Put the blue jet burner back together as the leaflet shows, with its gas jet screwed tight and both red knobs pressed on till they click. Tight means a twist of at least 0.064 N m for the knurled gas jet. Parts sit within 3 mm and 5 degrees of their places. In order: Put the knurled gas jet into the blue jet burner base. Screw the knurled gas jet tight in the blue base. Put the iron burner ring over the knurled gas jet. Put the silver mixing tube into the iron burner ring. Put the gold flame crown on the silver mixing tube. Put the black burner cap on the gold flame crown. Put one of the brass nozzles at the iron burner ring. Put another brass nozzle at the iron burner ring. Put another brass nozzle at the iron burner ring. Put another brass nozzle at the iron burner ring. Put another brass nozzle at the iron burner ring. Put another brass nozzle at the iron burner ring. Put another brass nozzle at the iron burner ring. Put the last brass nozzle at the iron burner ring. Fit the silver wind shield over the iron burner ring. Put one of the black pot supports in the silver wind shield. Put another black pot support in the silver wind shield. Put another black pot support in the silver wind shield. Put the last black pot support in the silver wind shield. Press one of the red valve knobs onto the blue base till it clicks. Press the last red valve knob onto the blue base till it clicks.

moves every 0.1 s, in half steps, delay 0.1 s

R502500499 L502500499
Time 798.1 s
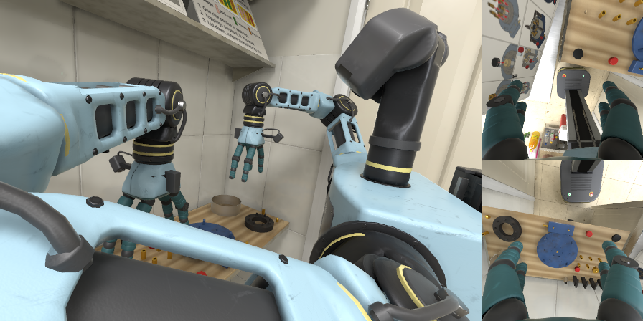C512 R509543412500600500459500409112t519434631i519566631m481566631r481434631e580492441 L468556336500600500540500591112t519566631i519434631m481434631r481566631e471514261

R502496499 L502496499
R502488499e497490499 L502488499e498490501
R502478499e498478501 L502478499e500478500
R504464498e498464501 L502466499e500464500
R504454498e498454501 L504454498e500454500
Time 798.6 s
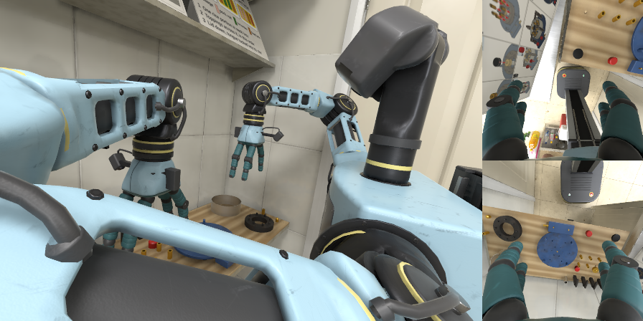C512 R509542412500600500459500409112t519434631i519566631m481566631r481434631e580491441 L468555336500600500540500591112t519566631i519434631m481434631r481566631e471512261

R504442498e499446498 L504442498e501448502
R502434499e498442496 L504434498e501444502
R502436499e498442496 L502436499e499444503
R501438497e497442499 L502438499e499444503
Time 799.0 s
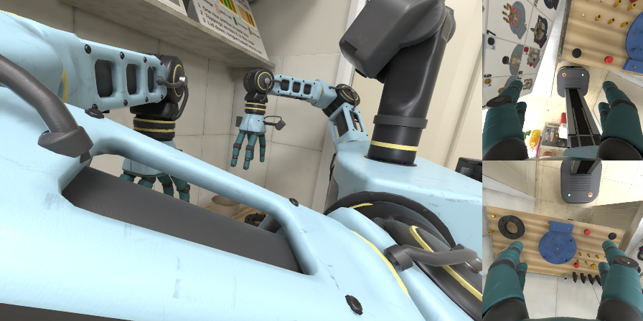C512 R510533412500600500459500409112t519434631i519566631m481566631r481434631e580483441 L468546336500600500540500591112t519566631i519434631m481434631r481566631e471504261

R501442497e497442499 L502440499e498444501
R502442499e497442499 L501442497e500444500
R502444499e498444501 L501444497e500444500
R504444498e498444501 L502444499e500444500
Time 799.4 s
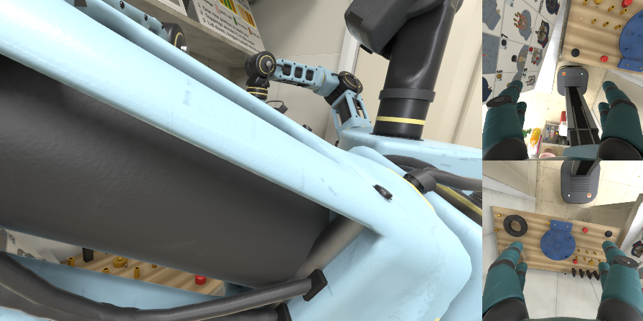C512 R509523412500600500459500409112t519434631i519566631m481566631r481434631e580473441 L468536336500600500540500591112t519566631i519434631m481434631r481566631e471495261

R504442498e498444501 L502442499e499444503
R504442498e497442499 L502442499e499444503
R502444499e497444499 L502444499e500444500
R502444499e497444499 L504444498e500446500
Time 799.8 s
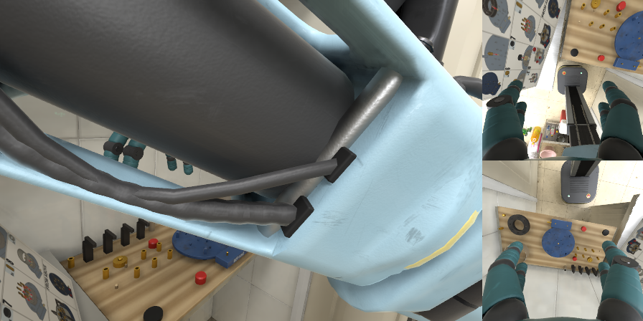C512 R509514412500600500459500409112t519434631i519566631m481566631r481434631e580464441 L468527336500600500540500591112t519566631i519434631m481434631r481566631e471486261

R502446499e498446501 L504446498e500446500
R502446499e498446501 L502446499e498446501
R504444498e497444499 L502444499e498446501
R503444496e497444499 L502444499e498446501
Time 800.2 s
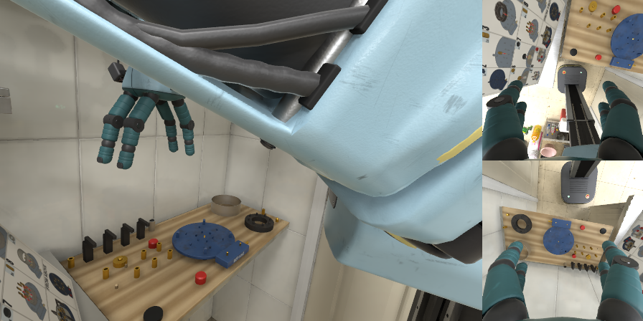C512 R509505412500600500459500409112t519434631i519566631m481566631r481434631e580455441 L468518336500600500540500591112t519566631i519434631m481434631r481566631e471477261

R503444496e497444499 L502444499e500446500
R502444499e497446499 L503444496e500446500
R502446499e498446501 L503446496e500446500
R502446499e498446501 L502446499e500446500
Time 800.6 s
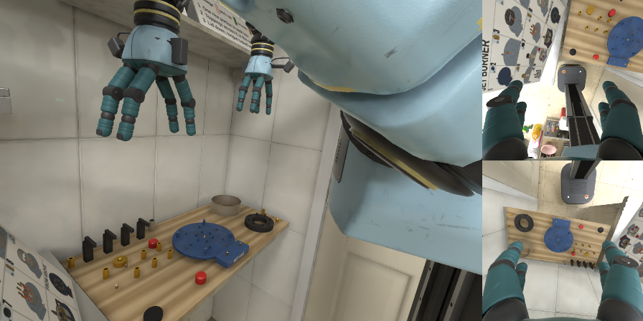C512 R509496412500600500459500409112t519434631i519566631m481566631r481434631e580446441 L468509336500600500540500591112t519566631i519434631m481434631r481566631e471468261

R504452498e496446502 L502452499e498448501
R504460498e497450504 L502460499e498452501
R502472499e497464504 L504472498e497466499
R502484499
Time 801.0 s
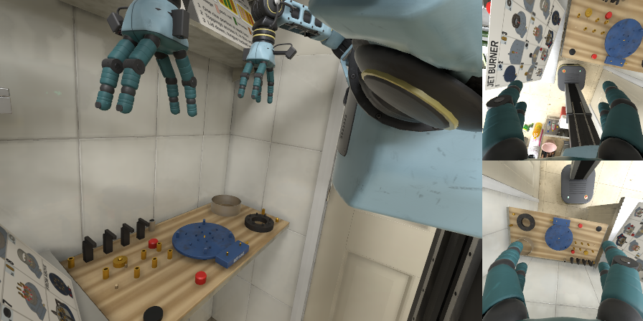C512 R509488412500600500459500409112t519434631i519566631m481566631r481434631e580437441 L468501336500600500540500591112t519566631i519434631m481434631r481566631e471459261

hold
L502496499
hold
hold
hold
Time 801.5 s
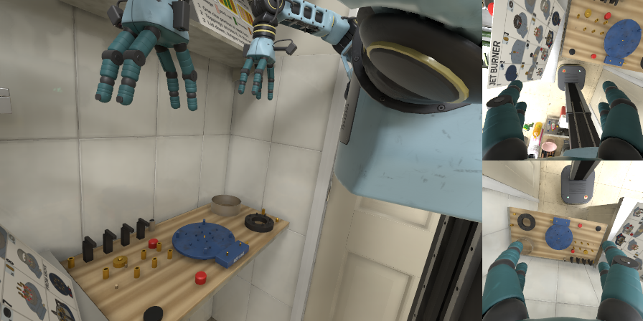C512 R509486412500600500459500409112t519434631i519566631m481566631r481434631e580435442 L468499336500600500540500591112t519566631i519434631m481434631r481566631e471457261

B496503500
B487510499
B475520497
B466528496
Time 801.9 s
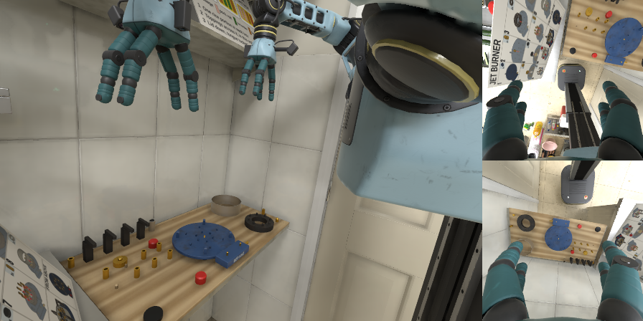C512 R511487410500600499459499409112t519434631i519566631m481566631r481434631e582435439 L470500334501600499541501591112t519566631i519434631m481434631r481566631e472457258

B460533496
B458534496
B460532496
B468526497
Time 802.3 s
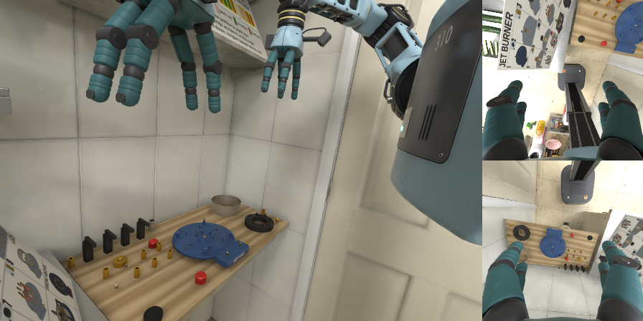C512 R524486387500600500458500409112t519434631i519566631m481566631r481434631e593435420 L482499312500600500542500591112t519566631i519434631m481434631r481566631e481457240

B479517498
hold
hold
hold
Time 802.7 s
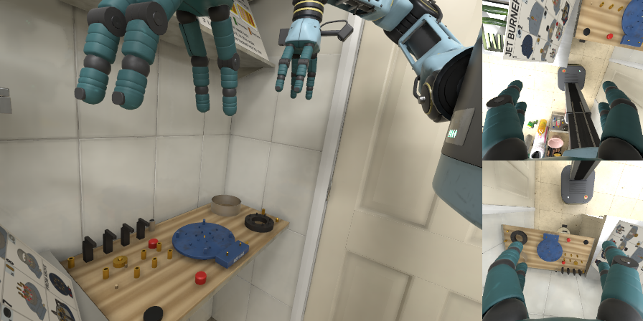C512 R528486379500600500458500409112t519434631i519566631m481566631r481434631e599435409 L486499304500600500542500591112t519566631i519434631m481434631r481566631e486457231

R499500503
hold
hold
hold
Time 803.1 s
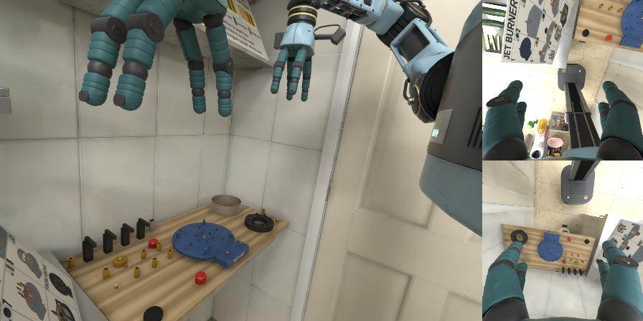C512 R527486382500600500458500409112t519434631i519566631m481566631r481434631e599435409 L484499306500600500542500591112t519566631i519434631m481434631r481566631e486457230

hold
hold
hold
hold
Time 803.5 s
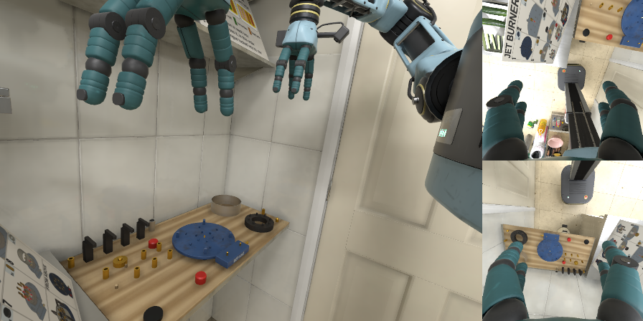C512 R527486381500600500458500409112t519434631i519566631m481566631r481434631e599435409 L485499305500600500542500591112t519566631i519434631m481434631r481566631e486457230

hold
hold
hold
R501500497498500501500
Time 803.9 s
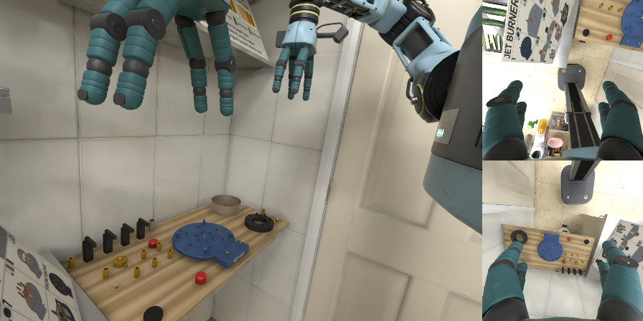C512 R528486381500600500458500409112t519434631i519566631m481566631r481434631e599435409 L485499305500600500542500591112t519566631i519434631m481434631r481566631e486457230

R499504498493500503500
R497508493481498507500e512510507
R494510487467498514500e527518514
R490510478450496524500e541530520
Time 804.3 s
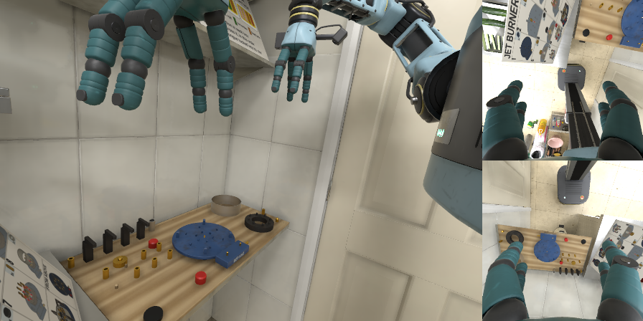C512 R527487380498600494458494409112t519434631i519566631m481566631r481434631e600436410 L485499306500600500542500591112t519566631i519434631m481434631r481566631e486457230

R480504472433498537500e553544528
R465494468420502550500e562558532
R449478472409510564500e566576535
R432458484401520576500e567594537
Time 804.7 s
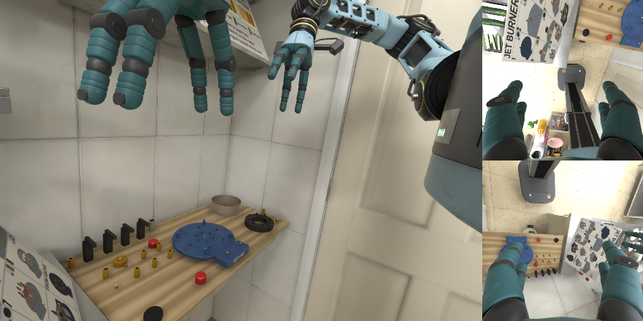C512 R522487375479588458465453419112t519434631i519566631m481566631r481434631e608442413 L485499305500600500542500591112t519566631i519434631m481434631r481566631e486457230

R419442506397534585500e563616538
R410438535396552588500e553634537
R404454564400570577500e534652534
R402492583405586557500e517662530
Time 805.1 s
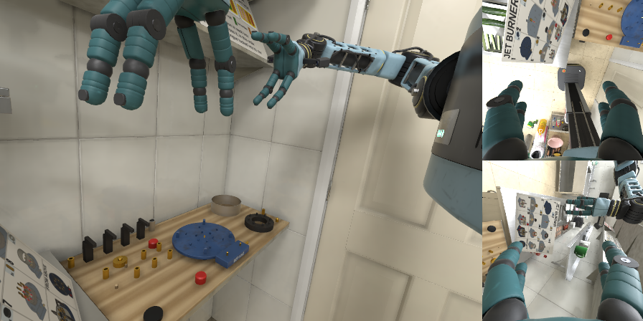C512 R508477375438533429488406467112t519434631i519566631m481566631r481434631e618458419 L485499306500600500542500591112t519566631i519434631m481434631r481566631e486457230

R402552578413590526500e489670523
R405620543427584491500
R412688493445570455500e434662505
R427732444472550427500e410644497
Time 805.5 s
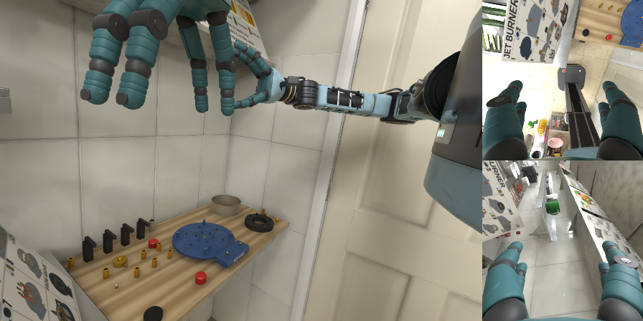C512 R491485388408495461498402517112t519434631i519566631m481566631r481434631e618485424 L485499306500600500542500591112t519566631i519434631m481434631r481566631e486457230

R452760414502526403500e395618490
R482768407532502391500e385586487
R511756421553480388500e382558486
R538728446564462389500
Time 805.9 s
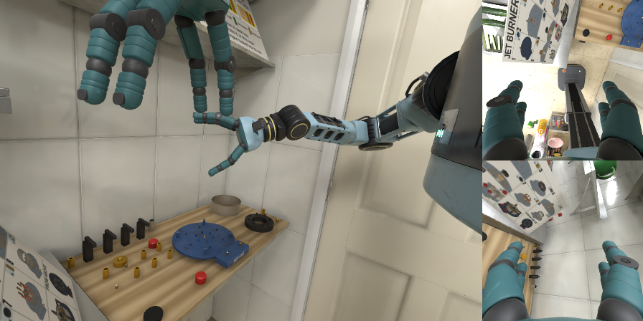C512 R482527378411540478455413520112t519434631i519566631m481566631r481434631e603506422 L485499306500600500542500591112t519566631i519434631m481434631r481566631e486457230

R558692472567450395500
R570652493563442401500
R576612506557440410500e403496483
R573576514546442420500e414488484
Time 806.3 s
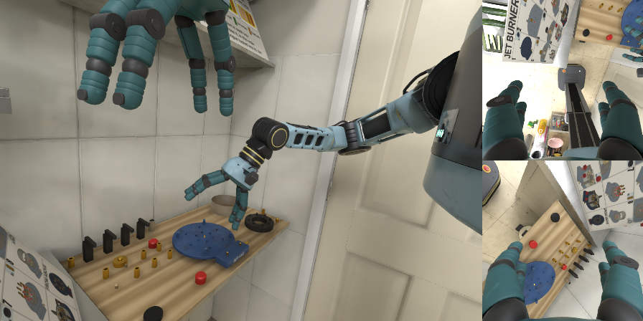C512 R492560374454588484416452476112t519434631i519566631m481566631r481434631e586511420 L485499306500600500542500591112t519566631i519434631m481434631r481566631e486457230

R566548517537450433500e426484485
R553526519528460447500
R539514517520470459500
R525506510512482474500
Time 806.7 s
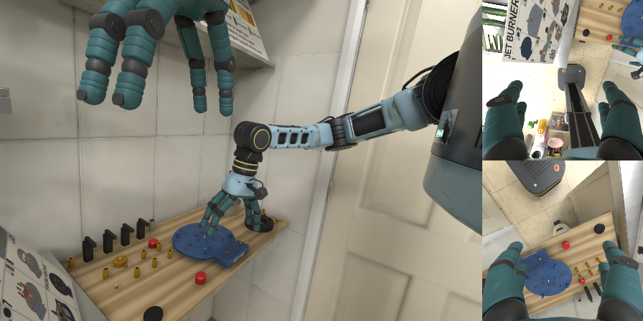C512 R503569377492600496417491445112t519434631i519566631m481566631r481434631e574509418 L485499305500600500542500591112t519566631i519434631m481434631r481566631e486457230

hold
hold
hold
hold
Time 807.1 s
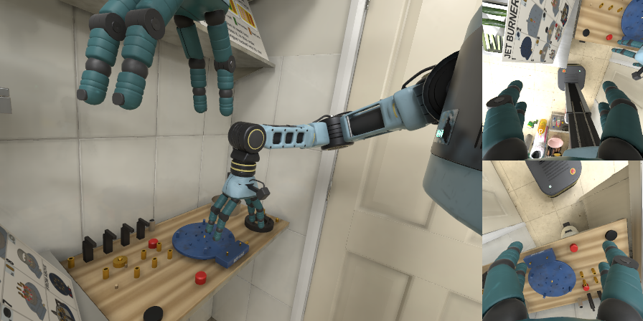C512 R505569378500600500420500440112t519434631i519566631m481566631r481434631e571508416 L485499305500600500542500591112t519566631i519434631m481434631r481566631e486457230

hold
hold
R502498499
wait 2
R504498498 B502499500
B509493501
B520484502
R499502507 B531475502
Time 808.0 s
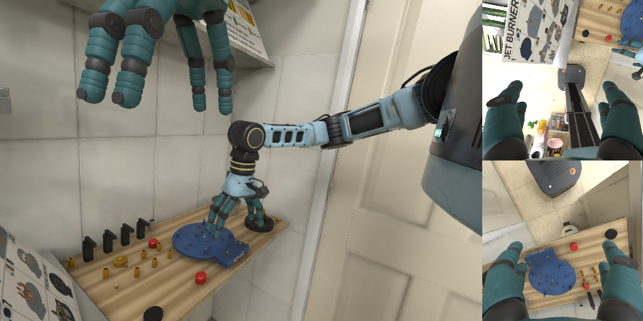C512 R504568379500600500420500440112t519434631i519566631m481566631r481434631e570508418 L484499306500600500542500591112t519566631i519434631m481434631r481566631e485457232

B538468503
B542465503
B541467503
B534472503
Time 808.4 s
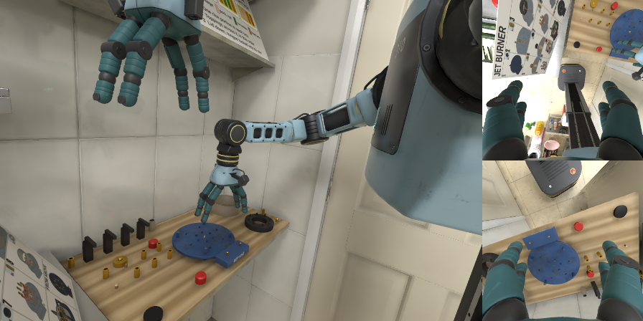C512 R493569400500600499420500440112t519434631i519566631m481566631r481434631e561508436 L473499328501600499541500591112t519566631i519434631m481434631r481566631e477457250

B524480503
B512490501
hold
hold
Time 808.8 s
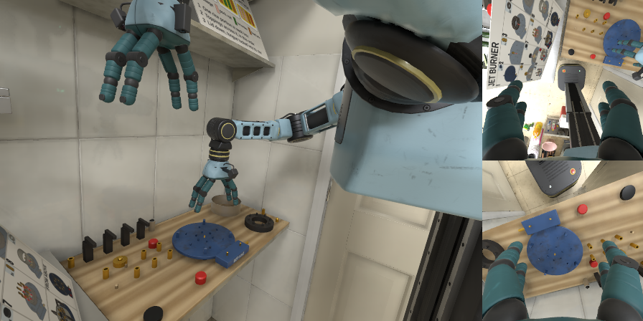C512 R488569410500600499420500439112t519434631i519566631m481566631r481434631e553508449 L468499338500600499541500591112t519566631i519434631m481434631r481566631e471457260

hold
hold
hold
hold
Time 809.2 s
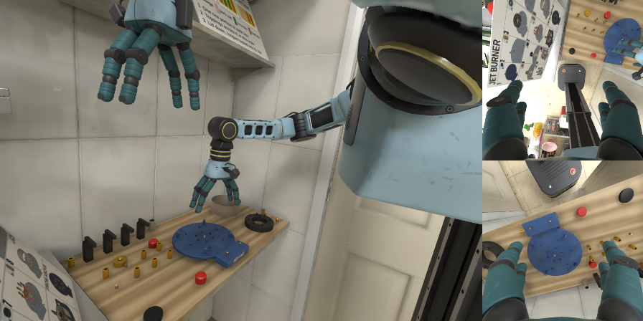C512 R488569408500600500420500439112t519434631i519566631m481566631r481434631e554508449 L469499336500600500541500591112t519566631i519434631m481434631r481566631e471457261

hold
hold
hold
hold
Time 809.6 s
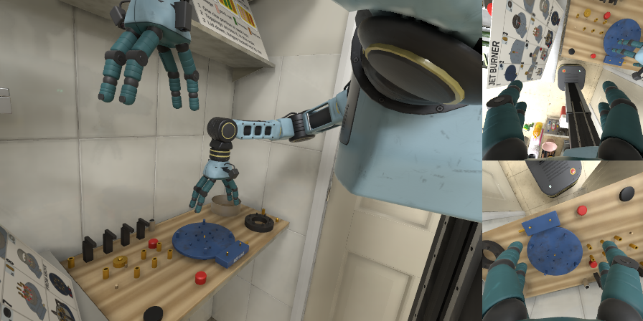C512 R488569409500600500420500439112t519434631i519566631m481566631r481434631e554508449 L469499336500600500541500591112t519566631i519434631m481434631r481566631e471457261

hold
hold
hold
Lt500501500i500499500m500499500r500501500
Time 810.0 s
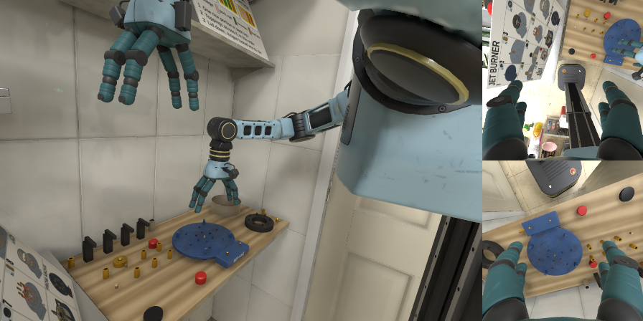C512 R488569409500600500420500439112t519434631i519566631m481566631r481434631e553508449 L469499336500600500541500591112t519566631i519434631m481434631r481566631e471457261

Lt500506497i500494497m500494497r500506497
Lt500516491i500484491m500484491r500516491
Lt500523485i500477485m500477485r500523485
Lt500521486i500478485m500478485r500522485
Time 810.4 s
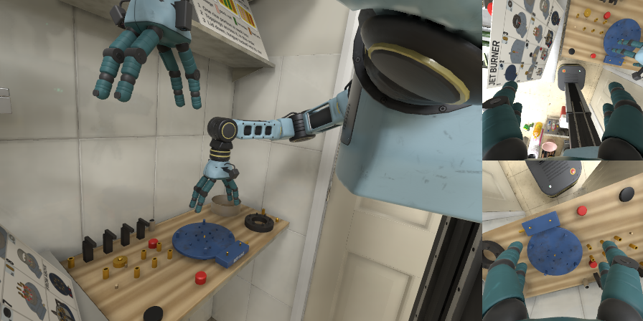C512 R488569409500600500420500439112t519434631i519566631m481566631r481434631e554508449 L469499336500600500541500591112t519577625i519424626m481424626r481576626e471457261

Lt500513490i500485489m500485489
Lr500507494
hold
hold
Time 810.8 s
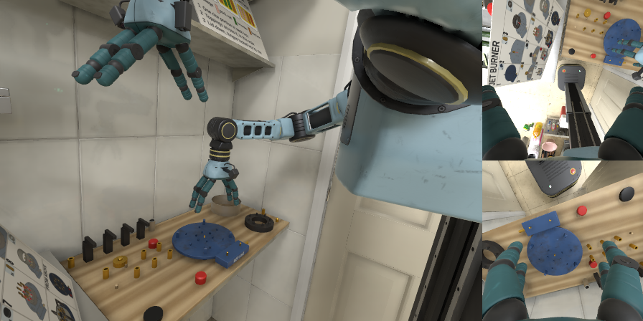C512 R488569409500600500420500439112t519434631i519566631m481566631r481434631e554508449 L469499336500600500541500591112t519594613i519406613m481406613r481594614e471457261

Lt500491507i500510507m500510507r500491506
Lt500486509i500514509m500514509r500487509
Lr500487508
Lt500496502i500503501m500503501r500495503
Lt500497502i500503502m500503502r500497502
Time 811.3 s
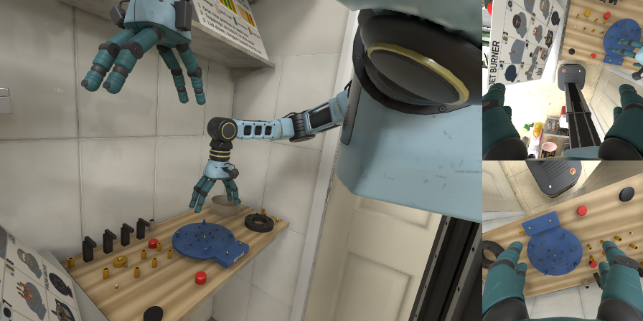C512 R488569409500600500420500439112t519434631i519566631m481566631r481434631e554508449 L469499336500600500541500591112t519582621i519417621m481417621r481583621e471457261

Lt500496502i500505503m500505503r500495502
Lt500499500i500501500m500501500r500500499
Lt500499501i500502501m500502501r500499501
hold
hold
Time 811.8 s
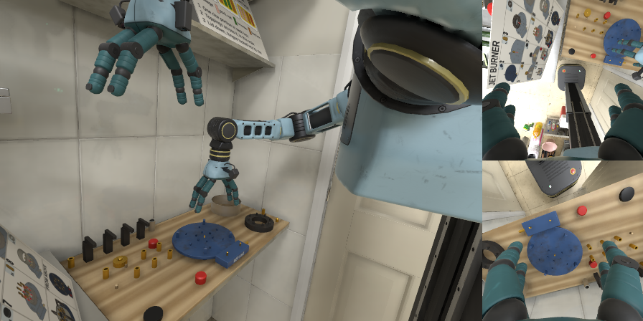C512 R488569409500600500420500439112t519434631i519566631m481566631r481434631e554508449 L469499336500600500541500591112t519579623i519420622m481420622r481579623e471457261

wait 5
L505498497
hold
hold
hold
hold
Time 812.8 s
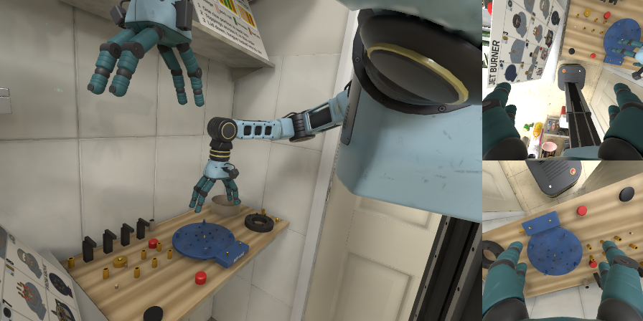C512 R488569409500600500420500439112t519434631i519566631m481566631r481434631e554508449 L469499336500600500541500591112t519579624i519421623m481421623r481579623e471457261

hold
R500500500498500501500
R497502499495498503500e507514497
R492506502490496507500e517528494
R488512508484494512500e529542491
R486518518480494514500e540552487
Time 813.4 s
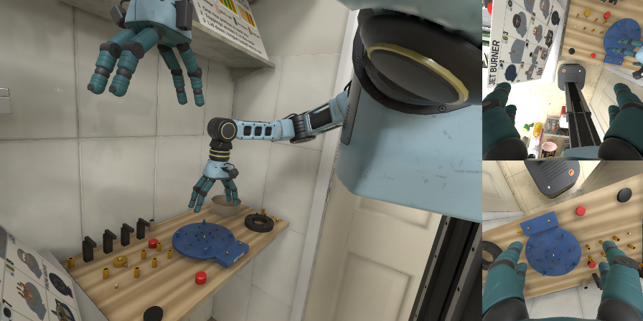C512 R487569409499600497421497439112t519434631i519566631m481566631r481434631e555510448 L469499336500600500541500591112t519579624i519421623m481421623r481579623e471457261

R489524537480494519500e555560485
R497532559481498520500e570564480
R512544590486500522500e586566476
R535556619491504522500e598560473
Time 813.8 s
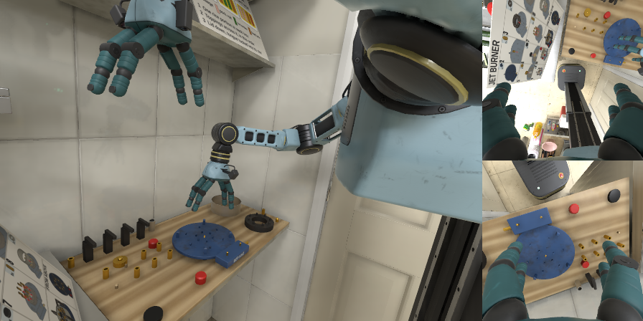C512 R485573413490598485424483437112t519434631i519566631m481566631r481434631e563519446 L469499336500600500541500591112t519579624i519421623m481421623r481579623e471457261

R564568647500508518500e610554469
R595574670509510514500e617542466
R629576684518510509500e619530465
R659572692525508501500e619514467
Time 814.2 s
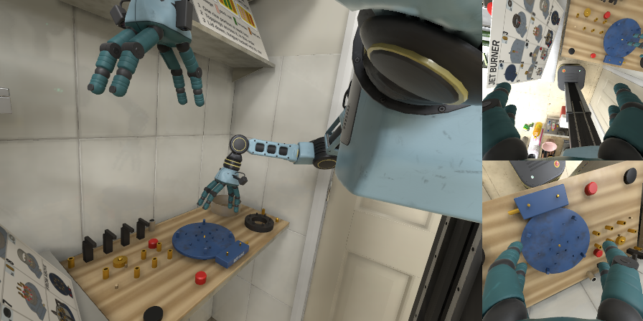C512 R492583435479596482425472440112t519434631i519566631m481566631r481434631e580528442 L469499336500600500541500591112t519579624i519421623m481421623r481579623e471457261

R683562687530508494500e613502468
R693546675534506488500e603492470
R693530656534504483500e592484474
R676514630532502483500e576480479
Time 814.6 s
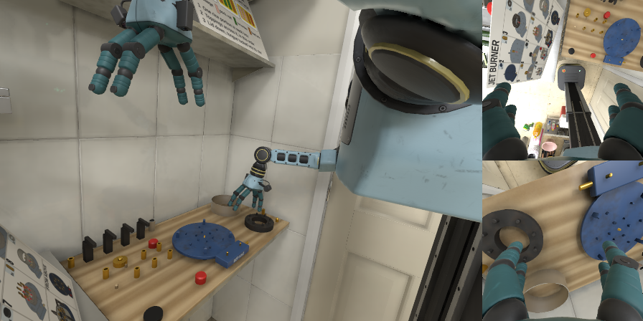C512 R518593466479598496422480440112t519434631i519566631m481566631r481434631e599529437 L469499336500600500541500591112t519579624i519421623m481421623r481579623e471457261

R650504603527500482500e561480484
R613496574520500486500e544482490
R573496545513500489500e526488494
R536496520508500494500
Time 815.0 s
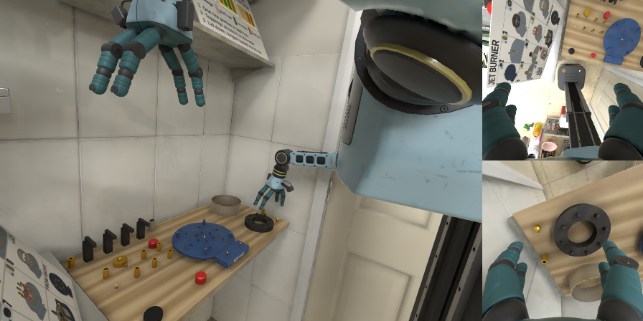C512 R544595486487599510421496439112t519434631i519566631m481566631r481434631e611526434 L469499336500600500541500591112t519579624i519421623m481421623r481579623e471457261

hold
hold
R501498497
hold
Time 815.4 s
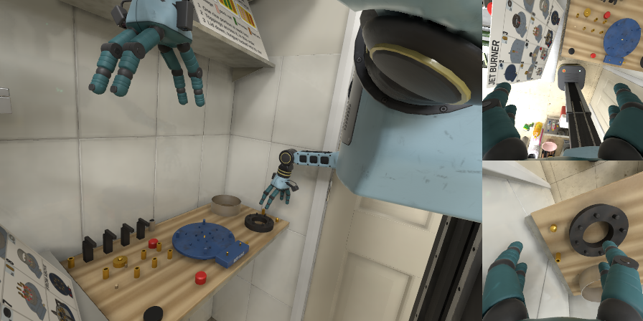C512 R548595489489598513421500439112t519434631i519566631m481566631r481434631e612525433 L469499336500600500541500591112t519579624i519421623m481421623r481579623e471457261

hold
hold
hold
R500498496
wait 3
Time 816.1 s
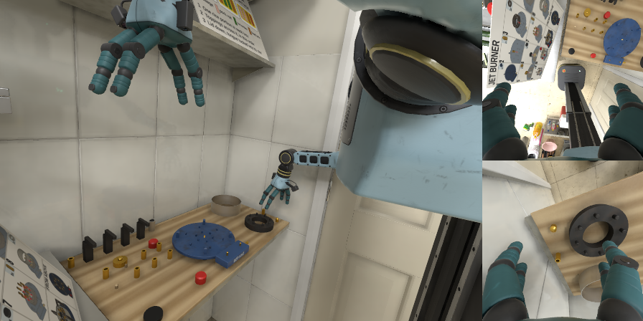C512 R548595488489598514421500439112t519434631i519566631m481566631r481434631e612525433 L469499336500600500541500591112t519579624i519421623m481421623r481579623e471457261

R502500499t500502500i500498500m500498500r500502500
R503500501t500512500i500488500m500488500r500512500
R503502501t500512500i500488500m500488500r500512500
R505502502t500511500i500489500m500489500r500511500
R505504502t500511500i500489500m500489500r500511500
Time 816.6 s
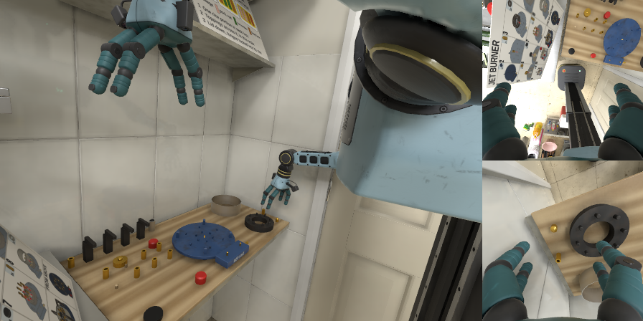C512 R549595489489599513421500439094t519446631i519555631m481555631r481445632e612525433 L469499336500600500541500591112t519579624i519421623m481421623r481579623e471457261

R505506502t500511500i500489500m500489500r500511500
R505508502t500511500i500489500m500489500r500511500
R505508502t500511500i500489500m500489500r500511500
R506508504t500511500i500489500m500489500r500511500
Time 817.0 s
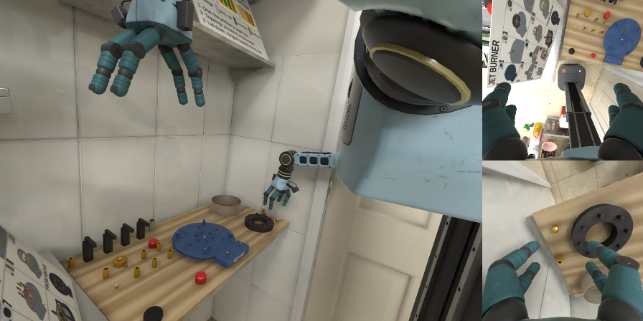C512 R549597489489599513421500439068t519459631i519543632m481543632r481457632e612525433 L469499336500600500541500591112t519579624i519421623m481421623r481579623e471457261

R504508505t500512500i500489500m500489500r500511500
R506510504t500512500i500489500m500489500r500511500
R506512504t500511499i500488499m500488499r500512499
R506512504t500506499i500489499m500489499r500511499
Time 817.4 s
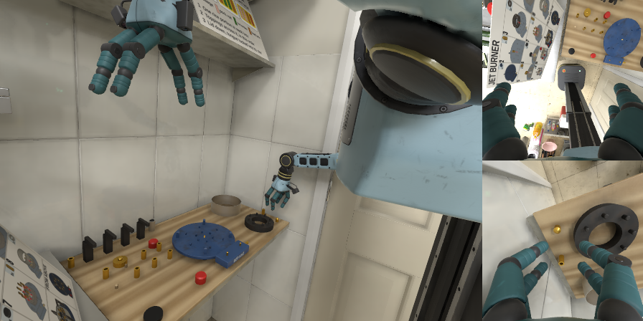C512 R550598491489598513421500439040t519474632i519530632m481530632r481470632e611526433 L469499336500600500541500591112t519579624i519421623m481421623r481579623e471457261

R505512502t500503500i500494500m500494500r500506500
R505512502t500501500i500499500m500499500r500501500
R505510502t500507498i500491497m500491497r500509497
R503510501t500501500i500499500m500499500r500501500
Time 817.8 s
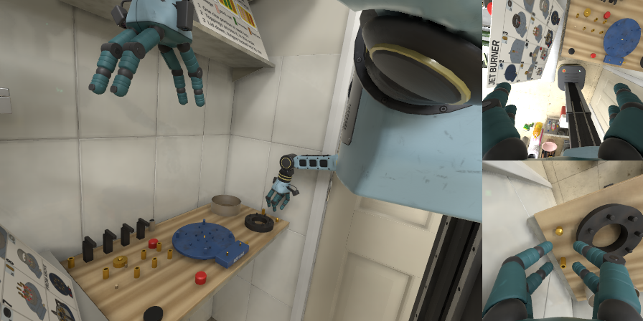C512 R551601491489599513421500439028t519479631i519523631m481523631r481477631e611526433 L469499336500600500541500591112t519579624i519421623m481421623r481579623e471457261

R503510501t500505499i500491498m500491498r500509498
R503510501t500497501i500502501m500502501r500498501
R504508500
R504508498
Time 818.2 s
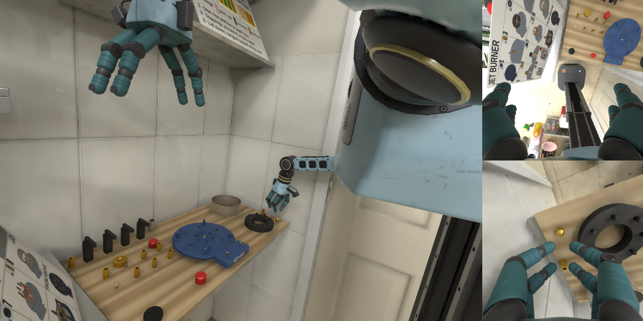C512 R551603492489599513421500439021t519481630i519518630m481518630r481482630e610527433 L469499336500600500541500591112t519579624i519421623m481421623r481579623e471457261

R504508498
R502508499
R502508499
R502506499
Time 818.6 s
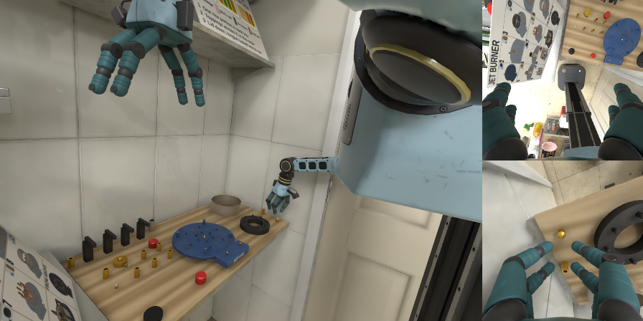C512 R551604492489599513421500439025t519479631i519521631m481521631r481479631e609527433 L469499336500600500541500591112t519579624i519421623m481421623r481579623e471457261

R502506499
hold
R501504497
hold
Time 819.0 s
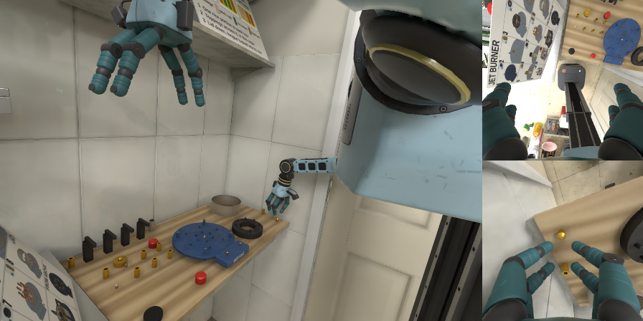C512 R551606492489599513421500439025t519479631i519521631m481521631r481479631e609528433 L469499336500600500541500591112t519579624i519421623m481421623r481579623e471457261

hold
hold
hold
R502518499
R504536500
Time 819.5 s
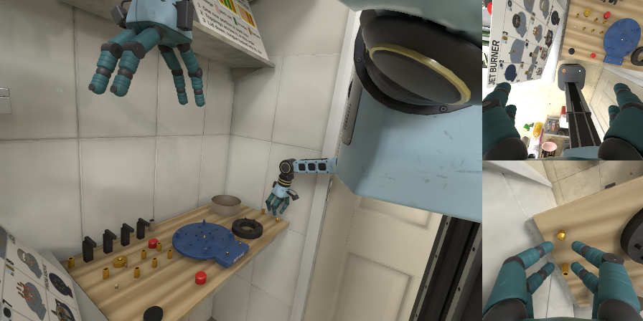C512 R551606492489598514421500439025t519479631i519521631m481521631r481479631e609528433 L469499336500600500541500591112t519579624i519421623m481421623r481579623e471457261

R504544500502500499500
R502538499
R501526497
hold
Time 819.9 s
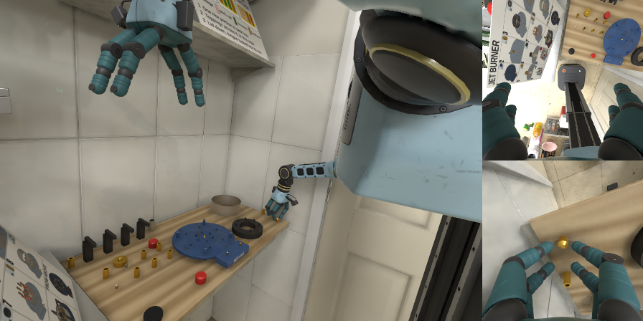C512 R552613493490599514421500439025t519479631i519521631m481521631r481479631e606530433 L469499336500600500541500591112t519579624i519421623m481421623r481579623e471457261

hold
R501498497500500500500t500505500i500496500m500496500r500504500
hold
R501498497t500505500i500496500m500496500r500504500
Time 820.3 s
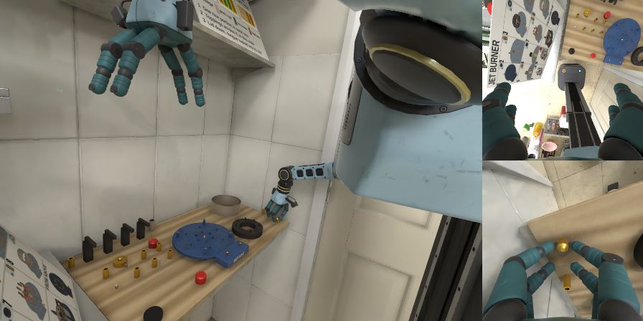C512 R552614493490598514421500439021t519481631i519519631m481519631r481481631e605530432 L469499336500600500541500591112t519579624i519421623m481421623r481579623e471457261

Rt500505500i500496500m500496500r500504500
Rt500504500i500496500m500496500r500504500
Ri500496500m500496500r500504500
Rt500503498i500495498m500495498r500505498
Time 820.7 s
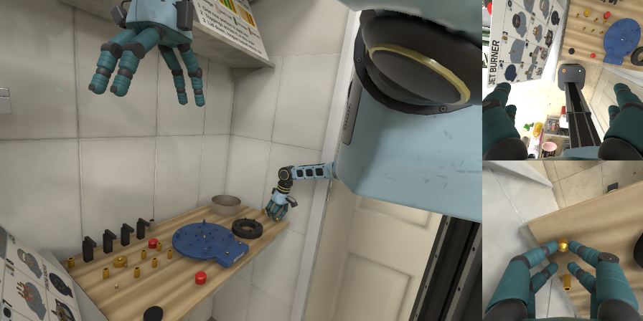C512 R552614493490599514421500439013t519486631i519515631m481514631r481486631e605530433 L469499336500600500541500591112t519579624i519421623m481421623r481579623e471457261

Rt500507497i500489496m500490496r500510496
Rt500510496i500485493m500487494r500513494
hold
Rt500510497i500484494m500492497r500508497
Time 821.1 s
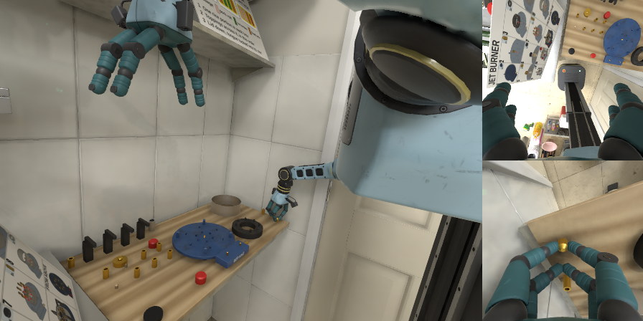C512 R552614493490599514421500439010t519488630i519514630m481506628r481494628e605530433 L469499336500600500541500591112t519579624i519421623m481421623r481579623e471457261

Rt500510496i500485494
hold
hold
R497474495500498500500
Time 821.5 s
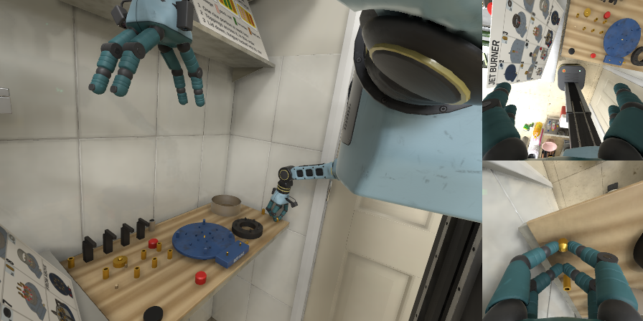C512 R552614493490599514421500439009t519488630i519514631m481506628r481494628e605530433 L469499336500600500541500591112t519579624i519421623m481421623r481579623e471457261

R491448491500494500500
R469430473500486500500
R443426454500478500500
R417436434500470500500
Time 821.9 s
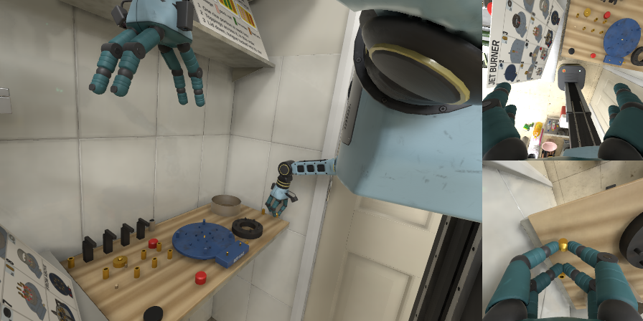C512 R549606490489598514424501435009t519488630i519514631m481506628r481494628e608528433 L469499337500600500541500591112t519579624i519421623m481421623r481579623e471457261

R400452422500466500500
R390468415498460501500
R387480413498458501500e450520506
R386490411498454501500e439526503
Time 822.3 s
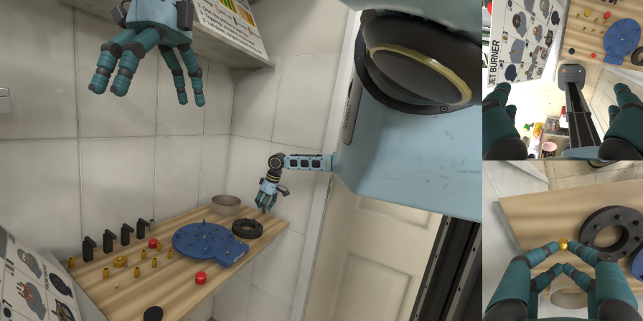C512 R533599478487598512438501422009t519488630i519514631m481506628r481494628e606528435 L469499336500600500541500591112t519579624i519421623m481421623r481579623e471457261

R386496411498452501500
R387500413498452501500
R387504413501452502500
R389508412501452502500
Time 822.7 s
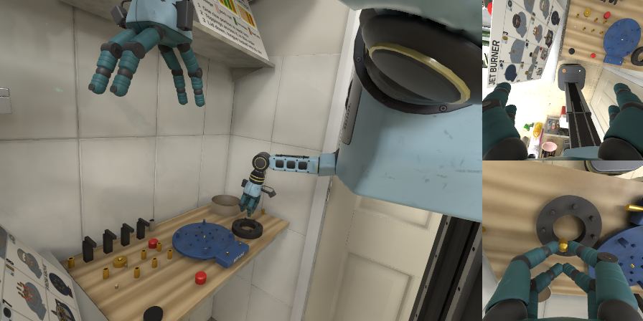C512 R514599464485599507460501408009t519488630i519514631m481506628r481494628e596532435 L469499336500600500541500591112t519579624i519421623m481421623r481579623e471457261

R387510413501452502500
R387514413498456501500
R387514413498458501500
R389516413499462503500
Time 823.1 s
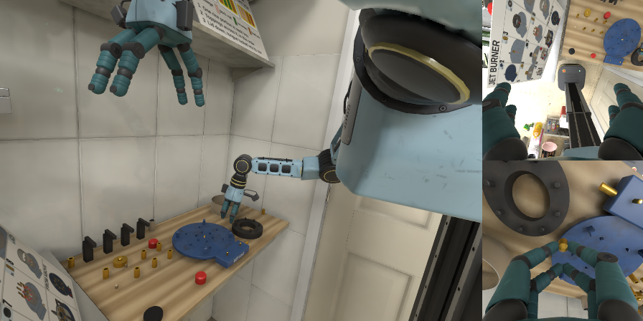C512 R496601450484599503485500401009t519488630i519514631m481506628r481494628e581536433 L469499336500600500541500591112t519579624i519421623m481421623r481579623e471457261

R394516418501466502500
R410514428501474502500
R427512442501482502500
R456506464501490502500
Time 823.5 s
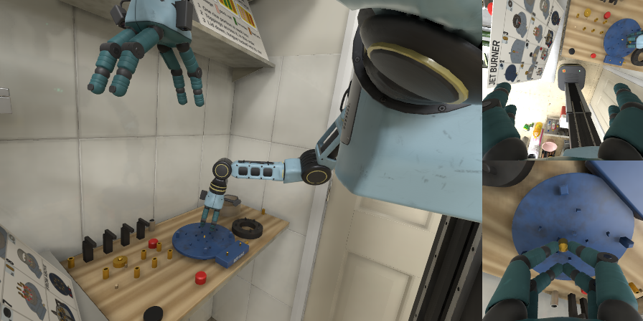C512 R478605436483599499504500400009t519488630i519514631m481506628r481494628e562537427 L469499336500600500541500591112t519579624i519421623m481421623r481579623e471457261

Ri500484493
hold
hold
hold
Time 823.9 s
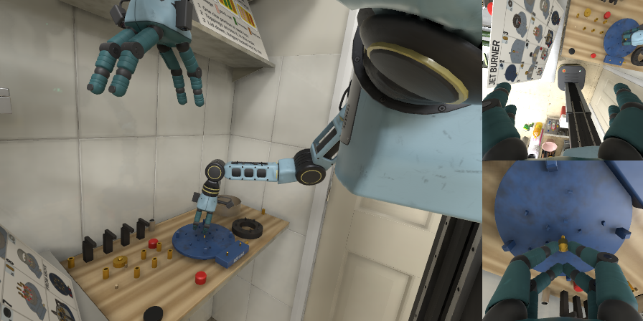C512 R475605434483599499507501400009t519488630i519514631m481506628r481494628e560537426 L469499336500600500541500591112t519579624i519421623m481421623r481579623e471457261

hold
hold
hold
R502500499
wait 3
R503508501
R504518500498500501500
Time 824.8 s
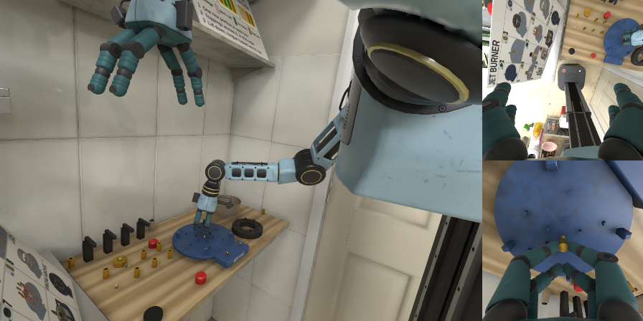C512 R475605434483598499507501400009t519488630i519514631m481506628r481494628e560537426 L469499336500600500541500591112t519579624i519421623m481421623r481579623e471457261

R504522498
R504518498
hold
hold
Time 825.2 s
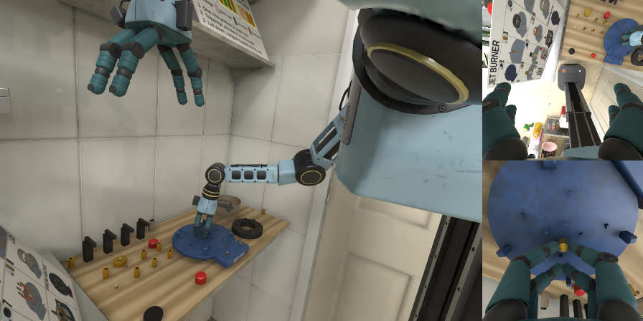C512 R475608434483598499507500400009t519488630i519514631m481506628r481494628e559538425 L469499336500600500541500591112t519579624i519421623m481421623r481579623e471457261

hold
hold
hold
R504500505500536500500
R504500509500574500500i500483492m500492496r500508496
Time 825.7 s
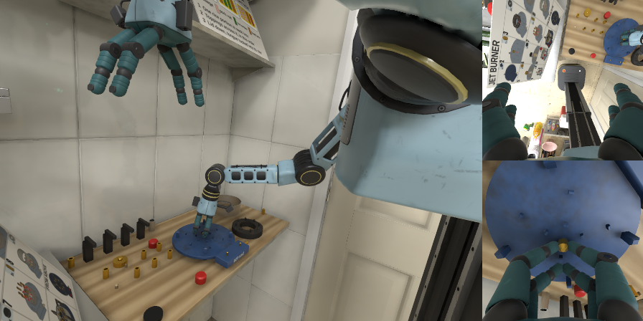C512 R475609434482598499507500400009t519488630i519514631m481506628r481494628e559538425 L469499336500600500541500591112t519579624i519421623m481421623r481579623e471457261

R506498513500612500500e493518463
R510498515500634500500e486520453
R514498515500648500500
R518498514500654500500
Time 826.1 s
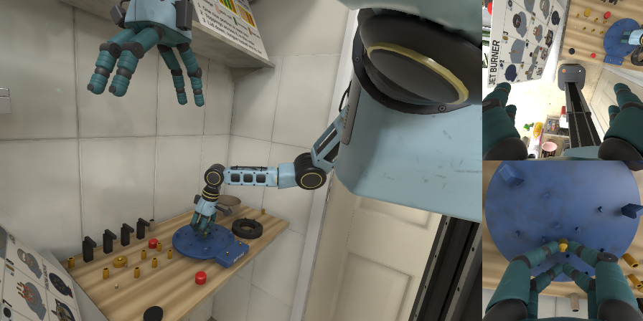C512 R475609436484599507457499410009t518488630i519514630m481506628r481494628e559540420 L469499336500600500541500591112t519579624i519421623m481421623r481579623e471457261

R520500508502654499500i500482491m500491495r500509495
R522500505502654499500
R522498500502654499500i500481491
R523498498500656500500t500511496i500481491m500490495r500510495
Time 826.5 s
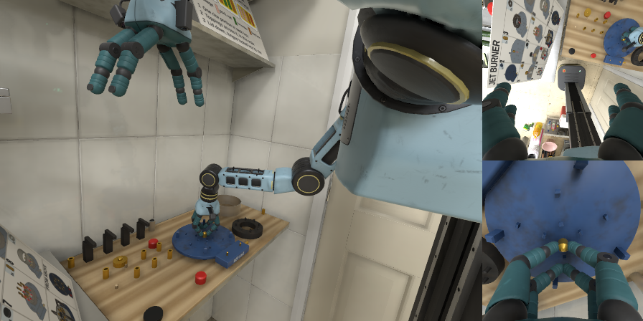C512 R478609438495599516403500475009t518488630i519514630m481506628r481494628e555542412 L469499336500600500541500591112t519579624i519421623m481421623r481579623e471457261

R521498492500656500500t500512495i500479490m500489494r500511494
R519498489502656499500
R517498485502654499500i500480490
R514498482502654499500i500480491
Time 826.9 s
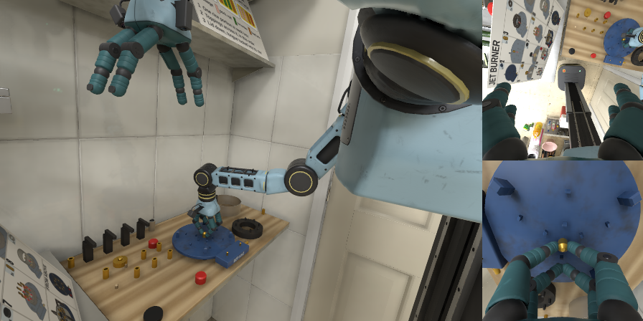C512 R482609437510599513419500558009t519488630i519513630m481506628r481494628e548541406 L469499336500600500541500591112t519579624i519421623m481421623r481579623e471457261

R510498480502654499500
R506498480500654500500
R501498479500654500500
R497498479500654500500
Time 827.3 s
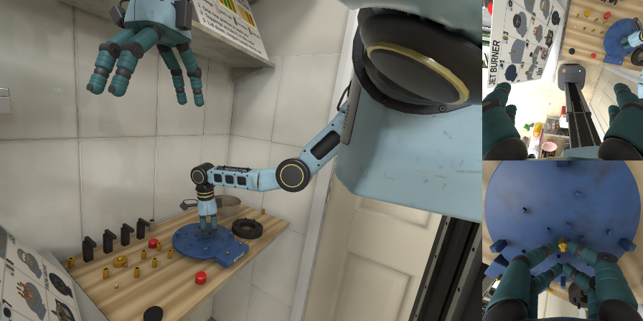C512 R483609434517599501492500600009t518488630i519513630m481506628r481494628e542538402 L469499336500600500541500591112t519579624i519421623m481421623r481579623e471457261

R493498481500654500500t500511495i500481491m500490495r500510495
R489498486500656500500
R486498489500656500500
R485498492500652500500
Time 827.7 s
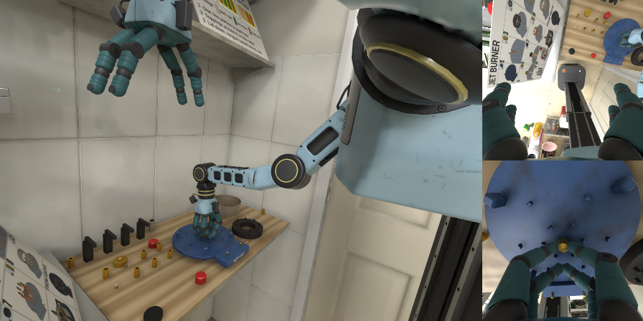C512 R482609431512599488572500570009t518488630i519513630m481506628r481494628e540537399 L469499336500600500541500591112t519579624i519421623m481421623r481579623e471457261

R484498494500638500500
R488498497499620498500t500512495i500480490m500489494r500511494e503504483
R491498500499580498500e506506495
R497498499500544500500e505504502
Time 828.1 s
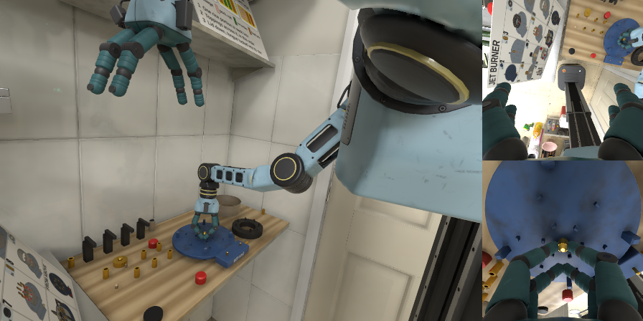C512 R479609430499598483600500497009t518488630i519513630m481506628r481494628e539537394 L469499336500600500541500591112t519579624i519421623m481421623r481579623e471457261

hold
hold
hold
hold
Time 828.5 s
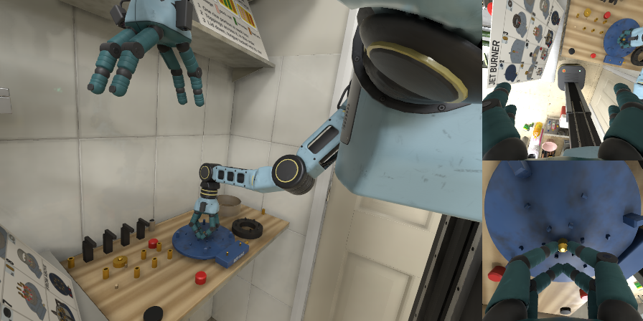C512 R478609430496598483598500478009t518488630i519513630m481506628r481494628e540537394 L469499336500600500541500591112t519579624i519421623m481421623r481579623e471457261

Rt500506498i500489496m500494497r500506497
Rt500499500i500500501m500501500r500501500
Rt500498500i500502500m500502500r500498500
Rt500496500i500504500m500504500r500496500
R502500499t500494500i500506499m500508501r500491501
Rt500494500i500505500m500509502r500490502
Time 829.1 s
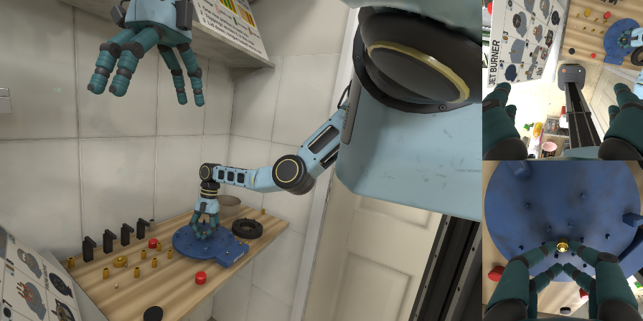C512 R478609430496598483598500478015t518485631i519515631m481508628r481492628e540537394 L469499336500600500541500591112t519579624i519421623m481421623r481579623e471457261

Rt500497500m500509502r500491502
Rm500506502r500494502
R504498500500482500500m500504501r500496501
R509498500500450500500
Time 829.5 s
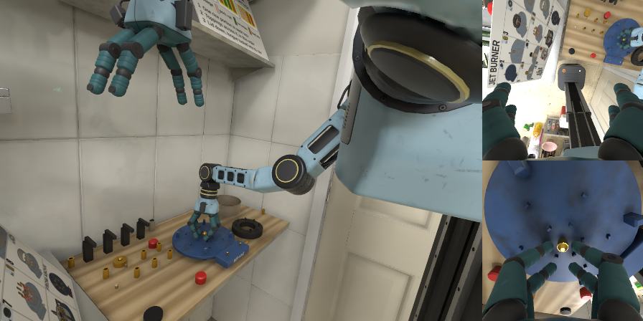C512 R478609430496598483598500478024t518480631i519520631m481518630r481482630e540537394 L469499336500600500541500591112t519579624i519421623m481421623r481579623e471457261

R513498500500414500500
R519498502500384500500
R521498503499366498500
R522498509499356498500
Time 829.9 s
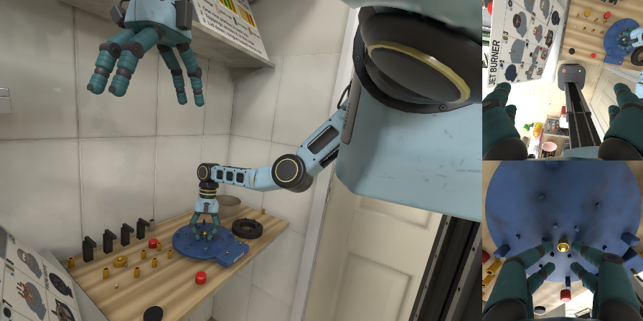C512 R480609430503599483599500517024t518480631i519520631m481520631r481480631e540537397 L469499336500600500541500591112t519579624i519421623m481421623r481579623e471457261

R519498513500354500500
R516498515498354501500
R512500516497354499500
R509500518499352498500
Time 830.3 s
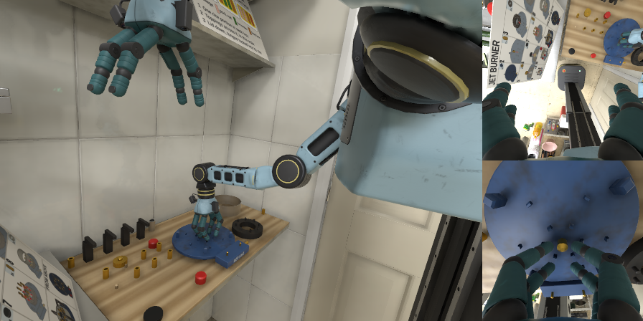C512 R483609432515599491555499584024t518480631i519520631m481520631r481480631e541537402 L469499336500600500541500591112t519579624i519421623m481421623r481579623e471457261

R505498520500352500500
R502498519500352500500
R499498516500354500500
R494500514499354498500
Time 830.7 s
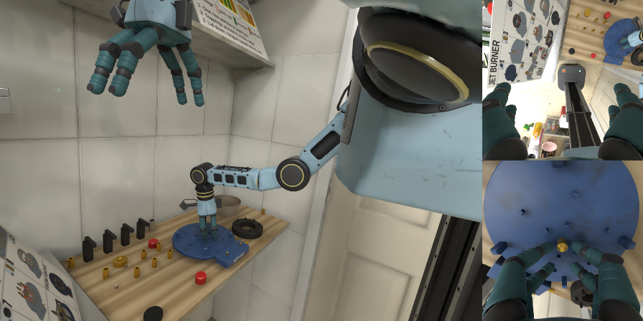C512 R483609435517598505475499597024t518480631i519520631m481520631r481480631e544538405 L469499336500600500541500591112t519579624i519421623m481421623r481579623e471457261

R491500513499352498500
R486498511500352500500
R486498507500352500500
R484498503500352500500
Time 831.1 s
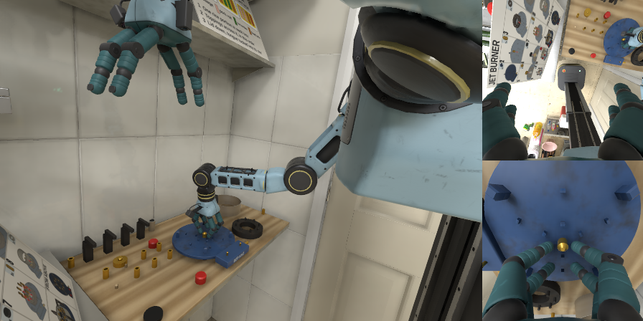C512 R481609438508598516411500547024t518480631i519520631m481520631r481480631e549541408 L469499336500600500541500591112t519579624i519421623m481421623r481579623e471457261

R484500499500354500500
R484500494500354500500
R485500492500354500500
R488498488500352500500
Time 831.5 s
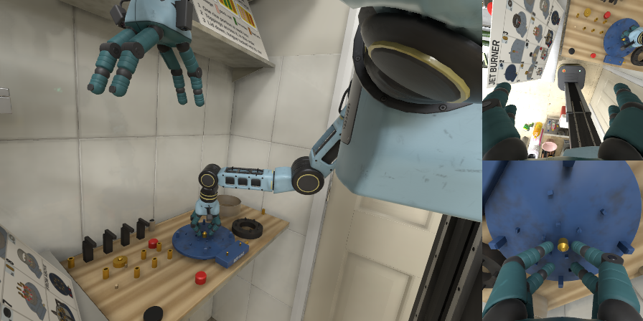C512 R478609438494598517406500466024t518480631i519520631m481520631r481480631e556541415 L469499336500600500541500591112t519579624i519421623m481421623r481579623e471457261

R491498486500352500500
R494498483498352501500
R496498482498352501500
R500496482498354501500
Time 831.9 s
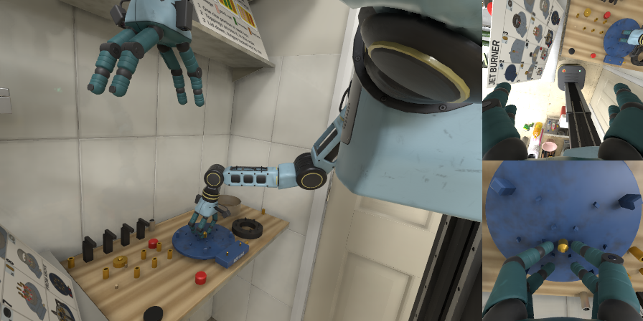C512 R476609436483598507462501407024t518480631i519520631m481520631r481480631e559539422 L469499336500600500541500591112t519579624i519421623m481421623r481579623e471457261

R505496482498354501500
R507496483498354501500
R510498484498360501500
R511498486498374501500
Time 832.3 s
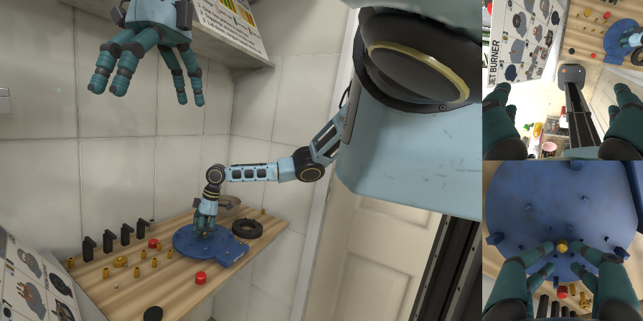C512 R476609432484598492543500410024t518480631i519520631m481520631r481480631e559535428 L469499336500600500541500591112t519579624i519421623m481421623r481579623e471457261

R511498490498404501500t500504500i500496500m500496500r500504500
R509496496498442501500
Rt500504500i500496500m500496500r500504500
R504498498t500504500i500496500m500496500r500504500
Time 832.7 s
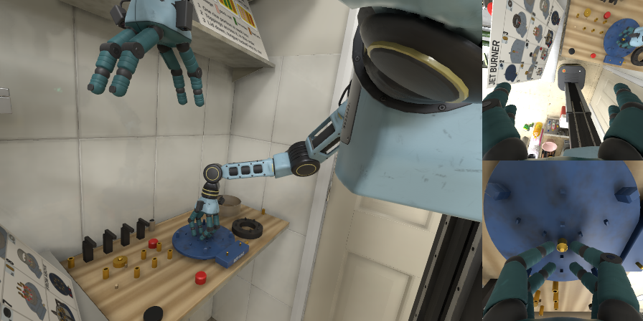C512 R477609430491598484586500449019t518483631i519518631m481518631r481482631e555532430 L469499336500600500541500591112t519579624i519421623m481421623r481579623e471457261

Rt500504500i500496500m500496500r500504500
Rt500499500i500496500m500496500r500504500
Ri500501500m500496500r500504500
Rt500505498i500494498m500495498r500505498
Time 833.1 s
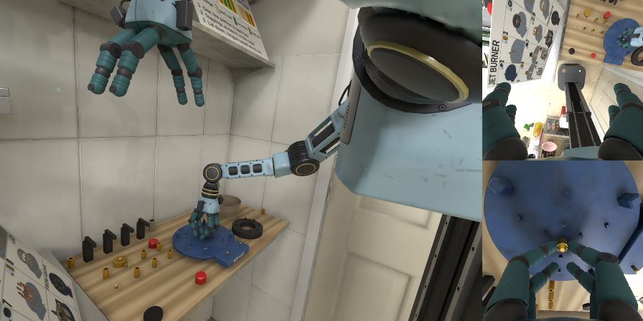C512 R477609430491598483588499452014t518485631i519514631m481513631r481487631e555532431 L469499336500600500541500591112t519579624i519421623m481421623r481579623e471457261

Rt500514495i500482492m500485493r500515493
Rt500520491i500472485m500476486r500524486
R500498500500518500500t500521490i500471483m500477486r500523486
R496498502500552500500i500471483
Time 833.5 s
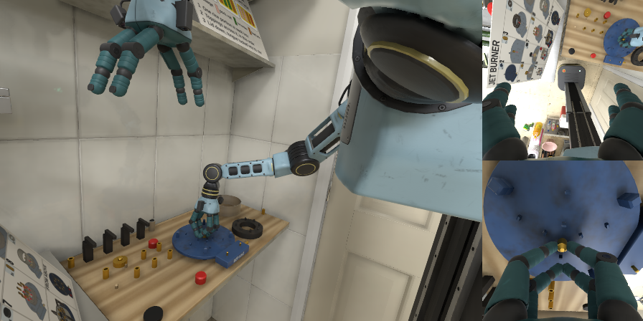C512 R477609430491598483588499452010t518487630i519512630m481505628r481494628e555532431 L469499336500600500541500591112t519579624i519421623m481421623r481579623e471457261

R494498505500588500500
R492498511501618502500
R494498514501636502500
R494498516500646500500
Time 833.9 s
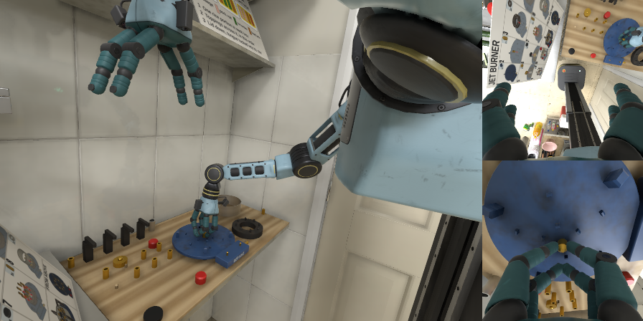C512 R476609432486598488562499422009t518487630i519512630m481505628r481495628e558534430 L469499336500600500541500591112t519579624i519421623m481421623r481579623e471457261

R497498517500650500500
R500498518500650500500
R504498518503650501500
R506498517503650501500t500517492i500470482
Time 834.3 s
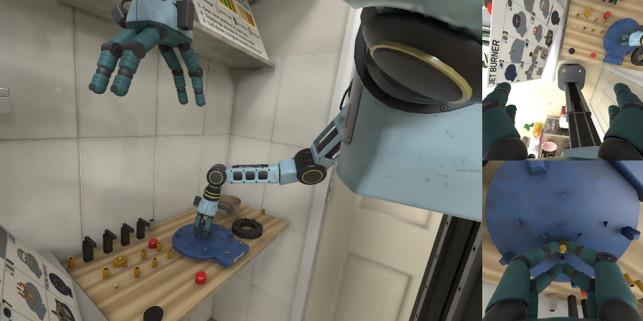C512 R476609435482598502485499401008t518489630i519512630m481505628r481495628e560537425 L469499336500600500541500591112t519579624i519421623m481421623r481579623e471457261

R510498515503652501500
R514498515503652501500
R517498512503652501500
R520498508502650499500
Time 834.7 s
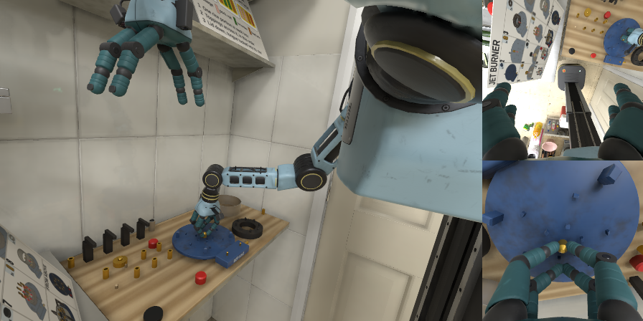C512 R477609437490598515416500446008t519488630i519512630m481505628r481495628e557540418 L469499336500600500541500591112t519579624i519421623m481421623r481579623e471457261

R520498506502650499500
R521498501502650499500
R521498499502650499500
R522498494502650499500
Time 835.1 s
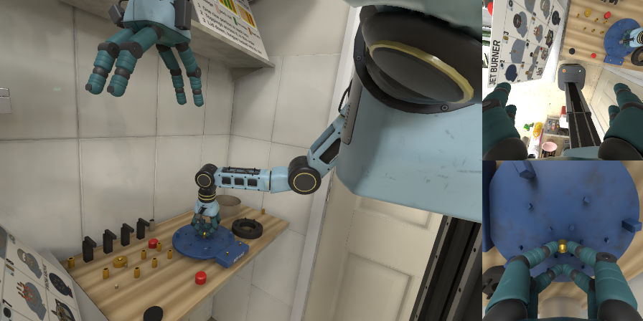C512 R480609437505598518404500527008t519488630i519512630m481505628r481495628e551541411 L469499336500600500541500591112t519579624i519421623m481421623r481579623e471457261

R520498490502650499500
R516498488502650499500
R515498484499650498500
R509498482499650498500
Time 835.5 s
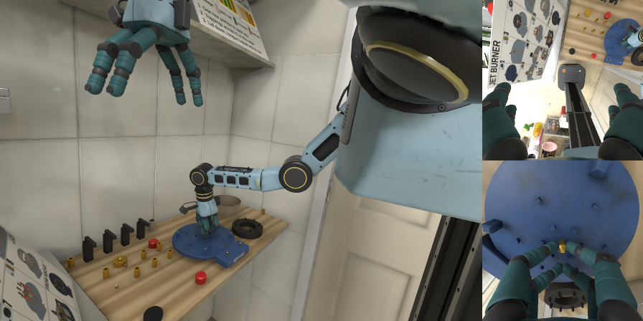C512 R482609436517598508457500590008t519488630i519512630m481505628r481495628e545539406 L469499336500600500541500591112t519579624i519421623m481421623r481579623e471457261

R507498481499652498500
R502498481499650498500
R499498480500650500500
R496498482500650500500
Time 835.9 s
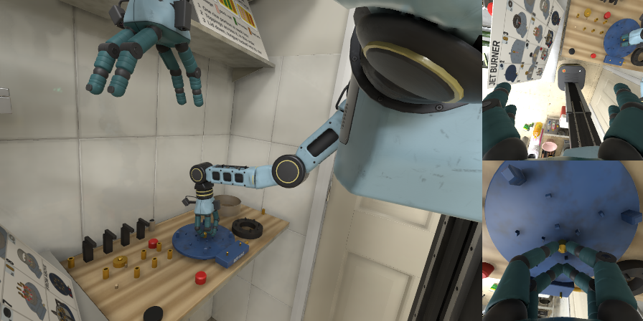C512 R482609433517598493539500592008t519488630i519512630m481505628r481495628e541536404 L469499336500600500541500591112t519579624i519421623m481421623r481579623e471457261

R492498484499650498500
R489498487499650498500
R487498491499642498500
R488498493500628500500
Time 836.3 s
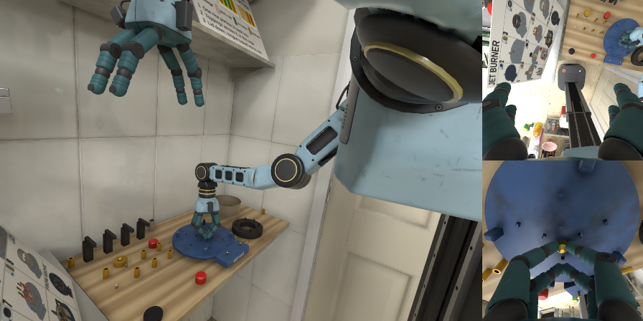C512 R480609431506598482595500532007t519488630i519512630m481505628r481495628e540537399 L469499336500600500541500591112t519579624i519421623m481421623r481579623e471457261

R490498494498598501500
R495498494500560500500
hold
hold
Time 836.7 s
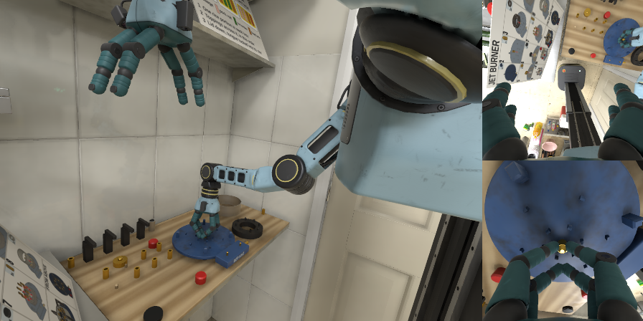C512 R478609431495598482596500472007t519488630i519512630m481505628r481495628e540537394 L469499336500600500541500591112t519579624i519421623m481421623r481579623e471457261

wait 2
R501498493498498501500t500514494i501477488m500484491r500516491
Rt500505498i500492497m500494497r500506497
Rt500499500i500501500m500501500r500499500
Rt500497500i500503500m500503500r500497500
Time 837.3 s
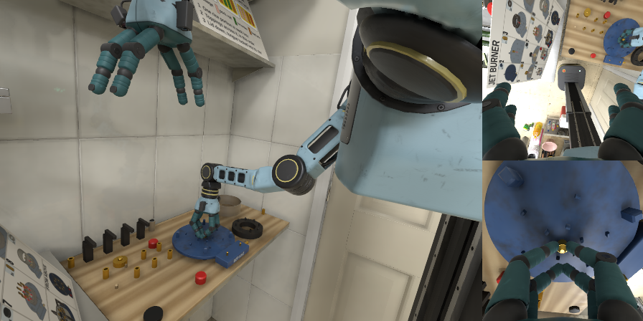C512 R478609431494598482595500468009t519487630i519512630m481505628r481494628e540537394 L469499336500600500541500591112t519579624i519421623m481421623r481579623e471457261

Rt500496500i500505500m500505500r500495500
R500498496t500494500i500507500m500509501r500491501
Rt500493500m500510502r500490502
Rt500497500i500503500m500509502r500492502
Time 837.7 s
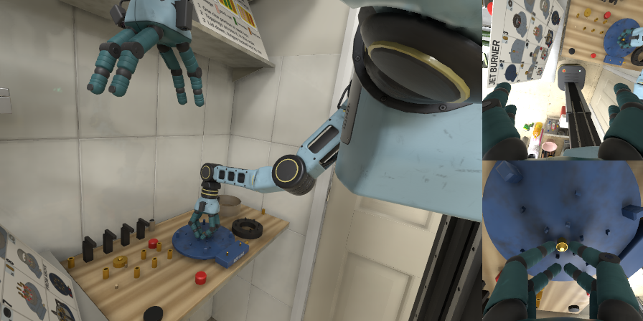C512 R478609430494598482595500468019t519482630i519517631m481511628r481489628e540537393 L469499336500600500541500591112t519579624i519421623m481421623r481579623e471457261

R504498500500494500500t500500501m500506502r500494502
R506498499500466500500
R513498498500430500500
R515498499500394500500
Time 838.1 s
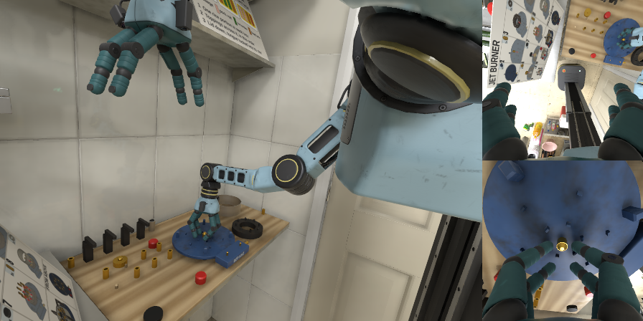C512 R478609430495598481596500473025t519479631i519520631m481519631r481481631e540537394 L469499336500600500541500591112t519579624i519421623m481421623r481579623e471457261

R521498503500372500500
R520500506500358500500
R520500510500354500500
R519500513500352500500
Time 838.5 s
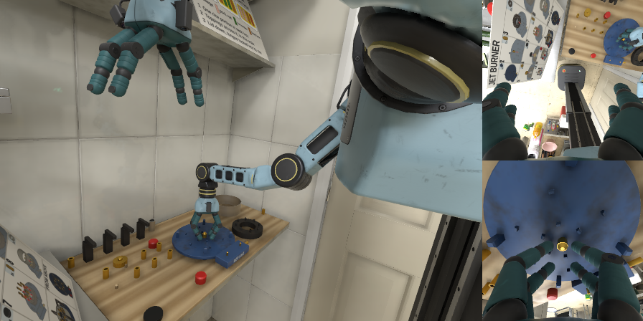C512 R481609430509598484588499547024t519480631i519520631m481520631r481480631e540536401 L469499336500600500541500591112t519579624i519421623m481421623r481579623e471457261

R519498515500350500500
R512498516497350499500
R509498518499350498500
R502498519499350498500
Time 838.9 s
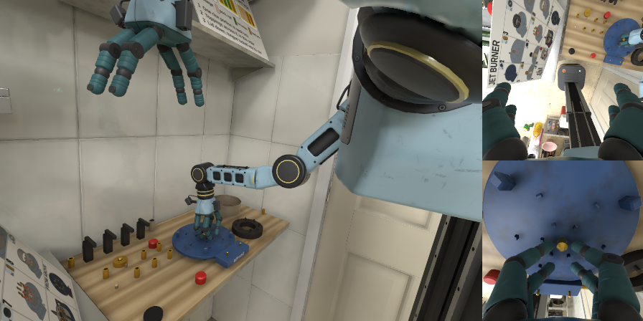C512 R483609433518598494534499594024t519480631i519520631m481520631r481480631e541537403 L469499336500600500541500591112t519579624i519421623m481421623r481579623e471457261

R500500518500350500500
R495500518500350500500
R492500515498352501500
R489498514500352500500
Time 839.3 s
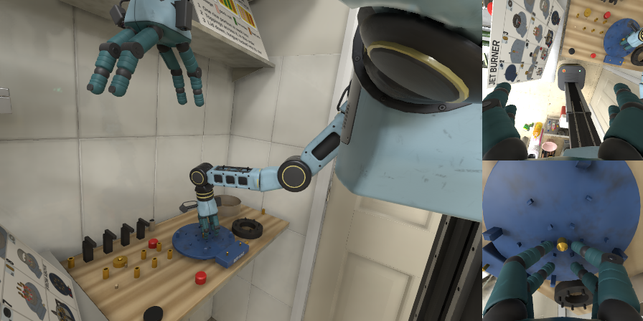C512 R483609437515598512443499582024t519480631i519520631m481520631r481480631e546540406 L469499336500600500541500591112t519579624i519421623m481421623r481579623e471457261

R487498511499350498500
R485500505500350500500
R483500502500350500500
R483500497500350500500
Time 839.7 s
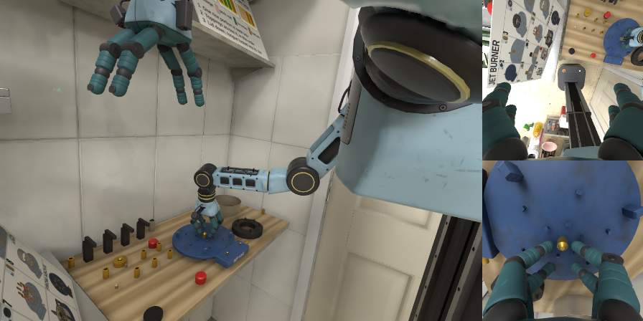C512 R480609438504598519402500522024t519480631i519520631m481520631r481480631e551541410 L469499336500600500541500591112t519579624i519421623m481421623r481579623e471457261

R484498494500350500500
R487498491500350500500
R489500487498350501500
R492500484498350501500
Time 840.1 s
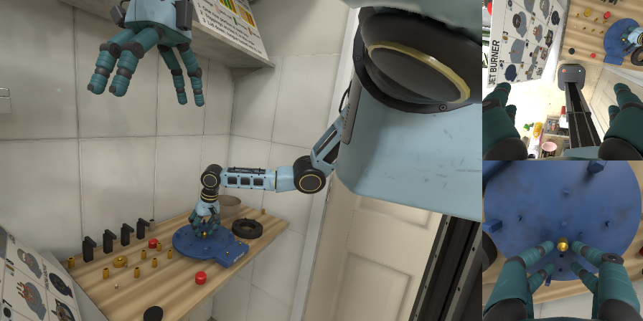C512 R477609438489598516419500441024t519480631i519520631m481520631r481480631e558541417 L469499336500600500541500591112t519579624i519421623m481421623r481579623e471457261

R494498483498350501500
R498498481500350500500
R500498482500352500500
R505498482498352501500
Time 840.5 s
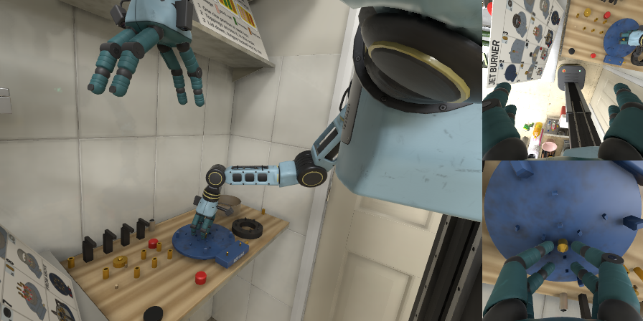C512 R475609434481598502491500400024t519480631i519520631m481520631r481480631e560538425 L469499336500600500541500591112t519579624i519421623m481421623r481579623e471457261

R509496482498354501500
R511496486498364501500
R513496489498384501500t500506499i500496500m500495500r500505500
R510496493498422501500
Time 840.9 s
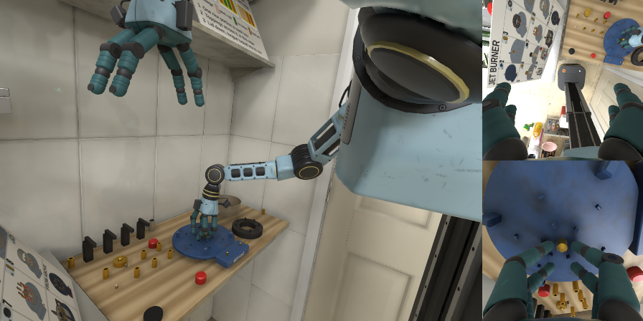C512 R476609431486598488567500425024t519480631i519520631m481520631r481480631e557534430 L469499336500600500541500591112t519579624i519421623m481421623r481579623e471457261

R507498497500458500500t500505500i500496500m500495500r500505500
R504498498t500504500i500496500m500495500r500505500
Rt500499500i500496500m500495500r500505500
Ri500496500m500496500r500505500
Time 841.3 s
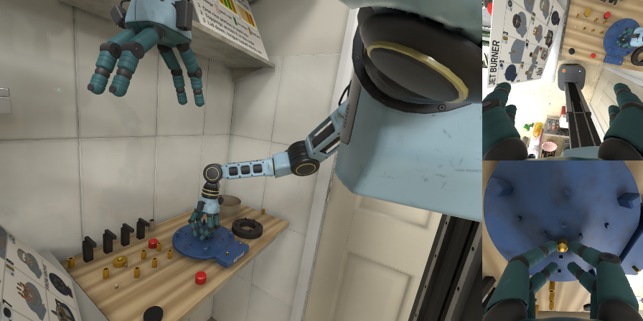C512 R477609430491598483588500452014t519485631i519516631m481514631r481485631e555532431 L469499336500600500541500591112t519579624i519421623m481421623r481579623e471457261

Rt500502500i500499500m500499500r500501500
Rt500510497i500488495m500489495r500511495
Rt500517492i500477488m500478488r500521488
Rt500521489i500470482m500473483r500526483
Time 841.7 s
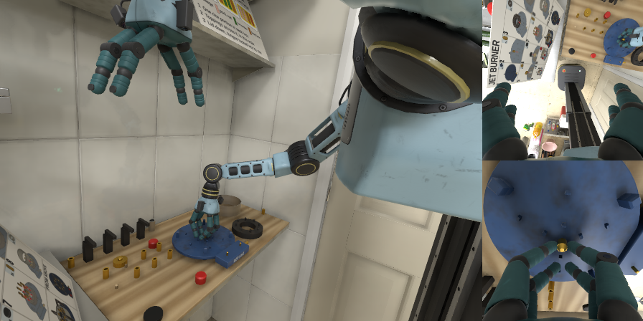C512 R477609430491598483588500452011t519486631i519514631m481509630r481491630e555532431 L469499336500600500541500591112t519579624i519421623m481421623r481579623e471457261

R502498499500506500500i500471483m500478486r500522486
R498496501500534500500t499519491m500478486r500522486
R495496504500570500500i500471483
R493498508500606500500
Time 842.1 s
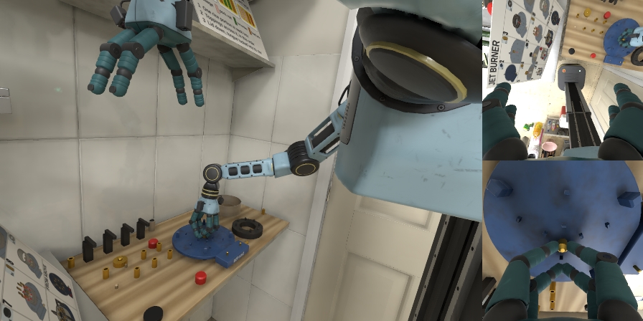C512 R477609430491598483585499448009t519488630i519513630m481505628r481495628e555532430 L469499336500600500541500591112t519579624i519421623m481421623r481579623e471457261

R493498512501628502500
R494498514501642502500
R497496517501648502500
R500496518500650500500
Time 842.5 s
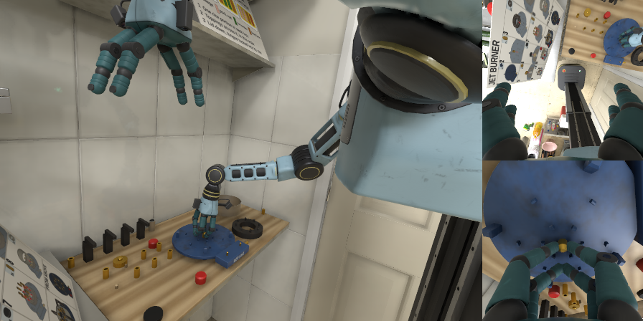C512 R475609433483598493537500407008t518488630i519513630m481505628r481495628e559535429 L469499336500600500541500591112t519579624i519421623m481421623r481579623e471457261

R504498518500650500500
R509498518500650500500
R512496516503650501500
R515498513502650499500
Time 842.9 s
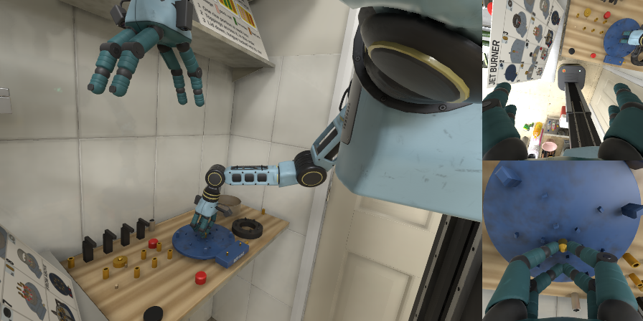C512 R476609436483598508455499411008t518488630i519513630m481505628r481495628e559539423 L469499336500600500541500591112t519579624i519421623m481421623r481579623e471457261

R519498511502650499500
R521498507502650499500
R521498503502650499500
R522496500502652499500
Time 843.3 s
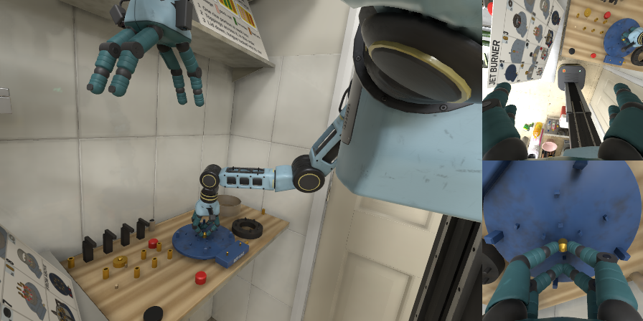C512 R478609438495598518403500475008t518488630i519513630m481505628r481495628e555541416 L469499336500600500541500591112t519579624i519421623m481421623r481579623e471457261

R522496496502652499500
R520498490502650499500
R518498487500650500500
R515498484500650500500
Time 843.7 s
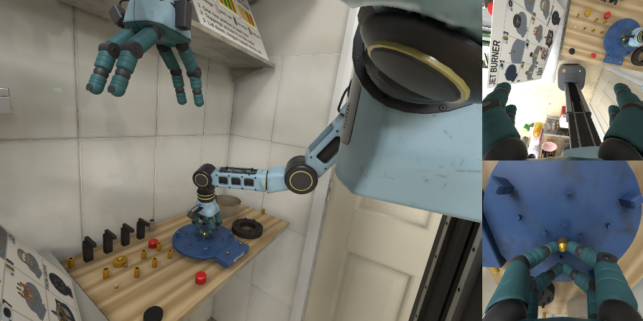C512 R482609437511598515417500557008t518488630i519512630m481505628r481495628e549540409 L469499336500600500541500591112t519579624i519421623m481421623r481579623e471457261

R512496483500650500500
R508496480500650500500
R504496480500650500500
R499498480500650500500t501519490i499471483
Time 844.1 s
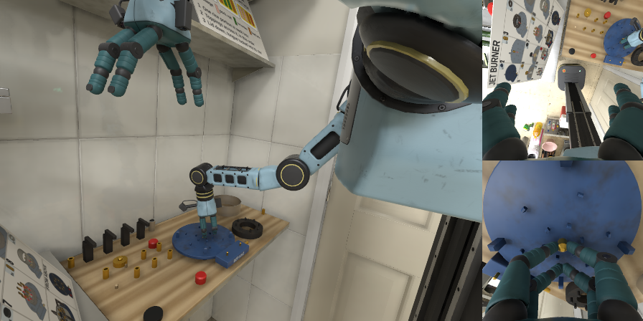C512 R483609435518598502488500599008t518488630i519512630m481505628r481495628e543538405 L469499336500600500541500591112t519579624i519421623m481421623r481579623e471457261

R496498482500650500500i499471483
R492496484500650500500i499472483
R489496486500650500500i499471483
R486498489500650500500i499471483
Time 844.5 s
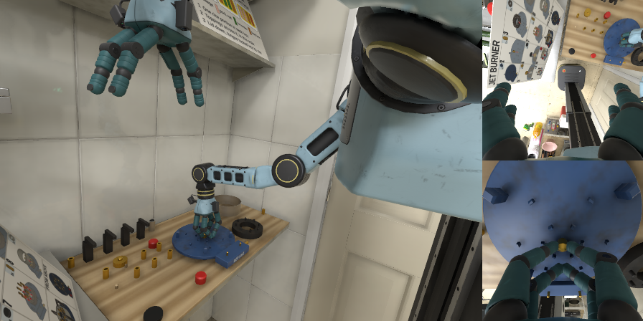C512 R482609431514598488566500575008t519488630i519512630m481505628r481495628e540537402 L469499336500600500541500591112t519579624i519421623m481421623r481579623e471457261

R485498492500646500500i499471483
R485496496500634500500i499471483
R488496499500616500500i499472484
R493498499500578500500i499471483
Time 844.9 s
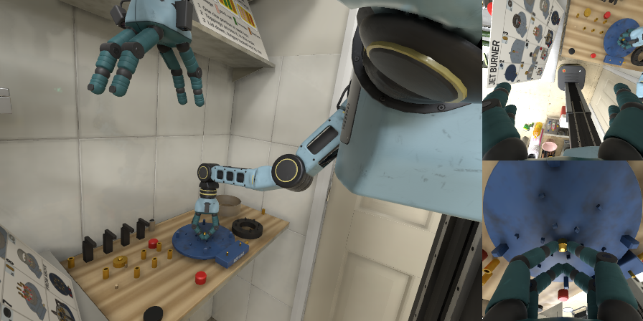C512 R479609430500598481600500502008t519488630i519512630m481505628r481495628e540537397 L469499336500600500541500591112t519579624i519421623m481421623r481579623e471457261

Ri499471483
R502496499500516500500i499471483
Rt499517492i499474486m500481489r500519489
Rt499514494i499478489m500485492r500515492
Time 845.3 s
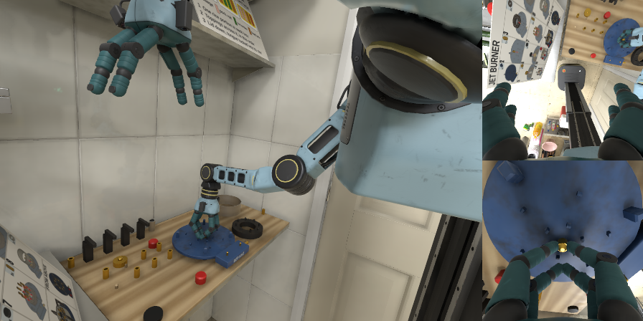C512 R478609430494598482595500469008t519488630i519512630m481505628r481495628e540538394 L469499336500600500541500591112t519579624i519421623m481421623r481579623e471457261

Rt500517493i499475487m500482490r500518490
Rt500509496i499487494m500490495r500510495
Rt501500500i500501500m500499500r500501500
Rt500498500i500502500m500502500r500498500
Rt500497500i500504500m500504500r500496500
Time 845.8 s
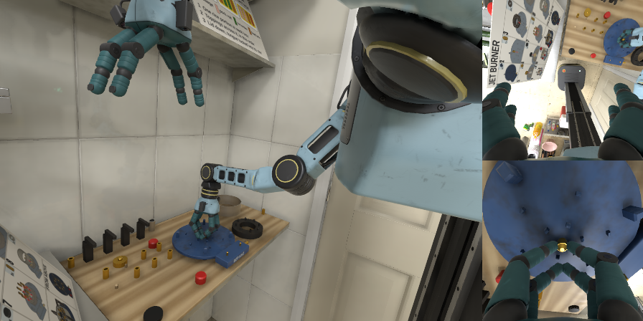C512 R478609430494598482595500468012t519486631i519514630m481506629r481493629e540538394 L469499336500600500541500591112t519579624i519421623m481421623r481579623e471457261

Rt500494499i500506500m500509500r500491500
Rt499493500m500510502r500490502
Rt499496501m500509502r500491502
Rt500499501m500506502r500494502
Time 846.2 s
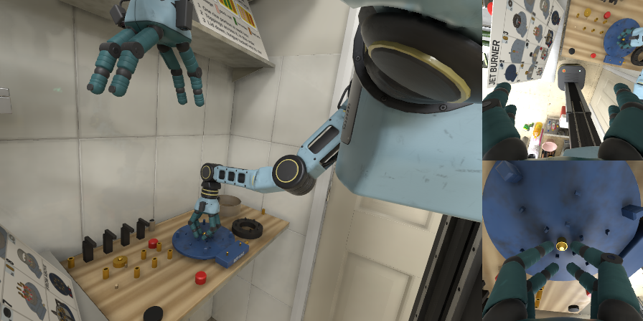C512 R478609430494598482595500468024t519479631i519519630m481515630r481485630e540538394 L469499336500600500541500591112t519579624i519421623m481421623r481579623e471457261

R504500500500480500500t500501500m500504501r500496501
R508500498500446500500
R515498499500408500500
R519498502500376500500m500501500
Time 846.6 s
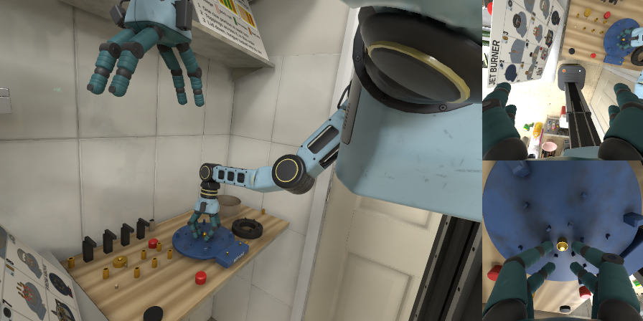C512 R478609430497598481599500484024t519480631i519520631m481520631r481480631e540537395 L469499336500600500541500591112t519579624i519421623m481421623r481579623e471457261

R522500505500358500500
R521500507500350500500
R521498512500348500500
R518498514500346500500
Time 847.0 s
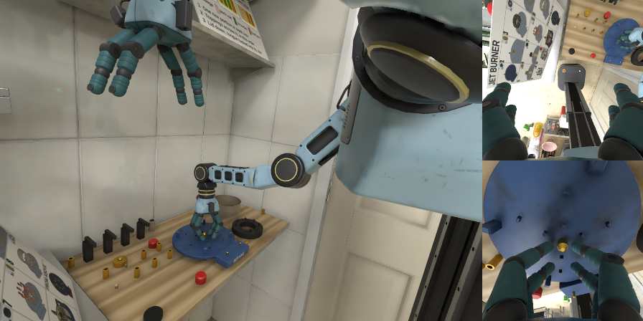C512 R482609431511598485581499559024t519480631i519520631m481520631r481480631e540537400 L469499336500600500541500591112t519579624i519421623m481421623r481579623e471457261

R515498517499346498500
R510500520499346498500
R505500520499354498500
R502500517498366501500
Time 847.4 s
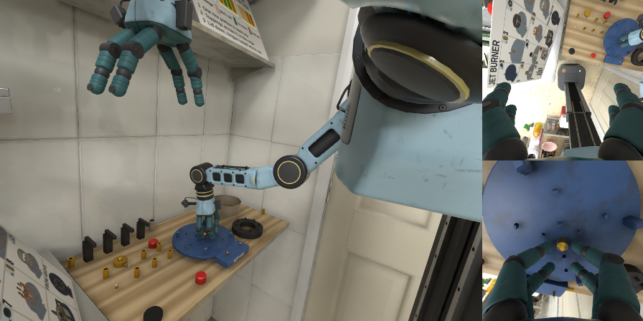C512 R484609434519598499507499600024t519480631i519520631m481520631r481480631e541537404 L469499336500600500541500591112t519579624i519421623m481421623r481579623e471457261

R500498513498398501500t500505500i500496500m500495500r500505500
R501498506498438501500
R502498504500472500500t500505500m500495500r500505500
Rt500505500i500496501m500495500r500505500
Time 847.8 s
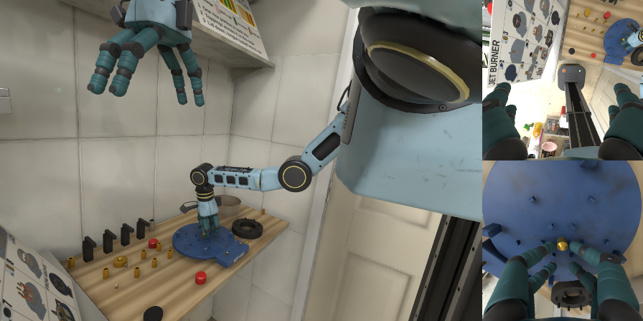C512 R483609436517598509455500589017t519484631i519517630m481517631r481484631e545539406 L469499336500600500541500591112t519579624i519421623m481421623r481579623e471457261

Rt500505500m500495500r500505500
Rt500499500i500496500m500495500r500505500
Ri500499500m500495500r500505500
Rm500495500r500505500
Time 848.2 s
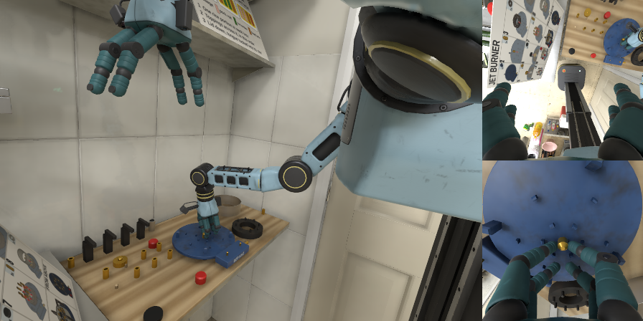C512 R483609436517598509453500588013t519485631i519515631m481511631r481489631e545539406 L469499336500600500541500591112t519579624i519421623m481421623r481579623e471457261

Rm500495500r500505500
Rt500501500i500498500m500497500r500503500
Rt500509497i500486495m500489495r500511495
Rt500517493i500475488m500478487r500522487
Rt500521489i500469481m500471480r500528480
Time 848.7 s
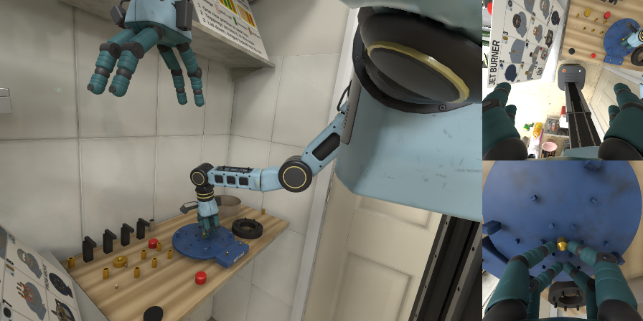C512 R483609436517598509453500588011t519486631i519513631m481506631r481494631e545539406 L469499336500600500541500591112t519579624i519421623m481421623r481579623e471457261

Ri500469481r500527481
R503498496500520500500t500519490r500527481
R505498491500554500500t500519491r500527482
R505498487500592500500
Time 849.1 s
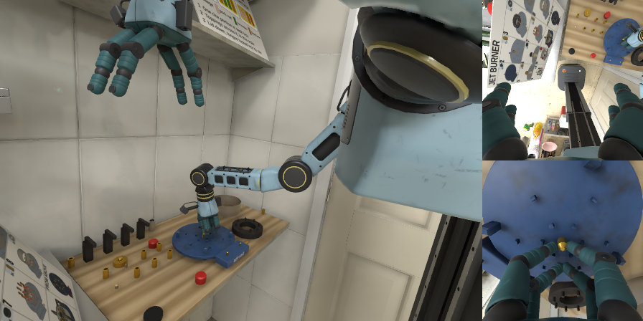C512 R483609436517598509455500589008t519488630i519512631m481505630r481495630e545539406 L469499336500600500541500591112t519579624i519421623m481421623r481579623e471457261

R503498483500622500500
R499498480500640500500
R497498479500648500500
R491498482500652500500
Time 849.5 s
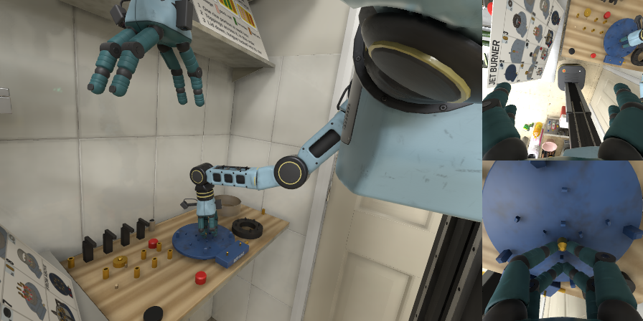C512 R484609433519598498513500599008t518487630i519512631m481505630r481495630e541537404 L469499336500600500541500591112t519579624i519421623m481421623r481579623e471457261

R488498484500654500500
R485498487500654500500
R482498491500654500500
R483498497500646500500
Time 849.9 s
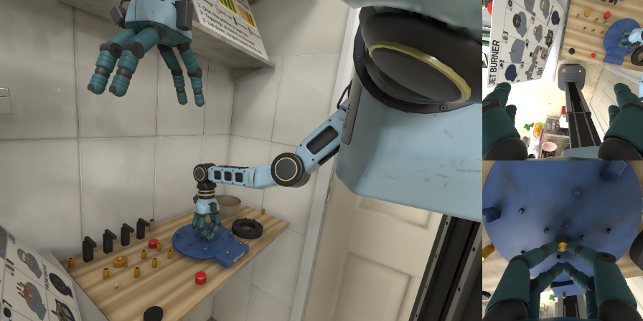C512 R482609430511598484584500554008t518488630i519512631m481505630r481495630e539536400 L469499336500600500541500591112t519579624i519421623m481421623r481579623e471457261

R484500499500632500500
R489500501500600500500e503506474
R494498501500562500500
hold
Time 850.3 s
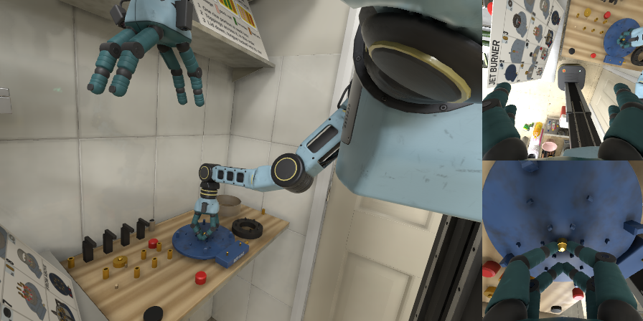C512 R479609430497598481598500482009t518487630i519512631m481505630r481495630e539537395 L469499336500600500541500591112t519579624i519421623m481421623r481579623e471457261

hold
hold
hold
Rt501514493i500476487m500478487r500521487
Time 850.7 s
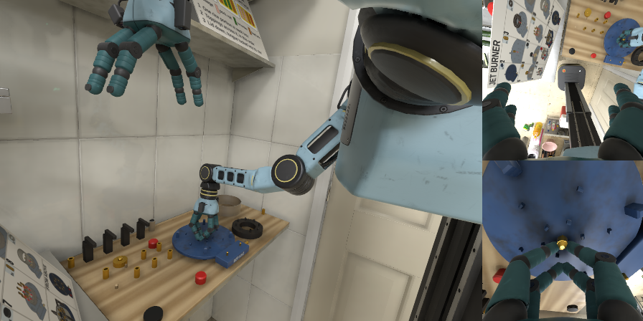C512 R478610429495598481595499470007t518488630i519511631m481505630r481495630e540537394 L469499336500600500541500591112t519579624i519421623m481421623r481579623e471457261

Rt500505498i500492496m500492496r500508496
Rt500499500i500501500m500501500r500499500
Rt500497500i500503500m500503500r500497500
R504500505t500495500i500504500m500505500r500495500
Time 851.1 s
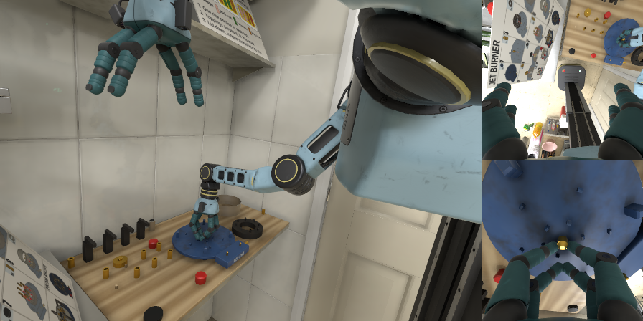C512 R478609429495598481595499469011t518486630i519514631m481507631r481493630e540537394 L469499336500600500541500591112t519579624i519421623m481421623r481579623e471457261

Rt500493500i500506500m500511500r500489500
Rt501493501i500506500
Rt501499501i500502500r500492501
R504498498500494500500
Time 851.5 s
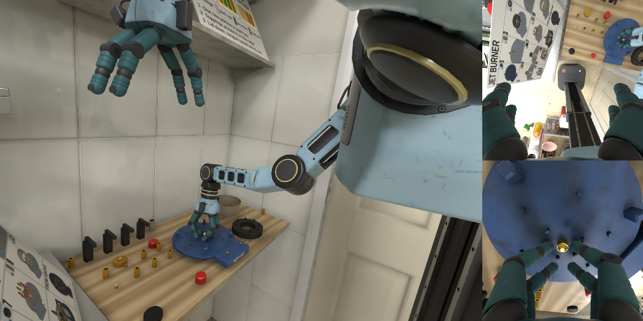C512 R478610430495598481595499470025t518479631i519520631m481516631r481484631e540538394 L469499336500600500541500591112t519579624i519421623m481421623r481579623e471457261

R508498498500464500500t500502500m500502500
R513498498501430502500r500499500
R516498501501406502500
R516498501500402500500t500505500i500495500m500496500r500505500
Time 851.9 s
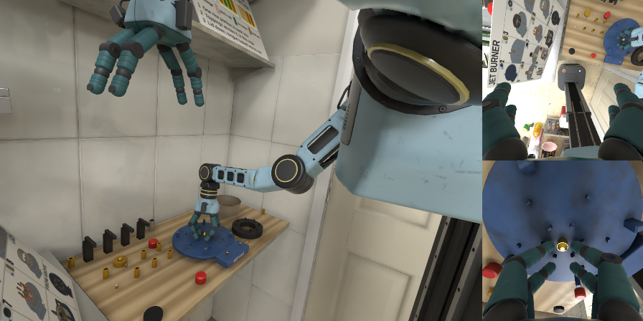C512 R479609430499598481600500492022t519481631i519519631m481519631r481481631e540537395 L469499336500600500541500591112t519579624i519421623m481421623r481579623e471457261

R512496501500426500500
R509498500t500505500i500495500m500496500r500505500
Rt500505500i500495500m500496500r500505500
R504498500t500501500i500499500m500496500r500505500
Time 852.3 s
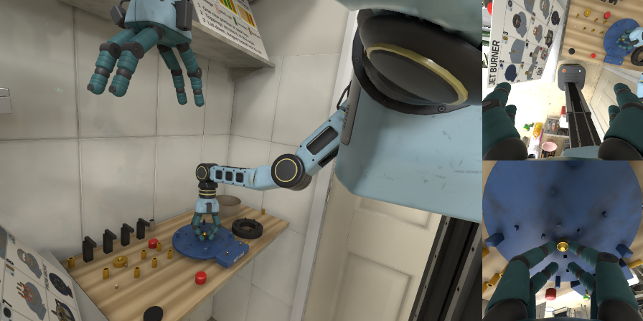C512 R481609430506598482595500531013t519486631i519515631m481515631r481486631e540537399 L469499336500600500541500591112t519579624i519421623m481421623r481579623e471457261

Rm500496501r500505500
Rt500500499m500496500r500505500
Rm500495500r500505500
Rm500495500r500505500
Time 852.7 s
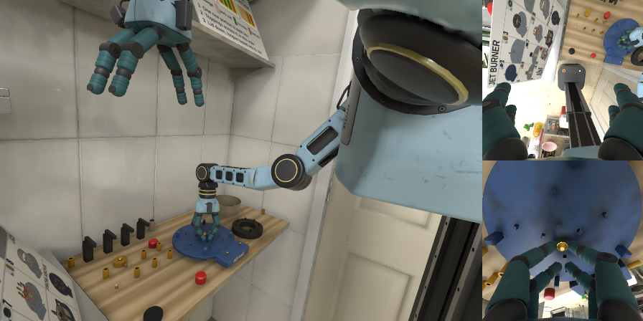C512 R481609430506598482595500532014t519485631i519515631m481510631r481493631e540537399 L469499336500600500541500591112t519579624i519421623m481421623r481579623e471457261

Rm500495500
Rt500504499i500493498m500495498r500506498
Rt500512495i500482492m500484491r500517490
Rt500519491i500472485m500474483r500527482
Rt500521489i500470482m500472480r500529479
R502498499500502500500m500472481r500528480
R500498500500520500500t499519490
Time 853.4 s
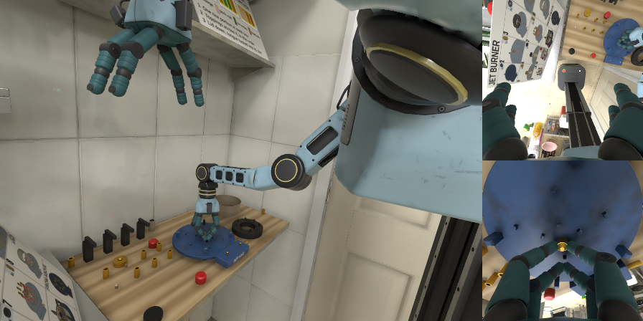C512 R481609430506598482595500531009t519487630i519512631m481506630r481496631e540537399 L469499336500600500541500591112t519579624i519421623m481421623r481579623e471457261

R497498499500542500500i500470482
R493498499500564500500
R493498499500578500500
R491498500500578500500
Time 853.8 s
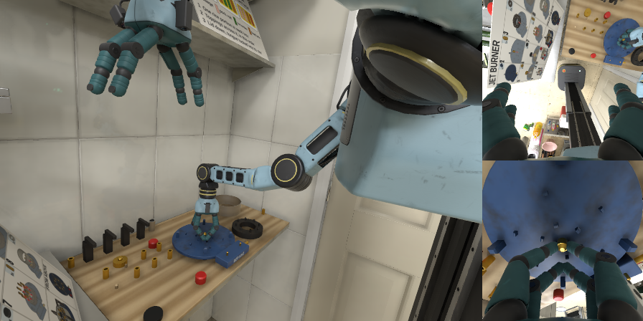C512 R480610430503598481599500513008t518487630i519512630m481506630r481496631e540537398 L469499336500600500541500591112t519579624i519421623m481421623r481579623e471457261

R494498501500570500500
R496498500500548500500
hold
hold
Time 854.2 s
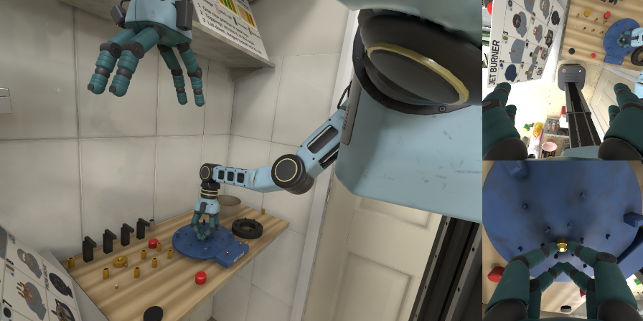C512 R478610430496598481597499474009t517487630i519512630m481506630r481496631e540537394 L469499336500600500541500591112t519579624i519421623m481421623r481579623e471457261

hold
hold
hold
Rt501509497i499484493m500485492r500515492
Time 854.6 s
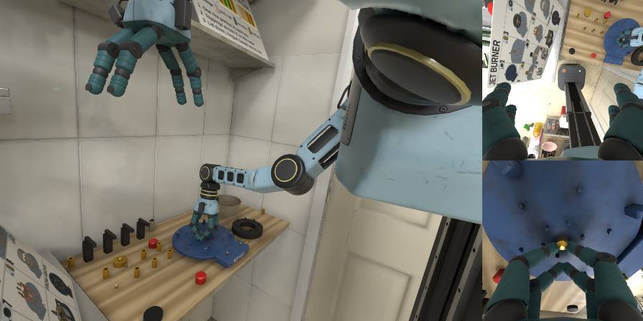C512 R478610429495598481595499470007t518488629i519512630m481506630r481496631e539537394 L469499336500600500541500591112t519579624i519421623m481421623r481579623e471457261

Rt500500501i500499500m500499500r500501500
Rt500498500i500502500m500502500r500498500
Rt500496500i500504500m500504500r500496500
Rt500492500i500507500m500512500r500487500
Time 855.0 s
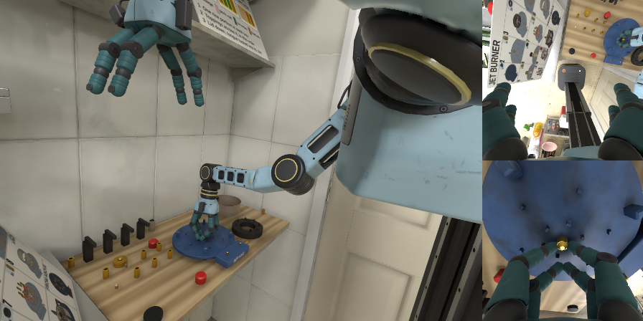C512 R478609429495598481595499469013t518486630i519514631m481508631r481494631e539537394 L469499336500600500541500591112t519579624i519421623m481421623r481579623e471457261

Rt501490500i500508499r500486500
Rt501495501i500505500m500509500
Rt501500501i500502500m500505500
R504488498e504504503
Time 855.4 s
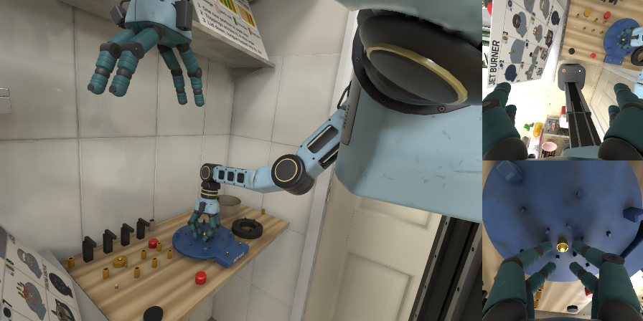C512 R478609430495598481595499470027t518478631i519521631m481519631r481481631e540537394 L469499336500600500541500591112t519579624i519421623m481421623r481579623e471457261

R502468499e510506502
R503442501e511508499
R503416501e512506501
R504408498500500500500e510504502
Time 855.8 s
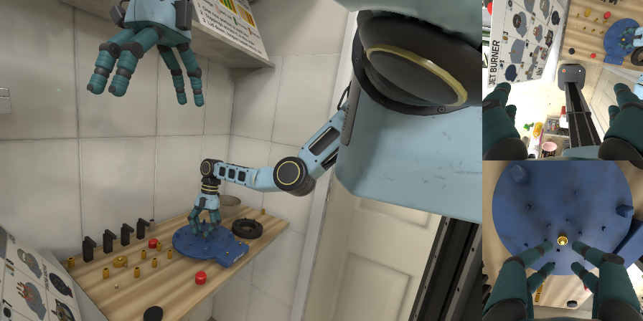C512 R478604430495598482595500470026t519479631i519521631m481521631r481479631e541538393 L469499336500600500541500591112t519579624i519421623m481421623r481579623e471457261

R502416499e504500505
R502438499
R502464499
hold
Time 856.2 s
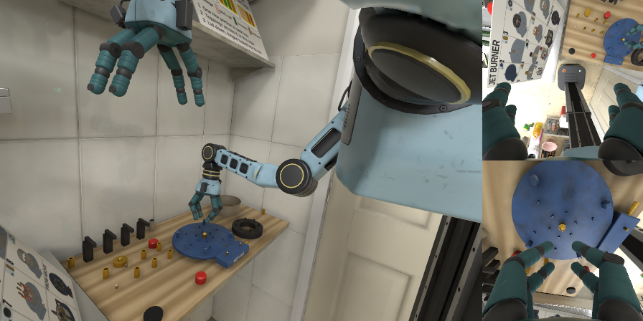C512 R478591430494598482595500470026t519479631i519521631m481521631r481479631e542539393 L469499336500600500541500591112t519579624i519421623m481421623r481579623e471457261

hold
hold
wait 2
R503498501e506504513
Re514508524
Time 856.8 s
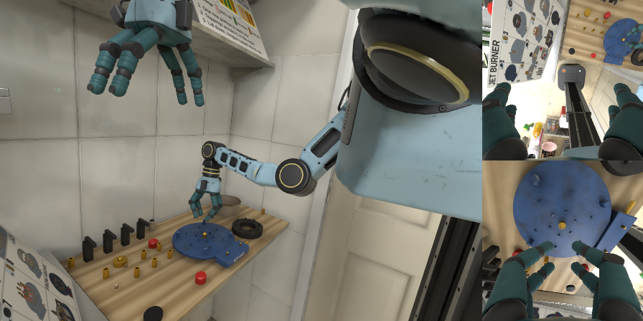C512 R478590430495598482595500470026t519479631i519521631m481521631r481479631e542539393 L469499336500600500541500591112t519579624i519421623m481421623r481579623e471457261

hold
Re511504519
hold
hold
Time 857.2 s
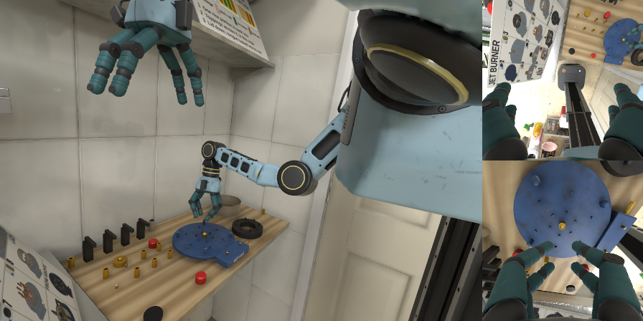C512 R478590430495598482595500470026t519479631i519521631m481521631r481479631e544540396 L469499336500600500541500591112t519579624i519421623m481421623r481579623e471457261

hold
hold
B501497498
B504488488
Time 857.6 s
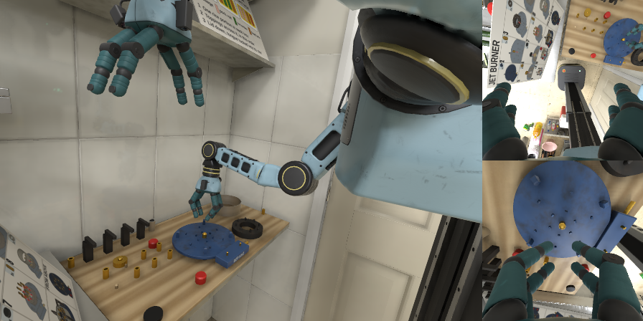C512 R478590430495598482595500470026t519479631i519521631m481521631r481479631e544540397 L469499336500600500541500591112t519579624i519421623m481421623r481579623e471457261

B509474473
B512461461
B514454455
R506504513 B514455456
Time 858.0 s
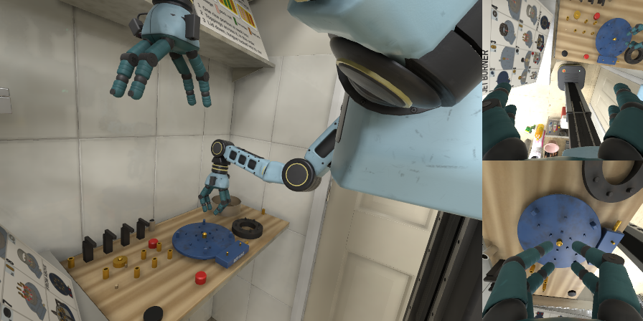C512 R486589445494598483593500463026t519479631i519521631m481521631r481479631e550540410 L471499352501600501547499588112t519579624i519421623m481421623r481579624e468457280

B512463464
B507477478
hold
hold
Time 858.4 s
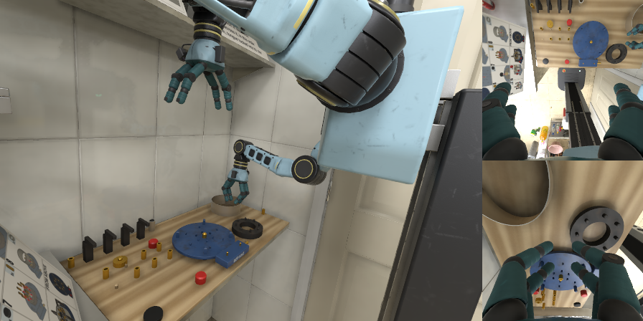C512 R503591474491598482588499453026t519479631i519521631m481521631r481479631e562541427 L478499385500600499556501583112t519579624i519421623m481421623r481579624e465457306

hold
hold
hold
hold
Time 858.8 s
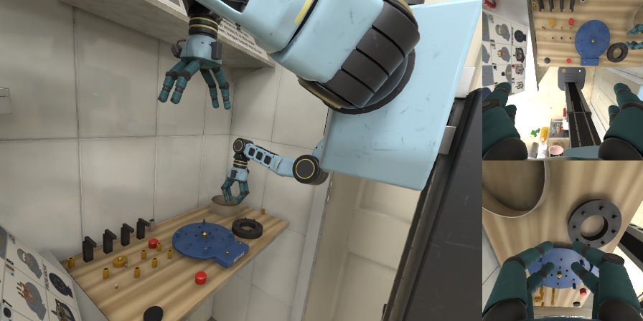C512 R501589470492598484588500453026t519479631i519521631m481521631r481479631e561540427 L476499378501600500556499583112t519579624i519421623m481421623r481579624e465457306

hold
hold
hold
hold
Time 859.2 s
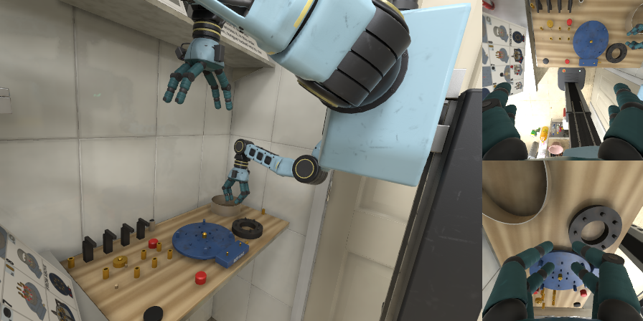C512 R502590472491598483588500453026t519479631i519521631m481521631r481479631e562540427 L477499382500600500556500583112t519579624i519421623m481421623r481579624e465457307

hold
hold
hold
hold
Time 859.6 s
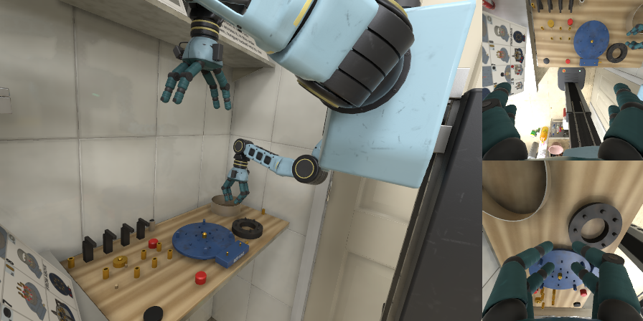C512 R502590471492598483588500453026t519479631i519521631m481521631r481479631e561540427 L476499381500600500556500583112t519579624i519421623m481421623r481579624e465457306

Rt500492502i500508502m500508502r500492502
Rt500469502i500531502m500531502r500469502
Rt500449494i500555493m500556493r500444493
Rt500440481i500559483m500560483r500438481
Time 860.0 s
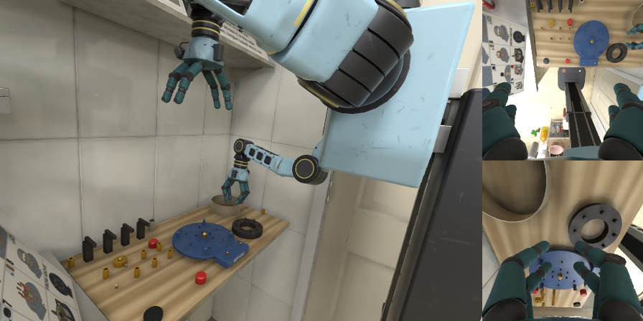C512 R502590472491598483588500453047t519467634i519531633m481531633r481470633e562540427 L477499381500600500556500583112t519579624i519421623m481421623r481579624e465457307

Rt500458480i500546479m500546479r500454479
Rt500478485
hold
Rt500498498
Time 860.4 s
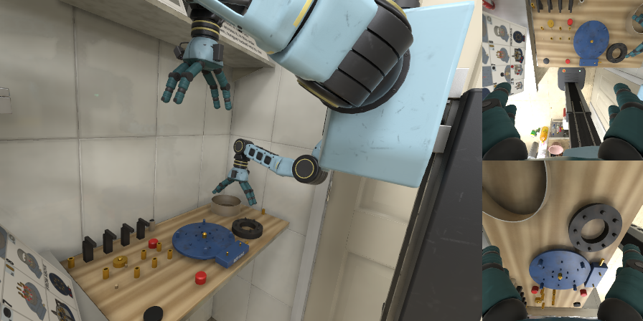C512 R502590472491598483588500453112t519408615i519590616m481591616r481409616e562540427 L477499381500600500556500583112t519579624i519421623m481421623r481579624e465457307

Lt500495503i500503502m500503502r500495503
Lt500487507i500512507m500512507r500486507
Lt500487507i500511507m500511507r500487507
Lt500489504i500511506m500511506r500488505
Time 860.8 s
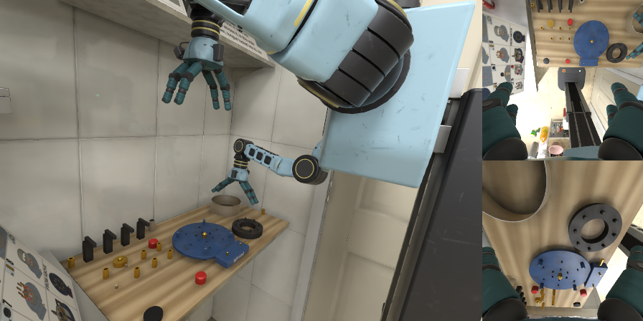C512 R502590472492598483588500453112t519406613i519594613m481594613r481406613e562540427 L477499381500600500556500583112t519573627i519425625m481425625r481574626e465457307

Lt500490501i500510503m500510503r500491502
Lt500487500i500511501m500511501r500486501
Lt500488500i500513500m500513500r500487500
Lt500488500i500512500m500512500r500488500
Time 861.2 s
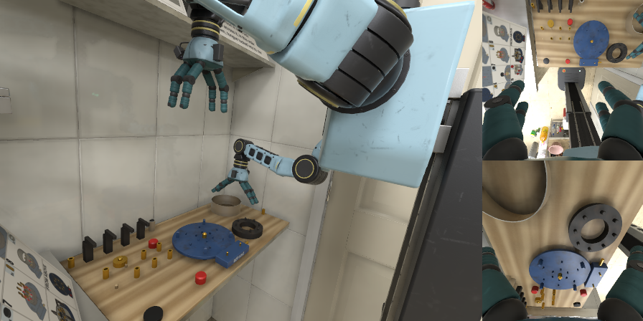C512 R502590472491598483588500453112t519406613i519594613m481594613r481406613e562540427 L477499381500600500556500583102t519557631i519439631m481439631r481559631e465457307

Lt500487500i500512500m500512500r500489500
Lt500488500i500512500m500512500r500488500
Lt500488500i500512500m500512500r500489500
Lt500488500i500512500m500512500r500489500
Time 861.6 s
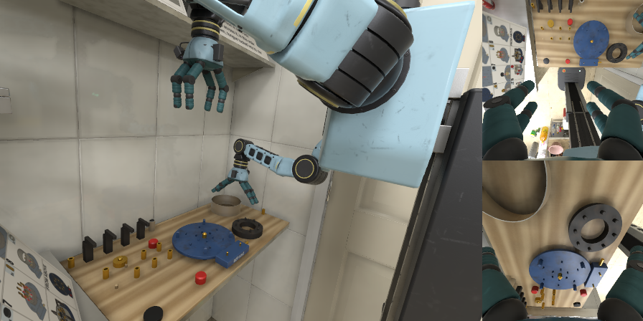C512 R502590472492598483588500453112t519406613i519594613m481594613r481406613e562540427 L477499381500600500556500583072t519541631i519453631m481453631r481545631e465457307

Lt500488500i500512500m500512500r500488500
Lt500495500i500512500m500512500r500488500
Lt500496500i500510500m500510500r500495500
Li500505500m500505500r500495500
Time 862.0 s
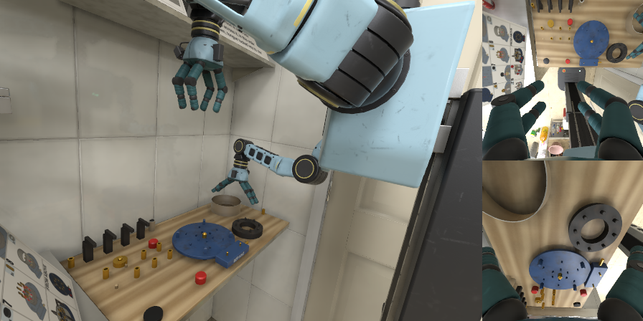C512 R502590472492598483588500453112t519406613i519594613m481594613r481406613e562540427 L477499381500600500556500583045t519528631i519467631m481467631r481531631e465457307

Li500503499m500503499r500496499
Lt500492498i500511497m500511497r500487497
Lt500499500i500502500m500502500r500499500
Lt500502501
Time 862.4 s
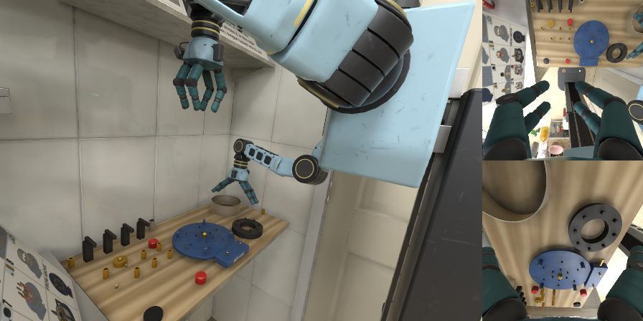C512 R502590472492598483588500453112t519406613i519594613m481594613r481406613e562540427 L477499381500600500556500583033t519524631i519475630m481475630r481524631e465457307

Lt500504501
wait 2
Li500499500m500499500
hold
R505500502
R524506513505492502500
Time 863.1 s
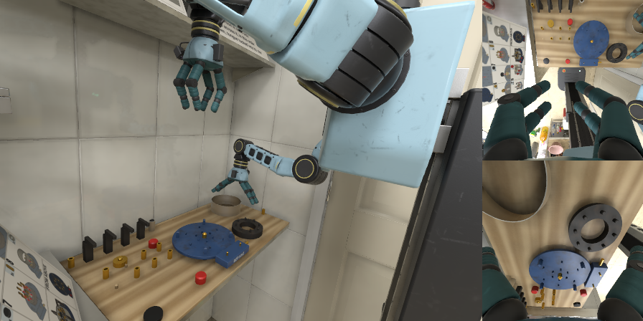C512 R502590472492598483588500453112t519406613i519594613m481594613r481406613e562540427 L477499381500600500556500583036t519526631i519474631m481474631r481526631e465457307

R560516533514476502500e556524520
R601524549524454499500e605538534
R633530545530432497500e648540544
R641530521526416494500e666528544
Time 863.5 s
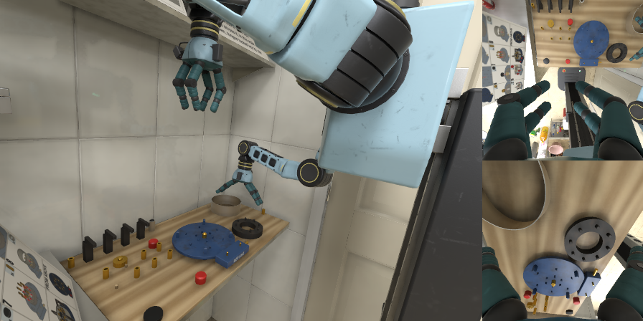C512 R509592476492599489593503463112t519406613i519594613m481594613r481406613e569544429 L476499381501600500556500583036t519526631i519474631m481474631r481526631e465457306

R627528492518414491500e658512537
R596520474509428491500e620500529
R557512475504454494500e573496518
R526506485
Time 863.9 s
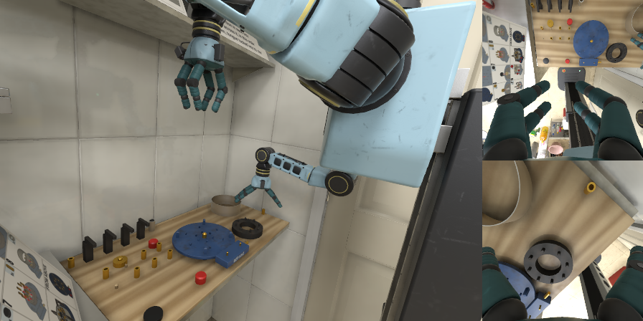C512 R530596478498600500600502508112t519406613i519594613m481594613r481406613e594547436 L477499381500600500556500583036t519526631i519474631m481474631r481526631e465457306

hold
hold
hold
hold
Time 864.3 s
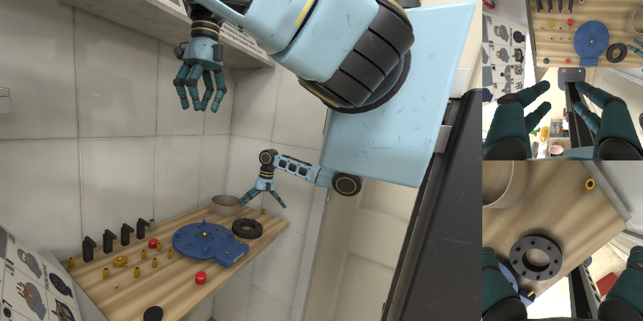C512 R533597477500600500598500518112t519406613i519594613m481594613r481406613e599547437 L476499381500600500556500583036t519526631i519474631m481474631r481526631e465457307

hold
R503506496t500503502i500497502m500498502r500502502
R500514496t500513509i500487509m500487509r500513509
R500522496t500513508i500487508m500487508r500513508
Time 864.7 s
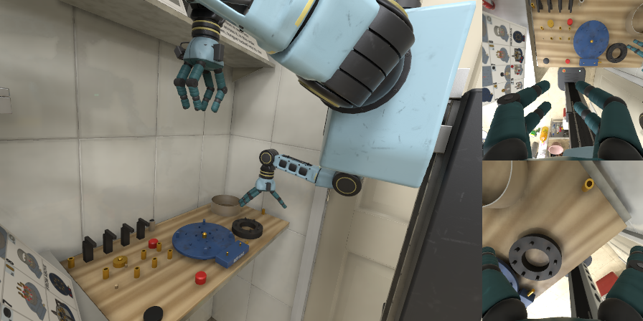C512 R533598477500600500598500518112t519407614i519593614m481594613r481406613e599547437 L477499381500600500556500583036t519526631i519474631m481474631r481526631e465457307

R501526497500498500500t500506503i500494503m500489506r500511506
R502526499t500504502i500496502m500497501r500503501
R502522499t500501500i500499500m500501499r500499499
R502514499500500500500t500506504i500491505m500493504r500507504
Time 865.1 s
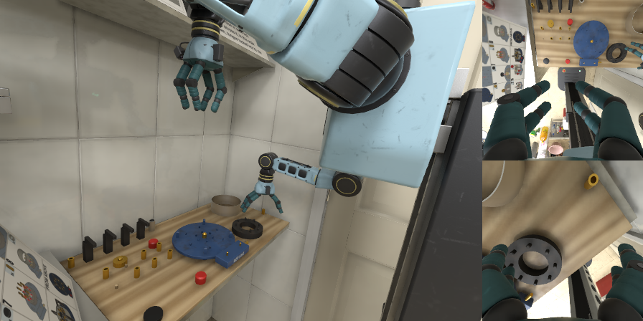C512 R533602476500600500598500518112t519419621i519582621m481581622r481419622e599547436 L477499381500600500556500583036t519526631i519474631m481474631r481526631e465457307

Rt500500501i500498501m500499500r500501500
Rt500507504i500489506m500488506r500512506
Rt500499500i500501500m500501500r500499500
Rt500499499
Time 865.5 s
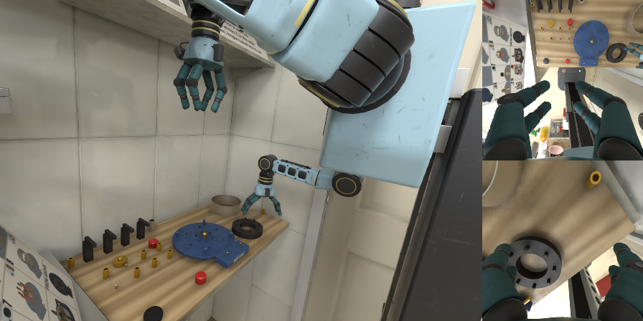C512 R533604476500600500598500518112t519422624i519577624m481577623r481423624e598547436 L477499381500600500556500583036t519526631i519474631m481474631r481526631e465457307

Rm500504498r500496498
R497498493500490500500
R489498486500472500500
R480498476500446500500
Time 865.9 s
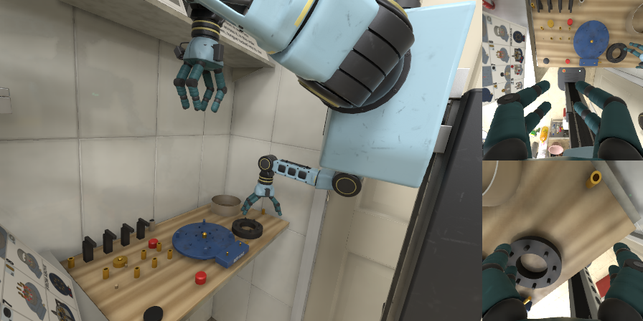C512 R533604476500600500598500519112t519421623i519578624m481579623r481421623e598547436 L477499381500600500556500583036t519526631i519474631m481474631r481526631e465457307

R474498470500422500500
R472498469500404500500
R472498469498394501500e499484540
R472500469498390501500
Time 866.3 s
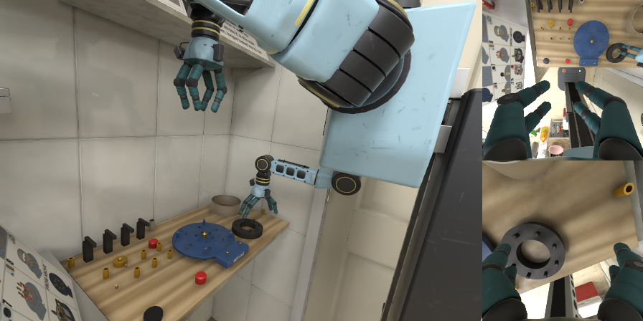C512 R529603472501600500584499554112t519421623i519578623m481579623r481421623e598546439 L477499381500600500556500583036t519526631i519474631m481474631r481526631e465457307

R474500470498390501500
R474500468498390501500
R471498467499392503500
R472498469499402503500
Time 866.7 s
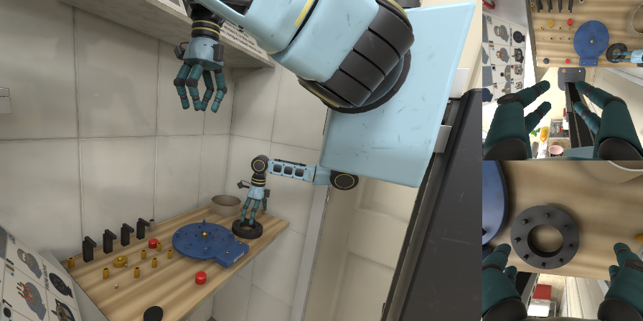C512 R524603467501600500536499593112t519421623i519578623m481579623r481421623e597544445 L477499381500600500556500583036t519526631i519474631m481474631r481526631e465457307

R474498470498420501500
R480498476498442501500
hold
hold
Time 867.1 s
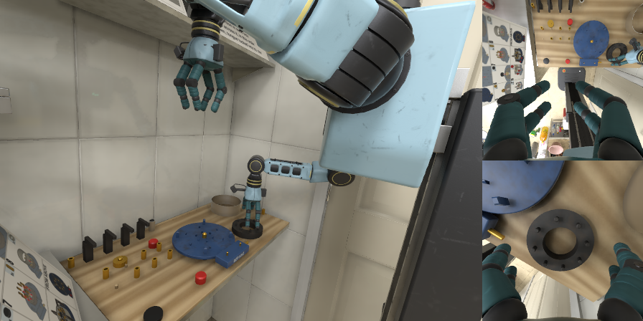C512 R520603462500600500488500599112t519421623i519578623m481579623r481421623e595542449 L477499381500600500556500583036t519526631i519474631m481474631r481526631e465457307

hold
hold
R502500499
R502502499
R501518497502500499500
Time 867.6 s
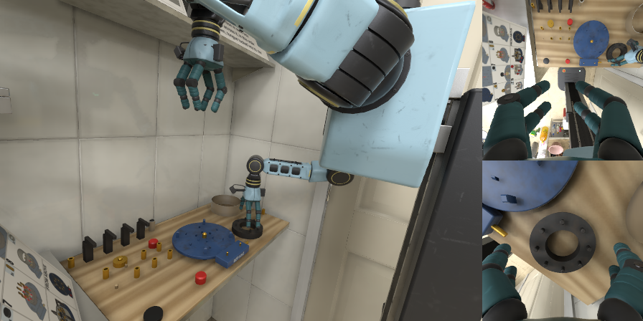C512 R519603462500600500482500598112t519421623i519578623m481579623r481421623e594542449 L477499381500600500556500583036t519526631i519474631m481474631r481526631e465457307

R501536497
R503550496
R502556499
R502550499
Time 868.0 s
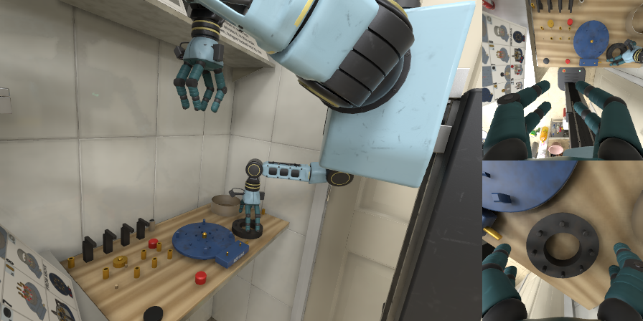C512 R519608461501600500482500598112t519421623i519578623m481579623r481421623e593542448 L477499381500600500556500583036t519526631i519474631m481474631r481526631e465457307

R502538499501500502500
R504522498
hold
hold
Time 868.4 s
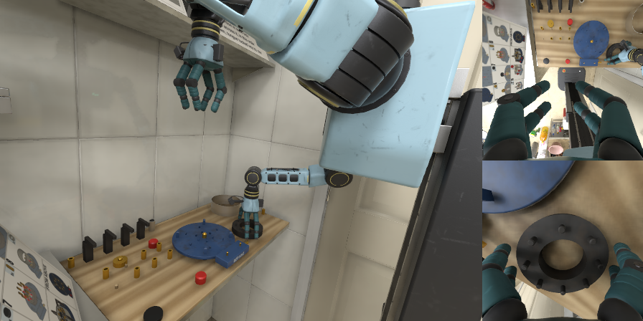C512 R519615461500600500482500598112t519421623i519578623m481579623r481421623e592543446 L477499381500600500556500583036t519526631i519474631m481474631r481526631e465457307

Rt500504503i500495503m500496503r500504503
hold
Rt500504503m500495503r500505503
Rt500505503i500496503m500495503r500505503
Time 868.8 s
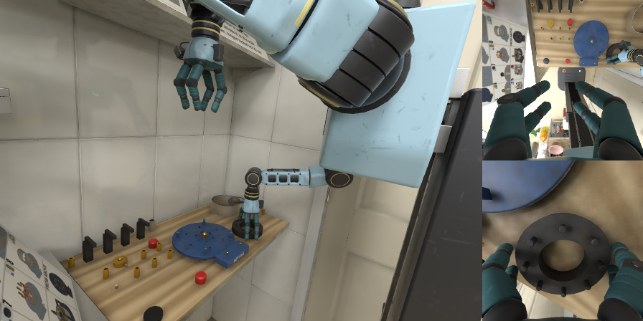C512 R519616461500600500482500598112t519424625i519575625m481576625r481424625e592543446 L477499381500600500556500583036t519526631i519474631m481474631r481526631e465457307

Rt500505503m500495503r500505503
Rt500505503i500496503
Rt500499500i500501500m500501500r500504503
Rt500514505i500477507m500478507r500521507
Rt500531506i500452507m500452507r500546506
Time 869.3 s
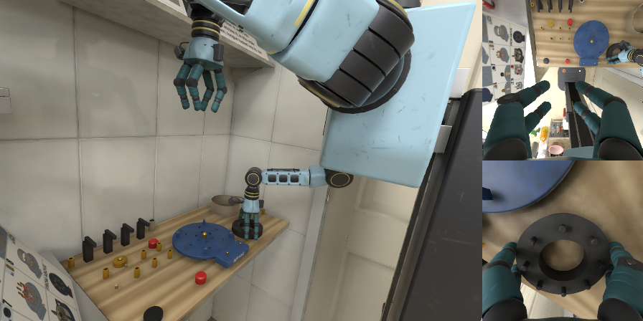C512 R519615461500600500482500598112t519428628i519573628m481573627r481429629e592543446 L477499381500600500556500583036t519526631i519474631m481474631r481526631e465457307

Rt500544505i500431500m500432500r500566499
hold
Rt499541504
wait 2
R496478497500496500500
R489450492500490500500
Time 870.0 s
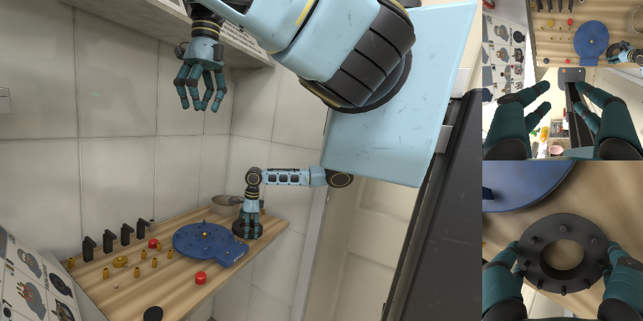C512 R519615461500600501481499598112t520434629i519570629m481570629r481433630e592543446 L477499381500600500556500583036t519526631i519474631m481474631r481526631e465457307

R465422477500478500500
R439408456500464500500e455486517
R414408437500450500500
R397420425500440500500
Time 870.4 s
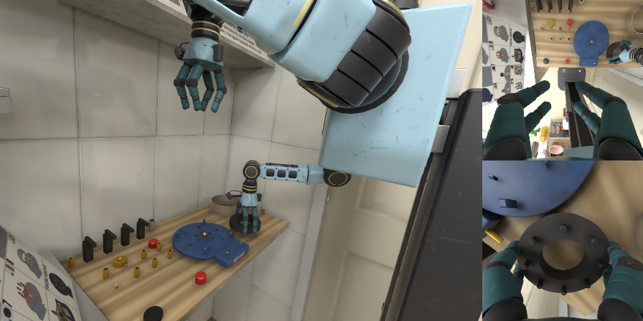C512 R515607459500600501472499596112t520434629i519570629m481569629r481433630e590542448 L477499381500600500556500583036t519526631i519474631m481474631r481526631e465457307

R386440420500434500500
R381458420498434501500
R383480419498438501500
R388498421499444503500
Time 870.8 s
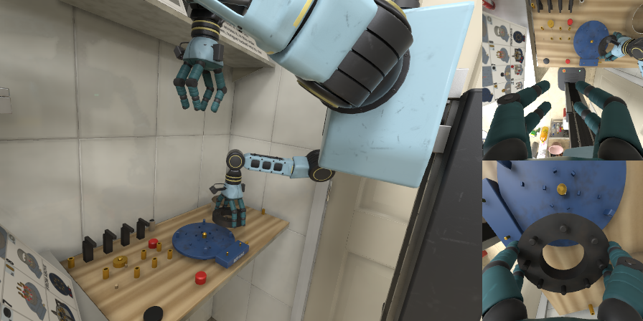C512 R497597446501600501440500580112t521434629i519570629m481569629r481433630e574539446 L477499381500600500556500583036t519526631i519474631m481474631r481526631e465457307

R413518435501456502500
R441530455502468504500t498540504i501433499m501434499r501562499
R471526476
Ri501433499m501434499r501562499
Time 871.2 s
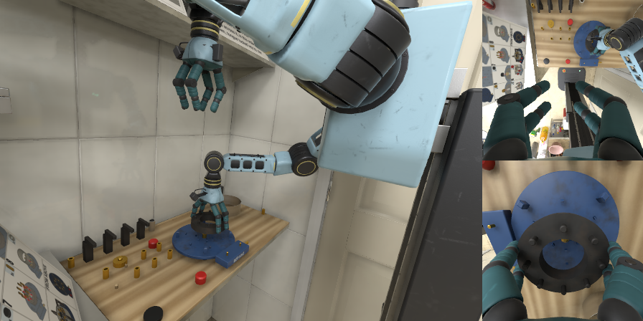C512 R481600435501600500421500561112t521434629i519570629m481569629r481433630e557534439 L476499381500600500556500583036t519526631i519474631m481474631r481526631e465457306

Rt497540504i501433499m501434499r501562499
Ri501433499m501434499r502562499
Ri502433499m502434499r502562499
R502494499500500500500i502433499m502434499r502562499
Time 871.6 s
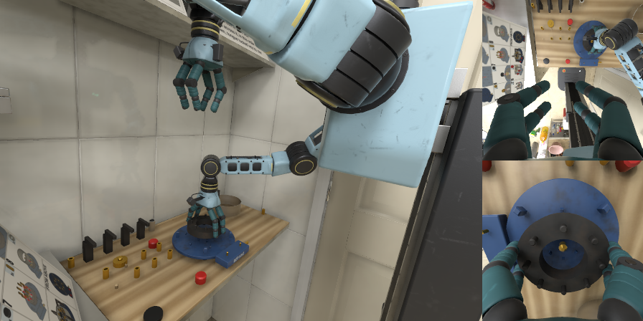C512 R479602434500600501418499558112t520434629i519570629m481569629r481433630e555533437 L477499381500600500556500583036t519526631i519474631m481474631r481526631e465457306

Ri502433499m502434499r502562499
Ri502433499m502434499r502562499
Ri502433499m502434499r502561499
R504498500i502433499m502434499r502561499
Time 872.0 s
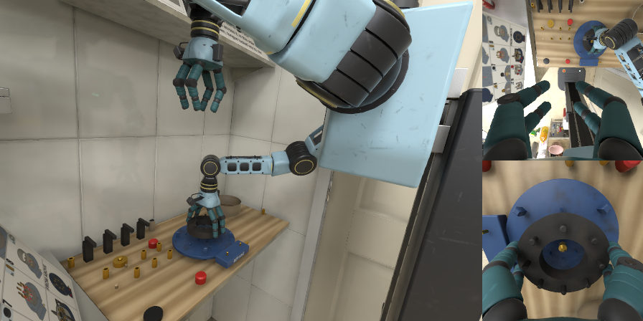C512 R479602434500600501418500558112t520434629i519570629m481569629r481433630e555533437 L476499381500600500556500583036t519526631i519474631m481474631r481526631e465457306

R504504498498498501500i502433499m502434499r502561499
R505510497i502433499m502434499r502561499
R504512498i502432499m502434499r502561499
R504514498i502432499m502434499r502561499
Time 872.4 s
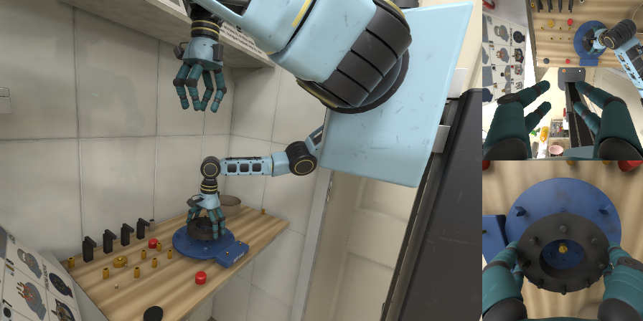C512 R479604434500600500418500557112t520434629i519570629m481569629r481433630e555533437 L476499381500600500556500583036t519526631i519474631m481474631r481526631e465457306

R504518498i502432499m502434499r502561499
R504520498i502432499m502434499r502561499
R504522498i502432499m502434499r502561499
R503518501t497541504i502432499m502434499r502561499
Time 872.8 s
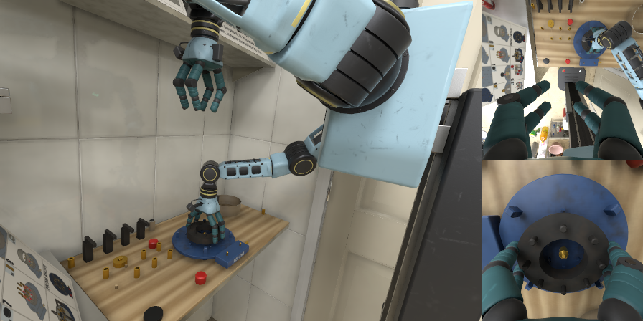C512 R479608434500600500418500557112t520434629i519570629m481569629r481433630e554533436 L476499381500600500556500583036t519526631i519474631m481474631r481526631e465457306

Ri502432499m502434499r502561499
Ri502432499m502434499r503561499
Ri503432499m503433499r503561499
Ri503432499m503433499r503561499
Ri503432499m503433499r503561499
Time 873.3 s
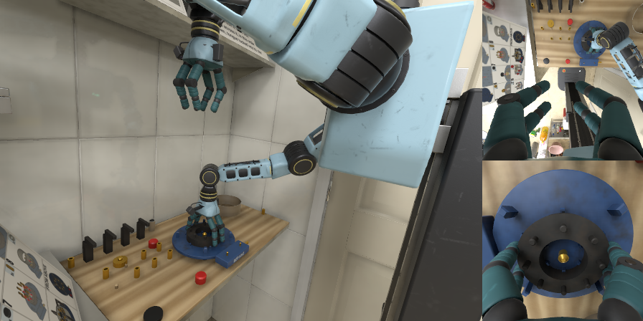C512 R479610434500600500418500557112t520434629i519570629m481569629r481433630e553533435 L477499381500600500556500583036t519526631i519474631m481474631r481526631e465457306

R504500498t498531505i502448505m502449505r502546504
Rt499510503i501483505m501483505r501515504
Rt500499500i500501499m500501499r500499500
Rt500497500i500503498m500503498r500497500
Rt500496499i500504497m500504497r500496498
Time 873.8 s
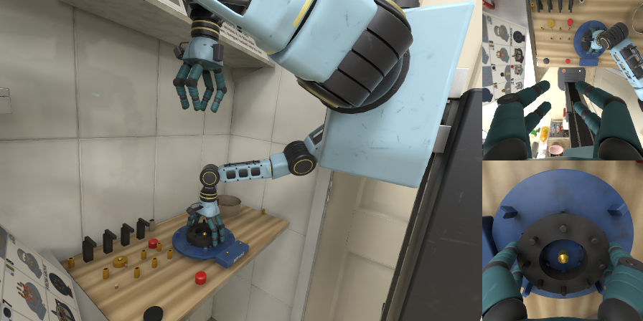C512 R479611434499600500418499557112t520432629i519572628m481571628r481432629e553533434 L477499381500600500556500583036t519526631i519474631m481474631r481526631e465457306

Rt499488494i500511493m500512493r500490494
Rt499490494m500512492
Rt499495497i500504498m500505497r500495497
R503494501t499501500i500497503m500497502r500500499
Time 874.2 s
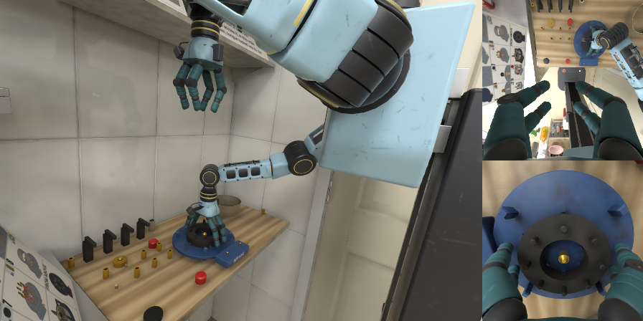C512 R479611433500600500418500557112t519422624i519581622m481581622r481423625e553532434 L477499381500600500556500583036t519526631i519474631m481474631r481526631e465457306

R503474501i500495503m500494504
R503448501r500501500
R503418501
R504402500
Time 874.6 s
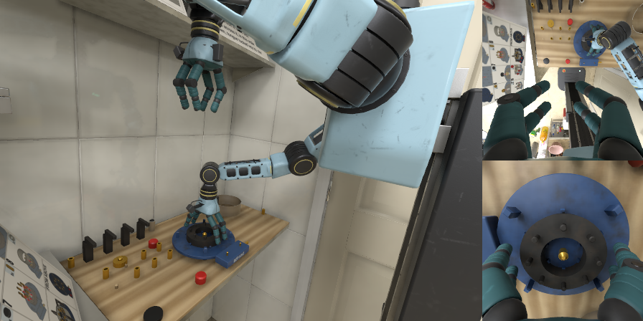C512 R479607434499600500418500557112t518423624i519577624m481578624r481423624e554533436 L476499381500600500556500583036t519526631i519474631m481474631r481526631e465457307

R504406500
R504424500
R503452501
hold
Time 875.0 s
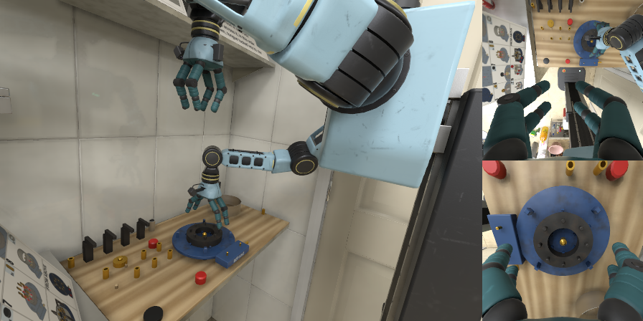C512 R480593434499600500418499557112t518423624i519577624m481577624r481423624e557533439 L477499381500600500556500583036t519526631i519474631m481474631r481526631e465457306

hold
hold
hold
hold
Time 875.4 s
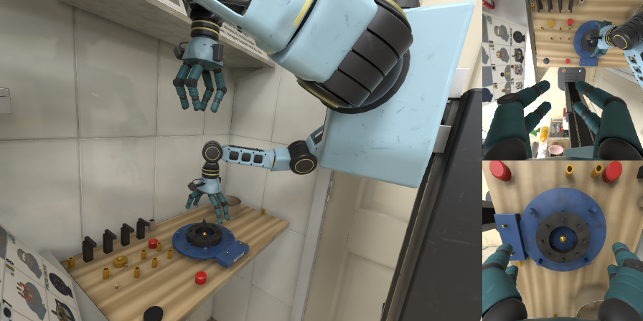C512 R479590434500600500418500557112t518423624i519577624m481577624r481423624e556533440 L477499381500600500556500583036t519526631i519474631m481474631r481526631e465457307

hold
hold
R504498500
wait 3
R501498497500498500500 B500500499
R495498489 B500498496
R488498479500496500500 B501496492
R483500468500494500500 B501494488
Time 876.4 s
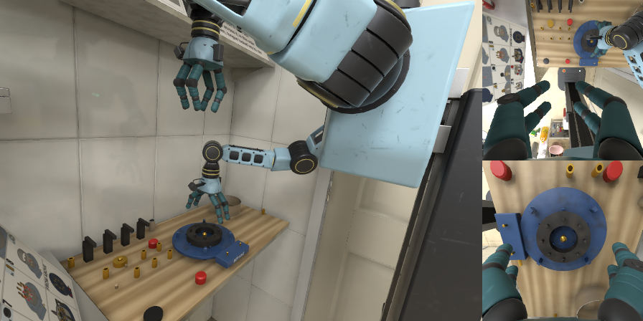C512 R480590434500600500418500557112t518423624i519577624m481577624r481423624e557533440 L477499381500600500557500582036t519526631i519474631m481474631r481526631e465457307

R476500460500492500500 B502493484
R472498451500490500500 B502492481
R467498445498490501500 B502491480
R464498440498490501500 B502490480
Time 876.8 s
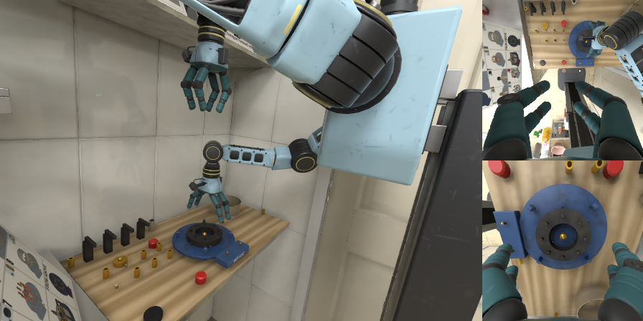C512 R480590435500600500418500558112t518423624i519577624m481577624r481423624e557531440 L479499389500600500561500580036t519526631i519474631m481474631r481526631e464457315

R466496439501490502500 B502490480
R469498444501490502500 B501491482
R472498451501490502500 B501493484
R478498459 B501495487
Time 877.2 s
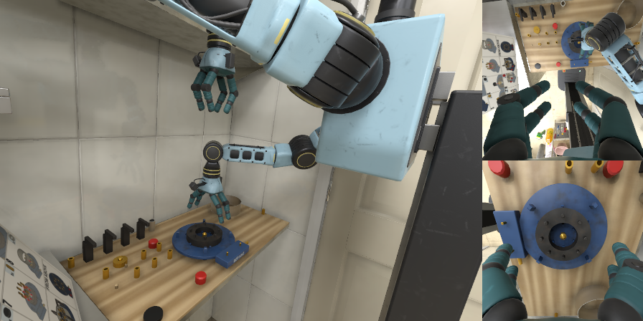C512 R480590435500600500418500558112t518423624i519577624m481577624r481423624e557527438 L483499398500600500565500576036t519526631i519474631m481474631r481526631e464457326

R483498468500494500500 B501496491
R490498480
R497498490
hold
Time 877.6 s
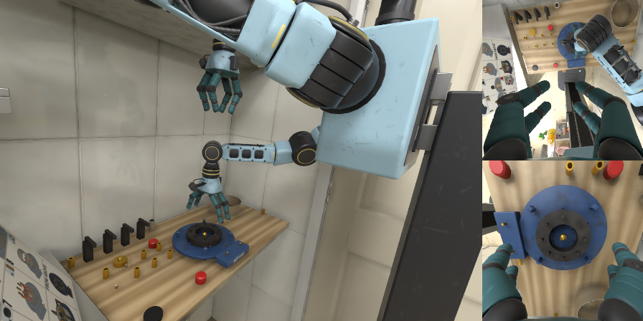C512 R480590434500600500418500557112t518423624i519577624m481577624r481423624e556524437 L485499403500600500567500574036t519526631i519474631m481474631r481526631e464457331

hold
hold
hold
hold
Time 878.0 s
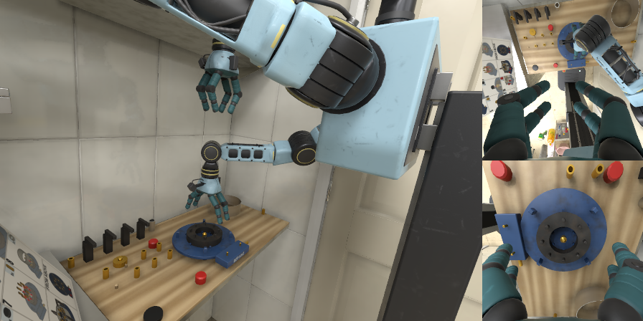C512 R479590433500600500418500557112t518423624i519577624m481577624r481423624e555524436 L485499402500600500567500574036t519526631i519474631m481474631r481526631e464457330

L504500500
R504496498e498504501 L504506498e500508500
R504496498e499510503 L504512498e501514502
Re500520504 L504520500e499522503
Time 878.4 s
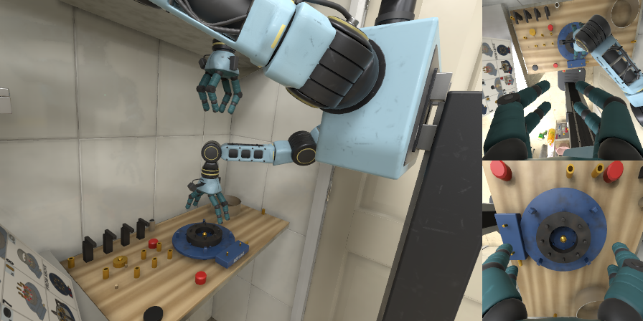C512 R479590433500600500418500557112t518423624i519577624m481577624r481423624e555524436 L485499402500600500567500574036t519526631i519474631m481474631r481526631e464457330

Re499526507 L503526501e499528503
Re500532509 L503532501e499536503
Re498536510 L503538501e501542502
Re498540510 L504544500e501546502
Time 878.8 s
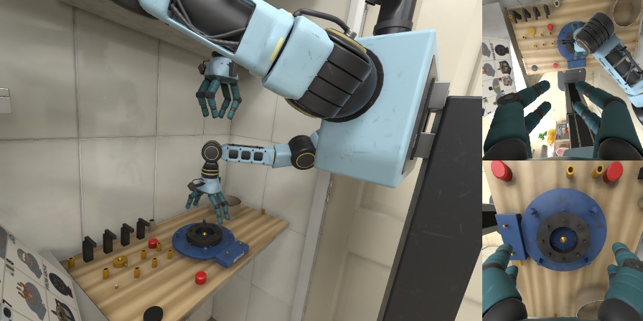C512 R479590433500600500418500557112t518423624i519577624m481577624r481423624e556529437 L485503402500600500567500574036t519526631i519474631m481474631r481526631e464461330

Re497542508 L504548500e501550502
Re495542509 L504552500e499554503
Re495542507 L504554500e499556503
Re493542508 L504556500e498556501
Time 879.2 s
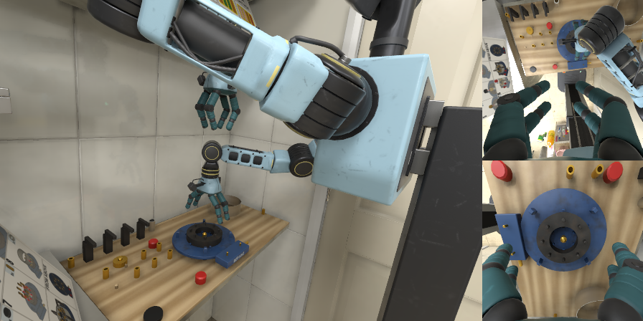C512 R479590433500600500418500557112t518423624i519577624m481577624r481423624e556536439 L485511402500600500567500574036t519526631i519474631m481474631r481526631e464469330

Re492542506 L504556500e500556500
Re492540506 L504554498e500556500
Re490538507 L504552498e501554502
Re490538507 L504548500e501554502
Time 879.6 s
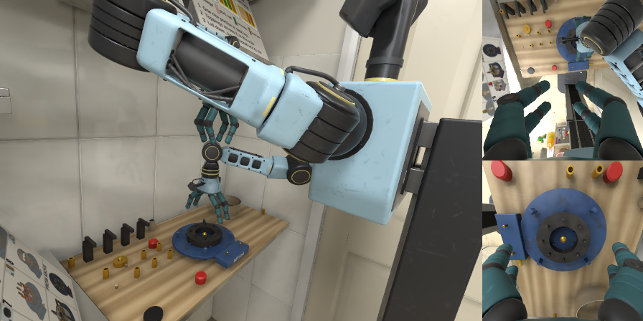C512 R479590433500600500418500557112t518423624i519577624m481577624r481423624e556543440 L485521402500600500567500574036t519526631i519474631m481474631r481526631e464478330

Re489536505 L503544501e501550502
Re490530503 L503540501e501544502
R503500501e492524502 L504534500e501536502
Re492516502 L504528500e499530503
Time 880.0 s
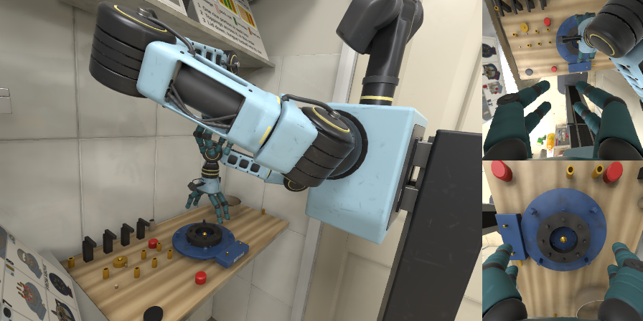C512 R479590433500600500418500557112t518423624i519577624m481577624r481423624e554550442 L485528402500600500567500574036t519526631i519474631m481474631r481526631e464486330

L504520500e499522503
hold
hold
hold
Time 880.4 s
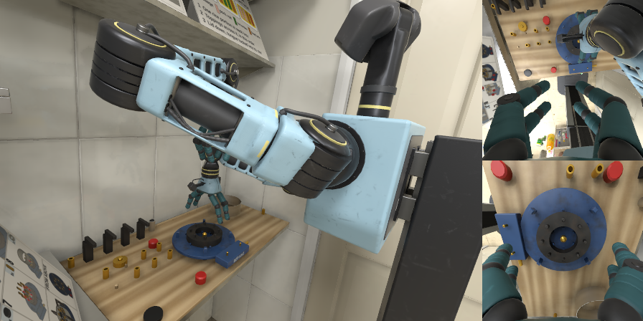C512 R479590434500600500418500557112t518423624i519577624m481577624r481423624e554552442 L485532402500600500567500574036t519526631i519474631m481474631r481526631e464490331

hold
B501500495
B505499481
R503500501 L503500501 B510499464
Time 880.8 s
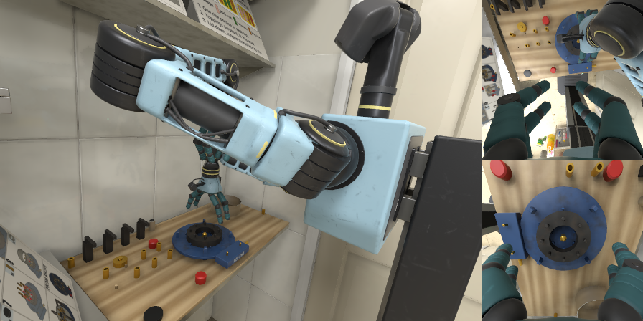C512 R480590435500600500418500558112t518423624i519577624m481577624r481423624e554552442 L485532403500600500568500573036t519526631i519474631m481474631r481526631e463490331

B514498449
B516497442
B516497443
B514498451
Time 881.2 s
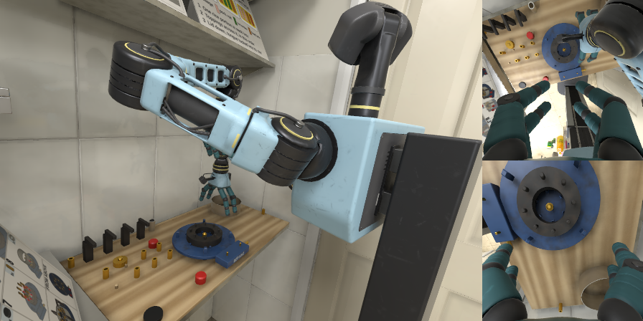C512 R488590455500600500428501570112t518423624i519577624m481577624r481423624e562552449 L488533423500600499578500562036t519526631i519474631m481474631r481526631e457490353

B509499466
B504500485
hold
hold
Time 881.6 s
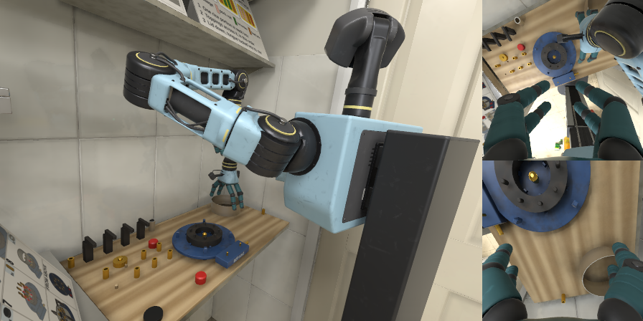C512 R494590465500600500434500575112t518423624i519577624m481577624r481423624e568553454 L492532433500600500583500555036t519526631i519474631m481474631r481526631e453490368

hold
hold
hold
hold
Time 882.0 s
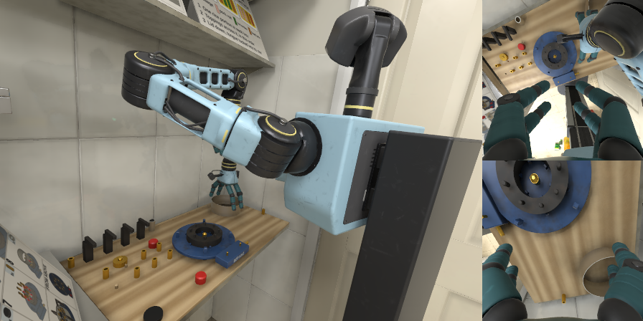C512 R494590464500600500434500575112t518423624i519577624m481577624r481423624e568552454 L491533433500600500583500555036t519526631i519474631m481474631r481526631e453490368

hold
hold
R511494523t500512507i500489507m500489507r500510507e506488522 L484516503500490500500
R520490555e514480538 L463534511497478499500
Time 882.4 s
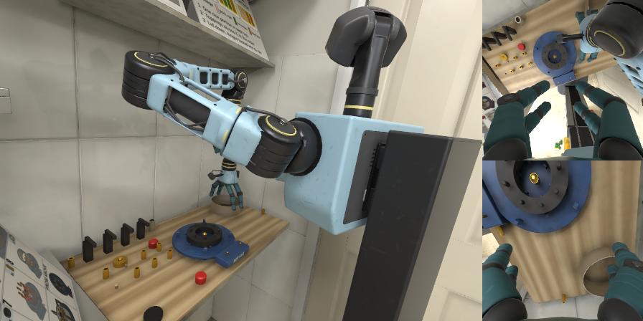C512 R494590464500600500434500575112t518423625i519576625m481577624r481423624e568552454 L491533433500600500583500555036t519526631i519474631m481474631r481526631e453490368

R531486592t500512505i500488505m500488505r500511506 L438558519496458497500
R538486615t500511501i500487502m500487502r500513502 L419576526496440495500
R543488630t500513500i500489501m500489501r500513501 L407588527495422494500
R543492630t500512500i500488500m500487500r500512500 L401592525494408492500
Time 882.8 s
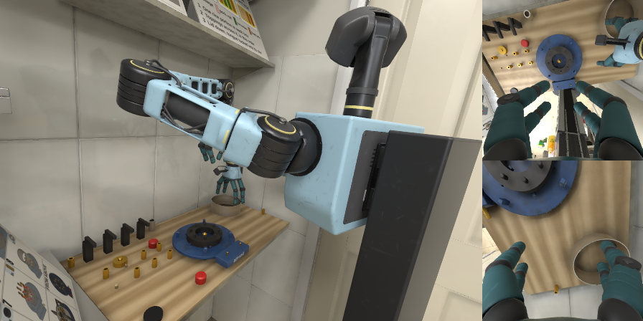C512 R498588479500600499434501575104t518440631i519561631m481561631r481438631e571549461 L481542436503600498567500574036t519526631i519474631m481474631r481526631e451494367

R538504611t500512500i500489500m500488500r500512500 L399594524495398489500
R531514583503500501500t500512500i500489500m500489500r500512500 L399596524497390488500e490538494
R522514550t500512500i500489500m500488500r500512500 L399598524499386489500e492534493
Rt500512500i500489500m500488500r500512500 L399600524499382489500
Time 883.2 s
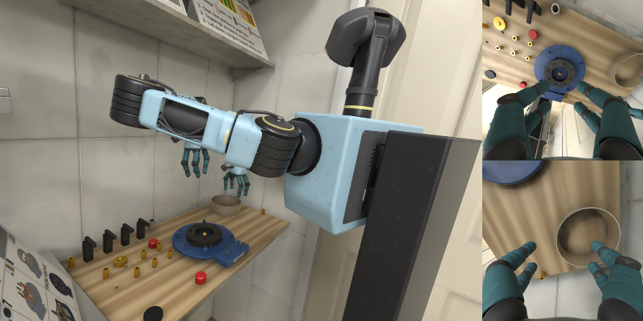C512 R503589496500600499434501575075t518456631i519548631m481547631r481453631e573544467 L464558440511599498517500599036t519526631i519474631m481474631r481526631e449501365

Rt500512500i500489500m500489500r500512500 L400600524504382489500
Rt500512500i500489500m500488500r500512500 L402602523504384489500
Rt500512500i500488500m500488500r500512500 L404604522506388490500
Rt500507500i500488500m500488500r500512500 L408606520509394491500
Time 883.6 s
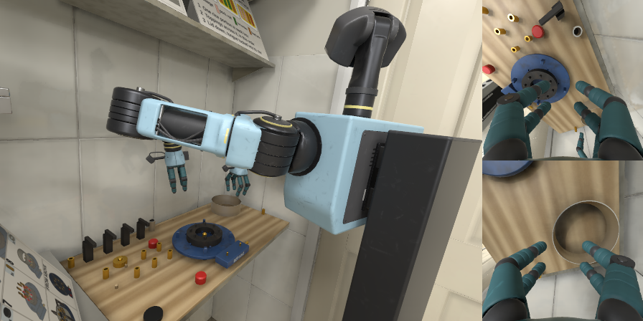C512 R504590498500600500434500575047t518471631i519535632m481534631r481467631e574544467 L448574445517598508453501588036t519526631i519474631m481474631r481526631e448508365

Rt500505500i500488500m500489500r500511500 L414608519511404495500
Rt500504500i500494500m500494500r500506500 L422606518510416497500
Rt500501500m500498500r500502500 L440594513508434498500
Rt500507498i500490497m500490497r500510497 L460578510506452499500
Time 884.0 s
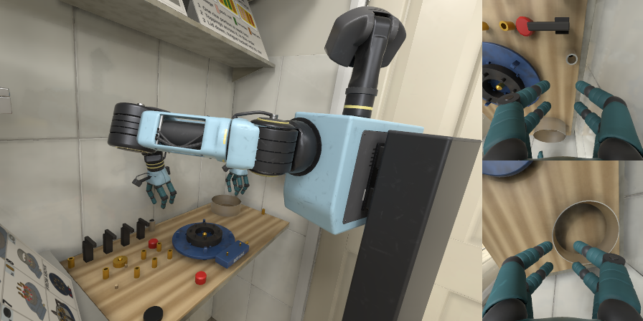C512 R504590498500600500434500575028t518479631i519523632m481523631r481477631e574544467 L434592448514597519415501553036t519526631i519474631m481474631r481526631e448515366

Rt500501500i500498500m500498500r500502500 L478550506504472500500
Ri500499500
hold
R498502501 L495506503r500504500
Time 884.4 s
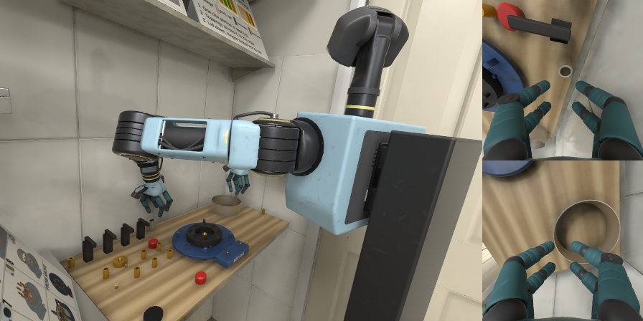C512 R504590498500600500434500575023t518480631i519520631m481520631r481480631e574544467 L431600449510597524408500539036t519526631i519474631m481474631r481523631e449519368

Lr500505500
Lr500506500
Lr500507500
R499500503 Lr500508500
R497502504 Lr500509500
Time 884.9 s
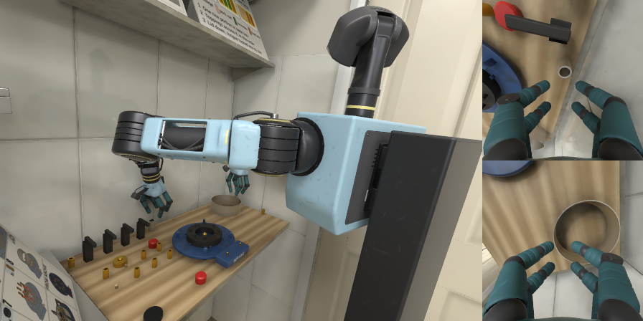C512 R504590498500600500434500575024t518480631i519520631m481520631r481480631e574544467 L431600449509597524408499539036t519526631i519474631m481474631r481522631e449520368

hold
R496502502 Lr500509500
Lr500510500
hold
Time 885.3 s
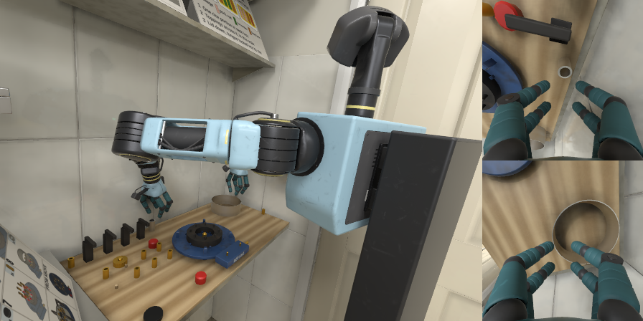C512 R504590499500600500434500575024t518480631i519520631m481520631r481480631e573543467 L431600449509597525408498539036t519526631i519474631m481474631r481523631e449520368

Lr500510499
Lr500510499
L491504500
L483512497497498495500r500511500
L480522494497498493500
L480536494r500511500
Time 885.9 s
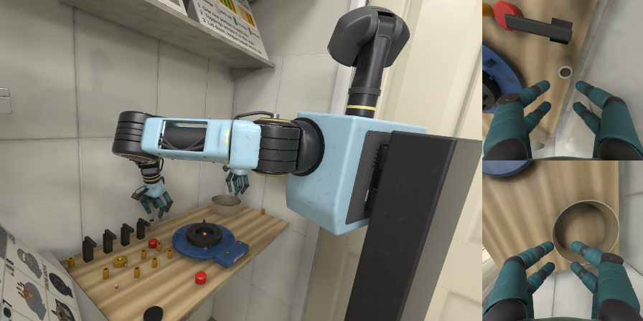C512 R504590499500600500434499575024t518480631i519520631m481520631r481480631e573543467 L431601449509597525408498539036t519526631i519474631m481474631r481524631e449520368

L481544498r500511500
L483542502
L486534502t500489500i500511500m500511500r500498500
L487522504r500496500
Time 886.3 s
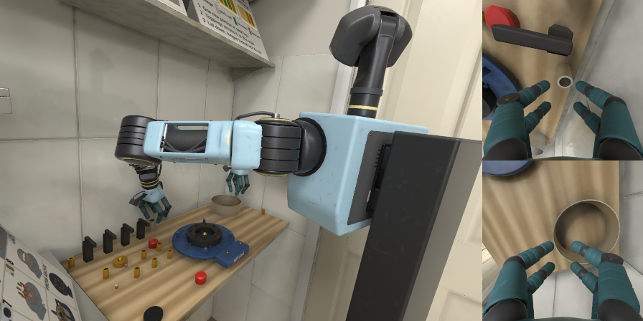C512 R504590498499600500434499575024t518480631i519520631m481520631r481480631e573543467 L430606447509596525408498539036t519526631i519474631m481474631r481525631e449523369

Lt500494500i500505500m500505500r500495500
Li500501500m500501500
Lt500495498i500509497m500506498r500498499
Lt500489496i500518493m500514494r500494497
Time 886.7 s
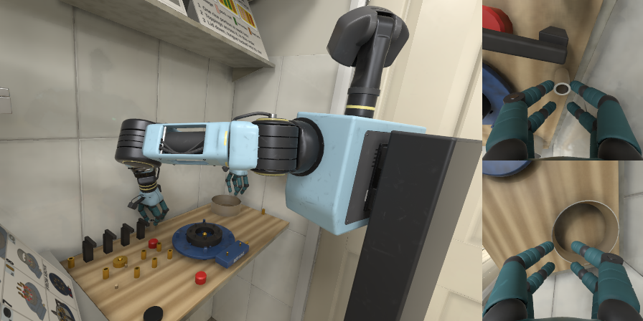C512 R504590499500600500434500575024t518480631i519520631m481520631r481480631e573543467 L428608448509596524408499538022t519518631i519480632m481482631r481514630e449524370

Lt500486494i500522490m500519492r500490495
Li500521491m500513494r500494497
Lt500487495i500520492m500508497r500499500
Lr500501500
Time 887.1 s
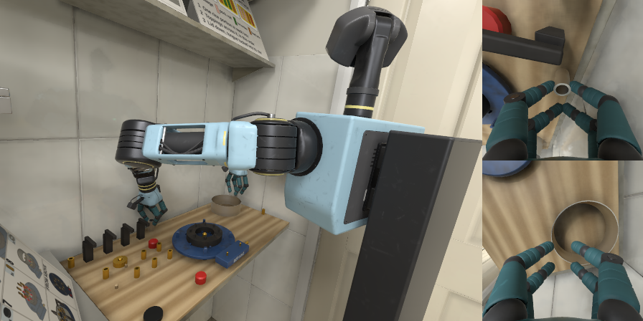C512 R503590499500600500434500575024t518480631i519520631m481520631r481480631e573543467 L428609448511597524408501538017t519516630i519482631m481494627r481506627e449524370

hold
Lt500488496i500519493m500505498
Lt500489496i500518493m500504498
Lm500503498r500501500
L501498502t500490497i500517494m500502499r500502501
L505482502r500503501
L513462498499504498500e497478493
L539444494499512498500i500516494m500501499e493462481
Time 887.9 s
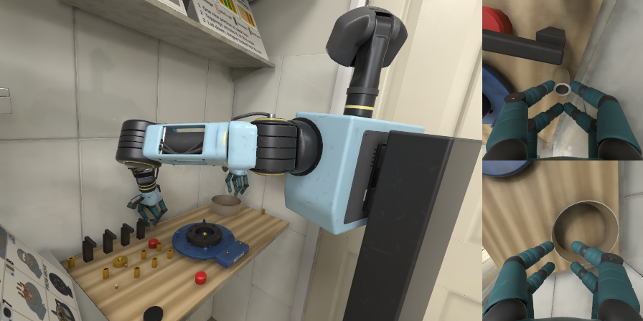C512 R503590499500600500434500575024t518480631i519520631m481520631r481480631e573544467 L428608448511597523408501538018t519516631i519482631m481495627r481509629e449524370

L571434486500520500500t500491497i500514495m500499500r500503501e490460469
L600436478500530500500t500493498i500512496m500497502r500497499
L618442472500538500500t500492497i500513495m500498501r500496498
L624452471499544498500
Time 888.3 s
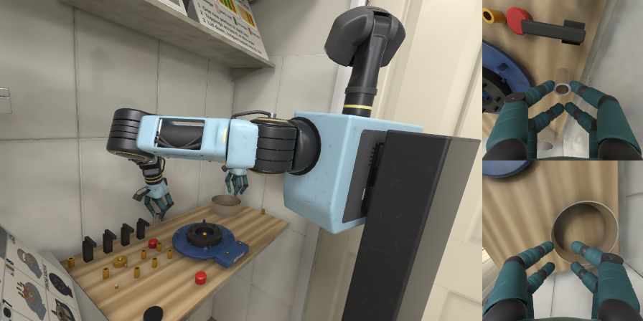C512 R503590499500600500434500575024t518480631i519520631m481520631r481480631e573543467 L437599446513597522411501546018t519517631i519482631m481495627r481511629e448517365

L626462470499546498500
L627470472499548498500
L631476472499548498500i500514495m500502499r500498499
L632488470499544498500t500491497i500515494
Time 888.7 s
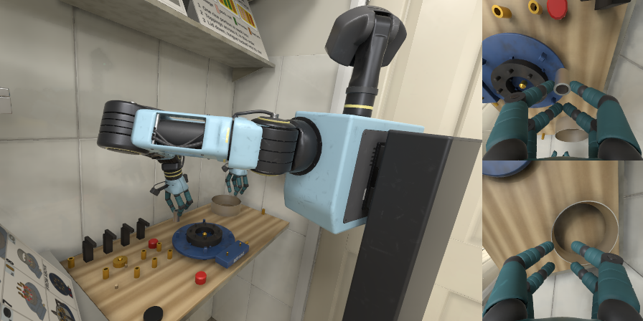C512 R503590499500600500434500575024t518480631i519520631m481520631r481480631e573543467 L456593442518597519425501567018t519516631i519482631m481493628r481508628e447514359

L630500471499540498500i500516494m500503499r500497499
L606518476499532498500
L576530483499524498500e501506524
L544528490
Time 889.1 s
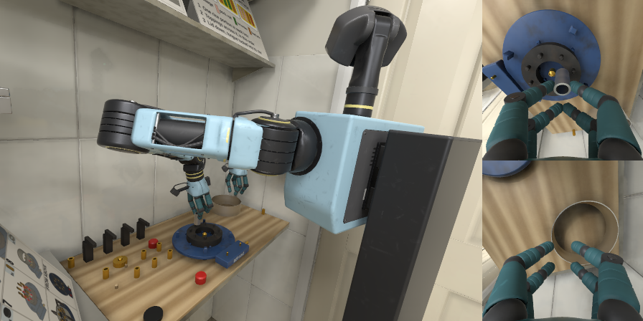C512 R503590499500600500434500575024t518480631i519520631m481520631r481480631e573543467 L476593438521597514442501582018t519516631i519482631m481494627r481507628e447514360

hold
Li500515494m500501499r500499499
L505500497500502500500t500493498i500512496m500499500r500501500
Lt500495499i500508498m500496502r500504502
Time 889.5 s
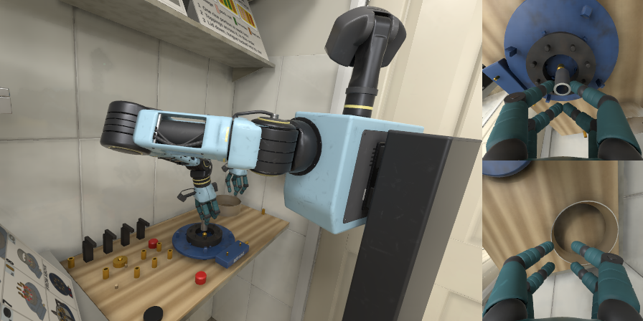C512 R503590499500600500434500575024t518480631i519520631m481520631r481480631e573543467 L481596437523597512447502585018t519516631i519482631m481494627r481507628e447515362

Lt500496499m500495502r500505502
L504504498
L507512497501502502500
L509520496i500508497
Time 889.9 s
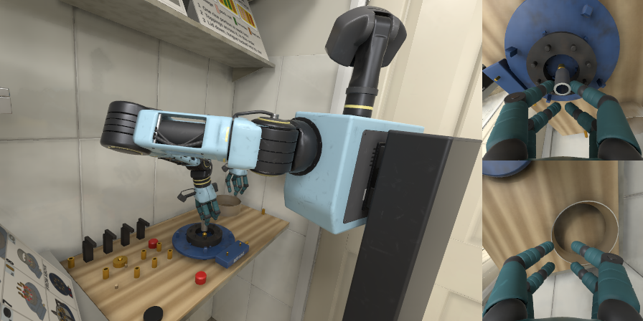C512 R503590499500600500434500575024t518480631i519520631m481520631r481480631e573543467 L482596436523597512448502585019t519517631i519482631m481490629r481512629e447515362

L507520497
L506520499503500501500i500509497r500499500
L504520500t500495499m500501500
L504522498
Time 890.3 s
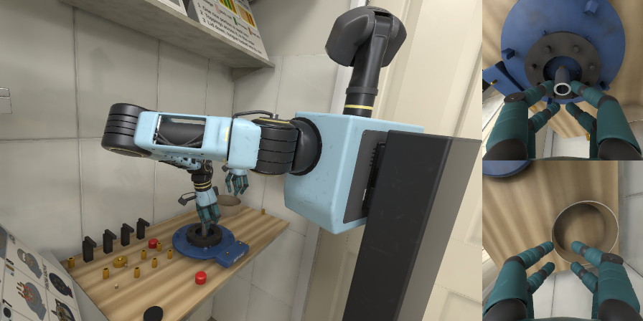C512 R503590499500600500434500575024t518480631i519520631m481520631r481480631e573543467 L482600436522597512448501586019t519517631i519482631m481489629r481512630e448516362

L502522499t500493498i500511496m500502499r500498499
L502520499m500503499r500498499
Lm500502499
hold
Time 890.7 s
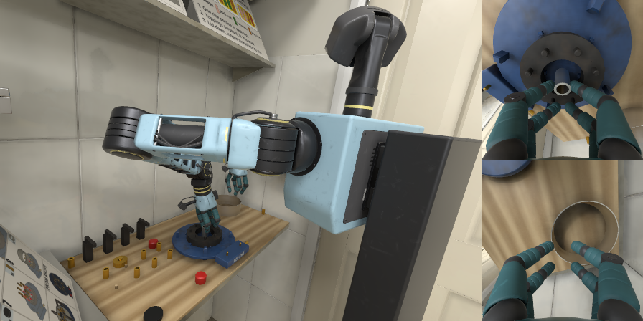C512 R503590499500600500434500575024t518480631i519520631m481520631r481480631e573543467 L482604436522597513448500586019t519517631i519482631m481490629r481511629e448518363

Lr500499499
Li500512496m500501500
Lr500499500
Lt500494498i500510497r500499500
Lt500498499i500504499r500499500
Lt500501500i500499500m500498500r500501500
Lt500503500i500497500m500496500r500504500
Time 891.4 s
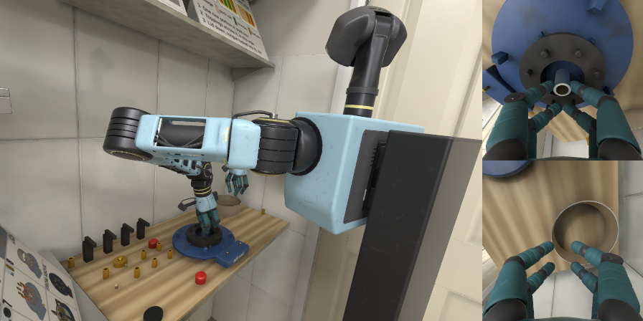C512 R503590499500600500434500575024t518480631i519520631m481520631r481480631e573543467 L482604436522597513448500586019t518517631i519482631m481492628r481509628e448518363

Lt500505500i500495500m500494500r500506500
Lt500508500i500491500m500488502r500512502
L504498498t500506500i500495500m500488502r500512502
Li500498500m500490502
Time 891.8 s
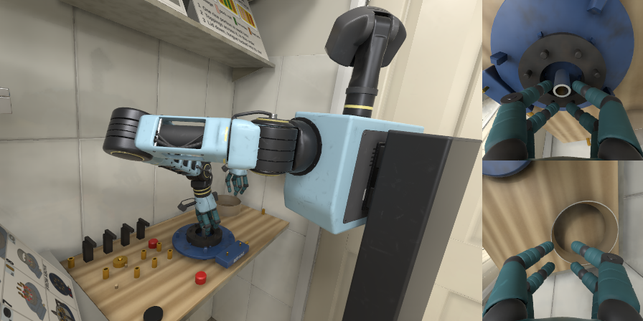C512 R503590499500600500434500575024t518480631i519520631m481520631r481480631e573543467 L482605436522597513448500586030t518523631i519476631m481486629r481515629e448518363

Lm500493501r500507502
Lm500496501
hold
hold
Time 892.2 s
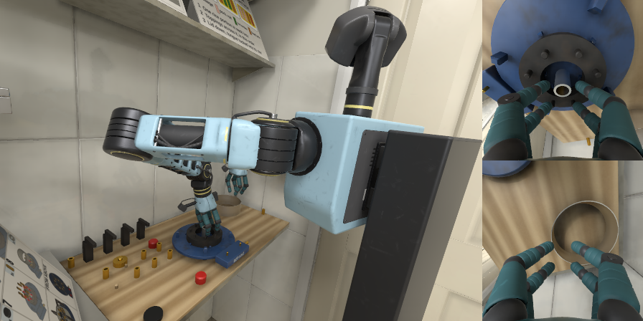C512 R503590499500600500434500575024t518480631i519520631m481520631r481480631e573543467 L482604436522597513448500586036t518526631i519474631m481475631r481525631e448518363

hold
hold
L503498501
L504498503
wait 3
L504476498
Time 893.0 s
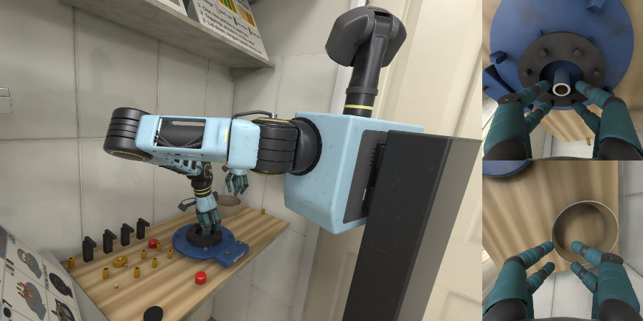C512 R503590499500600500434500575024t518480631i519520631m481520631r481480631e573543467 L482604436522597513448500586036t518526631i519474631m481475631r481525631e448518364

L504456494t500501500i500499500m500498500r500502500
L502448477499504503500
L499456452497510504500
L487472422496518506500
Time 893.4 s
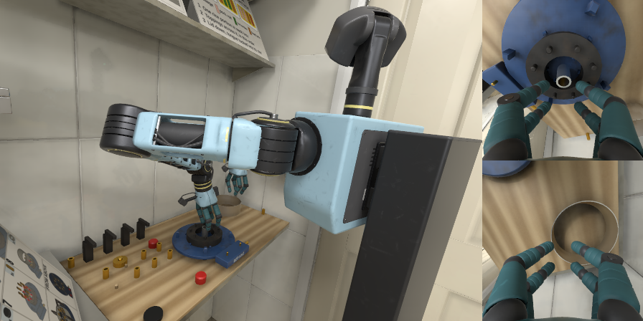C512 R503590499500600500434500575024t518480631i519520631m481520631r481480631e573543467 L482598435522597513449500586037t518527631i519474631m481474631r481527631e447516361

L471486399495524507500
L447500390494530510500
L426510392493536512500
L406514406494540514500
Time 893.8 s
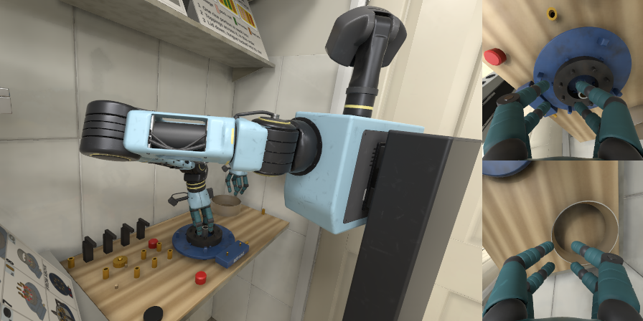C512 R503590499500600500434500575024t518480631i519520631m481520631r481480631e573543467 L477596419519598508461500592037t518527631i519473631m481473631r481527631e448515347

L392518419494542516500
L381520433494542516500
L376520442495544518500t500499500i500502500m500501500r500499500
L373520448495542518500i500501500
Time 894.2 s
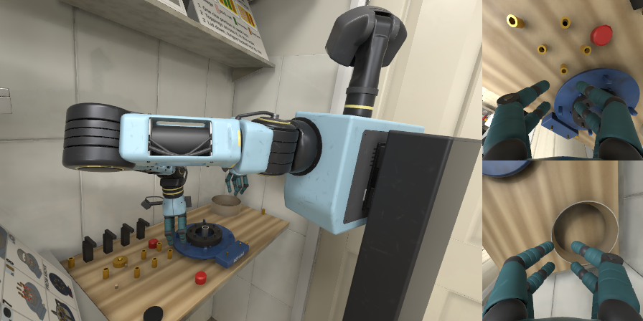C512 R503590499500600500434500575024t518480631i519520631m481520631r481480631e573543467 L459599406512599503483499599037t518527631i519473631m481473631r481527631e450517334

L371522453497540517500
L369524459499536516500m500501500r500499500
L373524463501532515500
L392526470500526513500e494498512
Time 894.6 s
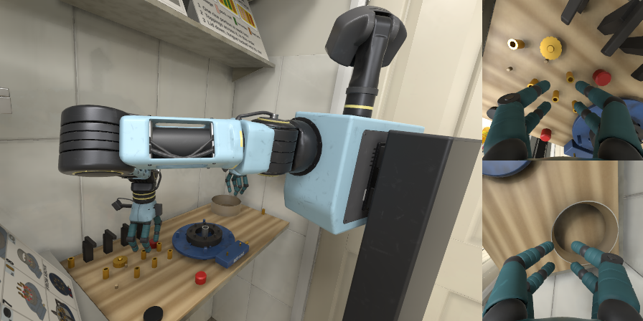C512 R503590499500600500434500575024t518480631i519520631m481520631r481480631e573543467 L438603399505600500505500600035t518526631i519474631m481474631r481526631e452517330

L418526477500518509500e491496518
L449518487
L476508492500506504500
hold
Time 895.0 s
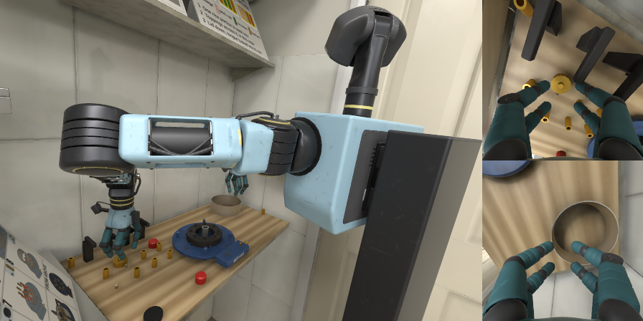C512 R503590499500600500434500575024t518480631i519520631m481520631r481480631e573544467 L425607395501600500515500599035t518526631i519474631m481474631r481526631e451517332

hold
L502500499
hold
hold
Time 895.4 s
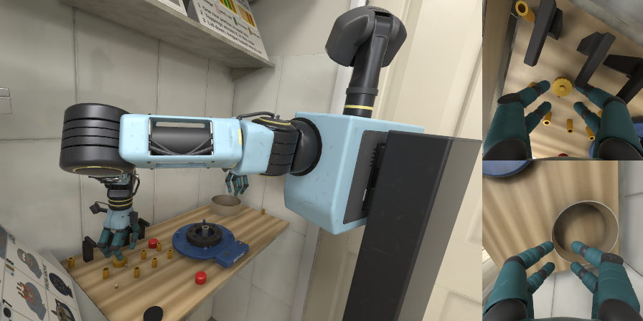C512 R503590499500600500434500575024t518480631i519520631m481520631r481480631e573544467 L424607395500600500516500599035t518526631i519474631m481474631r481526631e451517332

L502520499500498500500t500501500i500499500m500499500r500501500
L501538497
L501546497
L502540499m500499500
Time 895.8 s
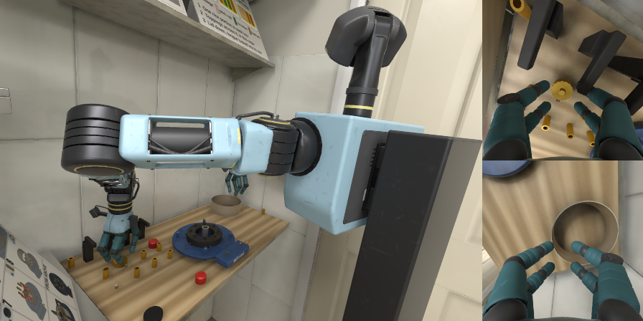C512 R503590499500600500434500575024t518480631i519520631m481520631r481480631e573544467 L424611395500600500515500599037t518527631i519474631m481474631r481526631e451517334

L502526499500500500500
hold
hold
Lt500494500i500507500m500506500r500494500
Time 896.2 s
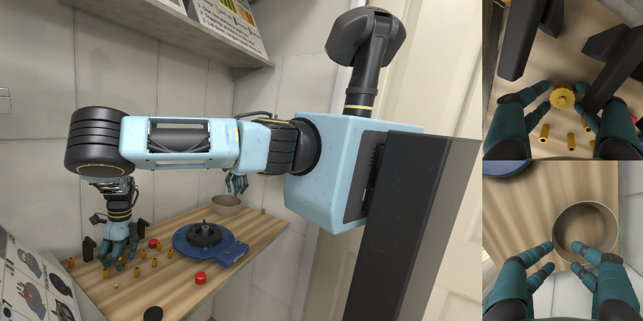C512 R503590499500600500434500575024t518480631i519520631m481520631r481480631e573544467 L424615395500600499515501599037t518527631i519473631m481473631r481527631e450518336

Lt500496499i500504499m500503499r500496499
Lt500493498i500512497m500511497r500488497
Lt500488496i500519494m500518494r500481494
Lt500488496i500519493m500519494r500481493
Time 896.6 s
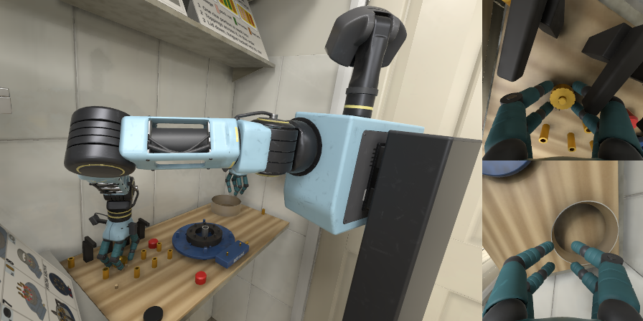C512 R503590499500600500434500575024t518480631i519520631m481520631r481480631e573544467 L424616395500600499515500599022t518520630i519482630m481480629r481519630e450518336

Li500514495
Lt500496499i500510496m500509497r500489496
Lt500498500i500507498m500506498r500492497
hold
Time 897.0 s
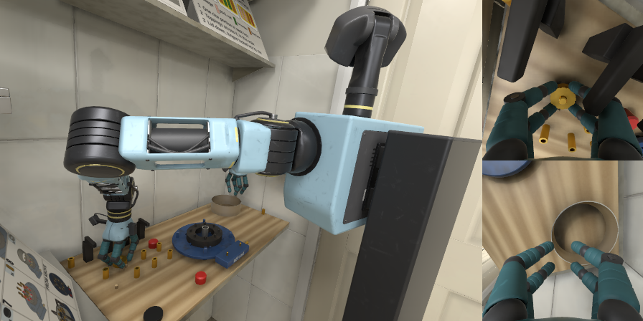C512 R503590499500600500434500575024t518480631i519520631m481520631r481480631e573544467 L423616395500600499515500599015t519516629i519485629m481484629r481516629e450519336

Lr500491497
hold
Li500508497
hold
L505484502
L509464505500504500500
L521444512500510500500
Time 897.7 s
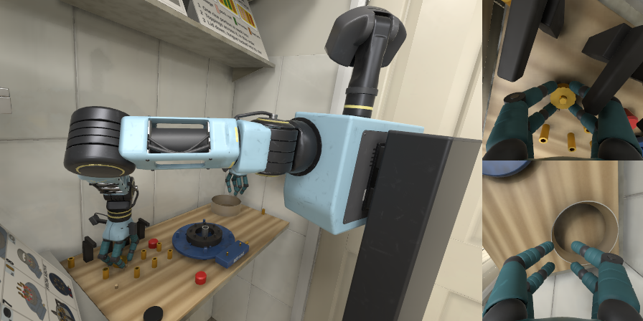C512 R503590499500600500434500575024t518480631i519520631m481520631r481480631e573544467 L424615395500600499515500599016t519517629i519484629m481484629r481517629e450518336

L538434524500520500500
L561432539500530500500t500496498i500510496m500508497r500489496
L582434554500540500500t500494498i500512495m500510496r500487495
L597438564500548500500t499493497i500513494m500512495r500485494
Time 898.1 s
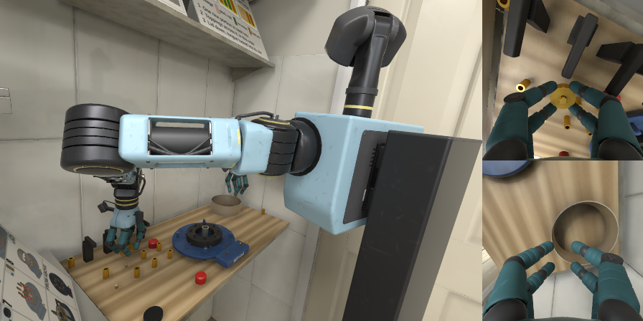C512 R503590499500600500434500575024t518480631i519520631m481520631r481480631e573544467 L428606398500600500524500597016t519517629i519485629m481484629r481517629e451517333

L608446572500556500500t499494498m500512496
L614454576500562500500i500513495
L618462579500564500500
L622470579499564498500e487482588
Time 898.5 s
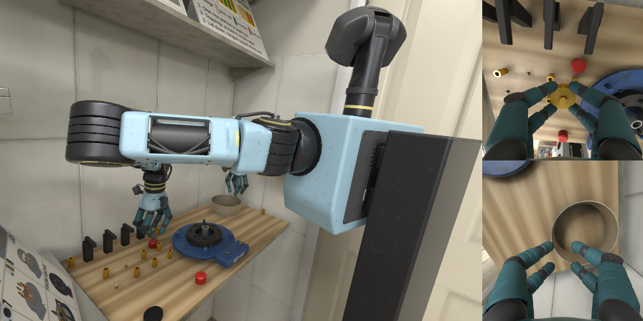C512 R503590499500600500434500575024t518480631i519520631m481520631r481480631e573543467 L444597410499600500551501586015t519516629i519485629m481485629r481516629e449515338

L623476580499562498500e490480603
L622486579499558498500
L621500580500554500500
L606516569502544499500
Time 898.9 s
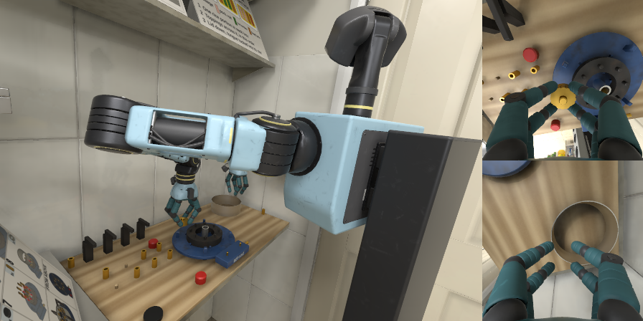C512 R503590499500600500434500575024t518480631i519520631m481520631r481480631e573543467 L463593423499600499578501563015t519516629i519485629m481485629r481516629e447513353

L582532551502534499500
L553534532501522497500
L528524516
L512510506
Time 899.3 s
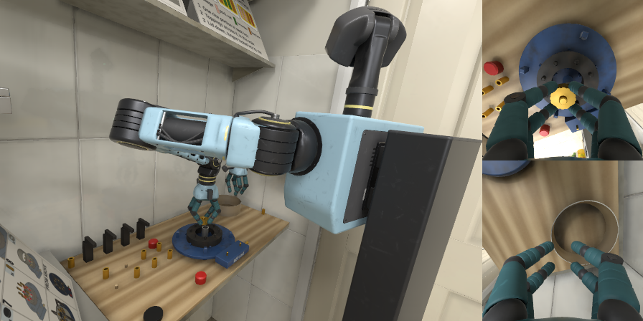C512 R503590499500600500434500575024t518480631i519520631m481520631r481480631e573543467 L478597433499600499590501545015t519516629i519485629m481485629r481516629e449514369

hold
hold
hold
L504508500
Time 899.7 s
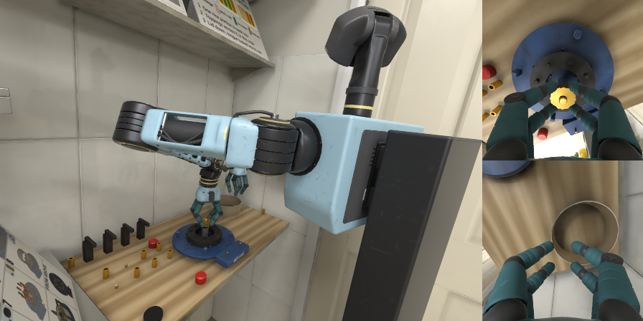C512 R503590499500600500434500575024t518480631i519520631m481520631r481480631e573543467 L479598434500600499590500543015t519516629i519485629m481485629r481516629e449515370

L504514500503500501500
L504518498
L504518498
L504516498
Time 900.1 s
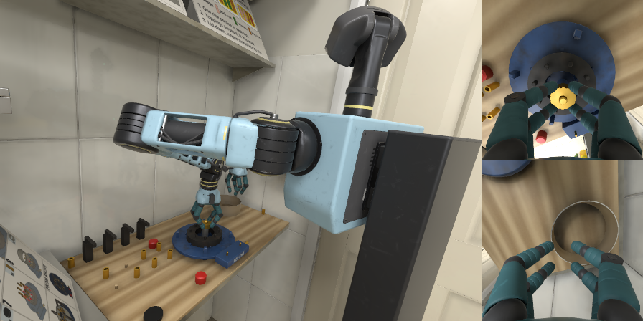C512 R503590499500600500434500575024t518480631i519520631m481520631r481480631e573543467 L479601434500600500590500543015t519516629i519485629m481485629r481516629e449515370

L504514498
L502510499
hold
hold
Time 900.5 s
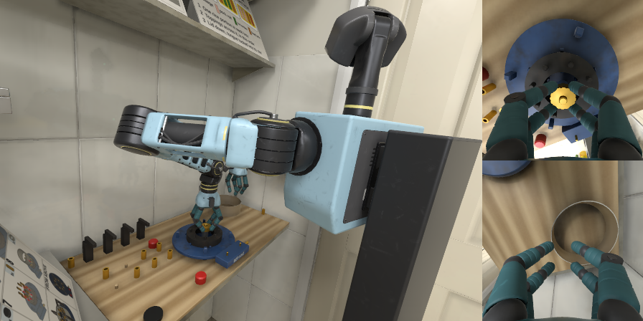C512 R503590499500600500434500575024t518480631i519520631m481520631r481480631e573543467 L479603434500600500590500543015t519516629i519485629m481485629r481516629e449517371

hold
Lt500497499i500506498m500506498r500492497
Lt500499500i500499500m500499500r500499500
Lt500502500i500498500m500498500r500502500
Lt500504500i500496500m500496500r500504500
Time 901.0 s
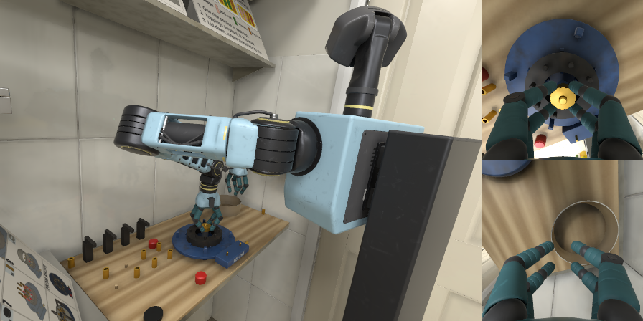C512 R503590499500600500434500575024t518480631i519520631m481520631r481480631e573543467 L479603434500600500590500543017t519517629i519484629m481483629r481517630e449517371

Lt500505500m500496500r500504500
hold
Lt500501500i500497500m500498500r500502500
Lt500502501i500496501m500497501r500503501
Lt500503501i500495501m500496501r500503501
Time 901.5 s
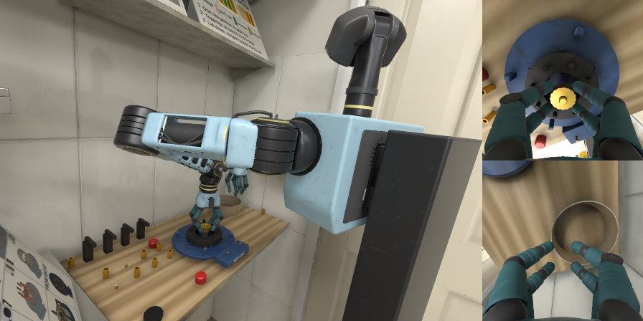C512 R503590499500600500434500575024t518480631i519520631m481520631r481480631e573543467 L479603434500600500590500543026t519522629i519479629m481479629r481522630e449517371

Lt500503501i500496501m500496501r500503501
Lt500503501i500497501m500497501
hold
Lr500501500
Li500499500r500501500
L504496498
L504474498
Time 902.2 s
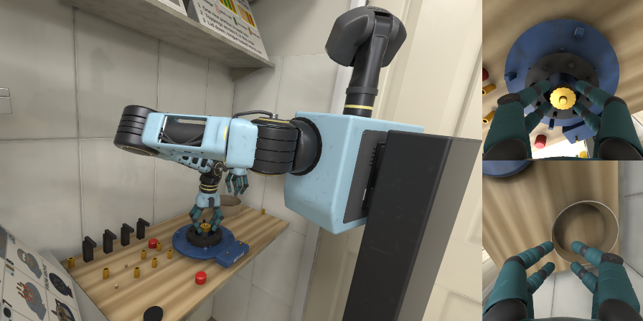C512 R503590499500600500434500575024t518480631i519520631m481520631r481480631e573543467 L479603434500600500590500543035t519526631i519474631m481475631r481525631e449517371

Re497498499 L502452495t500506500i500494500m500493500r500507500e497476490
L497440475500508500500t500508500i500492500m500492500r500508500
L490442447497516499500
L482460411497528499500
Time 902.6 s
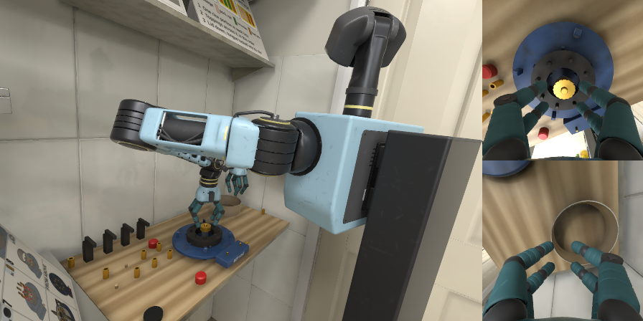C512 R503590499500600500434500575024t518480631i519520631m481520631r481480631e573544467 L479596432500600501591500541047t519532631i519469631m481469631r481531631e448514368

L476480381497538499500
L472500363496546500500
L471512356496552500500
L473522356496558500500
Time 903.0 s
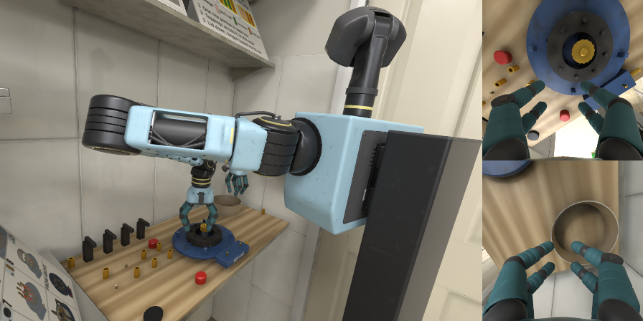C512 R503590499500600500434500575024t518480631i519520631m481520631r481480631e573544467 L474593414500600500598500521051t519534631i519467631m481467631r481533631e447513349

L474528355496560500500
L474532355494562501500
L473534356495562503500t500495500i500505500m500505500r500495500
L472536354495562503500
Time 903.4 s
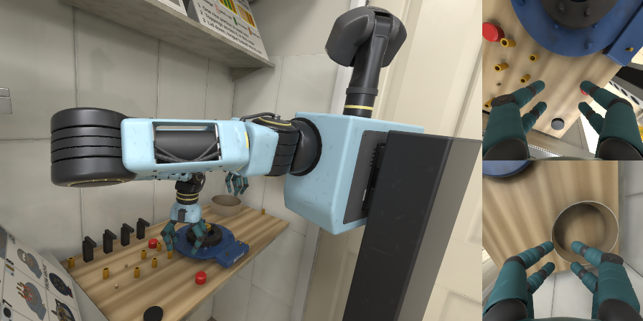C512 R503590499500600500434500575024t518480631i519520631m481520631r481480631e573543467 L469598390500600499599500487051t519533631i519467631m481467631r481533631e455518323

L472538354495558503500t500495500i500505500m500505500r500495500
L473538356495554503500t500499500i500501500m500501500r500499500
L471538361495546503500t500496499i500506499m500506499r500494499
L475534379496536502500t500498500i500503500m500503500r500497500
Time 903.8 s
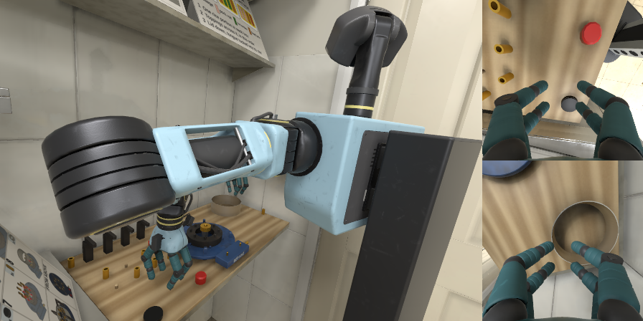C512 R503590499500600500434500575024t518480631i519520631m481520631r481480631e573543467 L465604367499600498590500457041t519528631i519471631m481471631r481529631e473519301

L480528403496526502500t500495500i500507499m500507499r500493499e564476462
L488516439t500501500i500500501m500500501r500500501
L496508469t500500501
hold
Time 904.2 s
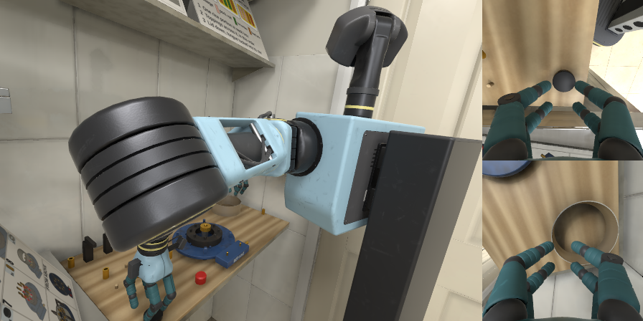C512 R503590499500600500434500575024t518480631i519520631m481520631r481480631e573543467 L461608353498600496583500444034t519526631i519475631m481476631r481524631e486514293

Li500499500m500499500
Lr500501500
hold
L503508496t500508500i500492500m500492500r500508500
L502526495499502503500
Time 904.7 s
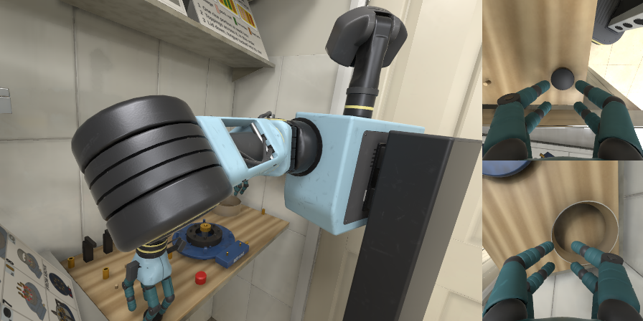C512 R503590499500600500434500575024t518480631i519520631m481520631r481480631e573543467 L461608352498600496583500444036t519526632i519474631m481474631r481526631e487514293

L499538494i500494500e468498517
L500540496e463494520
L501530497
L503518501
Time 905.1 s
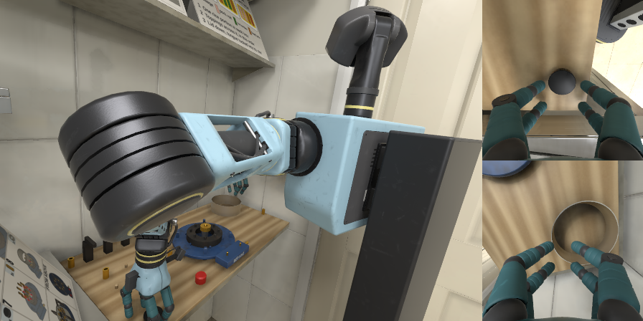C512 R503590499500600500434500575024t518480631i519520631m481520631r481480631e573543467 L461614351497600495582500443050t519533632i519467631m481467631r481533631e483514295

hold
hold
Lt500495500i500505500m500505500r500495500
L502504499
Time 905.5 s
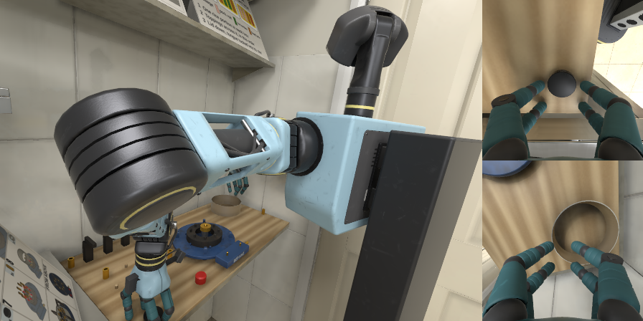C512 R503590499500600500434500575024t518480631i519520631m481520631r481480631e573543467 L461615351497600495582500443050t519533631i519466631m481467631r481533631e481513296

Lm500505500r500495500
Lt500495500m500505500r500494500
Li500505500m500505500r500494500
Lt500499500i500501500m500506500r500494500
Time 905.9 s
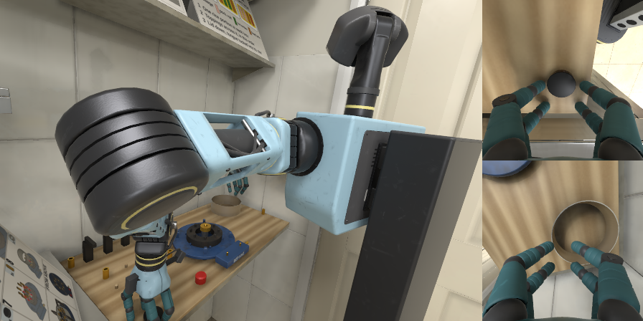C512 R503590499500600500434500575024t518480631i519520631m481520631r481480631e573543467 L461615351497600496582500443048t519532631i519467631m481473631r481527631e481513296

Lm500506500r500494500
Lm500506500r500494500
Lm500506500r500494500
Lt500499500m500506500r500494500
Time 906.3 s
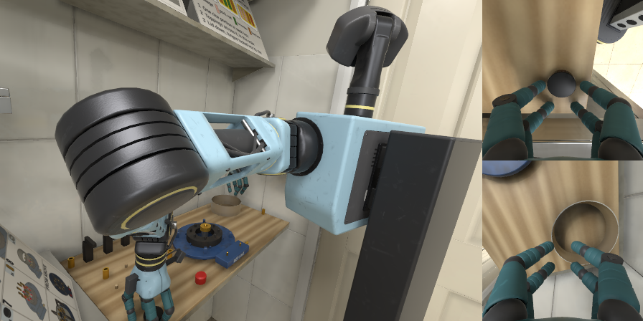C512 R503590499500600500434500575024t518480631i519520631m481520631r481480631e573543467 L461615351497600496582500443048t519532631i519468631m481480631r481520631e481513296

Lm500506500r500494500
Lm500506500r500494500
Lm500506500r500494500
Lt500499500m500506500r500494500
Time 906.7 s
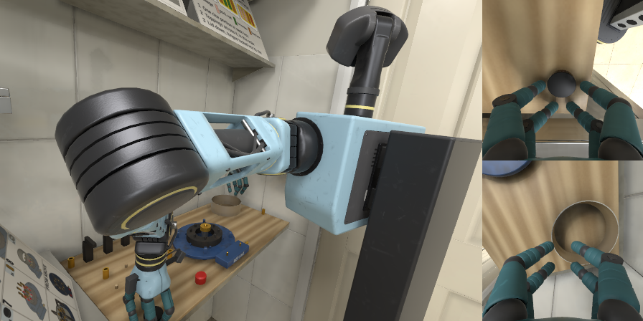C512 R503590499500600500434500575024t518480631i519520631m481520631r481480631e573543467 L461615351497600496582500443048t519533631i519468631m481487631r481513631e481513296

Lm500506500r500494500
Lm500506500r500494500
Li500502500m500502499r500497499
Lt500494500i500508499m500506497r500493497
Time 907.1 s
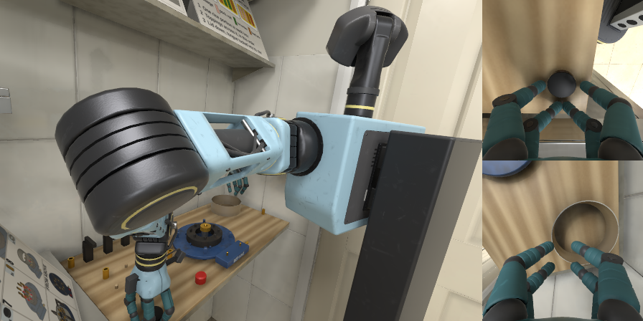C512 R503590499500600500434500575024t518480631i519520631m481520631r481480631e573543467 L461615351497600496582500443048t519533631i519468631m481493632r481507632e481513296

Lt500491499i500514498m500511494r500489494
Lr500489494
Lt500491499i500510498m500511495
Lt500491499m500511495r500489495
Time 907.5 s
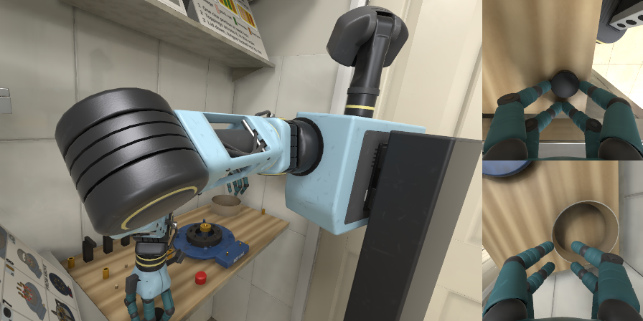C512 R503590499500600500434500575024t518480631i519520631m481520631r481480631e573543467 L461615351497600495582500443038t518531631i519476630m481494631r481505631e481513296

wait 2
L500482504
L502460514
L510438540i500509498m500512495r500488495
L520426568t500496500i500507499m500509497r500491497
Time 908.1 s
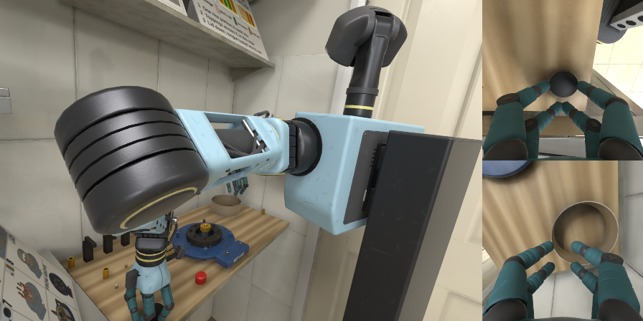C512 R503590499500600500434500575024t518480631i519520631m481520631r481480631e573543467 L461612352497600495582500443037t518528631i519474631m481494631r481505631e482513296

L526432596t500496499i500508498m500510496r500490496e447522532
L527440616t500495499i500509498m500511495r500489495e422530555
L527452625t500493498i500511497m500513494r500488494
L529460628
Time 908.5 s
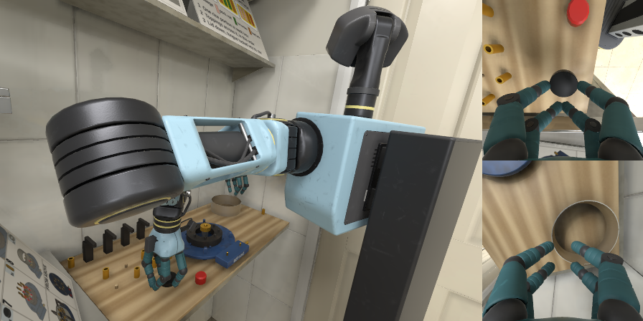C512 R503590499500600500434500575024t518480631i519520631m481520631r481480631e573543467 L464602368496600495582500443037t518528631i519475631m481494631r481505631e476515299

L531466629r500487494
L531470629
L532474631
L533478633
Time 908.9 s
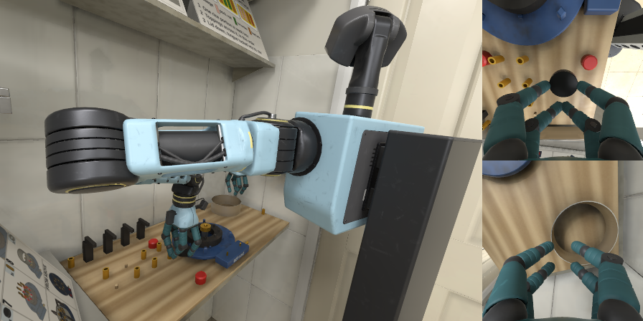C512 R503590499500600500434500575024t518480631i519520631m481520631r481480631e573543467 L468596389496600495582500443037t518528630i519475631m481494631r481505631e458518318

L533482633
L533484633
L532490631e480496647
L532496627e493492641
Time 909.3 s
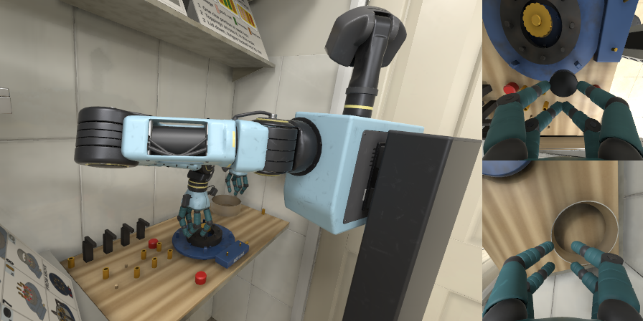C512 R503590499500600500434500575024t518480631i519520631m481520631r481480631e573543467 L473594411496600495582500443037t518528630i519475631m481494631r481505631e448518343

L527504607e503498616
L519510582
L513510549
hold
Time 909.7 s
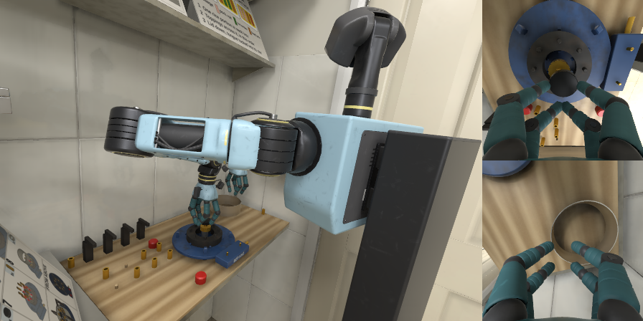C512 R503590499500600500434500575024t518480631i519520631m481520631r481480631e573544467 L477595428496600495582500443037t518528630i519475631m481494631r481505631e448517363

hold
hold
L502500499502502499500
L502498499
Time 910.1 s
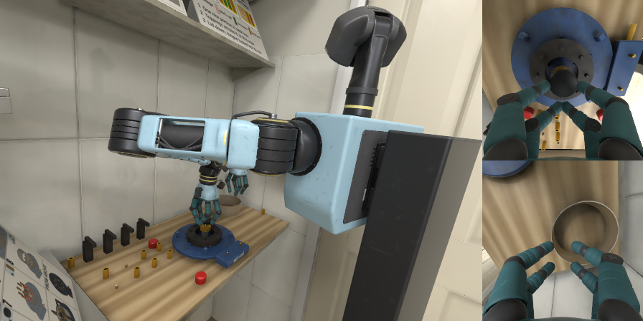C512 R503590499500600500434500575024t518480631i519520631m481520631r481480631e573544467 L477595430496600495582500443037t518528630i519475631m481494631r481505631e448518366

L502498499
hold
L500502500502500499500
L497510499505498496500
L496518500506498495500
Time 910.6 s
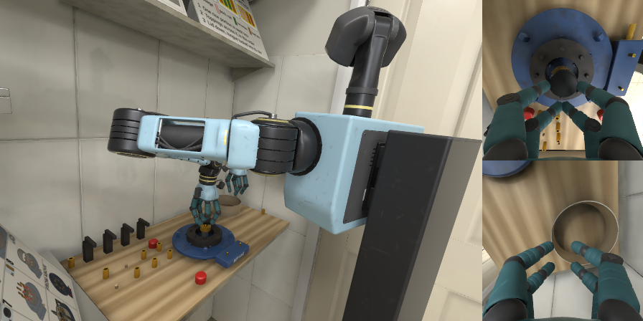C512 R503590499500600500434500575024t518480631i519520631m481520631r481480631e573544467 L477595430497600496582500443037t518528630i519475631m481494631r481505631e448518366

L497524499
L500520500504500498500
L502512499
hold
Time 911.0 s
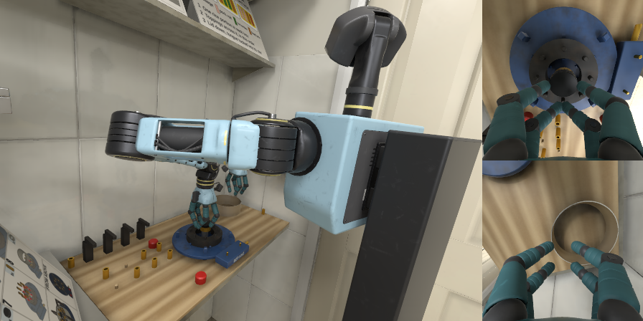C512 R503590499500600500434500575024t518480631i519520631m481520631r481480631e573544467 L476599430499600499582500443037t518528630i519475631m481494631r481505631e448519364

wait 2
Lt500497499i500506498m500507497r500493497
Lt500501500i500501500m500499500r500499500
Lt500502500i500498500m500498500r500502500
Lt500504500i500496500m500496500r500504500
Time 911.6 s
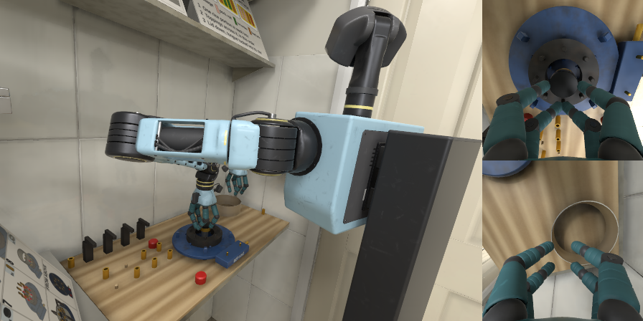C512 R503590499500600500434500575024t518480631i519520631m481520631r481480631e573544467 L476600430499600499582500443038t518529630i519474630m481493631r481506632e448520364

Lt500510500i500489500m500485499r500516499
Lt500511500i500488500m500475499r500527499
Lt500504500i500494500
Lt500497501i500501501m500487500
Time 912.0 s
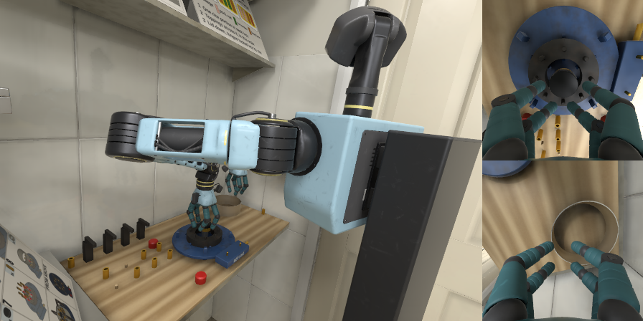C512 R503590499500600500434500575024t518480631i519520631m481520631r481480631e573544467 L476600430499600499582500443056t518538631i519465631m481479631r481520632e448520364

Lt500494500i500503500
Lt500496500r500502500
Lt500498500
hold
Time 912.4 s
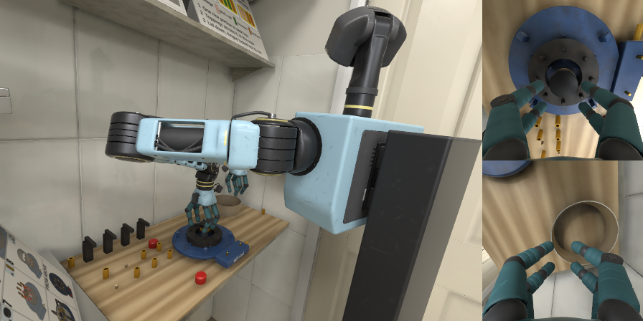C512 R503590499500600500434500575024t518480631i519520631m481520631r481480631e573544467 L476600430499600499582500443051t518534631i519466631m481467631r481534631e448520364

hold
L502480499
L499462494498500501500t500494500i500506500m500506500r500494500
L484458477495500504500t500488500i500512500m500512500r500488500
L468472456490500507500t500488500i500512500m500512500r500488500
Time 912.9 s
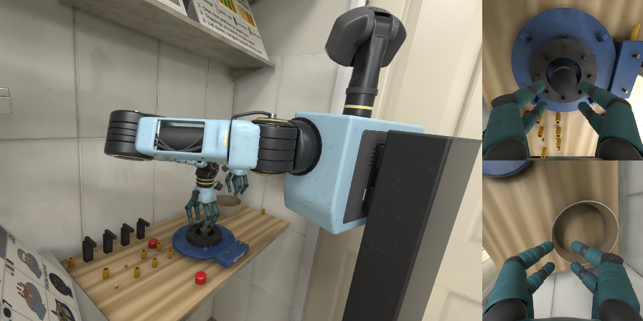C512 R503590499500600500434500575024t518480631i519520631m481520631r481480631e573544467 L475596430499600499582500443045t518530631i519469631m481469631r481531631e448519363

L445496431482500513500t500497499i500504499m500505499r500495499
L430518414475500517500t500498499i500505499m500505498r500495498
L423536404472498520500t500502499i500500499m500500499r500500499
L424544403472498520500t500507501i500494501m500493501r500506501
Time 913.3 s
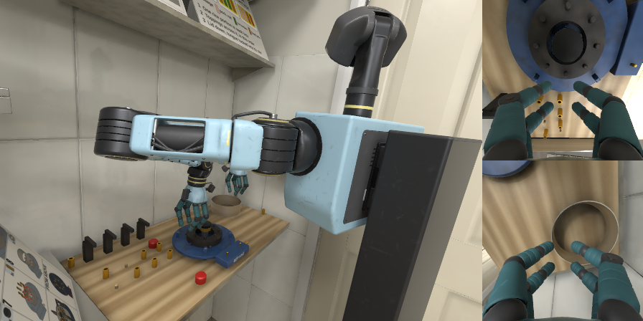C512 R503590499500600500434500575024t518480631i519520631m481520631r481480631e573544467 L466596418493599489582500443029t518523630i519478630m481479630r481522630e447518356

L435542416477498516500t500510501i500489501m500488501r500511501
L448536434482500513500t500509501i500490501m500489501r500510501
L468522458
Lt500502500
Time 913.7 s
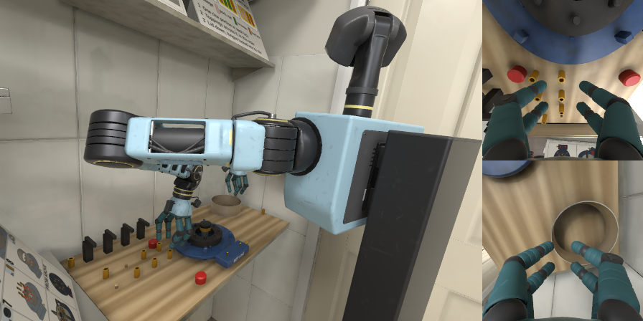C512 R503590499500600500434500575024t518480631i519520631m481520631r481480631e573543467 L455603405485596477583500444048t518533631i519468631m481468631r481531631e448519350

hold
hold
hold
L502520499t500494500i500506500m500506500r500494500e499500516
L500538500t500488500i500512500m500512500r500488500
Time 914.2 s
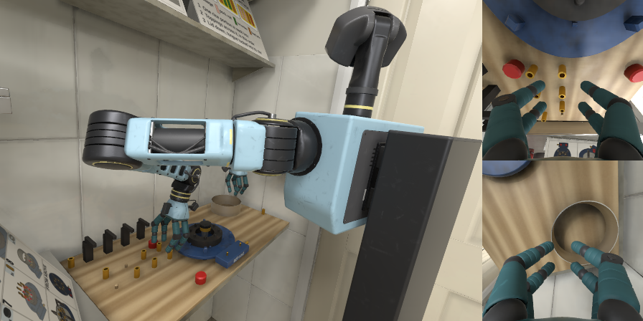C512 R503590499500600500434500575024t518480631i519520631m481520631r481480631e573544467 L454603404483596476583500444051t518534631i519467631m481467631r481533631e448519349

L500546500t500491500i500509500m500509500r500491500
L500540500500500500500t500496499i500507499m500507499r500493499
Lt500496500i500504500m500504500r500496500
L504512498t500496499i500506499m500506499r500495499
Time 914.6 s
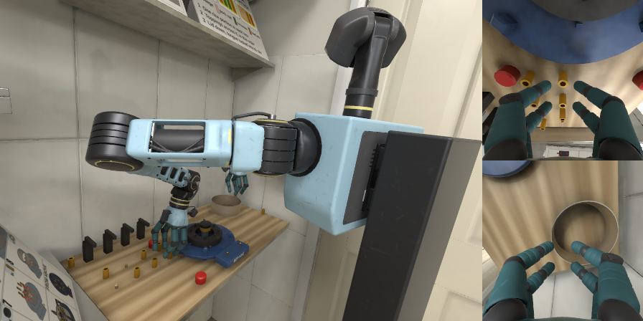C512 R503590499500600500434500575024t518480631i519520631m481520631r481480631e573544467 L454610404483596476583500444031t518524631i519476631m481476631r481523631e447521352

Lt500498500i500502500m500502500r500498500
Lt500497499i500506498m500506498r500494498
Lt500496500i500504500m500504500r500496500
hold
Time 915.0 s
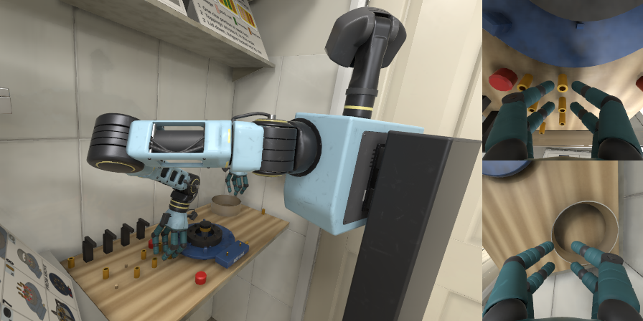C512 R503590499500600500434500575024t518480631i519520631m481520631r481480631e573544467 L454612403483596476583500444023t518520631i519481630m481481631r481519630e447521352

Lt500497501i500502501m500503501r500498501
Lt500496501i500503501m500504501r500497501
Lt500496500i500504500m500504500r500496500
Lt500498499i500502499r500498499
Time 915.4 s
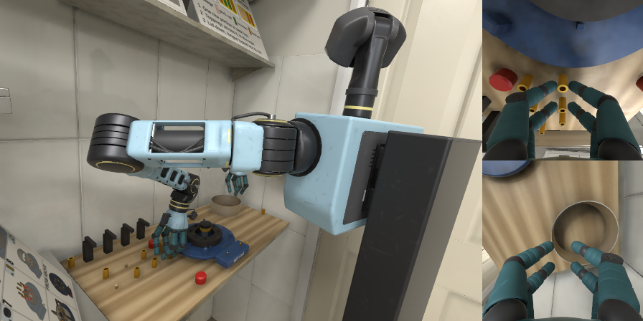C512 R503590499500600500434500575024t518480631i519520631m481520631r481480631e573544467 L454612404484596476583500444014t518515631i519485631m481485631r481515631e447521352

Lt500495498i500508497m500508497r500493497
Lt500491496i500514494m500513494r500488495
Lt500490496i500516493m500513493r500487494
Lt500490496i500516493m500510495r500490496
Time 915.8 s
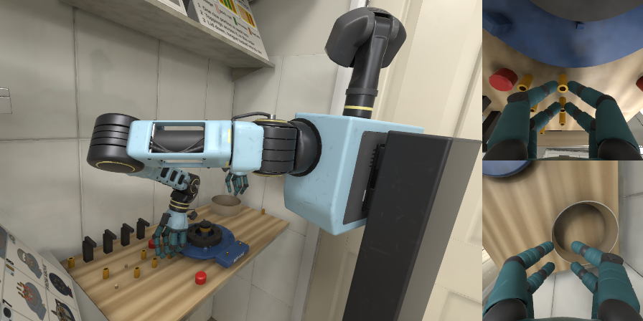C512 R503590499500600500434500575024t518480631i519520631m481520631r481480631e573544467 L454612404484596476583500444010t518513631i519487631m481493629r481508628e447521352

Lt500492497i500513495m500506498r500494498
Lt500495499i500508497m500501500r500499500
Lt500496499i500506498m500499500r500500501
Lt500496499
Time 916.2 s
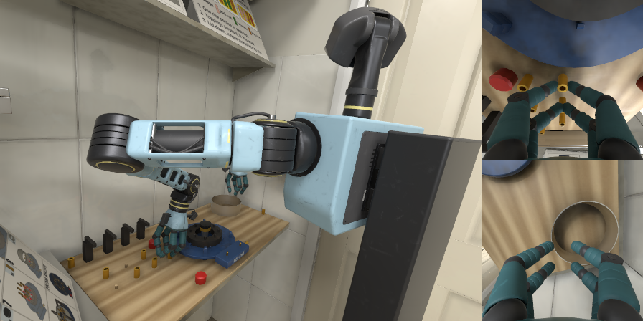C512 R503590499500600500434500575024t518480631i519520631m481520631r481480631e573544467 L454612403484596476583500444010t518513630i519487630m481494628r481507628e447521352

hold
Li500507498m500501500
L502484499
L502460499
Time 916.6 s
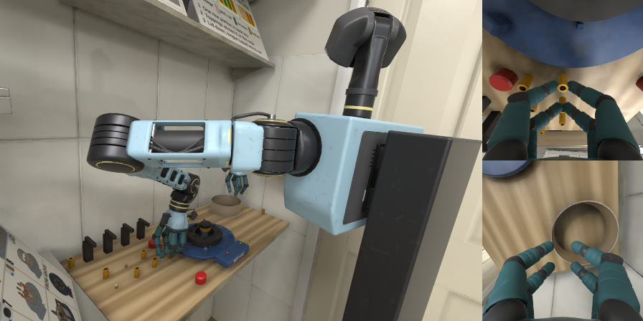C512 R503590499500600500434500575024t518480631i519520631m481520631r481480631e573544467 L454612404484596476583500444010t518513631i519487631m481493628r481508629e447521352

L511434508
L527414523
L547416546t500495498i500509496m500503499r500498498
L569434569498502501500t500494498i500511496m500504498r500496498
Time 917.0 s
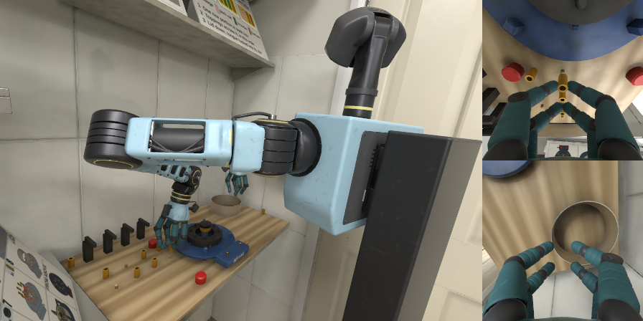C512 R503590499500600500434500575024t518480631i519520631m481520631r481480631e573544467 L455603405483596476582500443010t518513631i519487631m481493629r481508629e447519350

L578460580t500493497i500512495m500506497r500495497
L574484575t500492497i500513495m500507497r500493497
L555496554t500491496i500515493m500508496r500492496
L533500531t500490496m500508496r500491496
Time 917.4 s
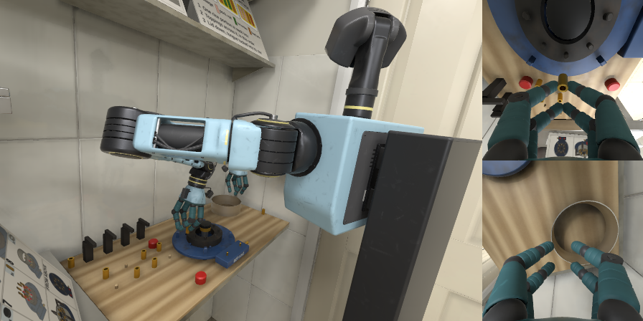C512 R503590499500600500434500575024t518480631i519520631m481520631r481480631e573544467 L466595417483595475582500443009t518513630i519487631m481494628r481507628e448517363

Lt500492497i500513494m500506497r500494497
Lt500496499i500508497m500501500r500499500
Lt500497499i500506498m500499500r500501500
hold
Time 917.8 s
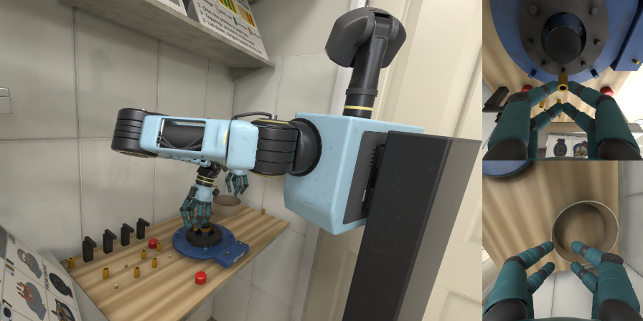C512 R503590499500600500434500575024t518480631i519520631m481520631r481480631e573544467 L469595421483595475582500443009t518513631i519487630m481494628r481507629e449518368

L504500498r500499500
L504508498m500501500
L503518496502502499500e503504505
L502522499e503500510
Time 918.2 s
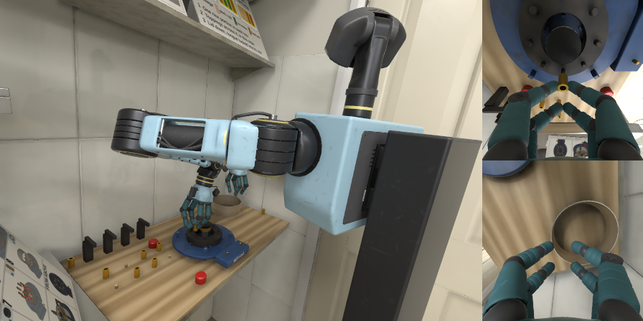C512 R503590499500600500434500575024t518480631i519520631m481520631r481480631e573544467 L470595421483595476582500443010t518513631i519487631m481493628r481508629e449518368

L502522499e503502510
L502522499500500500500e502506508
L504520498e503508510
L504516498e502512504
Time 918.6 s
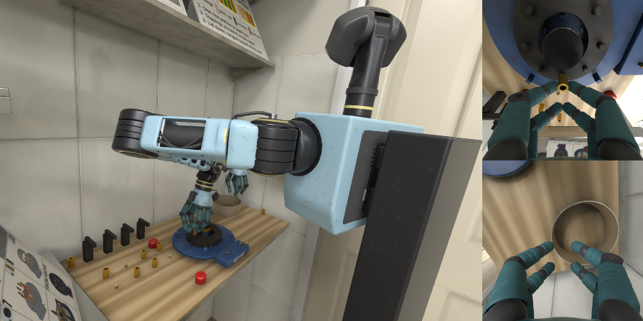C512 R503590499500600500434500575024t518480631i519520631m481520631r481480631e573544467 L469599421483596476582500442010t518513631i519487631m481493629r481508629e449518369

Le502510504
hold
hold
hold
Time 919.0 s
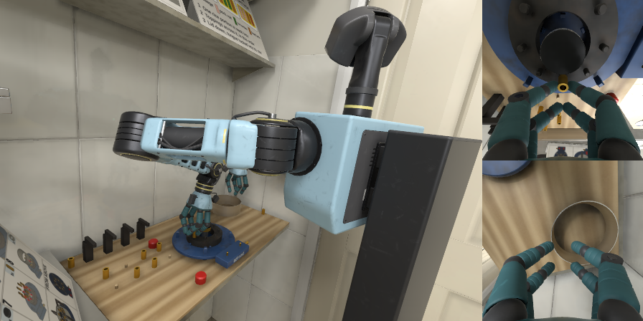C512 R503590499500600500434500575024t518480631i519520631m481520631r481480631e573544467 L469602420483596476582500442010t518513631i519487631m481493629r481508629e449520370

Lt500497499i500505498
Lt500499500i500502500m500501500r500499500
Lt500501500i500499500m500499500r500501500
Lt500503500i500497500m500497500r500503500
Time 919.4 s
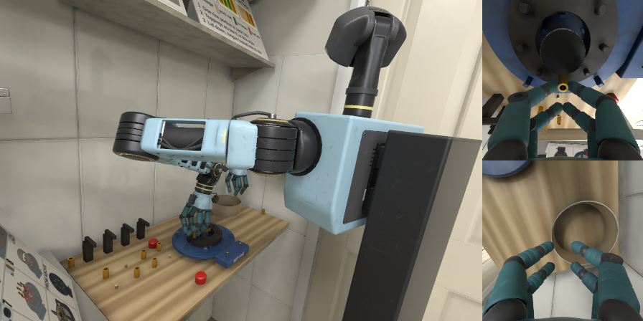C512 R503590499500600500434500575024t518480631i519520631m481520631r481480631e573544467 L469602420483596476582500442011t518514631i519487631m481493629r481508629e449520369

Lt500504500i500496500m500495500r500505500
hold
Lm500494501r500506501
Lm500494502r500506501
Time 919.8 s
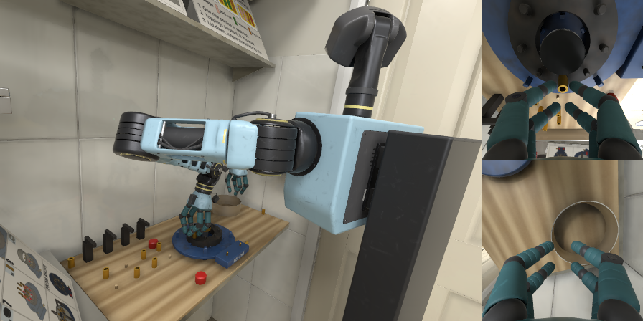C512 R503590499500600500434500575024t518480631i519520631m481520631r481480631e573544467 L470602420483596476582500442018t518518631i519483631m481489629r481512629e449520369

Li500499500m500495502r500505501
Lm500496501
Lr500502501
hold
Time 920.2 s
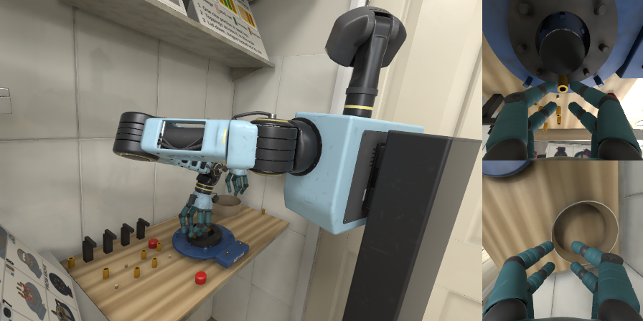C512 R503590499500600500434500575024t518480631i519520631m481520631r481480631e573544467 L470602420483596476582500442020t518518631i519482631m481483631r481518631e449520369

hold
L502476499m500499500
L499458498500496500500t500502500i500498500m500497500r500502500
L482456491500480500500
L461470483500458500500t500502500
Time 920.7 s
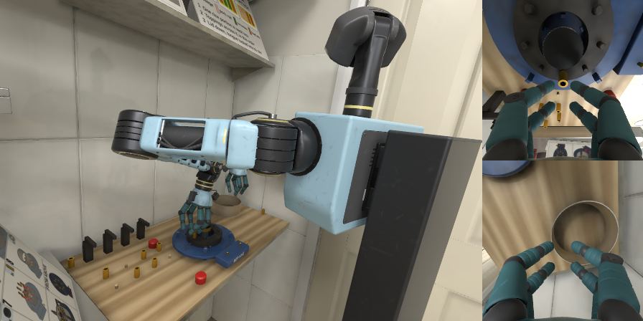C512 R503590499500600500434500575024t518480631i519520631m481520631r481480631e573544467 L469598420484596476582500443022t518519631i519481631m481481631r481519631e449519369

L437488475500428500500
L421504469500402500500
L415516467500386500500
L416526465498382501500i500501500r500499500e498510463
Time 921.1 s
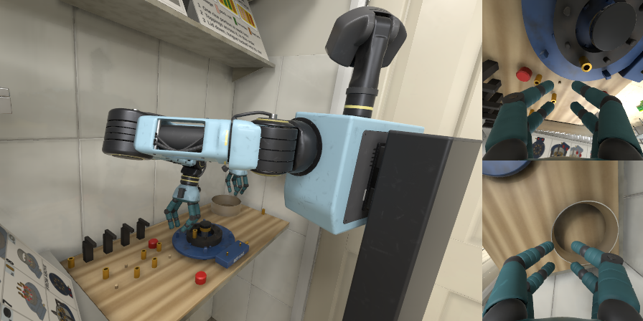C512 R503590499500600500434500575024t518480631i519520631m481520631r481480631e573544467 L459596416495596472598499481025t518521631i519480631m481479631r481520631e448518362

L430536469498396501500t500496499i500506498m500505499r500494498e500510471
L446540475500418500500t500498500i500502500m500502500r500498500e500512482
L467530483501448502500t500496499i500506499m500505499r500495499
Lt500500501i500499501m500500501r500501501
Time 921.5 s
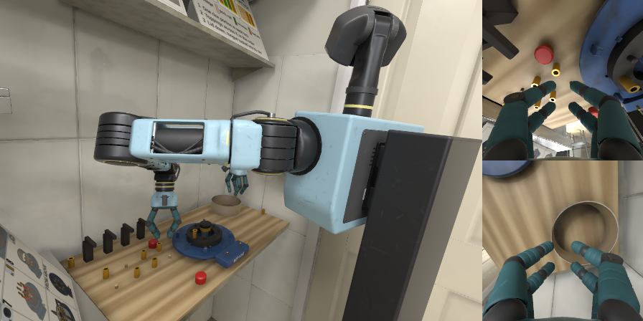C512 R503590499500600500434500575024t518480631i519520631m481520631r481480631e573543467 L448603411513595473592499540018t518518631i519483631m481482630r481517630e447520356

hold
L500500500
Lt500501500
Li500499500r500501500
hold
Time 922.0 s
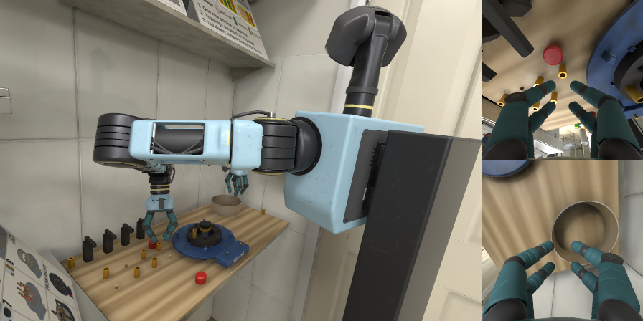C512 R503590499500600500434500575024t518480631i519520631m481520631r481480631e573543467 L447603411513596474590500543020t518518631i519482631m481481631r481518631e447521355

L504510498t500502500i500497500m500498500r500503500
L504528498
L504542498
L504542498
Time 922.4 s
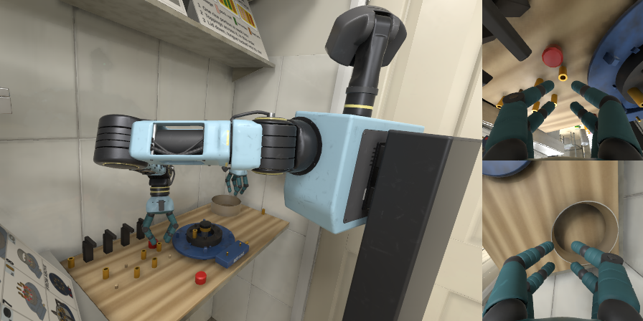C512 R503590499500600500434500575024t518480631i519520631m481520631r481480631e573543467 L447606411513596474590500543024t518520631i519480631m481480631r481520631e447521356

L504532498
L504518498
hold
hold
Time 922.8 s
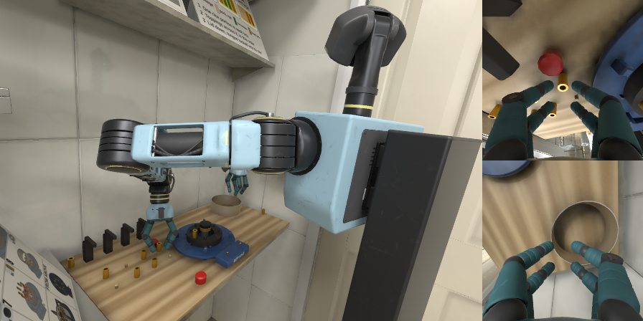C512 R503590499500600500434500575024t518480631i519520631m481520631r481480631e573543467 L447611411513596474590500543025t518521631i519479631m481480631r481521631e448523357

Lt500494500i500506500m500506500r500495500
hold
Lt500494500i500506500m500506500r500495500
Lt500495500i500506500m500505500r500495500
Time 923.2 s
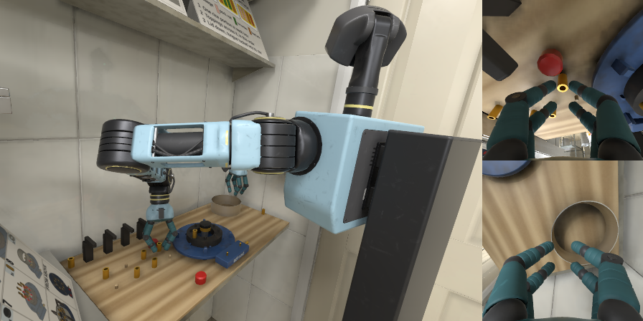C512 R503590499500600500434500575024t518480631i519520631m481520631r481480631e573543467 L447611411513596474590500543015t518515631i519484631m481484631r481517631e448524357

Lt500497499i500503499m500504499r500497499
Lt500494497i500509496m500509496r500492496
Lt500491496i500515494m500513494r500487495
Lt500490496i500516493m500513494r500487495
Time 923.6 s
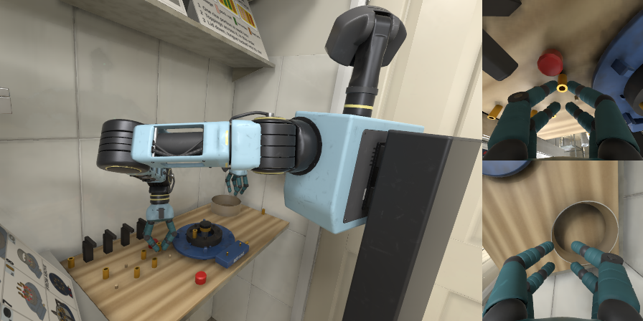C512 R503590499500600500434500575024t518480631i519520631m481520631r481480631e573543467 L447611411513596474590500543010t518512631i519487631m481491629r481510629e448524357

Lt500490496i500516493r500490496
Li500516493m500508496
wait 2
L503478501
L507456501498502501500
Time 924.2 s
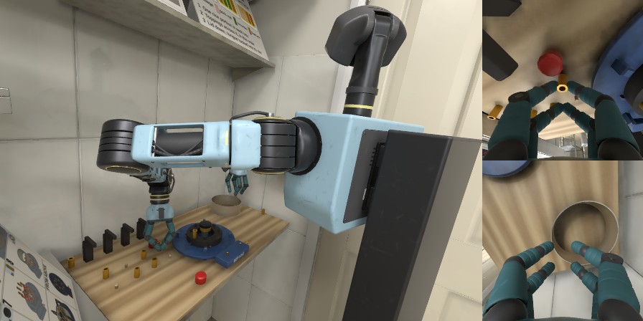C512 R503590499500600500434500575024t518480631i519520631m481520631r481480631e573543467 L447611411513596474590500543009t518512631i519487631m481495628r481506628e448524357

L523434502498506501500
L545424505498510501500
L572422512500516500500
L595426517500522500500
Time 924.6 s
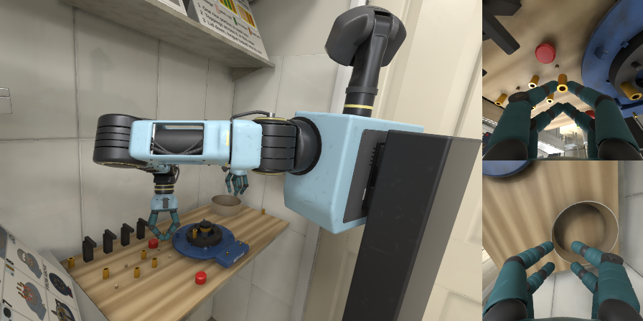C512 R503590499500600500434500575024t518480631i519520631m481520631r481480631e573543467 L451601412511596473592500540009t518512631i519487631m481495628r481506628e447521355

L612436519499526498500e500480531
L620448520497526499500
L620468520497524499500
L612490517497522499500
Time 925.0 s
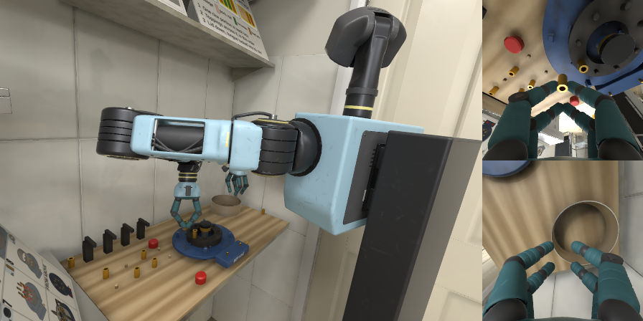C512 R503590499500600500434500575024t518480631i519520631m481520631r481480631e573544467 L468592415507596472596500527009t518512631i519487631m481495628r481506628e447517358

L588514513499518498500
L561530506
L532526502
hold
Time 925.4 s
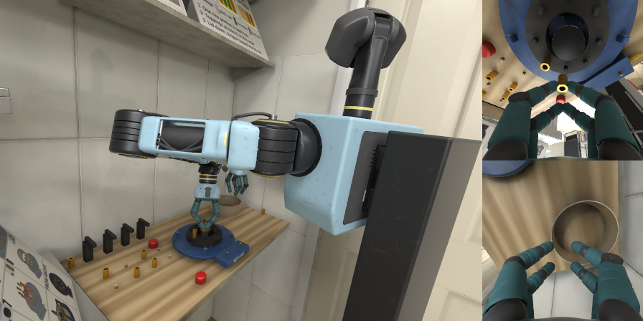C512 R503590499500600500434500575024t518480631i519520631m481520631r481480631e573544467 L481594417505595471598501518009t518512631i519487631m481495628r481506628e448518366

L507506501502502499500
hold
hold
L502498499500500500500
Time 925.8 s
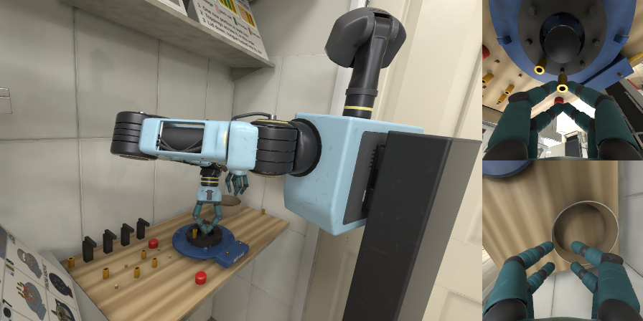C512 R503590499500600500434500575024t518480631i519520631m481520631r481480631e573544467 L482595418505596471599500517009t518512631i519487631m481495628r481506628e448519368

L502504499
L502514499
L502522499
L502522499
L502520499
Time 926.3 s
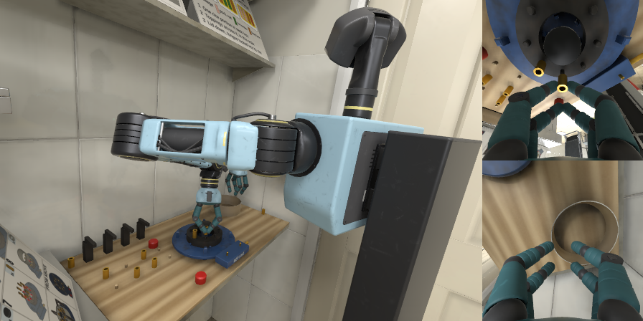C512 R503590499500600500434500575024t518480631i519520631m481520631r481480631e573544467 L482597418505595471599500517009t518512631i519487631m481495628r481506628e449520368

L502522499
L502520499
hold
hold
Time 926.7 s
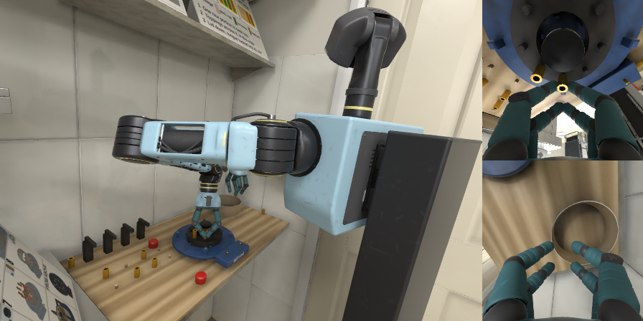C512 R503590499500600500434500575024t518480631i519520631m481520631r481480631e573544467 L482601418505595471599500517009t518512631i519487631m481495628r481506628e449522369

hold
hold
Lt500492497i500513495m500506497r500494497
Lt500497499i500504498m500502499r500498499
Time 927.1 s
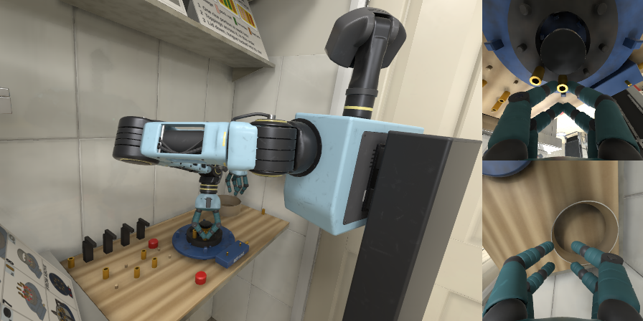C512 R503590499500600500434500575024t518480631i519520631m481520631r481480631e573544467 L482601418505596471599500517009t518512631i519487631m481495628r481506628e449522369

Lt500501500i500499500m500499500r500501500
Lt500503500i500497500m500497500r500503500
Lt500505500i500496500m500495500r500505500
Lm500496500r500504500
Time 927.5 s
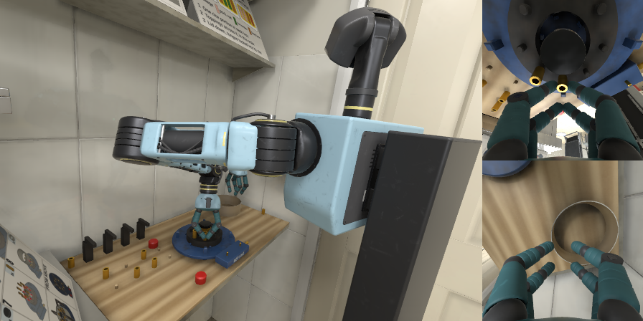C512 R503590499500600500434500575024t518480631i519520631m481520631r481480631e573544467 L482601418505596471599500517013t518514631i519485631m481493628r481508628e449522369

Lm500495501r500504501
Lm500494502r500505502
Lt500501500i500499500m500494502r500505502
Lm500495502r500505502
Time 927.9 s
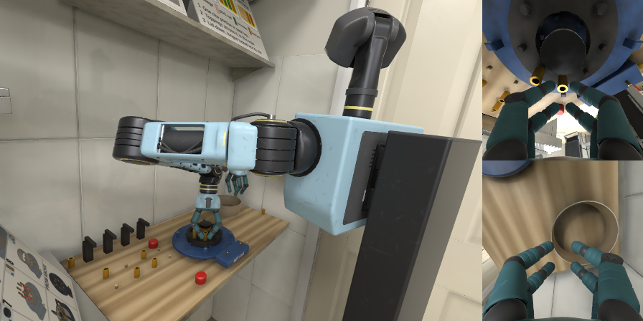C512 R503590499500600500434500575024t518480631i519520631m481520631r481480631e573544467 L482601418505596471599500517019t518518631i519482631m481487629r481513629e449522369

hold
Lm500498501
hold
Lm500499500
hold
L504488498
L504468498
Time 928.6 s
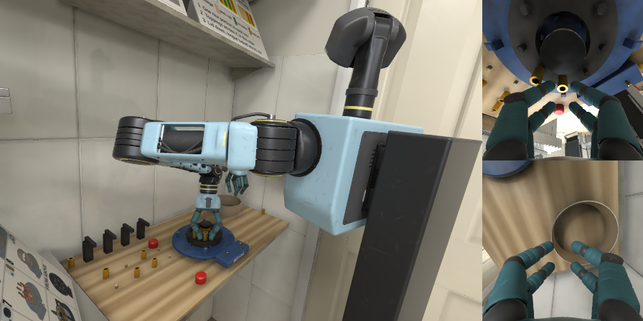C512 R503590499500600500434500575024t518480631i519520631m481520631r481480631e573544467 L482601418505596471599500517021t518518631i519482631m481482631r481518631e449522369

L497456495500496500500t500502500i500498500m500498500r500503500
L484454485500488500500
L463466469500476500500m500498500
L437486448500460500500e491486418
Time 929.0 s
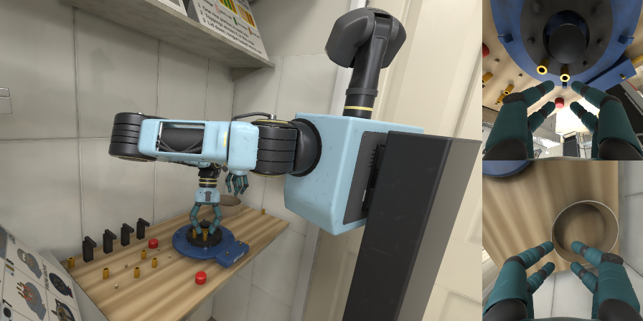C512 R503590499500600500434500575024t518480631i519520631m481520631r481480631e573544467 L480595417506596472598500520024t518520631i519480631m481481631r481520631e448520366

L418508431500446500500
L409522422498434501500
L405532419498430501500t500498500i500504499m500504499r500496499
L406536421498432501500t500495498i500509497m500509497r500491497
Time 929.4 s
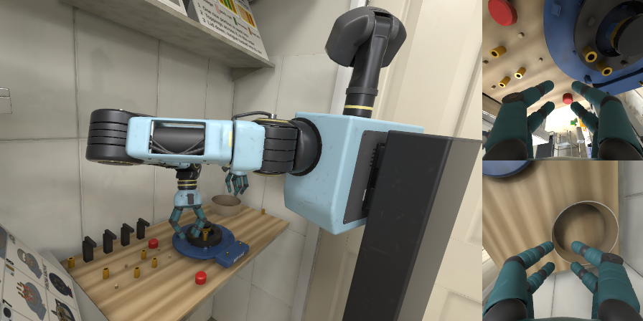C512 R503590499500600500434500575024t518480631i519520631m481520631r481480631e573544467 L467596406515596475587499549024t518520631i519480631m481480631r481521631e447518351

L417536429498442501500t500498499i500504499m500503499r500496499
L432532442499456503500t500495499i500508498m500507498r500492498
L453522458499472503500t500502502i500496502m500496502r500504502
L475512476
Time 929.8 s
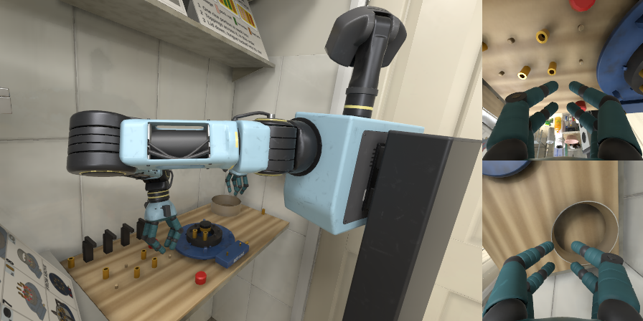C512 R503590499500600500434500575024t518480631i519520631m481520631r481480631e573544467 L454602395522595480568500574012t518516630i519487629m481487629r481513629e450519337

Lt500503501
hold
Li500499500r500501500
hold
L502502499t500502500i500498500m500498500r500502500
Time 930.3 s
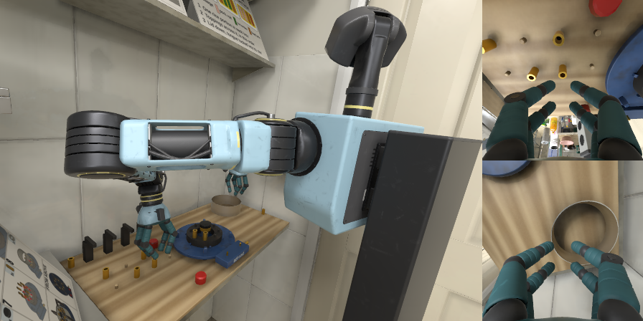C512 R503590499500600500434500575024t518480631i519520631m481520631r481480631e573544467 L452603393522596481565500576021t518519631i519482631m481482631r481519631e451519334

L502518499
L504536498
L504544498
L504540498
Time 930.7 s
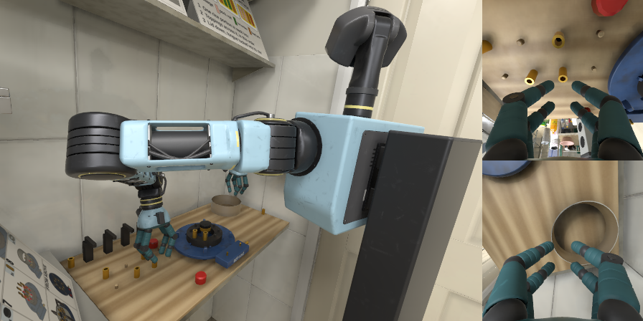C512 R503590499500600500434500575024t518480631i519520631m481520631r481480631e573544467 L452607393522595480565500576024t518521631i519480631m481480631r481520631e450520335

L504526498
hold
hold
Lt500495500i500506500m500506500r500494500
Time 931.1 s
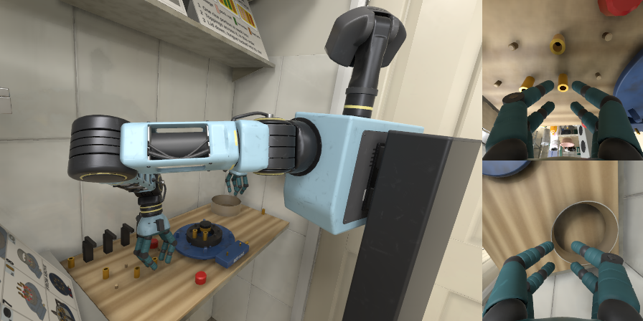C512 R503590499500600500434500575024t518480631i519520631m481520631r481480631e573544467 L452611393522596481565500576025t518521631i519480631m481480631r481520631e450521337

hold
Lt500495500i500506500m500506500r500494500
Lt500495500i500505500m500505500r500495500
Lt500497499i500505498m500505498r500495498
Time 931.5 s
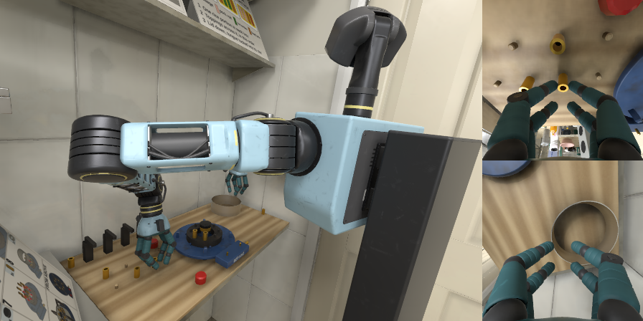C512 R503590499500600500434500575024t518480631i519520631m481520631r481480631e573544467 L452611393522596481565500576014t518515631i519486631m481486631r481515631e450521337

Lt500494498i500511496m500510496r500490496
Lt500491496i500515493m500513494r500487494
hold
Lt500490496i500514494m500508496r500492496
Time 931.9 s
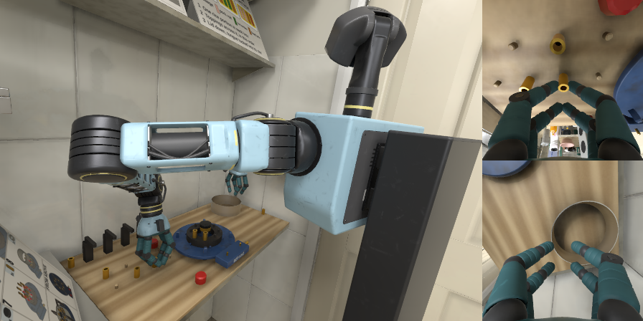C512 R503590499500600500434500575024t518480631i519520631m481520631r481480631e573544467 L452611393522596481565500576009t518514631i519488631m481494628r481506628e450521337

hold
Li500515494m500508497r500492497
Lr500491496
Lt500490496i500516493m500509496
L503486501
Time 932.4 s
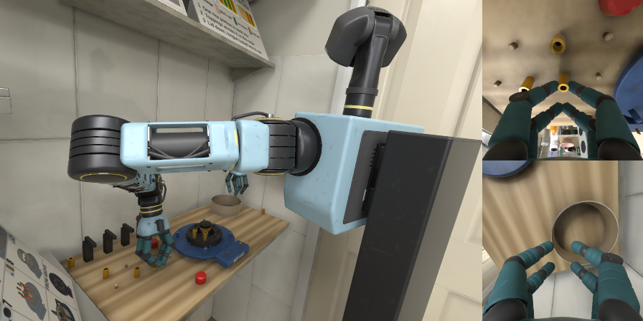C512 R503590499500600500434500575024t518480631i519520631m481520631r481480631e573544467 L452611393522596481565500576009t518513630i519488631m481494628r481506628e450521337

L503466501
L512446507
L530434521
L554432538500498500500
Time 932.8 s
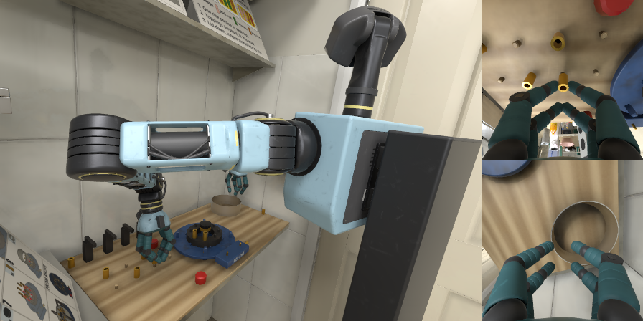C512 R503590499500600500434500575024t518480631i519520631m481520631r481480631e573544467 L452607393522596481565500576009t518513630i519488631m481494629r481506628e450520336

L576434557500496500500e490488534
L593440568500494500500e487488551
L602448573499492498500e486488567
L605456576499492498500
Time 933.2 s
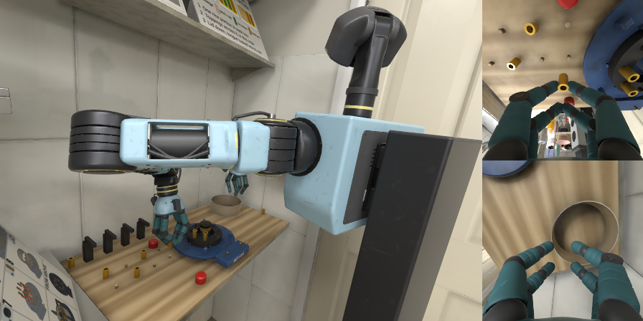C512 R503590499500600500434500575024t518480631i519520631m481520631r481480631e573544467 L462597401522596482563500577009t518513630i519488631m481494629r481506628e449519339

L609464578499492498500
L609476578502492499500
L609490578502494499500
L595508568502494499500
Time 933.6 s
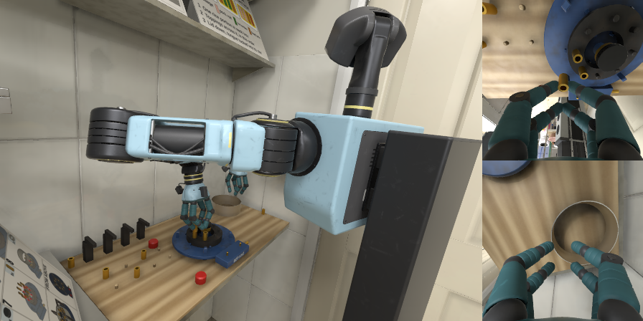C512 R503590499500600500434500575024t518480631i519520631m481520631r481480631e573544467 L479591414523596482560501580009t518513630i519488631m481494629r481506628e447518353

L573526549
L545530529
L524522513
hold
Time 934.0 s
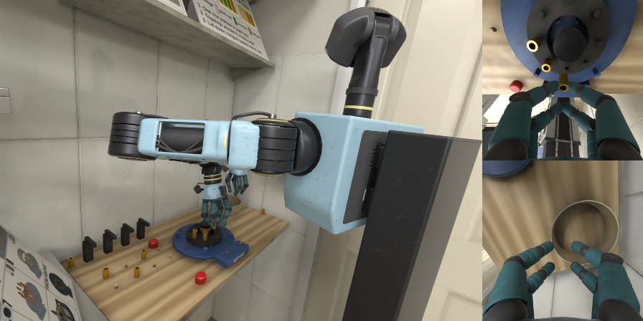C512 R503590499500600500434500575024t518480631i519520631m481520631r481480631e573544467 L491593424523596483558501581009t518513630i519488631m481494629r481506628e448520366

hold
hold
hold
L500512500
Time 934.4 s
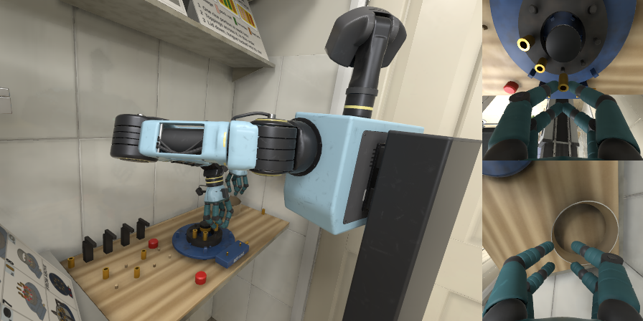C512 R503590499500600500434500575024t518480631i519520631m481520631r481480631e573544467 L492595424524596483558500582009t518513630i519488631m481494629r481506628e448521367

L499522498
L499526498
L502522499e503504510
L502520499
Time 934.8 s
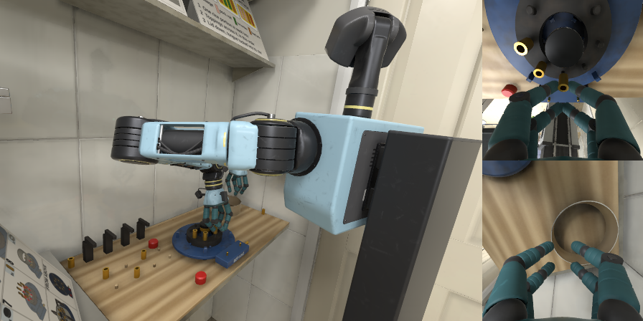C512 R503590499500600500434500575024t518480631i519520631m481520631r481480631e573544467 L492598424524596483558500582009t518513630i519488631m481494629r481506628e449522367

L502520499
L502516499
hold
hold
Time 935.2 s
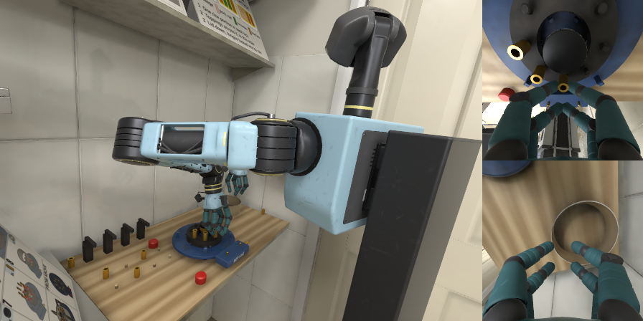C512 R503590499500600500434500575024t518480631i519520631m481520631r481480631e573544467 L492601424524596483558500582009t518513630i519488631m481494629r481506628e449522368

hold
hold
Lt500495498i500508497m500505498r500495498
Lt501500500i500501500m500499500r500499500
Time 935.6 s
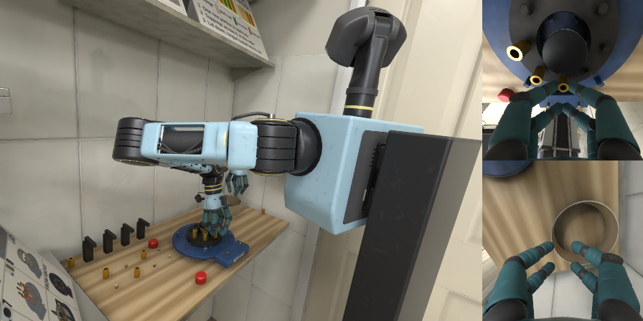C512 R503590499500600500434500575024t518480631i519520631m481520631r481480631e573544467 L492602424524596483558500582009t518513630i519488631m481494629r481506628e449522368

Lt500502500i500498500m500498500r500502500
Lt500504500i500496500m500496500r500504500
Lt500504500r500504500
hold
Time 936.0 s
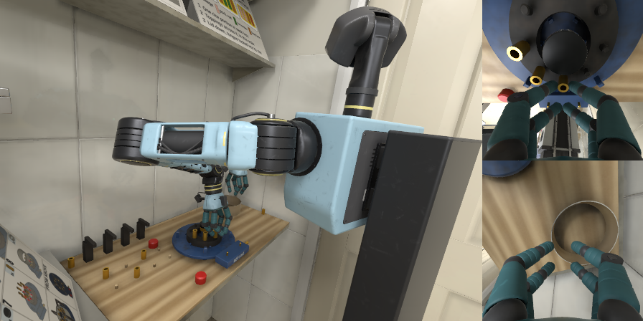C512 R503590499500600500434500575024t518480631i519520631m481520631r481480631e573544467 L492602424524596483558500582015t519516631i519485631m481491629r481509629e449522368

Lt500501500i500497500m500494501r500506501
Lm500493502r500507502
Lm500493502
Lr500504501
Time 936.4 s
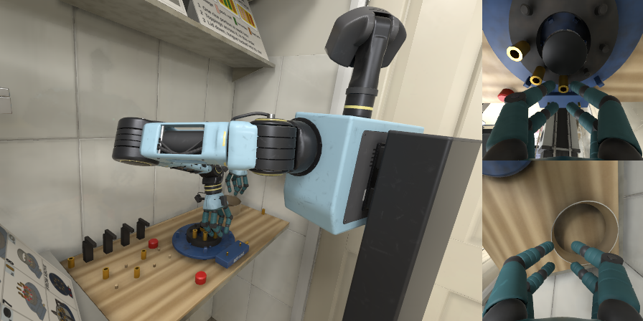C512 R503590499500600500434500575024t518480631i519520631m481520631r481480631e573544467 L492602424524596483558500582020t519518631i519482631m481485630r481515630e449522368

hold
hold
L502478499r500501500
L499458498499498498500t500502500i500498500m500497500r500503500
L482448491500494500500
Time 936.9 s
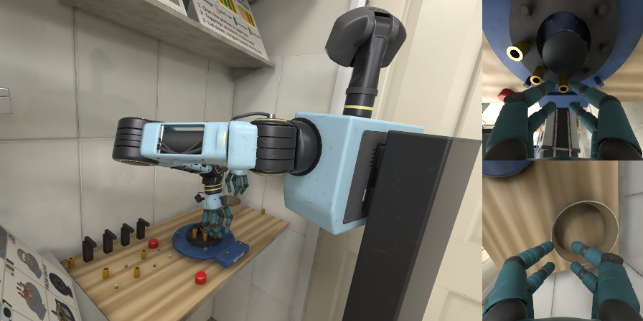C512 R503590499500600500434500575024t518480631i519520631m481520631r481480631e573544467 L492601424524596483558500582021t519518631i519481631m481482631r481518631e449522368

L459454480500490500500
L426470467500484500500
L399484456500476500500
L382500448497468499500
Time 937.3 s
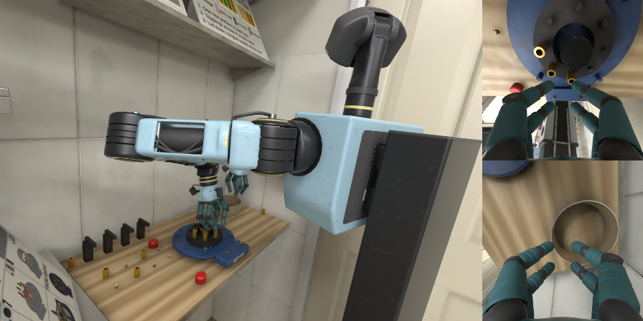C512 R503590499500600500434500575024t518480631i519520631m481520631r481480631e573544467 L486594422525596485554499584024t519520631i519480631m481480631r481520631e448519361

L374510445498464501500
L373518444498462501500
L373522444498462501500
L376530446498464501500
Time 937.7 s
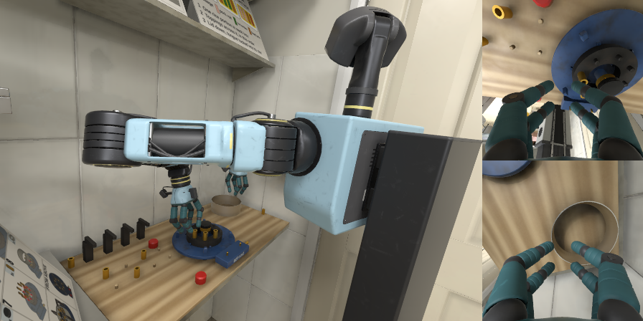C512 R503590499500600500434500575024t518480631i519520631m481520631r481480631e573544467 L466595414528595490537499593024t519520631i519480631m481479631r481520631e448519346

L382536448499468503500i500501499
L401538457499476503500t500497499i500506498m500505498r500495499e503498483
L429538468501484502500t500498500i500502500m500502500r500498500
L459526480t500497500i500505499m500505499r500495499
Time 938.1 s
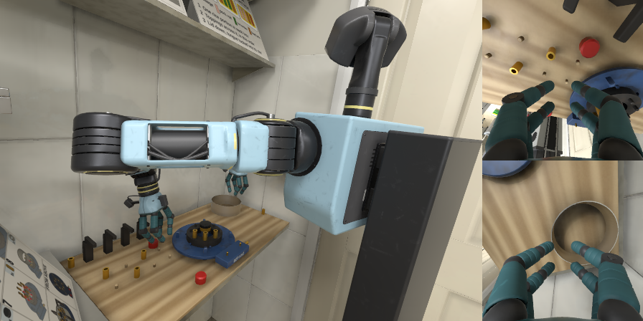C512 R503590499500600500434500575024t518480631i519520631m481520631r481480631e573544467 L447600405530595495518500598022t519520630i519481631m481480631r481520631e449520339

L482514491501496502500t500502501i500499501m500498501r500501501
L496504495499498503500t500497500i500505499m500505499r500495499
Lt500501501i500498501m500499501r500502501
hold
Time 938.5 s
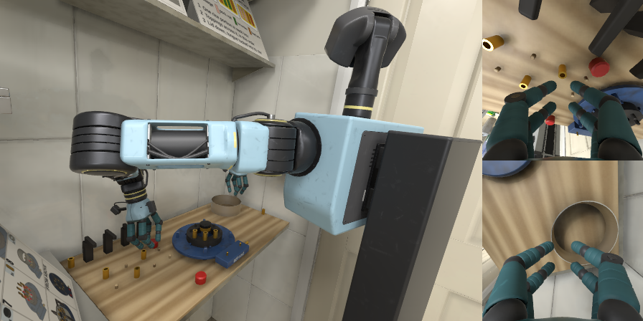C512 R503590499500600500434500575024t518480631i519520631m481520631r481480631e573544467 L441604403530595496515500599018t519518631i519484630m481483630r481517630e449520339

hold
L503518501t500502499i500496500m500496500r500503500
L503536501t500502500m500497500
L504544500r500502500
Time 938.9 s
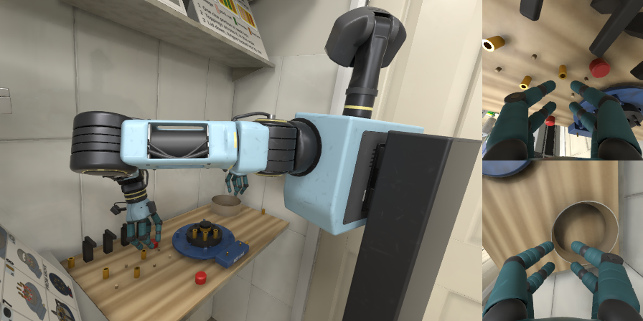C512 R503590499500600500434500575024t518480631i519520631m481520631r481480631e573544467 L441604403529596496515500599021t519519631i519482631m481482631r481519631e449520339

L504538500499500503500t500501500
L504524498
hold
hold
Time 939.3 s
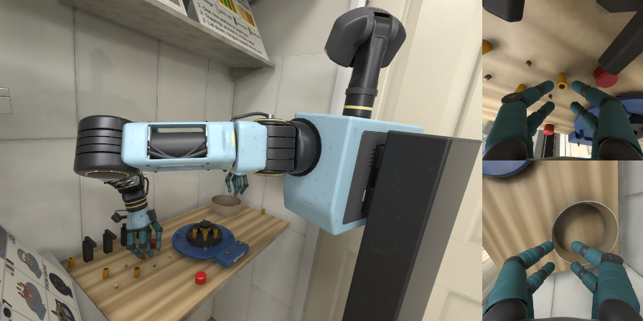C512 R503590499500600500434500575024t518480631i519520631m481520631r481480631e573544467 L441611403529596495515501599025t519521631i519480631m481480631r481520631e449522342

Lt500495500i500505500m500505500r500495500
hold
Lt500495500m500505500r500495500
Lt500495500i500505500m500505500r500495500
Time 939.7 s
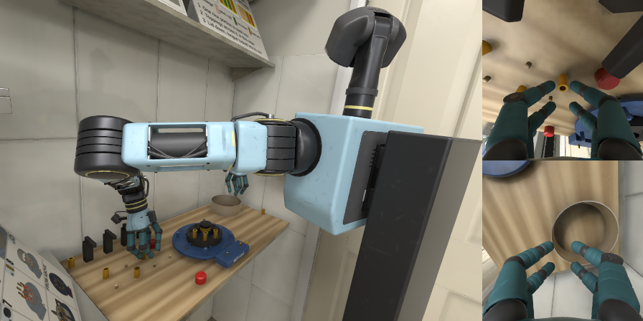C512 R503590499500600500434500575024t518480631i519520631m481520631r481480631e573544467 L441611403529596495515501599018t519517631i519483631m481483631r481517631e449522342

Lt500496500m500504500r500496500
Lt500497499i500504499m500505499r500495499
Lt500494497i500510496m500509496r500491496
Lt500490495i500516493m500514493r500486493
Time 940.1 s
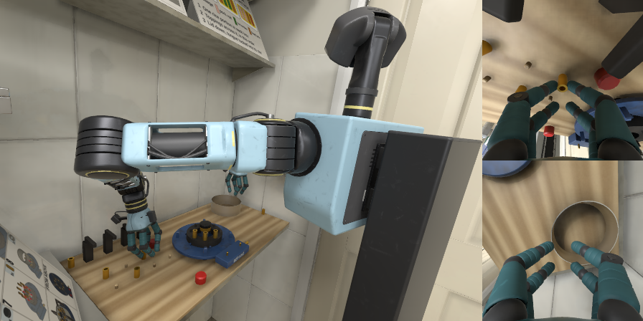C512 R503590499500600500434500575024t518480631i519520631m481520631r481480631e573544467 L441611403528596495515501599011t519513631i519486631m481488631r481512631e449522342

Lt500491496
Lt500491497i500516493m500509496r500491496
hold
hold
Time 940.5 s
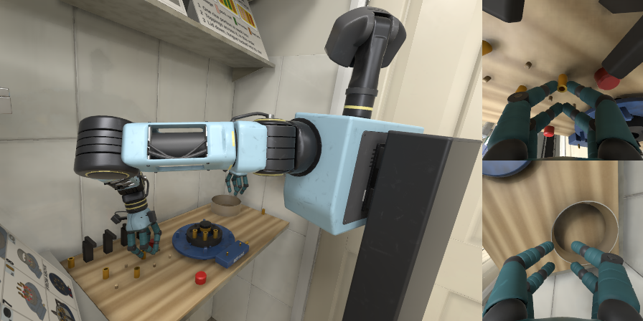C512 R503590499500600500434500575024t518480631i519520631m481520631r481480631e573544467 L441611403529596495515501599009t519512630i519487631m481494628r481506628e449522342

L503474501
L505448502
L520416510500496500500
L539398521500492500500
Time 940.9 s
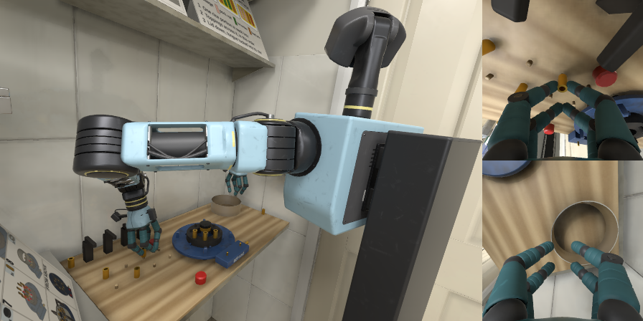C512 R503590499500600500434500575024t518480631i519520631m481520631r481480631e573544467 L441608403528596495515501599009t519512630i519487631m481494628r481506628e449521341

L564400536500488500500
L586412550500484500500
L603430561499482498500
L613446568499480498500
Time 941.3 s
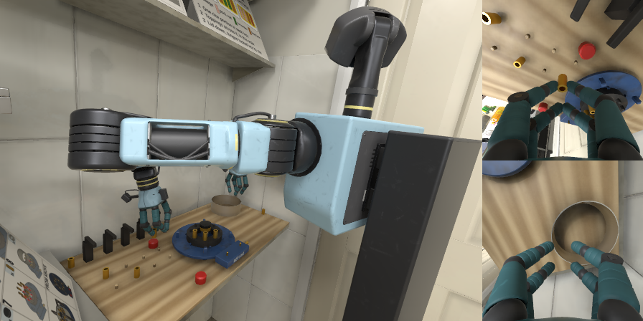C512 R503590499500600500434500575024t518480631i519520631m481520631r481480631e573544467 L449593408528596497509500600009t519512630i519487631m481494628r481506628e449518338

L621464571499480498500e488490554
L624478573501480497500
L627492574501480497500
L626502572501480497500
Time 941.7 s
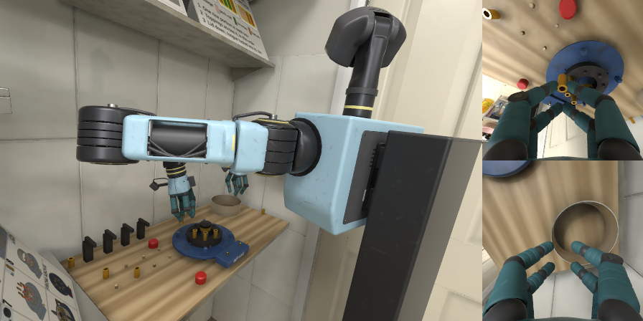C512 R503590499500600500434500575024t518480631i519520631m481520631r481480631e573544467 L467586420528596500498501600009t519512630i519487631m481494628r481506628e448516345

L623518572501482497500
L617532568502484499500
L592544553502486499500e510518584
L567548537e510514566
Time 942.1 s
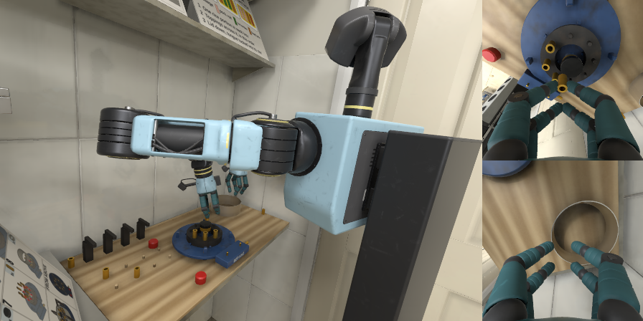C512 R503590499500600500434500575024t518480631i519520631m481520631r481480631e573544467 L487588432528596503487501599009t519512630i519487631m481494628r481506628e447518360

L538536519e507512537
Le503510516
hold
hold
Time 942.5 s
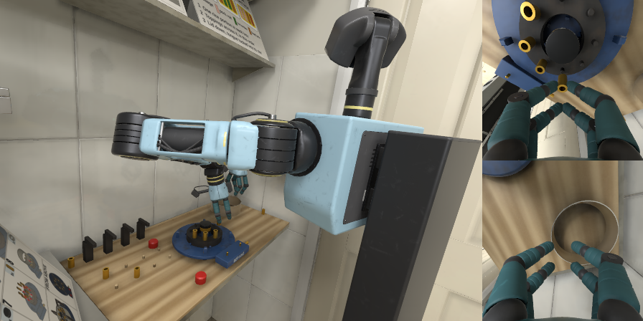C512 R503590499500600500434500575024t518480631i519520631m481520631r481480631e573544467 L495594437528596504483501599009t519512630i519487631m481494628r481506628e449520368

hold
hold
L502512499500498500500
L502524499
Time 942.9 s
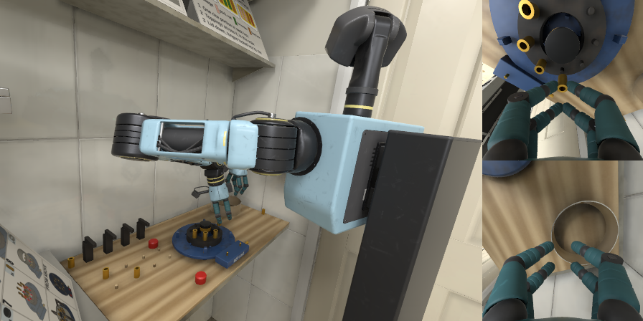C512 R503590499500600500434500575024t518480631i519520631m481520631r481480631e573543467 L495595437529596505483500599009t519512630i519487631m481494628r481506628e449520368

L504528498
L504524498
L502522499
L502522499
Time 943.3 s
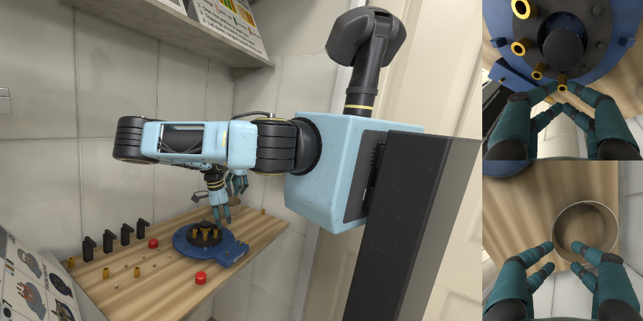C512 R503590499500600500434500575024t518480631i519520631m481520631r481480631e573543467 L495599437529596505483500598009t519512630i519487631m481494628r481506628e449522368

hold
L504508498
hold
hold
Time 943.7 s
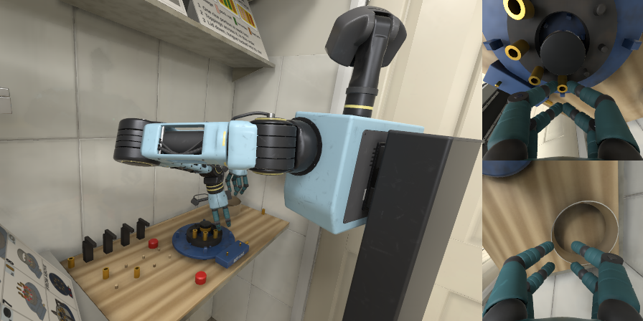C512 R503590499500600500434500575024t518480631i519520631m481520631r481480631e573543467 L495602437529596505482500598009t519512630i519487630m481494628r481506628e449523369

Lt500493497i500512495m500506497r500494497
Lt500498499i500504498m500502499r500498499
Lt500501500i500499500m500499500r500501500
Lt500503500i500497500m500497500r500503500
Lt500504500i500496500m500496500r500504500
hold
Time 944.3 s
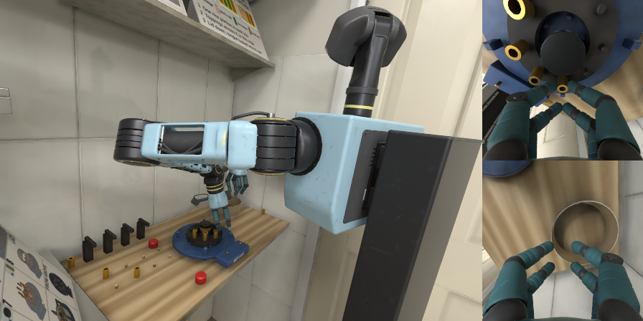C512 R503590499500600500434500575024t518480631i519520631m481520631r481480631e573543467 L495602437529596505483500598014t519515631i519485631m481492628r481508628e449523369

L502500499t500502500m500495501r500505501
Lt500502500m500494502r500506502
Lm500494502r500506502
Lm500495502r500505502
Li500499500
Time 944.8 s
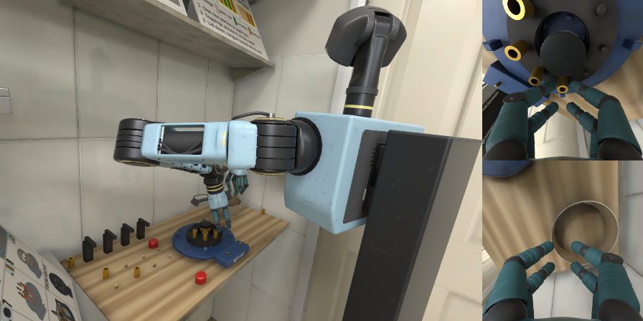C512 R503590499500600500434500575024t518480631i519520631m481520631r481480631e573543467 L495602437529596505483500598019t519518631i519482631m481485630r481515630e449523369

Lm500498501r500502501
Lm500498500
Lr500501500
hold
L504486498r500501500
L504466498
L496448491500496500500t500502500i500498500m500498500r500502500
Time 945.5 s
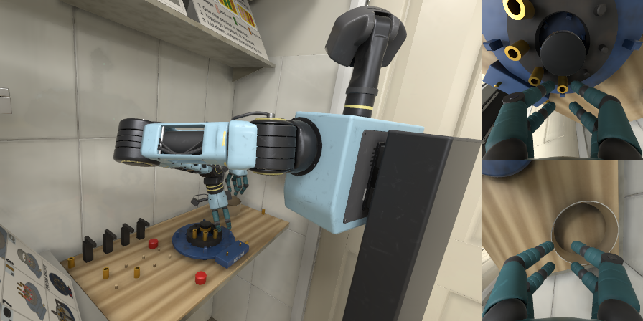C512 R503590499500600500434500575024t518480631i519520631m481520631r481480631e573543467 L495602437529596505483500598021t519518631i519481631m481481631r481518631e449523369

L481440480500492500500r500502500
L460448459500484500500
L436464437500474500500
L420484421499466498500
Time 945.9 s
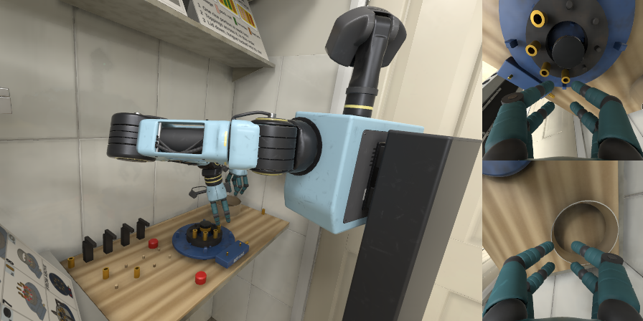C512 R503590499500600500434500575024t518480631i519520631m481520631r481480631e573543467 L492593434528596506479500598024t519520631i519480631m481480631r481520631e448520363

L412500414499460498500
L411510412497458499500
L414518413498456501500
L415522417498456501500
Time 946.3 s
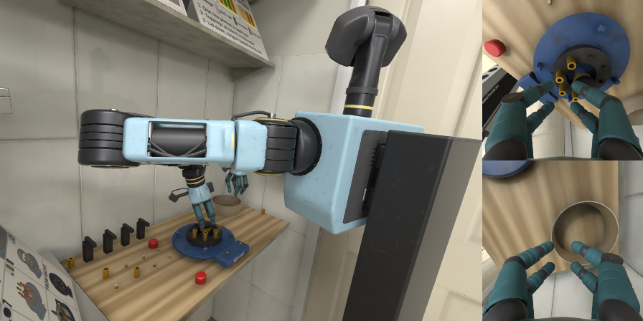C512 R503590499500600500434500575024t518480631i519520631m481520631r481480631e573543467 L478592421527595512459500591025t519520631i519480631m481479631r481520631e449518342

L417524416498454501500
L414526415498454501500
L414530413498456501500
L412532414498458501500t500499500i500502500m500503500r500497499e540496432
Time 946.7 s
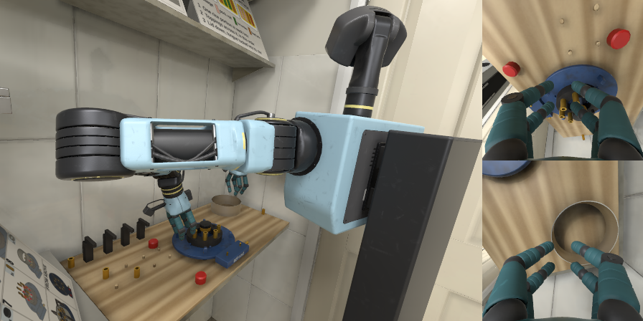C512 R503590499500600500434500575024t518480631i519520631m481520631r481480631e573543467 L464596408523595519437500578025t519520631i519480631m481479631r481520631e454518325

L412534414498462501500t500495499i500508498m500508498r500491497e538498442
L420532421499468503500t500499500i500502500m500502500r500497500e532502456
L435526434501476502500t500495499i500507498m500507498r500492498
L455518453501484502500t500501501i500498501m500497501r500504501
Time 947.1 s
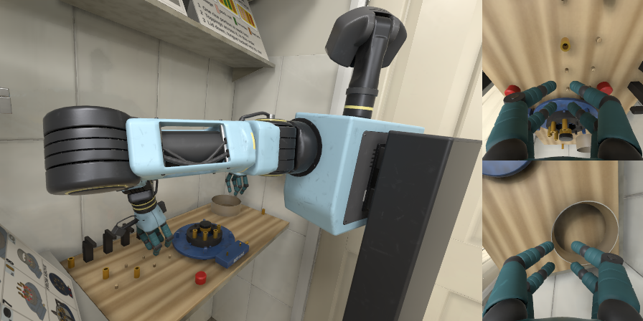C512 R503590499500600500434500575024t518480631i519520631m481520631r481480631e573544467 L449601394519596523421501562017t519518630i519484630m481484630r481515630e460517314

L476510474i500497501m500497501r500504501
L492504488498496501500
hold
L502498499
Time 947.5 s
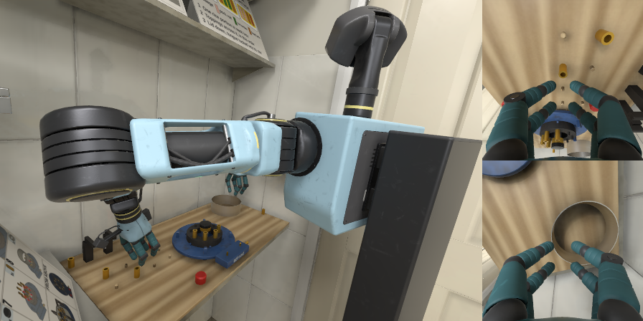C512 R503590499500600500434500575024t518480631i519520631m481520631r481480631e573544467 L443604388517595524417500556020t519518631i519482631m481482631r481517631e463517312

hold
L502502499t500502500i500498500m500498500r500503500
L502518499
L502534499501502502500m500498500r500502500
L502540499
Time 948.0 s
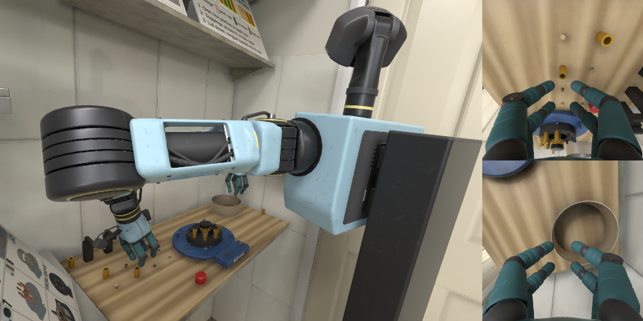C512 R503590499500600500434500575024t518480631i519520631m481520631r481480631e573544467 L443605388517596524417501556023t519520631i519480631m481481631r481520631e462517312

L502536499
L504524498
hold
hold
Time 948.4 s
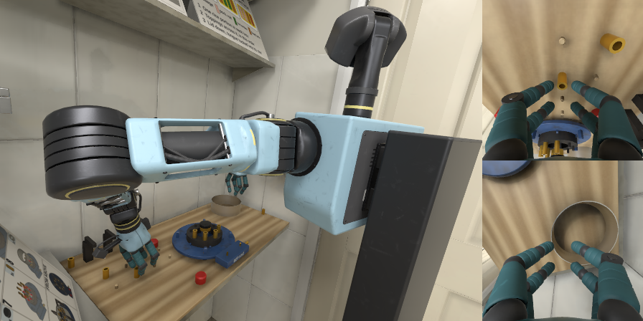C512 R503590499500600500434500575024t518480631i519520631m481520631r481480631e573544467 L443611388517596524418500557024t519520631i519480631m481480631r481521631e460518315

Lt500495500i500504500m500505500r500496500
hold
Lt500495500i500504500m500505500r500496500
Lt500495500i500504500m500505500r500496500
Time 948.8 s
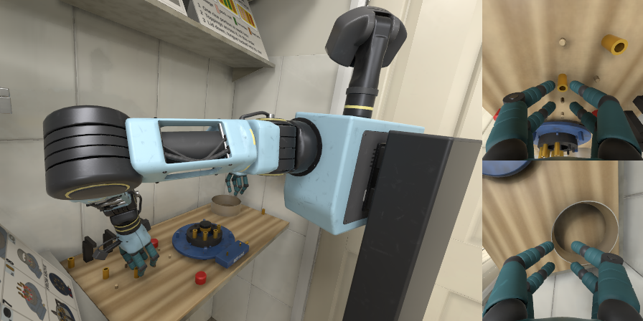C512 R503590499500600500434500575024t518480631i519520631m481520631r481480631e573544467 L443611388516596524418500557018t519517631i519482631m481483631r481518631e460518315

Li500504500m500505500r500496500
Lt500499500i500504500r500496500
Lt500497499i500504499m500503499r500497499
Lt500493497i500510496m500508496r500492497
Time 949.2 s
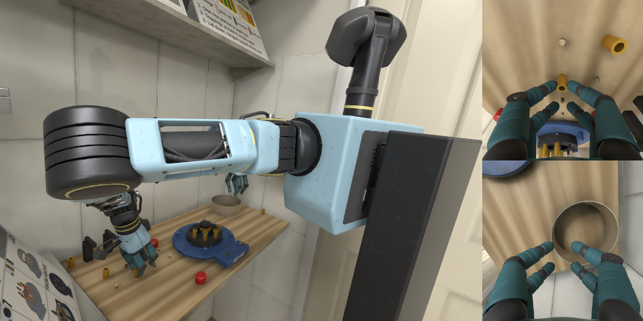C512 R503590499500600500434500575024t518480631i519520631m481520631r481480631e573544467 L443611388516596524418500557012t519514632i519485631m481488631r481514631e460518315

Lt500489495i500515493m500513493r500487494
Lt500489495i500515493m500512494
Lt500489496i500516493m500509496r500491496
hold
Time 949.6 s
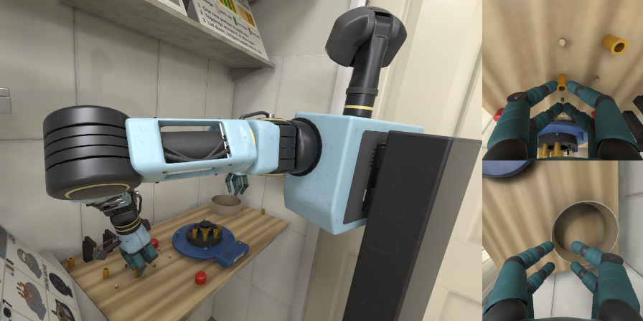C512 R503590499500600500434500575024t518480631i519520631m481520631r481480631e573544467 L443611388516596524418500557010t519512630i519486631m481495628r481507628e460518315

hold
L503476501
L506454504
L519438522
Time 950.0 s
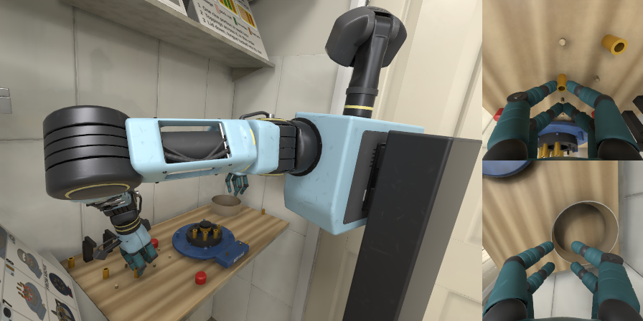C512 R503590499500600500434500575024t518480631i519520631m481520631r481480631e573544467 L443611388516596524418500557009t519511631i519486631m481495628r481507628e460518315

L538432542
L555432569
L569434587
L578440598
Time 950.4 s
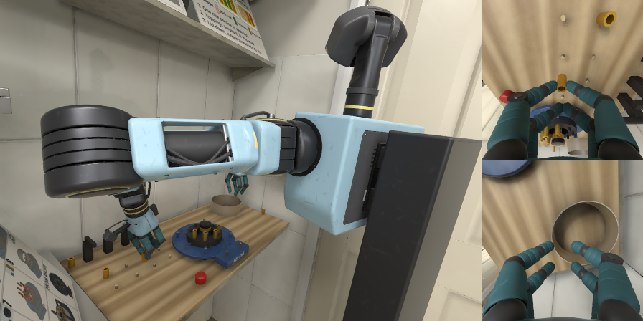C512 R503590499500600500434500575024t518480631i519520631m481520631r481480631e573544467 L447600393516596524418499557009t519511631i519486631m481495628r481507628e461517314

L583446602
L586452605
L587456607499502498500
L588462609e456496612
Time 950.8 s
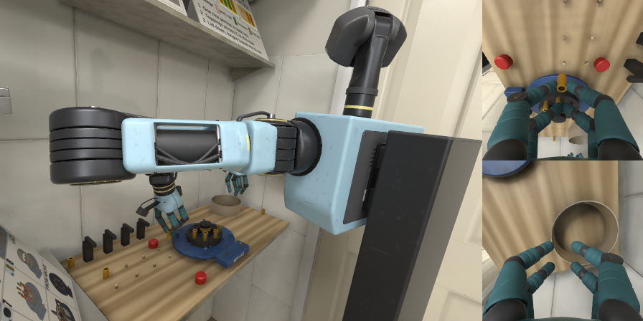C512 R503590499500600500434500575024t518480631i519520631m481520631r481480631e573544467 L460591410516596524418500557009t519511631i519486631m481495628r481507628e455517323

L589468610e462490623
L589478610
L591488610
L586508605
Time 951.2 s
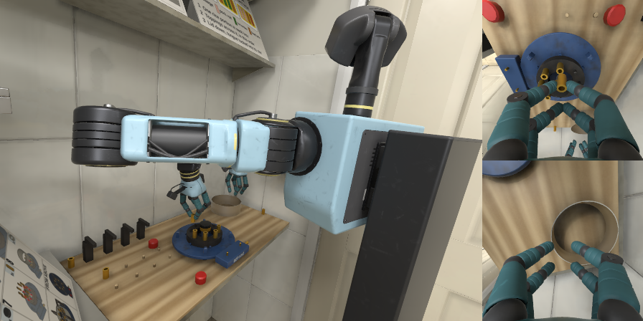C512 R503590499500600500434500575024t518480631i519520631m481520631r481480631e573543467 L473586428517596523418501557009t519511631i519486631m481495628r481507628e448517343

L580528597
L561546571
L540552545
L521542521
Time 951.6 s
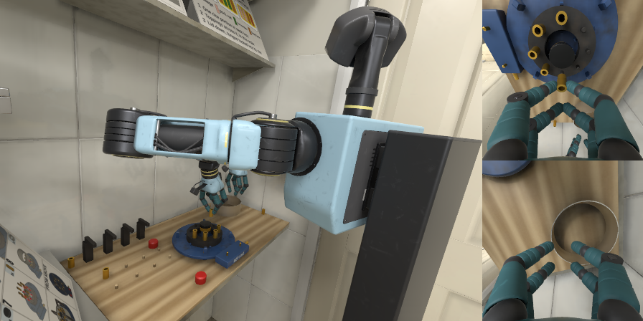C512 R503590499500600500434500575024t518480631i519520631m481520631r481480631e573544467 L486590445517596522418501557009t519511631i519486631m481495628r481507628e448518364

L510524506503500501500
hold
hold
hold
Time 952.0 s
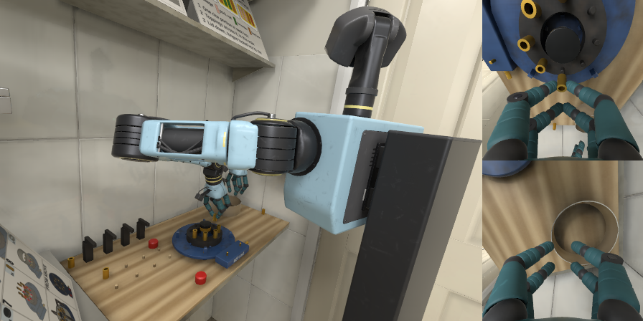C512 R503590499500600500434500575024t518480631i519520631m481520631r481480631e573544467 L488595447517596523418500557009t519511631i519486631m481495628r481507628e449521368

hold
L500510500
L498522501502500499500
L500526500
L500524500
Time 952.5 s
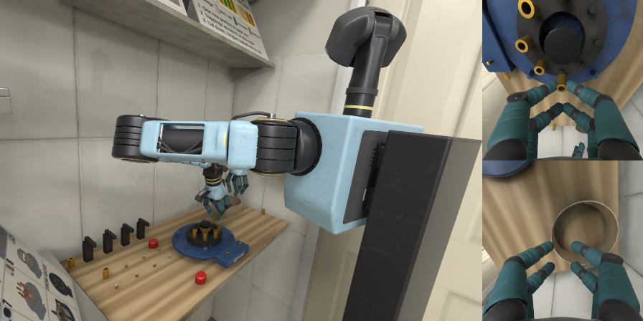C512 R503590499500600500434500575024t518480631i519520631m481520631r481480631e573544467 L488596448517596524418500557009t519511631i519486631m481495628r481507628e449521368

L502522499
L502522499t500491496i500517492
L504516498
hold
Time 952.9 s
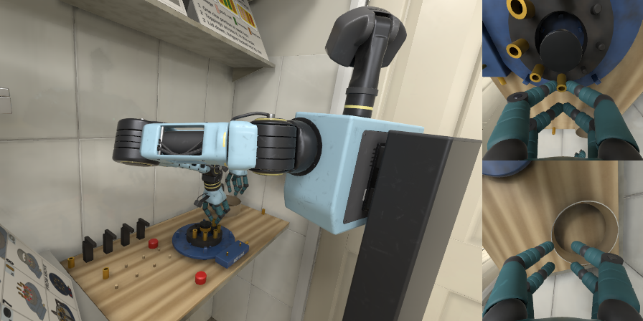C512 R503590499500600500434500575024t518480631i519520631m481520631r481480631e573544467 L488601447517596524418500557009t519511631i519486631m481495628r481507628e449523368

hold
L502500499
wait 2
Lt500495498i500509497m500504498r500496498
Lt500501500i500501500m500499500r500499500
Lt500502500i500498500m500498500r500502500
Lt500504500i500496500m500496500r500504500
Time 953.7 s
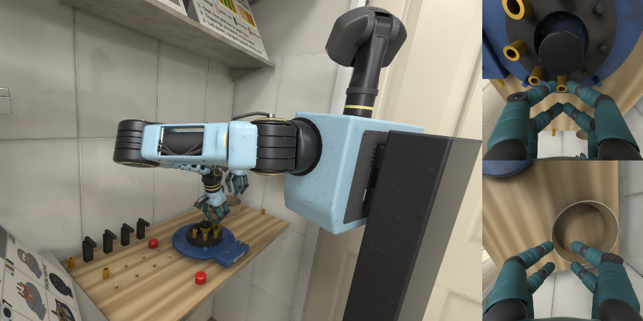C512 R503590499500600500434500575024t518480631i519520631m481520631r481480631e573544467 L488602447517596524418500557010t519512631i519486631m481494628r481507628e449524368

Lt500504500i500496500m500496500r500504500
Lm500497500
Lt500502500i500500499m500495501r500504501
Lt500502500i500501500m500494502r500505502
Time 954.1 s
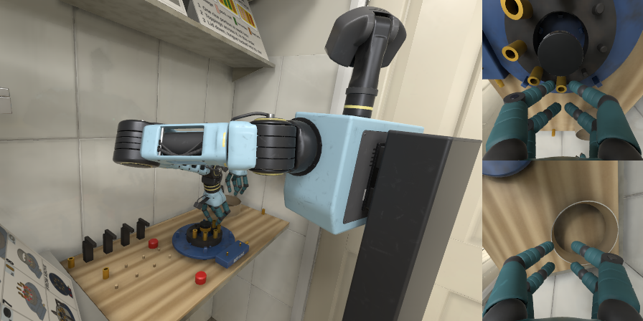C512 R503590499500600500434500575024t518480631i519520631m481520631r481480631e573544467 L488602448517596524418500557019t519516631i519481631m481490628r481511629e449524368

Lm500494502r500506502
Li500500501m500495502
Lr500503501
Lm500498501
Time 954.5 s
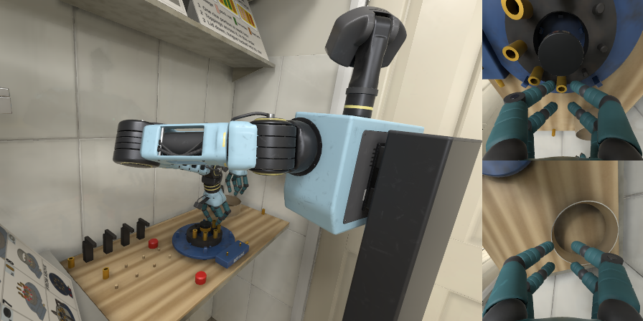C512 R503590499500600500434500575024t518480631i519520631m481520631r481480631e573544467 L488602447517596524418500557020t519518631i519482631m481484630r481517630e449524368

hold
Lm500499500r500501500
L502494499m500499500e501494506
L502476499e499484503
L500454496t500502500i500498499m500497500r500502500
L484440481500494500500
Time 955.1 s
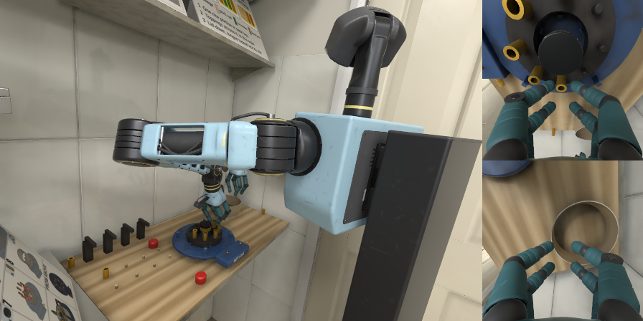C512 R503590499500600500434500575024t518480631i519520631m481520631r481480631e573544467 L487601448517596524418500557020t519518631i519482631m481482631r481518631e449523368

L464438462500488500500i500498500m500498500r500502500
L437452439500478500500
L417468420500472500500
L404484406498466501500
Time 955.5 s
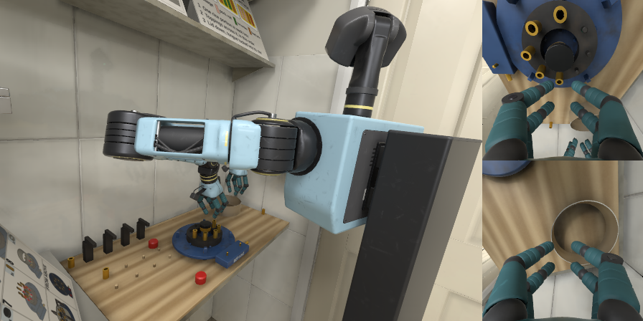C512 R503590499500600500434500575024t518480631i519520631m481520631r481480631e573543467 L482592443515595526415500553024t519520631i519480631m481479631r481520631e447519360

L399494402497460499500
L399504400497456499500
L397510401498454501500
L399514400498452501500
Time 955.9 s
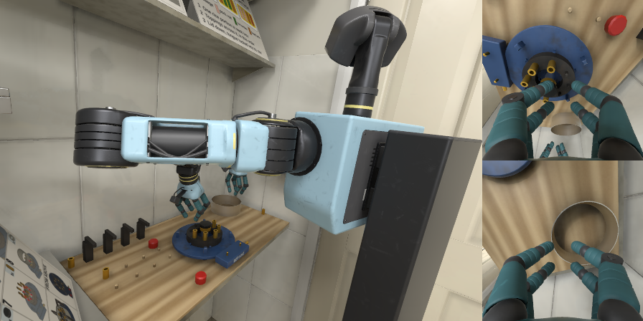C512 R503590499500600500434500575024t518480631i519520631m481520631r481480631e573543467 L466590428510595528406500534025t519520631i519479631m481479631r481521631e449518339

L399516402498452501500
L398520403498452501500
L398522403498454501500
L398526403498454501500e538498442
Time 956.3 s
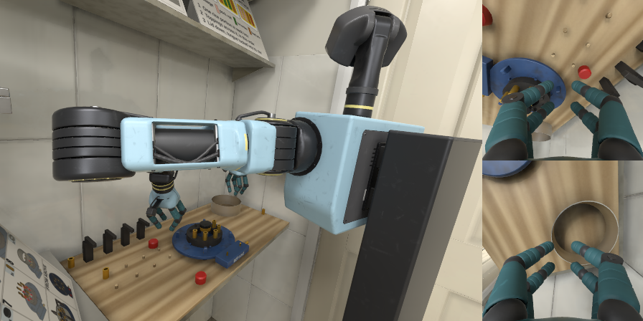C512 R503590499500600500434500575024t518480631i519520631m481520631r481480631e573543467 L449593412503596529400501507025t519520631i519479631m481479631r481521631e455517323

L400528404498456501500e534500450
L401532406501460502500e530504461
L407534409501466502500i500501500
L423536424499474503500t500497499i500506498m500506498r500495498
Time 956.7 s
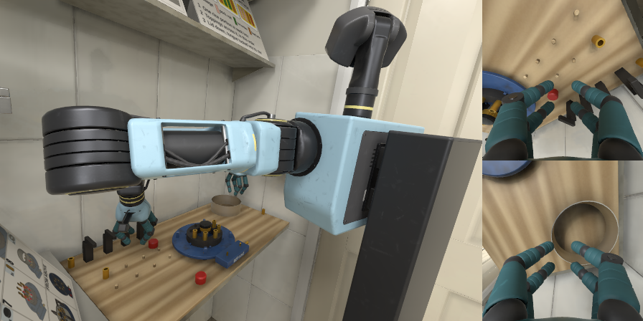C512 R503590499500600500434500575024t518480631i519520631m481520631r481480631e573544467 L432597396496596529402501483025t519520631i519479631m481479631r481521631e461517313

L441534442499482503500t500498500i500502500m500502500r500498500
L465524464t500497500i500505499m500505499r500495499
L484512481498494501500t500501501i500499501m500498501r500502501
Lt500501501m500499501r500501501
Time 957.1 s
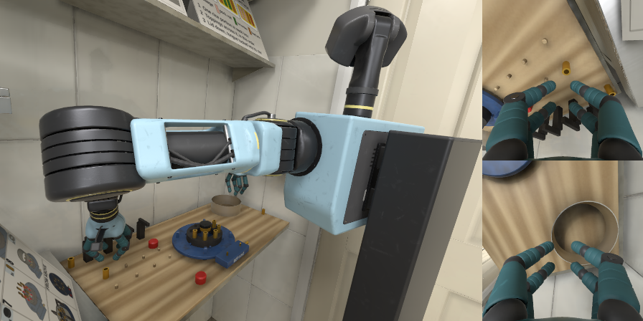C512 R503590499500600500434500575024t518480631i519520631m481520631r481480631e573544467 L421603385492596528404500471019t519518631i519483631m481483630r481518630e463517311

hold
hold
L503498501
L503508501t500501500i500497500m500498500r500502500
L503528501
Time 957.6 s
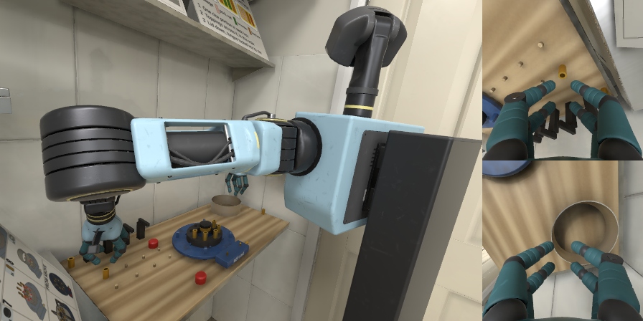C512 R503590499500600500434500575024t518480631i519520631m481520631r481480631e573544467 L420604384491596528405500470021t519519631i519482631m481481631r481519631e463517311

L504540500i500498500
L504542500
L504532498501500502500
L504518498
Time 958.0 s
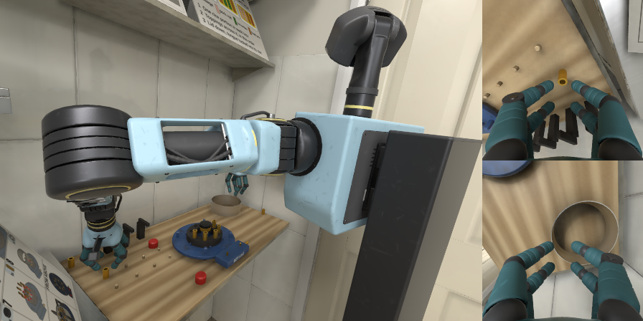C512 R503590499500600500434500575024t518480631i519520631m481520631r481480631e573543467 L420609385492596528405500470024t519520631i519480631m481480631r481521631e461517314

hold
hold
Lt500494500i500506500m500506500r500495500
hold
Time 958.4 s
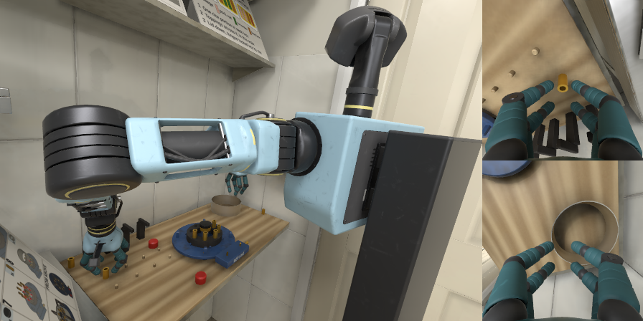C512 R503590499500600500434500575024t518480631i519520631m481520631r481480631e573544467 L420612384491596528405500470024t519520631i519480631m481480631r481521631e460517315

Lt500494500i500506500r500495500
Lt500496500i500505500m500505500r500495500
Lt500497499i500504499m500503499r500497499
Lt500494497i500509496m500509497r500492497
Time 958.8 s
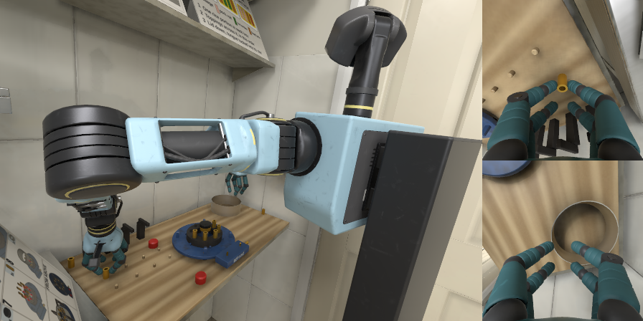C512 R503590499500600500434500575024t518480631i519520631m481520631r481480631e573544467 L420612385491596528405500470012t519514632i519485632m481486631r481515631e460517315

Lt500490495i500515493m500513494r500487494
Lt500490495i500516493m500513494r500487494
Lt500489496i500516493m500509496
hold
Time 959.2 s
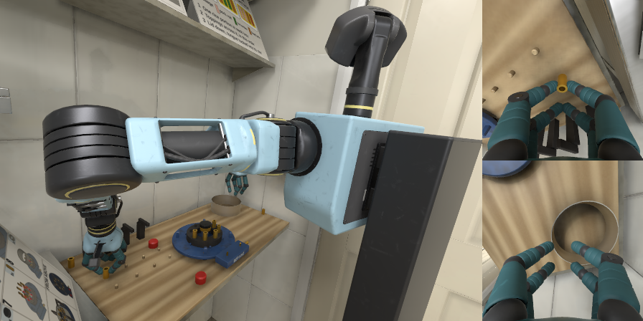C512 R503590499500600500434500575024t518480631i519520631m481520631r481480631e573544467 L420612385491596528405500470009t519512630i519487631m481494628r481507628e460517315

Lt500492497i500514494m500505498r500495498
Lt500495498i500509497m500501500r500499500
Lt500496499i500507498m500499501r500501501
hold
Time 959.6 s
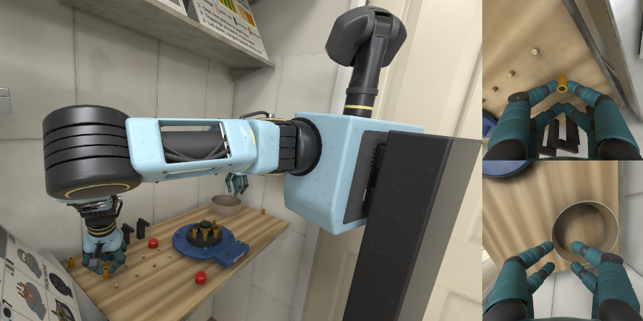C512 R503590499500600500434500575024t518480631i519520631m481520631r481480631e573544467 L420612385491596528405500470009t519512631i519487631m481494628r481507628e460517315

L503494501i500508497
L503476501
L506454504
L519434517500502500500
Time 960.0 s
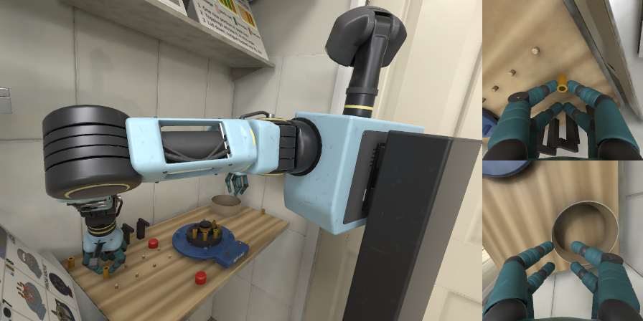C512 R503590499500600500434500575024t518480631i519520631m481520631r481480631e573544467 L420611385491596528405500470010t519513631i519486631m481493629r481508629e461517314

L536424538
L556428562500504500500t500494498i500509497m500502499r500498499
L571438579500504500500i500510496m500503498
L582450592500506500500t500493497i500511495m500504498r500496498
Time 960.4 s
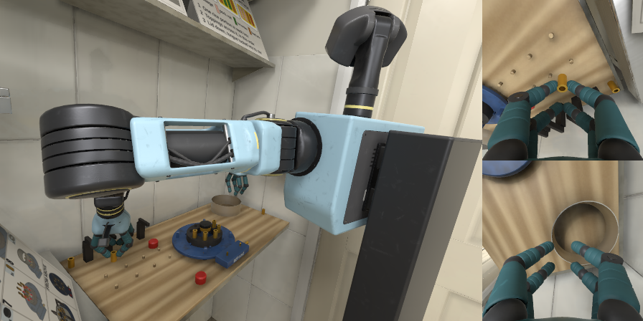C512 R503590499500600500434500575024t518480631i519520631m481520631r481480631e573543467 L425600390491596528404500471010t519512631i519486631m481493629r481508629e462516312

L586458596500506500500t500492497i500512495m500504498r500495498
L590464599500508500500t500493498i500510496m500502499r500497499
L591470601t500493497i500512495m500504498r500496498
L593476600502508499500
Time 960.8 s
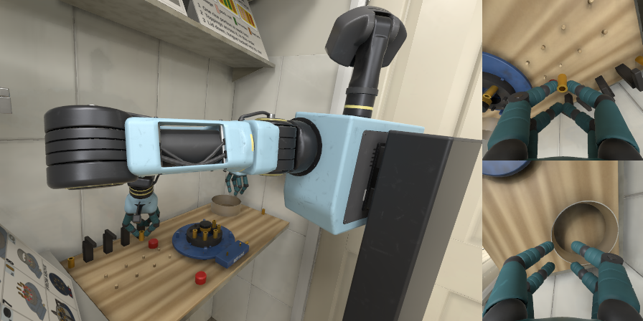C512 R503590499500600500434500575024t518480631i519520631m481520631r481480631e573543467 L438592405492596528403499474009t519512631i519487631m481494628r481507628e458517318

L593480602i500511496m500503499r500497499e457502594
L593484602501508497500i500512495m500504498r500496498e462500605
L592488602500508500500t500492497i500513495m500505498r500495498e466496618
L591494601500508500500t500491497i500515494m500507497r500493497
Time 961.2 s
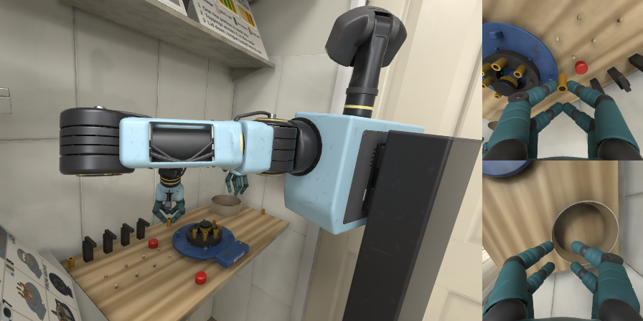C512 R503590499500600500434500575024t518480631i519520631m481520631r481480631e573544467 L452589422493596528403500477009t519512631i519487631m481494628r481507628e451517333

L593500600t500490496i500516493m500507496
L590508599502506499500m500508496r500492496
L585518594
L571530574502504499500
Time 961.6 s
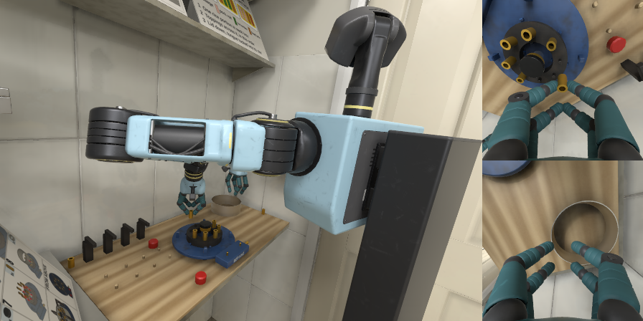C512 R503590499500600500434500575024t518480631i519520631m481520631r481480631e573544467 L466589439494596528402499481009t519512631i519487631m481495628r481507628e447518353

L552534553
L531528527502502499500
hold
hold
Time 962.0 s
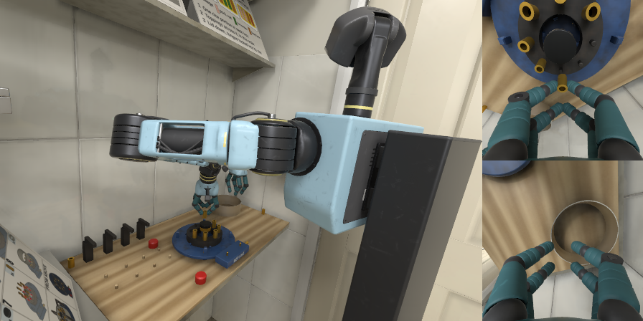C512 R503590499500600500434500575024t518480631i519520631m481520631r481480631e573544467 L476594450495596528402500483009t519512631i519487631m481495628r481507628e448521367

hold
hold
L500510500
L499522498e502500508
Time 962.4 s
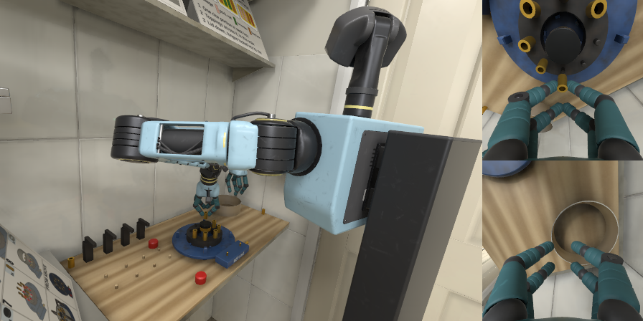C512 R503590499500600500434500575024t518480631i519520631m481520631r481480631e573544467 L476595450495596529401500483009t519512631i519487631m481495628r481507628e449521367

L499526498e502502508
L501522497e502504508
L501520497
L501522497
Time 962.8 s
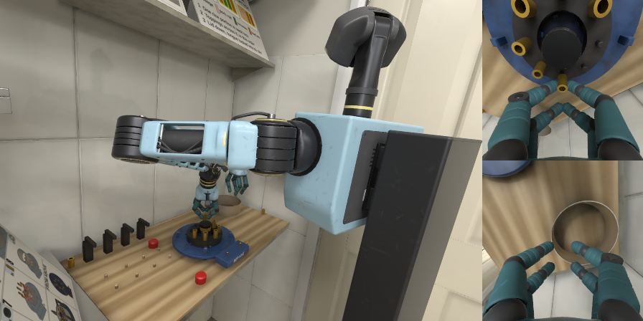C512 R503590499500600500434500575024t518480631i519520631m481520631r481480631e573544467 L476599450495596529401500483009t519512631i519487631m481495628r481507628e449521368

L502516499
hold
hold
hold
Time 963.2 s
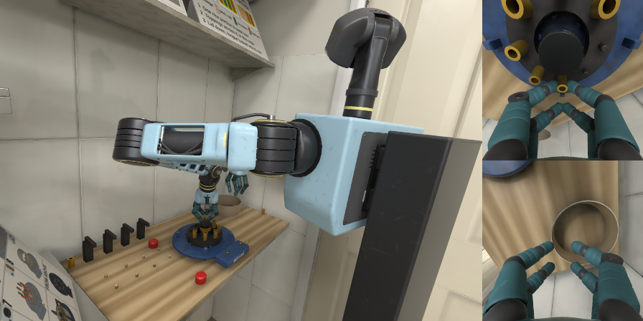C512 R503590499500600500434500575024t518480631i519520631m481520631r481480631e573544467 L475602450495596529401500483009t519512631i519487631m481495628r481507628e449523368

hold
Lt500495498i500509497m500504498r500496498
Lt500501500i500501500m500499500r500499500
Lt500502500i500498500m500498500r500502500
Lt500504500i500496500m500496500r500504500
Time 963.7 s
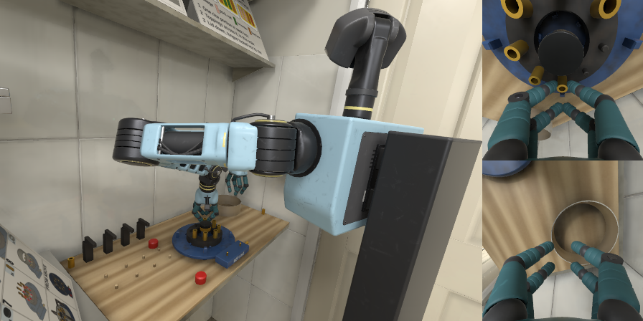C512 R503590499500600500434500575024t518480631i519520631m481520631r481480631e573544467 L476602450495596529401500483010t519513631i519486631m481494628r481507628e449523368

Lt500504500i500496500m500496500r500505500
hold
Lt500502500m500495501r500504501
Lm500494502r500505502
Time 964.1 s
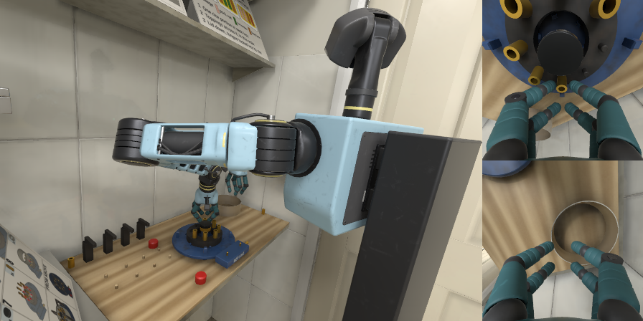C512 R503590499500600500434500575024t518480631i519520631m481520631r481480631e573544467 L475602450495596529401500483019t519517631i519482631m481490628r481511628e449523368

Lm500494502r500505502
Lt500501500m500495502r500504502
Lr500503501
hold
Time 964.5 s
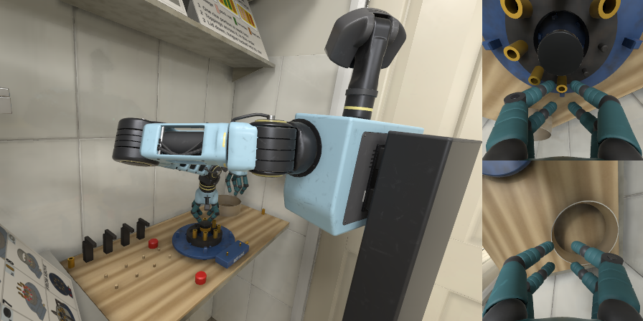C512 R503590499500600500434500575024t518480631i519520631m481520631r481480631e573544467 L475602450495596529401500483021t519519631i519482631m481482631r481517631e449523368

hold
L504476498m500499500
L500454496t500501500i500498500m500498500r500502500
L483438484498494501500
L462436467496488500500
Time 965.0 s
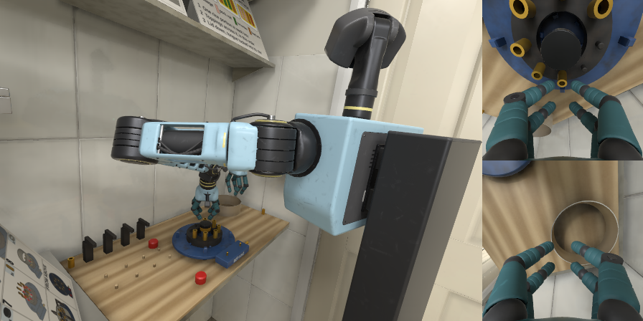C512 R503590499500600500434500575024t518480631i519520631m481520631r481480631e573544467 L475598450495596529402500483022t519519631i519481631m481481631r481519631e449522368

L435446447493482499500
L414460433490476498500
L399474420488470497500
L393484416487466495500e501486424
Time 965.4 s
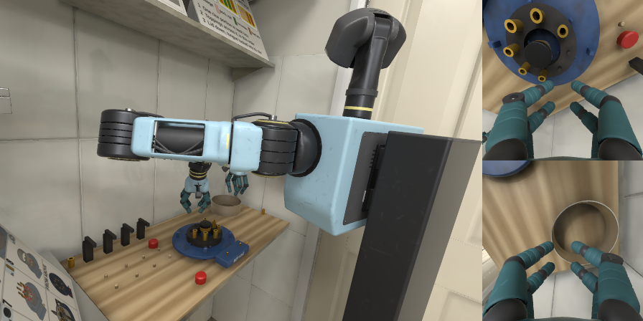C512 R503590499500600500434500575024t518480631i519520631m481520631r481480631e573544467 L464589441493597525404500473024t519520631i519480631m481480631r481520631e447518358

L389492413487462495500
L389498413486460494500
L389502413486458494500
L389504413486458494500
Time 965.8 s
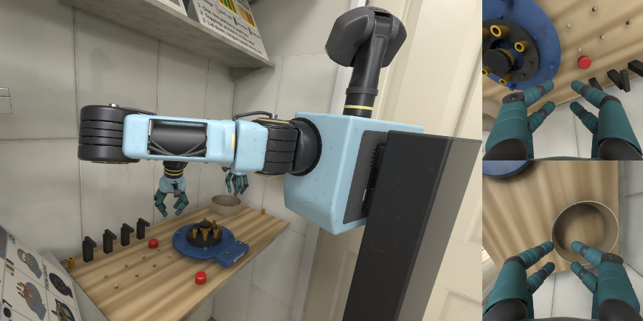C512 R503590499500600500434500575024t518480631i519520631m481520631r481480631e573544467 L446588427492598516412501453024t519520631i519480631m481480631r481520631e448517345

L389506413486458494500
L389508413485460492500
L391510413487462491500
L392510414489464492500
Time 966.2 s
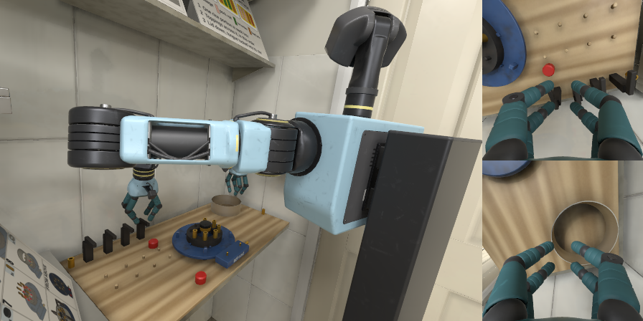C512 R503590499500600500434500575024t518480631i519520631m481520631r481480631e573544467 L428590413495600507425501434024t519520631i519480631m481480631r481520631e450517337

L392512414490466494500
L396512417493470495500
L412512429494478496500
L433508444495484498500
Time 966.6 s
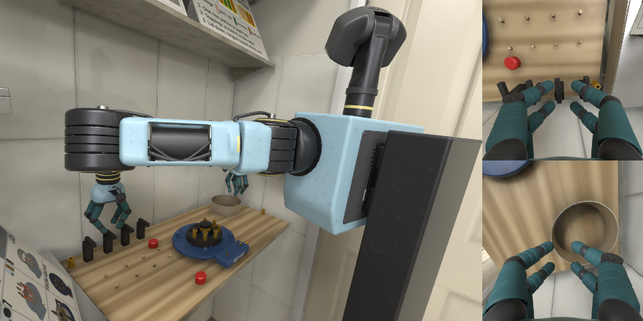C512 R503590499500600500434500575024t518480631i519520631m481520631r481480631e573544467 L410592399499600502438501421024t519520631i519480631m481480631r481520631e450517335

L458504465
L481500483498496501500
hold
hold
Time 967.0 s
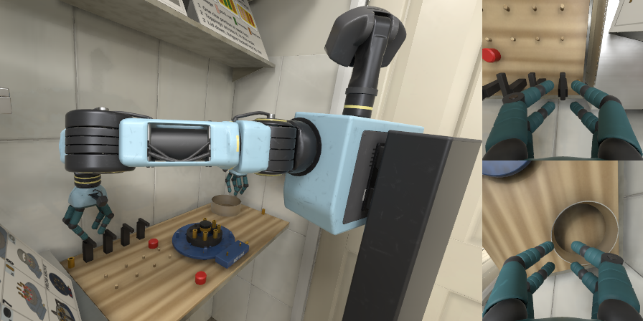C512 R503590499500600500434500575024t518480631i519520631m481520631r481480631e573544467 L403593393500600500442500418024t519520631i519480631m481480631r481520631e450518335

hold
L504518500500496500500
L506536499500492500500
L506544499e493506519
L504540498e496502515
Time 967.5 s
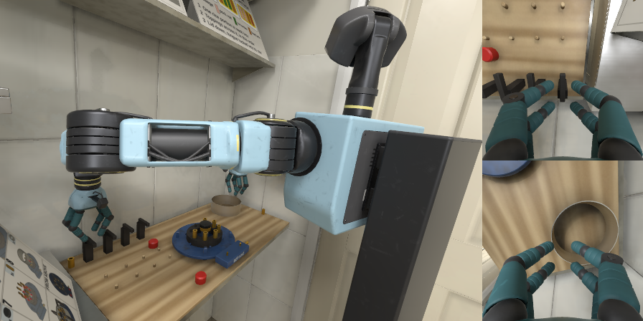C512 R503590499500600500434500575024t518480631i519520631m481520631r481480631e573544467 L404596393500600500444500417024t519520631i519480631m481480631r481520631e450519336

L504524498
hold
L504502498
Lt500495500i500506500m500505500r500495500
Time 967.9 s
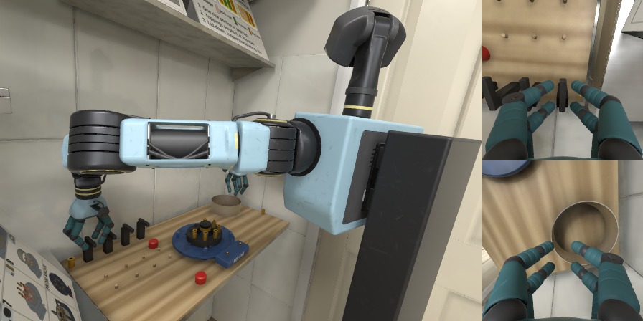C512 R503590499500600500434500575024t518480631i519520631m481520631r481480631e573544467 L404601393500600500445500416024t519520631i519480631m481480631r481520631e450519337

hold
Lt500495500i500506500m500505500
Lt500495500i500506500m500505500r500495500
Lt500495500i500506500m500503500
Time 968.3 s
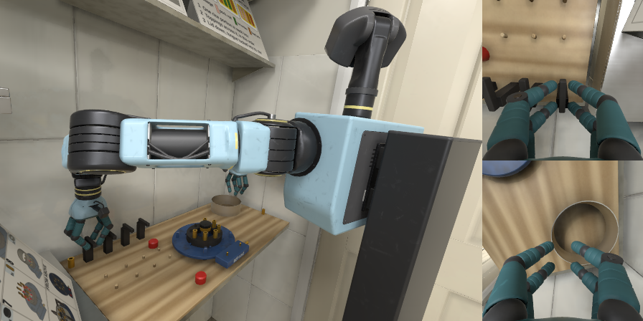C512 R503590499500600500434500575024t518480631i519520631m481520631r481480631e573544467 L404601393500600500445500416014t519515631i519485631m481484631r481515631e450519337

Lt500495500i500506500m500500499r500498500
Lt500499500i500502500m500502500
Lt500494497i500510495m500511496r500491496
Lt500493497i500512495m500512496r500489496
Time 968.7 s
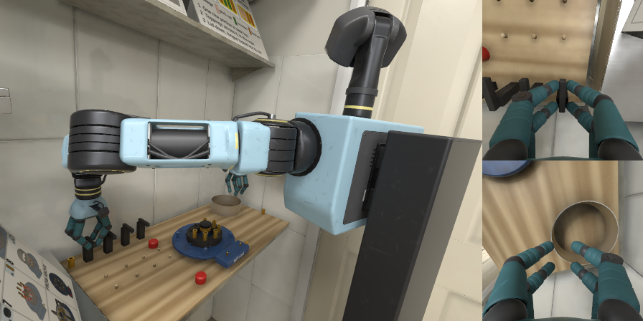C512 R503590499500600500434500575024t518480631i519520631m481520631r481480631e573544467 L404601393500600500445500416007t519512632i519488632m481486631r481513631e450519337

Lt500491497i500513494m500512496r500489496
Lt500491496i500514494m500511496r500489496
Lt500490496i500516493m500512496r500488496
Lt500489495i500517492m500513495r500487495
Li500518491m500514494r500486494
Lt500488494i500520490m500515493r500485493
L504488498t500487494i500521489m500517492r500484492
L504470498
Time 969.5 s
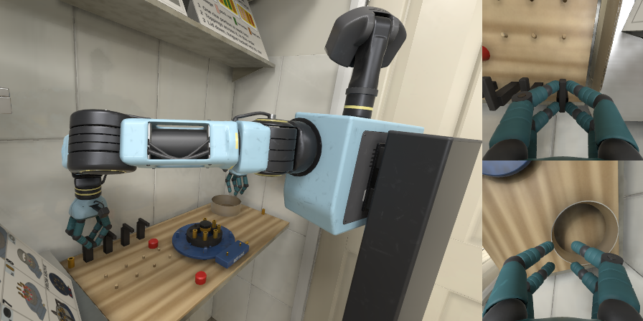C512 R503590499500600500434500575024t518480631i519520631m481520631r481480631e573544467 L404601393500600500445500416004t519510631i519490631m481489630r481510630e450519337

L504450500t500486493i500523487m500519491r500482491
L508434498i500524486m500520490r500481490
L522442494t500484492i500525485m500521489r500480489
L541460489i500526485m500522489r500479489
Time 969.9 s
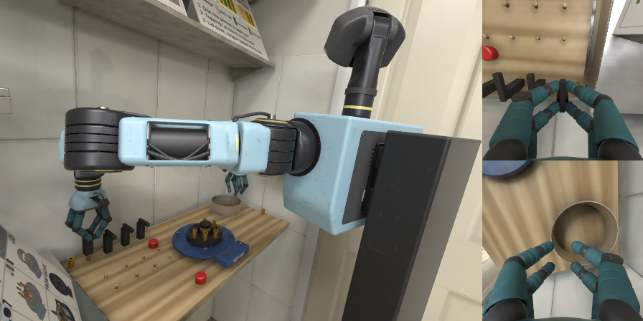C512 R503590499500600500434500575024t518480631i519520631m481520631r481480631e573544467 L404593393500600500445500416004t519510631i519490631m481490630r481510630e450517335

L564490485500502500500t500483491i500527484m500523488r500477488
L583518480499504498500t500482491i500528483m500524487r500476487
L587534478499506498500t500481490i500529482m500525486r500475486
L577536481i500530481m500526485r500474485
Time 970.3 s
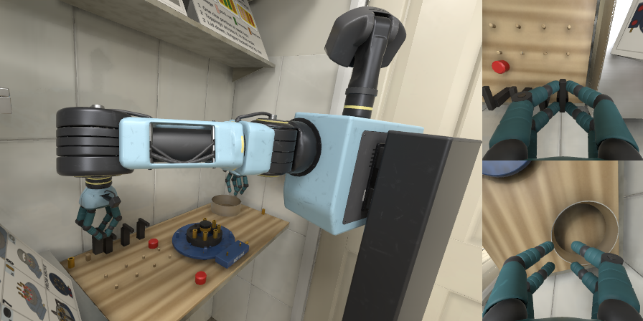C512 R503590499500600500434500575024t518480631i519520631m481520631r481480631e573544467 L414593390500600500444500417004t519510630i519490631m481490630r481510630e453517328

L556528486t500480489i500531480m500527484
L534516492i500532479m500528483r500473484
Lt500479488i500533478m500529482r500472482
Lt500478488i500534477m500530482r500471482
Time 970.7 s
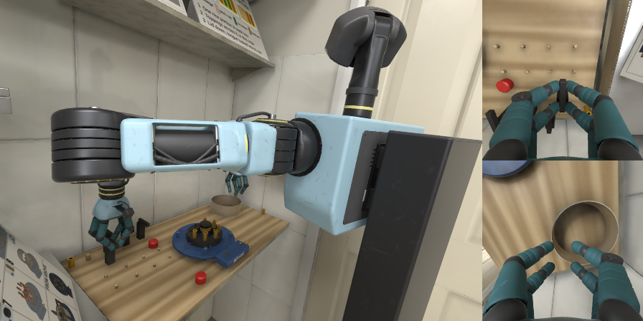C512 R503590499500600500434500575024t518480631i519520631m481520631r481480631e573544467 L422597389500600500443500418003t519510630i519490631m481490630r481510630e455517324

Lt500478487i500535475m500531480r500470480
Lt499477486i500536474m500532479r500469479
hold
L501504497t500476486i500537473m500533478r500467478
L501512497
L501514497501502502500
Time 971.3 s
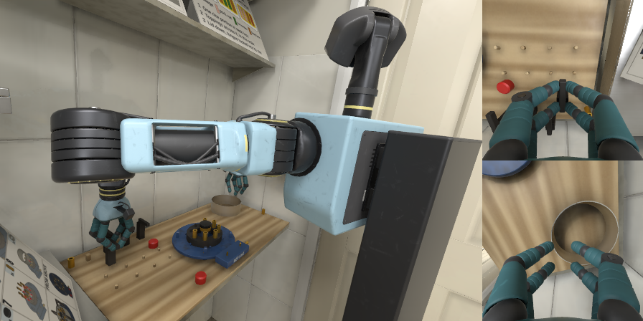C512 R503590499500600500434500575024t518480631i519520631m481520631r481480631e573544467 L422598388500600500443500418003t519509630i519490631m481490630r481510630e455517324

L502510499
hold
hold
hold
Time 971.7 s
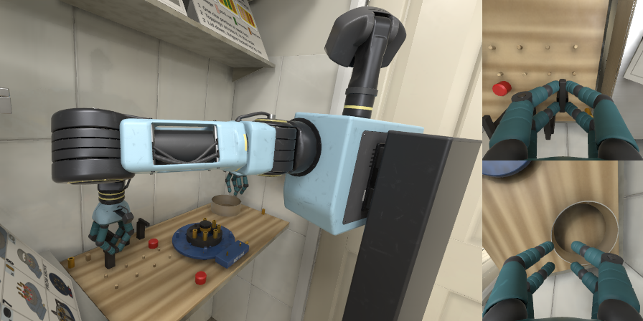C512 R503590499500600500434500575024t518480631i519520631m481520631r481480631e573544467 L422600388500600500442500418003t519509630i519490631m481490630r481510630e455518324

L504500500
hold
L502500499
L502498499
hold
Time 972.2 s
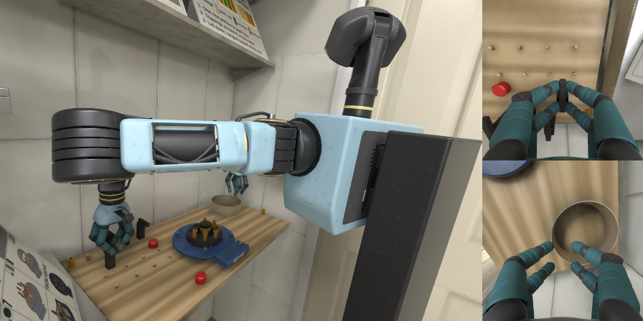C512 R503590499500600500434500575024t518480631i519520631m481520631r481480631e573544467 L422600388500600500442500418003t519509630i519490631m481490630r481510630e455518324

hold
Lt500487494i500521489m500518491r500482491
Lt500501500i500501500m500501500r500501500
Lt500502500i500498500m500498500r500502500
Lt500504500i500496500m500496500r500504500
Lt500506500i500492500m500493500r500506500
Lt500507500i500492499r500507500
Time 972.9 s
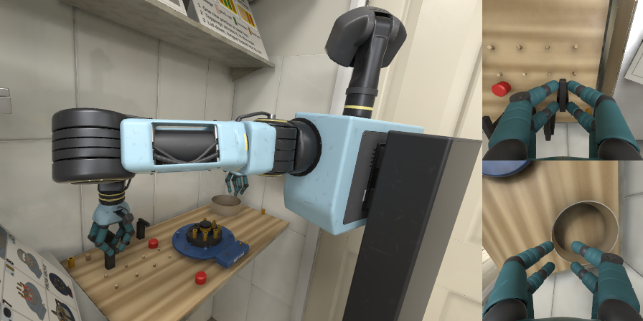C512 R503590499500600500434500575024t518480631i519520631m481520631r481480631e573544467 L422600388500600500442500418011t519514630i519487631m481487631r481513630e455518324

Lt500504500i500495499r500504500
hold
L504488498
L504470498
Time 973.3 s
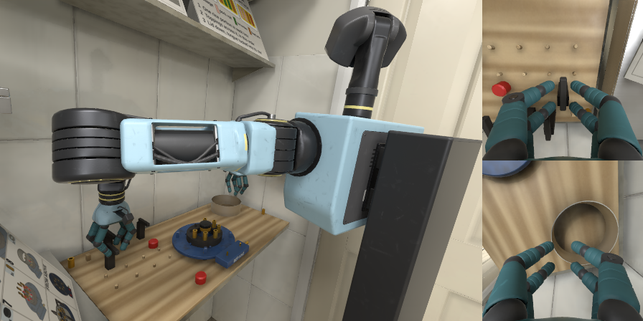C512 R503590499500600500434500575024t518480631i519520631m481520631r481480631e573544467 L422600388500600500442500418022t519519631i519481631m481482631r481518631e455518324

L496454500501508502500t500502501i500499501m500498500r500502501
L480448501502524504500
L461452503508548507500i500499500
L442460504512574512500r500501500
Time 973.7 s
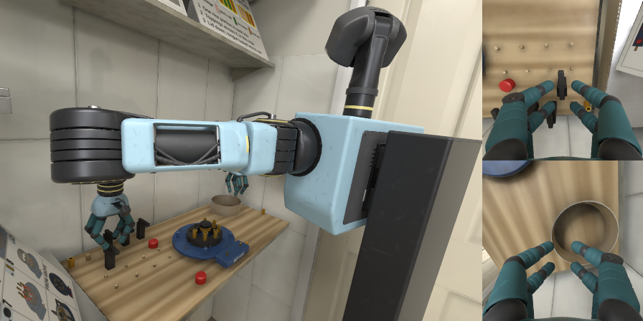C512 R503590499500600500434500575024t518480631i519520631m481520631r481480631e573544467 L420594388499600501436500423024t519520631i519480631m481480631r481520631e455517323

L431470504518594514500
L426480503521604512500
L426494503523608511500
L428510503526610508500
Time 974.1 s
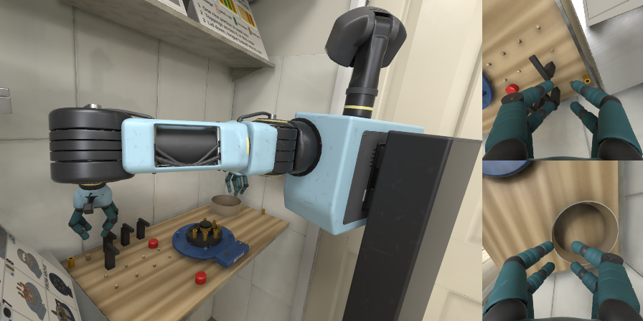C512 R503590499500600500434500575024t518480631i519520631m481520631r481480631e573544467 L409589389497599513407502464025t519521631i519479631m481480631r481520631e456517322

L435530503527610505500
L444550503525608501500
L459562502524598499500t500499500i500502500m500501500r500499500e467518589
L474564501519580498500e476526589
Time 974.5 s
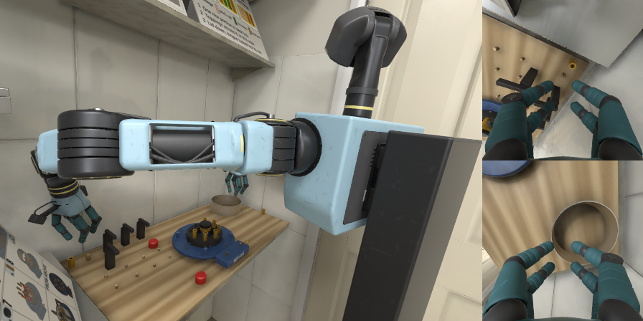C512 R503590499500600500434500575024t518480631i519520631m481520631r481480631e573544467 L398595390509596526403502525025t519521631i519479631m481480631r481520631e452518329

L485550501513556500500i500501500
Lm500501500
L502512499504514503500
hold
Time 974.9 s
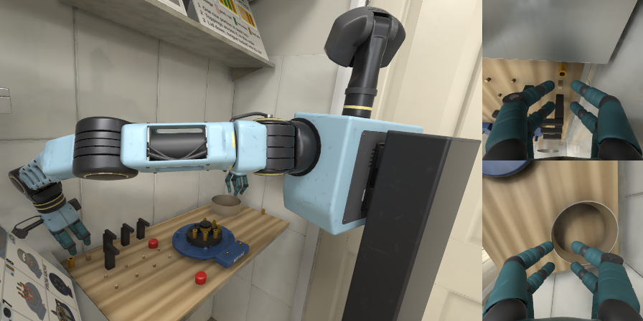C512 R503590499500600500434500575024t518480631i519520631m481520631r481480631e573544467 L396603390519594529415500553023t519520631i519481631m481481631r481519631e449522341

hold
hold
L503520501t500501500i500499500m500498500r500501500
L505538502499498498500
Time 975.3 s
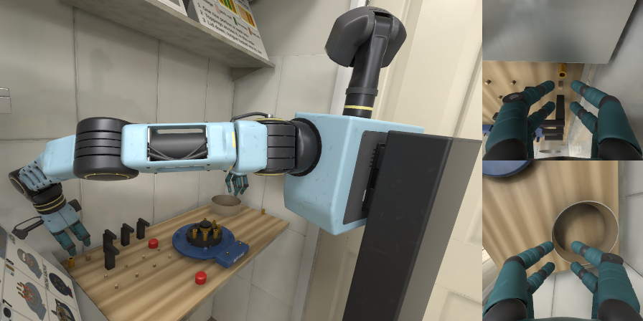C512 R503590499500600500434500575024t518480631i519520631m481520631r481480631e573544467 L396603390518594529416500554023t519520631i519481631m481481631r481519631e449522341

L504546500m500499500
L506540499i500499500
L504524498
hold
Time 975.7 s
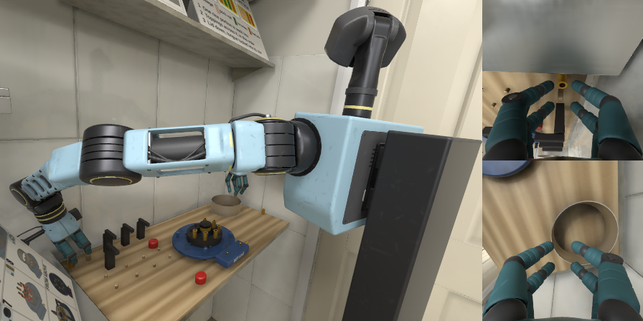C512 R503590499500600500434500575024t518480631i519520631m481520631r481480631e573544467 L396610391519594529416501554025t519521631i519480631m481480631r481520631e449525345

L504502498
Lt500494500i500504500m500505500r500495500
hold
Lt500494500i500504500m500505500r500495500
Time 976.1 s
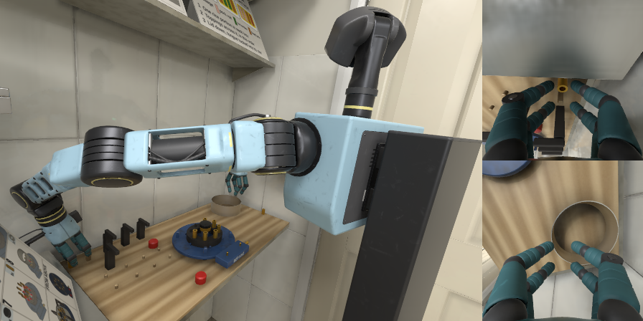C512 R503590499500600500434500575024t518480631i519520631m481520631r481480631e573544467 L396611390519594529416500554020t519517632i519481631m481482631r481518631e449526345

Lt500495499i500504500m500505500r500495500
Li500504500m500505500r500496500
Lt500498500i500504500m500503500r500497500
Lt500496499i500505498m500504498r500495498
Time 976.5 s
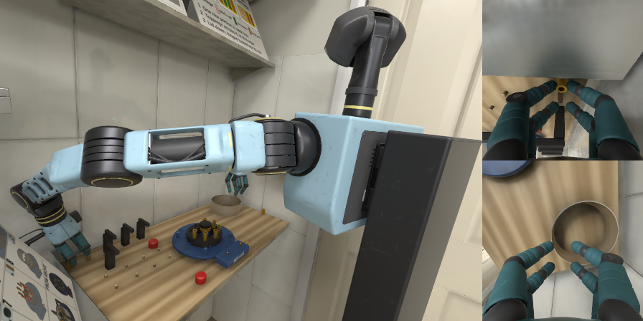C512 R503590499500600500434500575024t518480631i519520631m481520631r481480631e573544467 L396611390519594529416501554012t519513631i519485631m481487631r481513631e449526345

Lt500492497i500510496m500509496r500490496
Lt500490495i500514494m500513494r500487494
Lt500491496i500513495m500509496r500491496
Lm500507497r500493497
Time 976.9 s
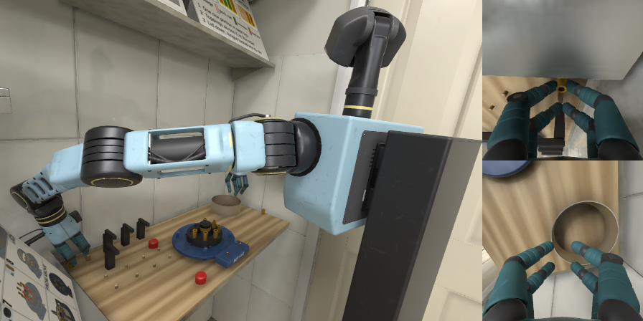C512 R503590499500600500434500575024t518480631i519520631m481520631r481480631e573544467 L396611390519594529416501554009t519511630i519486631m481494628r481506629e449526345

Lt500491497i500515494m500508497r500492497
Lm500508496r500492496
hold
Li500513495m500507497r500493497
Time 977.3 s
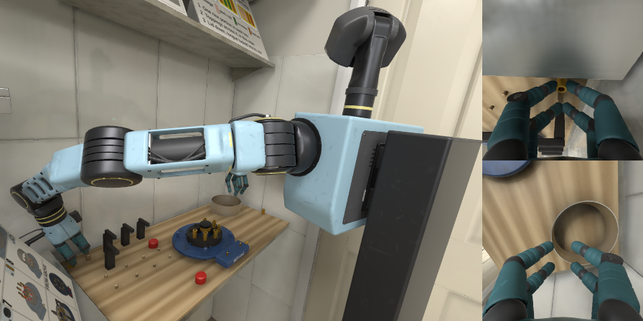C512 R503590499500600500434500575024t518480631i519520631m481520631r481480631e573544467 L396611390519594529416501554009t519511631i519486631m481494629r481506629e449526345

Lt500493497i500512496m500505498r500495498
Li500510496m500504498r500496498
L504496500t500494498i500509497m500503499r500497499
Lt500495498m500502499r500498499
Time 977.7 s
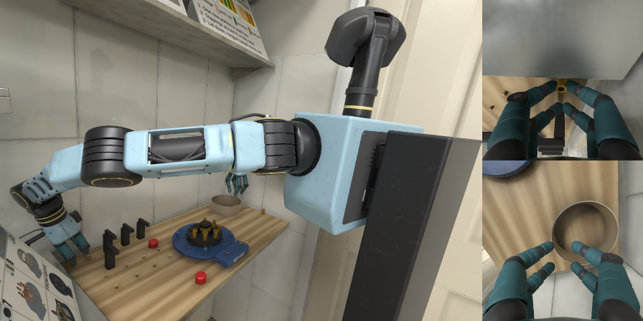C512 R503590499500600500434500575024t518480631i519520631m481520631r481480631e573544467 L396611391519594529416501554009t519511631i519485631m481493629r481506629e449526345

Li500508497
Lt500496498m500501499r500499499
Lt500496499i500507498m500501500
Li500508497
Lt500493498i500511496m500505498r500495498
L504482500500502500500r500496498
L504458500500506500500t500494498i500509497m500503499r500498499
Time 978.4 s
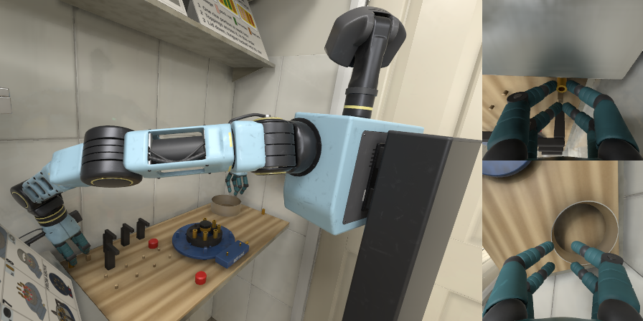C512 R503590499500600500434500575024t518480631i519520631m481520631r481480631e573544467 L396611391519594529416501554010t519511631i519486631m481493629r481507629e449526345

L520430504500524500500t500496498i500507497m500501500r500499500
L542410509500554500500t500497498i500505498m500499500r500501500
L568404516500584500500t500497499i500504499m500498501r500502501
L586410523500606500500i500505498m500499500r500501500
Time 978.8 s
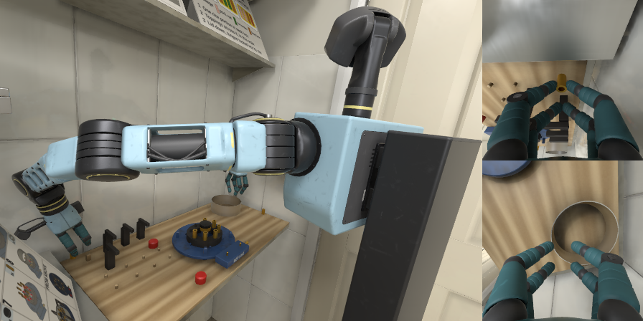C512 R503590499500600500434500575024t518480631i519520631m481520631r481480631e573544467 L398602391522594526423500563010t519511631i519485631m481493629r481507629e449522342

L595424527500618500500t500494498i500510496m500504498r500495498
L598436528500624500500t500493497i500512495m500506497r500494497
L596446529499626498500i500510496m500505498r500495498
L596454529499626498500m500503499r500497499e492484526
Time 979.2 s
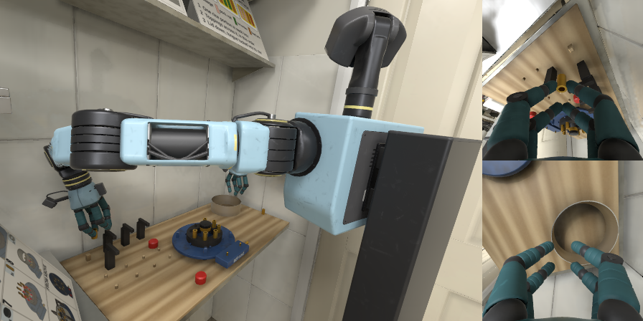C512 R503590499500600500434500575024t518480631i519520631m481520631r481480631e573544467 L412590395532594509473500596009t519511631i519486631m481493629r481506629e449518339

L594458530499626498500m500504499r500496499e491482531
L593462531499626498500i500511496m500505498
L591466532499626498500
L589468533497626499500i500510496m500504498
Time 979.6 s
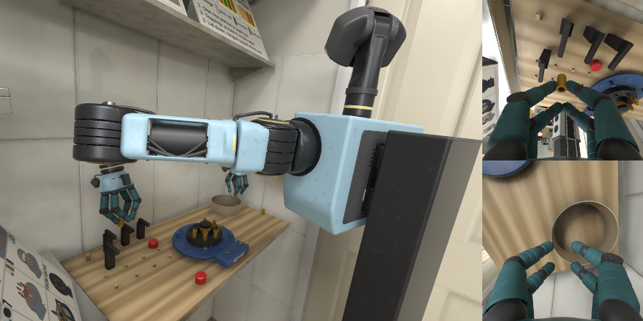C512 R503590499500600500434500575024t518480631i519520631m481520631r481480631e573544467 L427583400530594486542500591009t519511631i519486631m481493629r481506629e448515342

L588472535497626499500t500494498i500509497m500503499r500497499
L589472537499626498500
L589474542499624498500t500495498m500502499r500498499e497488548
L589476546499624498500i500508497m500502499e498482556
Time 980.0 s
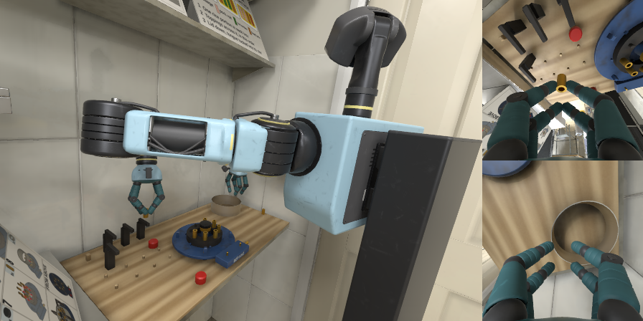C512 R503590499500600500434500575024t518480631i519520631m481520631r481480631e573544467 L440578405513594469591501541009t519511631i519486631m481493629r481506629e448514348

L585482552500624500500t500496499i500507498m500501500r500499500
L583488558500624500500
L577500567500622500500m500501500
L568516576500622500500t500496499i500506498m500500499r500501500
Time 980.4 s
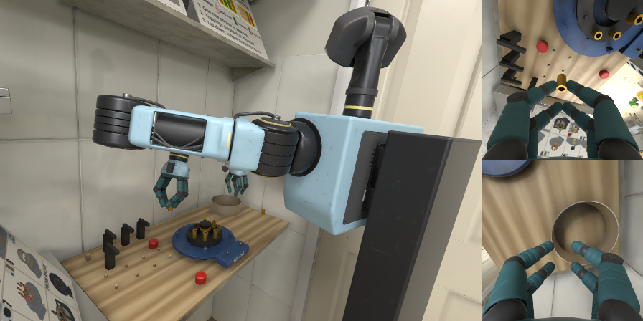C512 R503590499500600500434500575024t518480631i519520631m481520631r481480631e573544467 L453575414490594468596501472010t519511631i519485631m481493630r481507629e447511357

L553544579499622498500t500497499i500504499m500499500
L538576570500620500500m500498500r500502500
L526592554500606500500t500498499i500503499m500498501e507526541
L516592532502584499500m500498501r500502501e504522522
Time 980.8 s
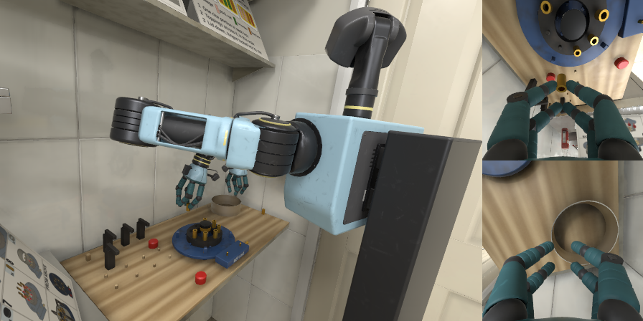C512 R503590499500600500434500575024t518480631i519520631m481520631r481480631e573544467 L462581426471594481556500417010t519512632i519485631m481492629r481508630e448513368

L509570514502558499500e503516510
L504542503t500497499i500505498m500501500r500499500e501510502
Lt500496499i500506498m500502499r500498499e500506500
hold
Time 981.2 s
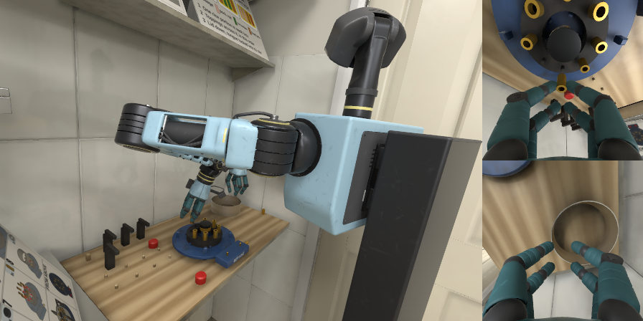C512 R503590499500600500434500575024t518480631i519520631m481520631r481480631e573544467 L463594431466594493520500402011t519512631i519485631m481490630r481509630e449516371

hold
Lt500497499i500504499m500499500r500501500
Lt500498499
Li500503499m500498501r500502501
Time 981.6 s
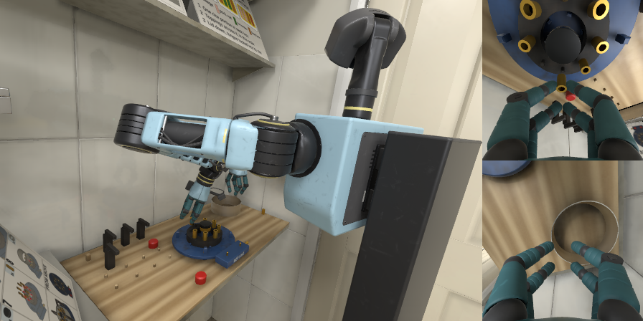C512 R503590499500600500434500575024t518480631i519520631m481520631r481480631e573544467 L463594431466594494519500402010t519511632i519485631m481492629r481508629e449516371

hold
L500500500t500497499i500505498m500501500r500499500
Lt500496499i500506498m500502499r500498499
hold
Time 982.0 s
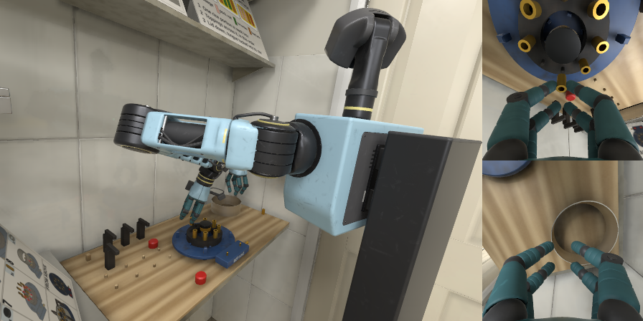C512 R503590499500600500434500575024t518480631i519520631m481520631r481480631e573544467 L463594431466594494519500402011t519512631i519485631m481490630r481509630e449516371

hold
Lt500497498i500505498m500499500r500501500
L504498498t500498499i500504499r500501501
L504500498i500503499m500498501r500502501
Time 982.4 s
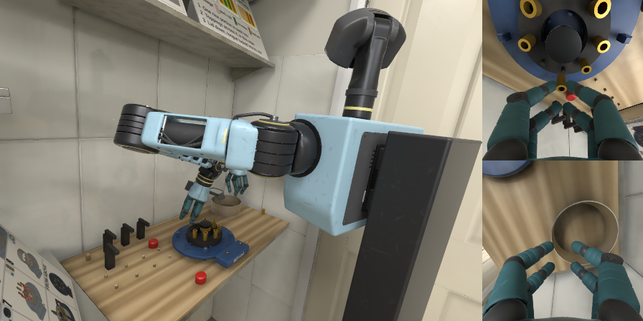C512 R503590499500600500434500575024t518480631i519520631m481520631r481480631e573544467 L463595431467594494519500402010t519511631i519485631m481492629r481508629e449516371

L503510496t500496498i500507497m500502499r500498499
L504520494500502500500t500494498i500510496m500505498r500494498
L504524494
L503522496t500492498i500512496m500506498r500494498
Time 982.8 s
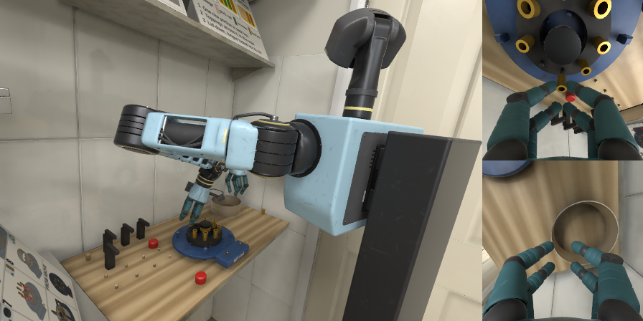C512 R503590499500600500434500575024t518480631i519520631m481520631r481480631e573544467 L463596431466594494519500402010t519511631i519486631m481492629r481507629e449516371

L503522496t500493497i500511496m500505498r500496498
L504522498t500494498i500509497m500503499r500498499
L504516498t500496498i500507498m500501500r500500499
Li500506498m500499500r500501500
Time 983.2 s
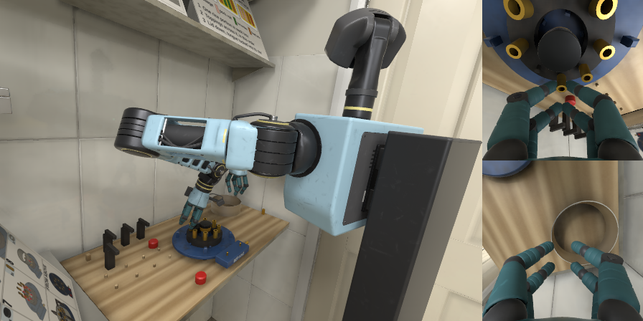C512 R503590499500600500434500575024t518480631i519520631m481520631r481480631e573544467 L463600430466594494518500402009t519511631i519486631m481493629r481506629e449518371

Lt500498499i500505499m500498501r500502501
hold
Lt500496498i500508497m500502499r500498499
hold
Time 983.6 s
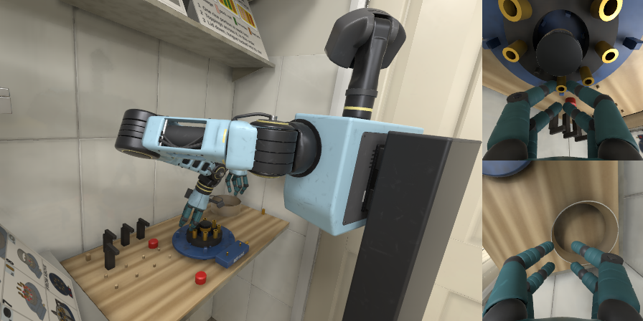C512 R503590499500600500434500575024t518480631i519520631m481520631r481480631e573544467 L463601430466594494518500402010t519511631i519485631m481492630r481508630e449519371

Lt500498500i500504499m500501500r500499500
Lt500500501i500499500m500499500r500501500
Lt500502500i500497500m500497501r500503501
Lt500504500i500496500m500495501r500505501
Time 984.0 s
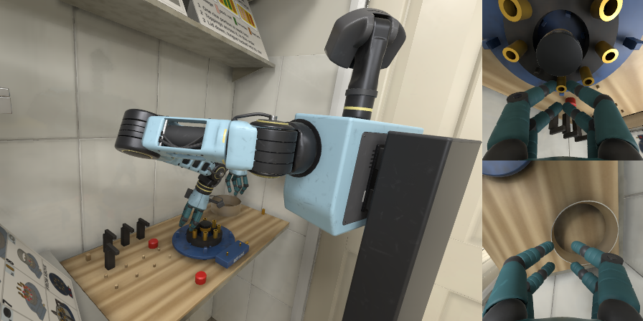C512 R503590499500600500434500575024t518480631i519520631m481520631r481480631e573544467 L463601430467594494518500402011t519512632i519484631m481492629r481508629e449519371

Lt500507500i500495500m500492501r500508501
Li500497500m500493501r500508501
Lt500504500i500501500m500494501
Li500502500
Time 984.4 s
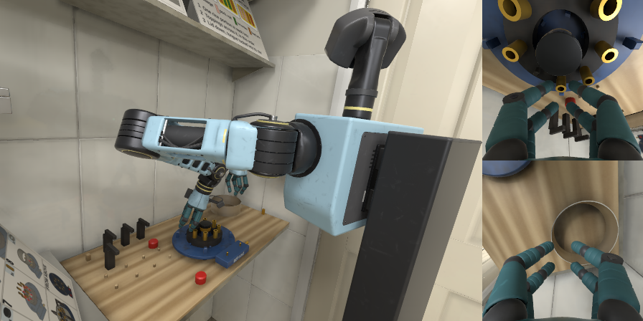C512 R503590499500600500434500575024t518480631i519520631m481520631r481480631e573544467 L463601430467594494518500402021t519517631i519480631m481485630r481515630e449519371

L504486498t500503500r500502501
L504462498r500501500
L502444499m500499500r500501500
L502436499t500499500
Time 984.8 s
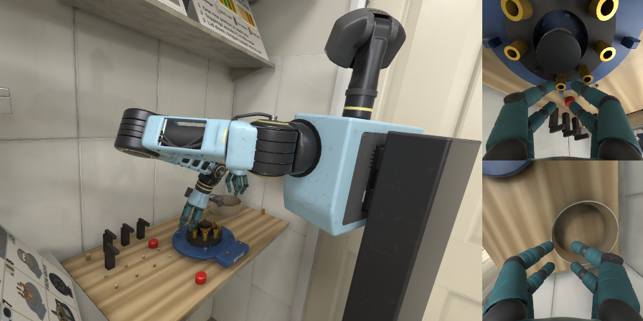C512 R503590499500600500434500575024t518480631i519520631m481520631r481480631e573544467 L463599430467594494518500402022t519520631i519481631m481482631r481518631e449518371

L502448499
L502468499
L503484501
hold
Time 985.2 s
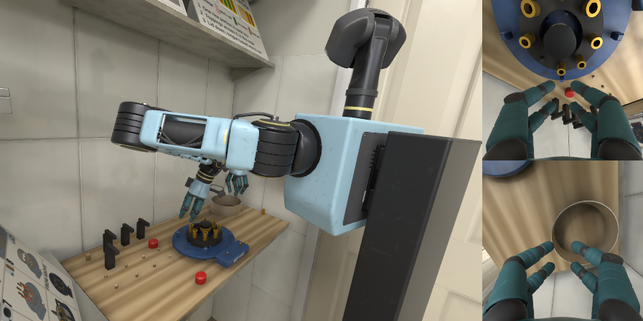C512 R503590499500600500434500575024t518480631i519520631m481520631r481480631e573544467 L463591430467594494518500402021t519519631i519482631m481482631r481518631e449515369

hold
hold
hold
R504496498e498488501 L502500499e500500504
R504490498e498482501 Le501496506
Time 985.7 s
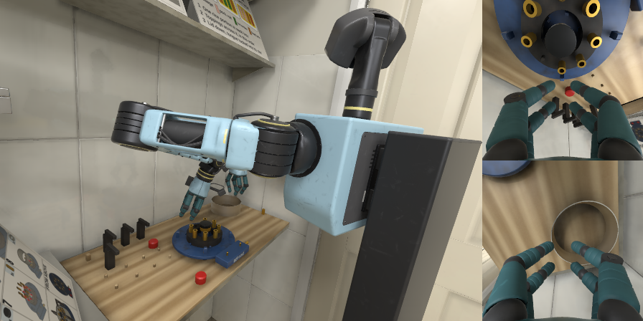C512 R503590499500600500434500575024t518480631i519520631m481520631r481480631e573544467 L463590430467594494518500402021t519519631i519482631m481482631r481518631e449514369

R504482498e497476499 Le502492508
R504476498e497472499 Le503488510
R504470498e497466499 L504500498e503484510
R504462498e497460499 Le503480512
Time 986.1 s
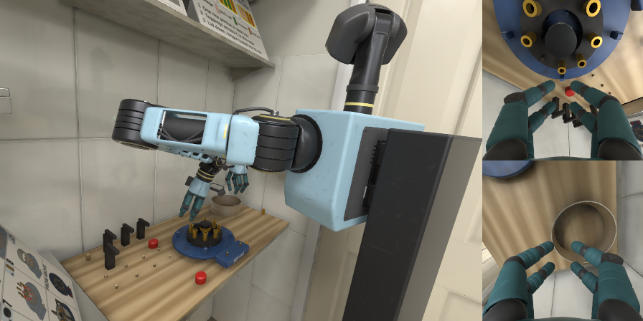C512 R503588499500600500434500575024t518480631i519520631m481520631r481480631e573541467 L463590430467594494518500402021t519519631i519482631m481482631r481518631e449513369

R504456498e497454499 Le504476513
R504452498e497450499 Le504472513
R504448498e497446499 Le505472515
R504446500e496442500 Le505470515
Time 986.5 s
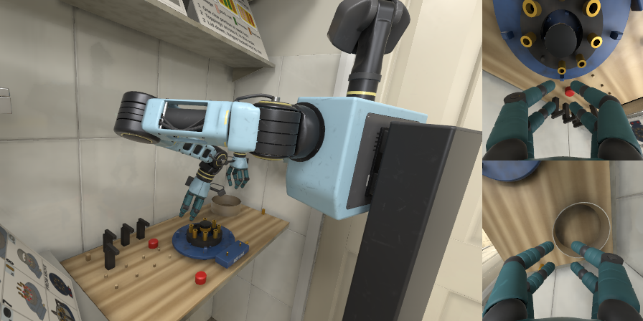C512 R503581499500600500434500575024t518480631i519520631m481520631r481480631e573535467 L463591430466594494518500402021t519519631i519482631m481482631r481518631e449509371

R504442498e496440500 L502498499500500500500e506470517
R504442498e496440500 Le508470516
R504442498e496440500 Le508470516
R504444498e497442499 Le508470516
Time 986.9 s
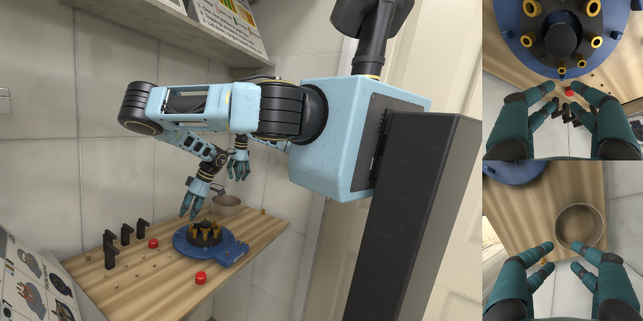C512 R503572499500600500434500575024t518480631i519520631m481520631r481480631e573526468 L463591430467594493518500402021t519519631i519482631m481482631r481518631e450504373

R504446498e496442497 Le510472515
R504450498e496446497 Le510474515
R504454498e496450497 L504498498e509476514
R504460498e497456499 Le508480512
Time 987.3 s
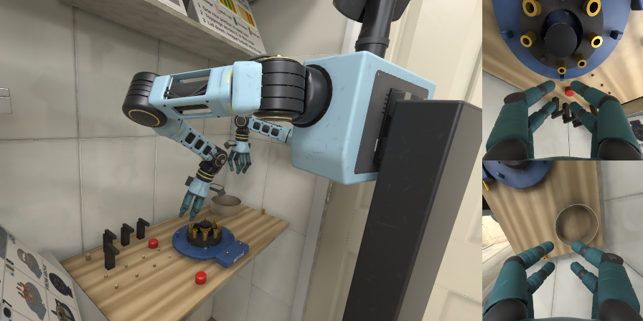C512 R503564499500600500434500575024t518480631i519520631m481520631r481480631e573517467 L463591430467594493518499402021t519519631i519482631m481482631r481518631e451499376

R504466498e496464500 Le507484510
R504472500e496470500 Le505486506
R504480500e496478500 L504496498
hold
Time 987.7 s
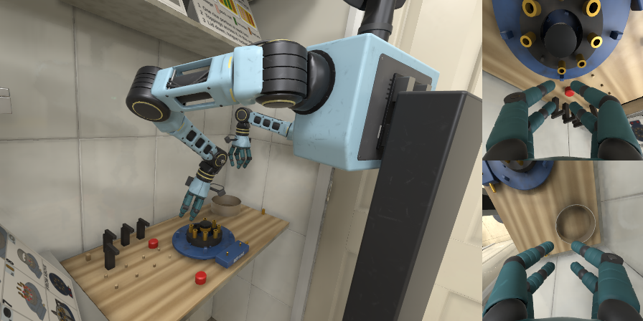C512 R503558499500600500434500575024t518480631i519520631m481520631r481480631e573511467 L463591430466594493518500402021t519519631i519482631m481482631r481518631e452496377

hold
hold
hold
L503498501
L505498502 B500500502
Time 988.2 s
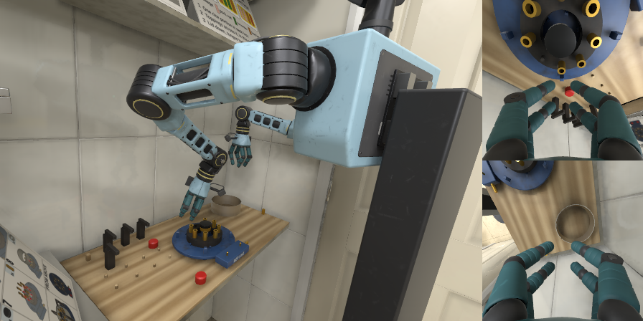C512 R503557499500600500434500575024t518480631i519520631m481520631r481480631e573510467 L463590430467594494518500402021t519519631i519482631m481482631r481518631e452496377

L507498505500502500500 B501500504
L511498508500504500500 B501500506
L512498512 B501500508
L516498515500506500500 B502501510
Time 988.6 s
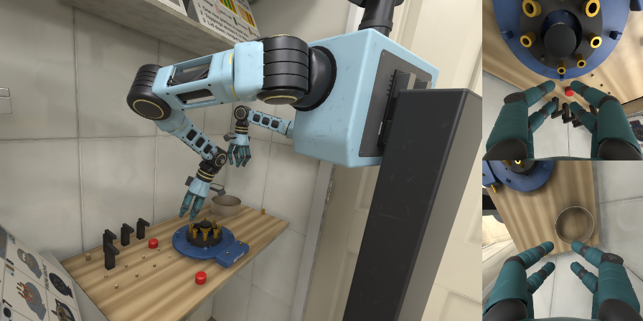C512 R501557498500600500433500574024t518480631i519520631m481520631r481480631e572510468 L463590430467594493518500402021t519519631i519482631m481482631r481518631e453496377

L518498518500506500500 B502501512
R503498496 L521498521500508500500 B502500514
L523498524500508500500 B503500516
L526498527501508502500 B503501518
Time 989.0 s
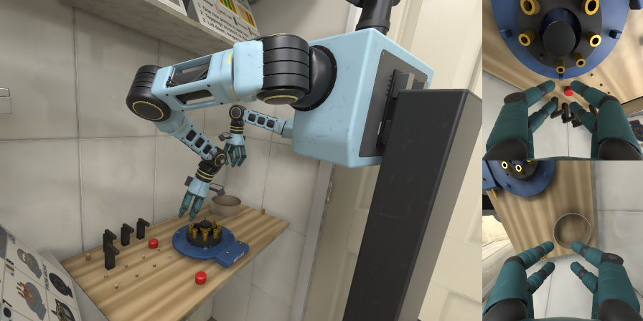C512 R496557496500600500430500572024t518480631i519520631m481520631r481480631e568510468 L463590430467594493518499402021t519519631i519482631m481482631r481518631e453496376

L528498531501510502500 B503501519
L531498532500510500500 B504501520
L532498534500512500500 B504501521
L533498535500512500500 B503500522
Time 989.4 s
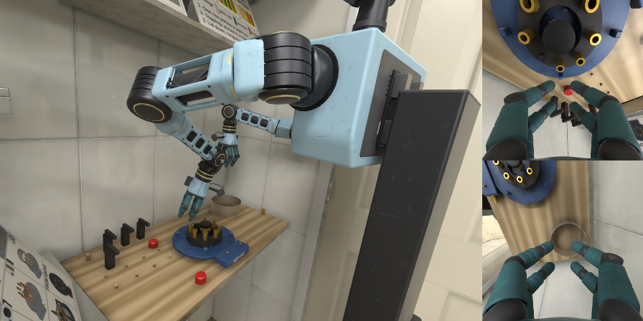C512 R488557492500600500426500567024t518480631i519520631m481520631r481480631e562510468 L462590429466594493519500402021t519519631i519482631m481482631r481518631e454497375

L535498536502512499500 B504500523
L538498537502512499500 B504501524
L537498540500512500500 B504501524
L534500539500514500500 B504501524
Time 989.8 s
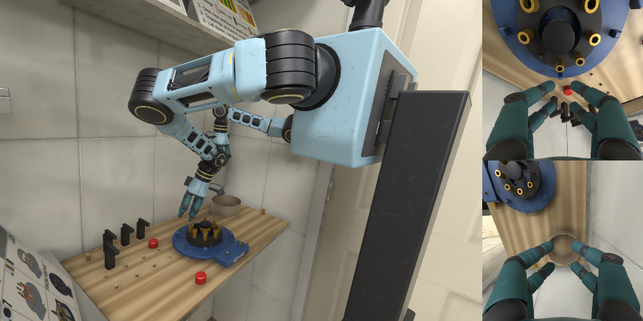C512 R478557487500600500421500562024t518480631i519520631m481520631r481480631e554510469 L462590429467594493519500402021t519519631i519482631m481482631r481518631e455498373

L534498539501514502500 B504501523
L536498538501514502500 B504501523
L536498538500512500500 B504501523
L536498538502512499500 B504501522
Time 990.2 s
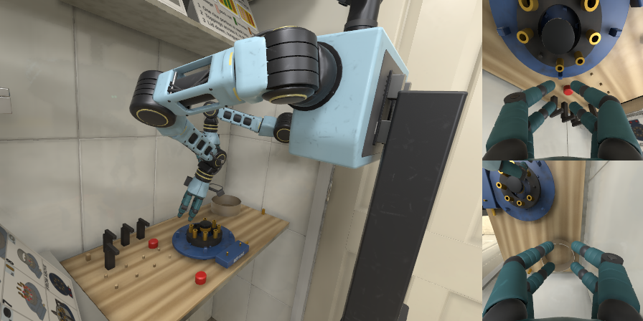C512 R469557481500600500417500556024t518480631i519520631m481520631r481480631e546510468 L462590429466594493519500402021t519519631i519482631m481482631r481518631e457499372

L533498535502512499500 B503500521
L532498534500510500500 B503500521
L531498532500510500500 B503501519
L528498531500510500500 B503501517
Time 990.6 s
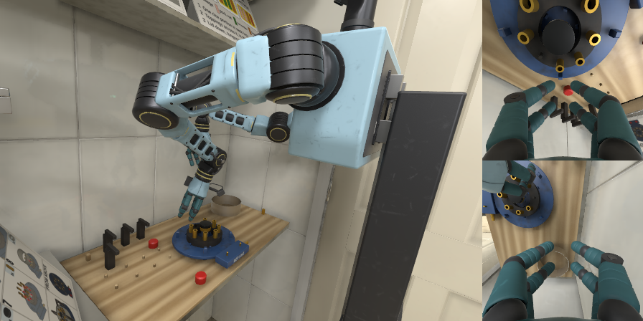C512 R461557475500600500414500551024t518480631i519520631m481520631r481480631e539510467 L462590429467594493519499402021t519519631i519482631m481482631r481518631e458500371

L525500528500510500500 B503501516
L523498524500508500500 B503500515
L521498521501506502500 B502500513
L519498517503506501500 B502500510
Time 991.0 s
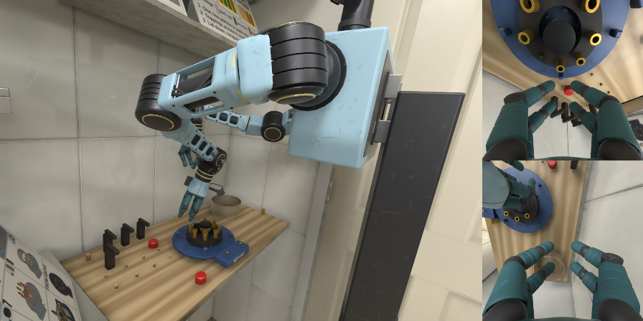C512 R456557470500600500412500547024t518480631i519520631m481520631r481480631e533510466 L462590430467594493519499402021t519519631i519482631m481482631r481518631e460501370

L518498514502506499500 B501500508
L512498512 B501500506
L509498509 B501501504
L506500504500502500500
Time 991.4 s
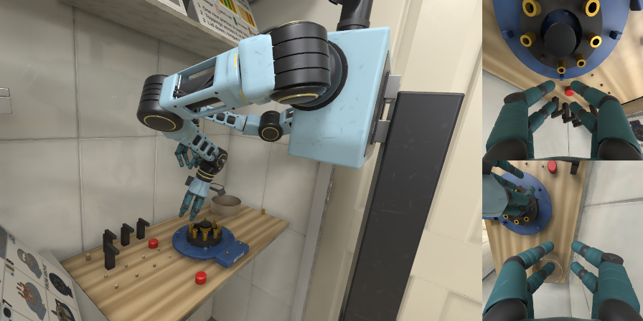C512 R453557468500600500410500545024t518480631i519520631m481520631r481480631e530510465 L463590430467594494518500402021t519519631i519482631m481482631r481518631e461501370

L503500501
hold
hold
L493496495500478500500t500501500i500498500m500498500r500502500
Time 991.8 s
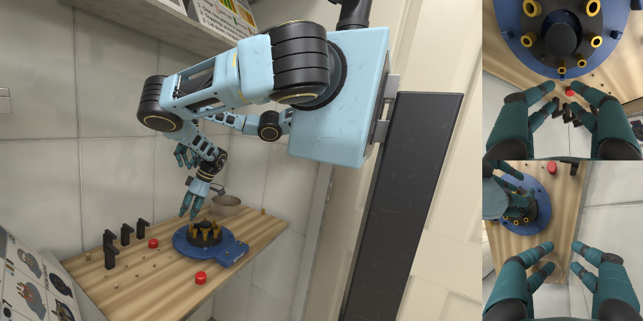C512 R453557468500600500410500544024t518480631i519520631m481520631r481480631e530510465 L463590430467594494518500402021t519519631i519482631m481482631r481518631e461501370

L480496490501454497500
L468494484502424495500t500501500m500499500
L460494482504404494500
L459494480505390496500
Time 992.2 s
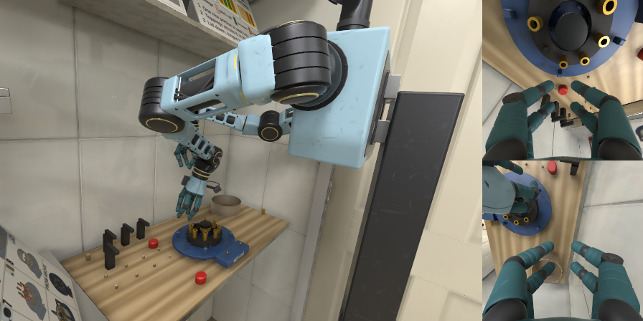C512 R453557468500600500410500544024t518480631i519520631m481520631r481480631e530510465 L460590429471595486544500410024t519520631i519480631m481480631r481520631e461502370

L462494481505382496500
L464494480506380495500
L466494481507380497500
L466494481508380498500
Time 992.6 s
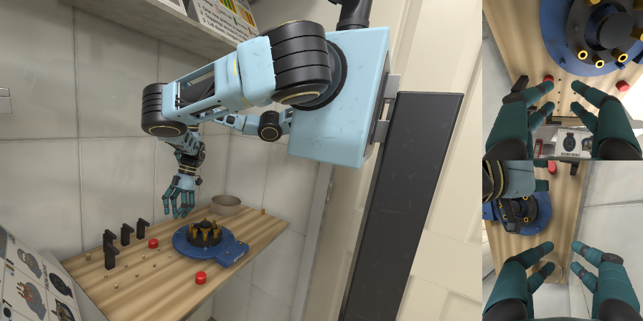C512 R453557468500600500410500544024t518480631i519520631m481520631r481480631e530510465 L453589425488596475590500456024t519520631i519480631m481480631r481520631e462505370

L469494482507380501500
L469496482507378501500
L472496483507378501500
L472496483508378503500
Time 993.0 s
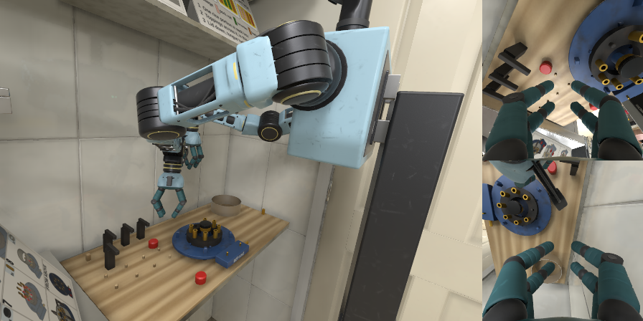C512 R453557468500600500410500544024t518480631i519520631m481520631r481480631e530510465 L448589423506597476597500523024t519520631i519480631m481480631r481520631e461506367

L473496482506380504500
L473496482505380506500
L473496482505380506500
L473496482503378507500
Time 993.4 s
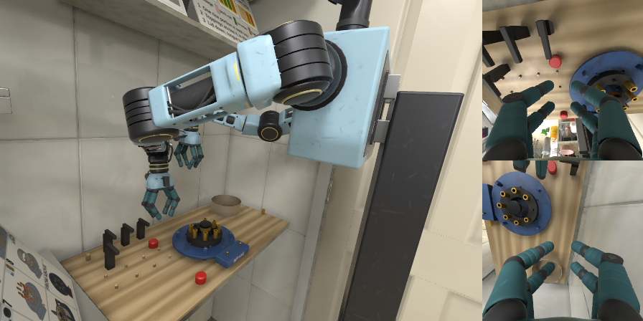C512 R453557468500600500410500544024t518480631i519520631m481520631r481480631e530510465 L444588420516598488561500580024t519520631i519480631m481480631r481520631e459507360

L476496483503378507500
L476496483502378508500
L477496484501378506500
L476496483499378507500
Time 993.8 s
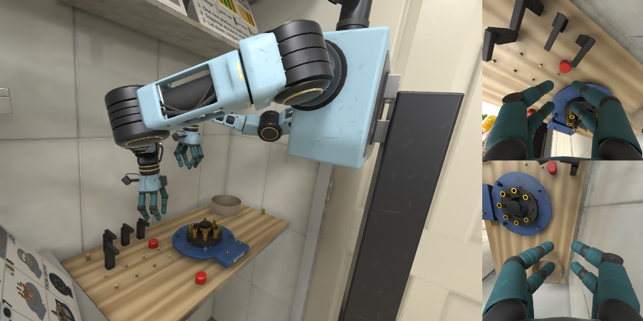C512 R453557468500600500410500544024t518480631i519520631m481520631r481480631e530510465 L439588418515599500496500600024t519520631i519480631m481480631r481520631e457508351

L477496484498380505500
L477496484496380506500
L475498485495378504500
L474498484495378504500
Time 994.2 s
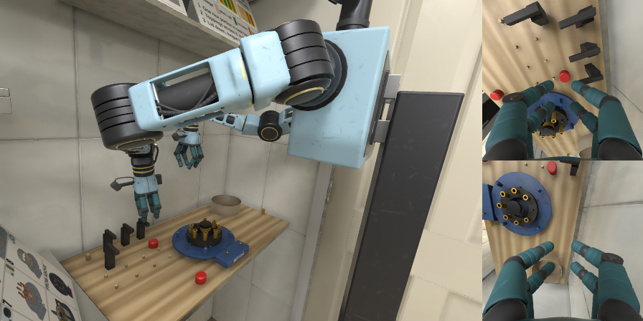C512 R453557468500600500410500544024t518480631i519520631m481520631r481480631e530510465 L435587415509599507434500575024t519520631i519480631m481480631r481520631e456508344

L475498485495378503500
L474498484493378503500
L472498484492378502500
L470500483491378500500
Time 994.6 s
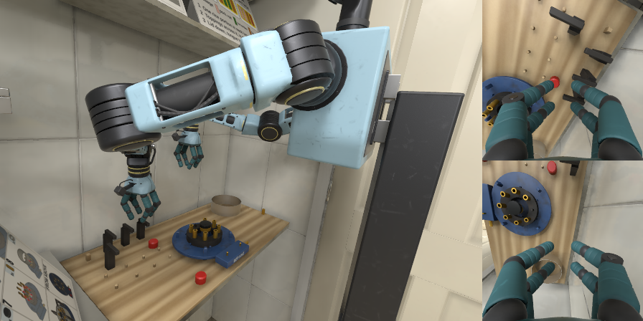C512 R453557468500600500410500544024t518480631i519520631m481520631r481480631e530510465 L430588413501600507401500515024t519520631i519480631m481480631r481520631e456508341

L467500483493380499500
L464502482493380499500
L464506480494384496500
L469510482496400495500
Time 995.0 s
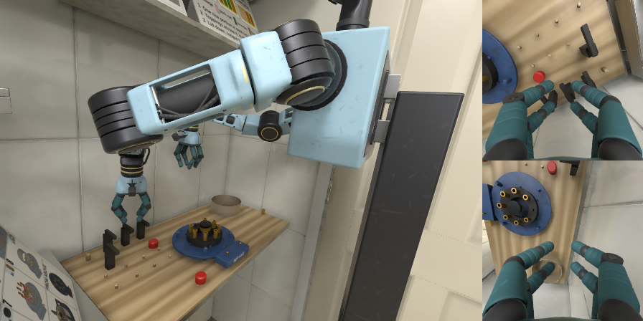C512 R453557468500600500410500544024t518480631i519520631m481520631r481480631e530510465 L424588410499600503414500450024t519520631i519480631m481480631r481520631e456509342

L478514486496420497500
L487510491497450499500
hold
hold
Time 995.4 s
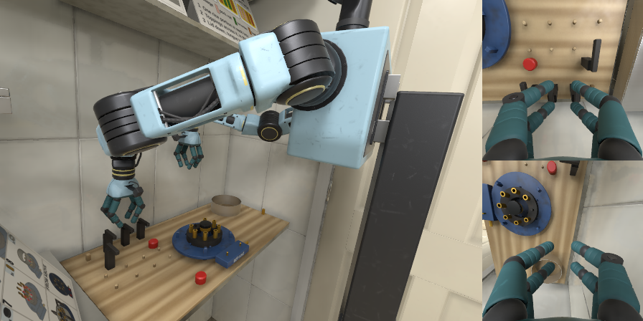C512 R453557468500600500410500544024t518480631i519520631m481520631r481480631e530510465 L420590407500600500442500418024t519520631i519480631m481480631r481520631e457511344

hold
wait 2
R506504499
R510516497501496502500e506516495
R517534494500492504500e517538490
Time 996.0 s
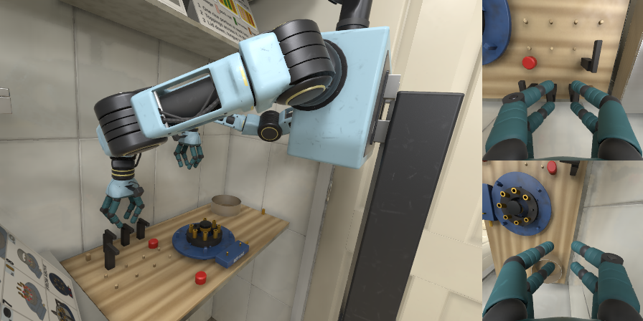C512 R453557467500600500410500544024t518480631i519520631m481520631r481480631e530510465 L419590407500600500444500417024t519520631i519480631m481480631r481520631e457511345

R529552495501488506500e530562483
R543570502502488508500e549584477
R562584514505490511500e567600468
R586594536511496508500e586610456
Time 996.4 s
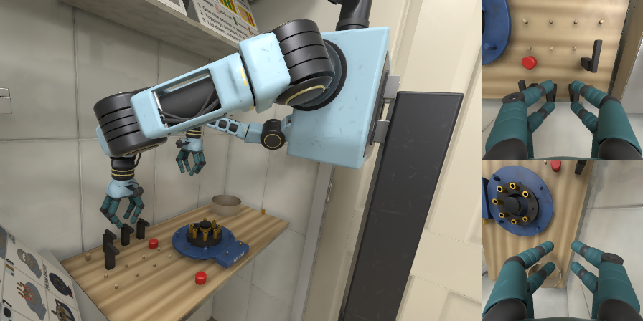C512 R456564467497600500408497539024t518480631i519520631m481520631r481480631e534519463 L419590407500600500444500417024t519520631i519480631m481480631r481520631e457511344

R615598560518502505500e604610448
R652600584523510498500e619604438
R690594604531518490500e630592433
R724582614536524478500e636576428
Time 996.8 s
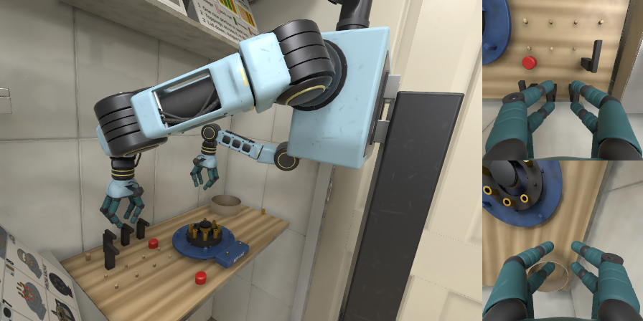C512 R472580475492599507408490538024t518480631i519520631m481520631r481480631e551538456 L419590407500600500444500417024t519520631i519480631m481480631r481520631e457511345

R748564614541526469500e632556429
R751542601540526463500e623538434
R733522583537522462500e607522442
R696506561531518463500e585512455
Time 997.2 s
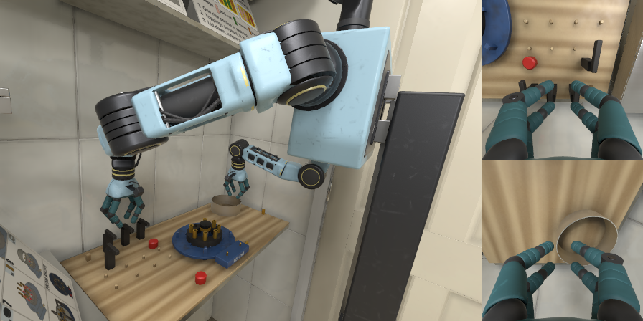C512 R509591494506596526413493548024t518480631i519520631m481520631r481480631e573549445 L420590407500600500444500417024t519520631i519480631m481480631r481520631e457511345

R643496540524514471500e556506469 L502500499
R586494521e530502483
R540496510
hold
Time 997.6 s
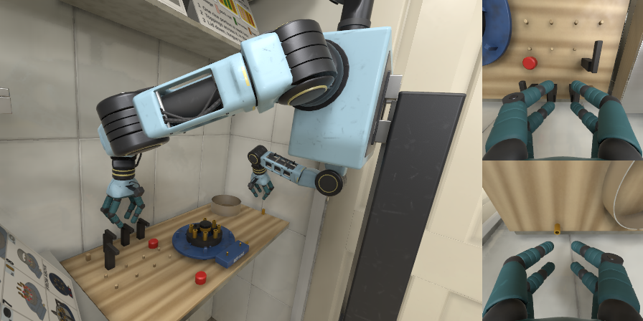C512 R536592503524589538416499555024t518480631i519520631m481520631r481480631e585550438 L420590407500600500444500417024t519520631i519480631m481480631r481520631e457511345

R504500500501500497500
R502500499
hold
hold
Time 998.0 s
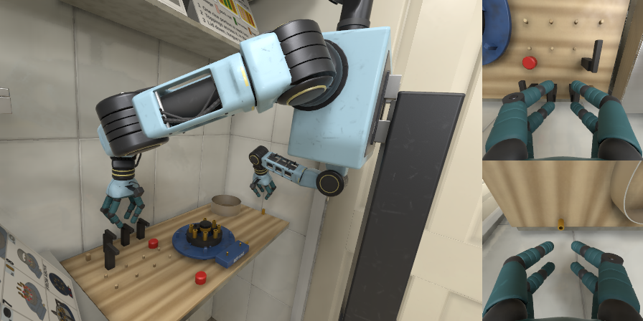C512 R538592503526588539417500555024t518480631i519520631m481520631r481480631e586550438 L420590407500600500444500417024t519520631i519480631m481480631r481520631e457511345

hold
R502498499
R504498498
hold
R504498498
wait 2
R503502501
R508520512
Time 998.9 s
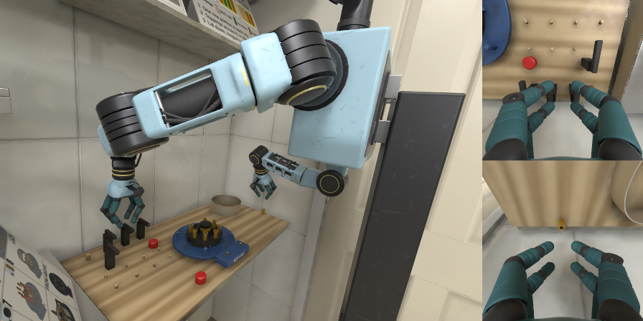C512 R538591503526588539417500555024t518480631i519520631m481520631r481480631e586550438 L420590407500600500444500417024t519520631i519480631m481480631r481520631e457511345

R513542523
R515558526
R513562523
R509546514
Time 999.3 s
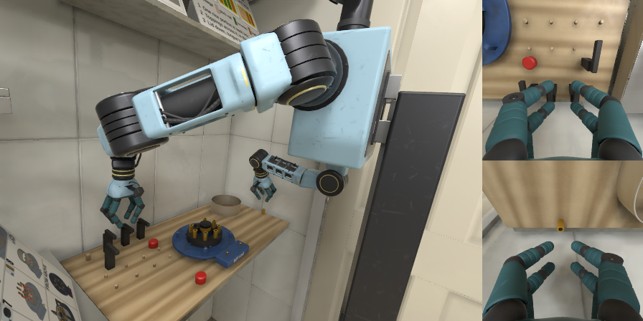C512 R539597506526588539417500555024t518480631i519520631m481520631r481480631e586550439 L420590407500600500444500417024t519520631i519480631m481480631r481520631e457511345

hold
hold
hold
hold
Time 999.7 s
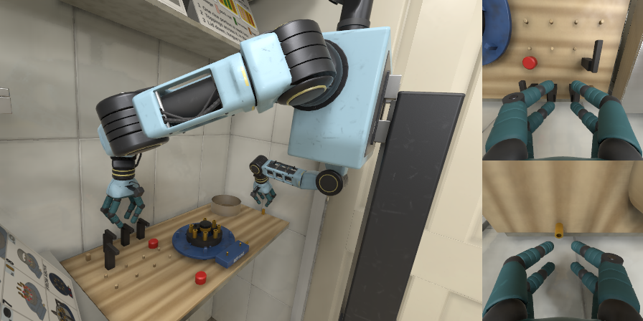C512 R540603508526588539417500555024t518480631i519520631m481520631r481480631e586550440 L420590407500600500444500417024t519520631i519480631m481480631r481520631e457511345

hold
R509516500
R516532501
R516542501
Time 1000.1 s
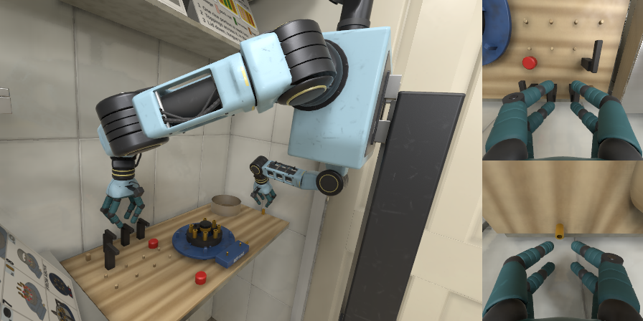C512 R540604508526588539417500555024t518480631i519520631m481520631r481480631e587550440 L420590407500600500444500417024t519520631i519480631m481480631r481520631e457511345

R511542499
R504530500
R502516499
hold
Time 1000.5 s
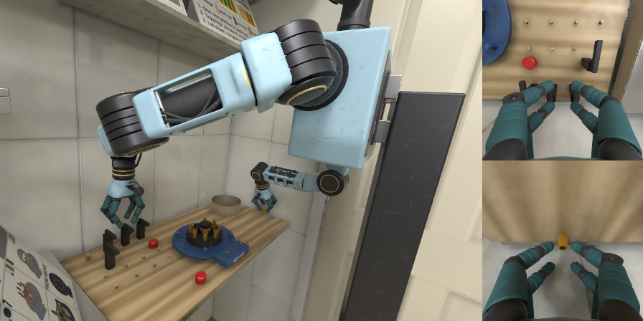C512 R542610508526588539417500555024t518480631i519520631m481520631r481480631e587550440 L420590407500600500444500417024t519520631i519480631m481480631r481520631e457511345

Rt500505500i500495500m500494500r500505500
hold
Rt500505500i500495500m500494500r500506500
Rt500505500i500495500m500495500r500506500
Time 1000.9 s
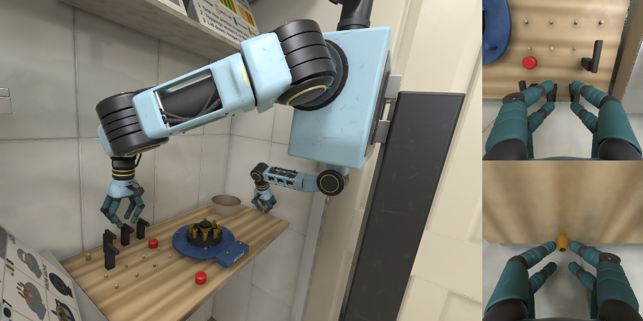C512 R542611508526588539417500555016t518484631i519516631m481516631r481484631e587550440 L420590407500600500444500417024t519520631i519480631m481480631r481520631e457511345

Rt500502499i500498499m500497499r500503499
Rt500505498i500492497m500492497r500508497
Rt500508496i500486494m500487494r500512494
Rt500510496i500484493m500486493r500514493
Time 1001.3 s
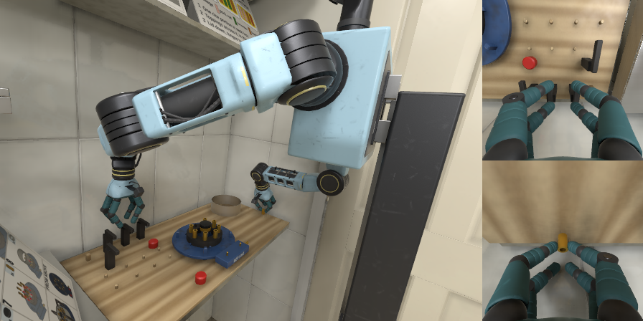C512 R542611508526588539417500555010t518487630i519514630m481509630r481490630e587550440 L420590407500600500444500417024t519520631i519480631m481480631r481520631e457511345

Rm500490496r500509496
hold
hold
R502478499m500492496r500509496
R498454496500498500500
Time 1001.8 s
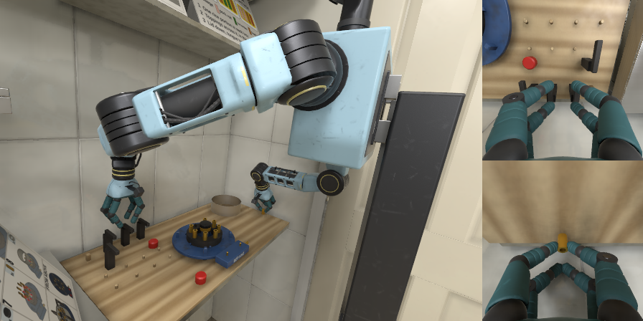C512 R542610508526588539417500555009t518488630i519513630m481505628r481493628e587550440 L420590407500600500444500417024t519520631i519480631m481480631r481520631e457511345

R485436483500490500500
R466430466500480500500
R442434444500468500500
R421442427500458500500
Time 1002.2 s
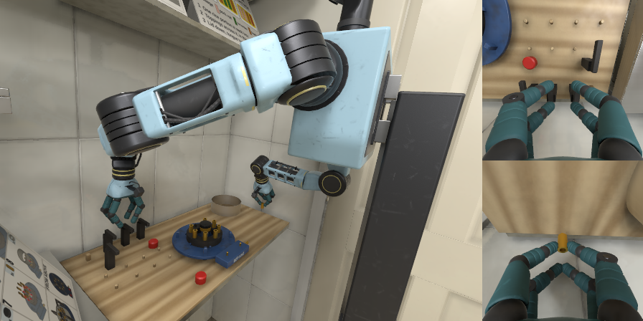C512 R538601505523588541413500550009t518488630i519513630m481505628r481494628e588550439 L420590407500600500444500417024t519520631i519480631m481480631r481520631e457511345

R408450416500448500500
R402458412500442500500
R401466410500436500500
R400472408500432500500
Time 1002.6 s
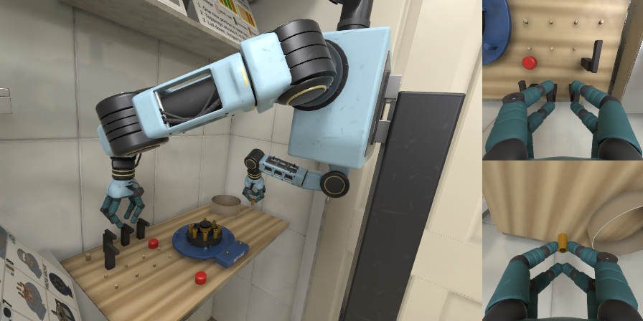C512 R523593492511588546403500523009t518488630i519513630m481505628r481494628e588550436 L420590407500600500444500417024t519520631i519480631m481480631r481520631e457511345

R400476408500430500500
R400480408500428500500
R400484408500426500500
R398488409498426501500
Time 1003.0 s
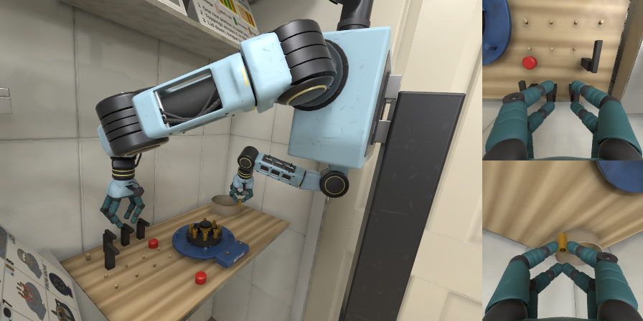C512 R506589477493588547401501484009t518488630i519513630m481505628r481494628e585550436 L420590407500600500444500417024t519520631i519480631m481480631r481520631e457511345

R398490407498426501500
R398494407498430501500
R398498407498432501500
R398504409498436501500
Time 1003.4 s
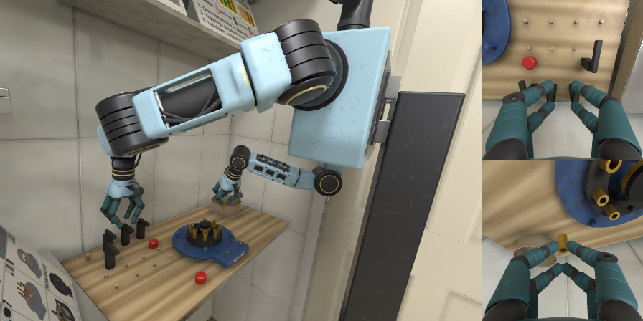C512 R489588462476588540415501447009t518488630i519513630m481505628r481494628e579550437 L420590407500600500444500417024t519520631i519480631m481480631r481520631e457511345

R399510411498442501500
R404518415499450503500
R422528431499460503500
R445534451499472503500
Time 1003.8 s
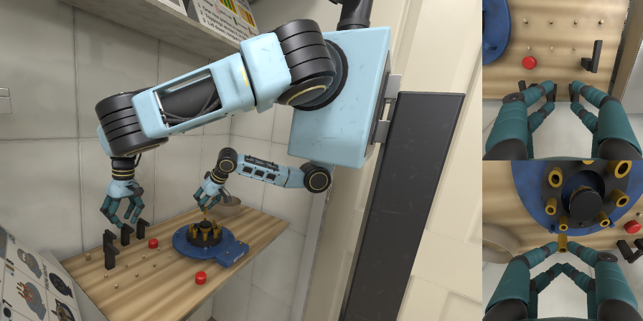C512 R472590447465588531436501423009t518488630i519513630m481505628r481494628e569548438 L420590407500600500444500417024t519520631i519480631m481480631r481520631e457511345

R471528472498482501500
hold
hold
hold
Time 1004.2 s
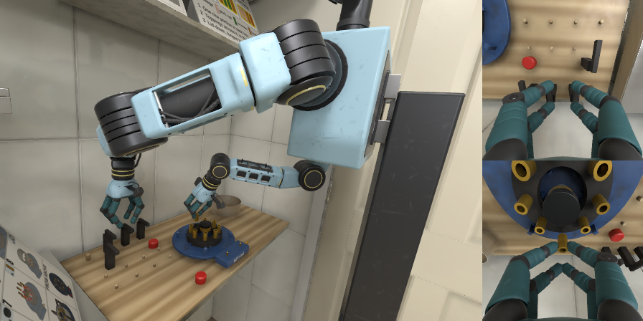C512 R467594442462588527444501417009t518488630i519513630m481505628r481494628e564547437 L420590407500600500444500417024t519520631i519480631m481480631r481520631e457511345

hold
R501512502499500503500
R500524504
R500528504
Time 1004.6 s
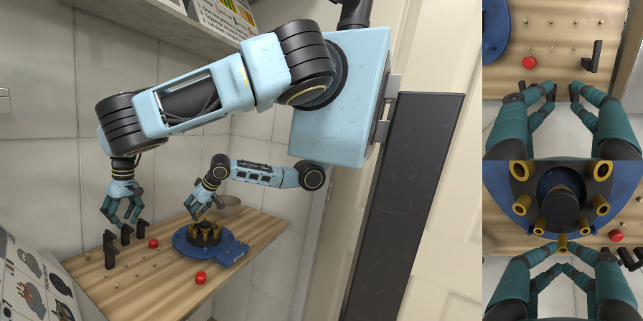C512 R466595442461588526444500417009t518488630i519513630m481505628r481494628e564547438 L420590407500600500444500417024t519520631i519480631m481480631r481520631e457511345

R502524504
R503522501
R504522500
hold
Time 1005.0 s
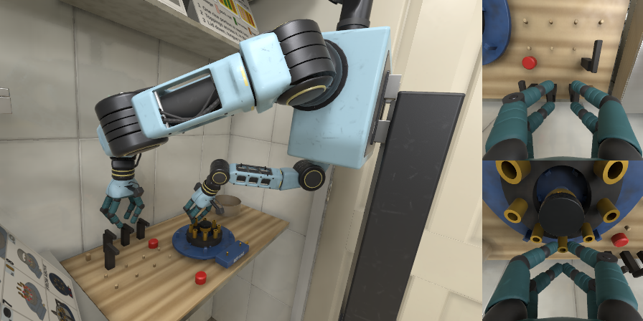C512 R466599443461588526444500417009t518488630i519513630m481505628r481494628e564547438 L420590407500600500444500417024t519520631i519480631m481480631r481520631e457511345

R504508500
hold
hold
Rt500507498i500489496m500494497r500506497
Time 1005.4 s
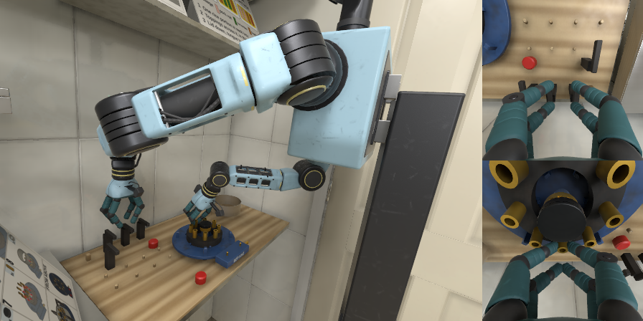C512 R466601443461588526444500417009t518488630i519513630m481505628r481494628e564547438 L420590407500600500444500417024t519520631i519480631m481480631r481520631e457511345

Rt500502499i500496499m500498499r500502499
Rt500499500i500501500m500501500r500499500
Rt500497500i500503500m500503500r500497500
Rt500496500i500504500m500504500r500496500
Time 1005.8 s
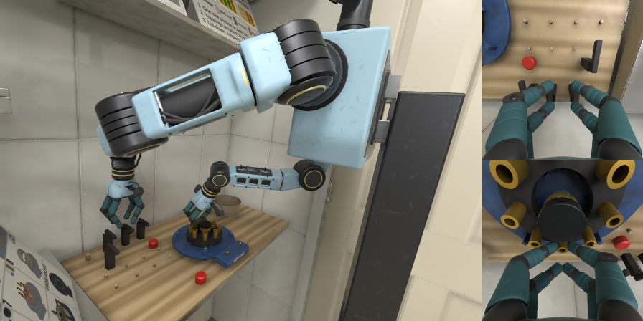C512 R466601443461588526444500417011t518486630i519514630m481507629r481492629e564547438 L420590407500600500444500417024t519520631i519480631m481480631r481520631e457511345

hold
hold
Ri500504500
Rt500498500
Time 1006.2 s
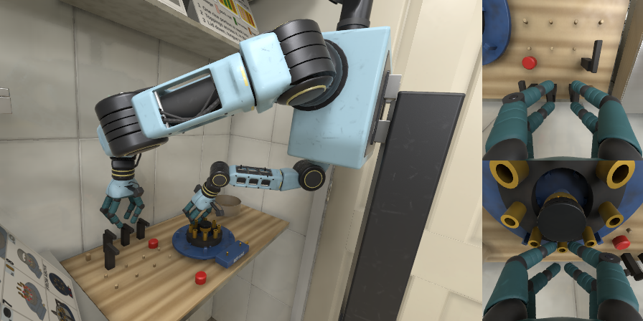C512 R466601443461588526444499417016t518484630i519516630m481510629r481489628e564547438 L420590407500600500444500417024t519520631i519480631m481480631r481520631e457511345

hold
Ri500503501
Ri500503501
hold
Ri500503501
Rt501499501
R502492499
R502478499i500504501
R504462503500500500500i500503501
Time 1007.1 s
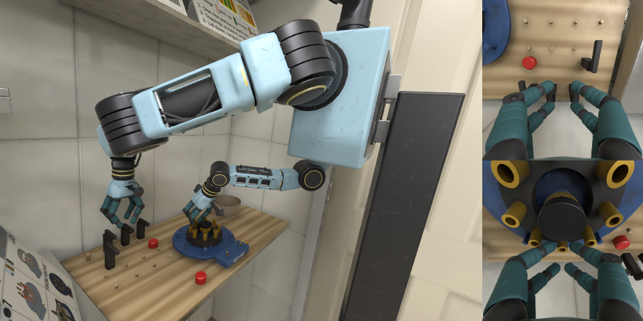C512 R466600443461588526444500417020t519482631i519518630m481510629r481489629e564547438 L420590407500600500444500417024t519520631i519480631m481480631r481520631e457511345

R506448508499500498500t500501500i500499501m500504501r500497501
R511446523498500496500t500489500i500510500m500518502r500484502
R519452544495500494500t500476500i500522500m500530502r500471502
R529466566493502490500t500467500i500532500m500537501r500463501
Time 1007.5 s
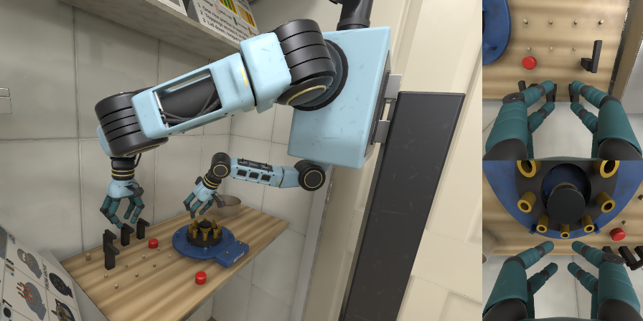C512 R467593445462589525444500417032t519476631i519524631m481520630r481480630e564547439 L420590407500600500444500417024t519520631i519480631m481480631r481520631e457511345

R537478582491502486500r500472500
R540490592490502485500
R542498595488502484500m500507500r500493500
R542504597487502482500m500503500e499494540
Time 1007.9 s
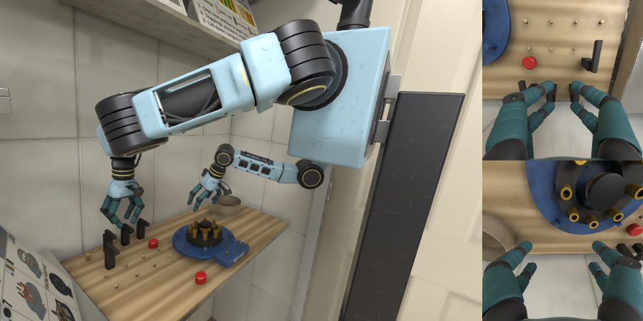C512 R473590458469593521443499418088t519448631i519551631m481551631r481449631e566547444 L420590407500600500444500417024t519520631i519480631m481480631r481520631e457511345

R544508596486502480500
R543512595486502480500
R542514595486502480500
R542516595486502480500
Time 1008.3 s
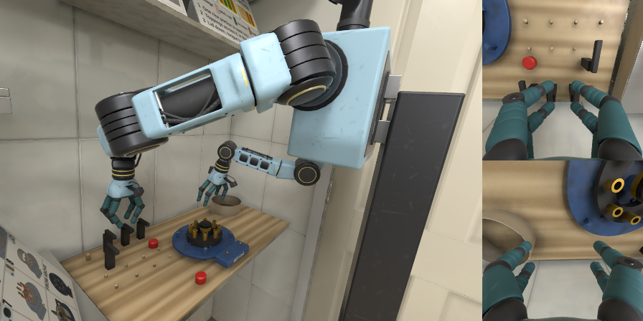C512 R479591473479597514442499418089t519447631i519553631m481552631r481447631e566546451 L420590407500600500444500417024t519520631i519480631m481480631r481520631e457511345

R542516595486502480500
R543518595489502481500
R543520595489502481500
R543522590490500485500
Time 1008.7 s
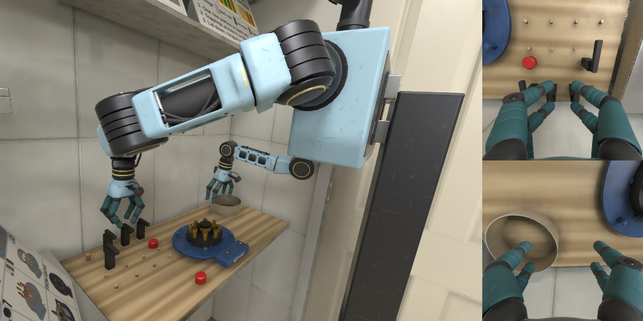C512 R486595489490599506442499419089t519447631i519553631m481552631r481447631e564543459 L420590407500600500444500417024t519520631i519480631m481480631r481520631e457511345

R541520585491500486500
R536518574493500490500t500513500i500488500m500488500r500511500
R529514559494502492500
R519510540t500512500i500489500m500489500r500511500
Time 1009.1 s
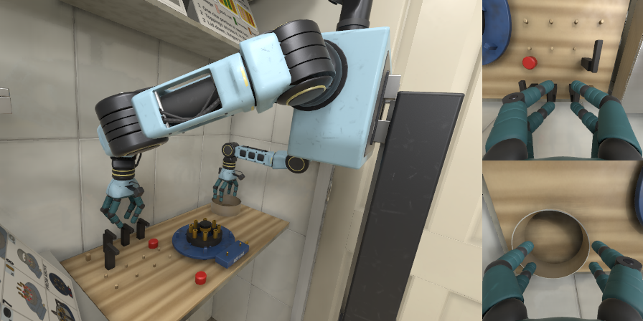C512 R492598502498600501442499419077t519454631i519547631m481547631r481452631e562539467 L420590407500600500444500417024t519520631i519480631m481480631r481520631e457511345

R512504521t500512500i500489500m500489500r500511500
Rt500512500i500488500m500488500r500511500
Rt500512500i500488500m500488500r500511500
Rt500512500i500488500m500488500r500512500
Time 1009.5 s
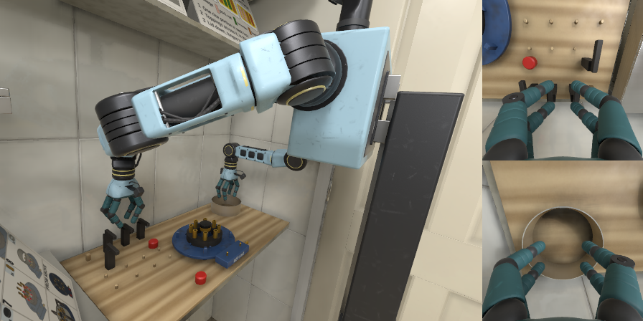C512 R494599506500600499441499419048t519469631i519534631m481534631r481465631e561537470 L420590407500600500444500417024t519520631i519480631m481480631r481520631e457511345

R502500499t500510500i500488500m500488500r500512500
Rt500505500i500494500m500494500r500512500
Rt500503500i500494500m500494500r500506500
R502502499t500493500i500505500m500505500r500496500
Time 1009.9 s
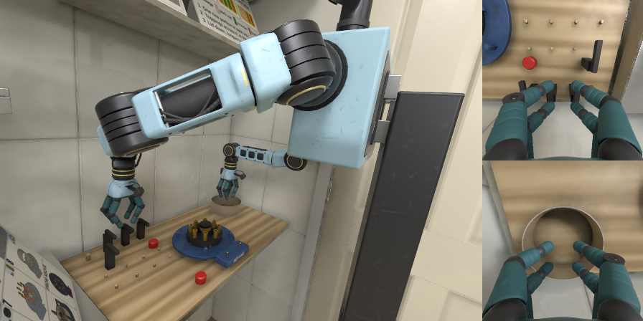C512 R494599506500600500441499419026t519480631i519522631m481522631r481479632e561537470 L420590407500600500444500417024t519520631i519480631m481480631r481520631e457511345

R503522496502498499500t500480500i500517500m500518500r500481500
R503542496t500470500i500529500m500529500r500470500
R501550497t500475499i500526499m500526499r500474499
R501544497t500500499i500502499m500502499r500498499
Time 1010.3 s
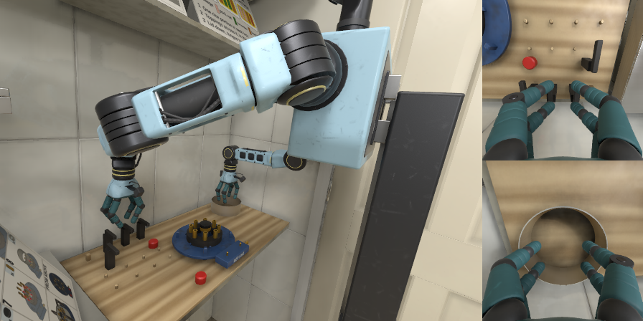C512 R494604506500600500442500419069t519456632i519541632m481542632r481458632e561537469 L420590407500600500444500417024t519520631i519480631m481480631r481520631e457511345

R502528499t500497500i500505499m500505499r500495499
Rt500486500i500515499m500515499r500485499
Rt500481501i500521500m500521500r500479500
R504500498t500486499
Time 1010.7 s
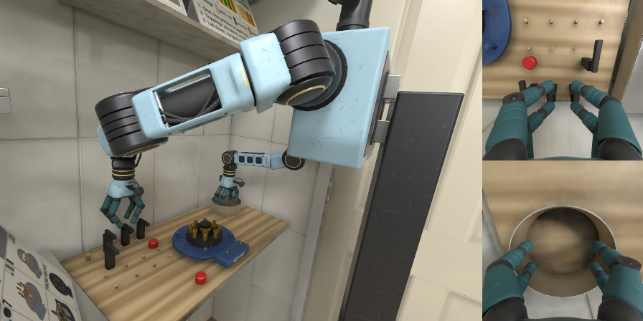C512 R493609506500600500442500419094t519444632i519554632m481554632r481445632e559537469 L420590407500600500444500417024t519520631i519480631m481480631r481520631e457511345

hold
Rt500493498i500507498m500508498r500493498
Rt500492497i500509497m500510497r500492497
Rt500490497i500510496m500511496r500491496
Rt500489496i500511496m500512495r500490496
Rt500488496i500512496m500514495r500489496
Rt500488495i500514495m500515494r500488495
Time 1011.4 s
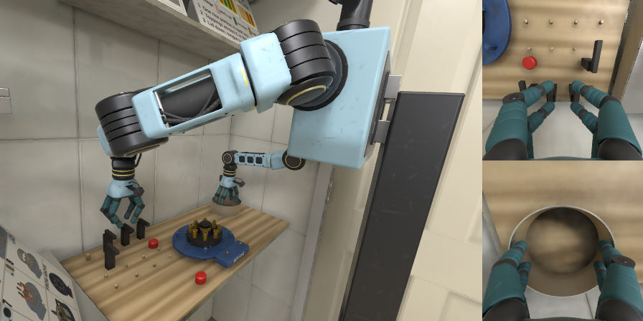C512 R493608506500600500442500419104t519439633i519559634m481559634r481439633e559537469 L420590407500600500444500417024t519520631i519480631m481480631r481520631e457511345

Rt500487495i500515494m500516493r500487495
Rt500486494i500516493m500518492r500486494
Rt500485493i500518492m500519491r500485493
R504488498t500484493i500519492m500521491r500484493
R503464496t500483492i500520491m500522490r500483492
R496438478t500482492i500521490m500523489r500482492
R492420446t500481491i500523489m500524488r500481491
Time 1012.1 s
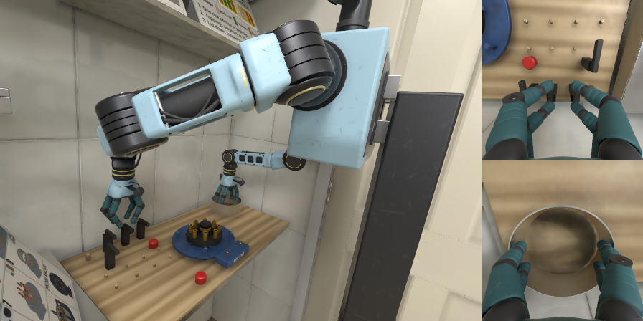C512 R493606506500600500442500419104t518439633i519559634m481559634r481439633e560537469 L420590408500600500444500417024t519520631i519480631m481480631r481520631e457511345

R484420412t500480491i500524488m500526487r500480491
R478428386500498500500t501480490i500526487m500527486r500480490e500522453
R475440370t501479489i500527486m500529485r500479490
R472452360t501479489i500529485m500530484r500479489
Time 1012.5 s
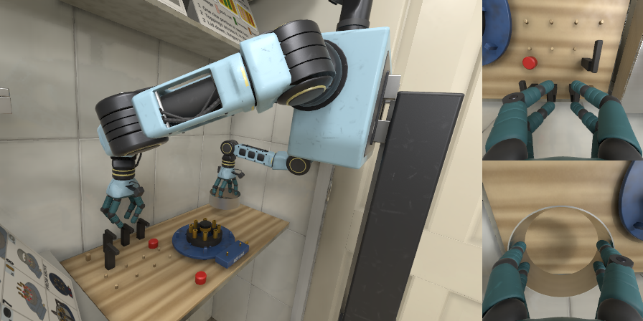C512 R491594492500600501442501418104t518438633i519558634m481558633r481438633e563540465 L420590407500600500444500417024t519520631i519480631m481480631r481520631e457511345

R473460357t501477489i500530484m500531484r500478489
R473466356497498499500t502477488i500531483m500532482r500477488
R472470354t502476487i500532482m500534481r500476488
R471476352t502475486i500533481m500535480r500475487
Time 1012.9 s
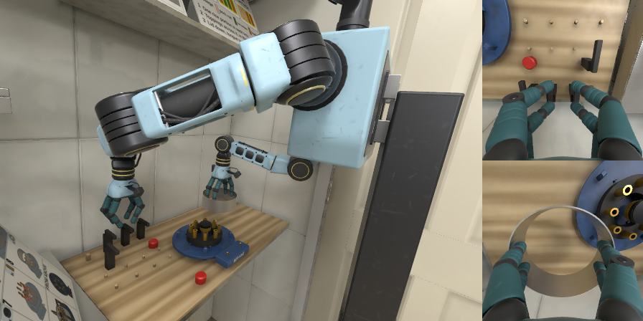C512 R486588470500600501443501418104t518439633i519559633m481559633r481439632e561543455 L420590407500600500444500417024t519520631i519480631m481480631r481520631e457511345

R472482354500498500500t502474486i500534480m500536479
R473488356t502473486i500535480m500537479r500474486
R475494370498498501500t503473485i500537479m500538477r500473485e472492465
R482506393498498501500t503472485i500538478m500539476r500472485e477490484
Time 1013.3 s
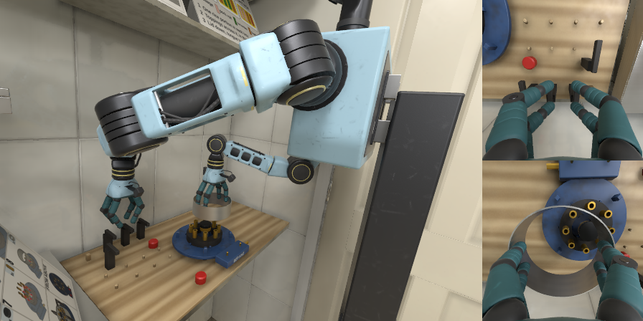C512 R481585446500600501443501418104t518439633i519559633m481559634r481439633e557544445 L420590407500600500444500417024t519520631i519480631m481480631r481520631e457511345

R489510427t503471483i500538476m500540474r500471484e482492500
R497508461t503469483i500538475m500540473r500469483
Rt503468482i500539474m500541472r500468482
Rt504467481i500540473m500541471r500467481
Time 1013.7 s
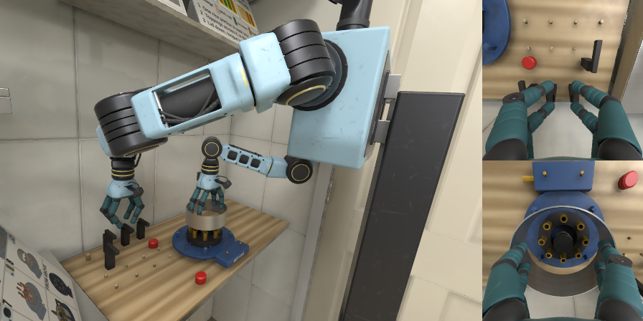C512 R479587434500600501444501417104t518440633i519560634m481560634r481440633e555543443 L419590407500600500444500417024t519520631i519480631m481480631r481520631e457511345

Rt504466480i500541472m500542470r500467480
Ri500541471m500542470r500466479
R503500501i500541471m500542470r500465478
R503518501i500542471m500542471r500465478
R503538501t505469480i500542471m500542471r500465478
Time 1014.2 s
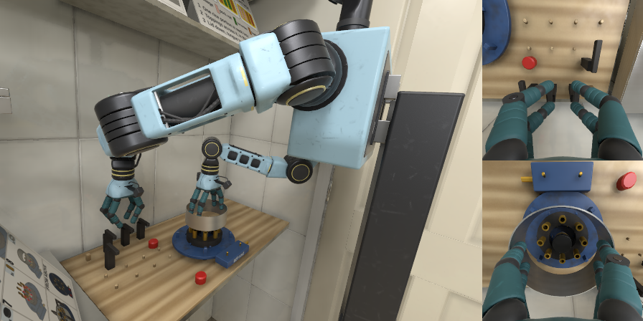C512 R479587434500600501444501417104t518438633i519559635m481558635r481438633e555543443 L419590407500600500444500417024t519520631i519480631m481480631r481520631e457511345

R503554501498500501500t505469481i500541472r500464477
R503556501t505470481i500541472m500541472r500464476
R503544501i500540473m500540473r500463475
R504530500i500539473m500540473r500463474
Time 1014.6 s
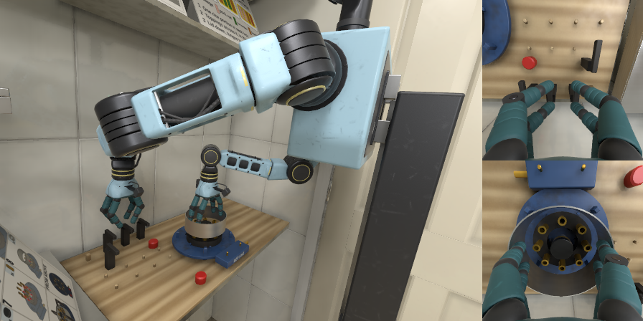C512 R479595434500600500444500417104t518438633i519558635m481558635r481438633e555543443 L419590407500600500444500417024t519520631i519480631m481480631r481520631e457511345

R504520500i500539474m500539474r500462474
R504520500i500539474r500463473
R503520501t505471483i500541476r500463473
R503520501t505471482i500542475m500542474
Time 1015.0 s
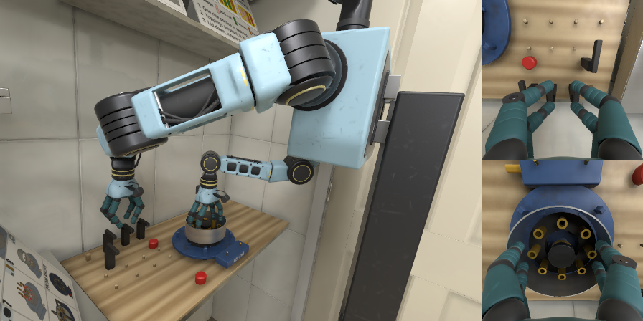C512 R479600434500600500444500417104t518436631i519556633m481556633r481436633e555543442 L420590407500600500444500417024t519520631i519480631m481480631r481520631e457511345

R503518501i500544474m500544474r500464473
R503516501t505471482i500546473m500545473r500465474
R504516500i500546470m500546471r500465474
Rt505468481m500545469r500464475
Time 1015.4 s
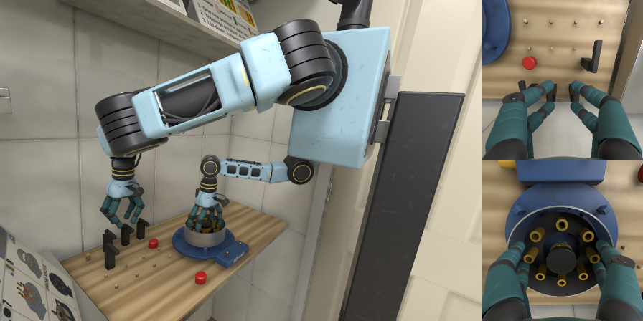C512 R479603434500600499444499417104t518438632i519558634m481557634r481438634e555543442 L420590407500600500444500417024t519520631i519480631m481480631r481520631e457511345

Rt505468480r500465475
Rt505467479r500466476
Ri500544469m500544469r500466477
Ri500543470m500543470
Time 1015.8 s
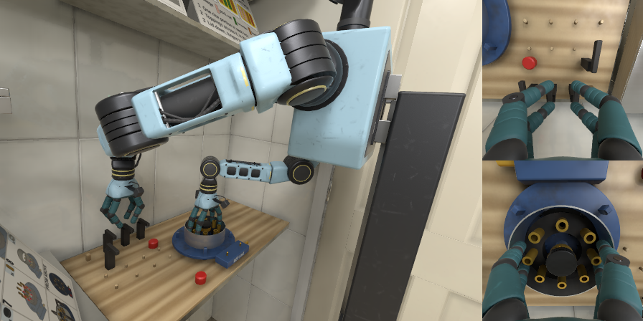C512 R479604434500600500444500417104t519438633i519559635m481558635r481438632e555543442 L420590407500600500444500417024t519520631i519480631m481480631r481520631e457511345

Rt501492495i500514492m500514492r500495496
Rt500498497i500506495m500506495r500502499
Rt500501498i500503496m500504496r500505500
Rt500504500i500500498m500501498
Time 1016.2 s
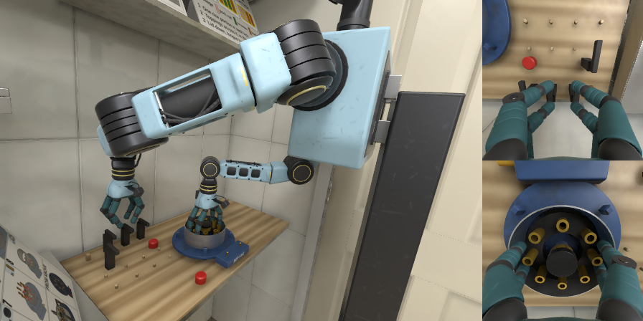C512 R479604434500600500444500417103t519440631i519559632m481559633r481440630e555543442 L420590407500600500444500417024t519520631i519480631m481480631r481520631e457511345

Rt500504500i500497499m500498499
Rt500502500i500499500m500500499r500504501
Rt500516502i500477503m500477503r500525502
Rt500501500i500498500m500498500r500501500
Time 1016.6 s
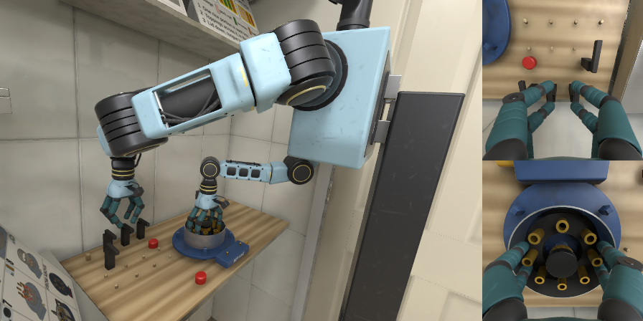C512 R479604434500600500444500417097t519444631i519557631m481558631r481445631e555543442 L420590407500600500444500417024t519520631i519480631m481480631r481520631e457511345

Rr500495499
hold
hold
hold
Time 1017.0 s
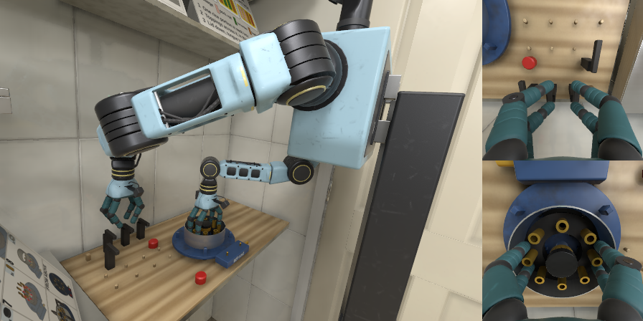C512 R479604434500600500444500417093t519445631i519554631m481555632r481446631e555543442 L420590407500600500444500417024t519520631i519480631m481480631r481520631e457511345

Rt500499500
Ri500501500
hold
R505498502
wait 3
R503476501 L512500521
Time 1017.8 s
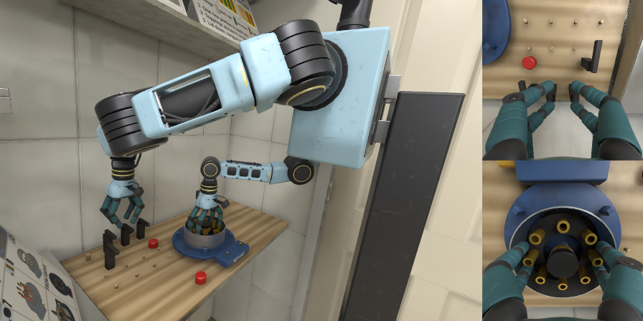C512 R479604434500600500444500417096t519444631i519556631m481556631r481445631e556543442 L420590407500600500444500417024t519520631i519480631m481480631r481520631e457511345

R502450504 L522504545
R504428518 L534506575
R506422539 L542508595
R510432575 L541508594
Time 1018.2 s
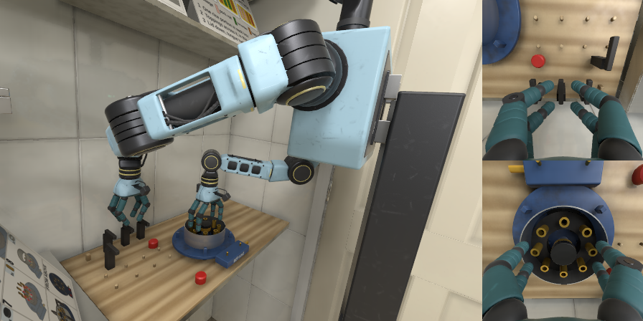C512 R479596435500600500444500417096t519444631i519556631m481556631r481445631e556543443 L422591415500600500444500417024t519520631i519480631m481480631r481520631e458512350

R512448608 L536506578
R515466633 L523504549
R515478642
R515488646
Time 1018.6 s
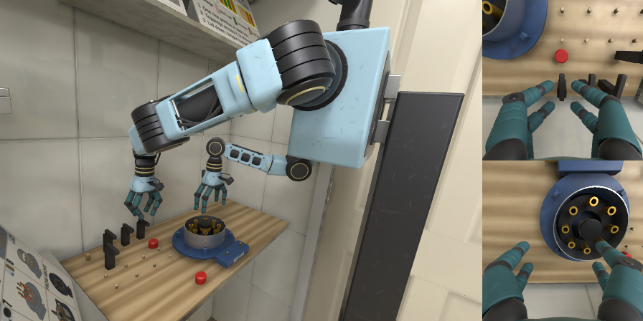C512 R481588453500600499444499417096t519444631i519556631m481556631r481445631e557543451 L427593427500600500444500417024t519520631i519480631m481480631r481520631e462512363

R515494646
R515500646 L504498498
R516504648
R515508646
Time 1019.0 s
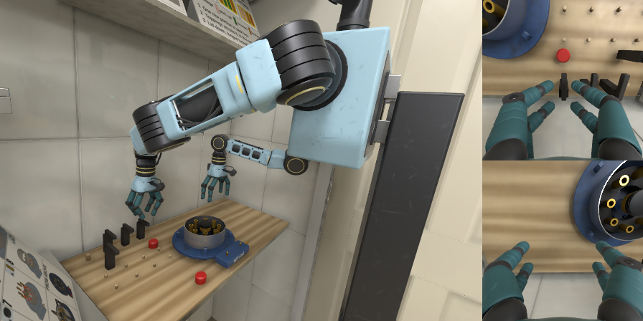C512 R482588477500600499444499417096t519444631i519556631m481556631r481445631e558540462 L427593427500600500444500417024t519520631i519480631m481480631r481520631e463512364

R515510642
R514508622
R510506595
R508504558
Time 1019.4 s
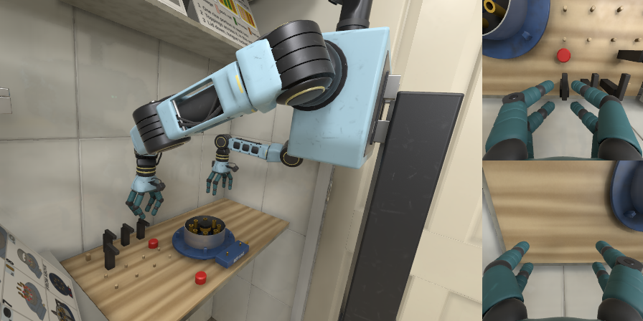C512 R484589499500600499444499417096t519444631i519556631m481556631r481445631e556534471 L428593428500600500444500417024t519520631i519480631m481480631r481520631e463512364

hold
R504500509
hold
hold
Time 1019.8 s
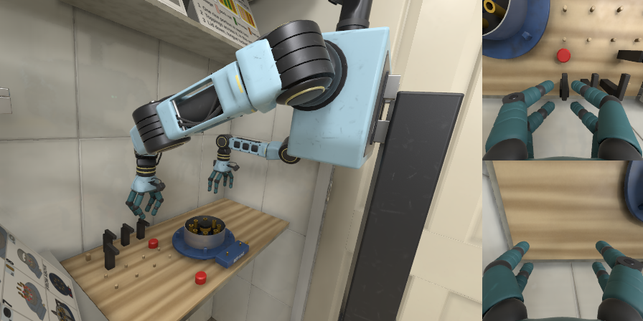C512 R485590504500600499444499417096t519444631i519556631m481556631r481445631e555531474 L428593427500600500444500417024t519520631i519480631m481480631r481520631e463512364

hold
hold
R501498497
R500498496 L503498496
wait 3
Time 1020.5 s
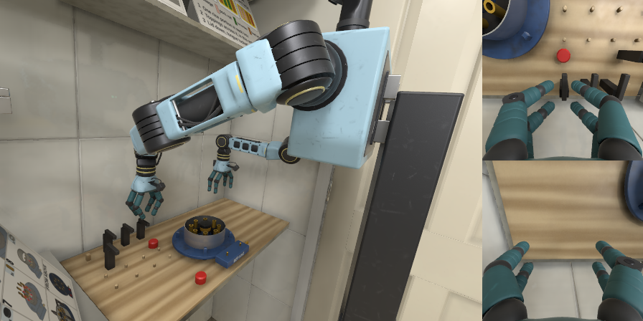C512 R485590504500600500444500417096t519444631i519556631m481556631r481445631e555531474 L428593427500600500444500417024t519520631i519480631m481480631r481520631e463512363

L501498497
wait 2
L500516496
L499536494
L499546494
L500542496
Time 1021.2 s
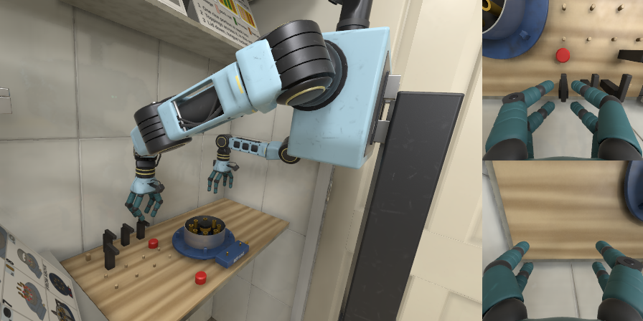C512 R485590504500600500444500417096t519444631i519556631m481556631r481445631e555531474 L427595427500600500444500417024t519520631i519480631m481480631r481520631e464513365

L501526497
hold
hold
Lt500495500i500506500m500505500r500495500
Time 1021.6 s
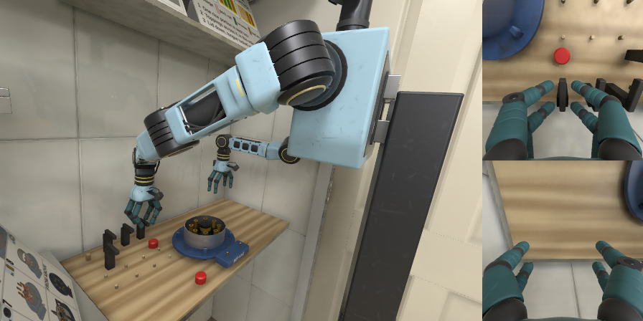C512 R485590504500600500444500417096t519444631i519556631m481556631r481445631e555531474 L427601427500600500444500417024t519520631i519480631m481480631r481520631e466515368

hold
Lt500495500i500506500m500505500r500495500
L503498496t500495500i500506500m500505500r500495500
Lt500495500i500506500m500505500r500495500
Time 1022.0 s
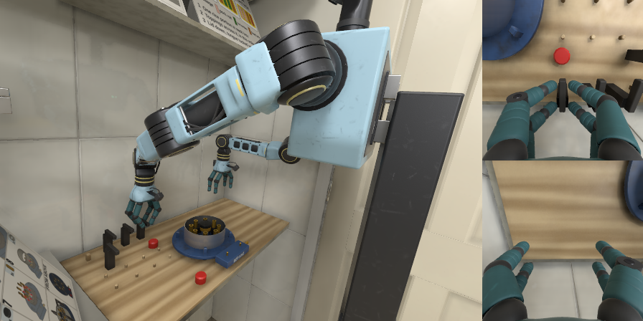C512 R485590504500600500444500417096t519444631i519556631m481556631r481445631e555531474 L427601427500600500444500417014t519515631i519485631m481484631r481516631e466515368

Lt500495500i500506500m500505500r500495500
Lt500499500i500501500m500499500r500495500
Lm500499500r500494500
Lt500493497i500511495m500510496r500492496
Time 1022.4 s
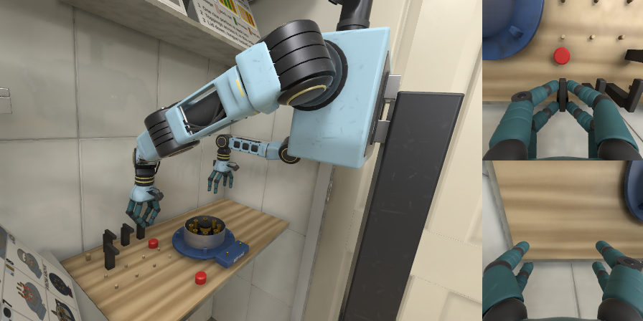C512 R485590504500600500444500417096t519444631i519556631m481556631r481445631e555531474 L427601427500600500444500417007t519511632i519488632m481487632r481512632e466515368

Lt500483492i500526486m500525487r500479488
Lt500476486i500537475m500536477r500468478
Lt500475485i500538473m500537475r500466476
hold
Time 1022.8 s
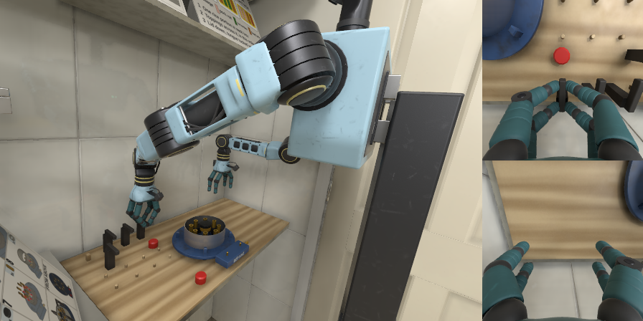C512 R485590504500600500444500417096t519444631i519556631m481556631r481445631e555531474 L427601427500600500444500417004t519509631i519490631m481489630r481509630e466515368

Lm500535476
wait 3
L503476496
L505454497
L512436501500504500500
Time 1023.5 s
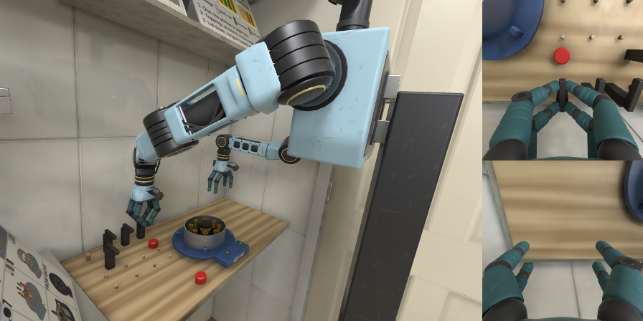C512 R485590504500600500444500417096t519444631i519556631m481556631r481445631e555531474 L427600427500600500444500417003t519509630i519490631m481490630r481509630e466515368

L522430505500508500500
L546428518500516500500
L570424531499524498500
L590424543499532498500
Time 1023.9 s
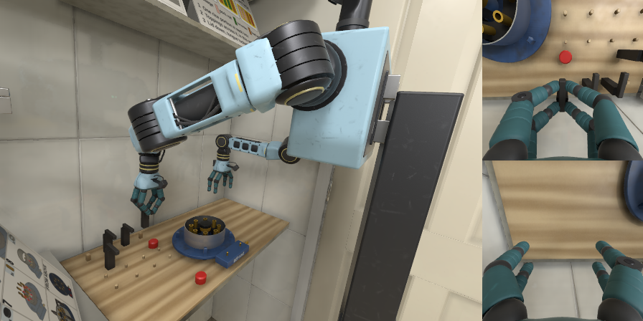C512 R484590504500600500444500417096t519444631i519556631m481556631r481445631e555531474 L431589429499600500439500421003t519509630i519490631m481490630r481509630e462512362

L599426550499540498500
L602434551500544500500
L604442550500546500500
L607452551500548500500
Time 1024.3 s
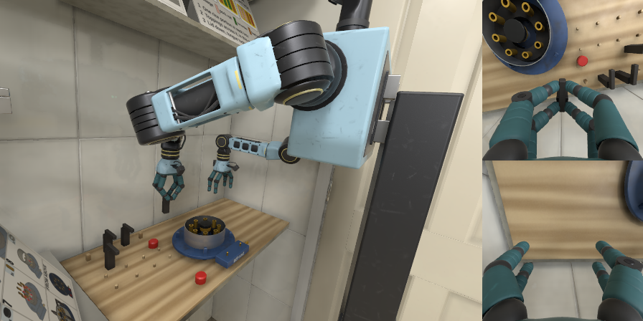C512 R485590504500600500444500417096t519444631i519556631m481556631r481445631e555531474 L446577437500600500424499436003t519509630i519490631m481490630r481509630e460508362

L607464551499548498500
L608482554499548498500
L608504554499546498500
L596538547502544499500
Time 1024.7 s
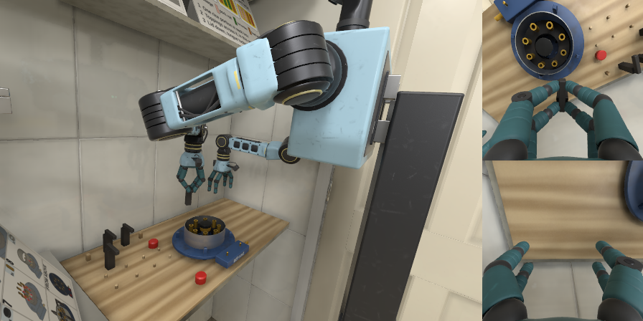C512 R485590504500600500444500417096t519444631i519556631m481556631r481445631e555531474 L463573446500600499409500458003t519509630i519490631m481490630r481509630e463507369

L577568536502538499500
L550578520502530499500
L529572508502522499500
L512548501
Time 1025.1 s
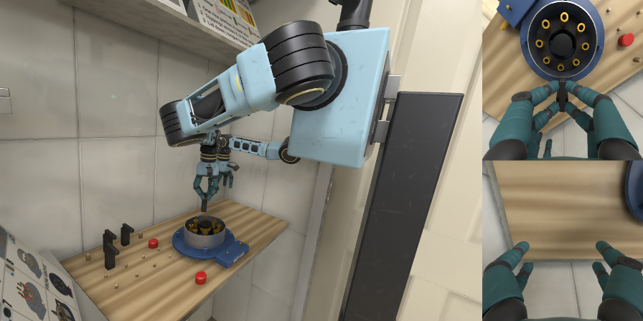C512 R485590504500600500444500417096t519444631i519556631m481556631r481445631e555531474 L475583452500600499402500478003t519509630i519490631m481490630r481509630e470511377

L504526498
L501508497501502502500
hold
hold
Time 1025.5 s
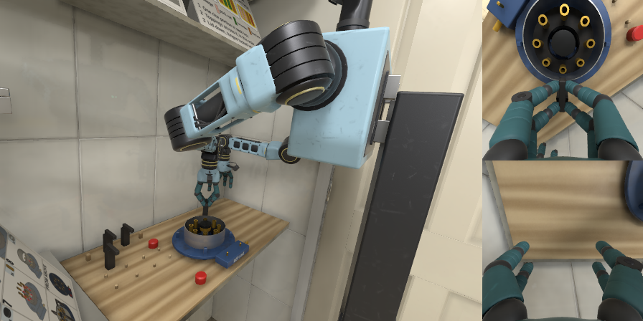C512 R485590504500600500444500417096t519444631i519556631m481556631r481445631e555531474 L476588453500600500402500482003t519509630i519490631m481490630r481509630e472513379

hold
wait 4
L501506497502500499500
L499514498
L499518498
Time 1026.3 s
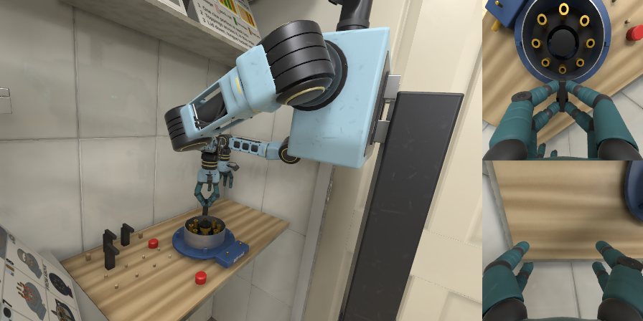C512 R485590504500600500444500417096t519444631i519556631m481556631r481445631e555531474 L476588453500600500402500482003t519509630i519490631m481490630r481509630e472513379

L499516498
L501518497
L503522496
L503526496
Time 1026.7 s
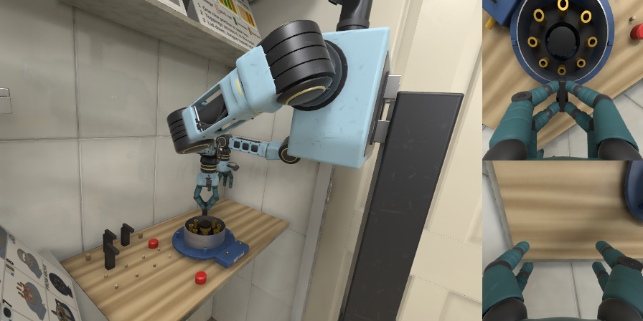C512 R485590504500600500444500417096t519444631i519556631m481556631r481445631e555531474 L475592453500600500402500482003t519509630i519490631m481490630r481509630e473514379

L501526497
L501518497
hold
hold
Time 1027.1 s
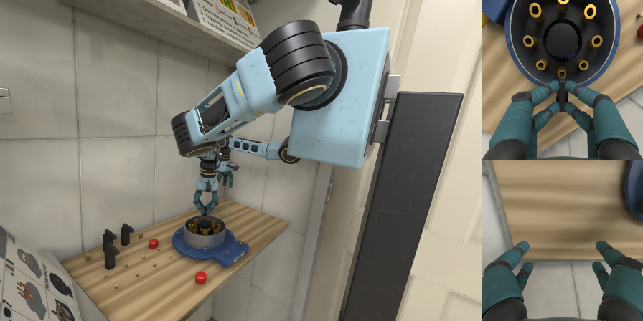C512 R485590504500600500444500417096t519444631i519556631m481556631r481445631e555531474 L475596453500600500402500482003t519509630i519490631m481490630r481509630e475516380

hold
Lt500482490i500531481m500528483r500473483
Lt500494497i500511495m500510495r500490495
Lt500501500i500499500m500499500r500501500
Lt500503500i500497500m500497500r500503500
Lt500504500i500495500m500495500r500505500
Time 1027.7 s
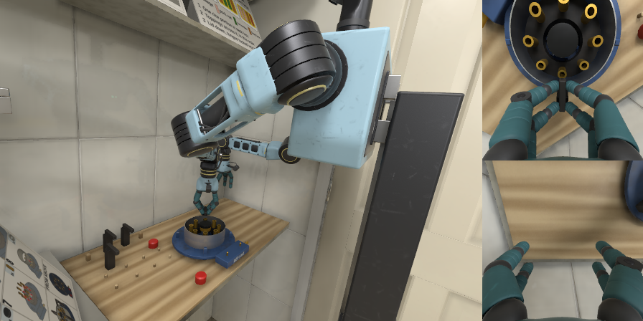C512 R485590504500600500444500417096t519444631i519556631m481556631r481445631e555531474 L475596453500600500402500482007t519511631i519488632m481488631r481511631e476516380

L501500497t500508500i500492499m500492500r500508500
Lt500506500i500494499m500495500
Lr500504500
Li500499500
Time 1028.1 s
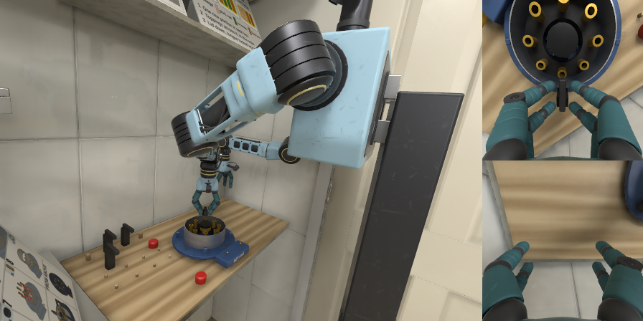C512 R485590504500600500444500417096t519444631i519556631m481556631r481445631e555531474 L475596453500600500402500482021t519519631i519481631m481481631r481519631e476516380

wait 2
L501474497
L497450495500498500500t500501500i500499500m500499500r500501500
L481434483500492500500
L455436466500484500500
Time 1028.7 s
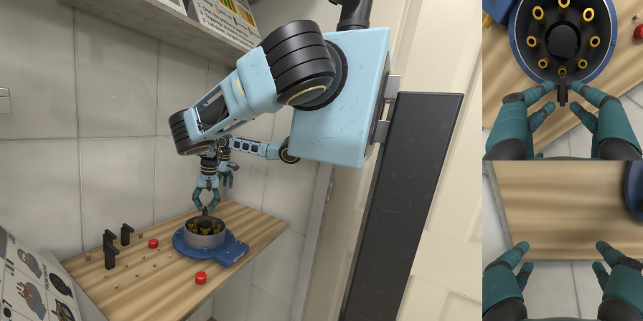C512 R485590504500600499444499417096t519444631i519556631m481556631r481445631e555531474 L475592453500600500402500481023t519519631i519480631m481481631r481519631e474515379

L426452447500474500500
L401470432499464498500
L390490424499456498500
L387502423499452498500
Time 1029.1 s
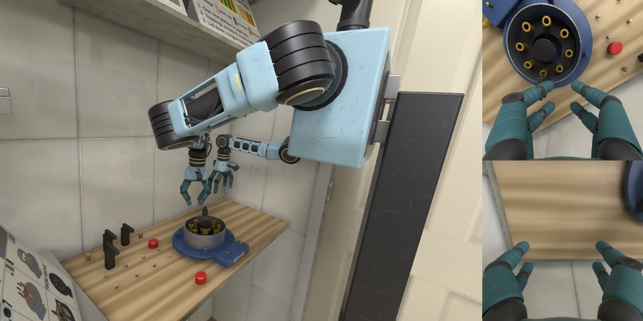C512 R485590504500600500444500417096t519444631i519556631m481556631r481445631e555531474 L463585445500600500406500467024t519520631i519480631m481481631r481520631e466512371

L393510425500452500500
L394514427498452501500
L394518427498452501500
L391522426498452501500
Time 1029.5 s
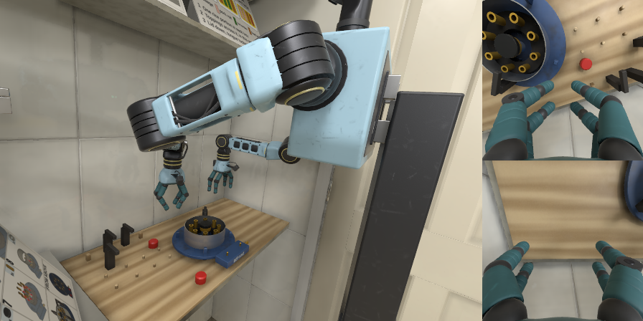C512 R485590504500600500444500417096t519444631i519556631m481556631r481445631e555531474 L445586433501600500418501442024t519520631i519480631m481481631r481520631e461511361

L389524422501454502500
L390526424501458502500
L405524432501466502500
L425520445501476502500
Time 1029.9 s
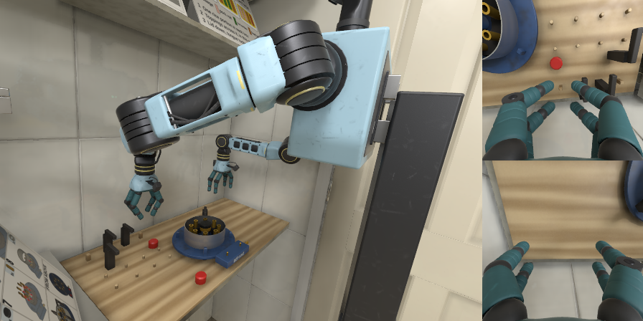C512 R484590504500600500444500417096t519444631i519556631m481556631r481445631e555531474 L427590421501600500435501424024t519520631i519480631m481481631r481520631e459512355

L454512464
hold
hold
hold
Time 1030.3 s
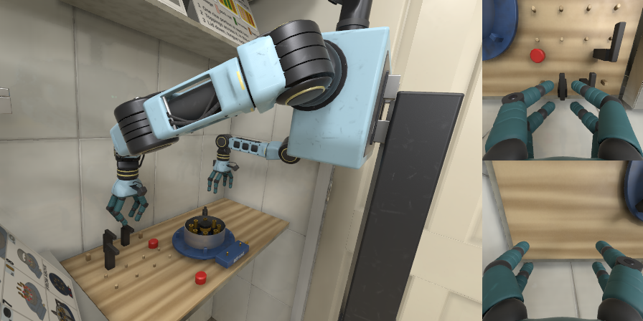C512 R484590504500600500444500417096t519444631i519556631m481556631r481445631e555531474 L419593415500600501442501419024t519520631i519480631m481481631r481520631e459512354

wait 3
L503498501
hold
L504498500
hold
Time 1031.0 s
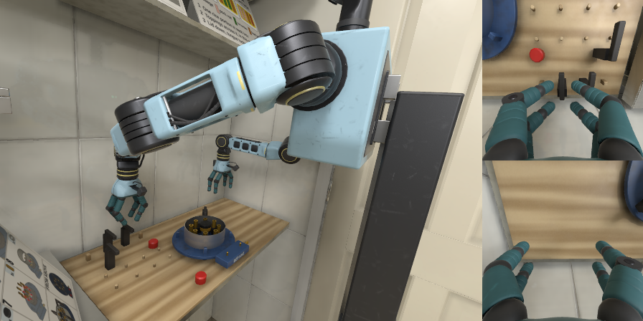C512 R484590504500600500444500417096t519444631i519556631m481556631r481445631e555531474 L419593415500600500442500419024t519520631i519480631m481481631r481520631e459512355

hold
hold
L504518498498496501500
L504538500497492499500
L504546500
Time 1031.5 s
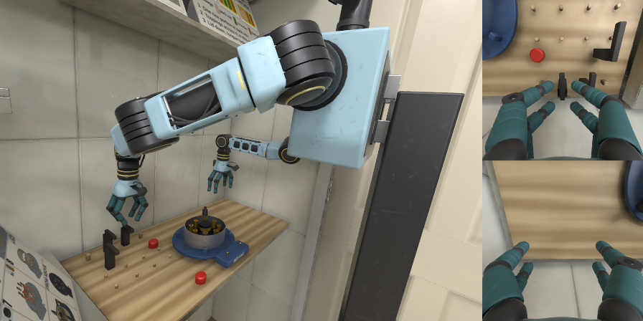C512 R485590504500600500444500417096t519444631i519556631m481556631r481445631e555531474 L419593415500600500442500419024t519520631i519480631m481481631r481520631e459512355

L504540498
L504524498
hold
hold
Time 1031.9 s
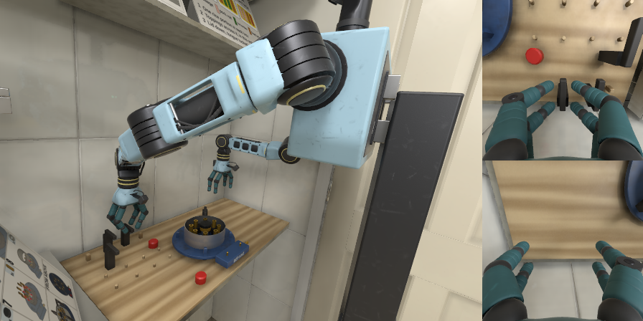C512 R484590504500600500444500417096t519444631i519556631m481556631r481445631e555531474 L419600416501600499445500417024t519520631i519480631m481481631r481520631e462514360

L503500496t500496500i500505500m500504500r500496500
hold
Lt500496500i500505500m500504500r500496500
Lt500496500i500505500m500504500r500496500
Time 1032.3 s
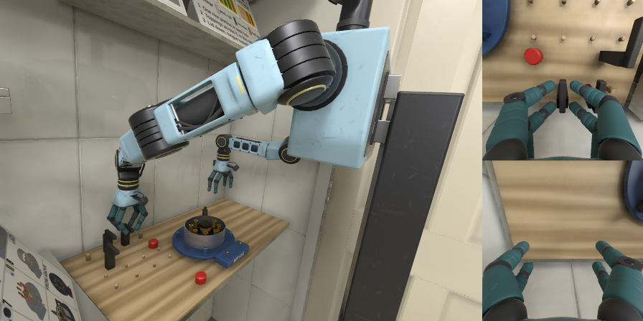C512 R485590504500600500444500417096t519444631i519556631m481556631r481445631e555531474 L419601415501600499445500417018t519517631i519483631m481483631r481517631e463515360

Lt500496500i500505500m500504500r500496500
Lt500496500i500505500m500504500r500496500
Lt500496500i500505500m500499500r500501500
Lt499500500i500501500m500501500r500499500
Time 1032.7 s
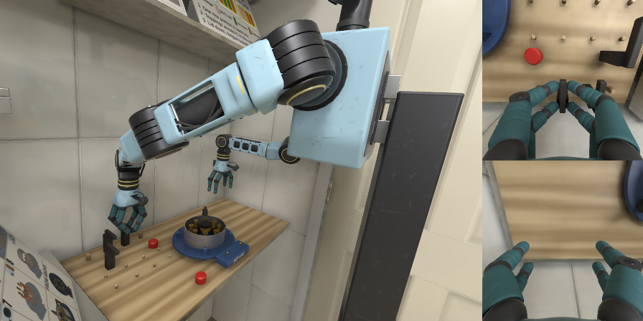C512 R485590504500600500444500417096t519444631i519556631m481556631r481445631e555531474 L419601416501600499444500417008t519513631i519488631m481486631r481514631e463515360

Lt500495498i500509496m500510497r500490497
Lt500494497i500510495m500511496r500489496
Lt500492497i500512495m500511496r500489496
Li500513494m500511495r500489495
Lt500491497i500514494m500512495r500488495
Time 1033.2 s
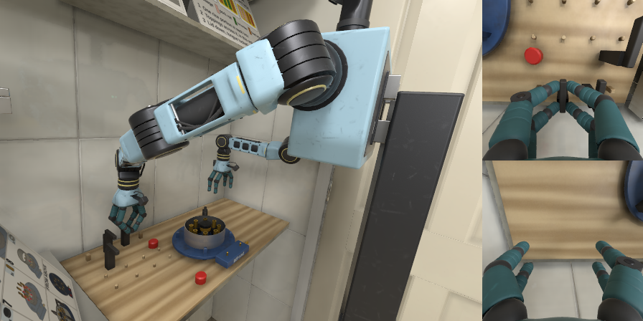C512 R485590504500600500444500417096t519444631i519556631m481556631r481445631e555531474 L419601416500600499444500417005t519511631i519490631m481489630r481511630e463515360

Lt500491496i500515493m500513494r500487494
Lt500490495i500517492m500514494r500486494
L504486498t500489495i500518491m500515493r500485493
L504466498t500488495i500519491m500516493r500484493
L506444499500502500500i500520490m500517492r500482492
L515430499500508500500t500487494i500521489m500519491r500481491
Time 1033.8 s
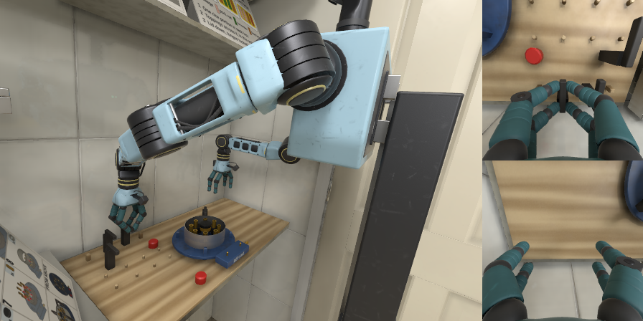C512 R484590504500600500444500417096t519444631i519556631m481556631r481445631e555531474 L419599416500600499444500417004t519511630i519490631m481490630r481511630e462514359

L537426507500522500500t500486493i500522488m500520490r500480490
L564426513500542500500i500523487m500521489r500479489
L593428522500560500500t500485492i500525486m500522488r500478488
L611432527500578500500t500484492i500526485m500523487
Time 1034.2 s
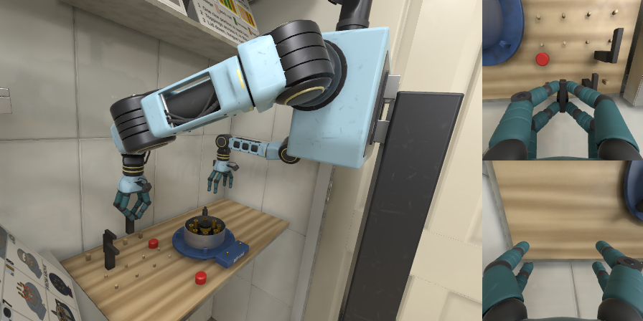C512 R484590504500600500444500417096t519444631i519556631m481556631r481445631e555531474 L424588417500600499436499423004t519510630i519490631m481490630r481510630e458510352

L620438529499590498500i500527484m500524487r500476487
L626446530499602498500t500483491i500528483m500525485r500475485
L627452532499608498500t500482491i500529482m500526485r500474485
L628458531499612498500i500530481m500527484r500473484
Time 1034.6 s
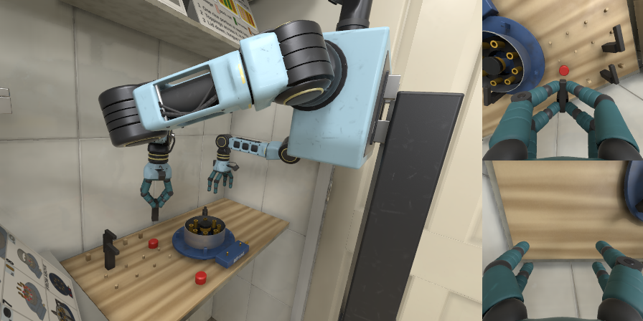C512 R485590504500600500444500417096t519444631i519556631m481556631r481445631e555531474 L442578422499600500408499460004t519510630i519490631m481490630r481510630e456507348

L628464531499614498500t500481490i500531480m500528483r500472483
L628468531500616500500t500480489i500532479m500529482r500471482
L631476532500616500500i500532478m500530481r500471481e507488552
L634486533500616500500t500479488i500533477m500531480r500470480
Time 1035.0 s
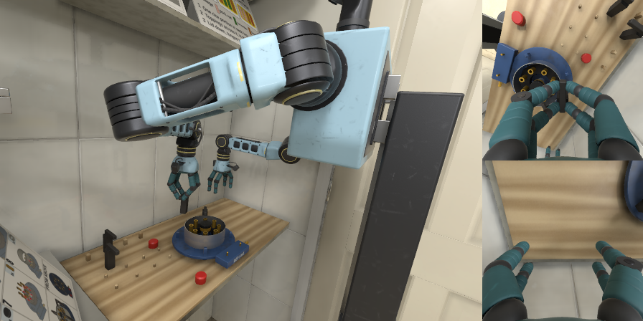C512 R484590504500600500444500417096t519444631i519556631m481556631r481445631e555531474 L462572427499600500403499522003t519510630i519490631m481490630r481510630e456506352

L633500531499612498500t500478488i500534476m500532479r500469479
L630516530499606498500t500477487i500535475m500533478r500468478
L620538529500596500500
L603564524500586500500
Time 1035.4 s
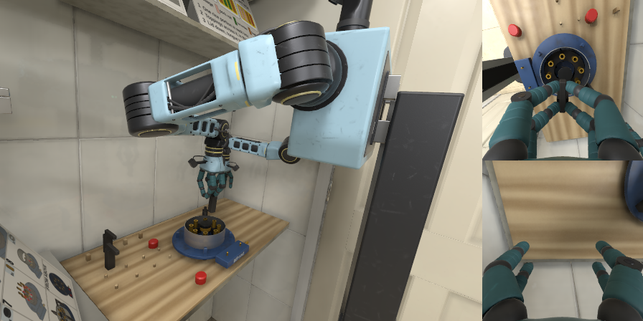C512 R485590504500600500444500417096t519444631i519556631m481556631r481445631e555531474 L483572433499600500435500576003t519510630i519491630m481490630r481510630e459505362

L577578516500572500500
L546578509502554499500
L523558502502534499500
L508534498
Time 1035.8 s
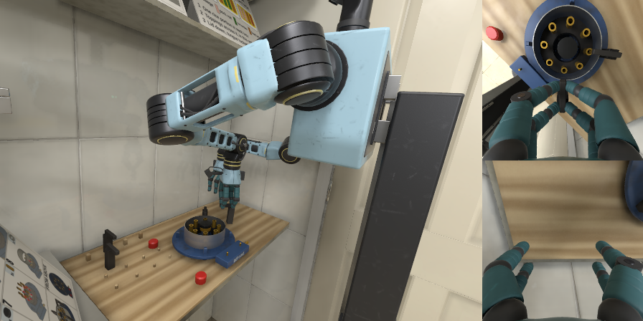C512 R485590504500600500444500417096t519444631i519556631m481556631r481445631e555531474 L497583437499600499474500596003t519510630i519491630m481490630r481510630e465510371

hold
L501504497
hold
hold
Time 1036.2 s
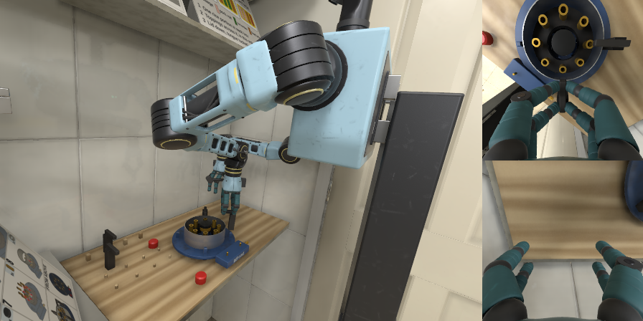C512 R485590504500600500444500417096t519444631i519556631m481556631r481445631e555531474 L498588437499600500481500598003t519510630i519491630m481490630r481510630e466511371

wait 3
L498498496
hold
hold
L501498497
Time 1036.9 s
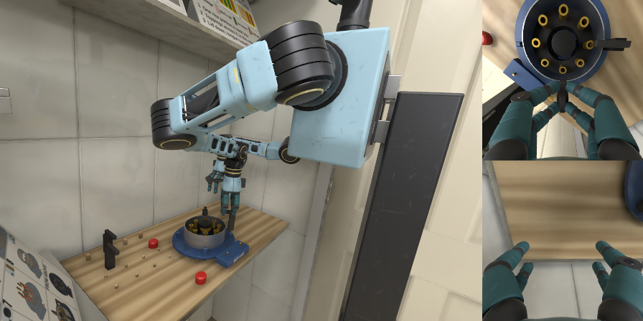C512 R485590504500600500444500417096t519444631i519556631m481556631r481445631e555531474 L498588437499600500481500598003t519510630i519491630m481490630r481510630e466511371

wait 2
L503504496
L503510496499498498500
L501514497i499536474
L501516497
L501518497
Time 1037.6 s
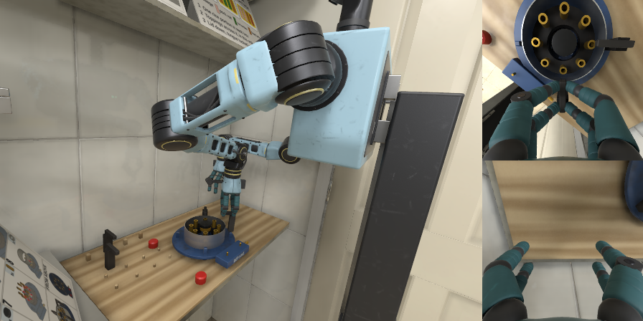C512 R485590504500600500444500417096t519444631i519556631m481556631r481445631e555531474 L498589437500600500480500598003t519510630i519491630m481490630r481510630e466512371

L501522497
L501526497
L501526497
L500518496
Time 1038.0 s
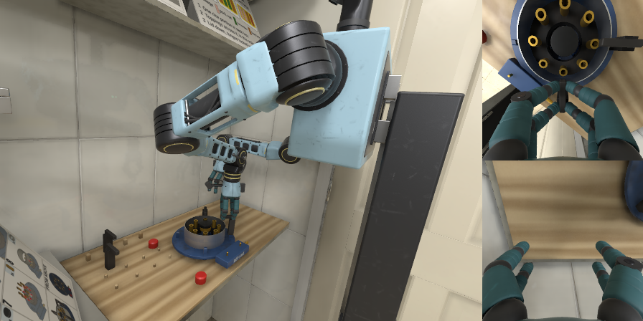C512 R485590504500600500444500417096t519444631i519556631m481556631r481445631e555531474 L498593437500600500480501598003t519510630i519491630m481490630r481510630e468514371

hold
hold
hold
hold
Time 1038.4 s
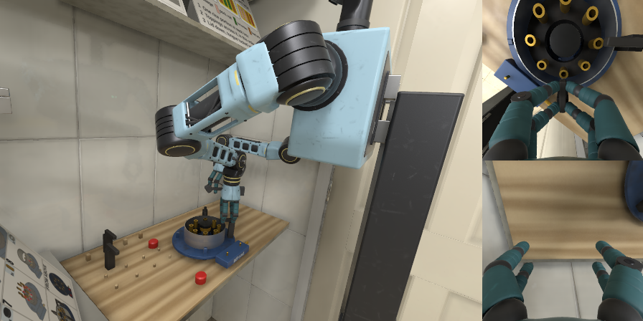C512 R485590504500600500444500417096t519444631i519556631m481556631r481445631e555531474 L498596437500600500480500598003t519510630i519491630m481490630r481510630e468515371

L501500497t500488494i500520489m500518490r500482491
Lt500501500i500499500m500500499r500499500
Lt500502500i500498500m500498500r500502500
Lt500504500i500496500m500497500r500504500
Lt500506500i500493500m500495500r500506500
Lt500506501m500494500r500507500
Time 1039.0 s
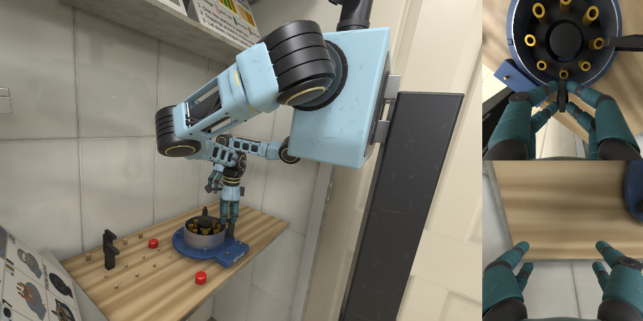C512 R485590504500600500444500417096t519444631i519556631m481556631r481445631e555531474 L498596437500600500480500598009t519513630i519487631m481487630r481513631e468515371

Lr500505500
hold
hold
hold
L501476497
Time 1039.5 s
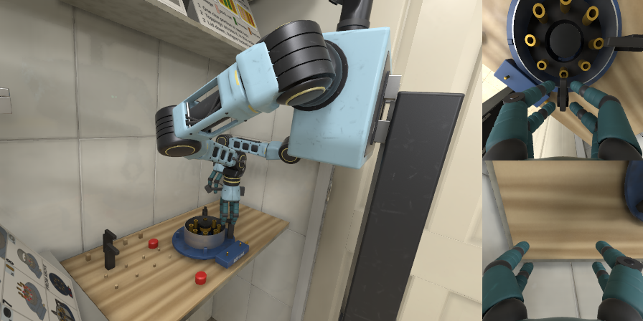C512 R485590504500600500444500417096t519444631i519556631m481556631r481445631e555531474 L498596437500600500480500598021t519519631i519481631m481481631r481519631e468515371

L497454495500496500500t500501500i500499500m500499501r500501501
L480438485500484500500
L458440469500468500500i500499500
L430452452500448500500
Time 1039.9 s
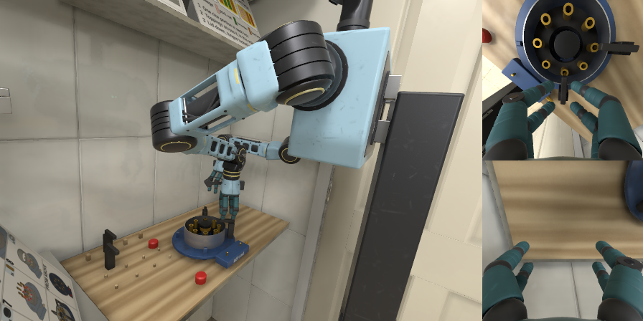C512 R485590504500600499444499417096t519444631i519556631m481556631r481445631e555531474 L496589436500600500475500597023t519520631i519481631m481480631r481520631e466513370

L407468436500428500500
L389484427500410500500
L385494422500398500500
L385502422497392499500
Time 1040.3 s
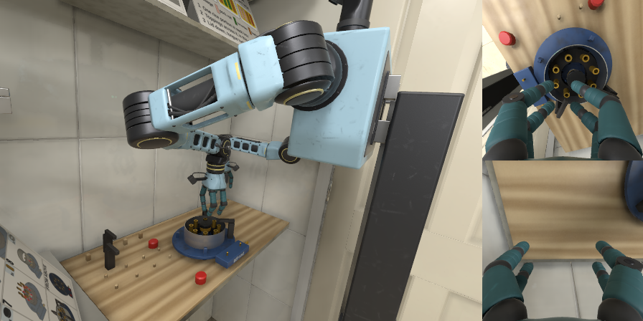C512 R485590504500600500444500417096t519444631i519556631m481556631r481445631e555531474 L481584426500600501439500579023t519520631i519480631m481480631r481520631e459510358

L387508421497386499500
L387512423498384501500
L388514425500382500500e495492425
L388516425500382500500
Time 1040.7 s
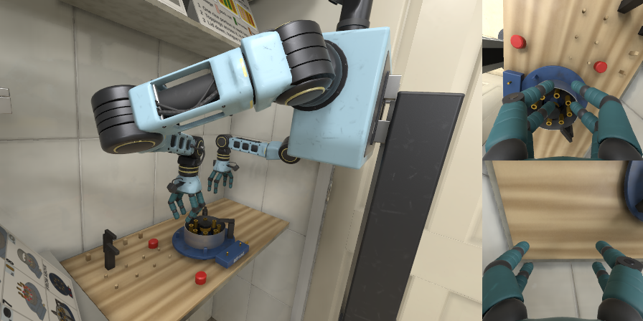C512 R485590504500600500444500417096t519444631i519556631m481556631r481445631e555531474 L463585414500600500404500526023t519520631i519480631m481480631r481520631e456509342

L387516426500384500500
L386520424498388501500
L386520424498392501500
L387522423500402500500
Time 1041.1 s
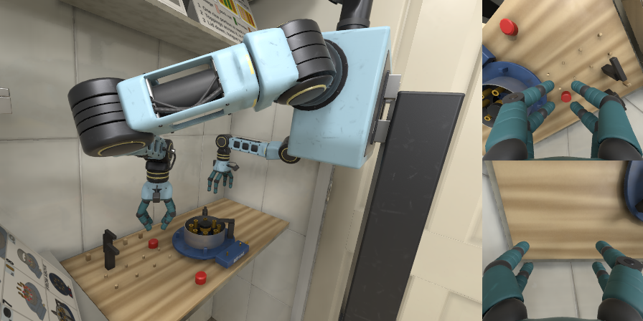C512 R484590504500600500444500417096t519444631i519556631m481556631r481445631e555531474 L444588402501600500407501462023t519520631i519480631m481480631r481520631e456508331

L393522425501414502500t500499500i500502500m500502499r500497499
L407518436501434502500i500501500m500501500r500499500
L427514451499452503500
L456508468
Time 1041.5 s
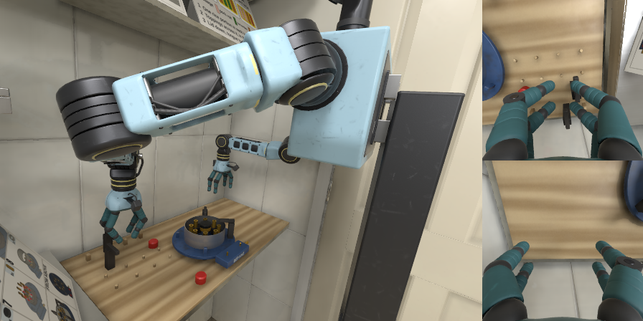C512 R484590504500600500444500417096t519444631i519556631m481556631r481445631e555531474 L427592390501600500434501424022t519519631i519481631m481481631r481519631e457508326

hold
L495500494501496502500
hold
L502498499
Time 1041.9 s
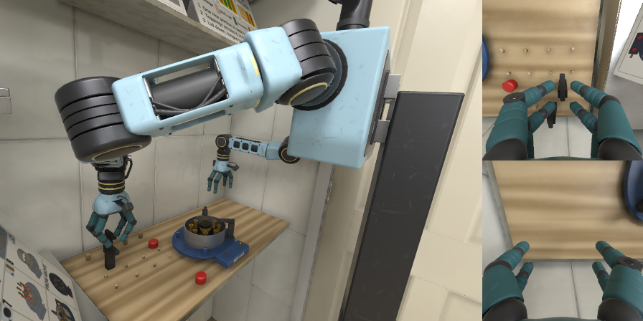C512 R484590504500600500444500417096t519444631i519556631m481556631r481445631e555531474 L423593387500600500441500419021t519519631i519481631m481481631r481519631e458508325

hold
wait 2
L504498503
hold
hold
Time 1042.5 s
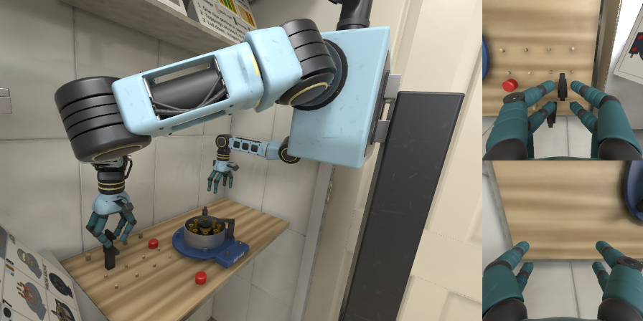C512 R484590504500600500444500417096t519444631i519556631m481556631r481445631e555531474 L423593387500600500441500419021t519519631i519481631m481481631r481519631e458508325

hold
hold
L502518499498498501500t500501500i500499500m500499500r500501500
L502538499498496501500
L502546499
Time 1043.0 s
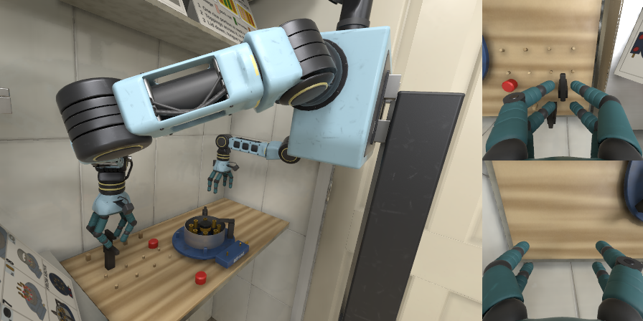C512 R484590504500600500444500417096t519444631i519556631m481556631r481445631e555531474 L423594388500600500441500419022t519519631i519481631m481481631r481519631e458509326

L504540500
L503524501
hold
L504504498
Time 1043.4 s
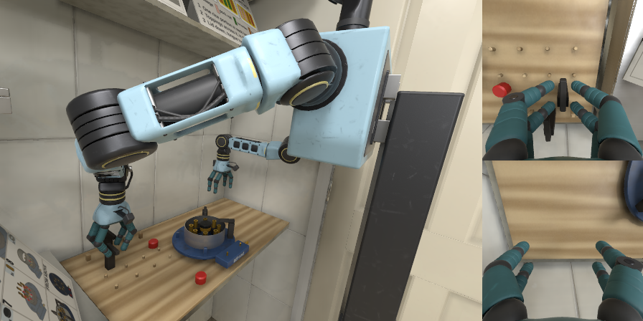C512 R484590504500600500444500417096t519444631i519556631m481556631r481445631e555531474 L423600388500600500443500418023t519520631i519480631m481480631r481520631e458512328

Lt500495500i500505500m500506500r500494500
hold
L502498499t500495500i500505500m500506500r500494500
Lt500495500i500505500m500506500r500494500
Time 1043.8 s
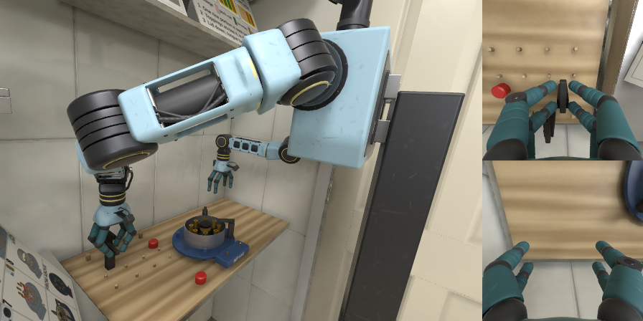C512 R484590504500600500444500417096t519444631i519556631m481556631r481445631e555531474 L423601388500600500442500418015t519515631i519484631m481485631r481516632e459512329

Lt500495500i500505500m500506500r500499500
Lt500495500i500505500m500501499r500500499
Lt500500499i500505500
Lt500495497i500508496m500510496r500489496
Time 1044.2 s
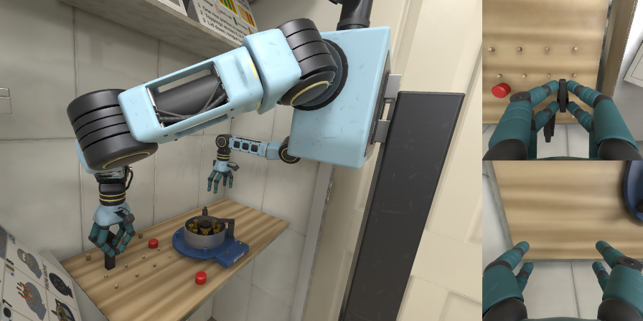C512 R485590504500600500444500417096t519444631i519556631m481556631r481445631e555531474 L423601388500600500442500418007t519511632i519488632m481488632r481514631e459512328

Lt500485493i500522488m500525488r500475489
Lt500476487i500533478m500534478r500465479
Lt500475485i500534475m500535475r500464476
Lt500476486
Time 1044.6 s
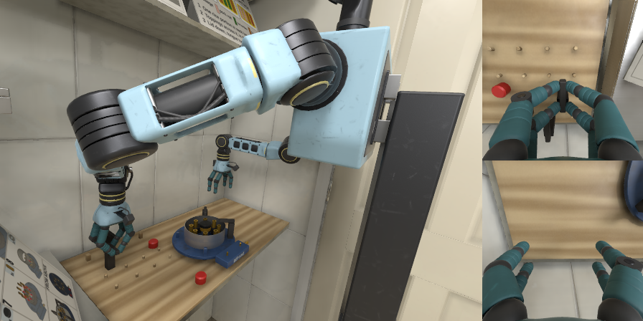C512 R484590504500600500444500417096t519444631i519556631m481556631r481445631e555531474 L423601388500600500442500418003t519510630i519490631m481491630r481510630e459512328

Li500535475
Lr500466477
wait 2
L504476498
L504450500499504498500
L512426506500524500500
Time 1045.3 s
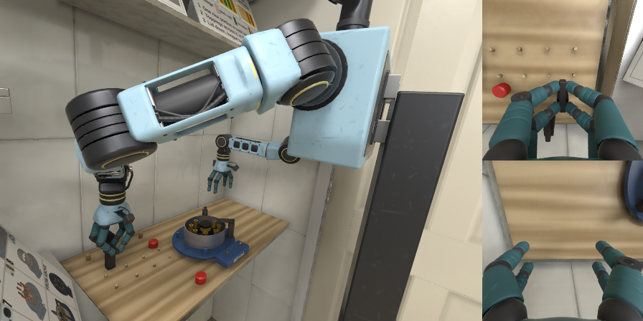C512 R484590504500600500444500417096t519444631i519556631m481556631r481445631e555531474 L423599387500600500442500418003t519510630i519490631m481491630r481510630e459512328

L525416510500548500500
L544428519500580500500
L561444526500602500500e490474494
L570464531498616501500e492480502
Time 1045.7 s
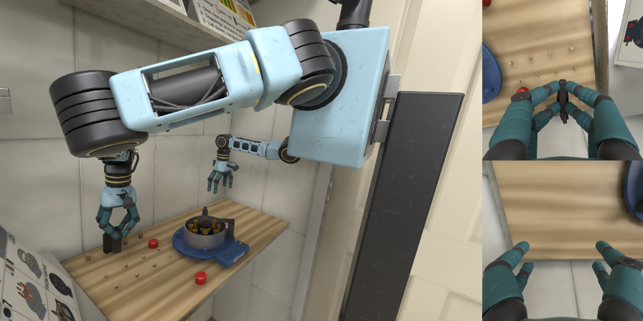C512 R484590504500600500444500417096t519444631i519556631m481556631r481445631e555531474 L427587389500600500421500438003t519510630i519490631m481491630r481510630e457507324

L573476531498622501500
L570486531500626500500
L567490528499626498500
L566494526500626500500
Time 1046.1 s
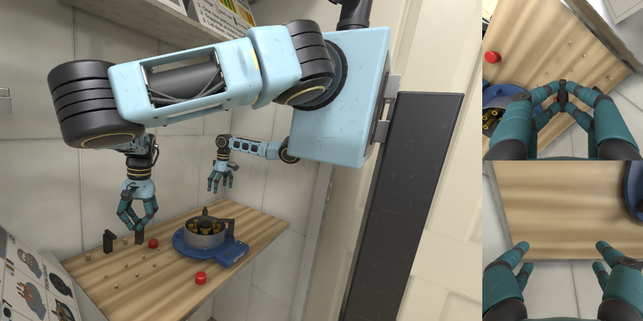C512 R484590504500600500444500417096t519444631i519556631m481556631r481445631e555531474 L438584395499600500400499502003t519510630i519490631m481491630r481510630e456504324

L563496525500624500500
L560498524500624500500
L560498524500624500500
L559500525500624500500e493494528
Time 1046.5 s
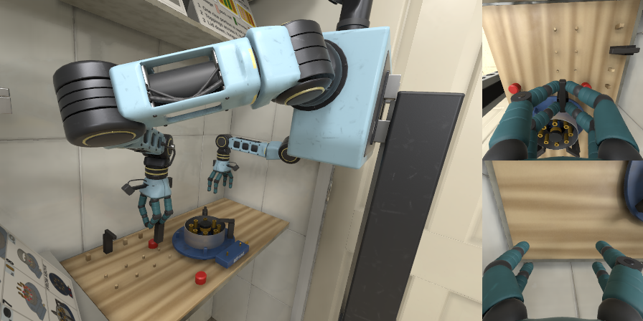C512 R484590504500600500444500417096t519444631i519556631m481556631r481445631e555531474 L448584399499600500425499567003t519510630i519490631m481491630r481510630e456504326

L559500525500624500500e492492530
L559502525500624500500t500477487m500535475r500466476
L560502524500626500500
L562502523500626500500
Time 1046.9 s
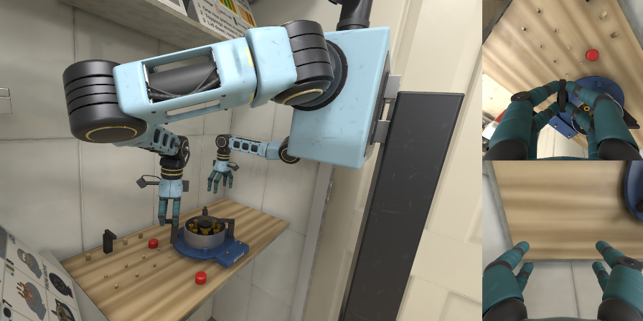C512 R484590504500600500444500417096t519444631i519556631m481556631r481445631e555531474 L457584403499600500486500599003t519510630i519490631m481491630r481510630e455503331

L563504525500624500500
L566504526500624500500
L568506527500624500500
L575508531500624500500
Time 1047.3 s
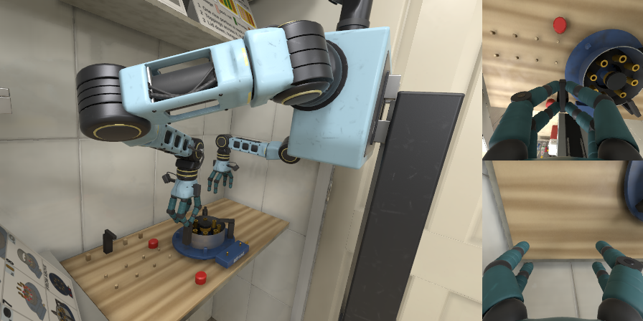C512 R484590504500600500444500417096t519444631i519556631m481556631r481445631e555531474 L467585408500600500554500584003t519510630i519490631m481491630r481510630e454503336

L577508532500618500500
L573508531500602500500e505500560
L564508527502582499500e506498553
L544504517501552497500
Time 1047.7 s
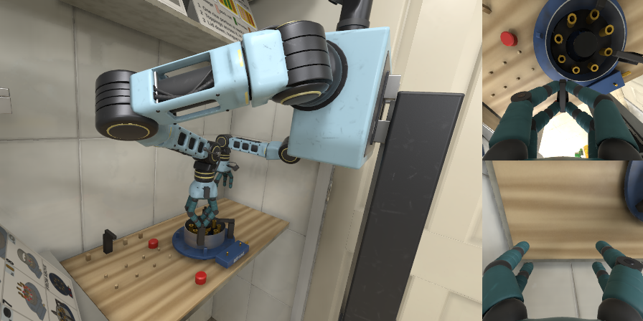C512 R485590504500600500444500417096t519444631i519556631m481556631r481445631e555531474 L479587413500600500594500535003t519510630i519490631m481491630r481510630e454504345

L526502508
L510498502500510500500
hold
L501498497500500500500
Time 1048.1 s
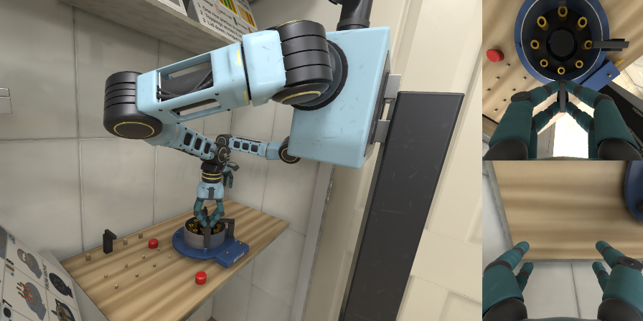C512 R485590504500600500444500417096t519444631i519556631m481556631r481445631e555531474 L483588415500600500598500519003t519510630i519490631m481491630r481510630e455504350

hold
L501502497500500500500
L500510496498502501500
L500518496
L502518495
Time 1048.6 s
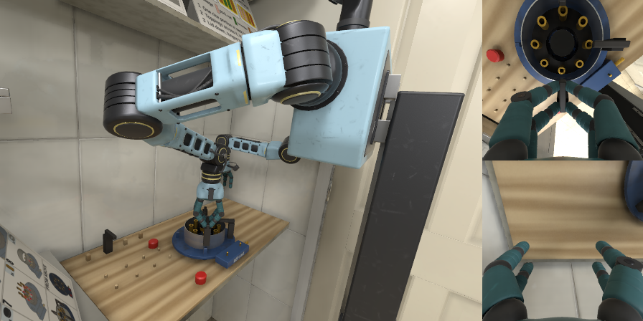C512 R485590504500600500444500417096t519444631i519556631m481556631r481445631e555531474 L483588415500600500598500518003t519510630i519490631m481491630r481510630e455504350

L503520496
L501522497t500478488r500465476
L502524499
L502526499
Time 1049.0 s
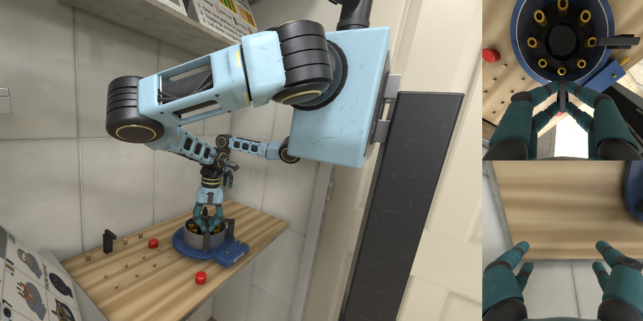C512 R485590504500600500444500417096t519444631i519556631m481556631r481445631e555531474 L483592415500600499598500518003t519510630i519490631m481491630r481510630e456506350

L502522499
hold
hold
L501500497
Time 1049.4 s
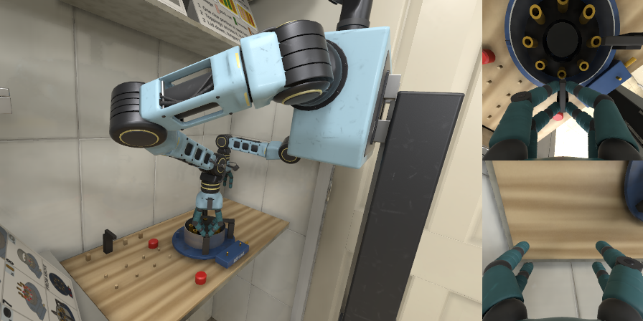C512 R485590504500600500444500417096t519444631i519556631m481556631r481445631e555531474 L483596415500600499598500518003t519510630i519490631m481491630r481510630e457508351

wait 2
L501500497t500488495i500520490m500520490r500481490
Lt500501500i500501500m500501500r500501500
Lt500502500i500498500m500498500r500502500
Lt500504500i500496500m500496500r500504500
Lt500506500i500493500m500493500r500506500
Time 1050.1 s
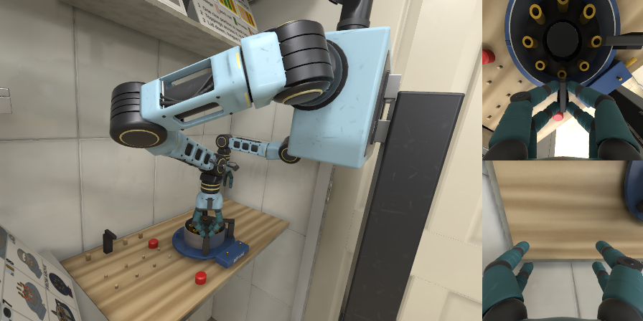C512 R485590504500600500444500417096t519444631i519556631m481556631r481445631e555531474 L483596415500600500598500518008t519512631i519488631m481489631r481513631e457508351

Lt500507500i500493500m500492500r500507500
Lt500504500m500495500r500504500
hold
Li500499500
hold
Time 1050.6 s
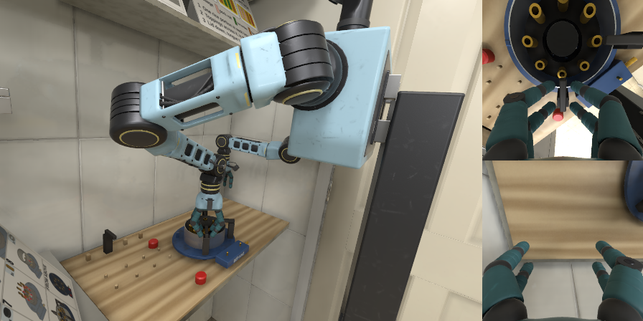C512 R485590504500600500444500417096t519444631i519556631m481556631r481445631e555531474 L482596414500600500598500518022t519519631i519481631m481481631r481519631e457508351

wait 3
L501500497
hold
hold
L501476497500498500500
L496452497500492500500t500501500i500499500m500499500r500501500
L478436495500464500500
L456438492500434500500
L435452489500406500500m500499500
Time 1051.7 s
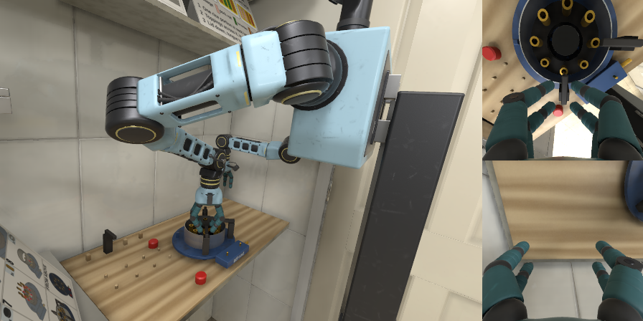C512 R485590504500600500444500417096t519444631i519556631m481556631r481445631e555531474 L481591414500600500597500523023t519520631i519480631m481481631r481519631e455505349

L425470487500390500500
L421484487500382500500
L422494486500380500500
L425498487500378500500
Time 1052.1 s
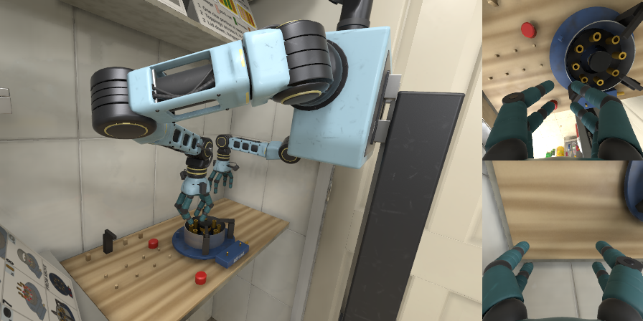C512 R485590504500600500444500417096t519444631i519556631m481556631r481445631e555531474 L470584413500600500569500572024t519520631i519480631m481480631r481520631e454503342

L430500489500378500500
L433504490500378500500
L435504489500378500500
L437506488500378500500e502506495
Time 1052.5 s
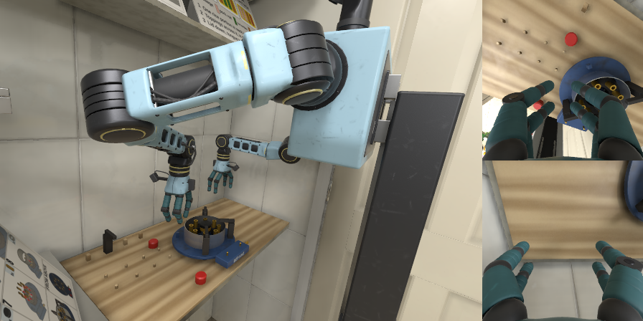C512 R485590504500600500444500417096t519444631i519556631m481556631r481445631e555531474 L458584411501600500507500600024t519520631i519480631m481480631r481520631e455505338

L437506488501378502500e501504497
L438508490499378503500
L438508490499378503500
L438508490500378500500
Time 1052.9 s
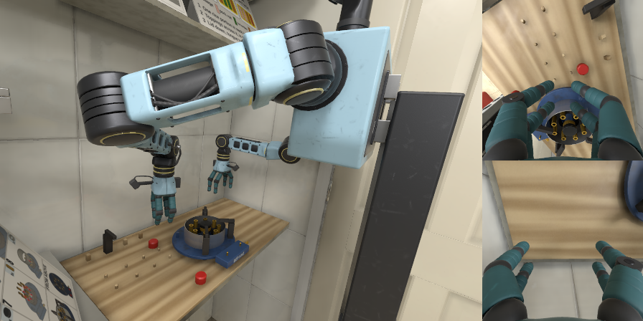C512 R484590504500600500444500417096t519444631i519556631m481556631r481445631e555531474 L447586409501600500442500581024t519520631i519480631m481480631r481520631e455506337

L438508490500378500500
L435510489500376500500
L433512490500376500500
L430512489501378502500
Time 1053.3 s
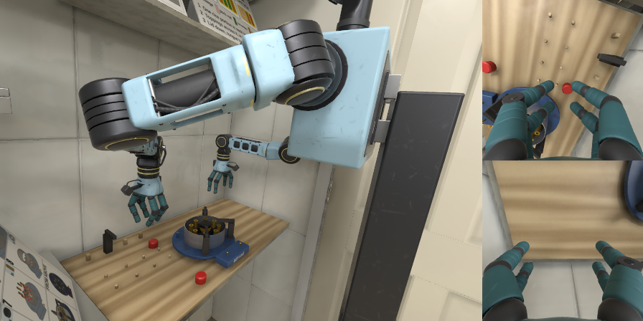C512 R484590504500600500444500417096t519444631i519556631m481556631r481445631e555531474 L436587408501600500403501525024t519520631i519480631m481480631r481520631e456508337

L428514488501378502500
L421516487501380502500
L418516486501384502500
L421516487501400502500
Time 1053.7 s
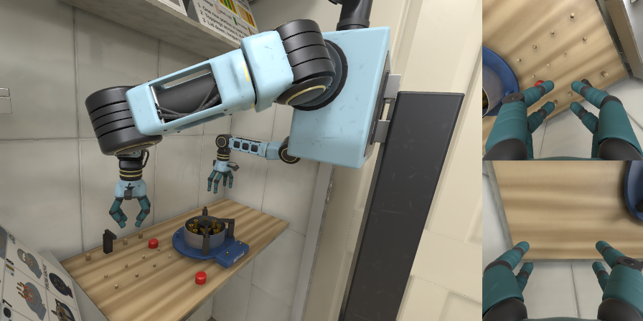C512 R484590504500600500444500417096t519444631i519556631m481556631r481445631e555531474 L424590406501600500410501457024t519520631i519480631m481480631r481520631e456510341

L432514488499420503500
L455508490499450503500
L478502495499474503500
hold
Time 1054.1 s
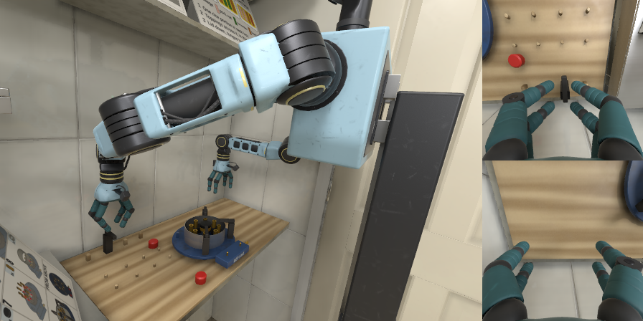C512 R484590504500600500444500417096t519444631i519556631m481556631r481445631e555531474 L412593404501600500441500420024t519520631i519480631m481480631r481520631e458511347

hold
hold
hold
hold
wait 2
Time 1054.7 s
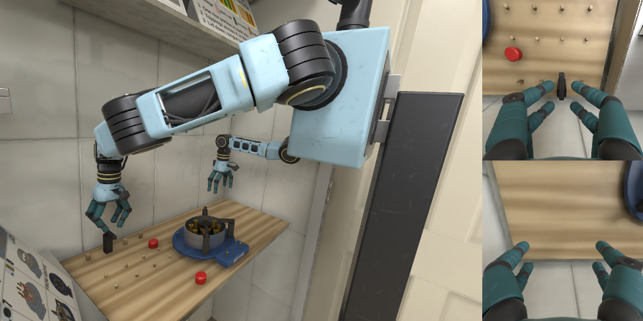C512 R484590504500600500444500417096t519444631i519556631m481556631r481445631e555531474 L411593404500600500444500417024t519520631i519480631m481480631r481520631e458511348

hold
L504518500
L506536499501502497500
L507544501
L506538499
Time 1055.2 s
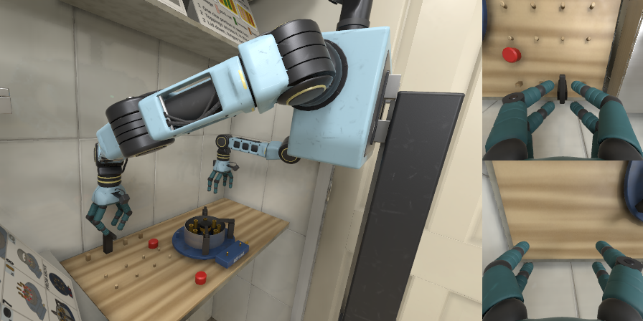C512 R485590504500600500444500417096t519444631i519556631m481556631r481445631e555531474 L411596404500600500444500417024t519520631i519480631m481480631r481520631e458512350

L504524498
L504512498
hold
Lt500496500i500505500m500504500r500496500
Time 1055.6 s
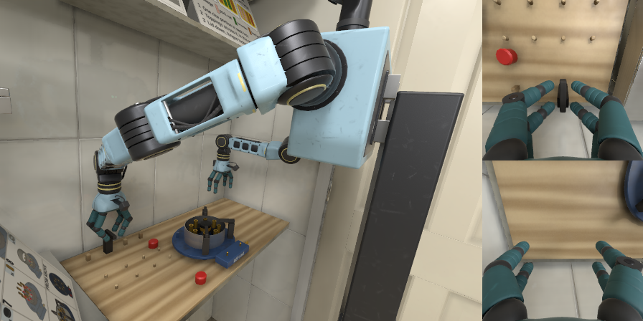C512 R484590504500600500444500417096t519444631i519556631m481556631r481445631e555531474 L412601404501600500443501418024t519520631i519480631m481480631r481520631e460514353

hold
Li500505500m500504500r500496500
Lt500496500i500505500m500504500r500496500
Li500505500m500504500r500496500
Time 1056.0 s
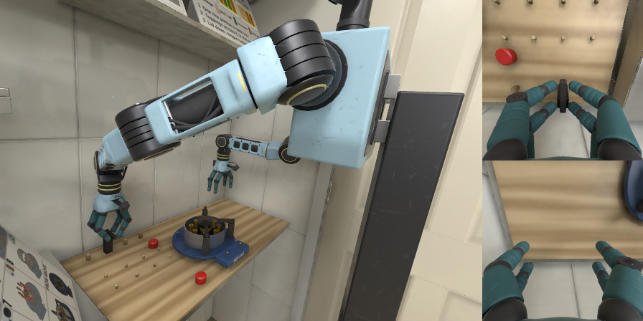C512 R484590504500600500444500417096t519444631i519556631m481556631r481445631e555531474 L412601404501600500443501418015t519516631i519485631m481484631r481516631e460514353

Lt500496500i500505500m500504500r500496500
Lt500496500i500505500m500504500r500496500
Lt500496500i500501499m500504500r500496500
Lt500501500i500500499m500504500r500500501
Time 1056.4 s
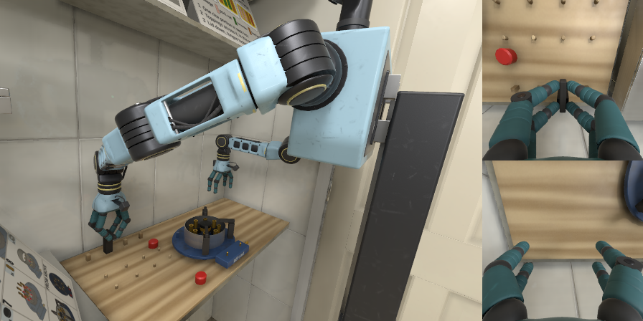C512 R484590504500600500444500417096t519444631i519556631m481556631r481445631e555531474 L412601404501600500443501418007t519512631i519489632m481488631r481513631e460514353

Lt500496498i500510496m500507497r500493497
Lt500486493i500525488m500521489r500478489
Lt500477488i500535478m500532479r500466478
Lt500475486i500535475m500534476r500464475
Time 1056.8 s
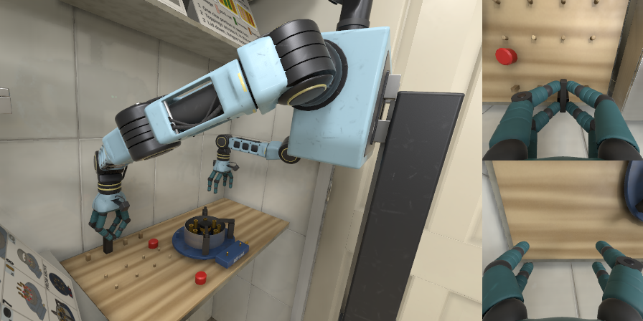C512 R485590504500600500444500417096t519444631i519556631m481556631r481445631e555531474 L412601404501600500443501418004t519511630i519491631m481490630r481511631e460514353

Lt500476486r500465476
Lr500466476
hold
Li500535475
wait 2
L504474498
L504452498500504500500
L506432499500522500500
L514428502500548500500
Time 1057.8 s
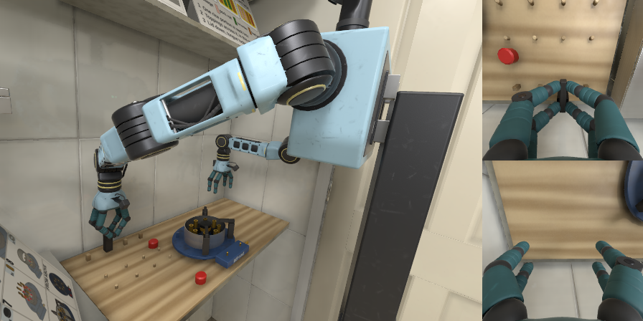C512 R484590504500600500444500417096t519444631i519556631m481556631r481445631e555531474 L412598404501600500443500418003t519510630i519491631m481491630r481510630e459513351

L524434508500578500500
L534446515500600500500
L540462518500614500500
L543474519500618500500
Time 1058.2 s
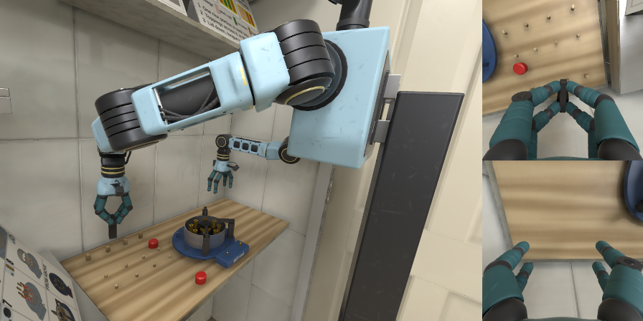C512 R484590504500600500444500417096t519444631i519556631m481556631r481445631e555531474 L414588405500600500418500443003t519510630i519491631m481491630r481510630e456509345

L543482519500620500500
L542488518500620500500
L540490518500620500500
L540492518500620500500
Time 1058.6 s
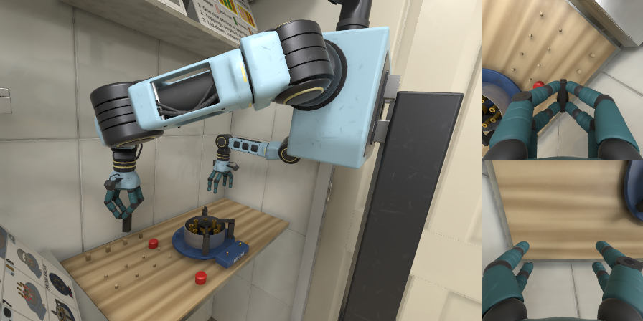C512 R484590504500600500444500417096t519444631i519556631m481556631r481445631e555531474 L421584409500600500400500507003t519510630i519491631m481491630r481510630e456507344

L539492517500620500500
L537494518500620500500
L536496516500620500500
L536496516500620500500
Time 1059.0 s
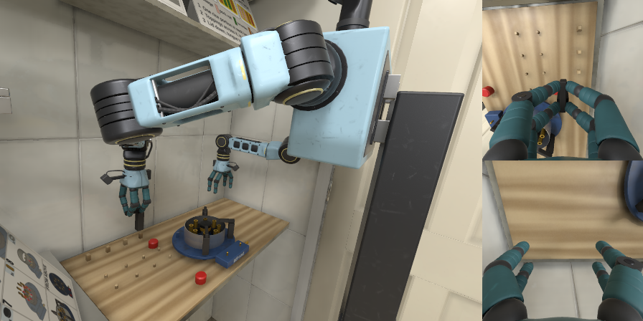C512 R484590504500600500444500417096t519444631i519556631m481556631r481445631e555531474 L427584412500600499427501568003t519510630i519491631m481491630r481510630e455506344

L536498516500620500500
L535498517500620500500e499490512
L535498517500622500500e498490514
L536498514500622500500e498490514
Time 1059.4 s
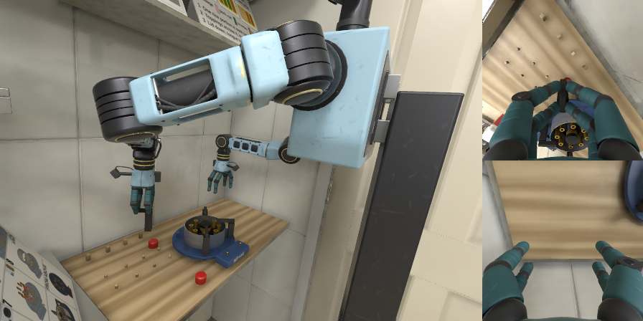C512 R484590504500600500444500417096t519444631i519556631m481556631r481445631e555531474 L432584415500600499486501599003t519510630i519491631m481491630r481510630e455505346

L536500514500620500500
L534500515502620499500
L534500515502620499500
L535500517500620500500
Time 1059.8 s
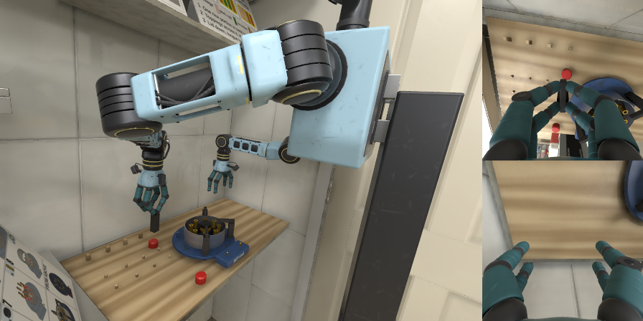C512 R484590504500600500444500417096t519444631i519556631m481556631r481445631e555531474 L437584418500600499552501585003t519510630i519491631m481491630r481510630e455504347

L536500516500622500500
L536502516500622500500
L536502516500620500500
L536502516500620500500
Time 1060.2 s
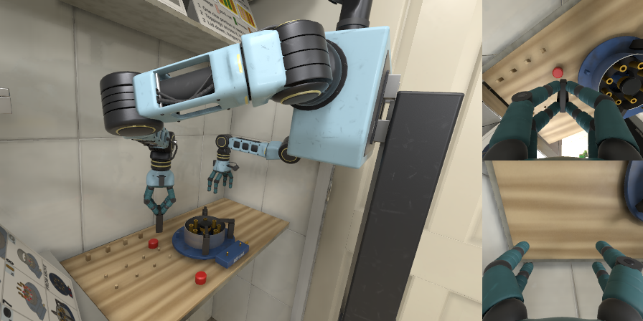C512 R484590504500600500444500417096t519444631i519556631m481556631r481445631e555531474 L443584421500600500594500533003t519510630i519491631m481491630r481510630e455503349

L537502518500620500500
L540504518500620500500
L543504519500620500500
L545504520500620500500
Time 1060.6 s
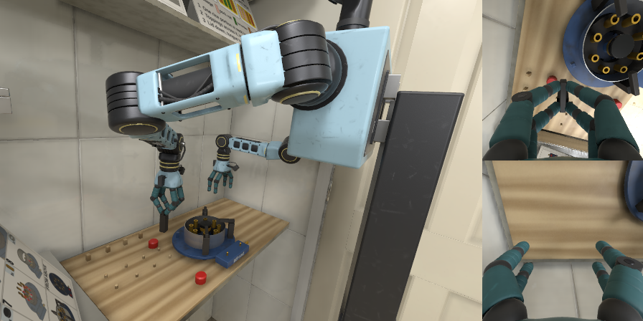C512 R484590504500600500444500417096t519444631i519556631m481556631r481445631e555531474 L448585424500600500594500466003t519510630i519491631m481491630r481510630e455503352

L548504521500620500500
L548506521500616500500t500477487i500535476m500534476
L545506520500600500500
L540506518500578500500
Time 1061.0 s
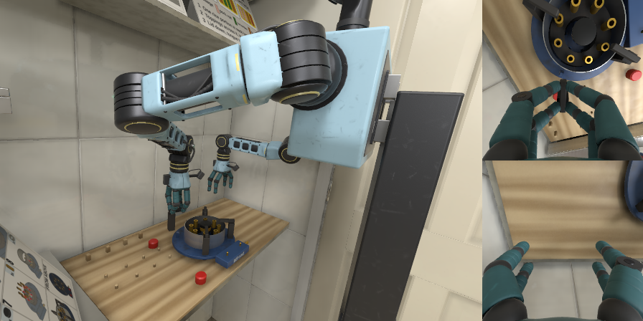C512 R484590504500600500444500417096t519444631i519556631m481556631r481445631e555531474 L456586428500600500552500415003t519510630i519491631m481491630r481510630e456503356

L528502511500550500500
hold
hold
hold
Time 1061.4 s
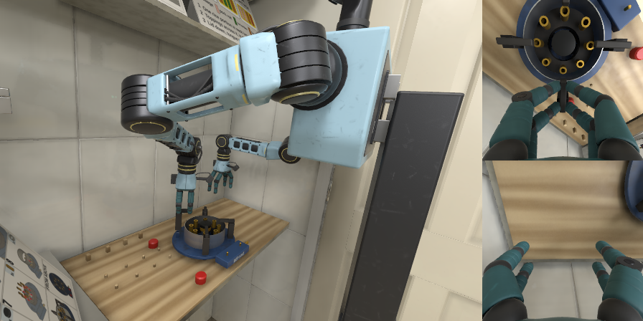C512 R485590504500600500444500417096t519444631i519556631m481556631r481445631e555531474 L460587430500600500520500402003t519510630i519491631m481491630r481510630e457503359

L502498499
hold
hold
L500506500500502500500
L499516498
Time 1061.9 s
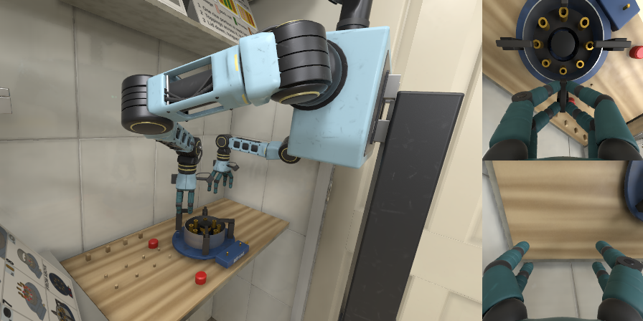C512 R485590504500600500444500417096t519444631i519556631m481556631r481445631e555531474 L461588430500600500519500402003t519510630i519491631m481491630r481510630e457503359

L499520498
L499518498501502502500
L499520498
L502522499
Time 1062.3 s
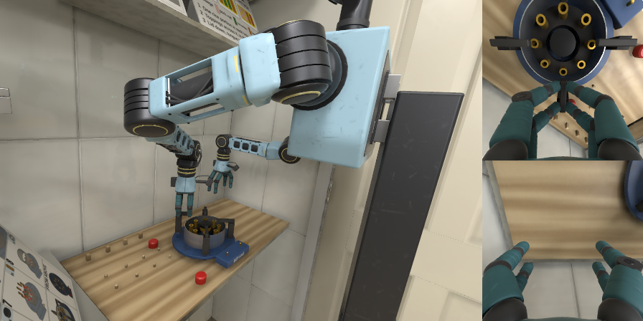C512 R485590504500600500444500417096t519444631i519556631m481556631r481445631e555531474 L460591430500600500518500402003t519510630i519491631m481491630r481510630e458504360

L502526499
L502526499
L502518499
L501508497
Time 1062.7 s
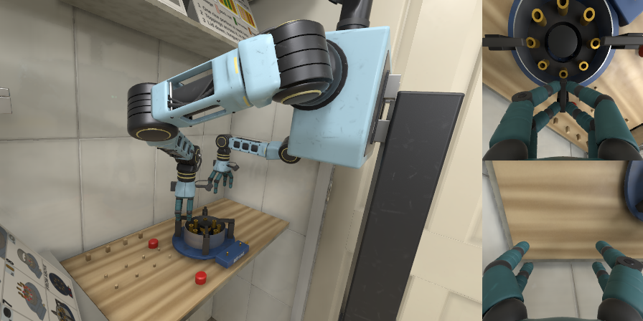C512 R485590504500600500444500417096t519444631i519556631m481556631r481445631e555531474 L460595430500600500517500401003t519510630i519491631m481491630r481510630e459506361

hold
hold
hold
hold
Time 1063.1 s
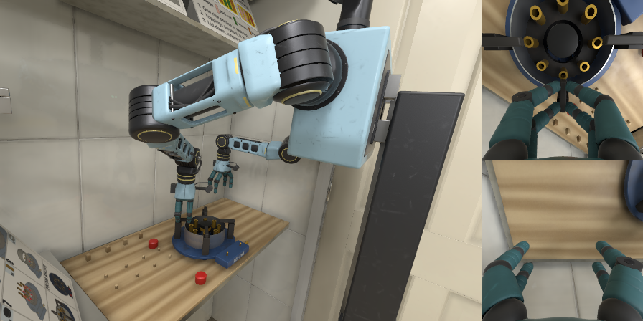C512 R485590504500600500444500417096t519444631i519556631m481556631r481445631e555531474 L460596430500600500517500401003t519510630i519491631m481491630r481510630e459507361

L502500499t500482491i500527484m500527483r500473483
Lt500494498i500510496m500510496r500490496
Lt500501500i500499500m500499500r500501500
Lt500503500i500497500m500497500r500503500
Lt500504500i500495500m500495500r500505500
Lt500507500i500491500m500492500r500506500
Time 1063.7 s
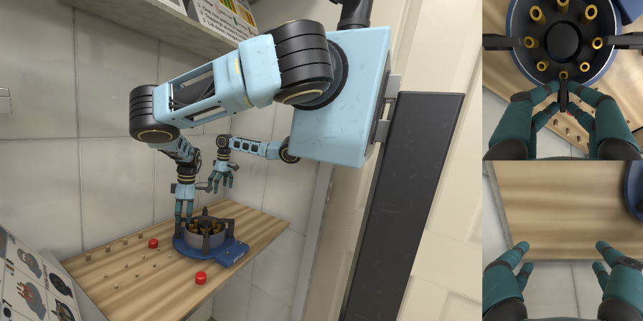C512 R485590504500600500444500417096t519444631i519556631m481556631r481445631e555531474 L460596430500600500517500401009t519513630i519488631m481488631r481513631e459507361

Li500493500m500494500r500507500
Lt500503500i500496500r500504500
hold
hold
Lt500500501
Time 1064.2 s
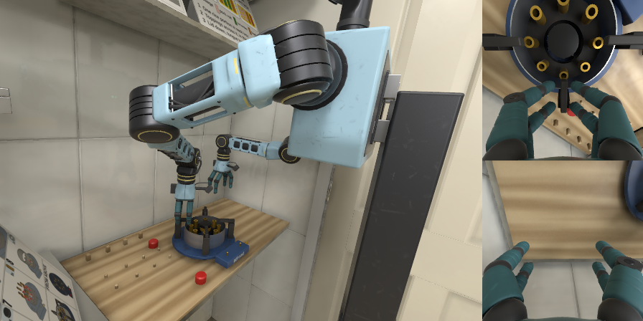C512 R485590504500600500444500417096t519444631i519556631m481556631r481445631e555531474 L460596430500600500517500401022t519519630i519481631m481482631r481519631e459507361

hold
L501500497
L500500496
hold
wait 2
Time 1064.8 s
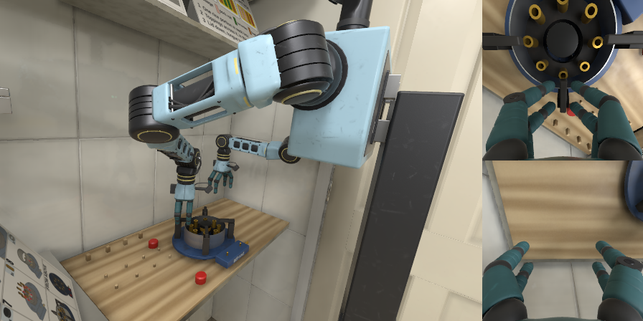C512 R485590504500600500444500417096t519444631i519556631m481556631r481445631e555531474 L460596430500600500517500401022t519519631i519481631m481481631r481519631e459507361

hold
L501476497
L498454496500494500500t500506500i500494500m500494501r500505501
L485446487499478503500t500509500i500490500m500490501r500509501
L468454475497456504500m500491500r500508500
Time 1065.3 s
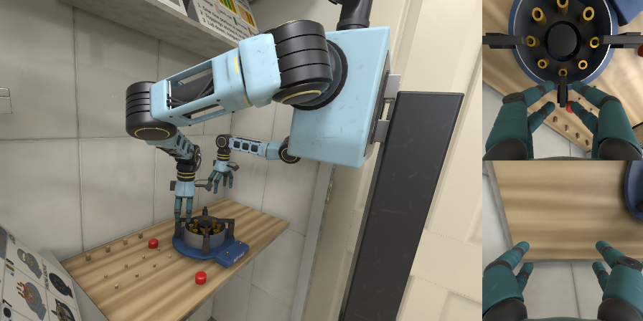C512 R485590504500600500444500417096t519444631i519556631m481556631r481445631e555531474 L460592430500600500519501402028t519523632i519478631m481479631r481522631e458506360

L448478461496428506500
L434502454495404507500
L430524452494388510500
L433538453491382509500t500494500i500505500m500505500r500495500
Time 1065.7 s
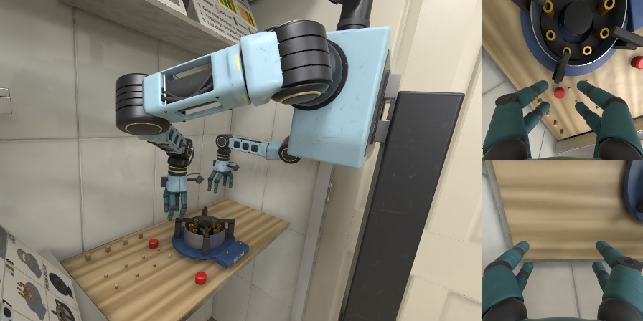C512 R485590504500600500444500417096t519444631i519556631m481556631r481445631e555531474 L451589424497600497556500417041t519528631i519472631m481472631r481528631e456503356

L439552456491382509500m500505500r500495500
L445562460490386507500t500494500i500505500m500505500
L458568469491402504500t500495500i500505500m500505500r500495500
L472564478493424503500i500505500m500505500
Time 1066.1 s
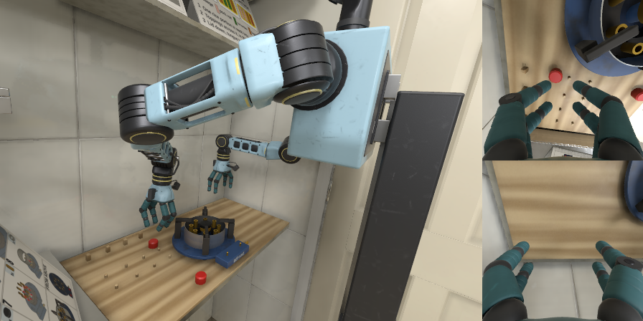C512 R485590504500600500444500417096t519444631i519556631m481556631r481445631e555531474 L441598417497599489595499470029t519522631i519476631m481477631r481523631e458507356

L487546486495454503500t500496499i500506499m500505499r500495499
L495524494t500490496i500515495m500514495r500486495
Lt500501500i500501500m500501500r500499500
Lt500503501i500497501
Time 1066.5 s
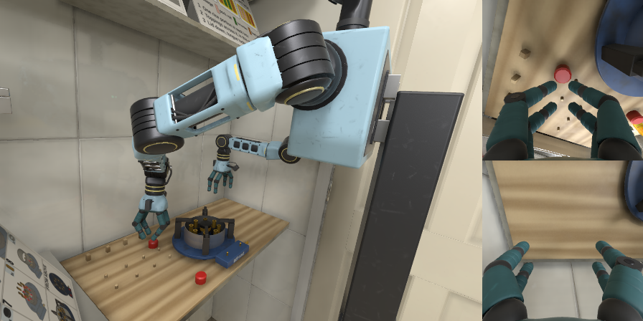C512 R485590504500600500444500417096t519444631i519556631m481556631r481445631e555531474 L438605415500599486600499496011t519514629i519487629m481486629r481514629e461512360

L504500498501500502500
hold
hold
hold
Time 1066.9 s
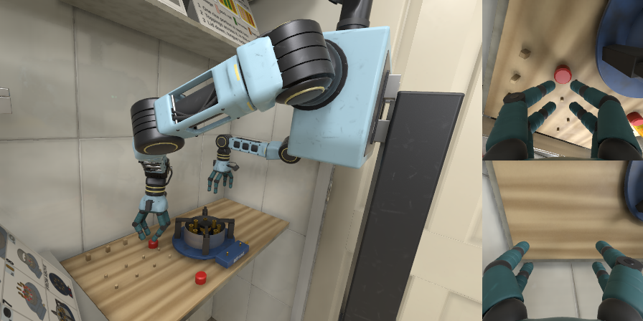C512 R485590504500600500444500417096t519444631i519556631m481556631r481445631e555531474 L438606415499599486600500496021t519518631i519482631m481482631r481519631e462512360

L501518497t500510500i500490500m500490500r500510500
L502536499
L502544499m500492500r500508500
L502536499
L504524498
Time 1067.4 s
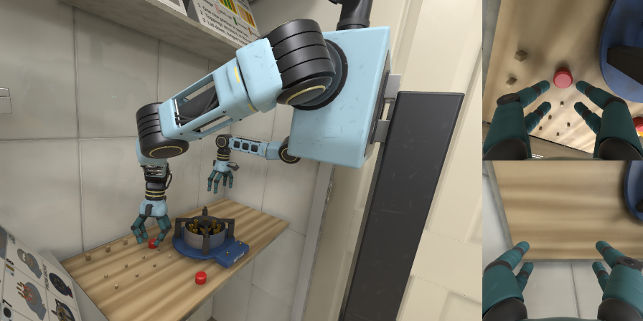C512 R485590504500600500444500417096t519444631i519556631m481556631r481445631e555531474 L438610415500599486600500496039t519528631i519473631m481473631r481527631e464515363

hold
hold
Lt500495500i500505500m500504500r500496500
hold
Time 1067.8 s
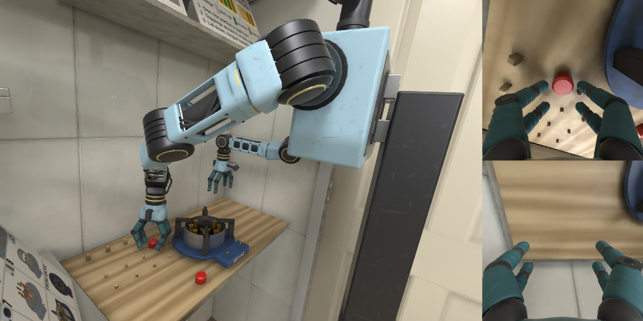C512 R485590504500600500444500417096t519444631i519556631m481556631r481445631e555531474 L438613415499599486600500496041t519528631i519472631m481472631r481528631e466517364

Lt500495500m500504500r500496500
Lt500495500i500505500m500504500r500496500
Lt500495500i500505500m500504500r500496500
Lt500500499i500499500m500504500r500496500
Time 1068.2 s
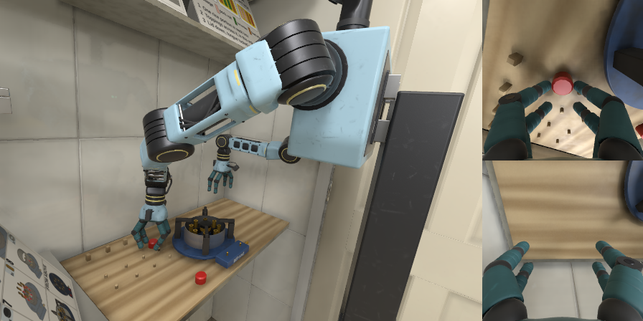C512 R485590504500600500444500417096t519444631i519556631m481556631r481445631e555531474 L438613415499599486600500496030t519523631i519476631m481476631r481524631e466517364

Lt500501500i500499500m500504501r500496501
Lm500504501r500496501
Lm500505500r500495500
Lm500506500r500494500
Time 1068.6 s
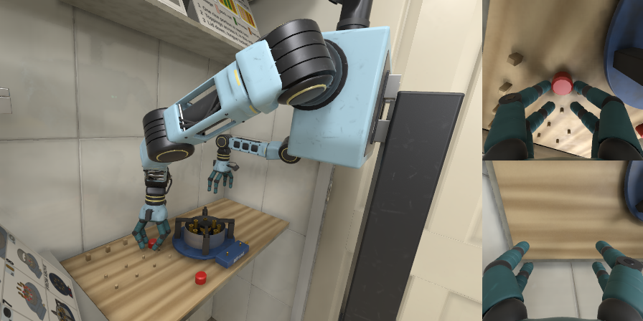C512 R485590504500600500444500417096t519444631i519556631m481556631r481445631e555531474 L438613415499599486600500496031t519523631i519476631m481481631r481519631e466517364

Lm500506500r500494500
Lm500506500r500495500
Lm500506500r500494500
Lm500506500r500494500
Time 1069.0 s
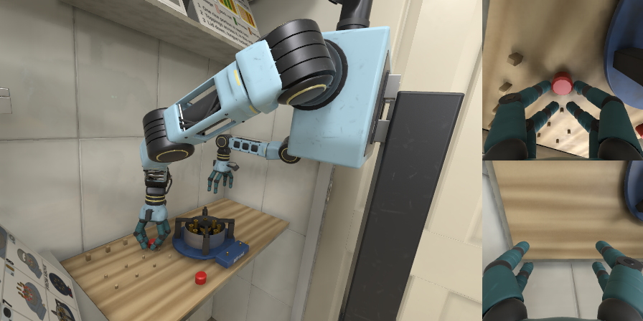C512 R485590504500600500444500417096t519444631i519556631m481556631r481445631e555531474 L438613415499599486600500496031t519523631i519476631m481488631r481513631e466517364

Lm500506500r500494500
Lm500505500r500494500
Lt500495498i500507498m500505497r500495497
Lt500491497i500513496m500511494r500490494
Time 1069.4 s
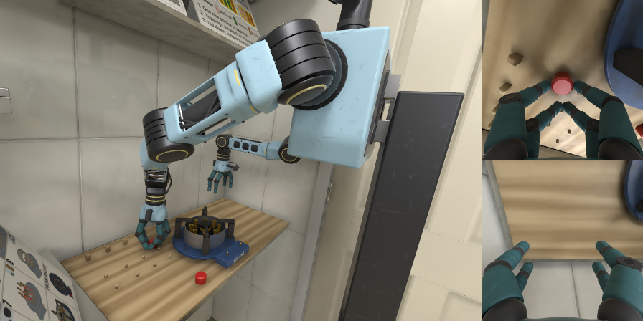C512 R485590504500600500444500417096t519444631i519556631m481556631r481445631e555531474 L438613415499599486600500496031t519523631i519476631m481493632r481507632e466517364

Lt500488497i500517495m500515492r500486492
Lt500490497m500514493
hold
hold
L504472498
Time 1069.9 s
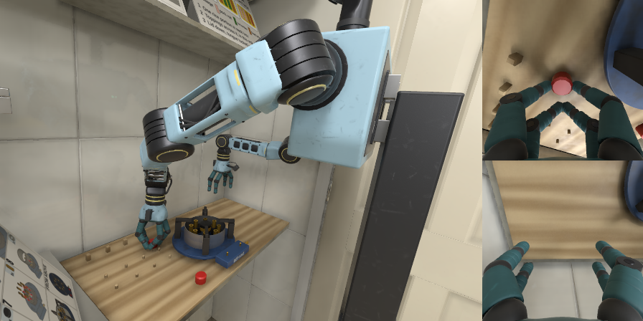C512 R485590504500600500444500417096t519444631i519556631m481556631r481445631e555531474 L438613415499599486600500496026t519520630i519478631m481495631r481506630e466517364

L506444499500502500500
L519412498502504499500
L537392498500508500500
L564388498500510500500
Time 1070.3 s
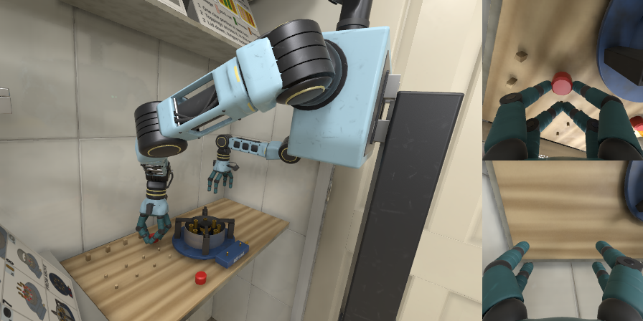C512 R485590504500600500444500417096t519444631i519556631m481556631r481445631e555531474 L439606415499599486600500495026t519520630i519478631m481495631r481506630e462513360

L589396499499512498500
L613418499499512498500
L627438501499514498500
L639460502497514499500
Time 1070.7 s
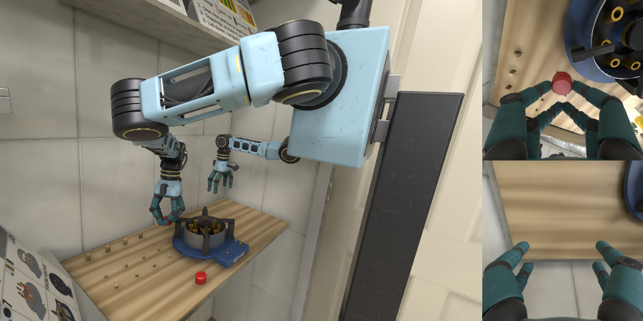C512 R485590504500600500444500417096t519444631i519556631m481556631r481445631e555531474 L451590416498599487599501489026t519520630i519478631m481495631r481506630e456505352

L643478502497514499500
L646496503497514499500
L646508503499514498500
L646522503499514498500
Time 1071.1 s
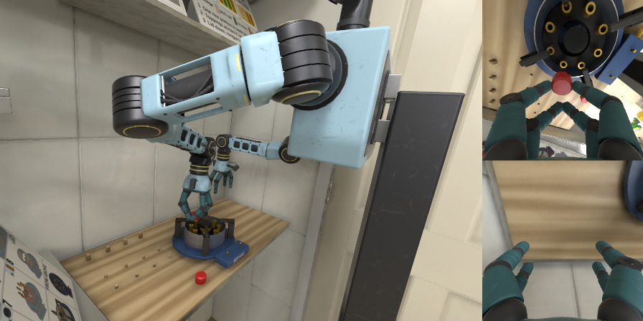C512 R485590504500600500444500417096t519444631i519556631m481556631r481445631e555531474 L473585417496599487598501481026t519520630i519478631m481495631r481506630e456505355

L640532501499514498500
L636546501499512498500
L625556502501510497500
L598560501501508497500
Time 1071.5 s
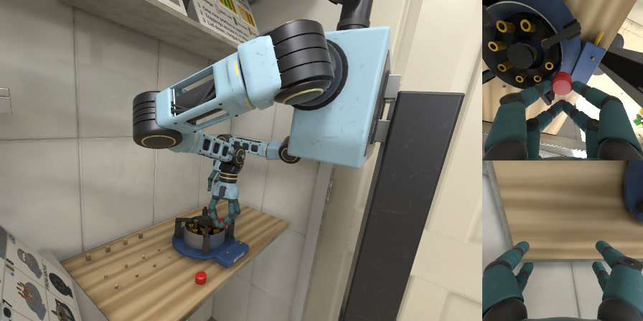C512 R485590504500600500444500417096t519444631i519556631m481556631r481445631e555531474 L496590418495599486596501473026t519520630i519478631m481495631r481506630e462511363

L566556499502506499500
L537540498
hold
hold
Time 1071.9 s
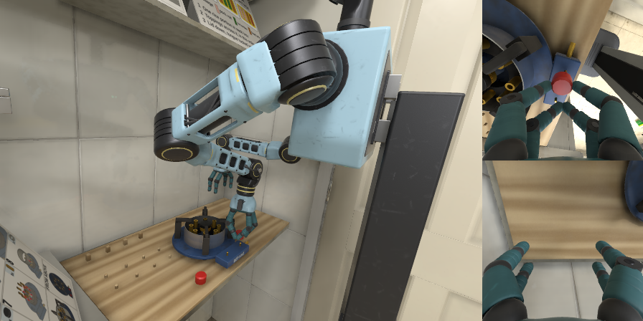C512 R485590504500600500444500417096t519444631i519556631m481556631r481445631e555531474 L509599418495599486595500470026t519520630i519478631m481495631r481506630e468517369

hold
hold
L500512496505500497500
L502522495511500495500
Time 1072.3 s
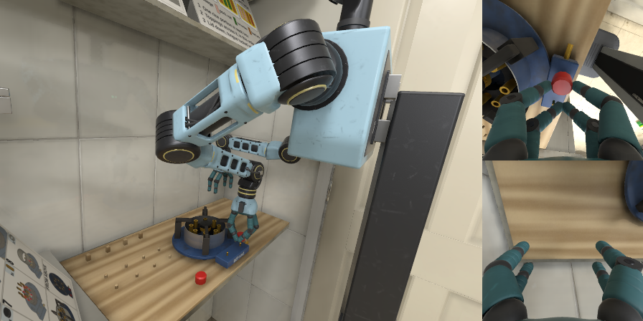C512 R485590504500600500444500417096t519444631i519556631m481556631r481445631e555531474 L510600418496599487595500470026t519520630i519478631m481495631r481506630e469518369

L502528495
L500526496
L498518496
hold
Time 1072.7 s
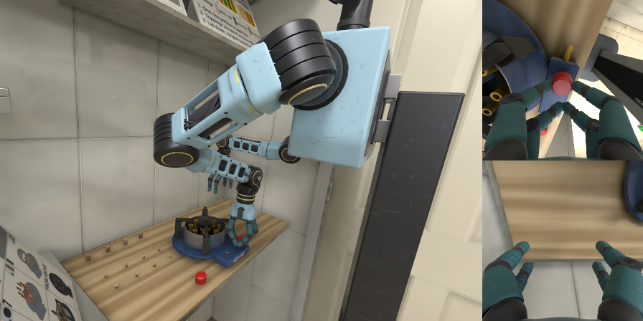C512 R485590504500600500444500417096t519444631i519556631m481556631r481445631e555531474 L510605418498600491595500470026t519520630i519478631m481495631r481506630e469519367

hold
hold
hold
Lt500482493i500529487m500525484r500475484
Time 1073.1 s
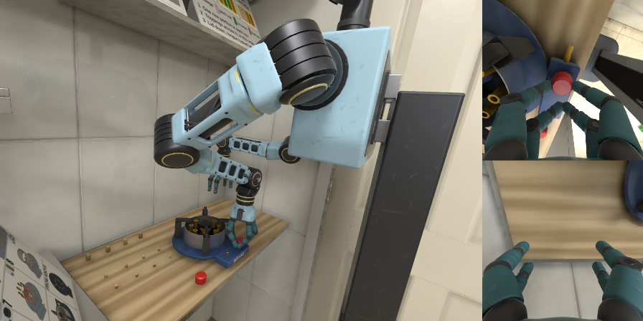C512 R485590504500600500444500417096t519444631i519556631m481556631r481445631e555531474 L510605418498600491595500470026t519520630i519478631m481495631r481506630e469520367

Lt500471486i500544473m500538468r500462469
L501502497t500466481i500549464m500542459r500457459
L502504499i500549463m500542458
L502506499
L501510497
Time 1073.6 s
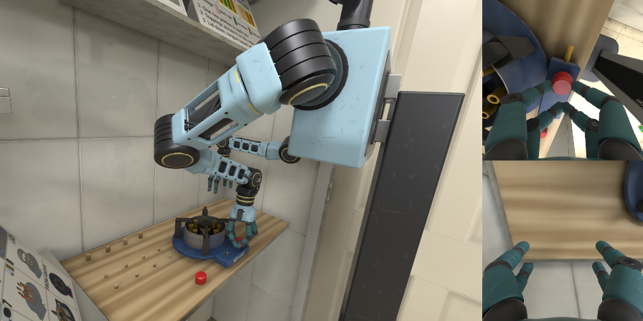C512 R485590504500600500444500417096t519444631i519556631m481556631r481445631e555531474 L510606418498600491595500470024t519519630i519479631m481496630r481505630e469520367

L501516497
L501520497
L500526496
L500532496
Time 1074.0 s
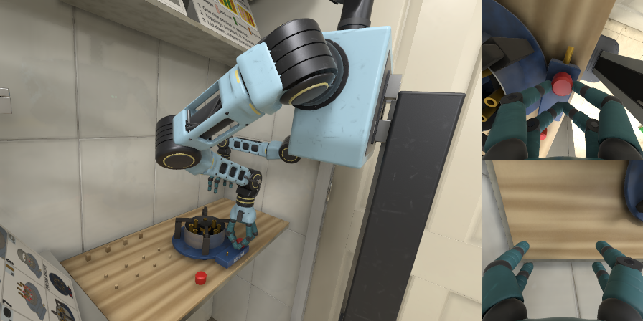C512 R485590504500600500444500417096t519444631i519556631m481556631r481445631e555531474 L510607418498600492595500470024t519519630i519479631m481496630r481505630e470520367

L498530496
hold
hold
Li500548465
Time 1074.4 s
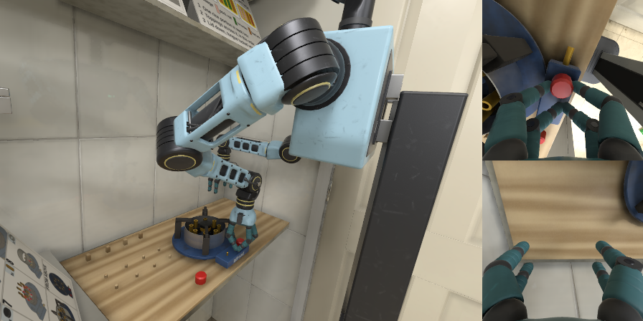C512 R485590504500600500444500417096t519444631i519556631m481556631r481445631e555531474 L510608418498600493595500470023t519518629i519479630m481496630r481505630e470521367

hold
hold
L498510496
L498502496
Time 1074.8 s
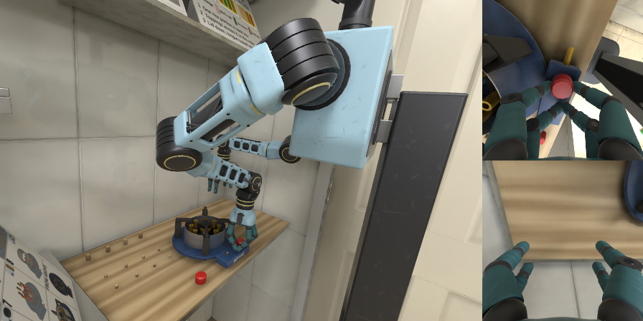C512 R485590504500600500444500417096t519444631i519556631m481556631r481445631e555531474 L510609418498600494595500470023t519519629i519480630m481496630r481505630e470521367

L498496496
L499494498
L501494497
hold
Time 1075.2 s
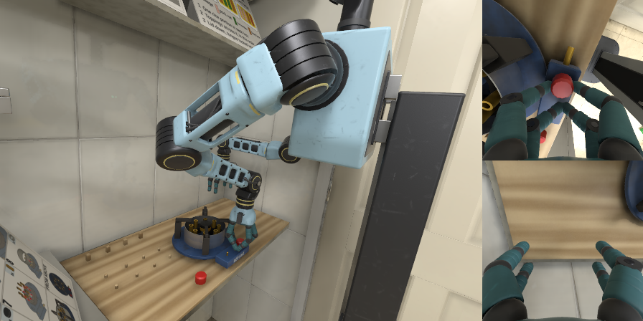C512 R485590505500600500444500417096t519444631i519556631m481556631r481445631e555531474 L510608418498600492595500470023t519519629i519480630m481496630r481505630e470521367

hold
hold
Lt500482493i500528487m500526483r500474483
Lt500501500i500501500m500501500r500501500
Lt500502500i500498500m500498500r500502500
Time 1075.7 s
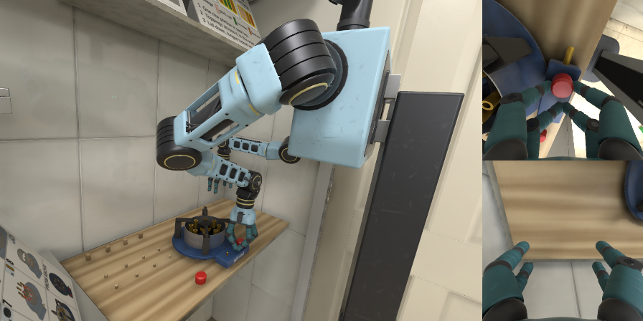C512 R485590504500600500444500417096t519444631i519556631m481556631r481445631e555531474 L510608418497600491595500470024t519519630i519479630m481495630r481505630e470521367

Lt500504500i500496500m500496500r500504500
Lt500509500i500491500m500485500r500514500
Lt500511500i500489500m500480500r500518500
Lt500506501i500495500r500516500
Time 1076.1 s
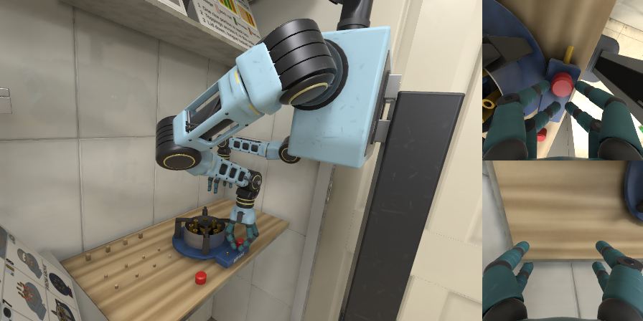C512 R485590504500600500444500417096t519444631i519556631m481556631r481445631e555531474 L510607418498600491595500470039t519527630i519472631m481486631r481515631e470520367

Lt500498501i500502500
hold
Lm500498500
hold
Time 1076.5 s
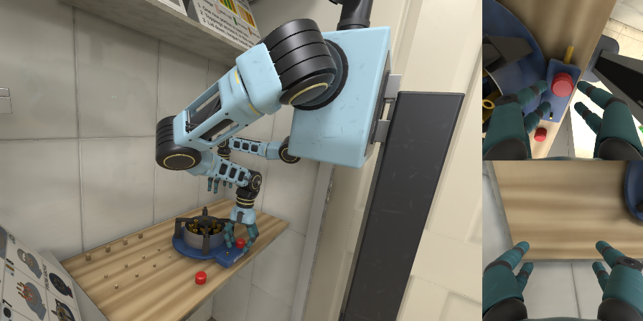C512 R485590504500600500444500417096t519444631i519556631m481556631r481445631e555531474 L510608418498600491595500470040t519528631i519472631m481473631r481527631e470520367

hold
L499474498
L497448493t500501500i500499500m500499500r500501500
L482426473
L464424449498500501500m500499500
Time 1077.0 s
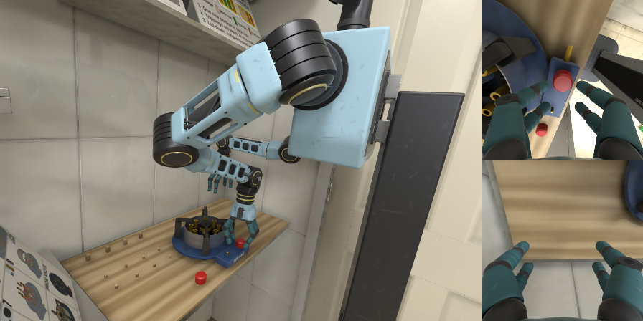C512 R485590504500600500444500417096t519444631i519556631m481556631r481445631e555531474 L510603418498600492595500470040t519528631i519472631m481473631r481527631e469519367

L442438421496500502500
L427460400
L418486384494502501500
L414506382492502502500
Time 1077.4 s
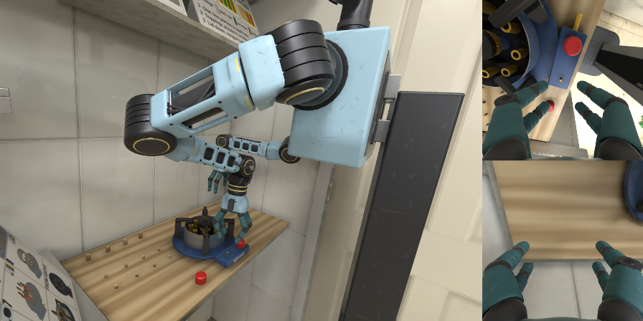C512 R485590504500600499444500417096t519444631i519556631m481556631r481445631e555531474 L500593406497600491595500469041t519528631i519471631m481472631r481528631e460512356

L418530384
L424548392
L442560417495500503500
L461560443
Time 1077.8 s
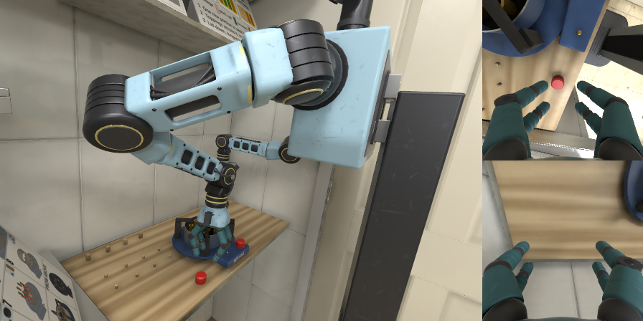C512 R485590504500600500444500417096t519444631i519556631m481556631r481445631e555531474 L487598387497599488595500469041t519528631i519471631m481472631r481528631e455507338

L481544469
L491524486
hold
hold
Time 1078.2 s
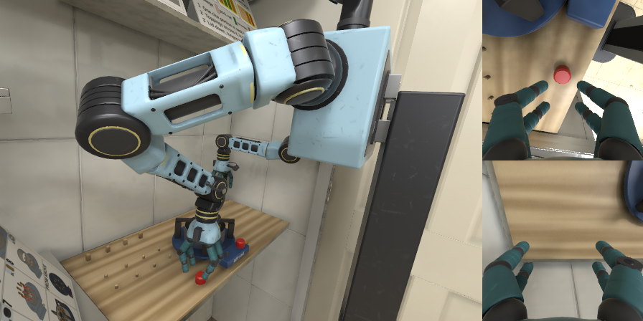C512 R484590504500600500444500417096t519444631i519556631m481556631r481445631e555531474 L483605382496599487595500468041t519528631i519471631m481472631r481528631e456508333

hold
L502518499
L502536499
L502544499
L502540499
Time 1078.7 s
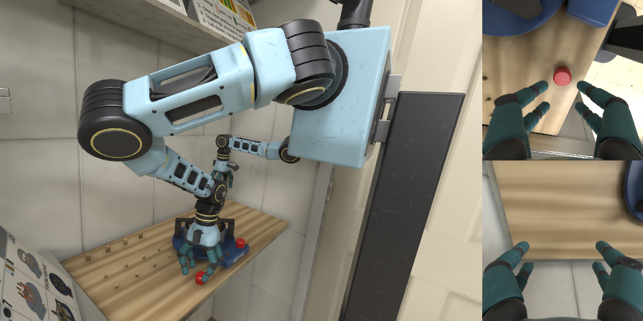C512 R485590504500600500444500417096t519444631i519556631m481556631r481445631e555531474 L483608382496599487595500469041t519528631i519471631m481472631r481528631e457509334

L502526499
hold
hold
L502500499t500495500i500504500m500505500r500496500
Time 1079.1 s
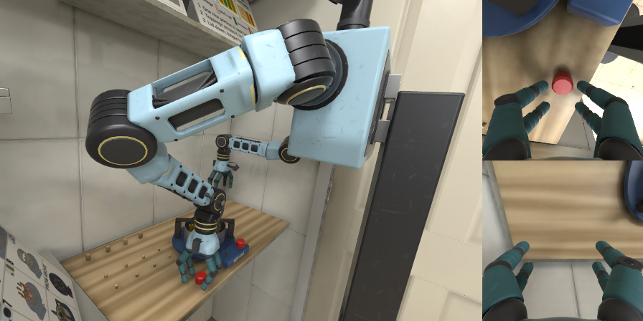C512 R484590504500600500444500417096t519444631i519556631m481556631r481445631e555531474 L483613382496599486595500468041t519528631i519471631m481472631r481528631e458512335

hold
Lt500495500i500504500r500496500
Lt500495500i500504500m500505500r500496500
Lt500495500i500504500m500505500r500496500
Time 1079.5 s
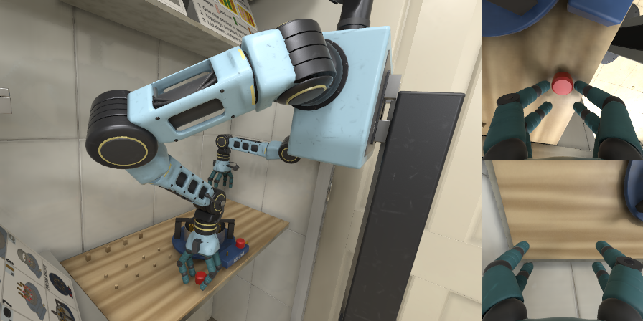C512 R485590504500600500444500417096t519444631i519556631m481556631r481445631e555531474 L483613382496599487595500468032t519523631i519475631m481476631r481524631e458512335

Lt499500500i500501500r500496500
Lt500501500i500499500m500504500r500496500
Lm500504500r500496500
Lm500504500r500496500
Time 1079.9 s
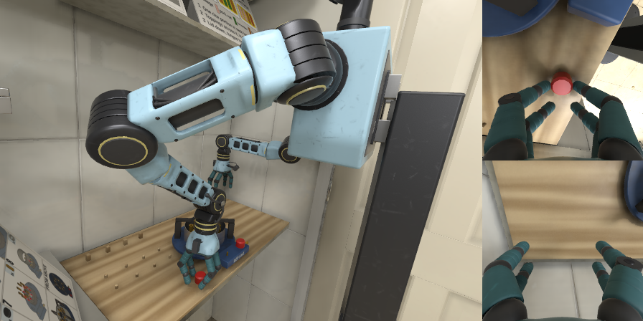C512 R485590504500600500444500417096t519444631i519556631m481556631r481445631e555531474 L483613382496599487595500468031t518522631i519475631m481481631r481520631e458512335

Lm500504500r500496500
Lm500504500r500496500
Lm500504500r500496500
Lm500504500r500496501
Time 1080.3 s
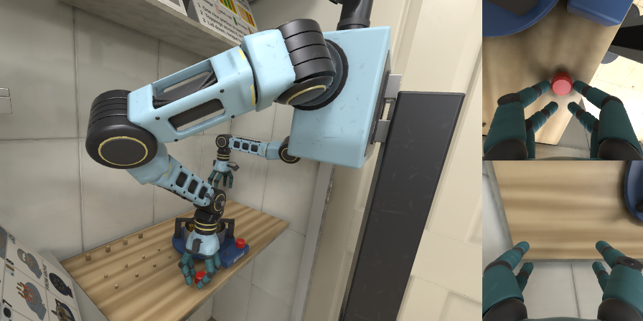C512 R485590504500600500444500417096t519444631i519556631m481556631r481445631e555531474 L483613382496599487595500468031t519522631i519475631m481486631r481515631e458512335

Lm500504500r500496501
Lm500504500r500496500
Lm500504500r500494500
Lm500504500r500494500
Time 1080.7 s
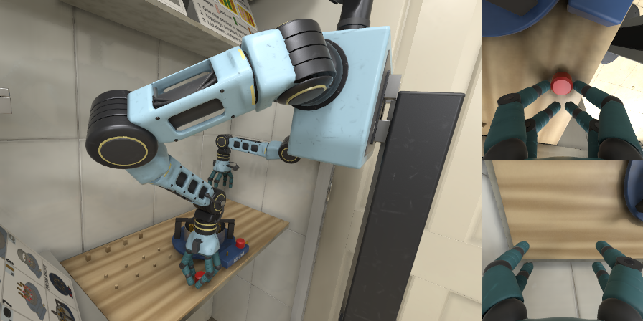C512 R485590504500600500444500417096t519444631i519556631m481556631r481445631e555531474 L483613382496599487595500468031t519522631i519475631m481490631r481511631e458512335

Lm500504500r500495500
Lt500495499i500506499m500505498r500495498
Lt500491497i500512497m500510495r500490494
Lt500489496i500517495m500514492r500486492
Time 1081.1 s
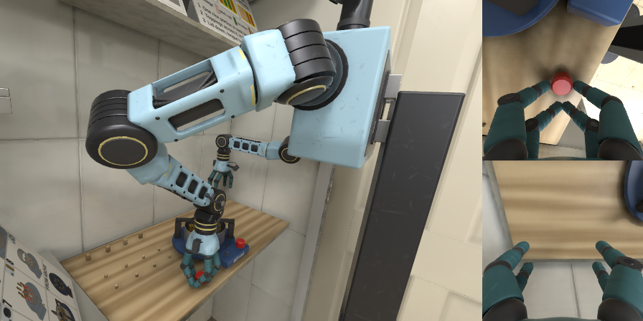C512 R485590504500600500444500417096t519444631i519556631m481556631r481445631e555531474 L483613382496599487595500468030t519521631i519475631m481493631r481507632e458512335

Lt500490497m500513493
hold
hold
L505472502
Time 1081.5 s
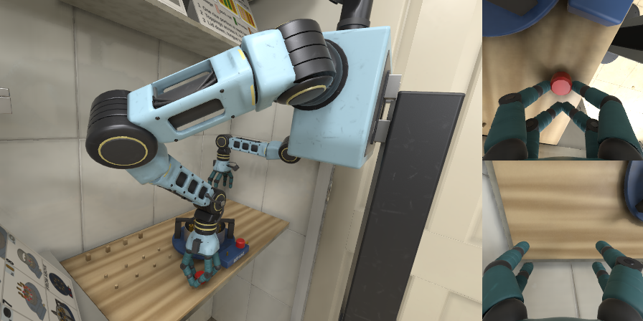C512 R485590504500600500444500417096t519444631i519556631m481556631r481445631e555531474 L483613382496599487595500468027t519519630i519476631m481494630r481506630e458512335

L511444508
L527420533
L548414559500498500500
L570430586
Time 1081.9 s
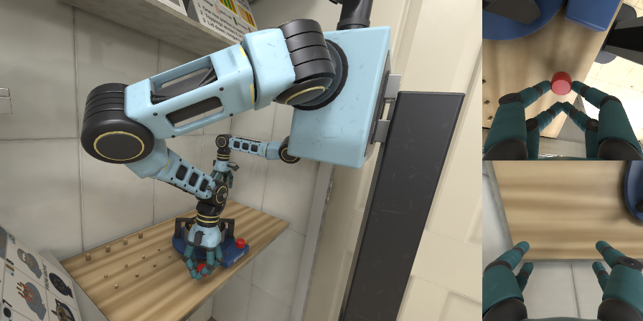C512 R484590504500600500444500417096t519444631i519556631m481556631r481445631e555531474 L484606384496599487595500469027t519519630i519476631m481494630r481506630e457510335

L579454600
L573488591
L558512570
L537516540
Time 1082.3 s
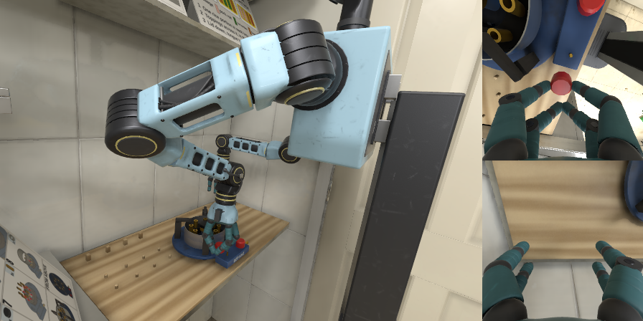C512 R485590504500600500444500417096t519444631i519556631m481556631r481445631e555531474 L495598398496599487595500469027t519519630i519476631m481494630r481506630e458512349

L519510517
hold
hold
L502500499
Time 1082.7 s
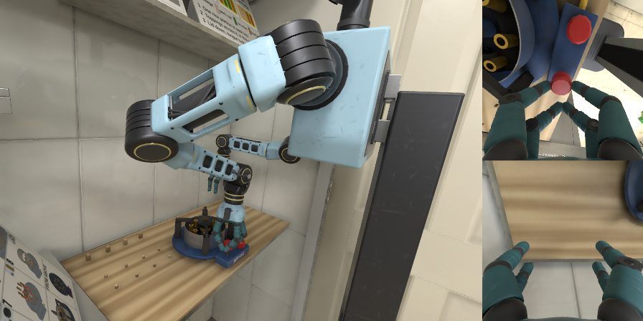C512 R485590504500600500444500417096t519444631i519556631m481556631r481445631e555531474 L500600404496599486595500469027t519519630i519476631m481494630r481506630e461514355

hold
L502506499
L503516496
L502524495
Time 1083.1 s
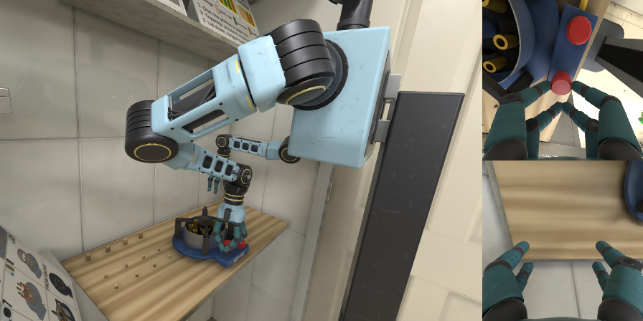C512 R485590504500600500444500417096t519444631i519556631m481556631r481445631e555531474 L500601404496599487595500469027t519519630i519476631m481494630r481506630e461515355

L502526495
L501522497
L501514497501498502500
hold
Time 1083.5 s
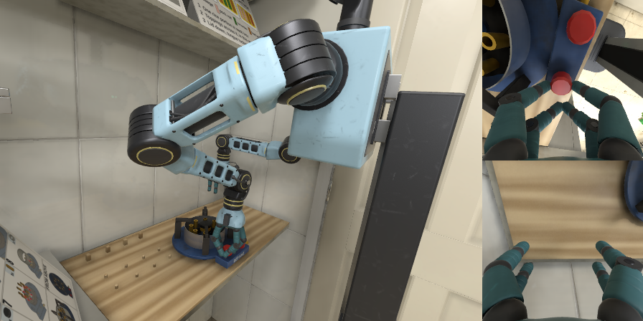C512 R485590504500600500444500417096t519444631i519556631m481556631r481445631e555531474 L500605403496599487595500469027t519519630i519476631m481494630r481506630e462516355

hold
L502500499500500500500
hold
hold
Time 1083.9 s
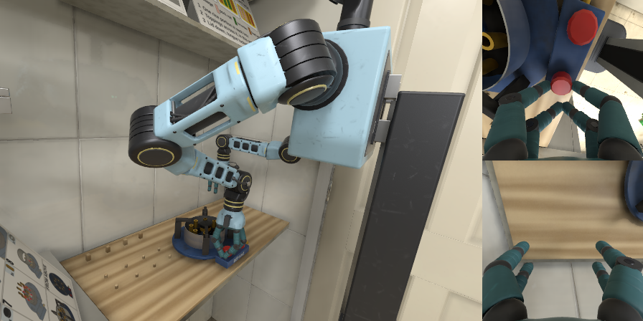C512 R485590504500600500444500417096t519444631i519556631m481556631r481445631e555531474 L500605403496599487595500470027t519519630i519476631m481494630r481506630e462517355

Lt500488496i500521492m500517490r500482490
Lt500477490i500537481m500531478r500469477
L501500497t500467481i500549465m500542460r500458459
L501502497i500549465m500542460r500458459
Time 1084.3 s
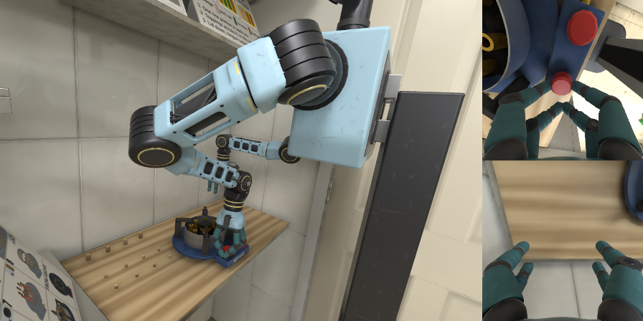C512 R485590504500600500444500417096t519444631i519556631m481556631r481445631e555531474 L500605403496599487595500470025t519519630i519478631m481495630r481505630e462517355

L499506498t500467481i500549464m500541459
L499510498
L501516497
L499520498
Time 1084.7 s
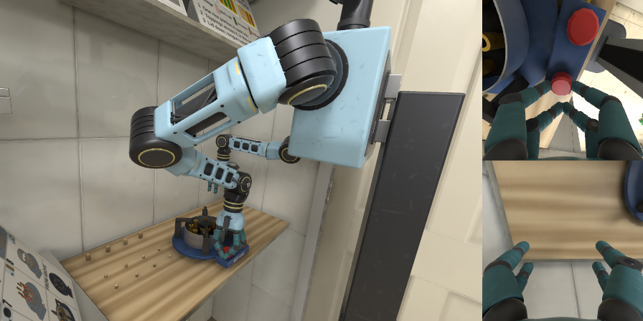C512 R485590504500600500444500417096t519444631i519556631m481556631r481445631e555531474 L500606403496599487595500470024t519518630i519478630m481496630r481505630e463517355

L499526498
L499530498
L499524498t500468481i500547466m500541460r500458459
L499522498
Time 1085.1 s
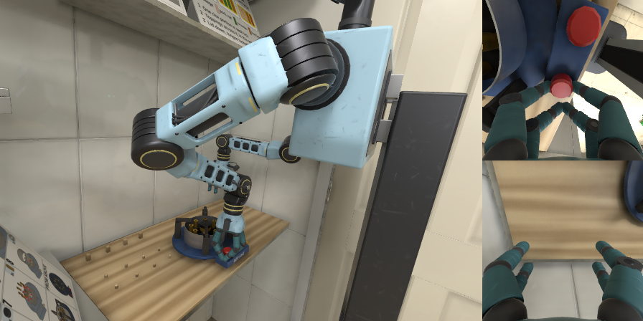C512 R485590504500600500444500417096t519444631i519556631m481556631r481445631e555531474 L500608403496599488595500470022t519517629i519479630m481496630r481505630e463518355

hold
hold
L499510498
L499502498
L499496498
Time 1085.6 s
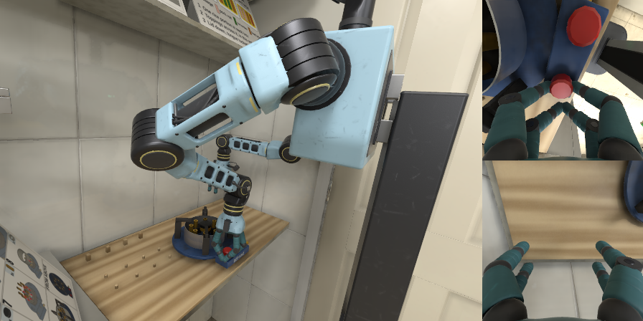C512 R485590504500600500444500417096t519444631i519556631m481556631r481445631e555531474 L500608403496599489595501470022t519517629i519479629m481496630r481505630e463518355

L499494498
L499494498
hold
hold
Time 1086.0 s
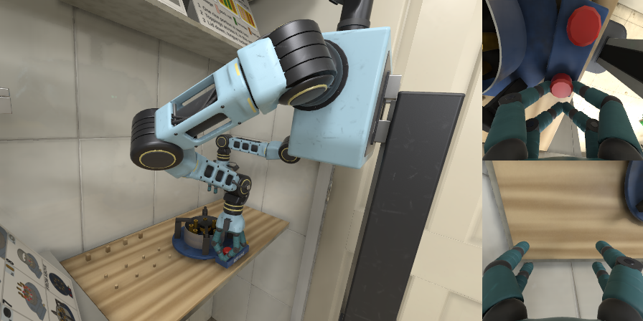C512 R485590504500600500444500417096t519444631i519556631m481556631r481445631e555531474 L500608403496599487595500470022t519518629i519479630m481496630r481505630e463518355

hold
Lt500482493i500528488m500525484r500474483
Lt499500500i500501500m500499500r500500499
Lt500502500i500498500m500498500r500502500
Lt500503500i500496500m500496500r500504500
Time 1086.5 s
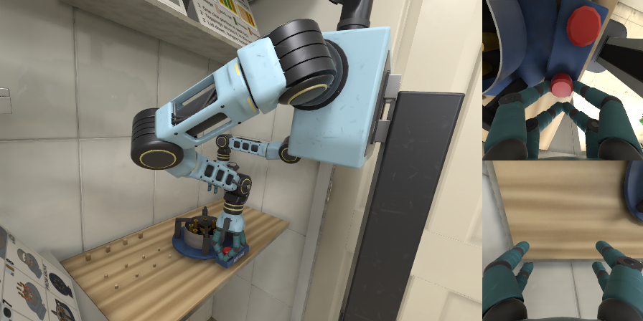C512 R485590504500600500444500417096t519444631i519556631m481556631r481445631e555531474 L500608403495599486595500470026t519520630i519477630m481494630r481506630e463518356

Lt500509500i500491500m500486500r500514500
Lt500511501i500490501m500481501r500519501
Lt500508501i500495501
Lt500500501i500501500m500490500
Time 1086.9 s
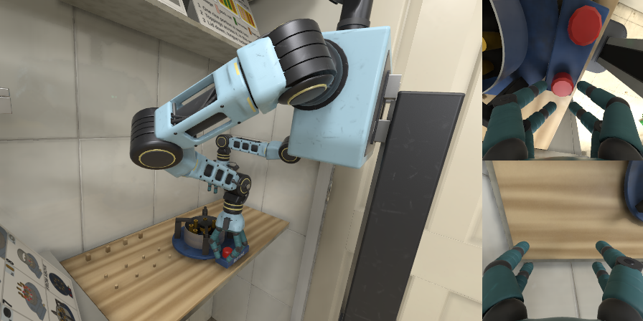C512 R485590504500600500444500417096t519444631i519556631m481556631r481445631e555531474 L500607403496599487595500470045t519530630i519469631m481480631r481521631e463518356

L502486499t500497500i500504500
L501462497r500502500
L496432487m500499500
L488406466
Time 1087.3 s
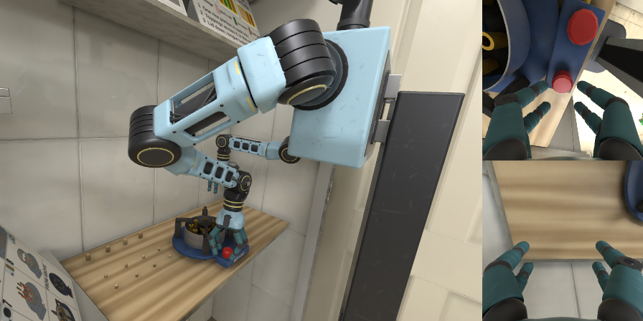C512 R485590504500600500444500417096t519444631i519556631m481556631r481445631e555531474 L500604403496599487595500470040t519528631i519472631m481473631r481527631e462517355

L477398438
L468402411
L460416390
L455428379
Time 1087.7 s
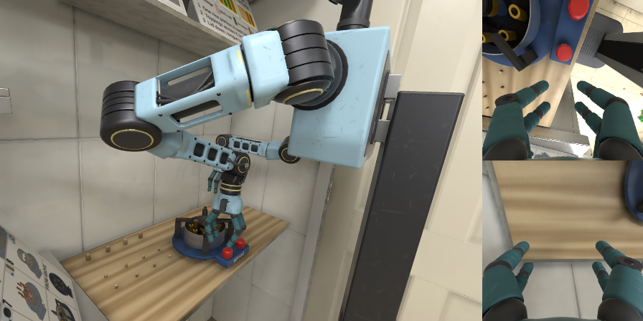C512 R485590504500600499444500417096t519444631i519556631m481556631r481445631e555531474 L496588393496599488595501470040t519528631i519472631m481473631r481527631e456508346

L458444385
L465458399
L476472427
hold
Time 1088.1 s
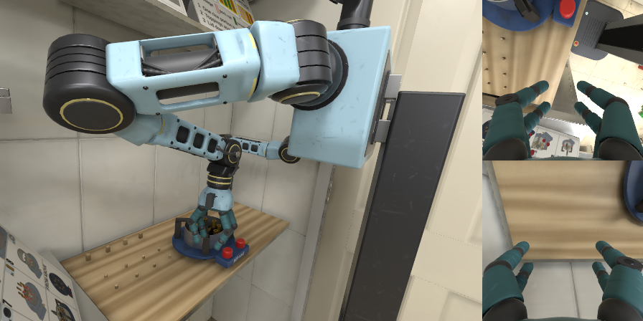C512 R484590504500600500444500417096t519444631i519556631m481556631r481445631e555531474 L489579376496599488595500470040t519528631i519472631m481473631r481527631e454498324

hold
hold
hold
hold
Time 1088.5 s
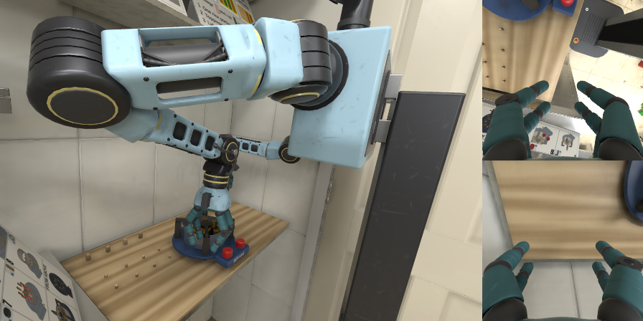C512 R484590504500600500444500417096t519444631i519556631m481556631r481445631e555531474 L488578372496599487595500470040t519528631i519472631m481473631r481527631e456496317

hold
hold
hold
hold
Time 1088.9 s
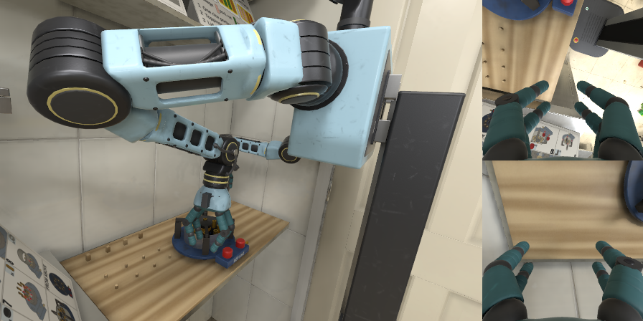C512 R485590504500600500444500417096t519444631i519556631m481556631r481445631e555531474 L488578372496599487595500470040t519528631i519472631m481473631r481527631e456496317

hold
hold
hold
hold
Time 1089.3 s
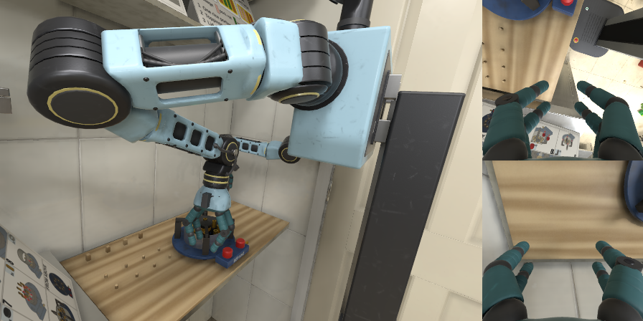C512 R484590504500600500444500417096t519444631i519556631m481556631r481445631e555531474 L488578372496599487595500470040t519528631i519472631m481473631r481527631e456496317

done
